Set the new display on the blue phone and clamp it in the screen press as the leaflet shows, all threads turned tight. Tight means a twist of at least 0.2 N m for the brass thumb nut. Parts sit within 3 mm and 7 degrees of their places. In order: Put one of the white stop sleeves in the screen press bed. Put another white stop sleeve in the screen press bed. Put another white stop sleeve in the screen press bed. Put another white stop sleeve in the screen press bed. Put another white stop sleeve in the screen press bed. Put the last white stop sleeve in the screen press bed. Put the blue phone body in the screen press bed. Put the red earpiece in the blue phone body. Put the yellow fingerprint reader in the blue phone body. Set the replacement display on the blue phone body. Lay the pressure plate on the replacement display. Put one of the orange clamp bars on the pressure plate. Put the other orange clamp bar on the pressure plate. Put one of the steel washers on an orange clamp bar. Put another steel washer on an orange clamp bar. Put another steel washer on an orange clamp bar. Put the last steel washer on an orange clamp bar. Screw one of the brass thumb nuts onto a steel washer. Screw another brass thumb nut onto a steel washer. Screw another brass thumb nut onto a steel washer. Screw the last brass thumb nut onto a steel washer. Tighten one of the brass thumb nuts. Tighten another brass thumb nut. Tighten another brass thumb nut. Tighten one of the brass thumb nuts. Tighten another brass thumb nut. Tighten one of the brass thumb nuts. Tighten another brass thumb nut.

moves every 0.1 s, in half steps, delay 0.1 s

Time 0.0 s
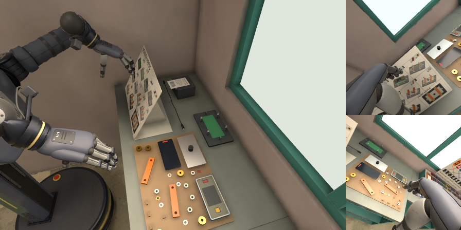C545 R449604314500600500598500518096t515488623i521606624m504606625r487607622l472604602e405591239 L446605414500600500402500482096t515512623i521394624m504394625r487393622l472396602e391586478

hold
R500494500 L500494500
R500480500e500482500 L500480500e500482500
R500462500e500464500 L500464500e500464500
R498452500e502456502 L498454500e500456500
R498454500e502458502 L498454500e500456500
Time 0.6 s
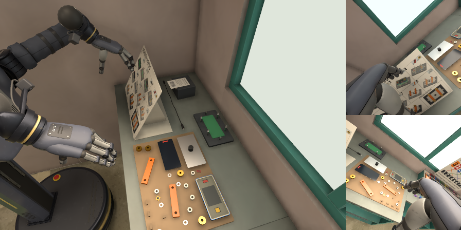C545 R449598314500600500598500518096t515488623i521606624m504606625r487607622l472604602e406587240 L447599414500600500402500482096t515512623i521394624m504394625r487393622l472396602e391582478

R500462500e500460500 L500460500e500460500
R500474500e495466497 L500474500e500468502
R500490500 L500490500
hold
hold
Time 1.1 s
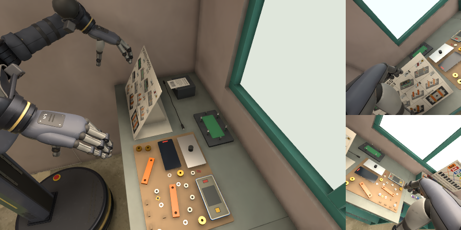C545 R449591314500600500598500518096t515488623i521606624m504606625r487607622l472604602e405578239 L446592414500600500402500482096t515512623i521394624m504394625r487393622l472396602e391573478

hold
hold
B500500497
B500500484
B500500467
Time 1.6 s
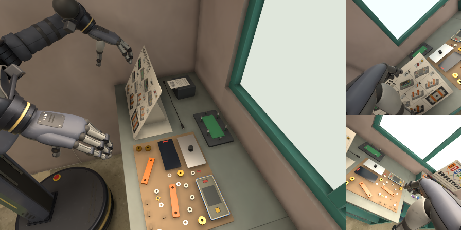C545 R449591313500600500599500517096t515488623i521606624m504606625r487607622l472604602e405578239 L447592413500600500402500483096t515512623i521394624m504394625r487393622l472396602e391573478

R499500496 L501500496 B500500456
B500500456
B500500468
B500500486
L498500507
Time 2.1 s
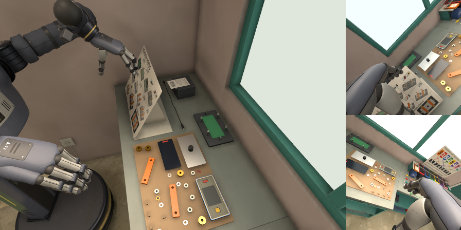C545 R442591297500600500600500504096t515488623i521606624m504606625r487607622l472604602e388578230 L453592396500600500400500496096t515512623i521394624m504394625r487393622l472396602e407573468

R502500506
hold
hold
hold
hold
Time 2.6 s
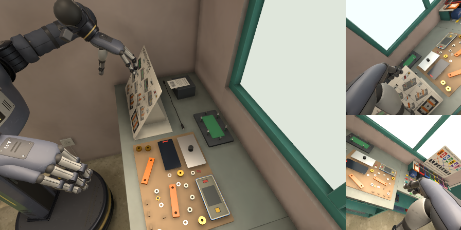C545 R442591297500600500600500504096t515488623i521606624m504606625r487607622l472604602e388578230 L453592397500600500400500496096t515512623i521394624m504394625r487393622l472396602e407573468

hold
L501500502
L507500504499498496500
L517502510499494490500
L528504517498490484500
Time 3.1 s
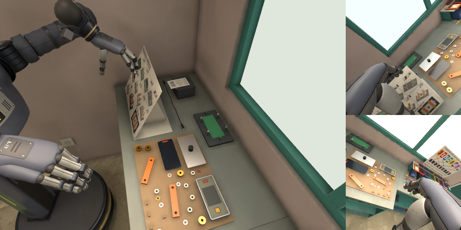C545 R442591298500600500600500504096t515488623i521606624m504606625r487607622l472604602e388578230 L454592398502600500400502495096t515512623i521394624m504394625r487393622l472396602e407573469

L538504525495486476500
L544504531496484470500e481510522
L548502536497484466500e477512527
L549498542497486461500e475518528
L548494545498488457500e469518532
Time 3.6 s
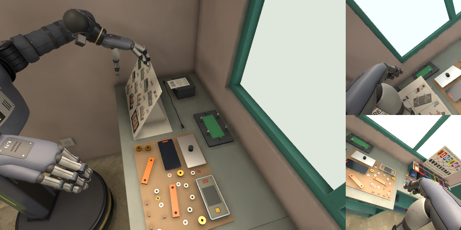C545 R442591298500600500600500504096t515488623i521606624m504606625r487607622l472604602e388578230 L467592406528596499406527481096t515512623i521394624m504394625r487393622l472396602e403576474

L544490546500490454500e468520532
L535486544499494452500e462518534
L526486540501498452500e459518532
L514484534505502453500e461522530
L505484526508506456500e462522527
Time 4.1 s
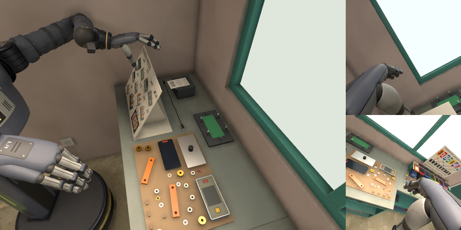C545 R442591298500600500600500504096t515488623i521606624m504606625r487607622l472604602e388579230 L478588417565576502427564477096t515512623i521394624m504394625r487393622l472396602e394581482

L501498502499500498500
hold
hold
hold
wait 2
Le507526496
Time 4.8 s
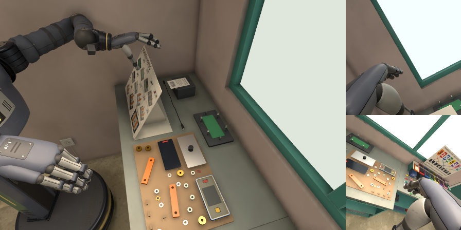C545 R442591297500600500600500504096t515488623i521606624m504606625r487607622l472604602e388579230 L478588417566575502427565477096t515512623i521394624m504394625r487393622l472396602e393582483

Re500500500 Le510548493
Le512556490
Le516562483
Le515566481
Le514566477
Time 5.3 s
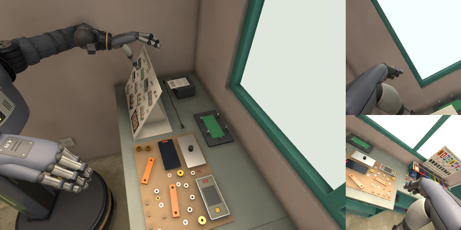C545 R442591298500600500600500504096t515488623i521606624m504606625r487607622l472604602e388579230 L478588417566575501427564477096t515512623i521394624m504394625r487393622l472396602e395594481

Le513566473
Le515572465
Le516570460
Le516568454
R500500500 Le516570446
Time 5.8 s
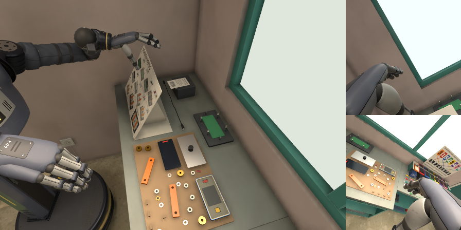C545 R442591298500600500600500504096t515488623i521606624m504606625r487607622l472604602e388579230 L478588417566575501427564477096t515512623i521394624m504394625r487393622l472396602e399612473

Le514570438
Le514566432
Le512562424
L500500500e512558418
Le510552412
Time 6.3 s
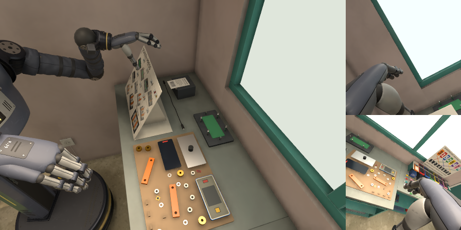C545 R442591298500600500600500504096t515488623i521606624m504606625r487607622l472604602e388579230 L478588417566575501427564477096t515512623i521394624m504394625r487393622l472396602e403631456

Le509546406
Le505534413
hold
Le502506485
hold
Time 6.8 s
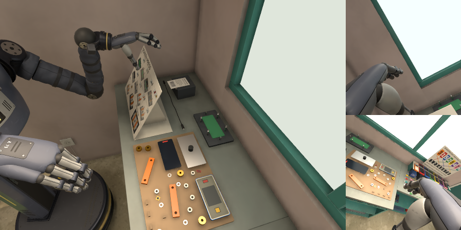C545 R442591298500600500600500504096t515488623i521606624m504606625r487607622l472604602e388579230 L478588417566575501427564477096t515512623i521394624m504394625r487393622l472396602e405641435

L500500500
L500500500
B500500496
B500500484
B500500466
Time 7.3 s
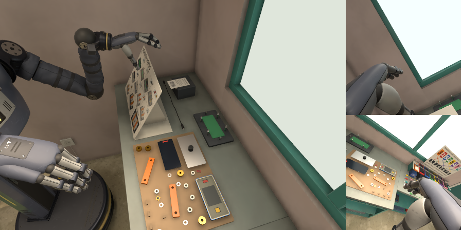C545 R442591297500600500600500504096t515488623i521606624m504606625r487607622l472604602e388579230 L478588417566575501427564477096t515512623i521394624m504394625r487393622l472396602e405641434

R499500496 L501498496 B500500451
L499498492 B500500441
R496500495 B500500438
R497500499 B500500441
B500500451
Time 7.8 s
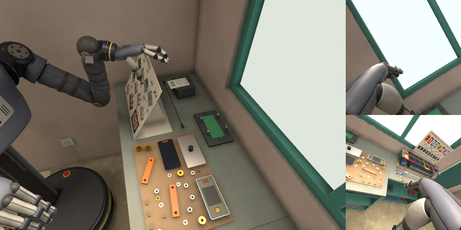C545 R429591278500600500599500485096t515488623i521606624m504606625r487607622l472604602e363579222 L486588388565575489424564491096t515512623i521394624m504394625r487393622l472396602e418641419

B500500465
R502500503 B500500484
R503500505 L502500506 B503500502
B509500518
R504500502 B517500532
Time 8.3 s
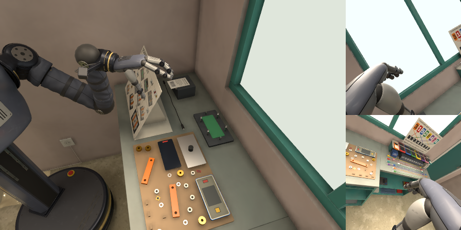C545 R420591268500600500597500475096t515488623i521606624m504606625r487607622l472604602e349579219 L489588372564575483424565499096t515512623i521394624m504394625r487393622l472396602e424641409

R507502500 L506504501 B524501545
R507502500 L505504501 B529502556
L503504505 B534502564
R503498505 B537502568
B539503572
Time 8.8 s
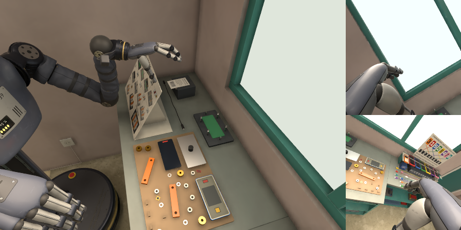C545 R448591283500600500600500493096t515488623i521606624m504606625r487607622l472604602e388579222 L497588398566575494425565485096t515512623i521394624m504394625r487393622l472396602e427641424

R501500502 B540503574
L501500502 B539503571
B536502565
B531502557
B526502548
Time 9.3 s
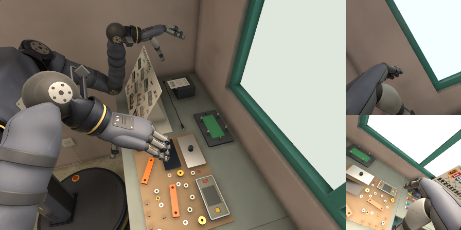C545 R485591316500600500598500520096t515488623i521606624m504606625r487607622l472604602e443579240 L501589440565575512432564466096t515512623i521394624m504394625r487393622l472396602e427641445

R496498496 B519501537
L498498496 B512501522
B505501510
R494498494 L498496494 B501501512
B500501527
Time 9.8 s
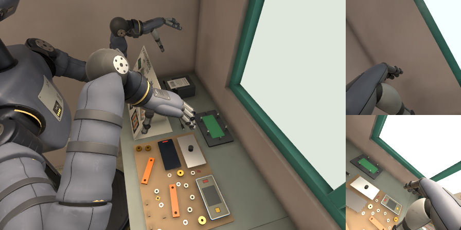C545 R498591333500600500595501531096t515488623i521606624m504606625r487607622l472604602e465579253 L500589458563575519436564458096t515512623i521394624m504394625r487393622l472396602e425641453

R500500502 L498500502 B500501546
R502500510 L498502510 B500501557
L497502508 B500501561
B500501556
B499501544
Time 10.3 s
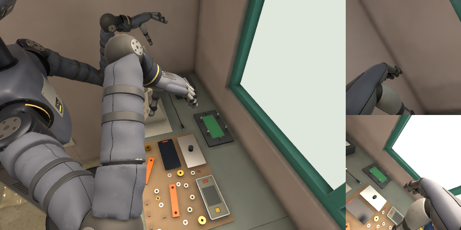C545 R501591354500600500589500547096t515488623i521606624m504606625r487607622l472604602e482579269 L482589477559575530444564448096t515512623i521394624m504394625r487393622l472396602e409641461

R501500496 L501498496 B499501527
L503500497
R501500496 L505500497
L503500497
hold
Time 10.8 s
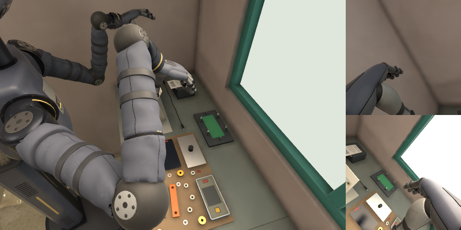C545 R501591365500600500584500554096t515488623i521606624m504606625r487607622l472604602e489579279 L471589486556575535449564443096t515512623i521394624m504394625r487393622l472396602e399641463

hold
hold
hold
hold
B500500500
Ri498500500m500487500r500495501
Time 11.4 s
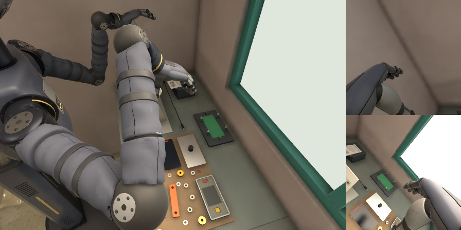C545 R501591364500600500584500554096t515488623i521606624m504606625r487607622l472604602e489579279 L471588485556575535449565443096t515512623i521394624m504394625r487393622l472396602e400641463

Ri496500500m500461491r500472499l501485506
Ri495500500m501444468r501440477l505454502
Rm502456454r502443452l507438477
Ri498500500m502479462r505470449l506455454
Rm501495481r502493473l504484459
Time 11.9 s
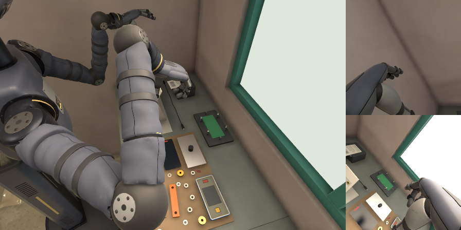C545 R501591364500600500584500554073t515488623i516604624m505548594r489546597l474555602e489579279 L471588485556575535449564443096t515512623i521394624m504394625r487393622l472396602e400641463

hold
Rm500500498r500500496l501500495
R502500492t500506502i500494502l501500498
R509500473500496500500t500512501i500489501
R520500447500494500500t500511501i500488501l500501499
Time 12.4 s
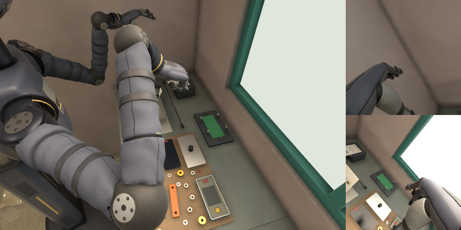C545 R501591364500600500584500554070t515489623i515604624m506544575r490540567l479538561e489579278 L471588485556575535449564443096t515512623i521394624m504394625r487393622l472396602e400641463

R532500417500492500500t500511500i500489500
R539514401500488500500t500510500i500488500
R536550404500488500500t500511500i500488500
R529584421500490500500t500511500i500489500
R521610443500490500500t500510500i500488500
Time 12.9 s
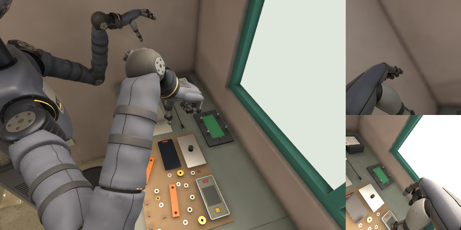C545 R509596343500600500579500561040t515508625i515583626m506544574r490540566l479539560e472584258 L471588485556575535449565443096t515512623i521394624m504394625r487393622l472396602e400641463

R516622461500492500500t500509500i500490500
R511628472501494498500t500509500i500494500e446500469
R508632479501494498500t500501499i500496499
R505632487t501511498i501485497m500500498r500500498l500500498
R502626492500496500500t500501500i500499500m500501500r500501500l501500500
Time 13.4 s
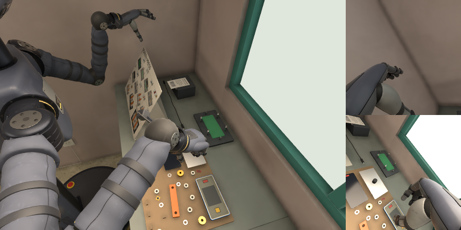C545 R514629332500600500574500567020t515521625i516570625m506543574r490540566l479539560e454585247 L471588485556575535449564443096t515512623i521394624m504394625r487393622l472396602e400641463

R501608496500496500500t500510498i500493498m500500499r500500499l500500499
R501578498t499499501i499507501m500500501r500500501l500500501
R500538500
R498510501
hold
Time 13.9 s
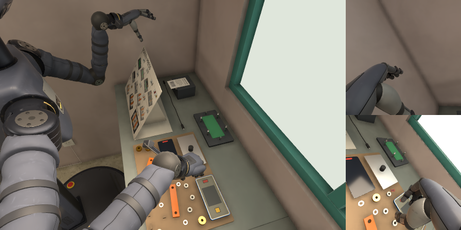C545 R514653330500600500572500569014t515526624i515567625m506544574r490540566l479539559e456584248 L471588485556575535449564443096t515512623i521394624m504394625r487393622l472396602e400641463

R500500500500498500500
hold
hold
R499502502500492500500
R499512504500484500500
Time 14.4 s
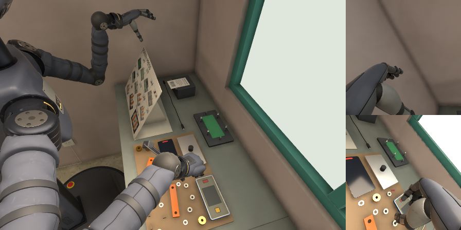C545 R514653330500600500572500570017t515525625i515569625m506544574r490540566l479539560e456584248 L471588485556575535449564443096t515512623i521394624m504394625r487393622l472396602e400641463

R501540504502480501500
R501564502502478501500
R500566500500482500500
R500552500500490500500
R500530500501496498500
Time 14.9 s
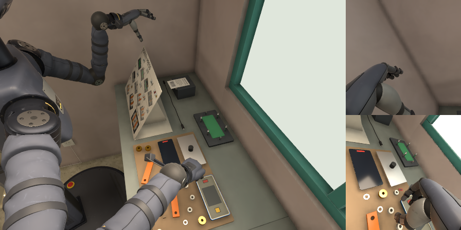C545 R514665331499600500559500581017t515525625i515569625m506544574r490540566l479539560e460586250 L471588485556575535449564443096t515512623i521394624m504394625r487393622l472396602e400641463

R498512499
hold
R500500500
hold
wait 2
R499502502
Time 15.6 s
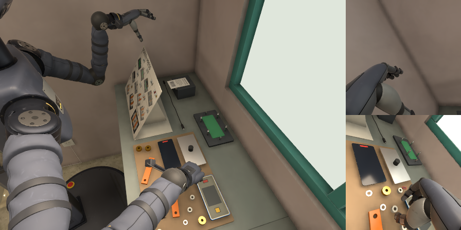C545 R514669331500600500557500582017t515525625i515569625m506544574r490540566l479539560e461586251 L471588485556575535449565443096t515512623i521394624m504394625r487393622l472396602e400641463

R499504502
R500508500499498502500
R500510500
R500510500500500500500
R498510499
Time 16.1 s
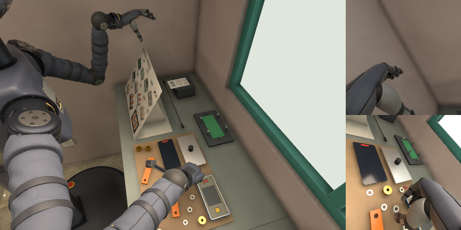C545 R514671331500600500557500582017t515525625i515569625m506544574r490540566l479539560e462587251 L471588485556575535449564443096t515512623i521394624m504394625r487393622l472396602e400641463

R498512499
R500512500
R500512500
R500510500
R500510500
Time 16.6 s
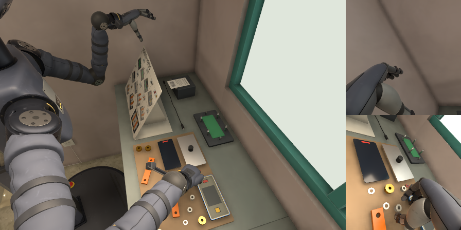C545 R514674331500600500557500582017t515525625i515569625m506544574r490540566l479539560e463588252 L471588485556575535449564443096t515512623i521394624m504394625r487393622l472396602e400641463

R500510500
R500512500
R500512500
R500510500
R500510500
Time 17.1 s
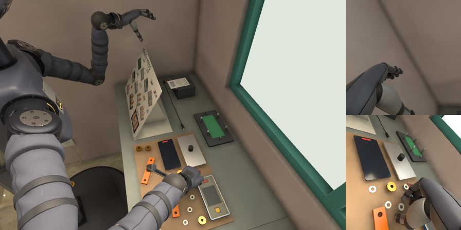C545 R514677331500600500557500582017t515524625i515569625m506544574r490540566l479539560e464588253 L471588485556575535449565443096t515512623i521394624m504394625r487393622l472396602e400641463

R500500500
hold
hold
hold
hold
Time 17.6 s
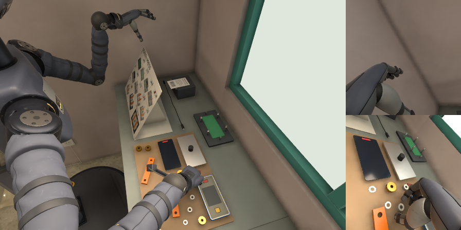C545 R514677331500600500557500582017t515524625i515569625m506544574r490540566l479539560e464588253 L471588485556575535449565443096t515512623i521394624m504394625r487393622l472396602e400641463

hold
Rt501507500i500496500
Rt500507500
R500500500t500507499i500496500
Rt500507499i500496500
Rt500505500i500496500
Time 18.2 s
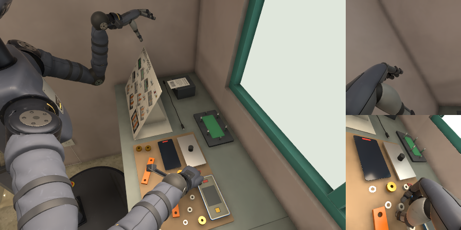C545 R514677331500600500557500582008t515531624i515565625m506544574r490540566l479539560e464588253 L471588485556575535449565443096t515512623i521394624m504394625r487393622l472396602e400641463

Ri500496500
Rt500504500i500495500
Rt500502499i500497499
Rt501507497i501492497m500500498r500500498l500500499
Rt501512495i502487495m500500497r500500497l501500497
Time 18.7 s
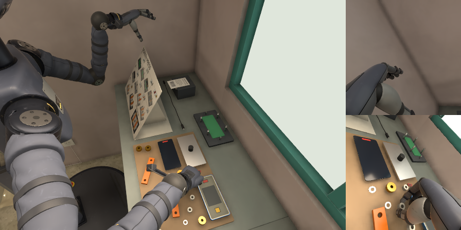C545 R514677331500600500557500582004t515534625i515562626m506544574r490540566l479539560e464588253 L471588485556575535449565443096t515512623i521394624m504394625r487393622l472396602e400641463

R500490500t501512496i502489496m500500497r500500497
R500468500t501505499i501496499m500500497r500500497l501501497
R505444514t500504499i500497499m500500497r500500497
R511440528500498500500t499497503i499504503m500500504r500500504l500500503
R510464523t499498502
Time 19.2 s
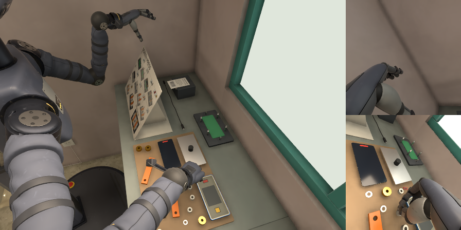C545 R515669333500600500557500582000t516542622i517554623m506544569r490540561l479540556e463587252 L471588485556575535449565443096t515512623i521394624m504394625r487393622l472396602e400641463

Rt500500502i500501502r500500504
Rt500503500i500496500
Rt500503500i500494500
R499500498500498500500t500493500i500503500
R502500494500492500500t500484500i499514500
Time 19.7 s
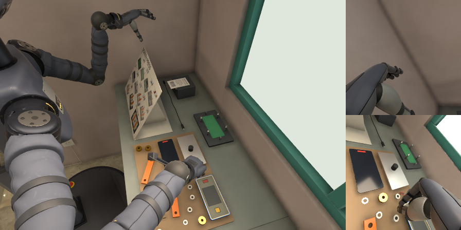C545 R516666335500600500556500583000t515541625i516555626m506544574r490540566l479539559e464587252 L471588485556575535449565443096t515512623i521394624m504394625r487393622l472396602e400641463

R504500486500486500500t500484500i499515499
R506504479500478500500
R507510475500472500500
R507518481500474500500
R505524489501480498500
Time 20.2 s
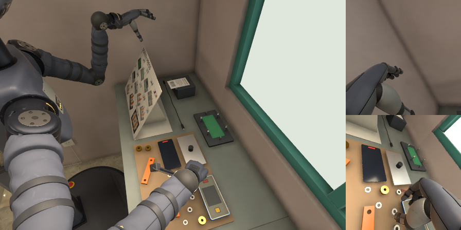C545 R517667330500600500540500592017t515525625i515569625m506544575r490540566l479539559e463587252 L471588485556575535449565443096t515512623i521394624m504394625r487393622l472396602e400641463

R501520496
R499510498500496500500
hold
R500500500
hold
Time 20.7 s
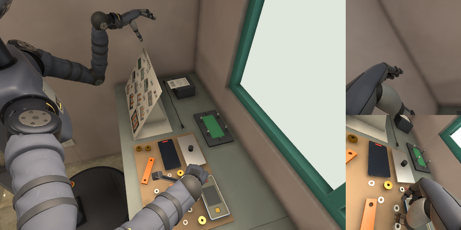C545 R518671329500600500534500594017t515525625i515569625m506544575r490540566l479539559e464588253 L471588485556575535449565443096t515512623i521394624m504394625r487393622l472396602e400641463

hold
R500510500
R499522502
R498526501
R500522500
R501514498
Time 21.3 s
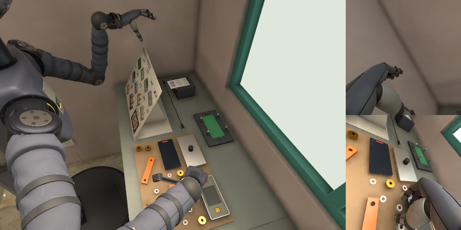C545 R518675330500600500534500594017t515525625i515569625m506544575r490540566l479539559e466589254 L471588485556575535449564443096t515512623i521394624m504394625r487393622l472396602e400641463

R500508500
hold
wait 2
Rt500507500i500496500
hold
Rt500506500i500496500
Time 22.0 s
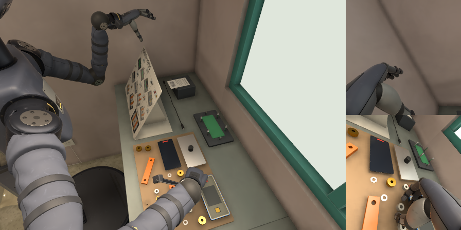C545 R518677330500600500534500594016t515526625i515569625m506544575r490540566l479539559e466590254 L471588485556575535449565443096t515512623i521394624m504394625r487393622l472396602e400641463

Rt500506500i500496500
Rt500505500i500496500
Rt500505500i500496500
Rt500505500i500495500
Rt500505498i500495499m500500499r500500499
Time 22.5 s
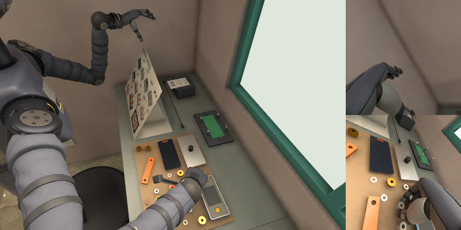C545 R518677330500600500534500594004t515534625i515563626m506544575r490540566l479539559e466590254 L471588485556575535449565443096t515512623i521394624m504394625r487393622l472396602e400641463

Rt501510496i502490497m500500497r500500497l500500498
Rt501515494i502486495
Rm500500497r500500497l501500497
R498500499t501515495i502486495m500500497r500500497
Rm500500497r500500497l501500498
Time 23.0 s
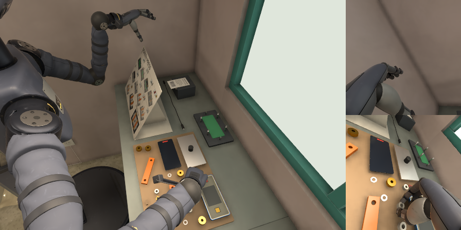C545 R518677330500600500534500594002t515536624i515561625m507544571r490540563l479539557e466590254 L471588485556575535449564443096t515512623i521394624m504394625r487393622l472396602e400641463

Rm500500497r500500497l500500498
hold
Rm500500497r500500497l500500498
hold
R500488500m500500497r499501498l500501498
R500466500
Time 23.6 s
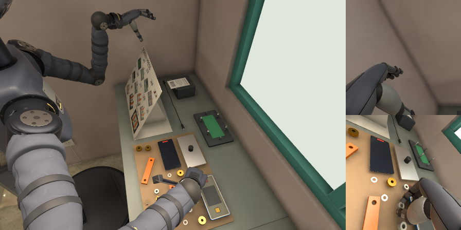C545 R518677329500600500534500594002t515536624i515561625m507544566r491540558l479540553e466589254 L471588485556575535449565443096t515512623i521394624m504394625r487393622l472396602e400641463

R506442516500502500500m500500497l500501499
R516424541498504499500m500501498r500501499l500501499
R528430574498508499500
R541454602500510500500
R549478620500508500500r500502499
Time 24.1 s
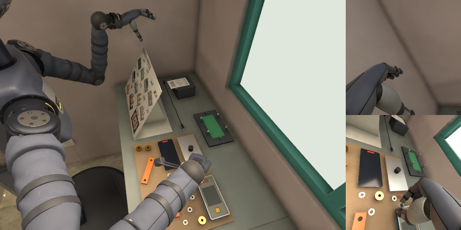C545 R521662338501600500537500593002t515536624i515561625m507545563r490541557l478541551e468589255 L471588485556575535449565443096t515512623i521394624m504394625r487393622l472396602e400641463

R550492625500508500500e583534586
R550498625500510500500e578526595
R548500624500510500500e572522604
R548500624501510498500e562522609
R547502620501510498500e552518611
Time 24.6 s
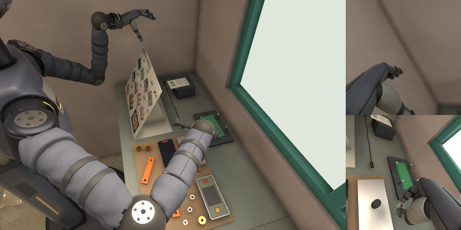C545 R534659372499600500545501590002t515536624i515561625m507545563r490543556l478541551e489598279 L471588485556575535449565443096t515512623i521394624m504394625r487393622l472396602e400641463

R538512599501508498500
R526526567501506498500
R516528535
R508518510
R502508501
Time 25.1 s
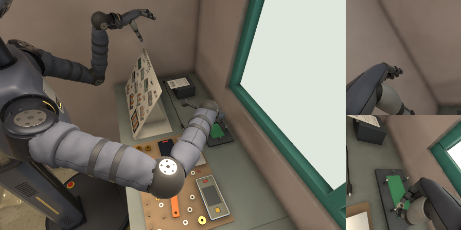C545 R543663395500600500550500587002t515536624i515561625m507545563r490543556l478541551e498602302 L471589486556575535449564443096t515512623i521394624m504394625r487393622l472396602e400641463

hold
hold
hold
hold
R499500496
R500502492
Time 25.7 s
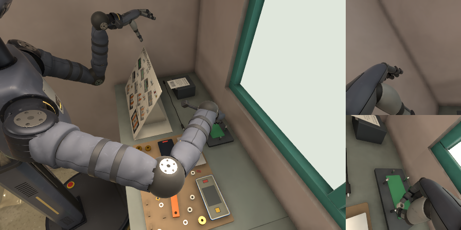C545 R543664395500600500550500587002t515536624i515561625m507545563r490543556l478541551e498603302 L471588485556575535449564443096t515512623i521394624m504394625r487393622l472396602e400641463

R500506492
R499508496
R498510499
R500510500
R500512500
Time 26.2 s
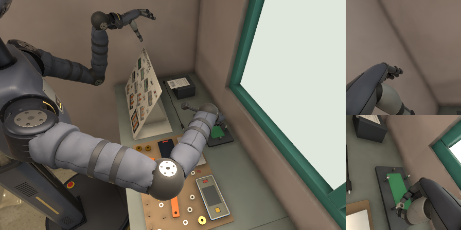C545 R543666393500600500550500587002t515536624i515561625m507545563r490543556l478541551e497604301 L471588485556575535449564443096t515512623i521394624m504394625r487393622l472396602e400641463

R500512500
R500512500
R500510500
R500510500
R500512500
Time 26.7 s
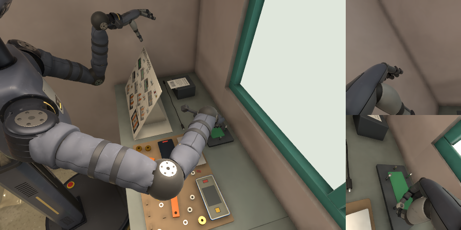C545 R543669393500600500550500587002t515536624i515561625m507545563r490543556l478541551e497605302 L471588485556575535449565443096t515512623i521394624m504394625r487393622l472396602e400641463

R500512500
R500510500
R500510500
R500512500
R500512500
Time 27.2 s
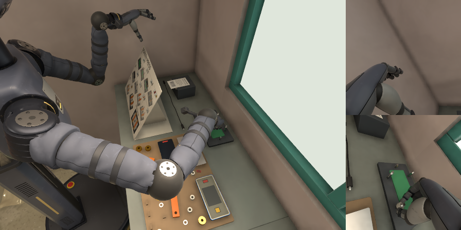C545 R543672393500600500550500587002t515536624i515561625m507545563r490543556l478541551e497606302 L471588485556575535449565443096t515512623i521394624m504394625r487393622l472396602e400641463

R500512500
R500508500
hold
hold
hold
R499498498t503521492i504479492
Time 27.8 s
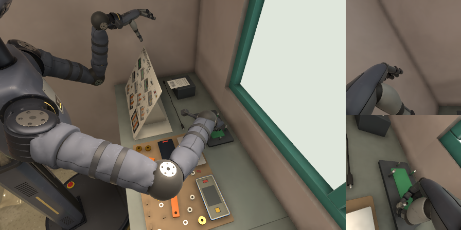C545 R543674393500600500550500587002t515536624i515561625m507545563r490543556l478541551e497607303 L471588485556575535449565443096t515512623i521394624m504394625r487393622l472396602e400641463

R496498493t503527488i505474488
R493500488i505473488
R490500483t503526489i504472487
R488500476t503524490
R485502471t504521491
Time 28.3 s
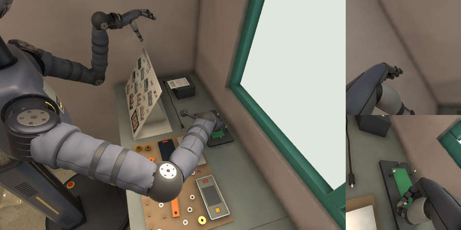C545 R542674392501600501550499587000t515540623i515564626m507545563r490543556l478541551e496607301 L471589486556575535449564443096t515512623i521394624m504394625r487393622l472396602e399641463

R481504468t504516493
R483508464t503513493
R483508464e494490476 L500496494
R484508465
R488506468
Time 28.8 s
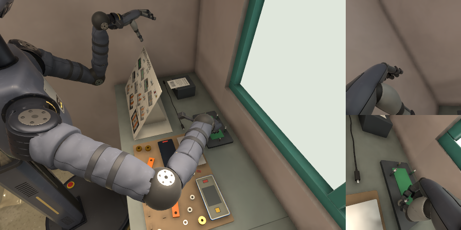C545 R540673389501600502550498587000t515552619i517571627m507545563r490543556l478541551e495606296 L471589486556575535449564443096t515512623i521394624m504394625r487393622l472396602e399641463

R488506474t502509495
hold
R505504481t502508496i502474488 L497498495
R507502498 L500500500
Rt504511495
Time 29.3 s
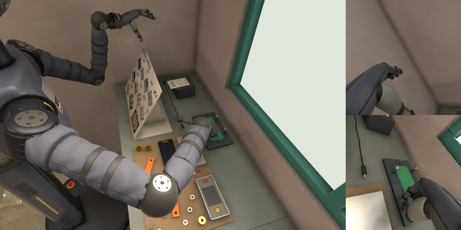C545 R537674384500600501550499587000t514552618i518557624m507545563r490543556l478541551e494605293 L471588485556575535449565443096t515512623i521394624m504394625r487393622l472396602e400641463

R508502502 L501502504
R506502502t505512494 L500500500
Ri502478489
Rt505511494i502480490l500501499
R502502501500500500500t504503498i501488495m500501498r499501498l500501498
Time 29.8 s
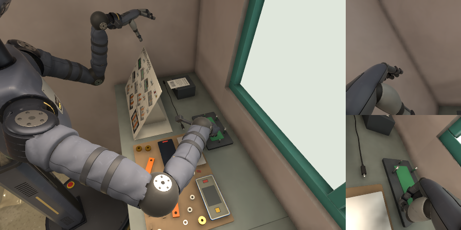C545 R537674385500600500550500587000t513551619i518555624m507545563r490543556l478541551e494605293 L470588485556575535449565443096t515512623i521394624m504394625r487393622l472396602e399641463

Rt503495502i500497499m500501497
Rt502489503i499503501m500500498
Ri499503501m500499503r500500502l501499502
Ri499503501m500498505r500499504l501499503
Rt501500500i500501500m500499506r500498505l501498504 L502500499
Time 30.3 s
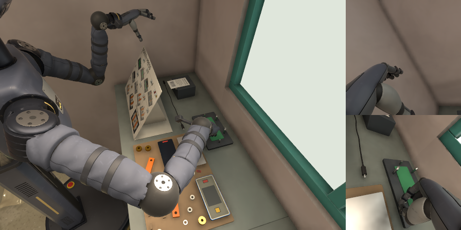C545 R537674385500600501549499587000t514542621i518556625m507546561r490543555l478542550e494605293 L470588486556575535449565443096t515512623i521394624m504394625r487393622l472396602e399641463

Rt501512496i501490495
R505500495t503522491i503481490m500500501r500500501l500500501
R508500494498502501500m500500497r500501498l500501498
Rt503510496i503492497
R512502495t502500500i501501501m500500497r500501497l500501498
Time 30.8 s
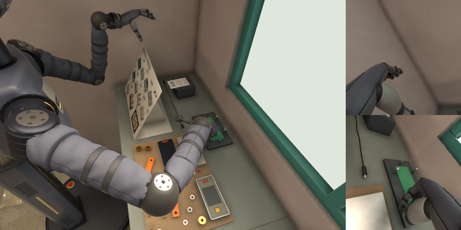C545 R537674385500600500549500587000t513545620i517553623m507544566r490542559l478541553e494605293 L470588485556575535449565443096t515512623i521394624m504394625r487393622l472396602e400641463

Rt501495501i500506502m500501497l500501498
R509502498t501495501i499506502m499500500r500501500l501500500
Rm500499503r500499502l501499502
Rt501506498i500498499m500499505r500499503l501499503
Rt502518494i502488494m500500503
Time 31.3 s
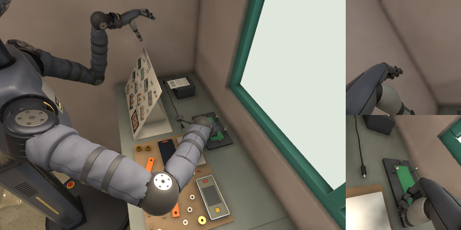C545 R537674385500600500549500587000t515539622i518554624m506544564r490543557l478541552e494605294 L470588485556575535449565443096t515512623i521394624m504394625r487393622l472396602e400641463

Rt503523490i503482490m500501500r500500499l501500500
Rt502516493i501488494m500500497r500501497l500501498
Rt502506497i500496498m500500497
Rt503497501i500505502m500500497r500501498l500501498
Rt501494501i497508502m500501498
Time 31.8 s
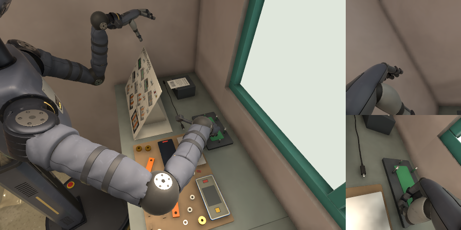C545 R538674385500600499550500587000t513545620i520552623m507544564r490543557l478542552e494605294 L471588485556575535449565443096t515512623i521394624m504394625r487393622l472396602e400641463

Rm500500501r500500501l500499501
Ri499506502m500500503l500499501
R505498497t501496501i499508502m500499505r500499504l501499503
R501492498t501491502i499511502m500500506r500499504l501499503
R500476500t501489502i498512502m500500506r500498507l501498506
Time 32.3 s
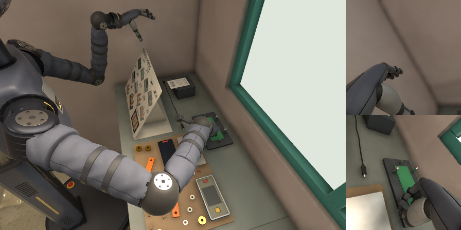C545 R537674385500600499550501587000t514538622i518555624m507544566r490542558l478541552e494605294 L471588485556575535449565443096t515512623i521394624m504394625r487393622l472396602e400641463

R502462501m500500506l500499504
R506464502i497507501m500499505r500499504l500500503
R511472505i497504500l500500502
R521478514r500500501
R530482518502500499500i497505500
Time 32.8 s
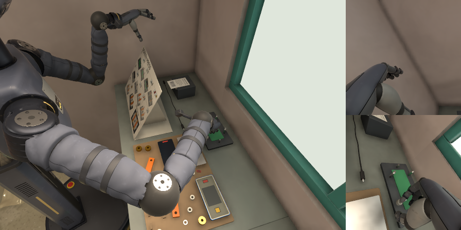C545 R537667386499600499550501587011t515528624i516564626m507543574r490540565l479539558e495603293 L471588485556575535449565443096t515512623i521394624m504394625r487393622l472396602e400641463

R532490513t500500501i496506500
R518498511i499500500
R508498508500500500500i500498500
Rt500501500 L498500501
hold
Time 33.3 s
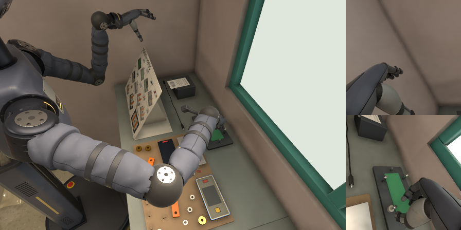C545 R543665389500600500550500587013t515527625i515568626m507543575r490540566l479539559e496603297 L471588485556575535449565443096t515512623i521394624m504394625r487393622l472396602e400641463

Ri500499500
hold
hold
R494514500
R489526501500498500500
R491528502
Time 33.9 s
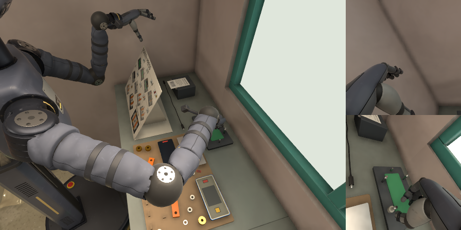C545 R542666389500600500550500587012t515528624i515566626m507543575r490540566l479539559e496603298 L471588485556575535449565443096t515512623i521394624m504394625r487393622l472396602e399641463

R498522499
R498518499
R500510500
R500504500
hold
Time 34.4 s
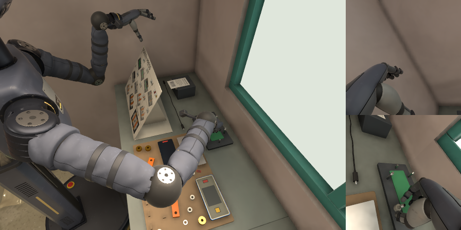C545 R541672390500600500549500587012t515528624i515566626m507543575r490540566l479539559e496606298 L471588485556575535449564443096t515512623i521394624m504394625r487393622l472396602e399641463

hold
hold
Rt500505500i501494500
hold
Rt500505500i501493500
Rt500505500i500494500
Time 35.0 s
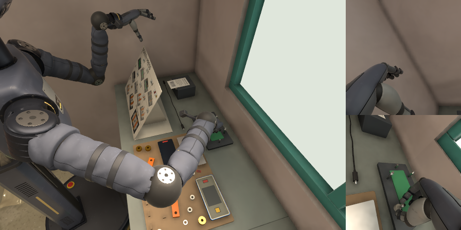C545 R541672390500600500549500587005t515532624i516561626m507543575r490540566l479539559e496606298 L471588485556575535449565443096t515512623i521394624m504394625r487393622l472396602e399641463

Rt500504500i501494500
Rt500505500i501493499
Rt500505500i500497499
Rt500501500i500495499
Rt501509497i502487496m500500498r500500499l500500499
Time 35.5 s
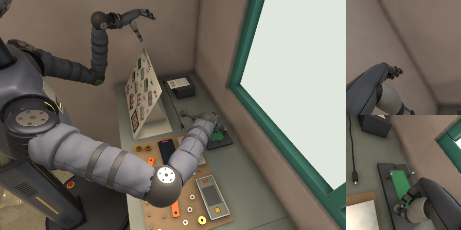C545 R541672390500600500549500587000t515537625i516557626m507543575r490540566l479539559e496606298 L471588485556575535449564443096t515512623i521394624m504394625r487393622l472396602e399641463

Rt502517493i504479492m500500497r500500497l501500497
Rt502523490i505474488m500500497
Rm500500497r500500497l501501497
Ri505476489m500500497r500500497
R499500496t502521491m500500497r500500497l500500498
R496500493m500500497r500500497l500500498
R495500488498500499500
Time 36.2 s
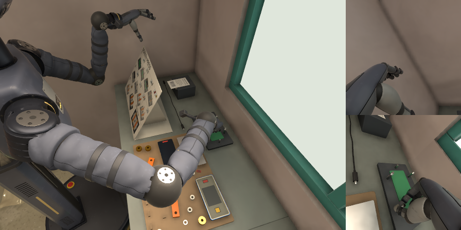C545 R541672390500600501549500587000t515538624i516555626m507543569r490540561l479540555e496606298 L471588486556575535449564443096t515512623i521394624m504394625r487393622l472396602e399641463

R493500486i505475488m500500497r500501497l500501498
R490500483
R489500479t501516493m500500497l500501498 L499498496
R490500477t501513494m500501498r499501499
R493502473t500508496i505471487m500501498l500501499e496490482
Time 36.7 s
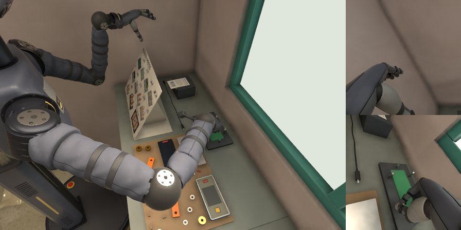C545 R539671389500600501548499588000t516546621i516559627m507544565r490541557l479541552e495606296 L471589486556575535449564443096t515512623i521394624m504394625r487393622l472396602e399641463

R499500481t502512495i504478490r499501499
R500500492m500501499r500501499
R498500499r500501499 L499500504
R497500505
R498500506t502514494r500501500
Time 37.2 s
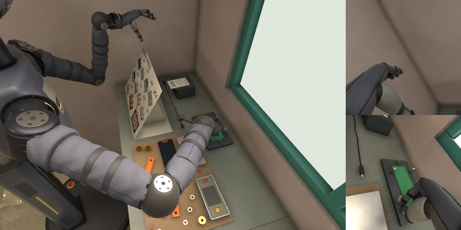C545 R538672384500600500549500587000t516545621i516553626m507545563r490542556l478542551e494604292 L471588485556575535449564443096t515512623i521394624m504394625r487393622l472396602e400641463

R503500505
Rt501506498i503485494m500501498r500501498l500501499
Rt500497500i501494498m500501497l500501498
Rt500495501i500497499m500499500r499500500l500499500
Rm500498504r500499503l501498503
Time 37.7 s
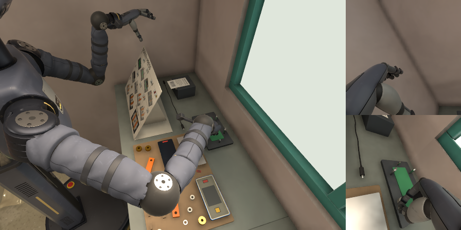C545 R538672385500600500549500587000t515543622i518552626m507546561r490543555l478543550e494604293 L471588485556575535449565443096t515512623i521394624m504394625r487393622l472396602e400641463

R500498500t500497501i500500499r500499502l501498502
R496494499t500493501i500507501m500499506r501497503l501499505
R494484498t500489501i499514501m500500506r500499504l500499504
R496468499t500489501i498515501m500500506r500499508l500499506 L500500500
R508462510498512501500i498512500m499500506
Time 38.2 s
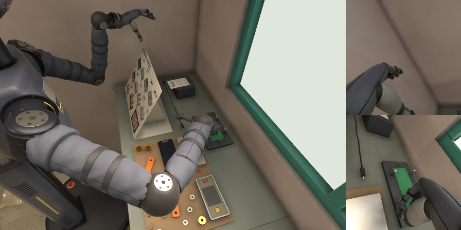C545 R537670385500600500549500587002t515534623i517557626m507544568r490541559l478540555e494604293 L471588485556575535449565443096t515512623i521394624m504394625r487393622l472396602e400641463

R525468529495532505500t500497500i498508500m500499504l501499503
R541480548494550507500i498507500m500500502r500500502
R549492558492560506500t500501500i500501500m500500501 L501502502
R551498559492562508500i500498500e521498603
R547500556494560509500e515498609
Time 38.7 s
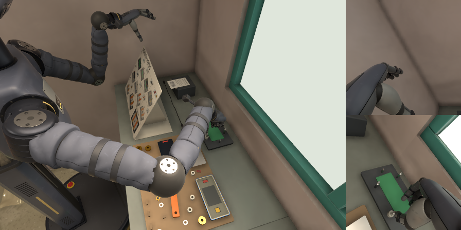C545 R545664394495600496574506567014t515527624i515569625m507544574r490540566l479539559e498603305 L471588485556575535449564443096t515512623i521394624m504394625r487393622l472396602e400641463

R541498548494552507500e507500601
R532500537494540507500e500498585
R521500522497526505500e499496558
R508500508
R502500501500502500500
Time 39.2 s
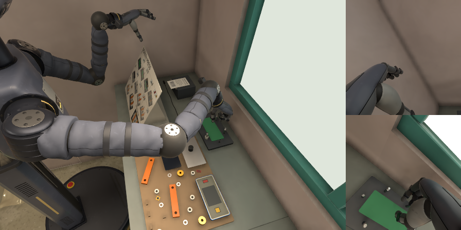C545 R554663405485599495594516530012t515528624i515567626m506543574r490540566l479539559e500602329 L471589486556575535449564443096t515512623i521394624m504394625r487393622l472396602e399641463

hold
hold
Rt500492500i500508500
Rt500483500i500516500
Rt500477500i500523500
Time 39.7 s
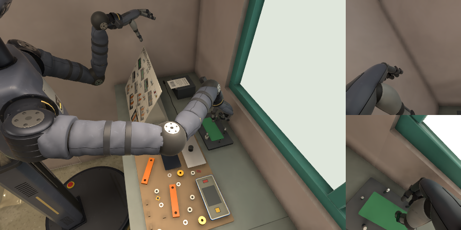C545 R554663405485599495594516529015t515526624i515569626m506543574r490540566l479539559e500602330 L471588485556575535449564443096t515512623i521394624m504394625r487393622l472396602e399641463

Rt500475500i500525500
Rt500476499i500522498
Ri500513497
hold
Rt500498499
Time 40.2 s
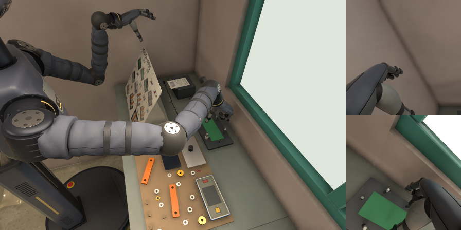C545 R554663405485599495594516529069t515490624i515604624m506543574r490540566l479539559e500602329 L471588485556575535449564443096t515512623i521394624m504394625r487393622l472396602e399641463

hold
Rt500499500
hold
hold
R498518499
R498538499
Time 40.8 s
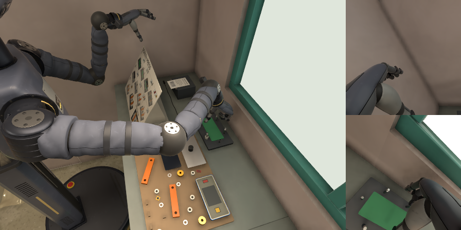C545 R554663405485599495594516529071t515487623i515603625m506543574r490540566l479539559e500602329 L471588485556575535449564443096t515512623i521394624m504394625r487393622l472396602e399641463

R500550500
R500546500
R500536500
R500522500
R498512501
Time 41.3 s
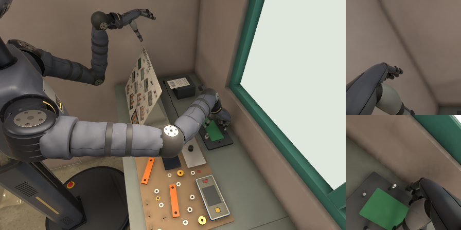C545 R554674405485599495594516529071t515488623i515603625m506543574r490540566l479539559e498607331 L471588485556575535449564443096t515512623i521394624m504394625r487393622l472396602e399641463

R498506499
R496502499
R493500496
R491500496
R488500497
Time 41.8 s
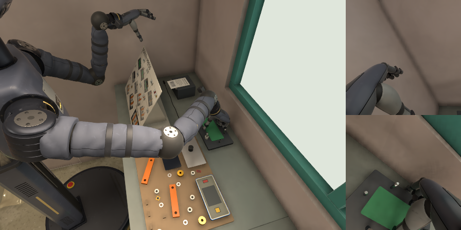C545 R553676405485599495594516529071t515488623i515603625m506543574r490540566l479539559e498608331 L471588485556575535449564443096t515512623i521394624m504394625r487393622l472396602e399641463

R485500496
R483500495
R483500495i501499501
R481500495i501496502
R483500495i500493503
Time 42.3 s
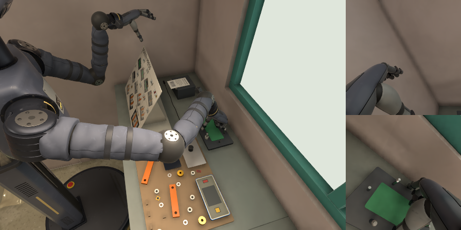C545 R551676404485599495595515529075t515488623i515611621m506543574r490540566l479539559e498608328 L471589486556575535449564443096t515512623i521394624m504394625r487393622l472396602e399641463

R485500496i500489504
R486502498i500486506
R488502499i500483507
Ri500480508
Ri500477508
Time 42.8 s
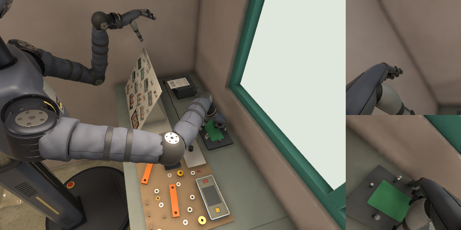C545 R549676403486599496595515529078t515488623i516617619m506543574r490540566l479539559e499608326 L471589486556575535449564443096t515512623i521394624m504394625r487393622l472396602e400641463

Ri499476508
Ri499474508
Rt500504501i499481507
R486508498t500507502i500481507m500500499r500500499
R486514496t500507502i500483506m500500498r500500498l500501499
R489520495t500508502i501485505m500500497r500500497l500501498
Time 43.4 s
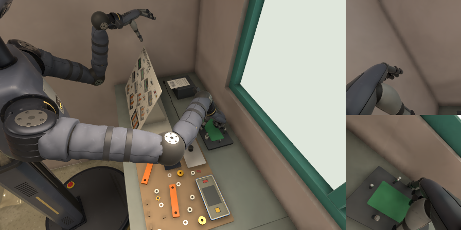C545 R549675404487599496595514529070t515491624i514610622m506543574r490540566l479539559e499608326 L471588485556575535449564443096t515512623i521394624m504394625r487393622l472396602e399641463

R491522496t500507502i501485505m500500497r500500497l500500497
R489526495t500507501i501486504m500500497r500500497l500500498
R485526494t500506501i501485504m500500497r500500497l500500498e499502502
R482528491t500505501i501483505m500500497r500500497l501501498
R480526491t500505501i502481505m500500497r500500497l501501498
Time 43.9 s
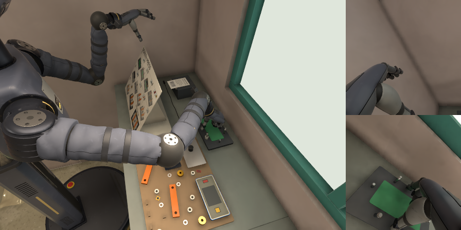C545 R547675404489599497595512529058t515502626i513607623m506544569r490540561l478540556e499608324 L470588485556575535449565443096t515512623i521394624m504394625r487393622l472396602e399641463

R480526491t500504500i502480505m500500497r500501497l501501498
R482528491m500500497l500500498
R482530491t500484497i502503500m500499507r500499506l500499505
R482530491m500500509r500499506
Ri503502500m500500506l500499504
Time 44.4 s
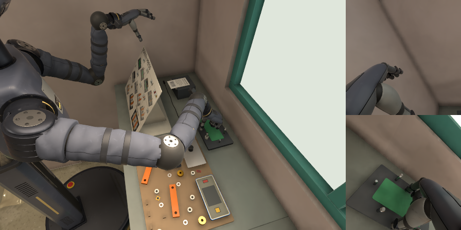C545 R545675403490599498595511529053t515504627i513601625m506543567r491540560l479540554e499608322 L470588485556575535449565443096t515512623i521394624m504394625r487393622l472396602e399641463

Rm500501502r500500502l500500502
Ri503495502r500500502
Ri503493503
R497524495t500497499i504496502
R497514495i504495502
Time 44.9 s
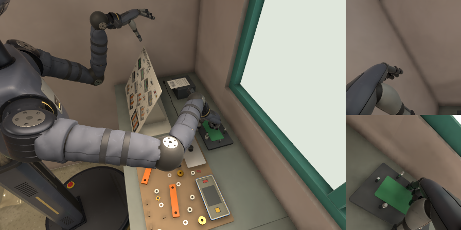C545 R543675402489599497595511529070t515491624i514608623m506544574r491540566l479539559e499608322 L470588485556575535449565443096t515512623i521394624m504394625r487393622l472396602e399641463

R499502498t500497499
R507480504
R515460512497500510500i502493503
R534446521497500510500i500497501
R543450526497500510500i498501499
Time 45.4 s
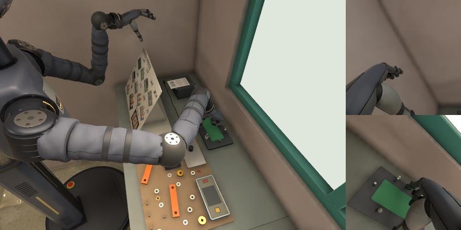C545 R546669404484599495594517529070t515488623i518603625m506544574r491540566l479539559e499606323 L471588485556575535449564443096t515512623i521394624m504394625r487393622l472396602e400641463

R536470522i497503499
R522492512i498503499
hold
R502500501
hold
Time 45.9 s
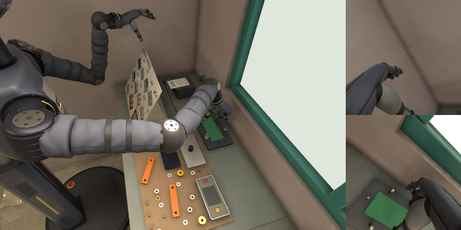C545 R552664408481598495594520528072t515488623i515605624m506544574r491540566l479539559e499603333 L471588485556575535449565443096t515512623i521394624m504394625r487393622l472396602e399641463

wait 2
Ri501500500m500500504r500500501
Ri503500500m499503521r500498512l501498506
Ri505501500m498524542r497512541l501500525
Rm498555543r496542553l497524545
Ri503500500m499551526r497567538l491557538
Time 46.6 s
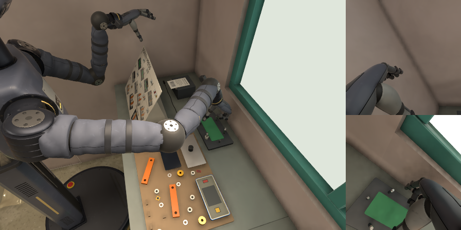C545 R553664408481598495594520528074t515488623i518605624m505548599r490538584l480536570e499603333 L471588485556575535449565443096t515512623i521394624m504394625r487393622l472396602e399641463

Rm500536507r498553513l492558516
Rm500516500r501526499
Rr501508498l500516494
Rl501508496
hold
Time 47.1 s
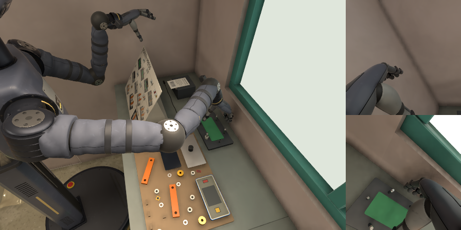C545 R553664408481598495594520528096t515487623i521605624m504606625r487605622l471600605e499603333 L471588485556575535449564443096t515512623i521394624m504394625r487393622l472396602e399641463

hold
hold
R500512500
R500526500
R500538500e498510508
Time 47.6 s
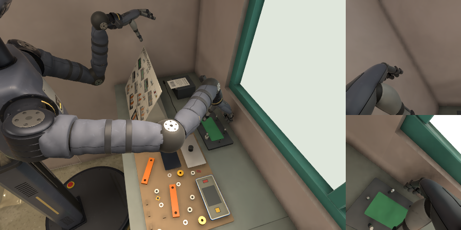C545 R553665408481598495594520528096t515487623i521605624m504606625r487607622l472604602e499603333 L471588485556575535449565443096t515512623i521394624m504394625r487393622l472396602e399641463

R500542500
R499536502
R498526501
R500516500
R501510498
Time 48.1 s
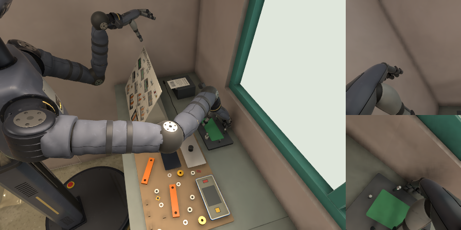C545 R552675408481598494594520528096t515487623i521605624m504606625r487607622l472604602e498607335 L471588485556575535449564443096t515512623i521394624m504394625r487393622l472396602e400641463

R496506499
R494504498
R490506497
R487506495m500499501
R483506493
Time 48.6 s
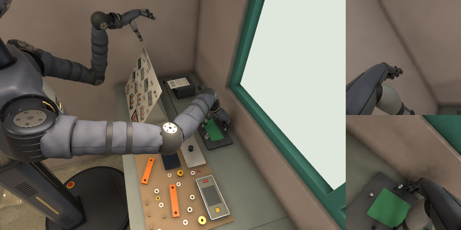C545 R552676408482598495594519528096t515487623i521605624m504608624r487607622l472604602e498608334 L471588485556575535449565443096t515512623i521394624m504394625r487393622l472396602e400641463

R481508493m500496501
R479508494
R477508494i499495502m500493502r500497501
R475508493i499492503m500491502r500494502
R473508493i499489504m500488503r500492503
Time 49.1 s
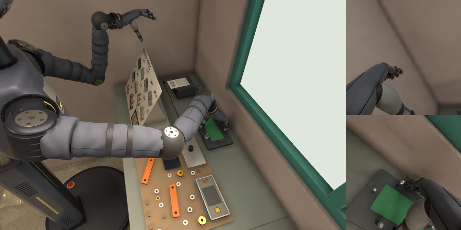C545 R549676407483598495594518529096t515487623i522613621m504614624r487613620l472604602e498608330 L471589486556575535449564443096t515512623i521394624m504394625r487393622l472396602e400641463

R473508493i499486505m500486503r500490503
R475508493497500505500i499485505m500484503r500488504
Ri499483505m500483503r500487504
Ri499483505m500482503r500487504
Ri499482505m500483503r500488503
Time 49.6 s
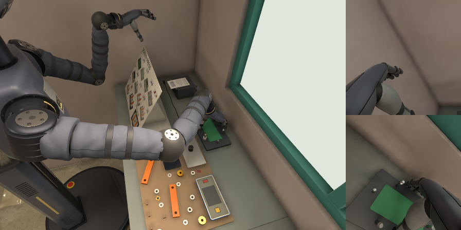C545 R547676406483598495594518529096t515487623i521611622m504611624r487610621l472604602e498608328 L471589486556575535449564443096t515512623i521394624m504394625r487393622l472396602e400641463

Ri499481505m500484502r500489502
Rm501484502
hold
hold
Rr500495501
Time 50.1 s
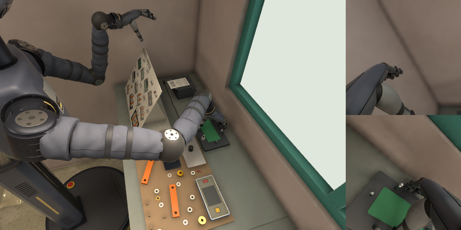C545 R547676406483598495594518529096t515488623i521604624m504605625r487604622l472604602e498608328 L471589486556575535449564443096t515512623i521394624m504394625r487393622l472396602e400641463

R486508498m500489501
R494504500m500490501r501497501
R499502502
R501500502m500492502r500499501
R501492502m500495501r500501500
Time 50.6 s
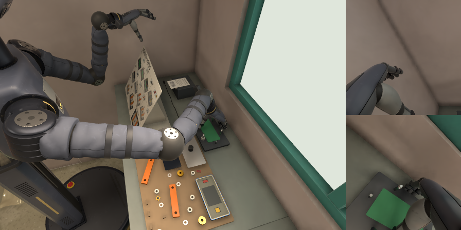C545 R548676406482598494594519529096t515488623i521600626m504600626r488601623l472604602e498608330 L471588485556575535449564443096t515512623i521394624m504394625r487393622l472396602e400641463

R499474502i500491502m500497501r500505499
R495448497499498502500m500499500
R490420489500494500500m500501500r500504499e511462474
R485414469501486496500i500509498m500507498e511456443
R470438434505474489500i500514497m500508498e502470389
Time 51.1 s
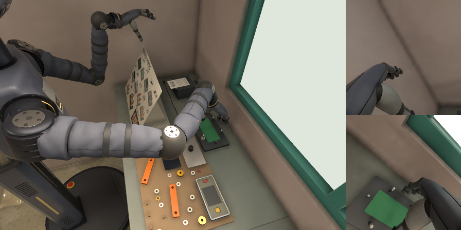C545 R547663405482598494593519532092t515488623i521591628m504599627r488606622l472604602e500603327 L471588485556575535449565443096t515512623i521394624m504394625r487393622l472396602e400641463

R456468408509468482500i500512497e487486352
R452486400512468478500i500506498e473494352
R457496418511472482500m500501500e466496377
R476500458506484491500
hold
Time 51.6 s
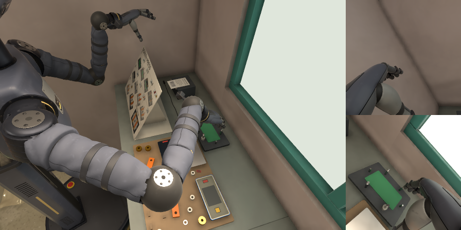C545 R537656383500600499583500555096t515488623i521606624m504606625r488607622l472604602e496599294 L471588485556575535449565443096t515512623i521394624m504394625r487393622l472396602e399641463

L501502504
R500502500500500500500
hold
hold
R500500500 L500500500
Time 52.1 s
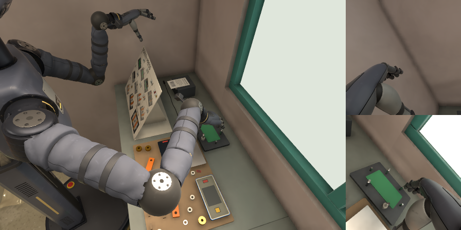C545 R537656383500600500583500556096t515488623i521606624m504606625r488607622l472604602e495599292 L471588485556575535449565443096t515512623i521394624m504394625r487393622l472396602e399641463

hold
hold
hold
Rm500497500
Ri498500500m500481498r500488501l500497502
Ri496500500m500453483r500459494l502476507
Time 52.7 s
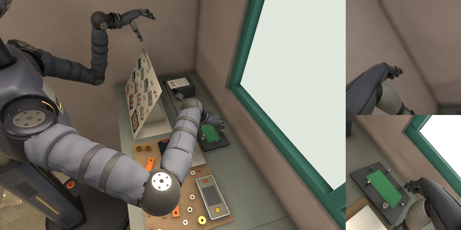C545 R537657383500600500583500556096t515488623i521606624m504604625r488606622l472604602e495599291 L471588485556575535449565443096t515512623i521394624m504394625r487393622l472396602e399641463

Ri495500500m502445460r501438468l506444494
Rm503462455r502451450l507440465
Rm502486469r502478457l504465454
Rr501496480l501493467
Rl500501487
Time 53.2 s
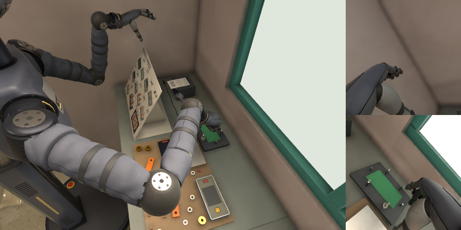C545 R537657383500600500583500556072t515487623i515606624m506544576r490539572l479538568e495599291 L471588485556575535449565443096t515512623i521394624m504394625r487393622l472396602e400641463

Rt500505501i500498500m500500499r500501495l500501495
R497500487500498500500t500515502i500490502
R491500471t500516501i500488501
R483498446500496500500t500513500i500491500
R477498422500492500500t500511500i500495499
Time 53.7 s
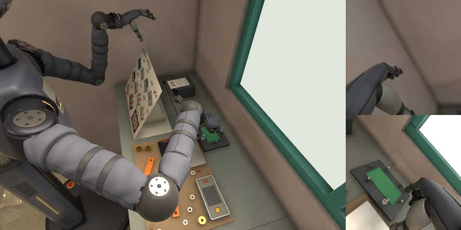C545 R536657379500600500582500557050t515503625i515593627m506544575r490540566l478539559e494598289 L471588486556575535449564443096t515512623i521394624m504394625r487393622l472396602e400641463

R472500402500492500500t500514500i500492499
R468500392500490500500t500513500i500490500
R465500388499490502500t500511500i500489500
R466500386499490502500t500508500i500488500
R466500386499490502500t500501500i500489500
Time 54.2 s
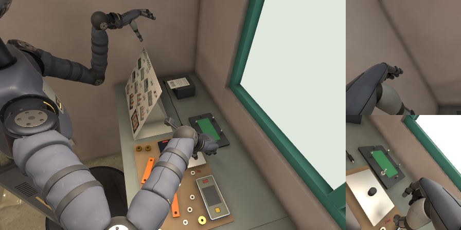C545 R528656351500600500577500564025t515521625i515579626m506544574r490540566l478539559e479593265 L471588485556575535449564443096t515512623i521394624m504394625r487393622l472396602e400641463

R467500388499490502500t500502500i500494500
R467504388499490502500i500497499
R467512388500490500500t501509498i501492498m500500498r500500498l501500499e413468452
R471530399500490500500t500501500i500499500m499500500r500500499l501500500
R475548415502492501500t500504499i500495499m500500499
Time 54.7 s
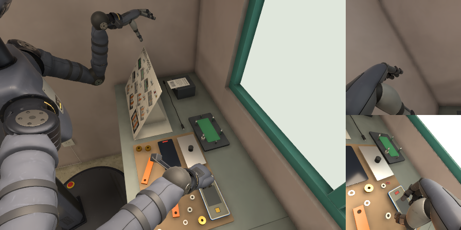C545 R520658320500600500571500571013t516527624i516567624m506544573r490540565l479539559e455583247 L471588485556575535449564443096t515512623i521394624m504394625r487393622l472396602e399641463

R483556440499494502500t499497501i499503501m500500501r500500501l500500501
R492552469
R497536489500496500500
R499518498500498500500t500499500
hold
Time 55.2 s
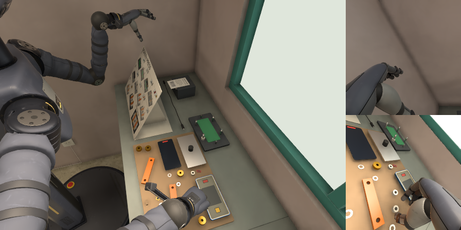C545 R516670309500600500567500574017t515525625i515570626m506543574r490540566l479539560e450581245 L471588485556575535449564443096t515512623i521394624m504394625r487393622l472396602e399641463

hold
hold
R502512501
R502524501
R500526500
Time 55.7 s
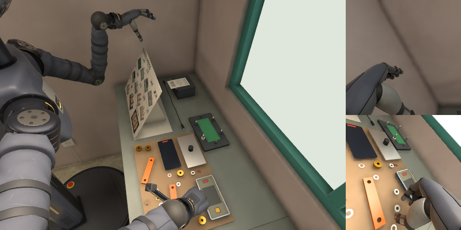C545 R517672309500600500567500574017t515524624i515570626m506543574r490540566l479539560e451581246 L471588485556575535449565443096t515512623i521394624m504394625r487393622l472396602e399641463

R499520498
R498514499
R500508500
R500504500
hold
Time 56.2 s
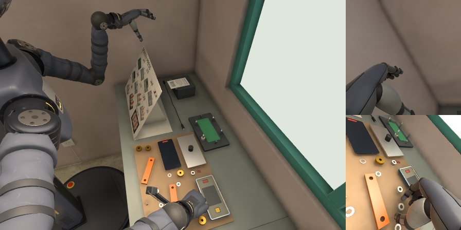C545 R517677309500600500567500574017t515524624i515570626m506543574r490540566l479539560e453582247 L471588485556575535449565443096t515512623i521394624m504394625r487393622l472396602e399641463

R500500500
hold
Rt500505500i500495500
Ri500494500
Rt500505500i500494500
Rt500505500i500493500
Rt500504500i500493500
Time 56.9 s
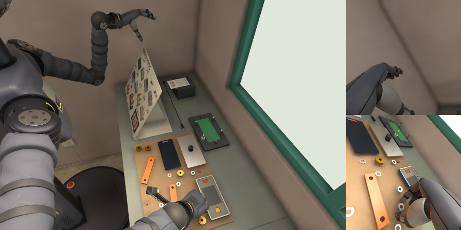C545 R517677309500600500567500574009t515530624i515565626m506543574r490540566l479539560e453582247 L471588485556575535449564443096t515512623i521394624m504394625r487393622l472396602e399641463

Rt500504500i501492500
Rt500505500i501492499
Rt500504499i501493498
Rt501509497i502489496m500500498r500500498l500500498
Rt502515495i503485494m500500497r500500497
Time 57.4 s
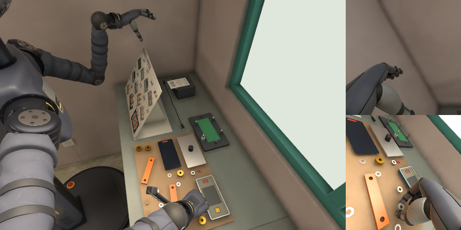C545 R517677309500600500567500574004t515532625i516559626m506543574r490540566l479539560e453582247 L471588485556575535449565443096t515512623i521394624m504394625r487393622l472396602e399641463

R500498500t502516494m500500497r500500497l501500497
R500482500t501516495i502484495m500500497r500500497
R501460504i502484494m500500497r500500497l501501498
R502436523500494500500m500500497r500500497l500500498
R506426547500490500500
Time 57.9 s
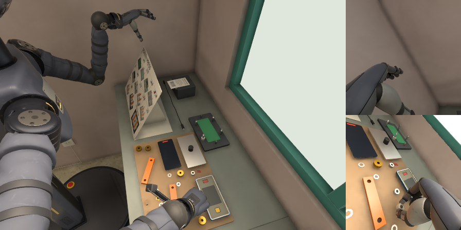C545 R517671310500600500567500574003t515533624i516558626m506544569r490540561l479540556e451581246 L471588485556575535449565443096t515512623i521394624m504394625r487393622l472396602e399641463

R513438578500486500500t502516495m500500497r500500497l500500498
R516460605500482500500
R519480619500480500500m500500497r500501498l500501498
R518494621500482500500
R517498622500482500500m500500497r500501498l500501498
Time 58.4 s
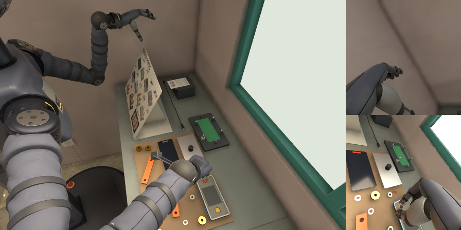C545 R520659335500600500555500584003t515533624i516558626m506544565r490541558l479540553e461586251 L471588485556575535449564443096t515512623i521394624m504394625r487393622l472396602e399641463

R517500622500482500500
R517500622500482500500e583528580
R518500621501480498500t503516495i503485495m500501499r499502499l500501499e575526586
R518498621501480498500e567522590
R516502620500482500500
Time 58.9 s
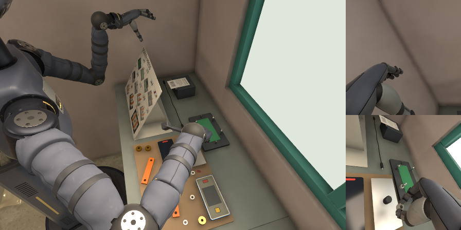C545 R525659368500600500539501592003t515533624i517558626m506545563r490542556l478542551e484595271 L471588485556575535449564443096t515512623i521394624m504394625r487393622l472396602e400641463

R517498622501482498500
R517500622502482499500
R517502616502482499500
R514506603500484500500
R509516575500488500500
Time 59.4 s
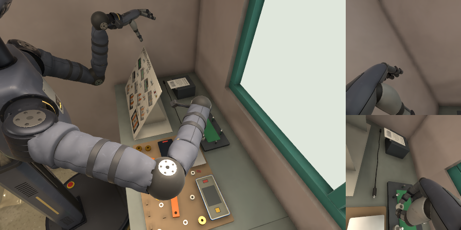C545 R529660401499600500522500597004t516533624i517558626m506545562r490543556l478542550e497601300 L471588485556575535449564443096t515512623i521394624m504394625r487393622l472396602e399641463

R507526545501492498500
R503522519
R501510504
R500504500
hold
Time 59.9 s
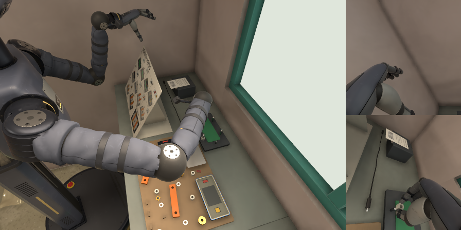C545 R530664410500600499518501598004t516533624i517558626m506545562r490543556l478542550e499604313 L471588485556575535449565443096t515512623i521394624m504394625r487393622l472396602e399641463

hold
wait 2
R500502500
R500504500
R500506500t503516495
R500508500
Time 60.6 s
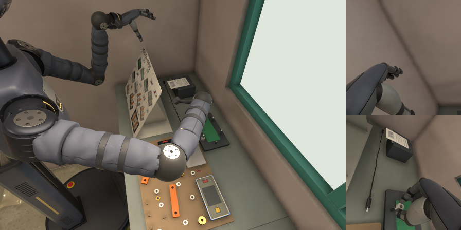C545 R530665410500600500518500598004t516533624i517558626m506545562r490543556l478542550e499605313 L471588485556575535449564443096t515512623i521394624m504394625r487393622l472396602e399641463

R500510500e501496502
R500512500
R500510500
R500512500
R500512500
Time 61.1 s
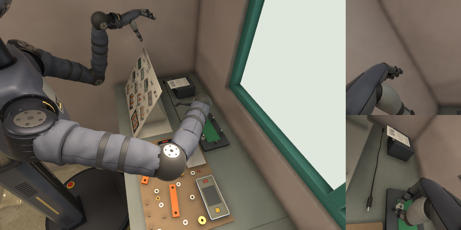C545 R530668410500600500518500598003t517533625i517558626m506545562r490543556l478542550e499605313 L471588485556575535449565443096t515512623i521394624m504394625r487393622l472396602e400641463

R500512500
R500510500
R500510500
R500510500
R500512500
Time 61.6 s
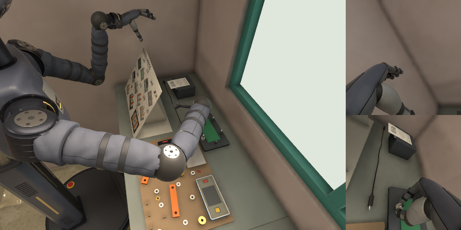C545 R530671410500600500518500598003t517533625i517558626m506545562r490543556l478542550e499606314 L471588485556575535449565443096t515512623i521394624m504394625r487393622l472396602e400641463

R500512500
R500512500
R500512500
R499508502
hold
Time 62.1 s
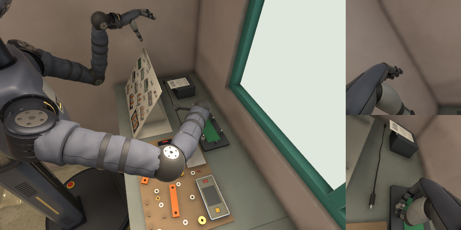C545 R530674410500600500518500598003t517533625i517558626m506545562r490543556l478542550e498608314 L471588485556575535449565443096t515512623i521394624m504394625r487393622l472396602e400641463

R500500500
hold
hold
Rt501508498i500492498
Rt500501500i500500501
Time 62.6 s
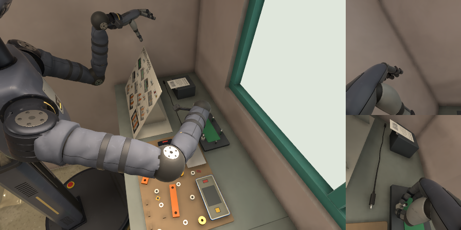C545 R530674410500600500518500598004t517533625i517558626m506545562r490543556l478542550e498608314 L471588485556575535449565443096t515512623i521394624m504394625r487393622l472396602e400641463

Rt500498500i500501500
Rt500497500i501502499
Rt500497500i500503499
Rt499493499i499510499m500500502r500499502l500499501
Rm500499506r500498506l501498505
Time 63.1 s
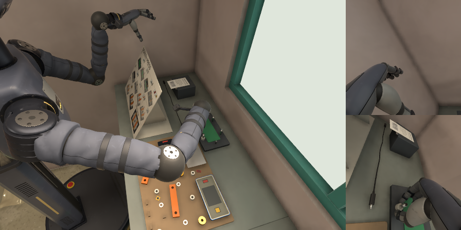C545 R531674410500600500518500598009t517529625i517562626m506545562r490543556l478542550e498608314 L471588485556575535449564443096t515512623i521394624m504394625r487393622l472396602e399641463

Rt499496500r500498506l500499504
Rt499499500i499502500m500500506r500497504l500500504
Ri499500500m500500506r500500504l501499504
R500498500
Rm500500503r500501503l501499503
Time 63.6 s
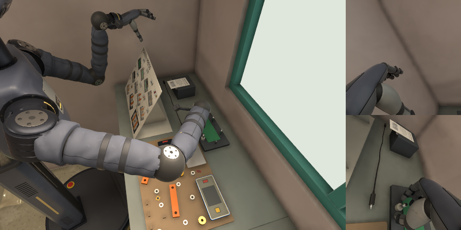C545 R530674410500600500518500598018t515524624i515570626m506544572r490540564l478540557e498608314 L471588485556575535449564443096t515512623i521394624m504394625r487393622l472396602e399641463

R500486500
R500468500m500500501
R499446489
R495428465500502500500
R491436433500506500500
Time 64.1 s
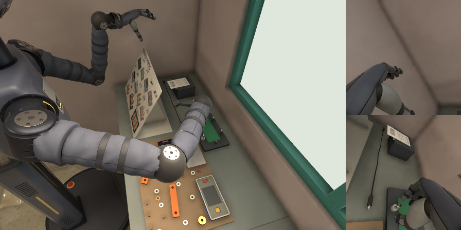C545 R530666408500600500518500598018t515524624i515570626m507544574r490540566l479539559e499605312 L471588486556575535449564443096t515512623i521394624m504394625r487393622l472396602e399641463

R488468397500510500500e481470400
R483492376499512502500
R483500369501512502500
R482502371499512502500
R482500371499512502500
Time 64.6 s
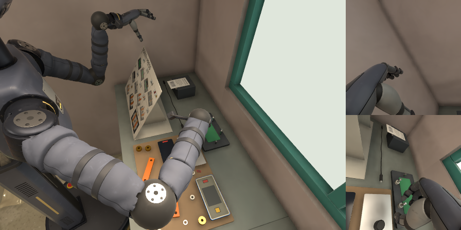C545 R527659378500600500528500596018t515524624i515570626m507544574r490540566l479539559e492598285 L471588485556575535449564443096t515512623i521394624m504394625r487393622l472396602e400641463

R482500371499512502500
R482500371500512500500
R482502371500510500500
R482502371499510502500
R484512378499512502500
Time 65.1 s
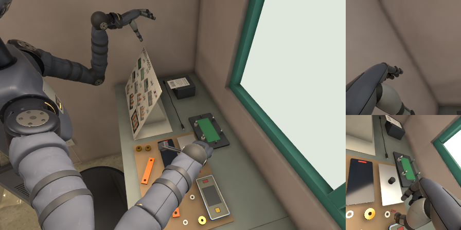C545 R522659343501600501538499593018t515524624i515570626m507544574r490540566l479539559e473591259 L471588485556575535449565443096t515512623i521394624m504394625r487393622l472396602e399641463

R486530387499512502500
R490546413498508501500
R495552449498506499500
R497542479
R498524491
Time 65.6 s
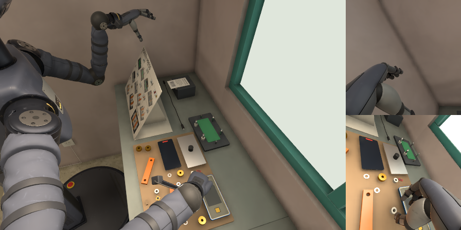C545 R519669320500600500546500589018t515524624i515570626m507544574r490540566l479539559e459584250 L471588485556575535449565443096t515512623i521394624m504394625r487393622l472396602e399641463

hold
hold
R499500502
hold
hold
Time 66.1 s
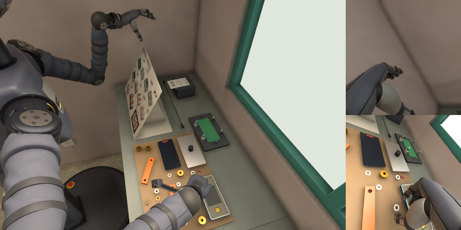C545 R519671319500600500546500589018t515524624i515570626m507544574r490540566l479539559e459585250 L471588485556575535449565443096t515512623i521394624m504394625r487393622l472396602e400641463

R499512502
R499522502
R500524500
R501520498
R500514500
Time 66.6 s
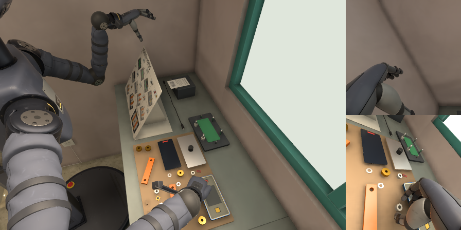C545 R519675320500600500546500589018t515524624i515570626m507544574r490540566l479539559e461586251 L471588485556575535449564443096t515512623i521394624m504394625r487393622l472396602e399641463

R499508502
R500504500
hold
hold
Rt500504500i500494500
hold
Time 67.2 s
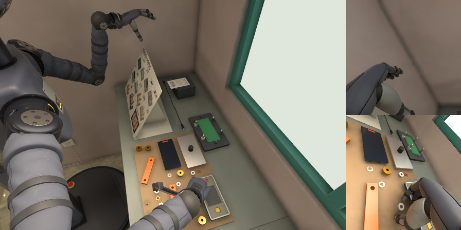C545 R519677320500600500546500589018t515524624i515570626m507544574r490540566l479539559e462586251 L471588485556575535449565443096t515512623i521394624m504394625r487393622l472396602e399641463

Rt500504500i500493499
Rt500504500i501493499
Ri500494500
Rt499503500i500496500
Rt499503500i500495500
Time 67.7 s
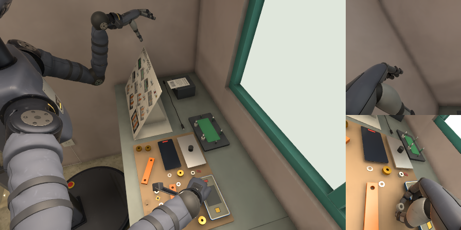C545 R520677320500600500546500589007t516530624i516561625m507544574r490540566l479539559e462586251 L471588485556575535449564443096t515512623i521394624m504394625r487393622l472396602e399641463

Rt500502500
Rt501504499i501494498
Rt502510497i502490496m500500497r500500497l500500498
Rt501515495i502487494
Ri502488495m500500497r500500497l501500497
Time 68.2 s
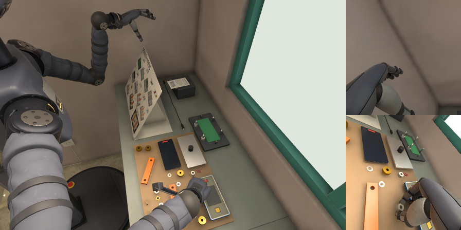C545 R520677320500600500546500589005t515531624i516558625m507544573r490540565l479539559e462586251 L471588485556575535449565443096t515512623i521394624m504394625r487393622l472396602e399641463

R498488501i502487496m500500497r500500497
R499466502m500500497l501501498
R509442515500506500500t502513496m500500497r500500497l500500498
R521424539500516500500
R538430570500524500500i503485494m500500497r500501497l500500498
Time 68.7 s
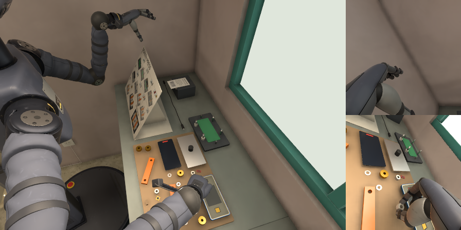C545 R520670321500600500547500588003t515533624i516558626m507544568r490540561l479540555e460585250 L471588485556575535449565443096t515512623i521394624m504394625r487393622l472396602e400641463

R553454599500530500500
R561478613500534500500i502486495m500500497r500501498l500501498
R564492618500536500500e591540578
R564498620500536500500m500501498r500501498e592532592
R566498621501536498500m500501498l500501499
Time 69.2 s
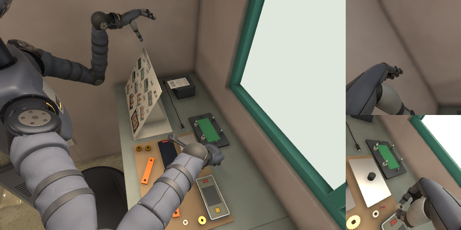C545 R534660346499600500570501572004t516532624i516558625m507544565r490541557l478540552e476593262 L471588485556575535449564443096t515512623i521394624m504394625r487393622l472396602e399641463

R564502620500536500500
R564500620500536500500r499502499l500501499
R562502618501536498500
R559504613501534498500
R547512595499528498500
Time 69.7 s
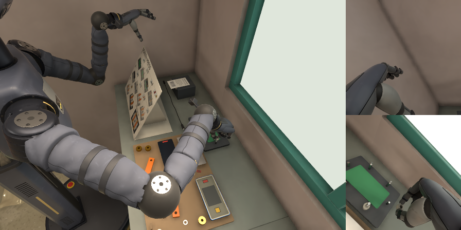C545 R551659379499600500589501545004t516532624i516558625m507545563r490543555l478542551e496601294 L471588485556575535449565443096t515512623i521394624m504394625r487393622l472396602e400641463

R534526567499520498500e513512590
R519528536500512500500
R508518510500506500500
R500510500
R498504499501500498500
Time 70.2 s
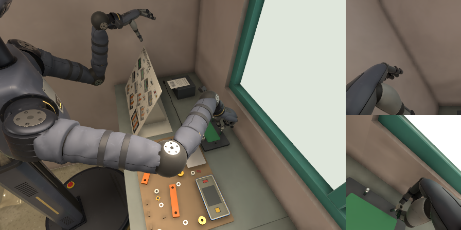C545 R559664395499600500596501529004t516532624i516558625m507545563r490543555l478542551e499604315 L471588486556575535449564443096t515512623i521394624m504394625r487393622l472396602e399641463

hold
hold
hold
R501502498
R502502499
R502504499
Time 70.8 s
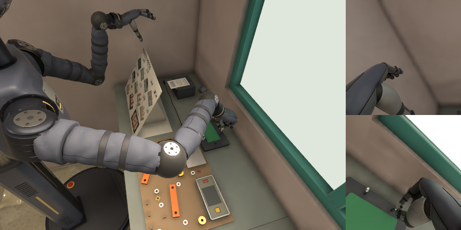C545 R559664395500600500596500529004t516532624i516558625m507545563r490543555l478542551e499605315 L471588485556575535449564443096t515512623i521394624m504394625r487393622l472396602e399641463

R500508500
R500512500
R500512500
R500510500
R500510500
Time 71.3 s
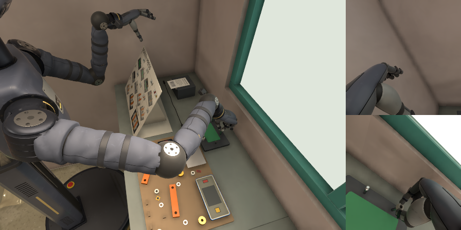C545 R559667394500600500596500529004t516532624i516558625m507545563r490543555l478542551e499606316 L471588485556575535449565443096t515512623i521394624m504394625r487393622l472396602e399641463

R500510500
R500512500
R500512500
R500512500
R500510500
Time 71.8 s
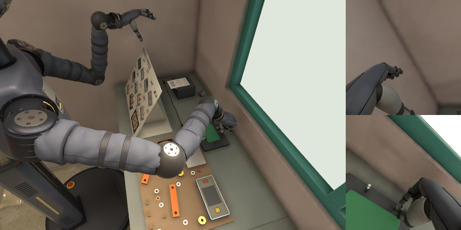C545 R559670395500600500596500529004t516532624i516558625m507545563r490543555l478542551e499607316 L471588485556575535449565443096t515512623i521394624m504394625r487393622l472396602e399641463

R500510500
R500512500
R500512500
R500510500
R500510500
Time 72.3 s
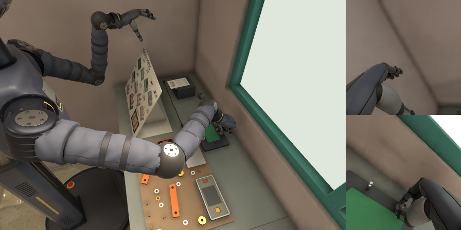C545 R559673395500600500596500529004t516532624i516558625m507545563r490543555l478542551e498609317 L471588485556575535449564443096t515512623i521394624m504394625r487393622l472396602e399641463

hold
hold
R500500500
hold
Rt501511497i502489496
Rt501504499i501496499
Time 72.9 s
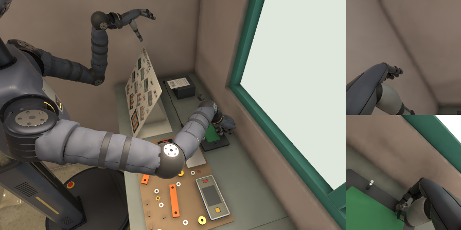C545 R559674395500600500596500529004t516532624i516558625m507545563r490543555l478542551e498609317 L471588485556575535449565443096t515512623i521394624m504394625r487393622l472396602e399641463

Rt500499500i500501500
Rt500498500i500502500
Rt500497500i499503500
Rt500496500i499504500
Rt500493500i499509500m500501503r500499502l500499501
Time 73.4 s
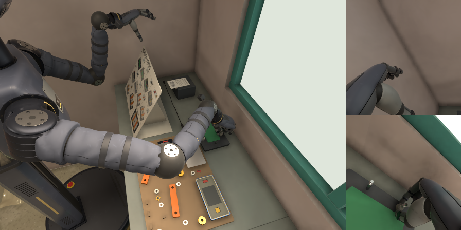C545 R559674395500600500596500529008t516530624i516560626m507545563r490543555l478542551e498609317 L471588485556575535449564443096t515512623i521394624m504394625r487393622l472396602e399641463

Rt500496500m500499507r500498506l501498505
Rm500497506r500498504l501499504
Rm499499506r500499506l501499506
Rm499501503r500499505
Rt499500500m500501503r500499505l501499503
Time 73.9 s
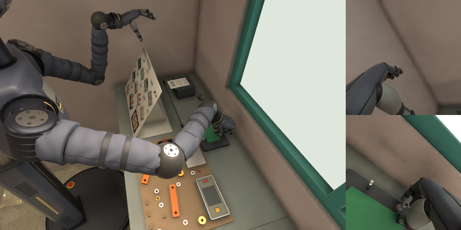C545 R559674395500600500596500529017t516524624i515569626m507543570r490541561l478540556e498609317 L471588485556575535449564443096t515512623i521394624m504394625r487393622l472396602e399641463

R500496500m500500502r500500502
R500480500m500500502r500500501l500500501
R499458498m500500502
R486436482500506500500e506468470
R473426462500512500500e503460449
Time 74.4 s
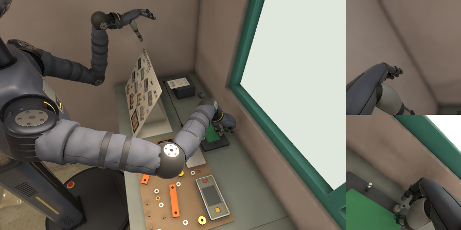C545 R559670394500600500596500529018t515524624i515570626m506544573r490540566l479539559e499608316 L471588485556575535449564443096t515512623i521394624m504394625r487393622l472396602e399641463

R449448433499520502500
R431480408499526502500
R422498395499528502500
R420500394499528502500
R418502394499530502500e463486412
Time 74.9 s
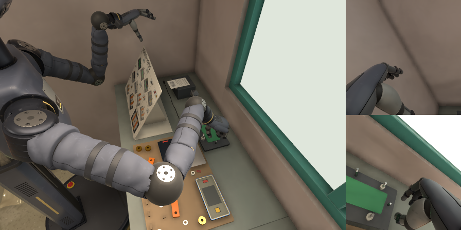C545 R545659375500600500599500511018t515524624i515570626m506544574r490540566l478539560e496602295 L471588485556575535449564443096t515512623i521394624m504394625r487393622l472396602e400641463

R420506396499530502500e460482417
R424520402498528501500
R434538412498526501500
R454552438499518502500
R474554466499512502500
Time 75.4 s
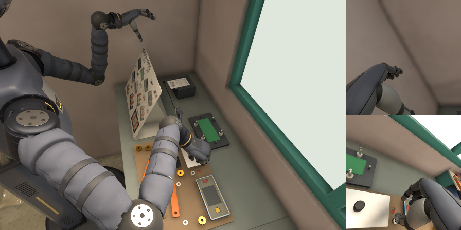C545 R525663348501600500599499484018t515524624i515570626m506544574r490540566l478539560e485599274 L471588485556575535449565443096t515512623i521394624m504394625r487393622l472396602e399641463

R489536487
R497516497
hold
hold
R500500500
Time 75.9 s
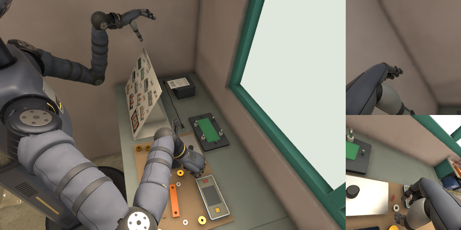C545 R522671344500600500598500479018t515524624i515570626m506544574r490540566l478539560e483601272 L471588485556575535449564443096t515512623i521394624m504394625r487393622l472396602e399641463

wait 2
R499510502
R499522502
R500524500
R501522498
R500516500
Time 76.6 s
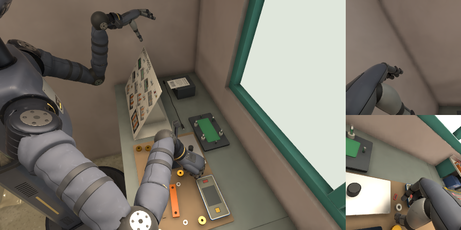C545 R522675344500600500598500479018t515524624i515570626m506544574r490540566l478539560e484602273 L471588485556575535449564443096t515512623i521394624m504394625r487393622l472396602e399641463

R500508500
R500504500
hold
hold
Rt500504500i500494500
hold
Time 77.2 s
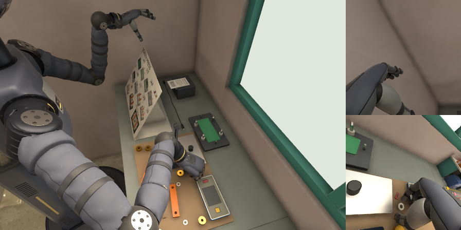C545 R522677344500600500598500479017t515524624i515569626m506544574r490540566l478539560e484603273 L471588485556575535449565443096t515512623i521394624m504394625r487393622l472396602e399641463

Rt500504500i500493499
Rt500504500i501492499
Rt500504500i501493499
Ri501495500
Rt500503500i501495500
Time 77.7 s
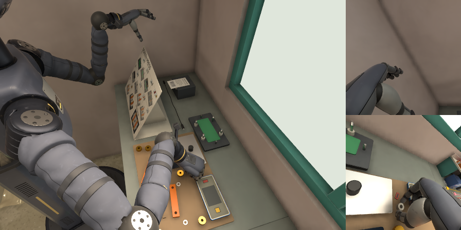C545 R522677344500600500598500479007t515530624i515562626m506544574r490540566l478539560e484603273 L471588485556575535449565443096t515512623i521394624m504394625r487393622l472396602e399641463

Ri500497499
Rt501507498i501492497m500500498r500500498l501500498
Rt501513496i502487495m500500497r500500497
R499492502i502487495m500500497l501500497
R500472500t502514496i502487496m500500497r500500497
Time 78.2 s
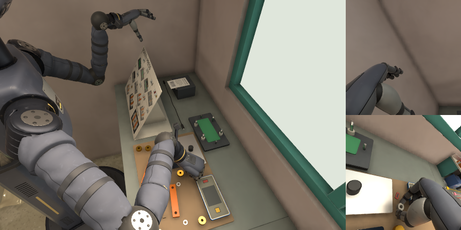C545 R522677344500600500598500479004t515532624i516559625m506544573r490540564l479539558e484603273 L471588485556575535449564443096t515512623i521394624m504394625r487393622l472396602e399641463

R506448510500498500500m500500497r500500497l501500498
R515428531500492500500m500500497r500500497l500500498e513476512
R526428559500486500500m500500497r500500497l500500498e528484536
R539446589500480500500
R548470608500478500500m500500497r500501497l500501498
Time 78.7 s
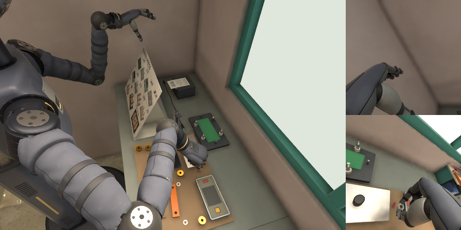C545 R525663351500600500599500485004t514532624i516558625m507544568r490540560l479539554e486599276 L471588485556575535449565443096t515512623i521394624m504394625r487393622l472396602e399641463

R551488615500478500500
R550498617500478500500m500500497l500501498
R550500617501478498500e533508602
R550500617501478498500t503514496m500501498r500501499l500501499e527502602
R552500617501476498500e519504602
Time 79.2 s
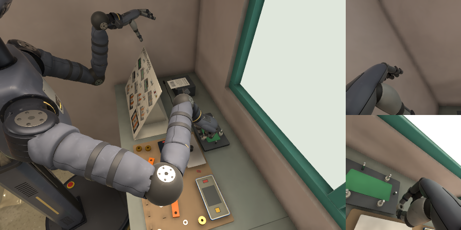C545 R538659382499600500600501506004t514532624i516558625m507545564r490541557l478541552e497603301 L471588485556575535449565443096t515512623i521394624m504394625r487393622l472396602e399641463

R551502615501476498500e510506602
R548502610502478499500r500502499e504504602
R540510591502482499500e497506590
R527524563502488499500e493508564
R516528535501492498500e493512542
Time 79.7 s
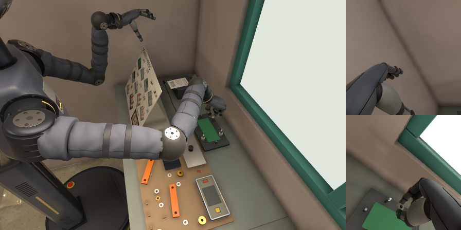C545 R550660411499600499597501526004t515532624i516558625m507546563r490543556l478541551e499604329 L471588486556575535449564443096t515512623i521394624m504394625r487393622l472396602e400641463

R509518513
R504508501
hold
hold
hold
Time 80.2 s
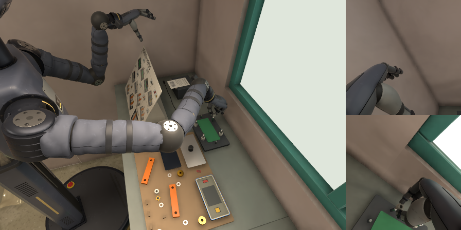C545 R553664416499600499596501529004t515532624i516558625m507546563r490543556l478541551e498606334 L471588485556575535449565443096t515512623i521394624m504394625r487393622l472396602e399641463

R500502500
R500502500502500499500
R500504500
R501508498500500500500
R500510500
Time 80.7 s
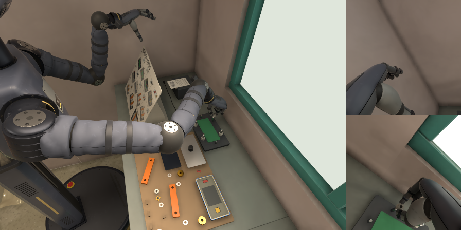C545 R553665416500600500596500529004t515532624i516558625m507546563r490543556l478541551e498606334 L471588485556575535449564443096t515512623i521394624m504394625r487393622l472396602e399641463

R500512500
R500512500
R500510500
R500510500
R500512500
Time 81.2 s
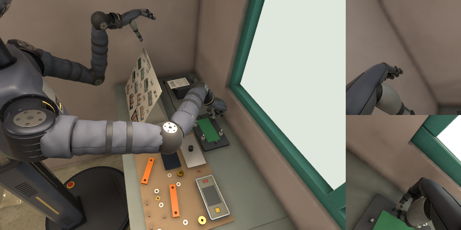C545 R553668416500600500596500529004t515532624i516558625m507546563r490543556l478541551e498607335 L471588485556575535449565443096t515512623i521394624m504394625r487393622l472396602e399641463

R500512500
R501514498t504514496i502488496
R500512500
R500510500
R500510500
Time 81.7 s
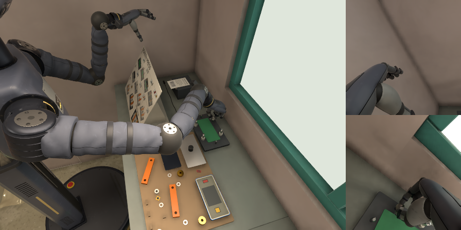C545 R553671416500600500596500529005t516532624i516558625m507546563r490543556l478541551e497609335 L471588485556575535449564443096t515512623i521394624m504394625r487393622l472396602e399641463

R500512500
R500512500
R500512500t501514495
hold
hold
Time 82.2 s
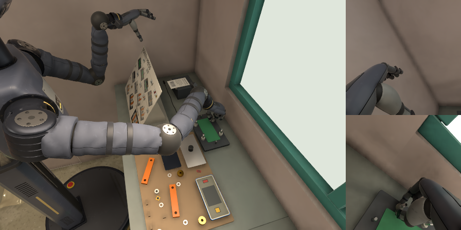C545 R553674416500600500596500529004t516533624i516558625m507546563r490543556l478541551e497611335 L471588485556575535449565443096t515512623i521394624m504394625r487393622l472396602e399641463

hold
Rt501508498i501493498
Rt500501500i500499500
Rt500499500i500501500
Rt500498500i500502500
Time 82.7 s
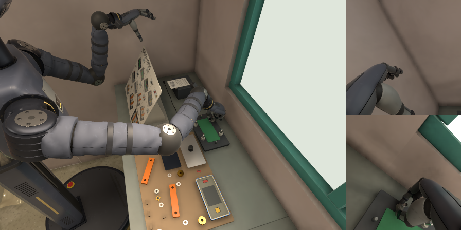C545 R553674416500600500596500529006t516531624i516559626m507546563r490543556l478541551e497611335 L471588485556575535449565443096t515512623i521394624m504394625r487393622l472396602e399641463

Rt501497500i500503500
Rt500494500i499508500m500500502r500499501l500499501
Rt499494500i499508500m500501504r500499502l500499504
Rt499497500m500499505r500498506l500499503
Rm500498507r500499504l501499506
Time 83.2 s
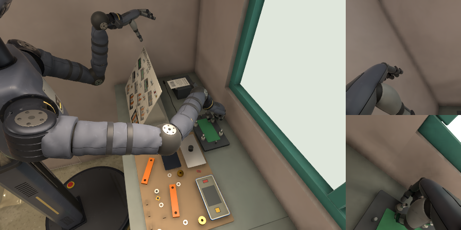C545 R553674416500600500596500529017t515525624i515568626m507546566r490542558l478540554e497611335 L471588485556575535449564443096t515512623i521394624m504394625r487393622l472396602e399641463

Rr500497504l501499504
Rm499499504r500498503l501499504
Rr500499503
R500492500m500500502
R500474500r500500502
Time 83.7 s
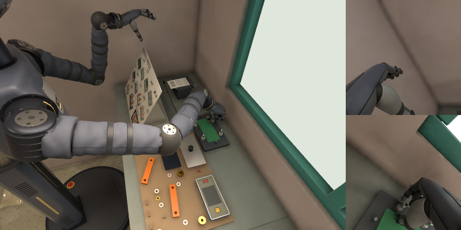C545 R553674416500600500596500529017t515524624i515569626m506543573r490539564l479539559e497611335 L471588485556575535449564443096t515512623i521394624m504394625r487393622l472396602e399641463

R495452495r500501502
R486432482500496500500e514466462
R471432459500490500500e515464434
R448458429500484500500e508478397
R432486406500480500500e498490375
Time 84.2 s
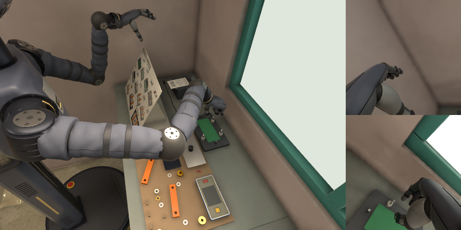C545 R548660410501600500594499534017t515525624i515569626m507543574r490540566l479539559e499604327 L471588486556575535449564443096t515512623i521394624m504394625r487393622l472396602e399641463

R424498397499480502500e486490372
R423502399499480502500
R423502401499478502500
R423502399499478502500
R424502397499478502500
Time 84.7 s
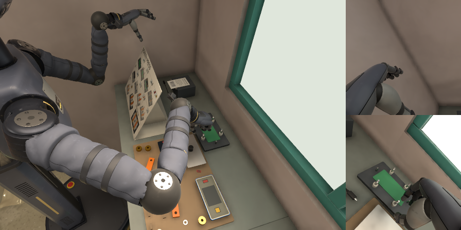C545 R528659383501600501586499551017t515525624i515569626m507543574r490540566l479539559e495602293 L471588486556575535449564443096t515512623i521394624m504394625r487393622l472396602e399641463

R424502397499480504500
R425502400499480504500
R425502400499478502500
R423502399499478502500
R423502399499478502500
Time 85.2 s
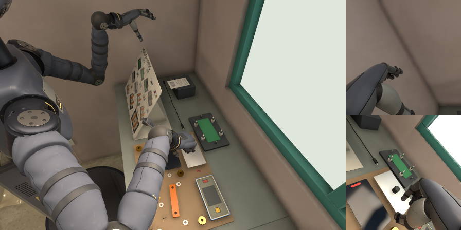C545 R508659355501600500574499567017t515525624i515569626m507543574r490540566l479539559e477594263 L471588485556575535449564443096t515512623i521394624m504394625r487393622l472396602e399641463

R423502399499480502500
R426510404499480502500e388442440
R434530412500480500500e403452460
R450544431500484500500
R468552456499490502500
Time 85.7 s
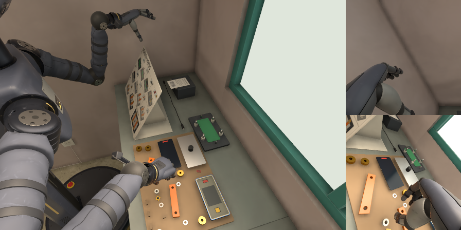C545 R489663330501600500560499580017t515525624i515569626m507543574r490540566l479539559e449579245 L471588485556575535449565443096t515512623i521394624m504394625r487393622l472396602e399641463

R485546479499494502500
R496526493
R499510498
hold
hold
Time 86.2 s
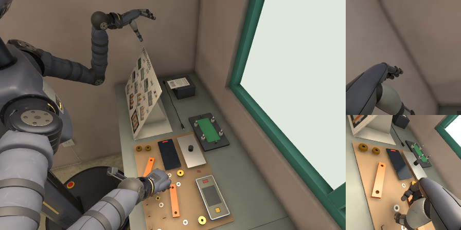C545 R486671325500600500557500582017t515525624i515569626m507543574r490540566l479539559e446578244 L471588485556575535449564443096t515512623i521394624m504394625r487393622l472396602e400641463

hold
R499510502
R499522502
R500524500
R501520498
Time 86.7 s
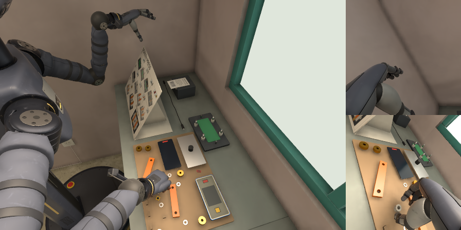C545 R486674325500600500557500582017t515525624i515569626m507543574r490540566l479539559e448579245 L471588485556575535449565443096t515512623i521394624m504394625r487393622l472396602e400641463

R500514500
R500508500
hold
hold
Rt500504500i500494500
Rt500505500
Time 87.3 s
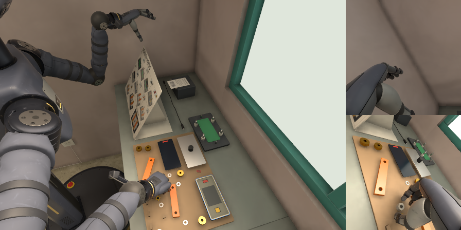C545 R486677325500600500557500582017t515525624i515569626m507543574r490540566l479539559e449581245 L471588485556575535449565443096t515512623i521394624m504394625r487393622l472396602e400641463

Rt500505500i501493500
R500502500t500505500i501492500
Rt500504500i501492499
Rt500504500i501491499
Rt499500500i501493499
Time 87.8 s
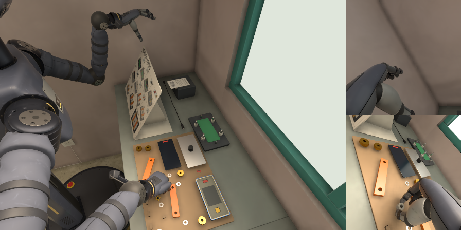C545 R486677326500600500557500582006t515531625i515561626m507543574r490540566l479539559e449581245 L471588486556575535449564443096t515512623i521394624m504394625r487393622l472396602e399641463

Rt500506498i501491497r500500499
Rt501512496i502486495m500500497r500500497l500500498
Rt502516495i503484494l501500497
R498498499m500500497r500500497
R498480499m500500497r500500497l501501497
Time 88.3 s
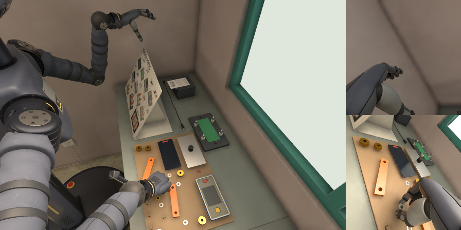C545 R486677325500600500557500582003t515533624i516558626m507544571r491540563l479539557e449581245 L471588485556575535449564443096t515512623i521394624m504394625r487393622l472396602e399641463

R503460503t501512497i502487496m500500497
R520440520500504500500t500506498i501493497m500500497r499500497l500500498
R537432539500510500500t499497502i499503502m500500505r499500505l499499505
R531458533t499499502i499501502
Rt500501501l500500504
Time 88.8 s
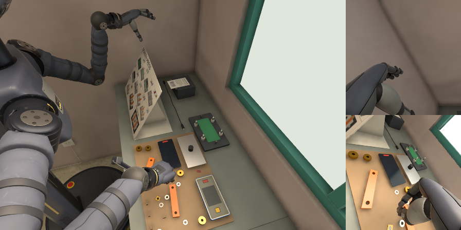C545 R491664331500600500561500579000t515538624i517552625m507543571r490540563l479539558e449578245 L471588485556575535449565443096t515512623i521394624m504394625r487393622l472396602e400641463

R502498501t500504500i500498500
Rt500505500
Rt500504499i501493498
Rt501509497i502489496m500500497r500500497l501500497
R501500498500496500500t500505498i501493498r500500498l501500498
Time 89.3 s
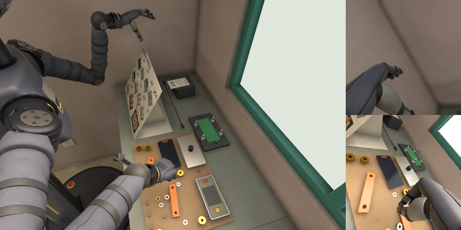C545 R491663331500600500561500579000t515540625i517551626m507544574r490540566l479539560e450579246 L471588485556575535449565443096t515512623i521394624m504394625r487393622l472396602e400641463

R503500490500486500500t500499499i500502500m500500499
R505500483500476500500t500490500i499513501m500500502r500500501l500500501
R508500479500468500500t500485500i498517500m500500503r500500502l500500502
R510500478500466500500i498515500
R510500476500464500500
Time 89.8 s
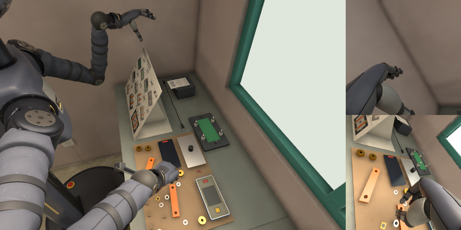C545 R493663327500600500544500590010t515529624i515564626m507544574r490540565l479539559e449575246 L471588485556575535449565443096t515512623i521394624m504394625r487393622l472396602e400641463

R510508476500460500500i500503500
R511514474500454500500
R510520476500452500500
R507526483500458500500
R503530490500468500500
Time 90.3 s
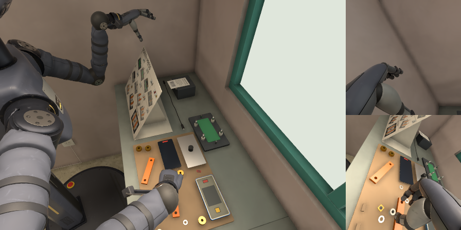C545 R496667321500600500507500600017t515524624i515569626m507544574r490540566l479539560e451577246 L471588485556575535449565443096t515512623i521394624m504394625r487393622l472396602e399641463

R501522496500482500500
R501510498
hold
hold
hold
R500512500
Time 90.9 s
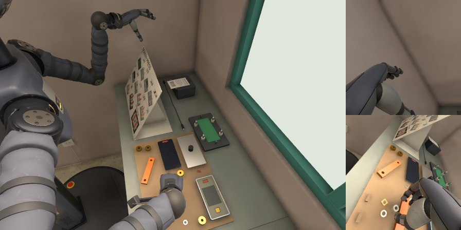C545 R496671320500600500495500600017t515524624i515569626m507544574r490540566l479539560e455580248 L471588485556575535449565443096t515512623i521394624m504394625r487393622l472396602e400641463

R499524498
R498526499
R500522500
R500514500
R500508500
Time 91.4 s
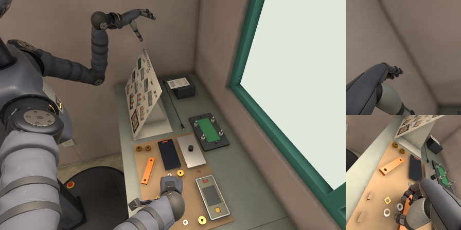C545 R496676320500600500495500600017t515524624i515569626m507544574r490540566l479539560e457582249 L471588485556575535449564443096t515512623i521394624m504394625r487393622l472396602e400641463

hold
hold
Rt500505500i500495500
Rt500506500
Ri500494500
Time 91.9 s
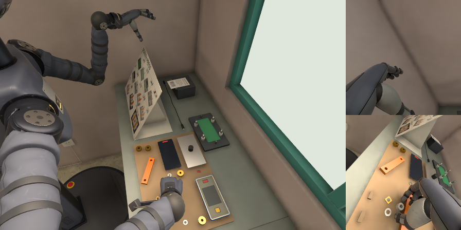C545 R496677320500600500495500600014t515527624i515568626m507544574r490540566l479539560e457582249 L471588485556575535449565443096t515512623i521394624m504394625r487393622l472396602e399641463

Rt500504500i501492499
Rt500504500i501492499
Rt500504500i501493500
Rt500499500i500499500
Rt501505499i501494498m500500499r500500499l500500499
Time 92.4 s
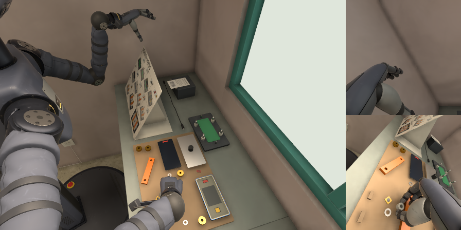C545 R496677320500600500495500600005t515532625i516561626m507544574r490540566l479539560e457582249 L471588485556575535449565443096t515512623i521394624m504394625r487393622l472396602e399641463

Rt501511497i502489496m500500497r500500497l501500497
Rt501514495i502486494
R500498500i502487495m500500497r500500497l501501497
R500480500t502514495i502486495m500500497r500500497l501500497
R503460503500502500500i502487496m500500497l500500498
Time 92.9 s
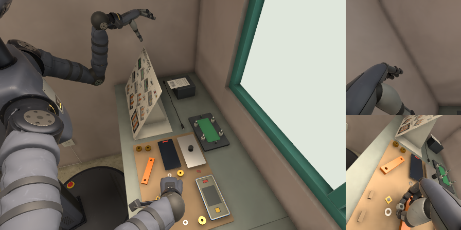C545 R496676320500600500495500600003t514533624i516559625m507544571r490540562l479539556e457582249 L471588485556575535449564443096t515512623i521394624m504394625r487393622l472396602e400641463

R515440521500508500500t503514496m500500497r500500497l500500498
R530428545500516500500m500500497l500501498
R548438568500522500500m500500497r500501497l500501498
R563460589500528500500
R569480601500530500500m500500497r500501498l500501498
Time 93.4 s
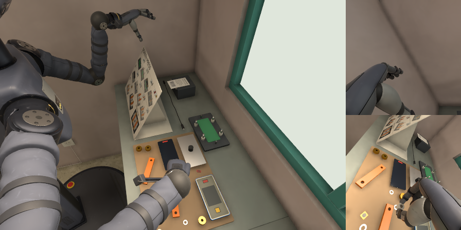C545 R504661331500600500509500600003t515533624i516559625m507544566r490540558l479540553e458582249 L471588485556575535449565443096t515512623i521394624m504394625r487393622l472396602e400641463

R570492605500530500500
R569498607500530500500
R565500608501532498500m500501499r500502499l500501500
R560500609501532498500
R557500612501532498500
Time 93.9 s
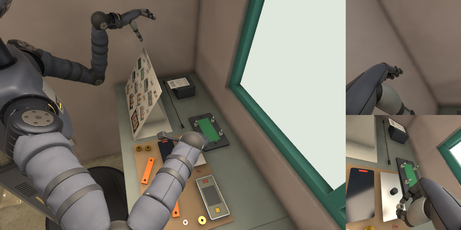C545 R522659360499600500537501593003t515534624i516559625m507545563r490542556l478542551e478597265 L471588485556575535449565443096t515512623i521394624m504394625r487393622l472396602e400641463

R553500615501534498500e562540601
R546500617501534498500e556530608
R539500620501534498500
R533502620499534498500
R524502622499536498500
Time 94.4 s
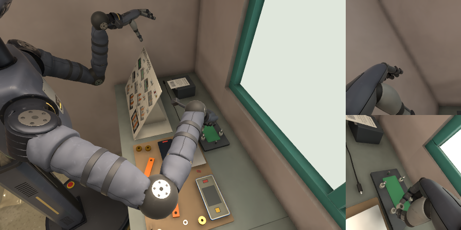C545 R535659392499600500563500577004t515534624i516559625m507545563r490543556l478542551e493607293 L471588485556575535449565443096t515512623i521394624m504394625r487393622l472396602e400641463

R517504622501536498500
R511514617501534498500
R507526601498530499500e498510617
R502540563498520499500
R502546523
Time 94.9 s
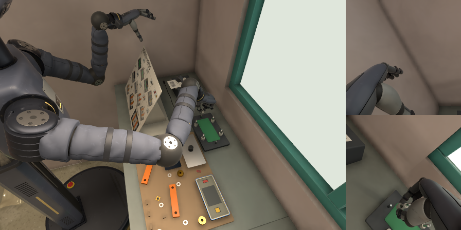C545 R538662422499600500584501555004t515534624i516559625m507545563r490543556l478542551e497612327 L471588486556575535449564443096t515512623i521394624m504394625r487393622l472396602e399641463

R499536502501502498500
R501516498
hold
hold
hold
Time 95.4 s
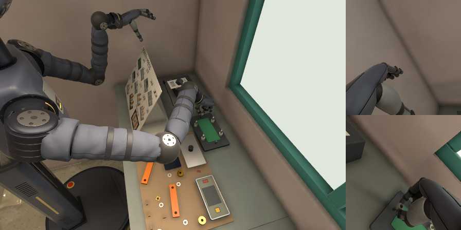C545 R538669423500600500585500553004t515534624i516559625m507545563r490543556l478542551e496615331 L471588485556575535449565443096t515512623i521394624m504394625r487393622l472396602e400641463

hold
hold
hold
R498502499
hold
R501504498
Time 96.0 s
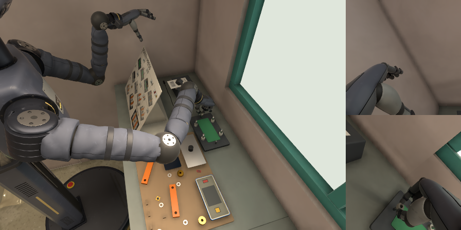C545 R538669423500600500585500553004t515534624i516559625m507545563r490543556l478542551e496615331 L471588485556575535449564443096t515512623i521394624m504394625r487393622l472396602e399641463

R501508498
R500512500
R500512500
R500510500
R500510500
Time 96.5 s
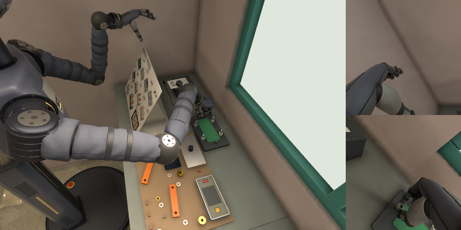C545 R538671423500600500585500553004t515534624i516559625m507545563r490543556l478542551e495617331 L471588485556575535449564443096t515512623i521394624m504394625r487393622l472396602e399641463

R500512500
R500512500
R500512500
R500510500
R500508500
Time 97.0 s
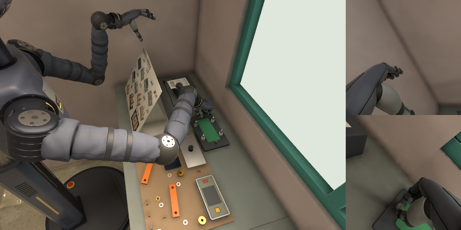C545 R538674423500600500585500553004t515533624i516559625m507545563r490543556l478542551e495618332 L471588485556575535449565443096t515512623i521394624m504394625r487393622l472396602e399641463

hold
hold
Rt502512496i502489496
Rt501505499i501495499
Rt500499500i500501500
Rt500498500i500502500
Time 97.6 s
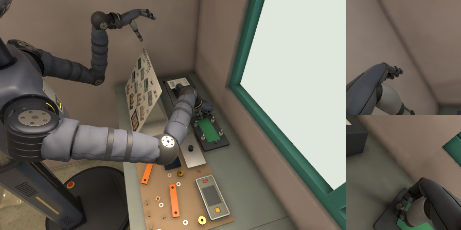C545 R538675423500600500585500553004t515533624i516559625m507545563r490543556l478542551e495618332 L471588485556575535449565443096t515512623i521394624m504394625r487393622l472396602e399641463

Rt500497500i499503500
Rt500497500i499504500
Rt500494500i499509500m500498503r500500503l501498502
Ri499509500m500499504r500499504l500499502
Ri500508500m499499507r500497505l501498505
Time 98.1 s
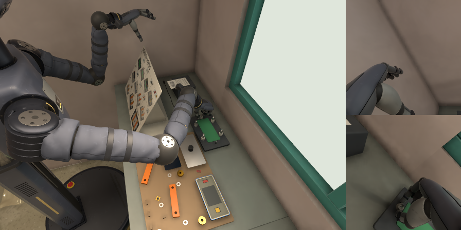C545 R538675423500600500585500553012t515528624i515565625m507544564r490543557l478541552e495618332 L471588485556575535449565443096t515512623i521394624m504394625r487393622l472396602e399641463

Ri500503500m499500506r500498505l500500504
Rm499500506r499500504l500499502
R500498500m500499503r500501503l500500502
R500496500i500499500m500500502r500500502
R500482500i500498500m500501502r500500502
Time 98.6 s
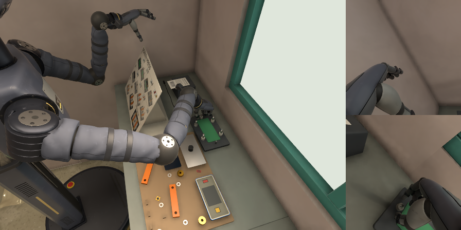C545 R538675423500600500585500553018t515525624i515572625m506543573r490541564l478540557e495618332 L471588485556575535449565443096t515512623i521394624m504394625r487393622l472396602e399641463

R499462498r500499501l500500502
R497438487500496500500i500498500
R497422472500488500500l501500501e517462459
R494440434500480500500e513468419
R490472396499470502500e502478381
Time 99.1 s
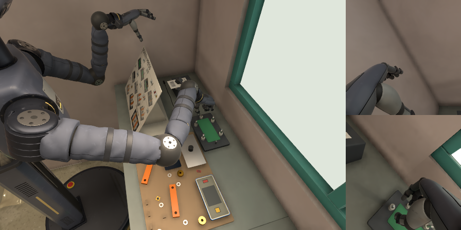C545 R538663420500600500583500556017t515524624i515570625m506544574r490540566l478540559e497613327 L471588486556575535449564443096t515512623i521394624m504394625r487393622l472396602e399641463

R485496374499464502500l500499500
R482500371500464500500
R477500374499464502500
R472500377499464502500
R468502378499464502500
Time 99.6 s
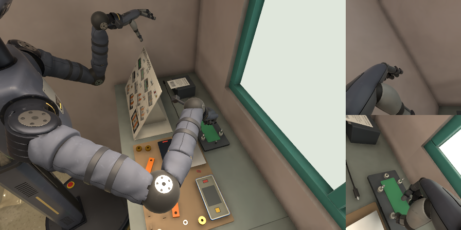C545 R534659388501600500562500579017t515524624i515570625m506544574r490540566l479539559e493608293 L471588485556575535449565443096t515512623i521394624m504394625r487393622l472396602e400641463

R464502377499466502500
R460502378499466502500
R457502379499466502500
R452500382499466502500
R448500383499466502500
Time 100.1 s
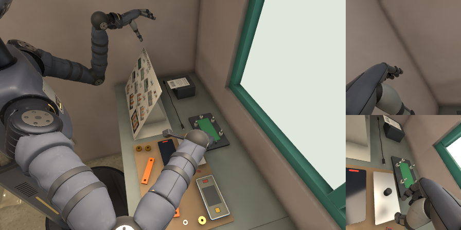C545 R524659355500600500533500594017t515524624i515570625m506544574r490540566l479539559e478597265 L471588485556575535449565443096t515512623i521394624m504394625r487393622l472396602e400641463

R446500384501468502500
R443502386501468502500
R441502387500468500500e428444458
R438502389500468500500e432454468
R438502389499468502500e431458472
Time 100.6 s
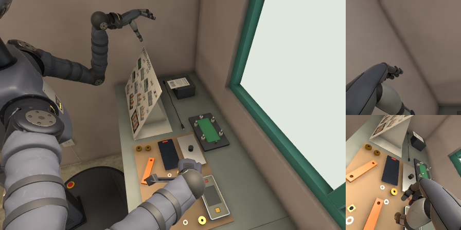C545 R509659324501600500504500600017t515524624i515570625m506544574r490540566l479539559e459581250 L471588485556575535449564443096t515512623i521394624m504394625r487393622l472396602e400641463

R436506390499470502500e437464479
R438522397499470502500e448476484
R446538407499472502500
R461548434499480502500
R479550463498486501500
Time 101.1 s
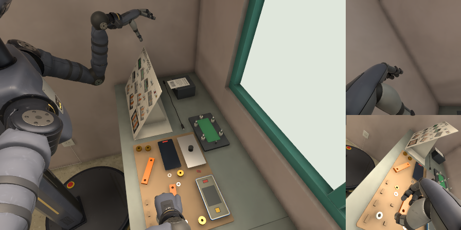C545 R493663296501600501476499597017t515524624i515570625m506544574r490540566l479539559e443573244 L471588485556575535449565443096t515512623i521394624m504394625r487393622l472396602e399641463

R491536485
R497516495
hold
R500502500
hold
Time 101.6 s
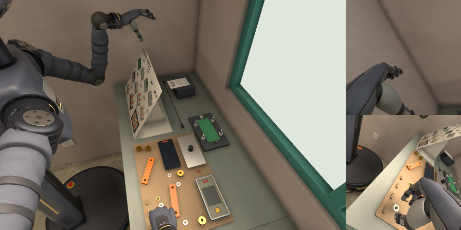C545 R490671291500600500470500595017t515524624i515570625m506544574r490540566l479539559e445575244 L471588485556575535449564443096t515512623i521394624m504394625r487393622l472396602e399641463

R500500500
hold
R498508499
R500520500
R500524500
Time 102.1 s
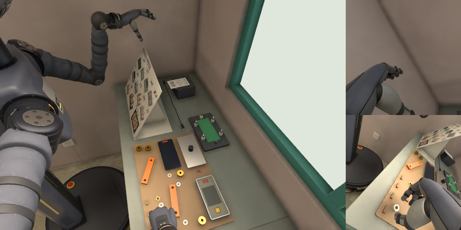C545 R490672291500600500470500595017t515524624i515570625m506544574r490540566l479539559e445575244 L471588485556575535449565443096t515512623i521394624m504394625r487393622l472396602e399641463

R500522500
R500514500
R500508500
R500504500
hold
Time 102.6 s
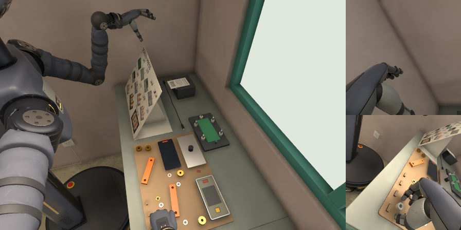C545 R490677291500600500470500595017t515524624i515570625m506544574r490540566l479539559e448577245 L471588485556575535449565443096t515512623i521394624m504394625r487393622l472396602e399641463

hold
Rt500502500i500498500
Rt500504500i500495500
Rt500504500i500495500
Rt500504500i500495500
Rt500504500i500495500
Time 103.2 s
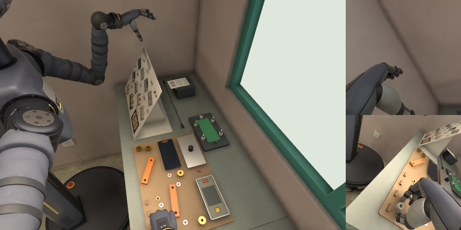C545 R490677291500600500470500595012t515528624i515566626m506544574r490540566l479539559e448577245 L471588485556575535449565443096t515512623i521394624m504394625r487393622l472396602e399641463

Ri500495500
Rt500503500i500494500
Rt500504500i501494500
Rt500501500i500497499
Rt500504499i501494498m500500499
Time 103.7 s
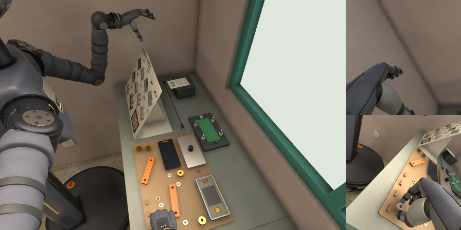C545 R490677291500600500470500595005t515532624i515560626m506544574r490540566l479539559e448577245 L471588485556575535449565443096t515512623i521394624m504394625r487393622l472396602e399641463

Rt501510497i502489496m500500497r500501498l500501498
Rt502515495i503486495r500500497l501500497
Rm500500497r500500497l501501497
R499482502i502486495m500500497r500500497l501501498
R499460502i501485495m500500497r500500497l500500498
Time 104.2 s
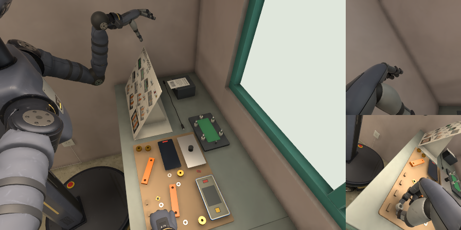C545 R490677291500600500470500595003t515533624i517559626m506544571r490540563l479539557e448577245 L471588485556575535449565443096t515512623i521394624m504394625r487393622l472396602e399641463

R511438520500510500500m500500497r500500497l500500498
R530422543500522500500
R550436571500532500500m500500497r500501497l500501498
R564460593500538500500
R573482608502540501500m500500497l500501498
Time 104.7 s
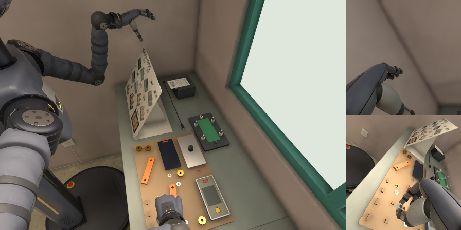C545 R497661300500600499484501599003t515533624i516558626m506544567r490540559l479540554e445573244 L471588485556575535449565443096t515512623i521394624m504394625r487393622l472396602e400641463

R576496611502542501500m500500497r499501498
R574500611500544500500
R574500611501544498500
R574500611501542498500m500501499r500502499l500501499
R576500611501542498500
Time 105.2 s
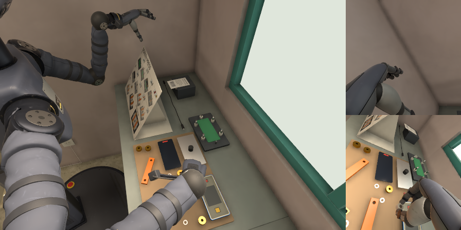C545 R516659330499600500523501597003t515533624i516558626m506544563r490542556l478541552e463584252 L471588485556575535449565443096t515512623i521394624m504394625r487393622l472396602e399641463

R578500612501544498500
R576500611501544498500
R576500611499542498500e573552592
R577500609499542498500
R573508606499542498500
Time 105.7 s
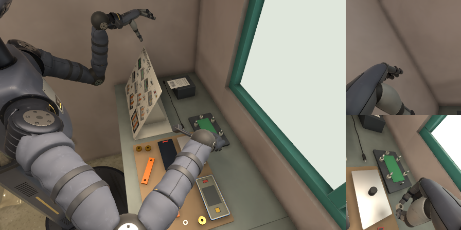C545 R537659360499600500559501581004t515533624i516558626m506546563r490543556l478542551e483602272 L471588485556575535449565443096t515512623i521394624m504394625r487393622l472396602e400641463

R565520598499540498500
R547536566499528498500
R521550528499514498500
R505542505
R501520498
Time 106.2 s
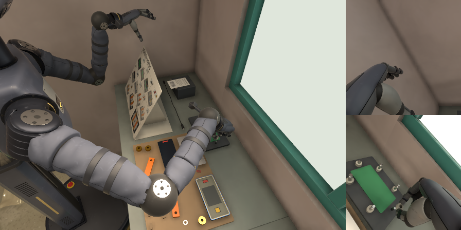C545 R551666381499600500579501561004t515533624i516558626m506546563r490543556l478542551e493612295 L471589486556575535449564443096t515512623i521394624m504394625r487393622l472396602e399641463

R500506500
hold
hold
hold
hold
R502500499
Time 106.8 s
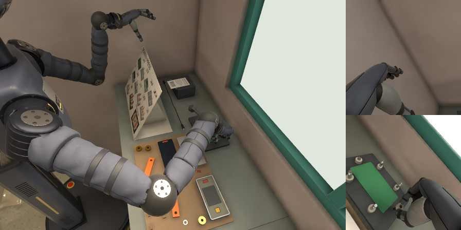C545 R551669381500600500580500561004t515533624i516558626m506546563r490543556l478542551e493613296 L471588485556575535449565443096t515512623i521394624m504394625r487393622l472396602e399641463

R504502501
R502506501
R500510500
R501512498
R500510500
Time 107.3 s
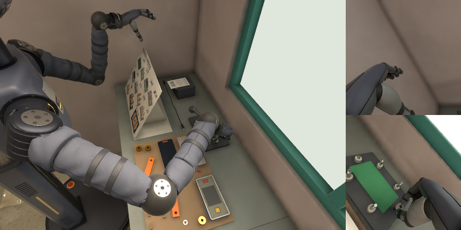C545 R551670381500600500580500561004t515533624i516558626m506546563r490543556l478542551e493613296 L471588485556575535449564443096t515512623i521394624m504394625r487393622l472396602e399641463

R500510500
R500512500
R500512500
R500510500
R500510500
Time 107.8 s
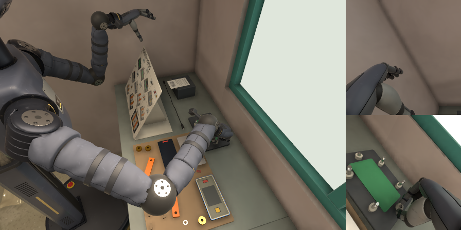C545 R551673381500600500580500561004t515533624i516558626m506546563r490543556l478542551e493615297 L471588485556575535449565443096t515512623i521394624m504394625r487393622l472396602e399641463

R500510500
R500508500
hold
hold
hold
Rt500507498i501493497
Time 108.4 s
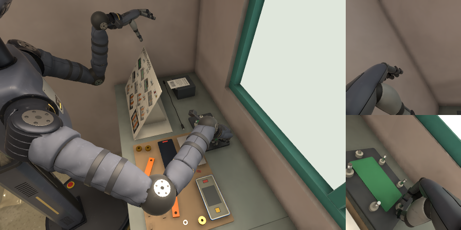C545 R551675381500600500580500561004t516533624i516558626m506546563r490543556l478542551e492615297 L471588485556575535449565443096t515512623i521394624m504394625r487393622l472396602e399641463

Rt500499500i500499500
Rt500499500i500501500
Rt500498500i500503500
Rt500497500i499504500
Rt500493500i499509500m500500502r500499502l500499501
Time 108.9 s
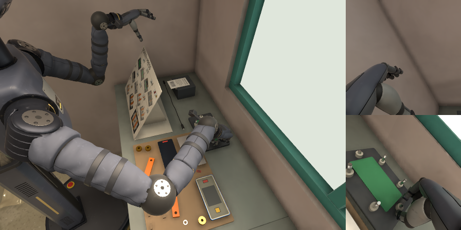C545 R551675381500600500580500561008t515530624i516561626m506546563r490543556l478542551e492615297 L471588485556575535449564443096t515512623i521394624m504394625r487393622l472396602e399641463

Rt500495500i499507500m500498506r500496503l501497503
Rt500498500m500499504r500499505l501497505
Rm500499506r500499504
Rm500501504r500501505l500500505
R500498500m500501504
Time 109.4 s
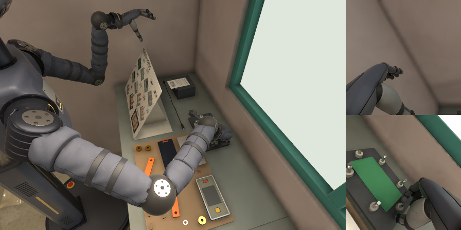C545 R551675381500600500580500561016t515525624i515569626m506544569r490541561l479539556e492615297 L471588485556575535449564443096t515512623i521394624m504394625r487393622l472396602e399641463

Rm500500502r500500503
R500486500m500500502l501500502
R500466500r500500502e505482495
R495448497m500500502r500499501e504476486
R487436488e500472475
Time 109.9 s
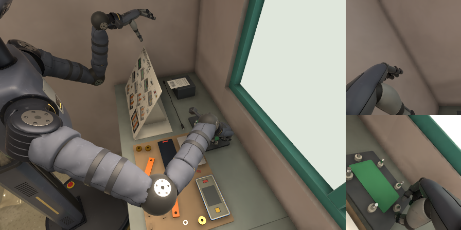C545 R551670381500600500580500561016t515525624i515569626m507544573r490541565l479539560e493614296 L471588485556575535449564443096t515512623i521394624m504394625r487393622l472396602e399641463

R485446486
R492474492
hold
hold
hold
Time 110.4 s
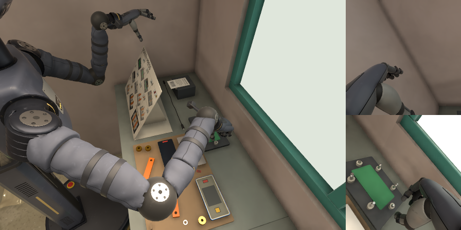C545 R549662379500600500580500561016t515525624i515569626m507544574r490540566l479539560e493609292 L471588485556575535449564443096t515512623i521394624m504394625r487393622l472396602e400641463

Rt500499500i500501500m500500501
Rt500491502i500510502m499500510
Rt499478502i504524502m498514535
Rt500469500i508531499m497540547
Rt500472497i507524496m500558536
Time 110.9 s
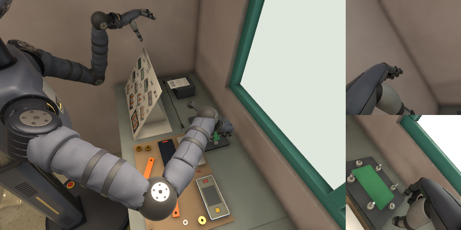C545 R549662379500600500580500561043t515510627i517588628m505550601r490540566l479539560e493609292 L471588485556575535449565443096t515512623i521394624m504394625r487393622l472396602e400641463

Ri505513497m502541515
Rm502524501
Rm501510499
hold
Rt500503501i500498501m500499500
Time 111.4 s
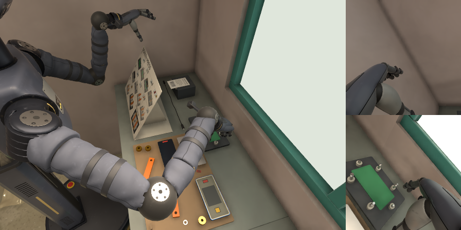C545 R549662379500600500580500561096t515488623i523606624m506605625r490540566l479539560e493609292 L471588485556575535449564443096t515512623i521394624m504394625r487393622l472396602e400641463

R497494489500502500500t500508501i500492501m500495500
R493486471500506500500t500507501i500493501m500495500
R488484443500512500500m500495500
R482490412500516500500t500505501i500499500l500500499
R478496389500518500500t500500501i501500500
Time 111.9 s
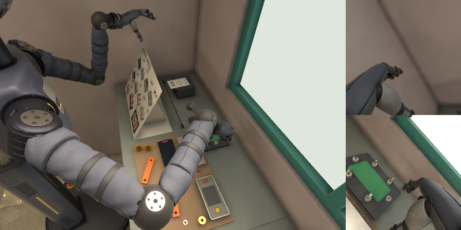C545 R547659370500600500583500555088t515495624i523598625m506599625r490540566l479539560e491608287 L471588486556575535449564443096t515512623i521394624m504394625r487393622l472396602e400641463

R474500377500520500500t500499500
R473500375500522500500
R473500375499522502500l500500501
R474510379499520502500i499500500
R476526388500520500500
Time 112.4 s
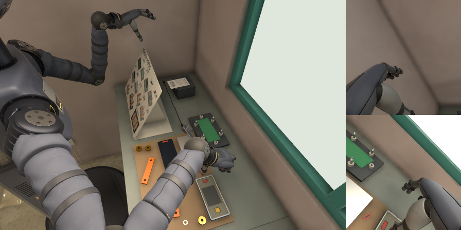C545 R541659337500600500593500538088t515495624i524598625m506598625r490540566l479539560e476597263 L471588485556575535449564443096t515512623i521394624m504394625r487393622l472396602e400641463

R481540414500516500500
R490548450499510502500
R497540479499506502500
R499522496
R500506500
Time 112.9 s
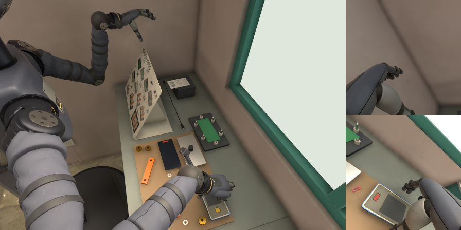C545 R538669320500600500596500528088t515495624i523598625m506598625r490540566l479539560e467590255 L471588485556575535449564443096t515512623i521394624m504394625r487393622l472396602e400641463

hold
hold
R500500500
hold
R500508500
R500520500
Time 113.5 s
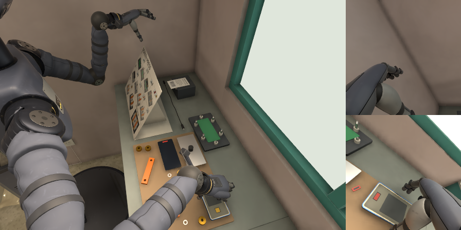C545 R538670320500600500596500528088t515495624i523598625m506598625r490540566l479539560e468590255 L471588485556575535449565443096t515512623i521394624m504394625r487393622l472396602e400641463

R499526502
R500524500
R500518500
R498512499
R498506499
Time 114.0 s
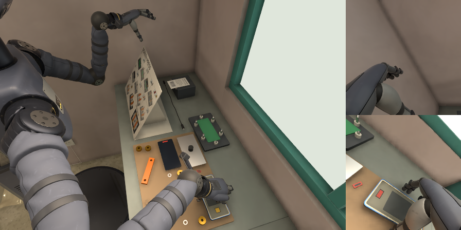C545 R538676321500600500596500528088t515495624i523598625m506598625r490540566l479539560e469592256 L471588485556575535449564443096t515512623i521394624m504394625r487393622l472396602e400641463

R500502500
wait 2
Rt500505500i500495500m500495500
hold
Rt500504500i500496500m500495500
Rt500504500i500496500m500495500
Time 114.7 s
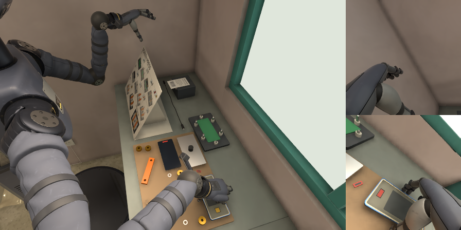C545 R538676321500600500596500528080t515499625i523594626m506595625r490540566l479539560e469592256 L471588485556575535449565443096t515512623i521394624m504394625r487393622l472396602e400641463

Rt500504500i500496500m500495500
Rt500504500i500496500m500495500
Rt500504500i500495500m500499500
Ri500499500m500499500l500500499
Rt500510500i500496500m500495499r500501498l500500498
Rt501517500i500493500m500492499r500500497l501500497
R500494500t501518500i500492500m500491499r500500497
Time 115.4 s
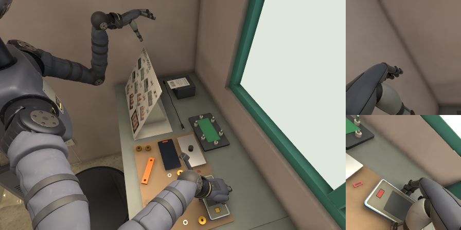C545 R538676320500600500596500528070t515504624i523589625m506589625r490540564l478539559e469592256 L471588485556575535449565443096t515512623i521394624m504394625r487393622l472396602e400641463

R500476500t501519499i500490500m500490499r500500497l501501497
R500454506r500500497
R502432532i499490500r500500497l500500498
R506424564r500500497l500500498
R510444598
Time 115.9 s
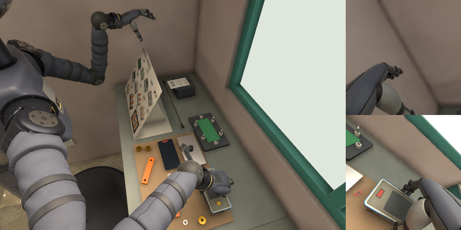C545 R538665325500600500596500527069t515505624i524589625m506589625r490540560l479540555e468591256 L471588485556575535449565443096t515512623i521394624m504394625r487393622l472396602e400641463

R510470620r500501498l500501498e562552562
R512488629500498500500e570554580
R513494632e569552592
R511498631r499501499l500501499e562550601
R511498631e556544610
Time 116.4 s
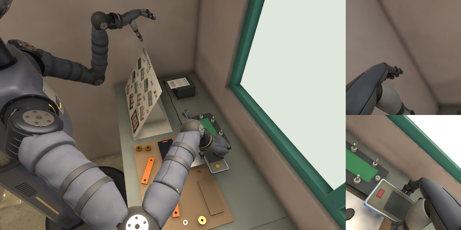C545 R541659358499600500596501529069t515505624i523589625m506589625r490541557l479541552e484603273 L471588485556575535449565443096t515512623i521394624m504394625r487393622l472396602e400641463

R511500631e549534614
R512500629r500501499
R513502625501498498500
R510508612
R506522578
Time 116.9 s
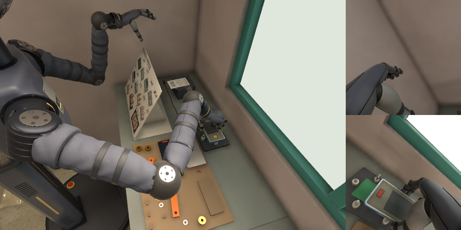C545 R544660393499600500596501529069t515505624i523589625m506589625r490542556l478542552e496612305 L471588486556575535449564443096t515512623i521394624m504394625r487393622l472396602e400641463

R503530544
R502524517
R501510502
R501502498
hold
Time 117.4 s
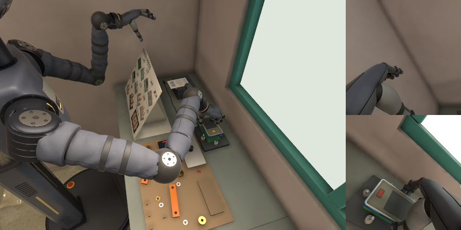C545 R545665402500600500596500529069t515505624i523589625m506589625r490542556l478542551e496616317 L471588485556575535449565443096t515512623i521394624m504394625r487393622l472396602e400641463

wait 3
R500500500
R500502500
R500506500500498500500
R500510500
R500512500
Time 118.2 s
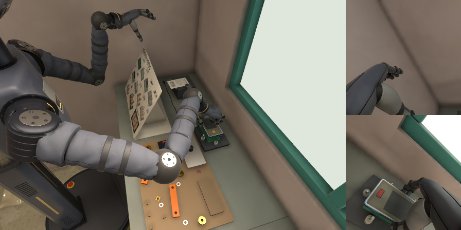C545 R545666402500600500595500530069t515505624i523589625m506589625r490542556l478542551e496616317 L471588485556575535449564443096t515512623i521394624m504394625r487393622l472396602e400641463

R498510499
R498510499
R500510500
R500510500
R500510500
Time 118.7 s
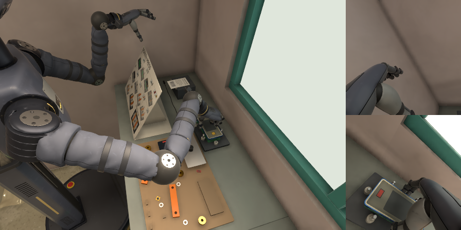C545 R545669402500600500595500530069t515505624i523589625m506589625r490542556l478542551e495618317 L471588485556575535449564443096t515512623i521394624m504394625r487393622l472396602e400641463

R500510500
R500510500
R498510499
R498510499
R500510500
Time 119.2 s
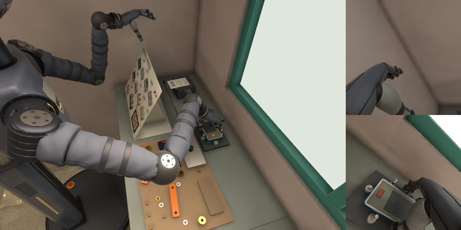C545 R545672402500600500595500530069t515505624i523589625m506589625r490542556l478542551e495619317 L471588485556575535449564443096t515512623i521394624m504394625r487393622l472396602e400641463

R500510500
R500510500
R498508499
R498504499
hold
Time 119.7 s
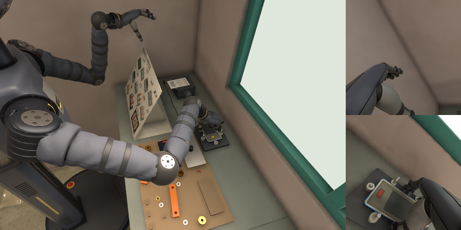C545 R545675402500600500595500530069t515505624i523589625m506589625r490542556l478542551e494620317 L471588485556575535449564443096t515512623i521394624m504394625r487393622l472396602e400641463

R500500500
hold
Rt500513500i500493500m500493500
Rt500504500i500498500m500498500
Rt500499500i500501500m500501500
Rt500498500i500503500m500503500
Rt500497500i500504500m500504500
Rt500496500i500504500m500505500r500500501
Rt500496500i500505500m500507500r500498503l500498504
Rm500506500r500498506l500499503
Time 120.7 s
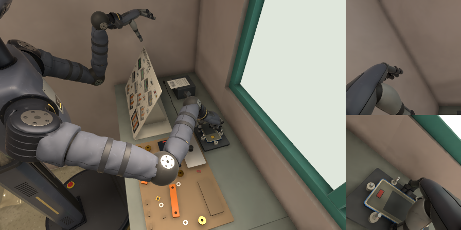C545 R545675402500600500595500530078t515500624i524593625m506593625r490542556l478542552e494620317 L471588485556575535449565443096t515512623i521394624m504394625r487393622l472396602e400641463

Rm500504500r500499504l501498504
Rl501498503
Rm500499500r500500502l501499503
hold
R500494500m500498500r500500502l500500502e504490501
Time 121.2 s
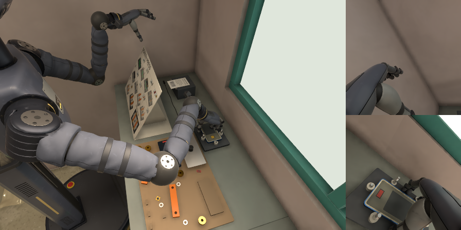C545 R545675402500600500595500530085t515497624i524596625m506598625r490540562l479538557e494620317 L471588485556575535449564443096t515512623i521394624m504394625r487393622l472396602e400641463

R500474500r500500502
R499452498r500500502l500500501
R492438490r500500502
R488438482
R491462487
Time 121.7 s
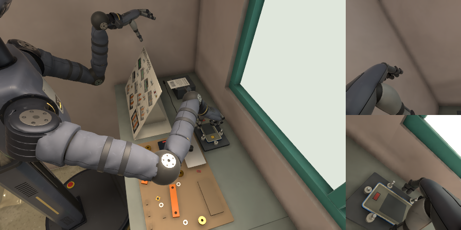C545 R544667401500600500595500530084t515497624i524596625m506597625r490540565l479539559e496616315 L471588486556575535449564443096t515512623i521394624m504394625r487393622l472396602e399641463

R497488495
hold
hold
R500486492498490499500t500506500i500495500m500494500
R495474478500478500500t500513500i500488500m500488500
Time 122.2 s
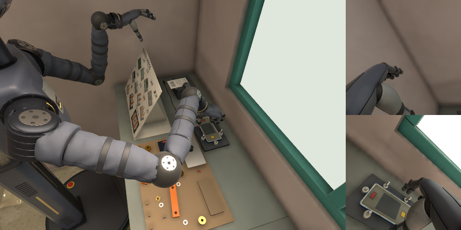C545 R543662399500600500595500530084t515497624i524596625m506597625r490540566l479539559e496615313 L471588486556575535449564443096t515512623i521394624m504394625r487393622l472396602e399641463

R482476452500466500500t500512500i500488500m500488500
R464488426500460500500t500512500i500488500m500488500
R440494412500484500500t500511500i500489500m500489500e474478394
R420500411499514502500t500503500i500498500m500499500e469482405
R416508424499536502500i500498500m500498500e472494435
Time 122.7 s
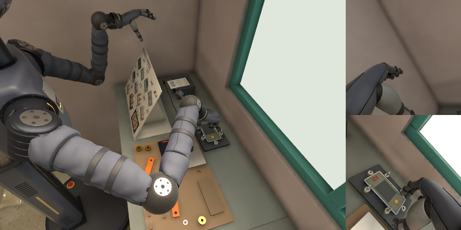C545 R535657384501600500586499551049t515515624i524579625m506579625r490540566l479539559e493610293 L471588485556575535449565443096t515512623i521394624m504394625r487393622l472396602e399641463

R428518442500544500500t500503500i500497500m500497500e479504461
R459536468500532500500t500504500
R487548488t500502500i500499500m500499500
R498536499t500508499i500496499m500496499r500500499l500501499
R499516502499500502500t500501500i500499500m500499500r499500500l500501500
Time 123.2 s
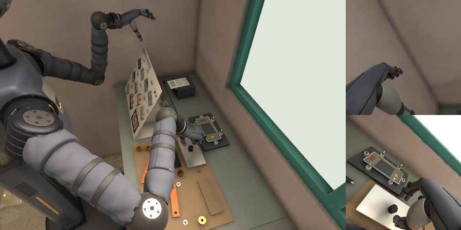C545 R521664371501600500596499527042t515518624i524575625m506575625r490540566l479539559e488611284 L471588485556575535449565443096t515512623i521394624m504394625r487393622l472396602e400641463

Rt500504500i500497500m500498500r500500499
Rt500497501i500501501m500501501r500500501
R501500498t500498500i500501500
hold
hold
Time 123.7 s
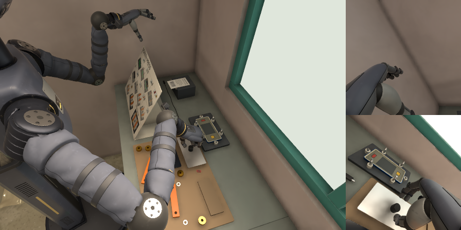C545 R521666372500600500596500527039t515520625i524573626m506574625r490540566l478540559e488612284 L471588485556575535449565443096t515512623i521394624m504394625r487393622l472396602e400641463

hold
R500514500
R500528500
R499530502
R499524502
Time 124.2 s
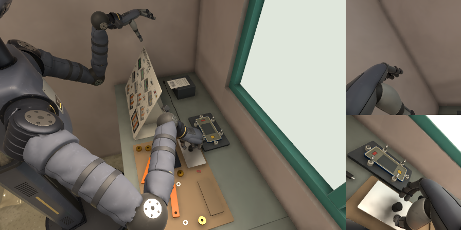C545 R521670371500600500596500527040t515519624i524574625m506574626r490540566l478540559e487613284 L471588485556575535449564443096t515512623i521394624m504394625r487393622l472396602e400641463

R500516500
R500510500
hold
hold
hold
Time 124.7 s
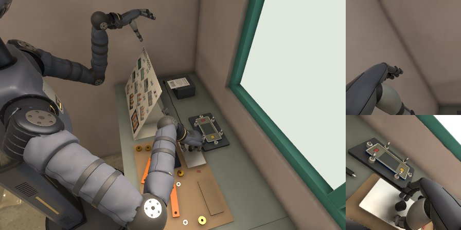C545 R521673372500600500596500527040t515519624i524574625m506574626r490540566l478540559e487615285 L471588485556575535449564443096t515512623i521394624m504394625r487393622l472396602e400641463

Rt500505500i500495500m500495500
hold
Rt500505500i500495500m500494500
Rt500504500i500495500m500494500
Rt500504500i500495500m500494500
Rt500504500i500495500m500494500
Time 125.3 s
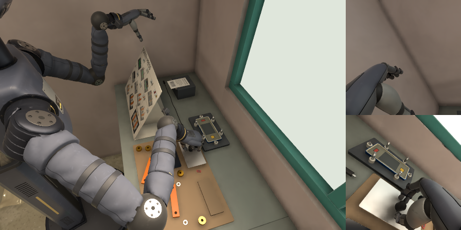C545 R521673372500600500596500527025t515526624i524567625m506566626r490540566l478540559e487615285 L471588485556575535449564443096t515512623i521394624m504394625r487393622l472396602e400641463

Rt500504500i500495500m500494500
Rt500504500i500495500m500494500
Rt500504500i500495500m500499499
Rt500503499i500498499m500497498
Rt501512497i499495498m500493497r500500498l501500499
Rt501515495i498494497m500491496r500500497l501500497
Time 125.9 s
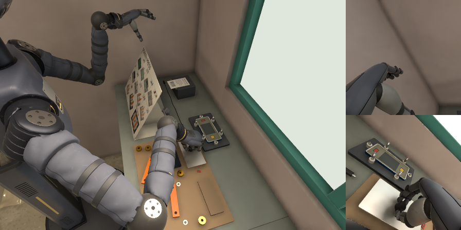C545 R521673372500600500596500527016t515530624i524561625m506560625r490540566l478540559e487615285 L471588485556575535449565443096t515512623i521394624m504394625r487393622l472396602e400641463

Rm500492497r500500497
R499498502t501515496i499493498m499492497r500500497l501500498
R498498506r500500497l501500498
R497496512r500500497l500500498
R496498514
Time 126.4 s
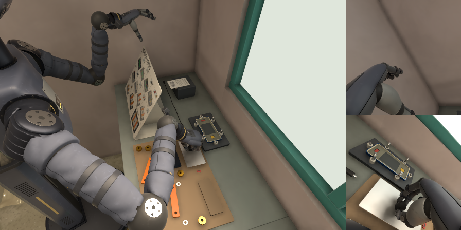C545 R521673372500600500596500527014t515531624i524560625m506559625r490540562l479540555e487615285 L471588485556575535449565443096t515512623i521394624m504394625r487393622l472396602e400641463

R497498512r500501497l500500498
R498500508
R499500504r500501497l500501498
R499500502
hold
Rt501515495r500501499l500501499
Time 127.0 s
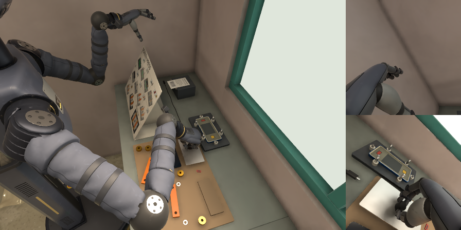C545 R520673375500600500596500527014t516531624i524560625m505559626r490541557l478541552e488616287 L471588485556575535449565443096t515512623i521394624m504394625r487393622l472396602e400641463

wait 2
Rt500507498i499496499m500496498
Rt500500501i500499500m500499500
Rt500499500i500502500m500502500r500499500
R498500499t500498500i500503500m500503500
Rt500497500i500504500m500504500
Rt500493500i500508500m500510500r500499502l500499502
Rt500493500i500508500m500510500r500500504l501498503
Ri500506500r500499503l501498505
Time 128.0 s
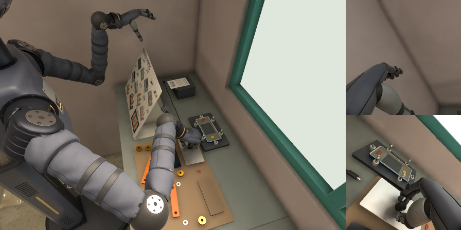C545 R520673375500600500596500527025t515526625i524566625m505566626r490541557l478541552e488616287 L471588485556575535449564443096t515512623i521394624m504394625r487393622l472396602e400641463

Rm501502500r500500506
hold
Rl500500502
Rr500500502
Rl500500502
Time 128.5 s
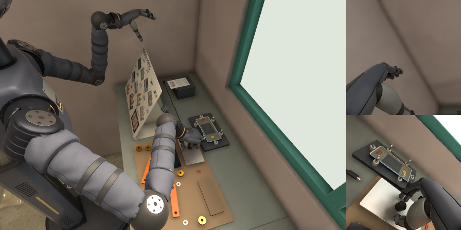C545 R520673375500600500596500527036t515521625i524572625m506572626r491540565l479539558e488616287 L471588485556575535449565443096t515512623i521394624m504394625r487393622l472396602e400641463

R500498500l500500502
R500488500
R500472500
R497456495
R492446483
R492454483e501472482
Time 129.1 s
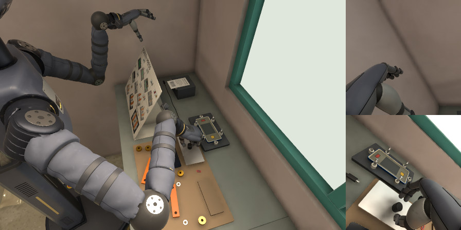C545 R520668374500600500596500527036t515521625i524572625m506572626r491540566l478539559e488614286 L471588485556575535449564443096t515512623i521394624m504394625r487393622l472396602e400641463

R496478491
hold
hold
hold
R498500499t500499500i499502500m500500499
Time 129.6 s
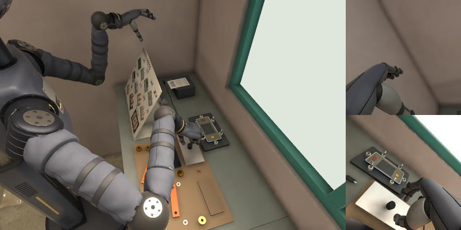C545 R519662372500600500596500527036t515521625i524572625m506572626r491540566l478539559e488611284 L471588486556575535449564443096t515512623i521394624m504394625r487393622l472396602e400641463

Rt500492501i498510502m499491495
Rt500481501i496521501m499476477
Rt500473499i496528498m499475462
Rt500476497i495521497m498486461
Rt500485497i495513497m500494477
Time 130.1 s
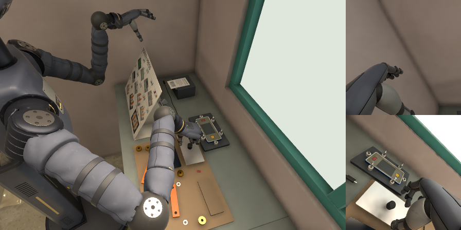C545 R519662372500600500596500527053t515503626i522593627m505549601r491540566l478539559e488611284 L471588485556575535449564443096t515512623i521394624m504394625r487393622l472396602e400641463

Ri496504499m501497491
Rm501499495
hold
Rt500502501i499499500
R505494489500504500500t500515501i499492501m500500499
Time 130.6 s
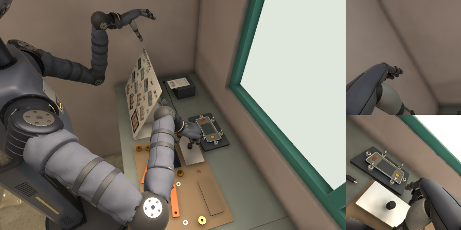C545 R519662372500600500596500527071t515488623i516605624m506543575r491540566l478539559e488611284 L471588485556575535449565443096t515512623i521394624m504394625r487393622l472396602e400641463

R509486473500512500500t500517500i499488501
R518486447500524500500t500512498i500490500
R528494418500534500500t500508493i500494498
R533516407500540500500t501511485i500492489
R532544411500540500500t501510485i501489482
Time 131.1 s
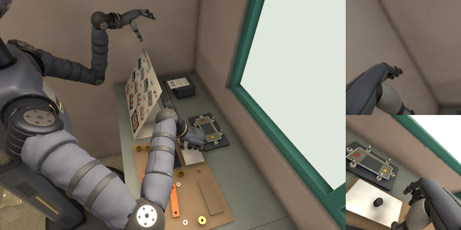C545 R523660361500600500599500511045t515506621i515589625m506543574r491540566l478539559e486608278 L471588486556575535449564443096t515512623i521394624m504394625r487393622l472396602e400641463

R525560436500534500500t501511490i501491485
R513560466500522500500t501510496i502491492
R503544488498510499500t500506499i501491499
R501520496498504499500i500495500
R500506500i500496500
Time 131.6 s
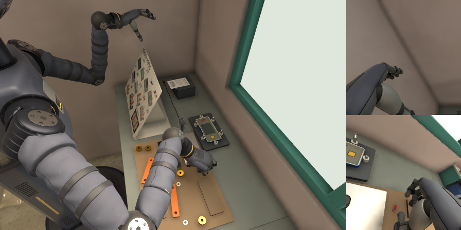C545 R529673346500600500599500485020t517523607i517572608m506543574r491540566l478539560e482609273 L471588485556575535449564443096t515512623i521394624m504394625r487393622l472396602e400641463

hold
Rt501502500
Rt500501499i500497499
Rt500499500i500499500
R500508500500498500500t500501500i500501500
R499524502500496500500i500501500
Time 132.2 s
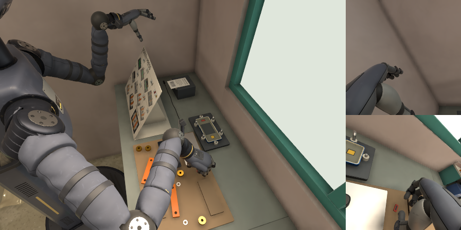C545 R529674346500600500599500485016t517524606i517567608m506543574r491540566l478539560e482610273 L471588485556575535449565443096t515512623i521394624m504394625r487393622l472396602e400641463

R499534502e501504502
R500532500
R500524500
R498516499
R500506500
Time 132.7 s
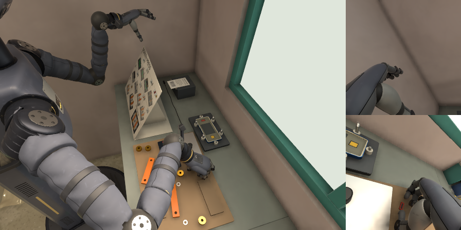C545 R529681347500600500599500487015t517526606i517569608m506543574r491540566l478539560e482611274 L471588485556575535449564443096t515512623i521394624m504394625r487393622l472396602e400641463

R500502500
hold
hold
Rt501505500i501496501
hold
Ri500495500
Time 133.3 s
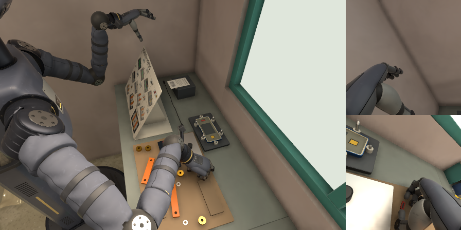C545 R529682346500600500599500486012t517528607i518567608m506543574r491540566l478539560e482612275 L471588485556575535449565443096t515512623i521394624m504394625r487393622l472396602e400641463

Ri500495500
Rt500501500i500495500
Rt500502500i501495500
Rt500503500i501495500
Rt500503500i501495500
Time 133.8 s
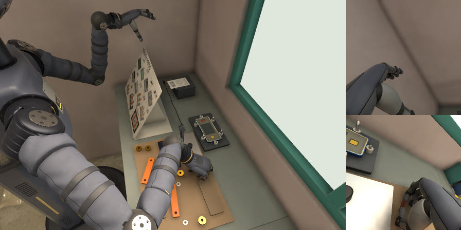C545 R529682347500600500599500486005t518532607i518561608m506543574r491540566l478539560e482612275 L471588485556575535449565443096t515512623i521394624m504394625r487393622l472396602e400641463

Rt500500499i500498499
Rt500502497i500496497m500500497r499500498l501500497
R499502502r500500497
R500494500t501504498i501495498m500500497r500500497
R500484500t500504499m500500497r500500497l500500498
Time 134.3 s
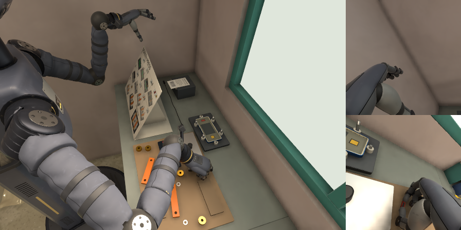C545 R528682347500600500599500487005t518532606i518561608m506543572r490540563l479539557e482612275 L471588485556575535449565443096t515512623i521394624m504394625r487393622l472396602e400641463

R500468500m500500497r500500497l500500498
R503454505m500500497r500500497l500501498
R509436519500494500500
R518424542500488500500m500500497r500501498l500501498
R529430572500486500500
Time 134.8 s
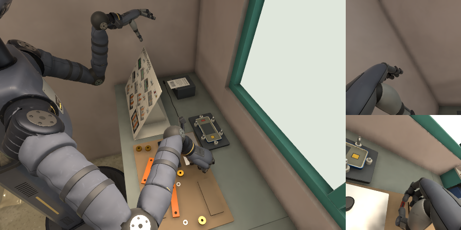C545 R530669350500600500599500490005t518532607i518560608m506543567r490540559l479540554e483609274 L471588485556575535449565443096t515512623i521394624m504394625r487393622l472396602e400641463

R539446595500484500500
R539468610500482500500t500504497m500501499r499501499l500501499e545514590
R535484617500480500500e541512597
R531494620501480498500e533514602
R524498620501480498500
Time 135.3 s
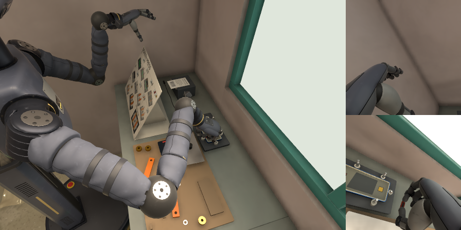C545 R539659377499600500600501506005t518532607i518560608m506544565r490541558l478541552e493612294 L471588485556575535449565443096t515512623i521394624m504394625r487393622l472396602e400641463

R514500621501480498500
R503504621501480498500
R497516613501480498500
R493530597502482499500
R496540563502488499500e493512552
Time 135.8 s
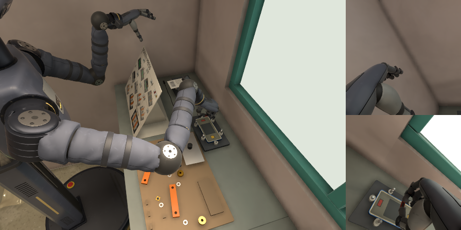C545 R541661409500600499597500525005t518532607i518560608m506544565r490541558l478541552e497615322 L471588486556575535449565443096t515512623i521394624m504394625r487393622l472396602e400641463

R498544531501494498500e493510525
R500532508
R498516501502498501500
hold
hold
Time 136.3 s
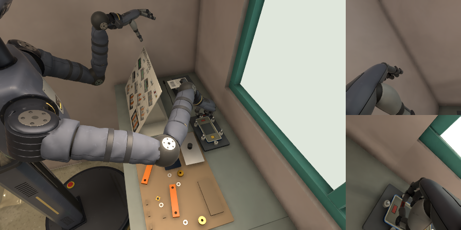C545 R540669416500600500595500530005t518532607i518560608m506544565r490541558l478541552e495617330 L471588485556575535449564443096t515512623i521394624m504394625r487393622l472396602e400641463

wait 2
R499502498
R499504496
R499506498
R498510499
R500512500
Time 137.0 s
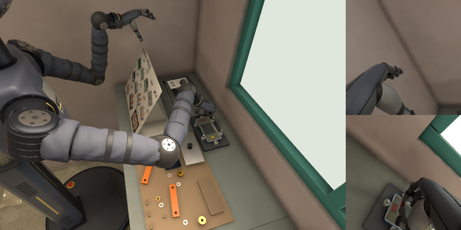C545 R540669415500600500595500530005t518532607i518560608m506544565r490541558l478541552e495618329 L471588485556575535449565443096t515512623i521394624m504394625r487393622l472396602e400641463

R500510500
R500510500
R500512500
R500512500
R500510500
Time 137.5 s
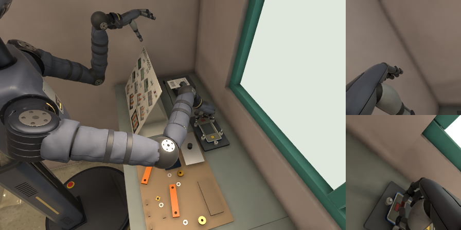C545 R540673415500600500595500530005t518532607i518560608m506544565r490541558l478541552e495619330 L471588485556575535449565443096t515512623i521394624m504394625r487393622l472396602e400641463

R500510500
R500512500
R498512499
R498510499
R500510500
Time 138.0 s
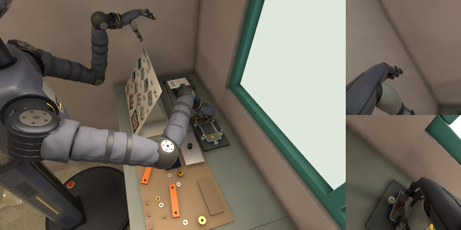C545 R540676415500600500596500530005t518532607i518560608m506544565r490541558l478541552e494621330 L471588485556575535449564443096t515512623i521394624m504394625r487393622l472396602e400641463

R500510500
R500510500
hold
hold
Rt500503499r500501500
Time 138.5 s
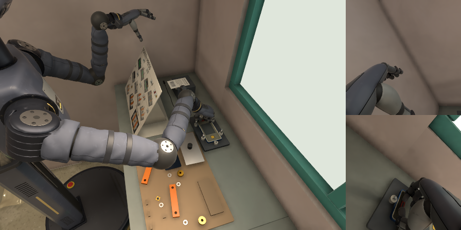C545 R540678416500600500596500530005t518532607i518560608m506544565r490541558l478541552e493622330 L471588485556575535449565443096t515512623i521394624m504394625r487393622l472396602e400641463

Rt500501499i500498499
Rt500499500i500501500r500499500
Rt500498500i500502500r500499500
R501502498t500496501i500503500
Rt500495500i500505500
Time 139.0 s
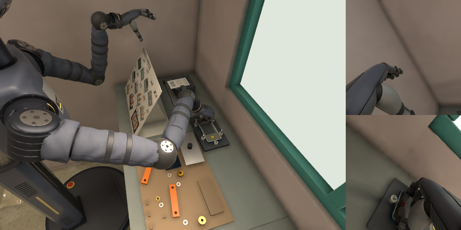C545 R540678416500600500596500530006t518531607i518561608m506544565r490541558l478541552e493622330 L471588485556575535449564443096t515512623i521394624m504394625r487393622l472396602e400641463

Rt499496500i499505501
Rt499496500
Ri499503501
R501488498
R501468498t498498500i500502500
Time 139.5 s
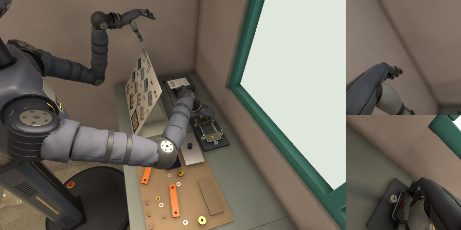C545 R540678416500600500596500530014t519526606i518566608m506544565r490541558l478541552e493622330 L471588486556575535449564443096t515512623i521394624m504394625r487393622l472396602e400641463

R500436492502496501500i501500500
R495414480502492501500i500499500e518462463
R489424446504484501500t500501500m500500502r500500502l500499501
R481450408505474503500t500502500m500499505r500498503
R473476383507470504500m500499507r500499505l501497503
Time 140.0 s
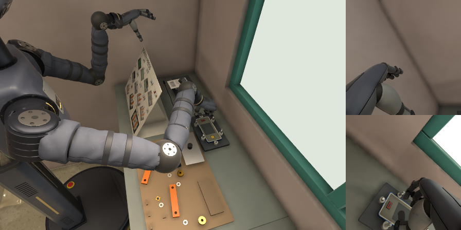C545 R539662410500600501593499535016t517525606i518566608m506544565r490541558l478541552e497615321 L471588486556575535449564443096t515512623i521394624m504394625r487393622l472396602e400641463

R466492377507468504500t500502500i500500499m500500506r500500504l501499506
R459500380507468506500m500500504r500501503
R452500384507470506500r500501503
R443502386507470506500r500500502
R439502387506470508500m500500501r500500502l500500501
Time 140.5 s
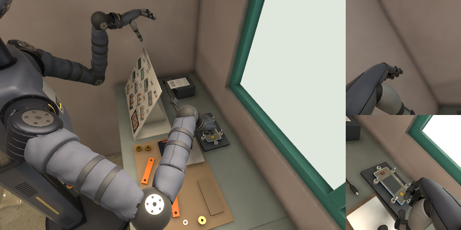C545 R530659378496600507580499560012t517527607i518566607m506543573r490540564l479539559e488609282 L471588485556575535449564443096t515512623i521394624m504394625r487393622l472396602e400641463

R434500390504472507500
R430500395504472507500
R426502398504472507500
R423502399504474507500
R423506401504474507500
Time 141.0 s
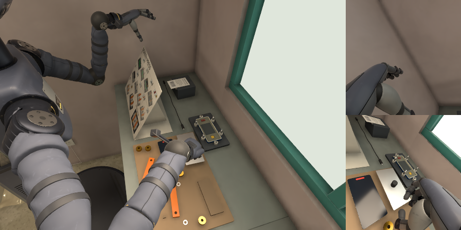C545 R511659349488599509561500579012t517528606i518566607m506543574r490540566l478539560e468590256 L471588485556575535449565443096t515512623i521394624m504394625r487393622l472396602e400641463

R422514403504474507500e421434461
R426530410504476507500
R435548423504478507500
R453556442503484505500
R476554467501488502500
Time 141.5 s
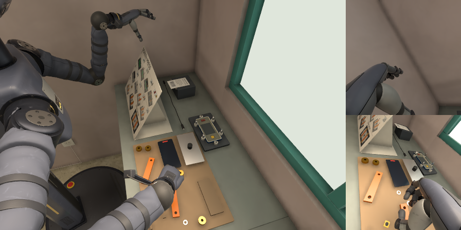C545 R491665324481598509542500591012t517528606i518566607m506543574r490540566l478539560e450575246 L471588485556575535449565443096t515512623i521394624m504394625r487393622l472396602e399641463

R490538485
R497518497
R498506499
hold
hold
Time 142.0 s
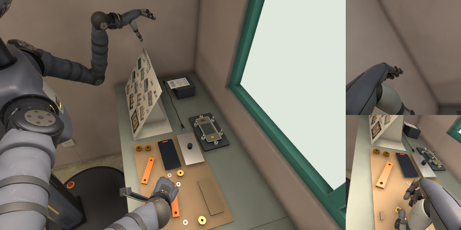C545 R488674320479597509537499593012t517528606i518566607m506543574r490540566l478539560e451577246 L471588485556575535449564443096t515512623i521394624m504394625r487393622l472396602e399641463

hold
R500516500499502502500
R501532498499504502500
R501534498
R500530500
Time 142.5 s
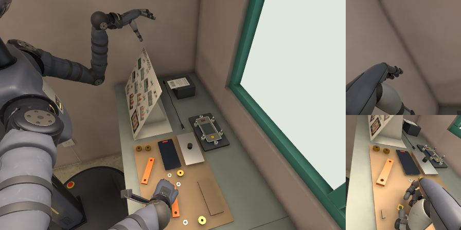C545 R488678319478597509538500592012t517528606i518566607m506543574r490540566l478539560e453579247 L471588485556575535449564443096t515512623i521394624m504394625r487393622l472396602e399641463

R500520500
R499512502
hold
hold
R500502500
hold
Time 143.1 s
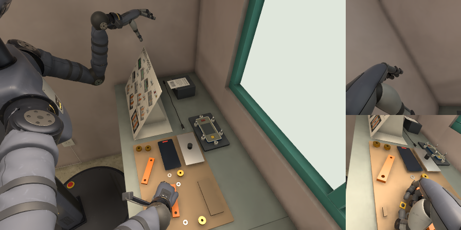C545 R488682319479597509538500592012t517528606i518566607m506543574r490540566l478539560e455581248 L471588485556575535449565443096t515512623i521394624m504394625r487393622l472396602e399641463

Rt500504500i500496500
Rt500505500i500495500
hold
Ri500495500
Ri501495500
Rt500503500i501495500
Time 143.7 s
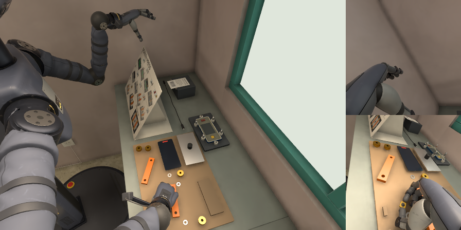C545 R488682319479597509539500592006t517531606i518561608m506543574r490540566l478539560e455581248 L471588485556575535449565443096t515512623i521394624m504394625r487393622l472396602e399641463

Rt500503500i501495500
Rt500504500i500495500
Rt500500499i500499499
Rt500503498i500497497m500500498r500500498l500500498
R500502500m500500497r500500497l501500497
R500494500i501496498m500500497r500500497
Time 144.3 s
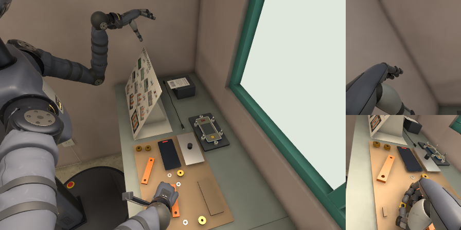C545 R488682319479597509538500592003t517532606i518557608m506543574r490540566l478539559e455581248 L471588485556575535449565443096t515512623i521394624m504394625r487393622l472396602e399641463

R500486500m500500497r500500497l501501498
R500470500t500502499i501496499m500500497r500500497l500500498
R501452504500502500500t500501499m500500497l500500498
R514430518500510500500m500501498r500501498
R534418538500518500500i500497498r500501499
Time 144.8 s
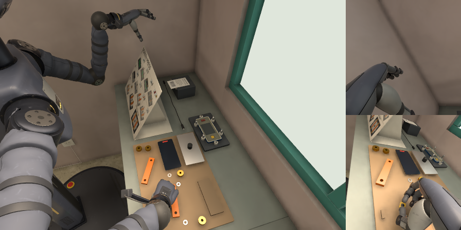C545 R488675320479597509539500592002t518533607i519558608m506543568r490540561l479540555e452578247 L471588485556575535449565443096t515512623i521394624m504394625r487393622l472396602e399641463

R556428562500526500500
R573448583500530500500
R583472594500532500500
R586490597500534500500
R588498598500536500500
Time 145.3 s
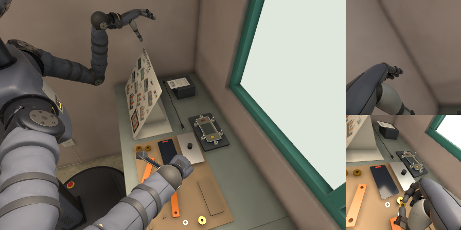C545 R504659338482597513559500581003t518533607i518558608m506544567r490541560l479540555e460580250 L471588485556575535449565443096t515512623i521394624m504394625r487393622l472396602e399641463

R588498598500536500500t500502498
R588500600501536498500i501496498l500501500e577578576
R588500599501536498500t500503498m500500499r500501499l500501499e574572590
R588500599501534498500i501495498m500500498e569566601
R586504599500534500500r500501498l500500498e561556607
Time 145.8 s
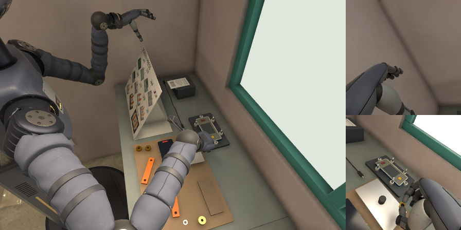C545 R528659365487597519582500557003t518533606i519558608m506544567r490541560l479541554e480603269 L471588485556575535449565443096t515512623i521394624m504394625r487393622l472396602e400641463

R581514594499534498500
R571526583499530498500m500500499
R549540558498522499500
R527546532499514498500
R510536511
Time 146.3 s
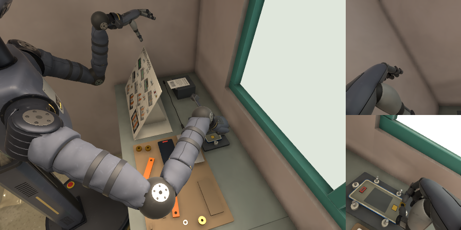C545 R547664388492597522595501533003t518533607i519558608m506544565r490542558l478541552e492615296 L471588486556575535449564443096t515512623i521394624m504394625r487393622l472396602e399641463

R502518501500502500500
Rt499502499i500496498
Rt499501499i500497498m500500501r500500501l501500501
Rm500500502r500499502l501500502
hold
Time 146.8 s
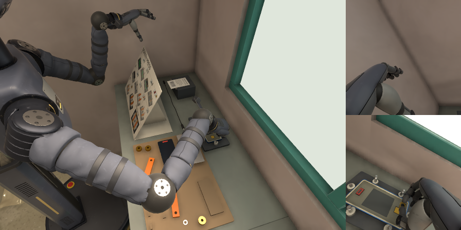C545 R549669389493597522596500530003t517533607i518558608m506544565r490542558l478541553e492618299 L471588485556575535449565443096t515512623i521394624m504394625r487393622l472396602e399641463

Rm500500502
hold
R498504499
R498508499
R500510500
R500510500
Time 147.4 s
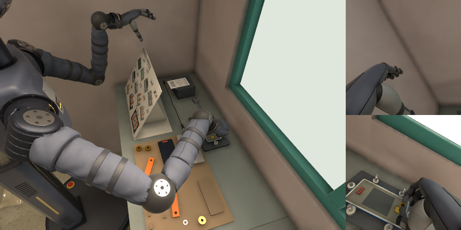C545 R549670389493597522595500530003t517533607i518558608m506544567r490541560l479541554e492618299 L471588485556575535449564443096t515512623i521394624m504394625r487393622l472396602e399641463

R500510500
R500510500
R500512500501500498500
R500512500
R500510500
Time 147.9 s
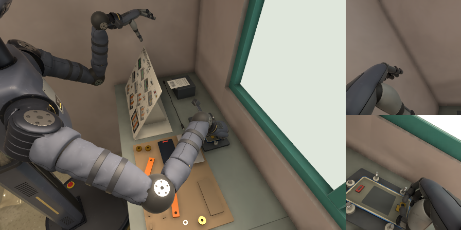C545 R549673389493597522595500530003t517533607i518558608m506544567r490541560l479541554e491619299 L471588485556575535449564443096t515512623i521394624m504394625r487393622l472396602e399641463

R498510499
R498512499
R500512500
R501510498
R501510498
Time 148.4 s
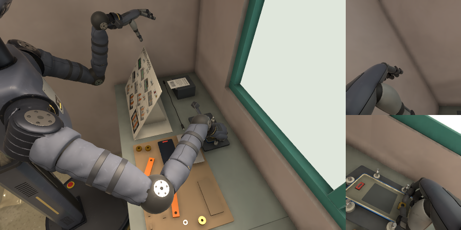C545 R549676389493597522595500530003t517533607i518558608m506544567r490541560l479541554e491621300 L471588485556575535449565443096t515512623i521394624m504394625r487393622l472396602e399641463

R500510500
R500510500
R500506500
hold
hold
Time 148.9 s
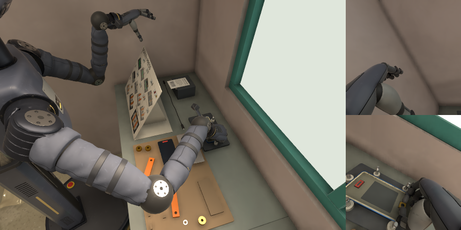C545 R549678389494597522595499530003t517533606i518558608m506544567r490541560l479541554e491621300 L471588485556575535449565443096t515512623i521394624m504394625r487393622l472396602e399641463

Rt500501499
Ri500499500
Rt500499500i500501500
Rt500498500i500502500
Rt500496501i500504500
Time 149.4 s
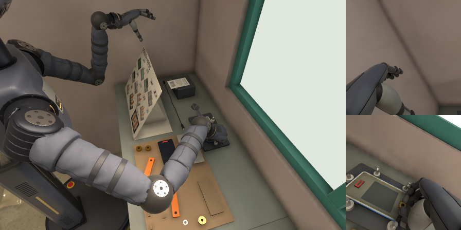C545 R549678389494597522595500530003t517533606i518558608m506544568r490541560l479541554e491622300 L471588485556575535449565443096t515512623i521394624m504394625r487393622l472396602e399641463

Rt500495502i499504500
Rt499496501i499503500
Ri499502500
R500500500t500498499
R500490500t500498500i500502501
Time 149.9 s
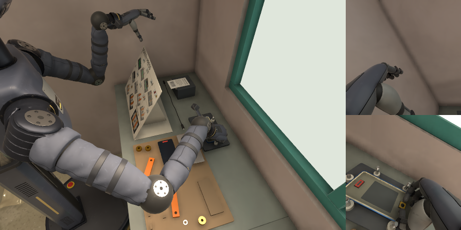C545 R549678389494597522595500530009t517529607i518562608m506544568r490541560l479541554e491622300 L471588485556575535449565443096t515512623i521394624m504394625r487393622l472396602e399641463

R500476500
R502456501t500501500i500502500m500500502r500500502l500500501
R500440500t500502500i500501499m500499504l500499503e510472492
R493436494m500499505r500500503l500498503
R485444486t500501500m500500504l500499503
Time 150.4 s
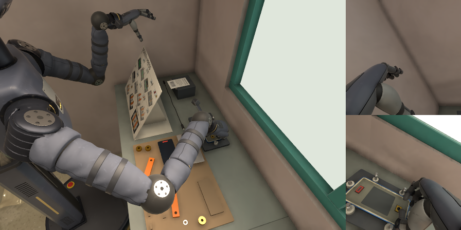C545 R549670389494597522595499530011t517528606i518565608m506544570r490541561l479540556e492618298 L471588485556575535449565443096t515512623i521394624m504394625r487393622l472396602e400641463

R489464487t500501500r500500502
Rr499500502l500500502
Rm500500501
R500502500r500499501
Rr500499501
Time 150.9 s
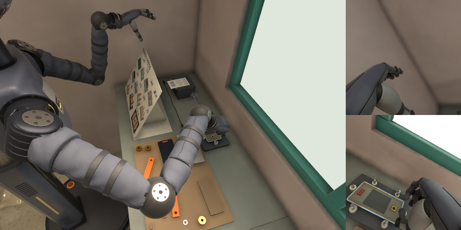C545 R547662387494597522596500530010t517529606i518565608m506544574r490541565l478539559e492615295 L471588485556575535449565443096t515512623i521394624m504394625r487393622l472396602e400641463

Rt501498503i499502505m500500503
Rt501489512i499513514m499501516
Rt500475518i501527517m498519539
Rt499466513i504533510m499551545
Rt498471504i505522502m501554531
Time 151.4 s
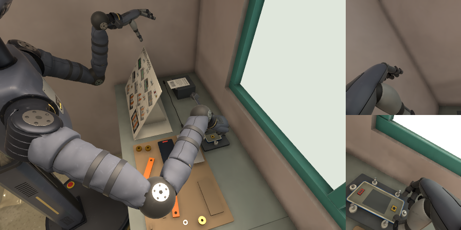C545 R547662387494597522595500530044t518511623i517587625m505553606r490540566l478539560e492615295 L471588485556575535449564443096t515512623i521394624m504394625r487393622l472396602e400641463

Rt498484498i505509499m502536509
Rt498494498i503505499m501519500
Ri502504499
hold
Rt500499500
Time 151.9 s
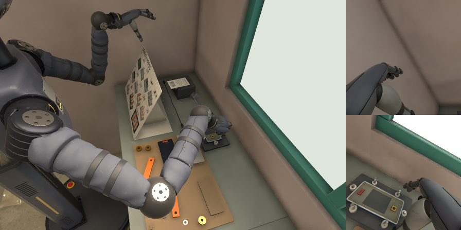C545 R547662387494597522595500530096t515489623i523605624m506605625r490540566l478539560e492615295 L471588485556575535449564443096t515512623i521394624m504394625r487393622l472396602e400641463

R496498499t500510502i500495501m500495500
R483490495498500499500i500490500m500488500
R466484487494502498500t500508501i500492500
R440486478492502498500t500503500i500500499m500495500
R415494469490500497500t500498499i500503499
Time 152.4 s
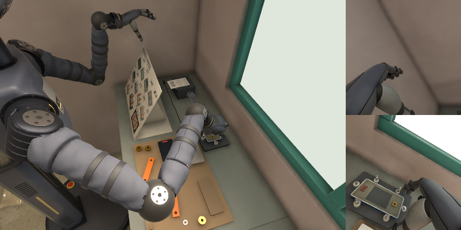C545 R541660385495598519596500529081t515498625i523594626m506595625r490540566l478539560e492614293 L471588486556575535449564443096t515512623i521394624m504394625r487393622l472396602e400641463

R396498462486500496500t500504500i500499500m500497500r500500499l501500499
R388500460486502496500t500501500m500499500r500500501l501500500e483486461
R386502460486502498500t500504500m500498500r501500500
R388506460486500498500t500499500m500501500r500500501
R396524462486500498500t500499500
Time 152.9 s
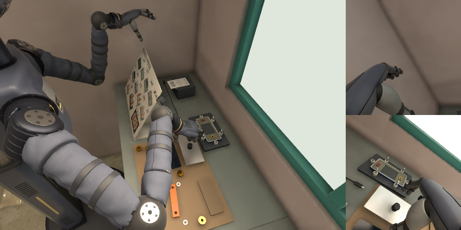C545 R513659374498600508596499528077t515501625i523594626m506593625r490540566l479539559e487611282 L471588485556575535449564443096t515512623i521394624m504394625r487393622l472396602e399641463

R413540469488502499500
R443548481490500499500
R471544490494500500500
R491530496
R498514499
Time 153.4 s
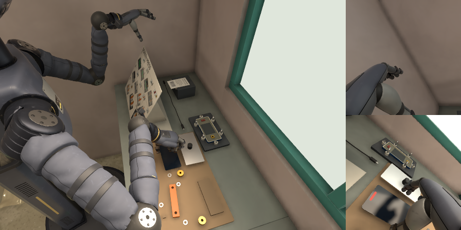C545 R497669367500600500596500527080t515499625i523594626m506594625r490540566l479539560e484616280 L471588485556575535449564443096t515512623i521394624m504394625r487393622l472396602e399641463

hold
hold
R500502500
R500512500
R500524500500498500500
R500528500
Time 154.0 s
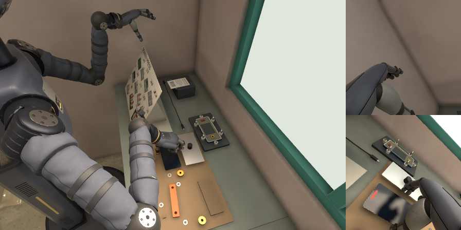C545 R497672367500600500596500527080t515499625i523594626m506594625r490540566l479539560e483617280 L471588485556575535449565443096t515512623i521394624m504394625r487393622l472396602e399641463

R500524500e499504502
R500518500e501500502
R500510500
hold
hold
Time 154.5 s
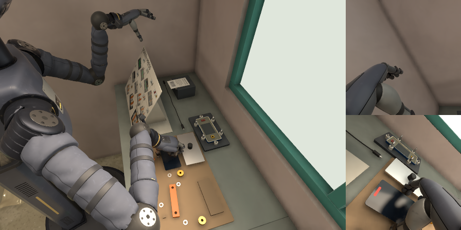C545 R497677367500600500596500528079t515499625i523594626m506593625r490540566l479539560e483618280 L471588485556575535449565443096t515512623i521394624m504394625r487393622l472396602e399641463

hold
Rt500504500i500496500m500495500
hold
Rt500504500m500495500
Rt500504500i500497500m500495500
Rt500504500i500496500m500495500
Rt500504500m500495500
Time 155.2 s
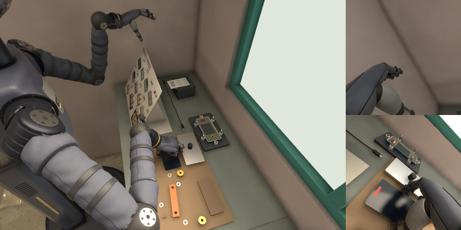C545 R497677367500600500596500528069t515505625i523589626m506589625r490540566l479539560e483618280 L471588485556575535449564443096t515512623i521394624m504394625r487393622l472396602e399641463

Rt500501500i500501500m500499500
Rt500505500i500499500m500498500r500500499l500500499
Rt500509500i500497500m500496500r500500497l500500497
Rm500495500l501500497
R500498500i500495500m500494500r500500497
R500492500r500500497l501501497
R500482500t501508500
R500474500r500500497l500500498
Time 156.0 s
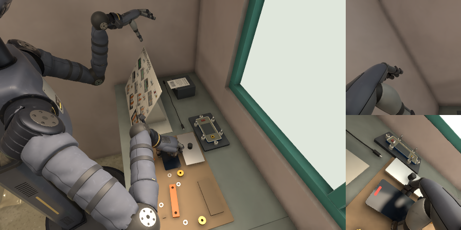C545 R497677367500600500596500528067t515506624i523588625m506588625r490540562l479539556e483618280 L471588485556575535449564443096t515512623i521394624m504394625r487393622l472396602e399641463

R502470501t500509500r500501497l500500498
R501472502
R500480500
Rr500501498l500501499
hold
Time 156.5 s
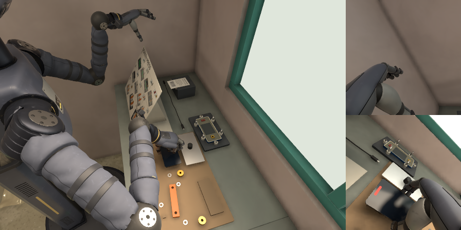C545 R497670367500600500596500528067t515506624i524588625m506588625r490541558l479540553e484616280 L471588485556575535449565443096t515512623i521394624m504394625r487393622l472396602e399641463

hold
R509482504500490500500r499501499l500501499
R520466511500476500500
R543458524500460500500
R567462536500448500500
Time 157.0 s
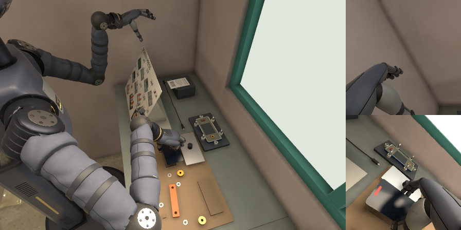C545 R499666368500600500593500536067t515506624i524588625m506588625r490542556l478541551e484613278 L471588485556575535449565443096t515512623i521394624m504394625r487393622l472396602e399641463

R591470547500442500500
R607478557500442500500
R615486565502458501500e535496557
R614494569e539504579
R601498572502518499500e535516594
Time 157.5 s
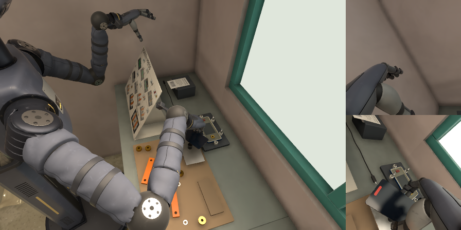C545 R524659382499600499566501575067t515506624i524588625m506588625r490542556l478541551e490608285 L471588485556575535449565443096t515512623i521394624m504394625r487393622l472396602e399641463

R584502574501546498500e529520603
R558506563501558498500
R534514550501560498500
R519526532501552496500
R508534517499538498500
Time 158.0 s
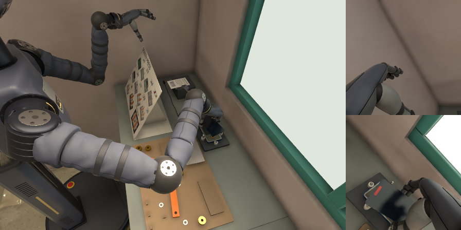C545 R543660399499600500589501546067t515506624i524588625m506588625r490542556l478542551e496613310 L471588486556575535449564443096t515512623i521394624m504394625r487393622l472396602e399641463

R502528507499520498500
R499514502
hold
hold
hold
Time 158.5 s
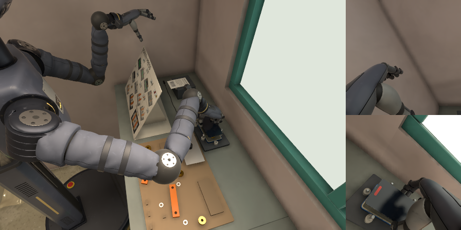C545 R544666402501600500595500530067t515506624i524588625m506588625r490542556l478542551e496616316 L471588485556575535449564443096t515512623i521394624m504394625r487393622l472396602e399641463

hold
R499502502
R499504502501500502500
R498508499
R498510499500500500500
R500512500
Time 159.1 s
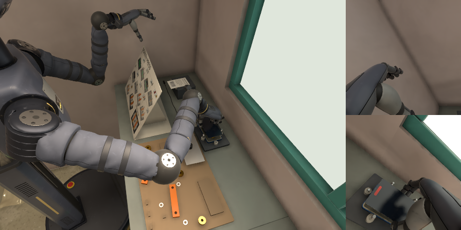C545 R544667402500600500595500530067t515506624i524588625m506588625r490542556l478542551e496617316 L471588485556575535449564443096t515512623i521394624m504394625r487393622l472396602e399641463

R500510500
R500510500
R500510500
R500512500
R500512500
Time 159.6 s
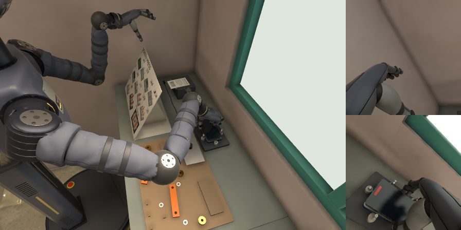C545 R544670402500600500595500530067t515506624i524588625m506588625r490542556l478542551e495618317 L471588485556575535449564443096t515512623i521394624m504394625r487393622l472396602e399641463

R500510500
R500510500
R498510499
R498506499
hold
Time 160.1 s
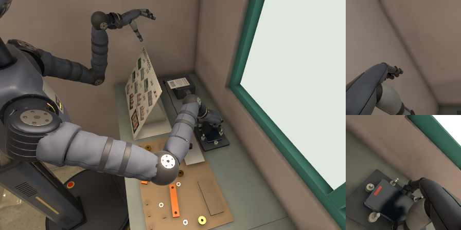C545 R544673402500600500595500530067t515506624i524588625m506588625r490542556l478542551e495619317 L471588485556575535449564443096t515512623i521394624m504394625r487393622l472396602e399641463

hold
Rt500504500i500498500m500497499
Rt500499500i500499500m500499500
Rt500498500i500502500m500501500
Rt500498500i500503500m500503500
Rt500497500i500504500m500504500
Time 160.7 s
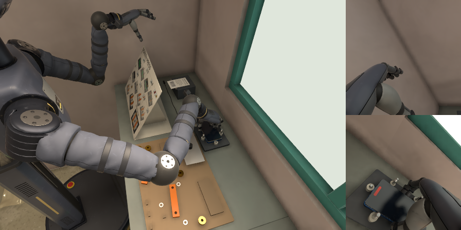C545 R544673402500600500595500530069t515504624i524589625m506588625r490542556l478542551e495619317 L471588485556575535449565443096t515512623i521394624m504394625r487393622l472396602e399641463

hold
Ri500501500r500500501l500500501
Rr500500503
Rr500499503l501498505
Rr500498507l501499503
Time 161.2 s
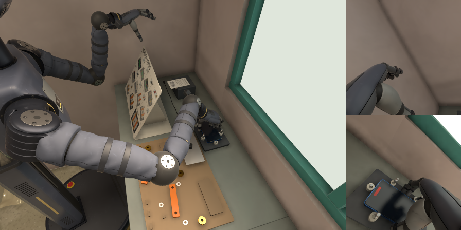C545 R544673402500600500595500530076t515501624i524592625m506592625r490542558l478541552e495620317 L471588485556575535449564443096t515512623i521394624m504394625r487393622l472396602e399641463

Rr500499505l501498504
Rl501498503
R500500500r500500502
Rt500505500i500495500m500495500r500500502l500500503
Rl500501502
Rt500505500i500495500m500495500r500500501
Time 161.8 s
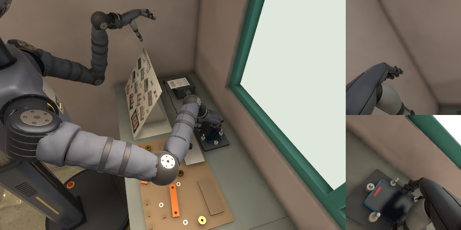C545 R544673402500600500595500530074t515502624i524591625m506591625r490540565l479538558e495620317 L471588485556575535449565443096t515512623i521394624m504394625r487393622l472396602e399641463

Rt500501500i500499500m500499500
Rt500504500i500498500m500498500l500500499
Rt500507500i500497500m500497499r500500497l501500497
hold
Rt500507500i500495500m500495500r500500497l501500497
Rt500507500i500495500m500495500r500500497l500500498
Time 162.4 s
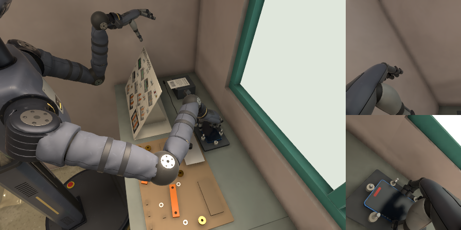C545 R544673402500600500595500530063t515509624i524587625m506587625r490540564l479539557e495619317 L471588485556575535449565443096t515512623i521394624m504394625r487393622l472396602e399641463

Ri500495500l500500498
R499504502t500506500r500500497l500501498
R499504504t500503500i500498500m500497500r500501498
R498504501t501501500i500499500m500498500l500501499
R499504496t501499500i500501500r500501500
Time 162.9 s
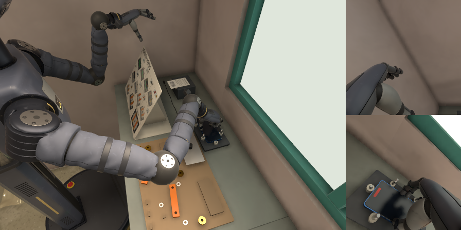C545 R544673402500600500595500530056t514513624i524583625m506585625r490540560l479540554e495619317 L471588485556575535449565443096t515512623i521394624m504394625r487393622l472396602e399641463

R502504494m500499500r500500501l500500501
R501504498t500498500r500500502l501499502
Rt500498500r500500503l501499503
Rt499500500i500499500m500497500
Rt500499500i500501500m500499500r500500502l500500502
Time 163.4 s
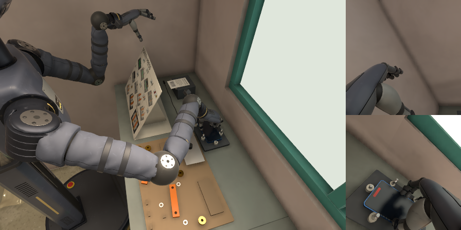C545 R544673402500600500595500530057t515512624i524583625m506585625r490541562l479539556e495619317 L471588485556575535449565443096t515512623i521394624m504394625r487393622l472396602e399641463

R498504499i500499500m500497500
Rr500500501
R498502499t500504500i500497500m500496500
R498494499t500508499i500496500m500494499r500500498l500500498
R498482499r500500497e507486498
R500464500l501501498
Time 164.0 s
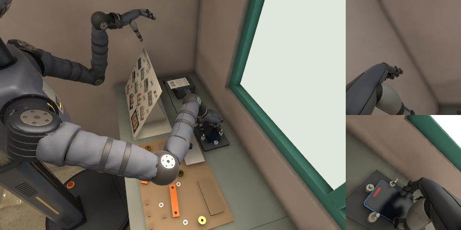C545 R544672402500600500595500530050t515516624i524580625m506582625r490541563l478539556e495619317 L471588485556575535449564443096t515512623i521394624m504394625r487393622l472396602e399641463

R500448494500490500500t500506500i500495500m500495500r500500497l501501498
R496436482500472500500m500495500l501501498
R492448475500468500500t500499501i500496500m500496501r500499505l500499505
R494474484t500501500m500499500l500499505
Rt500497500m500500501r500500504
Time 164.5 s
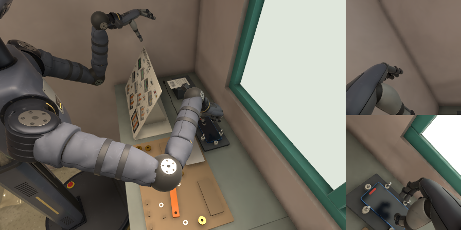C545 R543659398500600500589500546038t515522624i524575625m506574625r490540563l479539557e497613310 L471588485556575535449565443096t515512623i521394624m504394625r487393622l472396602e400641463

Rt500498500r500500502l500500501
Rr500500501
hold
hold
R486496476500482500500
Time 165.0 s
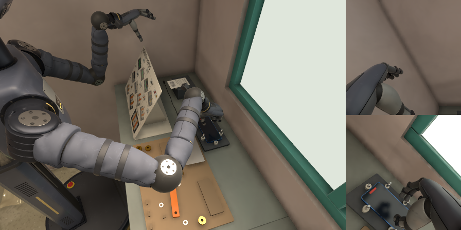C545 R543659398500600500589500546040t515520624i524574625m506575626r490540566l479539559e496613309 L471588485556575535449565443096t515512623i521394624m504394625r487393622l472396602e400641463

R467490444500460500500
R443490419500468500500
R421494415500494500500
R414504426500516500500
R421514440499530502500
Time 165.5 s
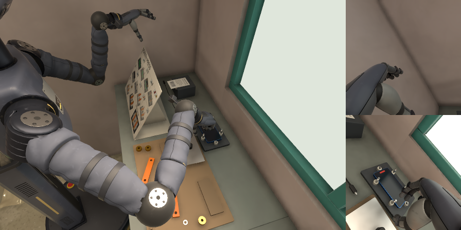C545 R529657381501600500580499560040t515520624i524574625m506575626r490540566l479539559e492610290 L471588485556575535449565443096t515512623i521394624m504394625r487393622l472396602e400641463

R448530462499526502500
R480546482e492508492
R497540495
R500520500
hold
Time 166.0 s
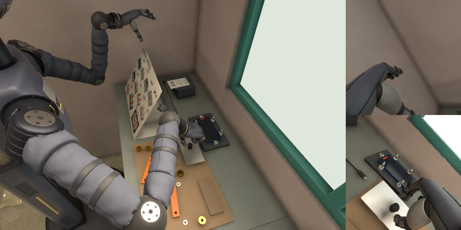C545 R520666374500600500588500548040t515520624i524574625m506575626r490540566l479539559e487611282 L471588485556575535449564443096t515512623i521394624m504394625r487393622l472396602e400641463

R500502500
hold
R500500500
hold
R499508502
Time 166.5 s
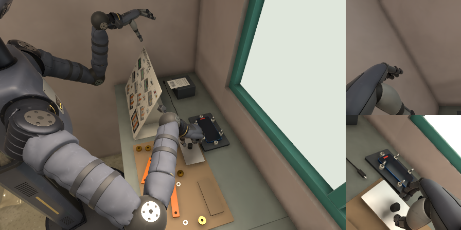C545 R520666374500600500588500548040t515520624i524574625m506575626r490540566l479539559e487611282 L471588485556575535449564443096t515512623i521394624m504394625r487393622l472396602e400641463

R501522502
R501528502
R501526502
R500520500
R500512500
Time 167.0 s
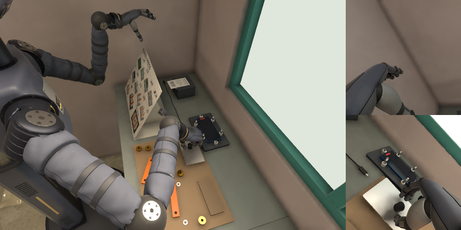C545 R521672375500600500588500548040t515520624i524574625m506575626r490540566l479539559e487613283 L471588485556575535449564443096t515512623i521394624m504394625r487393622l472396602e400641463

R500506500
hold
hold
Rt500501500i500499500m500498499
Rt500504500i500496500m500494499
Ri500496500m500495500
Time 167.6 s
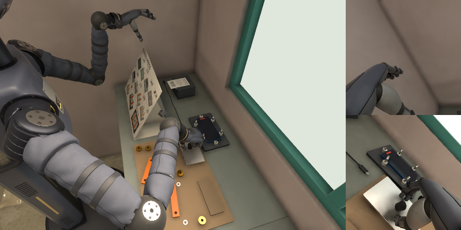C545 R521673375500600500588500548038t515520624i524573625m506573625r490540566l479539559e487614283 L471588485556575535449565443096t515512623i521394624m504394625r487393622l472396602e400641463

Rt500504500i500496500m500496500
Rt500503500i500496500m500496500
Rt500503500i500496500m500495500
Rt500503500i500496500m500496500
Rt500503500i500496500m500495500
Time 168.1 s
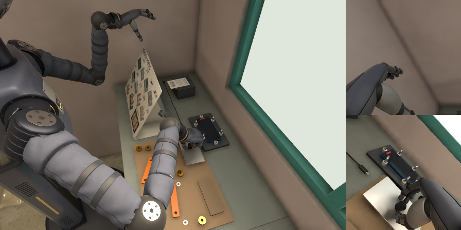C545 R521673375500600500588500548025t515526624i524567625m506565625r490540566l479539559e487614283 L471588485556575535449565443096t515512623i521394624m504394625r487393622l472396602e400641463

Rt500504500i500496500m500495500
Rt500504500i500496500m500495500
Rt500504500i500495500m500498500
Rt500499500i500495500m500501500
Rt500505498i499498499m500497498
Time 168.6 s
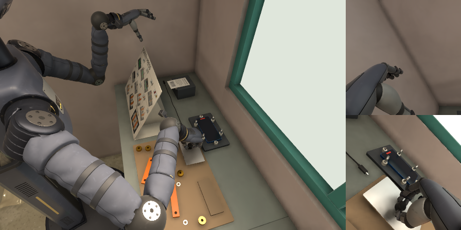C545 R521673375500600500588500548017t515529625i524561626m506561626r490540566l479539559e487614283 L471588485556575535449564443096t515512623i521394624m504394625r487393622l472396602e400641463

R498500499t501513496i499495498m500493497r500500497l500500498
Ri499496498l501500497
R500484500t501514497i499494498r500500497
R500462500m500493498r500500497l501501498
R510440511500488500500t501515496i499493498m500492497r500500497l500500498
R522430526500472500500t502517494i498492497m500491496r500500497l500500498
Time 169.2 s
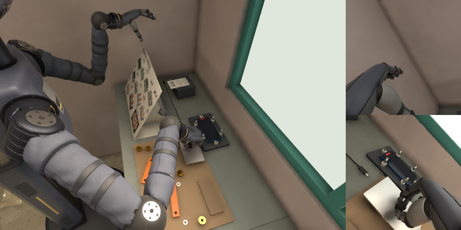C545 R521670375500600500588500548014t515531624i524561625m506561625r490540562l479540556e487613283 L471588485556575535449564443096t515512623i521394624m504394625r487393622l472396602e400641463

R546444551500460500500t502519493i498491497m499490495r500500497l500500498
R569472576500456500500l500501498e534494567
R582492590502480501500r500501498l500501498e538504593
R580500589502516499500l500501498e534512608
R562506572501534498500
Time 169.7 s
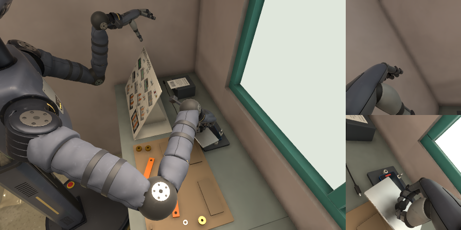C545 R535659390499600500571501570013t516532624i524561625m505560625r491540558l479540553e494610296 L471588485556575535449565443096t515512623i521394624m504394625r487393622l472396602e400641463

R541510548501534498500r499501499l500501499
R521512524501524498500
R507508506
R500504500t501518494r500501499
hold
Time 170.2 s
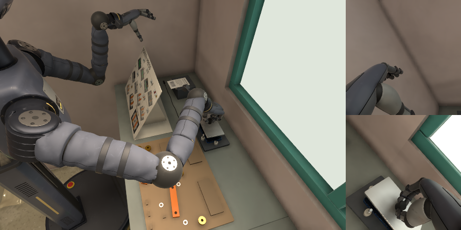C545 R544662402500600500585500553013t516532624i524561625m505560625r490541557l478542551e497613312 L471588486556575535449564443096t515512623i521394624m504394625r487393622l472396602e400641463

hold
hold
R501500498500496500500
R501502498500492500500
R500504500500492500500
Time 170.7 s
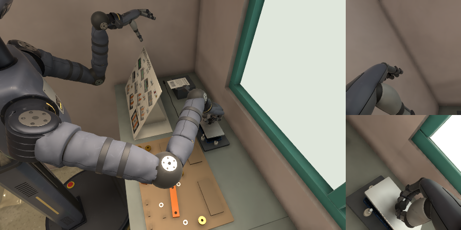C545 R544662402500600500584500554013t516532624i524561625m505560625r490542556l478542551e497613312 L471588486556575535449564443096t515512623i521394624m504394625r487393622l472396602e400641463

R500506500
R498508499
R498510499
R498510499t500518494r500501499
R500510500
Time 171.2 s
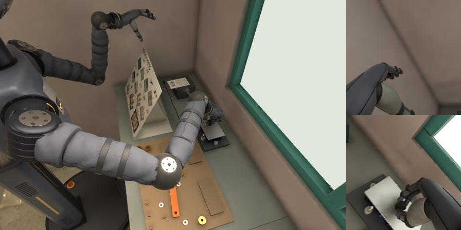C545 R545664402500600500582500557014t516532624i524561625m505560625r490542556l478542551e496614312 L471588485556575535449564443096t515512623i521394624m504394625r487393622l472396602e400641463

R499508502
R500510500
R500510500
R500512500
R501514498
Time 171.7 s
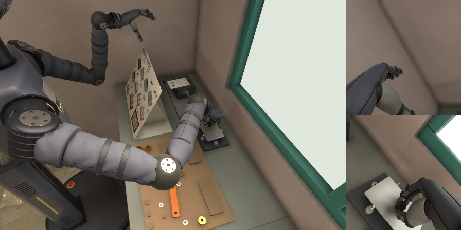C545 R544667402500600500582500557014t515531624i523560625m505559624r490543556l478542551e496616312 L471588485556575535449565443096t515512623i521394624m504394625r487393622l472396602e400641463

R501514498t500520493m501492497
R500506500
R500504500
hold
hold
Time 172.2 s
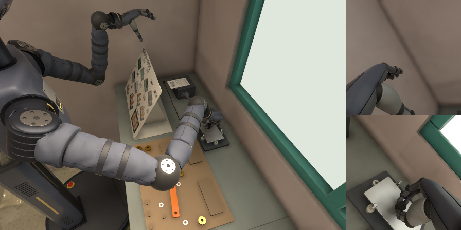C545 R545670402500600500582500557014t515531624i524560625m506560625r490543556l478542551e495617312 L471588485556575535449565443096t515512623i521394624m504394625r487393622l472396602e400641463

R500502500t500517494i499492497
Rt500508498i499497499m500496499
Rt500499500i500501500m500501500
Rt500498500i500502500m500502500
Rt500497500i500503500m500503500
Rt500497500i500504500m500504500
Rt500492500i500509500m500510500r500499502l500499501
Rt500494500r500498506l500499503
Rr500499504l500499503
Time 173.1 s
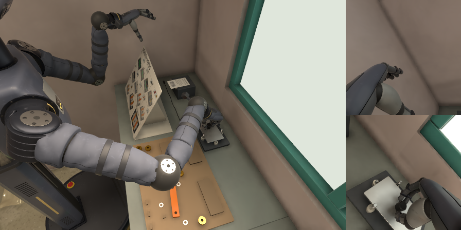C545 R545670402500600500582500557026t515525624i524567625m507567625r490542556l478542551e495617312 L471588485556575535449564443096t515512623i521394624m504394625r487393622l472396602e400641463

Ri500502500r500498504l501498505
Rr500499505l500499503
R500498500l500500503
R500496500r500501503l500500502
R500484500r500500502
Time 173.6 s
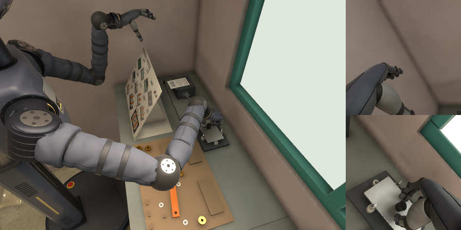C545 R545670402500600500582500557036t515522624i524572625m507572625r490540564l478540557e495617312 L471588485556575535449565443096t515512623i521394624m504394625r487393622l472396602e400641463

R498466499l501500501
R489452480500504500500l501500501
R474450450500510500500e498474444
R457464420500514500500e488478418
R445484401500516500500e476484403
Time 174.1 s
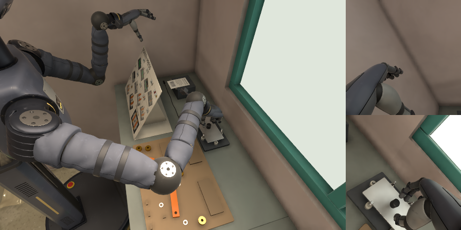C545 R542661397500600500584500554036t515521624i524572625m507572625r490540566l479539559e496613306 L471589486556575535449564443096t515512623i521394624m504394625r487393622l472396602e400641463

R440498391499518502500e467482396
R438502389499520502500e459476396
R438502389499520502500e454470401
R438502389499518502500e447462403
R438502389499518502500e441454410
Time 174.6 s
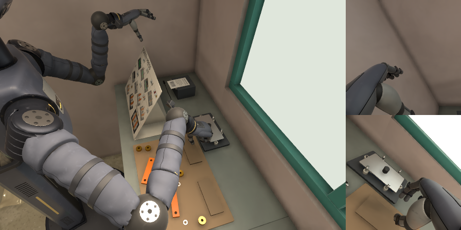C545 R527659368501600501592499539036t515521624i524572625m507572625r490540566l479539559e487607279 L471588485556575535449564443096t515512623i521394624m504394625r487393622l472396602e400641463

R438500389499518502500e434442414
R438502389499518502500
R438504391499518502500
R442518398499518502500
R448536408499516502500
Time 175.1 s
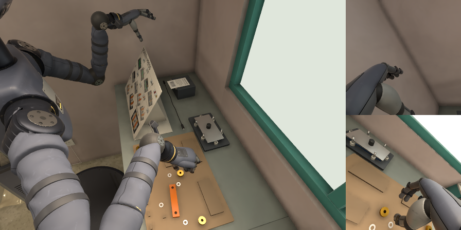C545 R510659338501600501597499523036t515521624i524572625m507572625r490540566l479539559e468590255 L471588485556575535449564443096t515512623i521394624m504394625r487393622l472396602e400641463

R463546435498512501500
R481550464498508499500
R491538485500504500500
R499520496
hold
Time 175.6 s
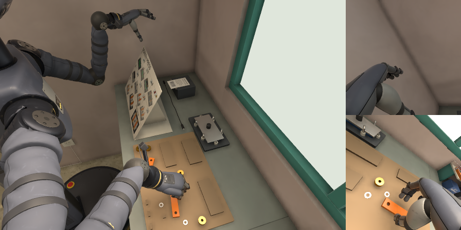C545 R502670323500600500599500513036t515521624i524572625m507572625r490540566l479539559e461582251 L471588485556575535449564443096t515512623i521394624m504394625r487393622l472396602e400641463

hold
hold
hold
R500512500
R498524499500502500500
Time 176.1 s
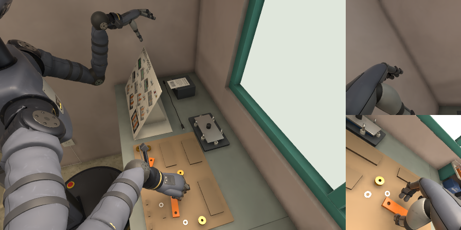C545 R502671323500600500599500513036t515521624i524572625m507572625r490540566l479539559e461582251 L471588485556575535449565443096t515512623i521394624m504394625r487393622l472396602e400641463

R498528499
R500524500
R500516500
R500508500
hold
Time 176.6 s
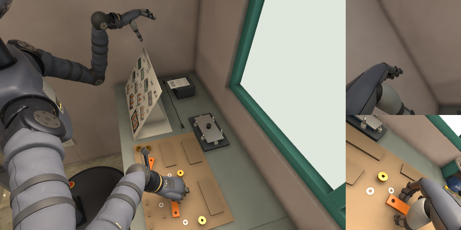C545 R502677323500600500599500512036t515521624i524572625m507572625r490540566l479539559e463586252 L471588485556575535449564443096t515512623i521394624m504394625r487393622l472396602e400641463

R500502500
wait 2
Rt500505500i500496500m500495500
hold
Ri500496500m500495500
Rt500505500i500496500m500495500
Rt500506500i500496500m500495500
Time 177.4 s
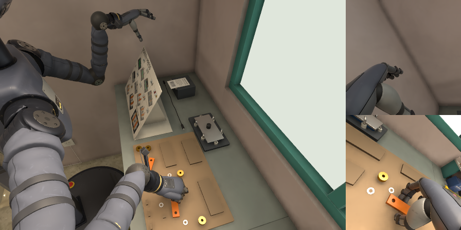C545 R501677323500600500599500512030t515523625i524568625m506568625r490540566l479539559e463586252 L471588485556575535449565443096t515512623i521394624m504394625r487393622l472396602e400641463

Ri500496500m500501500
Rt500508499i500496500
Rt501509499i500496500m500502500
Ri499500500
Rt501504499i500499500m500499500
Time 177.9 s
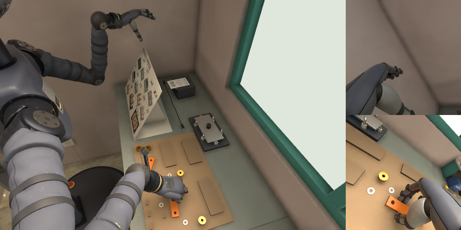C545 R501677323500600500599500512024t515525625i524562625m507567626r490540566l479539559e463586252 L471588485556575535449565443096t515512623i521394624m504394625r487393622l472396602e400641463

Rt501509498i499497499m500497499r500501499
Rt501514496i499494498m500494498r500500497l500500498
Rt502518495i499493498m499494498
Rr500500497l501500497
R502492499i499493498r500500497
R502470499i499492498m500496498r500500497l501500498
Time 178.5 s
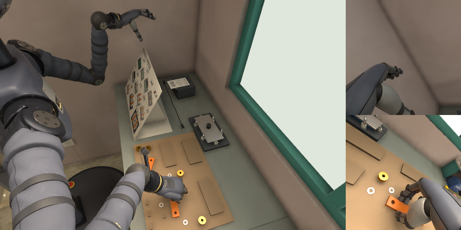C545 R501677323500600500599500512020t515528624i524562625m506563624r490540563l479539557e463586252 L471588485556575535449565443096t515512623i521394624m504394625r487393622l472396602e400641463

R507444514500488500500t501514496m500495498r500500497l500500498
R513424537500470500500r500500497l500500498
R526428567500456500500
R539450595500444500500r499501498l500501498
R547474614500436500500
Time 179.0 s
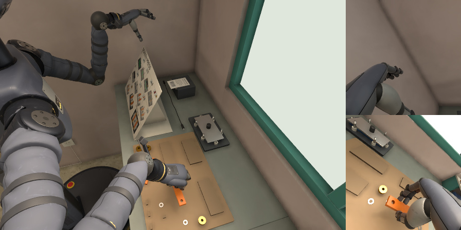C545 R505663330500600500595500531019t514529624i524562626m506564625r491540559l479539554e461582251 L470588485556575535449565443096t515512623i521394624m504394625r487393622l472396602e400641463

R549488620500434500500
R549496620500434500500t502514497r500501499l500501499e573572567
R547498620501432498500
R549498620501432498500
R547502620501434498500r500501499
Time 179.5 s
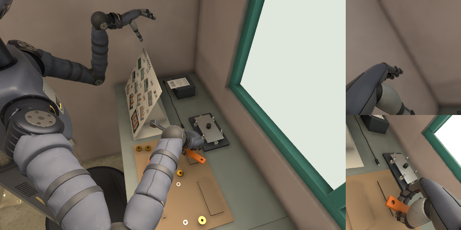C545 R517659363499600500560501580019t514529624i524562626m506564625r490541557l478541552e479600267 L471588485556575535449565443096t515512623i521394624m504394625r487393622l472396602e400641463

R549502620501434498500
R549500620501434498500
R546500616501436498500r500501499
R542502606501440498500
R536508590501448498500
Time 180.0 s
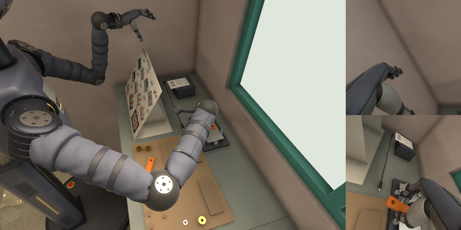C545 R530659395499600499502501600019t514529625i524562626m506564625r490542556l478541551e495611302 L471588485556575535449565443096t515512623i521394624m504394625r487393622l472396602e400641463

R526520565501462498500
R515526537501476498500
R507518512
R504508501501498498500
hold
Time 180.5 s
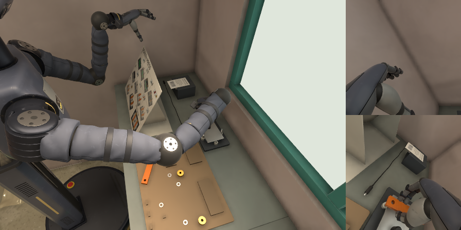C545 R536664411499600500471500596019t514529625i524562626m506564625r490543556l478541551e497613328 L471588486556575535449564443096t515512623i521394624m504394625r487393622l472396602e400641463

hold
hold
R498496499502502499500
R498494499504506499500t503514496i498491497
R498496499505510497500
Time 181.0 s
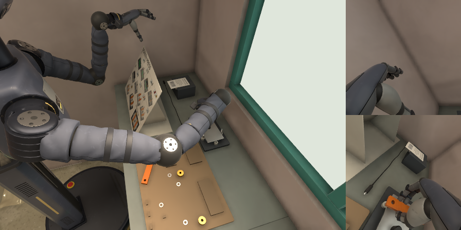C545 R536664411500600500471500596019t514529625i524562626m506564625r490543556l478541551e497613327 L471588486556575535449564443096t515512623i521394624m504394625r487393622l472396602e400641463

R496500499505512497500
R498502499504510499500
hold
hold
hold
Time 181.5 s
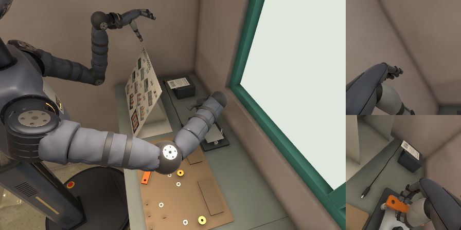C545 R536664411502600504479496598019t515529625i523562626m506564625r490543556l478541551e497615323 L471588485556575535449564443096t515512623i521394624m504394625r487393622l472396602e400641463

R498500499501496498500
R499502498
R500506500
R500508500500498500500
R500510500
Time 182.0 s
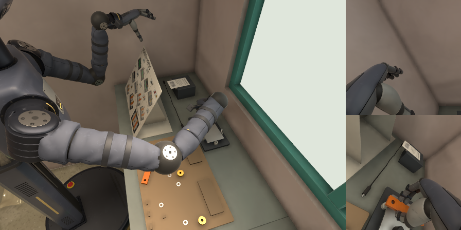C545 R536665411502600504477496597019t515529625i523562626m506564625r490543556l478541551e497615323 L471588485556575535449565443096t515512623i521394624m504394625r487393622l472396602e400641463

R500510500
R498512499
R498512499
R500512500
R500510500
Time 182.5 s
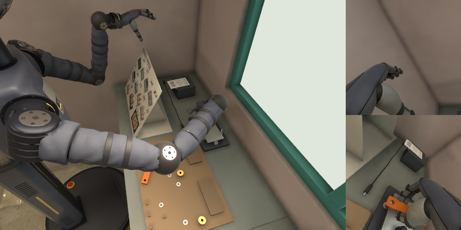C545 R536668411502600504476496597019t515529625i523562626m506564624r490543556l478541551e496616324 L471588485556575535449565443096t515512623i521394624m504394625r487393622l472396602e400641463

R500512500e500498500
hold
R500498500
Rt501514496
hold
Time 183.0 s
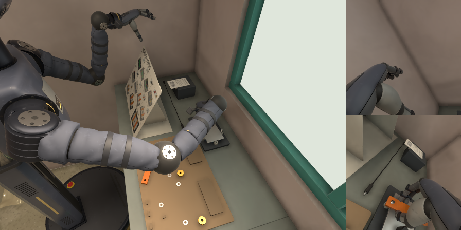C545 R536669411502600504477496597019t515528625i523562625m506563624r490543556l478541551e496616324 L471588485556575535449564443096t515512623i521394624m504394625r487393622l472396602e400641463

hold
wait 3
R500496500499496498500
R500496500497494497500
R499496502496496499500
R499496502497498503500
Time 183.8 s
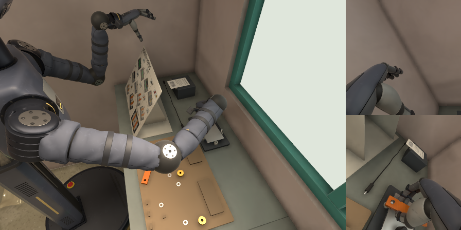C545 R536669411503600503474498597019t515528624i523562625m506563624r490543556l478541551e496616324 L471588486556575535449564443096t515512623i521394624m504394625r487393622l472396602e400641463

R502498501496498507500t500514496
R504502501495498511500
R504502501495500513500
R504504501493500513500
R502506501494500509500
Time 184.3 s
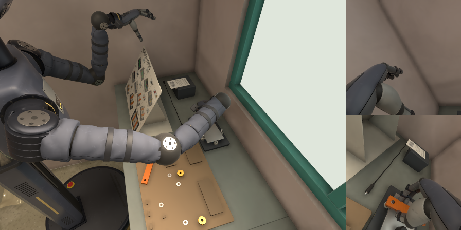C545 R536669411495600499473500596019t514529624i523562625m506564625r490543556l478541551e496614330 L471588486556575535449564443096t515512623i521394624m504394625r487393622l472396602e400641463

R502506501496500507500
R502508501497500505500
R502508501497500503500
hold
R500500500499500502500
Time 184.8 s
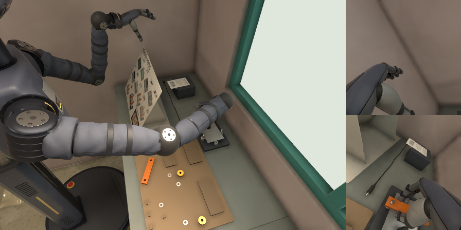C545 R536670411489599495473502596019t514529624i523562625m506563624r490543556l478541551e496613337 L471588485556575535449565443096t515512623i521394624m504394625r487393622l472396602e400641463

hold
hold
Rt500507498i500495498m500497499
Rt500501500i500499500m500499500
Rt500499500i500501500m500501500
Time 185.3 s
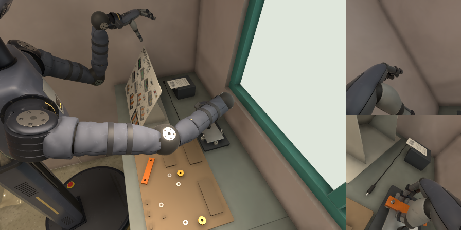C545 R536670411488599495473502596020t514528624i523563625m506564625r490543556l478541551e496613337 L471588486556575535449564443096t515512623i521394624m504394625r487393622l472396602e400641463

Rt500498500i500503500m500503500
Rt500497500i500504500m500504500
R500500500t500494500i500508500m500507500r500499502l500499502
Rm500505500r500499504
Rt501497500l500498505
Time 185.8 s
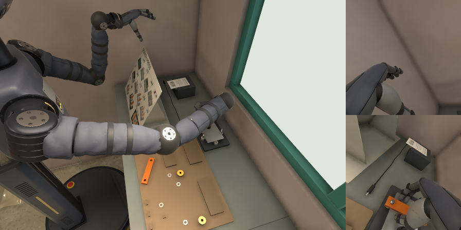C545 R536670411488599495473502596032t514523625i523570626m506570625r490542557l478541552e496613337 L471588485556575535449565443096t515512623i521394624m504394625r487393622l472396602e400641463

Rr500499506l500499503
Rm500501501
Rr500499505l501500502
Rr500500502
R500490500m500501500r500500502
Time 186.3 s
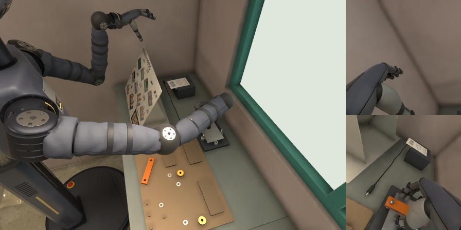C545 R536670411488599495473502596036t515521625i523572626m506572625r490540565l479539557e496613338 L471588485556575535449565443096t515512623i521394624m504394625r487393622l472396602e400641463

R501468498502500501500l500500502
R490452485504492499500
R466448456502476499500
R442460429503460497500
R424480410503452497500
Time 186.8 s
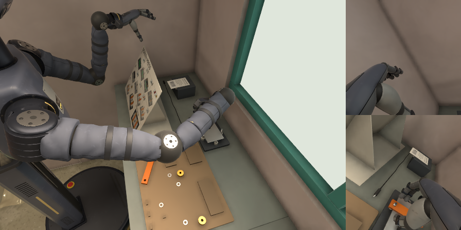C545 R531660405490599496462500592037t515521625i523572626m506573625r490540566l479539559e497612330 L471588486556575535449564443096t515512623i521394624m504394625r487393622l472396602e400641463

R412496400503448497500
R408500401503448497500
R403502404502450499500e480498402
R400502408502452499500
R398502409502452499500
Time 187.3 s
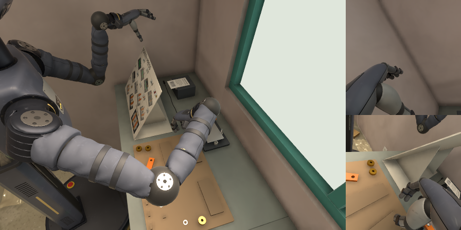C545 R508659379497600496424501565037t515521625i523572626m506573625r490540566l479539559e494614302 L471588485556575535449564443096t515512623i521394624m504394625r487393622l472396602e400641463

R397502411504452499500
R400512416504454501500
R405530421502458501500
R424544437502466501500
R451550460501476502500
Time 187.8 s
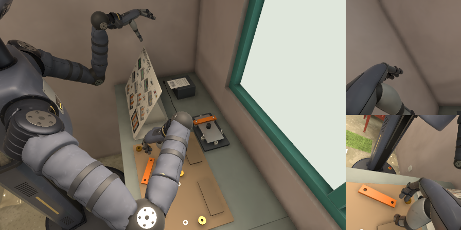C545 R482663357501600499404501529037t515521625i523572626m506573625r490540566l479539559e486612280 L471588485556575535449565443096t515512623i521394624m504394625r487393622l472396602e400641463

R476544481501484502500e494504492
R491526494
hold
R500502500
hold
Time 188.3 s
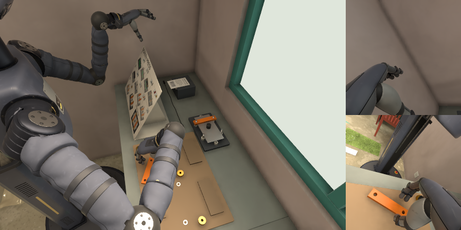C545 R477671353500600500402500520037t515521625i523572626m506573625r490540566l479539559e484612277 L471588486556575535449564443096t515512623i521394624m504394625r487393622l472396602e400641463

hold
hold
R500512500
R498524499
R498526499
R500522500
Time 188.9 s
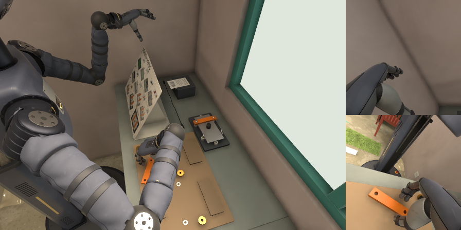C545 R477673353500600500402500520037t515521625i523572626m506573625r490540566l479539559e483613277 L471588485556575535449565443096t515512623i521394624m504394625r487393622l472396602e400641463

R500516500
R500510500
hold
hold
Rt500501500
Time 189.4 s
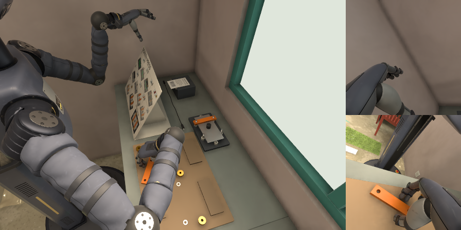C545 R477677353500600500402500520036t515521625i523572626m506573625r490540566l479539559e483615278 L471588485556575535449565443096t515512623i521394624m504394625r487393622l472396602e400641463

hold
Rt500505500i500495500m500496500
Rt500506500m500495500
Ri500494500m500495500
Rt500506500i500493500m500495500
Rt500506500i500493500m500495500
Rt500506499i500492499m500495500
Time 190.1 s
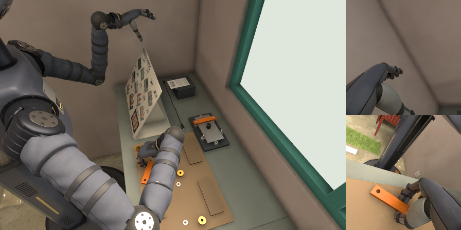C545 R477677353500600500402500520025t515527625i524567626m506566625r490540566l479539559e483615278 L471588485556575535449565443096t515512623i521394624m504394625r487393622l472396602e400641463

Rt500501500i500491499m500499500
Rt500502499i500496499m500499499
Rt500508498i499495498m500496498r500500499
Rt501514497i499493498m500494498r500500497l500500498
R502500499t501517495i498491497m500493497l501500497
R502484499r500500497
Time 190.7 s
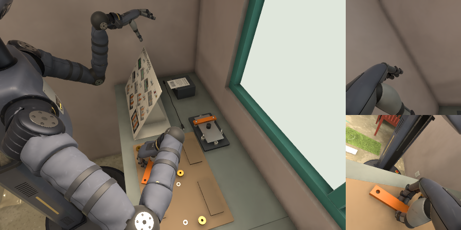C545 R477677353500600500402500520020t515529625i524564626m506564625r490540564l478539558e483615278 L471588485556575535449565443096t515512623i521394624m504394625r487393622l472396602e400641463

R504464501500502500500m500492497r500500497l501501498
R516440508500510500500l500500498
R536426520500520500500m499493498r500500497l500500498
R566434534500530500500
R589454546500538500500r499500497l500501498
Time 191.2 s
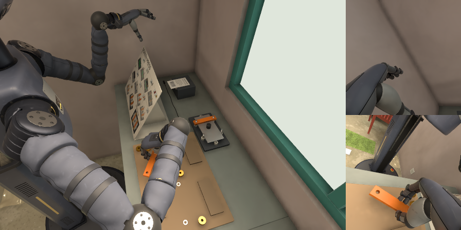C545 R483663356500600500405500530019t515529624i524563626m506564625r491540560l479540554e484611277 L471588485556575535449565443096t515512623i521394624m504394625r487393622l472396602e400641463

R602478554500542500500
R606492555500542500500e528504553
R606498555500540500500r500501498l500501498e527502557
R608500555501542498500
R607502557499542498500
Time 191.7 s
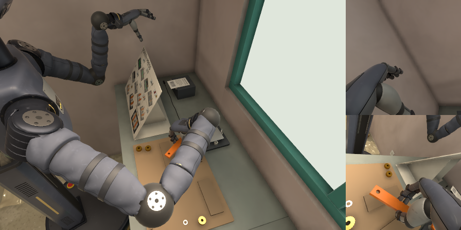C545 R511659370499600500423499564019t515529624i524563626m506564625r490541557l478541552e491612290 L471588485556575535449564443096t515512623i521394624m504394625r487393622l472396602e400641463

R608502555499542498500r500502499
R608500555501542498500
R608500555501542498500
R602502554499540496500
R593506549499536496500
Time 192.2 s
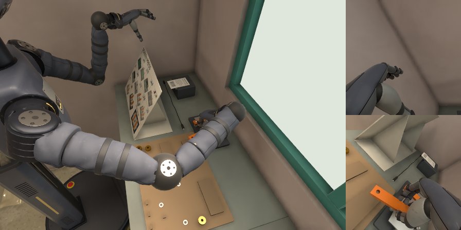C545 R540659386498600500453499588019t515529624i524563626m506564625r490543556l478541551e497612311 L471588485556575535449565443096t515512623i521394624m504394625r487393622l472396602e400641463

R569514535501528498500
R544522522501518498500
R522520510499508496500
R508510502
R501504498
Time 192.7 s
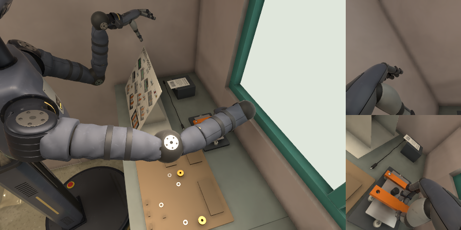C545 R553663393500600500470500596019t515530624i524563626m506564625r490543556l478541551e498610329 L471588486556575535449564443096t515512623i521394624m504394625r487393622l472396602e400641463

hold
hold
hold
R499500502500502500500
R499502502
R499504502
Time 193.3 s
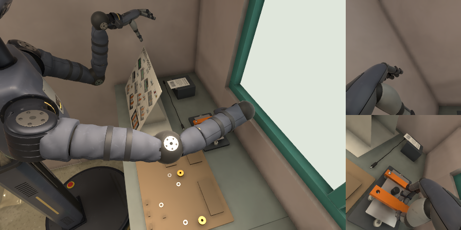C545 R553663393500600500471500596019t515530624i524563626m506564625r490543556l478541551e498610328 L471588485556575535449564443096t515512623i521394624m504394625r487393622l472396602e400641463

R500508500
R498510499
R498510499
R500510500
R500510500
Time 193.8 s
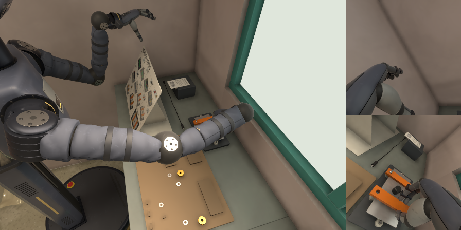C545 R553666393500600500471500596019t515530624i524563626m506564625r490543556l478541551e498611328 L471588485556575535449564443096t515512623i521394624m504394625r487393622l472396602e400641463

R500512500
R500512500
R498510501
R498510501
R500514500
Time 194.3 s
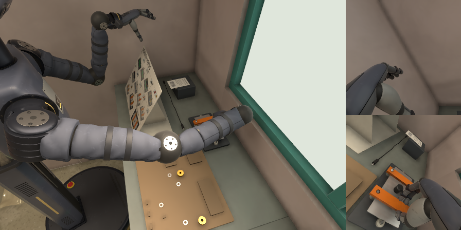C545 R553669393500600500471500596019t515529624i523563626m506564625r490543556l478541551e497612330 L471588485556575535449565443096t515512623i521394624m504394625r487393622l472396602e400641463

R500510500
R500504500
hold
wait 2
Rt501511497i500494498m500495498
Rt500503500i500498500m500498500
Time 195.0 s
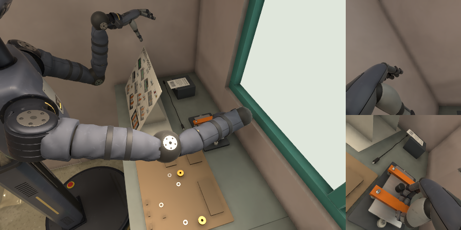C545 R553671393500600500471500596019t515529624i523563626m506563625r490543556l478541551e497613331 L471588485556575535449565443096t515512623i521394624m504394625r487393622l472396602e400641463

Rt500499500i500501500m500501500
Rt500498500i499502500m500502500
Rt500497500i500504500m500504500
Rt500496500i500504500m500504500
Ri500504500
Rt500497500i500503500
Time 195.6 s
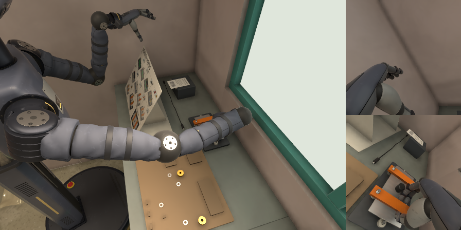C545 R553671393500600500471500596026t514526625i524567626m506568626r490543556l478541551e497613331 L471588485556575535449565443096t515512623i521394624m504394625r487393622l472396602e400641463

Rt500497500i500503500
Ri500503500
R500498500
R500484500e505490489
R498468499t500501500e507484481
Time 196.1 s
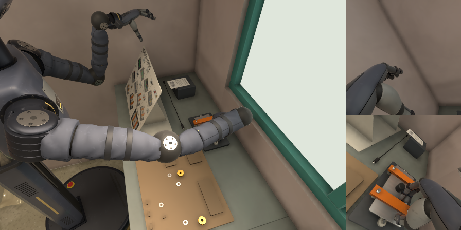C545 R553670393500600500471500596032t514522624i523569625m506569626r490543556l478541551e497613331 L471588485556575535449565443096t515512623i521394624m504394625r487393622l472396602e400641463

R492458492r500499502l500499501
R485458486t501502500i500499500r500499504l500499503
R488474489
Rr500499506l501499505
R500500500
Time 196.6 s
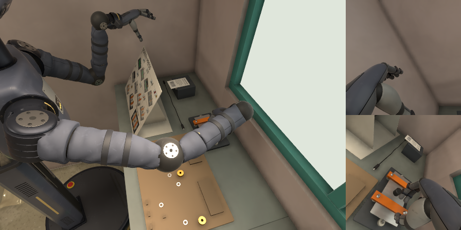C545 R551662391501600500471500596030t515524624i523570625m506569626r490542560l478540554e498610322 L471588485556575535449565443096t515512623i521394624m504394625r487393622l472396602e400641463

Rr500500503l500500503
Rr500500502
Rt500496501i500506502m500496497
Rt500484502i498519502m499482484l500500501
Rt500472500i496529500m499477468r500500501
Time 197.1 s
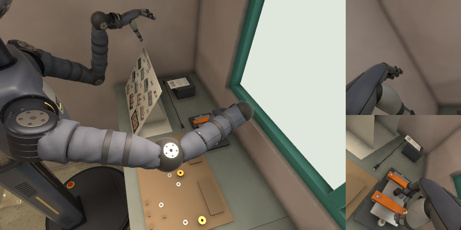C545 R551662391500600500471500596033t515521625i523574627m506565623r490541565l478540558e498610322 L471588485556575535449565443096t515512623i521394624m504394625r487393622l472396602e400641463

Rt500471498i495528497m500482460
Rt500479497i494516496m501492471l501500501
Rm501500484
Rm501500492l501499501
hold
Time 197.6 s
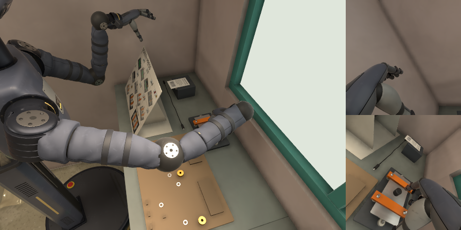C545 R551662391500600500471500596070t515488623i516603625m506544577r490541565l479540559e498610322 L471588485556575535449565443096t515512623i521394624m504394625r487393622l472396602e400641463

hold
R489492487500504500500t500510502i500495501
R475484469500506500500t500516501i499488501
R457486443500510500500t500516498i500489500
R441492425500514500500t500511493i500494498
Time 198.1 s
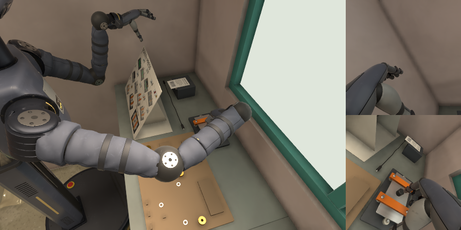C545 R547660386500600500474500597053t515500624i515593627m506543574r490541566l479539560e498611315 L471588486556575535449564443096t515512623i521394624m504394625r487393622l472396602e400641463

R429498409500516500500t500511485i500492488e460496359
R423500401501518502500t501510485i501489482e448480358
R419500400501518502500t501512490i501490485e440466366
R421500401501518502500t501512496i501490493
R419500400499518502500t501506499i501490499
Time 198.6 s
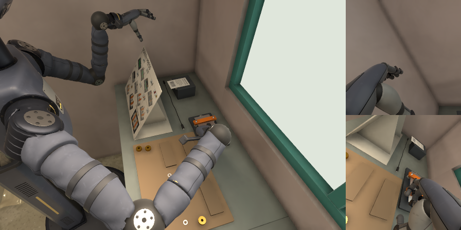C545 R528659361501600500490500599026t516519607i516577608m506543574r490541566l479539560e486608279 L471588485556575535449564443096t515512623i521394624m504394625r487393622l472396602e400641463

R421500399499518502500i501495500
R421500401499518502500i501496500
R421500401499518502500
R423504401500518500500t500503500
R424512404502518501500t500500499
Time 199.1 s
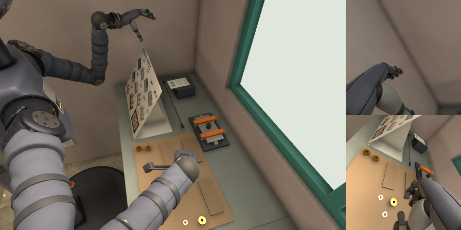C545 R506659333500600500507500600017t517523607i518568608m506543574r490541566l479539560e464585253 L471588485556575535449565443096t515512623i521394624m504394625r487393622l472396602e400641463

R432534414501516502500t500503499i500496499m500500499r500500499l500500499e431434478
R443552425499516502500t500500499i500499500m500501500r500499500l500501500e450470485
R463558451499512502500t500504499i500496498m500500499r500500499l500500499
R481552476t500501500i500502500m500500501r500500501l500500501
R494534492498502499500t500501501
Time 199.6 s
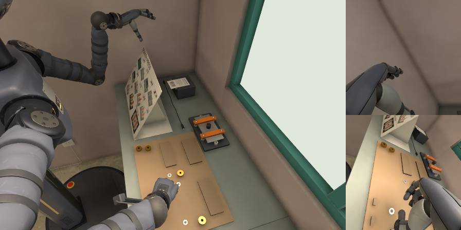C545 R491670314500600500521500598012t517527605i518565607m506543573r490540565l479539559e449569247 L471588485556575535449565443096t515512623i521394624m504394625r487393622l472396602e400641463

R499514498
R500502500500500500500
hold
hold
R500500500
R500502500
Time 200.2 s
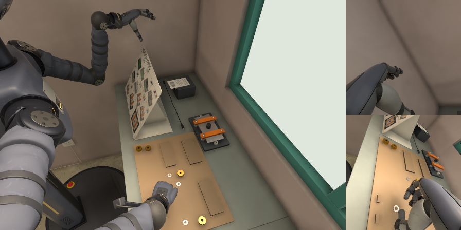C545 R491673314500600500522500598013t517527607i518567607m506543574r490540566l479539560e450571247 L471588485556575535449565443096t515512623i521394624m504394625r487393622l472396602e400641463

R500516500
R501530498
R501534498
R500530500
R500522500
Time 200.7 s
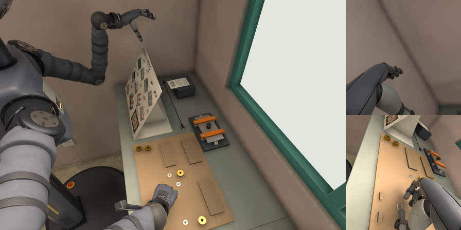C545 R491679314500600500522500598013t517527607i518567607m506543574r490540566l479539560e452575247 L471588485556575535449564443096t515512623i521394624m504394625r487393622l472396602e400641463

R498512499
hold
hold
R500502500t500504500i500496501
Rt500505500
Ri500495501
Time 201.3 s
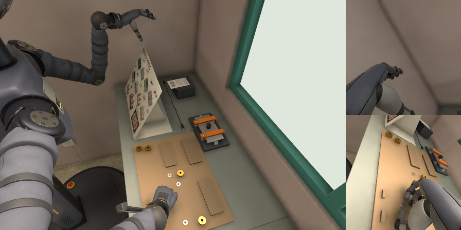C545 R491682314500600500522500598012t517528607i518567607m506543574r490540566l479539560e454577248 L471588485556575535449565443096t515512623i521394624m504394625r487393622l472396602e400641463

Ri500495500
Ri501495500
R499502498t501501500i501495500
Rt500502500i500495500
Rt500503500i500495500
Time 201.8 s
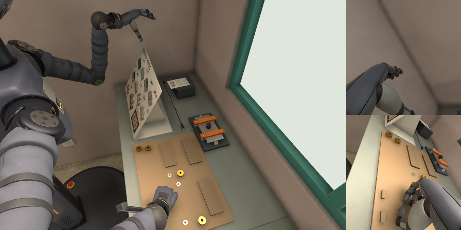C545 R491682314500600500522500598004t517532607i518560608m506543574r490540566l479539560e454577248 L471588485556575535449564443096t515512623i521394624m504394625r487393622l472396602e400641463

Rt500499499i500499499
Rt501502498i501497498m500500498r500500498l500500498
Rt501503498m500500497r500500497
R500494500t500504498i500496499m500500497l501500497
R500486500i500496499m500500497r500500497
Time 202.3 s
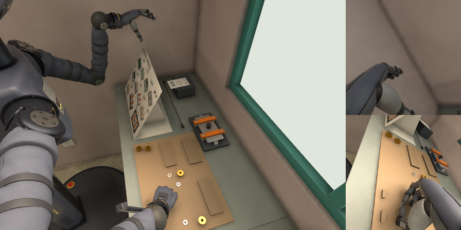C545 R491682314500600500522500598003t518533606i519559608m507543572r490540564l479539558e454576248 L471588485556575535449565443096t515512623i521394624m504394625r487393622l472396602e400641463

R500478500t500504498m500500497r500500497l501500497
R500474500t500502499i501496498m500500497
R500474500i501497498m500500497r499501498
R500476500l500501499
R498486499m500501500
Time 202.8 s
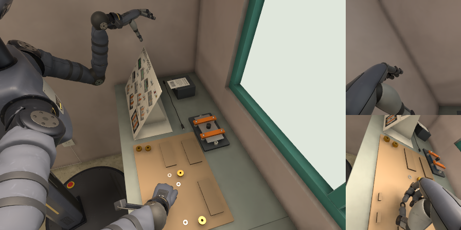C545 R491676314500600500522500598003t518533606i519559608m507543567r490541560l479539555e451573247 L471588485556575535449565443096t515512623i521394624m504394625r487393622l472396602e400641463

hold
hold
hold
R503482505
R505460514
R514444535
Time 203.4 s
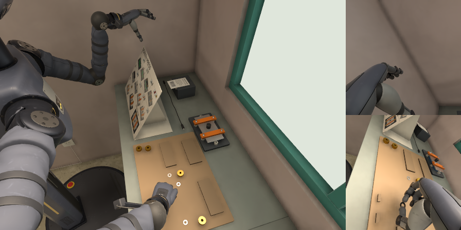C545 R491673314500600500522500598004t518533607i519559608m507544568r490541560l479540554e450571247 L471588485556575535449565443096t515512623i521394624m504394625r487393622l472396602e400641463

R525438560500498500500
R537450586
R543468604500498500500
R547484612
R549494612
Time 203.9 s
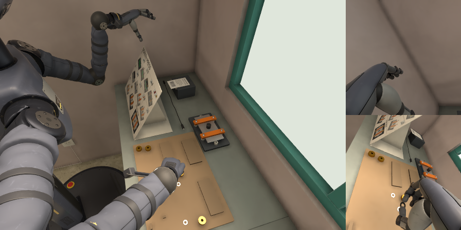C545 R499660332500600500520500598004t518533607i519559608m507544568r490541560l479540554e458574250 L471588486556575535449565443096t515512623i521394624m504394625r487393622l472396602e400641463

R549498614500500500500
R549500614
R549500614
R548498616501498498500i500496498e565584600
R548498616t500503499m500500499r500501499
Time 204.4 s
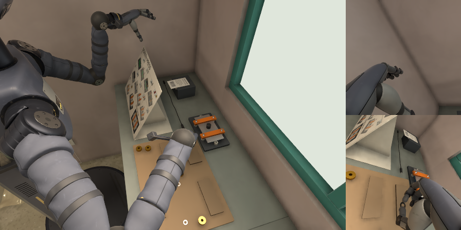C545 R512659363499600499520501598004t518533607i519559608m507544568r490541560l479540554e477607267 L471588485556575535449565443096t515512623i521394624m504394625r487393622l472396602e400641463

R546500616m500500498l500501499
R547502614t500504498i501495498m500500498r500501498l500501498
R547502612501498498500m500500498
R543514604
R538528593
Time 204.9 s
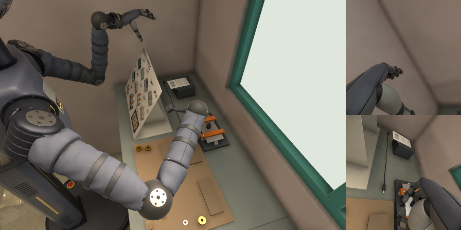C545 R525659395499600499518501598004t517533607i518559608m507544565r490542558l478541553e491620299 L471588485556575535449564443096t515512623i521394624m504394625r487393622l472396602e400641463

R525540562502498499500
R514542533
R506534510
R502516501501500498500t501503498i501496498
Rt500502499i500497499m500500501r500500501l500500501
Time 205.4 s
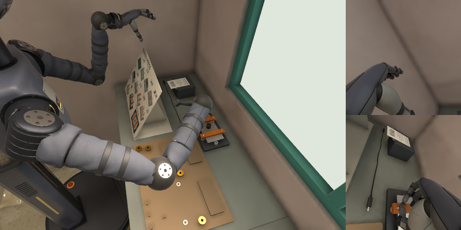C545 R531668410499600500517500599004t517533607i518559608m507544565r490542558l478541552e492624316 L471588486556575535449564443096t515512623i521394624m504394625r487393622l472396602e400641463

Rm500500502l500499501
Ri500497498r500499502l501499502
Rm500500502
R501500498501500502500
R504502499504500516500
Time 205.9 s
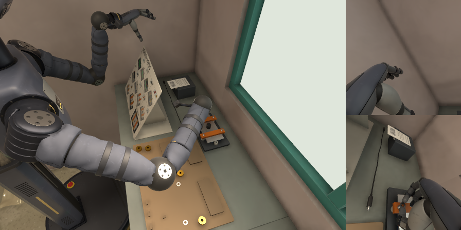C545 R531669410500600500517500599004t517533607i518559608m507544567r490541560l479540554e492625315 L471588485556575535449564443096t515512623i521394624m504394625r487393622l472396602e400641463

R506504500506500531500
R506506500507500537500
R504506499505500535500t500502499i500499500
R502504499505500522500t500502500i500498501m500499507r500499506l500499505
R500502500502500509500t500504500i500497501
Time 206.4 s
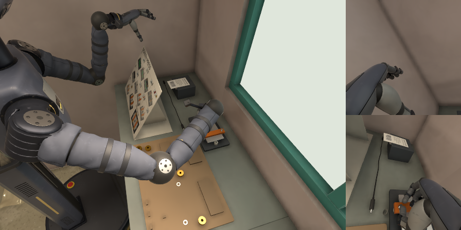C545 R531670410475597504517500599000t517535606i519556607m507544567r490541560l479540555e492625321 L471588485556575535449564443096t515512623i521394624m504394625r487393622l472396602e400641463

Rt500504501i500496501
Ri500496500
R500494500t500503500
R500478500t500504500
R496466499499494496500t500501499i500498499
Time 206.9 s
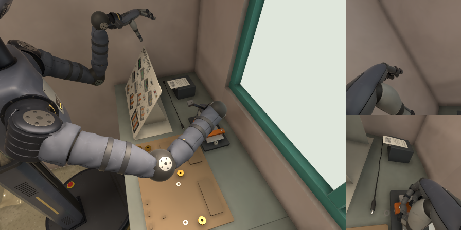C545 R531670410471596505517500599000t517539607i519552608m507543574r490540566l479539559e492625323 L471588485556575535449564443096t515512623i521394624m504394625r487393622l472396602e400641463

R488466497498478485500t501502498i501497498m500500498r500500498l500500498
R479474494498466475500m500500497r500500497
R472486495500460469500m500500497r500500497l501500497
R471494492502460469500t500502499i500497499m500500497r500501497l501501498
R475500491502468478500l500501498
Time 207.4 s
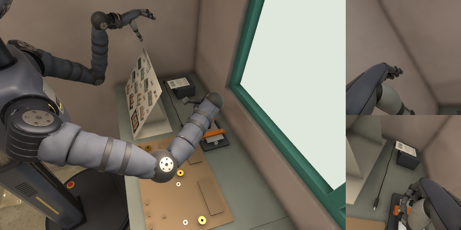C545 R527663409487599500495499600000t518540606i520551608m507543571r490540563l479539557e494623320 L471588486556575535449564443096t515512623i521394624m504394625r487393622l472396602e400641463

R483500495502478486500m500501498
R492500498500488492500l500500499
Rr500500499
hold
Ri500498499
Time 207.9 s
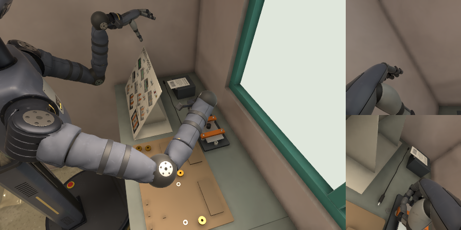C545 R524663407501600500477500597000t518540606i519551608m507544569r490541561l478540555e493623317 L471588486556575535449564443096t515512623i521394624m504394625r487393622l472396602e400641463

Rt501502499i501500500
Rt516510500i498512507m499496507r500500502
Rt535523497i496548512m498512540r499499522l501498508
Rt541536486i502575499m497560556r496526554l497506534
Rt528544475i508572481m498605525r491579549l487542548
Rt505543470i508537482m500589495r493598514l476577523
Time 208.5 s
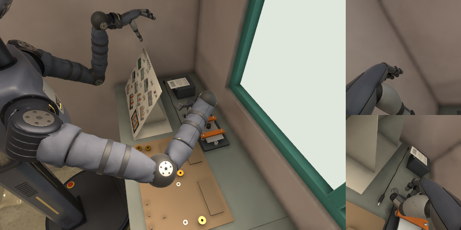C545 R524663407500600500477500597014t559568600i518615617m504579625r488551605l480541580e493623317 L471588485556575535449565443096t515512623i521394624m504394625r487393622l472396602e400641463

Ri506512491r497570485l484570497
Rt491513490i503505496m501512490l493532488
Rt496498503i497489510m500493505r500507494l499508494
Rt496483511i491457525m499451518r501477513l501491506
Rt489469513i491426525m500409497r504425511l509457511
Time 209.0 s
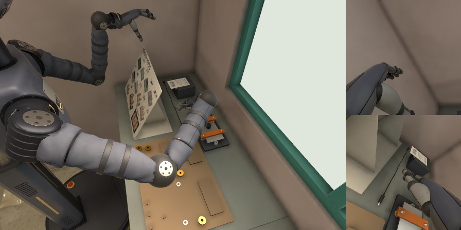C545 R524663407500600500477500597021t557601577i523632609m504641613r483639603l458615592e493623317 L471588485556575535449565443096t515512623i521394624m504394625r487393622l472396602e400641463

Rt477459506i497427510m502415463r507406474l518429488
Rt471459497i500455499m503452450r506435448l517440461
Rt479474494i500484497l516474462
Rt488485495i500496499l504496479
Rt492494498r500500496l500499494
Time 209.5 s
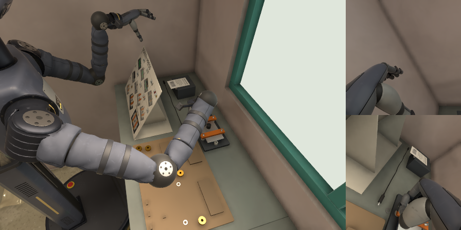C545 R524663407500600500477500597000t528547585i517550625m506544576r490540568l478539565e493623317 L471588485556575535449565443096t515512623i521394624m504394625r487393622l472396602e400641463

R500502500501500496500t497498498i500497499l500500497
R497512495505500483500t499499498r500500499
R494522492508500469500t499500498
R491532494509500465500l500500499
R492538498507500465500
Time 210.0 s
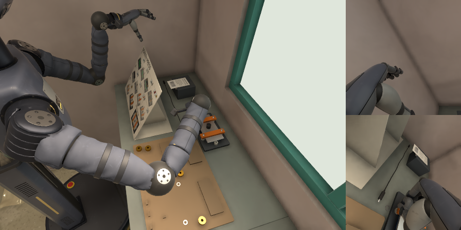C545 R524666406516599504477500597000t522544580i517548624m506543575r490540566l478539560e492625312 L471588485556575535449564443096t515512623i521394624m504394625r487393622l472396602e400641463

R492542498507500467500
R494540500507500473500
R496534499504500485500e490510485
R498526499
R500514500
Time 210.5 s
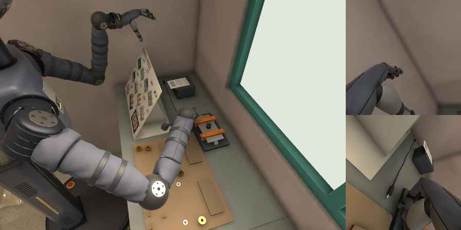C545 R524676406538592509477500597000t521544580i517548624m506543575r490540566l478539559e487630305 L471588485556575535449564443096t515512623i521394624m504394625r487393622l472396602e400641463

hold
R500502500
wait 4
R500500500
R500504500
R500510500
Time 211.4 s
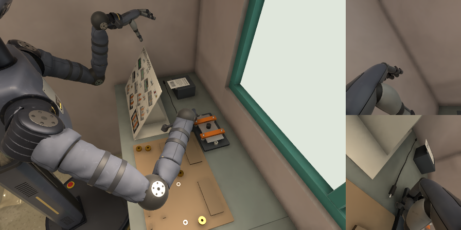C545 R524677406538592509477500597000t521544580i517548624m506543575r490540566l478539559e487630305 L471588485556575535449564443096t515512623i521394624m504394625r487393622l472396602e400641463

R500512500
R498510499
R499510498
R500500500
Ri500501500
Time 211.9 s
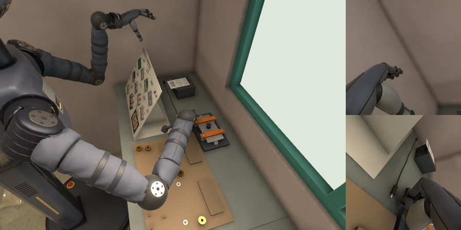C545 R524679407538592509477499597000t521544580i517547624m506543575r490540566l478539559e487631305 L471588485556575535449565443096t515512623i521394624m504394625r487393622l472396602e400641463

hold
hold
Ri499503501
Ri499504501
hold
R499502498
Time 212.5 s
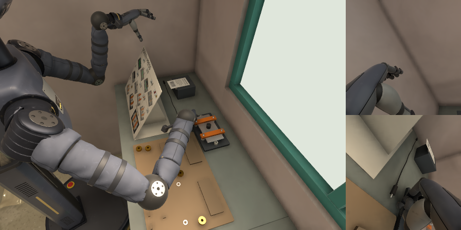C545 R524679406538592509477500597000t521544580i517549624m506543575r490540566l478539559e487631305 L471588485556575535449565443096t515512623i521394624m504394625r487393622l472396602e400641463

R498504499i500499500
R498504501i500498500
R497504505i500498499
R492504508i500500499
R489504510i500500499
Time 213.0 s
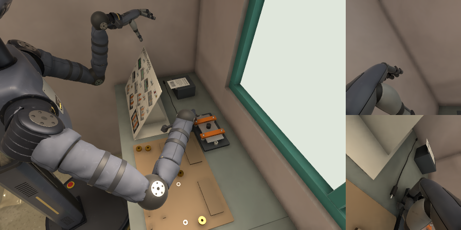C545 R523679407538592509478500597000t521544580i517546624m506543575r490540566l478539559e487631305 L471588485556575535449565443096t515512623i521394624m504394625r487393622l472396602e400641463

R489502512i499505502
R488502513i500501501
R488502515i499504502
R488502513i500501500
R491502510i500499500
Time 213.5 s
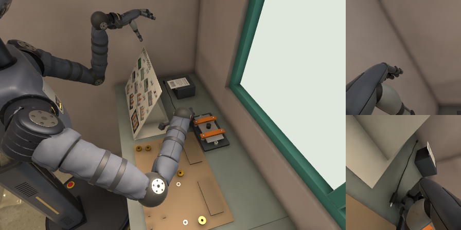C545 R520679410538592509477500597000t521544580i518546623m506543575r490540566l478539559e487632307 L471588485556575535449565443096t515512623i521394624m504394625r487393622l472396602e400641463

R494502507i500499500
R497500503i500499500
R500496500i501497498
R500486500
R502474501499500502500i500502501
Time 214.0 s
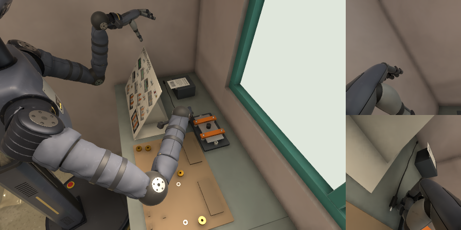C545 R519678411538592509477500597000t521544580i519542622m506543575r490540566l478539559e487633308 L471588485556575535449564443096t515512623i521394624m504394625r487393622l472396602e400641463

R504460499496498514500i499506503
R506448500493494525500
R506444502493496533500
R505448503492498537500
R503460503491500535500
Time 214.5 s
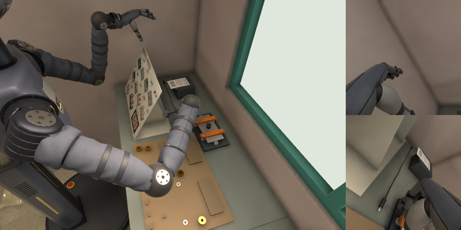C545 R520666411519598505475500597000t521544580i518547624m506543575r490540566l478539559e491627312 L471588485556575535449565443096t515512623i521394624m504394625r487393622l472396602e400641463

R504472501492500531500
R502484501495500519500
R502492501498500508500
hold
hold
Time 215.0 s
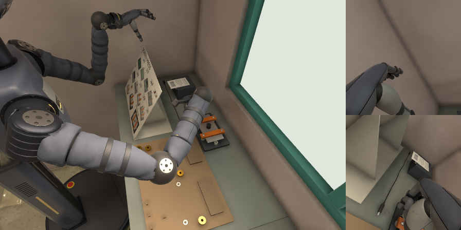C545 R519661412500600500475500597000t521544580i518547624m506543575r490540566l478539559e493623319 L471588485556575535449565443096t515512623i521394624m504394625r487393622l472396602e400641463

hold
Rt500500502i499503501
Rt499498518i498517504
Rt497481538i497538504
Rt495458540i498547500
Rt495449523i500534497
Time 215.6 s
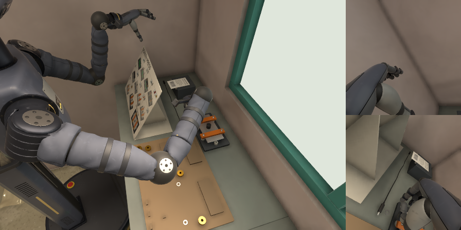C545 R519661411500600500475500597010t519535611i515576629m506543575r490540566l478539559e493623319 L471588485556575535449564443096t515512623i521394624m504394625r487393622l472396602e400641463

Rt498467506l501501500
Rt499484498i500511497
Rt500493498
hold
hold
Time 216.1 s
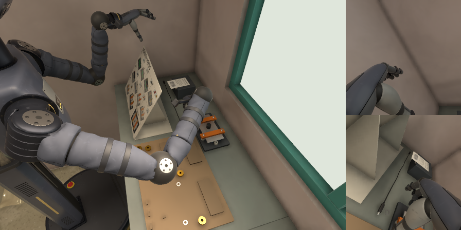C545 R519661411500600500475500597069t515489624i515604624m506543575r490540566l479539559e493623319 L471588485556575535449564443096t515512623i521394624m504394625r487393622l472396602e400641463

Rt500502501i500498501
R500504500500504500500t500511501i500490501
R501508498500508500500t500512501i500488501
R499512498500508500500t500512500i500487496
R500516500500512500500i500488489
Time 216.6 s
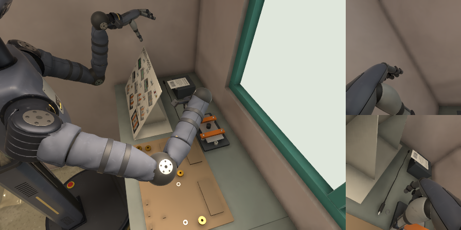C545 R520662411500600500478500598055t515498624i515593625m506543575r490540566l479539559e493623319 L471588485556575535449564443096t515512623i521394624m504394625r487393622l472396602e400641463

R501520498500514500500t500503498i501487483
R501522498500516500500t499501497i501490487
R501524498501516498500t500507493i501490494
R500524500501510498500t500511484i501490499
R501524498500504500500t501510485i501495500
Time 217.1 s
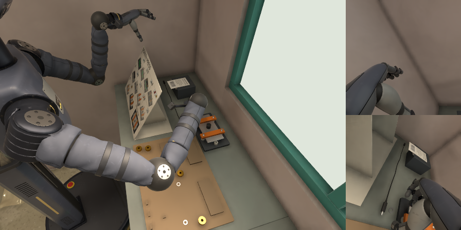C545 R520668411500600500491500600034t516509620i516573608m506543575r490540566l479539559e491626316 L471588485556575535449564443096t515512623i521394624m504394625r487393622l472396602e400641463

R500522500t501508490i501496500
R500522500t501509496i500498500
R500518500t501508499
R500514500t500501499i500498499m500500499r500500499
R500508500t500499500i500499500r499500500
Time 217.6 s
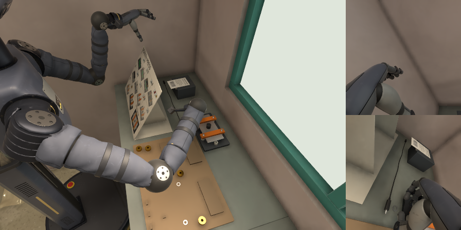C545 R520674411500600500492500600017t517524607i517567608m507543575r490540566l479539559e490629316 L471588485556575535449564443096t515512623i521394624m504394625r487393622l472396602e400641463

R500506500t500503500r500500501
Ri500501500
Rt500501499i500499499r501500500
Rt500502500i500501500
hold
R500502500r499500500
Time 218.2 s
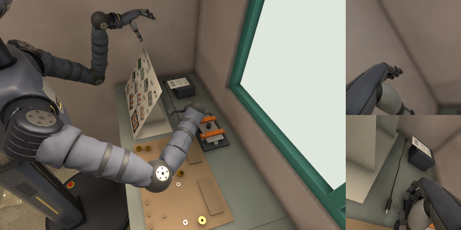C545 R520675411500600500492500600014t517526607i517567607m507543574r491540566l479539559e490629316 L471588485556575535449564443096t515512623i521394624m504394625r487393622l472396602e400641463

R500516500
R498530499
R498536499
R500530500
R501526498l500499501
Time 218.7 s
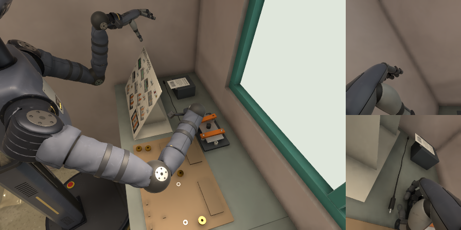C545 R520680411500600501492499600013t517527607i517567608m507543574r490540565l479540559e489631317 L471588485556575535449565443096t515512623i521394624m504394625r487393622l472396602e400641463

R501526496
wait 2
R500522492
Rr501500505
R500520492
R500510492r500500506e503494497
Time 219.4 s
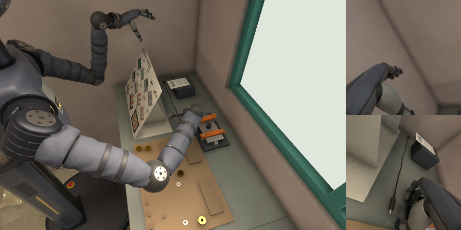C545 R520681412502600501492499600013t517527607i517567608m507543574r490541562l478539560e488632317 L470588485556575535449565443096t515512623i521394624m504394625r487393622l472396602e399641463

R500498492r500500507
R500488494r500500507
R501482496r500499506
R501482498
R500486500r499500498
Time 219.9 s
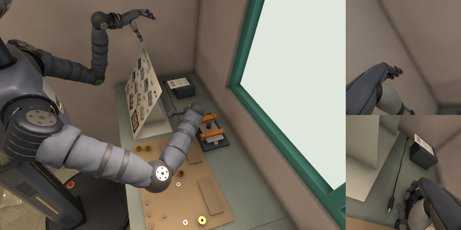C545 R520678411500600500492500600013t517527607i517567608m507543574r491540570l479539560e489630316 L471588485556575535449564443096t515512623i521394624m504394625r487393622l472396602e400641463

Rr499501496
Rr500500498
Rr500500498
hold
R500496500
R500478500
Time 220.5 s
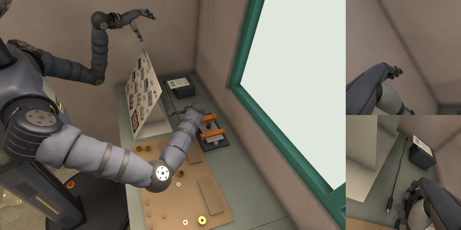C545 R520677411500600500492500600013t517527607i517567608m507543574r490540566l479539560e490629316 L471588485556575535449565443096t515512623i521394624m504394625r487393622l472396602e400641463

R506458502500498500500
R534452511500492500500
R565460521500484500500
R576476526500482500500
R570492525500484500500
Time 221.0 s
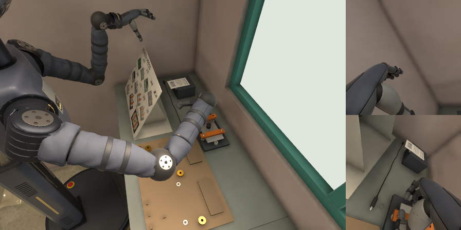C545 R529667414500600500484500599013t517527607i517567608m507543574r490540566l479539560e493624323 L471588485556575535449565443096t515512623i521394624m504394625r487393622l472396602e399641463

R565500521500486500500
R556504517500488500500
R539508510499490498500
R531512508499494498500
R523514506501496498500
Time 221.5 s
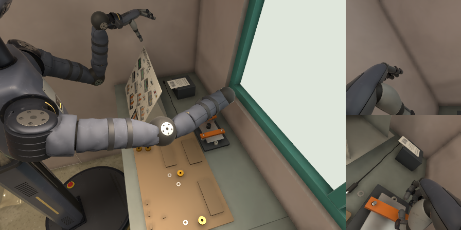C545 R544668419500600500472500596013t517527607i517567608m507543574r490540566l479539560e493614346 L471588486556575535449565443096t515512623i521394624m504394625r487393622l472396602e399641463

R512510503501496498500
hold
R501500498498500499500
R501500498
hold
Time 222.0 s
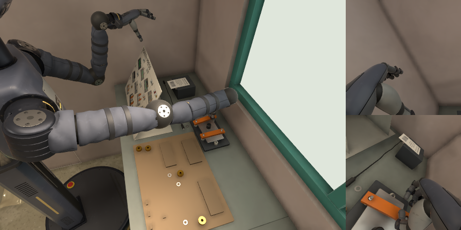C545 R546669419500600500470500596013t517527607i517567608m507543574r490540566l479539560e491606357 L471588485556575535449565443096t515512623i521394624m504394625r487393622l472396602e399641463

hold
hold
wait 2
R500502500
R500504500
hold
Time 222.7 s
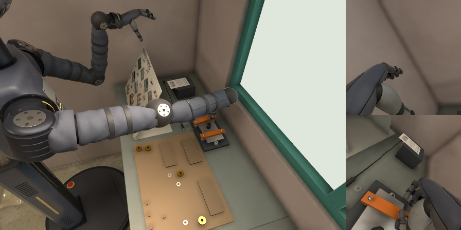C545 R546670419500600500471500596013t517527607i517567608m507543574r490540566l479539560e491606358 L471588485556575535449564443096t515512623i521394624m504394625r487393622l472396602e399641463

hold
R504500499500512500500e512534454
R504500499500522500500
R503502497499528502500
R504498499502534501500
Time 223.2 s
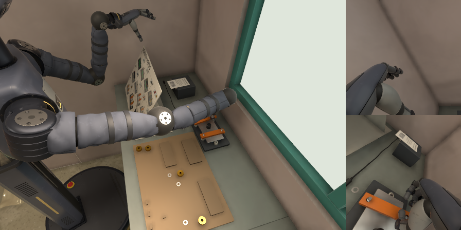C545 R546670419500600499479501598013t517527607i517567608m507543574r490540566l479539560e492611351 L471588486556575535449564443096t515512623i521394624m504394625r487393622l472396602e399641463

R504500501500536500500
R504500499500536500500
R504500499502530501500
R502500499502516501500
R500500500500506500500
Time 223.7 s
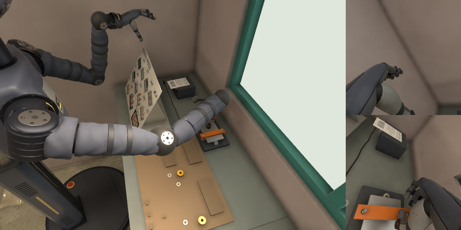C545 R548670419500600500510500600013t517527607i517567608m507543574r490540566l479539560e494618339 L471588485556575535449564443096t515512623i521394624m504394625r487393622l472396602e399641463

hold
hold
R500502500
R500506500
R498510499
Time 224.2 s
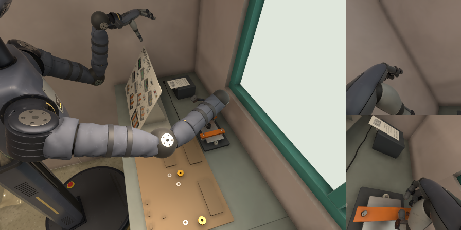C545 R548670419500600500512500599013t517527607i517567608m507543574r490540566l479539560e494618338 L471588485556575535449564443096t515512623i521394624m504394625r487393622l472396602e399641463

R498514499
R500518500t501499500
R500520500
R502494501
hold
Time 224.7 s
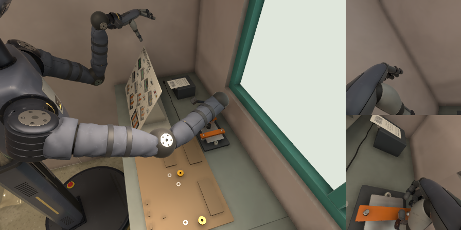C545 R548673419500600500512500599014t517527606i517567608m507543574r490540566l479539560e493619339 L471588485556575535449564443096t515512623i521394624m504394625r487393622l472396602e399641463

hold
R498500499
hold
hold
R494484498500496500500t500499500i500501500
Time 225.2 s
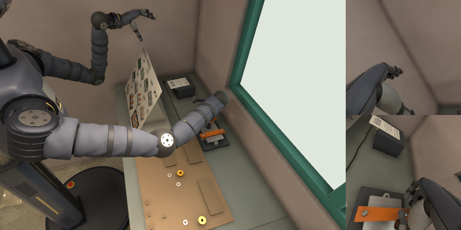C545 R548671419500600500512500599014t517526606i517567608m507543574r490540566l479539560e493619338 L471588486556575535449564443096t515512623i521394624m504394625r487393622l472396602e399641463

R485470496500490500500
R461474490500474500500
R433490480500456500500
R413498477500444500500
R407504476500438500500
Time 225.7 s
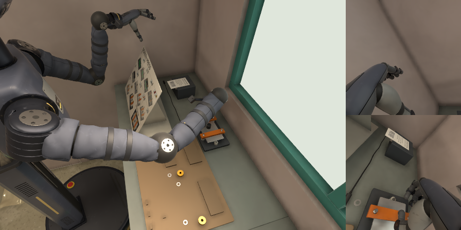C545 R539666417500600500493500600015t517526606i517568608m507543574r490540566l479539560e494620333 L471588486556575535449564443096t515512623i521394624m504394625r487393622l472396602e399641463

R411520477499440502500
R425536480499446502500
R456546488499466502500
R485546496
R498532499
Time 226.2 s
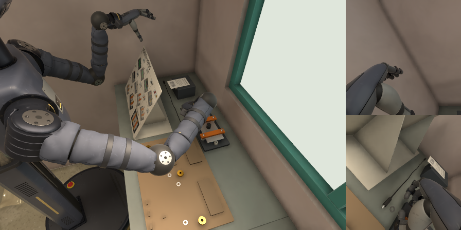C545 R519673412501600500448500585015t517526606i517568608m507543574r490540566l479539560e491626327 L471588485556575535449564443096t515512623i521394624m504394625r487393622l472396602e399641463

R498514499
hold
R500500500
hold
hold
R500500500
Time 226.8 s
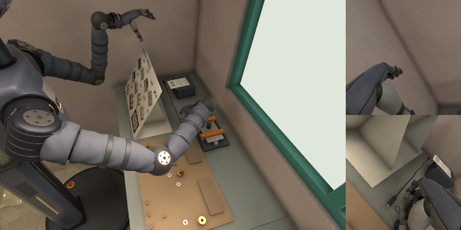C545 R519677411500600500447500585015t517526606i517568608m507543574r490540566l479539560e491627328 L471588485556575535449565443096t515512623i521394624m504394625r487393622l472396602e399641463

R500504500500504500500e503496497
R500508500500508500500
R500510500
R500512500
R500512500
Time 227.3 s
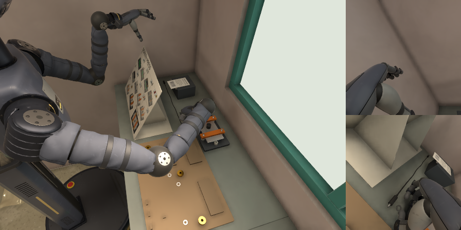C545 R519679411500600500450500587015t517526606i517568608m507543574r490540566l479539560e491627327 L471588485556575535449565443096t515512623i521394624m504394625r487393622l472396602e399641463

R500512500
R500510500
R500510500
R500512500
R500512500
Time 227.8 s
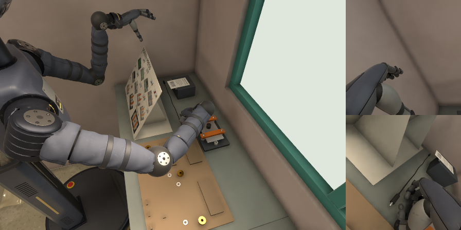C545 R519682411500600500450500587015t517526606i517568608m507543574r490540566l479539560e490628328 L471588485556575535449565443096t515512623i521394624m504394625r487393622l472396602e399641463

R498510499
hold
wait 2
Rt500505500i500496500
hold
Ri500496501
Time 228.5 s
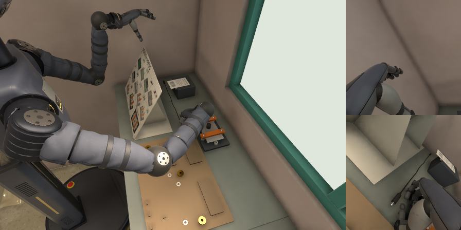C545 R519683412500600500450500587014t517527606i517567607m507543574r490540566l479539560e490629328 L471588485556575535449565443096t515512623i521394624m504394625r487393622l472396602e399641463

Ri500496501
Rt500501500i500496501
Rt500502500i500495500
Rt500503500i500495500
Rt500503500i500495500
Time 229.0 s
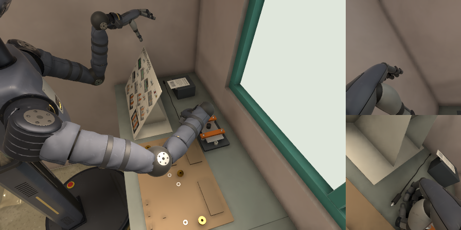C545 R519683412500600500450500587006t517531606i518561608m507543574r490540566l479539560e489629328 L471588486556575535449565443096t515512623i521394624m504394625r487393622l472396602e399641463

Rt500503500i500496500
Rt500500499i500499499l500501499
Rt501503498i501497498m500500498r500500497l501500498
Rm500500497l501500497
R502500499t501504498i501496499m500500497r500500497l501500497
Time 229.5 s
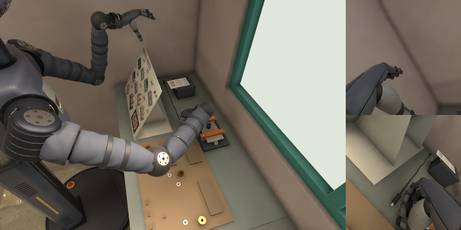C545 R519683412500600500450500587003t517532606i518558607m507543573r490540565l479539559e489629328 L471588485556575535449565443096t515512623i521394624m504394625r487393622l472396602e399641463

R501492498m500500497r500500497
R500484500m500500497r500500497l500500498
R502474501m500500497r500500497l500500498
R500472500
R500472500m500500497r500501498l500501498
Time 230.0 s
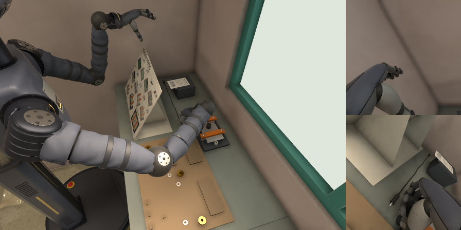C545 R519680411500600500450500587003t518533606i519559608m507543568r490540561l479539555e490628328 L471588485556575535449564443096t515512623i521394624m504394625r487393622l472396602e399641463

R499480502
R500490500
Rm500501499r500501499l500501499
hold
hold
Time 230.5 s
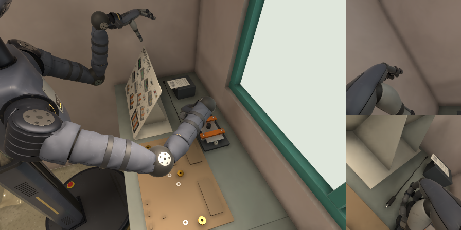C545 R519676411500600500450500587003t518533606i519559608m507544565r490541558l478541553e491627327 L471588485556575535449565443096t515512623i521394624m504394625r487393622l472396602e399641463

R500482500
R502464501500502500500
R509458498500516500500
R516464496500534500500
R526478494502548501500
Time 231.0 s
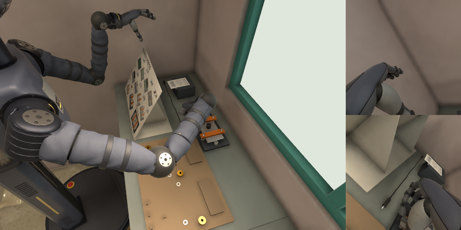C545 R521669411500600500458500591003t518533606i519559608m507544565r490541558l478541552e492625325 L471588486556575535449564443096t515512623i521394624m504394625r487393622l472396602e399641463

R533492494502558501500
R533498494500560500500e500498467
R528500495500554500500
R522502495500542500500
R515506498500530500500
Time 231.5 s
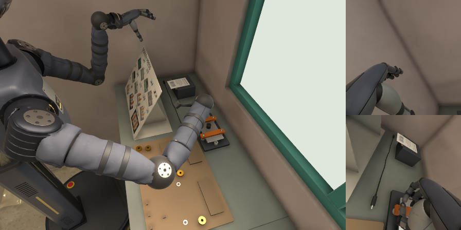C545 R529667410500600500507500600003t518533606i519559608m507544565r490541558l478541552e492625317 L471588485556575535449564443096t515512623i521394624m504394625r487393622l472396602e399641463

R509508498500516500500
hold
R498502499t500502499i500495497r500501499
hold
hold
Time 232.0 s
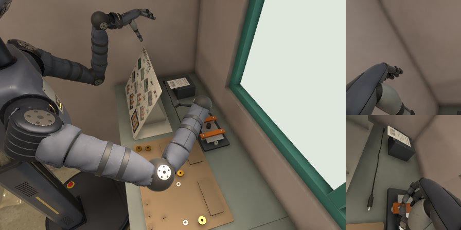C545 R530668410500600500517500599003t518533607i518559608m507544565r490542558l478541552e492626316 L471588485556575535449564443096t515512623i521394624m504394625r487393622l472396602e399641463

R500500500
R502500501499500502500
R504502501502500515500
R506502500506500531500
R506506500507500537500
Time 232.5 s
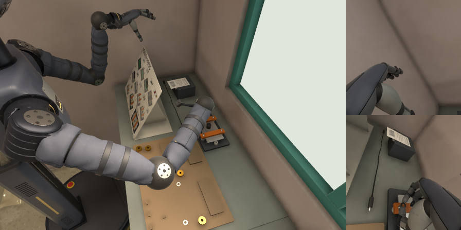C545 R530669410492600501517500599003t518533607i518558608m507544565r490542557l478541552e492626317 L471588485556575535449565443096t515512623i521394624m504394625r487393622l472396602e399641463

R504508501507500535500
R502506501505500522500
R502504499502500509500
R500502500
R498500501
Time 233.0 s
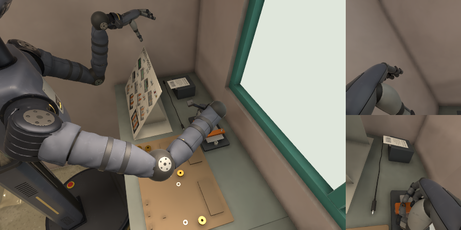C545 R530670410471595505517500599003t518533607i518558608m507544565r490542557l478541552e492626323 L471588485556575535449564443096t515512623i521394624m504394625r487393622l472396602e399641463

R496500501
hold
R498502499
R500504500
R500506500499500498500
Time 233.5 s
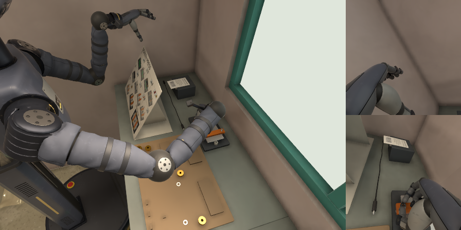C545 R530671410471596505517500599003t518533607i518558608m507544565r490542557l478541552e491626323 L471588485556575535449565443096t515512623i521394624m504394625r487393622l472396602e399641463

R500508500498500491500
R498508499496500482500
R498508499496500476500
R498506499496500482500
hold
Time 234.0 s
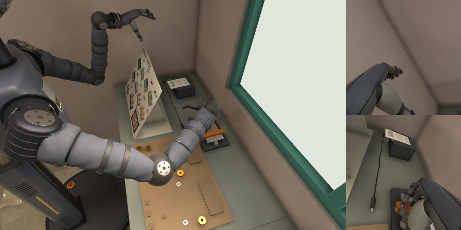C545 R530673410484599503517500599003t518533607i518558608m507544565r490542557l478541552e491627320 L471588485556575535449565443096t515512623i521394624m504394625r487393622l472396602e399641463

hold
Ri501497499
R500500500t500501500i500499500
Rt500499500i500501500
Rt500497501i500502500
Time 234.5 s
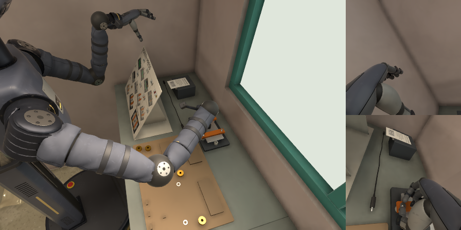C545 R530673410485599502517500599004t518533607i518558608m507544565r490542557l478541552e491627319 L471588485556575535449565443096t515512623i521394624m504394625r487393622l472396602e399641463

Rt500496501i499504500
Rt500495500i499505500
Rt500493501i499506500m500499504r500499504l501498502
Rt499494501m500500506l501498503
Rt499497500m500500506l500499505
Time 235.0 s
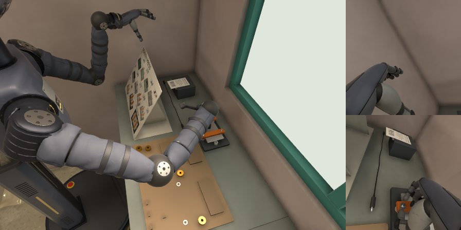C545 R530673410485599502517500599013t518526607i517565608m507543567r490541559l479540553e491627319 L471588485556575535449564443096t515512623i521394624m504394625r487393622l472396602e399641463

Rt500501499i500501500m500500505r500500502l500500504
Rt500503499m500500504r500500502
R500498500l500500502
R500494500r500500502
R500476500
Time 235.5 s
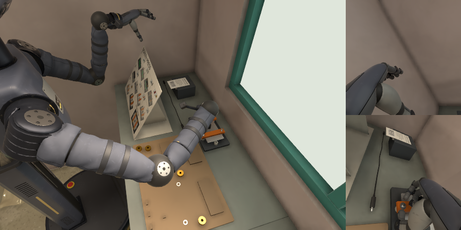C545 R530673410485599502517500599014t517527607i517567608m507544574r490541563l478539559e491627319 L471588485556575535449564443096t515512623i521394624m504394625r487393622l472396602e399641463

R498458493501504498500r500500502
R489442464501514498500
R478440428499522496500r500499501
R469458399499530496500e484478374
R463482383497536495500r500499501
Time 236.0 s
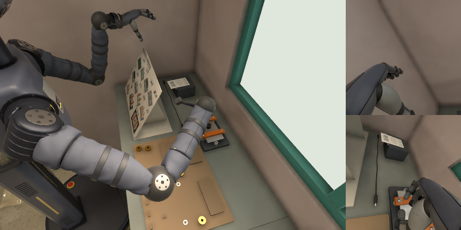C545 R527660399489599504529500596013t517527607i517567608m507544574r490541565l478539559e491624308 L471588486556575535449564443096t515512623i521394624m504394625r487393622l472396602e399641463

R459498373497536495500
R459500373497536495500
R461500374497536497500
R461502374495536497500
R460506376495536497500
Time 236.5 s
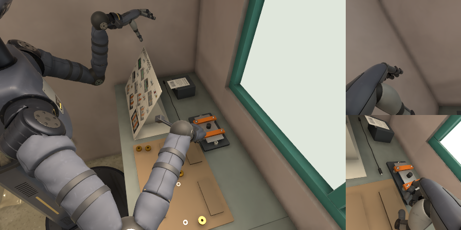C545 R517659365495600504560499580013t517527607i517567608m507544574r490540566l478539559e479612271 L471588485556575535449565443096t515512623i521394624m504394625r487393622l472396602e400641463

R462512378495536497500
R465530389495534497500
R469550407496530499500
R479558439496522499500
R490554466498514499500
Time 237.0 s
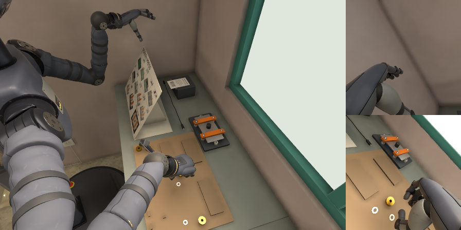C545 R508667336500600501581500558013t517527607i517567608m507544574r490540566l478539559e465582253 L471588485556575535449565443096t515512623i521394624m504394625r487393622l472396602e400641463

R497536487498508499500
R501516498
hold
hold
hold
R500516500
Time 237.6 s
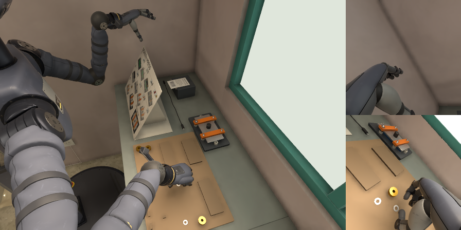C545 R507674333500600500584500554013t517527607i517567608m507544574r490540566l478539559e465584254 L471588485556575535449565443096t515512623i521394624m504394625r487393622l472396602e400641463

R498532499
R498534499
R500530500
R500520500
R500512500
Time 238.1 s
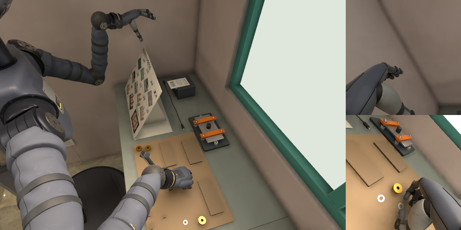C545 R507680333500600500584500554013t517527607i517567608m507544574r490540566l478539559e466589254 L471588485556575535449564443096t515512623i521394624m504394625r487393622l472396602e400641463

hold
hold
hold
Rt500505500i500495500
hold
hold
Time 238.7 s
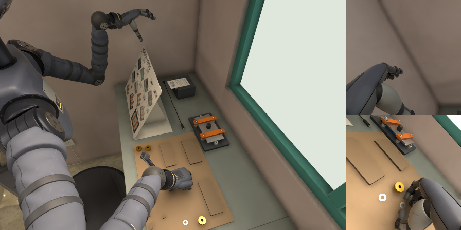C545 R507682333500600500584500554010t517529607i518564608m507544574r490540566l478539559e467590254 L471588485556575535449565443096t515512623i521394624m504394625r487393622l472396602e400641463

Ri501495501
hold
Rt501502500i501495500
Rt500503500i500495500
Rt500503500i500495500
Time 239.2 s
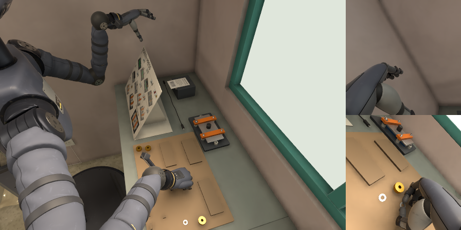C545 R507682333500600500584500554003t517533607i519559608m507544574r490540566l478539559e467590254 L471588485556575535449564443096t515512623i521394624m504394625r487393622l472396602e400641463

Rt500500499i500498499
Rt501503497i501496497m500500497r500500497l501500498
R499500498
R498492499t501505498i501495498m500500497r500500497l501501497
R500482500t500504498m500500497r500500497
R502474501m500500497l500500498
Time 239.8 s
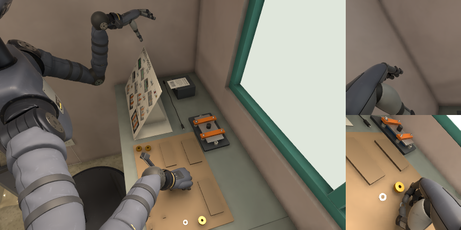C545 R507681333500600500584500554003t518533607i518558608m507544571r491540563l479539557e466590254 L471588485556575535449564443096t515512623i521394624m504394625r487393622l472396602e400641463

R502472501m500500497r500500497l500500498
R499474502
R500480500m500500497r499501498l500501498
hold
hold
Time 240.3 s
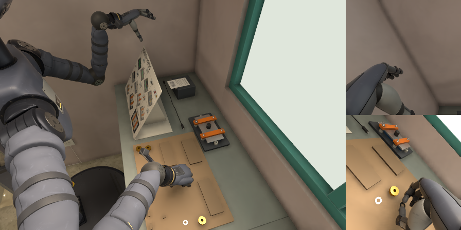C545 R507675333500600500584500554003t518533607i519558608m507544567r490540560l479540554e465585254 L471588485556575535449565443096t515512623i521394624m504394625r487393622l472396602e400641463

Rm500501499r500501499l500501499
hold
R499490502
R503472505500502500500r500501499
R513454520500504500500
R524440543500508500500
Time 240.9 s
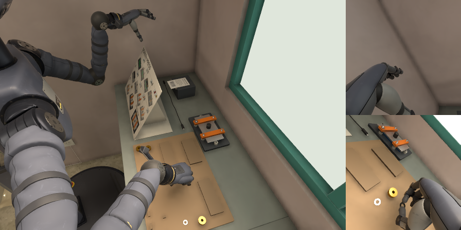C545 R508672334500600500584500554004t518533607i519558608m507545565r490542558l478542552e465583253 L471588485556575535449565443096t515512623i521394624m504394625r487393622l472396602e400641463

R538442570500510500500
R551458590500512500500e549616548
R558476600499514502500e562632578
R561490607500514500500e564622604
R558498608500514500500
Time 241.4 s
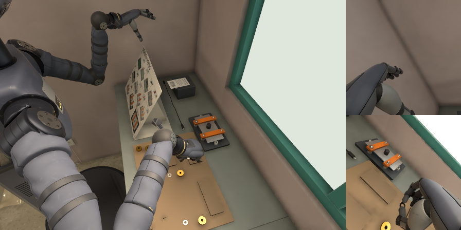C545 R519659353499600500589500545004t518533607i519558608m507545565r490542557l478542552e475606264 L471588485556575535449565443096t515512623i521394624m504394625r487393622l472396602e399641463

R559500606501514498500
R558508602499514498500
R554522595499514498500
R541536573501512498500
R524546542501508498500
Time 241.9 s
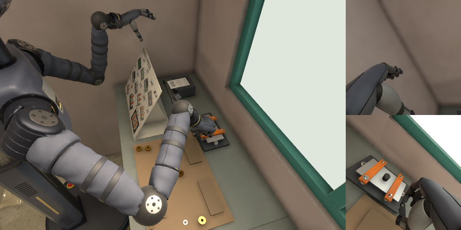C545 R534661382499600500594501533004t518533607i519558608m507545565r490542557l478542552e487625297 L471588485556575535449564443096t515512623i521394624m504394625r487393622l472396602e399641463

R512538516
R505524503501502496500
hold
R501504498
hold
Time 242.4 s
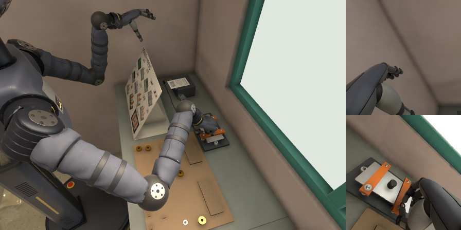C545 R537668388500600500595500530004t518533607i519558608m507545565r490542557l478542552e487629304 L471588485556575535449565443096t515512623i521394624m504394625r487393622l472396602e399641463

hold
hold
R501500496515500506500
R502504494530500510500e488500460
R502506492537502510500
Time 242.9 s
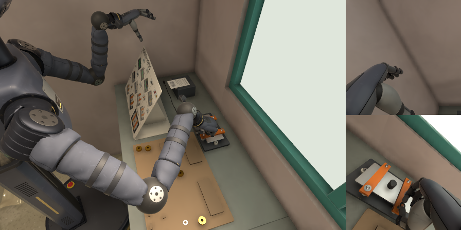C545 R538669387497600508595500530004t518533607i519558608m507545565r490542557l478542552e487630302 L471588486556575535449564443096t515512623i521394624m504394625r487393622l472396602e399641463

R502508494537502510500
R501506498523500508500
R500504500510498503500
R499502502502500501500
R498502501
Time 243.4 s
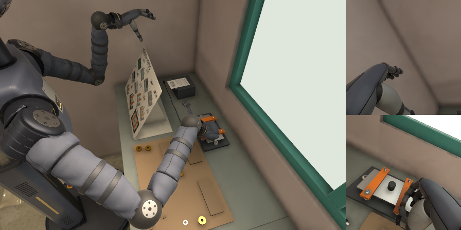C545 R538670387491595529596500530004t518533607i519558608m507545565r490542557l478542552e483631293 L471588486556575535449564443096t515512623i521394624m504394625r487393622l472396602e399641463

R499502504500500500500
hold
R499502502
R500504500
R500508500496500499500
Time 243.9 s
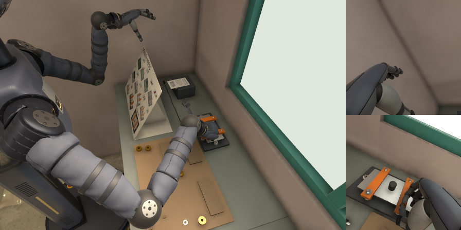C545 R537670388491595529596500529004t518533607i519558608m507545565r490542557l478542552e483631294 L471588485556575535449565443096t515512623i521394624m504394625r487393622l472396602e399641463

R500510500492500498500
R500508500483500495500t499504498
R499506502475500493500
R499504502483500493500
hold
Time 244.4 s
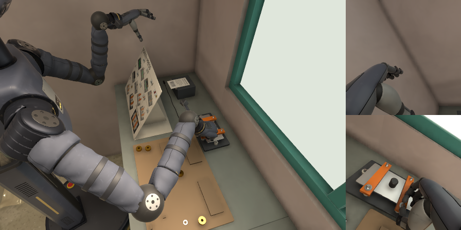C545 R537673388495599515596500529004t517533607i519558608m507545565r490542557l478542552e484631298 L471588486556575535449565443096t515512623i521394624m504394625r487393622l472396602e399641463

hold
Rt500503498i501496498
Rt500501499i500499499
Rt500499500i500501500
Rt500497500i500502500
Rt500495502i500504500
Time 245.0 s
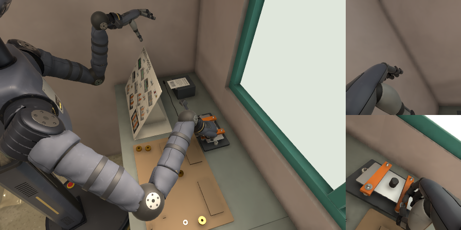C545 R537673388496599515596500530004t517533606i519559608m507545565r490542557l478542552e484631298 L471588486556575535449565443096t515512623i521394624m504394625r487393622l472396602e399641463

Rt500495501i499505500
R500500500t500492501i499508500m500499504r500498503l500499502
Rt500493501m500500506r500497504l501498505
Rt500495500i499503500m500500506r500499506l500499504
Rt500501499m499499505r500500504l500500503
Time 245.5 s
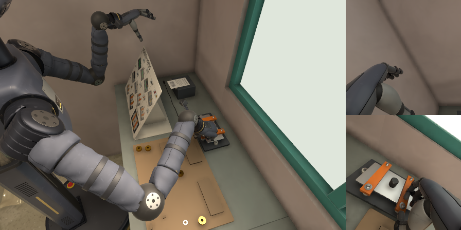C545 R537673388496599515596500529017t517523608i518567608m507544569r490540561l479540556e484631298 L471588485556575535449564443096t515512623i521394624m504394625r487393622l472396602e399641463

Rt500503499r500501503l500500502
R500498500t500503499m500500502r500500502
R500494500r500500502
R500478500t500501500i500500499m500500501l500499501
R500458494
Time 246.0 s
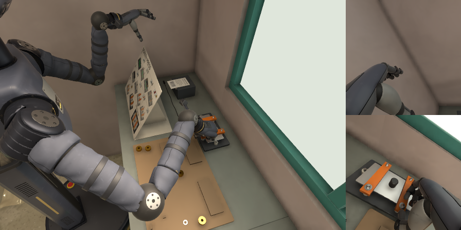C545 R537672388496599515596500529014t517526606i517567608m506544574r490540566l478540558e484631298 L471588485556575535449564443096t515512623i521394624m504394625r487393622l472396602e399641463

R490442466498496499500
R480438435496494499500l501500501
R472458404494492500500
R466482384494490500500e465436383
R465496375494488498500e452416376
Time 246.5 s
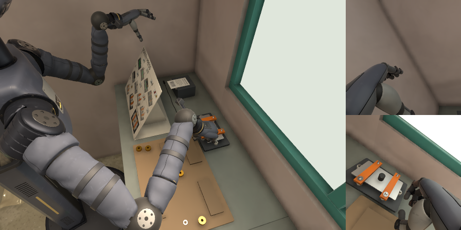C545 R533659371496599511594500534014t517527607i517567607m506543574r490540566l479539560e483623285 L471588485556575535449564443096t515512623i521394624m504394625r487393622l472396602e399641463

R463500374494488498500
R462500376494488498500
R462498376496490499500
R462500376496490499500
R462500376494490498500e439338472
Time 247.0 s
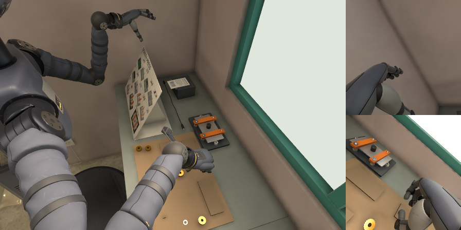C545 R524659337498600506590499543014t517527607i517567607m506543574r490540566l479539560e469592256 L471588485556575535449565443096t515512623i521394624m504394625r487393622l472396602e399641463

R464504377494490498500
R466510379496490499500
R467532388496490499500
R473550406496490499500
R483558440496494499500
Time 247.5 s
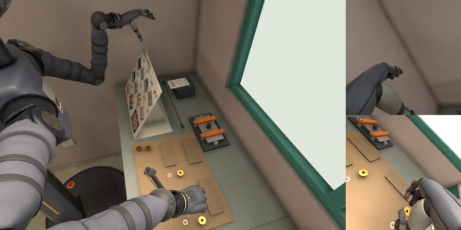C545 R514664305500600502586499552014t517527607i517567607m506543574r490540566l479539560e454560252 L471588486556575535449565443096t515512623i521394624m504394625r487393622l472396602e399641463

R489554470496496499500
R496534491
R499514498
R499504502
hold
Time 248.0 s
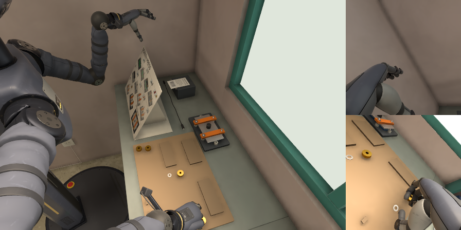C545 R513673299500600500584500554014t517527607i517567607m506543574r490540566l479539560e452567249 L471588485556575535449564443096t515512623i521394624m504394625r487393622l472396602e399641463

hold
hold
R500516500
R500532500
R500534500
R500530500
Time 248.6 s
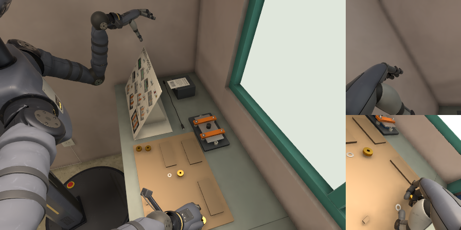C545 R513677299500600500584500554014t517527607i517567607m506543574r490540566l479539560e453571248 L471588486556575535449564443096t515512623i521394624m504394625r487393622l472396602e399641463

R500520500500500500500
R500512500
hold
hold
Rt500504500i500497501
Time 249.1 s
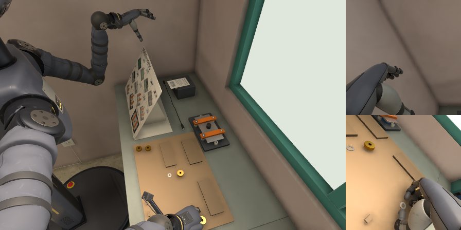C545 R513682299500600500584500554014t517527606i517567607m506543574r490540566l479539560e454575248 L471588485556575535449565443096t515512623i521394624m504394625r487393622l472396602e399641463

Rt500505500i500496501
Ri501496501
R498502499i501495500
Ri501495500
Rt500501500i500495500
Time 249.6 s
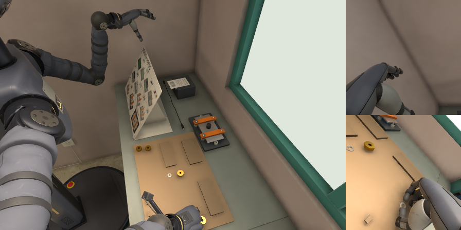C545 R513682299500600500584500554006t517532606i518563608m506543574r490540566l479539560e453575248 L471588486556575535449564443096t515512623i521394624m504394625r487393622l472396602e399641463

Rt500502500i500495500
Rt500503500i500495500
Rt501503500i501495500
Rt501500499i500499499
Rt501502498i501497498m500500498r500500498l500500498
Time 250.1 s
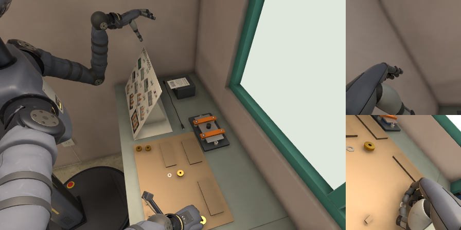C545 R513682299500600500584500554003t517533607i518559609m506543574r490540566l479539560e453575248 L471588486556575535449565443096t515512623i521394624m504394625r487393622l472396602e399641463

Rt501503498i501496498m500500497r500500497
Rt500504498m500500497r500500497l501500497
R500494500m500500497r500500497
R500488500m500500497r500500497l500500498
R500478500i500495498m500500497r500500497l500500498
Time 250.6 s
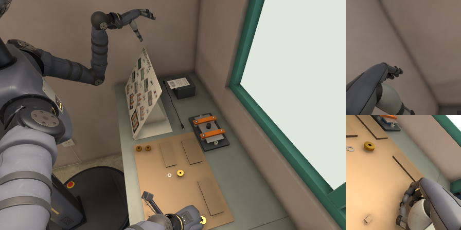C545 R513681299500600500584500554003t518533606i519559608m506543570r490540562l479539556e453575248 L471588485556575535449565443096t515512623i521394624m504394625r487393622l472396602e399641463

R500472500m500500497r500500497l500500498
R500472500
R500476500t500503499i501496498m500501498r500501498l500501498
R500486500t500502499i501497498r499502499l500501499
Rm500500501r499502500l500501500
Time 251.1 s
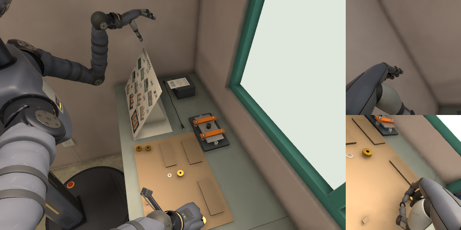C545 R513675299500600500584500554003t517533607i518558609m506544566r490540559l479540553e452569248 L471588485556575535449565443096t515512623i521394624m504394625r487393622l472396602e399641463

Rr500501501l500500501
hold
R500496500
R501480504
R505462514500502500500
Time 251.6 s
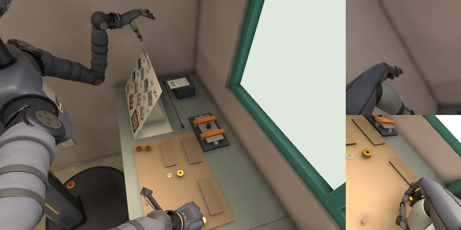C545 R513674299500600500584500554003t517533607i519558608m506544567r490542559l478540554e452568249 L471588485556575535449565443096t515512623i521394624m504394625r487393622l472396602e399641463

R517446538500504500500
R532438560500506500500
R544450586500508500500
R552468602500508500500
R555486612500508500500
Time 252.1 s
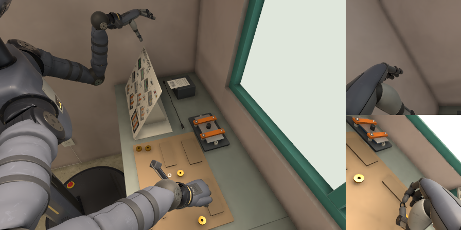C545 R520660314500600500587500550003t517533607i519558608m506544567r490542559l478540554e457562253 L471588486556575535449565443096t515512623i521394624m504394625r487393622l472396602e399641463

R557494612500508500500
R557498612500510500500
R558498610501510498500e559678567
R557500612501510498500e562644595
R558498617499508498500m500500501r500500501
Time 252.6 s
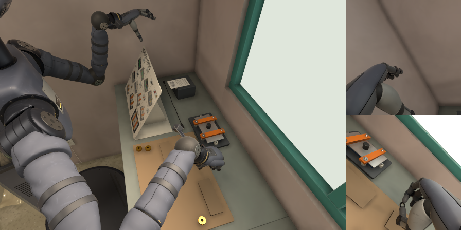C545 R535659345499600501591501542003t517533607i519558608m506544567r490542559l478540554e472604261 L471588485556575535449565443096t515512623i521394624m504394625r487393622l472396602e399641463

R556500616499508498500i500496498
R557500614501510498500t500503499m500500499r500500499
R557498612501510498500t500504498i501495497m500501498l500501499
R556500610499510498500
R554514603499508496500i501495498m500501498r499501498l500501499
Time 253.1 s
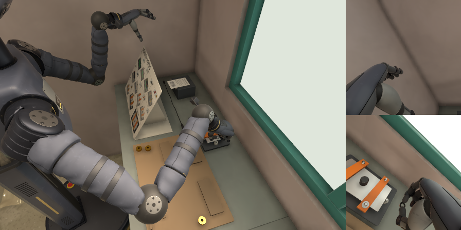C545 R550659376498600500594502535003t517533607i518558608m506544566r490542559l478541553e487625295 L471588485556575535449565443096t515512623i521394624m504394625r487393622l472396602e400641463

R548528593499508496500
R533540562
R519542532501504496500
R511530507
R504514499
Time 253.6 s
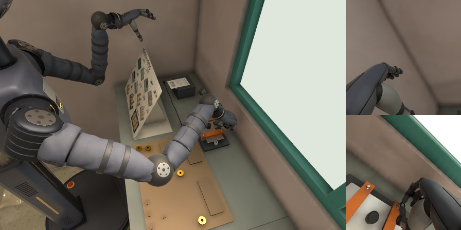C545 R559667394499600500596501530004t517533607i518558608m506545565r489543558l478541553e491628320 L471588486556575535449564443096t515512623i521394624m504394625r487393622l472396602e400641463

R501506498
hold
hold
hold
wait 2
R501502496515500506500e499500481
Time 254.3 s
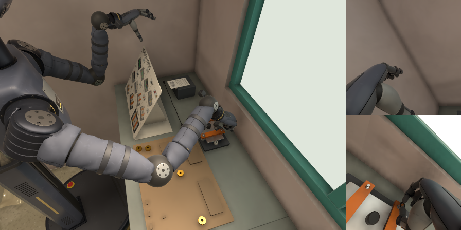C545 R559669394500600500596500529004t517533607i518558608m506545565r489543558l478541553e490629320 L471588485556575535449564443096t515512623i521394624m504394625r487393622l472396602e400641463

R502504494530500510500
R504506493537500510500
R502506494535500509500
R501506498523500506500
R500504500510500503500
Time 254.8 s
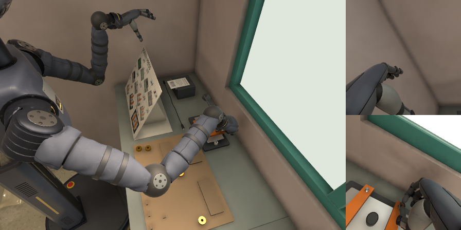C545 R559670394493597524596500529004t517533607i518558608m506545565r489543558l478541553e488631313 L471588485556575535449565443096t515512623i521394624m504394625r487393622l472396602e399641463

hold
R499500502
R499500504
hold
R499502502
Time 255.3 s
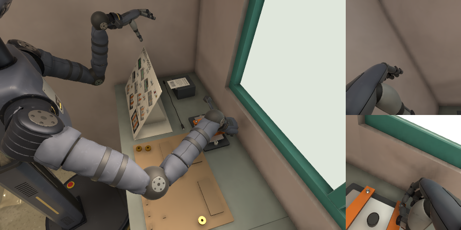C545 R559670394491596528596500529004t517533607i518558608m506545565r489543558l478541553e488632312 L471588485556575535449565443096t515512623i521394624m504394625r487393622l472396602e399641463

R500504500
R500506500496500499500
R500508500492500498500
R500508500483500495500
R500508500477500494500
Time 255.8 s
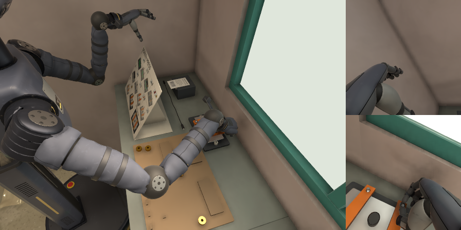C545 R559672394492596526596500529004t517533607i518558608m506545565r489543558l478541553e488632313 L471588485556575535449564443096t515512623i521394624m504394625r487393622l472396602e399641463

R500506500483500495500
hold
hold
hold
hold
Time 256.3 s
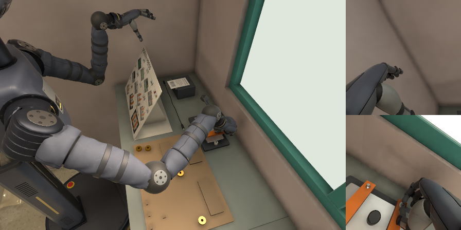C545 R559673394495599514596500529004t517533607i519558608m506545565r489543557l478541553e489631316 L471588485556575535449565443096t515512623i521394624m504394625r487393622l472396602e399641463

Rt500502499i500497499
R500500500t500500501i500499500
Rt500498500i500502500
Rt500496501i500503500
Rt500495501i500505500
Rt500493501i499508499m500499502r500500502l500500501
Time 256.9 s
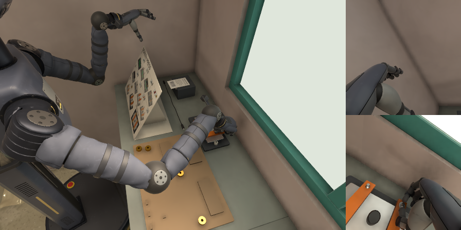C545 R559673394495599514596500529007t517531607i518560608m506545565r489543557l478541553e489631316 L471588485556575535449564443096t515512623i521394624m504394625r487393622l472396602e399641463

Rt500493501m500499505r500498503l501499504
Rt499494500m500499507r500499503l500499503
Rt499497499m500500506r501497504l501498503
Rm500500504l501498503
Rt500500499r500499503l501499503
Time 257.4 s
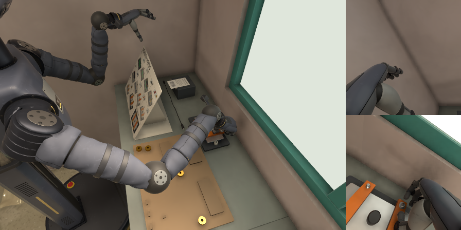C545 R559673394495599514596501529018t517523607i517568607m506544572r490540562l478539557e489631316 L471588485556575535449564443096t515512623i521394624m504394625r487393622l472396602e399641463

Rt500502500m500500501
R500486500t501504500m500500501r500500502
R498466499i500499500r500501502l500500501
R485448488498496499500t500502500
R459438467496490499500
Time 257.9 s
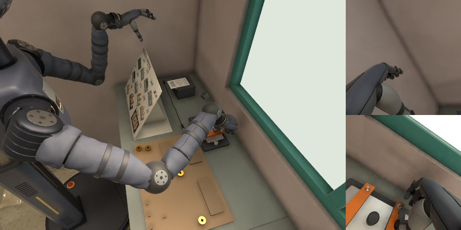C545 R559668394495599514595500530014t517526606i517567607m506544574r490540566l479539560e489630316 L471588486556575535449564443096t515512623i521394624m504394625r487393622l472396602e399641463

R432446443496486499500
R412470425494484498500e477488391
R402490418494482498500e467480380
R398500417494482498500
R396500417494482498500
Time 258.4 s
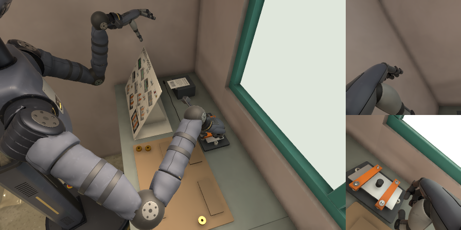C545 R538659376497600509590499543013t517527606i517567607m506544574r490540566l479539560e485626292 L471588485556575535449564443096t515512623i521394624m504394625r487393622l472396602e399641463

R396500417494480500500
R398502415494480498500
R398506415494482498500
R401522420494482498500
R411542431494484498500
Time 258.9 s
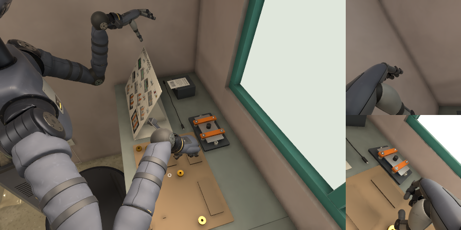C545 R511660353499600503582499557013t517527606i517567607m506544574r490540566l479539560e471607261 L471588485556575535449565443096t515512623i521394624m504394625r487393622l472396602e399641463

R433556449496486501500
R463558469498490501500
R483546485
R493526494500498500500
hold
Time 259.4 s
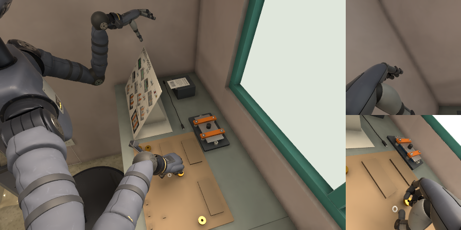C545 R499673343500600500577500564013t517527606i517567607m506544574r490540566l479539560e467589255 L471588485556575535449564443096t515512623i521394624m504394625r487393622l472396602e399641463

hold
hold
R502500501
hold
R500508500
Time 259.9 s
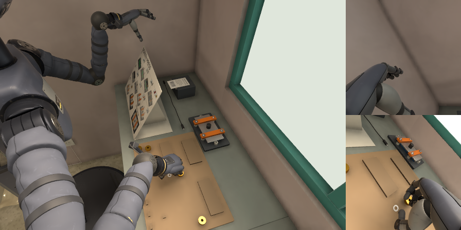C545 R499673343500600500576500565013t517527606i517567607m506544574r490540566l479539560e467590255 L471588485556575535449565443096t515512623i521394624m504394625r487393622l472396602e399641463

R499524502
R499534502
R500534500
R499526498
R498516499
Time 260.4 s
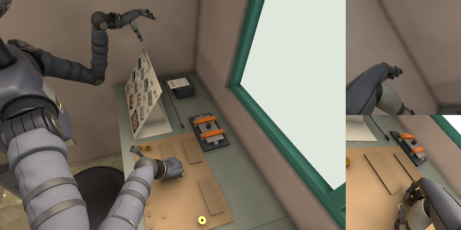C545 R498680343500600500576500565013t517527606i517567607m506544574r490540566l479539560e467596255 L471588485556575535449564443096t515512623i521394624m504394625r487393622l472396602e399641463

R500508500
hold
hold
Rt500503500i500496501
Rt500504500
Ri500495500
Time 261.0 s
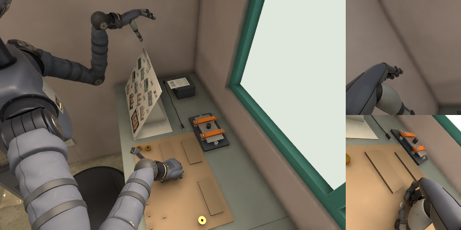C545 R499682343500600501576500565011t517528607i517565608m506544574r490540566l479539560e466598255 L471588485556575535449565443096t515512623i521394624m504394625r487393622l472396602e399641463

Rt501503500i501495500
Ri501495500
Rt500502500i500495500
Rt499503500i500495500
Rt500503500i501495500
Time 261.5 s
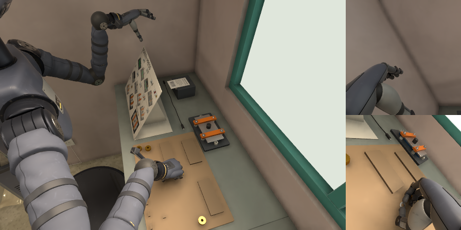C545 R499682343500600501576500565004t518533607i518559608m506544574r490540566l479539560e466598255 L471588485556575535449564443096t515512623i521394624m504394625r487393622l472396602e399641463

Rt500500499i500499499
Rt501502498i501497498m500500499r500500499l500500499
Rt501503497i501496497m500500497r500500497l501500497
R500494500
R498488499t500504498m500500497r500500497l501501497
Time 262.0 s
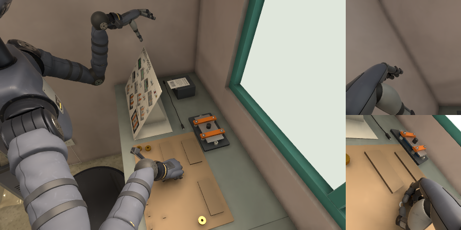C545 R498682343500600500576500564003t518533606i519558608m506544572r490540564l479539558e466598255 L471588485556575535449564443096t515512623i521394624m504394625r487393622l472396602e399641463

R499478502i500495498m500500497r500500497l501500497
R499472502m500500497r500500497l500500498
R500472500m500500497r500500497l500500498
R500476500t500503498i501496498m500500497l500501498
R500486500t500502499i501497499r500501499l500501499
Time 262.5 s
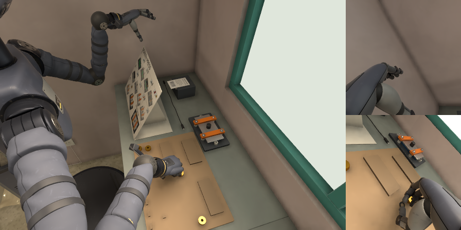C545 R498676343500600500576500565003t518533607i518558608m506544567r490540560l479539554e467593255 L471588485556575535449565443096t515512623i521394624m504394625r487393622l472396602e399641463

Rm500501500r500502500
Rm500500501l500500501
Ri500497498
R502496501
R505482503
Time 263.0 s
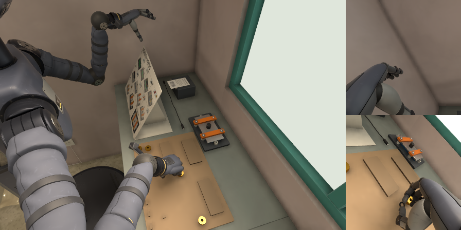C545 R498674343500600500576500565003t518533607i518558608m506544567r490542560l479540554e467591255 L471588485556575535449565443096t515512623i521394624m504394625r487393622l472396602e399641463

R510464511498504499500
R527448530498508499500
R548440552500510500500
R567450569500512500500e531616547
R578466582500512500500e547626581
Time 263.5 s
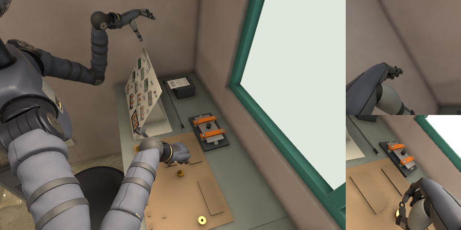C545 R506662351500600500580500560003t518533607i518558608m506544567r490542560l479540554e468598257 L471588485556575535449565443096t515512623i521394624m504394625r487393622l472396602e399641463

R581482592500512500500
R581494594500514500500
R580500596500514500500
R578502597499516498500i501496498m500500501r500499501
R576502598499516498500
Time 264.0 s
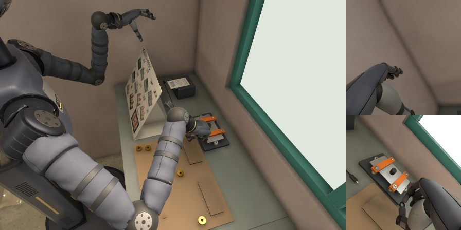C545 R528659376498600500587501550003t518533607i518558608m506544567r490542560l479540554e481626285 L471588485556575535449565443096t515512623i521394624m504394625r487393622l472396602e399641463

R573500600501516498500t500503498m500500499r499500499
R571500601501516496500i501495498l500501499
R566504602501518496500m500501498r500501498
R561516599501518496500m500501498r500501498l500501498e514482620
R552530586499514498500
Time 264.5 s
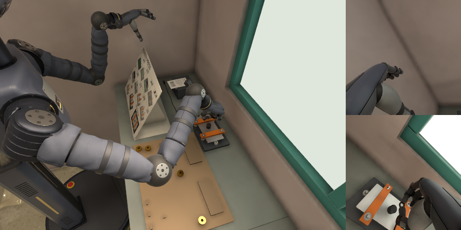C545 R546659404498600500593502536003t518533607i519558608m506544566r490542559l478541553e490629321 L471588485556575535449565443096t515512623i521394624m504394625r487393622l472396602e399641463

R535542557499510496500
R518546527501508496500
R509534506
R505518497
hold
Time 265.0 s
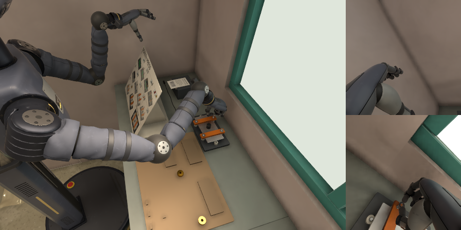C545 R553668415499600499596501530003t518533607i519558608m506545565r490542558l478541552e489627338 L471588485556575535449565443096t515512623i521394624m504394625r487393622l472396602e399641463

hold
hold
R501502496515500504500
R503506495533500509500
R504510493539500510500
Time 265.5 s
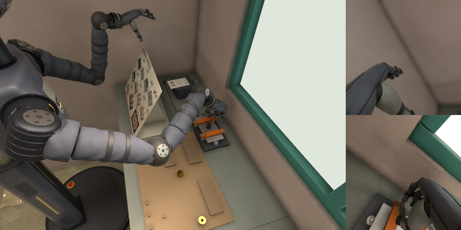C545 R553669415498600508596500530003t518533607i519558608m506545565r490542558l478541552e489628337 L471588486556575535449564443096t515512623i521394624m504394625r487393622l472396602e399641463

R502508494535500509500
R501506496521500508500
R500504500510500503500
R499504502
hold
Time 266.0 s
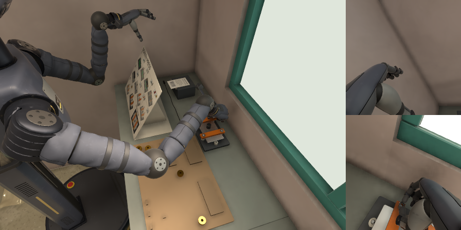C545 R553671415492595528596500529003t518533607i519558608m506545565r490542558l478541552e487633329 L471588486556575535449564443096t515512623i521394624m504394625r487393622l472396602e399641463

R499502502
R499502504
hold
R499504502
R500508500496500501500
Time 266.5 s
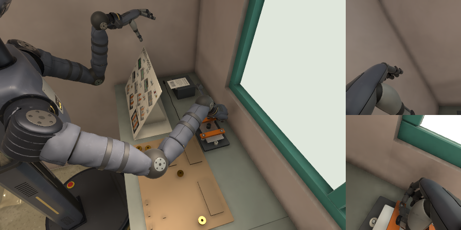C545 R553671416492596528596500529003t518533607i519558608m506545565r490542558l478541552e487634329 L471588485556575535449565443096t515512623i521394624m504394625r487393622l472396602e399641463

R502510501492500498500
R501508502483500495500
R499508502477500494500
R499504502483500495500
hold
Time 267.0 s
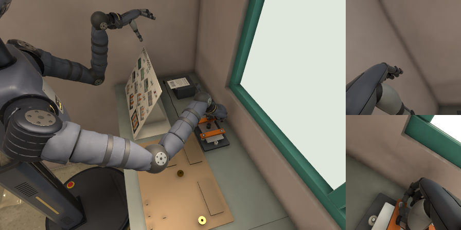C545 R553673415495599516596500530003t518533607i519558608m506545565r490542558l478541552e487632333 L471588485556575535449565443096t515512623i521394624m504394625r487393622l472396602e399641463

R500502500498500499500
hold
hold
Rt500502499i500497498
Rt500501500i500499500
Rt500499500i500501500
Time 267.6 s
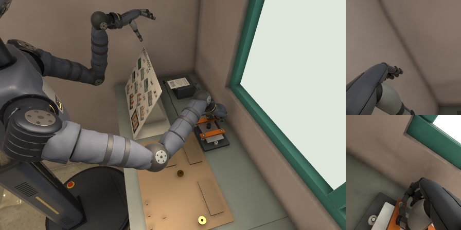C545 R553673415495599514596500529003t518533607i519558608m506545565r490542558l478541552e487632334 L471588485556575535449565443096t515512623i521394624m504394625r487393622l472396602e399641463

Rt500497500i500502500
Rt500496501i500504500
Rt500495501i500506500
Rt500493502i499509500m500499505r500500503l500499503
Rt499493501i499505499m500500506r500500504
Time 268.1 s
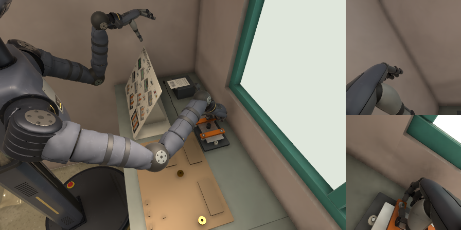C545 R553673415495599514596500529008t518530607i519562608m506545565r490542558l478541552e487632334 L471588485556575535449565443096t515512623i521394624m504394625r487393622l472396602e399641463

R500502500t499495500i499502500m500500506r500500504l500500503
Rt499497499m500500505l500500503
Rr500500502l500500502
R500500500t499499500r500500502l500500502
R500494500l501500501
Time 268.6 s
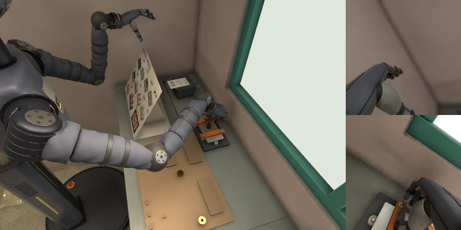C545 R553673415495599514596500529016t517524606i518567608m506544573r490542562l478540557e487632334 L471588486556575535449564443096t515512623i521394624m504394625r487393622l472396602e399641463

R500480500t499500501r500499501
R499462498t500503500r500499501l501499501
R492448490t501504500
R490446483r500499501
R493466486l500499501
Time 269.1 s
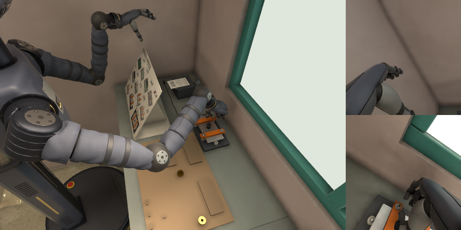C545 R552666415495599514596500529014t517526606i518567608m506544574r490541565l479540559e488630332 L471588486556575535449564443096t515512623i521394624m504394625r487393622l472396602e399641463

Rr500499501
hold
hold
hold
Rt500497505i498504506
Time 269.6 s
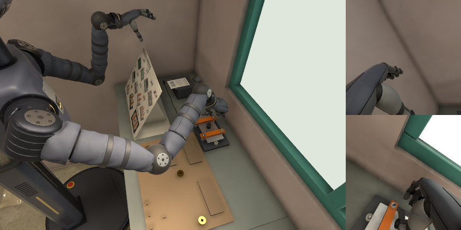C545 R551662413495599514596500529013t517528606i518567608m506544574r490540566l478539560e489630330 L471588486556575535449564443096t515512623i521394624m504394625r487393622l472396602e399641463

Rt500486514i497517515
Rt502475517i498531515
Rt501467511i500529508
Rt499475503i501516501
Rt497486499i501508499
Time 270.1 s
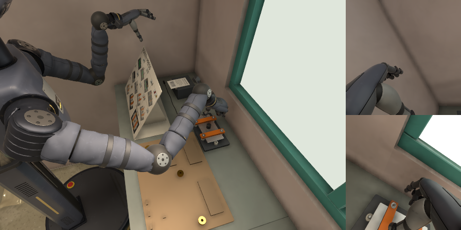C545 R551662413495599514596500529061t519496625i515601625m506544574r490540566l478539560e489630330 L471588486556575535449564443096t515512623i521394624m504394625r487393622l472396602e399641463

Rt497495499
Ri500502499
R499498498t499504501i500495501
R491490485498496499500t499513501i499488501e504496478
R480484468498492499500t500516501i500490500e503498455
R463488443498488499500t500512500i500493499
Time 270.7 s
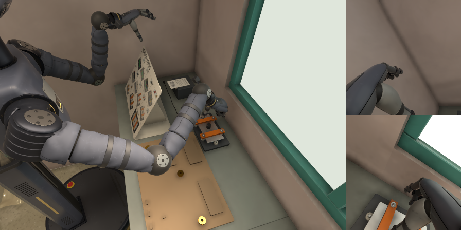C545 R551661412495599513595500530062t515494624i515597626m506544574r490540566l478539560e489629328 L471588486556575535449564443096t515512623i521394624m504394625r487393622l472396602e399641463

R450494421496484499500t500512500i500491499
R442498406494480498500t500513500i500488500
R438500399494478498500t500513500i500488500
R434500396494476498500t500502500i500498500
R434500396494476498500t500505499i500494499m500500498r500500498l501501498
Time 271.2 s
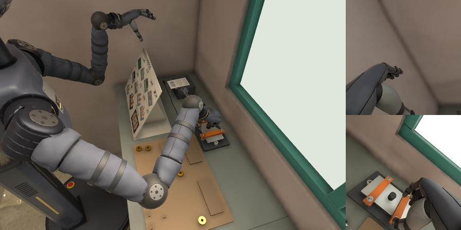C545 R538659390496600509589499545031t515515624i515579625m506544574r490540566l478539560e486631302 L471588485556575535449564443096t515512623i521394624m504394625r487393622l472396602e399641463

R434500396494476498500t500502500i500496500m500500501r500500501l501500500e463452374
R434500396494478498500t500503500r500500501e456432375
R434500396494478498500t500502500i500497500m500500501r500500501e450408377
R436506398494478498500t501507499i501493499m500500497r500500497l500500498e449378387
R439522408496478499500t500500501i500501500m499500500r500501500l500501500
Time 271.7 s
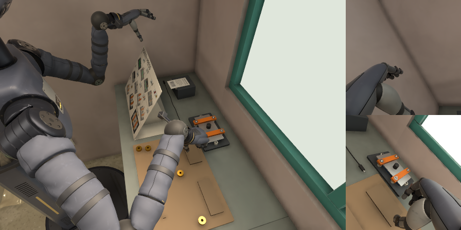C545 R520659361498600503578499563025t515519624i515574625m506544574r490540566l479539559e475616268 L471588485556575535449564443096t515512623i521394624m504394625r487393622l472396602e399641463

R450538423496480499500t500498500i500503500m500500501r500500501l500500501
R468546450498486499500
R484544473498492499500
R495528488
R499512496
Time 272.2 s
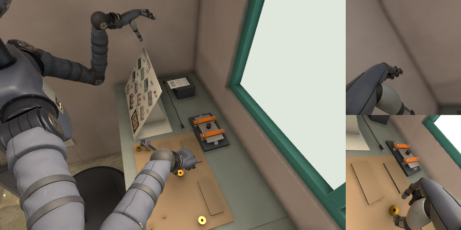C545 R509669344500600500567500574025t515519624i515574625m506544574r490540566l479539560e467591255 L471588486556575535449565443096t515512623i521394624m504394625r487393622l472396602e399641463

R500504500
hold
hold
R500502500
R498512499
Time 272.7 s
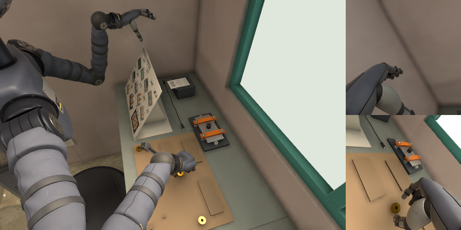C545 R509670343500600500567500574025t515519624i515575625m506544574r490540566l479539560e467592255 L471588485556575535449564443096t515512623i521394624m504394625r487393622l472396602e399641463

R498522499
R498526501
R500522500
R500516500
R500508500
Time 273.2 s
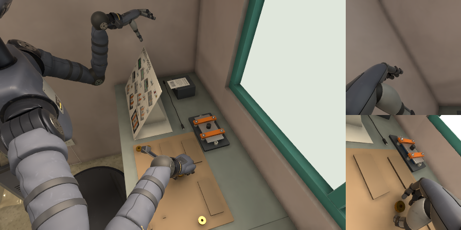C545 R509676343500600500567500574025t515519624i515575625m506544574r490540566l479539560e467596256 L471588485556575535449564443096t515512623i521394624m504394625r487393622l472396602e400641463

R500504500
hold
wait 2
Rt500505500i500497500
hold
Ri500497500
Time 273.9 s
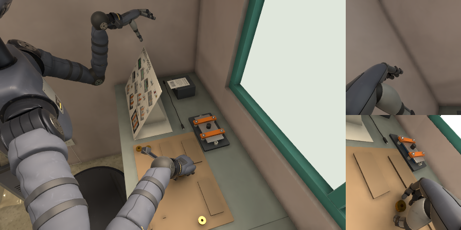C545 R509677343500600500567500574024t515520624i515574625m506544574r490540566l479539560e467597256 L471588485556575535449565443096t515512623i521394624m504394625r487393622l472396602e400641463

Rt500503500i500497500
Rt500503500i500497500
Rt500503500i500497500
Rt500503500i500497500
Rt499503500i499497500
Rt499503500i499497500
Rt500503500i500497500
Rt500499500i500499500
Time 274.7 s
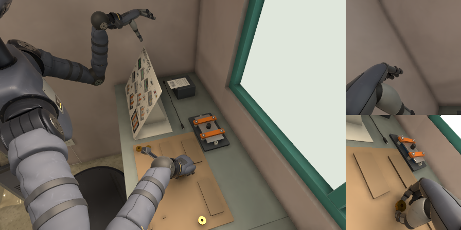C545 R509677343500600500567500574012t515528624i515567625m507544574r490540566l479539560e467597256 L471588485556575535449565443096t515512623i521394624m504394625r487393622l472396602e400641463

Rt501503499i501497499r500500499l500500499
Rt501508498i501493498m500500497r500500497l500500498
Rt501512497i501490497l501500497
R500496500m500500497r500500497
R500488500t500510498m500500497r500500497l501501497
R500480500m500500497r500500497
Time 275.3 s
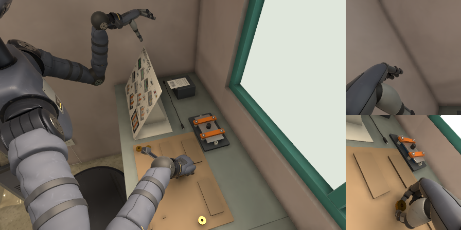C545 R509677343500600500567500574010t515530624i515565625m507544571r490540563l479539557e467597256 L471588485556575535449564443096t515512623i521394624m504394625r487393622l472396602e400641463

R500474500m500500497r500500497l500500498
R500472500m500500497r500500497l500500498
R500474500
R498482499m500500497r500501498l500501498
R498492501
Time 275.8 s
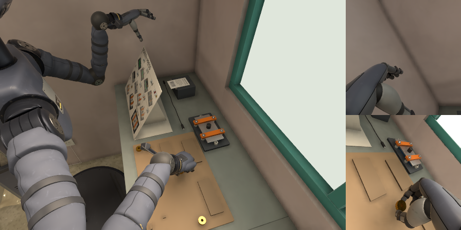C545 R509670343500600500567500574010t515530624i515565625m507544567r490540559l479540553e467592255 L471588485556575535449565443096t515512623i521394624m504394625r487393622l472396602e400641463

Rm500500497r500501498
Rm500501498r499501499l500501499
hold
R503490503500498500500
R506472508r500502499l500501499
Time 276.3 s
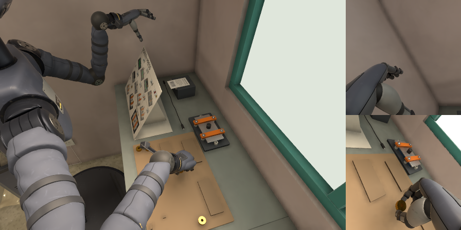C545 R509669343500600500567500574010t515530624i515565625m507545563r490541557l478541551e467591255 L471588485556575535449564443096t515512623i521394624m504394625r487393622l472396602e400641463

R518458527500494500500
R535454555500490500500
R550464579500486500500
R559482598500484500500
R565494608500484500500
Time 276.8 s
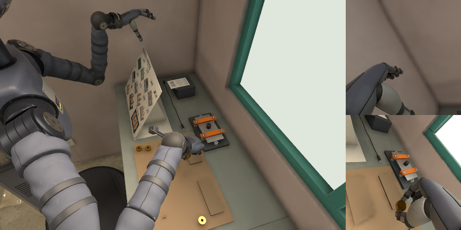C545 R518659357500600500560500580010t515530624i515565625m507545563r490543556l478542551e471607261 L471588485556575535449565443096t515512623i521394624m504394625r487393622l472396602e400641463

R566498612500482500500
R564498610501482498500
R565498608501484498500
R567500607501484498500
R567502607501484498500
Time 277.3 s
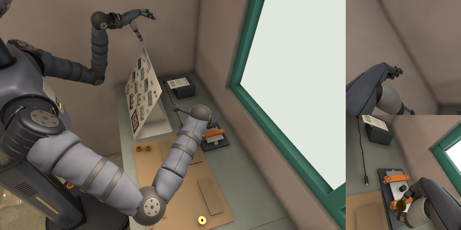C545 R535659387499600500546501589010t515530624i515565625m507545563r490543556l478542551e486627294 L471588485556575535449565443096t515512623i521394624m504394625r487393622l472396602e400641463

R566502604501484498500
R563502599501486498500
R553510582501488498500
R537522555501492496500
R523524529501496496500
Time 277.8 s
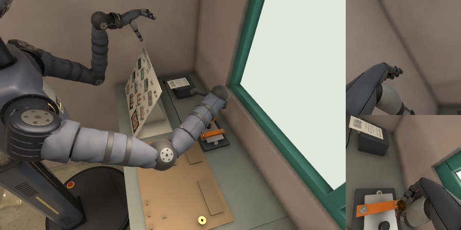C545 R550660414498600499532501595010t515530624i515565625m507545563r490543556l478542551e493622329 L471588486556575535449564443096t515512623i521394624m504394625r487393622l472396602e400641463

R513518507
hold
R501504496
hold
hold
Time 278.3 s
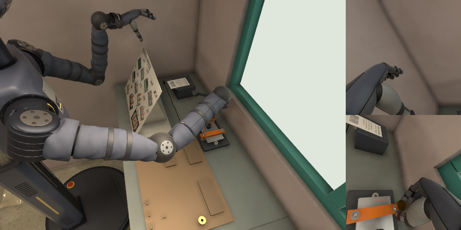C545 R552663416500600500531500595010t515530624i515565625m507545563r490543556l478542551e493621336 L471588485556575535449565443096t515512623i521394624m504394625r487393622l472396602e399641463

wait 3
R500500500
R500502500
R500506500
R498510499
R498512499
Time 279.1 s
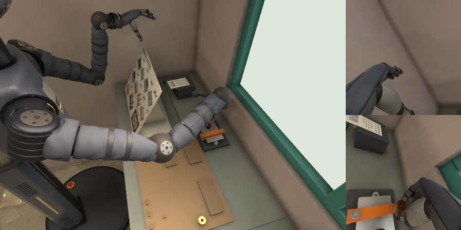C545 R552664416500600500532500595010t515530624i515565625m507545563r490543556l478542551e493621335 L471588485556575535449564443096t515512623i521394624m504394625r487393622l472396602e400641463

R500510500
R500508500
R500504500
hold
hold
R499502502500538500500e488526491
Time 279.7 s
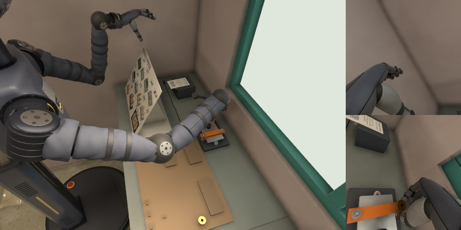C545 R552666416500600500532500595010t515530624i515565625m507545563r490543556l478542551e492622336 L471588485556575535449565443096t515512623i521394624m504394625r487393622l472396602e399641463

R500502500500578500500
R500502500502594501500e480536497
R502502501500596500500
R502502501500598500500
R502502501501604498500
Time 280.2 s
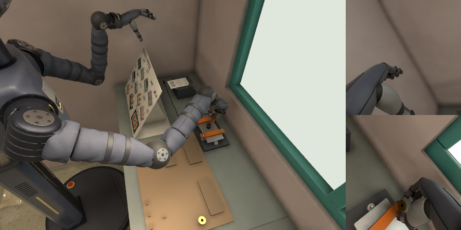C545 R552667416499600500582501557010t514530624i515565624m507545563r490543556l478542551e488629336 L471588485556575535449565443096t515512623i521394624m504394625r487393622l472396602e399641463

R502500501499582498500
R502500501498540499500
R502500501498512499500
Rt503511497i501493499
hold
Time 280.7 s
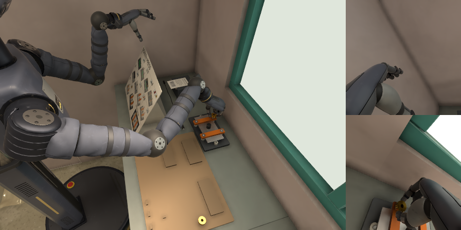C545 R552667416500600501600500504011t513529624i515565624m507545563r490543556l478542551e485630346 L471588486556575535449565443096t515512623i521394624m504394625r487393622l472396602e399641463

R498500499t502506498i501496499
R494500498t499500500i500500499
R492498500t499498500i500501499
R490496499t499496500i500501499
R484498492t500495500i500502500
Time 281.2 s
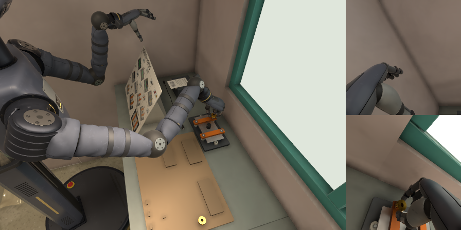C545 R551666416500600500600500504013t513529624i515568625m507545563r490543556l478542551e485630345 L471588486556575535449564443096t515512623i521394624m504394625r487393622l472396602e399641463

R481498478t500496500
R474500474
R463500484i500494499
R460500504i501493499
R467500524i501494499
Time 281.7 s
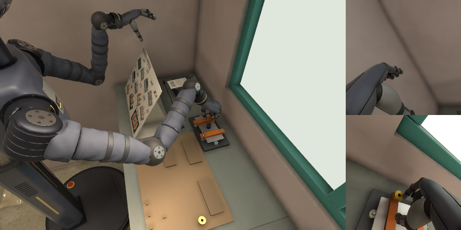C545 R546666411501600500600499504021t513524624i514574625m507545563r490543556l478542551e484634340 L471588485556575535449565443096t515512623i521394624m504394625r487393622l472396602e399641463

R482500537i501496499
R502500540
R522502528t500498500i500501500m500500501r500500501l500500501
R534500513t501498500i500503501m500499503r500498502l500499502
R536502495i500505502r500499502
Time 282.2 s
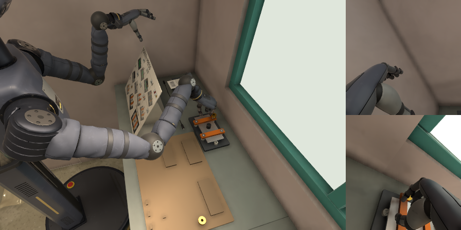C545 R543666419500600500600500504017t513523624i515565623m507545563r490543556l478542551e483633346 L471588486556575535449564443096t515512623i521394624m504394625r487393622l472396602e399641463

R533502476i499508502
R520502462i498509502r500500501
R503502449i498510502e508512455 L503498497
R482504452i498504500 L502496492
R463502476i498497499
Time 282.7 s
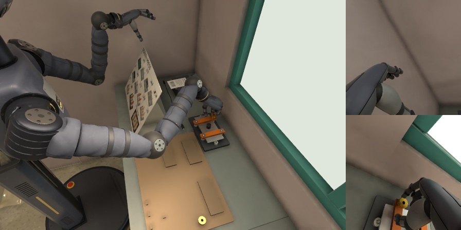C545 R549666415500600500600500505024t514522624i516577626m507544566r490542559l478541553e485632343 L471589486556575535449564443096t515512623i521394624m504394625r487393622l472396602e399641463

R462498504i499497499
R468500527i500496499m500500501l501500501 L496502507
R485502535i501495500m500500502r500500502
R501500544l500500501
R522502533l500499501 L499502502
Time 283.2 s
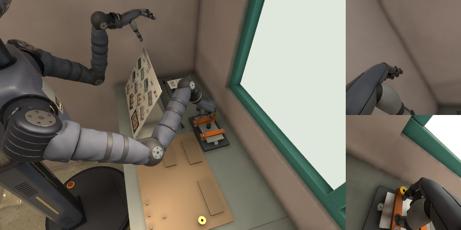C545 R541666415500600500600500504020t514521624i515569624m507544567r490542559l478541553e483635342 L471588485556575535449565443096t515512623i521394624m504394625r487393622l472396602e400641463

R537502518
R539502494i500503501 L502500499
R534500474i500505501
R519502459i499506501
R501502451i498505500
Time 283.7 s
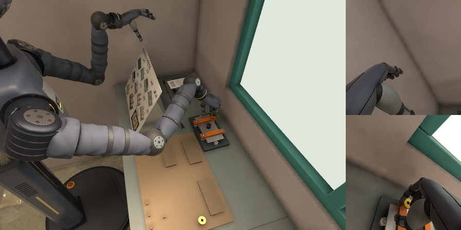C545 R548666419500600501600500505019t514522624i517567625m507544568r490542560l478540554e484631347 L471588486556575535449564443096t515512623i521394624m504394625r487393622l472396602e399641463

R480502459 L501498496
R464500480i499495499 L499498496
R462500504i500495499
R469500525i500496500 L497500505
R485500535i500497500e498492524
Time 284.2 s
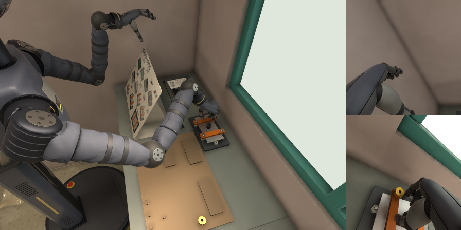C545 R544666412500600500600500504022t514522624i514572625m507544568r490542561l478540554e483636339 L471588485556575535449565443096t515512623i521394624m504394625r487393622l472396602e400641463

R502500540i500498500e504482534
R523502531 L502502501
R537502516
R538502496i500504501
R533500476i500507501
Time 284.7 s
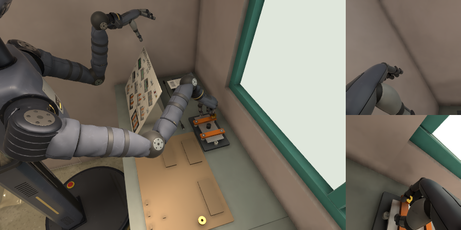C545 R545667420500600500600500505017t514522624i515564624m507544568r490542561l478540554e484632347 L471588486556575535449564443096t515512623i521394624m504394625r487393622l472396602e399641463

R525500469i499508501
R516500471i498509501 L501498496
R508502477i498505501 L502498494
Ri498500500
Ri499498500m500500501
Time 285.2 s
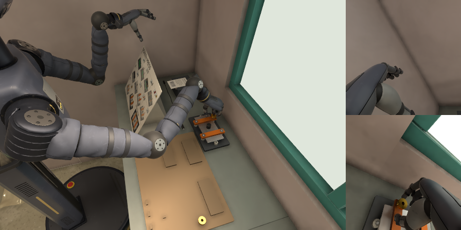C545 R550667416500600500600500505022t514522624i515574625m507544568r490542561l478540554e485631345 L471588485556575535449565443096t515512623i521394624m504394625r487393622l472396602e400641463

R497500503i500498500m500499503r500500502l500500502 L497500503
R497500503t501500500i501498500m499499504
R497500503r500500502
R497500503i501497499l501500501
Ri501496499r500499501l501500501
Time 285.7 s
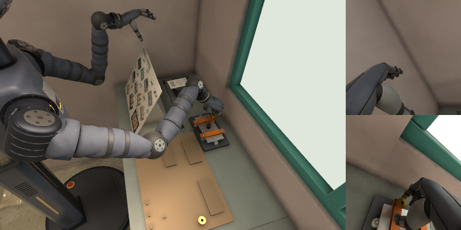C545 R550667416500600500600500504022t515521624i515574626m506543571r490542562l478540556e485631345 L471588485556575535449564443096t515512623i521394624m504394625r487393622l472396602e400641463

Rr500499501
Ri501495499l500499501
Ri501494500
R490498491
R481498477
R471502478i500491499
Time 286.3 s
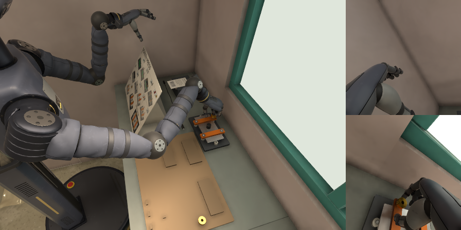C545 R549667415500600500600500504023t515522624i515575626m506543572r490541564l478539558e485631344 L471588485556575535449564443096t515512623i521394624m504394625r487393622l472396602e400641463

R459502489i500489498
R460500510i501488498
R467500531i502489498
R487500540 L499502504
R509502536i500501500m500501501r500500501
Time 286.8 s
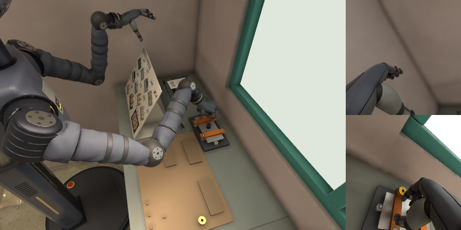C545 R541667414500600500600500504018t515522624i515566624m506543571r490541564l478539558e483636341 L471588485556575535449565443096t515512623i521394624m504394625r487393622l472396602e400641463

R525500521i499505501m500501502l501500501
R535498507i499506501r500500502
R536498491m500500502l500500501
R527500474i499505501l500500501
R513502460500500500500
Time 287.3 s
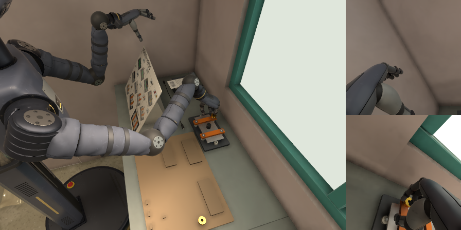C545 R547667420500600500600500505019t515522624i516568625m506544573r490540566l479539559e484631348 L471588486556575535449565443096t515512623i521394624m504394625r487393622l472396602e399641463

R496502451i498504500e506514454 L501498496
R474502464i499498500e500518461
R460500485i500494499e492518475
R462500513i500495500e490512499
R469500531i501493499e493504519
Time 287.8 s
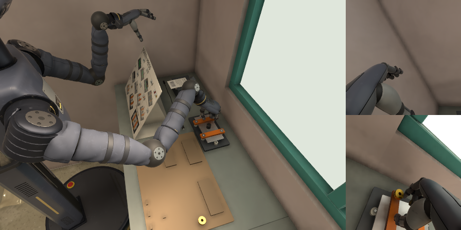C545 R545667411500600500600500505024t515522624i514577626m506543574r490540566l479539559e484635339 L471588485556575535449565443096t515512623i521394624m504394625r487393622l472396602e400641463

R487502540i501495500
R506502549i501496500 L499502504
R527502530
R537500510i500502500
R535498486i500502500 L503498495
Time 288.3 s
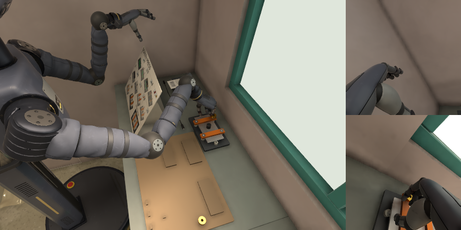C545 R544667420500600500600500505020t515521624i515570625m506543574r490540566l479539559e483632347 L470589486556575535449564443096t515512623i521394624m504394625r487393622l472396602e399641463

R527498470
R512500462i499503500 L501498498
R493502455i498501500 L501498498
R474502466
R460502485i499493499
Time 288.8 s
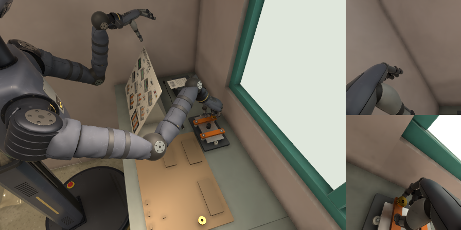C545 R549667414500600500600500505024t515522624i515578626m506543574r490540566l479539559e485633342 L471589486556575535449564443096t515512623i521394624m504394625r487393622l472396602e400641463

R460500512i500493499 L496500501
R467500531i501492499
R477498541
R488496546i501498500 L499502504
R496496530i500501500
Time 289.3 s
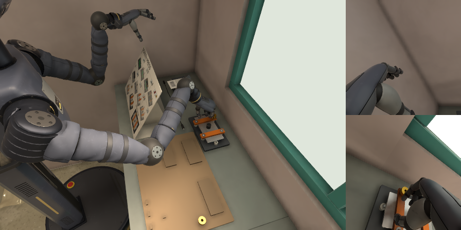C545 R541667416500600500600500504020t515522624i515569625m506543574r490540566l479539559e482635343 L471588485556575535449565443096t515512623i521394624m504394625r487393622l472396602e400641463

R500496508i500502500
L501498496
L501498498
hold
hold
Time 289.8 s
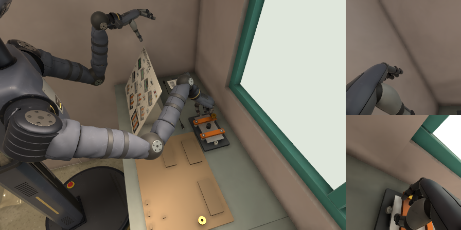C545 R540666420500600500600500505021t515522624i515571625m506543574r490540566l479539559e482634346 L471588485556575535449565443096t515512623i521394624m504394625r487393622l472396602e399641463

hold
R501500496
R502500494
hold
hold
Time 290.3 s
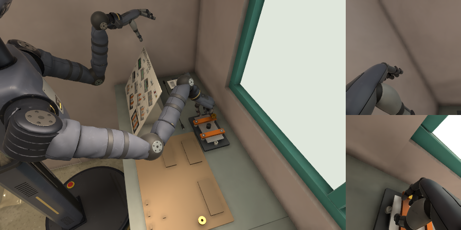C545 R541667419500600500600500505021t515522624i515571625m506543574r490540566l479539559e482634346 L471588486556575535449565443096t515512623i521394624m504394625r487393622l472396602e399641463

hold
R499490502t500498500i500503500
R500480500
R500468494500498500500e511488490
R498464483500496500500e514490479
R494466451500488500500e513504443
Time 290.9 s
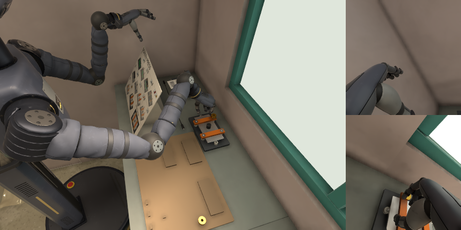C545 R541663419500600500600500505024t515520624i515574625m506543574r490540566l479539559e483633345 L471588486556575535449564443096t515512623i521394624m504394625r487393622l472396602e399641463

R489474414500480500500
R486488389500476500500
R485498376499474502500
R484500374499474502500
R484500374499474502500
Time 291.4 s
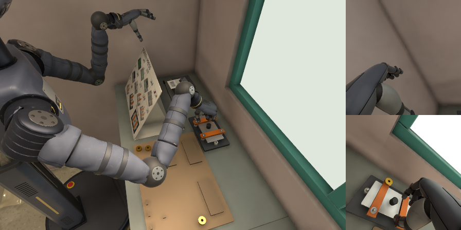C545 R538657396500600500597500523024t515520624i515574625m506543574r490540566l479539559e485637319 L471588485556575535449564443096t515512623i521394624m504394625r487393622l472396602e399641463

R483500374500474500500e472478354
R484502374500472500500
R484502374499472502500
R485500376499474502500
R488498389499478502500
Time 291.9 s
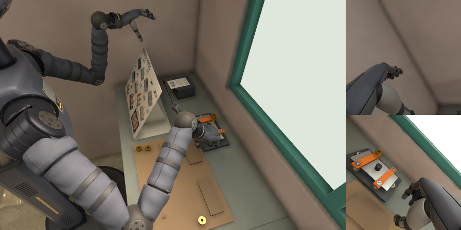C545 R534658362500600500589500547024t515520624i515574625m506543574r490540566l479539559e476630280 L471588485556575535449564443096t515512623i521394624m504394625r487393622l472396602e399641463

R488500404499480502500
R488500418500482500500
R493498440500486500500e481384447
R495500457500492500500e503356474
R495500470499494502500e518330501
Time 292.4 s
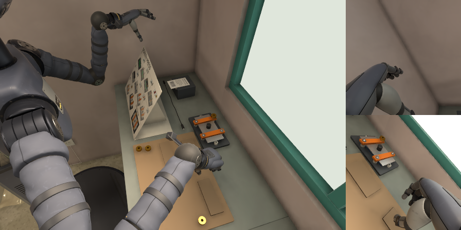C545 R531657337500600500579500562024t515520624i515574625m506543574r490540566l479539559e466603256 L471588485556575535449565443096t515512623i521394624m504394625r487393622l472396602e399641463

R494500474501492502500e518346519
R496500468502492501500
R498498462500494500500
R496498462500494500500e489458503
R493502448500490500500e477472492
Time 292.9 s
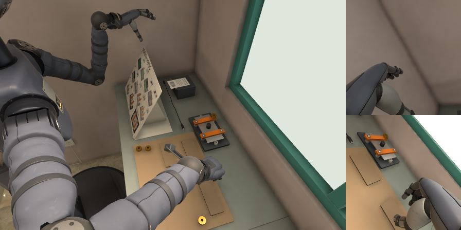C545 R530657328500600500574500567024t515520624i515574625m506543574r490540566l479539559e468569258 L471588486556575535449564443096t515512623i521394624m504394625r487393622l472396602e399641463

R492504430500484500500e466484481
R491506417500482500500e456504470
R490522413500480500500
R486544412499480502500
R490554435499482502500
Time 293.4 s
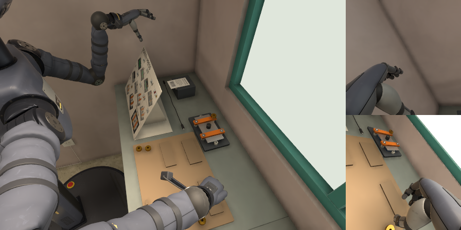C545 R528660309500600501565499576024t515520624i515574625m506543574r490540566l479539559e459568252 L471588486556575535449564443096t515512623i521394624m504394625r487393622l472396602e399641463

R495554465500488500500
R497536487498494499500
R497516495
hold
hold
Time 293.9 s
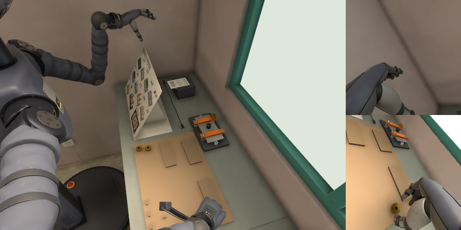C545 R527670300500600500557500582024t515520624i515574625m506543574r490540566l479539559e458575250 L471588486556575535449564443096t515512623i521394624m504394625r487393622l472396602e400641463

R500500500
hold
hold
R500510500
R500522500
R502526501
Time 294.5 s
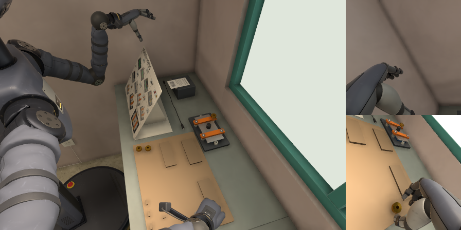C545 R526672300500600500557500582024t515520624i515574625m506543574r490540566l479539559e458575250 L471588486556575535449565443096t515512623i521394624m504394625r487393622l472396602e400641463

R500524500
R500516500
R500510500
hold
hold
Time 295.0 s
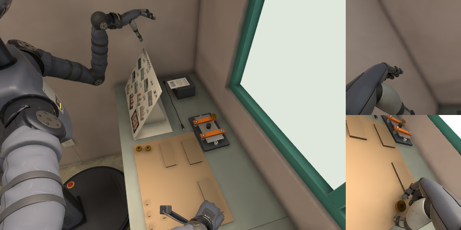C545 R527677300500600500557500582024t515520624i515574625m506543574r490540566l479539559e460579251 L471588485556575535449565443096t515512623i521394624m504394625r487393622l472396602e400641463

hold
Rt500505500i500497500
hold
Rt500505500
Rt500504500i500497500
Rt500503500
Rt500503500i500497500
Rt500503500i500497500
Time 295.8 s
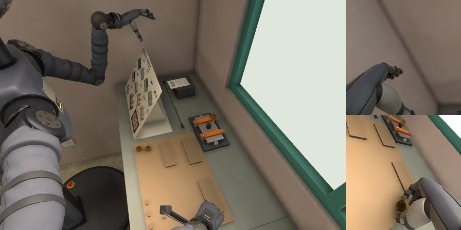C545 R527677299500600500557500582015t515527624i515570625m506543574r490540566l479539559e460579251 L471588485556575535449565443096t515512623i521394624m504394625r487393622l472396602e400641463

Rt500504500
Ri500497500
Rt500499500
Rt500501500i499500500
Rt500506498i500496499m500500499r500500499l500500499
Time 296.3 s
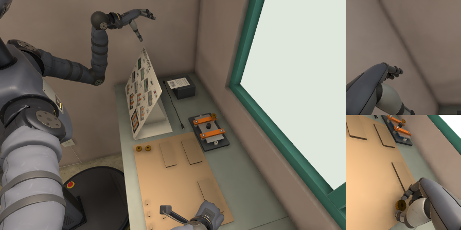C545 R527677299500600500557500582012t515529624i515568625m506543574r490540566l479539559e460579251 L471588485556575535449565443096t515512623i521394624m504394625r487393622l472396602e400641463

Rt501510497i501492498m500500497r500500497l501500497
Rt501511497i501490498
R500498500m500500497r500500497l501501497
R500490500m500500497r500500497
R500482500m500500497r500500497l500500498
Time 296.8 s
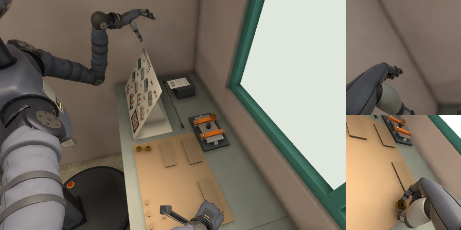C545 R527677299500600500557500582009t515531624i515567625m506543570r490540562l479540556e460579251 L471588485556575535449564443096t515512623i521394624m504394625r487393622l472396602e400641463

R498476499m500500497r500500497l500500498
R498472501
R499474502500498500500m500500497r500501497l500501498
R500480500
R500488500t500509498i502490497m500500497l500501498
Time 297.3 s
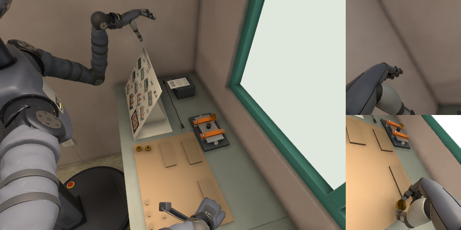C545 R527670299500600500557500582009t515531624i515567625m506544566r490541558l479540553e458575250 L471588486556575535449565443096t515512623i521394624m504394625r487393622l472396602e400641463

R500496500m500501498r499501498
hold
hold
R502480507500498500500
R508462519500496500500
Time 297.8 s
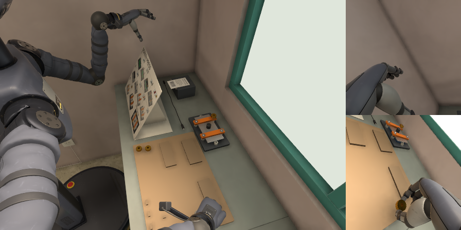C545 R527669300500600500557500582010t515531624i516566625m506544563r490542556l478541551e458575250 L471588485556575535449565443096t515512623i521394624m504394625r487393622l472396602e400641463

R516454548500490500500
R525456579500484500500
R535472602500482500500
R542490614500480500500
R545498621500480500500
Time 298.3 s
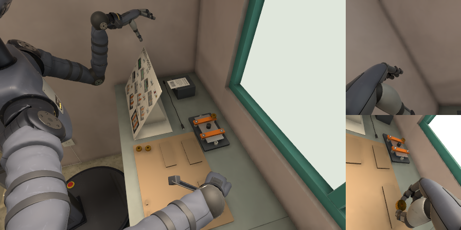C545 R533659319500600500546500589010t515531624i516566625m506544563r490542556l478541551e463580252 L471588486556575535449565443096t515512623i521394624m504394625r487393622l472396602e400641463

R545498621500480500500
R543498621501480498500
R542498623501480498500
R542498623501480498500e567558608
R542500623501478498500
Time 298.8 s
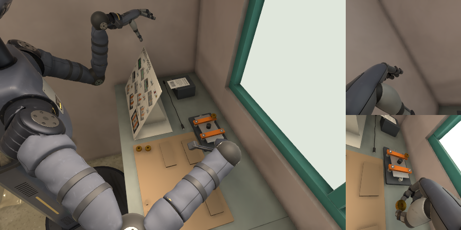C545 R545659352499600500528500596010t515531624i516566625m506544563r490542556l478541551e481610272 L471588485556575535449565443096t515512623i521394624m504394625r487393622l472396602e400641463

R540500622501478498500 L500500500
R541500620500480500500
R540500616501480498500t502510497i501492498m500501499r500501500l500501500
R536502607501482498500
R529512580501486498500
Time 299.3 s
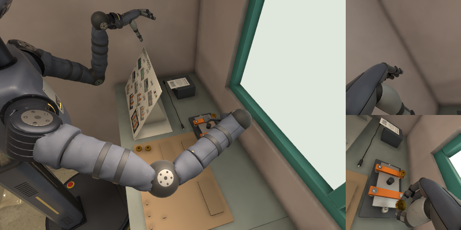C545 R556659385499600500508500600010t516531624i516567625m506545563r490542556l478542551e495616307 L471588485556575535449564443096t515512623i521394624m504394625r487393622l472396602e400641463

R518522550501490498500
R508520523
R503510505
hold
hold
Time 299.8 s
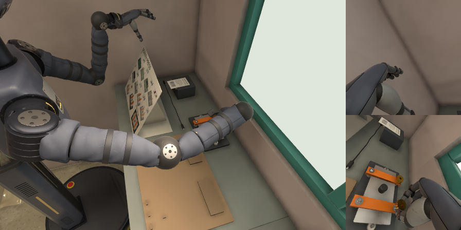C545 R559663394500600500502500600010t516531624i516567625m506545562r490543556l478542551e497614326 L471588485556575535449565443096t515512623i521394624m504394625r487393622l472396602e400641463

R500500500
hold
R500500500
R500500500t499509498i501490498
R500502500498500499500
R500506500
R500510500
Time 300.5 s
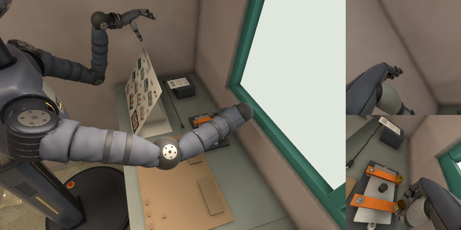C545 R559664394500600500502500600010t515531624i515567625m506545562r490543556l478542551e497614326 L471588485556575535449564443096t515512623i521394624m504394625r487393622l472396602e400641463

R501510498
R501510498
R498510499
hold
R500502500t501511497i501489497
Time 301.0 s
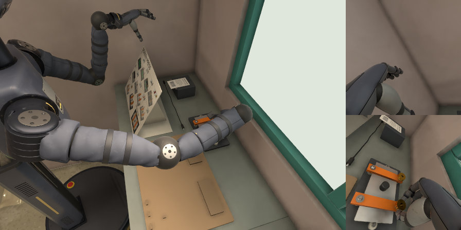C545 R559666394500600500502500600010t515531624i515567625m506545562r490543556l478542551e496615327 L471588485556575535449564443096t515512623i521394624m504394625r487393622l472396602e400641463

hold
hold
R501502498500536500500
R501502498500572500500
R498502499500584500500e483530438
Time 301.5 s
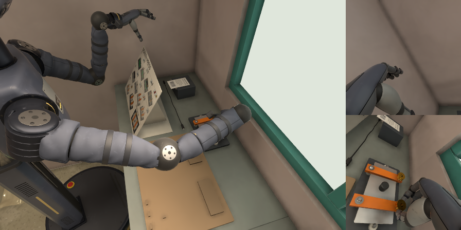C545 R559667394500600499513501599010t515531624i515566625m506545562r490543556l478542551e496616323 L471588486556575535449564443096t515512623i521394624m504394625r487393622l472396602e400641463

R500502500500586500500e477544469
R499502502501590498500e471560501
R502502501501596498500e474554522
R502502501501594498500
R502500501501560498500
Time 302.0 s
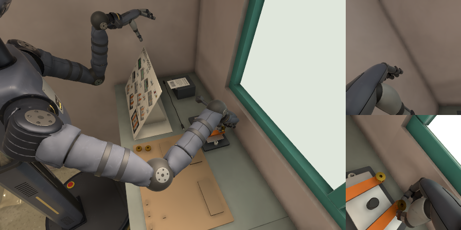C545 R559667394500600500582500558010t514531624i515566625m506545562r490543556l478542551e490628317 L471588485556575535449565443096t515512623i521394624m504394625r487393622l472396602e399641463

Rt503512497i502491498
hold
hold
R498500499t502509498i500494499
R494500500t500503499i500498499
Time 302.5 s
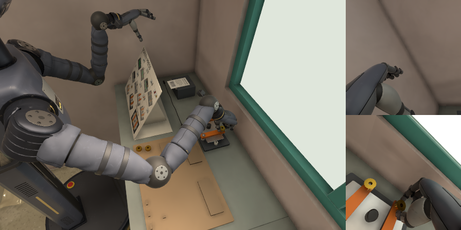C545 R559667394500600501594499534010t515530624i516565625m506545562r490543556l478542551e489630320 L471588485556575535449565443096t515512623i521394624m504394625r487393622l472396602e399641463

R490498499t500499500i500500499
R489498495t500497500i500501499
R488498482t500495500i501500500
R485498469t500494500i501500500
R475500469t500493500i500499500m500499505r500499502l501498502
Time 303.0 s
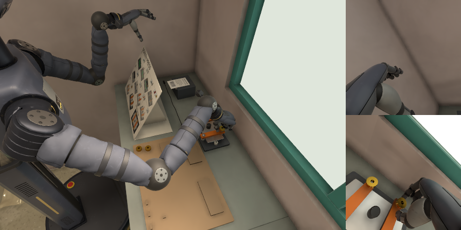C545 R557666393501600500594499534016t514528624i515574625m506545562r490543556l478542551e489631318 L471589486556575535449564443096t515512623i521394624m504394625r487393622l472396602e399641463

R464500480499500502500t501495500m500498507r500498506l500499503
R460500502m500498507r500500505l501498505
R465498522i501494499m500500506r500499503l500499503
R480500538i502495499m500500505r500500502
R498500547m500500502r500500502l500500502
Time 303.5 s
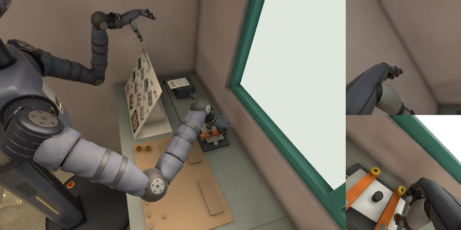C545 R550666388500600500594500533021t515522624i514573625m506543571r490541562l478540556e486633312 L471588485556575535449565443096t515512623i521394624m504394625r487393622l472396602e400641463

R522502535i501503501m500500502r500500502
R537504518i500506501r500500502
R538502496i499508502r500500502l501500502
R535502478i499510502
R520502464i498507501r500499501
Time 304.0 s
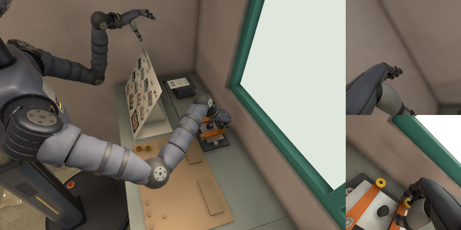C545 R554666396500600500594500535020t515522624i517570625m506543574r490541565l478540558e488632320 L471588486556575535449564443096t515512623i521394624m504394625r487393622l472396602e399641463

R499500458i498503500 L501498496
R478498467i499499499
R467498485i500497499 L498500501
R464502505i501495499
R469500523i501496500
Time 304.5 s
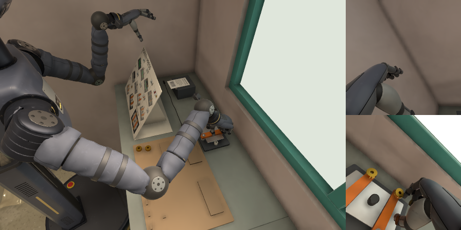C545 R553666388500600500594500534024t515521624i514578625m506543574r490540566l479539559e487633312 L471588485556575535449565443096t515512623i521394624m504394625r487393622l472396602e400641463

R480500538i502495500
R496500548
R520502540i501503501
R538504522i500505501
R540502496i500507502
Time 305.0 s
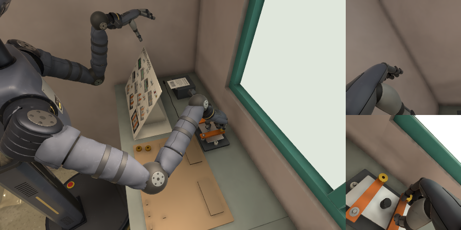C545 R550666396500600500594500534019t515521624i516568624m506543574r490540566l479539559e487633318 L470588486556575535449565443096t515512623i521394624m504394625r487393622l472396602e399641463

R533500478i500506501e510486494
R518500463e505490474
R501500459i499501500 L501498496
R480500468i499499500
R465500483 L500500500
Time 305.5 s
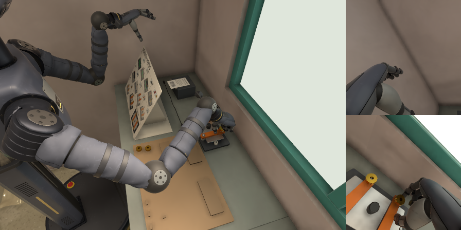C545 R556667390500600500594500534024t515522624i516578626m506543574r490540566l479539559e488631315 L471588485556575535449564443096t515512623i521394624m504394625r487393622l472396602e399641463

R463500507i499496499 L497500503
R469498525i500495499
R482500539
R498500547i501498500
R521502539
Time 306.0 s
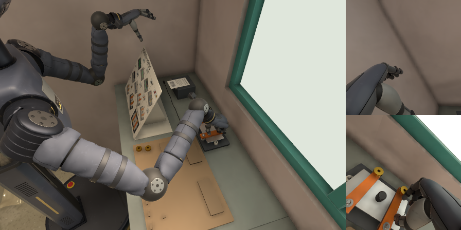C545 R549666391500600500594500533020t515521624i514570625m506543574r490540566l479539559e486634313 L471588485556575535449565443096t515512623i521394624m504394625r487393622l472396602e400641463

R538504522i501506501 L501502502
R542502497i500508501 L502500499
R537500479i499509501
R524498481i498507501
R509500488 L501498496
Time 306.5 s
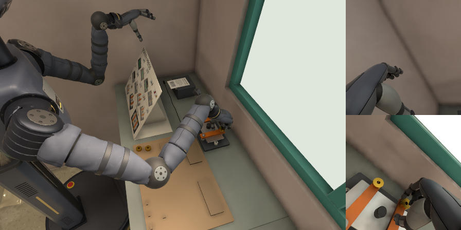C545 R556667395500600500594500535023t515522624i516576626m506543574r490540566l479539559e488631320 L471588486556575535449564443096t515512623i521394624m504394625r487393622l472396602e399641463

Ri500497500
Ri500495499
R501498504 L499500502
R499490502i500497500
R498480501i500497500
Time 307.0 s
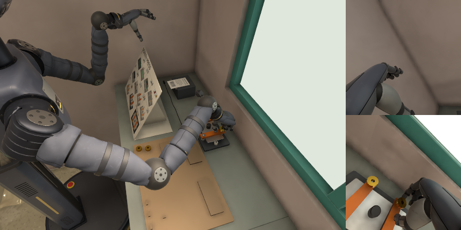C545 R557667394500600500594500534022t515521624i515574625m506543574r490540566l479539559e488631319 L471588485556575535449564443096t515512623i521394624m504394625r487393622l472396602e400641463

R500474500 L498500499
R500476500i500496500
R500486500i500499500
hold
Ri500501500
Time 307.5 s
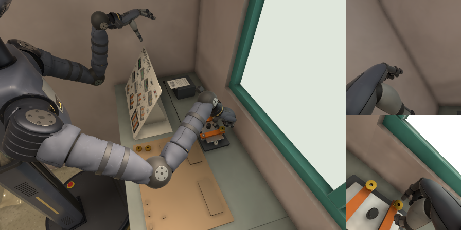C545 R557662394500600500594500534021t515521624i515571625m506543574r490540566l479539559e489630319 L471588485556575535449565443096t515512623i521394624m504394625r487393622l472396602e399641463

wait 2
R506500502
R512502503
R509514504
R501526502
R496524499
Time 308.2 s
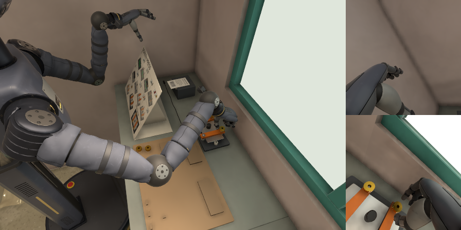C545 R558663394500600500594500534021t515522624i515572625m506543574r490540566l479539559e490629321 L471588485556575535449564443096t515512623i521394624m504394625r487393622l472396602e399641463

R493516494
R489506480
R483500469
R473500468
R463500482i500496499
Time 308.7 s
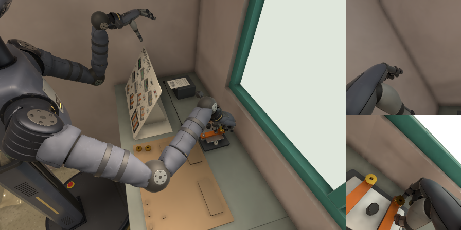C545 R556667391500600500594500534023t515522624i515575626m506543574r490540566l479539559e488632316 L471588486556575535449564443096t515512623i521394624m504394625r487393622l472396602e399641463

R460502502i501493499e496506484
R465500522e499502502
R482500537i502494500
R501500544
R520502534
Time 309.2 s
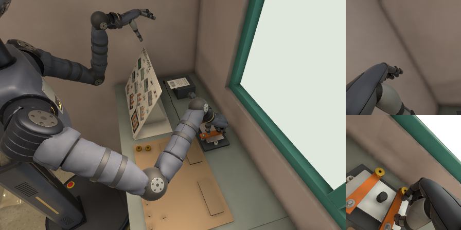C545 R549667391500600500594500534019t515521624i515567625m506543574r490540566l479539559e486633313 L471588485556575535449565443096t515512623i521394624m504394625r487393622l472396602e400641463

R535500517i500503500
R538500496i499505500
R533500478i499507501
R520500462i498508501
R503502451i498504500 L503498497
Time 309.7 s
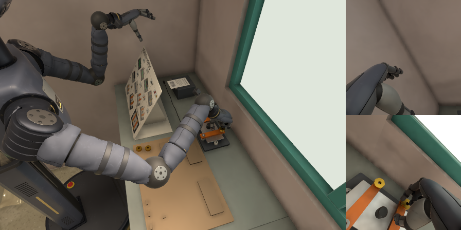C545 R555667396500600500594500535020t515522624i517571625m506543574r490540566l479539559e488631320 L470589486556575535449564443096t515512623i521394624m504394625r487393622l472396602e399641463

R479502461i498498500 L502498494
R464500480500502500500i499496500 L499498498
R461498506i500496500 L495500503
R469500523i501496500
R482502537i501496500
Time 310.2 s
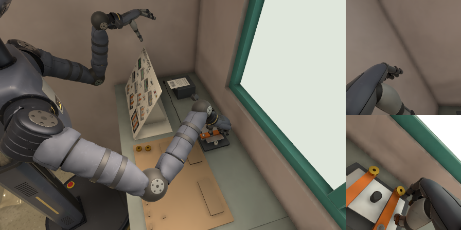C545 R551667388500600500594500533022t515521624i514574626m506543574r490540566l479539559e486633311 L471588485556575535449565443096t515512623i521394624m504394625r487393622l472396602e400641463

R501502544
R521502537 L501502504
R536502520i500505500
R540502496i500507501 L502500499
R535502476i499509501
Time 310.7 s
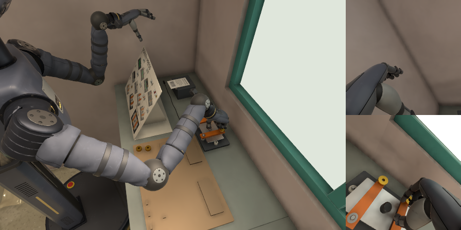C545 R552667397500600500594500534018t515521624i516565624m506543574r490540566l479539559e487633320 L470588486556575535449565443096t515512623i521394624m504394625r487393622l472396602e399641463

R520502462i498509501
R502502453i498504500 L501498496
R481500464 L501498496
R466498481i500496500
R464500505i500496500e496504484 L497500503
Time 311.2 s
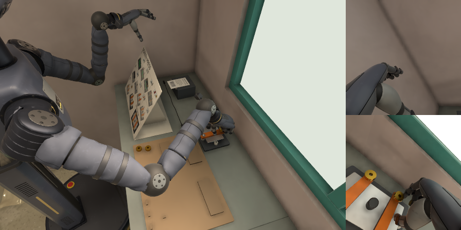C545 R555667389500600500594500534024t515522624i514577626m506543574r490540566l479539559e487633314 L471588485556575535449564443096t515512623i521394624m504394625r487393622l472396602e400641463

R467500522i500494500
R474498535
R481496541i501497499
R491498527i501499500
Ri501500500
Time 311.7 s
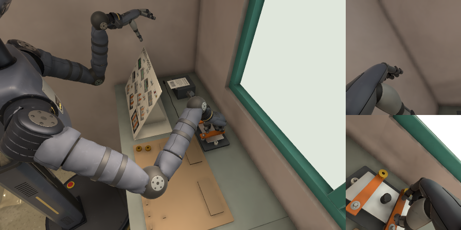C545 R547667393500600500594500533021t515521624i514571625m506543574r490540566l479539559e486634315 L471588485556575535449565443096t515512623i521394624m504394625r487393622l472396602e400641463

R501498498i500501500
hold
hold
hold
R500492500t500498500i500503500
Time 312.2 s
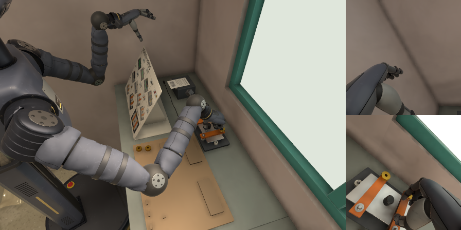C545 R547666394500600500594500534021t515521624i515571625m506543574r490540566l479539559e487634315 L471588486556575535449565443096t515512623i521394624m504394625r487393622l472396602e400641463

R500482500500498500500
R496474499500492500500
R488470497500484500500
R471476492500466500500
R454484488500450500500
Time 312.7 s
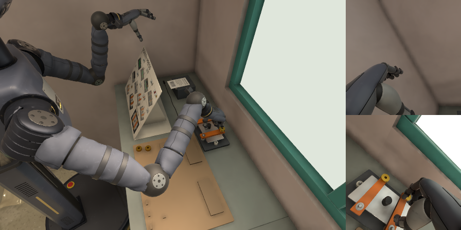C545 R546661394500600500592500540024t515520624i515574625m506543574r490540566l479539559e487632314 L471588486556575535449564443096t515512623i521394624m504394625r487393622l472396602e400641463

R442492483500440500500
R437496481500436500500
R430498482499434502500
R425500480499432502500
R415502478501432502500
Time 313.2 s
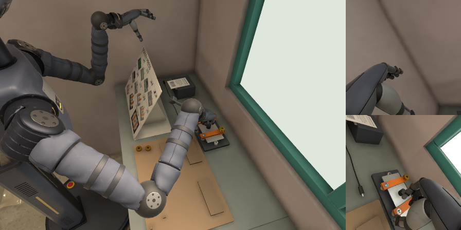C545 R530659390501600499558500582024t515520624i515574625m506543574r490540566l479539559e485630299 L471588485556575535449564443096t515512623i521394624m504394625r487393622l472396602e400641463

R401502474501434502500
R388500471499444502500
R380500469499458502500
R376500468
R376504468499498502500
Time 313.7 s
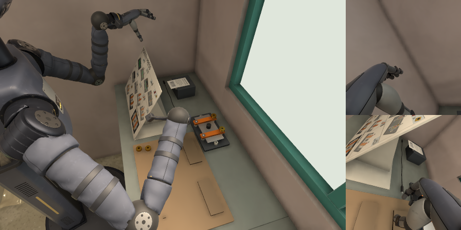C545 R503659382501600500507500600024t515520624i515574625m506543574r490540566l479539559e481626284 L471588486556575535449564443096t515512623i521394624m504394625r487393622l472396602e400641463

R384522470499514502500
R399538474499522502500
R432546484499520502500
R465544493500514500500
R486532496500508500500
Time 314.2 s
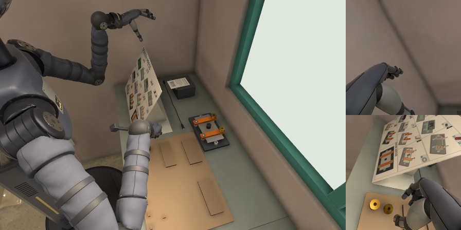C545 R475666375500600500518500598024t515520624i515574625m506543574r490540566l479539559e471626272 L471588485556575535449565443096t515512623i521394624m504394625r487393622l472396602e400641463

R496514499
R500504500
hold
hold
hold
R500512500
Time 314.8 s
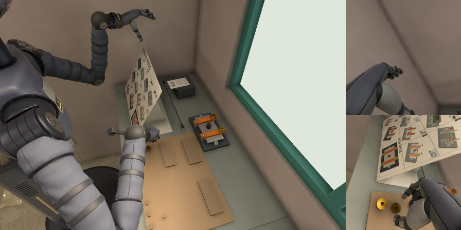C545 R473670374500600500521500598024t515520624i515574625m506543574r490540566l479539559e469628271 L471588486556575535449565443096t515512623i521394624m504394625r487393622l472396602e400641463

R500524500
R500526500
R500522500
R498516501
R498510499
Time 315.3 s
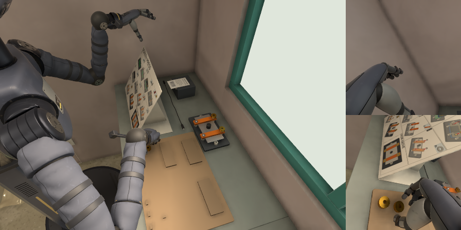C545 R473675374500600500521500598024t515520624i515574625m506543574r490540566l479539559e468630271 L471588485556575535449564443096t515512623i521394624m504394625r487393622l472396602e400641463

R500504500
hold
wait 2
R500500500t500505500i500496500
hold
Rt500505500i500496500
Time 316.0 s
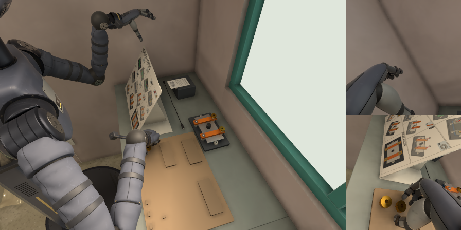C545 R473677374500600500521500598023t515521624i515574625m506543574r490540566l479539559e467630271 L471588486556575535449565443096t515512623i521394624m504394625r487393622l472396602e400641463

Rt500504500i500496500
Rt500503500i500496500
Rt500503500i500496500
Rt500504500i500496500
Ri500496500
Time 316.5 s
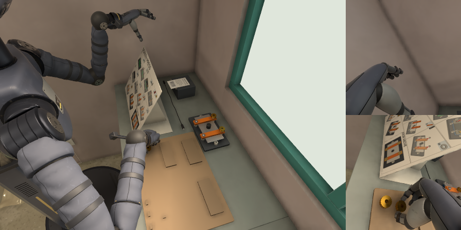C545 R473677374500600500521500598013t515527624i515567625m506543574r490540566l479539559e467630271 L471588486556575535449564443096t515512623i521394624m504394625r487393622l472396602e400641463

Rt500499500i500495500
Rt500503499i500497499
Rt501508498i501493498m500500498r500501498l500500498
Rt501513497i501490497m500500497r500500497
R500496500m500500497r500500497l501500497
R500490500i502489497m500500497r500500497
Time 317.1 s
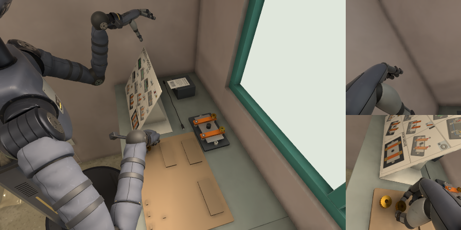C545 R473677374500600500521500598010t515529624i515564625m506543573r490540564l479540558e467630271 L471588486556575535449564443096t515512623i521394624m504394625r487393622l472396602e400641463

R500482500i502489497m500500497r500500497l501501498
R500474500m500500497r500500497l500500498
R500472500m500500497r500500497l500500498
R500474500
R500482500m500500497r500501497l500501498
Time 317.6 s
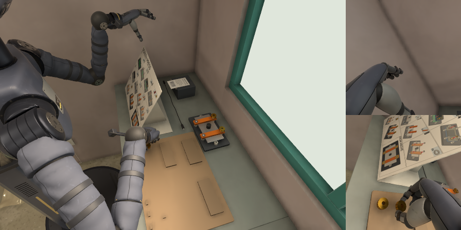C545 R473672374500600500521500598010t515529624i516564625m507544568r490540560l479540554e469629271 L471588486556575535449565443096t515512623i521394624m504394625r487393622l472396602e400641463

R498490499
Rm500500497l500501498
R500500500
Rm500501498r500501499l500501499
R504490501499498502500
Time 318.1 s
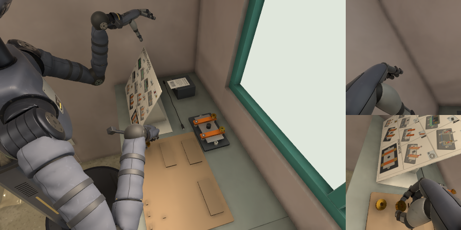C545 R473669374500600500521500598010t515529624i516564625m507544564r490541557l478541551e469628271 L471588485556575535449565443096t515512623i521394624m504394625r487393622l472396602e400641463

R508474502502494501500
R528462505500488500500m500501500r499502499
R555456510500480500500
R584462518500474500500
R604478521500470500500
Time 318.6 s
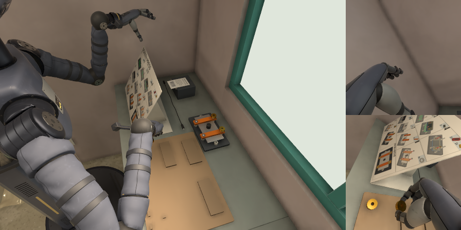C545 R480662376500600500512500599011t515529624i516564625m507545563r490543556l478542551e474624273 L471588485556575535449565443096t515512623i521394624m504394625r487393622l472396602e400641463

R614492524499466502500
R618498525500464500500
R616500524502464501500
R616500522500466500500
R614502522501468498500
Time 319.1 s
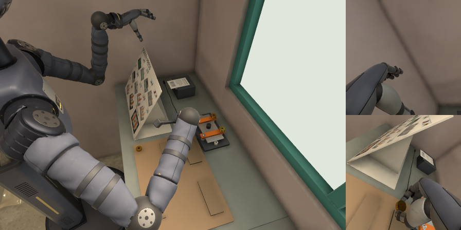C545 R510659382499600500481500598011t515529624i516564625m507545563r490543556l478542551e484625289 L471588485556575535449565443096t515512623i521394624m504394625r487393622l472396602e400641463

R608504520501468498500
R589510517501472498500
R561520512499482498500
R534522505499490498500
R513514499
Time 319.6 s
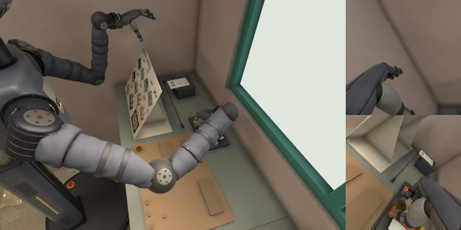C545 R535662388499600500456499590011t515529624i516564625m507545563r490543556l478542551e493622314 L471588486556575535449564443096t515512623i521394624m504394625r487393622l472396602e400641463

R502506499
hold
hold
hold
hold
R500502500
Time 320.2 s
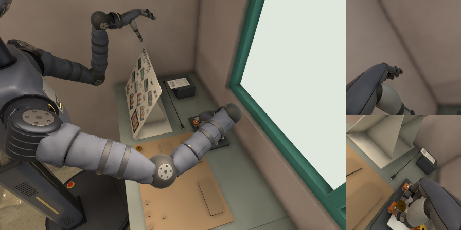C545 R537664388500600500454500589011t515529624i516564625m507545563r490543556l478542551e494622316 L471588486556575535449564443096t515512623i521394624m504394625r487393622l472396602e400641463

R500504500
R498508499
R498510499
R500510500
R500510500
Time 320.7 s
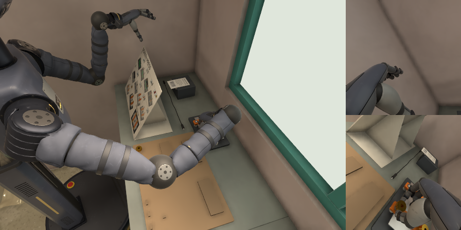C545 R537666388500600500454500589011t515529624i516564625m507545563r490543556l478542551e493622316 L471588486556575535449564443096t515512623i521394624m504394625r487393622l472396602e400641463

hold
R500502500
hold
hold
R500502500498544499500
R500502500498588499500
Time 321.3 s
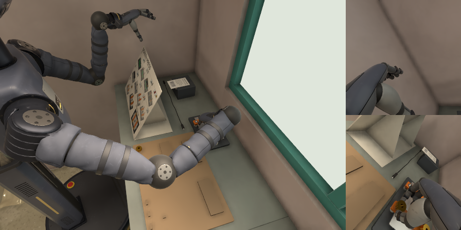C545 R537667388500600500458500591011t515529624i516564625m507545563r490543556l478542551e493623316 L471588486556575535449565443096t515512623i521394624m504394625r487393622l472396602e400641463

R498502499501602498500
R498502499502602499500e458550454
R500502500502602499500e449572489
R502502501500600500500
R502500501500570500500
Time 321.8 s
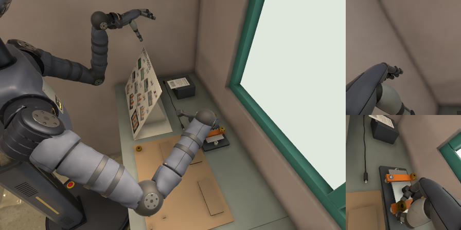C545 R537667388500600500548500588011t514529624i516564625m507545563r490543556l478542551e484634302 L471588485556575535449564443096t515512623i521394624m504394625r487393622l472396602e399641463

hold
R500500500501506498500
R500500500
hold
Rt502510498i501491498
R499500498t501504499i500496499
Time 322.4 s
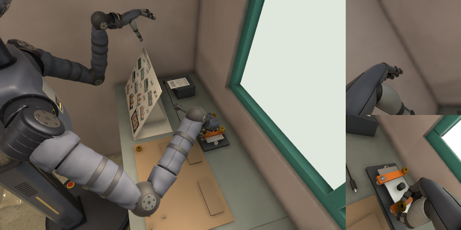C545 R537667388500600500566500575011t514529624i516564625m507545563r490543556l478542551e481638303 L471588486556575535449565443096t515512623i521394624m504394625r487393622l472396602e400641463

R495500495t500499500i500501500
R494498492t500498500i500502500
R492498490t500496500i500502500
R497498479t500495500i500501499
R504498468t500495500i500501499m500499504r500498504l501498502
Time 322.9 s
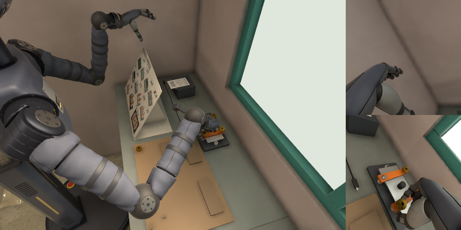C545 R536666386501600500566500575017t514526624i515572626m507545563r490543556l478542551e481638301 L471588486556575535449564443096t515512623i521394624m504394625r487393622l472396602e399641463

R498500462m500498507l500499502
R481502464m500498507r500498507l501498506
R466500479499500502500t501499500i501494499m500500506r500500504l500500504
R459500498i501493499m500500504r500500504l500500502
R464500519i502493499m499500503l500500502
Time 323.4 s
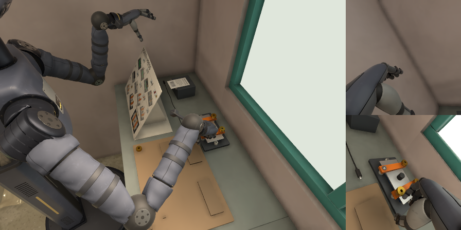C545 R533666378500600500567500574021t515522624i514574625m507543572r490541563l478540556e478637293 L471588485556575535449565443096t515512623i521394624m504394625r487393622l472396602e400641463

R476502537r500500502
R498502541i501501501r500500502
R520502534i500502501l501500501
R532500519i499506501r500499501
R541500502i499509502l500500501
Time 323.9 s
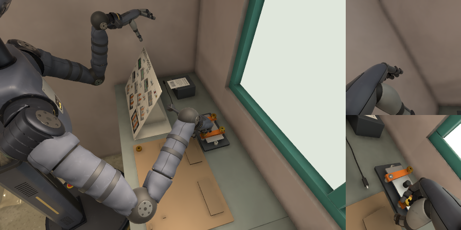C545 R530666387500600500566500575017t515522624i517564624m506543574r490541566l479540558e479639299 L471588486556575535449565443096t515512623i521394624m504394625r487393622l472396602e399641463

R538500481i498510502l500499501
R527502462i498506501
R501502457i498501500 L502498494
R481498464i499498499
R467498483i499496499 L498500501
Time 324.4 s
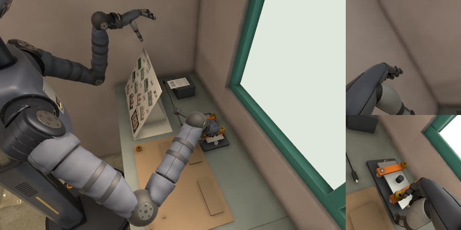C545 R536666380500600500566500575024t515522624i514579626m506543574r490540566l478539560e480637297 L471588485556575535449564443096t515512623i521394624m504394625r487393622l472396602e400641463

R460500502i500494499 L497500503
R468500521i501495500
R473502539i501495500
R495502542m500501501
R518502540
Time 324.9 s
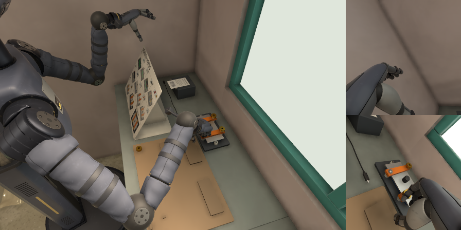C545 R528666382500600500566500575018t515522624i515567625m506543573r490540566l478539560e477638294 L471588485556575535449565443096t515512623i521394624m504394625r487393622l472396602e400641463

R536502522i500506501
R543502501i499509502
R537500479i498510501
R526500463i498505500
R503502457 L503498495
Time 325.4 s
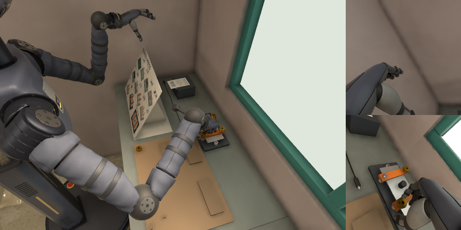C545 R536666385500600500566500575023t515522624i515577626m506544574r490540566l478539560e480638300 L471588486556575535449564443096t515512623i521394624m504394625r487393622l472396602e399641463

R481500464i500498500 L501500498
R467498483i500496500 L496500501
R462500502i501494500 L495500503
R467500522i502493499
R475500539i501495499
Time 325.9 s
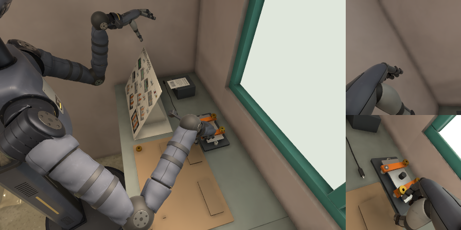C545 R531666378500600500567500574021t515522624i514572625m506543574r490540566l478539560e477637292 L471588485556575535449565443096t515512623i521394624m504394625r487393622l472396602e400641463

R497502543i501500500
R519502538i500503501
R534500521i500505501
R541500502i499508502
R535500495i498509502
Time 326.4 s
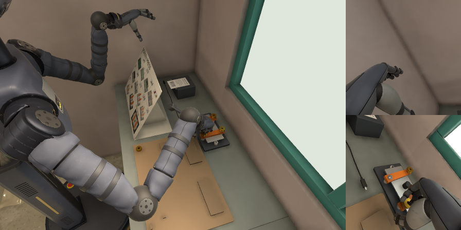C545 R532667387499600500566500576018t515522624i517567625m506544574r490540566l478539560e479639300 L470588486556575535449565443096t515512623i521394624m504394625r487393622l472396602e399641463

Ri498506501
R505500495i498501500 L503498497
Ri499498499
Ri500497499 L498500501
R499500502
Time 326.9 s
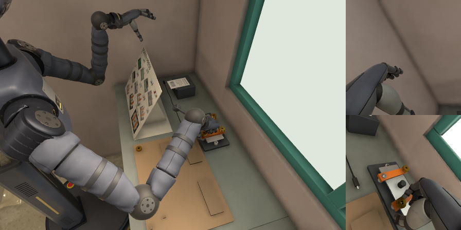C545 R536667386500600500566500575022t515522624i515574626m506544574r490540566l478539560e480638301 L471588485556575535449565443096t515512623i521394624m504394625r487393622l472396602e400641463

Ri501497499
R498500501i500497500
Ri500497500
hold
hold
R504500485i500496499
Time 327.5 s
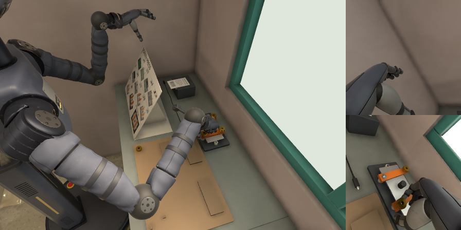C545 R535667386500600500566500575022t515522624i515573626m506544574r490540566l478539560e480638301 L471588486556575535449564443096t515512623i521394624m504394625r487393622l472396602e400641463

R506500469
R496500462i500495499
R478500465i501493499
R465500483i501491499
R458500501i502490499
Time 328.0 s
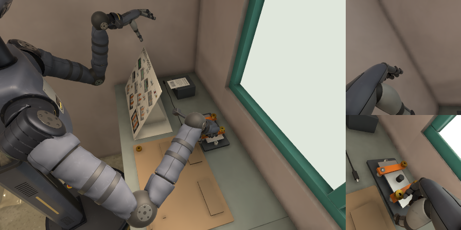C545 R535667380500600500566500575023t515522624i514576625m506544574r490540566l478539560e479637295 L471588485556575535449564443096t515512623i521394624m504394625r487393622l472396602e399641463

R465500524
R482502537i501499500
R505502536i500503501
R523500529i499505501
R534498513i499507501
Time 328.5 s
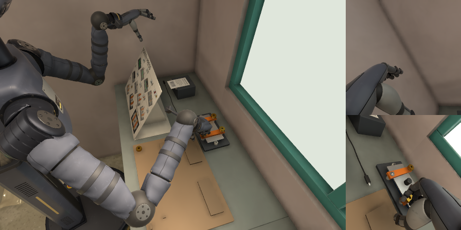C545 R529667385500600500566500575018t515522624i516565624m506544574r490540566l478539560e478639297 L471588486556575535449564443096t515512623i521394624m504394625r487393622l472396602e399641463

R540500498i498508501
R535500476i498507501
R520500462i498503500
R496500462i499500500
R477500469i500497499
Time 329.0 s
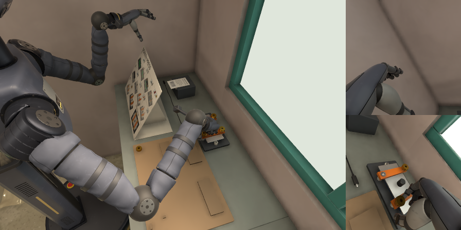C545 R536667383500600500566500575023t515522624i515577626m506544574r490540566l478539560e480637299 L471588486556575535449564443096t515512623i521394624m504394625r487393622l472396602e399641463

R465500485i500495499
R460500502i501491499
R465500524i502490500
R472500542i502493500
R499502545
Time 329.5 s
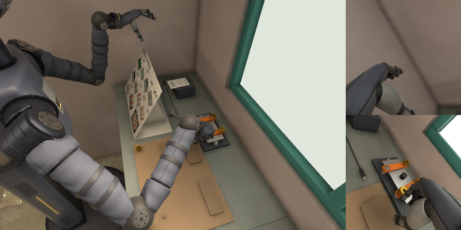C545 R530667379500600500567500574019t515522624i515569625m506543574r490540566l478539560e477638293 L471588485556575535449565443096t515512623i521394624m504394625r487393622l472396602e400641463

R521504537i500502501 L501502504
R535502515i499505501 L502500499
R540500496i499507501
R533500476i498508501
R521500460 L503500497
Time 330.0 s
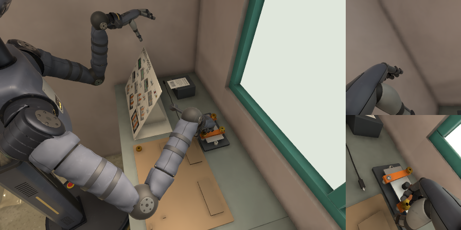C545 R534667387500600500566500576020t515522624i516571626m506544574r490540566l478539560e480638301 L470588486556575535449565443096t515512623i521394624m504394625r487393622l472396602e399641463

R497502458
R478500467i499497499
R464500486i500495499 L495498503
R460498504i501493499 L497500503
R460496520i501493499
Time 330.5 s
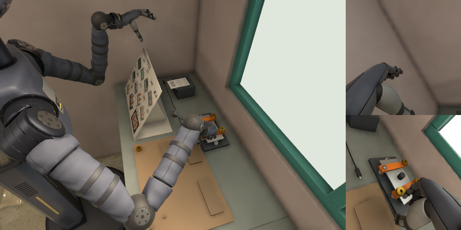C545 R533667378500600500567500574023t515522624i513576626m506544574r490540566l478539560e478637293 L471588485556575535449564443096t515512623i521394624m504394625r487393622l472396602e400641463

R466496526i501498500
R481498516
Ri500501500
R500500500i500501500
hold
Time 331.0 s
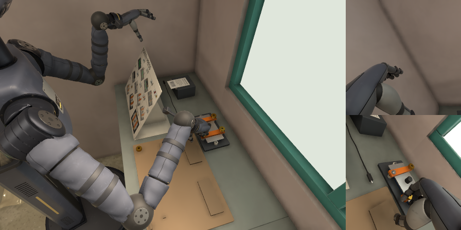C545 R526666382500600500566500575020t515522624i515571625m506544574r490540566l478539560e477639294 L471588486556575535449564443096t515512623i521394624m504394625r487393622l472396602e399641463

R499498502t500499500i500501500
R499490502
R498482499500498500500
R494472498500492500500
R484468498500484500500
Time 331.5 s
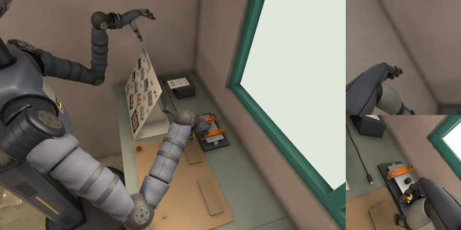C545 R526665382500600500566500575022t515521624i515572625m506544574r490540566l478539560e477638294 L471588485556575535449564443096t515512623i521394624m504394625r487393622l472396602e399641463

R463474499500468500500
R439486496500452500500
R413494492500440500500
R395498489500438500500
R381500487499446502500
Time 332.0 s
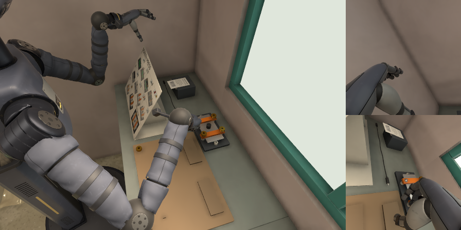C545 R513659381501600500536500593022t515521624i515572625m506544574r490540566l478539560e477634288 L471588485556575535449564443096t515512623i521394624m504394625r487393622l472396602e399641463

R375500486499458502500
R374502483499474502500
R374508483499488502500
R380522483499498502500e461514469
R397536483499504502500e454522471
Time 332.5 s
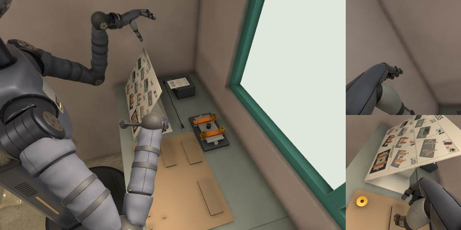C545 R480660377501600500503500600022t515521624i515572625m506544574r490540566l478539560e471632277 L471588485556575535449564443096t515512623i521394624m504394625r487393622l472396602e399641463

R428544489501506502500
R460544494
R484530498500502500500
R498514499
R500504500
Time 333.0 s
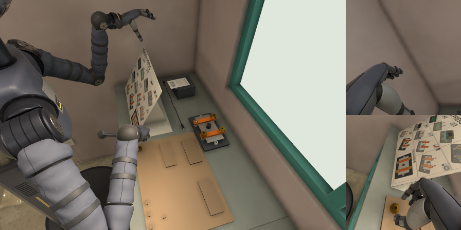C545 R463670374500600500507500600022t515521624i515572625m506544574r490540566l478539560e462637272 L471588485556575535449564443096t515512623i521394624m504394625r487393622l472396602e400641463

hold
hold
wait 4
R498512499
R498524499
R498526499
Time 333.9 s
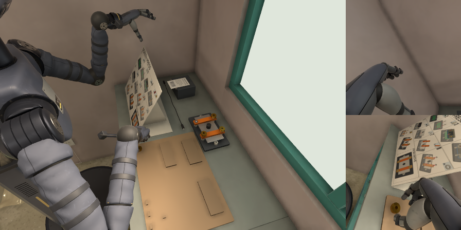C545 R463671374500600500507500600022t515521624i515572625m506544574r490540566l478539560e461637271 L471588485556575535449565443096t515512623i521394624m504394625r487393622l472396602e400641463

R501524498
R500516500
R500508500
R500504500
hold
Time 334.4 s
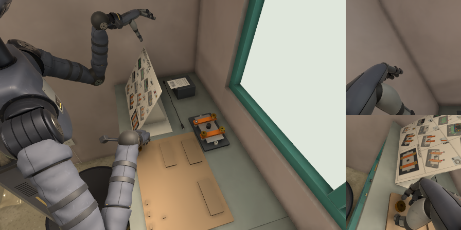C545 R463676374500600500507500600022t515521624i515572625m506544574r490540566l478539560e459638271 L471588485556575535449564443096t515512623i521394624m504394625r487393622l472396602e400641463

hold
hold
Rt500505500i500497500
hold
Ri500497500
Rt500504500i500497500
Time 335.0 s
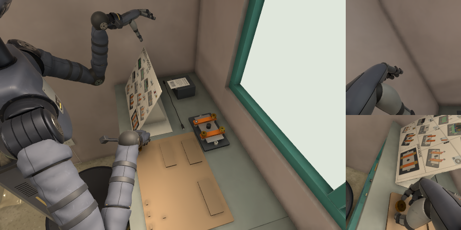C545 R463677374500600500507500600017t515525624i515570625m506544574r490540566l478539560e459638271 L471588485556575535449565443096t515512623i521394624m504394625r487393622l472396602e400641463

Ri500497500
Rt500504500i500497500
Rt500504500i500497500
Rt500501500i500496500
Ri499500500
Rt500505499i500496499m500500499r500500499l500500499
Rt501510498i501492498m500500497r500500497l501500497
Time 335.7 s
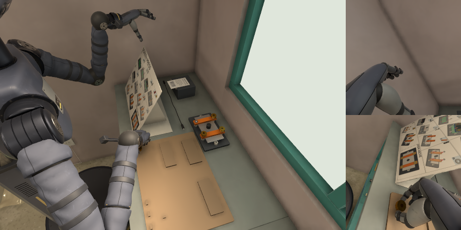C545 R463677374500600500507500600012t515529625i515567625m506544574r490540566l478539560e459638271 L471588485556575535449565443096t515512623i521394624m504394625r487393622l472396602e400641463

Rt501511497i502490497
R500496500i501490497m500500497r500500497l501501497
R500490500t501511497i501489497m500500497r500500497l501501497
R500482500m500500497
R500474500m500500497r500500497l500500498
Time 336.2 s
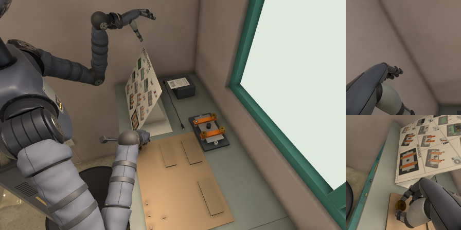C545 R463676374500600500507500600009t515530624i515566625m506544570r490540562l479540555e459638271 L471588485556575535449564443096t515512623i521394624m504394625r487393622l472396602e400641463

R500472500
R500474500m500500497r500501497l500500498
R498482499
R498490499m500500497r500501498l500501498
hold
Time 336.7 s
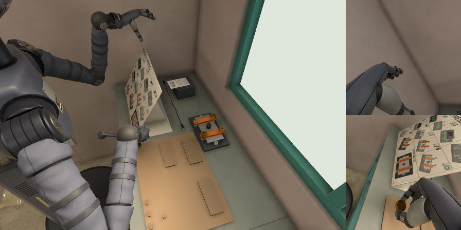C545 R463669374500600500507500600009t515530624i515566625m506544566r490541558l479540552e462636271 L471588485556575535449565443096t515512623i521394624m504394625r487393622l472396602e400641463

hold
Rt500511497m500501498r500501499l500501499
R504492499
R513474499500498500500
R536462497500490500500t501511497r499502499
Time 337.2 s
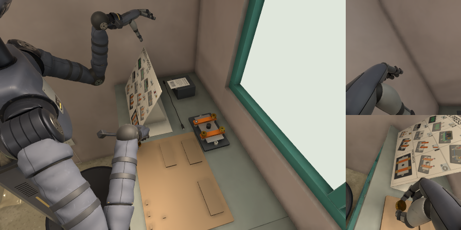C545 R464668374500600500507500600010t515530624i515566625m506545562r490542556l478541551e462636271 L471588485556575535449565443096t515512623i521394624m504394625r487393622l472396602e400641463

R567460495500480500500
R595466500499472502500
R612478507499466502500e544488536
R620488517500464500500e544508559
R619496527500464500500
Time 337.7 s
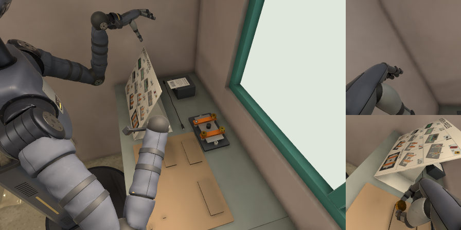C545 R487659374500600500483500599010t515530624i515566625m506545562r490543555l478542550e473629275 L471588485556575535449565443096t515512623i521394624m504394625r487393622l472396602e400641463

R615498541500464500500
R612500554501464498500
R604500567501464498500
R596500577501464498500
R580502583501466498500
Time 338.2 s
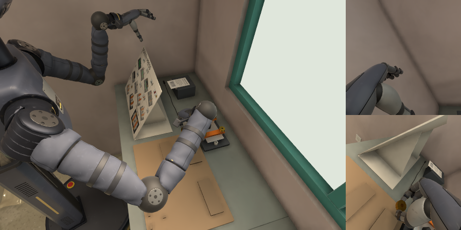C545 R517659389499600500451499587010t515530624i515566625m506545562r490543555l478542550e487630303 L471588485556575535449565443096t515512623i521394624m504394625r487393622l472396602e400641463

R563504585499470498500
R548506577499474498500
R530516558499480498500
R518524536499488498500
R509520515
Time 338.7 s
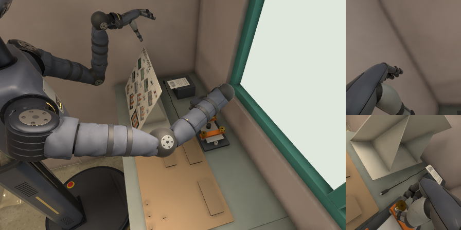C545 R530661408499600500431499572010t515531624i515566625m506545562r490543555l478542550e494618338 L471588486556575535449564443096t515512623i521394624m504394625r487393622l472396602e400641463

R503510503
R501504498501500498500
hold
hold
hold
R500502500
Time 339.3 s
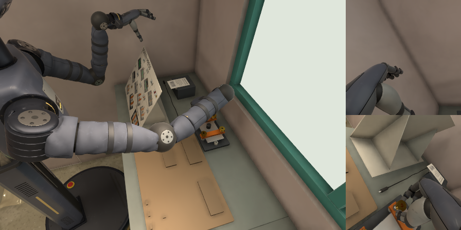C545 R531663409500600500430500571010t515531624i515566625m506545562r490543555l478542550e493617342 L471588485556575535449564443096t515512623i521394624m504394625r487393622l472396602e400641463

hold
R500506500
R500510500
R498510499
R498510499
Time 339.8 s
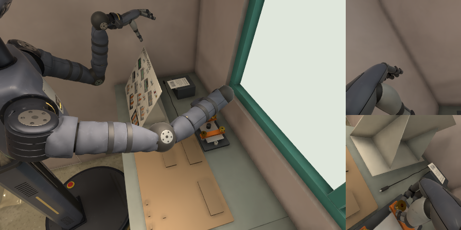C545 R531665409500600500430500571010t515531624i515566625m506545562r490543555l478542550e493617343 L471588485556575535449564443096t515512623i521394624m504394625r487393622l472396602e400641463

R500510500
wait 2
R500504500
hold
R500502500500504500500
R502504501500532500500
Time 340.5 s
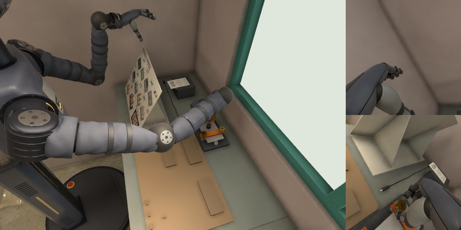C545 R530666409500600500430500571010t515531624i515566625m506545562r490543555l478542550e492618343 L471588485556575535449565443096t515512623i521394624m504394625r487393622l472396602e400641463

R502504501500564500500
R500502500501580498500
R500502500501584498500
R502504501502586501500
R502502501502582501500e484526444
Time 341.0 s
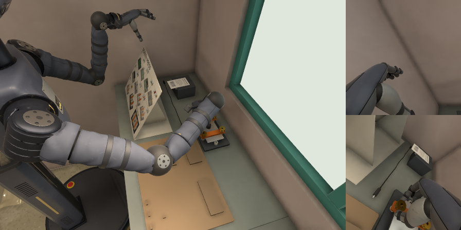C545 R530666409501600499477501597010t515530624i516565625m506545562r490543555l478542550e490629327 L471588485556575535449565443096t515512623i521394624m504394625r487393622l472396602e400641463

R502502501502554501500
hold
R501502502500504500500
hold
hold
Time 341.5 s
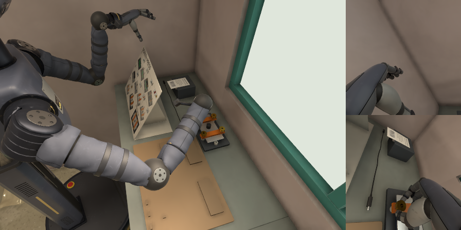C545 R530666409500600500517500599010t515530624i516565625m506545562r490543555l478542550e488632319 L471588485556575535449565443096t515512623i521394624m504394625r487393622l472396602e400641463

R501500496t501510498i501493499
R500500492t500504499i500497499
R499500489t500499500i500500499
R499500487t500497500i500500499
R512498478t500495500i500501500
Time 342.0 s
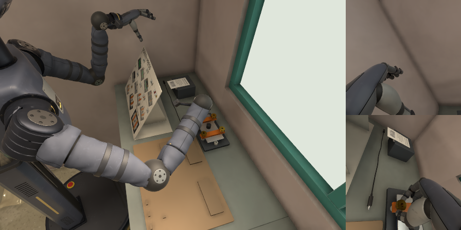C545 R530666408500600500517500599011t515531624i515568625m506545562r490543555l478542550e488632318 L471589486556575535449564443096t515512623i521394624m504394625r487393622l472396602e399641463

R522498471t500494500i501500500
R516500463t500494500i500499499m500499505r500499502l500500503
R499502458i500497499m500499506r500498506l500499503
R478500465m500500507r500498504l501498506
R464500480m500500506r501497504l501499503
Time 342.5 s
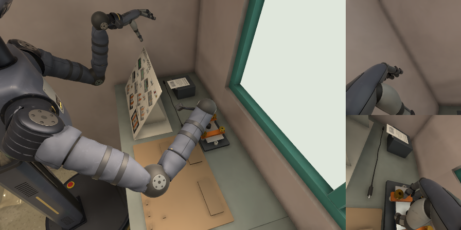C545 R533666401500600500517500599022t515523624i514577625m506544566r490542558l478541553e487632312 L471589486556575535449564443096t515512623i521394624m504394625r487393622l472396602e399641463

R460500504i502495500m500500505r501498504l501498503
R465502522m500499503l501499503
R480502536i501502501m500500502r500500502
R500504541i500505501r499500502
R520502534i499509502r499501501l500500501
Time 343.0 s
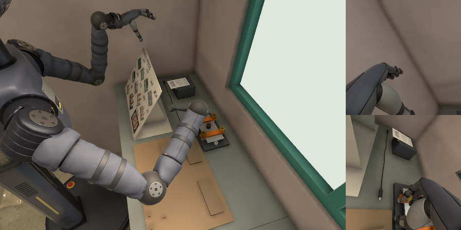C545 R525666402500600500517500599017t515522624i516565624m506543573r491539564l479539558e486634310 L471588485556575535449565443096t515512623i521394624m504394625r487393622l472396602e400641463

R536502520i498513502m500500501r500501501
R544500499i498514502r500501501
R539500477i498506500
R515500465i499500500
R496498462i499496499
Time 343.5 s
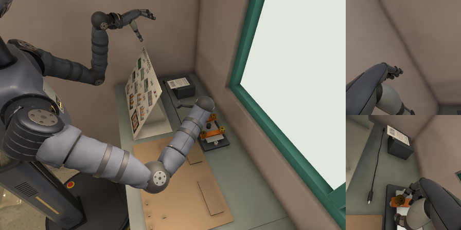C545 R533667405500600500517500599024t515522624i515578626m506543574r490540566l479539559e488632316 L471589486556575535449564443096t515512623i521394624m504394625r487393622l472396602e399641463

R479500472i500493499
R467500483i502489499
R458500503i502490499
R461500523i502495500
R480502538i501500501
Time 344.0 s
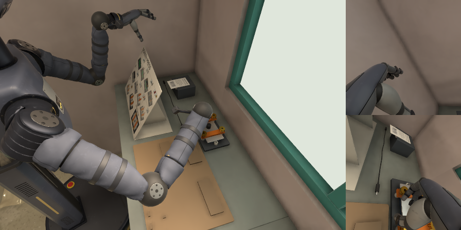C545 R528666398500600500518500598019t515522624i515569624m506543574r490540566l479539559e486633308 L471588485556575535449565443096t515512623i521394624m504394625r487393622l472396602e400641463

R501502542
R520502532500500500500i499506501
R534502519i498511502
R544500497i497514502
R549500478i496515502
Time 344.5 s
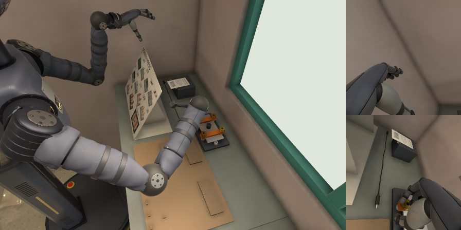C545 R526667407499600500516500599016t515522624i518562624m506543574r490540566l479539559e487634316 L470588485556575535449565443096t515512623i521394624m504394625r487393622l472396602e399641463

R527504462
R499500458i499499500
R477498469i500496500
R467498485i501494499
R461500506i502493499
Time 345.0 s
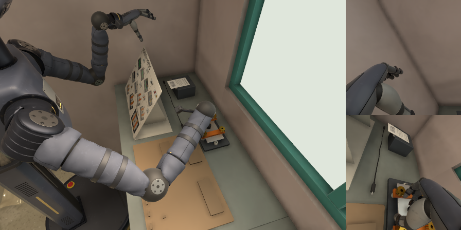C545 R532667399501600500518500598024t515522624i513579626m506543574r490540566l479539559e487633310 L471588485556575535449565443096t515512623i521394624m504394625r487393622l472396602e400641463

R463500523i501497500
R478502538i501501501
R499502543i500504501
R519504536i499507501
R533502523i498511502
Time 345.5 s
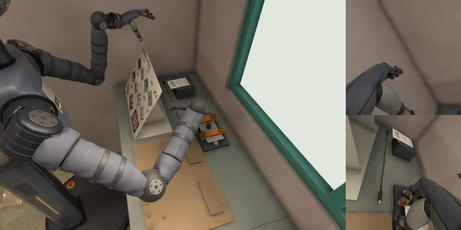C545 R525666404500600500517500599016t515522624i517563624m506543574r490540566l479539559e486634313 L470588485556575535449565443096t515512623i521394624m504394625r487393622l472396602e400641463

R533500509i497512502
Ri498506500
Ri499501500
Ri500497499
hold
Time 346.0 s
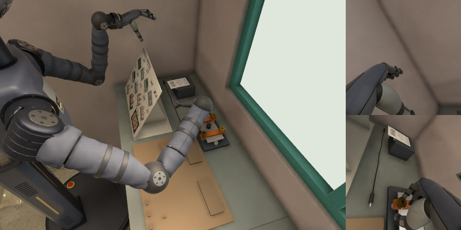C545 R530667407500600500517500599023t515522624i514576626m506543574r490540566l479539559e487633317 L471588485556575535449564443096t515512623i521394624m504394625r487393622l472396602e400641463

hold
R513502489i501497500
R521500476i501497500
R514498464i500495500
R499500458
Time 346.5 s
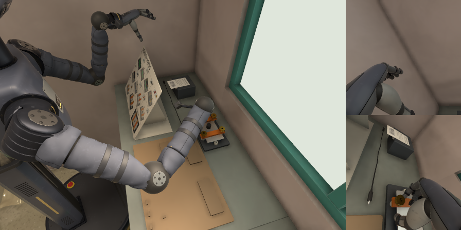C545 R532667405500600500517500599023t515522624i515576626m506543574r490540566l479539559e487633316 L471588486556575535449564443096t515512623i521394624m504394625r487393622l472396602e399641463

R480502466i501491499
R466500481i502491499
R460500502i502493499
R465502522
R485502535i500502500
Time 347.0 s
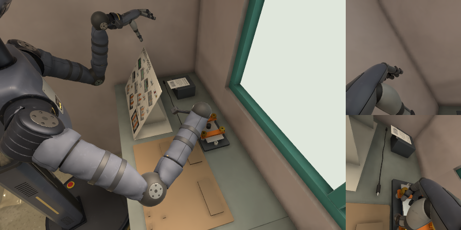C545 R528667399500600500517500598019t515522624i516568625m506543574r490540566l479539559e485634309 L471588485556575535449565443096t515512623i521394624m504394625r487393622l472396602e400641463

R502500538i499504501
R521500530i499508501
R537500518i498510502
R544500497i497511502
R540500475i497505500
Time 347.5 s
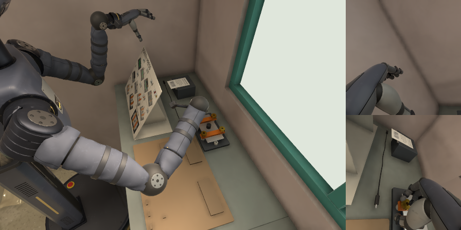C545 R528667407500600500516500599020t515522624i517571625m506543574r490540566l479539559e487634316 L470588486556575535449565443096t515512623i521394624m504394625r487393622l472396602e399641463

R518500461
R498500460i500498499
R479500472i501496500
R465500485i502492500e494502467
R460500504i502492500
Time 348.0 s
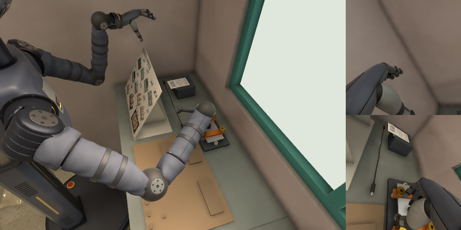C545 R532667399501600500518500598024t515522624i513579625m506543574r490540566l479539559e486633311 L471588485556575535449564443096t515512623i521394624m504394625r487393622l472396602e400641463

R461500523i501496500
R478502538i501500500
R499504543
R522502535i500505501
R536500520i498510502
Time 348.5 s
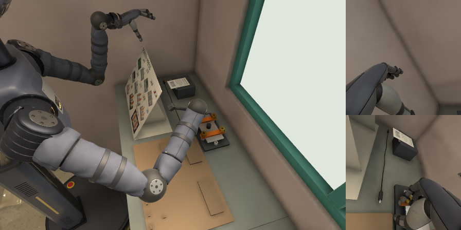C545 R525667404500600500517500599016t515522624i517563624m506543574r490540566l479539559e486634312 L470588485556575535449565443096t515512623i521394624m504394625r487393622l472396602e400641463

R544498497i498511502
R541500478i498506500
R520502464i498499499
R498500460i499497499
R479498470i499496500
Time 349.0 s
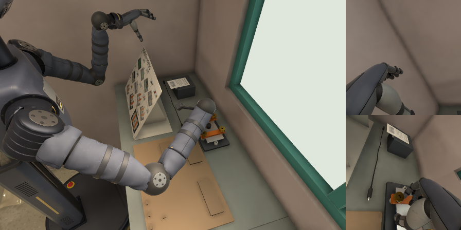C545 R533667403500600500517500599023t515522624i514578626m506543574r490540566l479539559e488632314 L471589486556575535449564443096t515512623i521394624m504394625r487393622l472396602e400641463

R465498483i501493500
R456498495i501492500
R453496506i501494499
R473496507i501498500
Ri501500500
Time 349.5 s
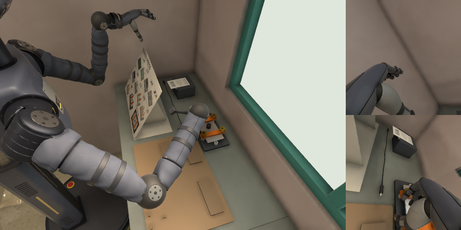C545 R525667398500600500518500598020t515522624i514571625m506543574r490540566l479539559e485634307 L471588485556575535449565443096t515512623i521394624m504394625r487393622l472396602e400641463

Ri500501500
Ri500501500
R500496500
R500490500
R500484500
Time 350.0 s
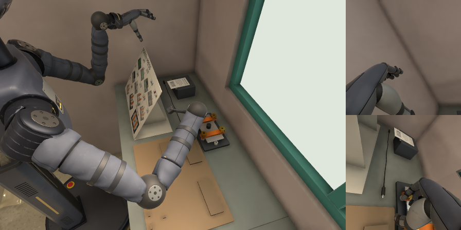C545 R524666399500600500517500599020t515522624i515571625m506543574r490540566l479539559e485634307 L471588485556575535449565443096t515512623i521394624m504394625r487393622l472396602e400641463

R500480500
R499478498
R495480488
R492484481
R495490486
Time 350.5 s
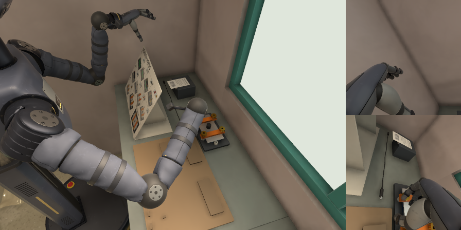C545 R524661398500600500517500599021t515522624i515572625m506543574r490540566l479539559e486632306 L471588486556575535449564443096t515512623i521394624m504394625r487393622l472396602e400641463

hold
R501500498
R500500500
hold
Rt500496501i500505501m500500504
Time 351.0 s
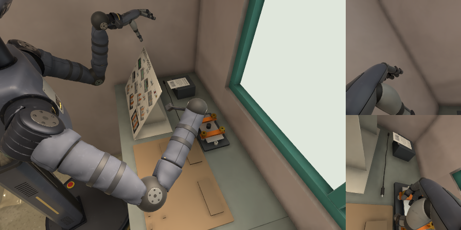C545 R524660396500600500517500599021t515522624i515572625m506543574r490540566l479539559e486632304 L471588485556575535449564443096t515512623i521394624m504394625r487393622l472396602e400641463

Rt500486502i500517502m499505522
Rt500475501i504523501m497528543
Rt501473498i508525498m498549542
Rt501480497i506517497m501555525
Ri504510497m503533506
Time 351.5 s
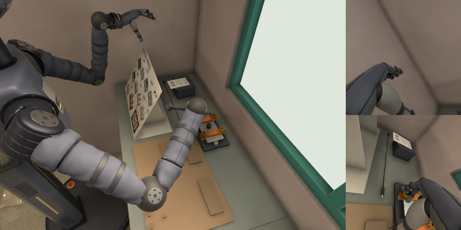C545 R524660396500600500517500599081t515494625i521600626m504580623r490540566l479539559e486632304 L471588485556575535449564443096t515512623i521394624m504394625r487393622l472396602e400641463

Rt500496499i502503499m502517500
hold
hold
R503500505500490500500t500504501i500493501m500495500
R505500512500478500500t500512501i500484501m500488500
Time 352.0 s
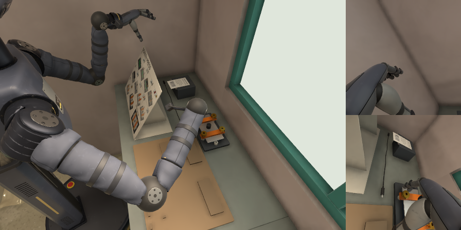C545 R524660396500600500516500599096t515488623i524605624m506606625r490540566l479539559e486632304 L471588485556575535449565443096t515512623i521394624m504394625r487393622l472396602e400641463

R509500521500462500500t500513501m500488500
R513500528500448500500t500513500i500488500m500488500
R517500531500440500500t500512500i500488500m500488500
R518500534500436500500t500513500i500488500m500488500
R518500534500436500500t500511500i500495500m500488500
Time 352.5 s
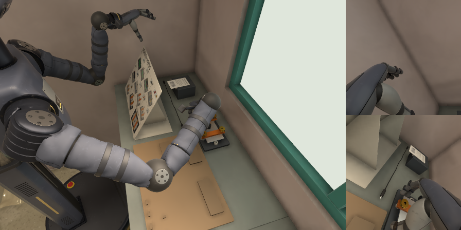C545 R527660403500600500473500596061t515508624i524582625m506586625r490540566l479539559e490628316 L471588485556575535449565443096t515512623i521394624m504394625r487393622l472396602e400641463

R515504531500442500500t500504500i500496500m500495500
R512506524500454500500t500503500m500496500
R509508515501466498500t500501500m500499500
R504508507501482498500t500509499i500495499m500495499r500500498l500501499
Rt500502500i500499500m500499500r500500501l500501500
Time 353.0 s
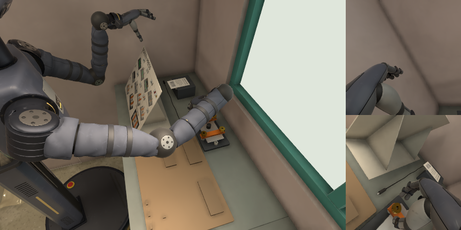C545 R530662409500600500434499575045t515516624i524576625m506577625r490540566l479539559e493618338 L471588486556575535449565443096t515512623i521394624m504394625r487393622l472396602e400641463

R501502498i500501500r500500501l500500501
Rr500500501
hold
Rt500499500
R500502500t500504500i500496500m500496500
R500512500t500511500i500488500m500488500
R500522500t500509499i500497500m500496499r500500499l500500499
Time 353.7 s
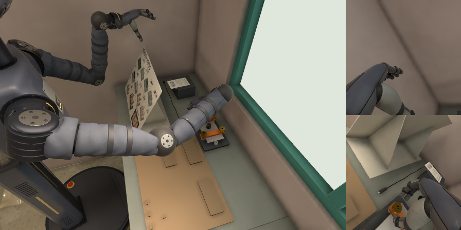C545 R530663409500600500434500575042t515518624i524575625m506575625r490540566l478539560e493618339 L471588485556575535449564443096t515512623i521394624m504394625r487393622l472396602e400641463

R500524500t500501500i500499500m500498500r500500499l501500500
R499520498t500503500i500496500m500496500r500501500
R498512499t500502500i500495500m500496500r500500501
R500504500t500502500i500498500m500498500
Rt501513497i499494499m500494498r500500498l500500498
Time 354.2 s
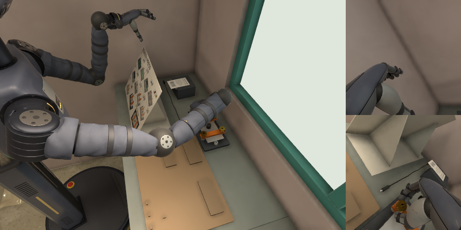C545 R530668409500600500434500575023t515527624i524566625m506566625r490541566l479539560e492620340 L471588485556575535449564443096t515512623i521394624m504394625r487393622l472396602e400641463

Rt501518495i499492498m500492497r500500497
Rt502520493i499491497m500490496r500500497l501500497
Rt503530488i498486495m499485494r500500497l501500497
R500498500500506500500t503531486i498485494m499484493r500500497
R500498500498538499500t503533485i498484494m499483492r500500497l500500498
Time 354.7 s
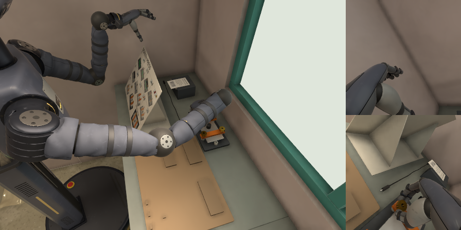C545 R530668409500600500434500575018t516531624i524563625m506564625r490540563l479539556e492620340 L471588485556575535449564443096t515512623i521394624m504394625r487393622l472396602e400641463

R500500500498572499500r500500497l500500498
R498500499500588500500m500484493l500500498
R499498502502592499500t506532485r500501497l500501498
R499498502502582499500 L499500502
R499498502502546501500t506524491i496488497m501488496l500501498
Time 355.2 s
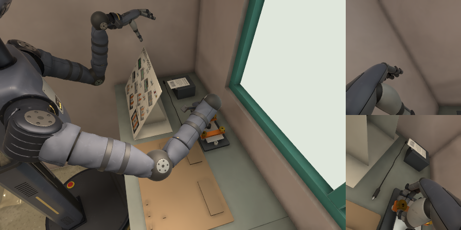C545 R530668409500600499490501599015t513532623i525562624m505563624r490540559l479540553e489630323 L471588485556575535449565443096t515512623i521394624m504394625r487393622l472396602e400641463

Rt506527489i496487495m500486494r499501499
R501500502500502500500t507530487i496485494m500484493l500501499
Rt507533485i496484494r500501499
Rr500501499
R500500500500512500500r500502499l500501500
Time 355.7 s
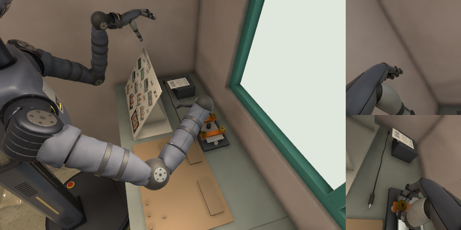C545 R530668409500600500510500599016t514532624i524562625m506563625r490542557l478541551e488632319 L471588485556575535449565443096t515512623i521394624m504394625r487393622l472396602e400641463

R500500500500548500500
R500498500500568500500
R502498501500546500500
hold
hold
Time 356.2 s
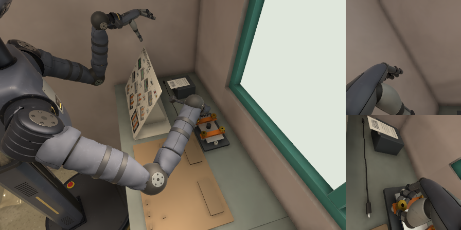C545 R530668409500600500543500590016t514532624i524563625m506563625r490543556l478542551e486635317 L471588485556575535449565443096t515512623i521394624m504394625r487393622l472396602e400641463

R502498501500502500500
R502498501500526500500
R502500501500556500500
R502498501500552500500
R502498501500526500500
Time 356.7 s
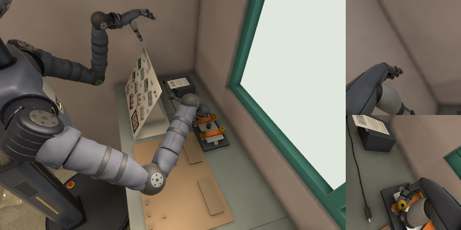C545 R530668409500600500561500579016t514532624i524563625m506563625r490543556l478542551e484637318 L471588485556575535449565443096t515512623i521394624m504394625r487393622l472396602e400641463

Rt509533484i497483493
hold
R500500500500500500500
hold
hold
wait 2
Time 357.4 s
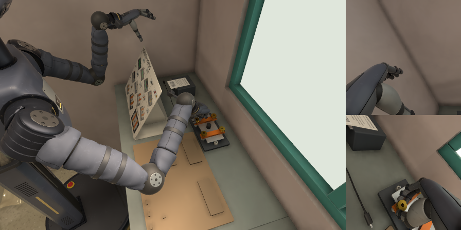C545 R530668409500600501569499572016t514532623i525562625m506563625r490543556l478542551e484638318 L471588485556575535449565443096t515512623i521394624m504394625r487393622l472396602e400641463

R500500500500500500500
hold
Rt510533485m500484492
hold
Rt506521493i497489497m500490496
Rt500504499i499498500m499498500
Rt499499500i500501500m499501500
Rt500498500i500502500m500502500
Rt501497499i500504499m500503499
Rt501494500i500506500m500506500r500499501l500499501
Rt501494500i499507500m500506500r500500503l500500503
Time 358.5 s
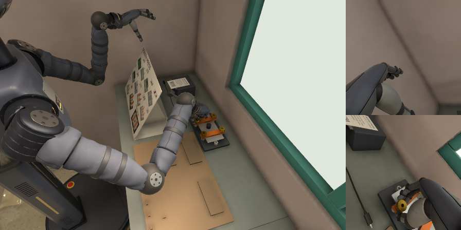C545 R530668409500600501569499572022t513528624i525565625m506566625r490543556l478542551e484638318 L471588486556575535449564443096t515512623i521394624m504394625r487393622l472396602e400641463

Rt501496501i499503501m501503501r500499504l500499504
R500500500498486499500r500497505l501498506
R502500501498446501500i499499500m500499500r500498506
R502498499498414501500l500500502
R502498499500402500500r500500502l500500502
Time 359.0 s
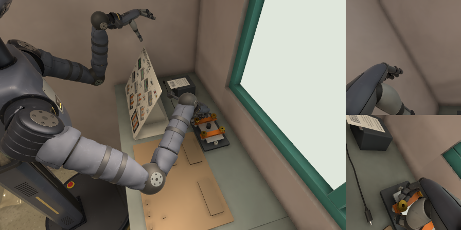C545 R530668409500600499556501583033t515523624i524570626m506571625r490540563l478540557e485636318 L471588486556575535449565443096t515512623i521394624m504394625r487393622l472396602e400641463

R502498499502402501500r500500502
R502498501501402502500
R499498502502404501500
R498498501502436501500
R500498500500476500500
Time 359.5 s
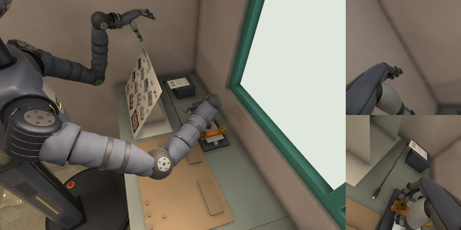C545 R530668409500600500469500595032t515523624i524570625m506570625r490540566l478540559e491627327 L471588485556575535449565443096t515512623i521394624m504394625r487393622l472396602e400641463

hold
hold
R498500499500500500500
hold
R500500500t500505500i500495500m500495500
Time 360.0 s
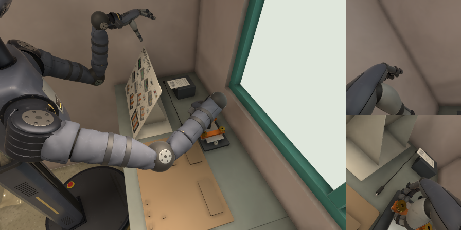C545 R530668409500600500458500591032t515523624i524570625m506570625r490540566l478540559e492625330 L471588485556575535449565443096t515512623i521394624m504394625r487393622l472396602e400641463

hold
Rt500505500i500495500m500495500
Rt500505500i500495500m500495500
Ri500495500m500495500
Rt500504499i500498499m500498499
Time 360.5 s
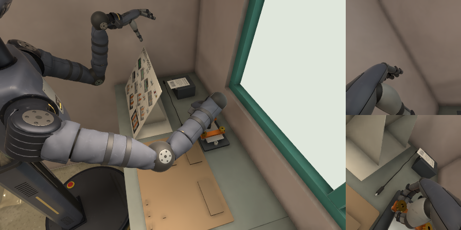C545 R530668409500600500458500591022t515528625i524564626m506565626r490540566l478540559e492625330 L471588486556575535449564443096t515512623i521394624m504394625r487393622l472396602e400641463

Rt502519494i498492497m500492496r500500498l501500498
Rt503531487i497486494m500486493r500500497
R500500500500518500500t504535484i497483494m499483492r500500497l501500497
R500500500500554500500i498482494m499482492r500500497
R502498501501574498500t503530487i498485495m499484493r500500497l501500498
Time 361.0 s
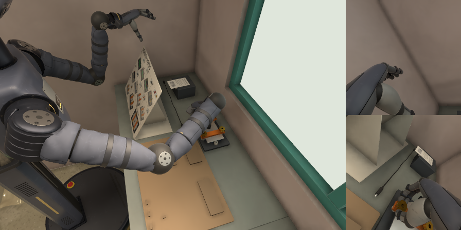C545 R530668409500600499468500595017t516531624i523562625m506564625r490540563l479540557e491626329 L471588486556575535449564443096t515512623i521394624m504394625r487393622l472396602e400641463

R502498501501552498500t504533485i497484494m500482492r500500497l500500498
R504498501500522500500i497485494m499481491r500500497l500500498
R506498502500506500500t507533485l500500498
R504498499r500501497l500501498
hold
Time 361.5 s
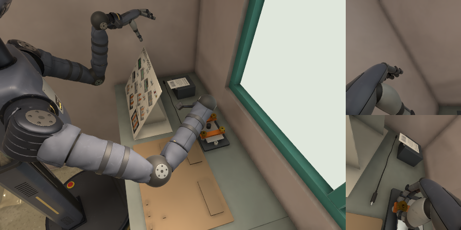C545 R529668409500600499498501600016t512531624i524560625m506565625r490540559l479540553e489630321 L471588485556575535449565443096t515512623i521394624m504394625r487393622l472396602e400641463

R506498500500508500500
R504500499500540500500t509534485i497486495r499501499l500501499
R504500499501570498500
R502498499501554498500
Rt510533485i496485494m500481491r500502499l500500499
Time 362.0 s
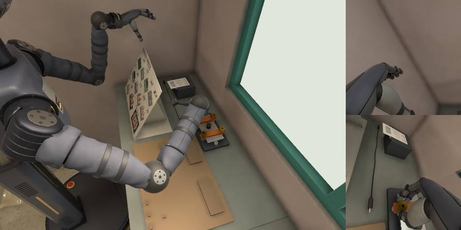C545 R530668409500600500530500595015t511532624i525560625m505564625r490542557l478542552e488632317 L471588485556575535449565443096t515512623i521394624m504394625r487393622l472396602e400641463

R504500501500504500500
hold
R504498501500508500500t512533485
R502500501498540499500
R502498501498570499500
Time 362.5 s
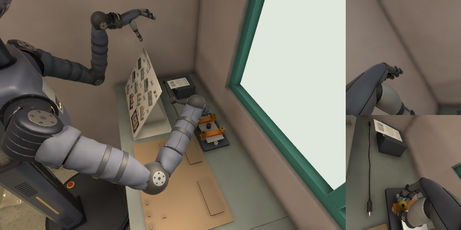C545 R530668409500600500539500592015t512532624i525560625m505564625r490543556l478541551e487633316 L471588485556575535449565443096t515512623i521394624m504394625r487393622l472396602e400641463

R502498499500554500500
hold
Rt513533484i496485493
R504498499500502500500
hold
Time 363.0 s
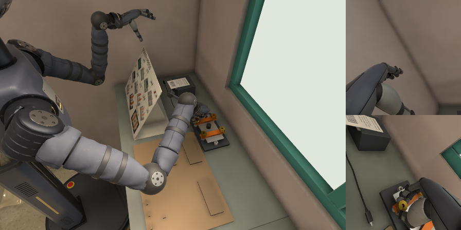C545 R529668409500600500564500577015t512532624i525560625m505564625r490543556l478541551e485636317 L471588486556575535449564443096t515512623i521394624m504394625r487393622l472396602e400641463

R500500500500500500500
hold
hold
hold
Rt511529488i496486495m500483492
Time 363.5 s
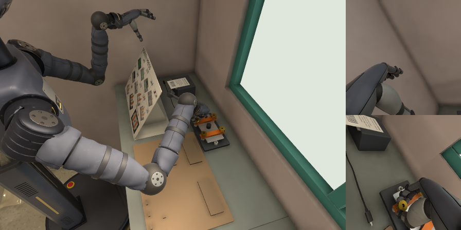C545 R529668409500600500564500577015t513532624i525560625m505564625r490543556l478541551e485636317 L471588485556575535449565443096t515512623i521394624m504394625r487393622l472396602e400641463

Rt505512496i498494498m500493497
Rt500499500i500501500m500501500
Rt500498500i500502500m500502500
Rt500498500i500503500m500503500
Rt500497500i500503500m500503500
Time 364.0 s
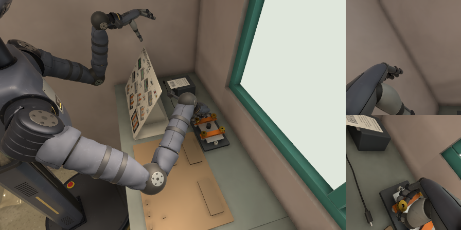C545 R530668409500600500564500577020t512529624i526562625m505566625r490543556l478541551e485636317 L471588486556575535449564443096t515512623i521394624m504394625r487393622l472396602e400641463

Rt501493500i500507500m501506500r500498504l501499503
Rt502494500i499507500m501503500r500499503
Rm501501500r500498506l501498506
Rt501499501i498501501r500499504
R500500500500498500500t501500501r500500504l500500503
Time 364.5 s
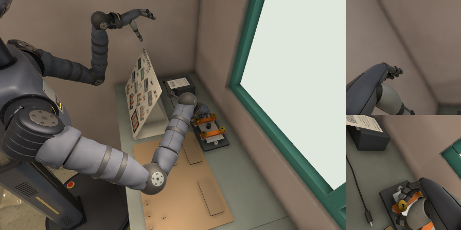C545 R530668409500600500564500576033t514523624i525571625m506571625r490541561l479539556e485636317 L471588486556575535449564443096t515512623i521394624m504394625r487393622l472396602e400641463

R501500498498470499500r500500502l500500502
R502498499498432499500r500500502
R502498499500410500500l500500502
R502498499502404501500r500500502
R500498500502402501500r500499501
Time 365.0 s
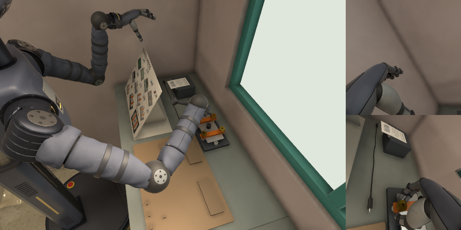C545 R530668409500600499519501598032t515523625i523570626m506571625r490541565l478539559e488632317 L471588485556575535449565443096t515512623i521394624m504394625r487393622l472396602e400641463

R499498502501400502500r500499501l501500500
R499498502502416501500
R499496502502456501500
R498498499500486500500
hold
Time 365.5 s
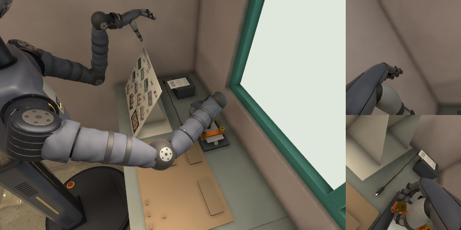C545 R530668409500600500454500589032t515523625i523570626m506571625r490540566l479539560e492624331 L471588486556575535449564443096t515512623i521394624m504394625r487393622l472396602e400641463

hold
Rt500506500i500493500m500495500
hold
Rt500506500i500493500m500495500
Rt500506500i500493500m500495500
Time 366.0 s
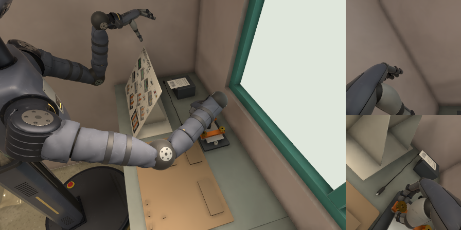C545 R530668409500600500454500589023t515527625i524564626m506566626r490540566l479539560e492624331 L471588486556575535449564443096t515512623i521394624m504394625r487393622l472396602e400641463

Rt500500499i500493500m500495500
Rt501506498i500495498m500497499
Rt502521493i498490496m500492496r500500498l500500498
Rt504534487i497485493m500487493r500500497
R502500499500518500500t504538483i496482492m499484492r500500497l501500497
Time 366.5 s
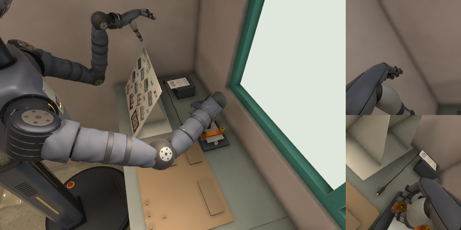C545 R530668409500600500454500589017t515530624i524560626m506563625r490540565l479539558e492624331 L471588486556575535449564443096t515512623i521394624m504394625r487393622l472396602e400641463

R502500501498554499500t504536484i496481492r500500497
R502500501499576498500r500500497l501500498
R504498499502554499500m500482492r500500497l500500498
Rt510536484i498484493m500481491r500500497l500500498
R508500500
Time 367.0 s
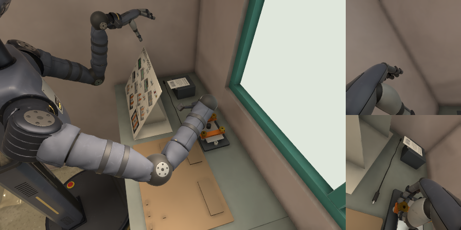C545 R529668409500600500492500600015t509531624i522558625m506565625r490540560l479539555e490629321 L470588485556575535449565443096t515512623i521394624m504394625r487393622l472396602e400641463

Rt513536484i498485494r500501497l500501498
Rt518535484
Rt519535484
hold
Rt513534484
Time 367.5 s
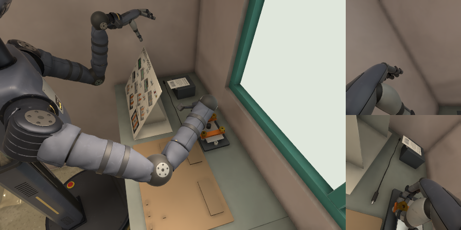C545 R529668409499600500492500600010t523535623i524557625m505564625r490541557l479540552e490629321 L471588486556575535449565443096t515512623i521394624m504394625r487393622l472396602e400641463

Rt506518489
Rt500515491
Rt496512492
R509498488t494509494 L501498496
Rt494509494
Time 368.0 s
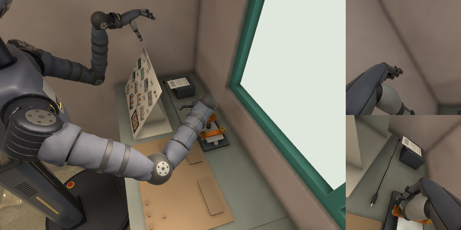C545 R529668411499600500492500600000t532557614i522553624m505559623r490541557l479540552e490629321 L471588486556575535449564443096t515512623i521394624m504394625r487393622l472396602e400641463

hold
hold
R509490490t488472510i501514502m501510502r500499509l500499507
R508480492t488460511i501519503m502520502
R515468490501504498500t491463509m502523501r499502505
R524468486498506499500t489473503i500513500m501511500r500500502
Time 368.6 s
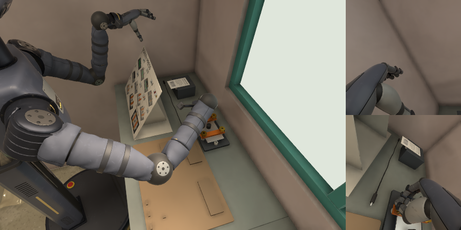C545 R529666410500600500493500600012t527539621i523564625m506568625r490539564l479539558e490628321 L471588486556575535449565443096t515512623i521394624m504394625r487393622l472396602e400641463

R552476476500506500500t492492500m499500500r500500501 L499502502
R582488461500510500500t494499500i501503499m499496500 L497500503
R600496450500514500500
R600500448500514500500
R581504457500510500500m500499500
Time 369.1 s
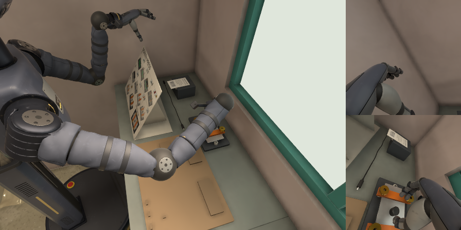C545 R546661401500600500501500600045t515517624i524576625m506577625r490540566l478539559e494622322 L471588486556575535449565443096t515512623i521394624m504394625r487393622l472396602e400641463

R557504472499506498500
R529506483499504498500 L500500500
R510504492 L501500498
hold
hold
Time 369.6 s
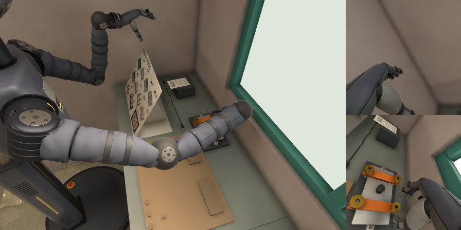C545 R560662394500600500507500600044t515517624i524576625m506576625r490540566l478539559e496617327 L471588486556575535449565443096t515512623i521394624m504394625r487393622l472396602e400641463

hold
hold
hold
R496514501t500508500i500492500m500492500
R494526500t500511500i500488500m500488500
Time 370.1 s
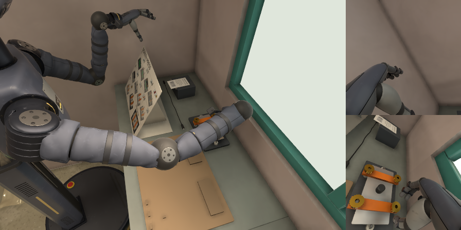C545 R560662394500600500507500600043t515517624i524576625m506576625r490540566l478539559e496617327 L471588485556575535449565443096t515512623i521394624m504394625r487393622l472396602e400641463

R496526501t500508501i500493500m500493500
R499518502t501508499i499496499m500496499r500500499l501500499
R500512500t500500501i499498500m500498500r499500500l501500500
Rt500504499i499497500m500497499r499500500
R500500500t501513497i499493499m500494498r500501498l500500498
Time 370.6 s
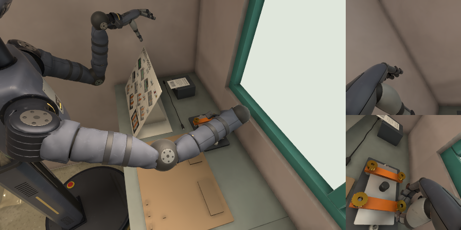C545 R559668395500600500507500600023t515527624i523565625m506565625r490540566l479539559e495619328 L471588485556575535449565443096t515512623i521394624m504394625r487393622l472396602e400641463

Rt502520493i499490497m500491496r500500497
Rt502520493i499490496l501500497
Rt502525490i498487495m499491496r500500497
R499498502500506500500t502521493i498488496m499493497l501501498
R499500502500538500500t502522492i498486496m500491497r500500497l500500498
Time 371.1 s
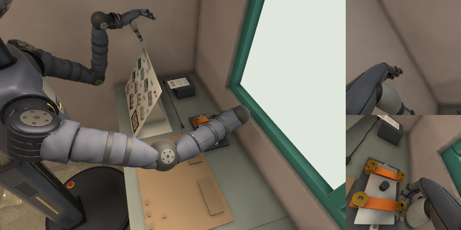C545 R559668394500600500508500600017t515531623i523564625m506561623r490540562l479540556e495619328 L471588485556575535449564443096t515512623i521394624m504394625r487393622l472396602e400641463

R500500500500572500500t503526490i498485495m500490496r500500497l500500498
R498500499500590500500t505530488i498484495m500489496l500500498
R500500500500592500500t507527489i498486495r500501497l500501498
R499500502501580498500t508524491i498488496m500490496l500501498
R499498502502548499500
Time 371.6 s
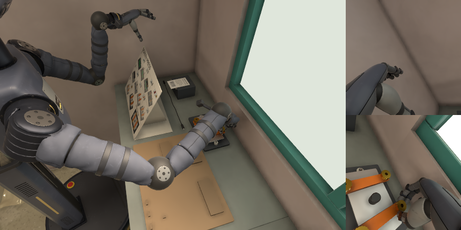C545 R559668394500600499569501572016t511531623i524562625m506561624r490541558l478541552e492626317 L471588485556575535449565443096t515512623i521394624m504394625r487393622l472396602e400641463

Rt509527489i497487495m499488495r500501499l500501499
Rt510531487i497485495m499487494
Rt511533485i497484494m499486493r500501499
Rt516532486r500501499
Rt518532486
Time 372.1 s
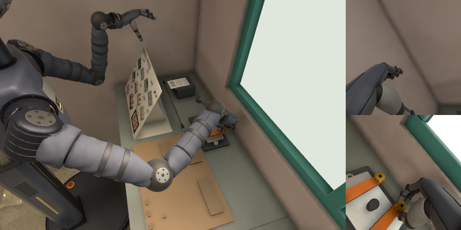C545 R559668394500600500578500562016t512531623i524562625m507561624r490542556l478542551e491627316 L471588485556575535449565443096t515512623i521394624m504394625r487393622l472396602e400641463

hold
Rt513533485i497483493m499488495
Rm499491496
Rt508532485m499493497
hold
R496500509 L497500503
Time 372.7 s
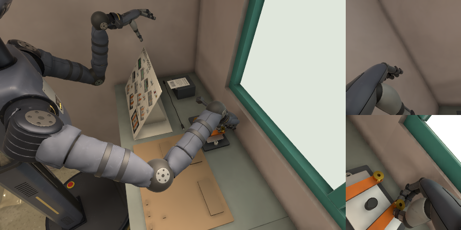C545 R560668393501600500579500562015t522530624i525564625m505557623r490542556l478542551e491627316 L471588485556575535449565443096t515512623i521394624m504394625r487393622l472396602e400641463

hold
hold
L502502501
hold
hold
R496500509499542502500
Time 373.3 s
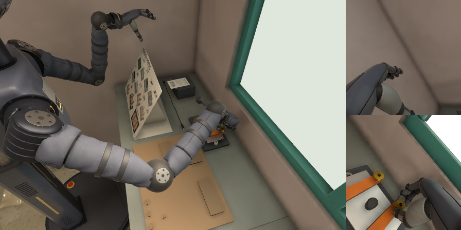C545 R560668393501600500579500562015t522530624i525564625m505557623r490542556l478542551e491627316 L471588485556575535449565443096t515512623i521394624m504394625r487393622l472396602e400641463

R496500509499580502500 L499500504
R497498510501564498500
R499498510501528498500
hold
hold
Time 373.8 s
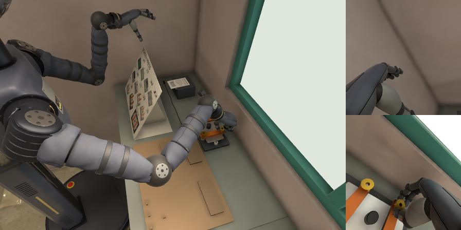C545 R559668393501600499597500526015t523530624i525564625m505557623r490542556l478542551e490629321 L471588485556575535449565443096t515512623i521394624m504394625r487393622l472396602e400641463

R499500510501544502500
R499500510502582501500
R501498511501564498500
hold
hold
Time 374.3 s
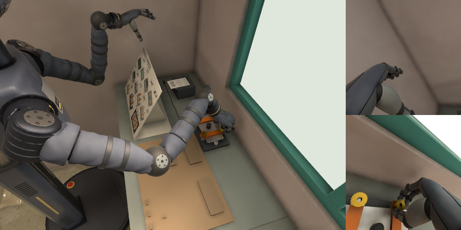C545 R559668393500600499599500487015t522530624i525563625m505557623r490542556l478542551e489630330 L471588485556575535449565443096t515512623i521394624m504394625r487393622l472396602e400641463

hold
L501502502
R502498509t504522492i498488496m500496498
R501498504t501505499i499497500m500499500
R499498502t500499500i500501500m500501500
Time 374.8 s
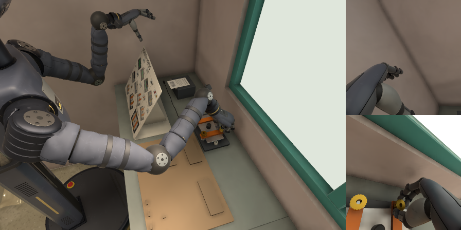C545 R559668393501600499599499485016t522530624i525564625m505557623r490542556l478542551e489630331 L471588485556575535449565443096t515512623i521394624m504394625r487393622l472396602e400641463

Rt501498500i500502500m500502500
R499500504t501497500i500503500m500503500
R500498508t500495500i500505500m500506500r500500501l500500501
R502498509499488502500t496496500i499504500m501508501r500500503l501498503
R502500507499446502500t495498500i499502500m501509501r500499504l500499503
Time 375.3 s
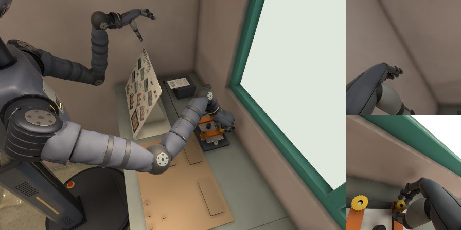C545 R559668394501600500599499485025t522525624i525568625m505563624r490542556l478542551e489630331 L471588486556575535449565443096t515512623i521394624m504394625r487393622l472396602e400641463

R502502501499408502500t495500500m501507501r500498506l501498505
R499500496502398501500m501502501r500500504l500499503
R499498496502400501500t498501500r500500504l500500503
R501498498502406501500m500498500l500500502e515470465
R500498500502412501500
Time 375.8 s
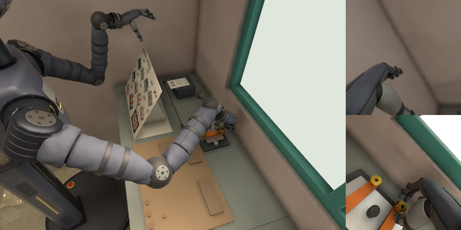C545 R559668395500600499583501556032t516523624i524570625m507571625r490541563l478539557e490628318 L471588485556575535449565443096t515512623i521394624m504394625r487393622l472396602e400641463

R501500498502414501500t499500500r500500502l500500501
R501500498502414501500r500499501l501500501
R502500501500418500500r500499501
R499498502500444500500
hold
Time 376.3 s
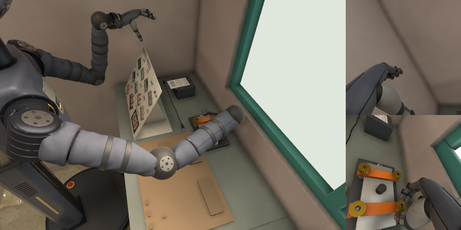C545 R559668395500600499517501599031t515524624i524570625m506570625r490540566l479539559e494620324 L471588485556575535449565443096t515512623i521394624m504394625r487393622l472396602e400641463

R499500498500496500500
hold
hold
hold
hold
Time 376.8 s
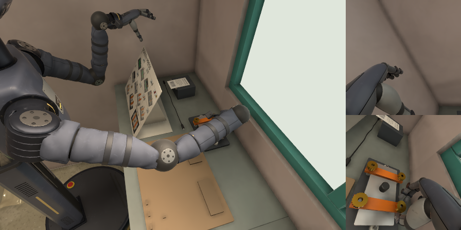C545 R559668395500600500507500600031t515524624i524570625m506570625r490540566l479539559e495619327 L471588485556575535449565443096t515512623i521394624m504394625r487393622l472396602e400641463

Rt500505500i500495500m500496500
hold
Ri500495500m500496500
Rt500499500i500495500m500496500
Ri500495500m500496500
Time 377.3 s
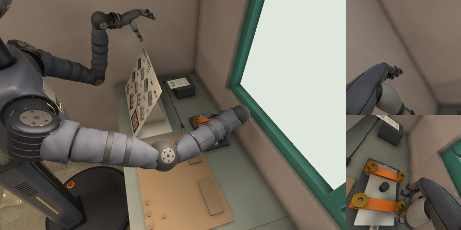C545 R559668395500600500507500600023t515527625i524565625m506566625r490540566l479539559e495619327 L471588485556575535449565443096t515512623i521394624m504394625r487393622l472396602e400641463

Ri500499500m500496500
Rm500495500
Rt501513497i499493498m500496498r500500499
Rt502524493i498487496m499491496r500500497l500500497
Rm499491495
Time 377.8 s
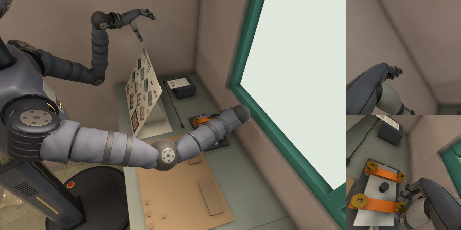C545 R559668395500600500507500600019t515527624i524561625m506562625r490540565l479539559e495619327 L471588486556575535449564443096t515512623i521394624m504394625r487393622l472396602e400641463

R500500500500518500500t502525492i497487496m500489495r500500497
R502500501500554500500i497487495m500490495r500500497l501500498
R501500498500582500500t503524491l501501498
R501500498501590498500t506528490i497486495m499489495r500500497l500501498
R500500500500592500500t510530488i497484494m499486494l500500498
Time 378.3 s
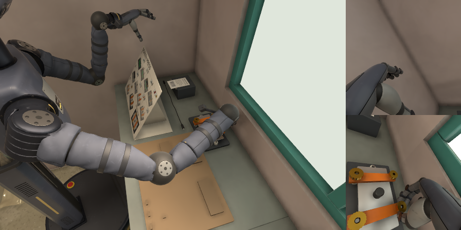C545 R559668395500600499549501587016t510530623i524561625m506561624r491540561l479540555e493623319 L471588486556575535449564443096t515512623i521394624m504394625r487393622l472396602e400641463

R499498502502570501500t512533486i496482492m499484492r499500497l500500498
R500498500501532498500t513533486r499501498l500501498
Rt514533486
R500498500500502500500t515533486m500485493r500501499l500501499
hold
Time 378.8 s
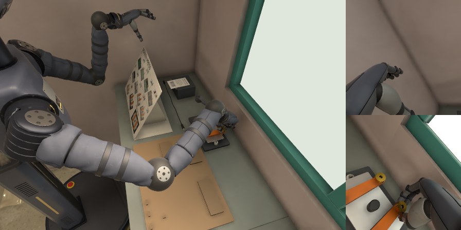C545 R559668395500600500578500562015t508530623i523560625m505561624r490541557l479541552e491626316 L471588486556575535449564443096t515512623i521394624m504394625r487393622l472396602e400641463

Rt515533485r500501499l500501499
R500498500500526500500
R500498500499564502500
R499498502500572500500t515533485i497481492m501486493r500502499
R499498502501544498500
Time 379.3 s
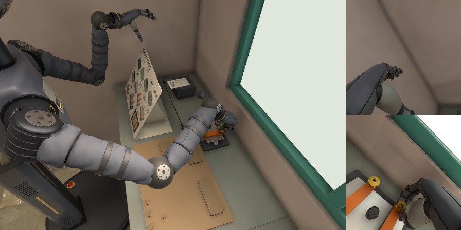C545 R559668395499600500593501537016t510530623i523561625m505560624r490542556l478542551e491627318 L471588485556575535449565443096t515512623i521394624m504394625r487393622l472396602e400641463

hold
hold
hold
R499498504498514501500
R499498504499546502500t516534485
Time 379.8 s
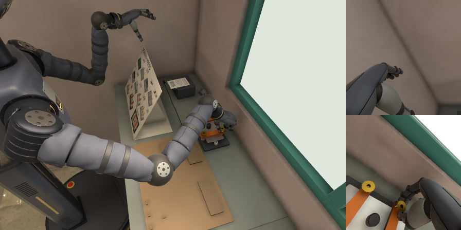C545 R559668394500600500597500525016t511530623i522561625m507560624r490543556l478542551e490628321 L471588485556575535449565443096t515512623i521394624m504394625r487393622l472396602e400641463

R499498504500572500500
R499498504500582500500
R499498504500572500500
R497498505498540499500t520534484
R498496508t521534484i498480492m499489495
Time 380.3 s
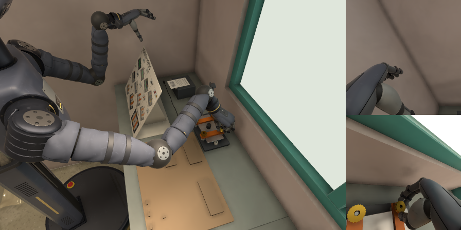C545 R559668393499600500594500466013t508531623i522561625m506556622r490543556l478542551e489628335 L471588485556575535449565443096t515512623i521394624m504394625r487393622l472396602e400641463

Ri499479491m499493497
R500496515 L499502504
R500496515502514499500m499495498 L498502506
R500498515502548499500i495478490m500498499
R501498513502562499500i494476490m500502502
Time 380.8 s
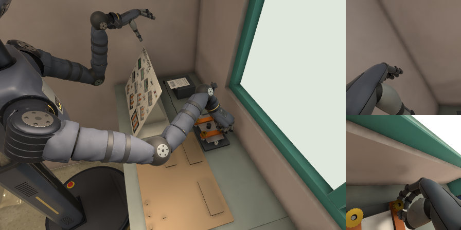C545 R559668393500600499590500456008t511532623i526561625m505550620r490543556l478542551e489628337 L470588485556575535449565443096t515512623i521394624m504394625r487393622l472396602e400641463

R501496511500540500500
Rt510532486i494478492m500492496
R504496507 L504500499
Ri495476491m500490495
R500496508502500501500t514522490i496481493m500493496
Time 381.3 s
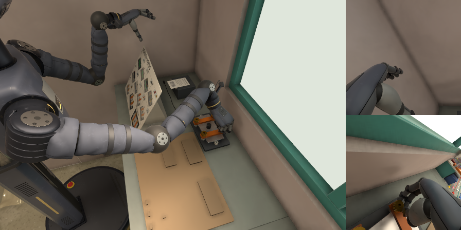C545 R559668393500600499576499435000t504544619i525560626m506550621r490543556l478542551e488625347 L471588485556575535449565443096t515512623i521394624m504394625r487393622l472396602e400641463

R494498509t509503499i497492496m499499498r500499502l501498502
R490498508t508482507i497507500m500509501r500498506l501497504
Rt507472508i501512500m500514501r500498509l501498507 L496500501
Rt508468509i501514501m500512501l500499506
R497500518t507467507i499510501r500499504
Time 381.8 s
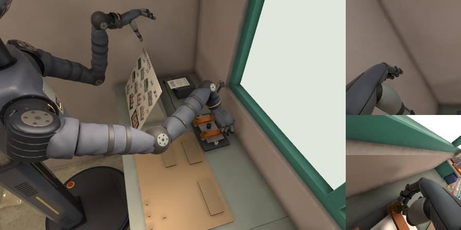C545 R559667392501600500576499435006t508545619i525565625m507567625r490541563l479539557e488625346 L471588485556575535449565443096t515512623i521394624m504394625r487393622l472396602e400641463

R498506522499484502500t510467505i499504500m499502500l500500502
R502508515499448502500t513477502i499500500
R502504501500416500500t502501500e510526407
R500500494500404500500t498511500
R498500493500402500500
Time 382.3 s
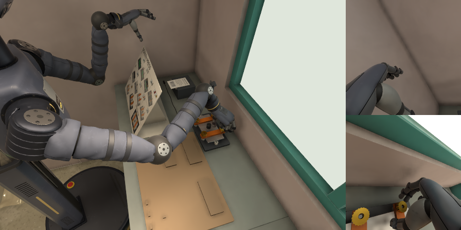C545 R559667395500600499597500474043t518513625i524571626m506571625r490540566l479539560e489628338 L471588486556575535449564443096t515512623i521394624m504394625r487393622l472396602e400641463

R498500499502402501500t498507499
R499500502501400502500
R500498500501400502500
R501498498502404501500e511476466
R501500498502410499500
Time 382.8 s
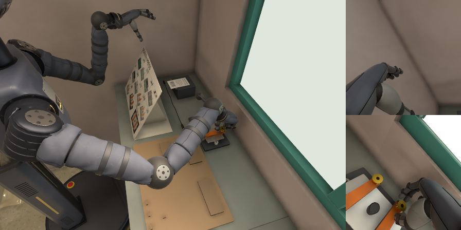C545 R559667395499600499579501561033t515523624i524571626m506571625r490540566l479539560e491627318 L471588485556575535449565443096t515512623i521394624m504394625r487393622l472396602e400641463

R500498500502414501500
R500498500502414501500
R502498501502416501500
R500500500500440500500
R500498500500474500500
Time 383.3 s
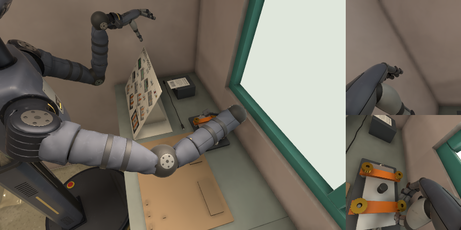C545 R559667395500600500513500599033t515523624i524571626m506571625r490540566l479539560e494620323 L471588485556575535449565443096t515512623i521394624m504394625r487393622l472396602e400641463

hold
hold
R500502500i500498500m500499500
Rt500503500i500494500m500495500
hold
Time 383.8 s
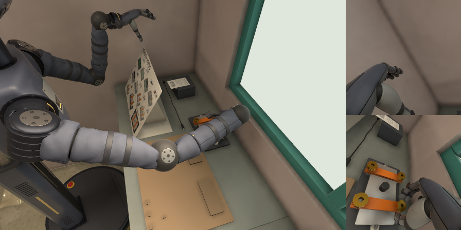C545 R559668395500600500508500600032t515523624i524570626m506570625r490540566l479539560e495618327 L471588485556575535449565443096t515512623i521394624m504394625r487393622l472396602e400641463

Rt500504500i500494500m500495500
Rt500503500i500494500m500495500
Rt500503500i500494500m500495500
Rt500503501i500499500m500501500
Rt500505499i499495498m500497498
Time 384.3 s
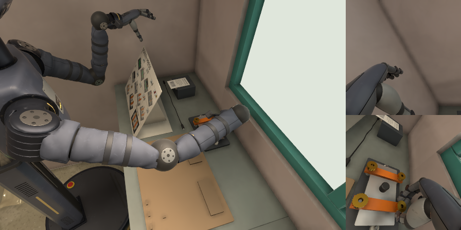C545 R559668395500600500508500600021t515527625i524562626m506564626r490540566l479539560e495618327 L471588486556575535449564443096t515512623i521394624m504394625r487393622l472396602e400641463

Rt502519494i498488496m500490496r500501498l500500498
Rt503530487i497482493m499483493r500500497
Rt503533485i496480492m499482492l501500497
Rt503533485i496480492m499481491r500500497
Rt509532486l501501498
Rt513532486
Rt513531486m499482492
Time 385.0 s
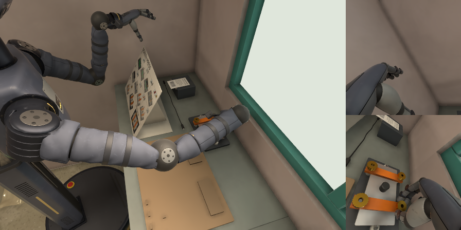C545 R559668395500600500508500600016t519530624i525560625m507562625r490540561l479540556e495618327 L471588486556575535449564443096t515512623i521394624m504394625r487393622l472396602e400641463

Rt509530486
R499500498500500500500t505529487m499484493
Rt498515492
Rt494510495m499488494
R500498485t493510495i497486494m498489494
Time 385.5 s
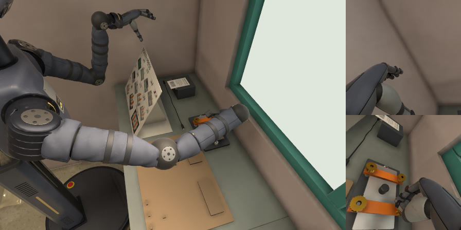C545 R559668397500600500507500600000t532552615i524555624m507556623r490541561l479540555e495619328 L471589486556575535449564443096t515512623i521394624m504394625r487393622l472396602e400641463

L499498496
R502498486m499488493
Rt493510494
hold
R501498488 L497498497
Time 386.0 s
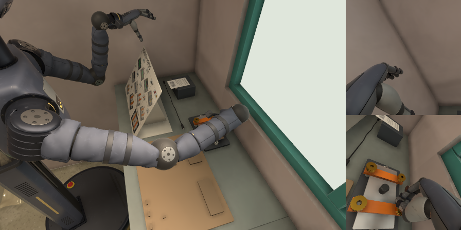C545 R559668396500600500507500600000t531553615i524555624m507557624r490541561l479540555e495619328 L471589486556575535449564443096t515512623i521394624m504394625r487393622l472396602e400641463

Rt490484508i500505500m500507502r500500502l499499502
R501490490t489471508i501514501m500518501
R502484494t490463509i500519502m500521501
R506482493t488464505i500516501m498516500r500500502l500500502
R503482497t487480502m499505501
R499482502t493497500m499499500r500500502 L499500502
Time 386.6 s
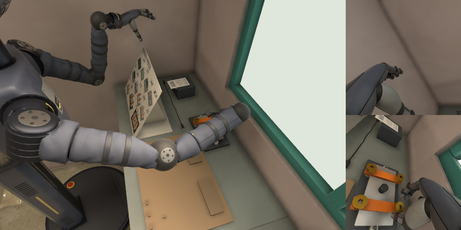C545 R559665395500600500508500600042t521519624i524573626m507578625r491540563l478539558e495617327 L471588485556575535449565443096t515512623i521394624m504394625r487393622l472396602e400641463

R496488501t498504500r500500502l501500501
Rt501505500
hold
R502502499
hold
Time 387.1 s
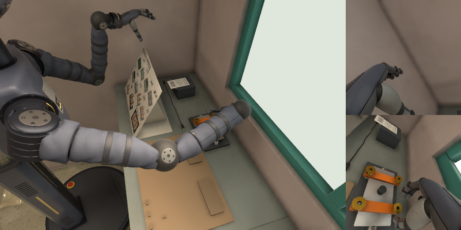C545 R559662395500600500507500600045t515517624i524576626m506577625r491540566l479539559e496617326 L470588486556575535449565443096t515512623i521394624m504394625r487393622l472396602e400641463

R499498498 L502500501
hold
L501500498
hold
R499500504
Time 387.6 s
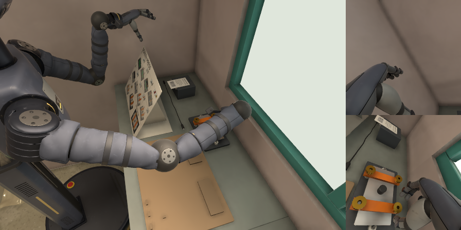C545 R559662395500600500507500600044t515517624i524576626m506577625r491540566l479539559e496617326 L471588486556575535449565443096t515512623i521394624m504394625r487393622l472396602e400641463

R495494519500502500500
R489490541500506500500
R480492567500508500500e497494526
R473496586501510498500
R477500581501510498500
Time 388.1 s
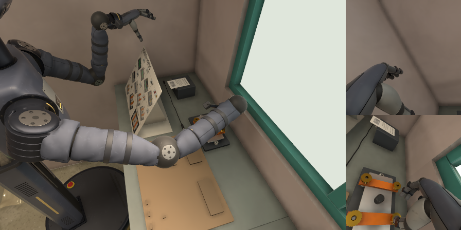C545 R556661403500600500511500599044t515517624i524576626m506577625r491540566l479539560e496616330 L471588485556575535449565443096t515512623i521394624m504394625r487393622l472396602e400641463

R482506561502508501500
R490508530
R497506510
hold
R500500500
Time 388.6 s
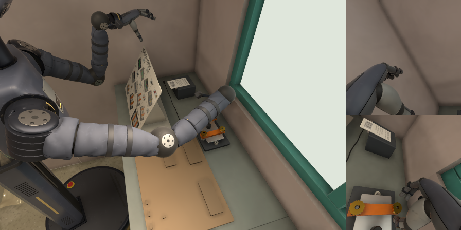C545 R552662416500600500517500599044t515517624i524576626m506577625r491540566l479539560e494617338 L471588486556575535449564443096t515512623i521394624m504394625r487393622l472396602e400641463

hold
hold
R501512498t500504500i500495500m501496500
R501524498498500499500t500511500i500488500m501488500
R498526499t500511500
R498520499t501509499i499496499m500496499r499500499l500500499
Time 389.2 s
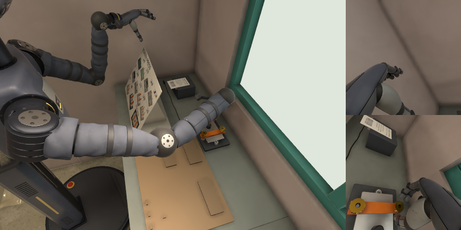C545 R552666416500600500517500599030t515524624i524568626m507569625r491540566l479539560e494617338 L471588485556575535449565443096t515512623i521394624m504394625r487393622l472396602e400641463

R500510500t500501500i500498500m500498500r499500500l500499500
Rt500503499i500496499m499498499
Rt501511497i499492498m499493498r500500498l500500498
R500500500t502520494i498489497m499491497r500500497l501500497
Rt502522493i498488497m500491497
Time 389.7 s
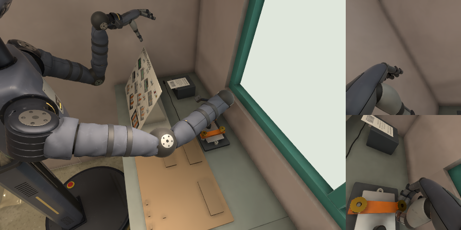C545 R552668416500600500516500599019t515529624i524564625m506563624r490540565l479539558e493618339 L471588485556575535449564443096t515512623i521394624m504394625r487393622l472396602e400641463

Rt503526490i498486495m500490496r500500497l501501497
R500500500500506500500t502522492i499488496m500493497r500500497
R499500502500536500500t503523492i498486496m500491497l500500498e489532480
R498500501500568500500r500501497l500500498e477558475
R500498500502566499500t504525490i498486495m499490496l500500498e476554488
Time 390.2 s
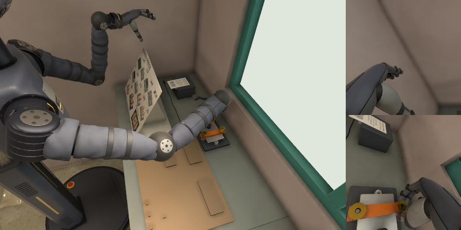C545 R552668416500600499534501594017t514530624i524563625m506562624r490540560l479539554e493621337 L471588485556575535449564443096t515512623i521394624m504394625r487393622l472396602e400641463

R502500501502534499500t506528488i498484494m499488494r500501497l500501498
Rt506532486i497482493m499486494
Rt506533485i496482493r500501498l500501499
R499498502t507533485l500501499
Rr500501499l500501499
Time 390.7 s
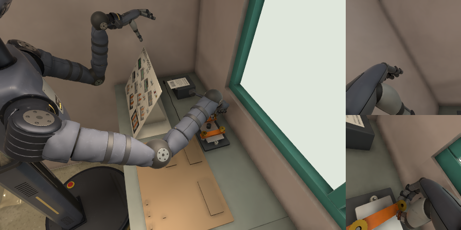C545 R552668416500600501554499584016t513531624i524563625m505561624r490541557l478541552e489628335 L471588485556575535449565443096t515512623i521394624m504394625r487393622l472396602e400641463

hold
R500500500498516499500
R500500500498544501500
R499500502500562500500
R499500502500568500500t505530488i498482494m500489495r499501499
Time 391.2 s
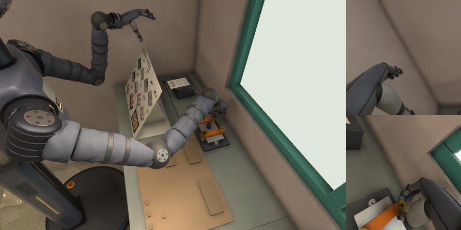C545 R552668416500600500571500570016t514531624i523563625m505560624r490542556l478542551e489629335 L471588485556575535449564443096t515512623i521394624m504394625r487393622l472396602e400641463

R499498502500554500500t506533485i498481493m500488494
R501498502500526500500
hold
hold
hold
R499500502500528500500
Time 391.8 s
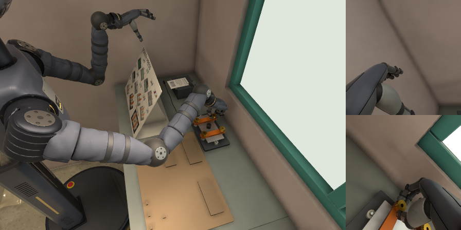C545 R552668416500600500589500545016t514531624i525562625m505560624r489543556l478542551e487631338 L471588485556575535449565443096t515512623i521394624m504394625r487393622l472396602e400641463

R499500502500558500500
R501500502500568500500
R501498502498564499500 L499500502
R501498502498540499500
hold
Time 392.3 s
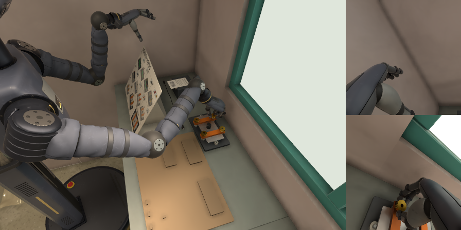C545 R552668416500600500600500502016t513531624i525562625m505560624r489543556l478542551e484631347 L471588485556575535449565443096t515512623i521394624m504394625r487393622l472396602e400641463

R502498501500502500500t509533485i495481492
hold
R501498502500504500500
R501498502500528500500
R501498502500552500500
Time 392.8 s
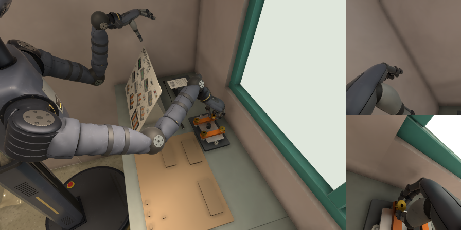C545 R552668416500600500600500494016t515530624i523563625m505560624r489543556l478542551e484630350 L471588485556575535449565443096t515512623i521394624m504394625r487393622l472396602e400641463

R501500502500564500500
R501498502500562500500
R502498501500538500500
hold
R502498501
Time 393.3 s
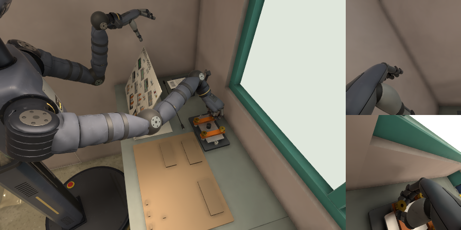C545 R552668416500600500586500449016t514530624i523563625m505560624r489543556l478542551e481622364 L471588486556575535449565443096t515512623i521394624m504394625r487393622l472396602e400641463

hold
R500500500
hold
hold
hold
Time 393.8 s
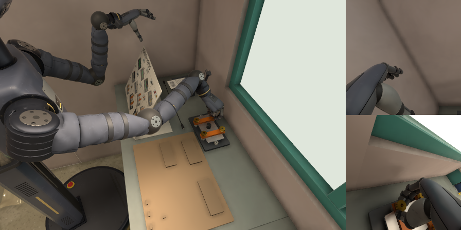C545 R552668416501600500586500448016t515530624i523563625m505560624r489543556l478542551e481622364 L471588486556575535449565443096t515512623i521394624m504394625r487393622l472396602e400641463

R500500500500500500500
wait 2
Rt505533485m501489495
Rt505532486
Rt502516495i499490497m500495498
Rt500499500i500501500m499500500
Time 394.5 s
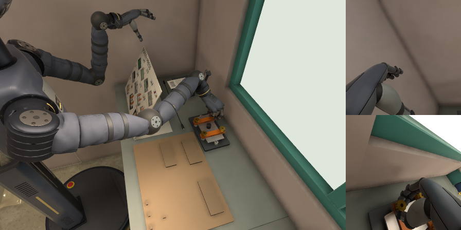C545 R552668416501600500585500448017t515530624i523563626m505560624r489543556l478542551e481622364 L471588485556575535449565443096t515512623i521394624m504394625r487393622l472396602e400641463

Rt500499500i500502500m499501500
Rt500498500i499503500m500503500
Rt500497500i500503500m500504500
Rt500495500i500504500m500506500r500498502l500499502
Rt500497500m501505501r500499504l500499503
Ri500501500r501497505l501497504
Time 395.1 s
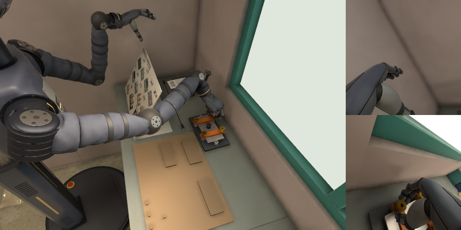C545 R552668416501600500586500448026t515525624i523568626m505565624r489542556l478541551e481622364 L471588486556575535449564443096t515512623i521394624m504394625r487393622l472396602e400641463

Rm501502501r500499506l501499505
hold
R502500501499474502500r500501503l501500503
R504500501499432502500i501500500r500500502
R502500499500404500500r500500502l500500502
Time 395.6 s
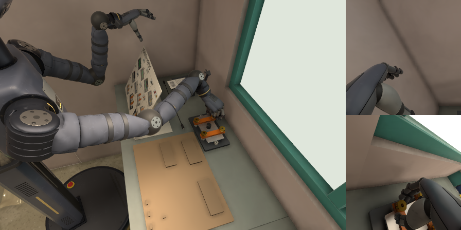C545 R552668416500600500589500455030t515524624i523569626m506569625r490540564l478539558e481624362 L471588486556575535449564443096t515512623i521394624m504394625r487393622l472396602e400641463

R501500498500396500500l500500501
R498500499500396500500e518520414
R498500501500396500500
R500498500502398501500
R500498500502402501500
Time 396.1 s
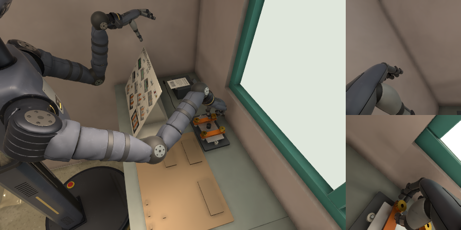C545 R552668416500600499589500545030t515524624i524569626m506569625r490540566l478539559e486632339 L471588486556575535449564443096t515512623i521394624m504394625r487393622l472396602e400641463

R502498501502406501500
R502498501501410502500e522456512
R500498500502418501500
R499498502504450501500
R499498502502482501500
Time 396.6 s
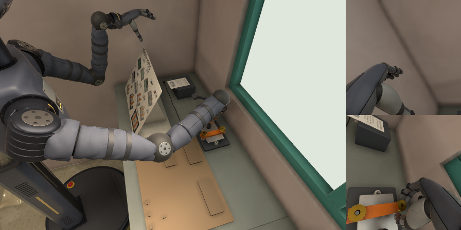C545 R552668416501600499524501597030t515524624i524569626m506569625r490540566l479539559e491623339 L471588486556575535449565443096t515512623i521394624m504394625r487393622l472396602e400641463

hold
hold
hold
hold
R500502500
hold
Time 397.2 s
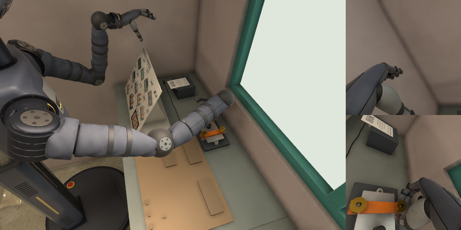C545 R552668416501600500516500599030t515524624i524569626m506569625r490540566l479539559e491622341 L471588486556575535449564443096t515512623i521394624m504394625r487393622l472396602e400641463

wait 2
Rt500504501i500494500m501495500
hold
Rt500504500i500494500m500495500
Rt500501500i500494500m500495500
Ri499498500m500495500
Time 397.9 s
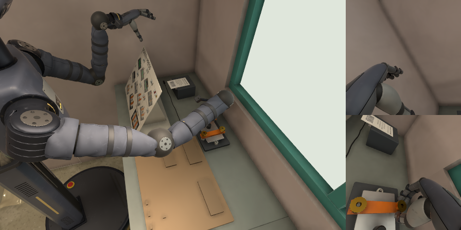C545 R552668416500600500517500599022t515527625i524564626m507564625r490540566l479539559e491622341 L471588486556575535449565443096t515512623i521394624m504394625r487393622l472396602e400641463

Rt501509498i499495498m500497498
Rt502523493i498490496m499492496r500500498l500500498
Rt504535486i497483494m499486493r500500497l501500497
R501500498500518500500t504536484i497482493m499484492r500500497
R501500498500550500500t504536484i497481492m499483492r500500497l501501497
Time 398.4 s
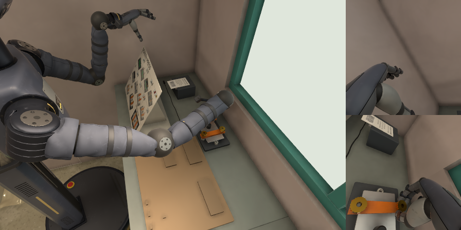C545 R552668416500600500518500598018t515529624i524562626m506562625r490540563l479539557e491622341 L471588486556575535449565443096t515512623i521394624m504394625r487393622l472396602e400641463

R500500500500572500500r500500497
R500500500500578500500l500501498
R502498501502562501500r500501497l500500498
R502498501502530501500
R502498501500508500500r500501497l500501498
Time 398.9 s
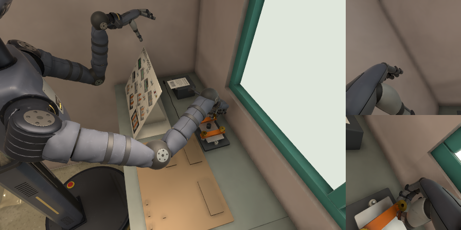C545 R552668416500600500569500573015t513530624i526561625m505561625r490541559l479540554e489629334 L471588486556575535449564443096t515512623i521394624m504394625r487393622l472396602e400641463

hold
hold
R502498501500530500500t508535484r500501499l500501499
R502498501500562500500
R500498500500574500500
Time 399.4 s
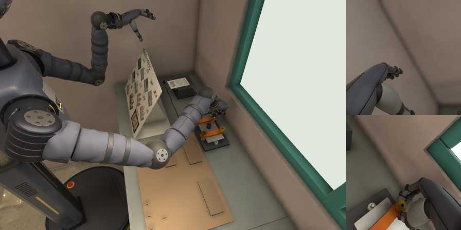C545 R552668416500600500580500560015t513530624i526561625m505561625r490542557l478542551e488630335 L471588485556575535449565443096t515512623i521394624m504394625r487393622l472396602e400641463

R502498501500570500500
R502498501500544500500i495481492r500501499
hold
hold
hold
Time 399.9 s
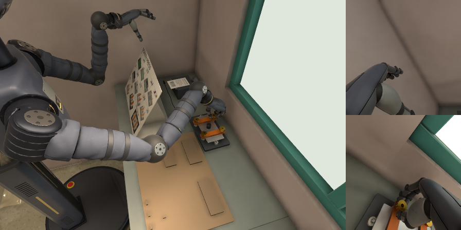C545 R552668416500600500597500524015t513530624i526560625m505561625r490543556l478542551e486632342 L471588486556575535449565443096t515512623i521394624m504394625r487393622l472396602e400641463

R502498501498530499500
R502498501500560500500
R502498501500572500500e491474564
R502498501500568500500
R502498501498542499500t509535484i494480492
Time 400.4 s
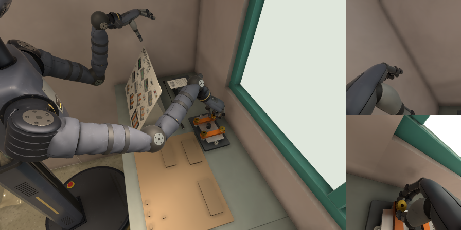C545 R552668416500600500599500483015t513530624i526560625m505560624r490543556l478542551e484629350 L471588486556575535449565443096t515512623i521394624m504394625r487393622l472396602e400641463

hold
hold
Rt505528490i498484494m501489495
Rt500510497i500494498m501497498
Rt497500500i501500500m500501500
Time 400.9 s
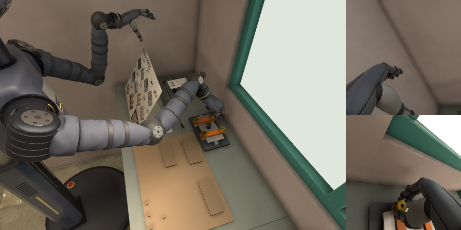C545 R552668416501600500596499471016t517529624i524562626m505560624r490543556l478542551e483626356 L471588485556575535449565443096t515512623i521394624m504394625r487393622l472396602e400641463

Rt498498500i500502500m500503500
Rt498498499i499503500m500504500
Rt499498499i499504500m500504500
Rt500496500i500506500m500506501r500498504l501498502
Rt500497500m501504501r500499504l500499503
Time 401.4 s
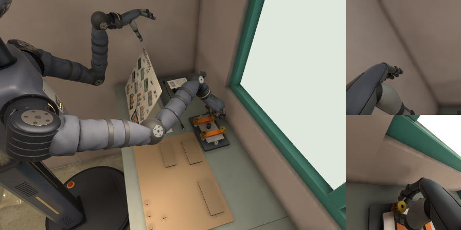C545 R553668416501600500596499471026t514525624i523566626m505565625r490543556l478542551e483626356 L471588486556575535449564443096t515512623i521394624m504394625r487393622l472396602e400641463

Rt501499500m501503500r500498507l500498506
Rt501501500m501501500l500500504
Rr500500503l500500502
Rr500500502l500500502
R500498500502494501500r500500502
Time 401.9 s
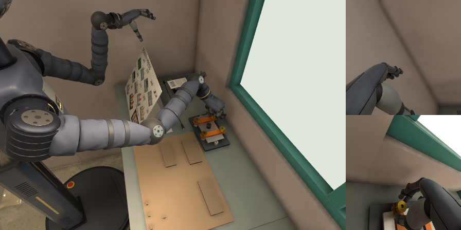C545 R552668416500600500596500471031t515524624i524570626m506569625r490541563l478540557e483626356 L471588486556575535449564443096t515512623i521394624m504394625r487393622l472396602e400641463

R500498500502462501500
R500500500500426500500r500500501l501499501
R499500498499410502500l501499501
R499500498500408500500
R500498500500406500500
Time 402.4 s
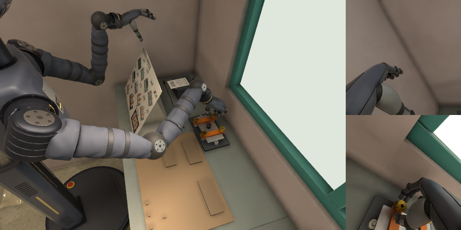C545 R552668416499600500597501524031t515524624i524570626m506569625r490541566l479539559e485631344 L471588485556575535449565443096t515512623i521394624m504394625r487393622l472396602e400641463

R500500500500406500500e520486454
R502498501502408501500
R500500500502410501500
R502498501502412501500
R500498500502416501500
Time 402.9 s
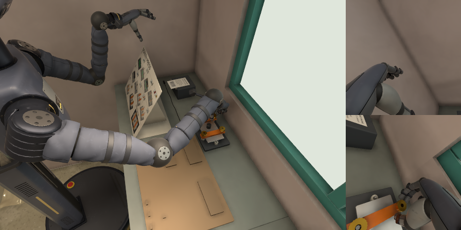C545 R552668416500600499545501589031t515524624i524570626m506569625r490541566l479539559e490627335 L471588485556575535449565443096t515512623i521394624m504394625r487393622l472396602e400641463

R499496502504440501500
R499498502502474501500
hold
hold
Rt500505500i500494500m500495500
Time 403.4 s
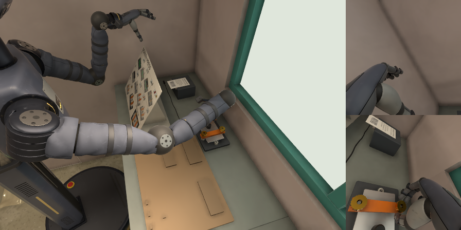C545 R552668416500600500511500599031t515524624i524570626m506569625r490541566l479539559e492620342 L471588486556575535449565443096t515512623i521394624m504394625r487393622l472396602e400641463

hold
Ri500493500m500495500
Rt500499500i500493500m500495500
Ri500498500m500495500
Rt500503499i499496498m500499499
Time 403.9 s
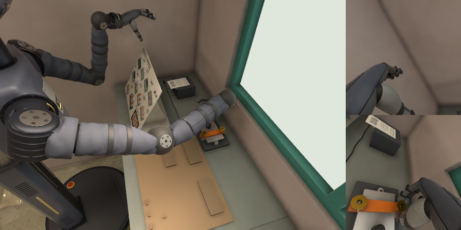C545 R552668416500600500512500599022t515526625i524562626m506563626r490541566l479539559e492620342 L471588486556575535449565443096t515512623i521394624m504394625r487393622l472396602e400641463

Rt501519495i498491497m500494497r500500499l500501499
R499500498t503530489i497485494m499489494r500500497l501500497
R501500498500510500500t503532488i497483494m499486494l501500497
R500500500500540500500t503531487i497482493m499485493r500500497l501500497
R502498499500566500500t503532487m500485493r500500497l500500498
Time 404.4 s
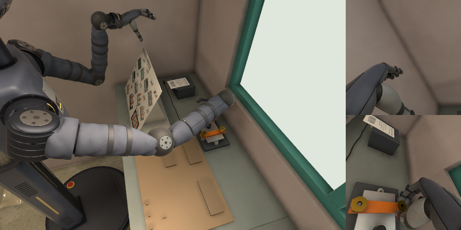C545 R552668416500600500519500598018t515529624i523561625m506562625r490540563l479539556e492621341 L471588486556575535449564443096t515512623i521394624m504394625r487393622l472396602e400641463

R502500499500578500500t504535485i497482493m500484492l500500498
R502498499501570498500t504534485r499500497l500500498
R501498498501540498500l500501498
R501498498500514500500r500501497l500501498
hold
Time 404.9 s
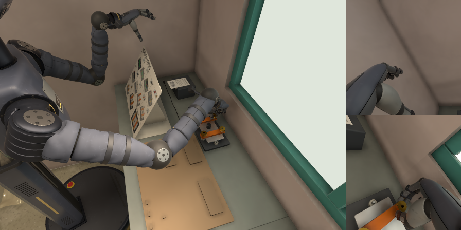C545 R552668416500600500565500576017t515529624i523561625m506562625r490540559l479540553e489628334 L471588486556575535449564443096t515512623i521394624m504394625r487393622l472396602e400641463

hold
R501500498500530500500r500501499l500501499
R501500498500562500500
R501498498500574500500
R500498500500572500500r499501499l500501499
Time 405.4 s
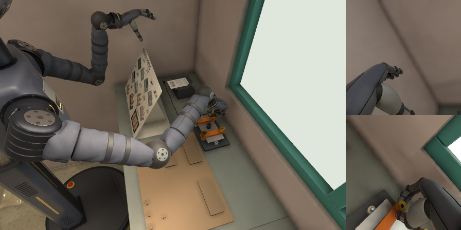C545 R552668416500600500585500553017t515530624i523561626m507562625r490542557l478541551e488630335 L471588486556575535449564443096t515512623i521394624m504394625r487393622l472396602e400641463

R500498500500546500500
R501498498
hold
hold
R501498498498532499500
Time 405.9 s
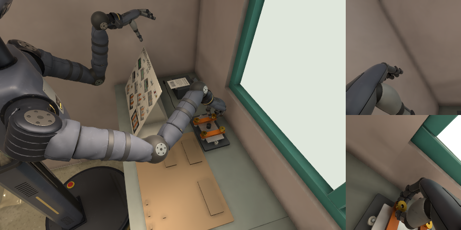C545 R552668416500600500596500528017t515529624i523561626m507562625r490543556l478542551e486631341 L471588486556575535449564443096t515512623i521394624m504394625r487393622l472396602e400641463

R501498498500564500500
R501498498500574500500
R501498498498570499500
R500498500498544499500
hold
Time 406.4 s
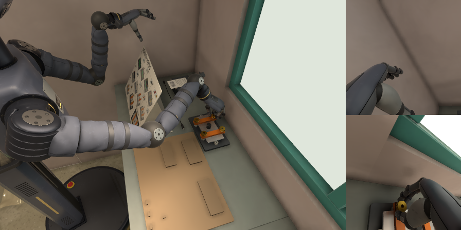C545 R552668416500600500597500474017t515529624i523561625m507562625r490543556l478542551e484627354 L471588486556575535449564443096t515512623i521394624m504394625r487393622l472396602e400641463

R499498498500502500500
hold
Rt503526490i499487495m499487494
Rt501509498i500495499m500495499
Rt500499500i499501500m500501500
Rt500498500i499502500m500502500
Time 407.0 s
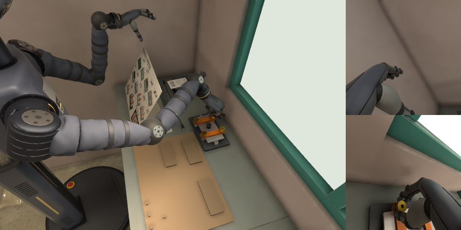C545 R552668416500600500596500472019t515528624i524561626m507563626r490543556l478542551e483626356 L471588486556575535449564443096t515512623i521394624m504394625r487393622l472396602e400641463

Rt500497499i499503499m500503499
Rt500497500i499504500m500504500
Rt500496500i500507500m500504500r500500503l500498504
Rt500499500i500505500m500503500r500499504l500499503
R499500502500494500500r500498507l501498506
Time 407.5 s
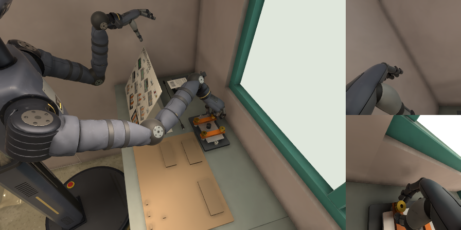C545 R552668416500600500596500472030t515523624i523568626m507568625r490542558l478541553e483626356 L471588485556575535449565443096t515512623i521394624m504394625r487393622l472396602e400641463

R499500502500462500500t500501500i501500500r500499504l501500503e511512457
R500500500500426500500r500501503l500500503
R501500496499410502500r500500502l500500502
R501500498501406502500r500500502
R500500500502406501500
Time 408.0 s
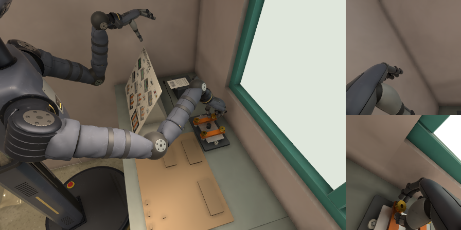C545 R552668416500600499597501525030t515524624i524569625m507569625r490541564l478540558e486630344 L471588485556575535449565443096t515512623i521394624m504394625r487393622l472396602e400641463

R500498500502408501500r500499501l501500501
R500498500502410501500
R500498500502410501500r500499501
R500498500502412501500l500499501e519460513
R502500501502416501500
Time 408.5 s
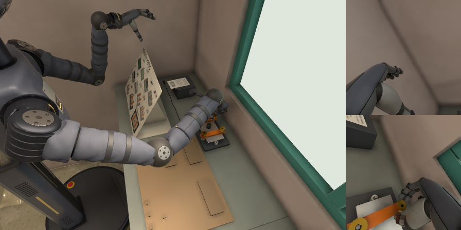C545 R552668416500600499545501589030t515524624i524569625m507569625r490540566l479540559e490627335 L471588485556575535449565443096t515512623i521394624m504394625r487393622l472396602e400641463

R502498501502440501500
R498498501502474501500
hold
R501500498
hold
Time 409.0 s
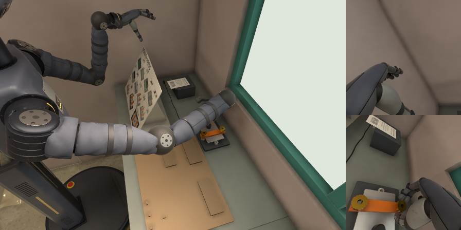C545 R552668416500600500512500599030t515524624i524569625m507569625r490540566l478539560e492619341 L471588486556575535449565443096t515512623i521394624m504394625r487393622l472396602e400641463

Ri500498500m500499500
Rt500504500i500495500m500496500
Ri500494500m500496500
Ri500494500m500496501
Rt500503501i500494500m500496501
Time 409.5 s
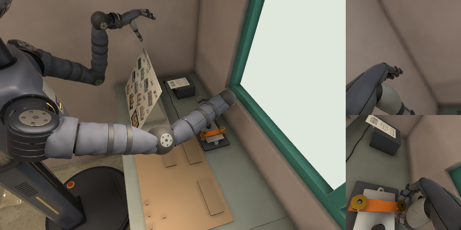C545 R552668416500600500512500599023t515527624i524564626m507565625r490540566l478539560e492619342 L471588486556575535449565443096t515512623i521394624m504394625r487393622l472396602e400641463

Rt500498500i499499499m500495500
Ri499500499
Rt501511497i499492498m499495497r500500499l500500499
Rt502524493i498486496m499489495r500500497l501500497
Rt503528491i498484495m499487494
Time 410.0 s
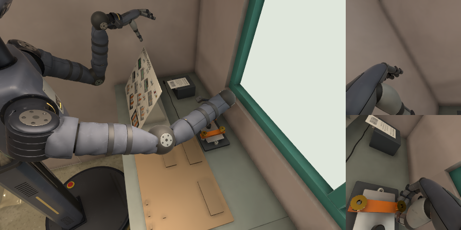C545 R552668416500600500512500599020t515527624i524562626m506562625r490540565l478539559e492619342 L471588486556575535449564443096t515512623i521394624m504394625r487393622l472396602e400641463

Rt503525491r500500497l501501497
R500500500500524500500r500500497l501501497
R500500500500556500500
R499500498501574498500t504526491r500500497l500500498
R501500498501578498500t505525491l500500498
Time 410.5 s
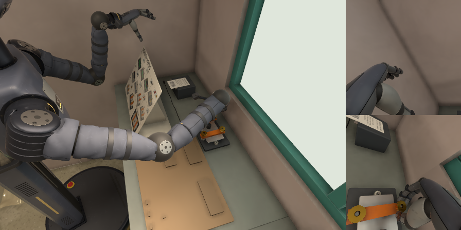C545 R552668416500600500538500593018t514529624i525561625m506562625r490540561l479540555e492623337 L471588486556575535449564443096t515512623i521394624m504394625r487393622l472396602e400641463

R501498498500556500500t506527490i496485494m499485493r500501497l500500498
R501498498500526500500t507530488i496485494m499484492l500501498
Rt507532487i495483493m499482491
Rt508534485i495482492r500501499l500501499
Rl500501499
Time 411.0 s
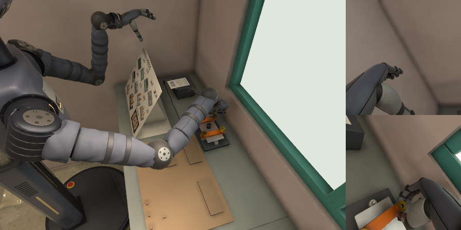C545 R552668416500600500566500575016t513530624i524560625m505562625r490541557l478541552e490627333 L471588486556575535449564443096t515512623i521394624m504394625r487393622l472396602e400641463

R502498499500522500500r500501499
R502500499500554500500i497481492r500501499
R502500499500572500500
R502498499500574500500
R502498499500554500500t509533486i496481492r499501499
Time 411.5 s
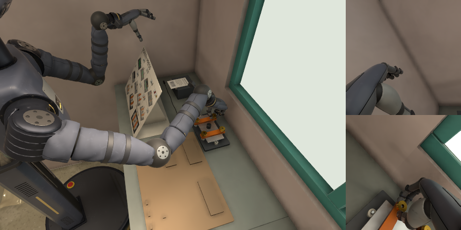C545 R552668417500600500590500544015t511530623i525560625m504562625r490542556l478542551e489629336 L471588486556575535449565443096t515512623i521394624m504394625r487393622l472396602e400641463

hold
R503498497498506499500t512533485
hold
R501498496500502500500t513533485
R501498496500522500500e501492511
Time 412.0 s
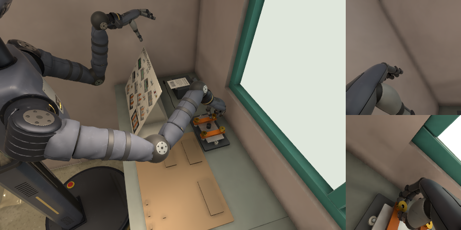C545 R552668417500600500596500528015t510530623i525558625m504562625r490543556l478542551e488629340 L471588486556575535449564443096t515512623i521394624m504394625r487393622l472396602e400641463

R503498497500552500500
R503498497500548500500t514533485i495481491
R501498496500524500500
hold
hold
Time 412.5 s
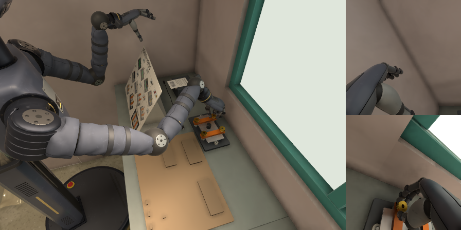C545 R552668417500600500600500501014t510530623i526558625m505562625r490543556l478542551e487628346 L471589486556575535449564443096t515512623i521394624m504394625r487393622l472396602e399641463

Rt515534485m501482491
Rt518533485
Rt519533485
Rm498481491
Rt516534484i493481491
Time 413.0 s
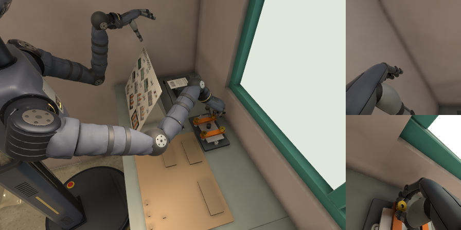C545 R552668416500600500600500501016t515529624i527558625m507562625r490543556l478542551e487628346 L471588486556575535449564443096t515512623i521394624m504394625r487393622l472396602e400641463

Ri493480491
Ri495478490m499483492
Rt507536484
Rt503536484m500489495
Rt502536484m501490495
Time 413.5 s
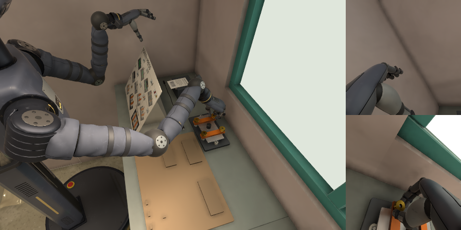C545 R553668415500600500600500501015t521528624i516562625m504555623r490543556l478542551e487628345 L471588485556575535449565443096t515512623i521394624m504394625r487393622l472396602e400641463

R498498506t502536484
Rt502536484m501490495
R498498506500506500500
R498500506500536500500t502536483i504475489
R498500506500562500500
R497498503500548500500
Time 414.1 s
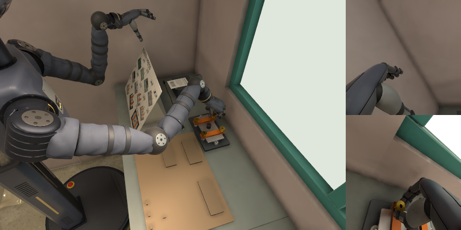C545 R553668416500600500599500490016t517528624i516562625m504557624r490543556l478542551e486627349 L471588485556575535449565443096t515512623i521394624m504394625r487393622l472396602e400641463

hold
hold
R500498508t511535484
Rt513534484m501494497
Rt510527490i503481493m500496498
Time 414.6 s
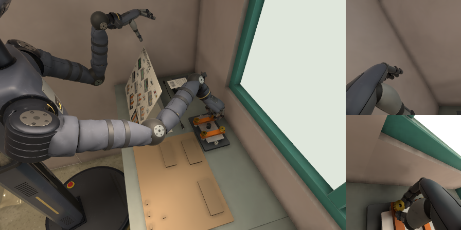C545 R552668415500600499595500469013t514529623i516561625m505553622r490543556l478542551e484625355 L471588485556575535449565443096t515512623i521394624m504394625r487393622l472396602e400641463

R500498508t503509497i501494498m500499499
R500498506t499499500i500501500m499501500
Rt499498500i500502500m499502500
R498498506t500498500i500503500m499503500
Rt500497500i499504500m500504500
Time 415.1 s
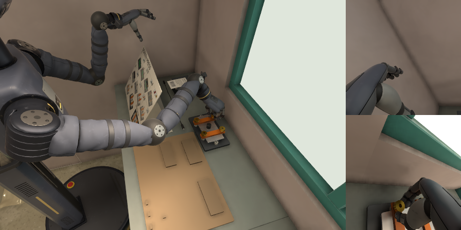C545 R552668415500600500595499469018t514526624i515563625m504555623r490543556l478542551e485625355 L471588485556575535449565443096t515512623i521394624m504394625r487393622l472396602e400641463

R499494504t501490500i501513500m500517502r500499504l500498504
R499478502i504516500m503522502l500499503
R497464497500492500500t501494501i505509500m502517502r500498506l501498506
R493470488500472500500t500499501i506501500m502505501r500499503l501499504
R489484480499450502500i504497500m501499500r500500502l500500503
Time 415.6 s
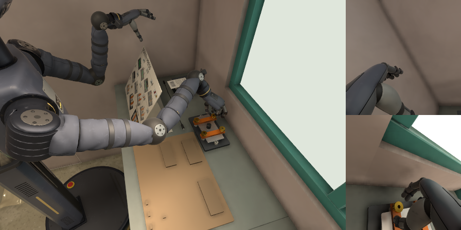C545 R552663416501600500596499471047t515517624i519579625m505578625r490541560l478540555e485624354 L471588486556575535449564443096t515512623i521394624m504394625r487393622l472396602e399641463

R488494474499436502500i503498500r500500502l500500502e516524409
R487496472500432500500e515518405
R485498471500430500500r500500502e509512409
R482500473499430502500r500500502l501500501e505506419
R484500473501430502500e505500425
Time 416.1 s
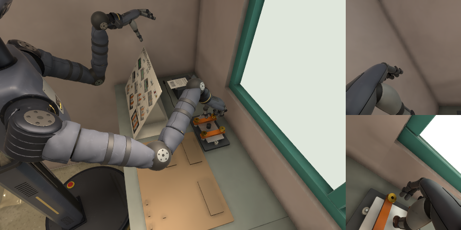C545 R549661409501600499596499527044t515517625i524576625m506577625r490541564l478539559e489629331 L471588485556575535449564443096t515512623i521394624m504394625r487393622l472396602e400641463

R486500474501430502500
R487502472501430502500r500500501
R485500471502428501500
R485500471500428500500
R487500472499430502500
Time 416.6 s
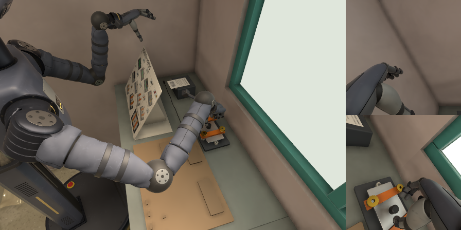C545 R544661402500600500559500581044t515517625i524576625m506577625r490540566l479539560e490628314 L471588486556575535449564443096t515512623i521394624m504394625r487393622l472396602e400641463

R486500474501430502500
R486500474501430502500
R484500473499430502500
R484500473500430500500
R486500474500432500500
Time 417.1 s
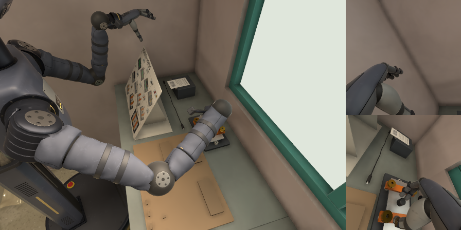C545 R540661394500600500496500600044t515517625i524576625m506577625r490540566l479539560e492624313 L471588485556575535449565443096t515512623i521394624m504394625r487393622l472396602e400641463

R488502476500438500500
R489504480500450500500
R491504485499464502500
R496504493499480502500
R499506498
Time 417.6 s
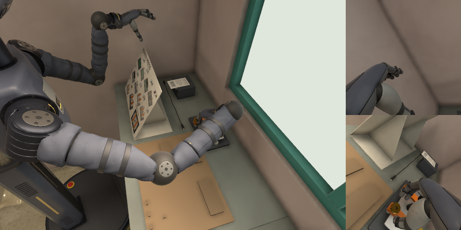C545 R537662388500600501448499585044t515517625i524576625m506577625r490540566l479539560e494621319 L471588486556575535449564443096t515512623i521394624m504394625r487393622l472396602e400641463

R500504500498500499500
hold
hold
hold
hold
hold
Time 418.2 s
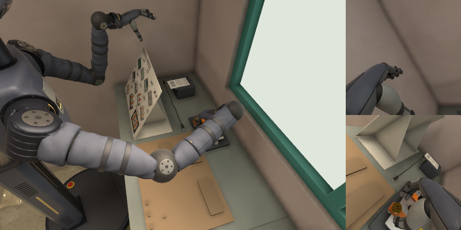C545 R537662388500600500445500584044t515517625i524576625m506577625r490540566l479539560e494621320 L471588486556575535449564443096t515512623i521394624m504394625r487393622l472396602e400641463

R500498500
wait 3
R500512500t500509500i500492500m500492500
R500524500t500512500i500488500m500488500
R500526500t500505500i500495500m500495500
R500520500t501510498i499495499m500496499r500500499l500500499
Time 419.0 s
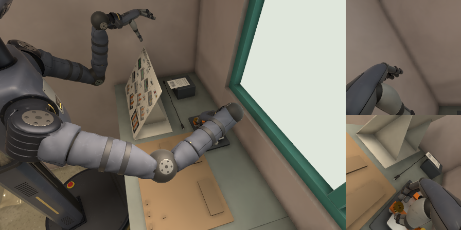C545 R537665388500600500445500584027t515526625i524567625m506568625r490540566l479539560e494622320 L471588486556575535449564443096t515512623i521394624m504394625r487393622l472396602e400641463

Rt500503500i500497500m500497500r500499500l501500500
R498504499t501509498i500495499m500495499r500500499l500500499
Rt502517494i499491497m500492497r500500497l500500498
Rt502519493m500493497
Rt502519493i499491497m500493497r500500497l501501497
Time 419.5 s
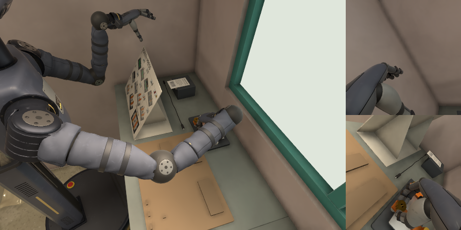C545 R537668388500600500445500584019t515530624i524564625m506564624r490540564l479539558e494622320 L471588485556575535449565443096t515512623i521394624m504394625r487393622l472396602e400641463

Rt504529488i498486496m500488495r500500497
R499498502500504500500t504531487i498485495l501501498
R499498502500532500500t504532486i497483494m499486494r500500497l500500498
R499500502500564500500l500500498
R500500500501578498500t505533485r500501497l500500498e477522424
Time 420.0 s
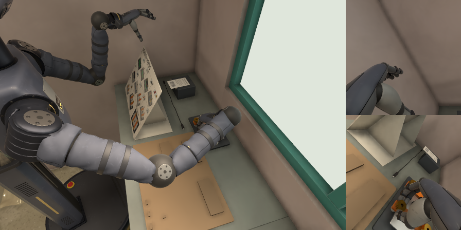C545 R537668388500600499460500592017t515531623i524564625m506562624r490540560l479540554e493624317 L471588486556575535449564443096t515512623i521394624m504394625r487393622l472396602e400641463

R500498500502574499500m500487495l500501498
R499498502502546501500
hold
R499498502500502500500i498482494m500487494r500501499l500501499
hold
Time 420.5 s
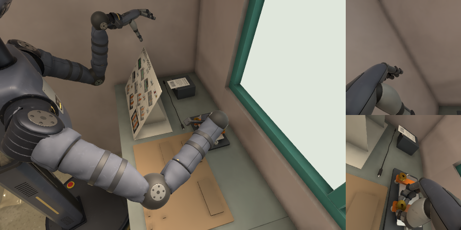C545 R537668388500600500502500600017t515531623i523564625m506562624r490541557l478541552e489628304 L471588485556575535449564443096t515512623i521394624m504394625r487393622l472396602e400641463

R499498502500506500500
R499500502500532500500i496484494r500501499
R499500502500558500500
R499500502500572500500
R499500502500570500500
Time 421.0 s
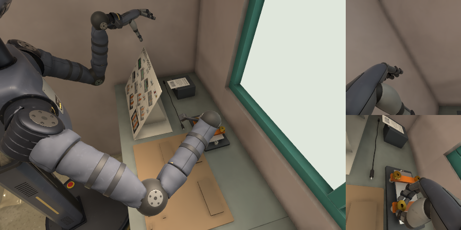C545 R537668388500600500531500595017t515531624i523563625m506562624r490543556l478542551e487629301 L471588485556575535449565443096t515512623i521394624m504394625r487393622l472396602e400641463

R501498502500544500500
R501498502500516500500
hold
hold
R499500502498532499500
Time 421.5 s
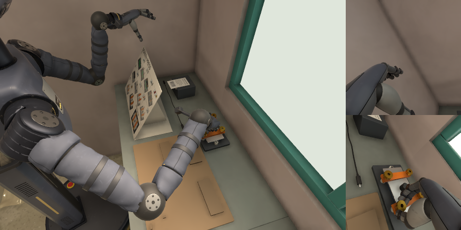C545 R537668388500600500555500583017t515531624i523563625m506562624r490543556l478542551e485630299 L471588485556575535449565443096t515512623i521394624m504394625r487393622l472396602e400641463

R499500502498564499500
R502500501500574500500
R502498501500570500500
R502498501500546500500
hold
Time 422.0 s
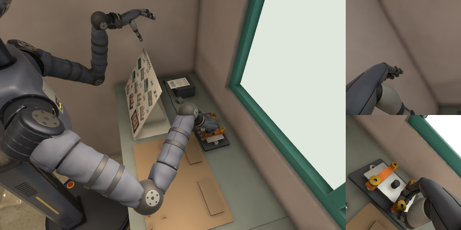C545 R537668388500600501590500543017t514531624i523563625m506562624r490543556l478542551e483635303 L471588485556575535449565443096t515512623i521394624m504394625r487393622l472396602e400641463

hold
R502498501498500499500
hold
R502498501498508499500t507533485i498483493
R502500501498546499500
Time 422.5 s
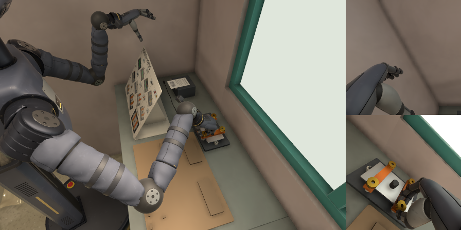C545 R537668388500600501592500539017t514531624i523563625m506562624r490543556l478542551e483636304 L471588485556575535449565443096t515512623i521394624m504394625r487393622l472396602e400641463

R502498501500578500500
R501498502500560500500
hold
hold
R502498501
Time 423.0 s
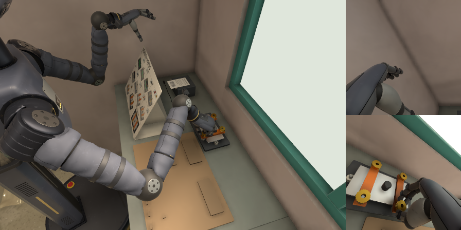C545 R537668388501600501600499501016t515531624i524563624m506562624r490543556l478542551e482639314 L471588486556575535449565443096t515512623i521394624m504394625r487393622l472396602e400641463

Rt505526490i497488496m500490496
Rt501509498i499496499m500497499
Rt500499500i500501500m500501500
Rt500498500i500502500m500502500
Rt500498500i500503500m500503500
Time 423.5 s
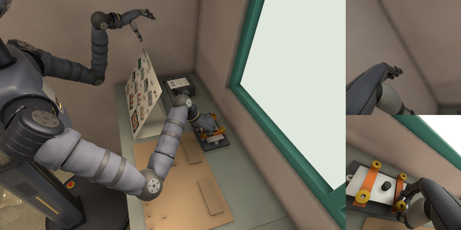C545 R537667388501600501600499501020t515528624i524564625m506563625r490543556l478542551e482639314 L471588485556575535449565443096t515512623i521394624m504394625r487393622l472396602e400641463

Rt500497500i500504500m500504500
Ri500502500
Rm500501500
R501500498499494502500t501499500m500501500r500500503l501498502
R500500500499462502500i500501500r500499504l500499503
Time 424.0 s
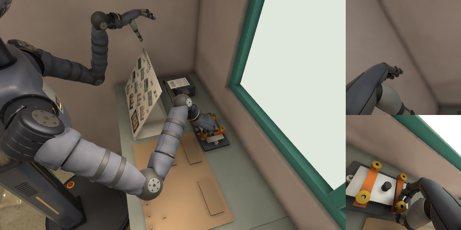C545 R537667388500600500600500501027t514525624i524567625m506567625r490543556l478542551e482639314 L471588486556575535449564443096t515512623i521394624m504394625r487393622l472396602e400641463

R500500500500426500500m500502500r500498507l500498505
R499500498500408500500r500499504
R499500498500404500500m500501501r500500504l500500502
R501500498500404500500i499501501r500500502l501500502
R500500500502404501500r500500502
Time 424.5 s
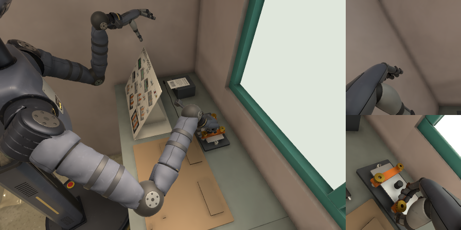C545 R537668388500600499574501567029t515525624i524568625m506569625r490541563l478540556e484634302 L471588485556575535449565443096t515512623i521394624m504394625r487393622l472396602e400641463

R501500498502404501500r500500502l500500502
R502498499502404501500l500500502
R502498499502404501500r500499501
R499498502502404501500
R499500502500404500500
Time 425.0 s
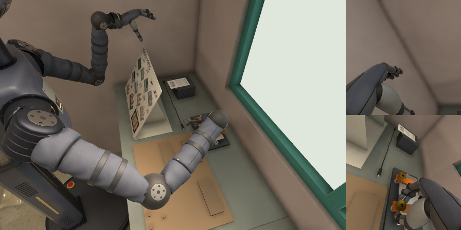C545 R537668388500600500493500600030t515525624i523569626m506569626r490540566l479540559e489627304 L471588485556575535449565443096t515512623i521394624m504394625r487393622l472396602e400641463

R499500502500412500500
R498498501500444500500
R500498500500480500500
hold
hold
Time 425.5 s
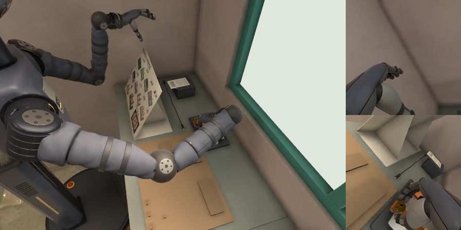C545 R537667388500600500445500583030t515525624i523569626m506569626r490540566l479540559e494622320 L471588486556575535449565443096t515512623i521394624m504394625r487393622l472396602e400641463

Rt500503501i500494500m500495500
Rt500504501i500493500
Rt500505500i500493500m500494500
Rt500506500i500493500m500494500
Rt500501499i500498499m500494499
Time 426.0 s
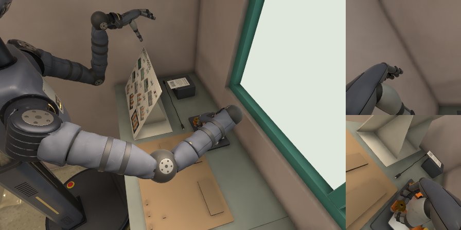C545 R537667388500600500445500584021t515527625i524564626m506563626r490540566l479540559e494622320 L471588486556575535449564443096t515512623i521394624m504394625r487393622l472396602e400641463

Rt500507498i499493498m500497498
Rt502522493i498487496m500492496r500501498l500500498
Rt503529490i498484495m500489495r500500497
R501498498500506500500t503527490l501500497
R498500499500532500500i497484494m499488495r500500497
R498500499500562500500r500500497l501501498
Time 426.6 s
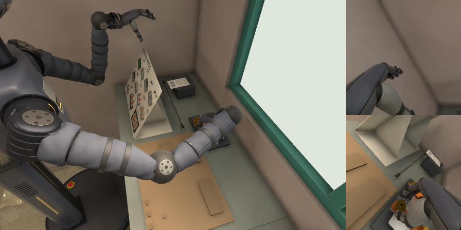C545 R537668388500600500449500586017t514530624i525562626m507561625r491540563l479540557e494622319 L471588486556575535449564443096t515512623i521394624m504394625r487393622l472396602e400641463

R499498498500576500500t505528489i496483493m499487494r500500497l500500498
R500498500500574500500t507531487i497482493m500486493r500500497l500500498
R500498500502548501500t508534485i496480492m500484492l500500498
Rt509536484i496480492m499483492r499501497l500501498
Rt509533487i496481493m498484493l500501498
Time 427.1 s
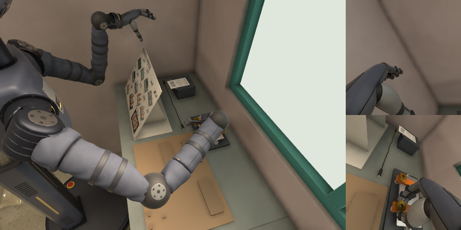C545 R537668388500600500502500600016t512530624i524561626m507562625r491540559l479540553e489627305 L471588486556575535449564443096t515512623i521394624m504394625r487393622l472396602e400641463

Rt510536484i497479492m499483492l500501498
R500498500498506499500r500501499
R500500500498534499500i496479491l500501499e495498478
R498500499500558500500r500502499
R496498499501544498500
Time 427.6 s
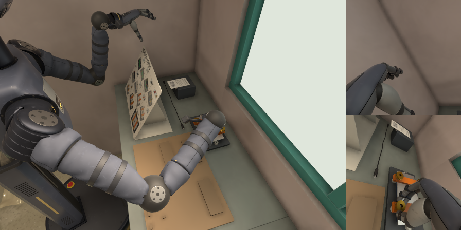C545 R537668388500600500518500598016t513530624i526561626m508561625r490542556l478542551e488627302 L471588486556575535449564443096t515512623i521394624m504394625r487393622l472396602e400641463

hold
R498498499500502500500t512536483m497482490
hold
R498498499500506500500t514537483m497482491
R498498499500534500500
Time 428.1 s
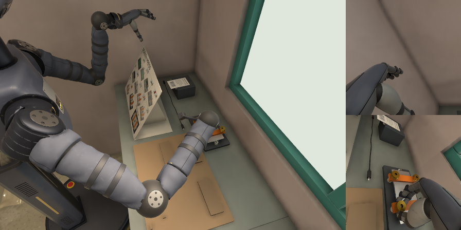C545 R537668388500600500531500595016t511530624i526560626m507562625r490543556l478542551e487628299 L471588486556575535449564443096t515512623i521394624m504394625r487393622l472396602e400641463

R500498500500558500500
R497498503500544500500i493478491m501487494
R497498503500518500500
Rt514536483i495476490
hold
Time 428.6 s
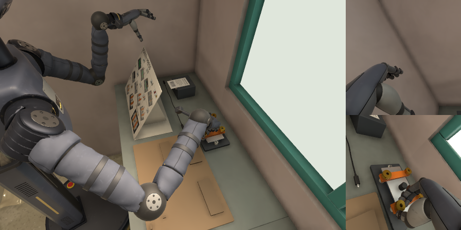C545 R538668387500600500558500582015t514530624i520564627m505557624r490543556l478542551e486629298 L471588485556575535449564443096t515512623i521394624m504394625r487393622l472396602e400641463

Rt509528489i500479492m500493496
R494498507t501510497i499493498m499500500
R495498505t497499500i499501500m500504501
Rt498498500i499502500m500505501
Rt499497500i499503500m500505501
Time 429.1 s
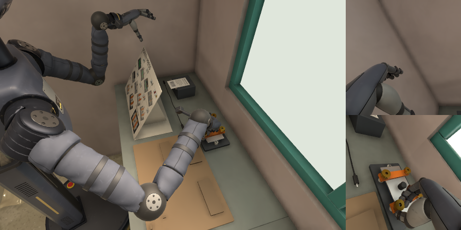C545 R538667387500600500558500581018t515529624i520567627m505557623r490543556l478542551e486629298 L471588485556575535449564443096t515512623i521394624m504394625r487393622l472396602e400641463

R495500503t500496499i499503499m500505500
R495500505500494500500t501494500i501504499m501509501r500500503l501498502
R495500503500462500500t501497500i503502499m501510501r500499504l500499503e511480499
R498500499500426500500m502508501r500498507l501498505
R503500497500410500500t500501500i503499500m501502501l500499503
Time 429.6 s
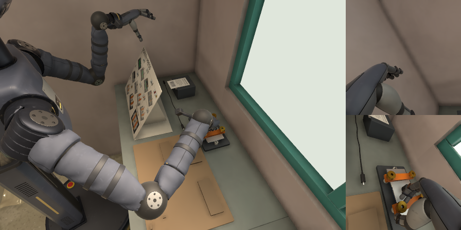C545 R537668388500600500541500591032t515523624i521571626m506569625r490542559l478541553e487628298 L471588486556575535449564443096t515512623i521394624m504394625r487393622l472396602e399641463

R502500499500404500500r500500503
R502498501500402500500m500498500r500500502l500500502
R499498502500398500500r500500502
R499498502500418500500
R500498500500458500500r500499501l500500502
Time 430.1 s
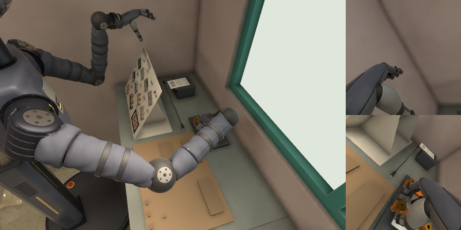C545 R537668388500600500454500589031t515524624i524570626m506569625r490541565l478540557e493622313 L471588486556575535449565443096t515512623i521394624m504394625r487393622l472396602e399641463

Rr500499501
R499500498500500500500
hold
Rt500505500i500494500m500495500
hold
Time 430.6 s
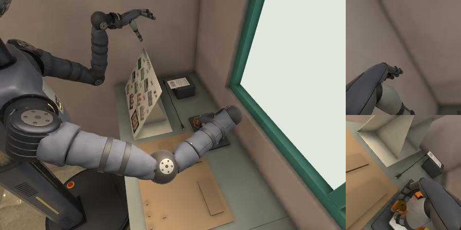C545 R537668388500600500445500583030t515524624i524569626m506569625r490540566l478540559e494620319 L471588485556575535449565443096t515512623i521394624m504394625r487393622l472396602e399641463

Ri500493500m500495500
Rt500504500i500493500m500495500
Rt501505499i499495499m500497499
Rt502519494i498490496m499491496r500501498l501500498
Rt504532487i497484493m499486493r500500497
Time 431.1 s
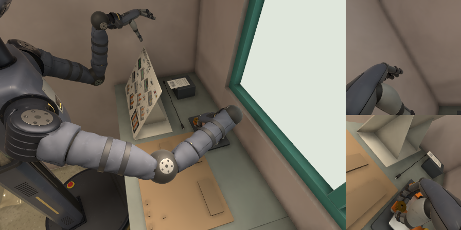C545 R537667388500600500445500584020t515528624i524563626m506564626r490540566l478540559e494620319 L471588486556575535449564443096t515512623i521394624m504394625r487393622l472396602e399641463

Rt504535484i497482492m499484492r500500497l501501497
R502498501500518500500t505534485i497481493m500483492r500500497
R501498502500550500500r500500497l500500498
R500498500500572500500r500500497l500500498
R502498501501580498500r500500497l500500498
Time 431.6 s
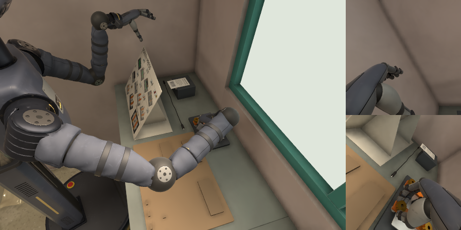C545 R537668388500600500466500594016t511531624i526561625m507563625r490540561l479540555e493622314 L471588486556575535449564443096t515512623i521394624m504394625r487393622l472396602e399641463

R502498501501562498500t511534485m498482492r500501497l500501498
R500498500502530501500
Rt516534485r500501498l500501498
hold
Rt518534484m497481491r499501499
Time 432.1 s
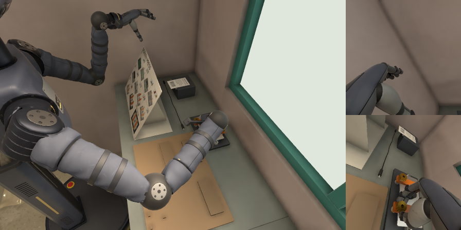C545 R537668388499600500501500600015t507531623i525559625m508563625r490541557l478541552e489625303 L471588486556575535449564443096t515512623i521394624m504394625r487393622l472396602e399641463

Rt521534484l500500499
hold
R500498500t520534484
Ri495482492
Rt517535483i495481492m498482491
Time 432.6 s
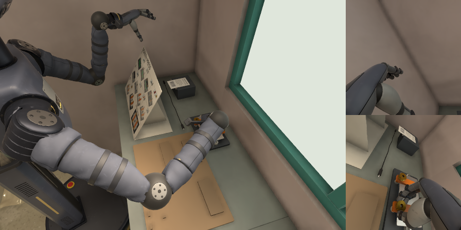C545 R537668388500600500501500600016t511531624i526561626m508563625r490542557l478542551e490625303 L471588486556575535449564443096t515512623i521394624m504394625r487393622l472396602e399641463

hold
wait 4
Rt518535483
Rt519535483
hold
hold
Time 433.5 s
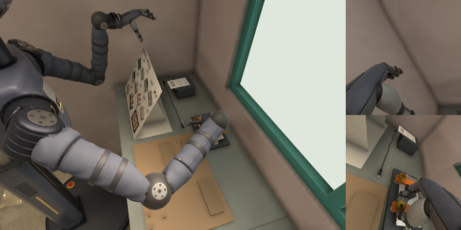C545 R538668388500600500501500600016t513530624i526561626m509562625r490542557l478542551e490625303 L471588486556575535449564443096t515512623i521394624m504394625r487393622l472396602e399641463

Rt518535482
hold
hold
hold
hold
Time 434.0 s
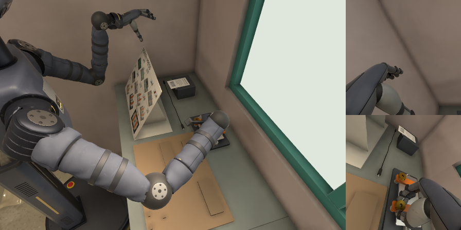C545 R538668388500600500501500600017t515530624i526562626m509562625r490542557l478542551e490625303 L471588486556575535449564443096t515512623i521394624m504394625r487393622l472396602e399641463

Rt508519493i497490496m499491496
R494498500498502499500t499500500i500499500m500499500
Rt500499500i500501500m500501500
R496500499500502500500t502498500i500503500m500502500
Rt502497500i500504500m500503500
R498500499t502494500i500508500m500507500r500500502l500499501
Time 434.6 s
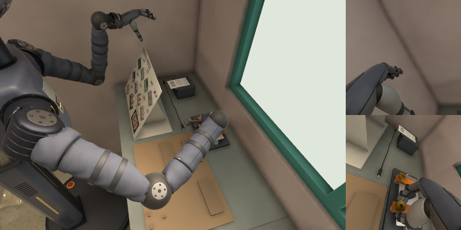C545 R537667388500600500501500600022t514527624i526564626m509564625r490542557l478542551e490625303 L471588486556575535449564443096t515512623i521394624m504394625r487393622l472396602e399641463

Rt501489500i499512500m499514499r500500504l501497503
Rt500492500i498509499m498510499r500499503l501498505
Rm498504500r500499506l501499503
Ri499501500l500500502
Rr500499504l500500502
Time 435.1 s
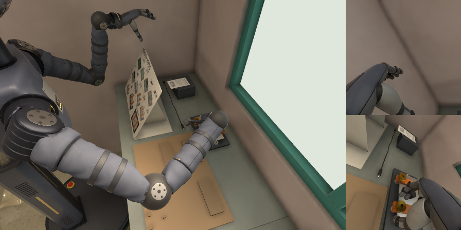C545 R537667388500600500502500600044t515517624i524576625m507577625r490541561l479539555e490625303 L471588486556575535449564443096t515512623i521394624m504394625r487393622l472396602e399641463

Rr500500502
R500498500l501500502
Rr500500501
R499486502l501500502
R499468502500498500500
R493464519500484500500l500500501
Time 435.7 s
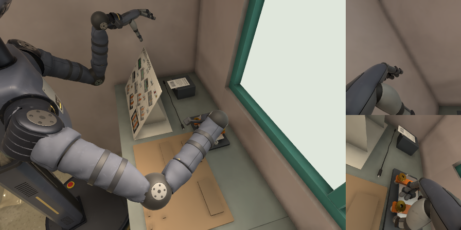C545 R537666388500600500502500600045t515517624i524576626m507576625r490540566l479539558e490625303 L471588486556575535449564443096t515512623i521394624m504394625r487393622l472396602e399641463

R485476550500460500500
R479490573500444500500
R477496581500438500500
R479500571498444499500
R482502553500458500500
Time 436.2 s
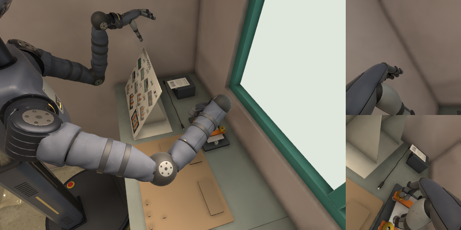C545 R533661402500600500465500594044t515517624i524576626m507576625r490540566l479539559e494621321 L471588486556575535449564443096t515512623i521394624m504394625r487393622l472396602e399641463

R489504532500474500500
R496506514
R499504502500498500500
hold
hold
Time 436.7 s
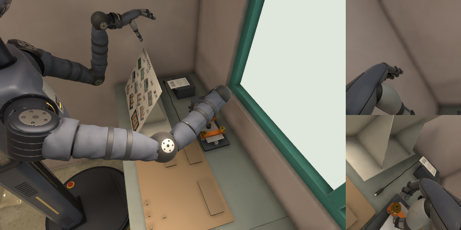C545 R530662410500600500445500584044t515517624i524576626m507576625r490540566l479539559e494618334 L471588486556575535449565443096t515512623i521394624m504394625r487393622l472396602e399641463

hold
R501512498t500504500i500495500m500496500
R501524498t500512500i500488500m500488500
R501526498
R500520500t500509499i499496499m499496499r500500499
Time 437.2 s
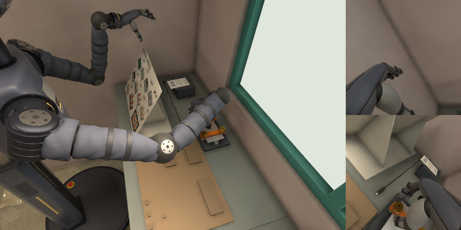C545 R530665409500600500445500584035t515521624i524571626m507571625r490540566l479539559e494620334 L471588486556575535449565443096t515512623i521394624m504394625r487393622l472396602e399641463

R500510500t500500501i500498500m500498500r501500500
Rt500501500i500497500m500498500
Rt501510497i499492498m500494498r500500498l500501498
Rt502519494i498489497m499490496r499500497l501500497
Rt502519493l501500497
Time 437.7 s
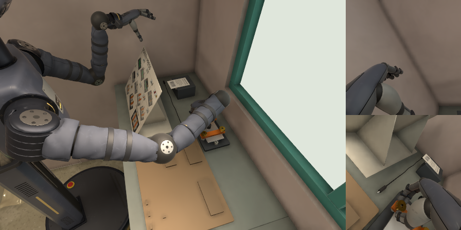C545 R530668409500600500445500584020t515529624i524564625m506564625r490540565l479539558e493620334 L471588486556575535449564443096t515512623i521394624m504394625r487393622l472396602e399641463

Rt503528488i498484494m499486494r500500497l501501498
R500500500501504498500t504530487i498483494m500485494r500500497l501500498
R500500500501530498500t504524491i498485495m500487495l500500498e500512461
R500500500500558500500t504522493i498487496m500489496r500500497l500500498
R501500498500572500500t505526490i497486495m499487494l500500498
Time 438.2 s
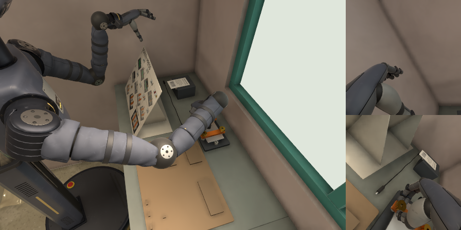C545 R530668409500600500458500591018t513530623i524562625m507563625r490540561l479540554e493622331 L471588486556575535449564443096t515512623i521394624m504394625r487393622l472396602e399641463

R501500498500568500500t507530488i497485495m499484493r500501497l500501498
R504500501502544499500t508532486i497485494m498481491l500501498
hold
R506498500t509532486i497487495r500501499l500501499
Rt509532486
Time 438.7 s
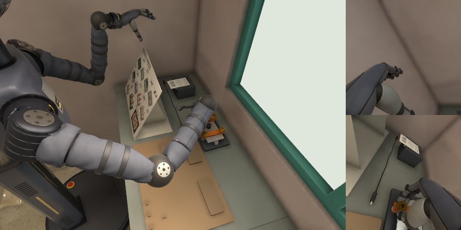C545 R530668409500600501497499600015t512531623i525560625m504563625r490541557l478541552e491626319 L471588485556575535449565443096t515512623i521394624m504394625r487393622l472396602e400641463

R504498501500504500500
R504500501498528499500i496485494r499501499
R504500501498550499500
R504498501500538500500
hold
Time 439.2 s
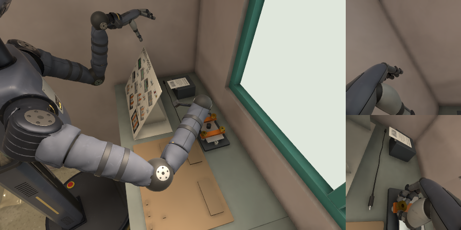C545 R530668409500600500519500598015t511532623i525560625m504563625r490542556l478542551e491627316 L471588485556575535449565443096t515512623i521394624m504394625r487393622l472396602e400641463

Rt512531486i496485494r500501499
hold
R504498499501506498500
R504500499501530498500
R506500500500550500500
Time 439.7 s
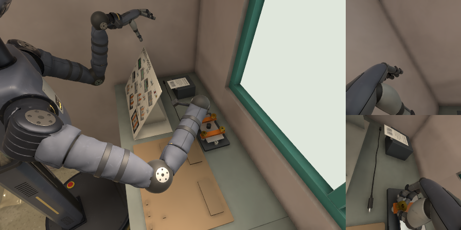C545 R530668409500600500525500597015t511531623i525560625m504562625r490543556l478542551e490628315 L471588486556575535449565443096t515512623i521394624m504394625r487393622l472396602e400641463

R506498500500538500500
hold
Rt513532486
hold
R506498500498506499500i496484493
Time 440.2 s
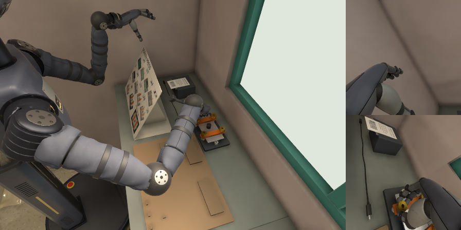C545 R530668409500600501544499590015t511531623i525559625m504563625r490543556l478542551e489629314 L471588486556575535449565443096t515512623i521394624m504394625r487393622l472396602e399641463

R506500500498526499500
R507500498499544498500
R505498497501536498500t514532485i495484493e499504504
hold
hold
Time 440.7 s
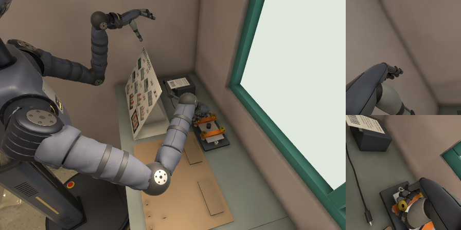C545 R530668409500600501563499578014t511531623i526559624m504563625r490543556l478542551e489631314 L471588486556575535449565443096t515512623i521394624m504394625r487393622l472396602e400641463

R507498498
R500500500500500500500
Rt515532485
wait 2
Rt513528488i495485494m501483492
Rt506512497i498494498m501493498
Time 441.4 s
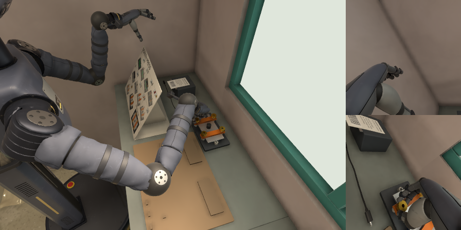C545 R529668409500600501562499578015t512531623i525559624m504563625r490543556l478542551e489631314 L471588486556575535449565443096t515512623i521394624m504394625r487393622l472396602e400641463

Rt500499500i501500500m500501500
Rt500498500i501502500m500502500
Rt501498500i500503500m500503500
Rt501497500i500504500m500503500
Rt502495500i499507500m501505500r500499504l500500502
Rt503496501i498508500m501502500l500499503
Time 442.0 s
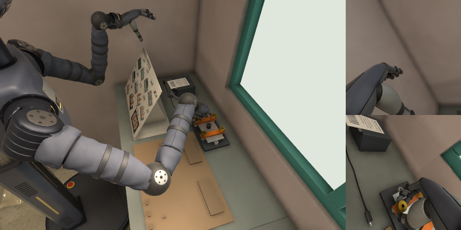C545 R530668409500600501563499578022t511528623i526563625m504567625r490543556l478542551e489631314 L471588486556575535449564443096t515512623i521394624m504394625r487393622l472396602e400641463

R500500500500498500500i498505500m502501500r500498507l501497504
R502500499498474499500t502500501i499501501l501498505
R505500497498440499500r500500503l500500503
R505498497498420499500r500500502l500501503
R502498499500416500500r500500502l500500502
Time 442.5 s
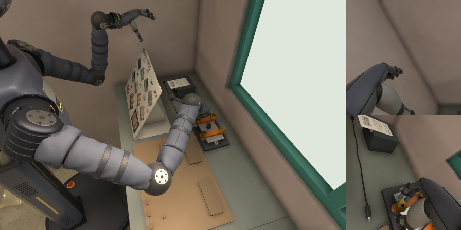C545 R530668409500600500545500590030t514524625i524569626m506570625r490541563l478539557e490628314 L471588486556575535449565443096t515512623i521394624m504394625r487393622l472396602e400641463

R499498502502416501500
R499498502500416500500r500500502
R499498502500416500500l501500501
R500498500500418500500
R500500500500444500500
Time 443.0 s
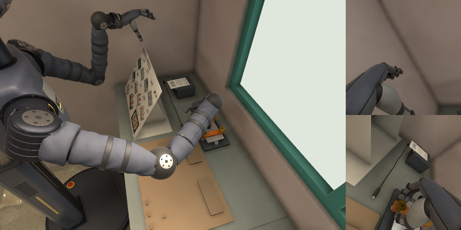C545 R530668409500600500468500595030t515524625i524569626m506570625r490540566l478539559e493623325 L471588485556575535449565443096t515512623i521394624m504394625r487393622l472396602e400641463

R500500500500476500500
hold
hold
Rt500504500i500496500m500498500
Rt500506500i500493500m500495500
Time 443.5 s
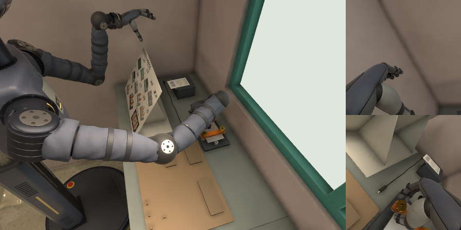C545 R530668409500600500445500583030t515524625i524569626m506570625r490541566l479539560e494619333 L471588485556575535449565443096t515512623i521394624m504394625r487393622l472396602e400641463

Rt500506500i500493500
Rt500505500i499493500m500495500
Rt500504499i499496499m500499500
Rt502518494i498490496m500492497r500500498l500500498
Rt504530487i497484493m500486493r500500497
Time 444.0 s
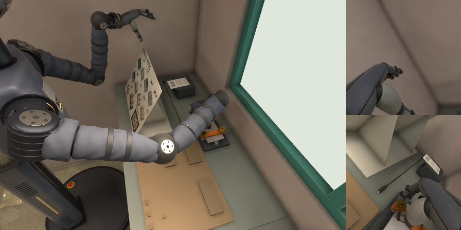C545 R530668409500600500445500583020t515529625i524563626m506565626r490541566l479539560e494619333 L471588486556575535449565443096t515512623i521394624m504394625r487393622l472396602e400641463

Rt504535484i497480492m499483492r500500497l501500497
R500498500500502500500r500500497
R500498500500528500500r500500497l501501497
R500498500500558500500t504531486i496482493m500485493r500500497
R500498500500576500500t503524491i496486495m501490496r500500497l500500498
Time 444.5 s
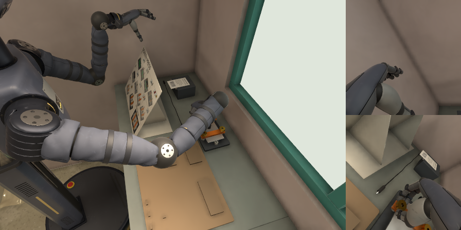C545 R530668409500600499458500591015t514532624i526562625m505563624r490540562l479540555e494621330 L471588486556575535449564443096t515512623i521394624m504394625r487393622l472396602e400641463

R499498502501578498500t506524490i495486495m501489495r500501497l500500498
R501498502502552499500t509527488i495485494m500486494l500500498
R504498501502522501500t513531486i495484493m499483492r500501497l500501498
Rt515533485m499482492
Rt517532485r500501498l500501499
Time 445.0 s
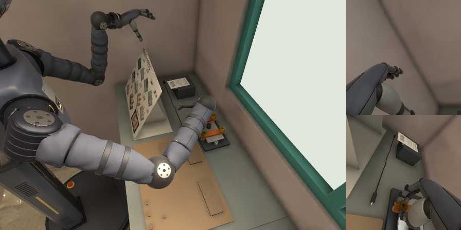C545 R530668409499600500501500600014t506533623i526559625m506565625r490541557l479541552e492626317 L471588485556575535449565443096t515512623i521394624m504394625r487393622l472396602e400641463

Rt519532485l500501499
Rt521532485
hold
hold
hold
Ri495484493
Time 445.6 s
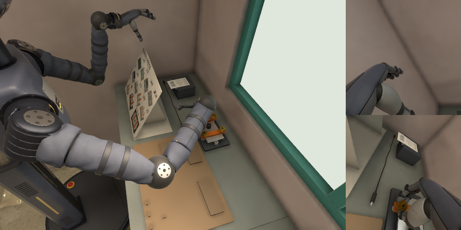C545 R530668409499600500501500600015t510532623i526559625m506565625r490542556l478542551e492626317 L471588485556575535449565443096t515512623i521394624m504394625r487393622l472396602e400641463

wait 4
Rt511521493i497490497m500489496
Rt502504499i499498499m500498499
Rt500499500i500501500m500501500
Rt500498500i500503500m500502500
Rt501497500i500503500m500503500
R502500501t502494500i500506500m500506500r500499501l500499501
Rt503487500i499514499m500512500r500497503
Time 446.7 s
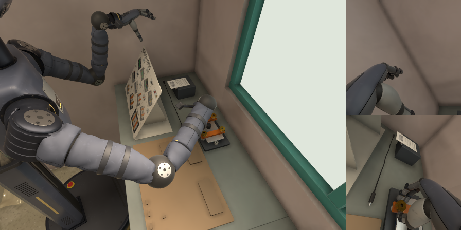C545 R530667409500600500502500600023t510528624i527564625m506568625r490542556l478542551e492626318 L471588486556575535449564443096t515512623i521394624m504394625r487393622l472396602e400641463

Rt504489500i498513500m500508500r500499506l501498505
Rt503494500i497507500m500503500r500499505l501499504
hold
Rr500500502l500500502
Rr500500502
R500498500r500500502l500500502
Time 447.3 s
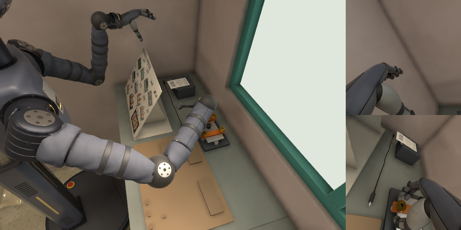C545 R530668409500600500502500600044t514517624i524577625m506576625r490540563l479540557e492626318 L471588486556575535449564443096t515512623i521394624m504394625r487393622l472396602e400641463

Rr500500502l500500502
R500492500t501500500
R500478500r500500501l500500501
R512468503500504500500
R538470512500516500500l501499501
R565480521500526500500
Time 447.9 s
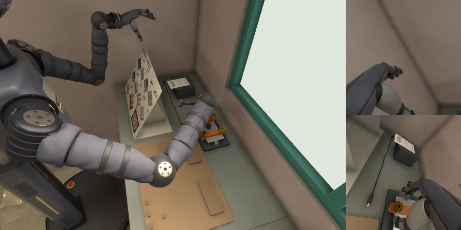C545 R531663409500600500503500600044t515517624i524577625m506576625r490540565l478540559e493624318 L471588485556575535449565443096t515512623i521394624m504394625r487393622l472396602e400641463

R580490525500532500500
R578500525501530498500
R563504521501524498500
R540506513499518498500
R519504505
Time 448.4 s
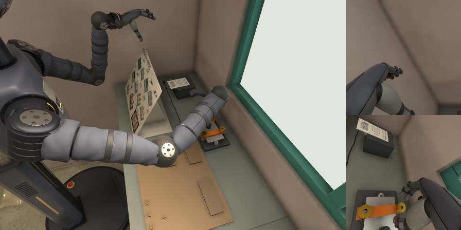C545 R550661415499600500528500596044t515517624i524577625m506576625r490540566l479539560e495619332 L471588486556575535449564443096t515512623i521394624m504394625r487393622l472396602e400641463

R506506502
hold
hold
hold
R501512498t500506500i499494500m500494500
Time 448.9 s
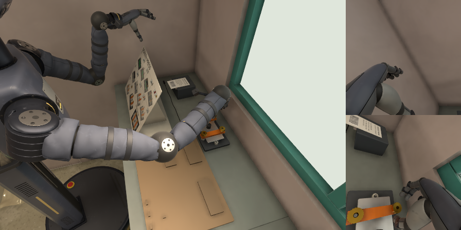C545 R552662416500600500531500595044t515517624i524577625m506576625r490540566l479539560e494618334 L471588486556575535449565443096t515512623i521394624m504394625r487393622l472396602e400641463

R501522498t500511500i500488500m500488500
R500524500t500511500i500489500
R500520500t501507499i499497499m500497499l500500499e500502500
R498512499t500499500i500498500m500498500l500501500
Rt501507498i499496499m500495498l500500499
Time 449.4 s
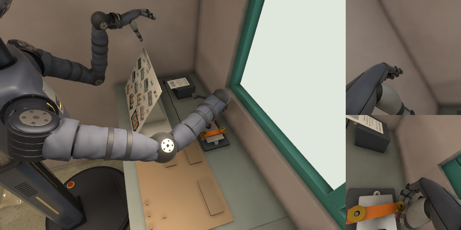C545 R552667416500600500531500595023t515527624i524565625m506566625r490540566l479539559e494619334 L471588486556575535449565443096t515512623i521394624m504394625r487393622l472396602e400641463

Rt502519495i499489498m500489497r500500498l500500498
R500500500t503529489i498485495m499486494r500500497
Rt503528489r500500497l501500497
Rt503530488i498485495m499487494r500500497
R500500500502506501500t503532486i497483494m500484493r500500497l501501498
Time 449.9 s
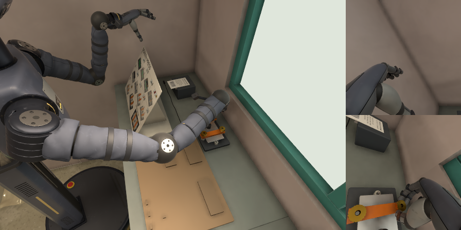C545 R552668416500600500531500595018t515530623i524563625m506562624r491540563l479539557e494619334 L471588486556575535449565443096t515512623i521394624m504394625r487393622l472396602e400641463

R500500500502534501500r500500497l500500498
R500500500500562500500t504532486r500500497l500500498
R502500501500576500500l500500498
R502500499500576500500t505525491i499489496m498486494r499501498l500501498
R505500497500548500500t508526491m498485494
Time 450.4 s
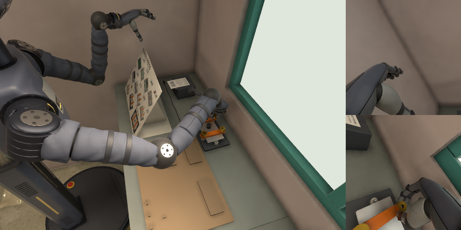C545 R552668417500600500565500576017t511530623i523560624m508564625r491539559l479539553e493622330 L471588486556575535449565443096t515512623i521394624m504394625r487393622l472396602e400641463

R505500495500518500500t511529488i498490496m498482492l500501499
Rt513532486i497488495m499482491r500501499l500501499
hold
R505498497498506499500t514532486r500501499l500501499
R505498497498530499500r500502499
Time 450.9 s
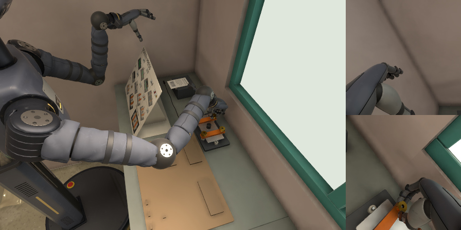C545 R552668417500600501579499561015t509531623i525559624m506563625r490541557l478541551e493623331 L471588486556575535449565443096t515512623i521394624m504394625r487393622l472396602e400641463

R505498497500550500500
R505498495500538500500
Rt517532485i496488495m499481491
hold
Rt515533485i496484494m498485493
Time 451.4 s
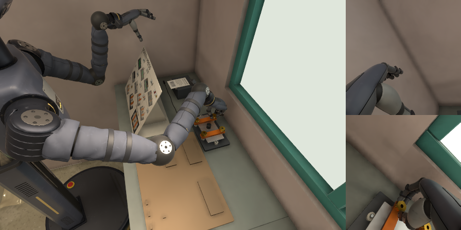C545 R552668416501600500592499540016t511530623i524561624m507561624r490543556l478542551e492623334 L471588486556575535449564443096t515512623i521394624m504394625r487393622l472396602e400641463

Rt515533485
Rt518533485
R499500504500502500500t517532485i497482493m501491495
R498500508i497481493m501494497
Rt515533484i497480492m501497498
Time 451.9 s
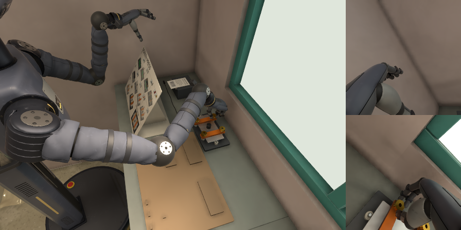C545 R553668415501600500592500540014t515530623i523564625m505555622r490543556l478542551e492623334 L471588485556575535449565443096t515512623i521394624m504394625r487393622l472396602e400641463

Rm500498499
L499502504
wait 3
R496500507t506518494i498490497m500499500
R495500503t500501500i500499500m500499500 L502500501
R495500503t500498500i500501500m500501500
Rt501497500i500502500m500503500
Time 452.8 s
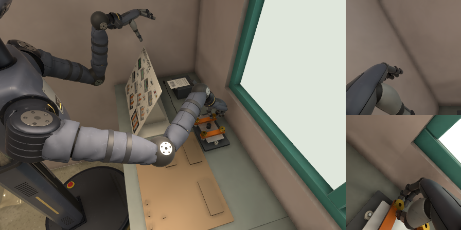C545 R553667415501600500592499539015t515530623i524565626m505556623r490543556l478542551e492624334 L471588485556575535449565443096t515512623i521394624m504394625r487393622l472396602e400641463

R496500507t502497500i500503500m500504500
R497500510499494502500t501495500i499505500m500508501r500499502l500499501
R498500508499468502500i499503500m501510502r500497503l501497503 L499500502
R497502505499440502500t500498501m501510502r500498506l500499504
R501502498500428500500t499500501i500499500m501505502r500499504l500499503
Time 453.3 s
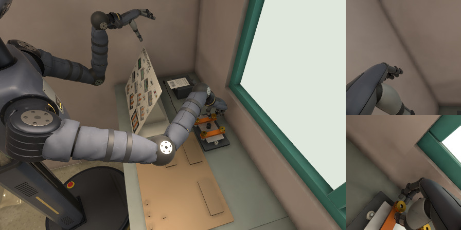C545 R552667417500600500588500548029t516524624i524570626m506565624r490541558l478540552e492623334 L471588486556575535449564443096t515512623i521394624m504394625r487393622l472396602e400641463

R501498498502426501500m500501501r500500503l500501504
R501498498502424501500r500500502
R500498500502428501500t500501500r500500502
R499500502502456501500r500500502l500500501
Rr500500502
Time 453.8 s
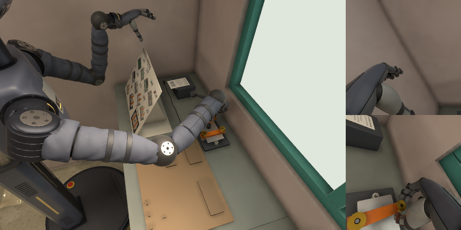C545 R552668416500600500538500593031t515524625i524569626m506570625r490540563l478540557e494620333 L471588486556575535449565443096t515512623i521394624m504394625r487393622l472396602e400641463

Rr500500502l500499501
R501498498500500500500l501499502
R501500498
hold
hold
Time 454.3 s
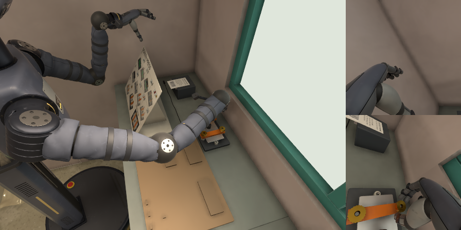C545 R552667416500600500531500595030t515524625i524569626m506570625r490540566l479539560e494619334 L471588486556575535449565443096t515512623i521394624m504394625r487393622l472396602e400641463

hold
Rt500506500i500494500m500495500
hold
Rt500505500i500493500m500495500
Rt500500499m500495500
Ri500499499m500495499
Rt500508498i499494498m500497498
Rt502522494i498488496m500492496r500501498l500500498
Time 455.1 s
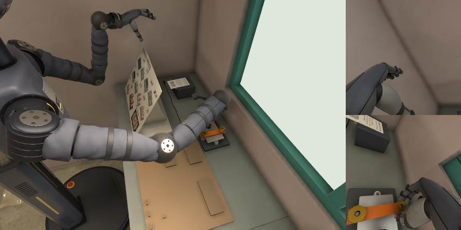C545 R552668416500600500532500595021t515526624i524563626m506563626r490540566l479539560e494619334 L471588486556575535449564443096t515512623i521394624m504394625r487393622l472396602e400641463

Rt503529490i498485495m500489495r500500497
R500498500500518500500l501500497
R500498500498550499500r500500497e501502473
R500498500498572499500m499489495r500500497l501500498
R500500500501578498500m498487495r500500497l500500498
R502498499502562499500
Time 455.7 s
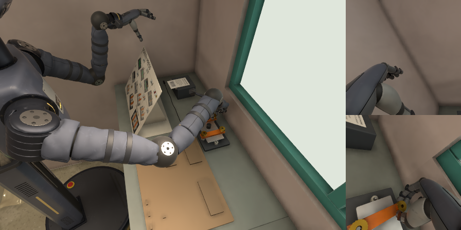C545 R552668416500600499559501581017t512530624i525560625m507564625r491540562l480539556e494620331 L471588486556575535449564443096t515512623i521394624m504394625r487393622l472396602e400641463

R502498499502532499500t510527490i496487495m499485493r500500497l500500498
R504498499500510500500t512530487i496486494m500484492l500501498
Rt514534485i495484493m500482491r499501498l500501498
Rl500501498
Rt520534485
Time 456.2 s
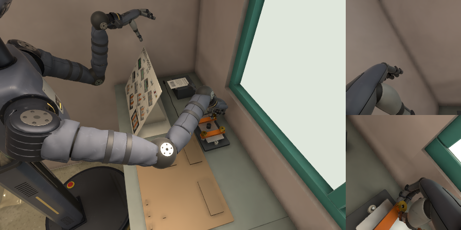C545 R552668417500600500579500561015t509531623i525559625m506563625r490540558l479540553e493622331 L471588486556575535449565443096t515512623i521394624m504394625r487393622l472396602e400641463

hold
Rr500500499
Ri496483493
hold
Rt512535484m499483492
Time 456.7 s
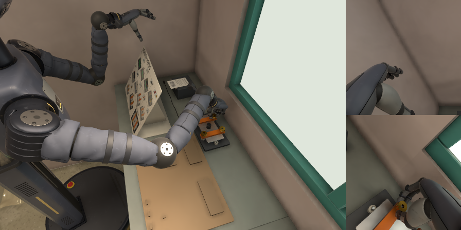C545 R552668417500600500579500561016t516530624i525559625m506563625r490541557l479541552e493622331 L471588486556575535449565443096t515512623i521394624m504394625r487393622l472396602e400641463

hold
Rt496513492
hold
hold
hold
R498492491t488473508i501511501m502513502r500500509l501498508
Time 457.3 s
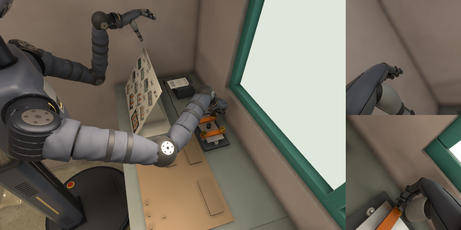C545 R553668418501600500580499561000t529552616i523557624m505557623r490541557l479541551e493622332 L471589486556575535449564443096t515512623i521394624m504394625r487393622l472396602e400641463

R500486494t488466509i501514501m502520502
R502482494t486461508i501515501m502524501l500499506
R501492490t486462505i500511501m501511501r500500502
R500498494t488475500i500506500m500501500
R501492498499498502500t497497500
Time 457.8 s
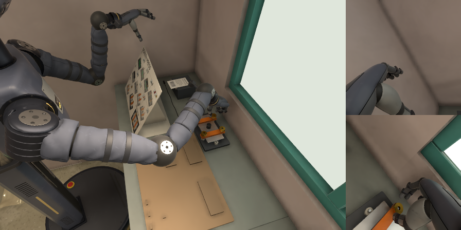C545 R553665416501600500580500560045t517516624i524573625m507580625r490540566l479539559e494620332 L471588485556575535449565443096t515512623i521394624m504394625r487393622l472396602e400641463

R501484496500490500500t501507500
R502478484500480500500t503509501m500499500 L496500501
R511482459500464500500
R516490438500450500500
R519498426500442500500
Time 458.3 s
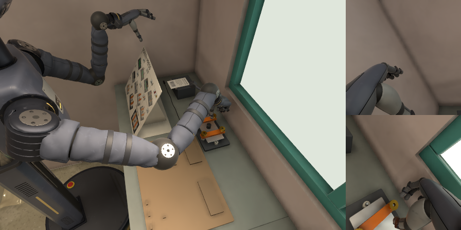C545 R554661412500600500569500572045t514516625i524576625m507577625r490540566l479539559e495619327 L470588486556575535449565443096t515512623i521394624m504394625r487393622l472396602e400641463

R519500426500440500500 L502500499
R516502440501450502500
R511506459501464502500
R506508479500480500500
R502506492
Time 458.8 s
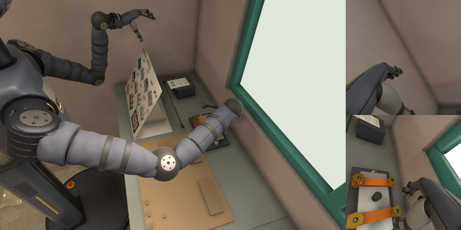C545 R559662396500600501529500596044t515517625i524576625m507577625r490540566l479539559e496617319 L471588485556575535449564443096t515512623i521394624m504394625r487393622l472396602e400641463

hold
hold
hold
R499512502t500508500i500492500m500492500
R501522502t500512500i500488500m500488500
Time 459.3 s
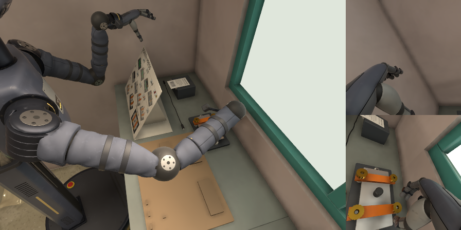C545 R559662395500600500526500596044t515517625i524576625m507576625r490540566l479539559e496617319 L471588485556575535449565443096t515512623i521394624m504394625r487393622l472396602e400641463

R502526501t500505499i500496500m500495500
R500520500t501511498i500496499m500495499r500500499l500500499
R498512499t500503500i500497500m500497500r500500501l501500500
Rt501507498i500496499m500496499r500500499
Rt502518494i499491498m499492497r500500497l500501498
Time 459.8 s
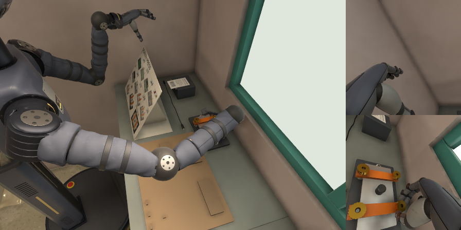C545 R559668395500600500526500596022t515528624i524565625m507565625r490540566l479539559e495619320 L471588485556575535449565443096t515512623i521394624m504394625r487393622l472396602e400641463

Rt501513495i499494498m499495497l500500497
Rt502516495i499493498m500494498r500500497l501500497
Rt503526490i498487496m500490496r500500497l501501498
R499498502500506500500t503530488i498485495m500488495l501501498
R499498502498534499500t503532486i497483494m499486494r500500497l500500498
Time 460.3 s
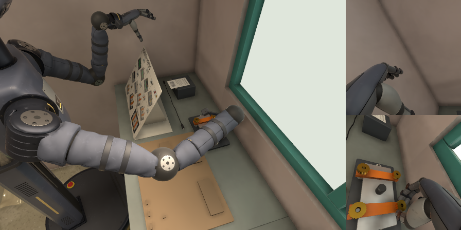C545 R559668395500600500527500596018t515531623i524564625m506563624r490540561l479540555e495619320 L471588485556575535449565443096t515512623i521394624m504394625r487393622l472396602e400641463

R500498500498562499500t504532486i497483494m499486494l500500498
R502498501501576498500r500501497l500500498
R502498501501576498500t508532486l500501498
R502498501502548499500t509529488i497486495m500488495
Rt512532486i497485495m500486494r499501499l500501499
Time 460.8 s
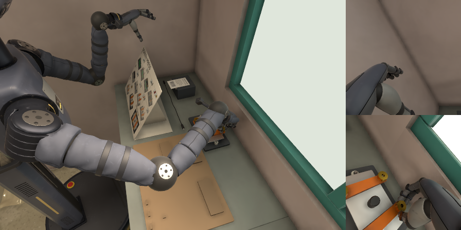C545 R559668395500600500574500567015t508532623i524561624m505562624r490541557l479540552e494621314 L471588485556575535449564443096t515512623i521394624m504394625r487393622l472396602e400641463

R499498502500504500500
Rt514532486i497484494m500488495r500501499l500501499
R499498504
Rt517531486i496482493m500490496r500501499
Rt519531485
hold
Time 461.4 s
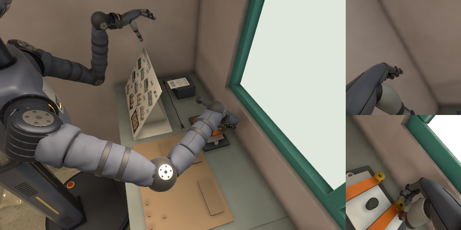C545 R560668394501600500577500564014t511532623i525563625m505559623r490542556l478542551e493622314 L471588485556575535449565443096t515512623i521394624m504394625r487393622l472396602e400641463

Rt517532485
Rm500493496
Ri496480492m500494497
hold
hold
hold
hold
Rt518532485
Rt519532485
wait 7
Rt509517495i497490497m500497499
Rt499500500i500499500m500499500
Rt500499500i500501500m500502500
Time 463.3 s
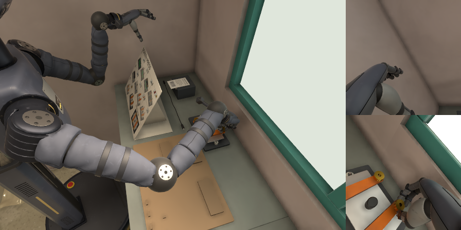C545 R560668394501600500576500565014t513531624i525564625m505557623r490542556l478542551e493622314 L471588485556575535449565443096t515512623i521394624m504394625r487393622l472396602e400641463

Rt501498500i500503500m500503500
Rt502497500i500504500m500504500
Rt503493500i500508500m500509501r500499502l500499501
Rt504487500i499510500m501517501r500497503l501497503
Rt503488500i499507500m501517501r500498506l500499504
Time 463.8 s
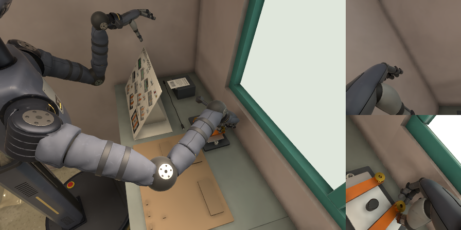C545 R559667395500600500577500564029t513524624i525571625m505565624r490542557l478541552e493622314 L471588485556575535449565443096t515512623i521394624m504394625r487393622l472396602e400641463

Rt501495500m501508501r500499504l500499503
Rr500500503l500501504
Rt500502501r500500502
Rm500499500r500500502
R500498500t500501500i499500500r500500502l500500501
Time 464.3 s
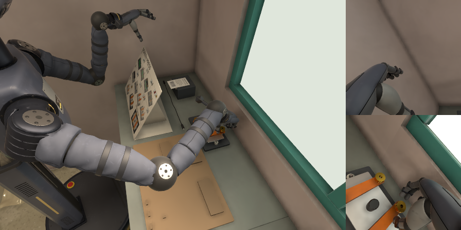C545 R559667395500600500577500564045t515517624i524576625m506577625r490540563l478540557e493622314 L471588485556575535449565443096t515512623i521394624m504394625r487393622l472396602e400641463

Rr500500502
R498488499500498500500r500500502l500499501e507488498
R498470501
R493464519500486500500
R485474548500464500500l501500501
R479488571499448502500
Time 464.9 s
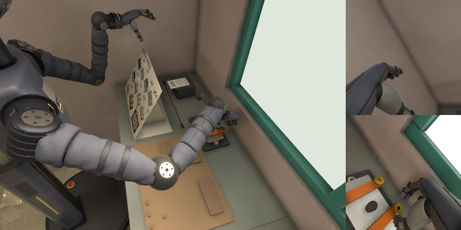C545 R559662396500600500573500568044t515517624i523576625m506577625r490540566l478540559e495619314 L471588485556575535449565443096t515512623i521394624m504394625r487393622l472396602e400641463

R477496579500444500500 L499500502
R477502571500450500500
R482504553500460500500
R489506532500474500500
R496506514
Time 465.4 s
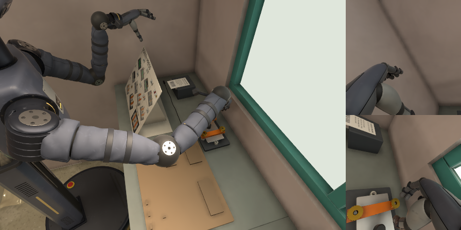C545 R553661415500600500536500593044t515517624i523576625m506577625r490540566l479540559e495617331 L471588486556575535449564443096t515512623i521394624m504394625r487393622l472396602e400641463

hold
hold
hold
hold
R500514500t500504500i500496500m500496500
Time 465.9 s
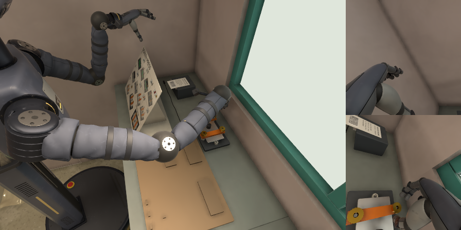C545 R552662416500600500532500595044t515517624i523576625m506576625r490540566l479540559e495616333 L471588485556575535449565443096t515512623i521394624m504394625r487393622l472396602e400641463

R500524500t500512500i500488500m500488500
R500526500t500505500i500495500m500495500
R500518500t500509498i500496499m500496499r500501499l500500499
R500510500t500501500i500496500m500497500r500501500l500499500
Rt500502500i500496500r500500501
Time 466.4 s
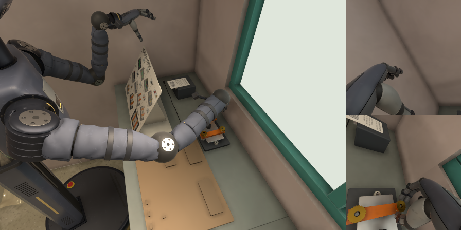C545 R552667416500600500532500595026t515527623i523568625m506568625r490540565l479540559e494618334 L471588485556575535449564443096t515512623i521394624m504394625r487393622l472396602e400641463

R500500500i500499500m499500500r500500501
Rt501514496i499495498m500495497r500500498l500500498
Rt502523493i499491497m500491496r500500497l501500497
Rt503530488i498487495m500487495r500500497
R499498502501504498500t503530488i498486495r500500497l501501497
R499500502500534500500t504532487i498483495m499486495r500500497e489524487
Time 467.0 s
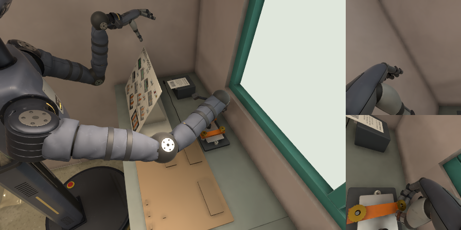C545 R552668416500600500532500595018t515530623i523564625m506563623r490540563l479539557e494619334 L471588485556575535449565443096t515512623i521394624m504394625r487393622l472396602e400641463

R499500502500568500500t504532486i498483494r500500497l500500498e483540487
R502500501500584500500i498484495r500500497l500500498
R502500499501582498500t506532486i497486495m499484493l500500498
R504498499501552498500t509531487r500501497l500501498
R504498499501520498500t513531487
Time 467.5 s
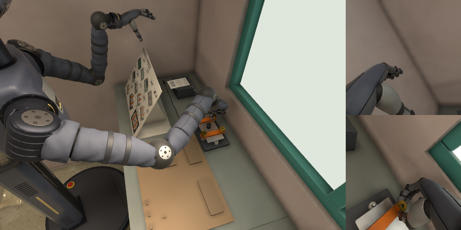C545 R552668416500600500577500564015t509532623i525561624m506564624r490540559l479540553e491625332 L470588486556575535449565443096t515512623i521394624m504394625r487393622l472396602e400641463

hold
Rt516532486r499501499l500501499
R507498496498506499500
R505498495498524499500
R505498495500540500500t517532485r500502499
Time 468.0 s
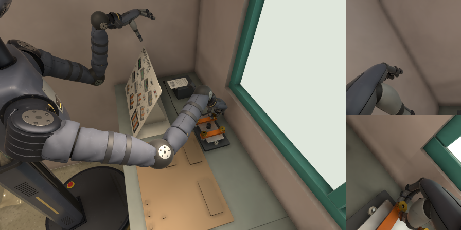C545 R552668417500600500583499556015t508531623i524560624m506564624r490542557l478541551e491626333 L471588486556575535449565443096t515512623i521394624m504394625r487393622l472396602e400641463

R507498496500530500500
R508498494498514499500t518533485m499483491
hold
Rt514533485i497484494m500487494
Ri497482493m501493497
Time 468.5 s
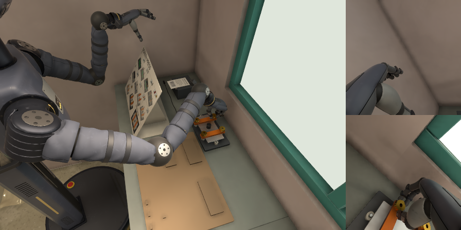C545 R553668415501600500592500539015t514531623i524563625m504558621r490543556l478541551e490626336 L471588485556575535449565443096t515512623i521394624m504394625r487393622l472396602e400641463

R498500508t514532485m501494498
R498500508t516532485 L499500502
Rt517533485
Rt516533484i497481492
Rm500495498
hold
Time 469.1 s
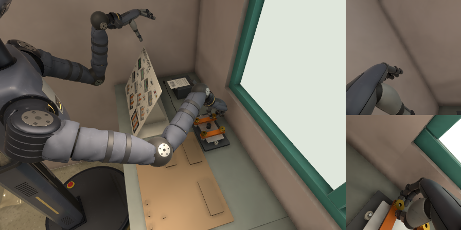C545 R553668415501600499592499539015t516530624i525564625m505557622r490543556l478541551e490626335 L471588485556575535449565443096t515512623i521394624m504394625r487393622l472396602e400641463

hold
hold
R497500510 L501502502
hold
hold
Rt513533484
Rt515533484
Rt518533484
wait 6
R498498508t506518494i498490497m500498499
R497498503t499500500i500499500m500500501
Rt500498500i500501500m500502500
Rt502497500i500503500m500503500
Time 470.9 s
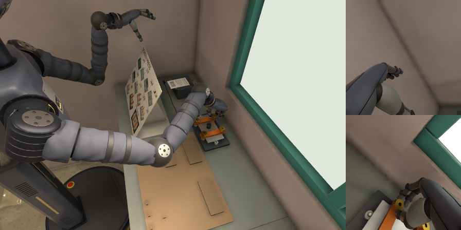C545 R553668415501600500592499539015t516530624i526565625m505556622r490543556l478541551e490627335 L471588485556575535449565443096t515512623i521394624m504394625r487393622l472396602e400641463

Rt502497500i500504500m500504500
R497494503t501493500i499508500m500510501r500499502l500499502
R498480501t499489500i499509500m501518502r500496503l501497503
R498466499499494502500t498492500i498506500m501519502r500499505l501498505
R493470488500476500500m501509502r500499503
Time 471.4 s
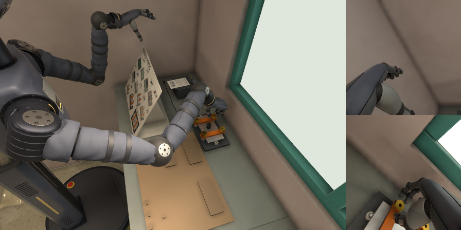C545 R552666416501600500592500539035t517521624i525573625m505569623r490541558l478540553e491626335 L471588486556575535449564443096t515512623i521394624m504394625r487393622l472396602e400641463

R488482476500456500500m500501501r500500502l500500503
R484494467499444502500r500501503
R481496464499438502500m500498500r500501504l500500502
R481498464500434500500
R480498466502434501500r500500502l501500502
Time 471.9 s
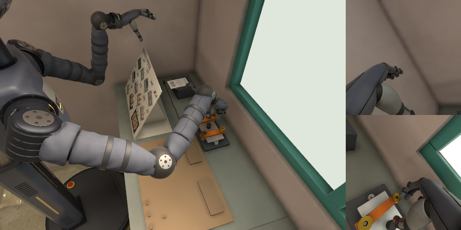C545 R549661409500600499569500572044t515517624i524576625m506577625r490541563l478539558e492625323 L471588485556575535449565443096t515512623i521394624m504394625r487393622l472396602e400641463

R480500466501436502500r500499501
R481500464499436502500l500500501
R481502464500434500500r500499501
R481500464500434500500
R481500464499436502500
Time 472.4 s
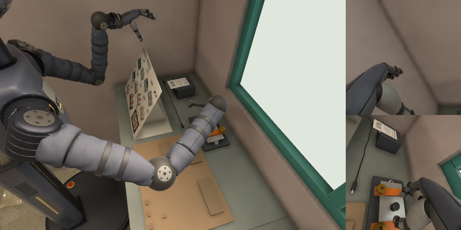C545 R544661399501600500515500599044t515517624i524576625m506576625r490541566l479539560e493623315 L471588485556575535449564443096t515512623i521394624m504394625r487393622l472396602e400641463

R480500466499436502500
R480502468499438502500
R483502471499444502500
R486504476500456500500
R490504483498468499500
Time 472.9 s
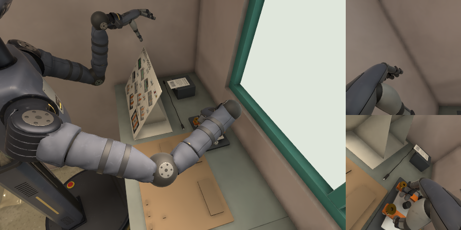C545 R538661390500600500458500591044t515517624i524576625m506576625r490540566l478539560e494620317 L471588485556575535449565443096t515512623i521394624m504394625r487393622l472396602e400641463

R496504491498482499500
R499504498
hold
hold
hold
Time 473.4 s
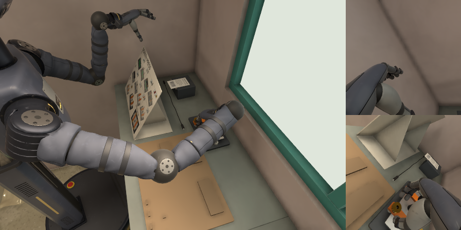C545 R537662388501600500445500583044t515517624i524576625m506576625r490540566l478539560e495620319 L471588485556575535449564443096t515512623i521394624m504394625r487393622l472396602e400641463

R500514500t500508500i500492500m500492500
R500524500t500511501i500489500m500488500
R498526499499500502500t500511500i500495500m500493500
R500520500t500503500i500495500m500495500
Ri500499500m500499500
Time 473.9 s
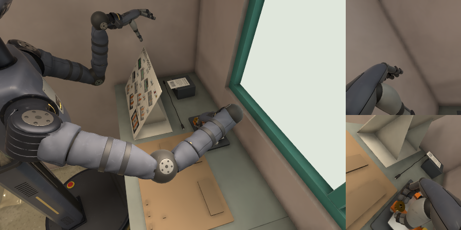C545 R537667388500600500445500583024t516528624i524567625m506566625r490540566l478539560e494621319 L471588485556575535449564443096t515512623i521394624m504394625r487393622l472396602e400641463

R500502500t500505499i499496499m500497499r500500499l500501499
Rt501513496i499493498m500493497r500500497l501500498
Rt501519494i499490497m500490496l501501497
Rt502520493i499490497m499489496r500500497
Rt503530488i498485495m499485493r500500497l501500497
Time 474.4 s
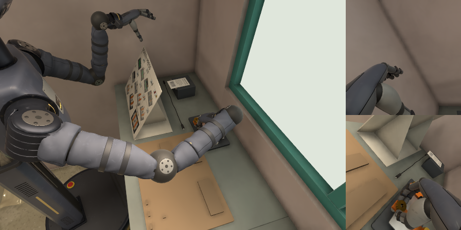C545 R537668388500600500445500583018t516530623i524563625m507564625r490540564l479539557e494622320 L471588485556575535449564443096t515512623i521394624m504394625r487393622l472396602e400641463

R498498499500506500500t503531487m499484493r500500497l500500498
R500498500500534500500t503532486i497484494m499483493r500500497l500500498e492508459
R500500500500562500500i497484494r500500497l500500498
R498500499501576498500t504532486l500501498
R500498500501574498500t507532486m501485493r500501498l500501498
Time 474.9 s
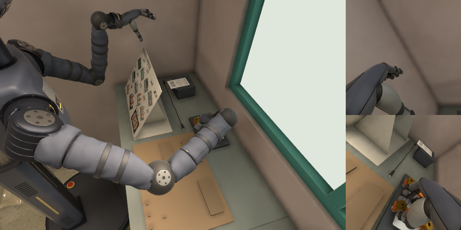C545 R537668388500600499473501596015t511532623i524562625m504562624r490540559l479540553e492624312 L471588485556575535449565443096t515512623i521394624m504394625r487393622l472396602e400641463

R504498501502548501500
Rt514532486m501482492r499501498l500501499
R504498501
Rt516532486r500501499l500501499
Rt518532486i496484494m498483492
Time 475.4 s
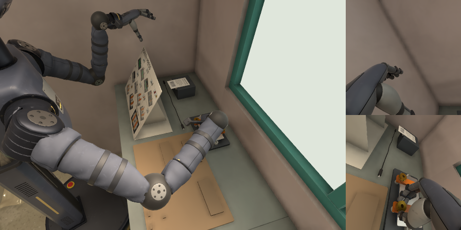C545 R537668388500600500501500600015t509531623i524561624m508562625r490541557l478541552e489626303 L471588486556575535449564443096t515512623i521394624m504394625r487393622l472396602e400641463

Rt519532485
Rm498484492
Rt517533485
Ri498482493m499486493
hold
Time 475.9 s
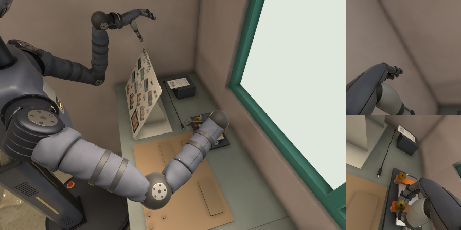C545 R538668388500600500501500600016t514531624i523563625m506561624r490542556l478542551e489626304 L471588486556575535449564443096t515512623i521394624m504394625r487393622l472396602e400641463

hold
R494500500
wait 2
Rt515533485
Rt518533485
hold
Rt517533484
hold
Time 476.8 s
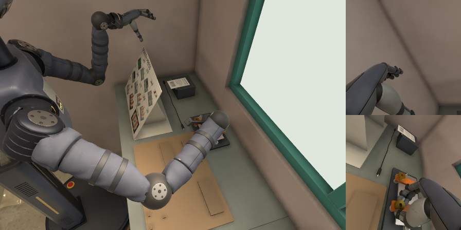C545 R538668388500600500501500600016t519530624i526563625m506560624r490542556l478542551e489626304 L471588485556575535449564443096t515512623i521394624m504394625r487393622l472396602e400641463

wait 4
R494500500t505518494i497490497m500494497
R496500501t499500500i500499500m500501500
Rt500498500i500501500m500502500
Rt501498500i500503500m500503500
R494502498t502497500i500504500m500503500
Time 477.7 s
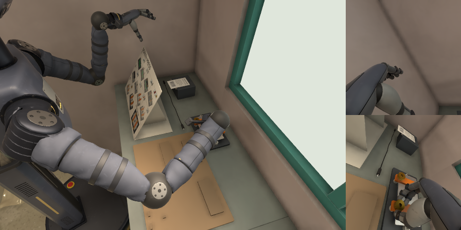C545 R538667388500600500501500600020t518528624i526564626m506561624r490542556l478542551e490626304 L471588485556575535449564443096t515512623i521394624m504394625r487393622l472396602e400641463

R492502498498496499500t500496500i500505500m500506501r500499502l500499501
R494500498498468499500t498497500i499503500m500507501l500500503
R498500501500436500500t497499500i498501500m500506501r500499506l500499504
R501500502500422500500t497500500m500503501r500499504l501497504
R501500502500426500500m500500501l501498505
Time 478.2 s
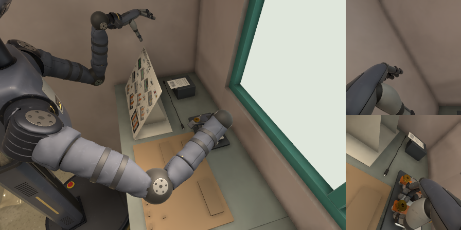C545 R537668387500600500477500597031t517524624i525570626m506570625r490541559l478541554e491625309 L471588485556575535449565443096t515512623i521394624m504394625r487393622l472396602e400641463

R500498500500454500500m500499500r500500502
Rl500500502
R499498498500498500500r500500502l500500502
Rr500500502l500500501
Rt499504500i499495500m500496500r500500502
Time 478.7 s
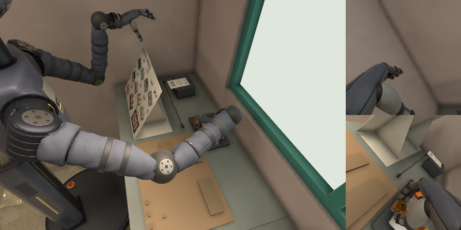C545 R537668388500600500445500583031t516524624i524569626m506569625r491540564l479539559e494621319 L471588485556575535449565443096t515512623i521394624m504394625r487393622l472396602e400641463

Rt499505500i499494500m500495500
Ri500494500m500495500
R500500500t500504500i500494500m500495500
Rt501500500i500499500m500499500
Rt501513496i499493497m500494497r499500499l500500499
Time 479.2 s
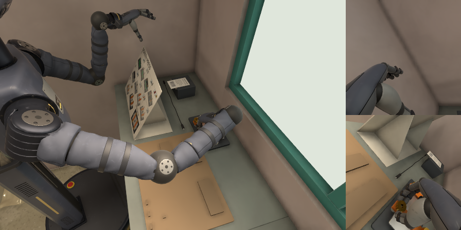C545 R537667388500600500445500583021t515528625i524563626m506564626r491540565l479539560e494621319 L471588485556575535449565443096t515512623i521394624m504394625r487393622l472396602e400641463

Rt503527490i498487495m500488494r500500497l501500497
Rt504535484i497482493m499484492r500500497
R500500500500506500500t503534485r500500497l501501497
R500500500500534500500i497482493m499483492r500500497
R500500500500564500500r500500497l500500498
R502500501500578500500r500500497l500500498e480516427
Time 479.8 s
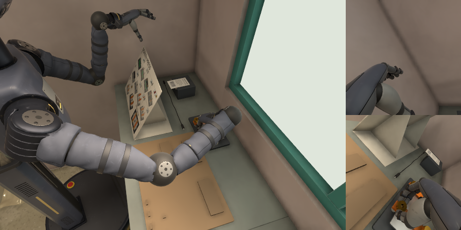C545 R537668388500600500454500589017t514531624i524561625m505563625r490540561l479540556e493623316 L471588486556575535449564443096t515512623i521394624m504394625r487393622l472396602e400641463

R502500501500574500500
R502498501502546499500t510532486r500501498l500501498
R504498501502518499500
Rt515532486m500481492r499501498l500501498
hold
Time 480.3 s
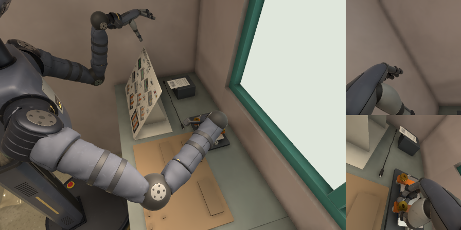C545 R536668388500600500501500600014t507532623i525558624m505564625r491541558l479541553e489626303 L471588485556575535449565443096t515512623i521394624m504394625r487393622l472396602e399641463

Rt519532485i496486494r500501499
Rt520532485
Rr500501500
Rt517533485
Rm501482491
Ri495484493
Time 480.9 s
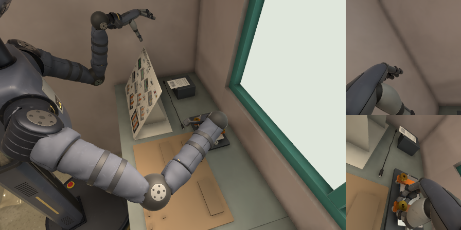C545 R536668387500600500501500600015t514531624i525559625m505563625r490542556l478541551e489626303 L471588485556575535449565443096t515512623i521394624m504394625r487393622l472396602e399641463

hold
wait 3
Rt506518494i497491497m500491496
Rt500501500i500499500m500499500
Rt500499500i500501500m500501500
Rt501498500i500503500m500502500
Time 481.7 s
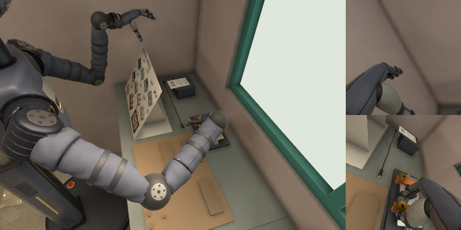C545 R537668388500600500501500600018t514530624i525561625m507564625r490542557l478541551e489625303 L471588485556575535449565443096t515512623i521394624m504394625r487393622l472396602e399641463

Rt501497499i499503499m500504499
Rt501493500i500507500m500508500r500499502l500499502
Rt501489500i499513500m500510500r500500504l500499504
Rt500492500i499510500m499507500r500499503l500499503
R500500500t500496500i499505500r500499506l501499505
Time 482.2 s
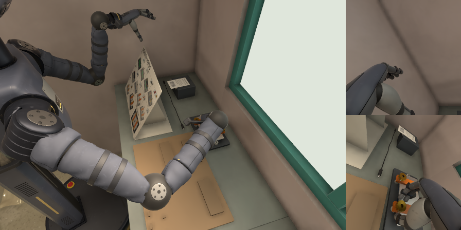C545 R537668388500600500502500600036t515521624i525571625m507573625r490541559l478540553e489625303 L471588485556575535449565443096t515512623i521394624m504394625r487393622l472396602e399641463

hold
Rr500500504l501500504
Rr500500502l500500502
R500498500
Rr500500501
R500488500
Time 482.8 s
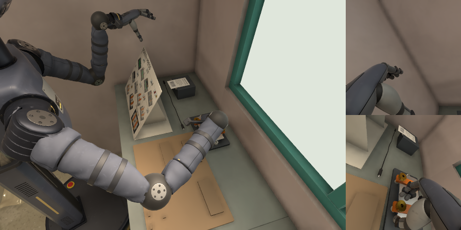C545 R537667388500600500502500600044t515517624i524576625m506576625r490540565l479539560e489625303 L471588485556575535449564443096t515512623i521394624m504394625r487393622l472396602e399641463

R500472500
R497448497500506500500
R494424492500512500500
R487410480500522500500
R473406462500530500500
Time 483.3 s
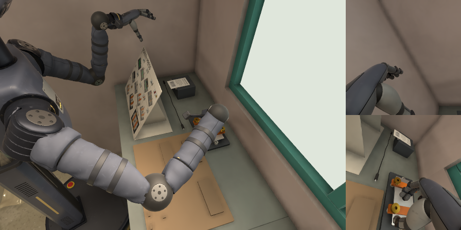C545 R537657387500600500506500600044t515517624i524576625m506576625r490540566l479539560e491622301 L471588486556575535449564443096t515512623i521394624m504394625r487393622l472396602e399641463

R458418439500538500500
R447444420499544502500
R440472412499548502500
R440490414499546502500
R449498427499538502500
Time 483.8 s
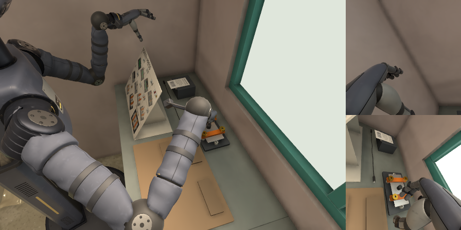C545 R525639370501600500542500591044t515517624i524576625m506576625r490540566l479539560e484612278 L471588485556575535449564443096t515512623i521394624m504394625r487393622l472396602e399641463

R461500444499530502500
R476502467499518502500
R489504487
R499504498500502500500
hold
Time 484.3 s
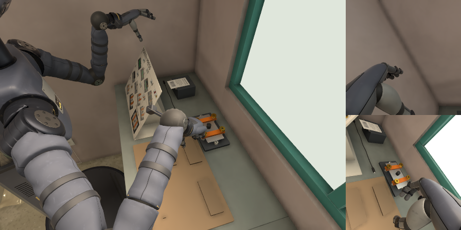C545 R516639357500600500562500579044t515517624i524576625m506576625r490540566l479539560e474600262 L471588485556575535449565443096t515512623i521394624m504394625r487393622l472396602e399641463

hold
hold
hold
hold
hold
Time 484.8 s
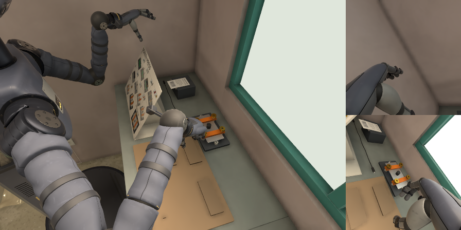C545 R516639357500600500562500578044t515517624i524576625m506576625r490540566l479539560e474600262 L471588485556575535449565443096t515512623i521394624m504394625r487393622l472396602e399641463

hold
hold
hold
hold
hold
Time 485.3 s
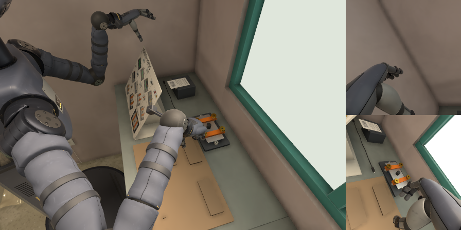C545 R516639357500600500562500578044t515517624i524576625m506576625r490540566l479539560e474600262 L471588485556575535449565443096t515512623i521394624m504394625r487393622l472396602e399641463

done
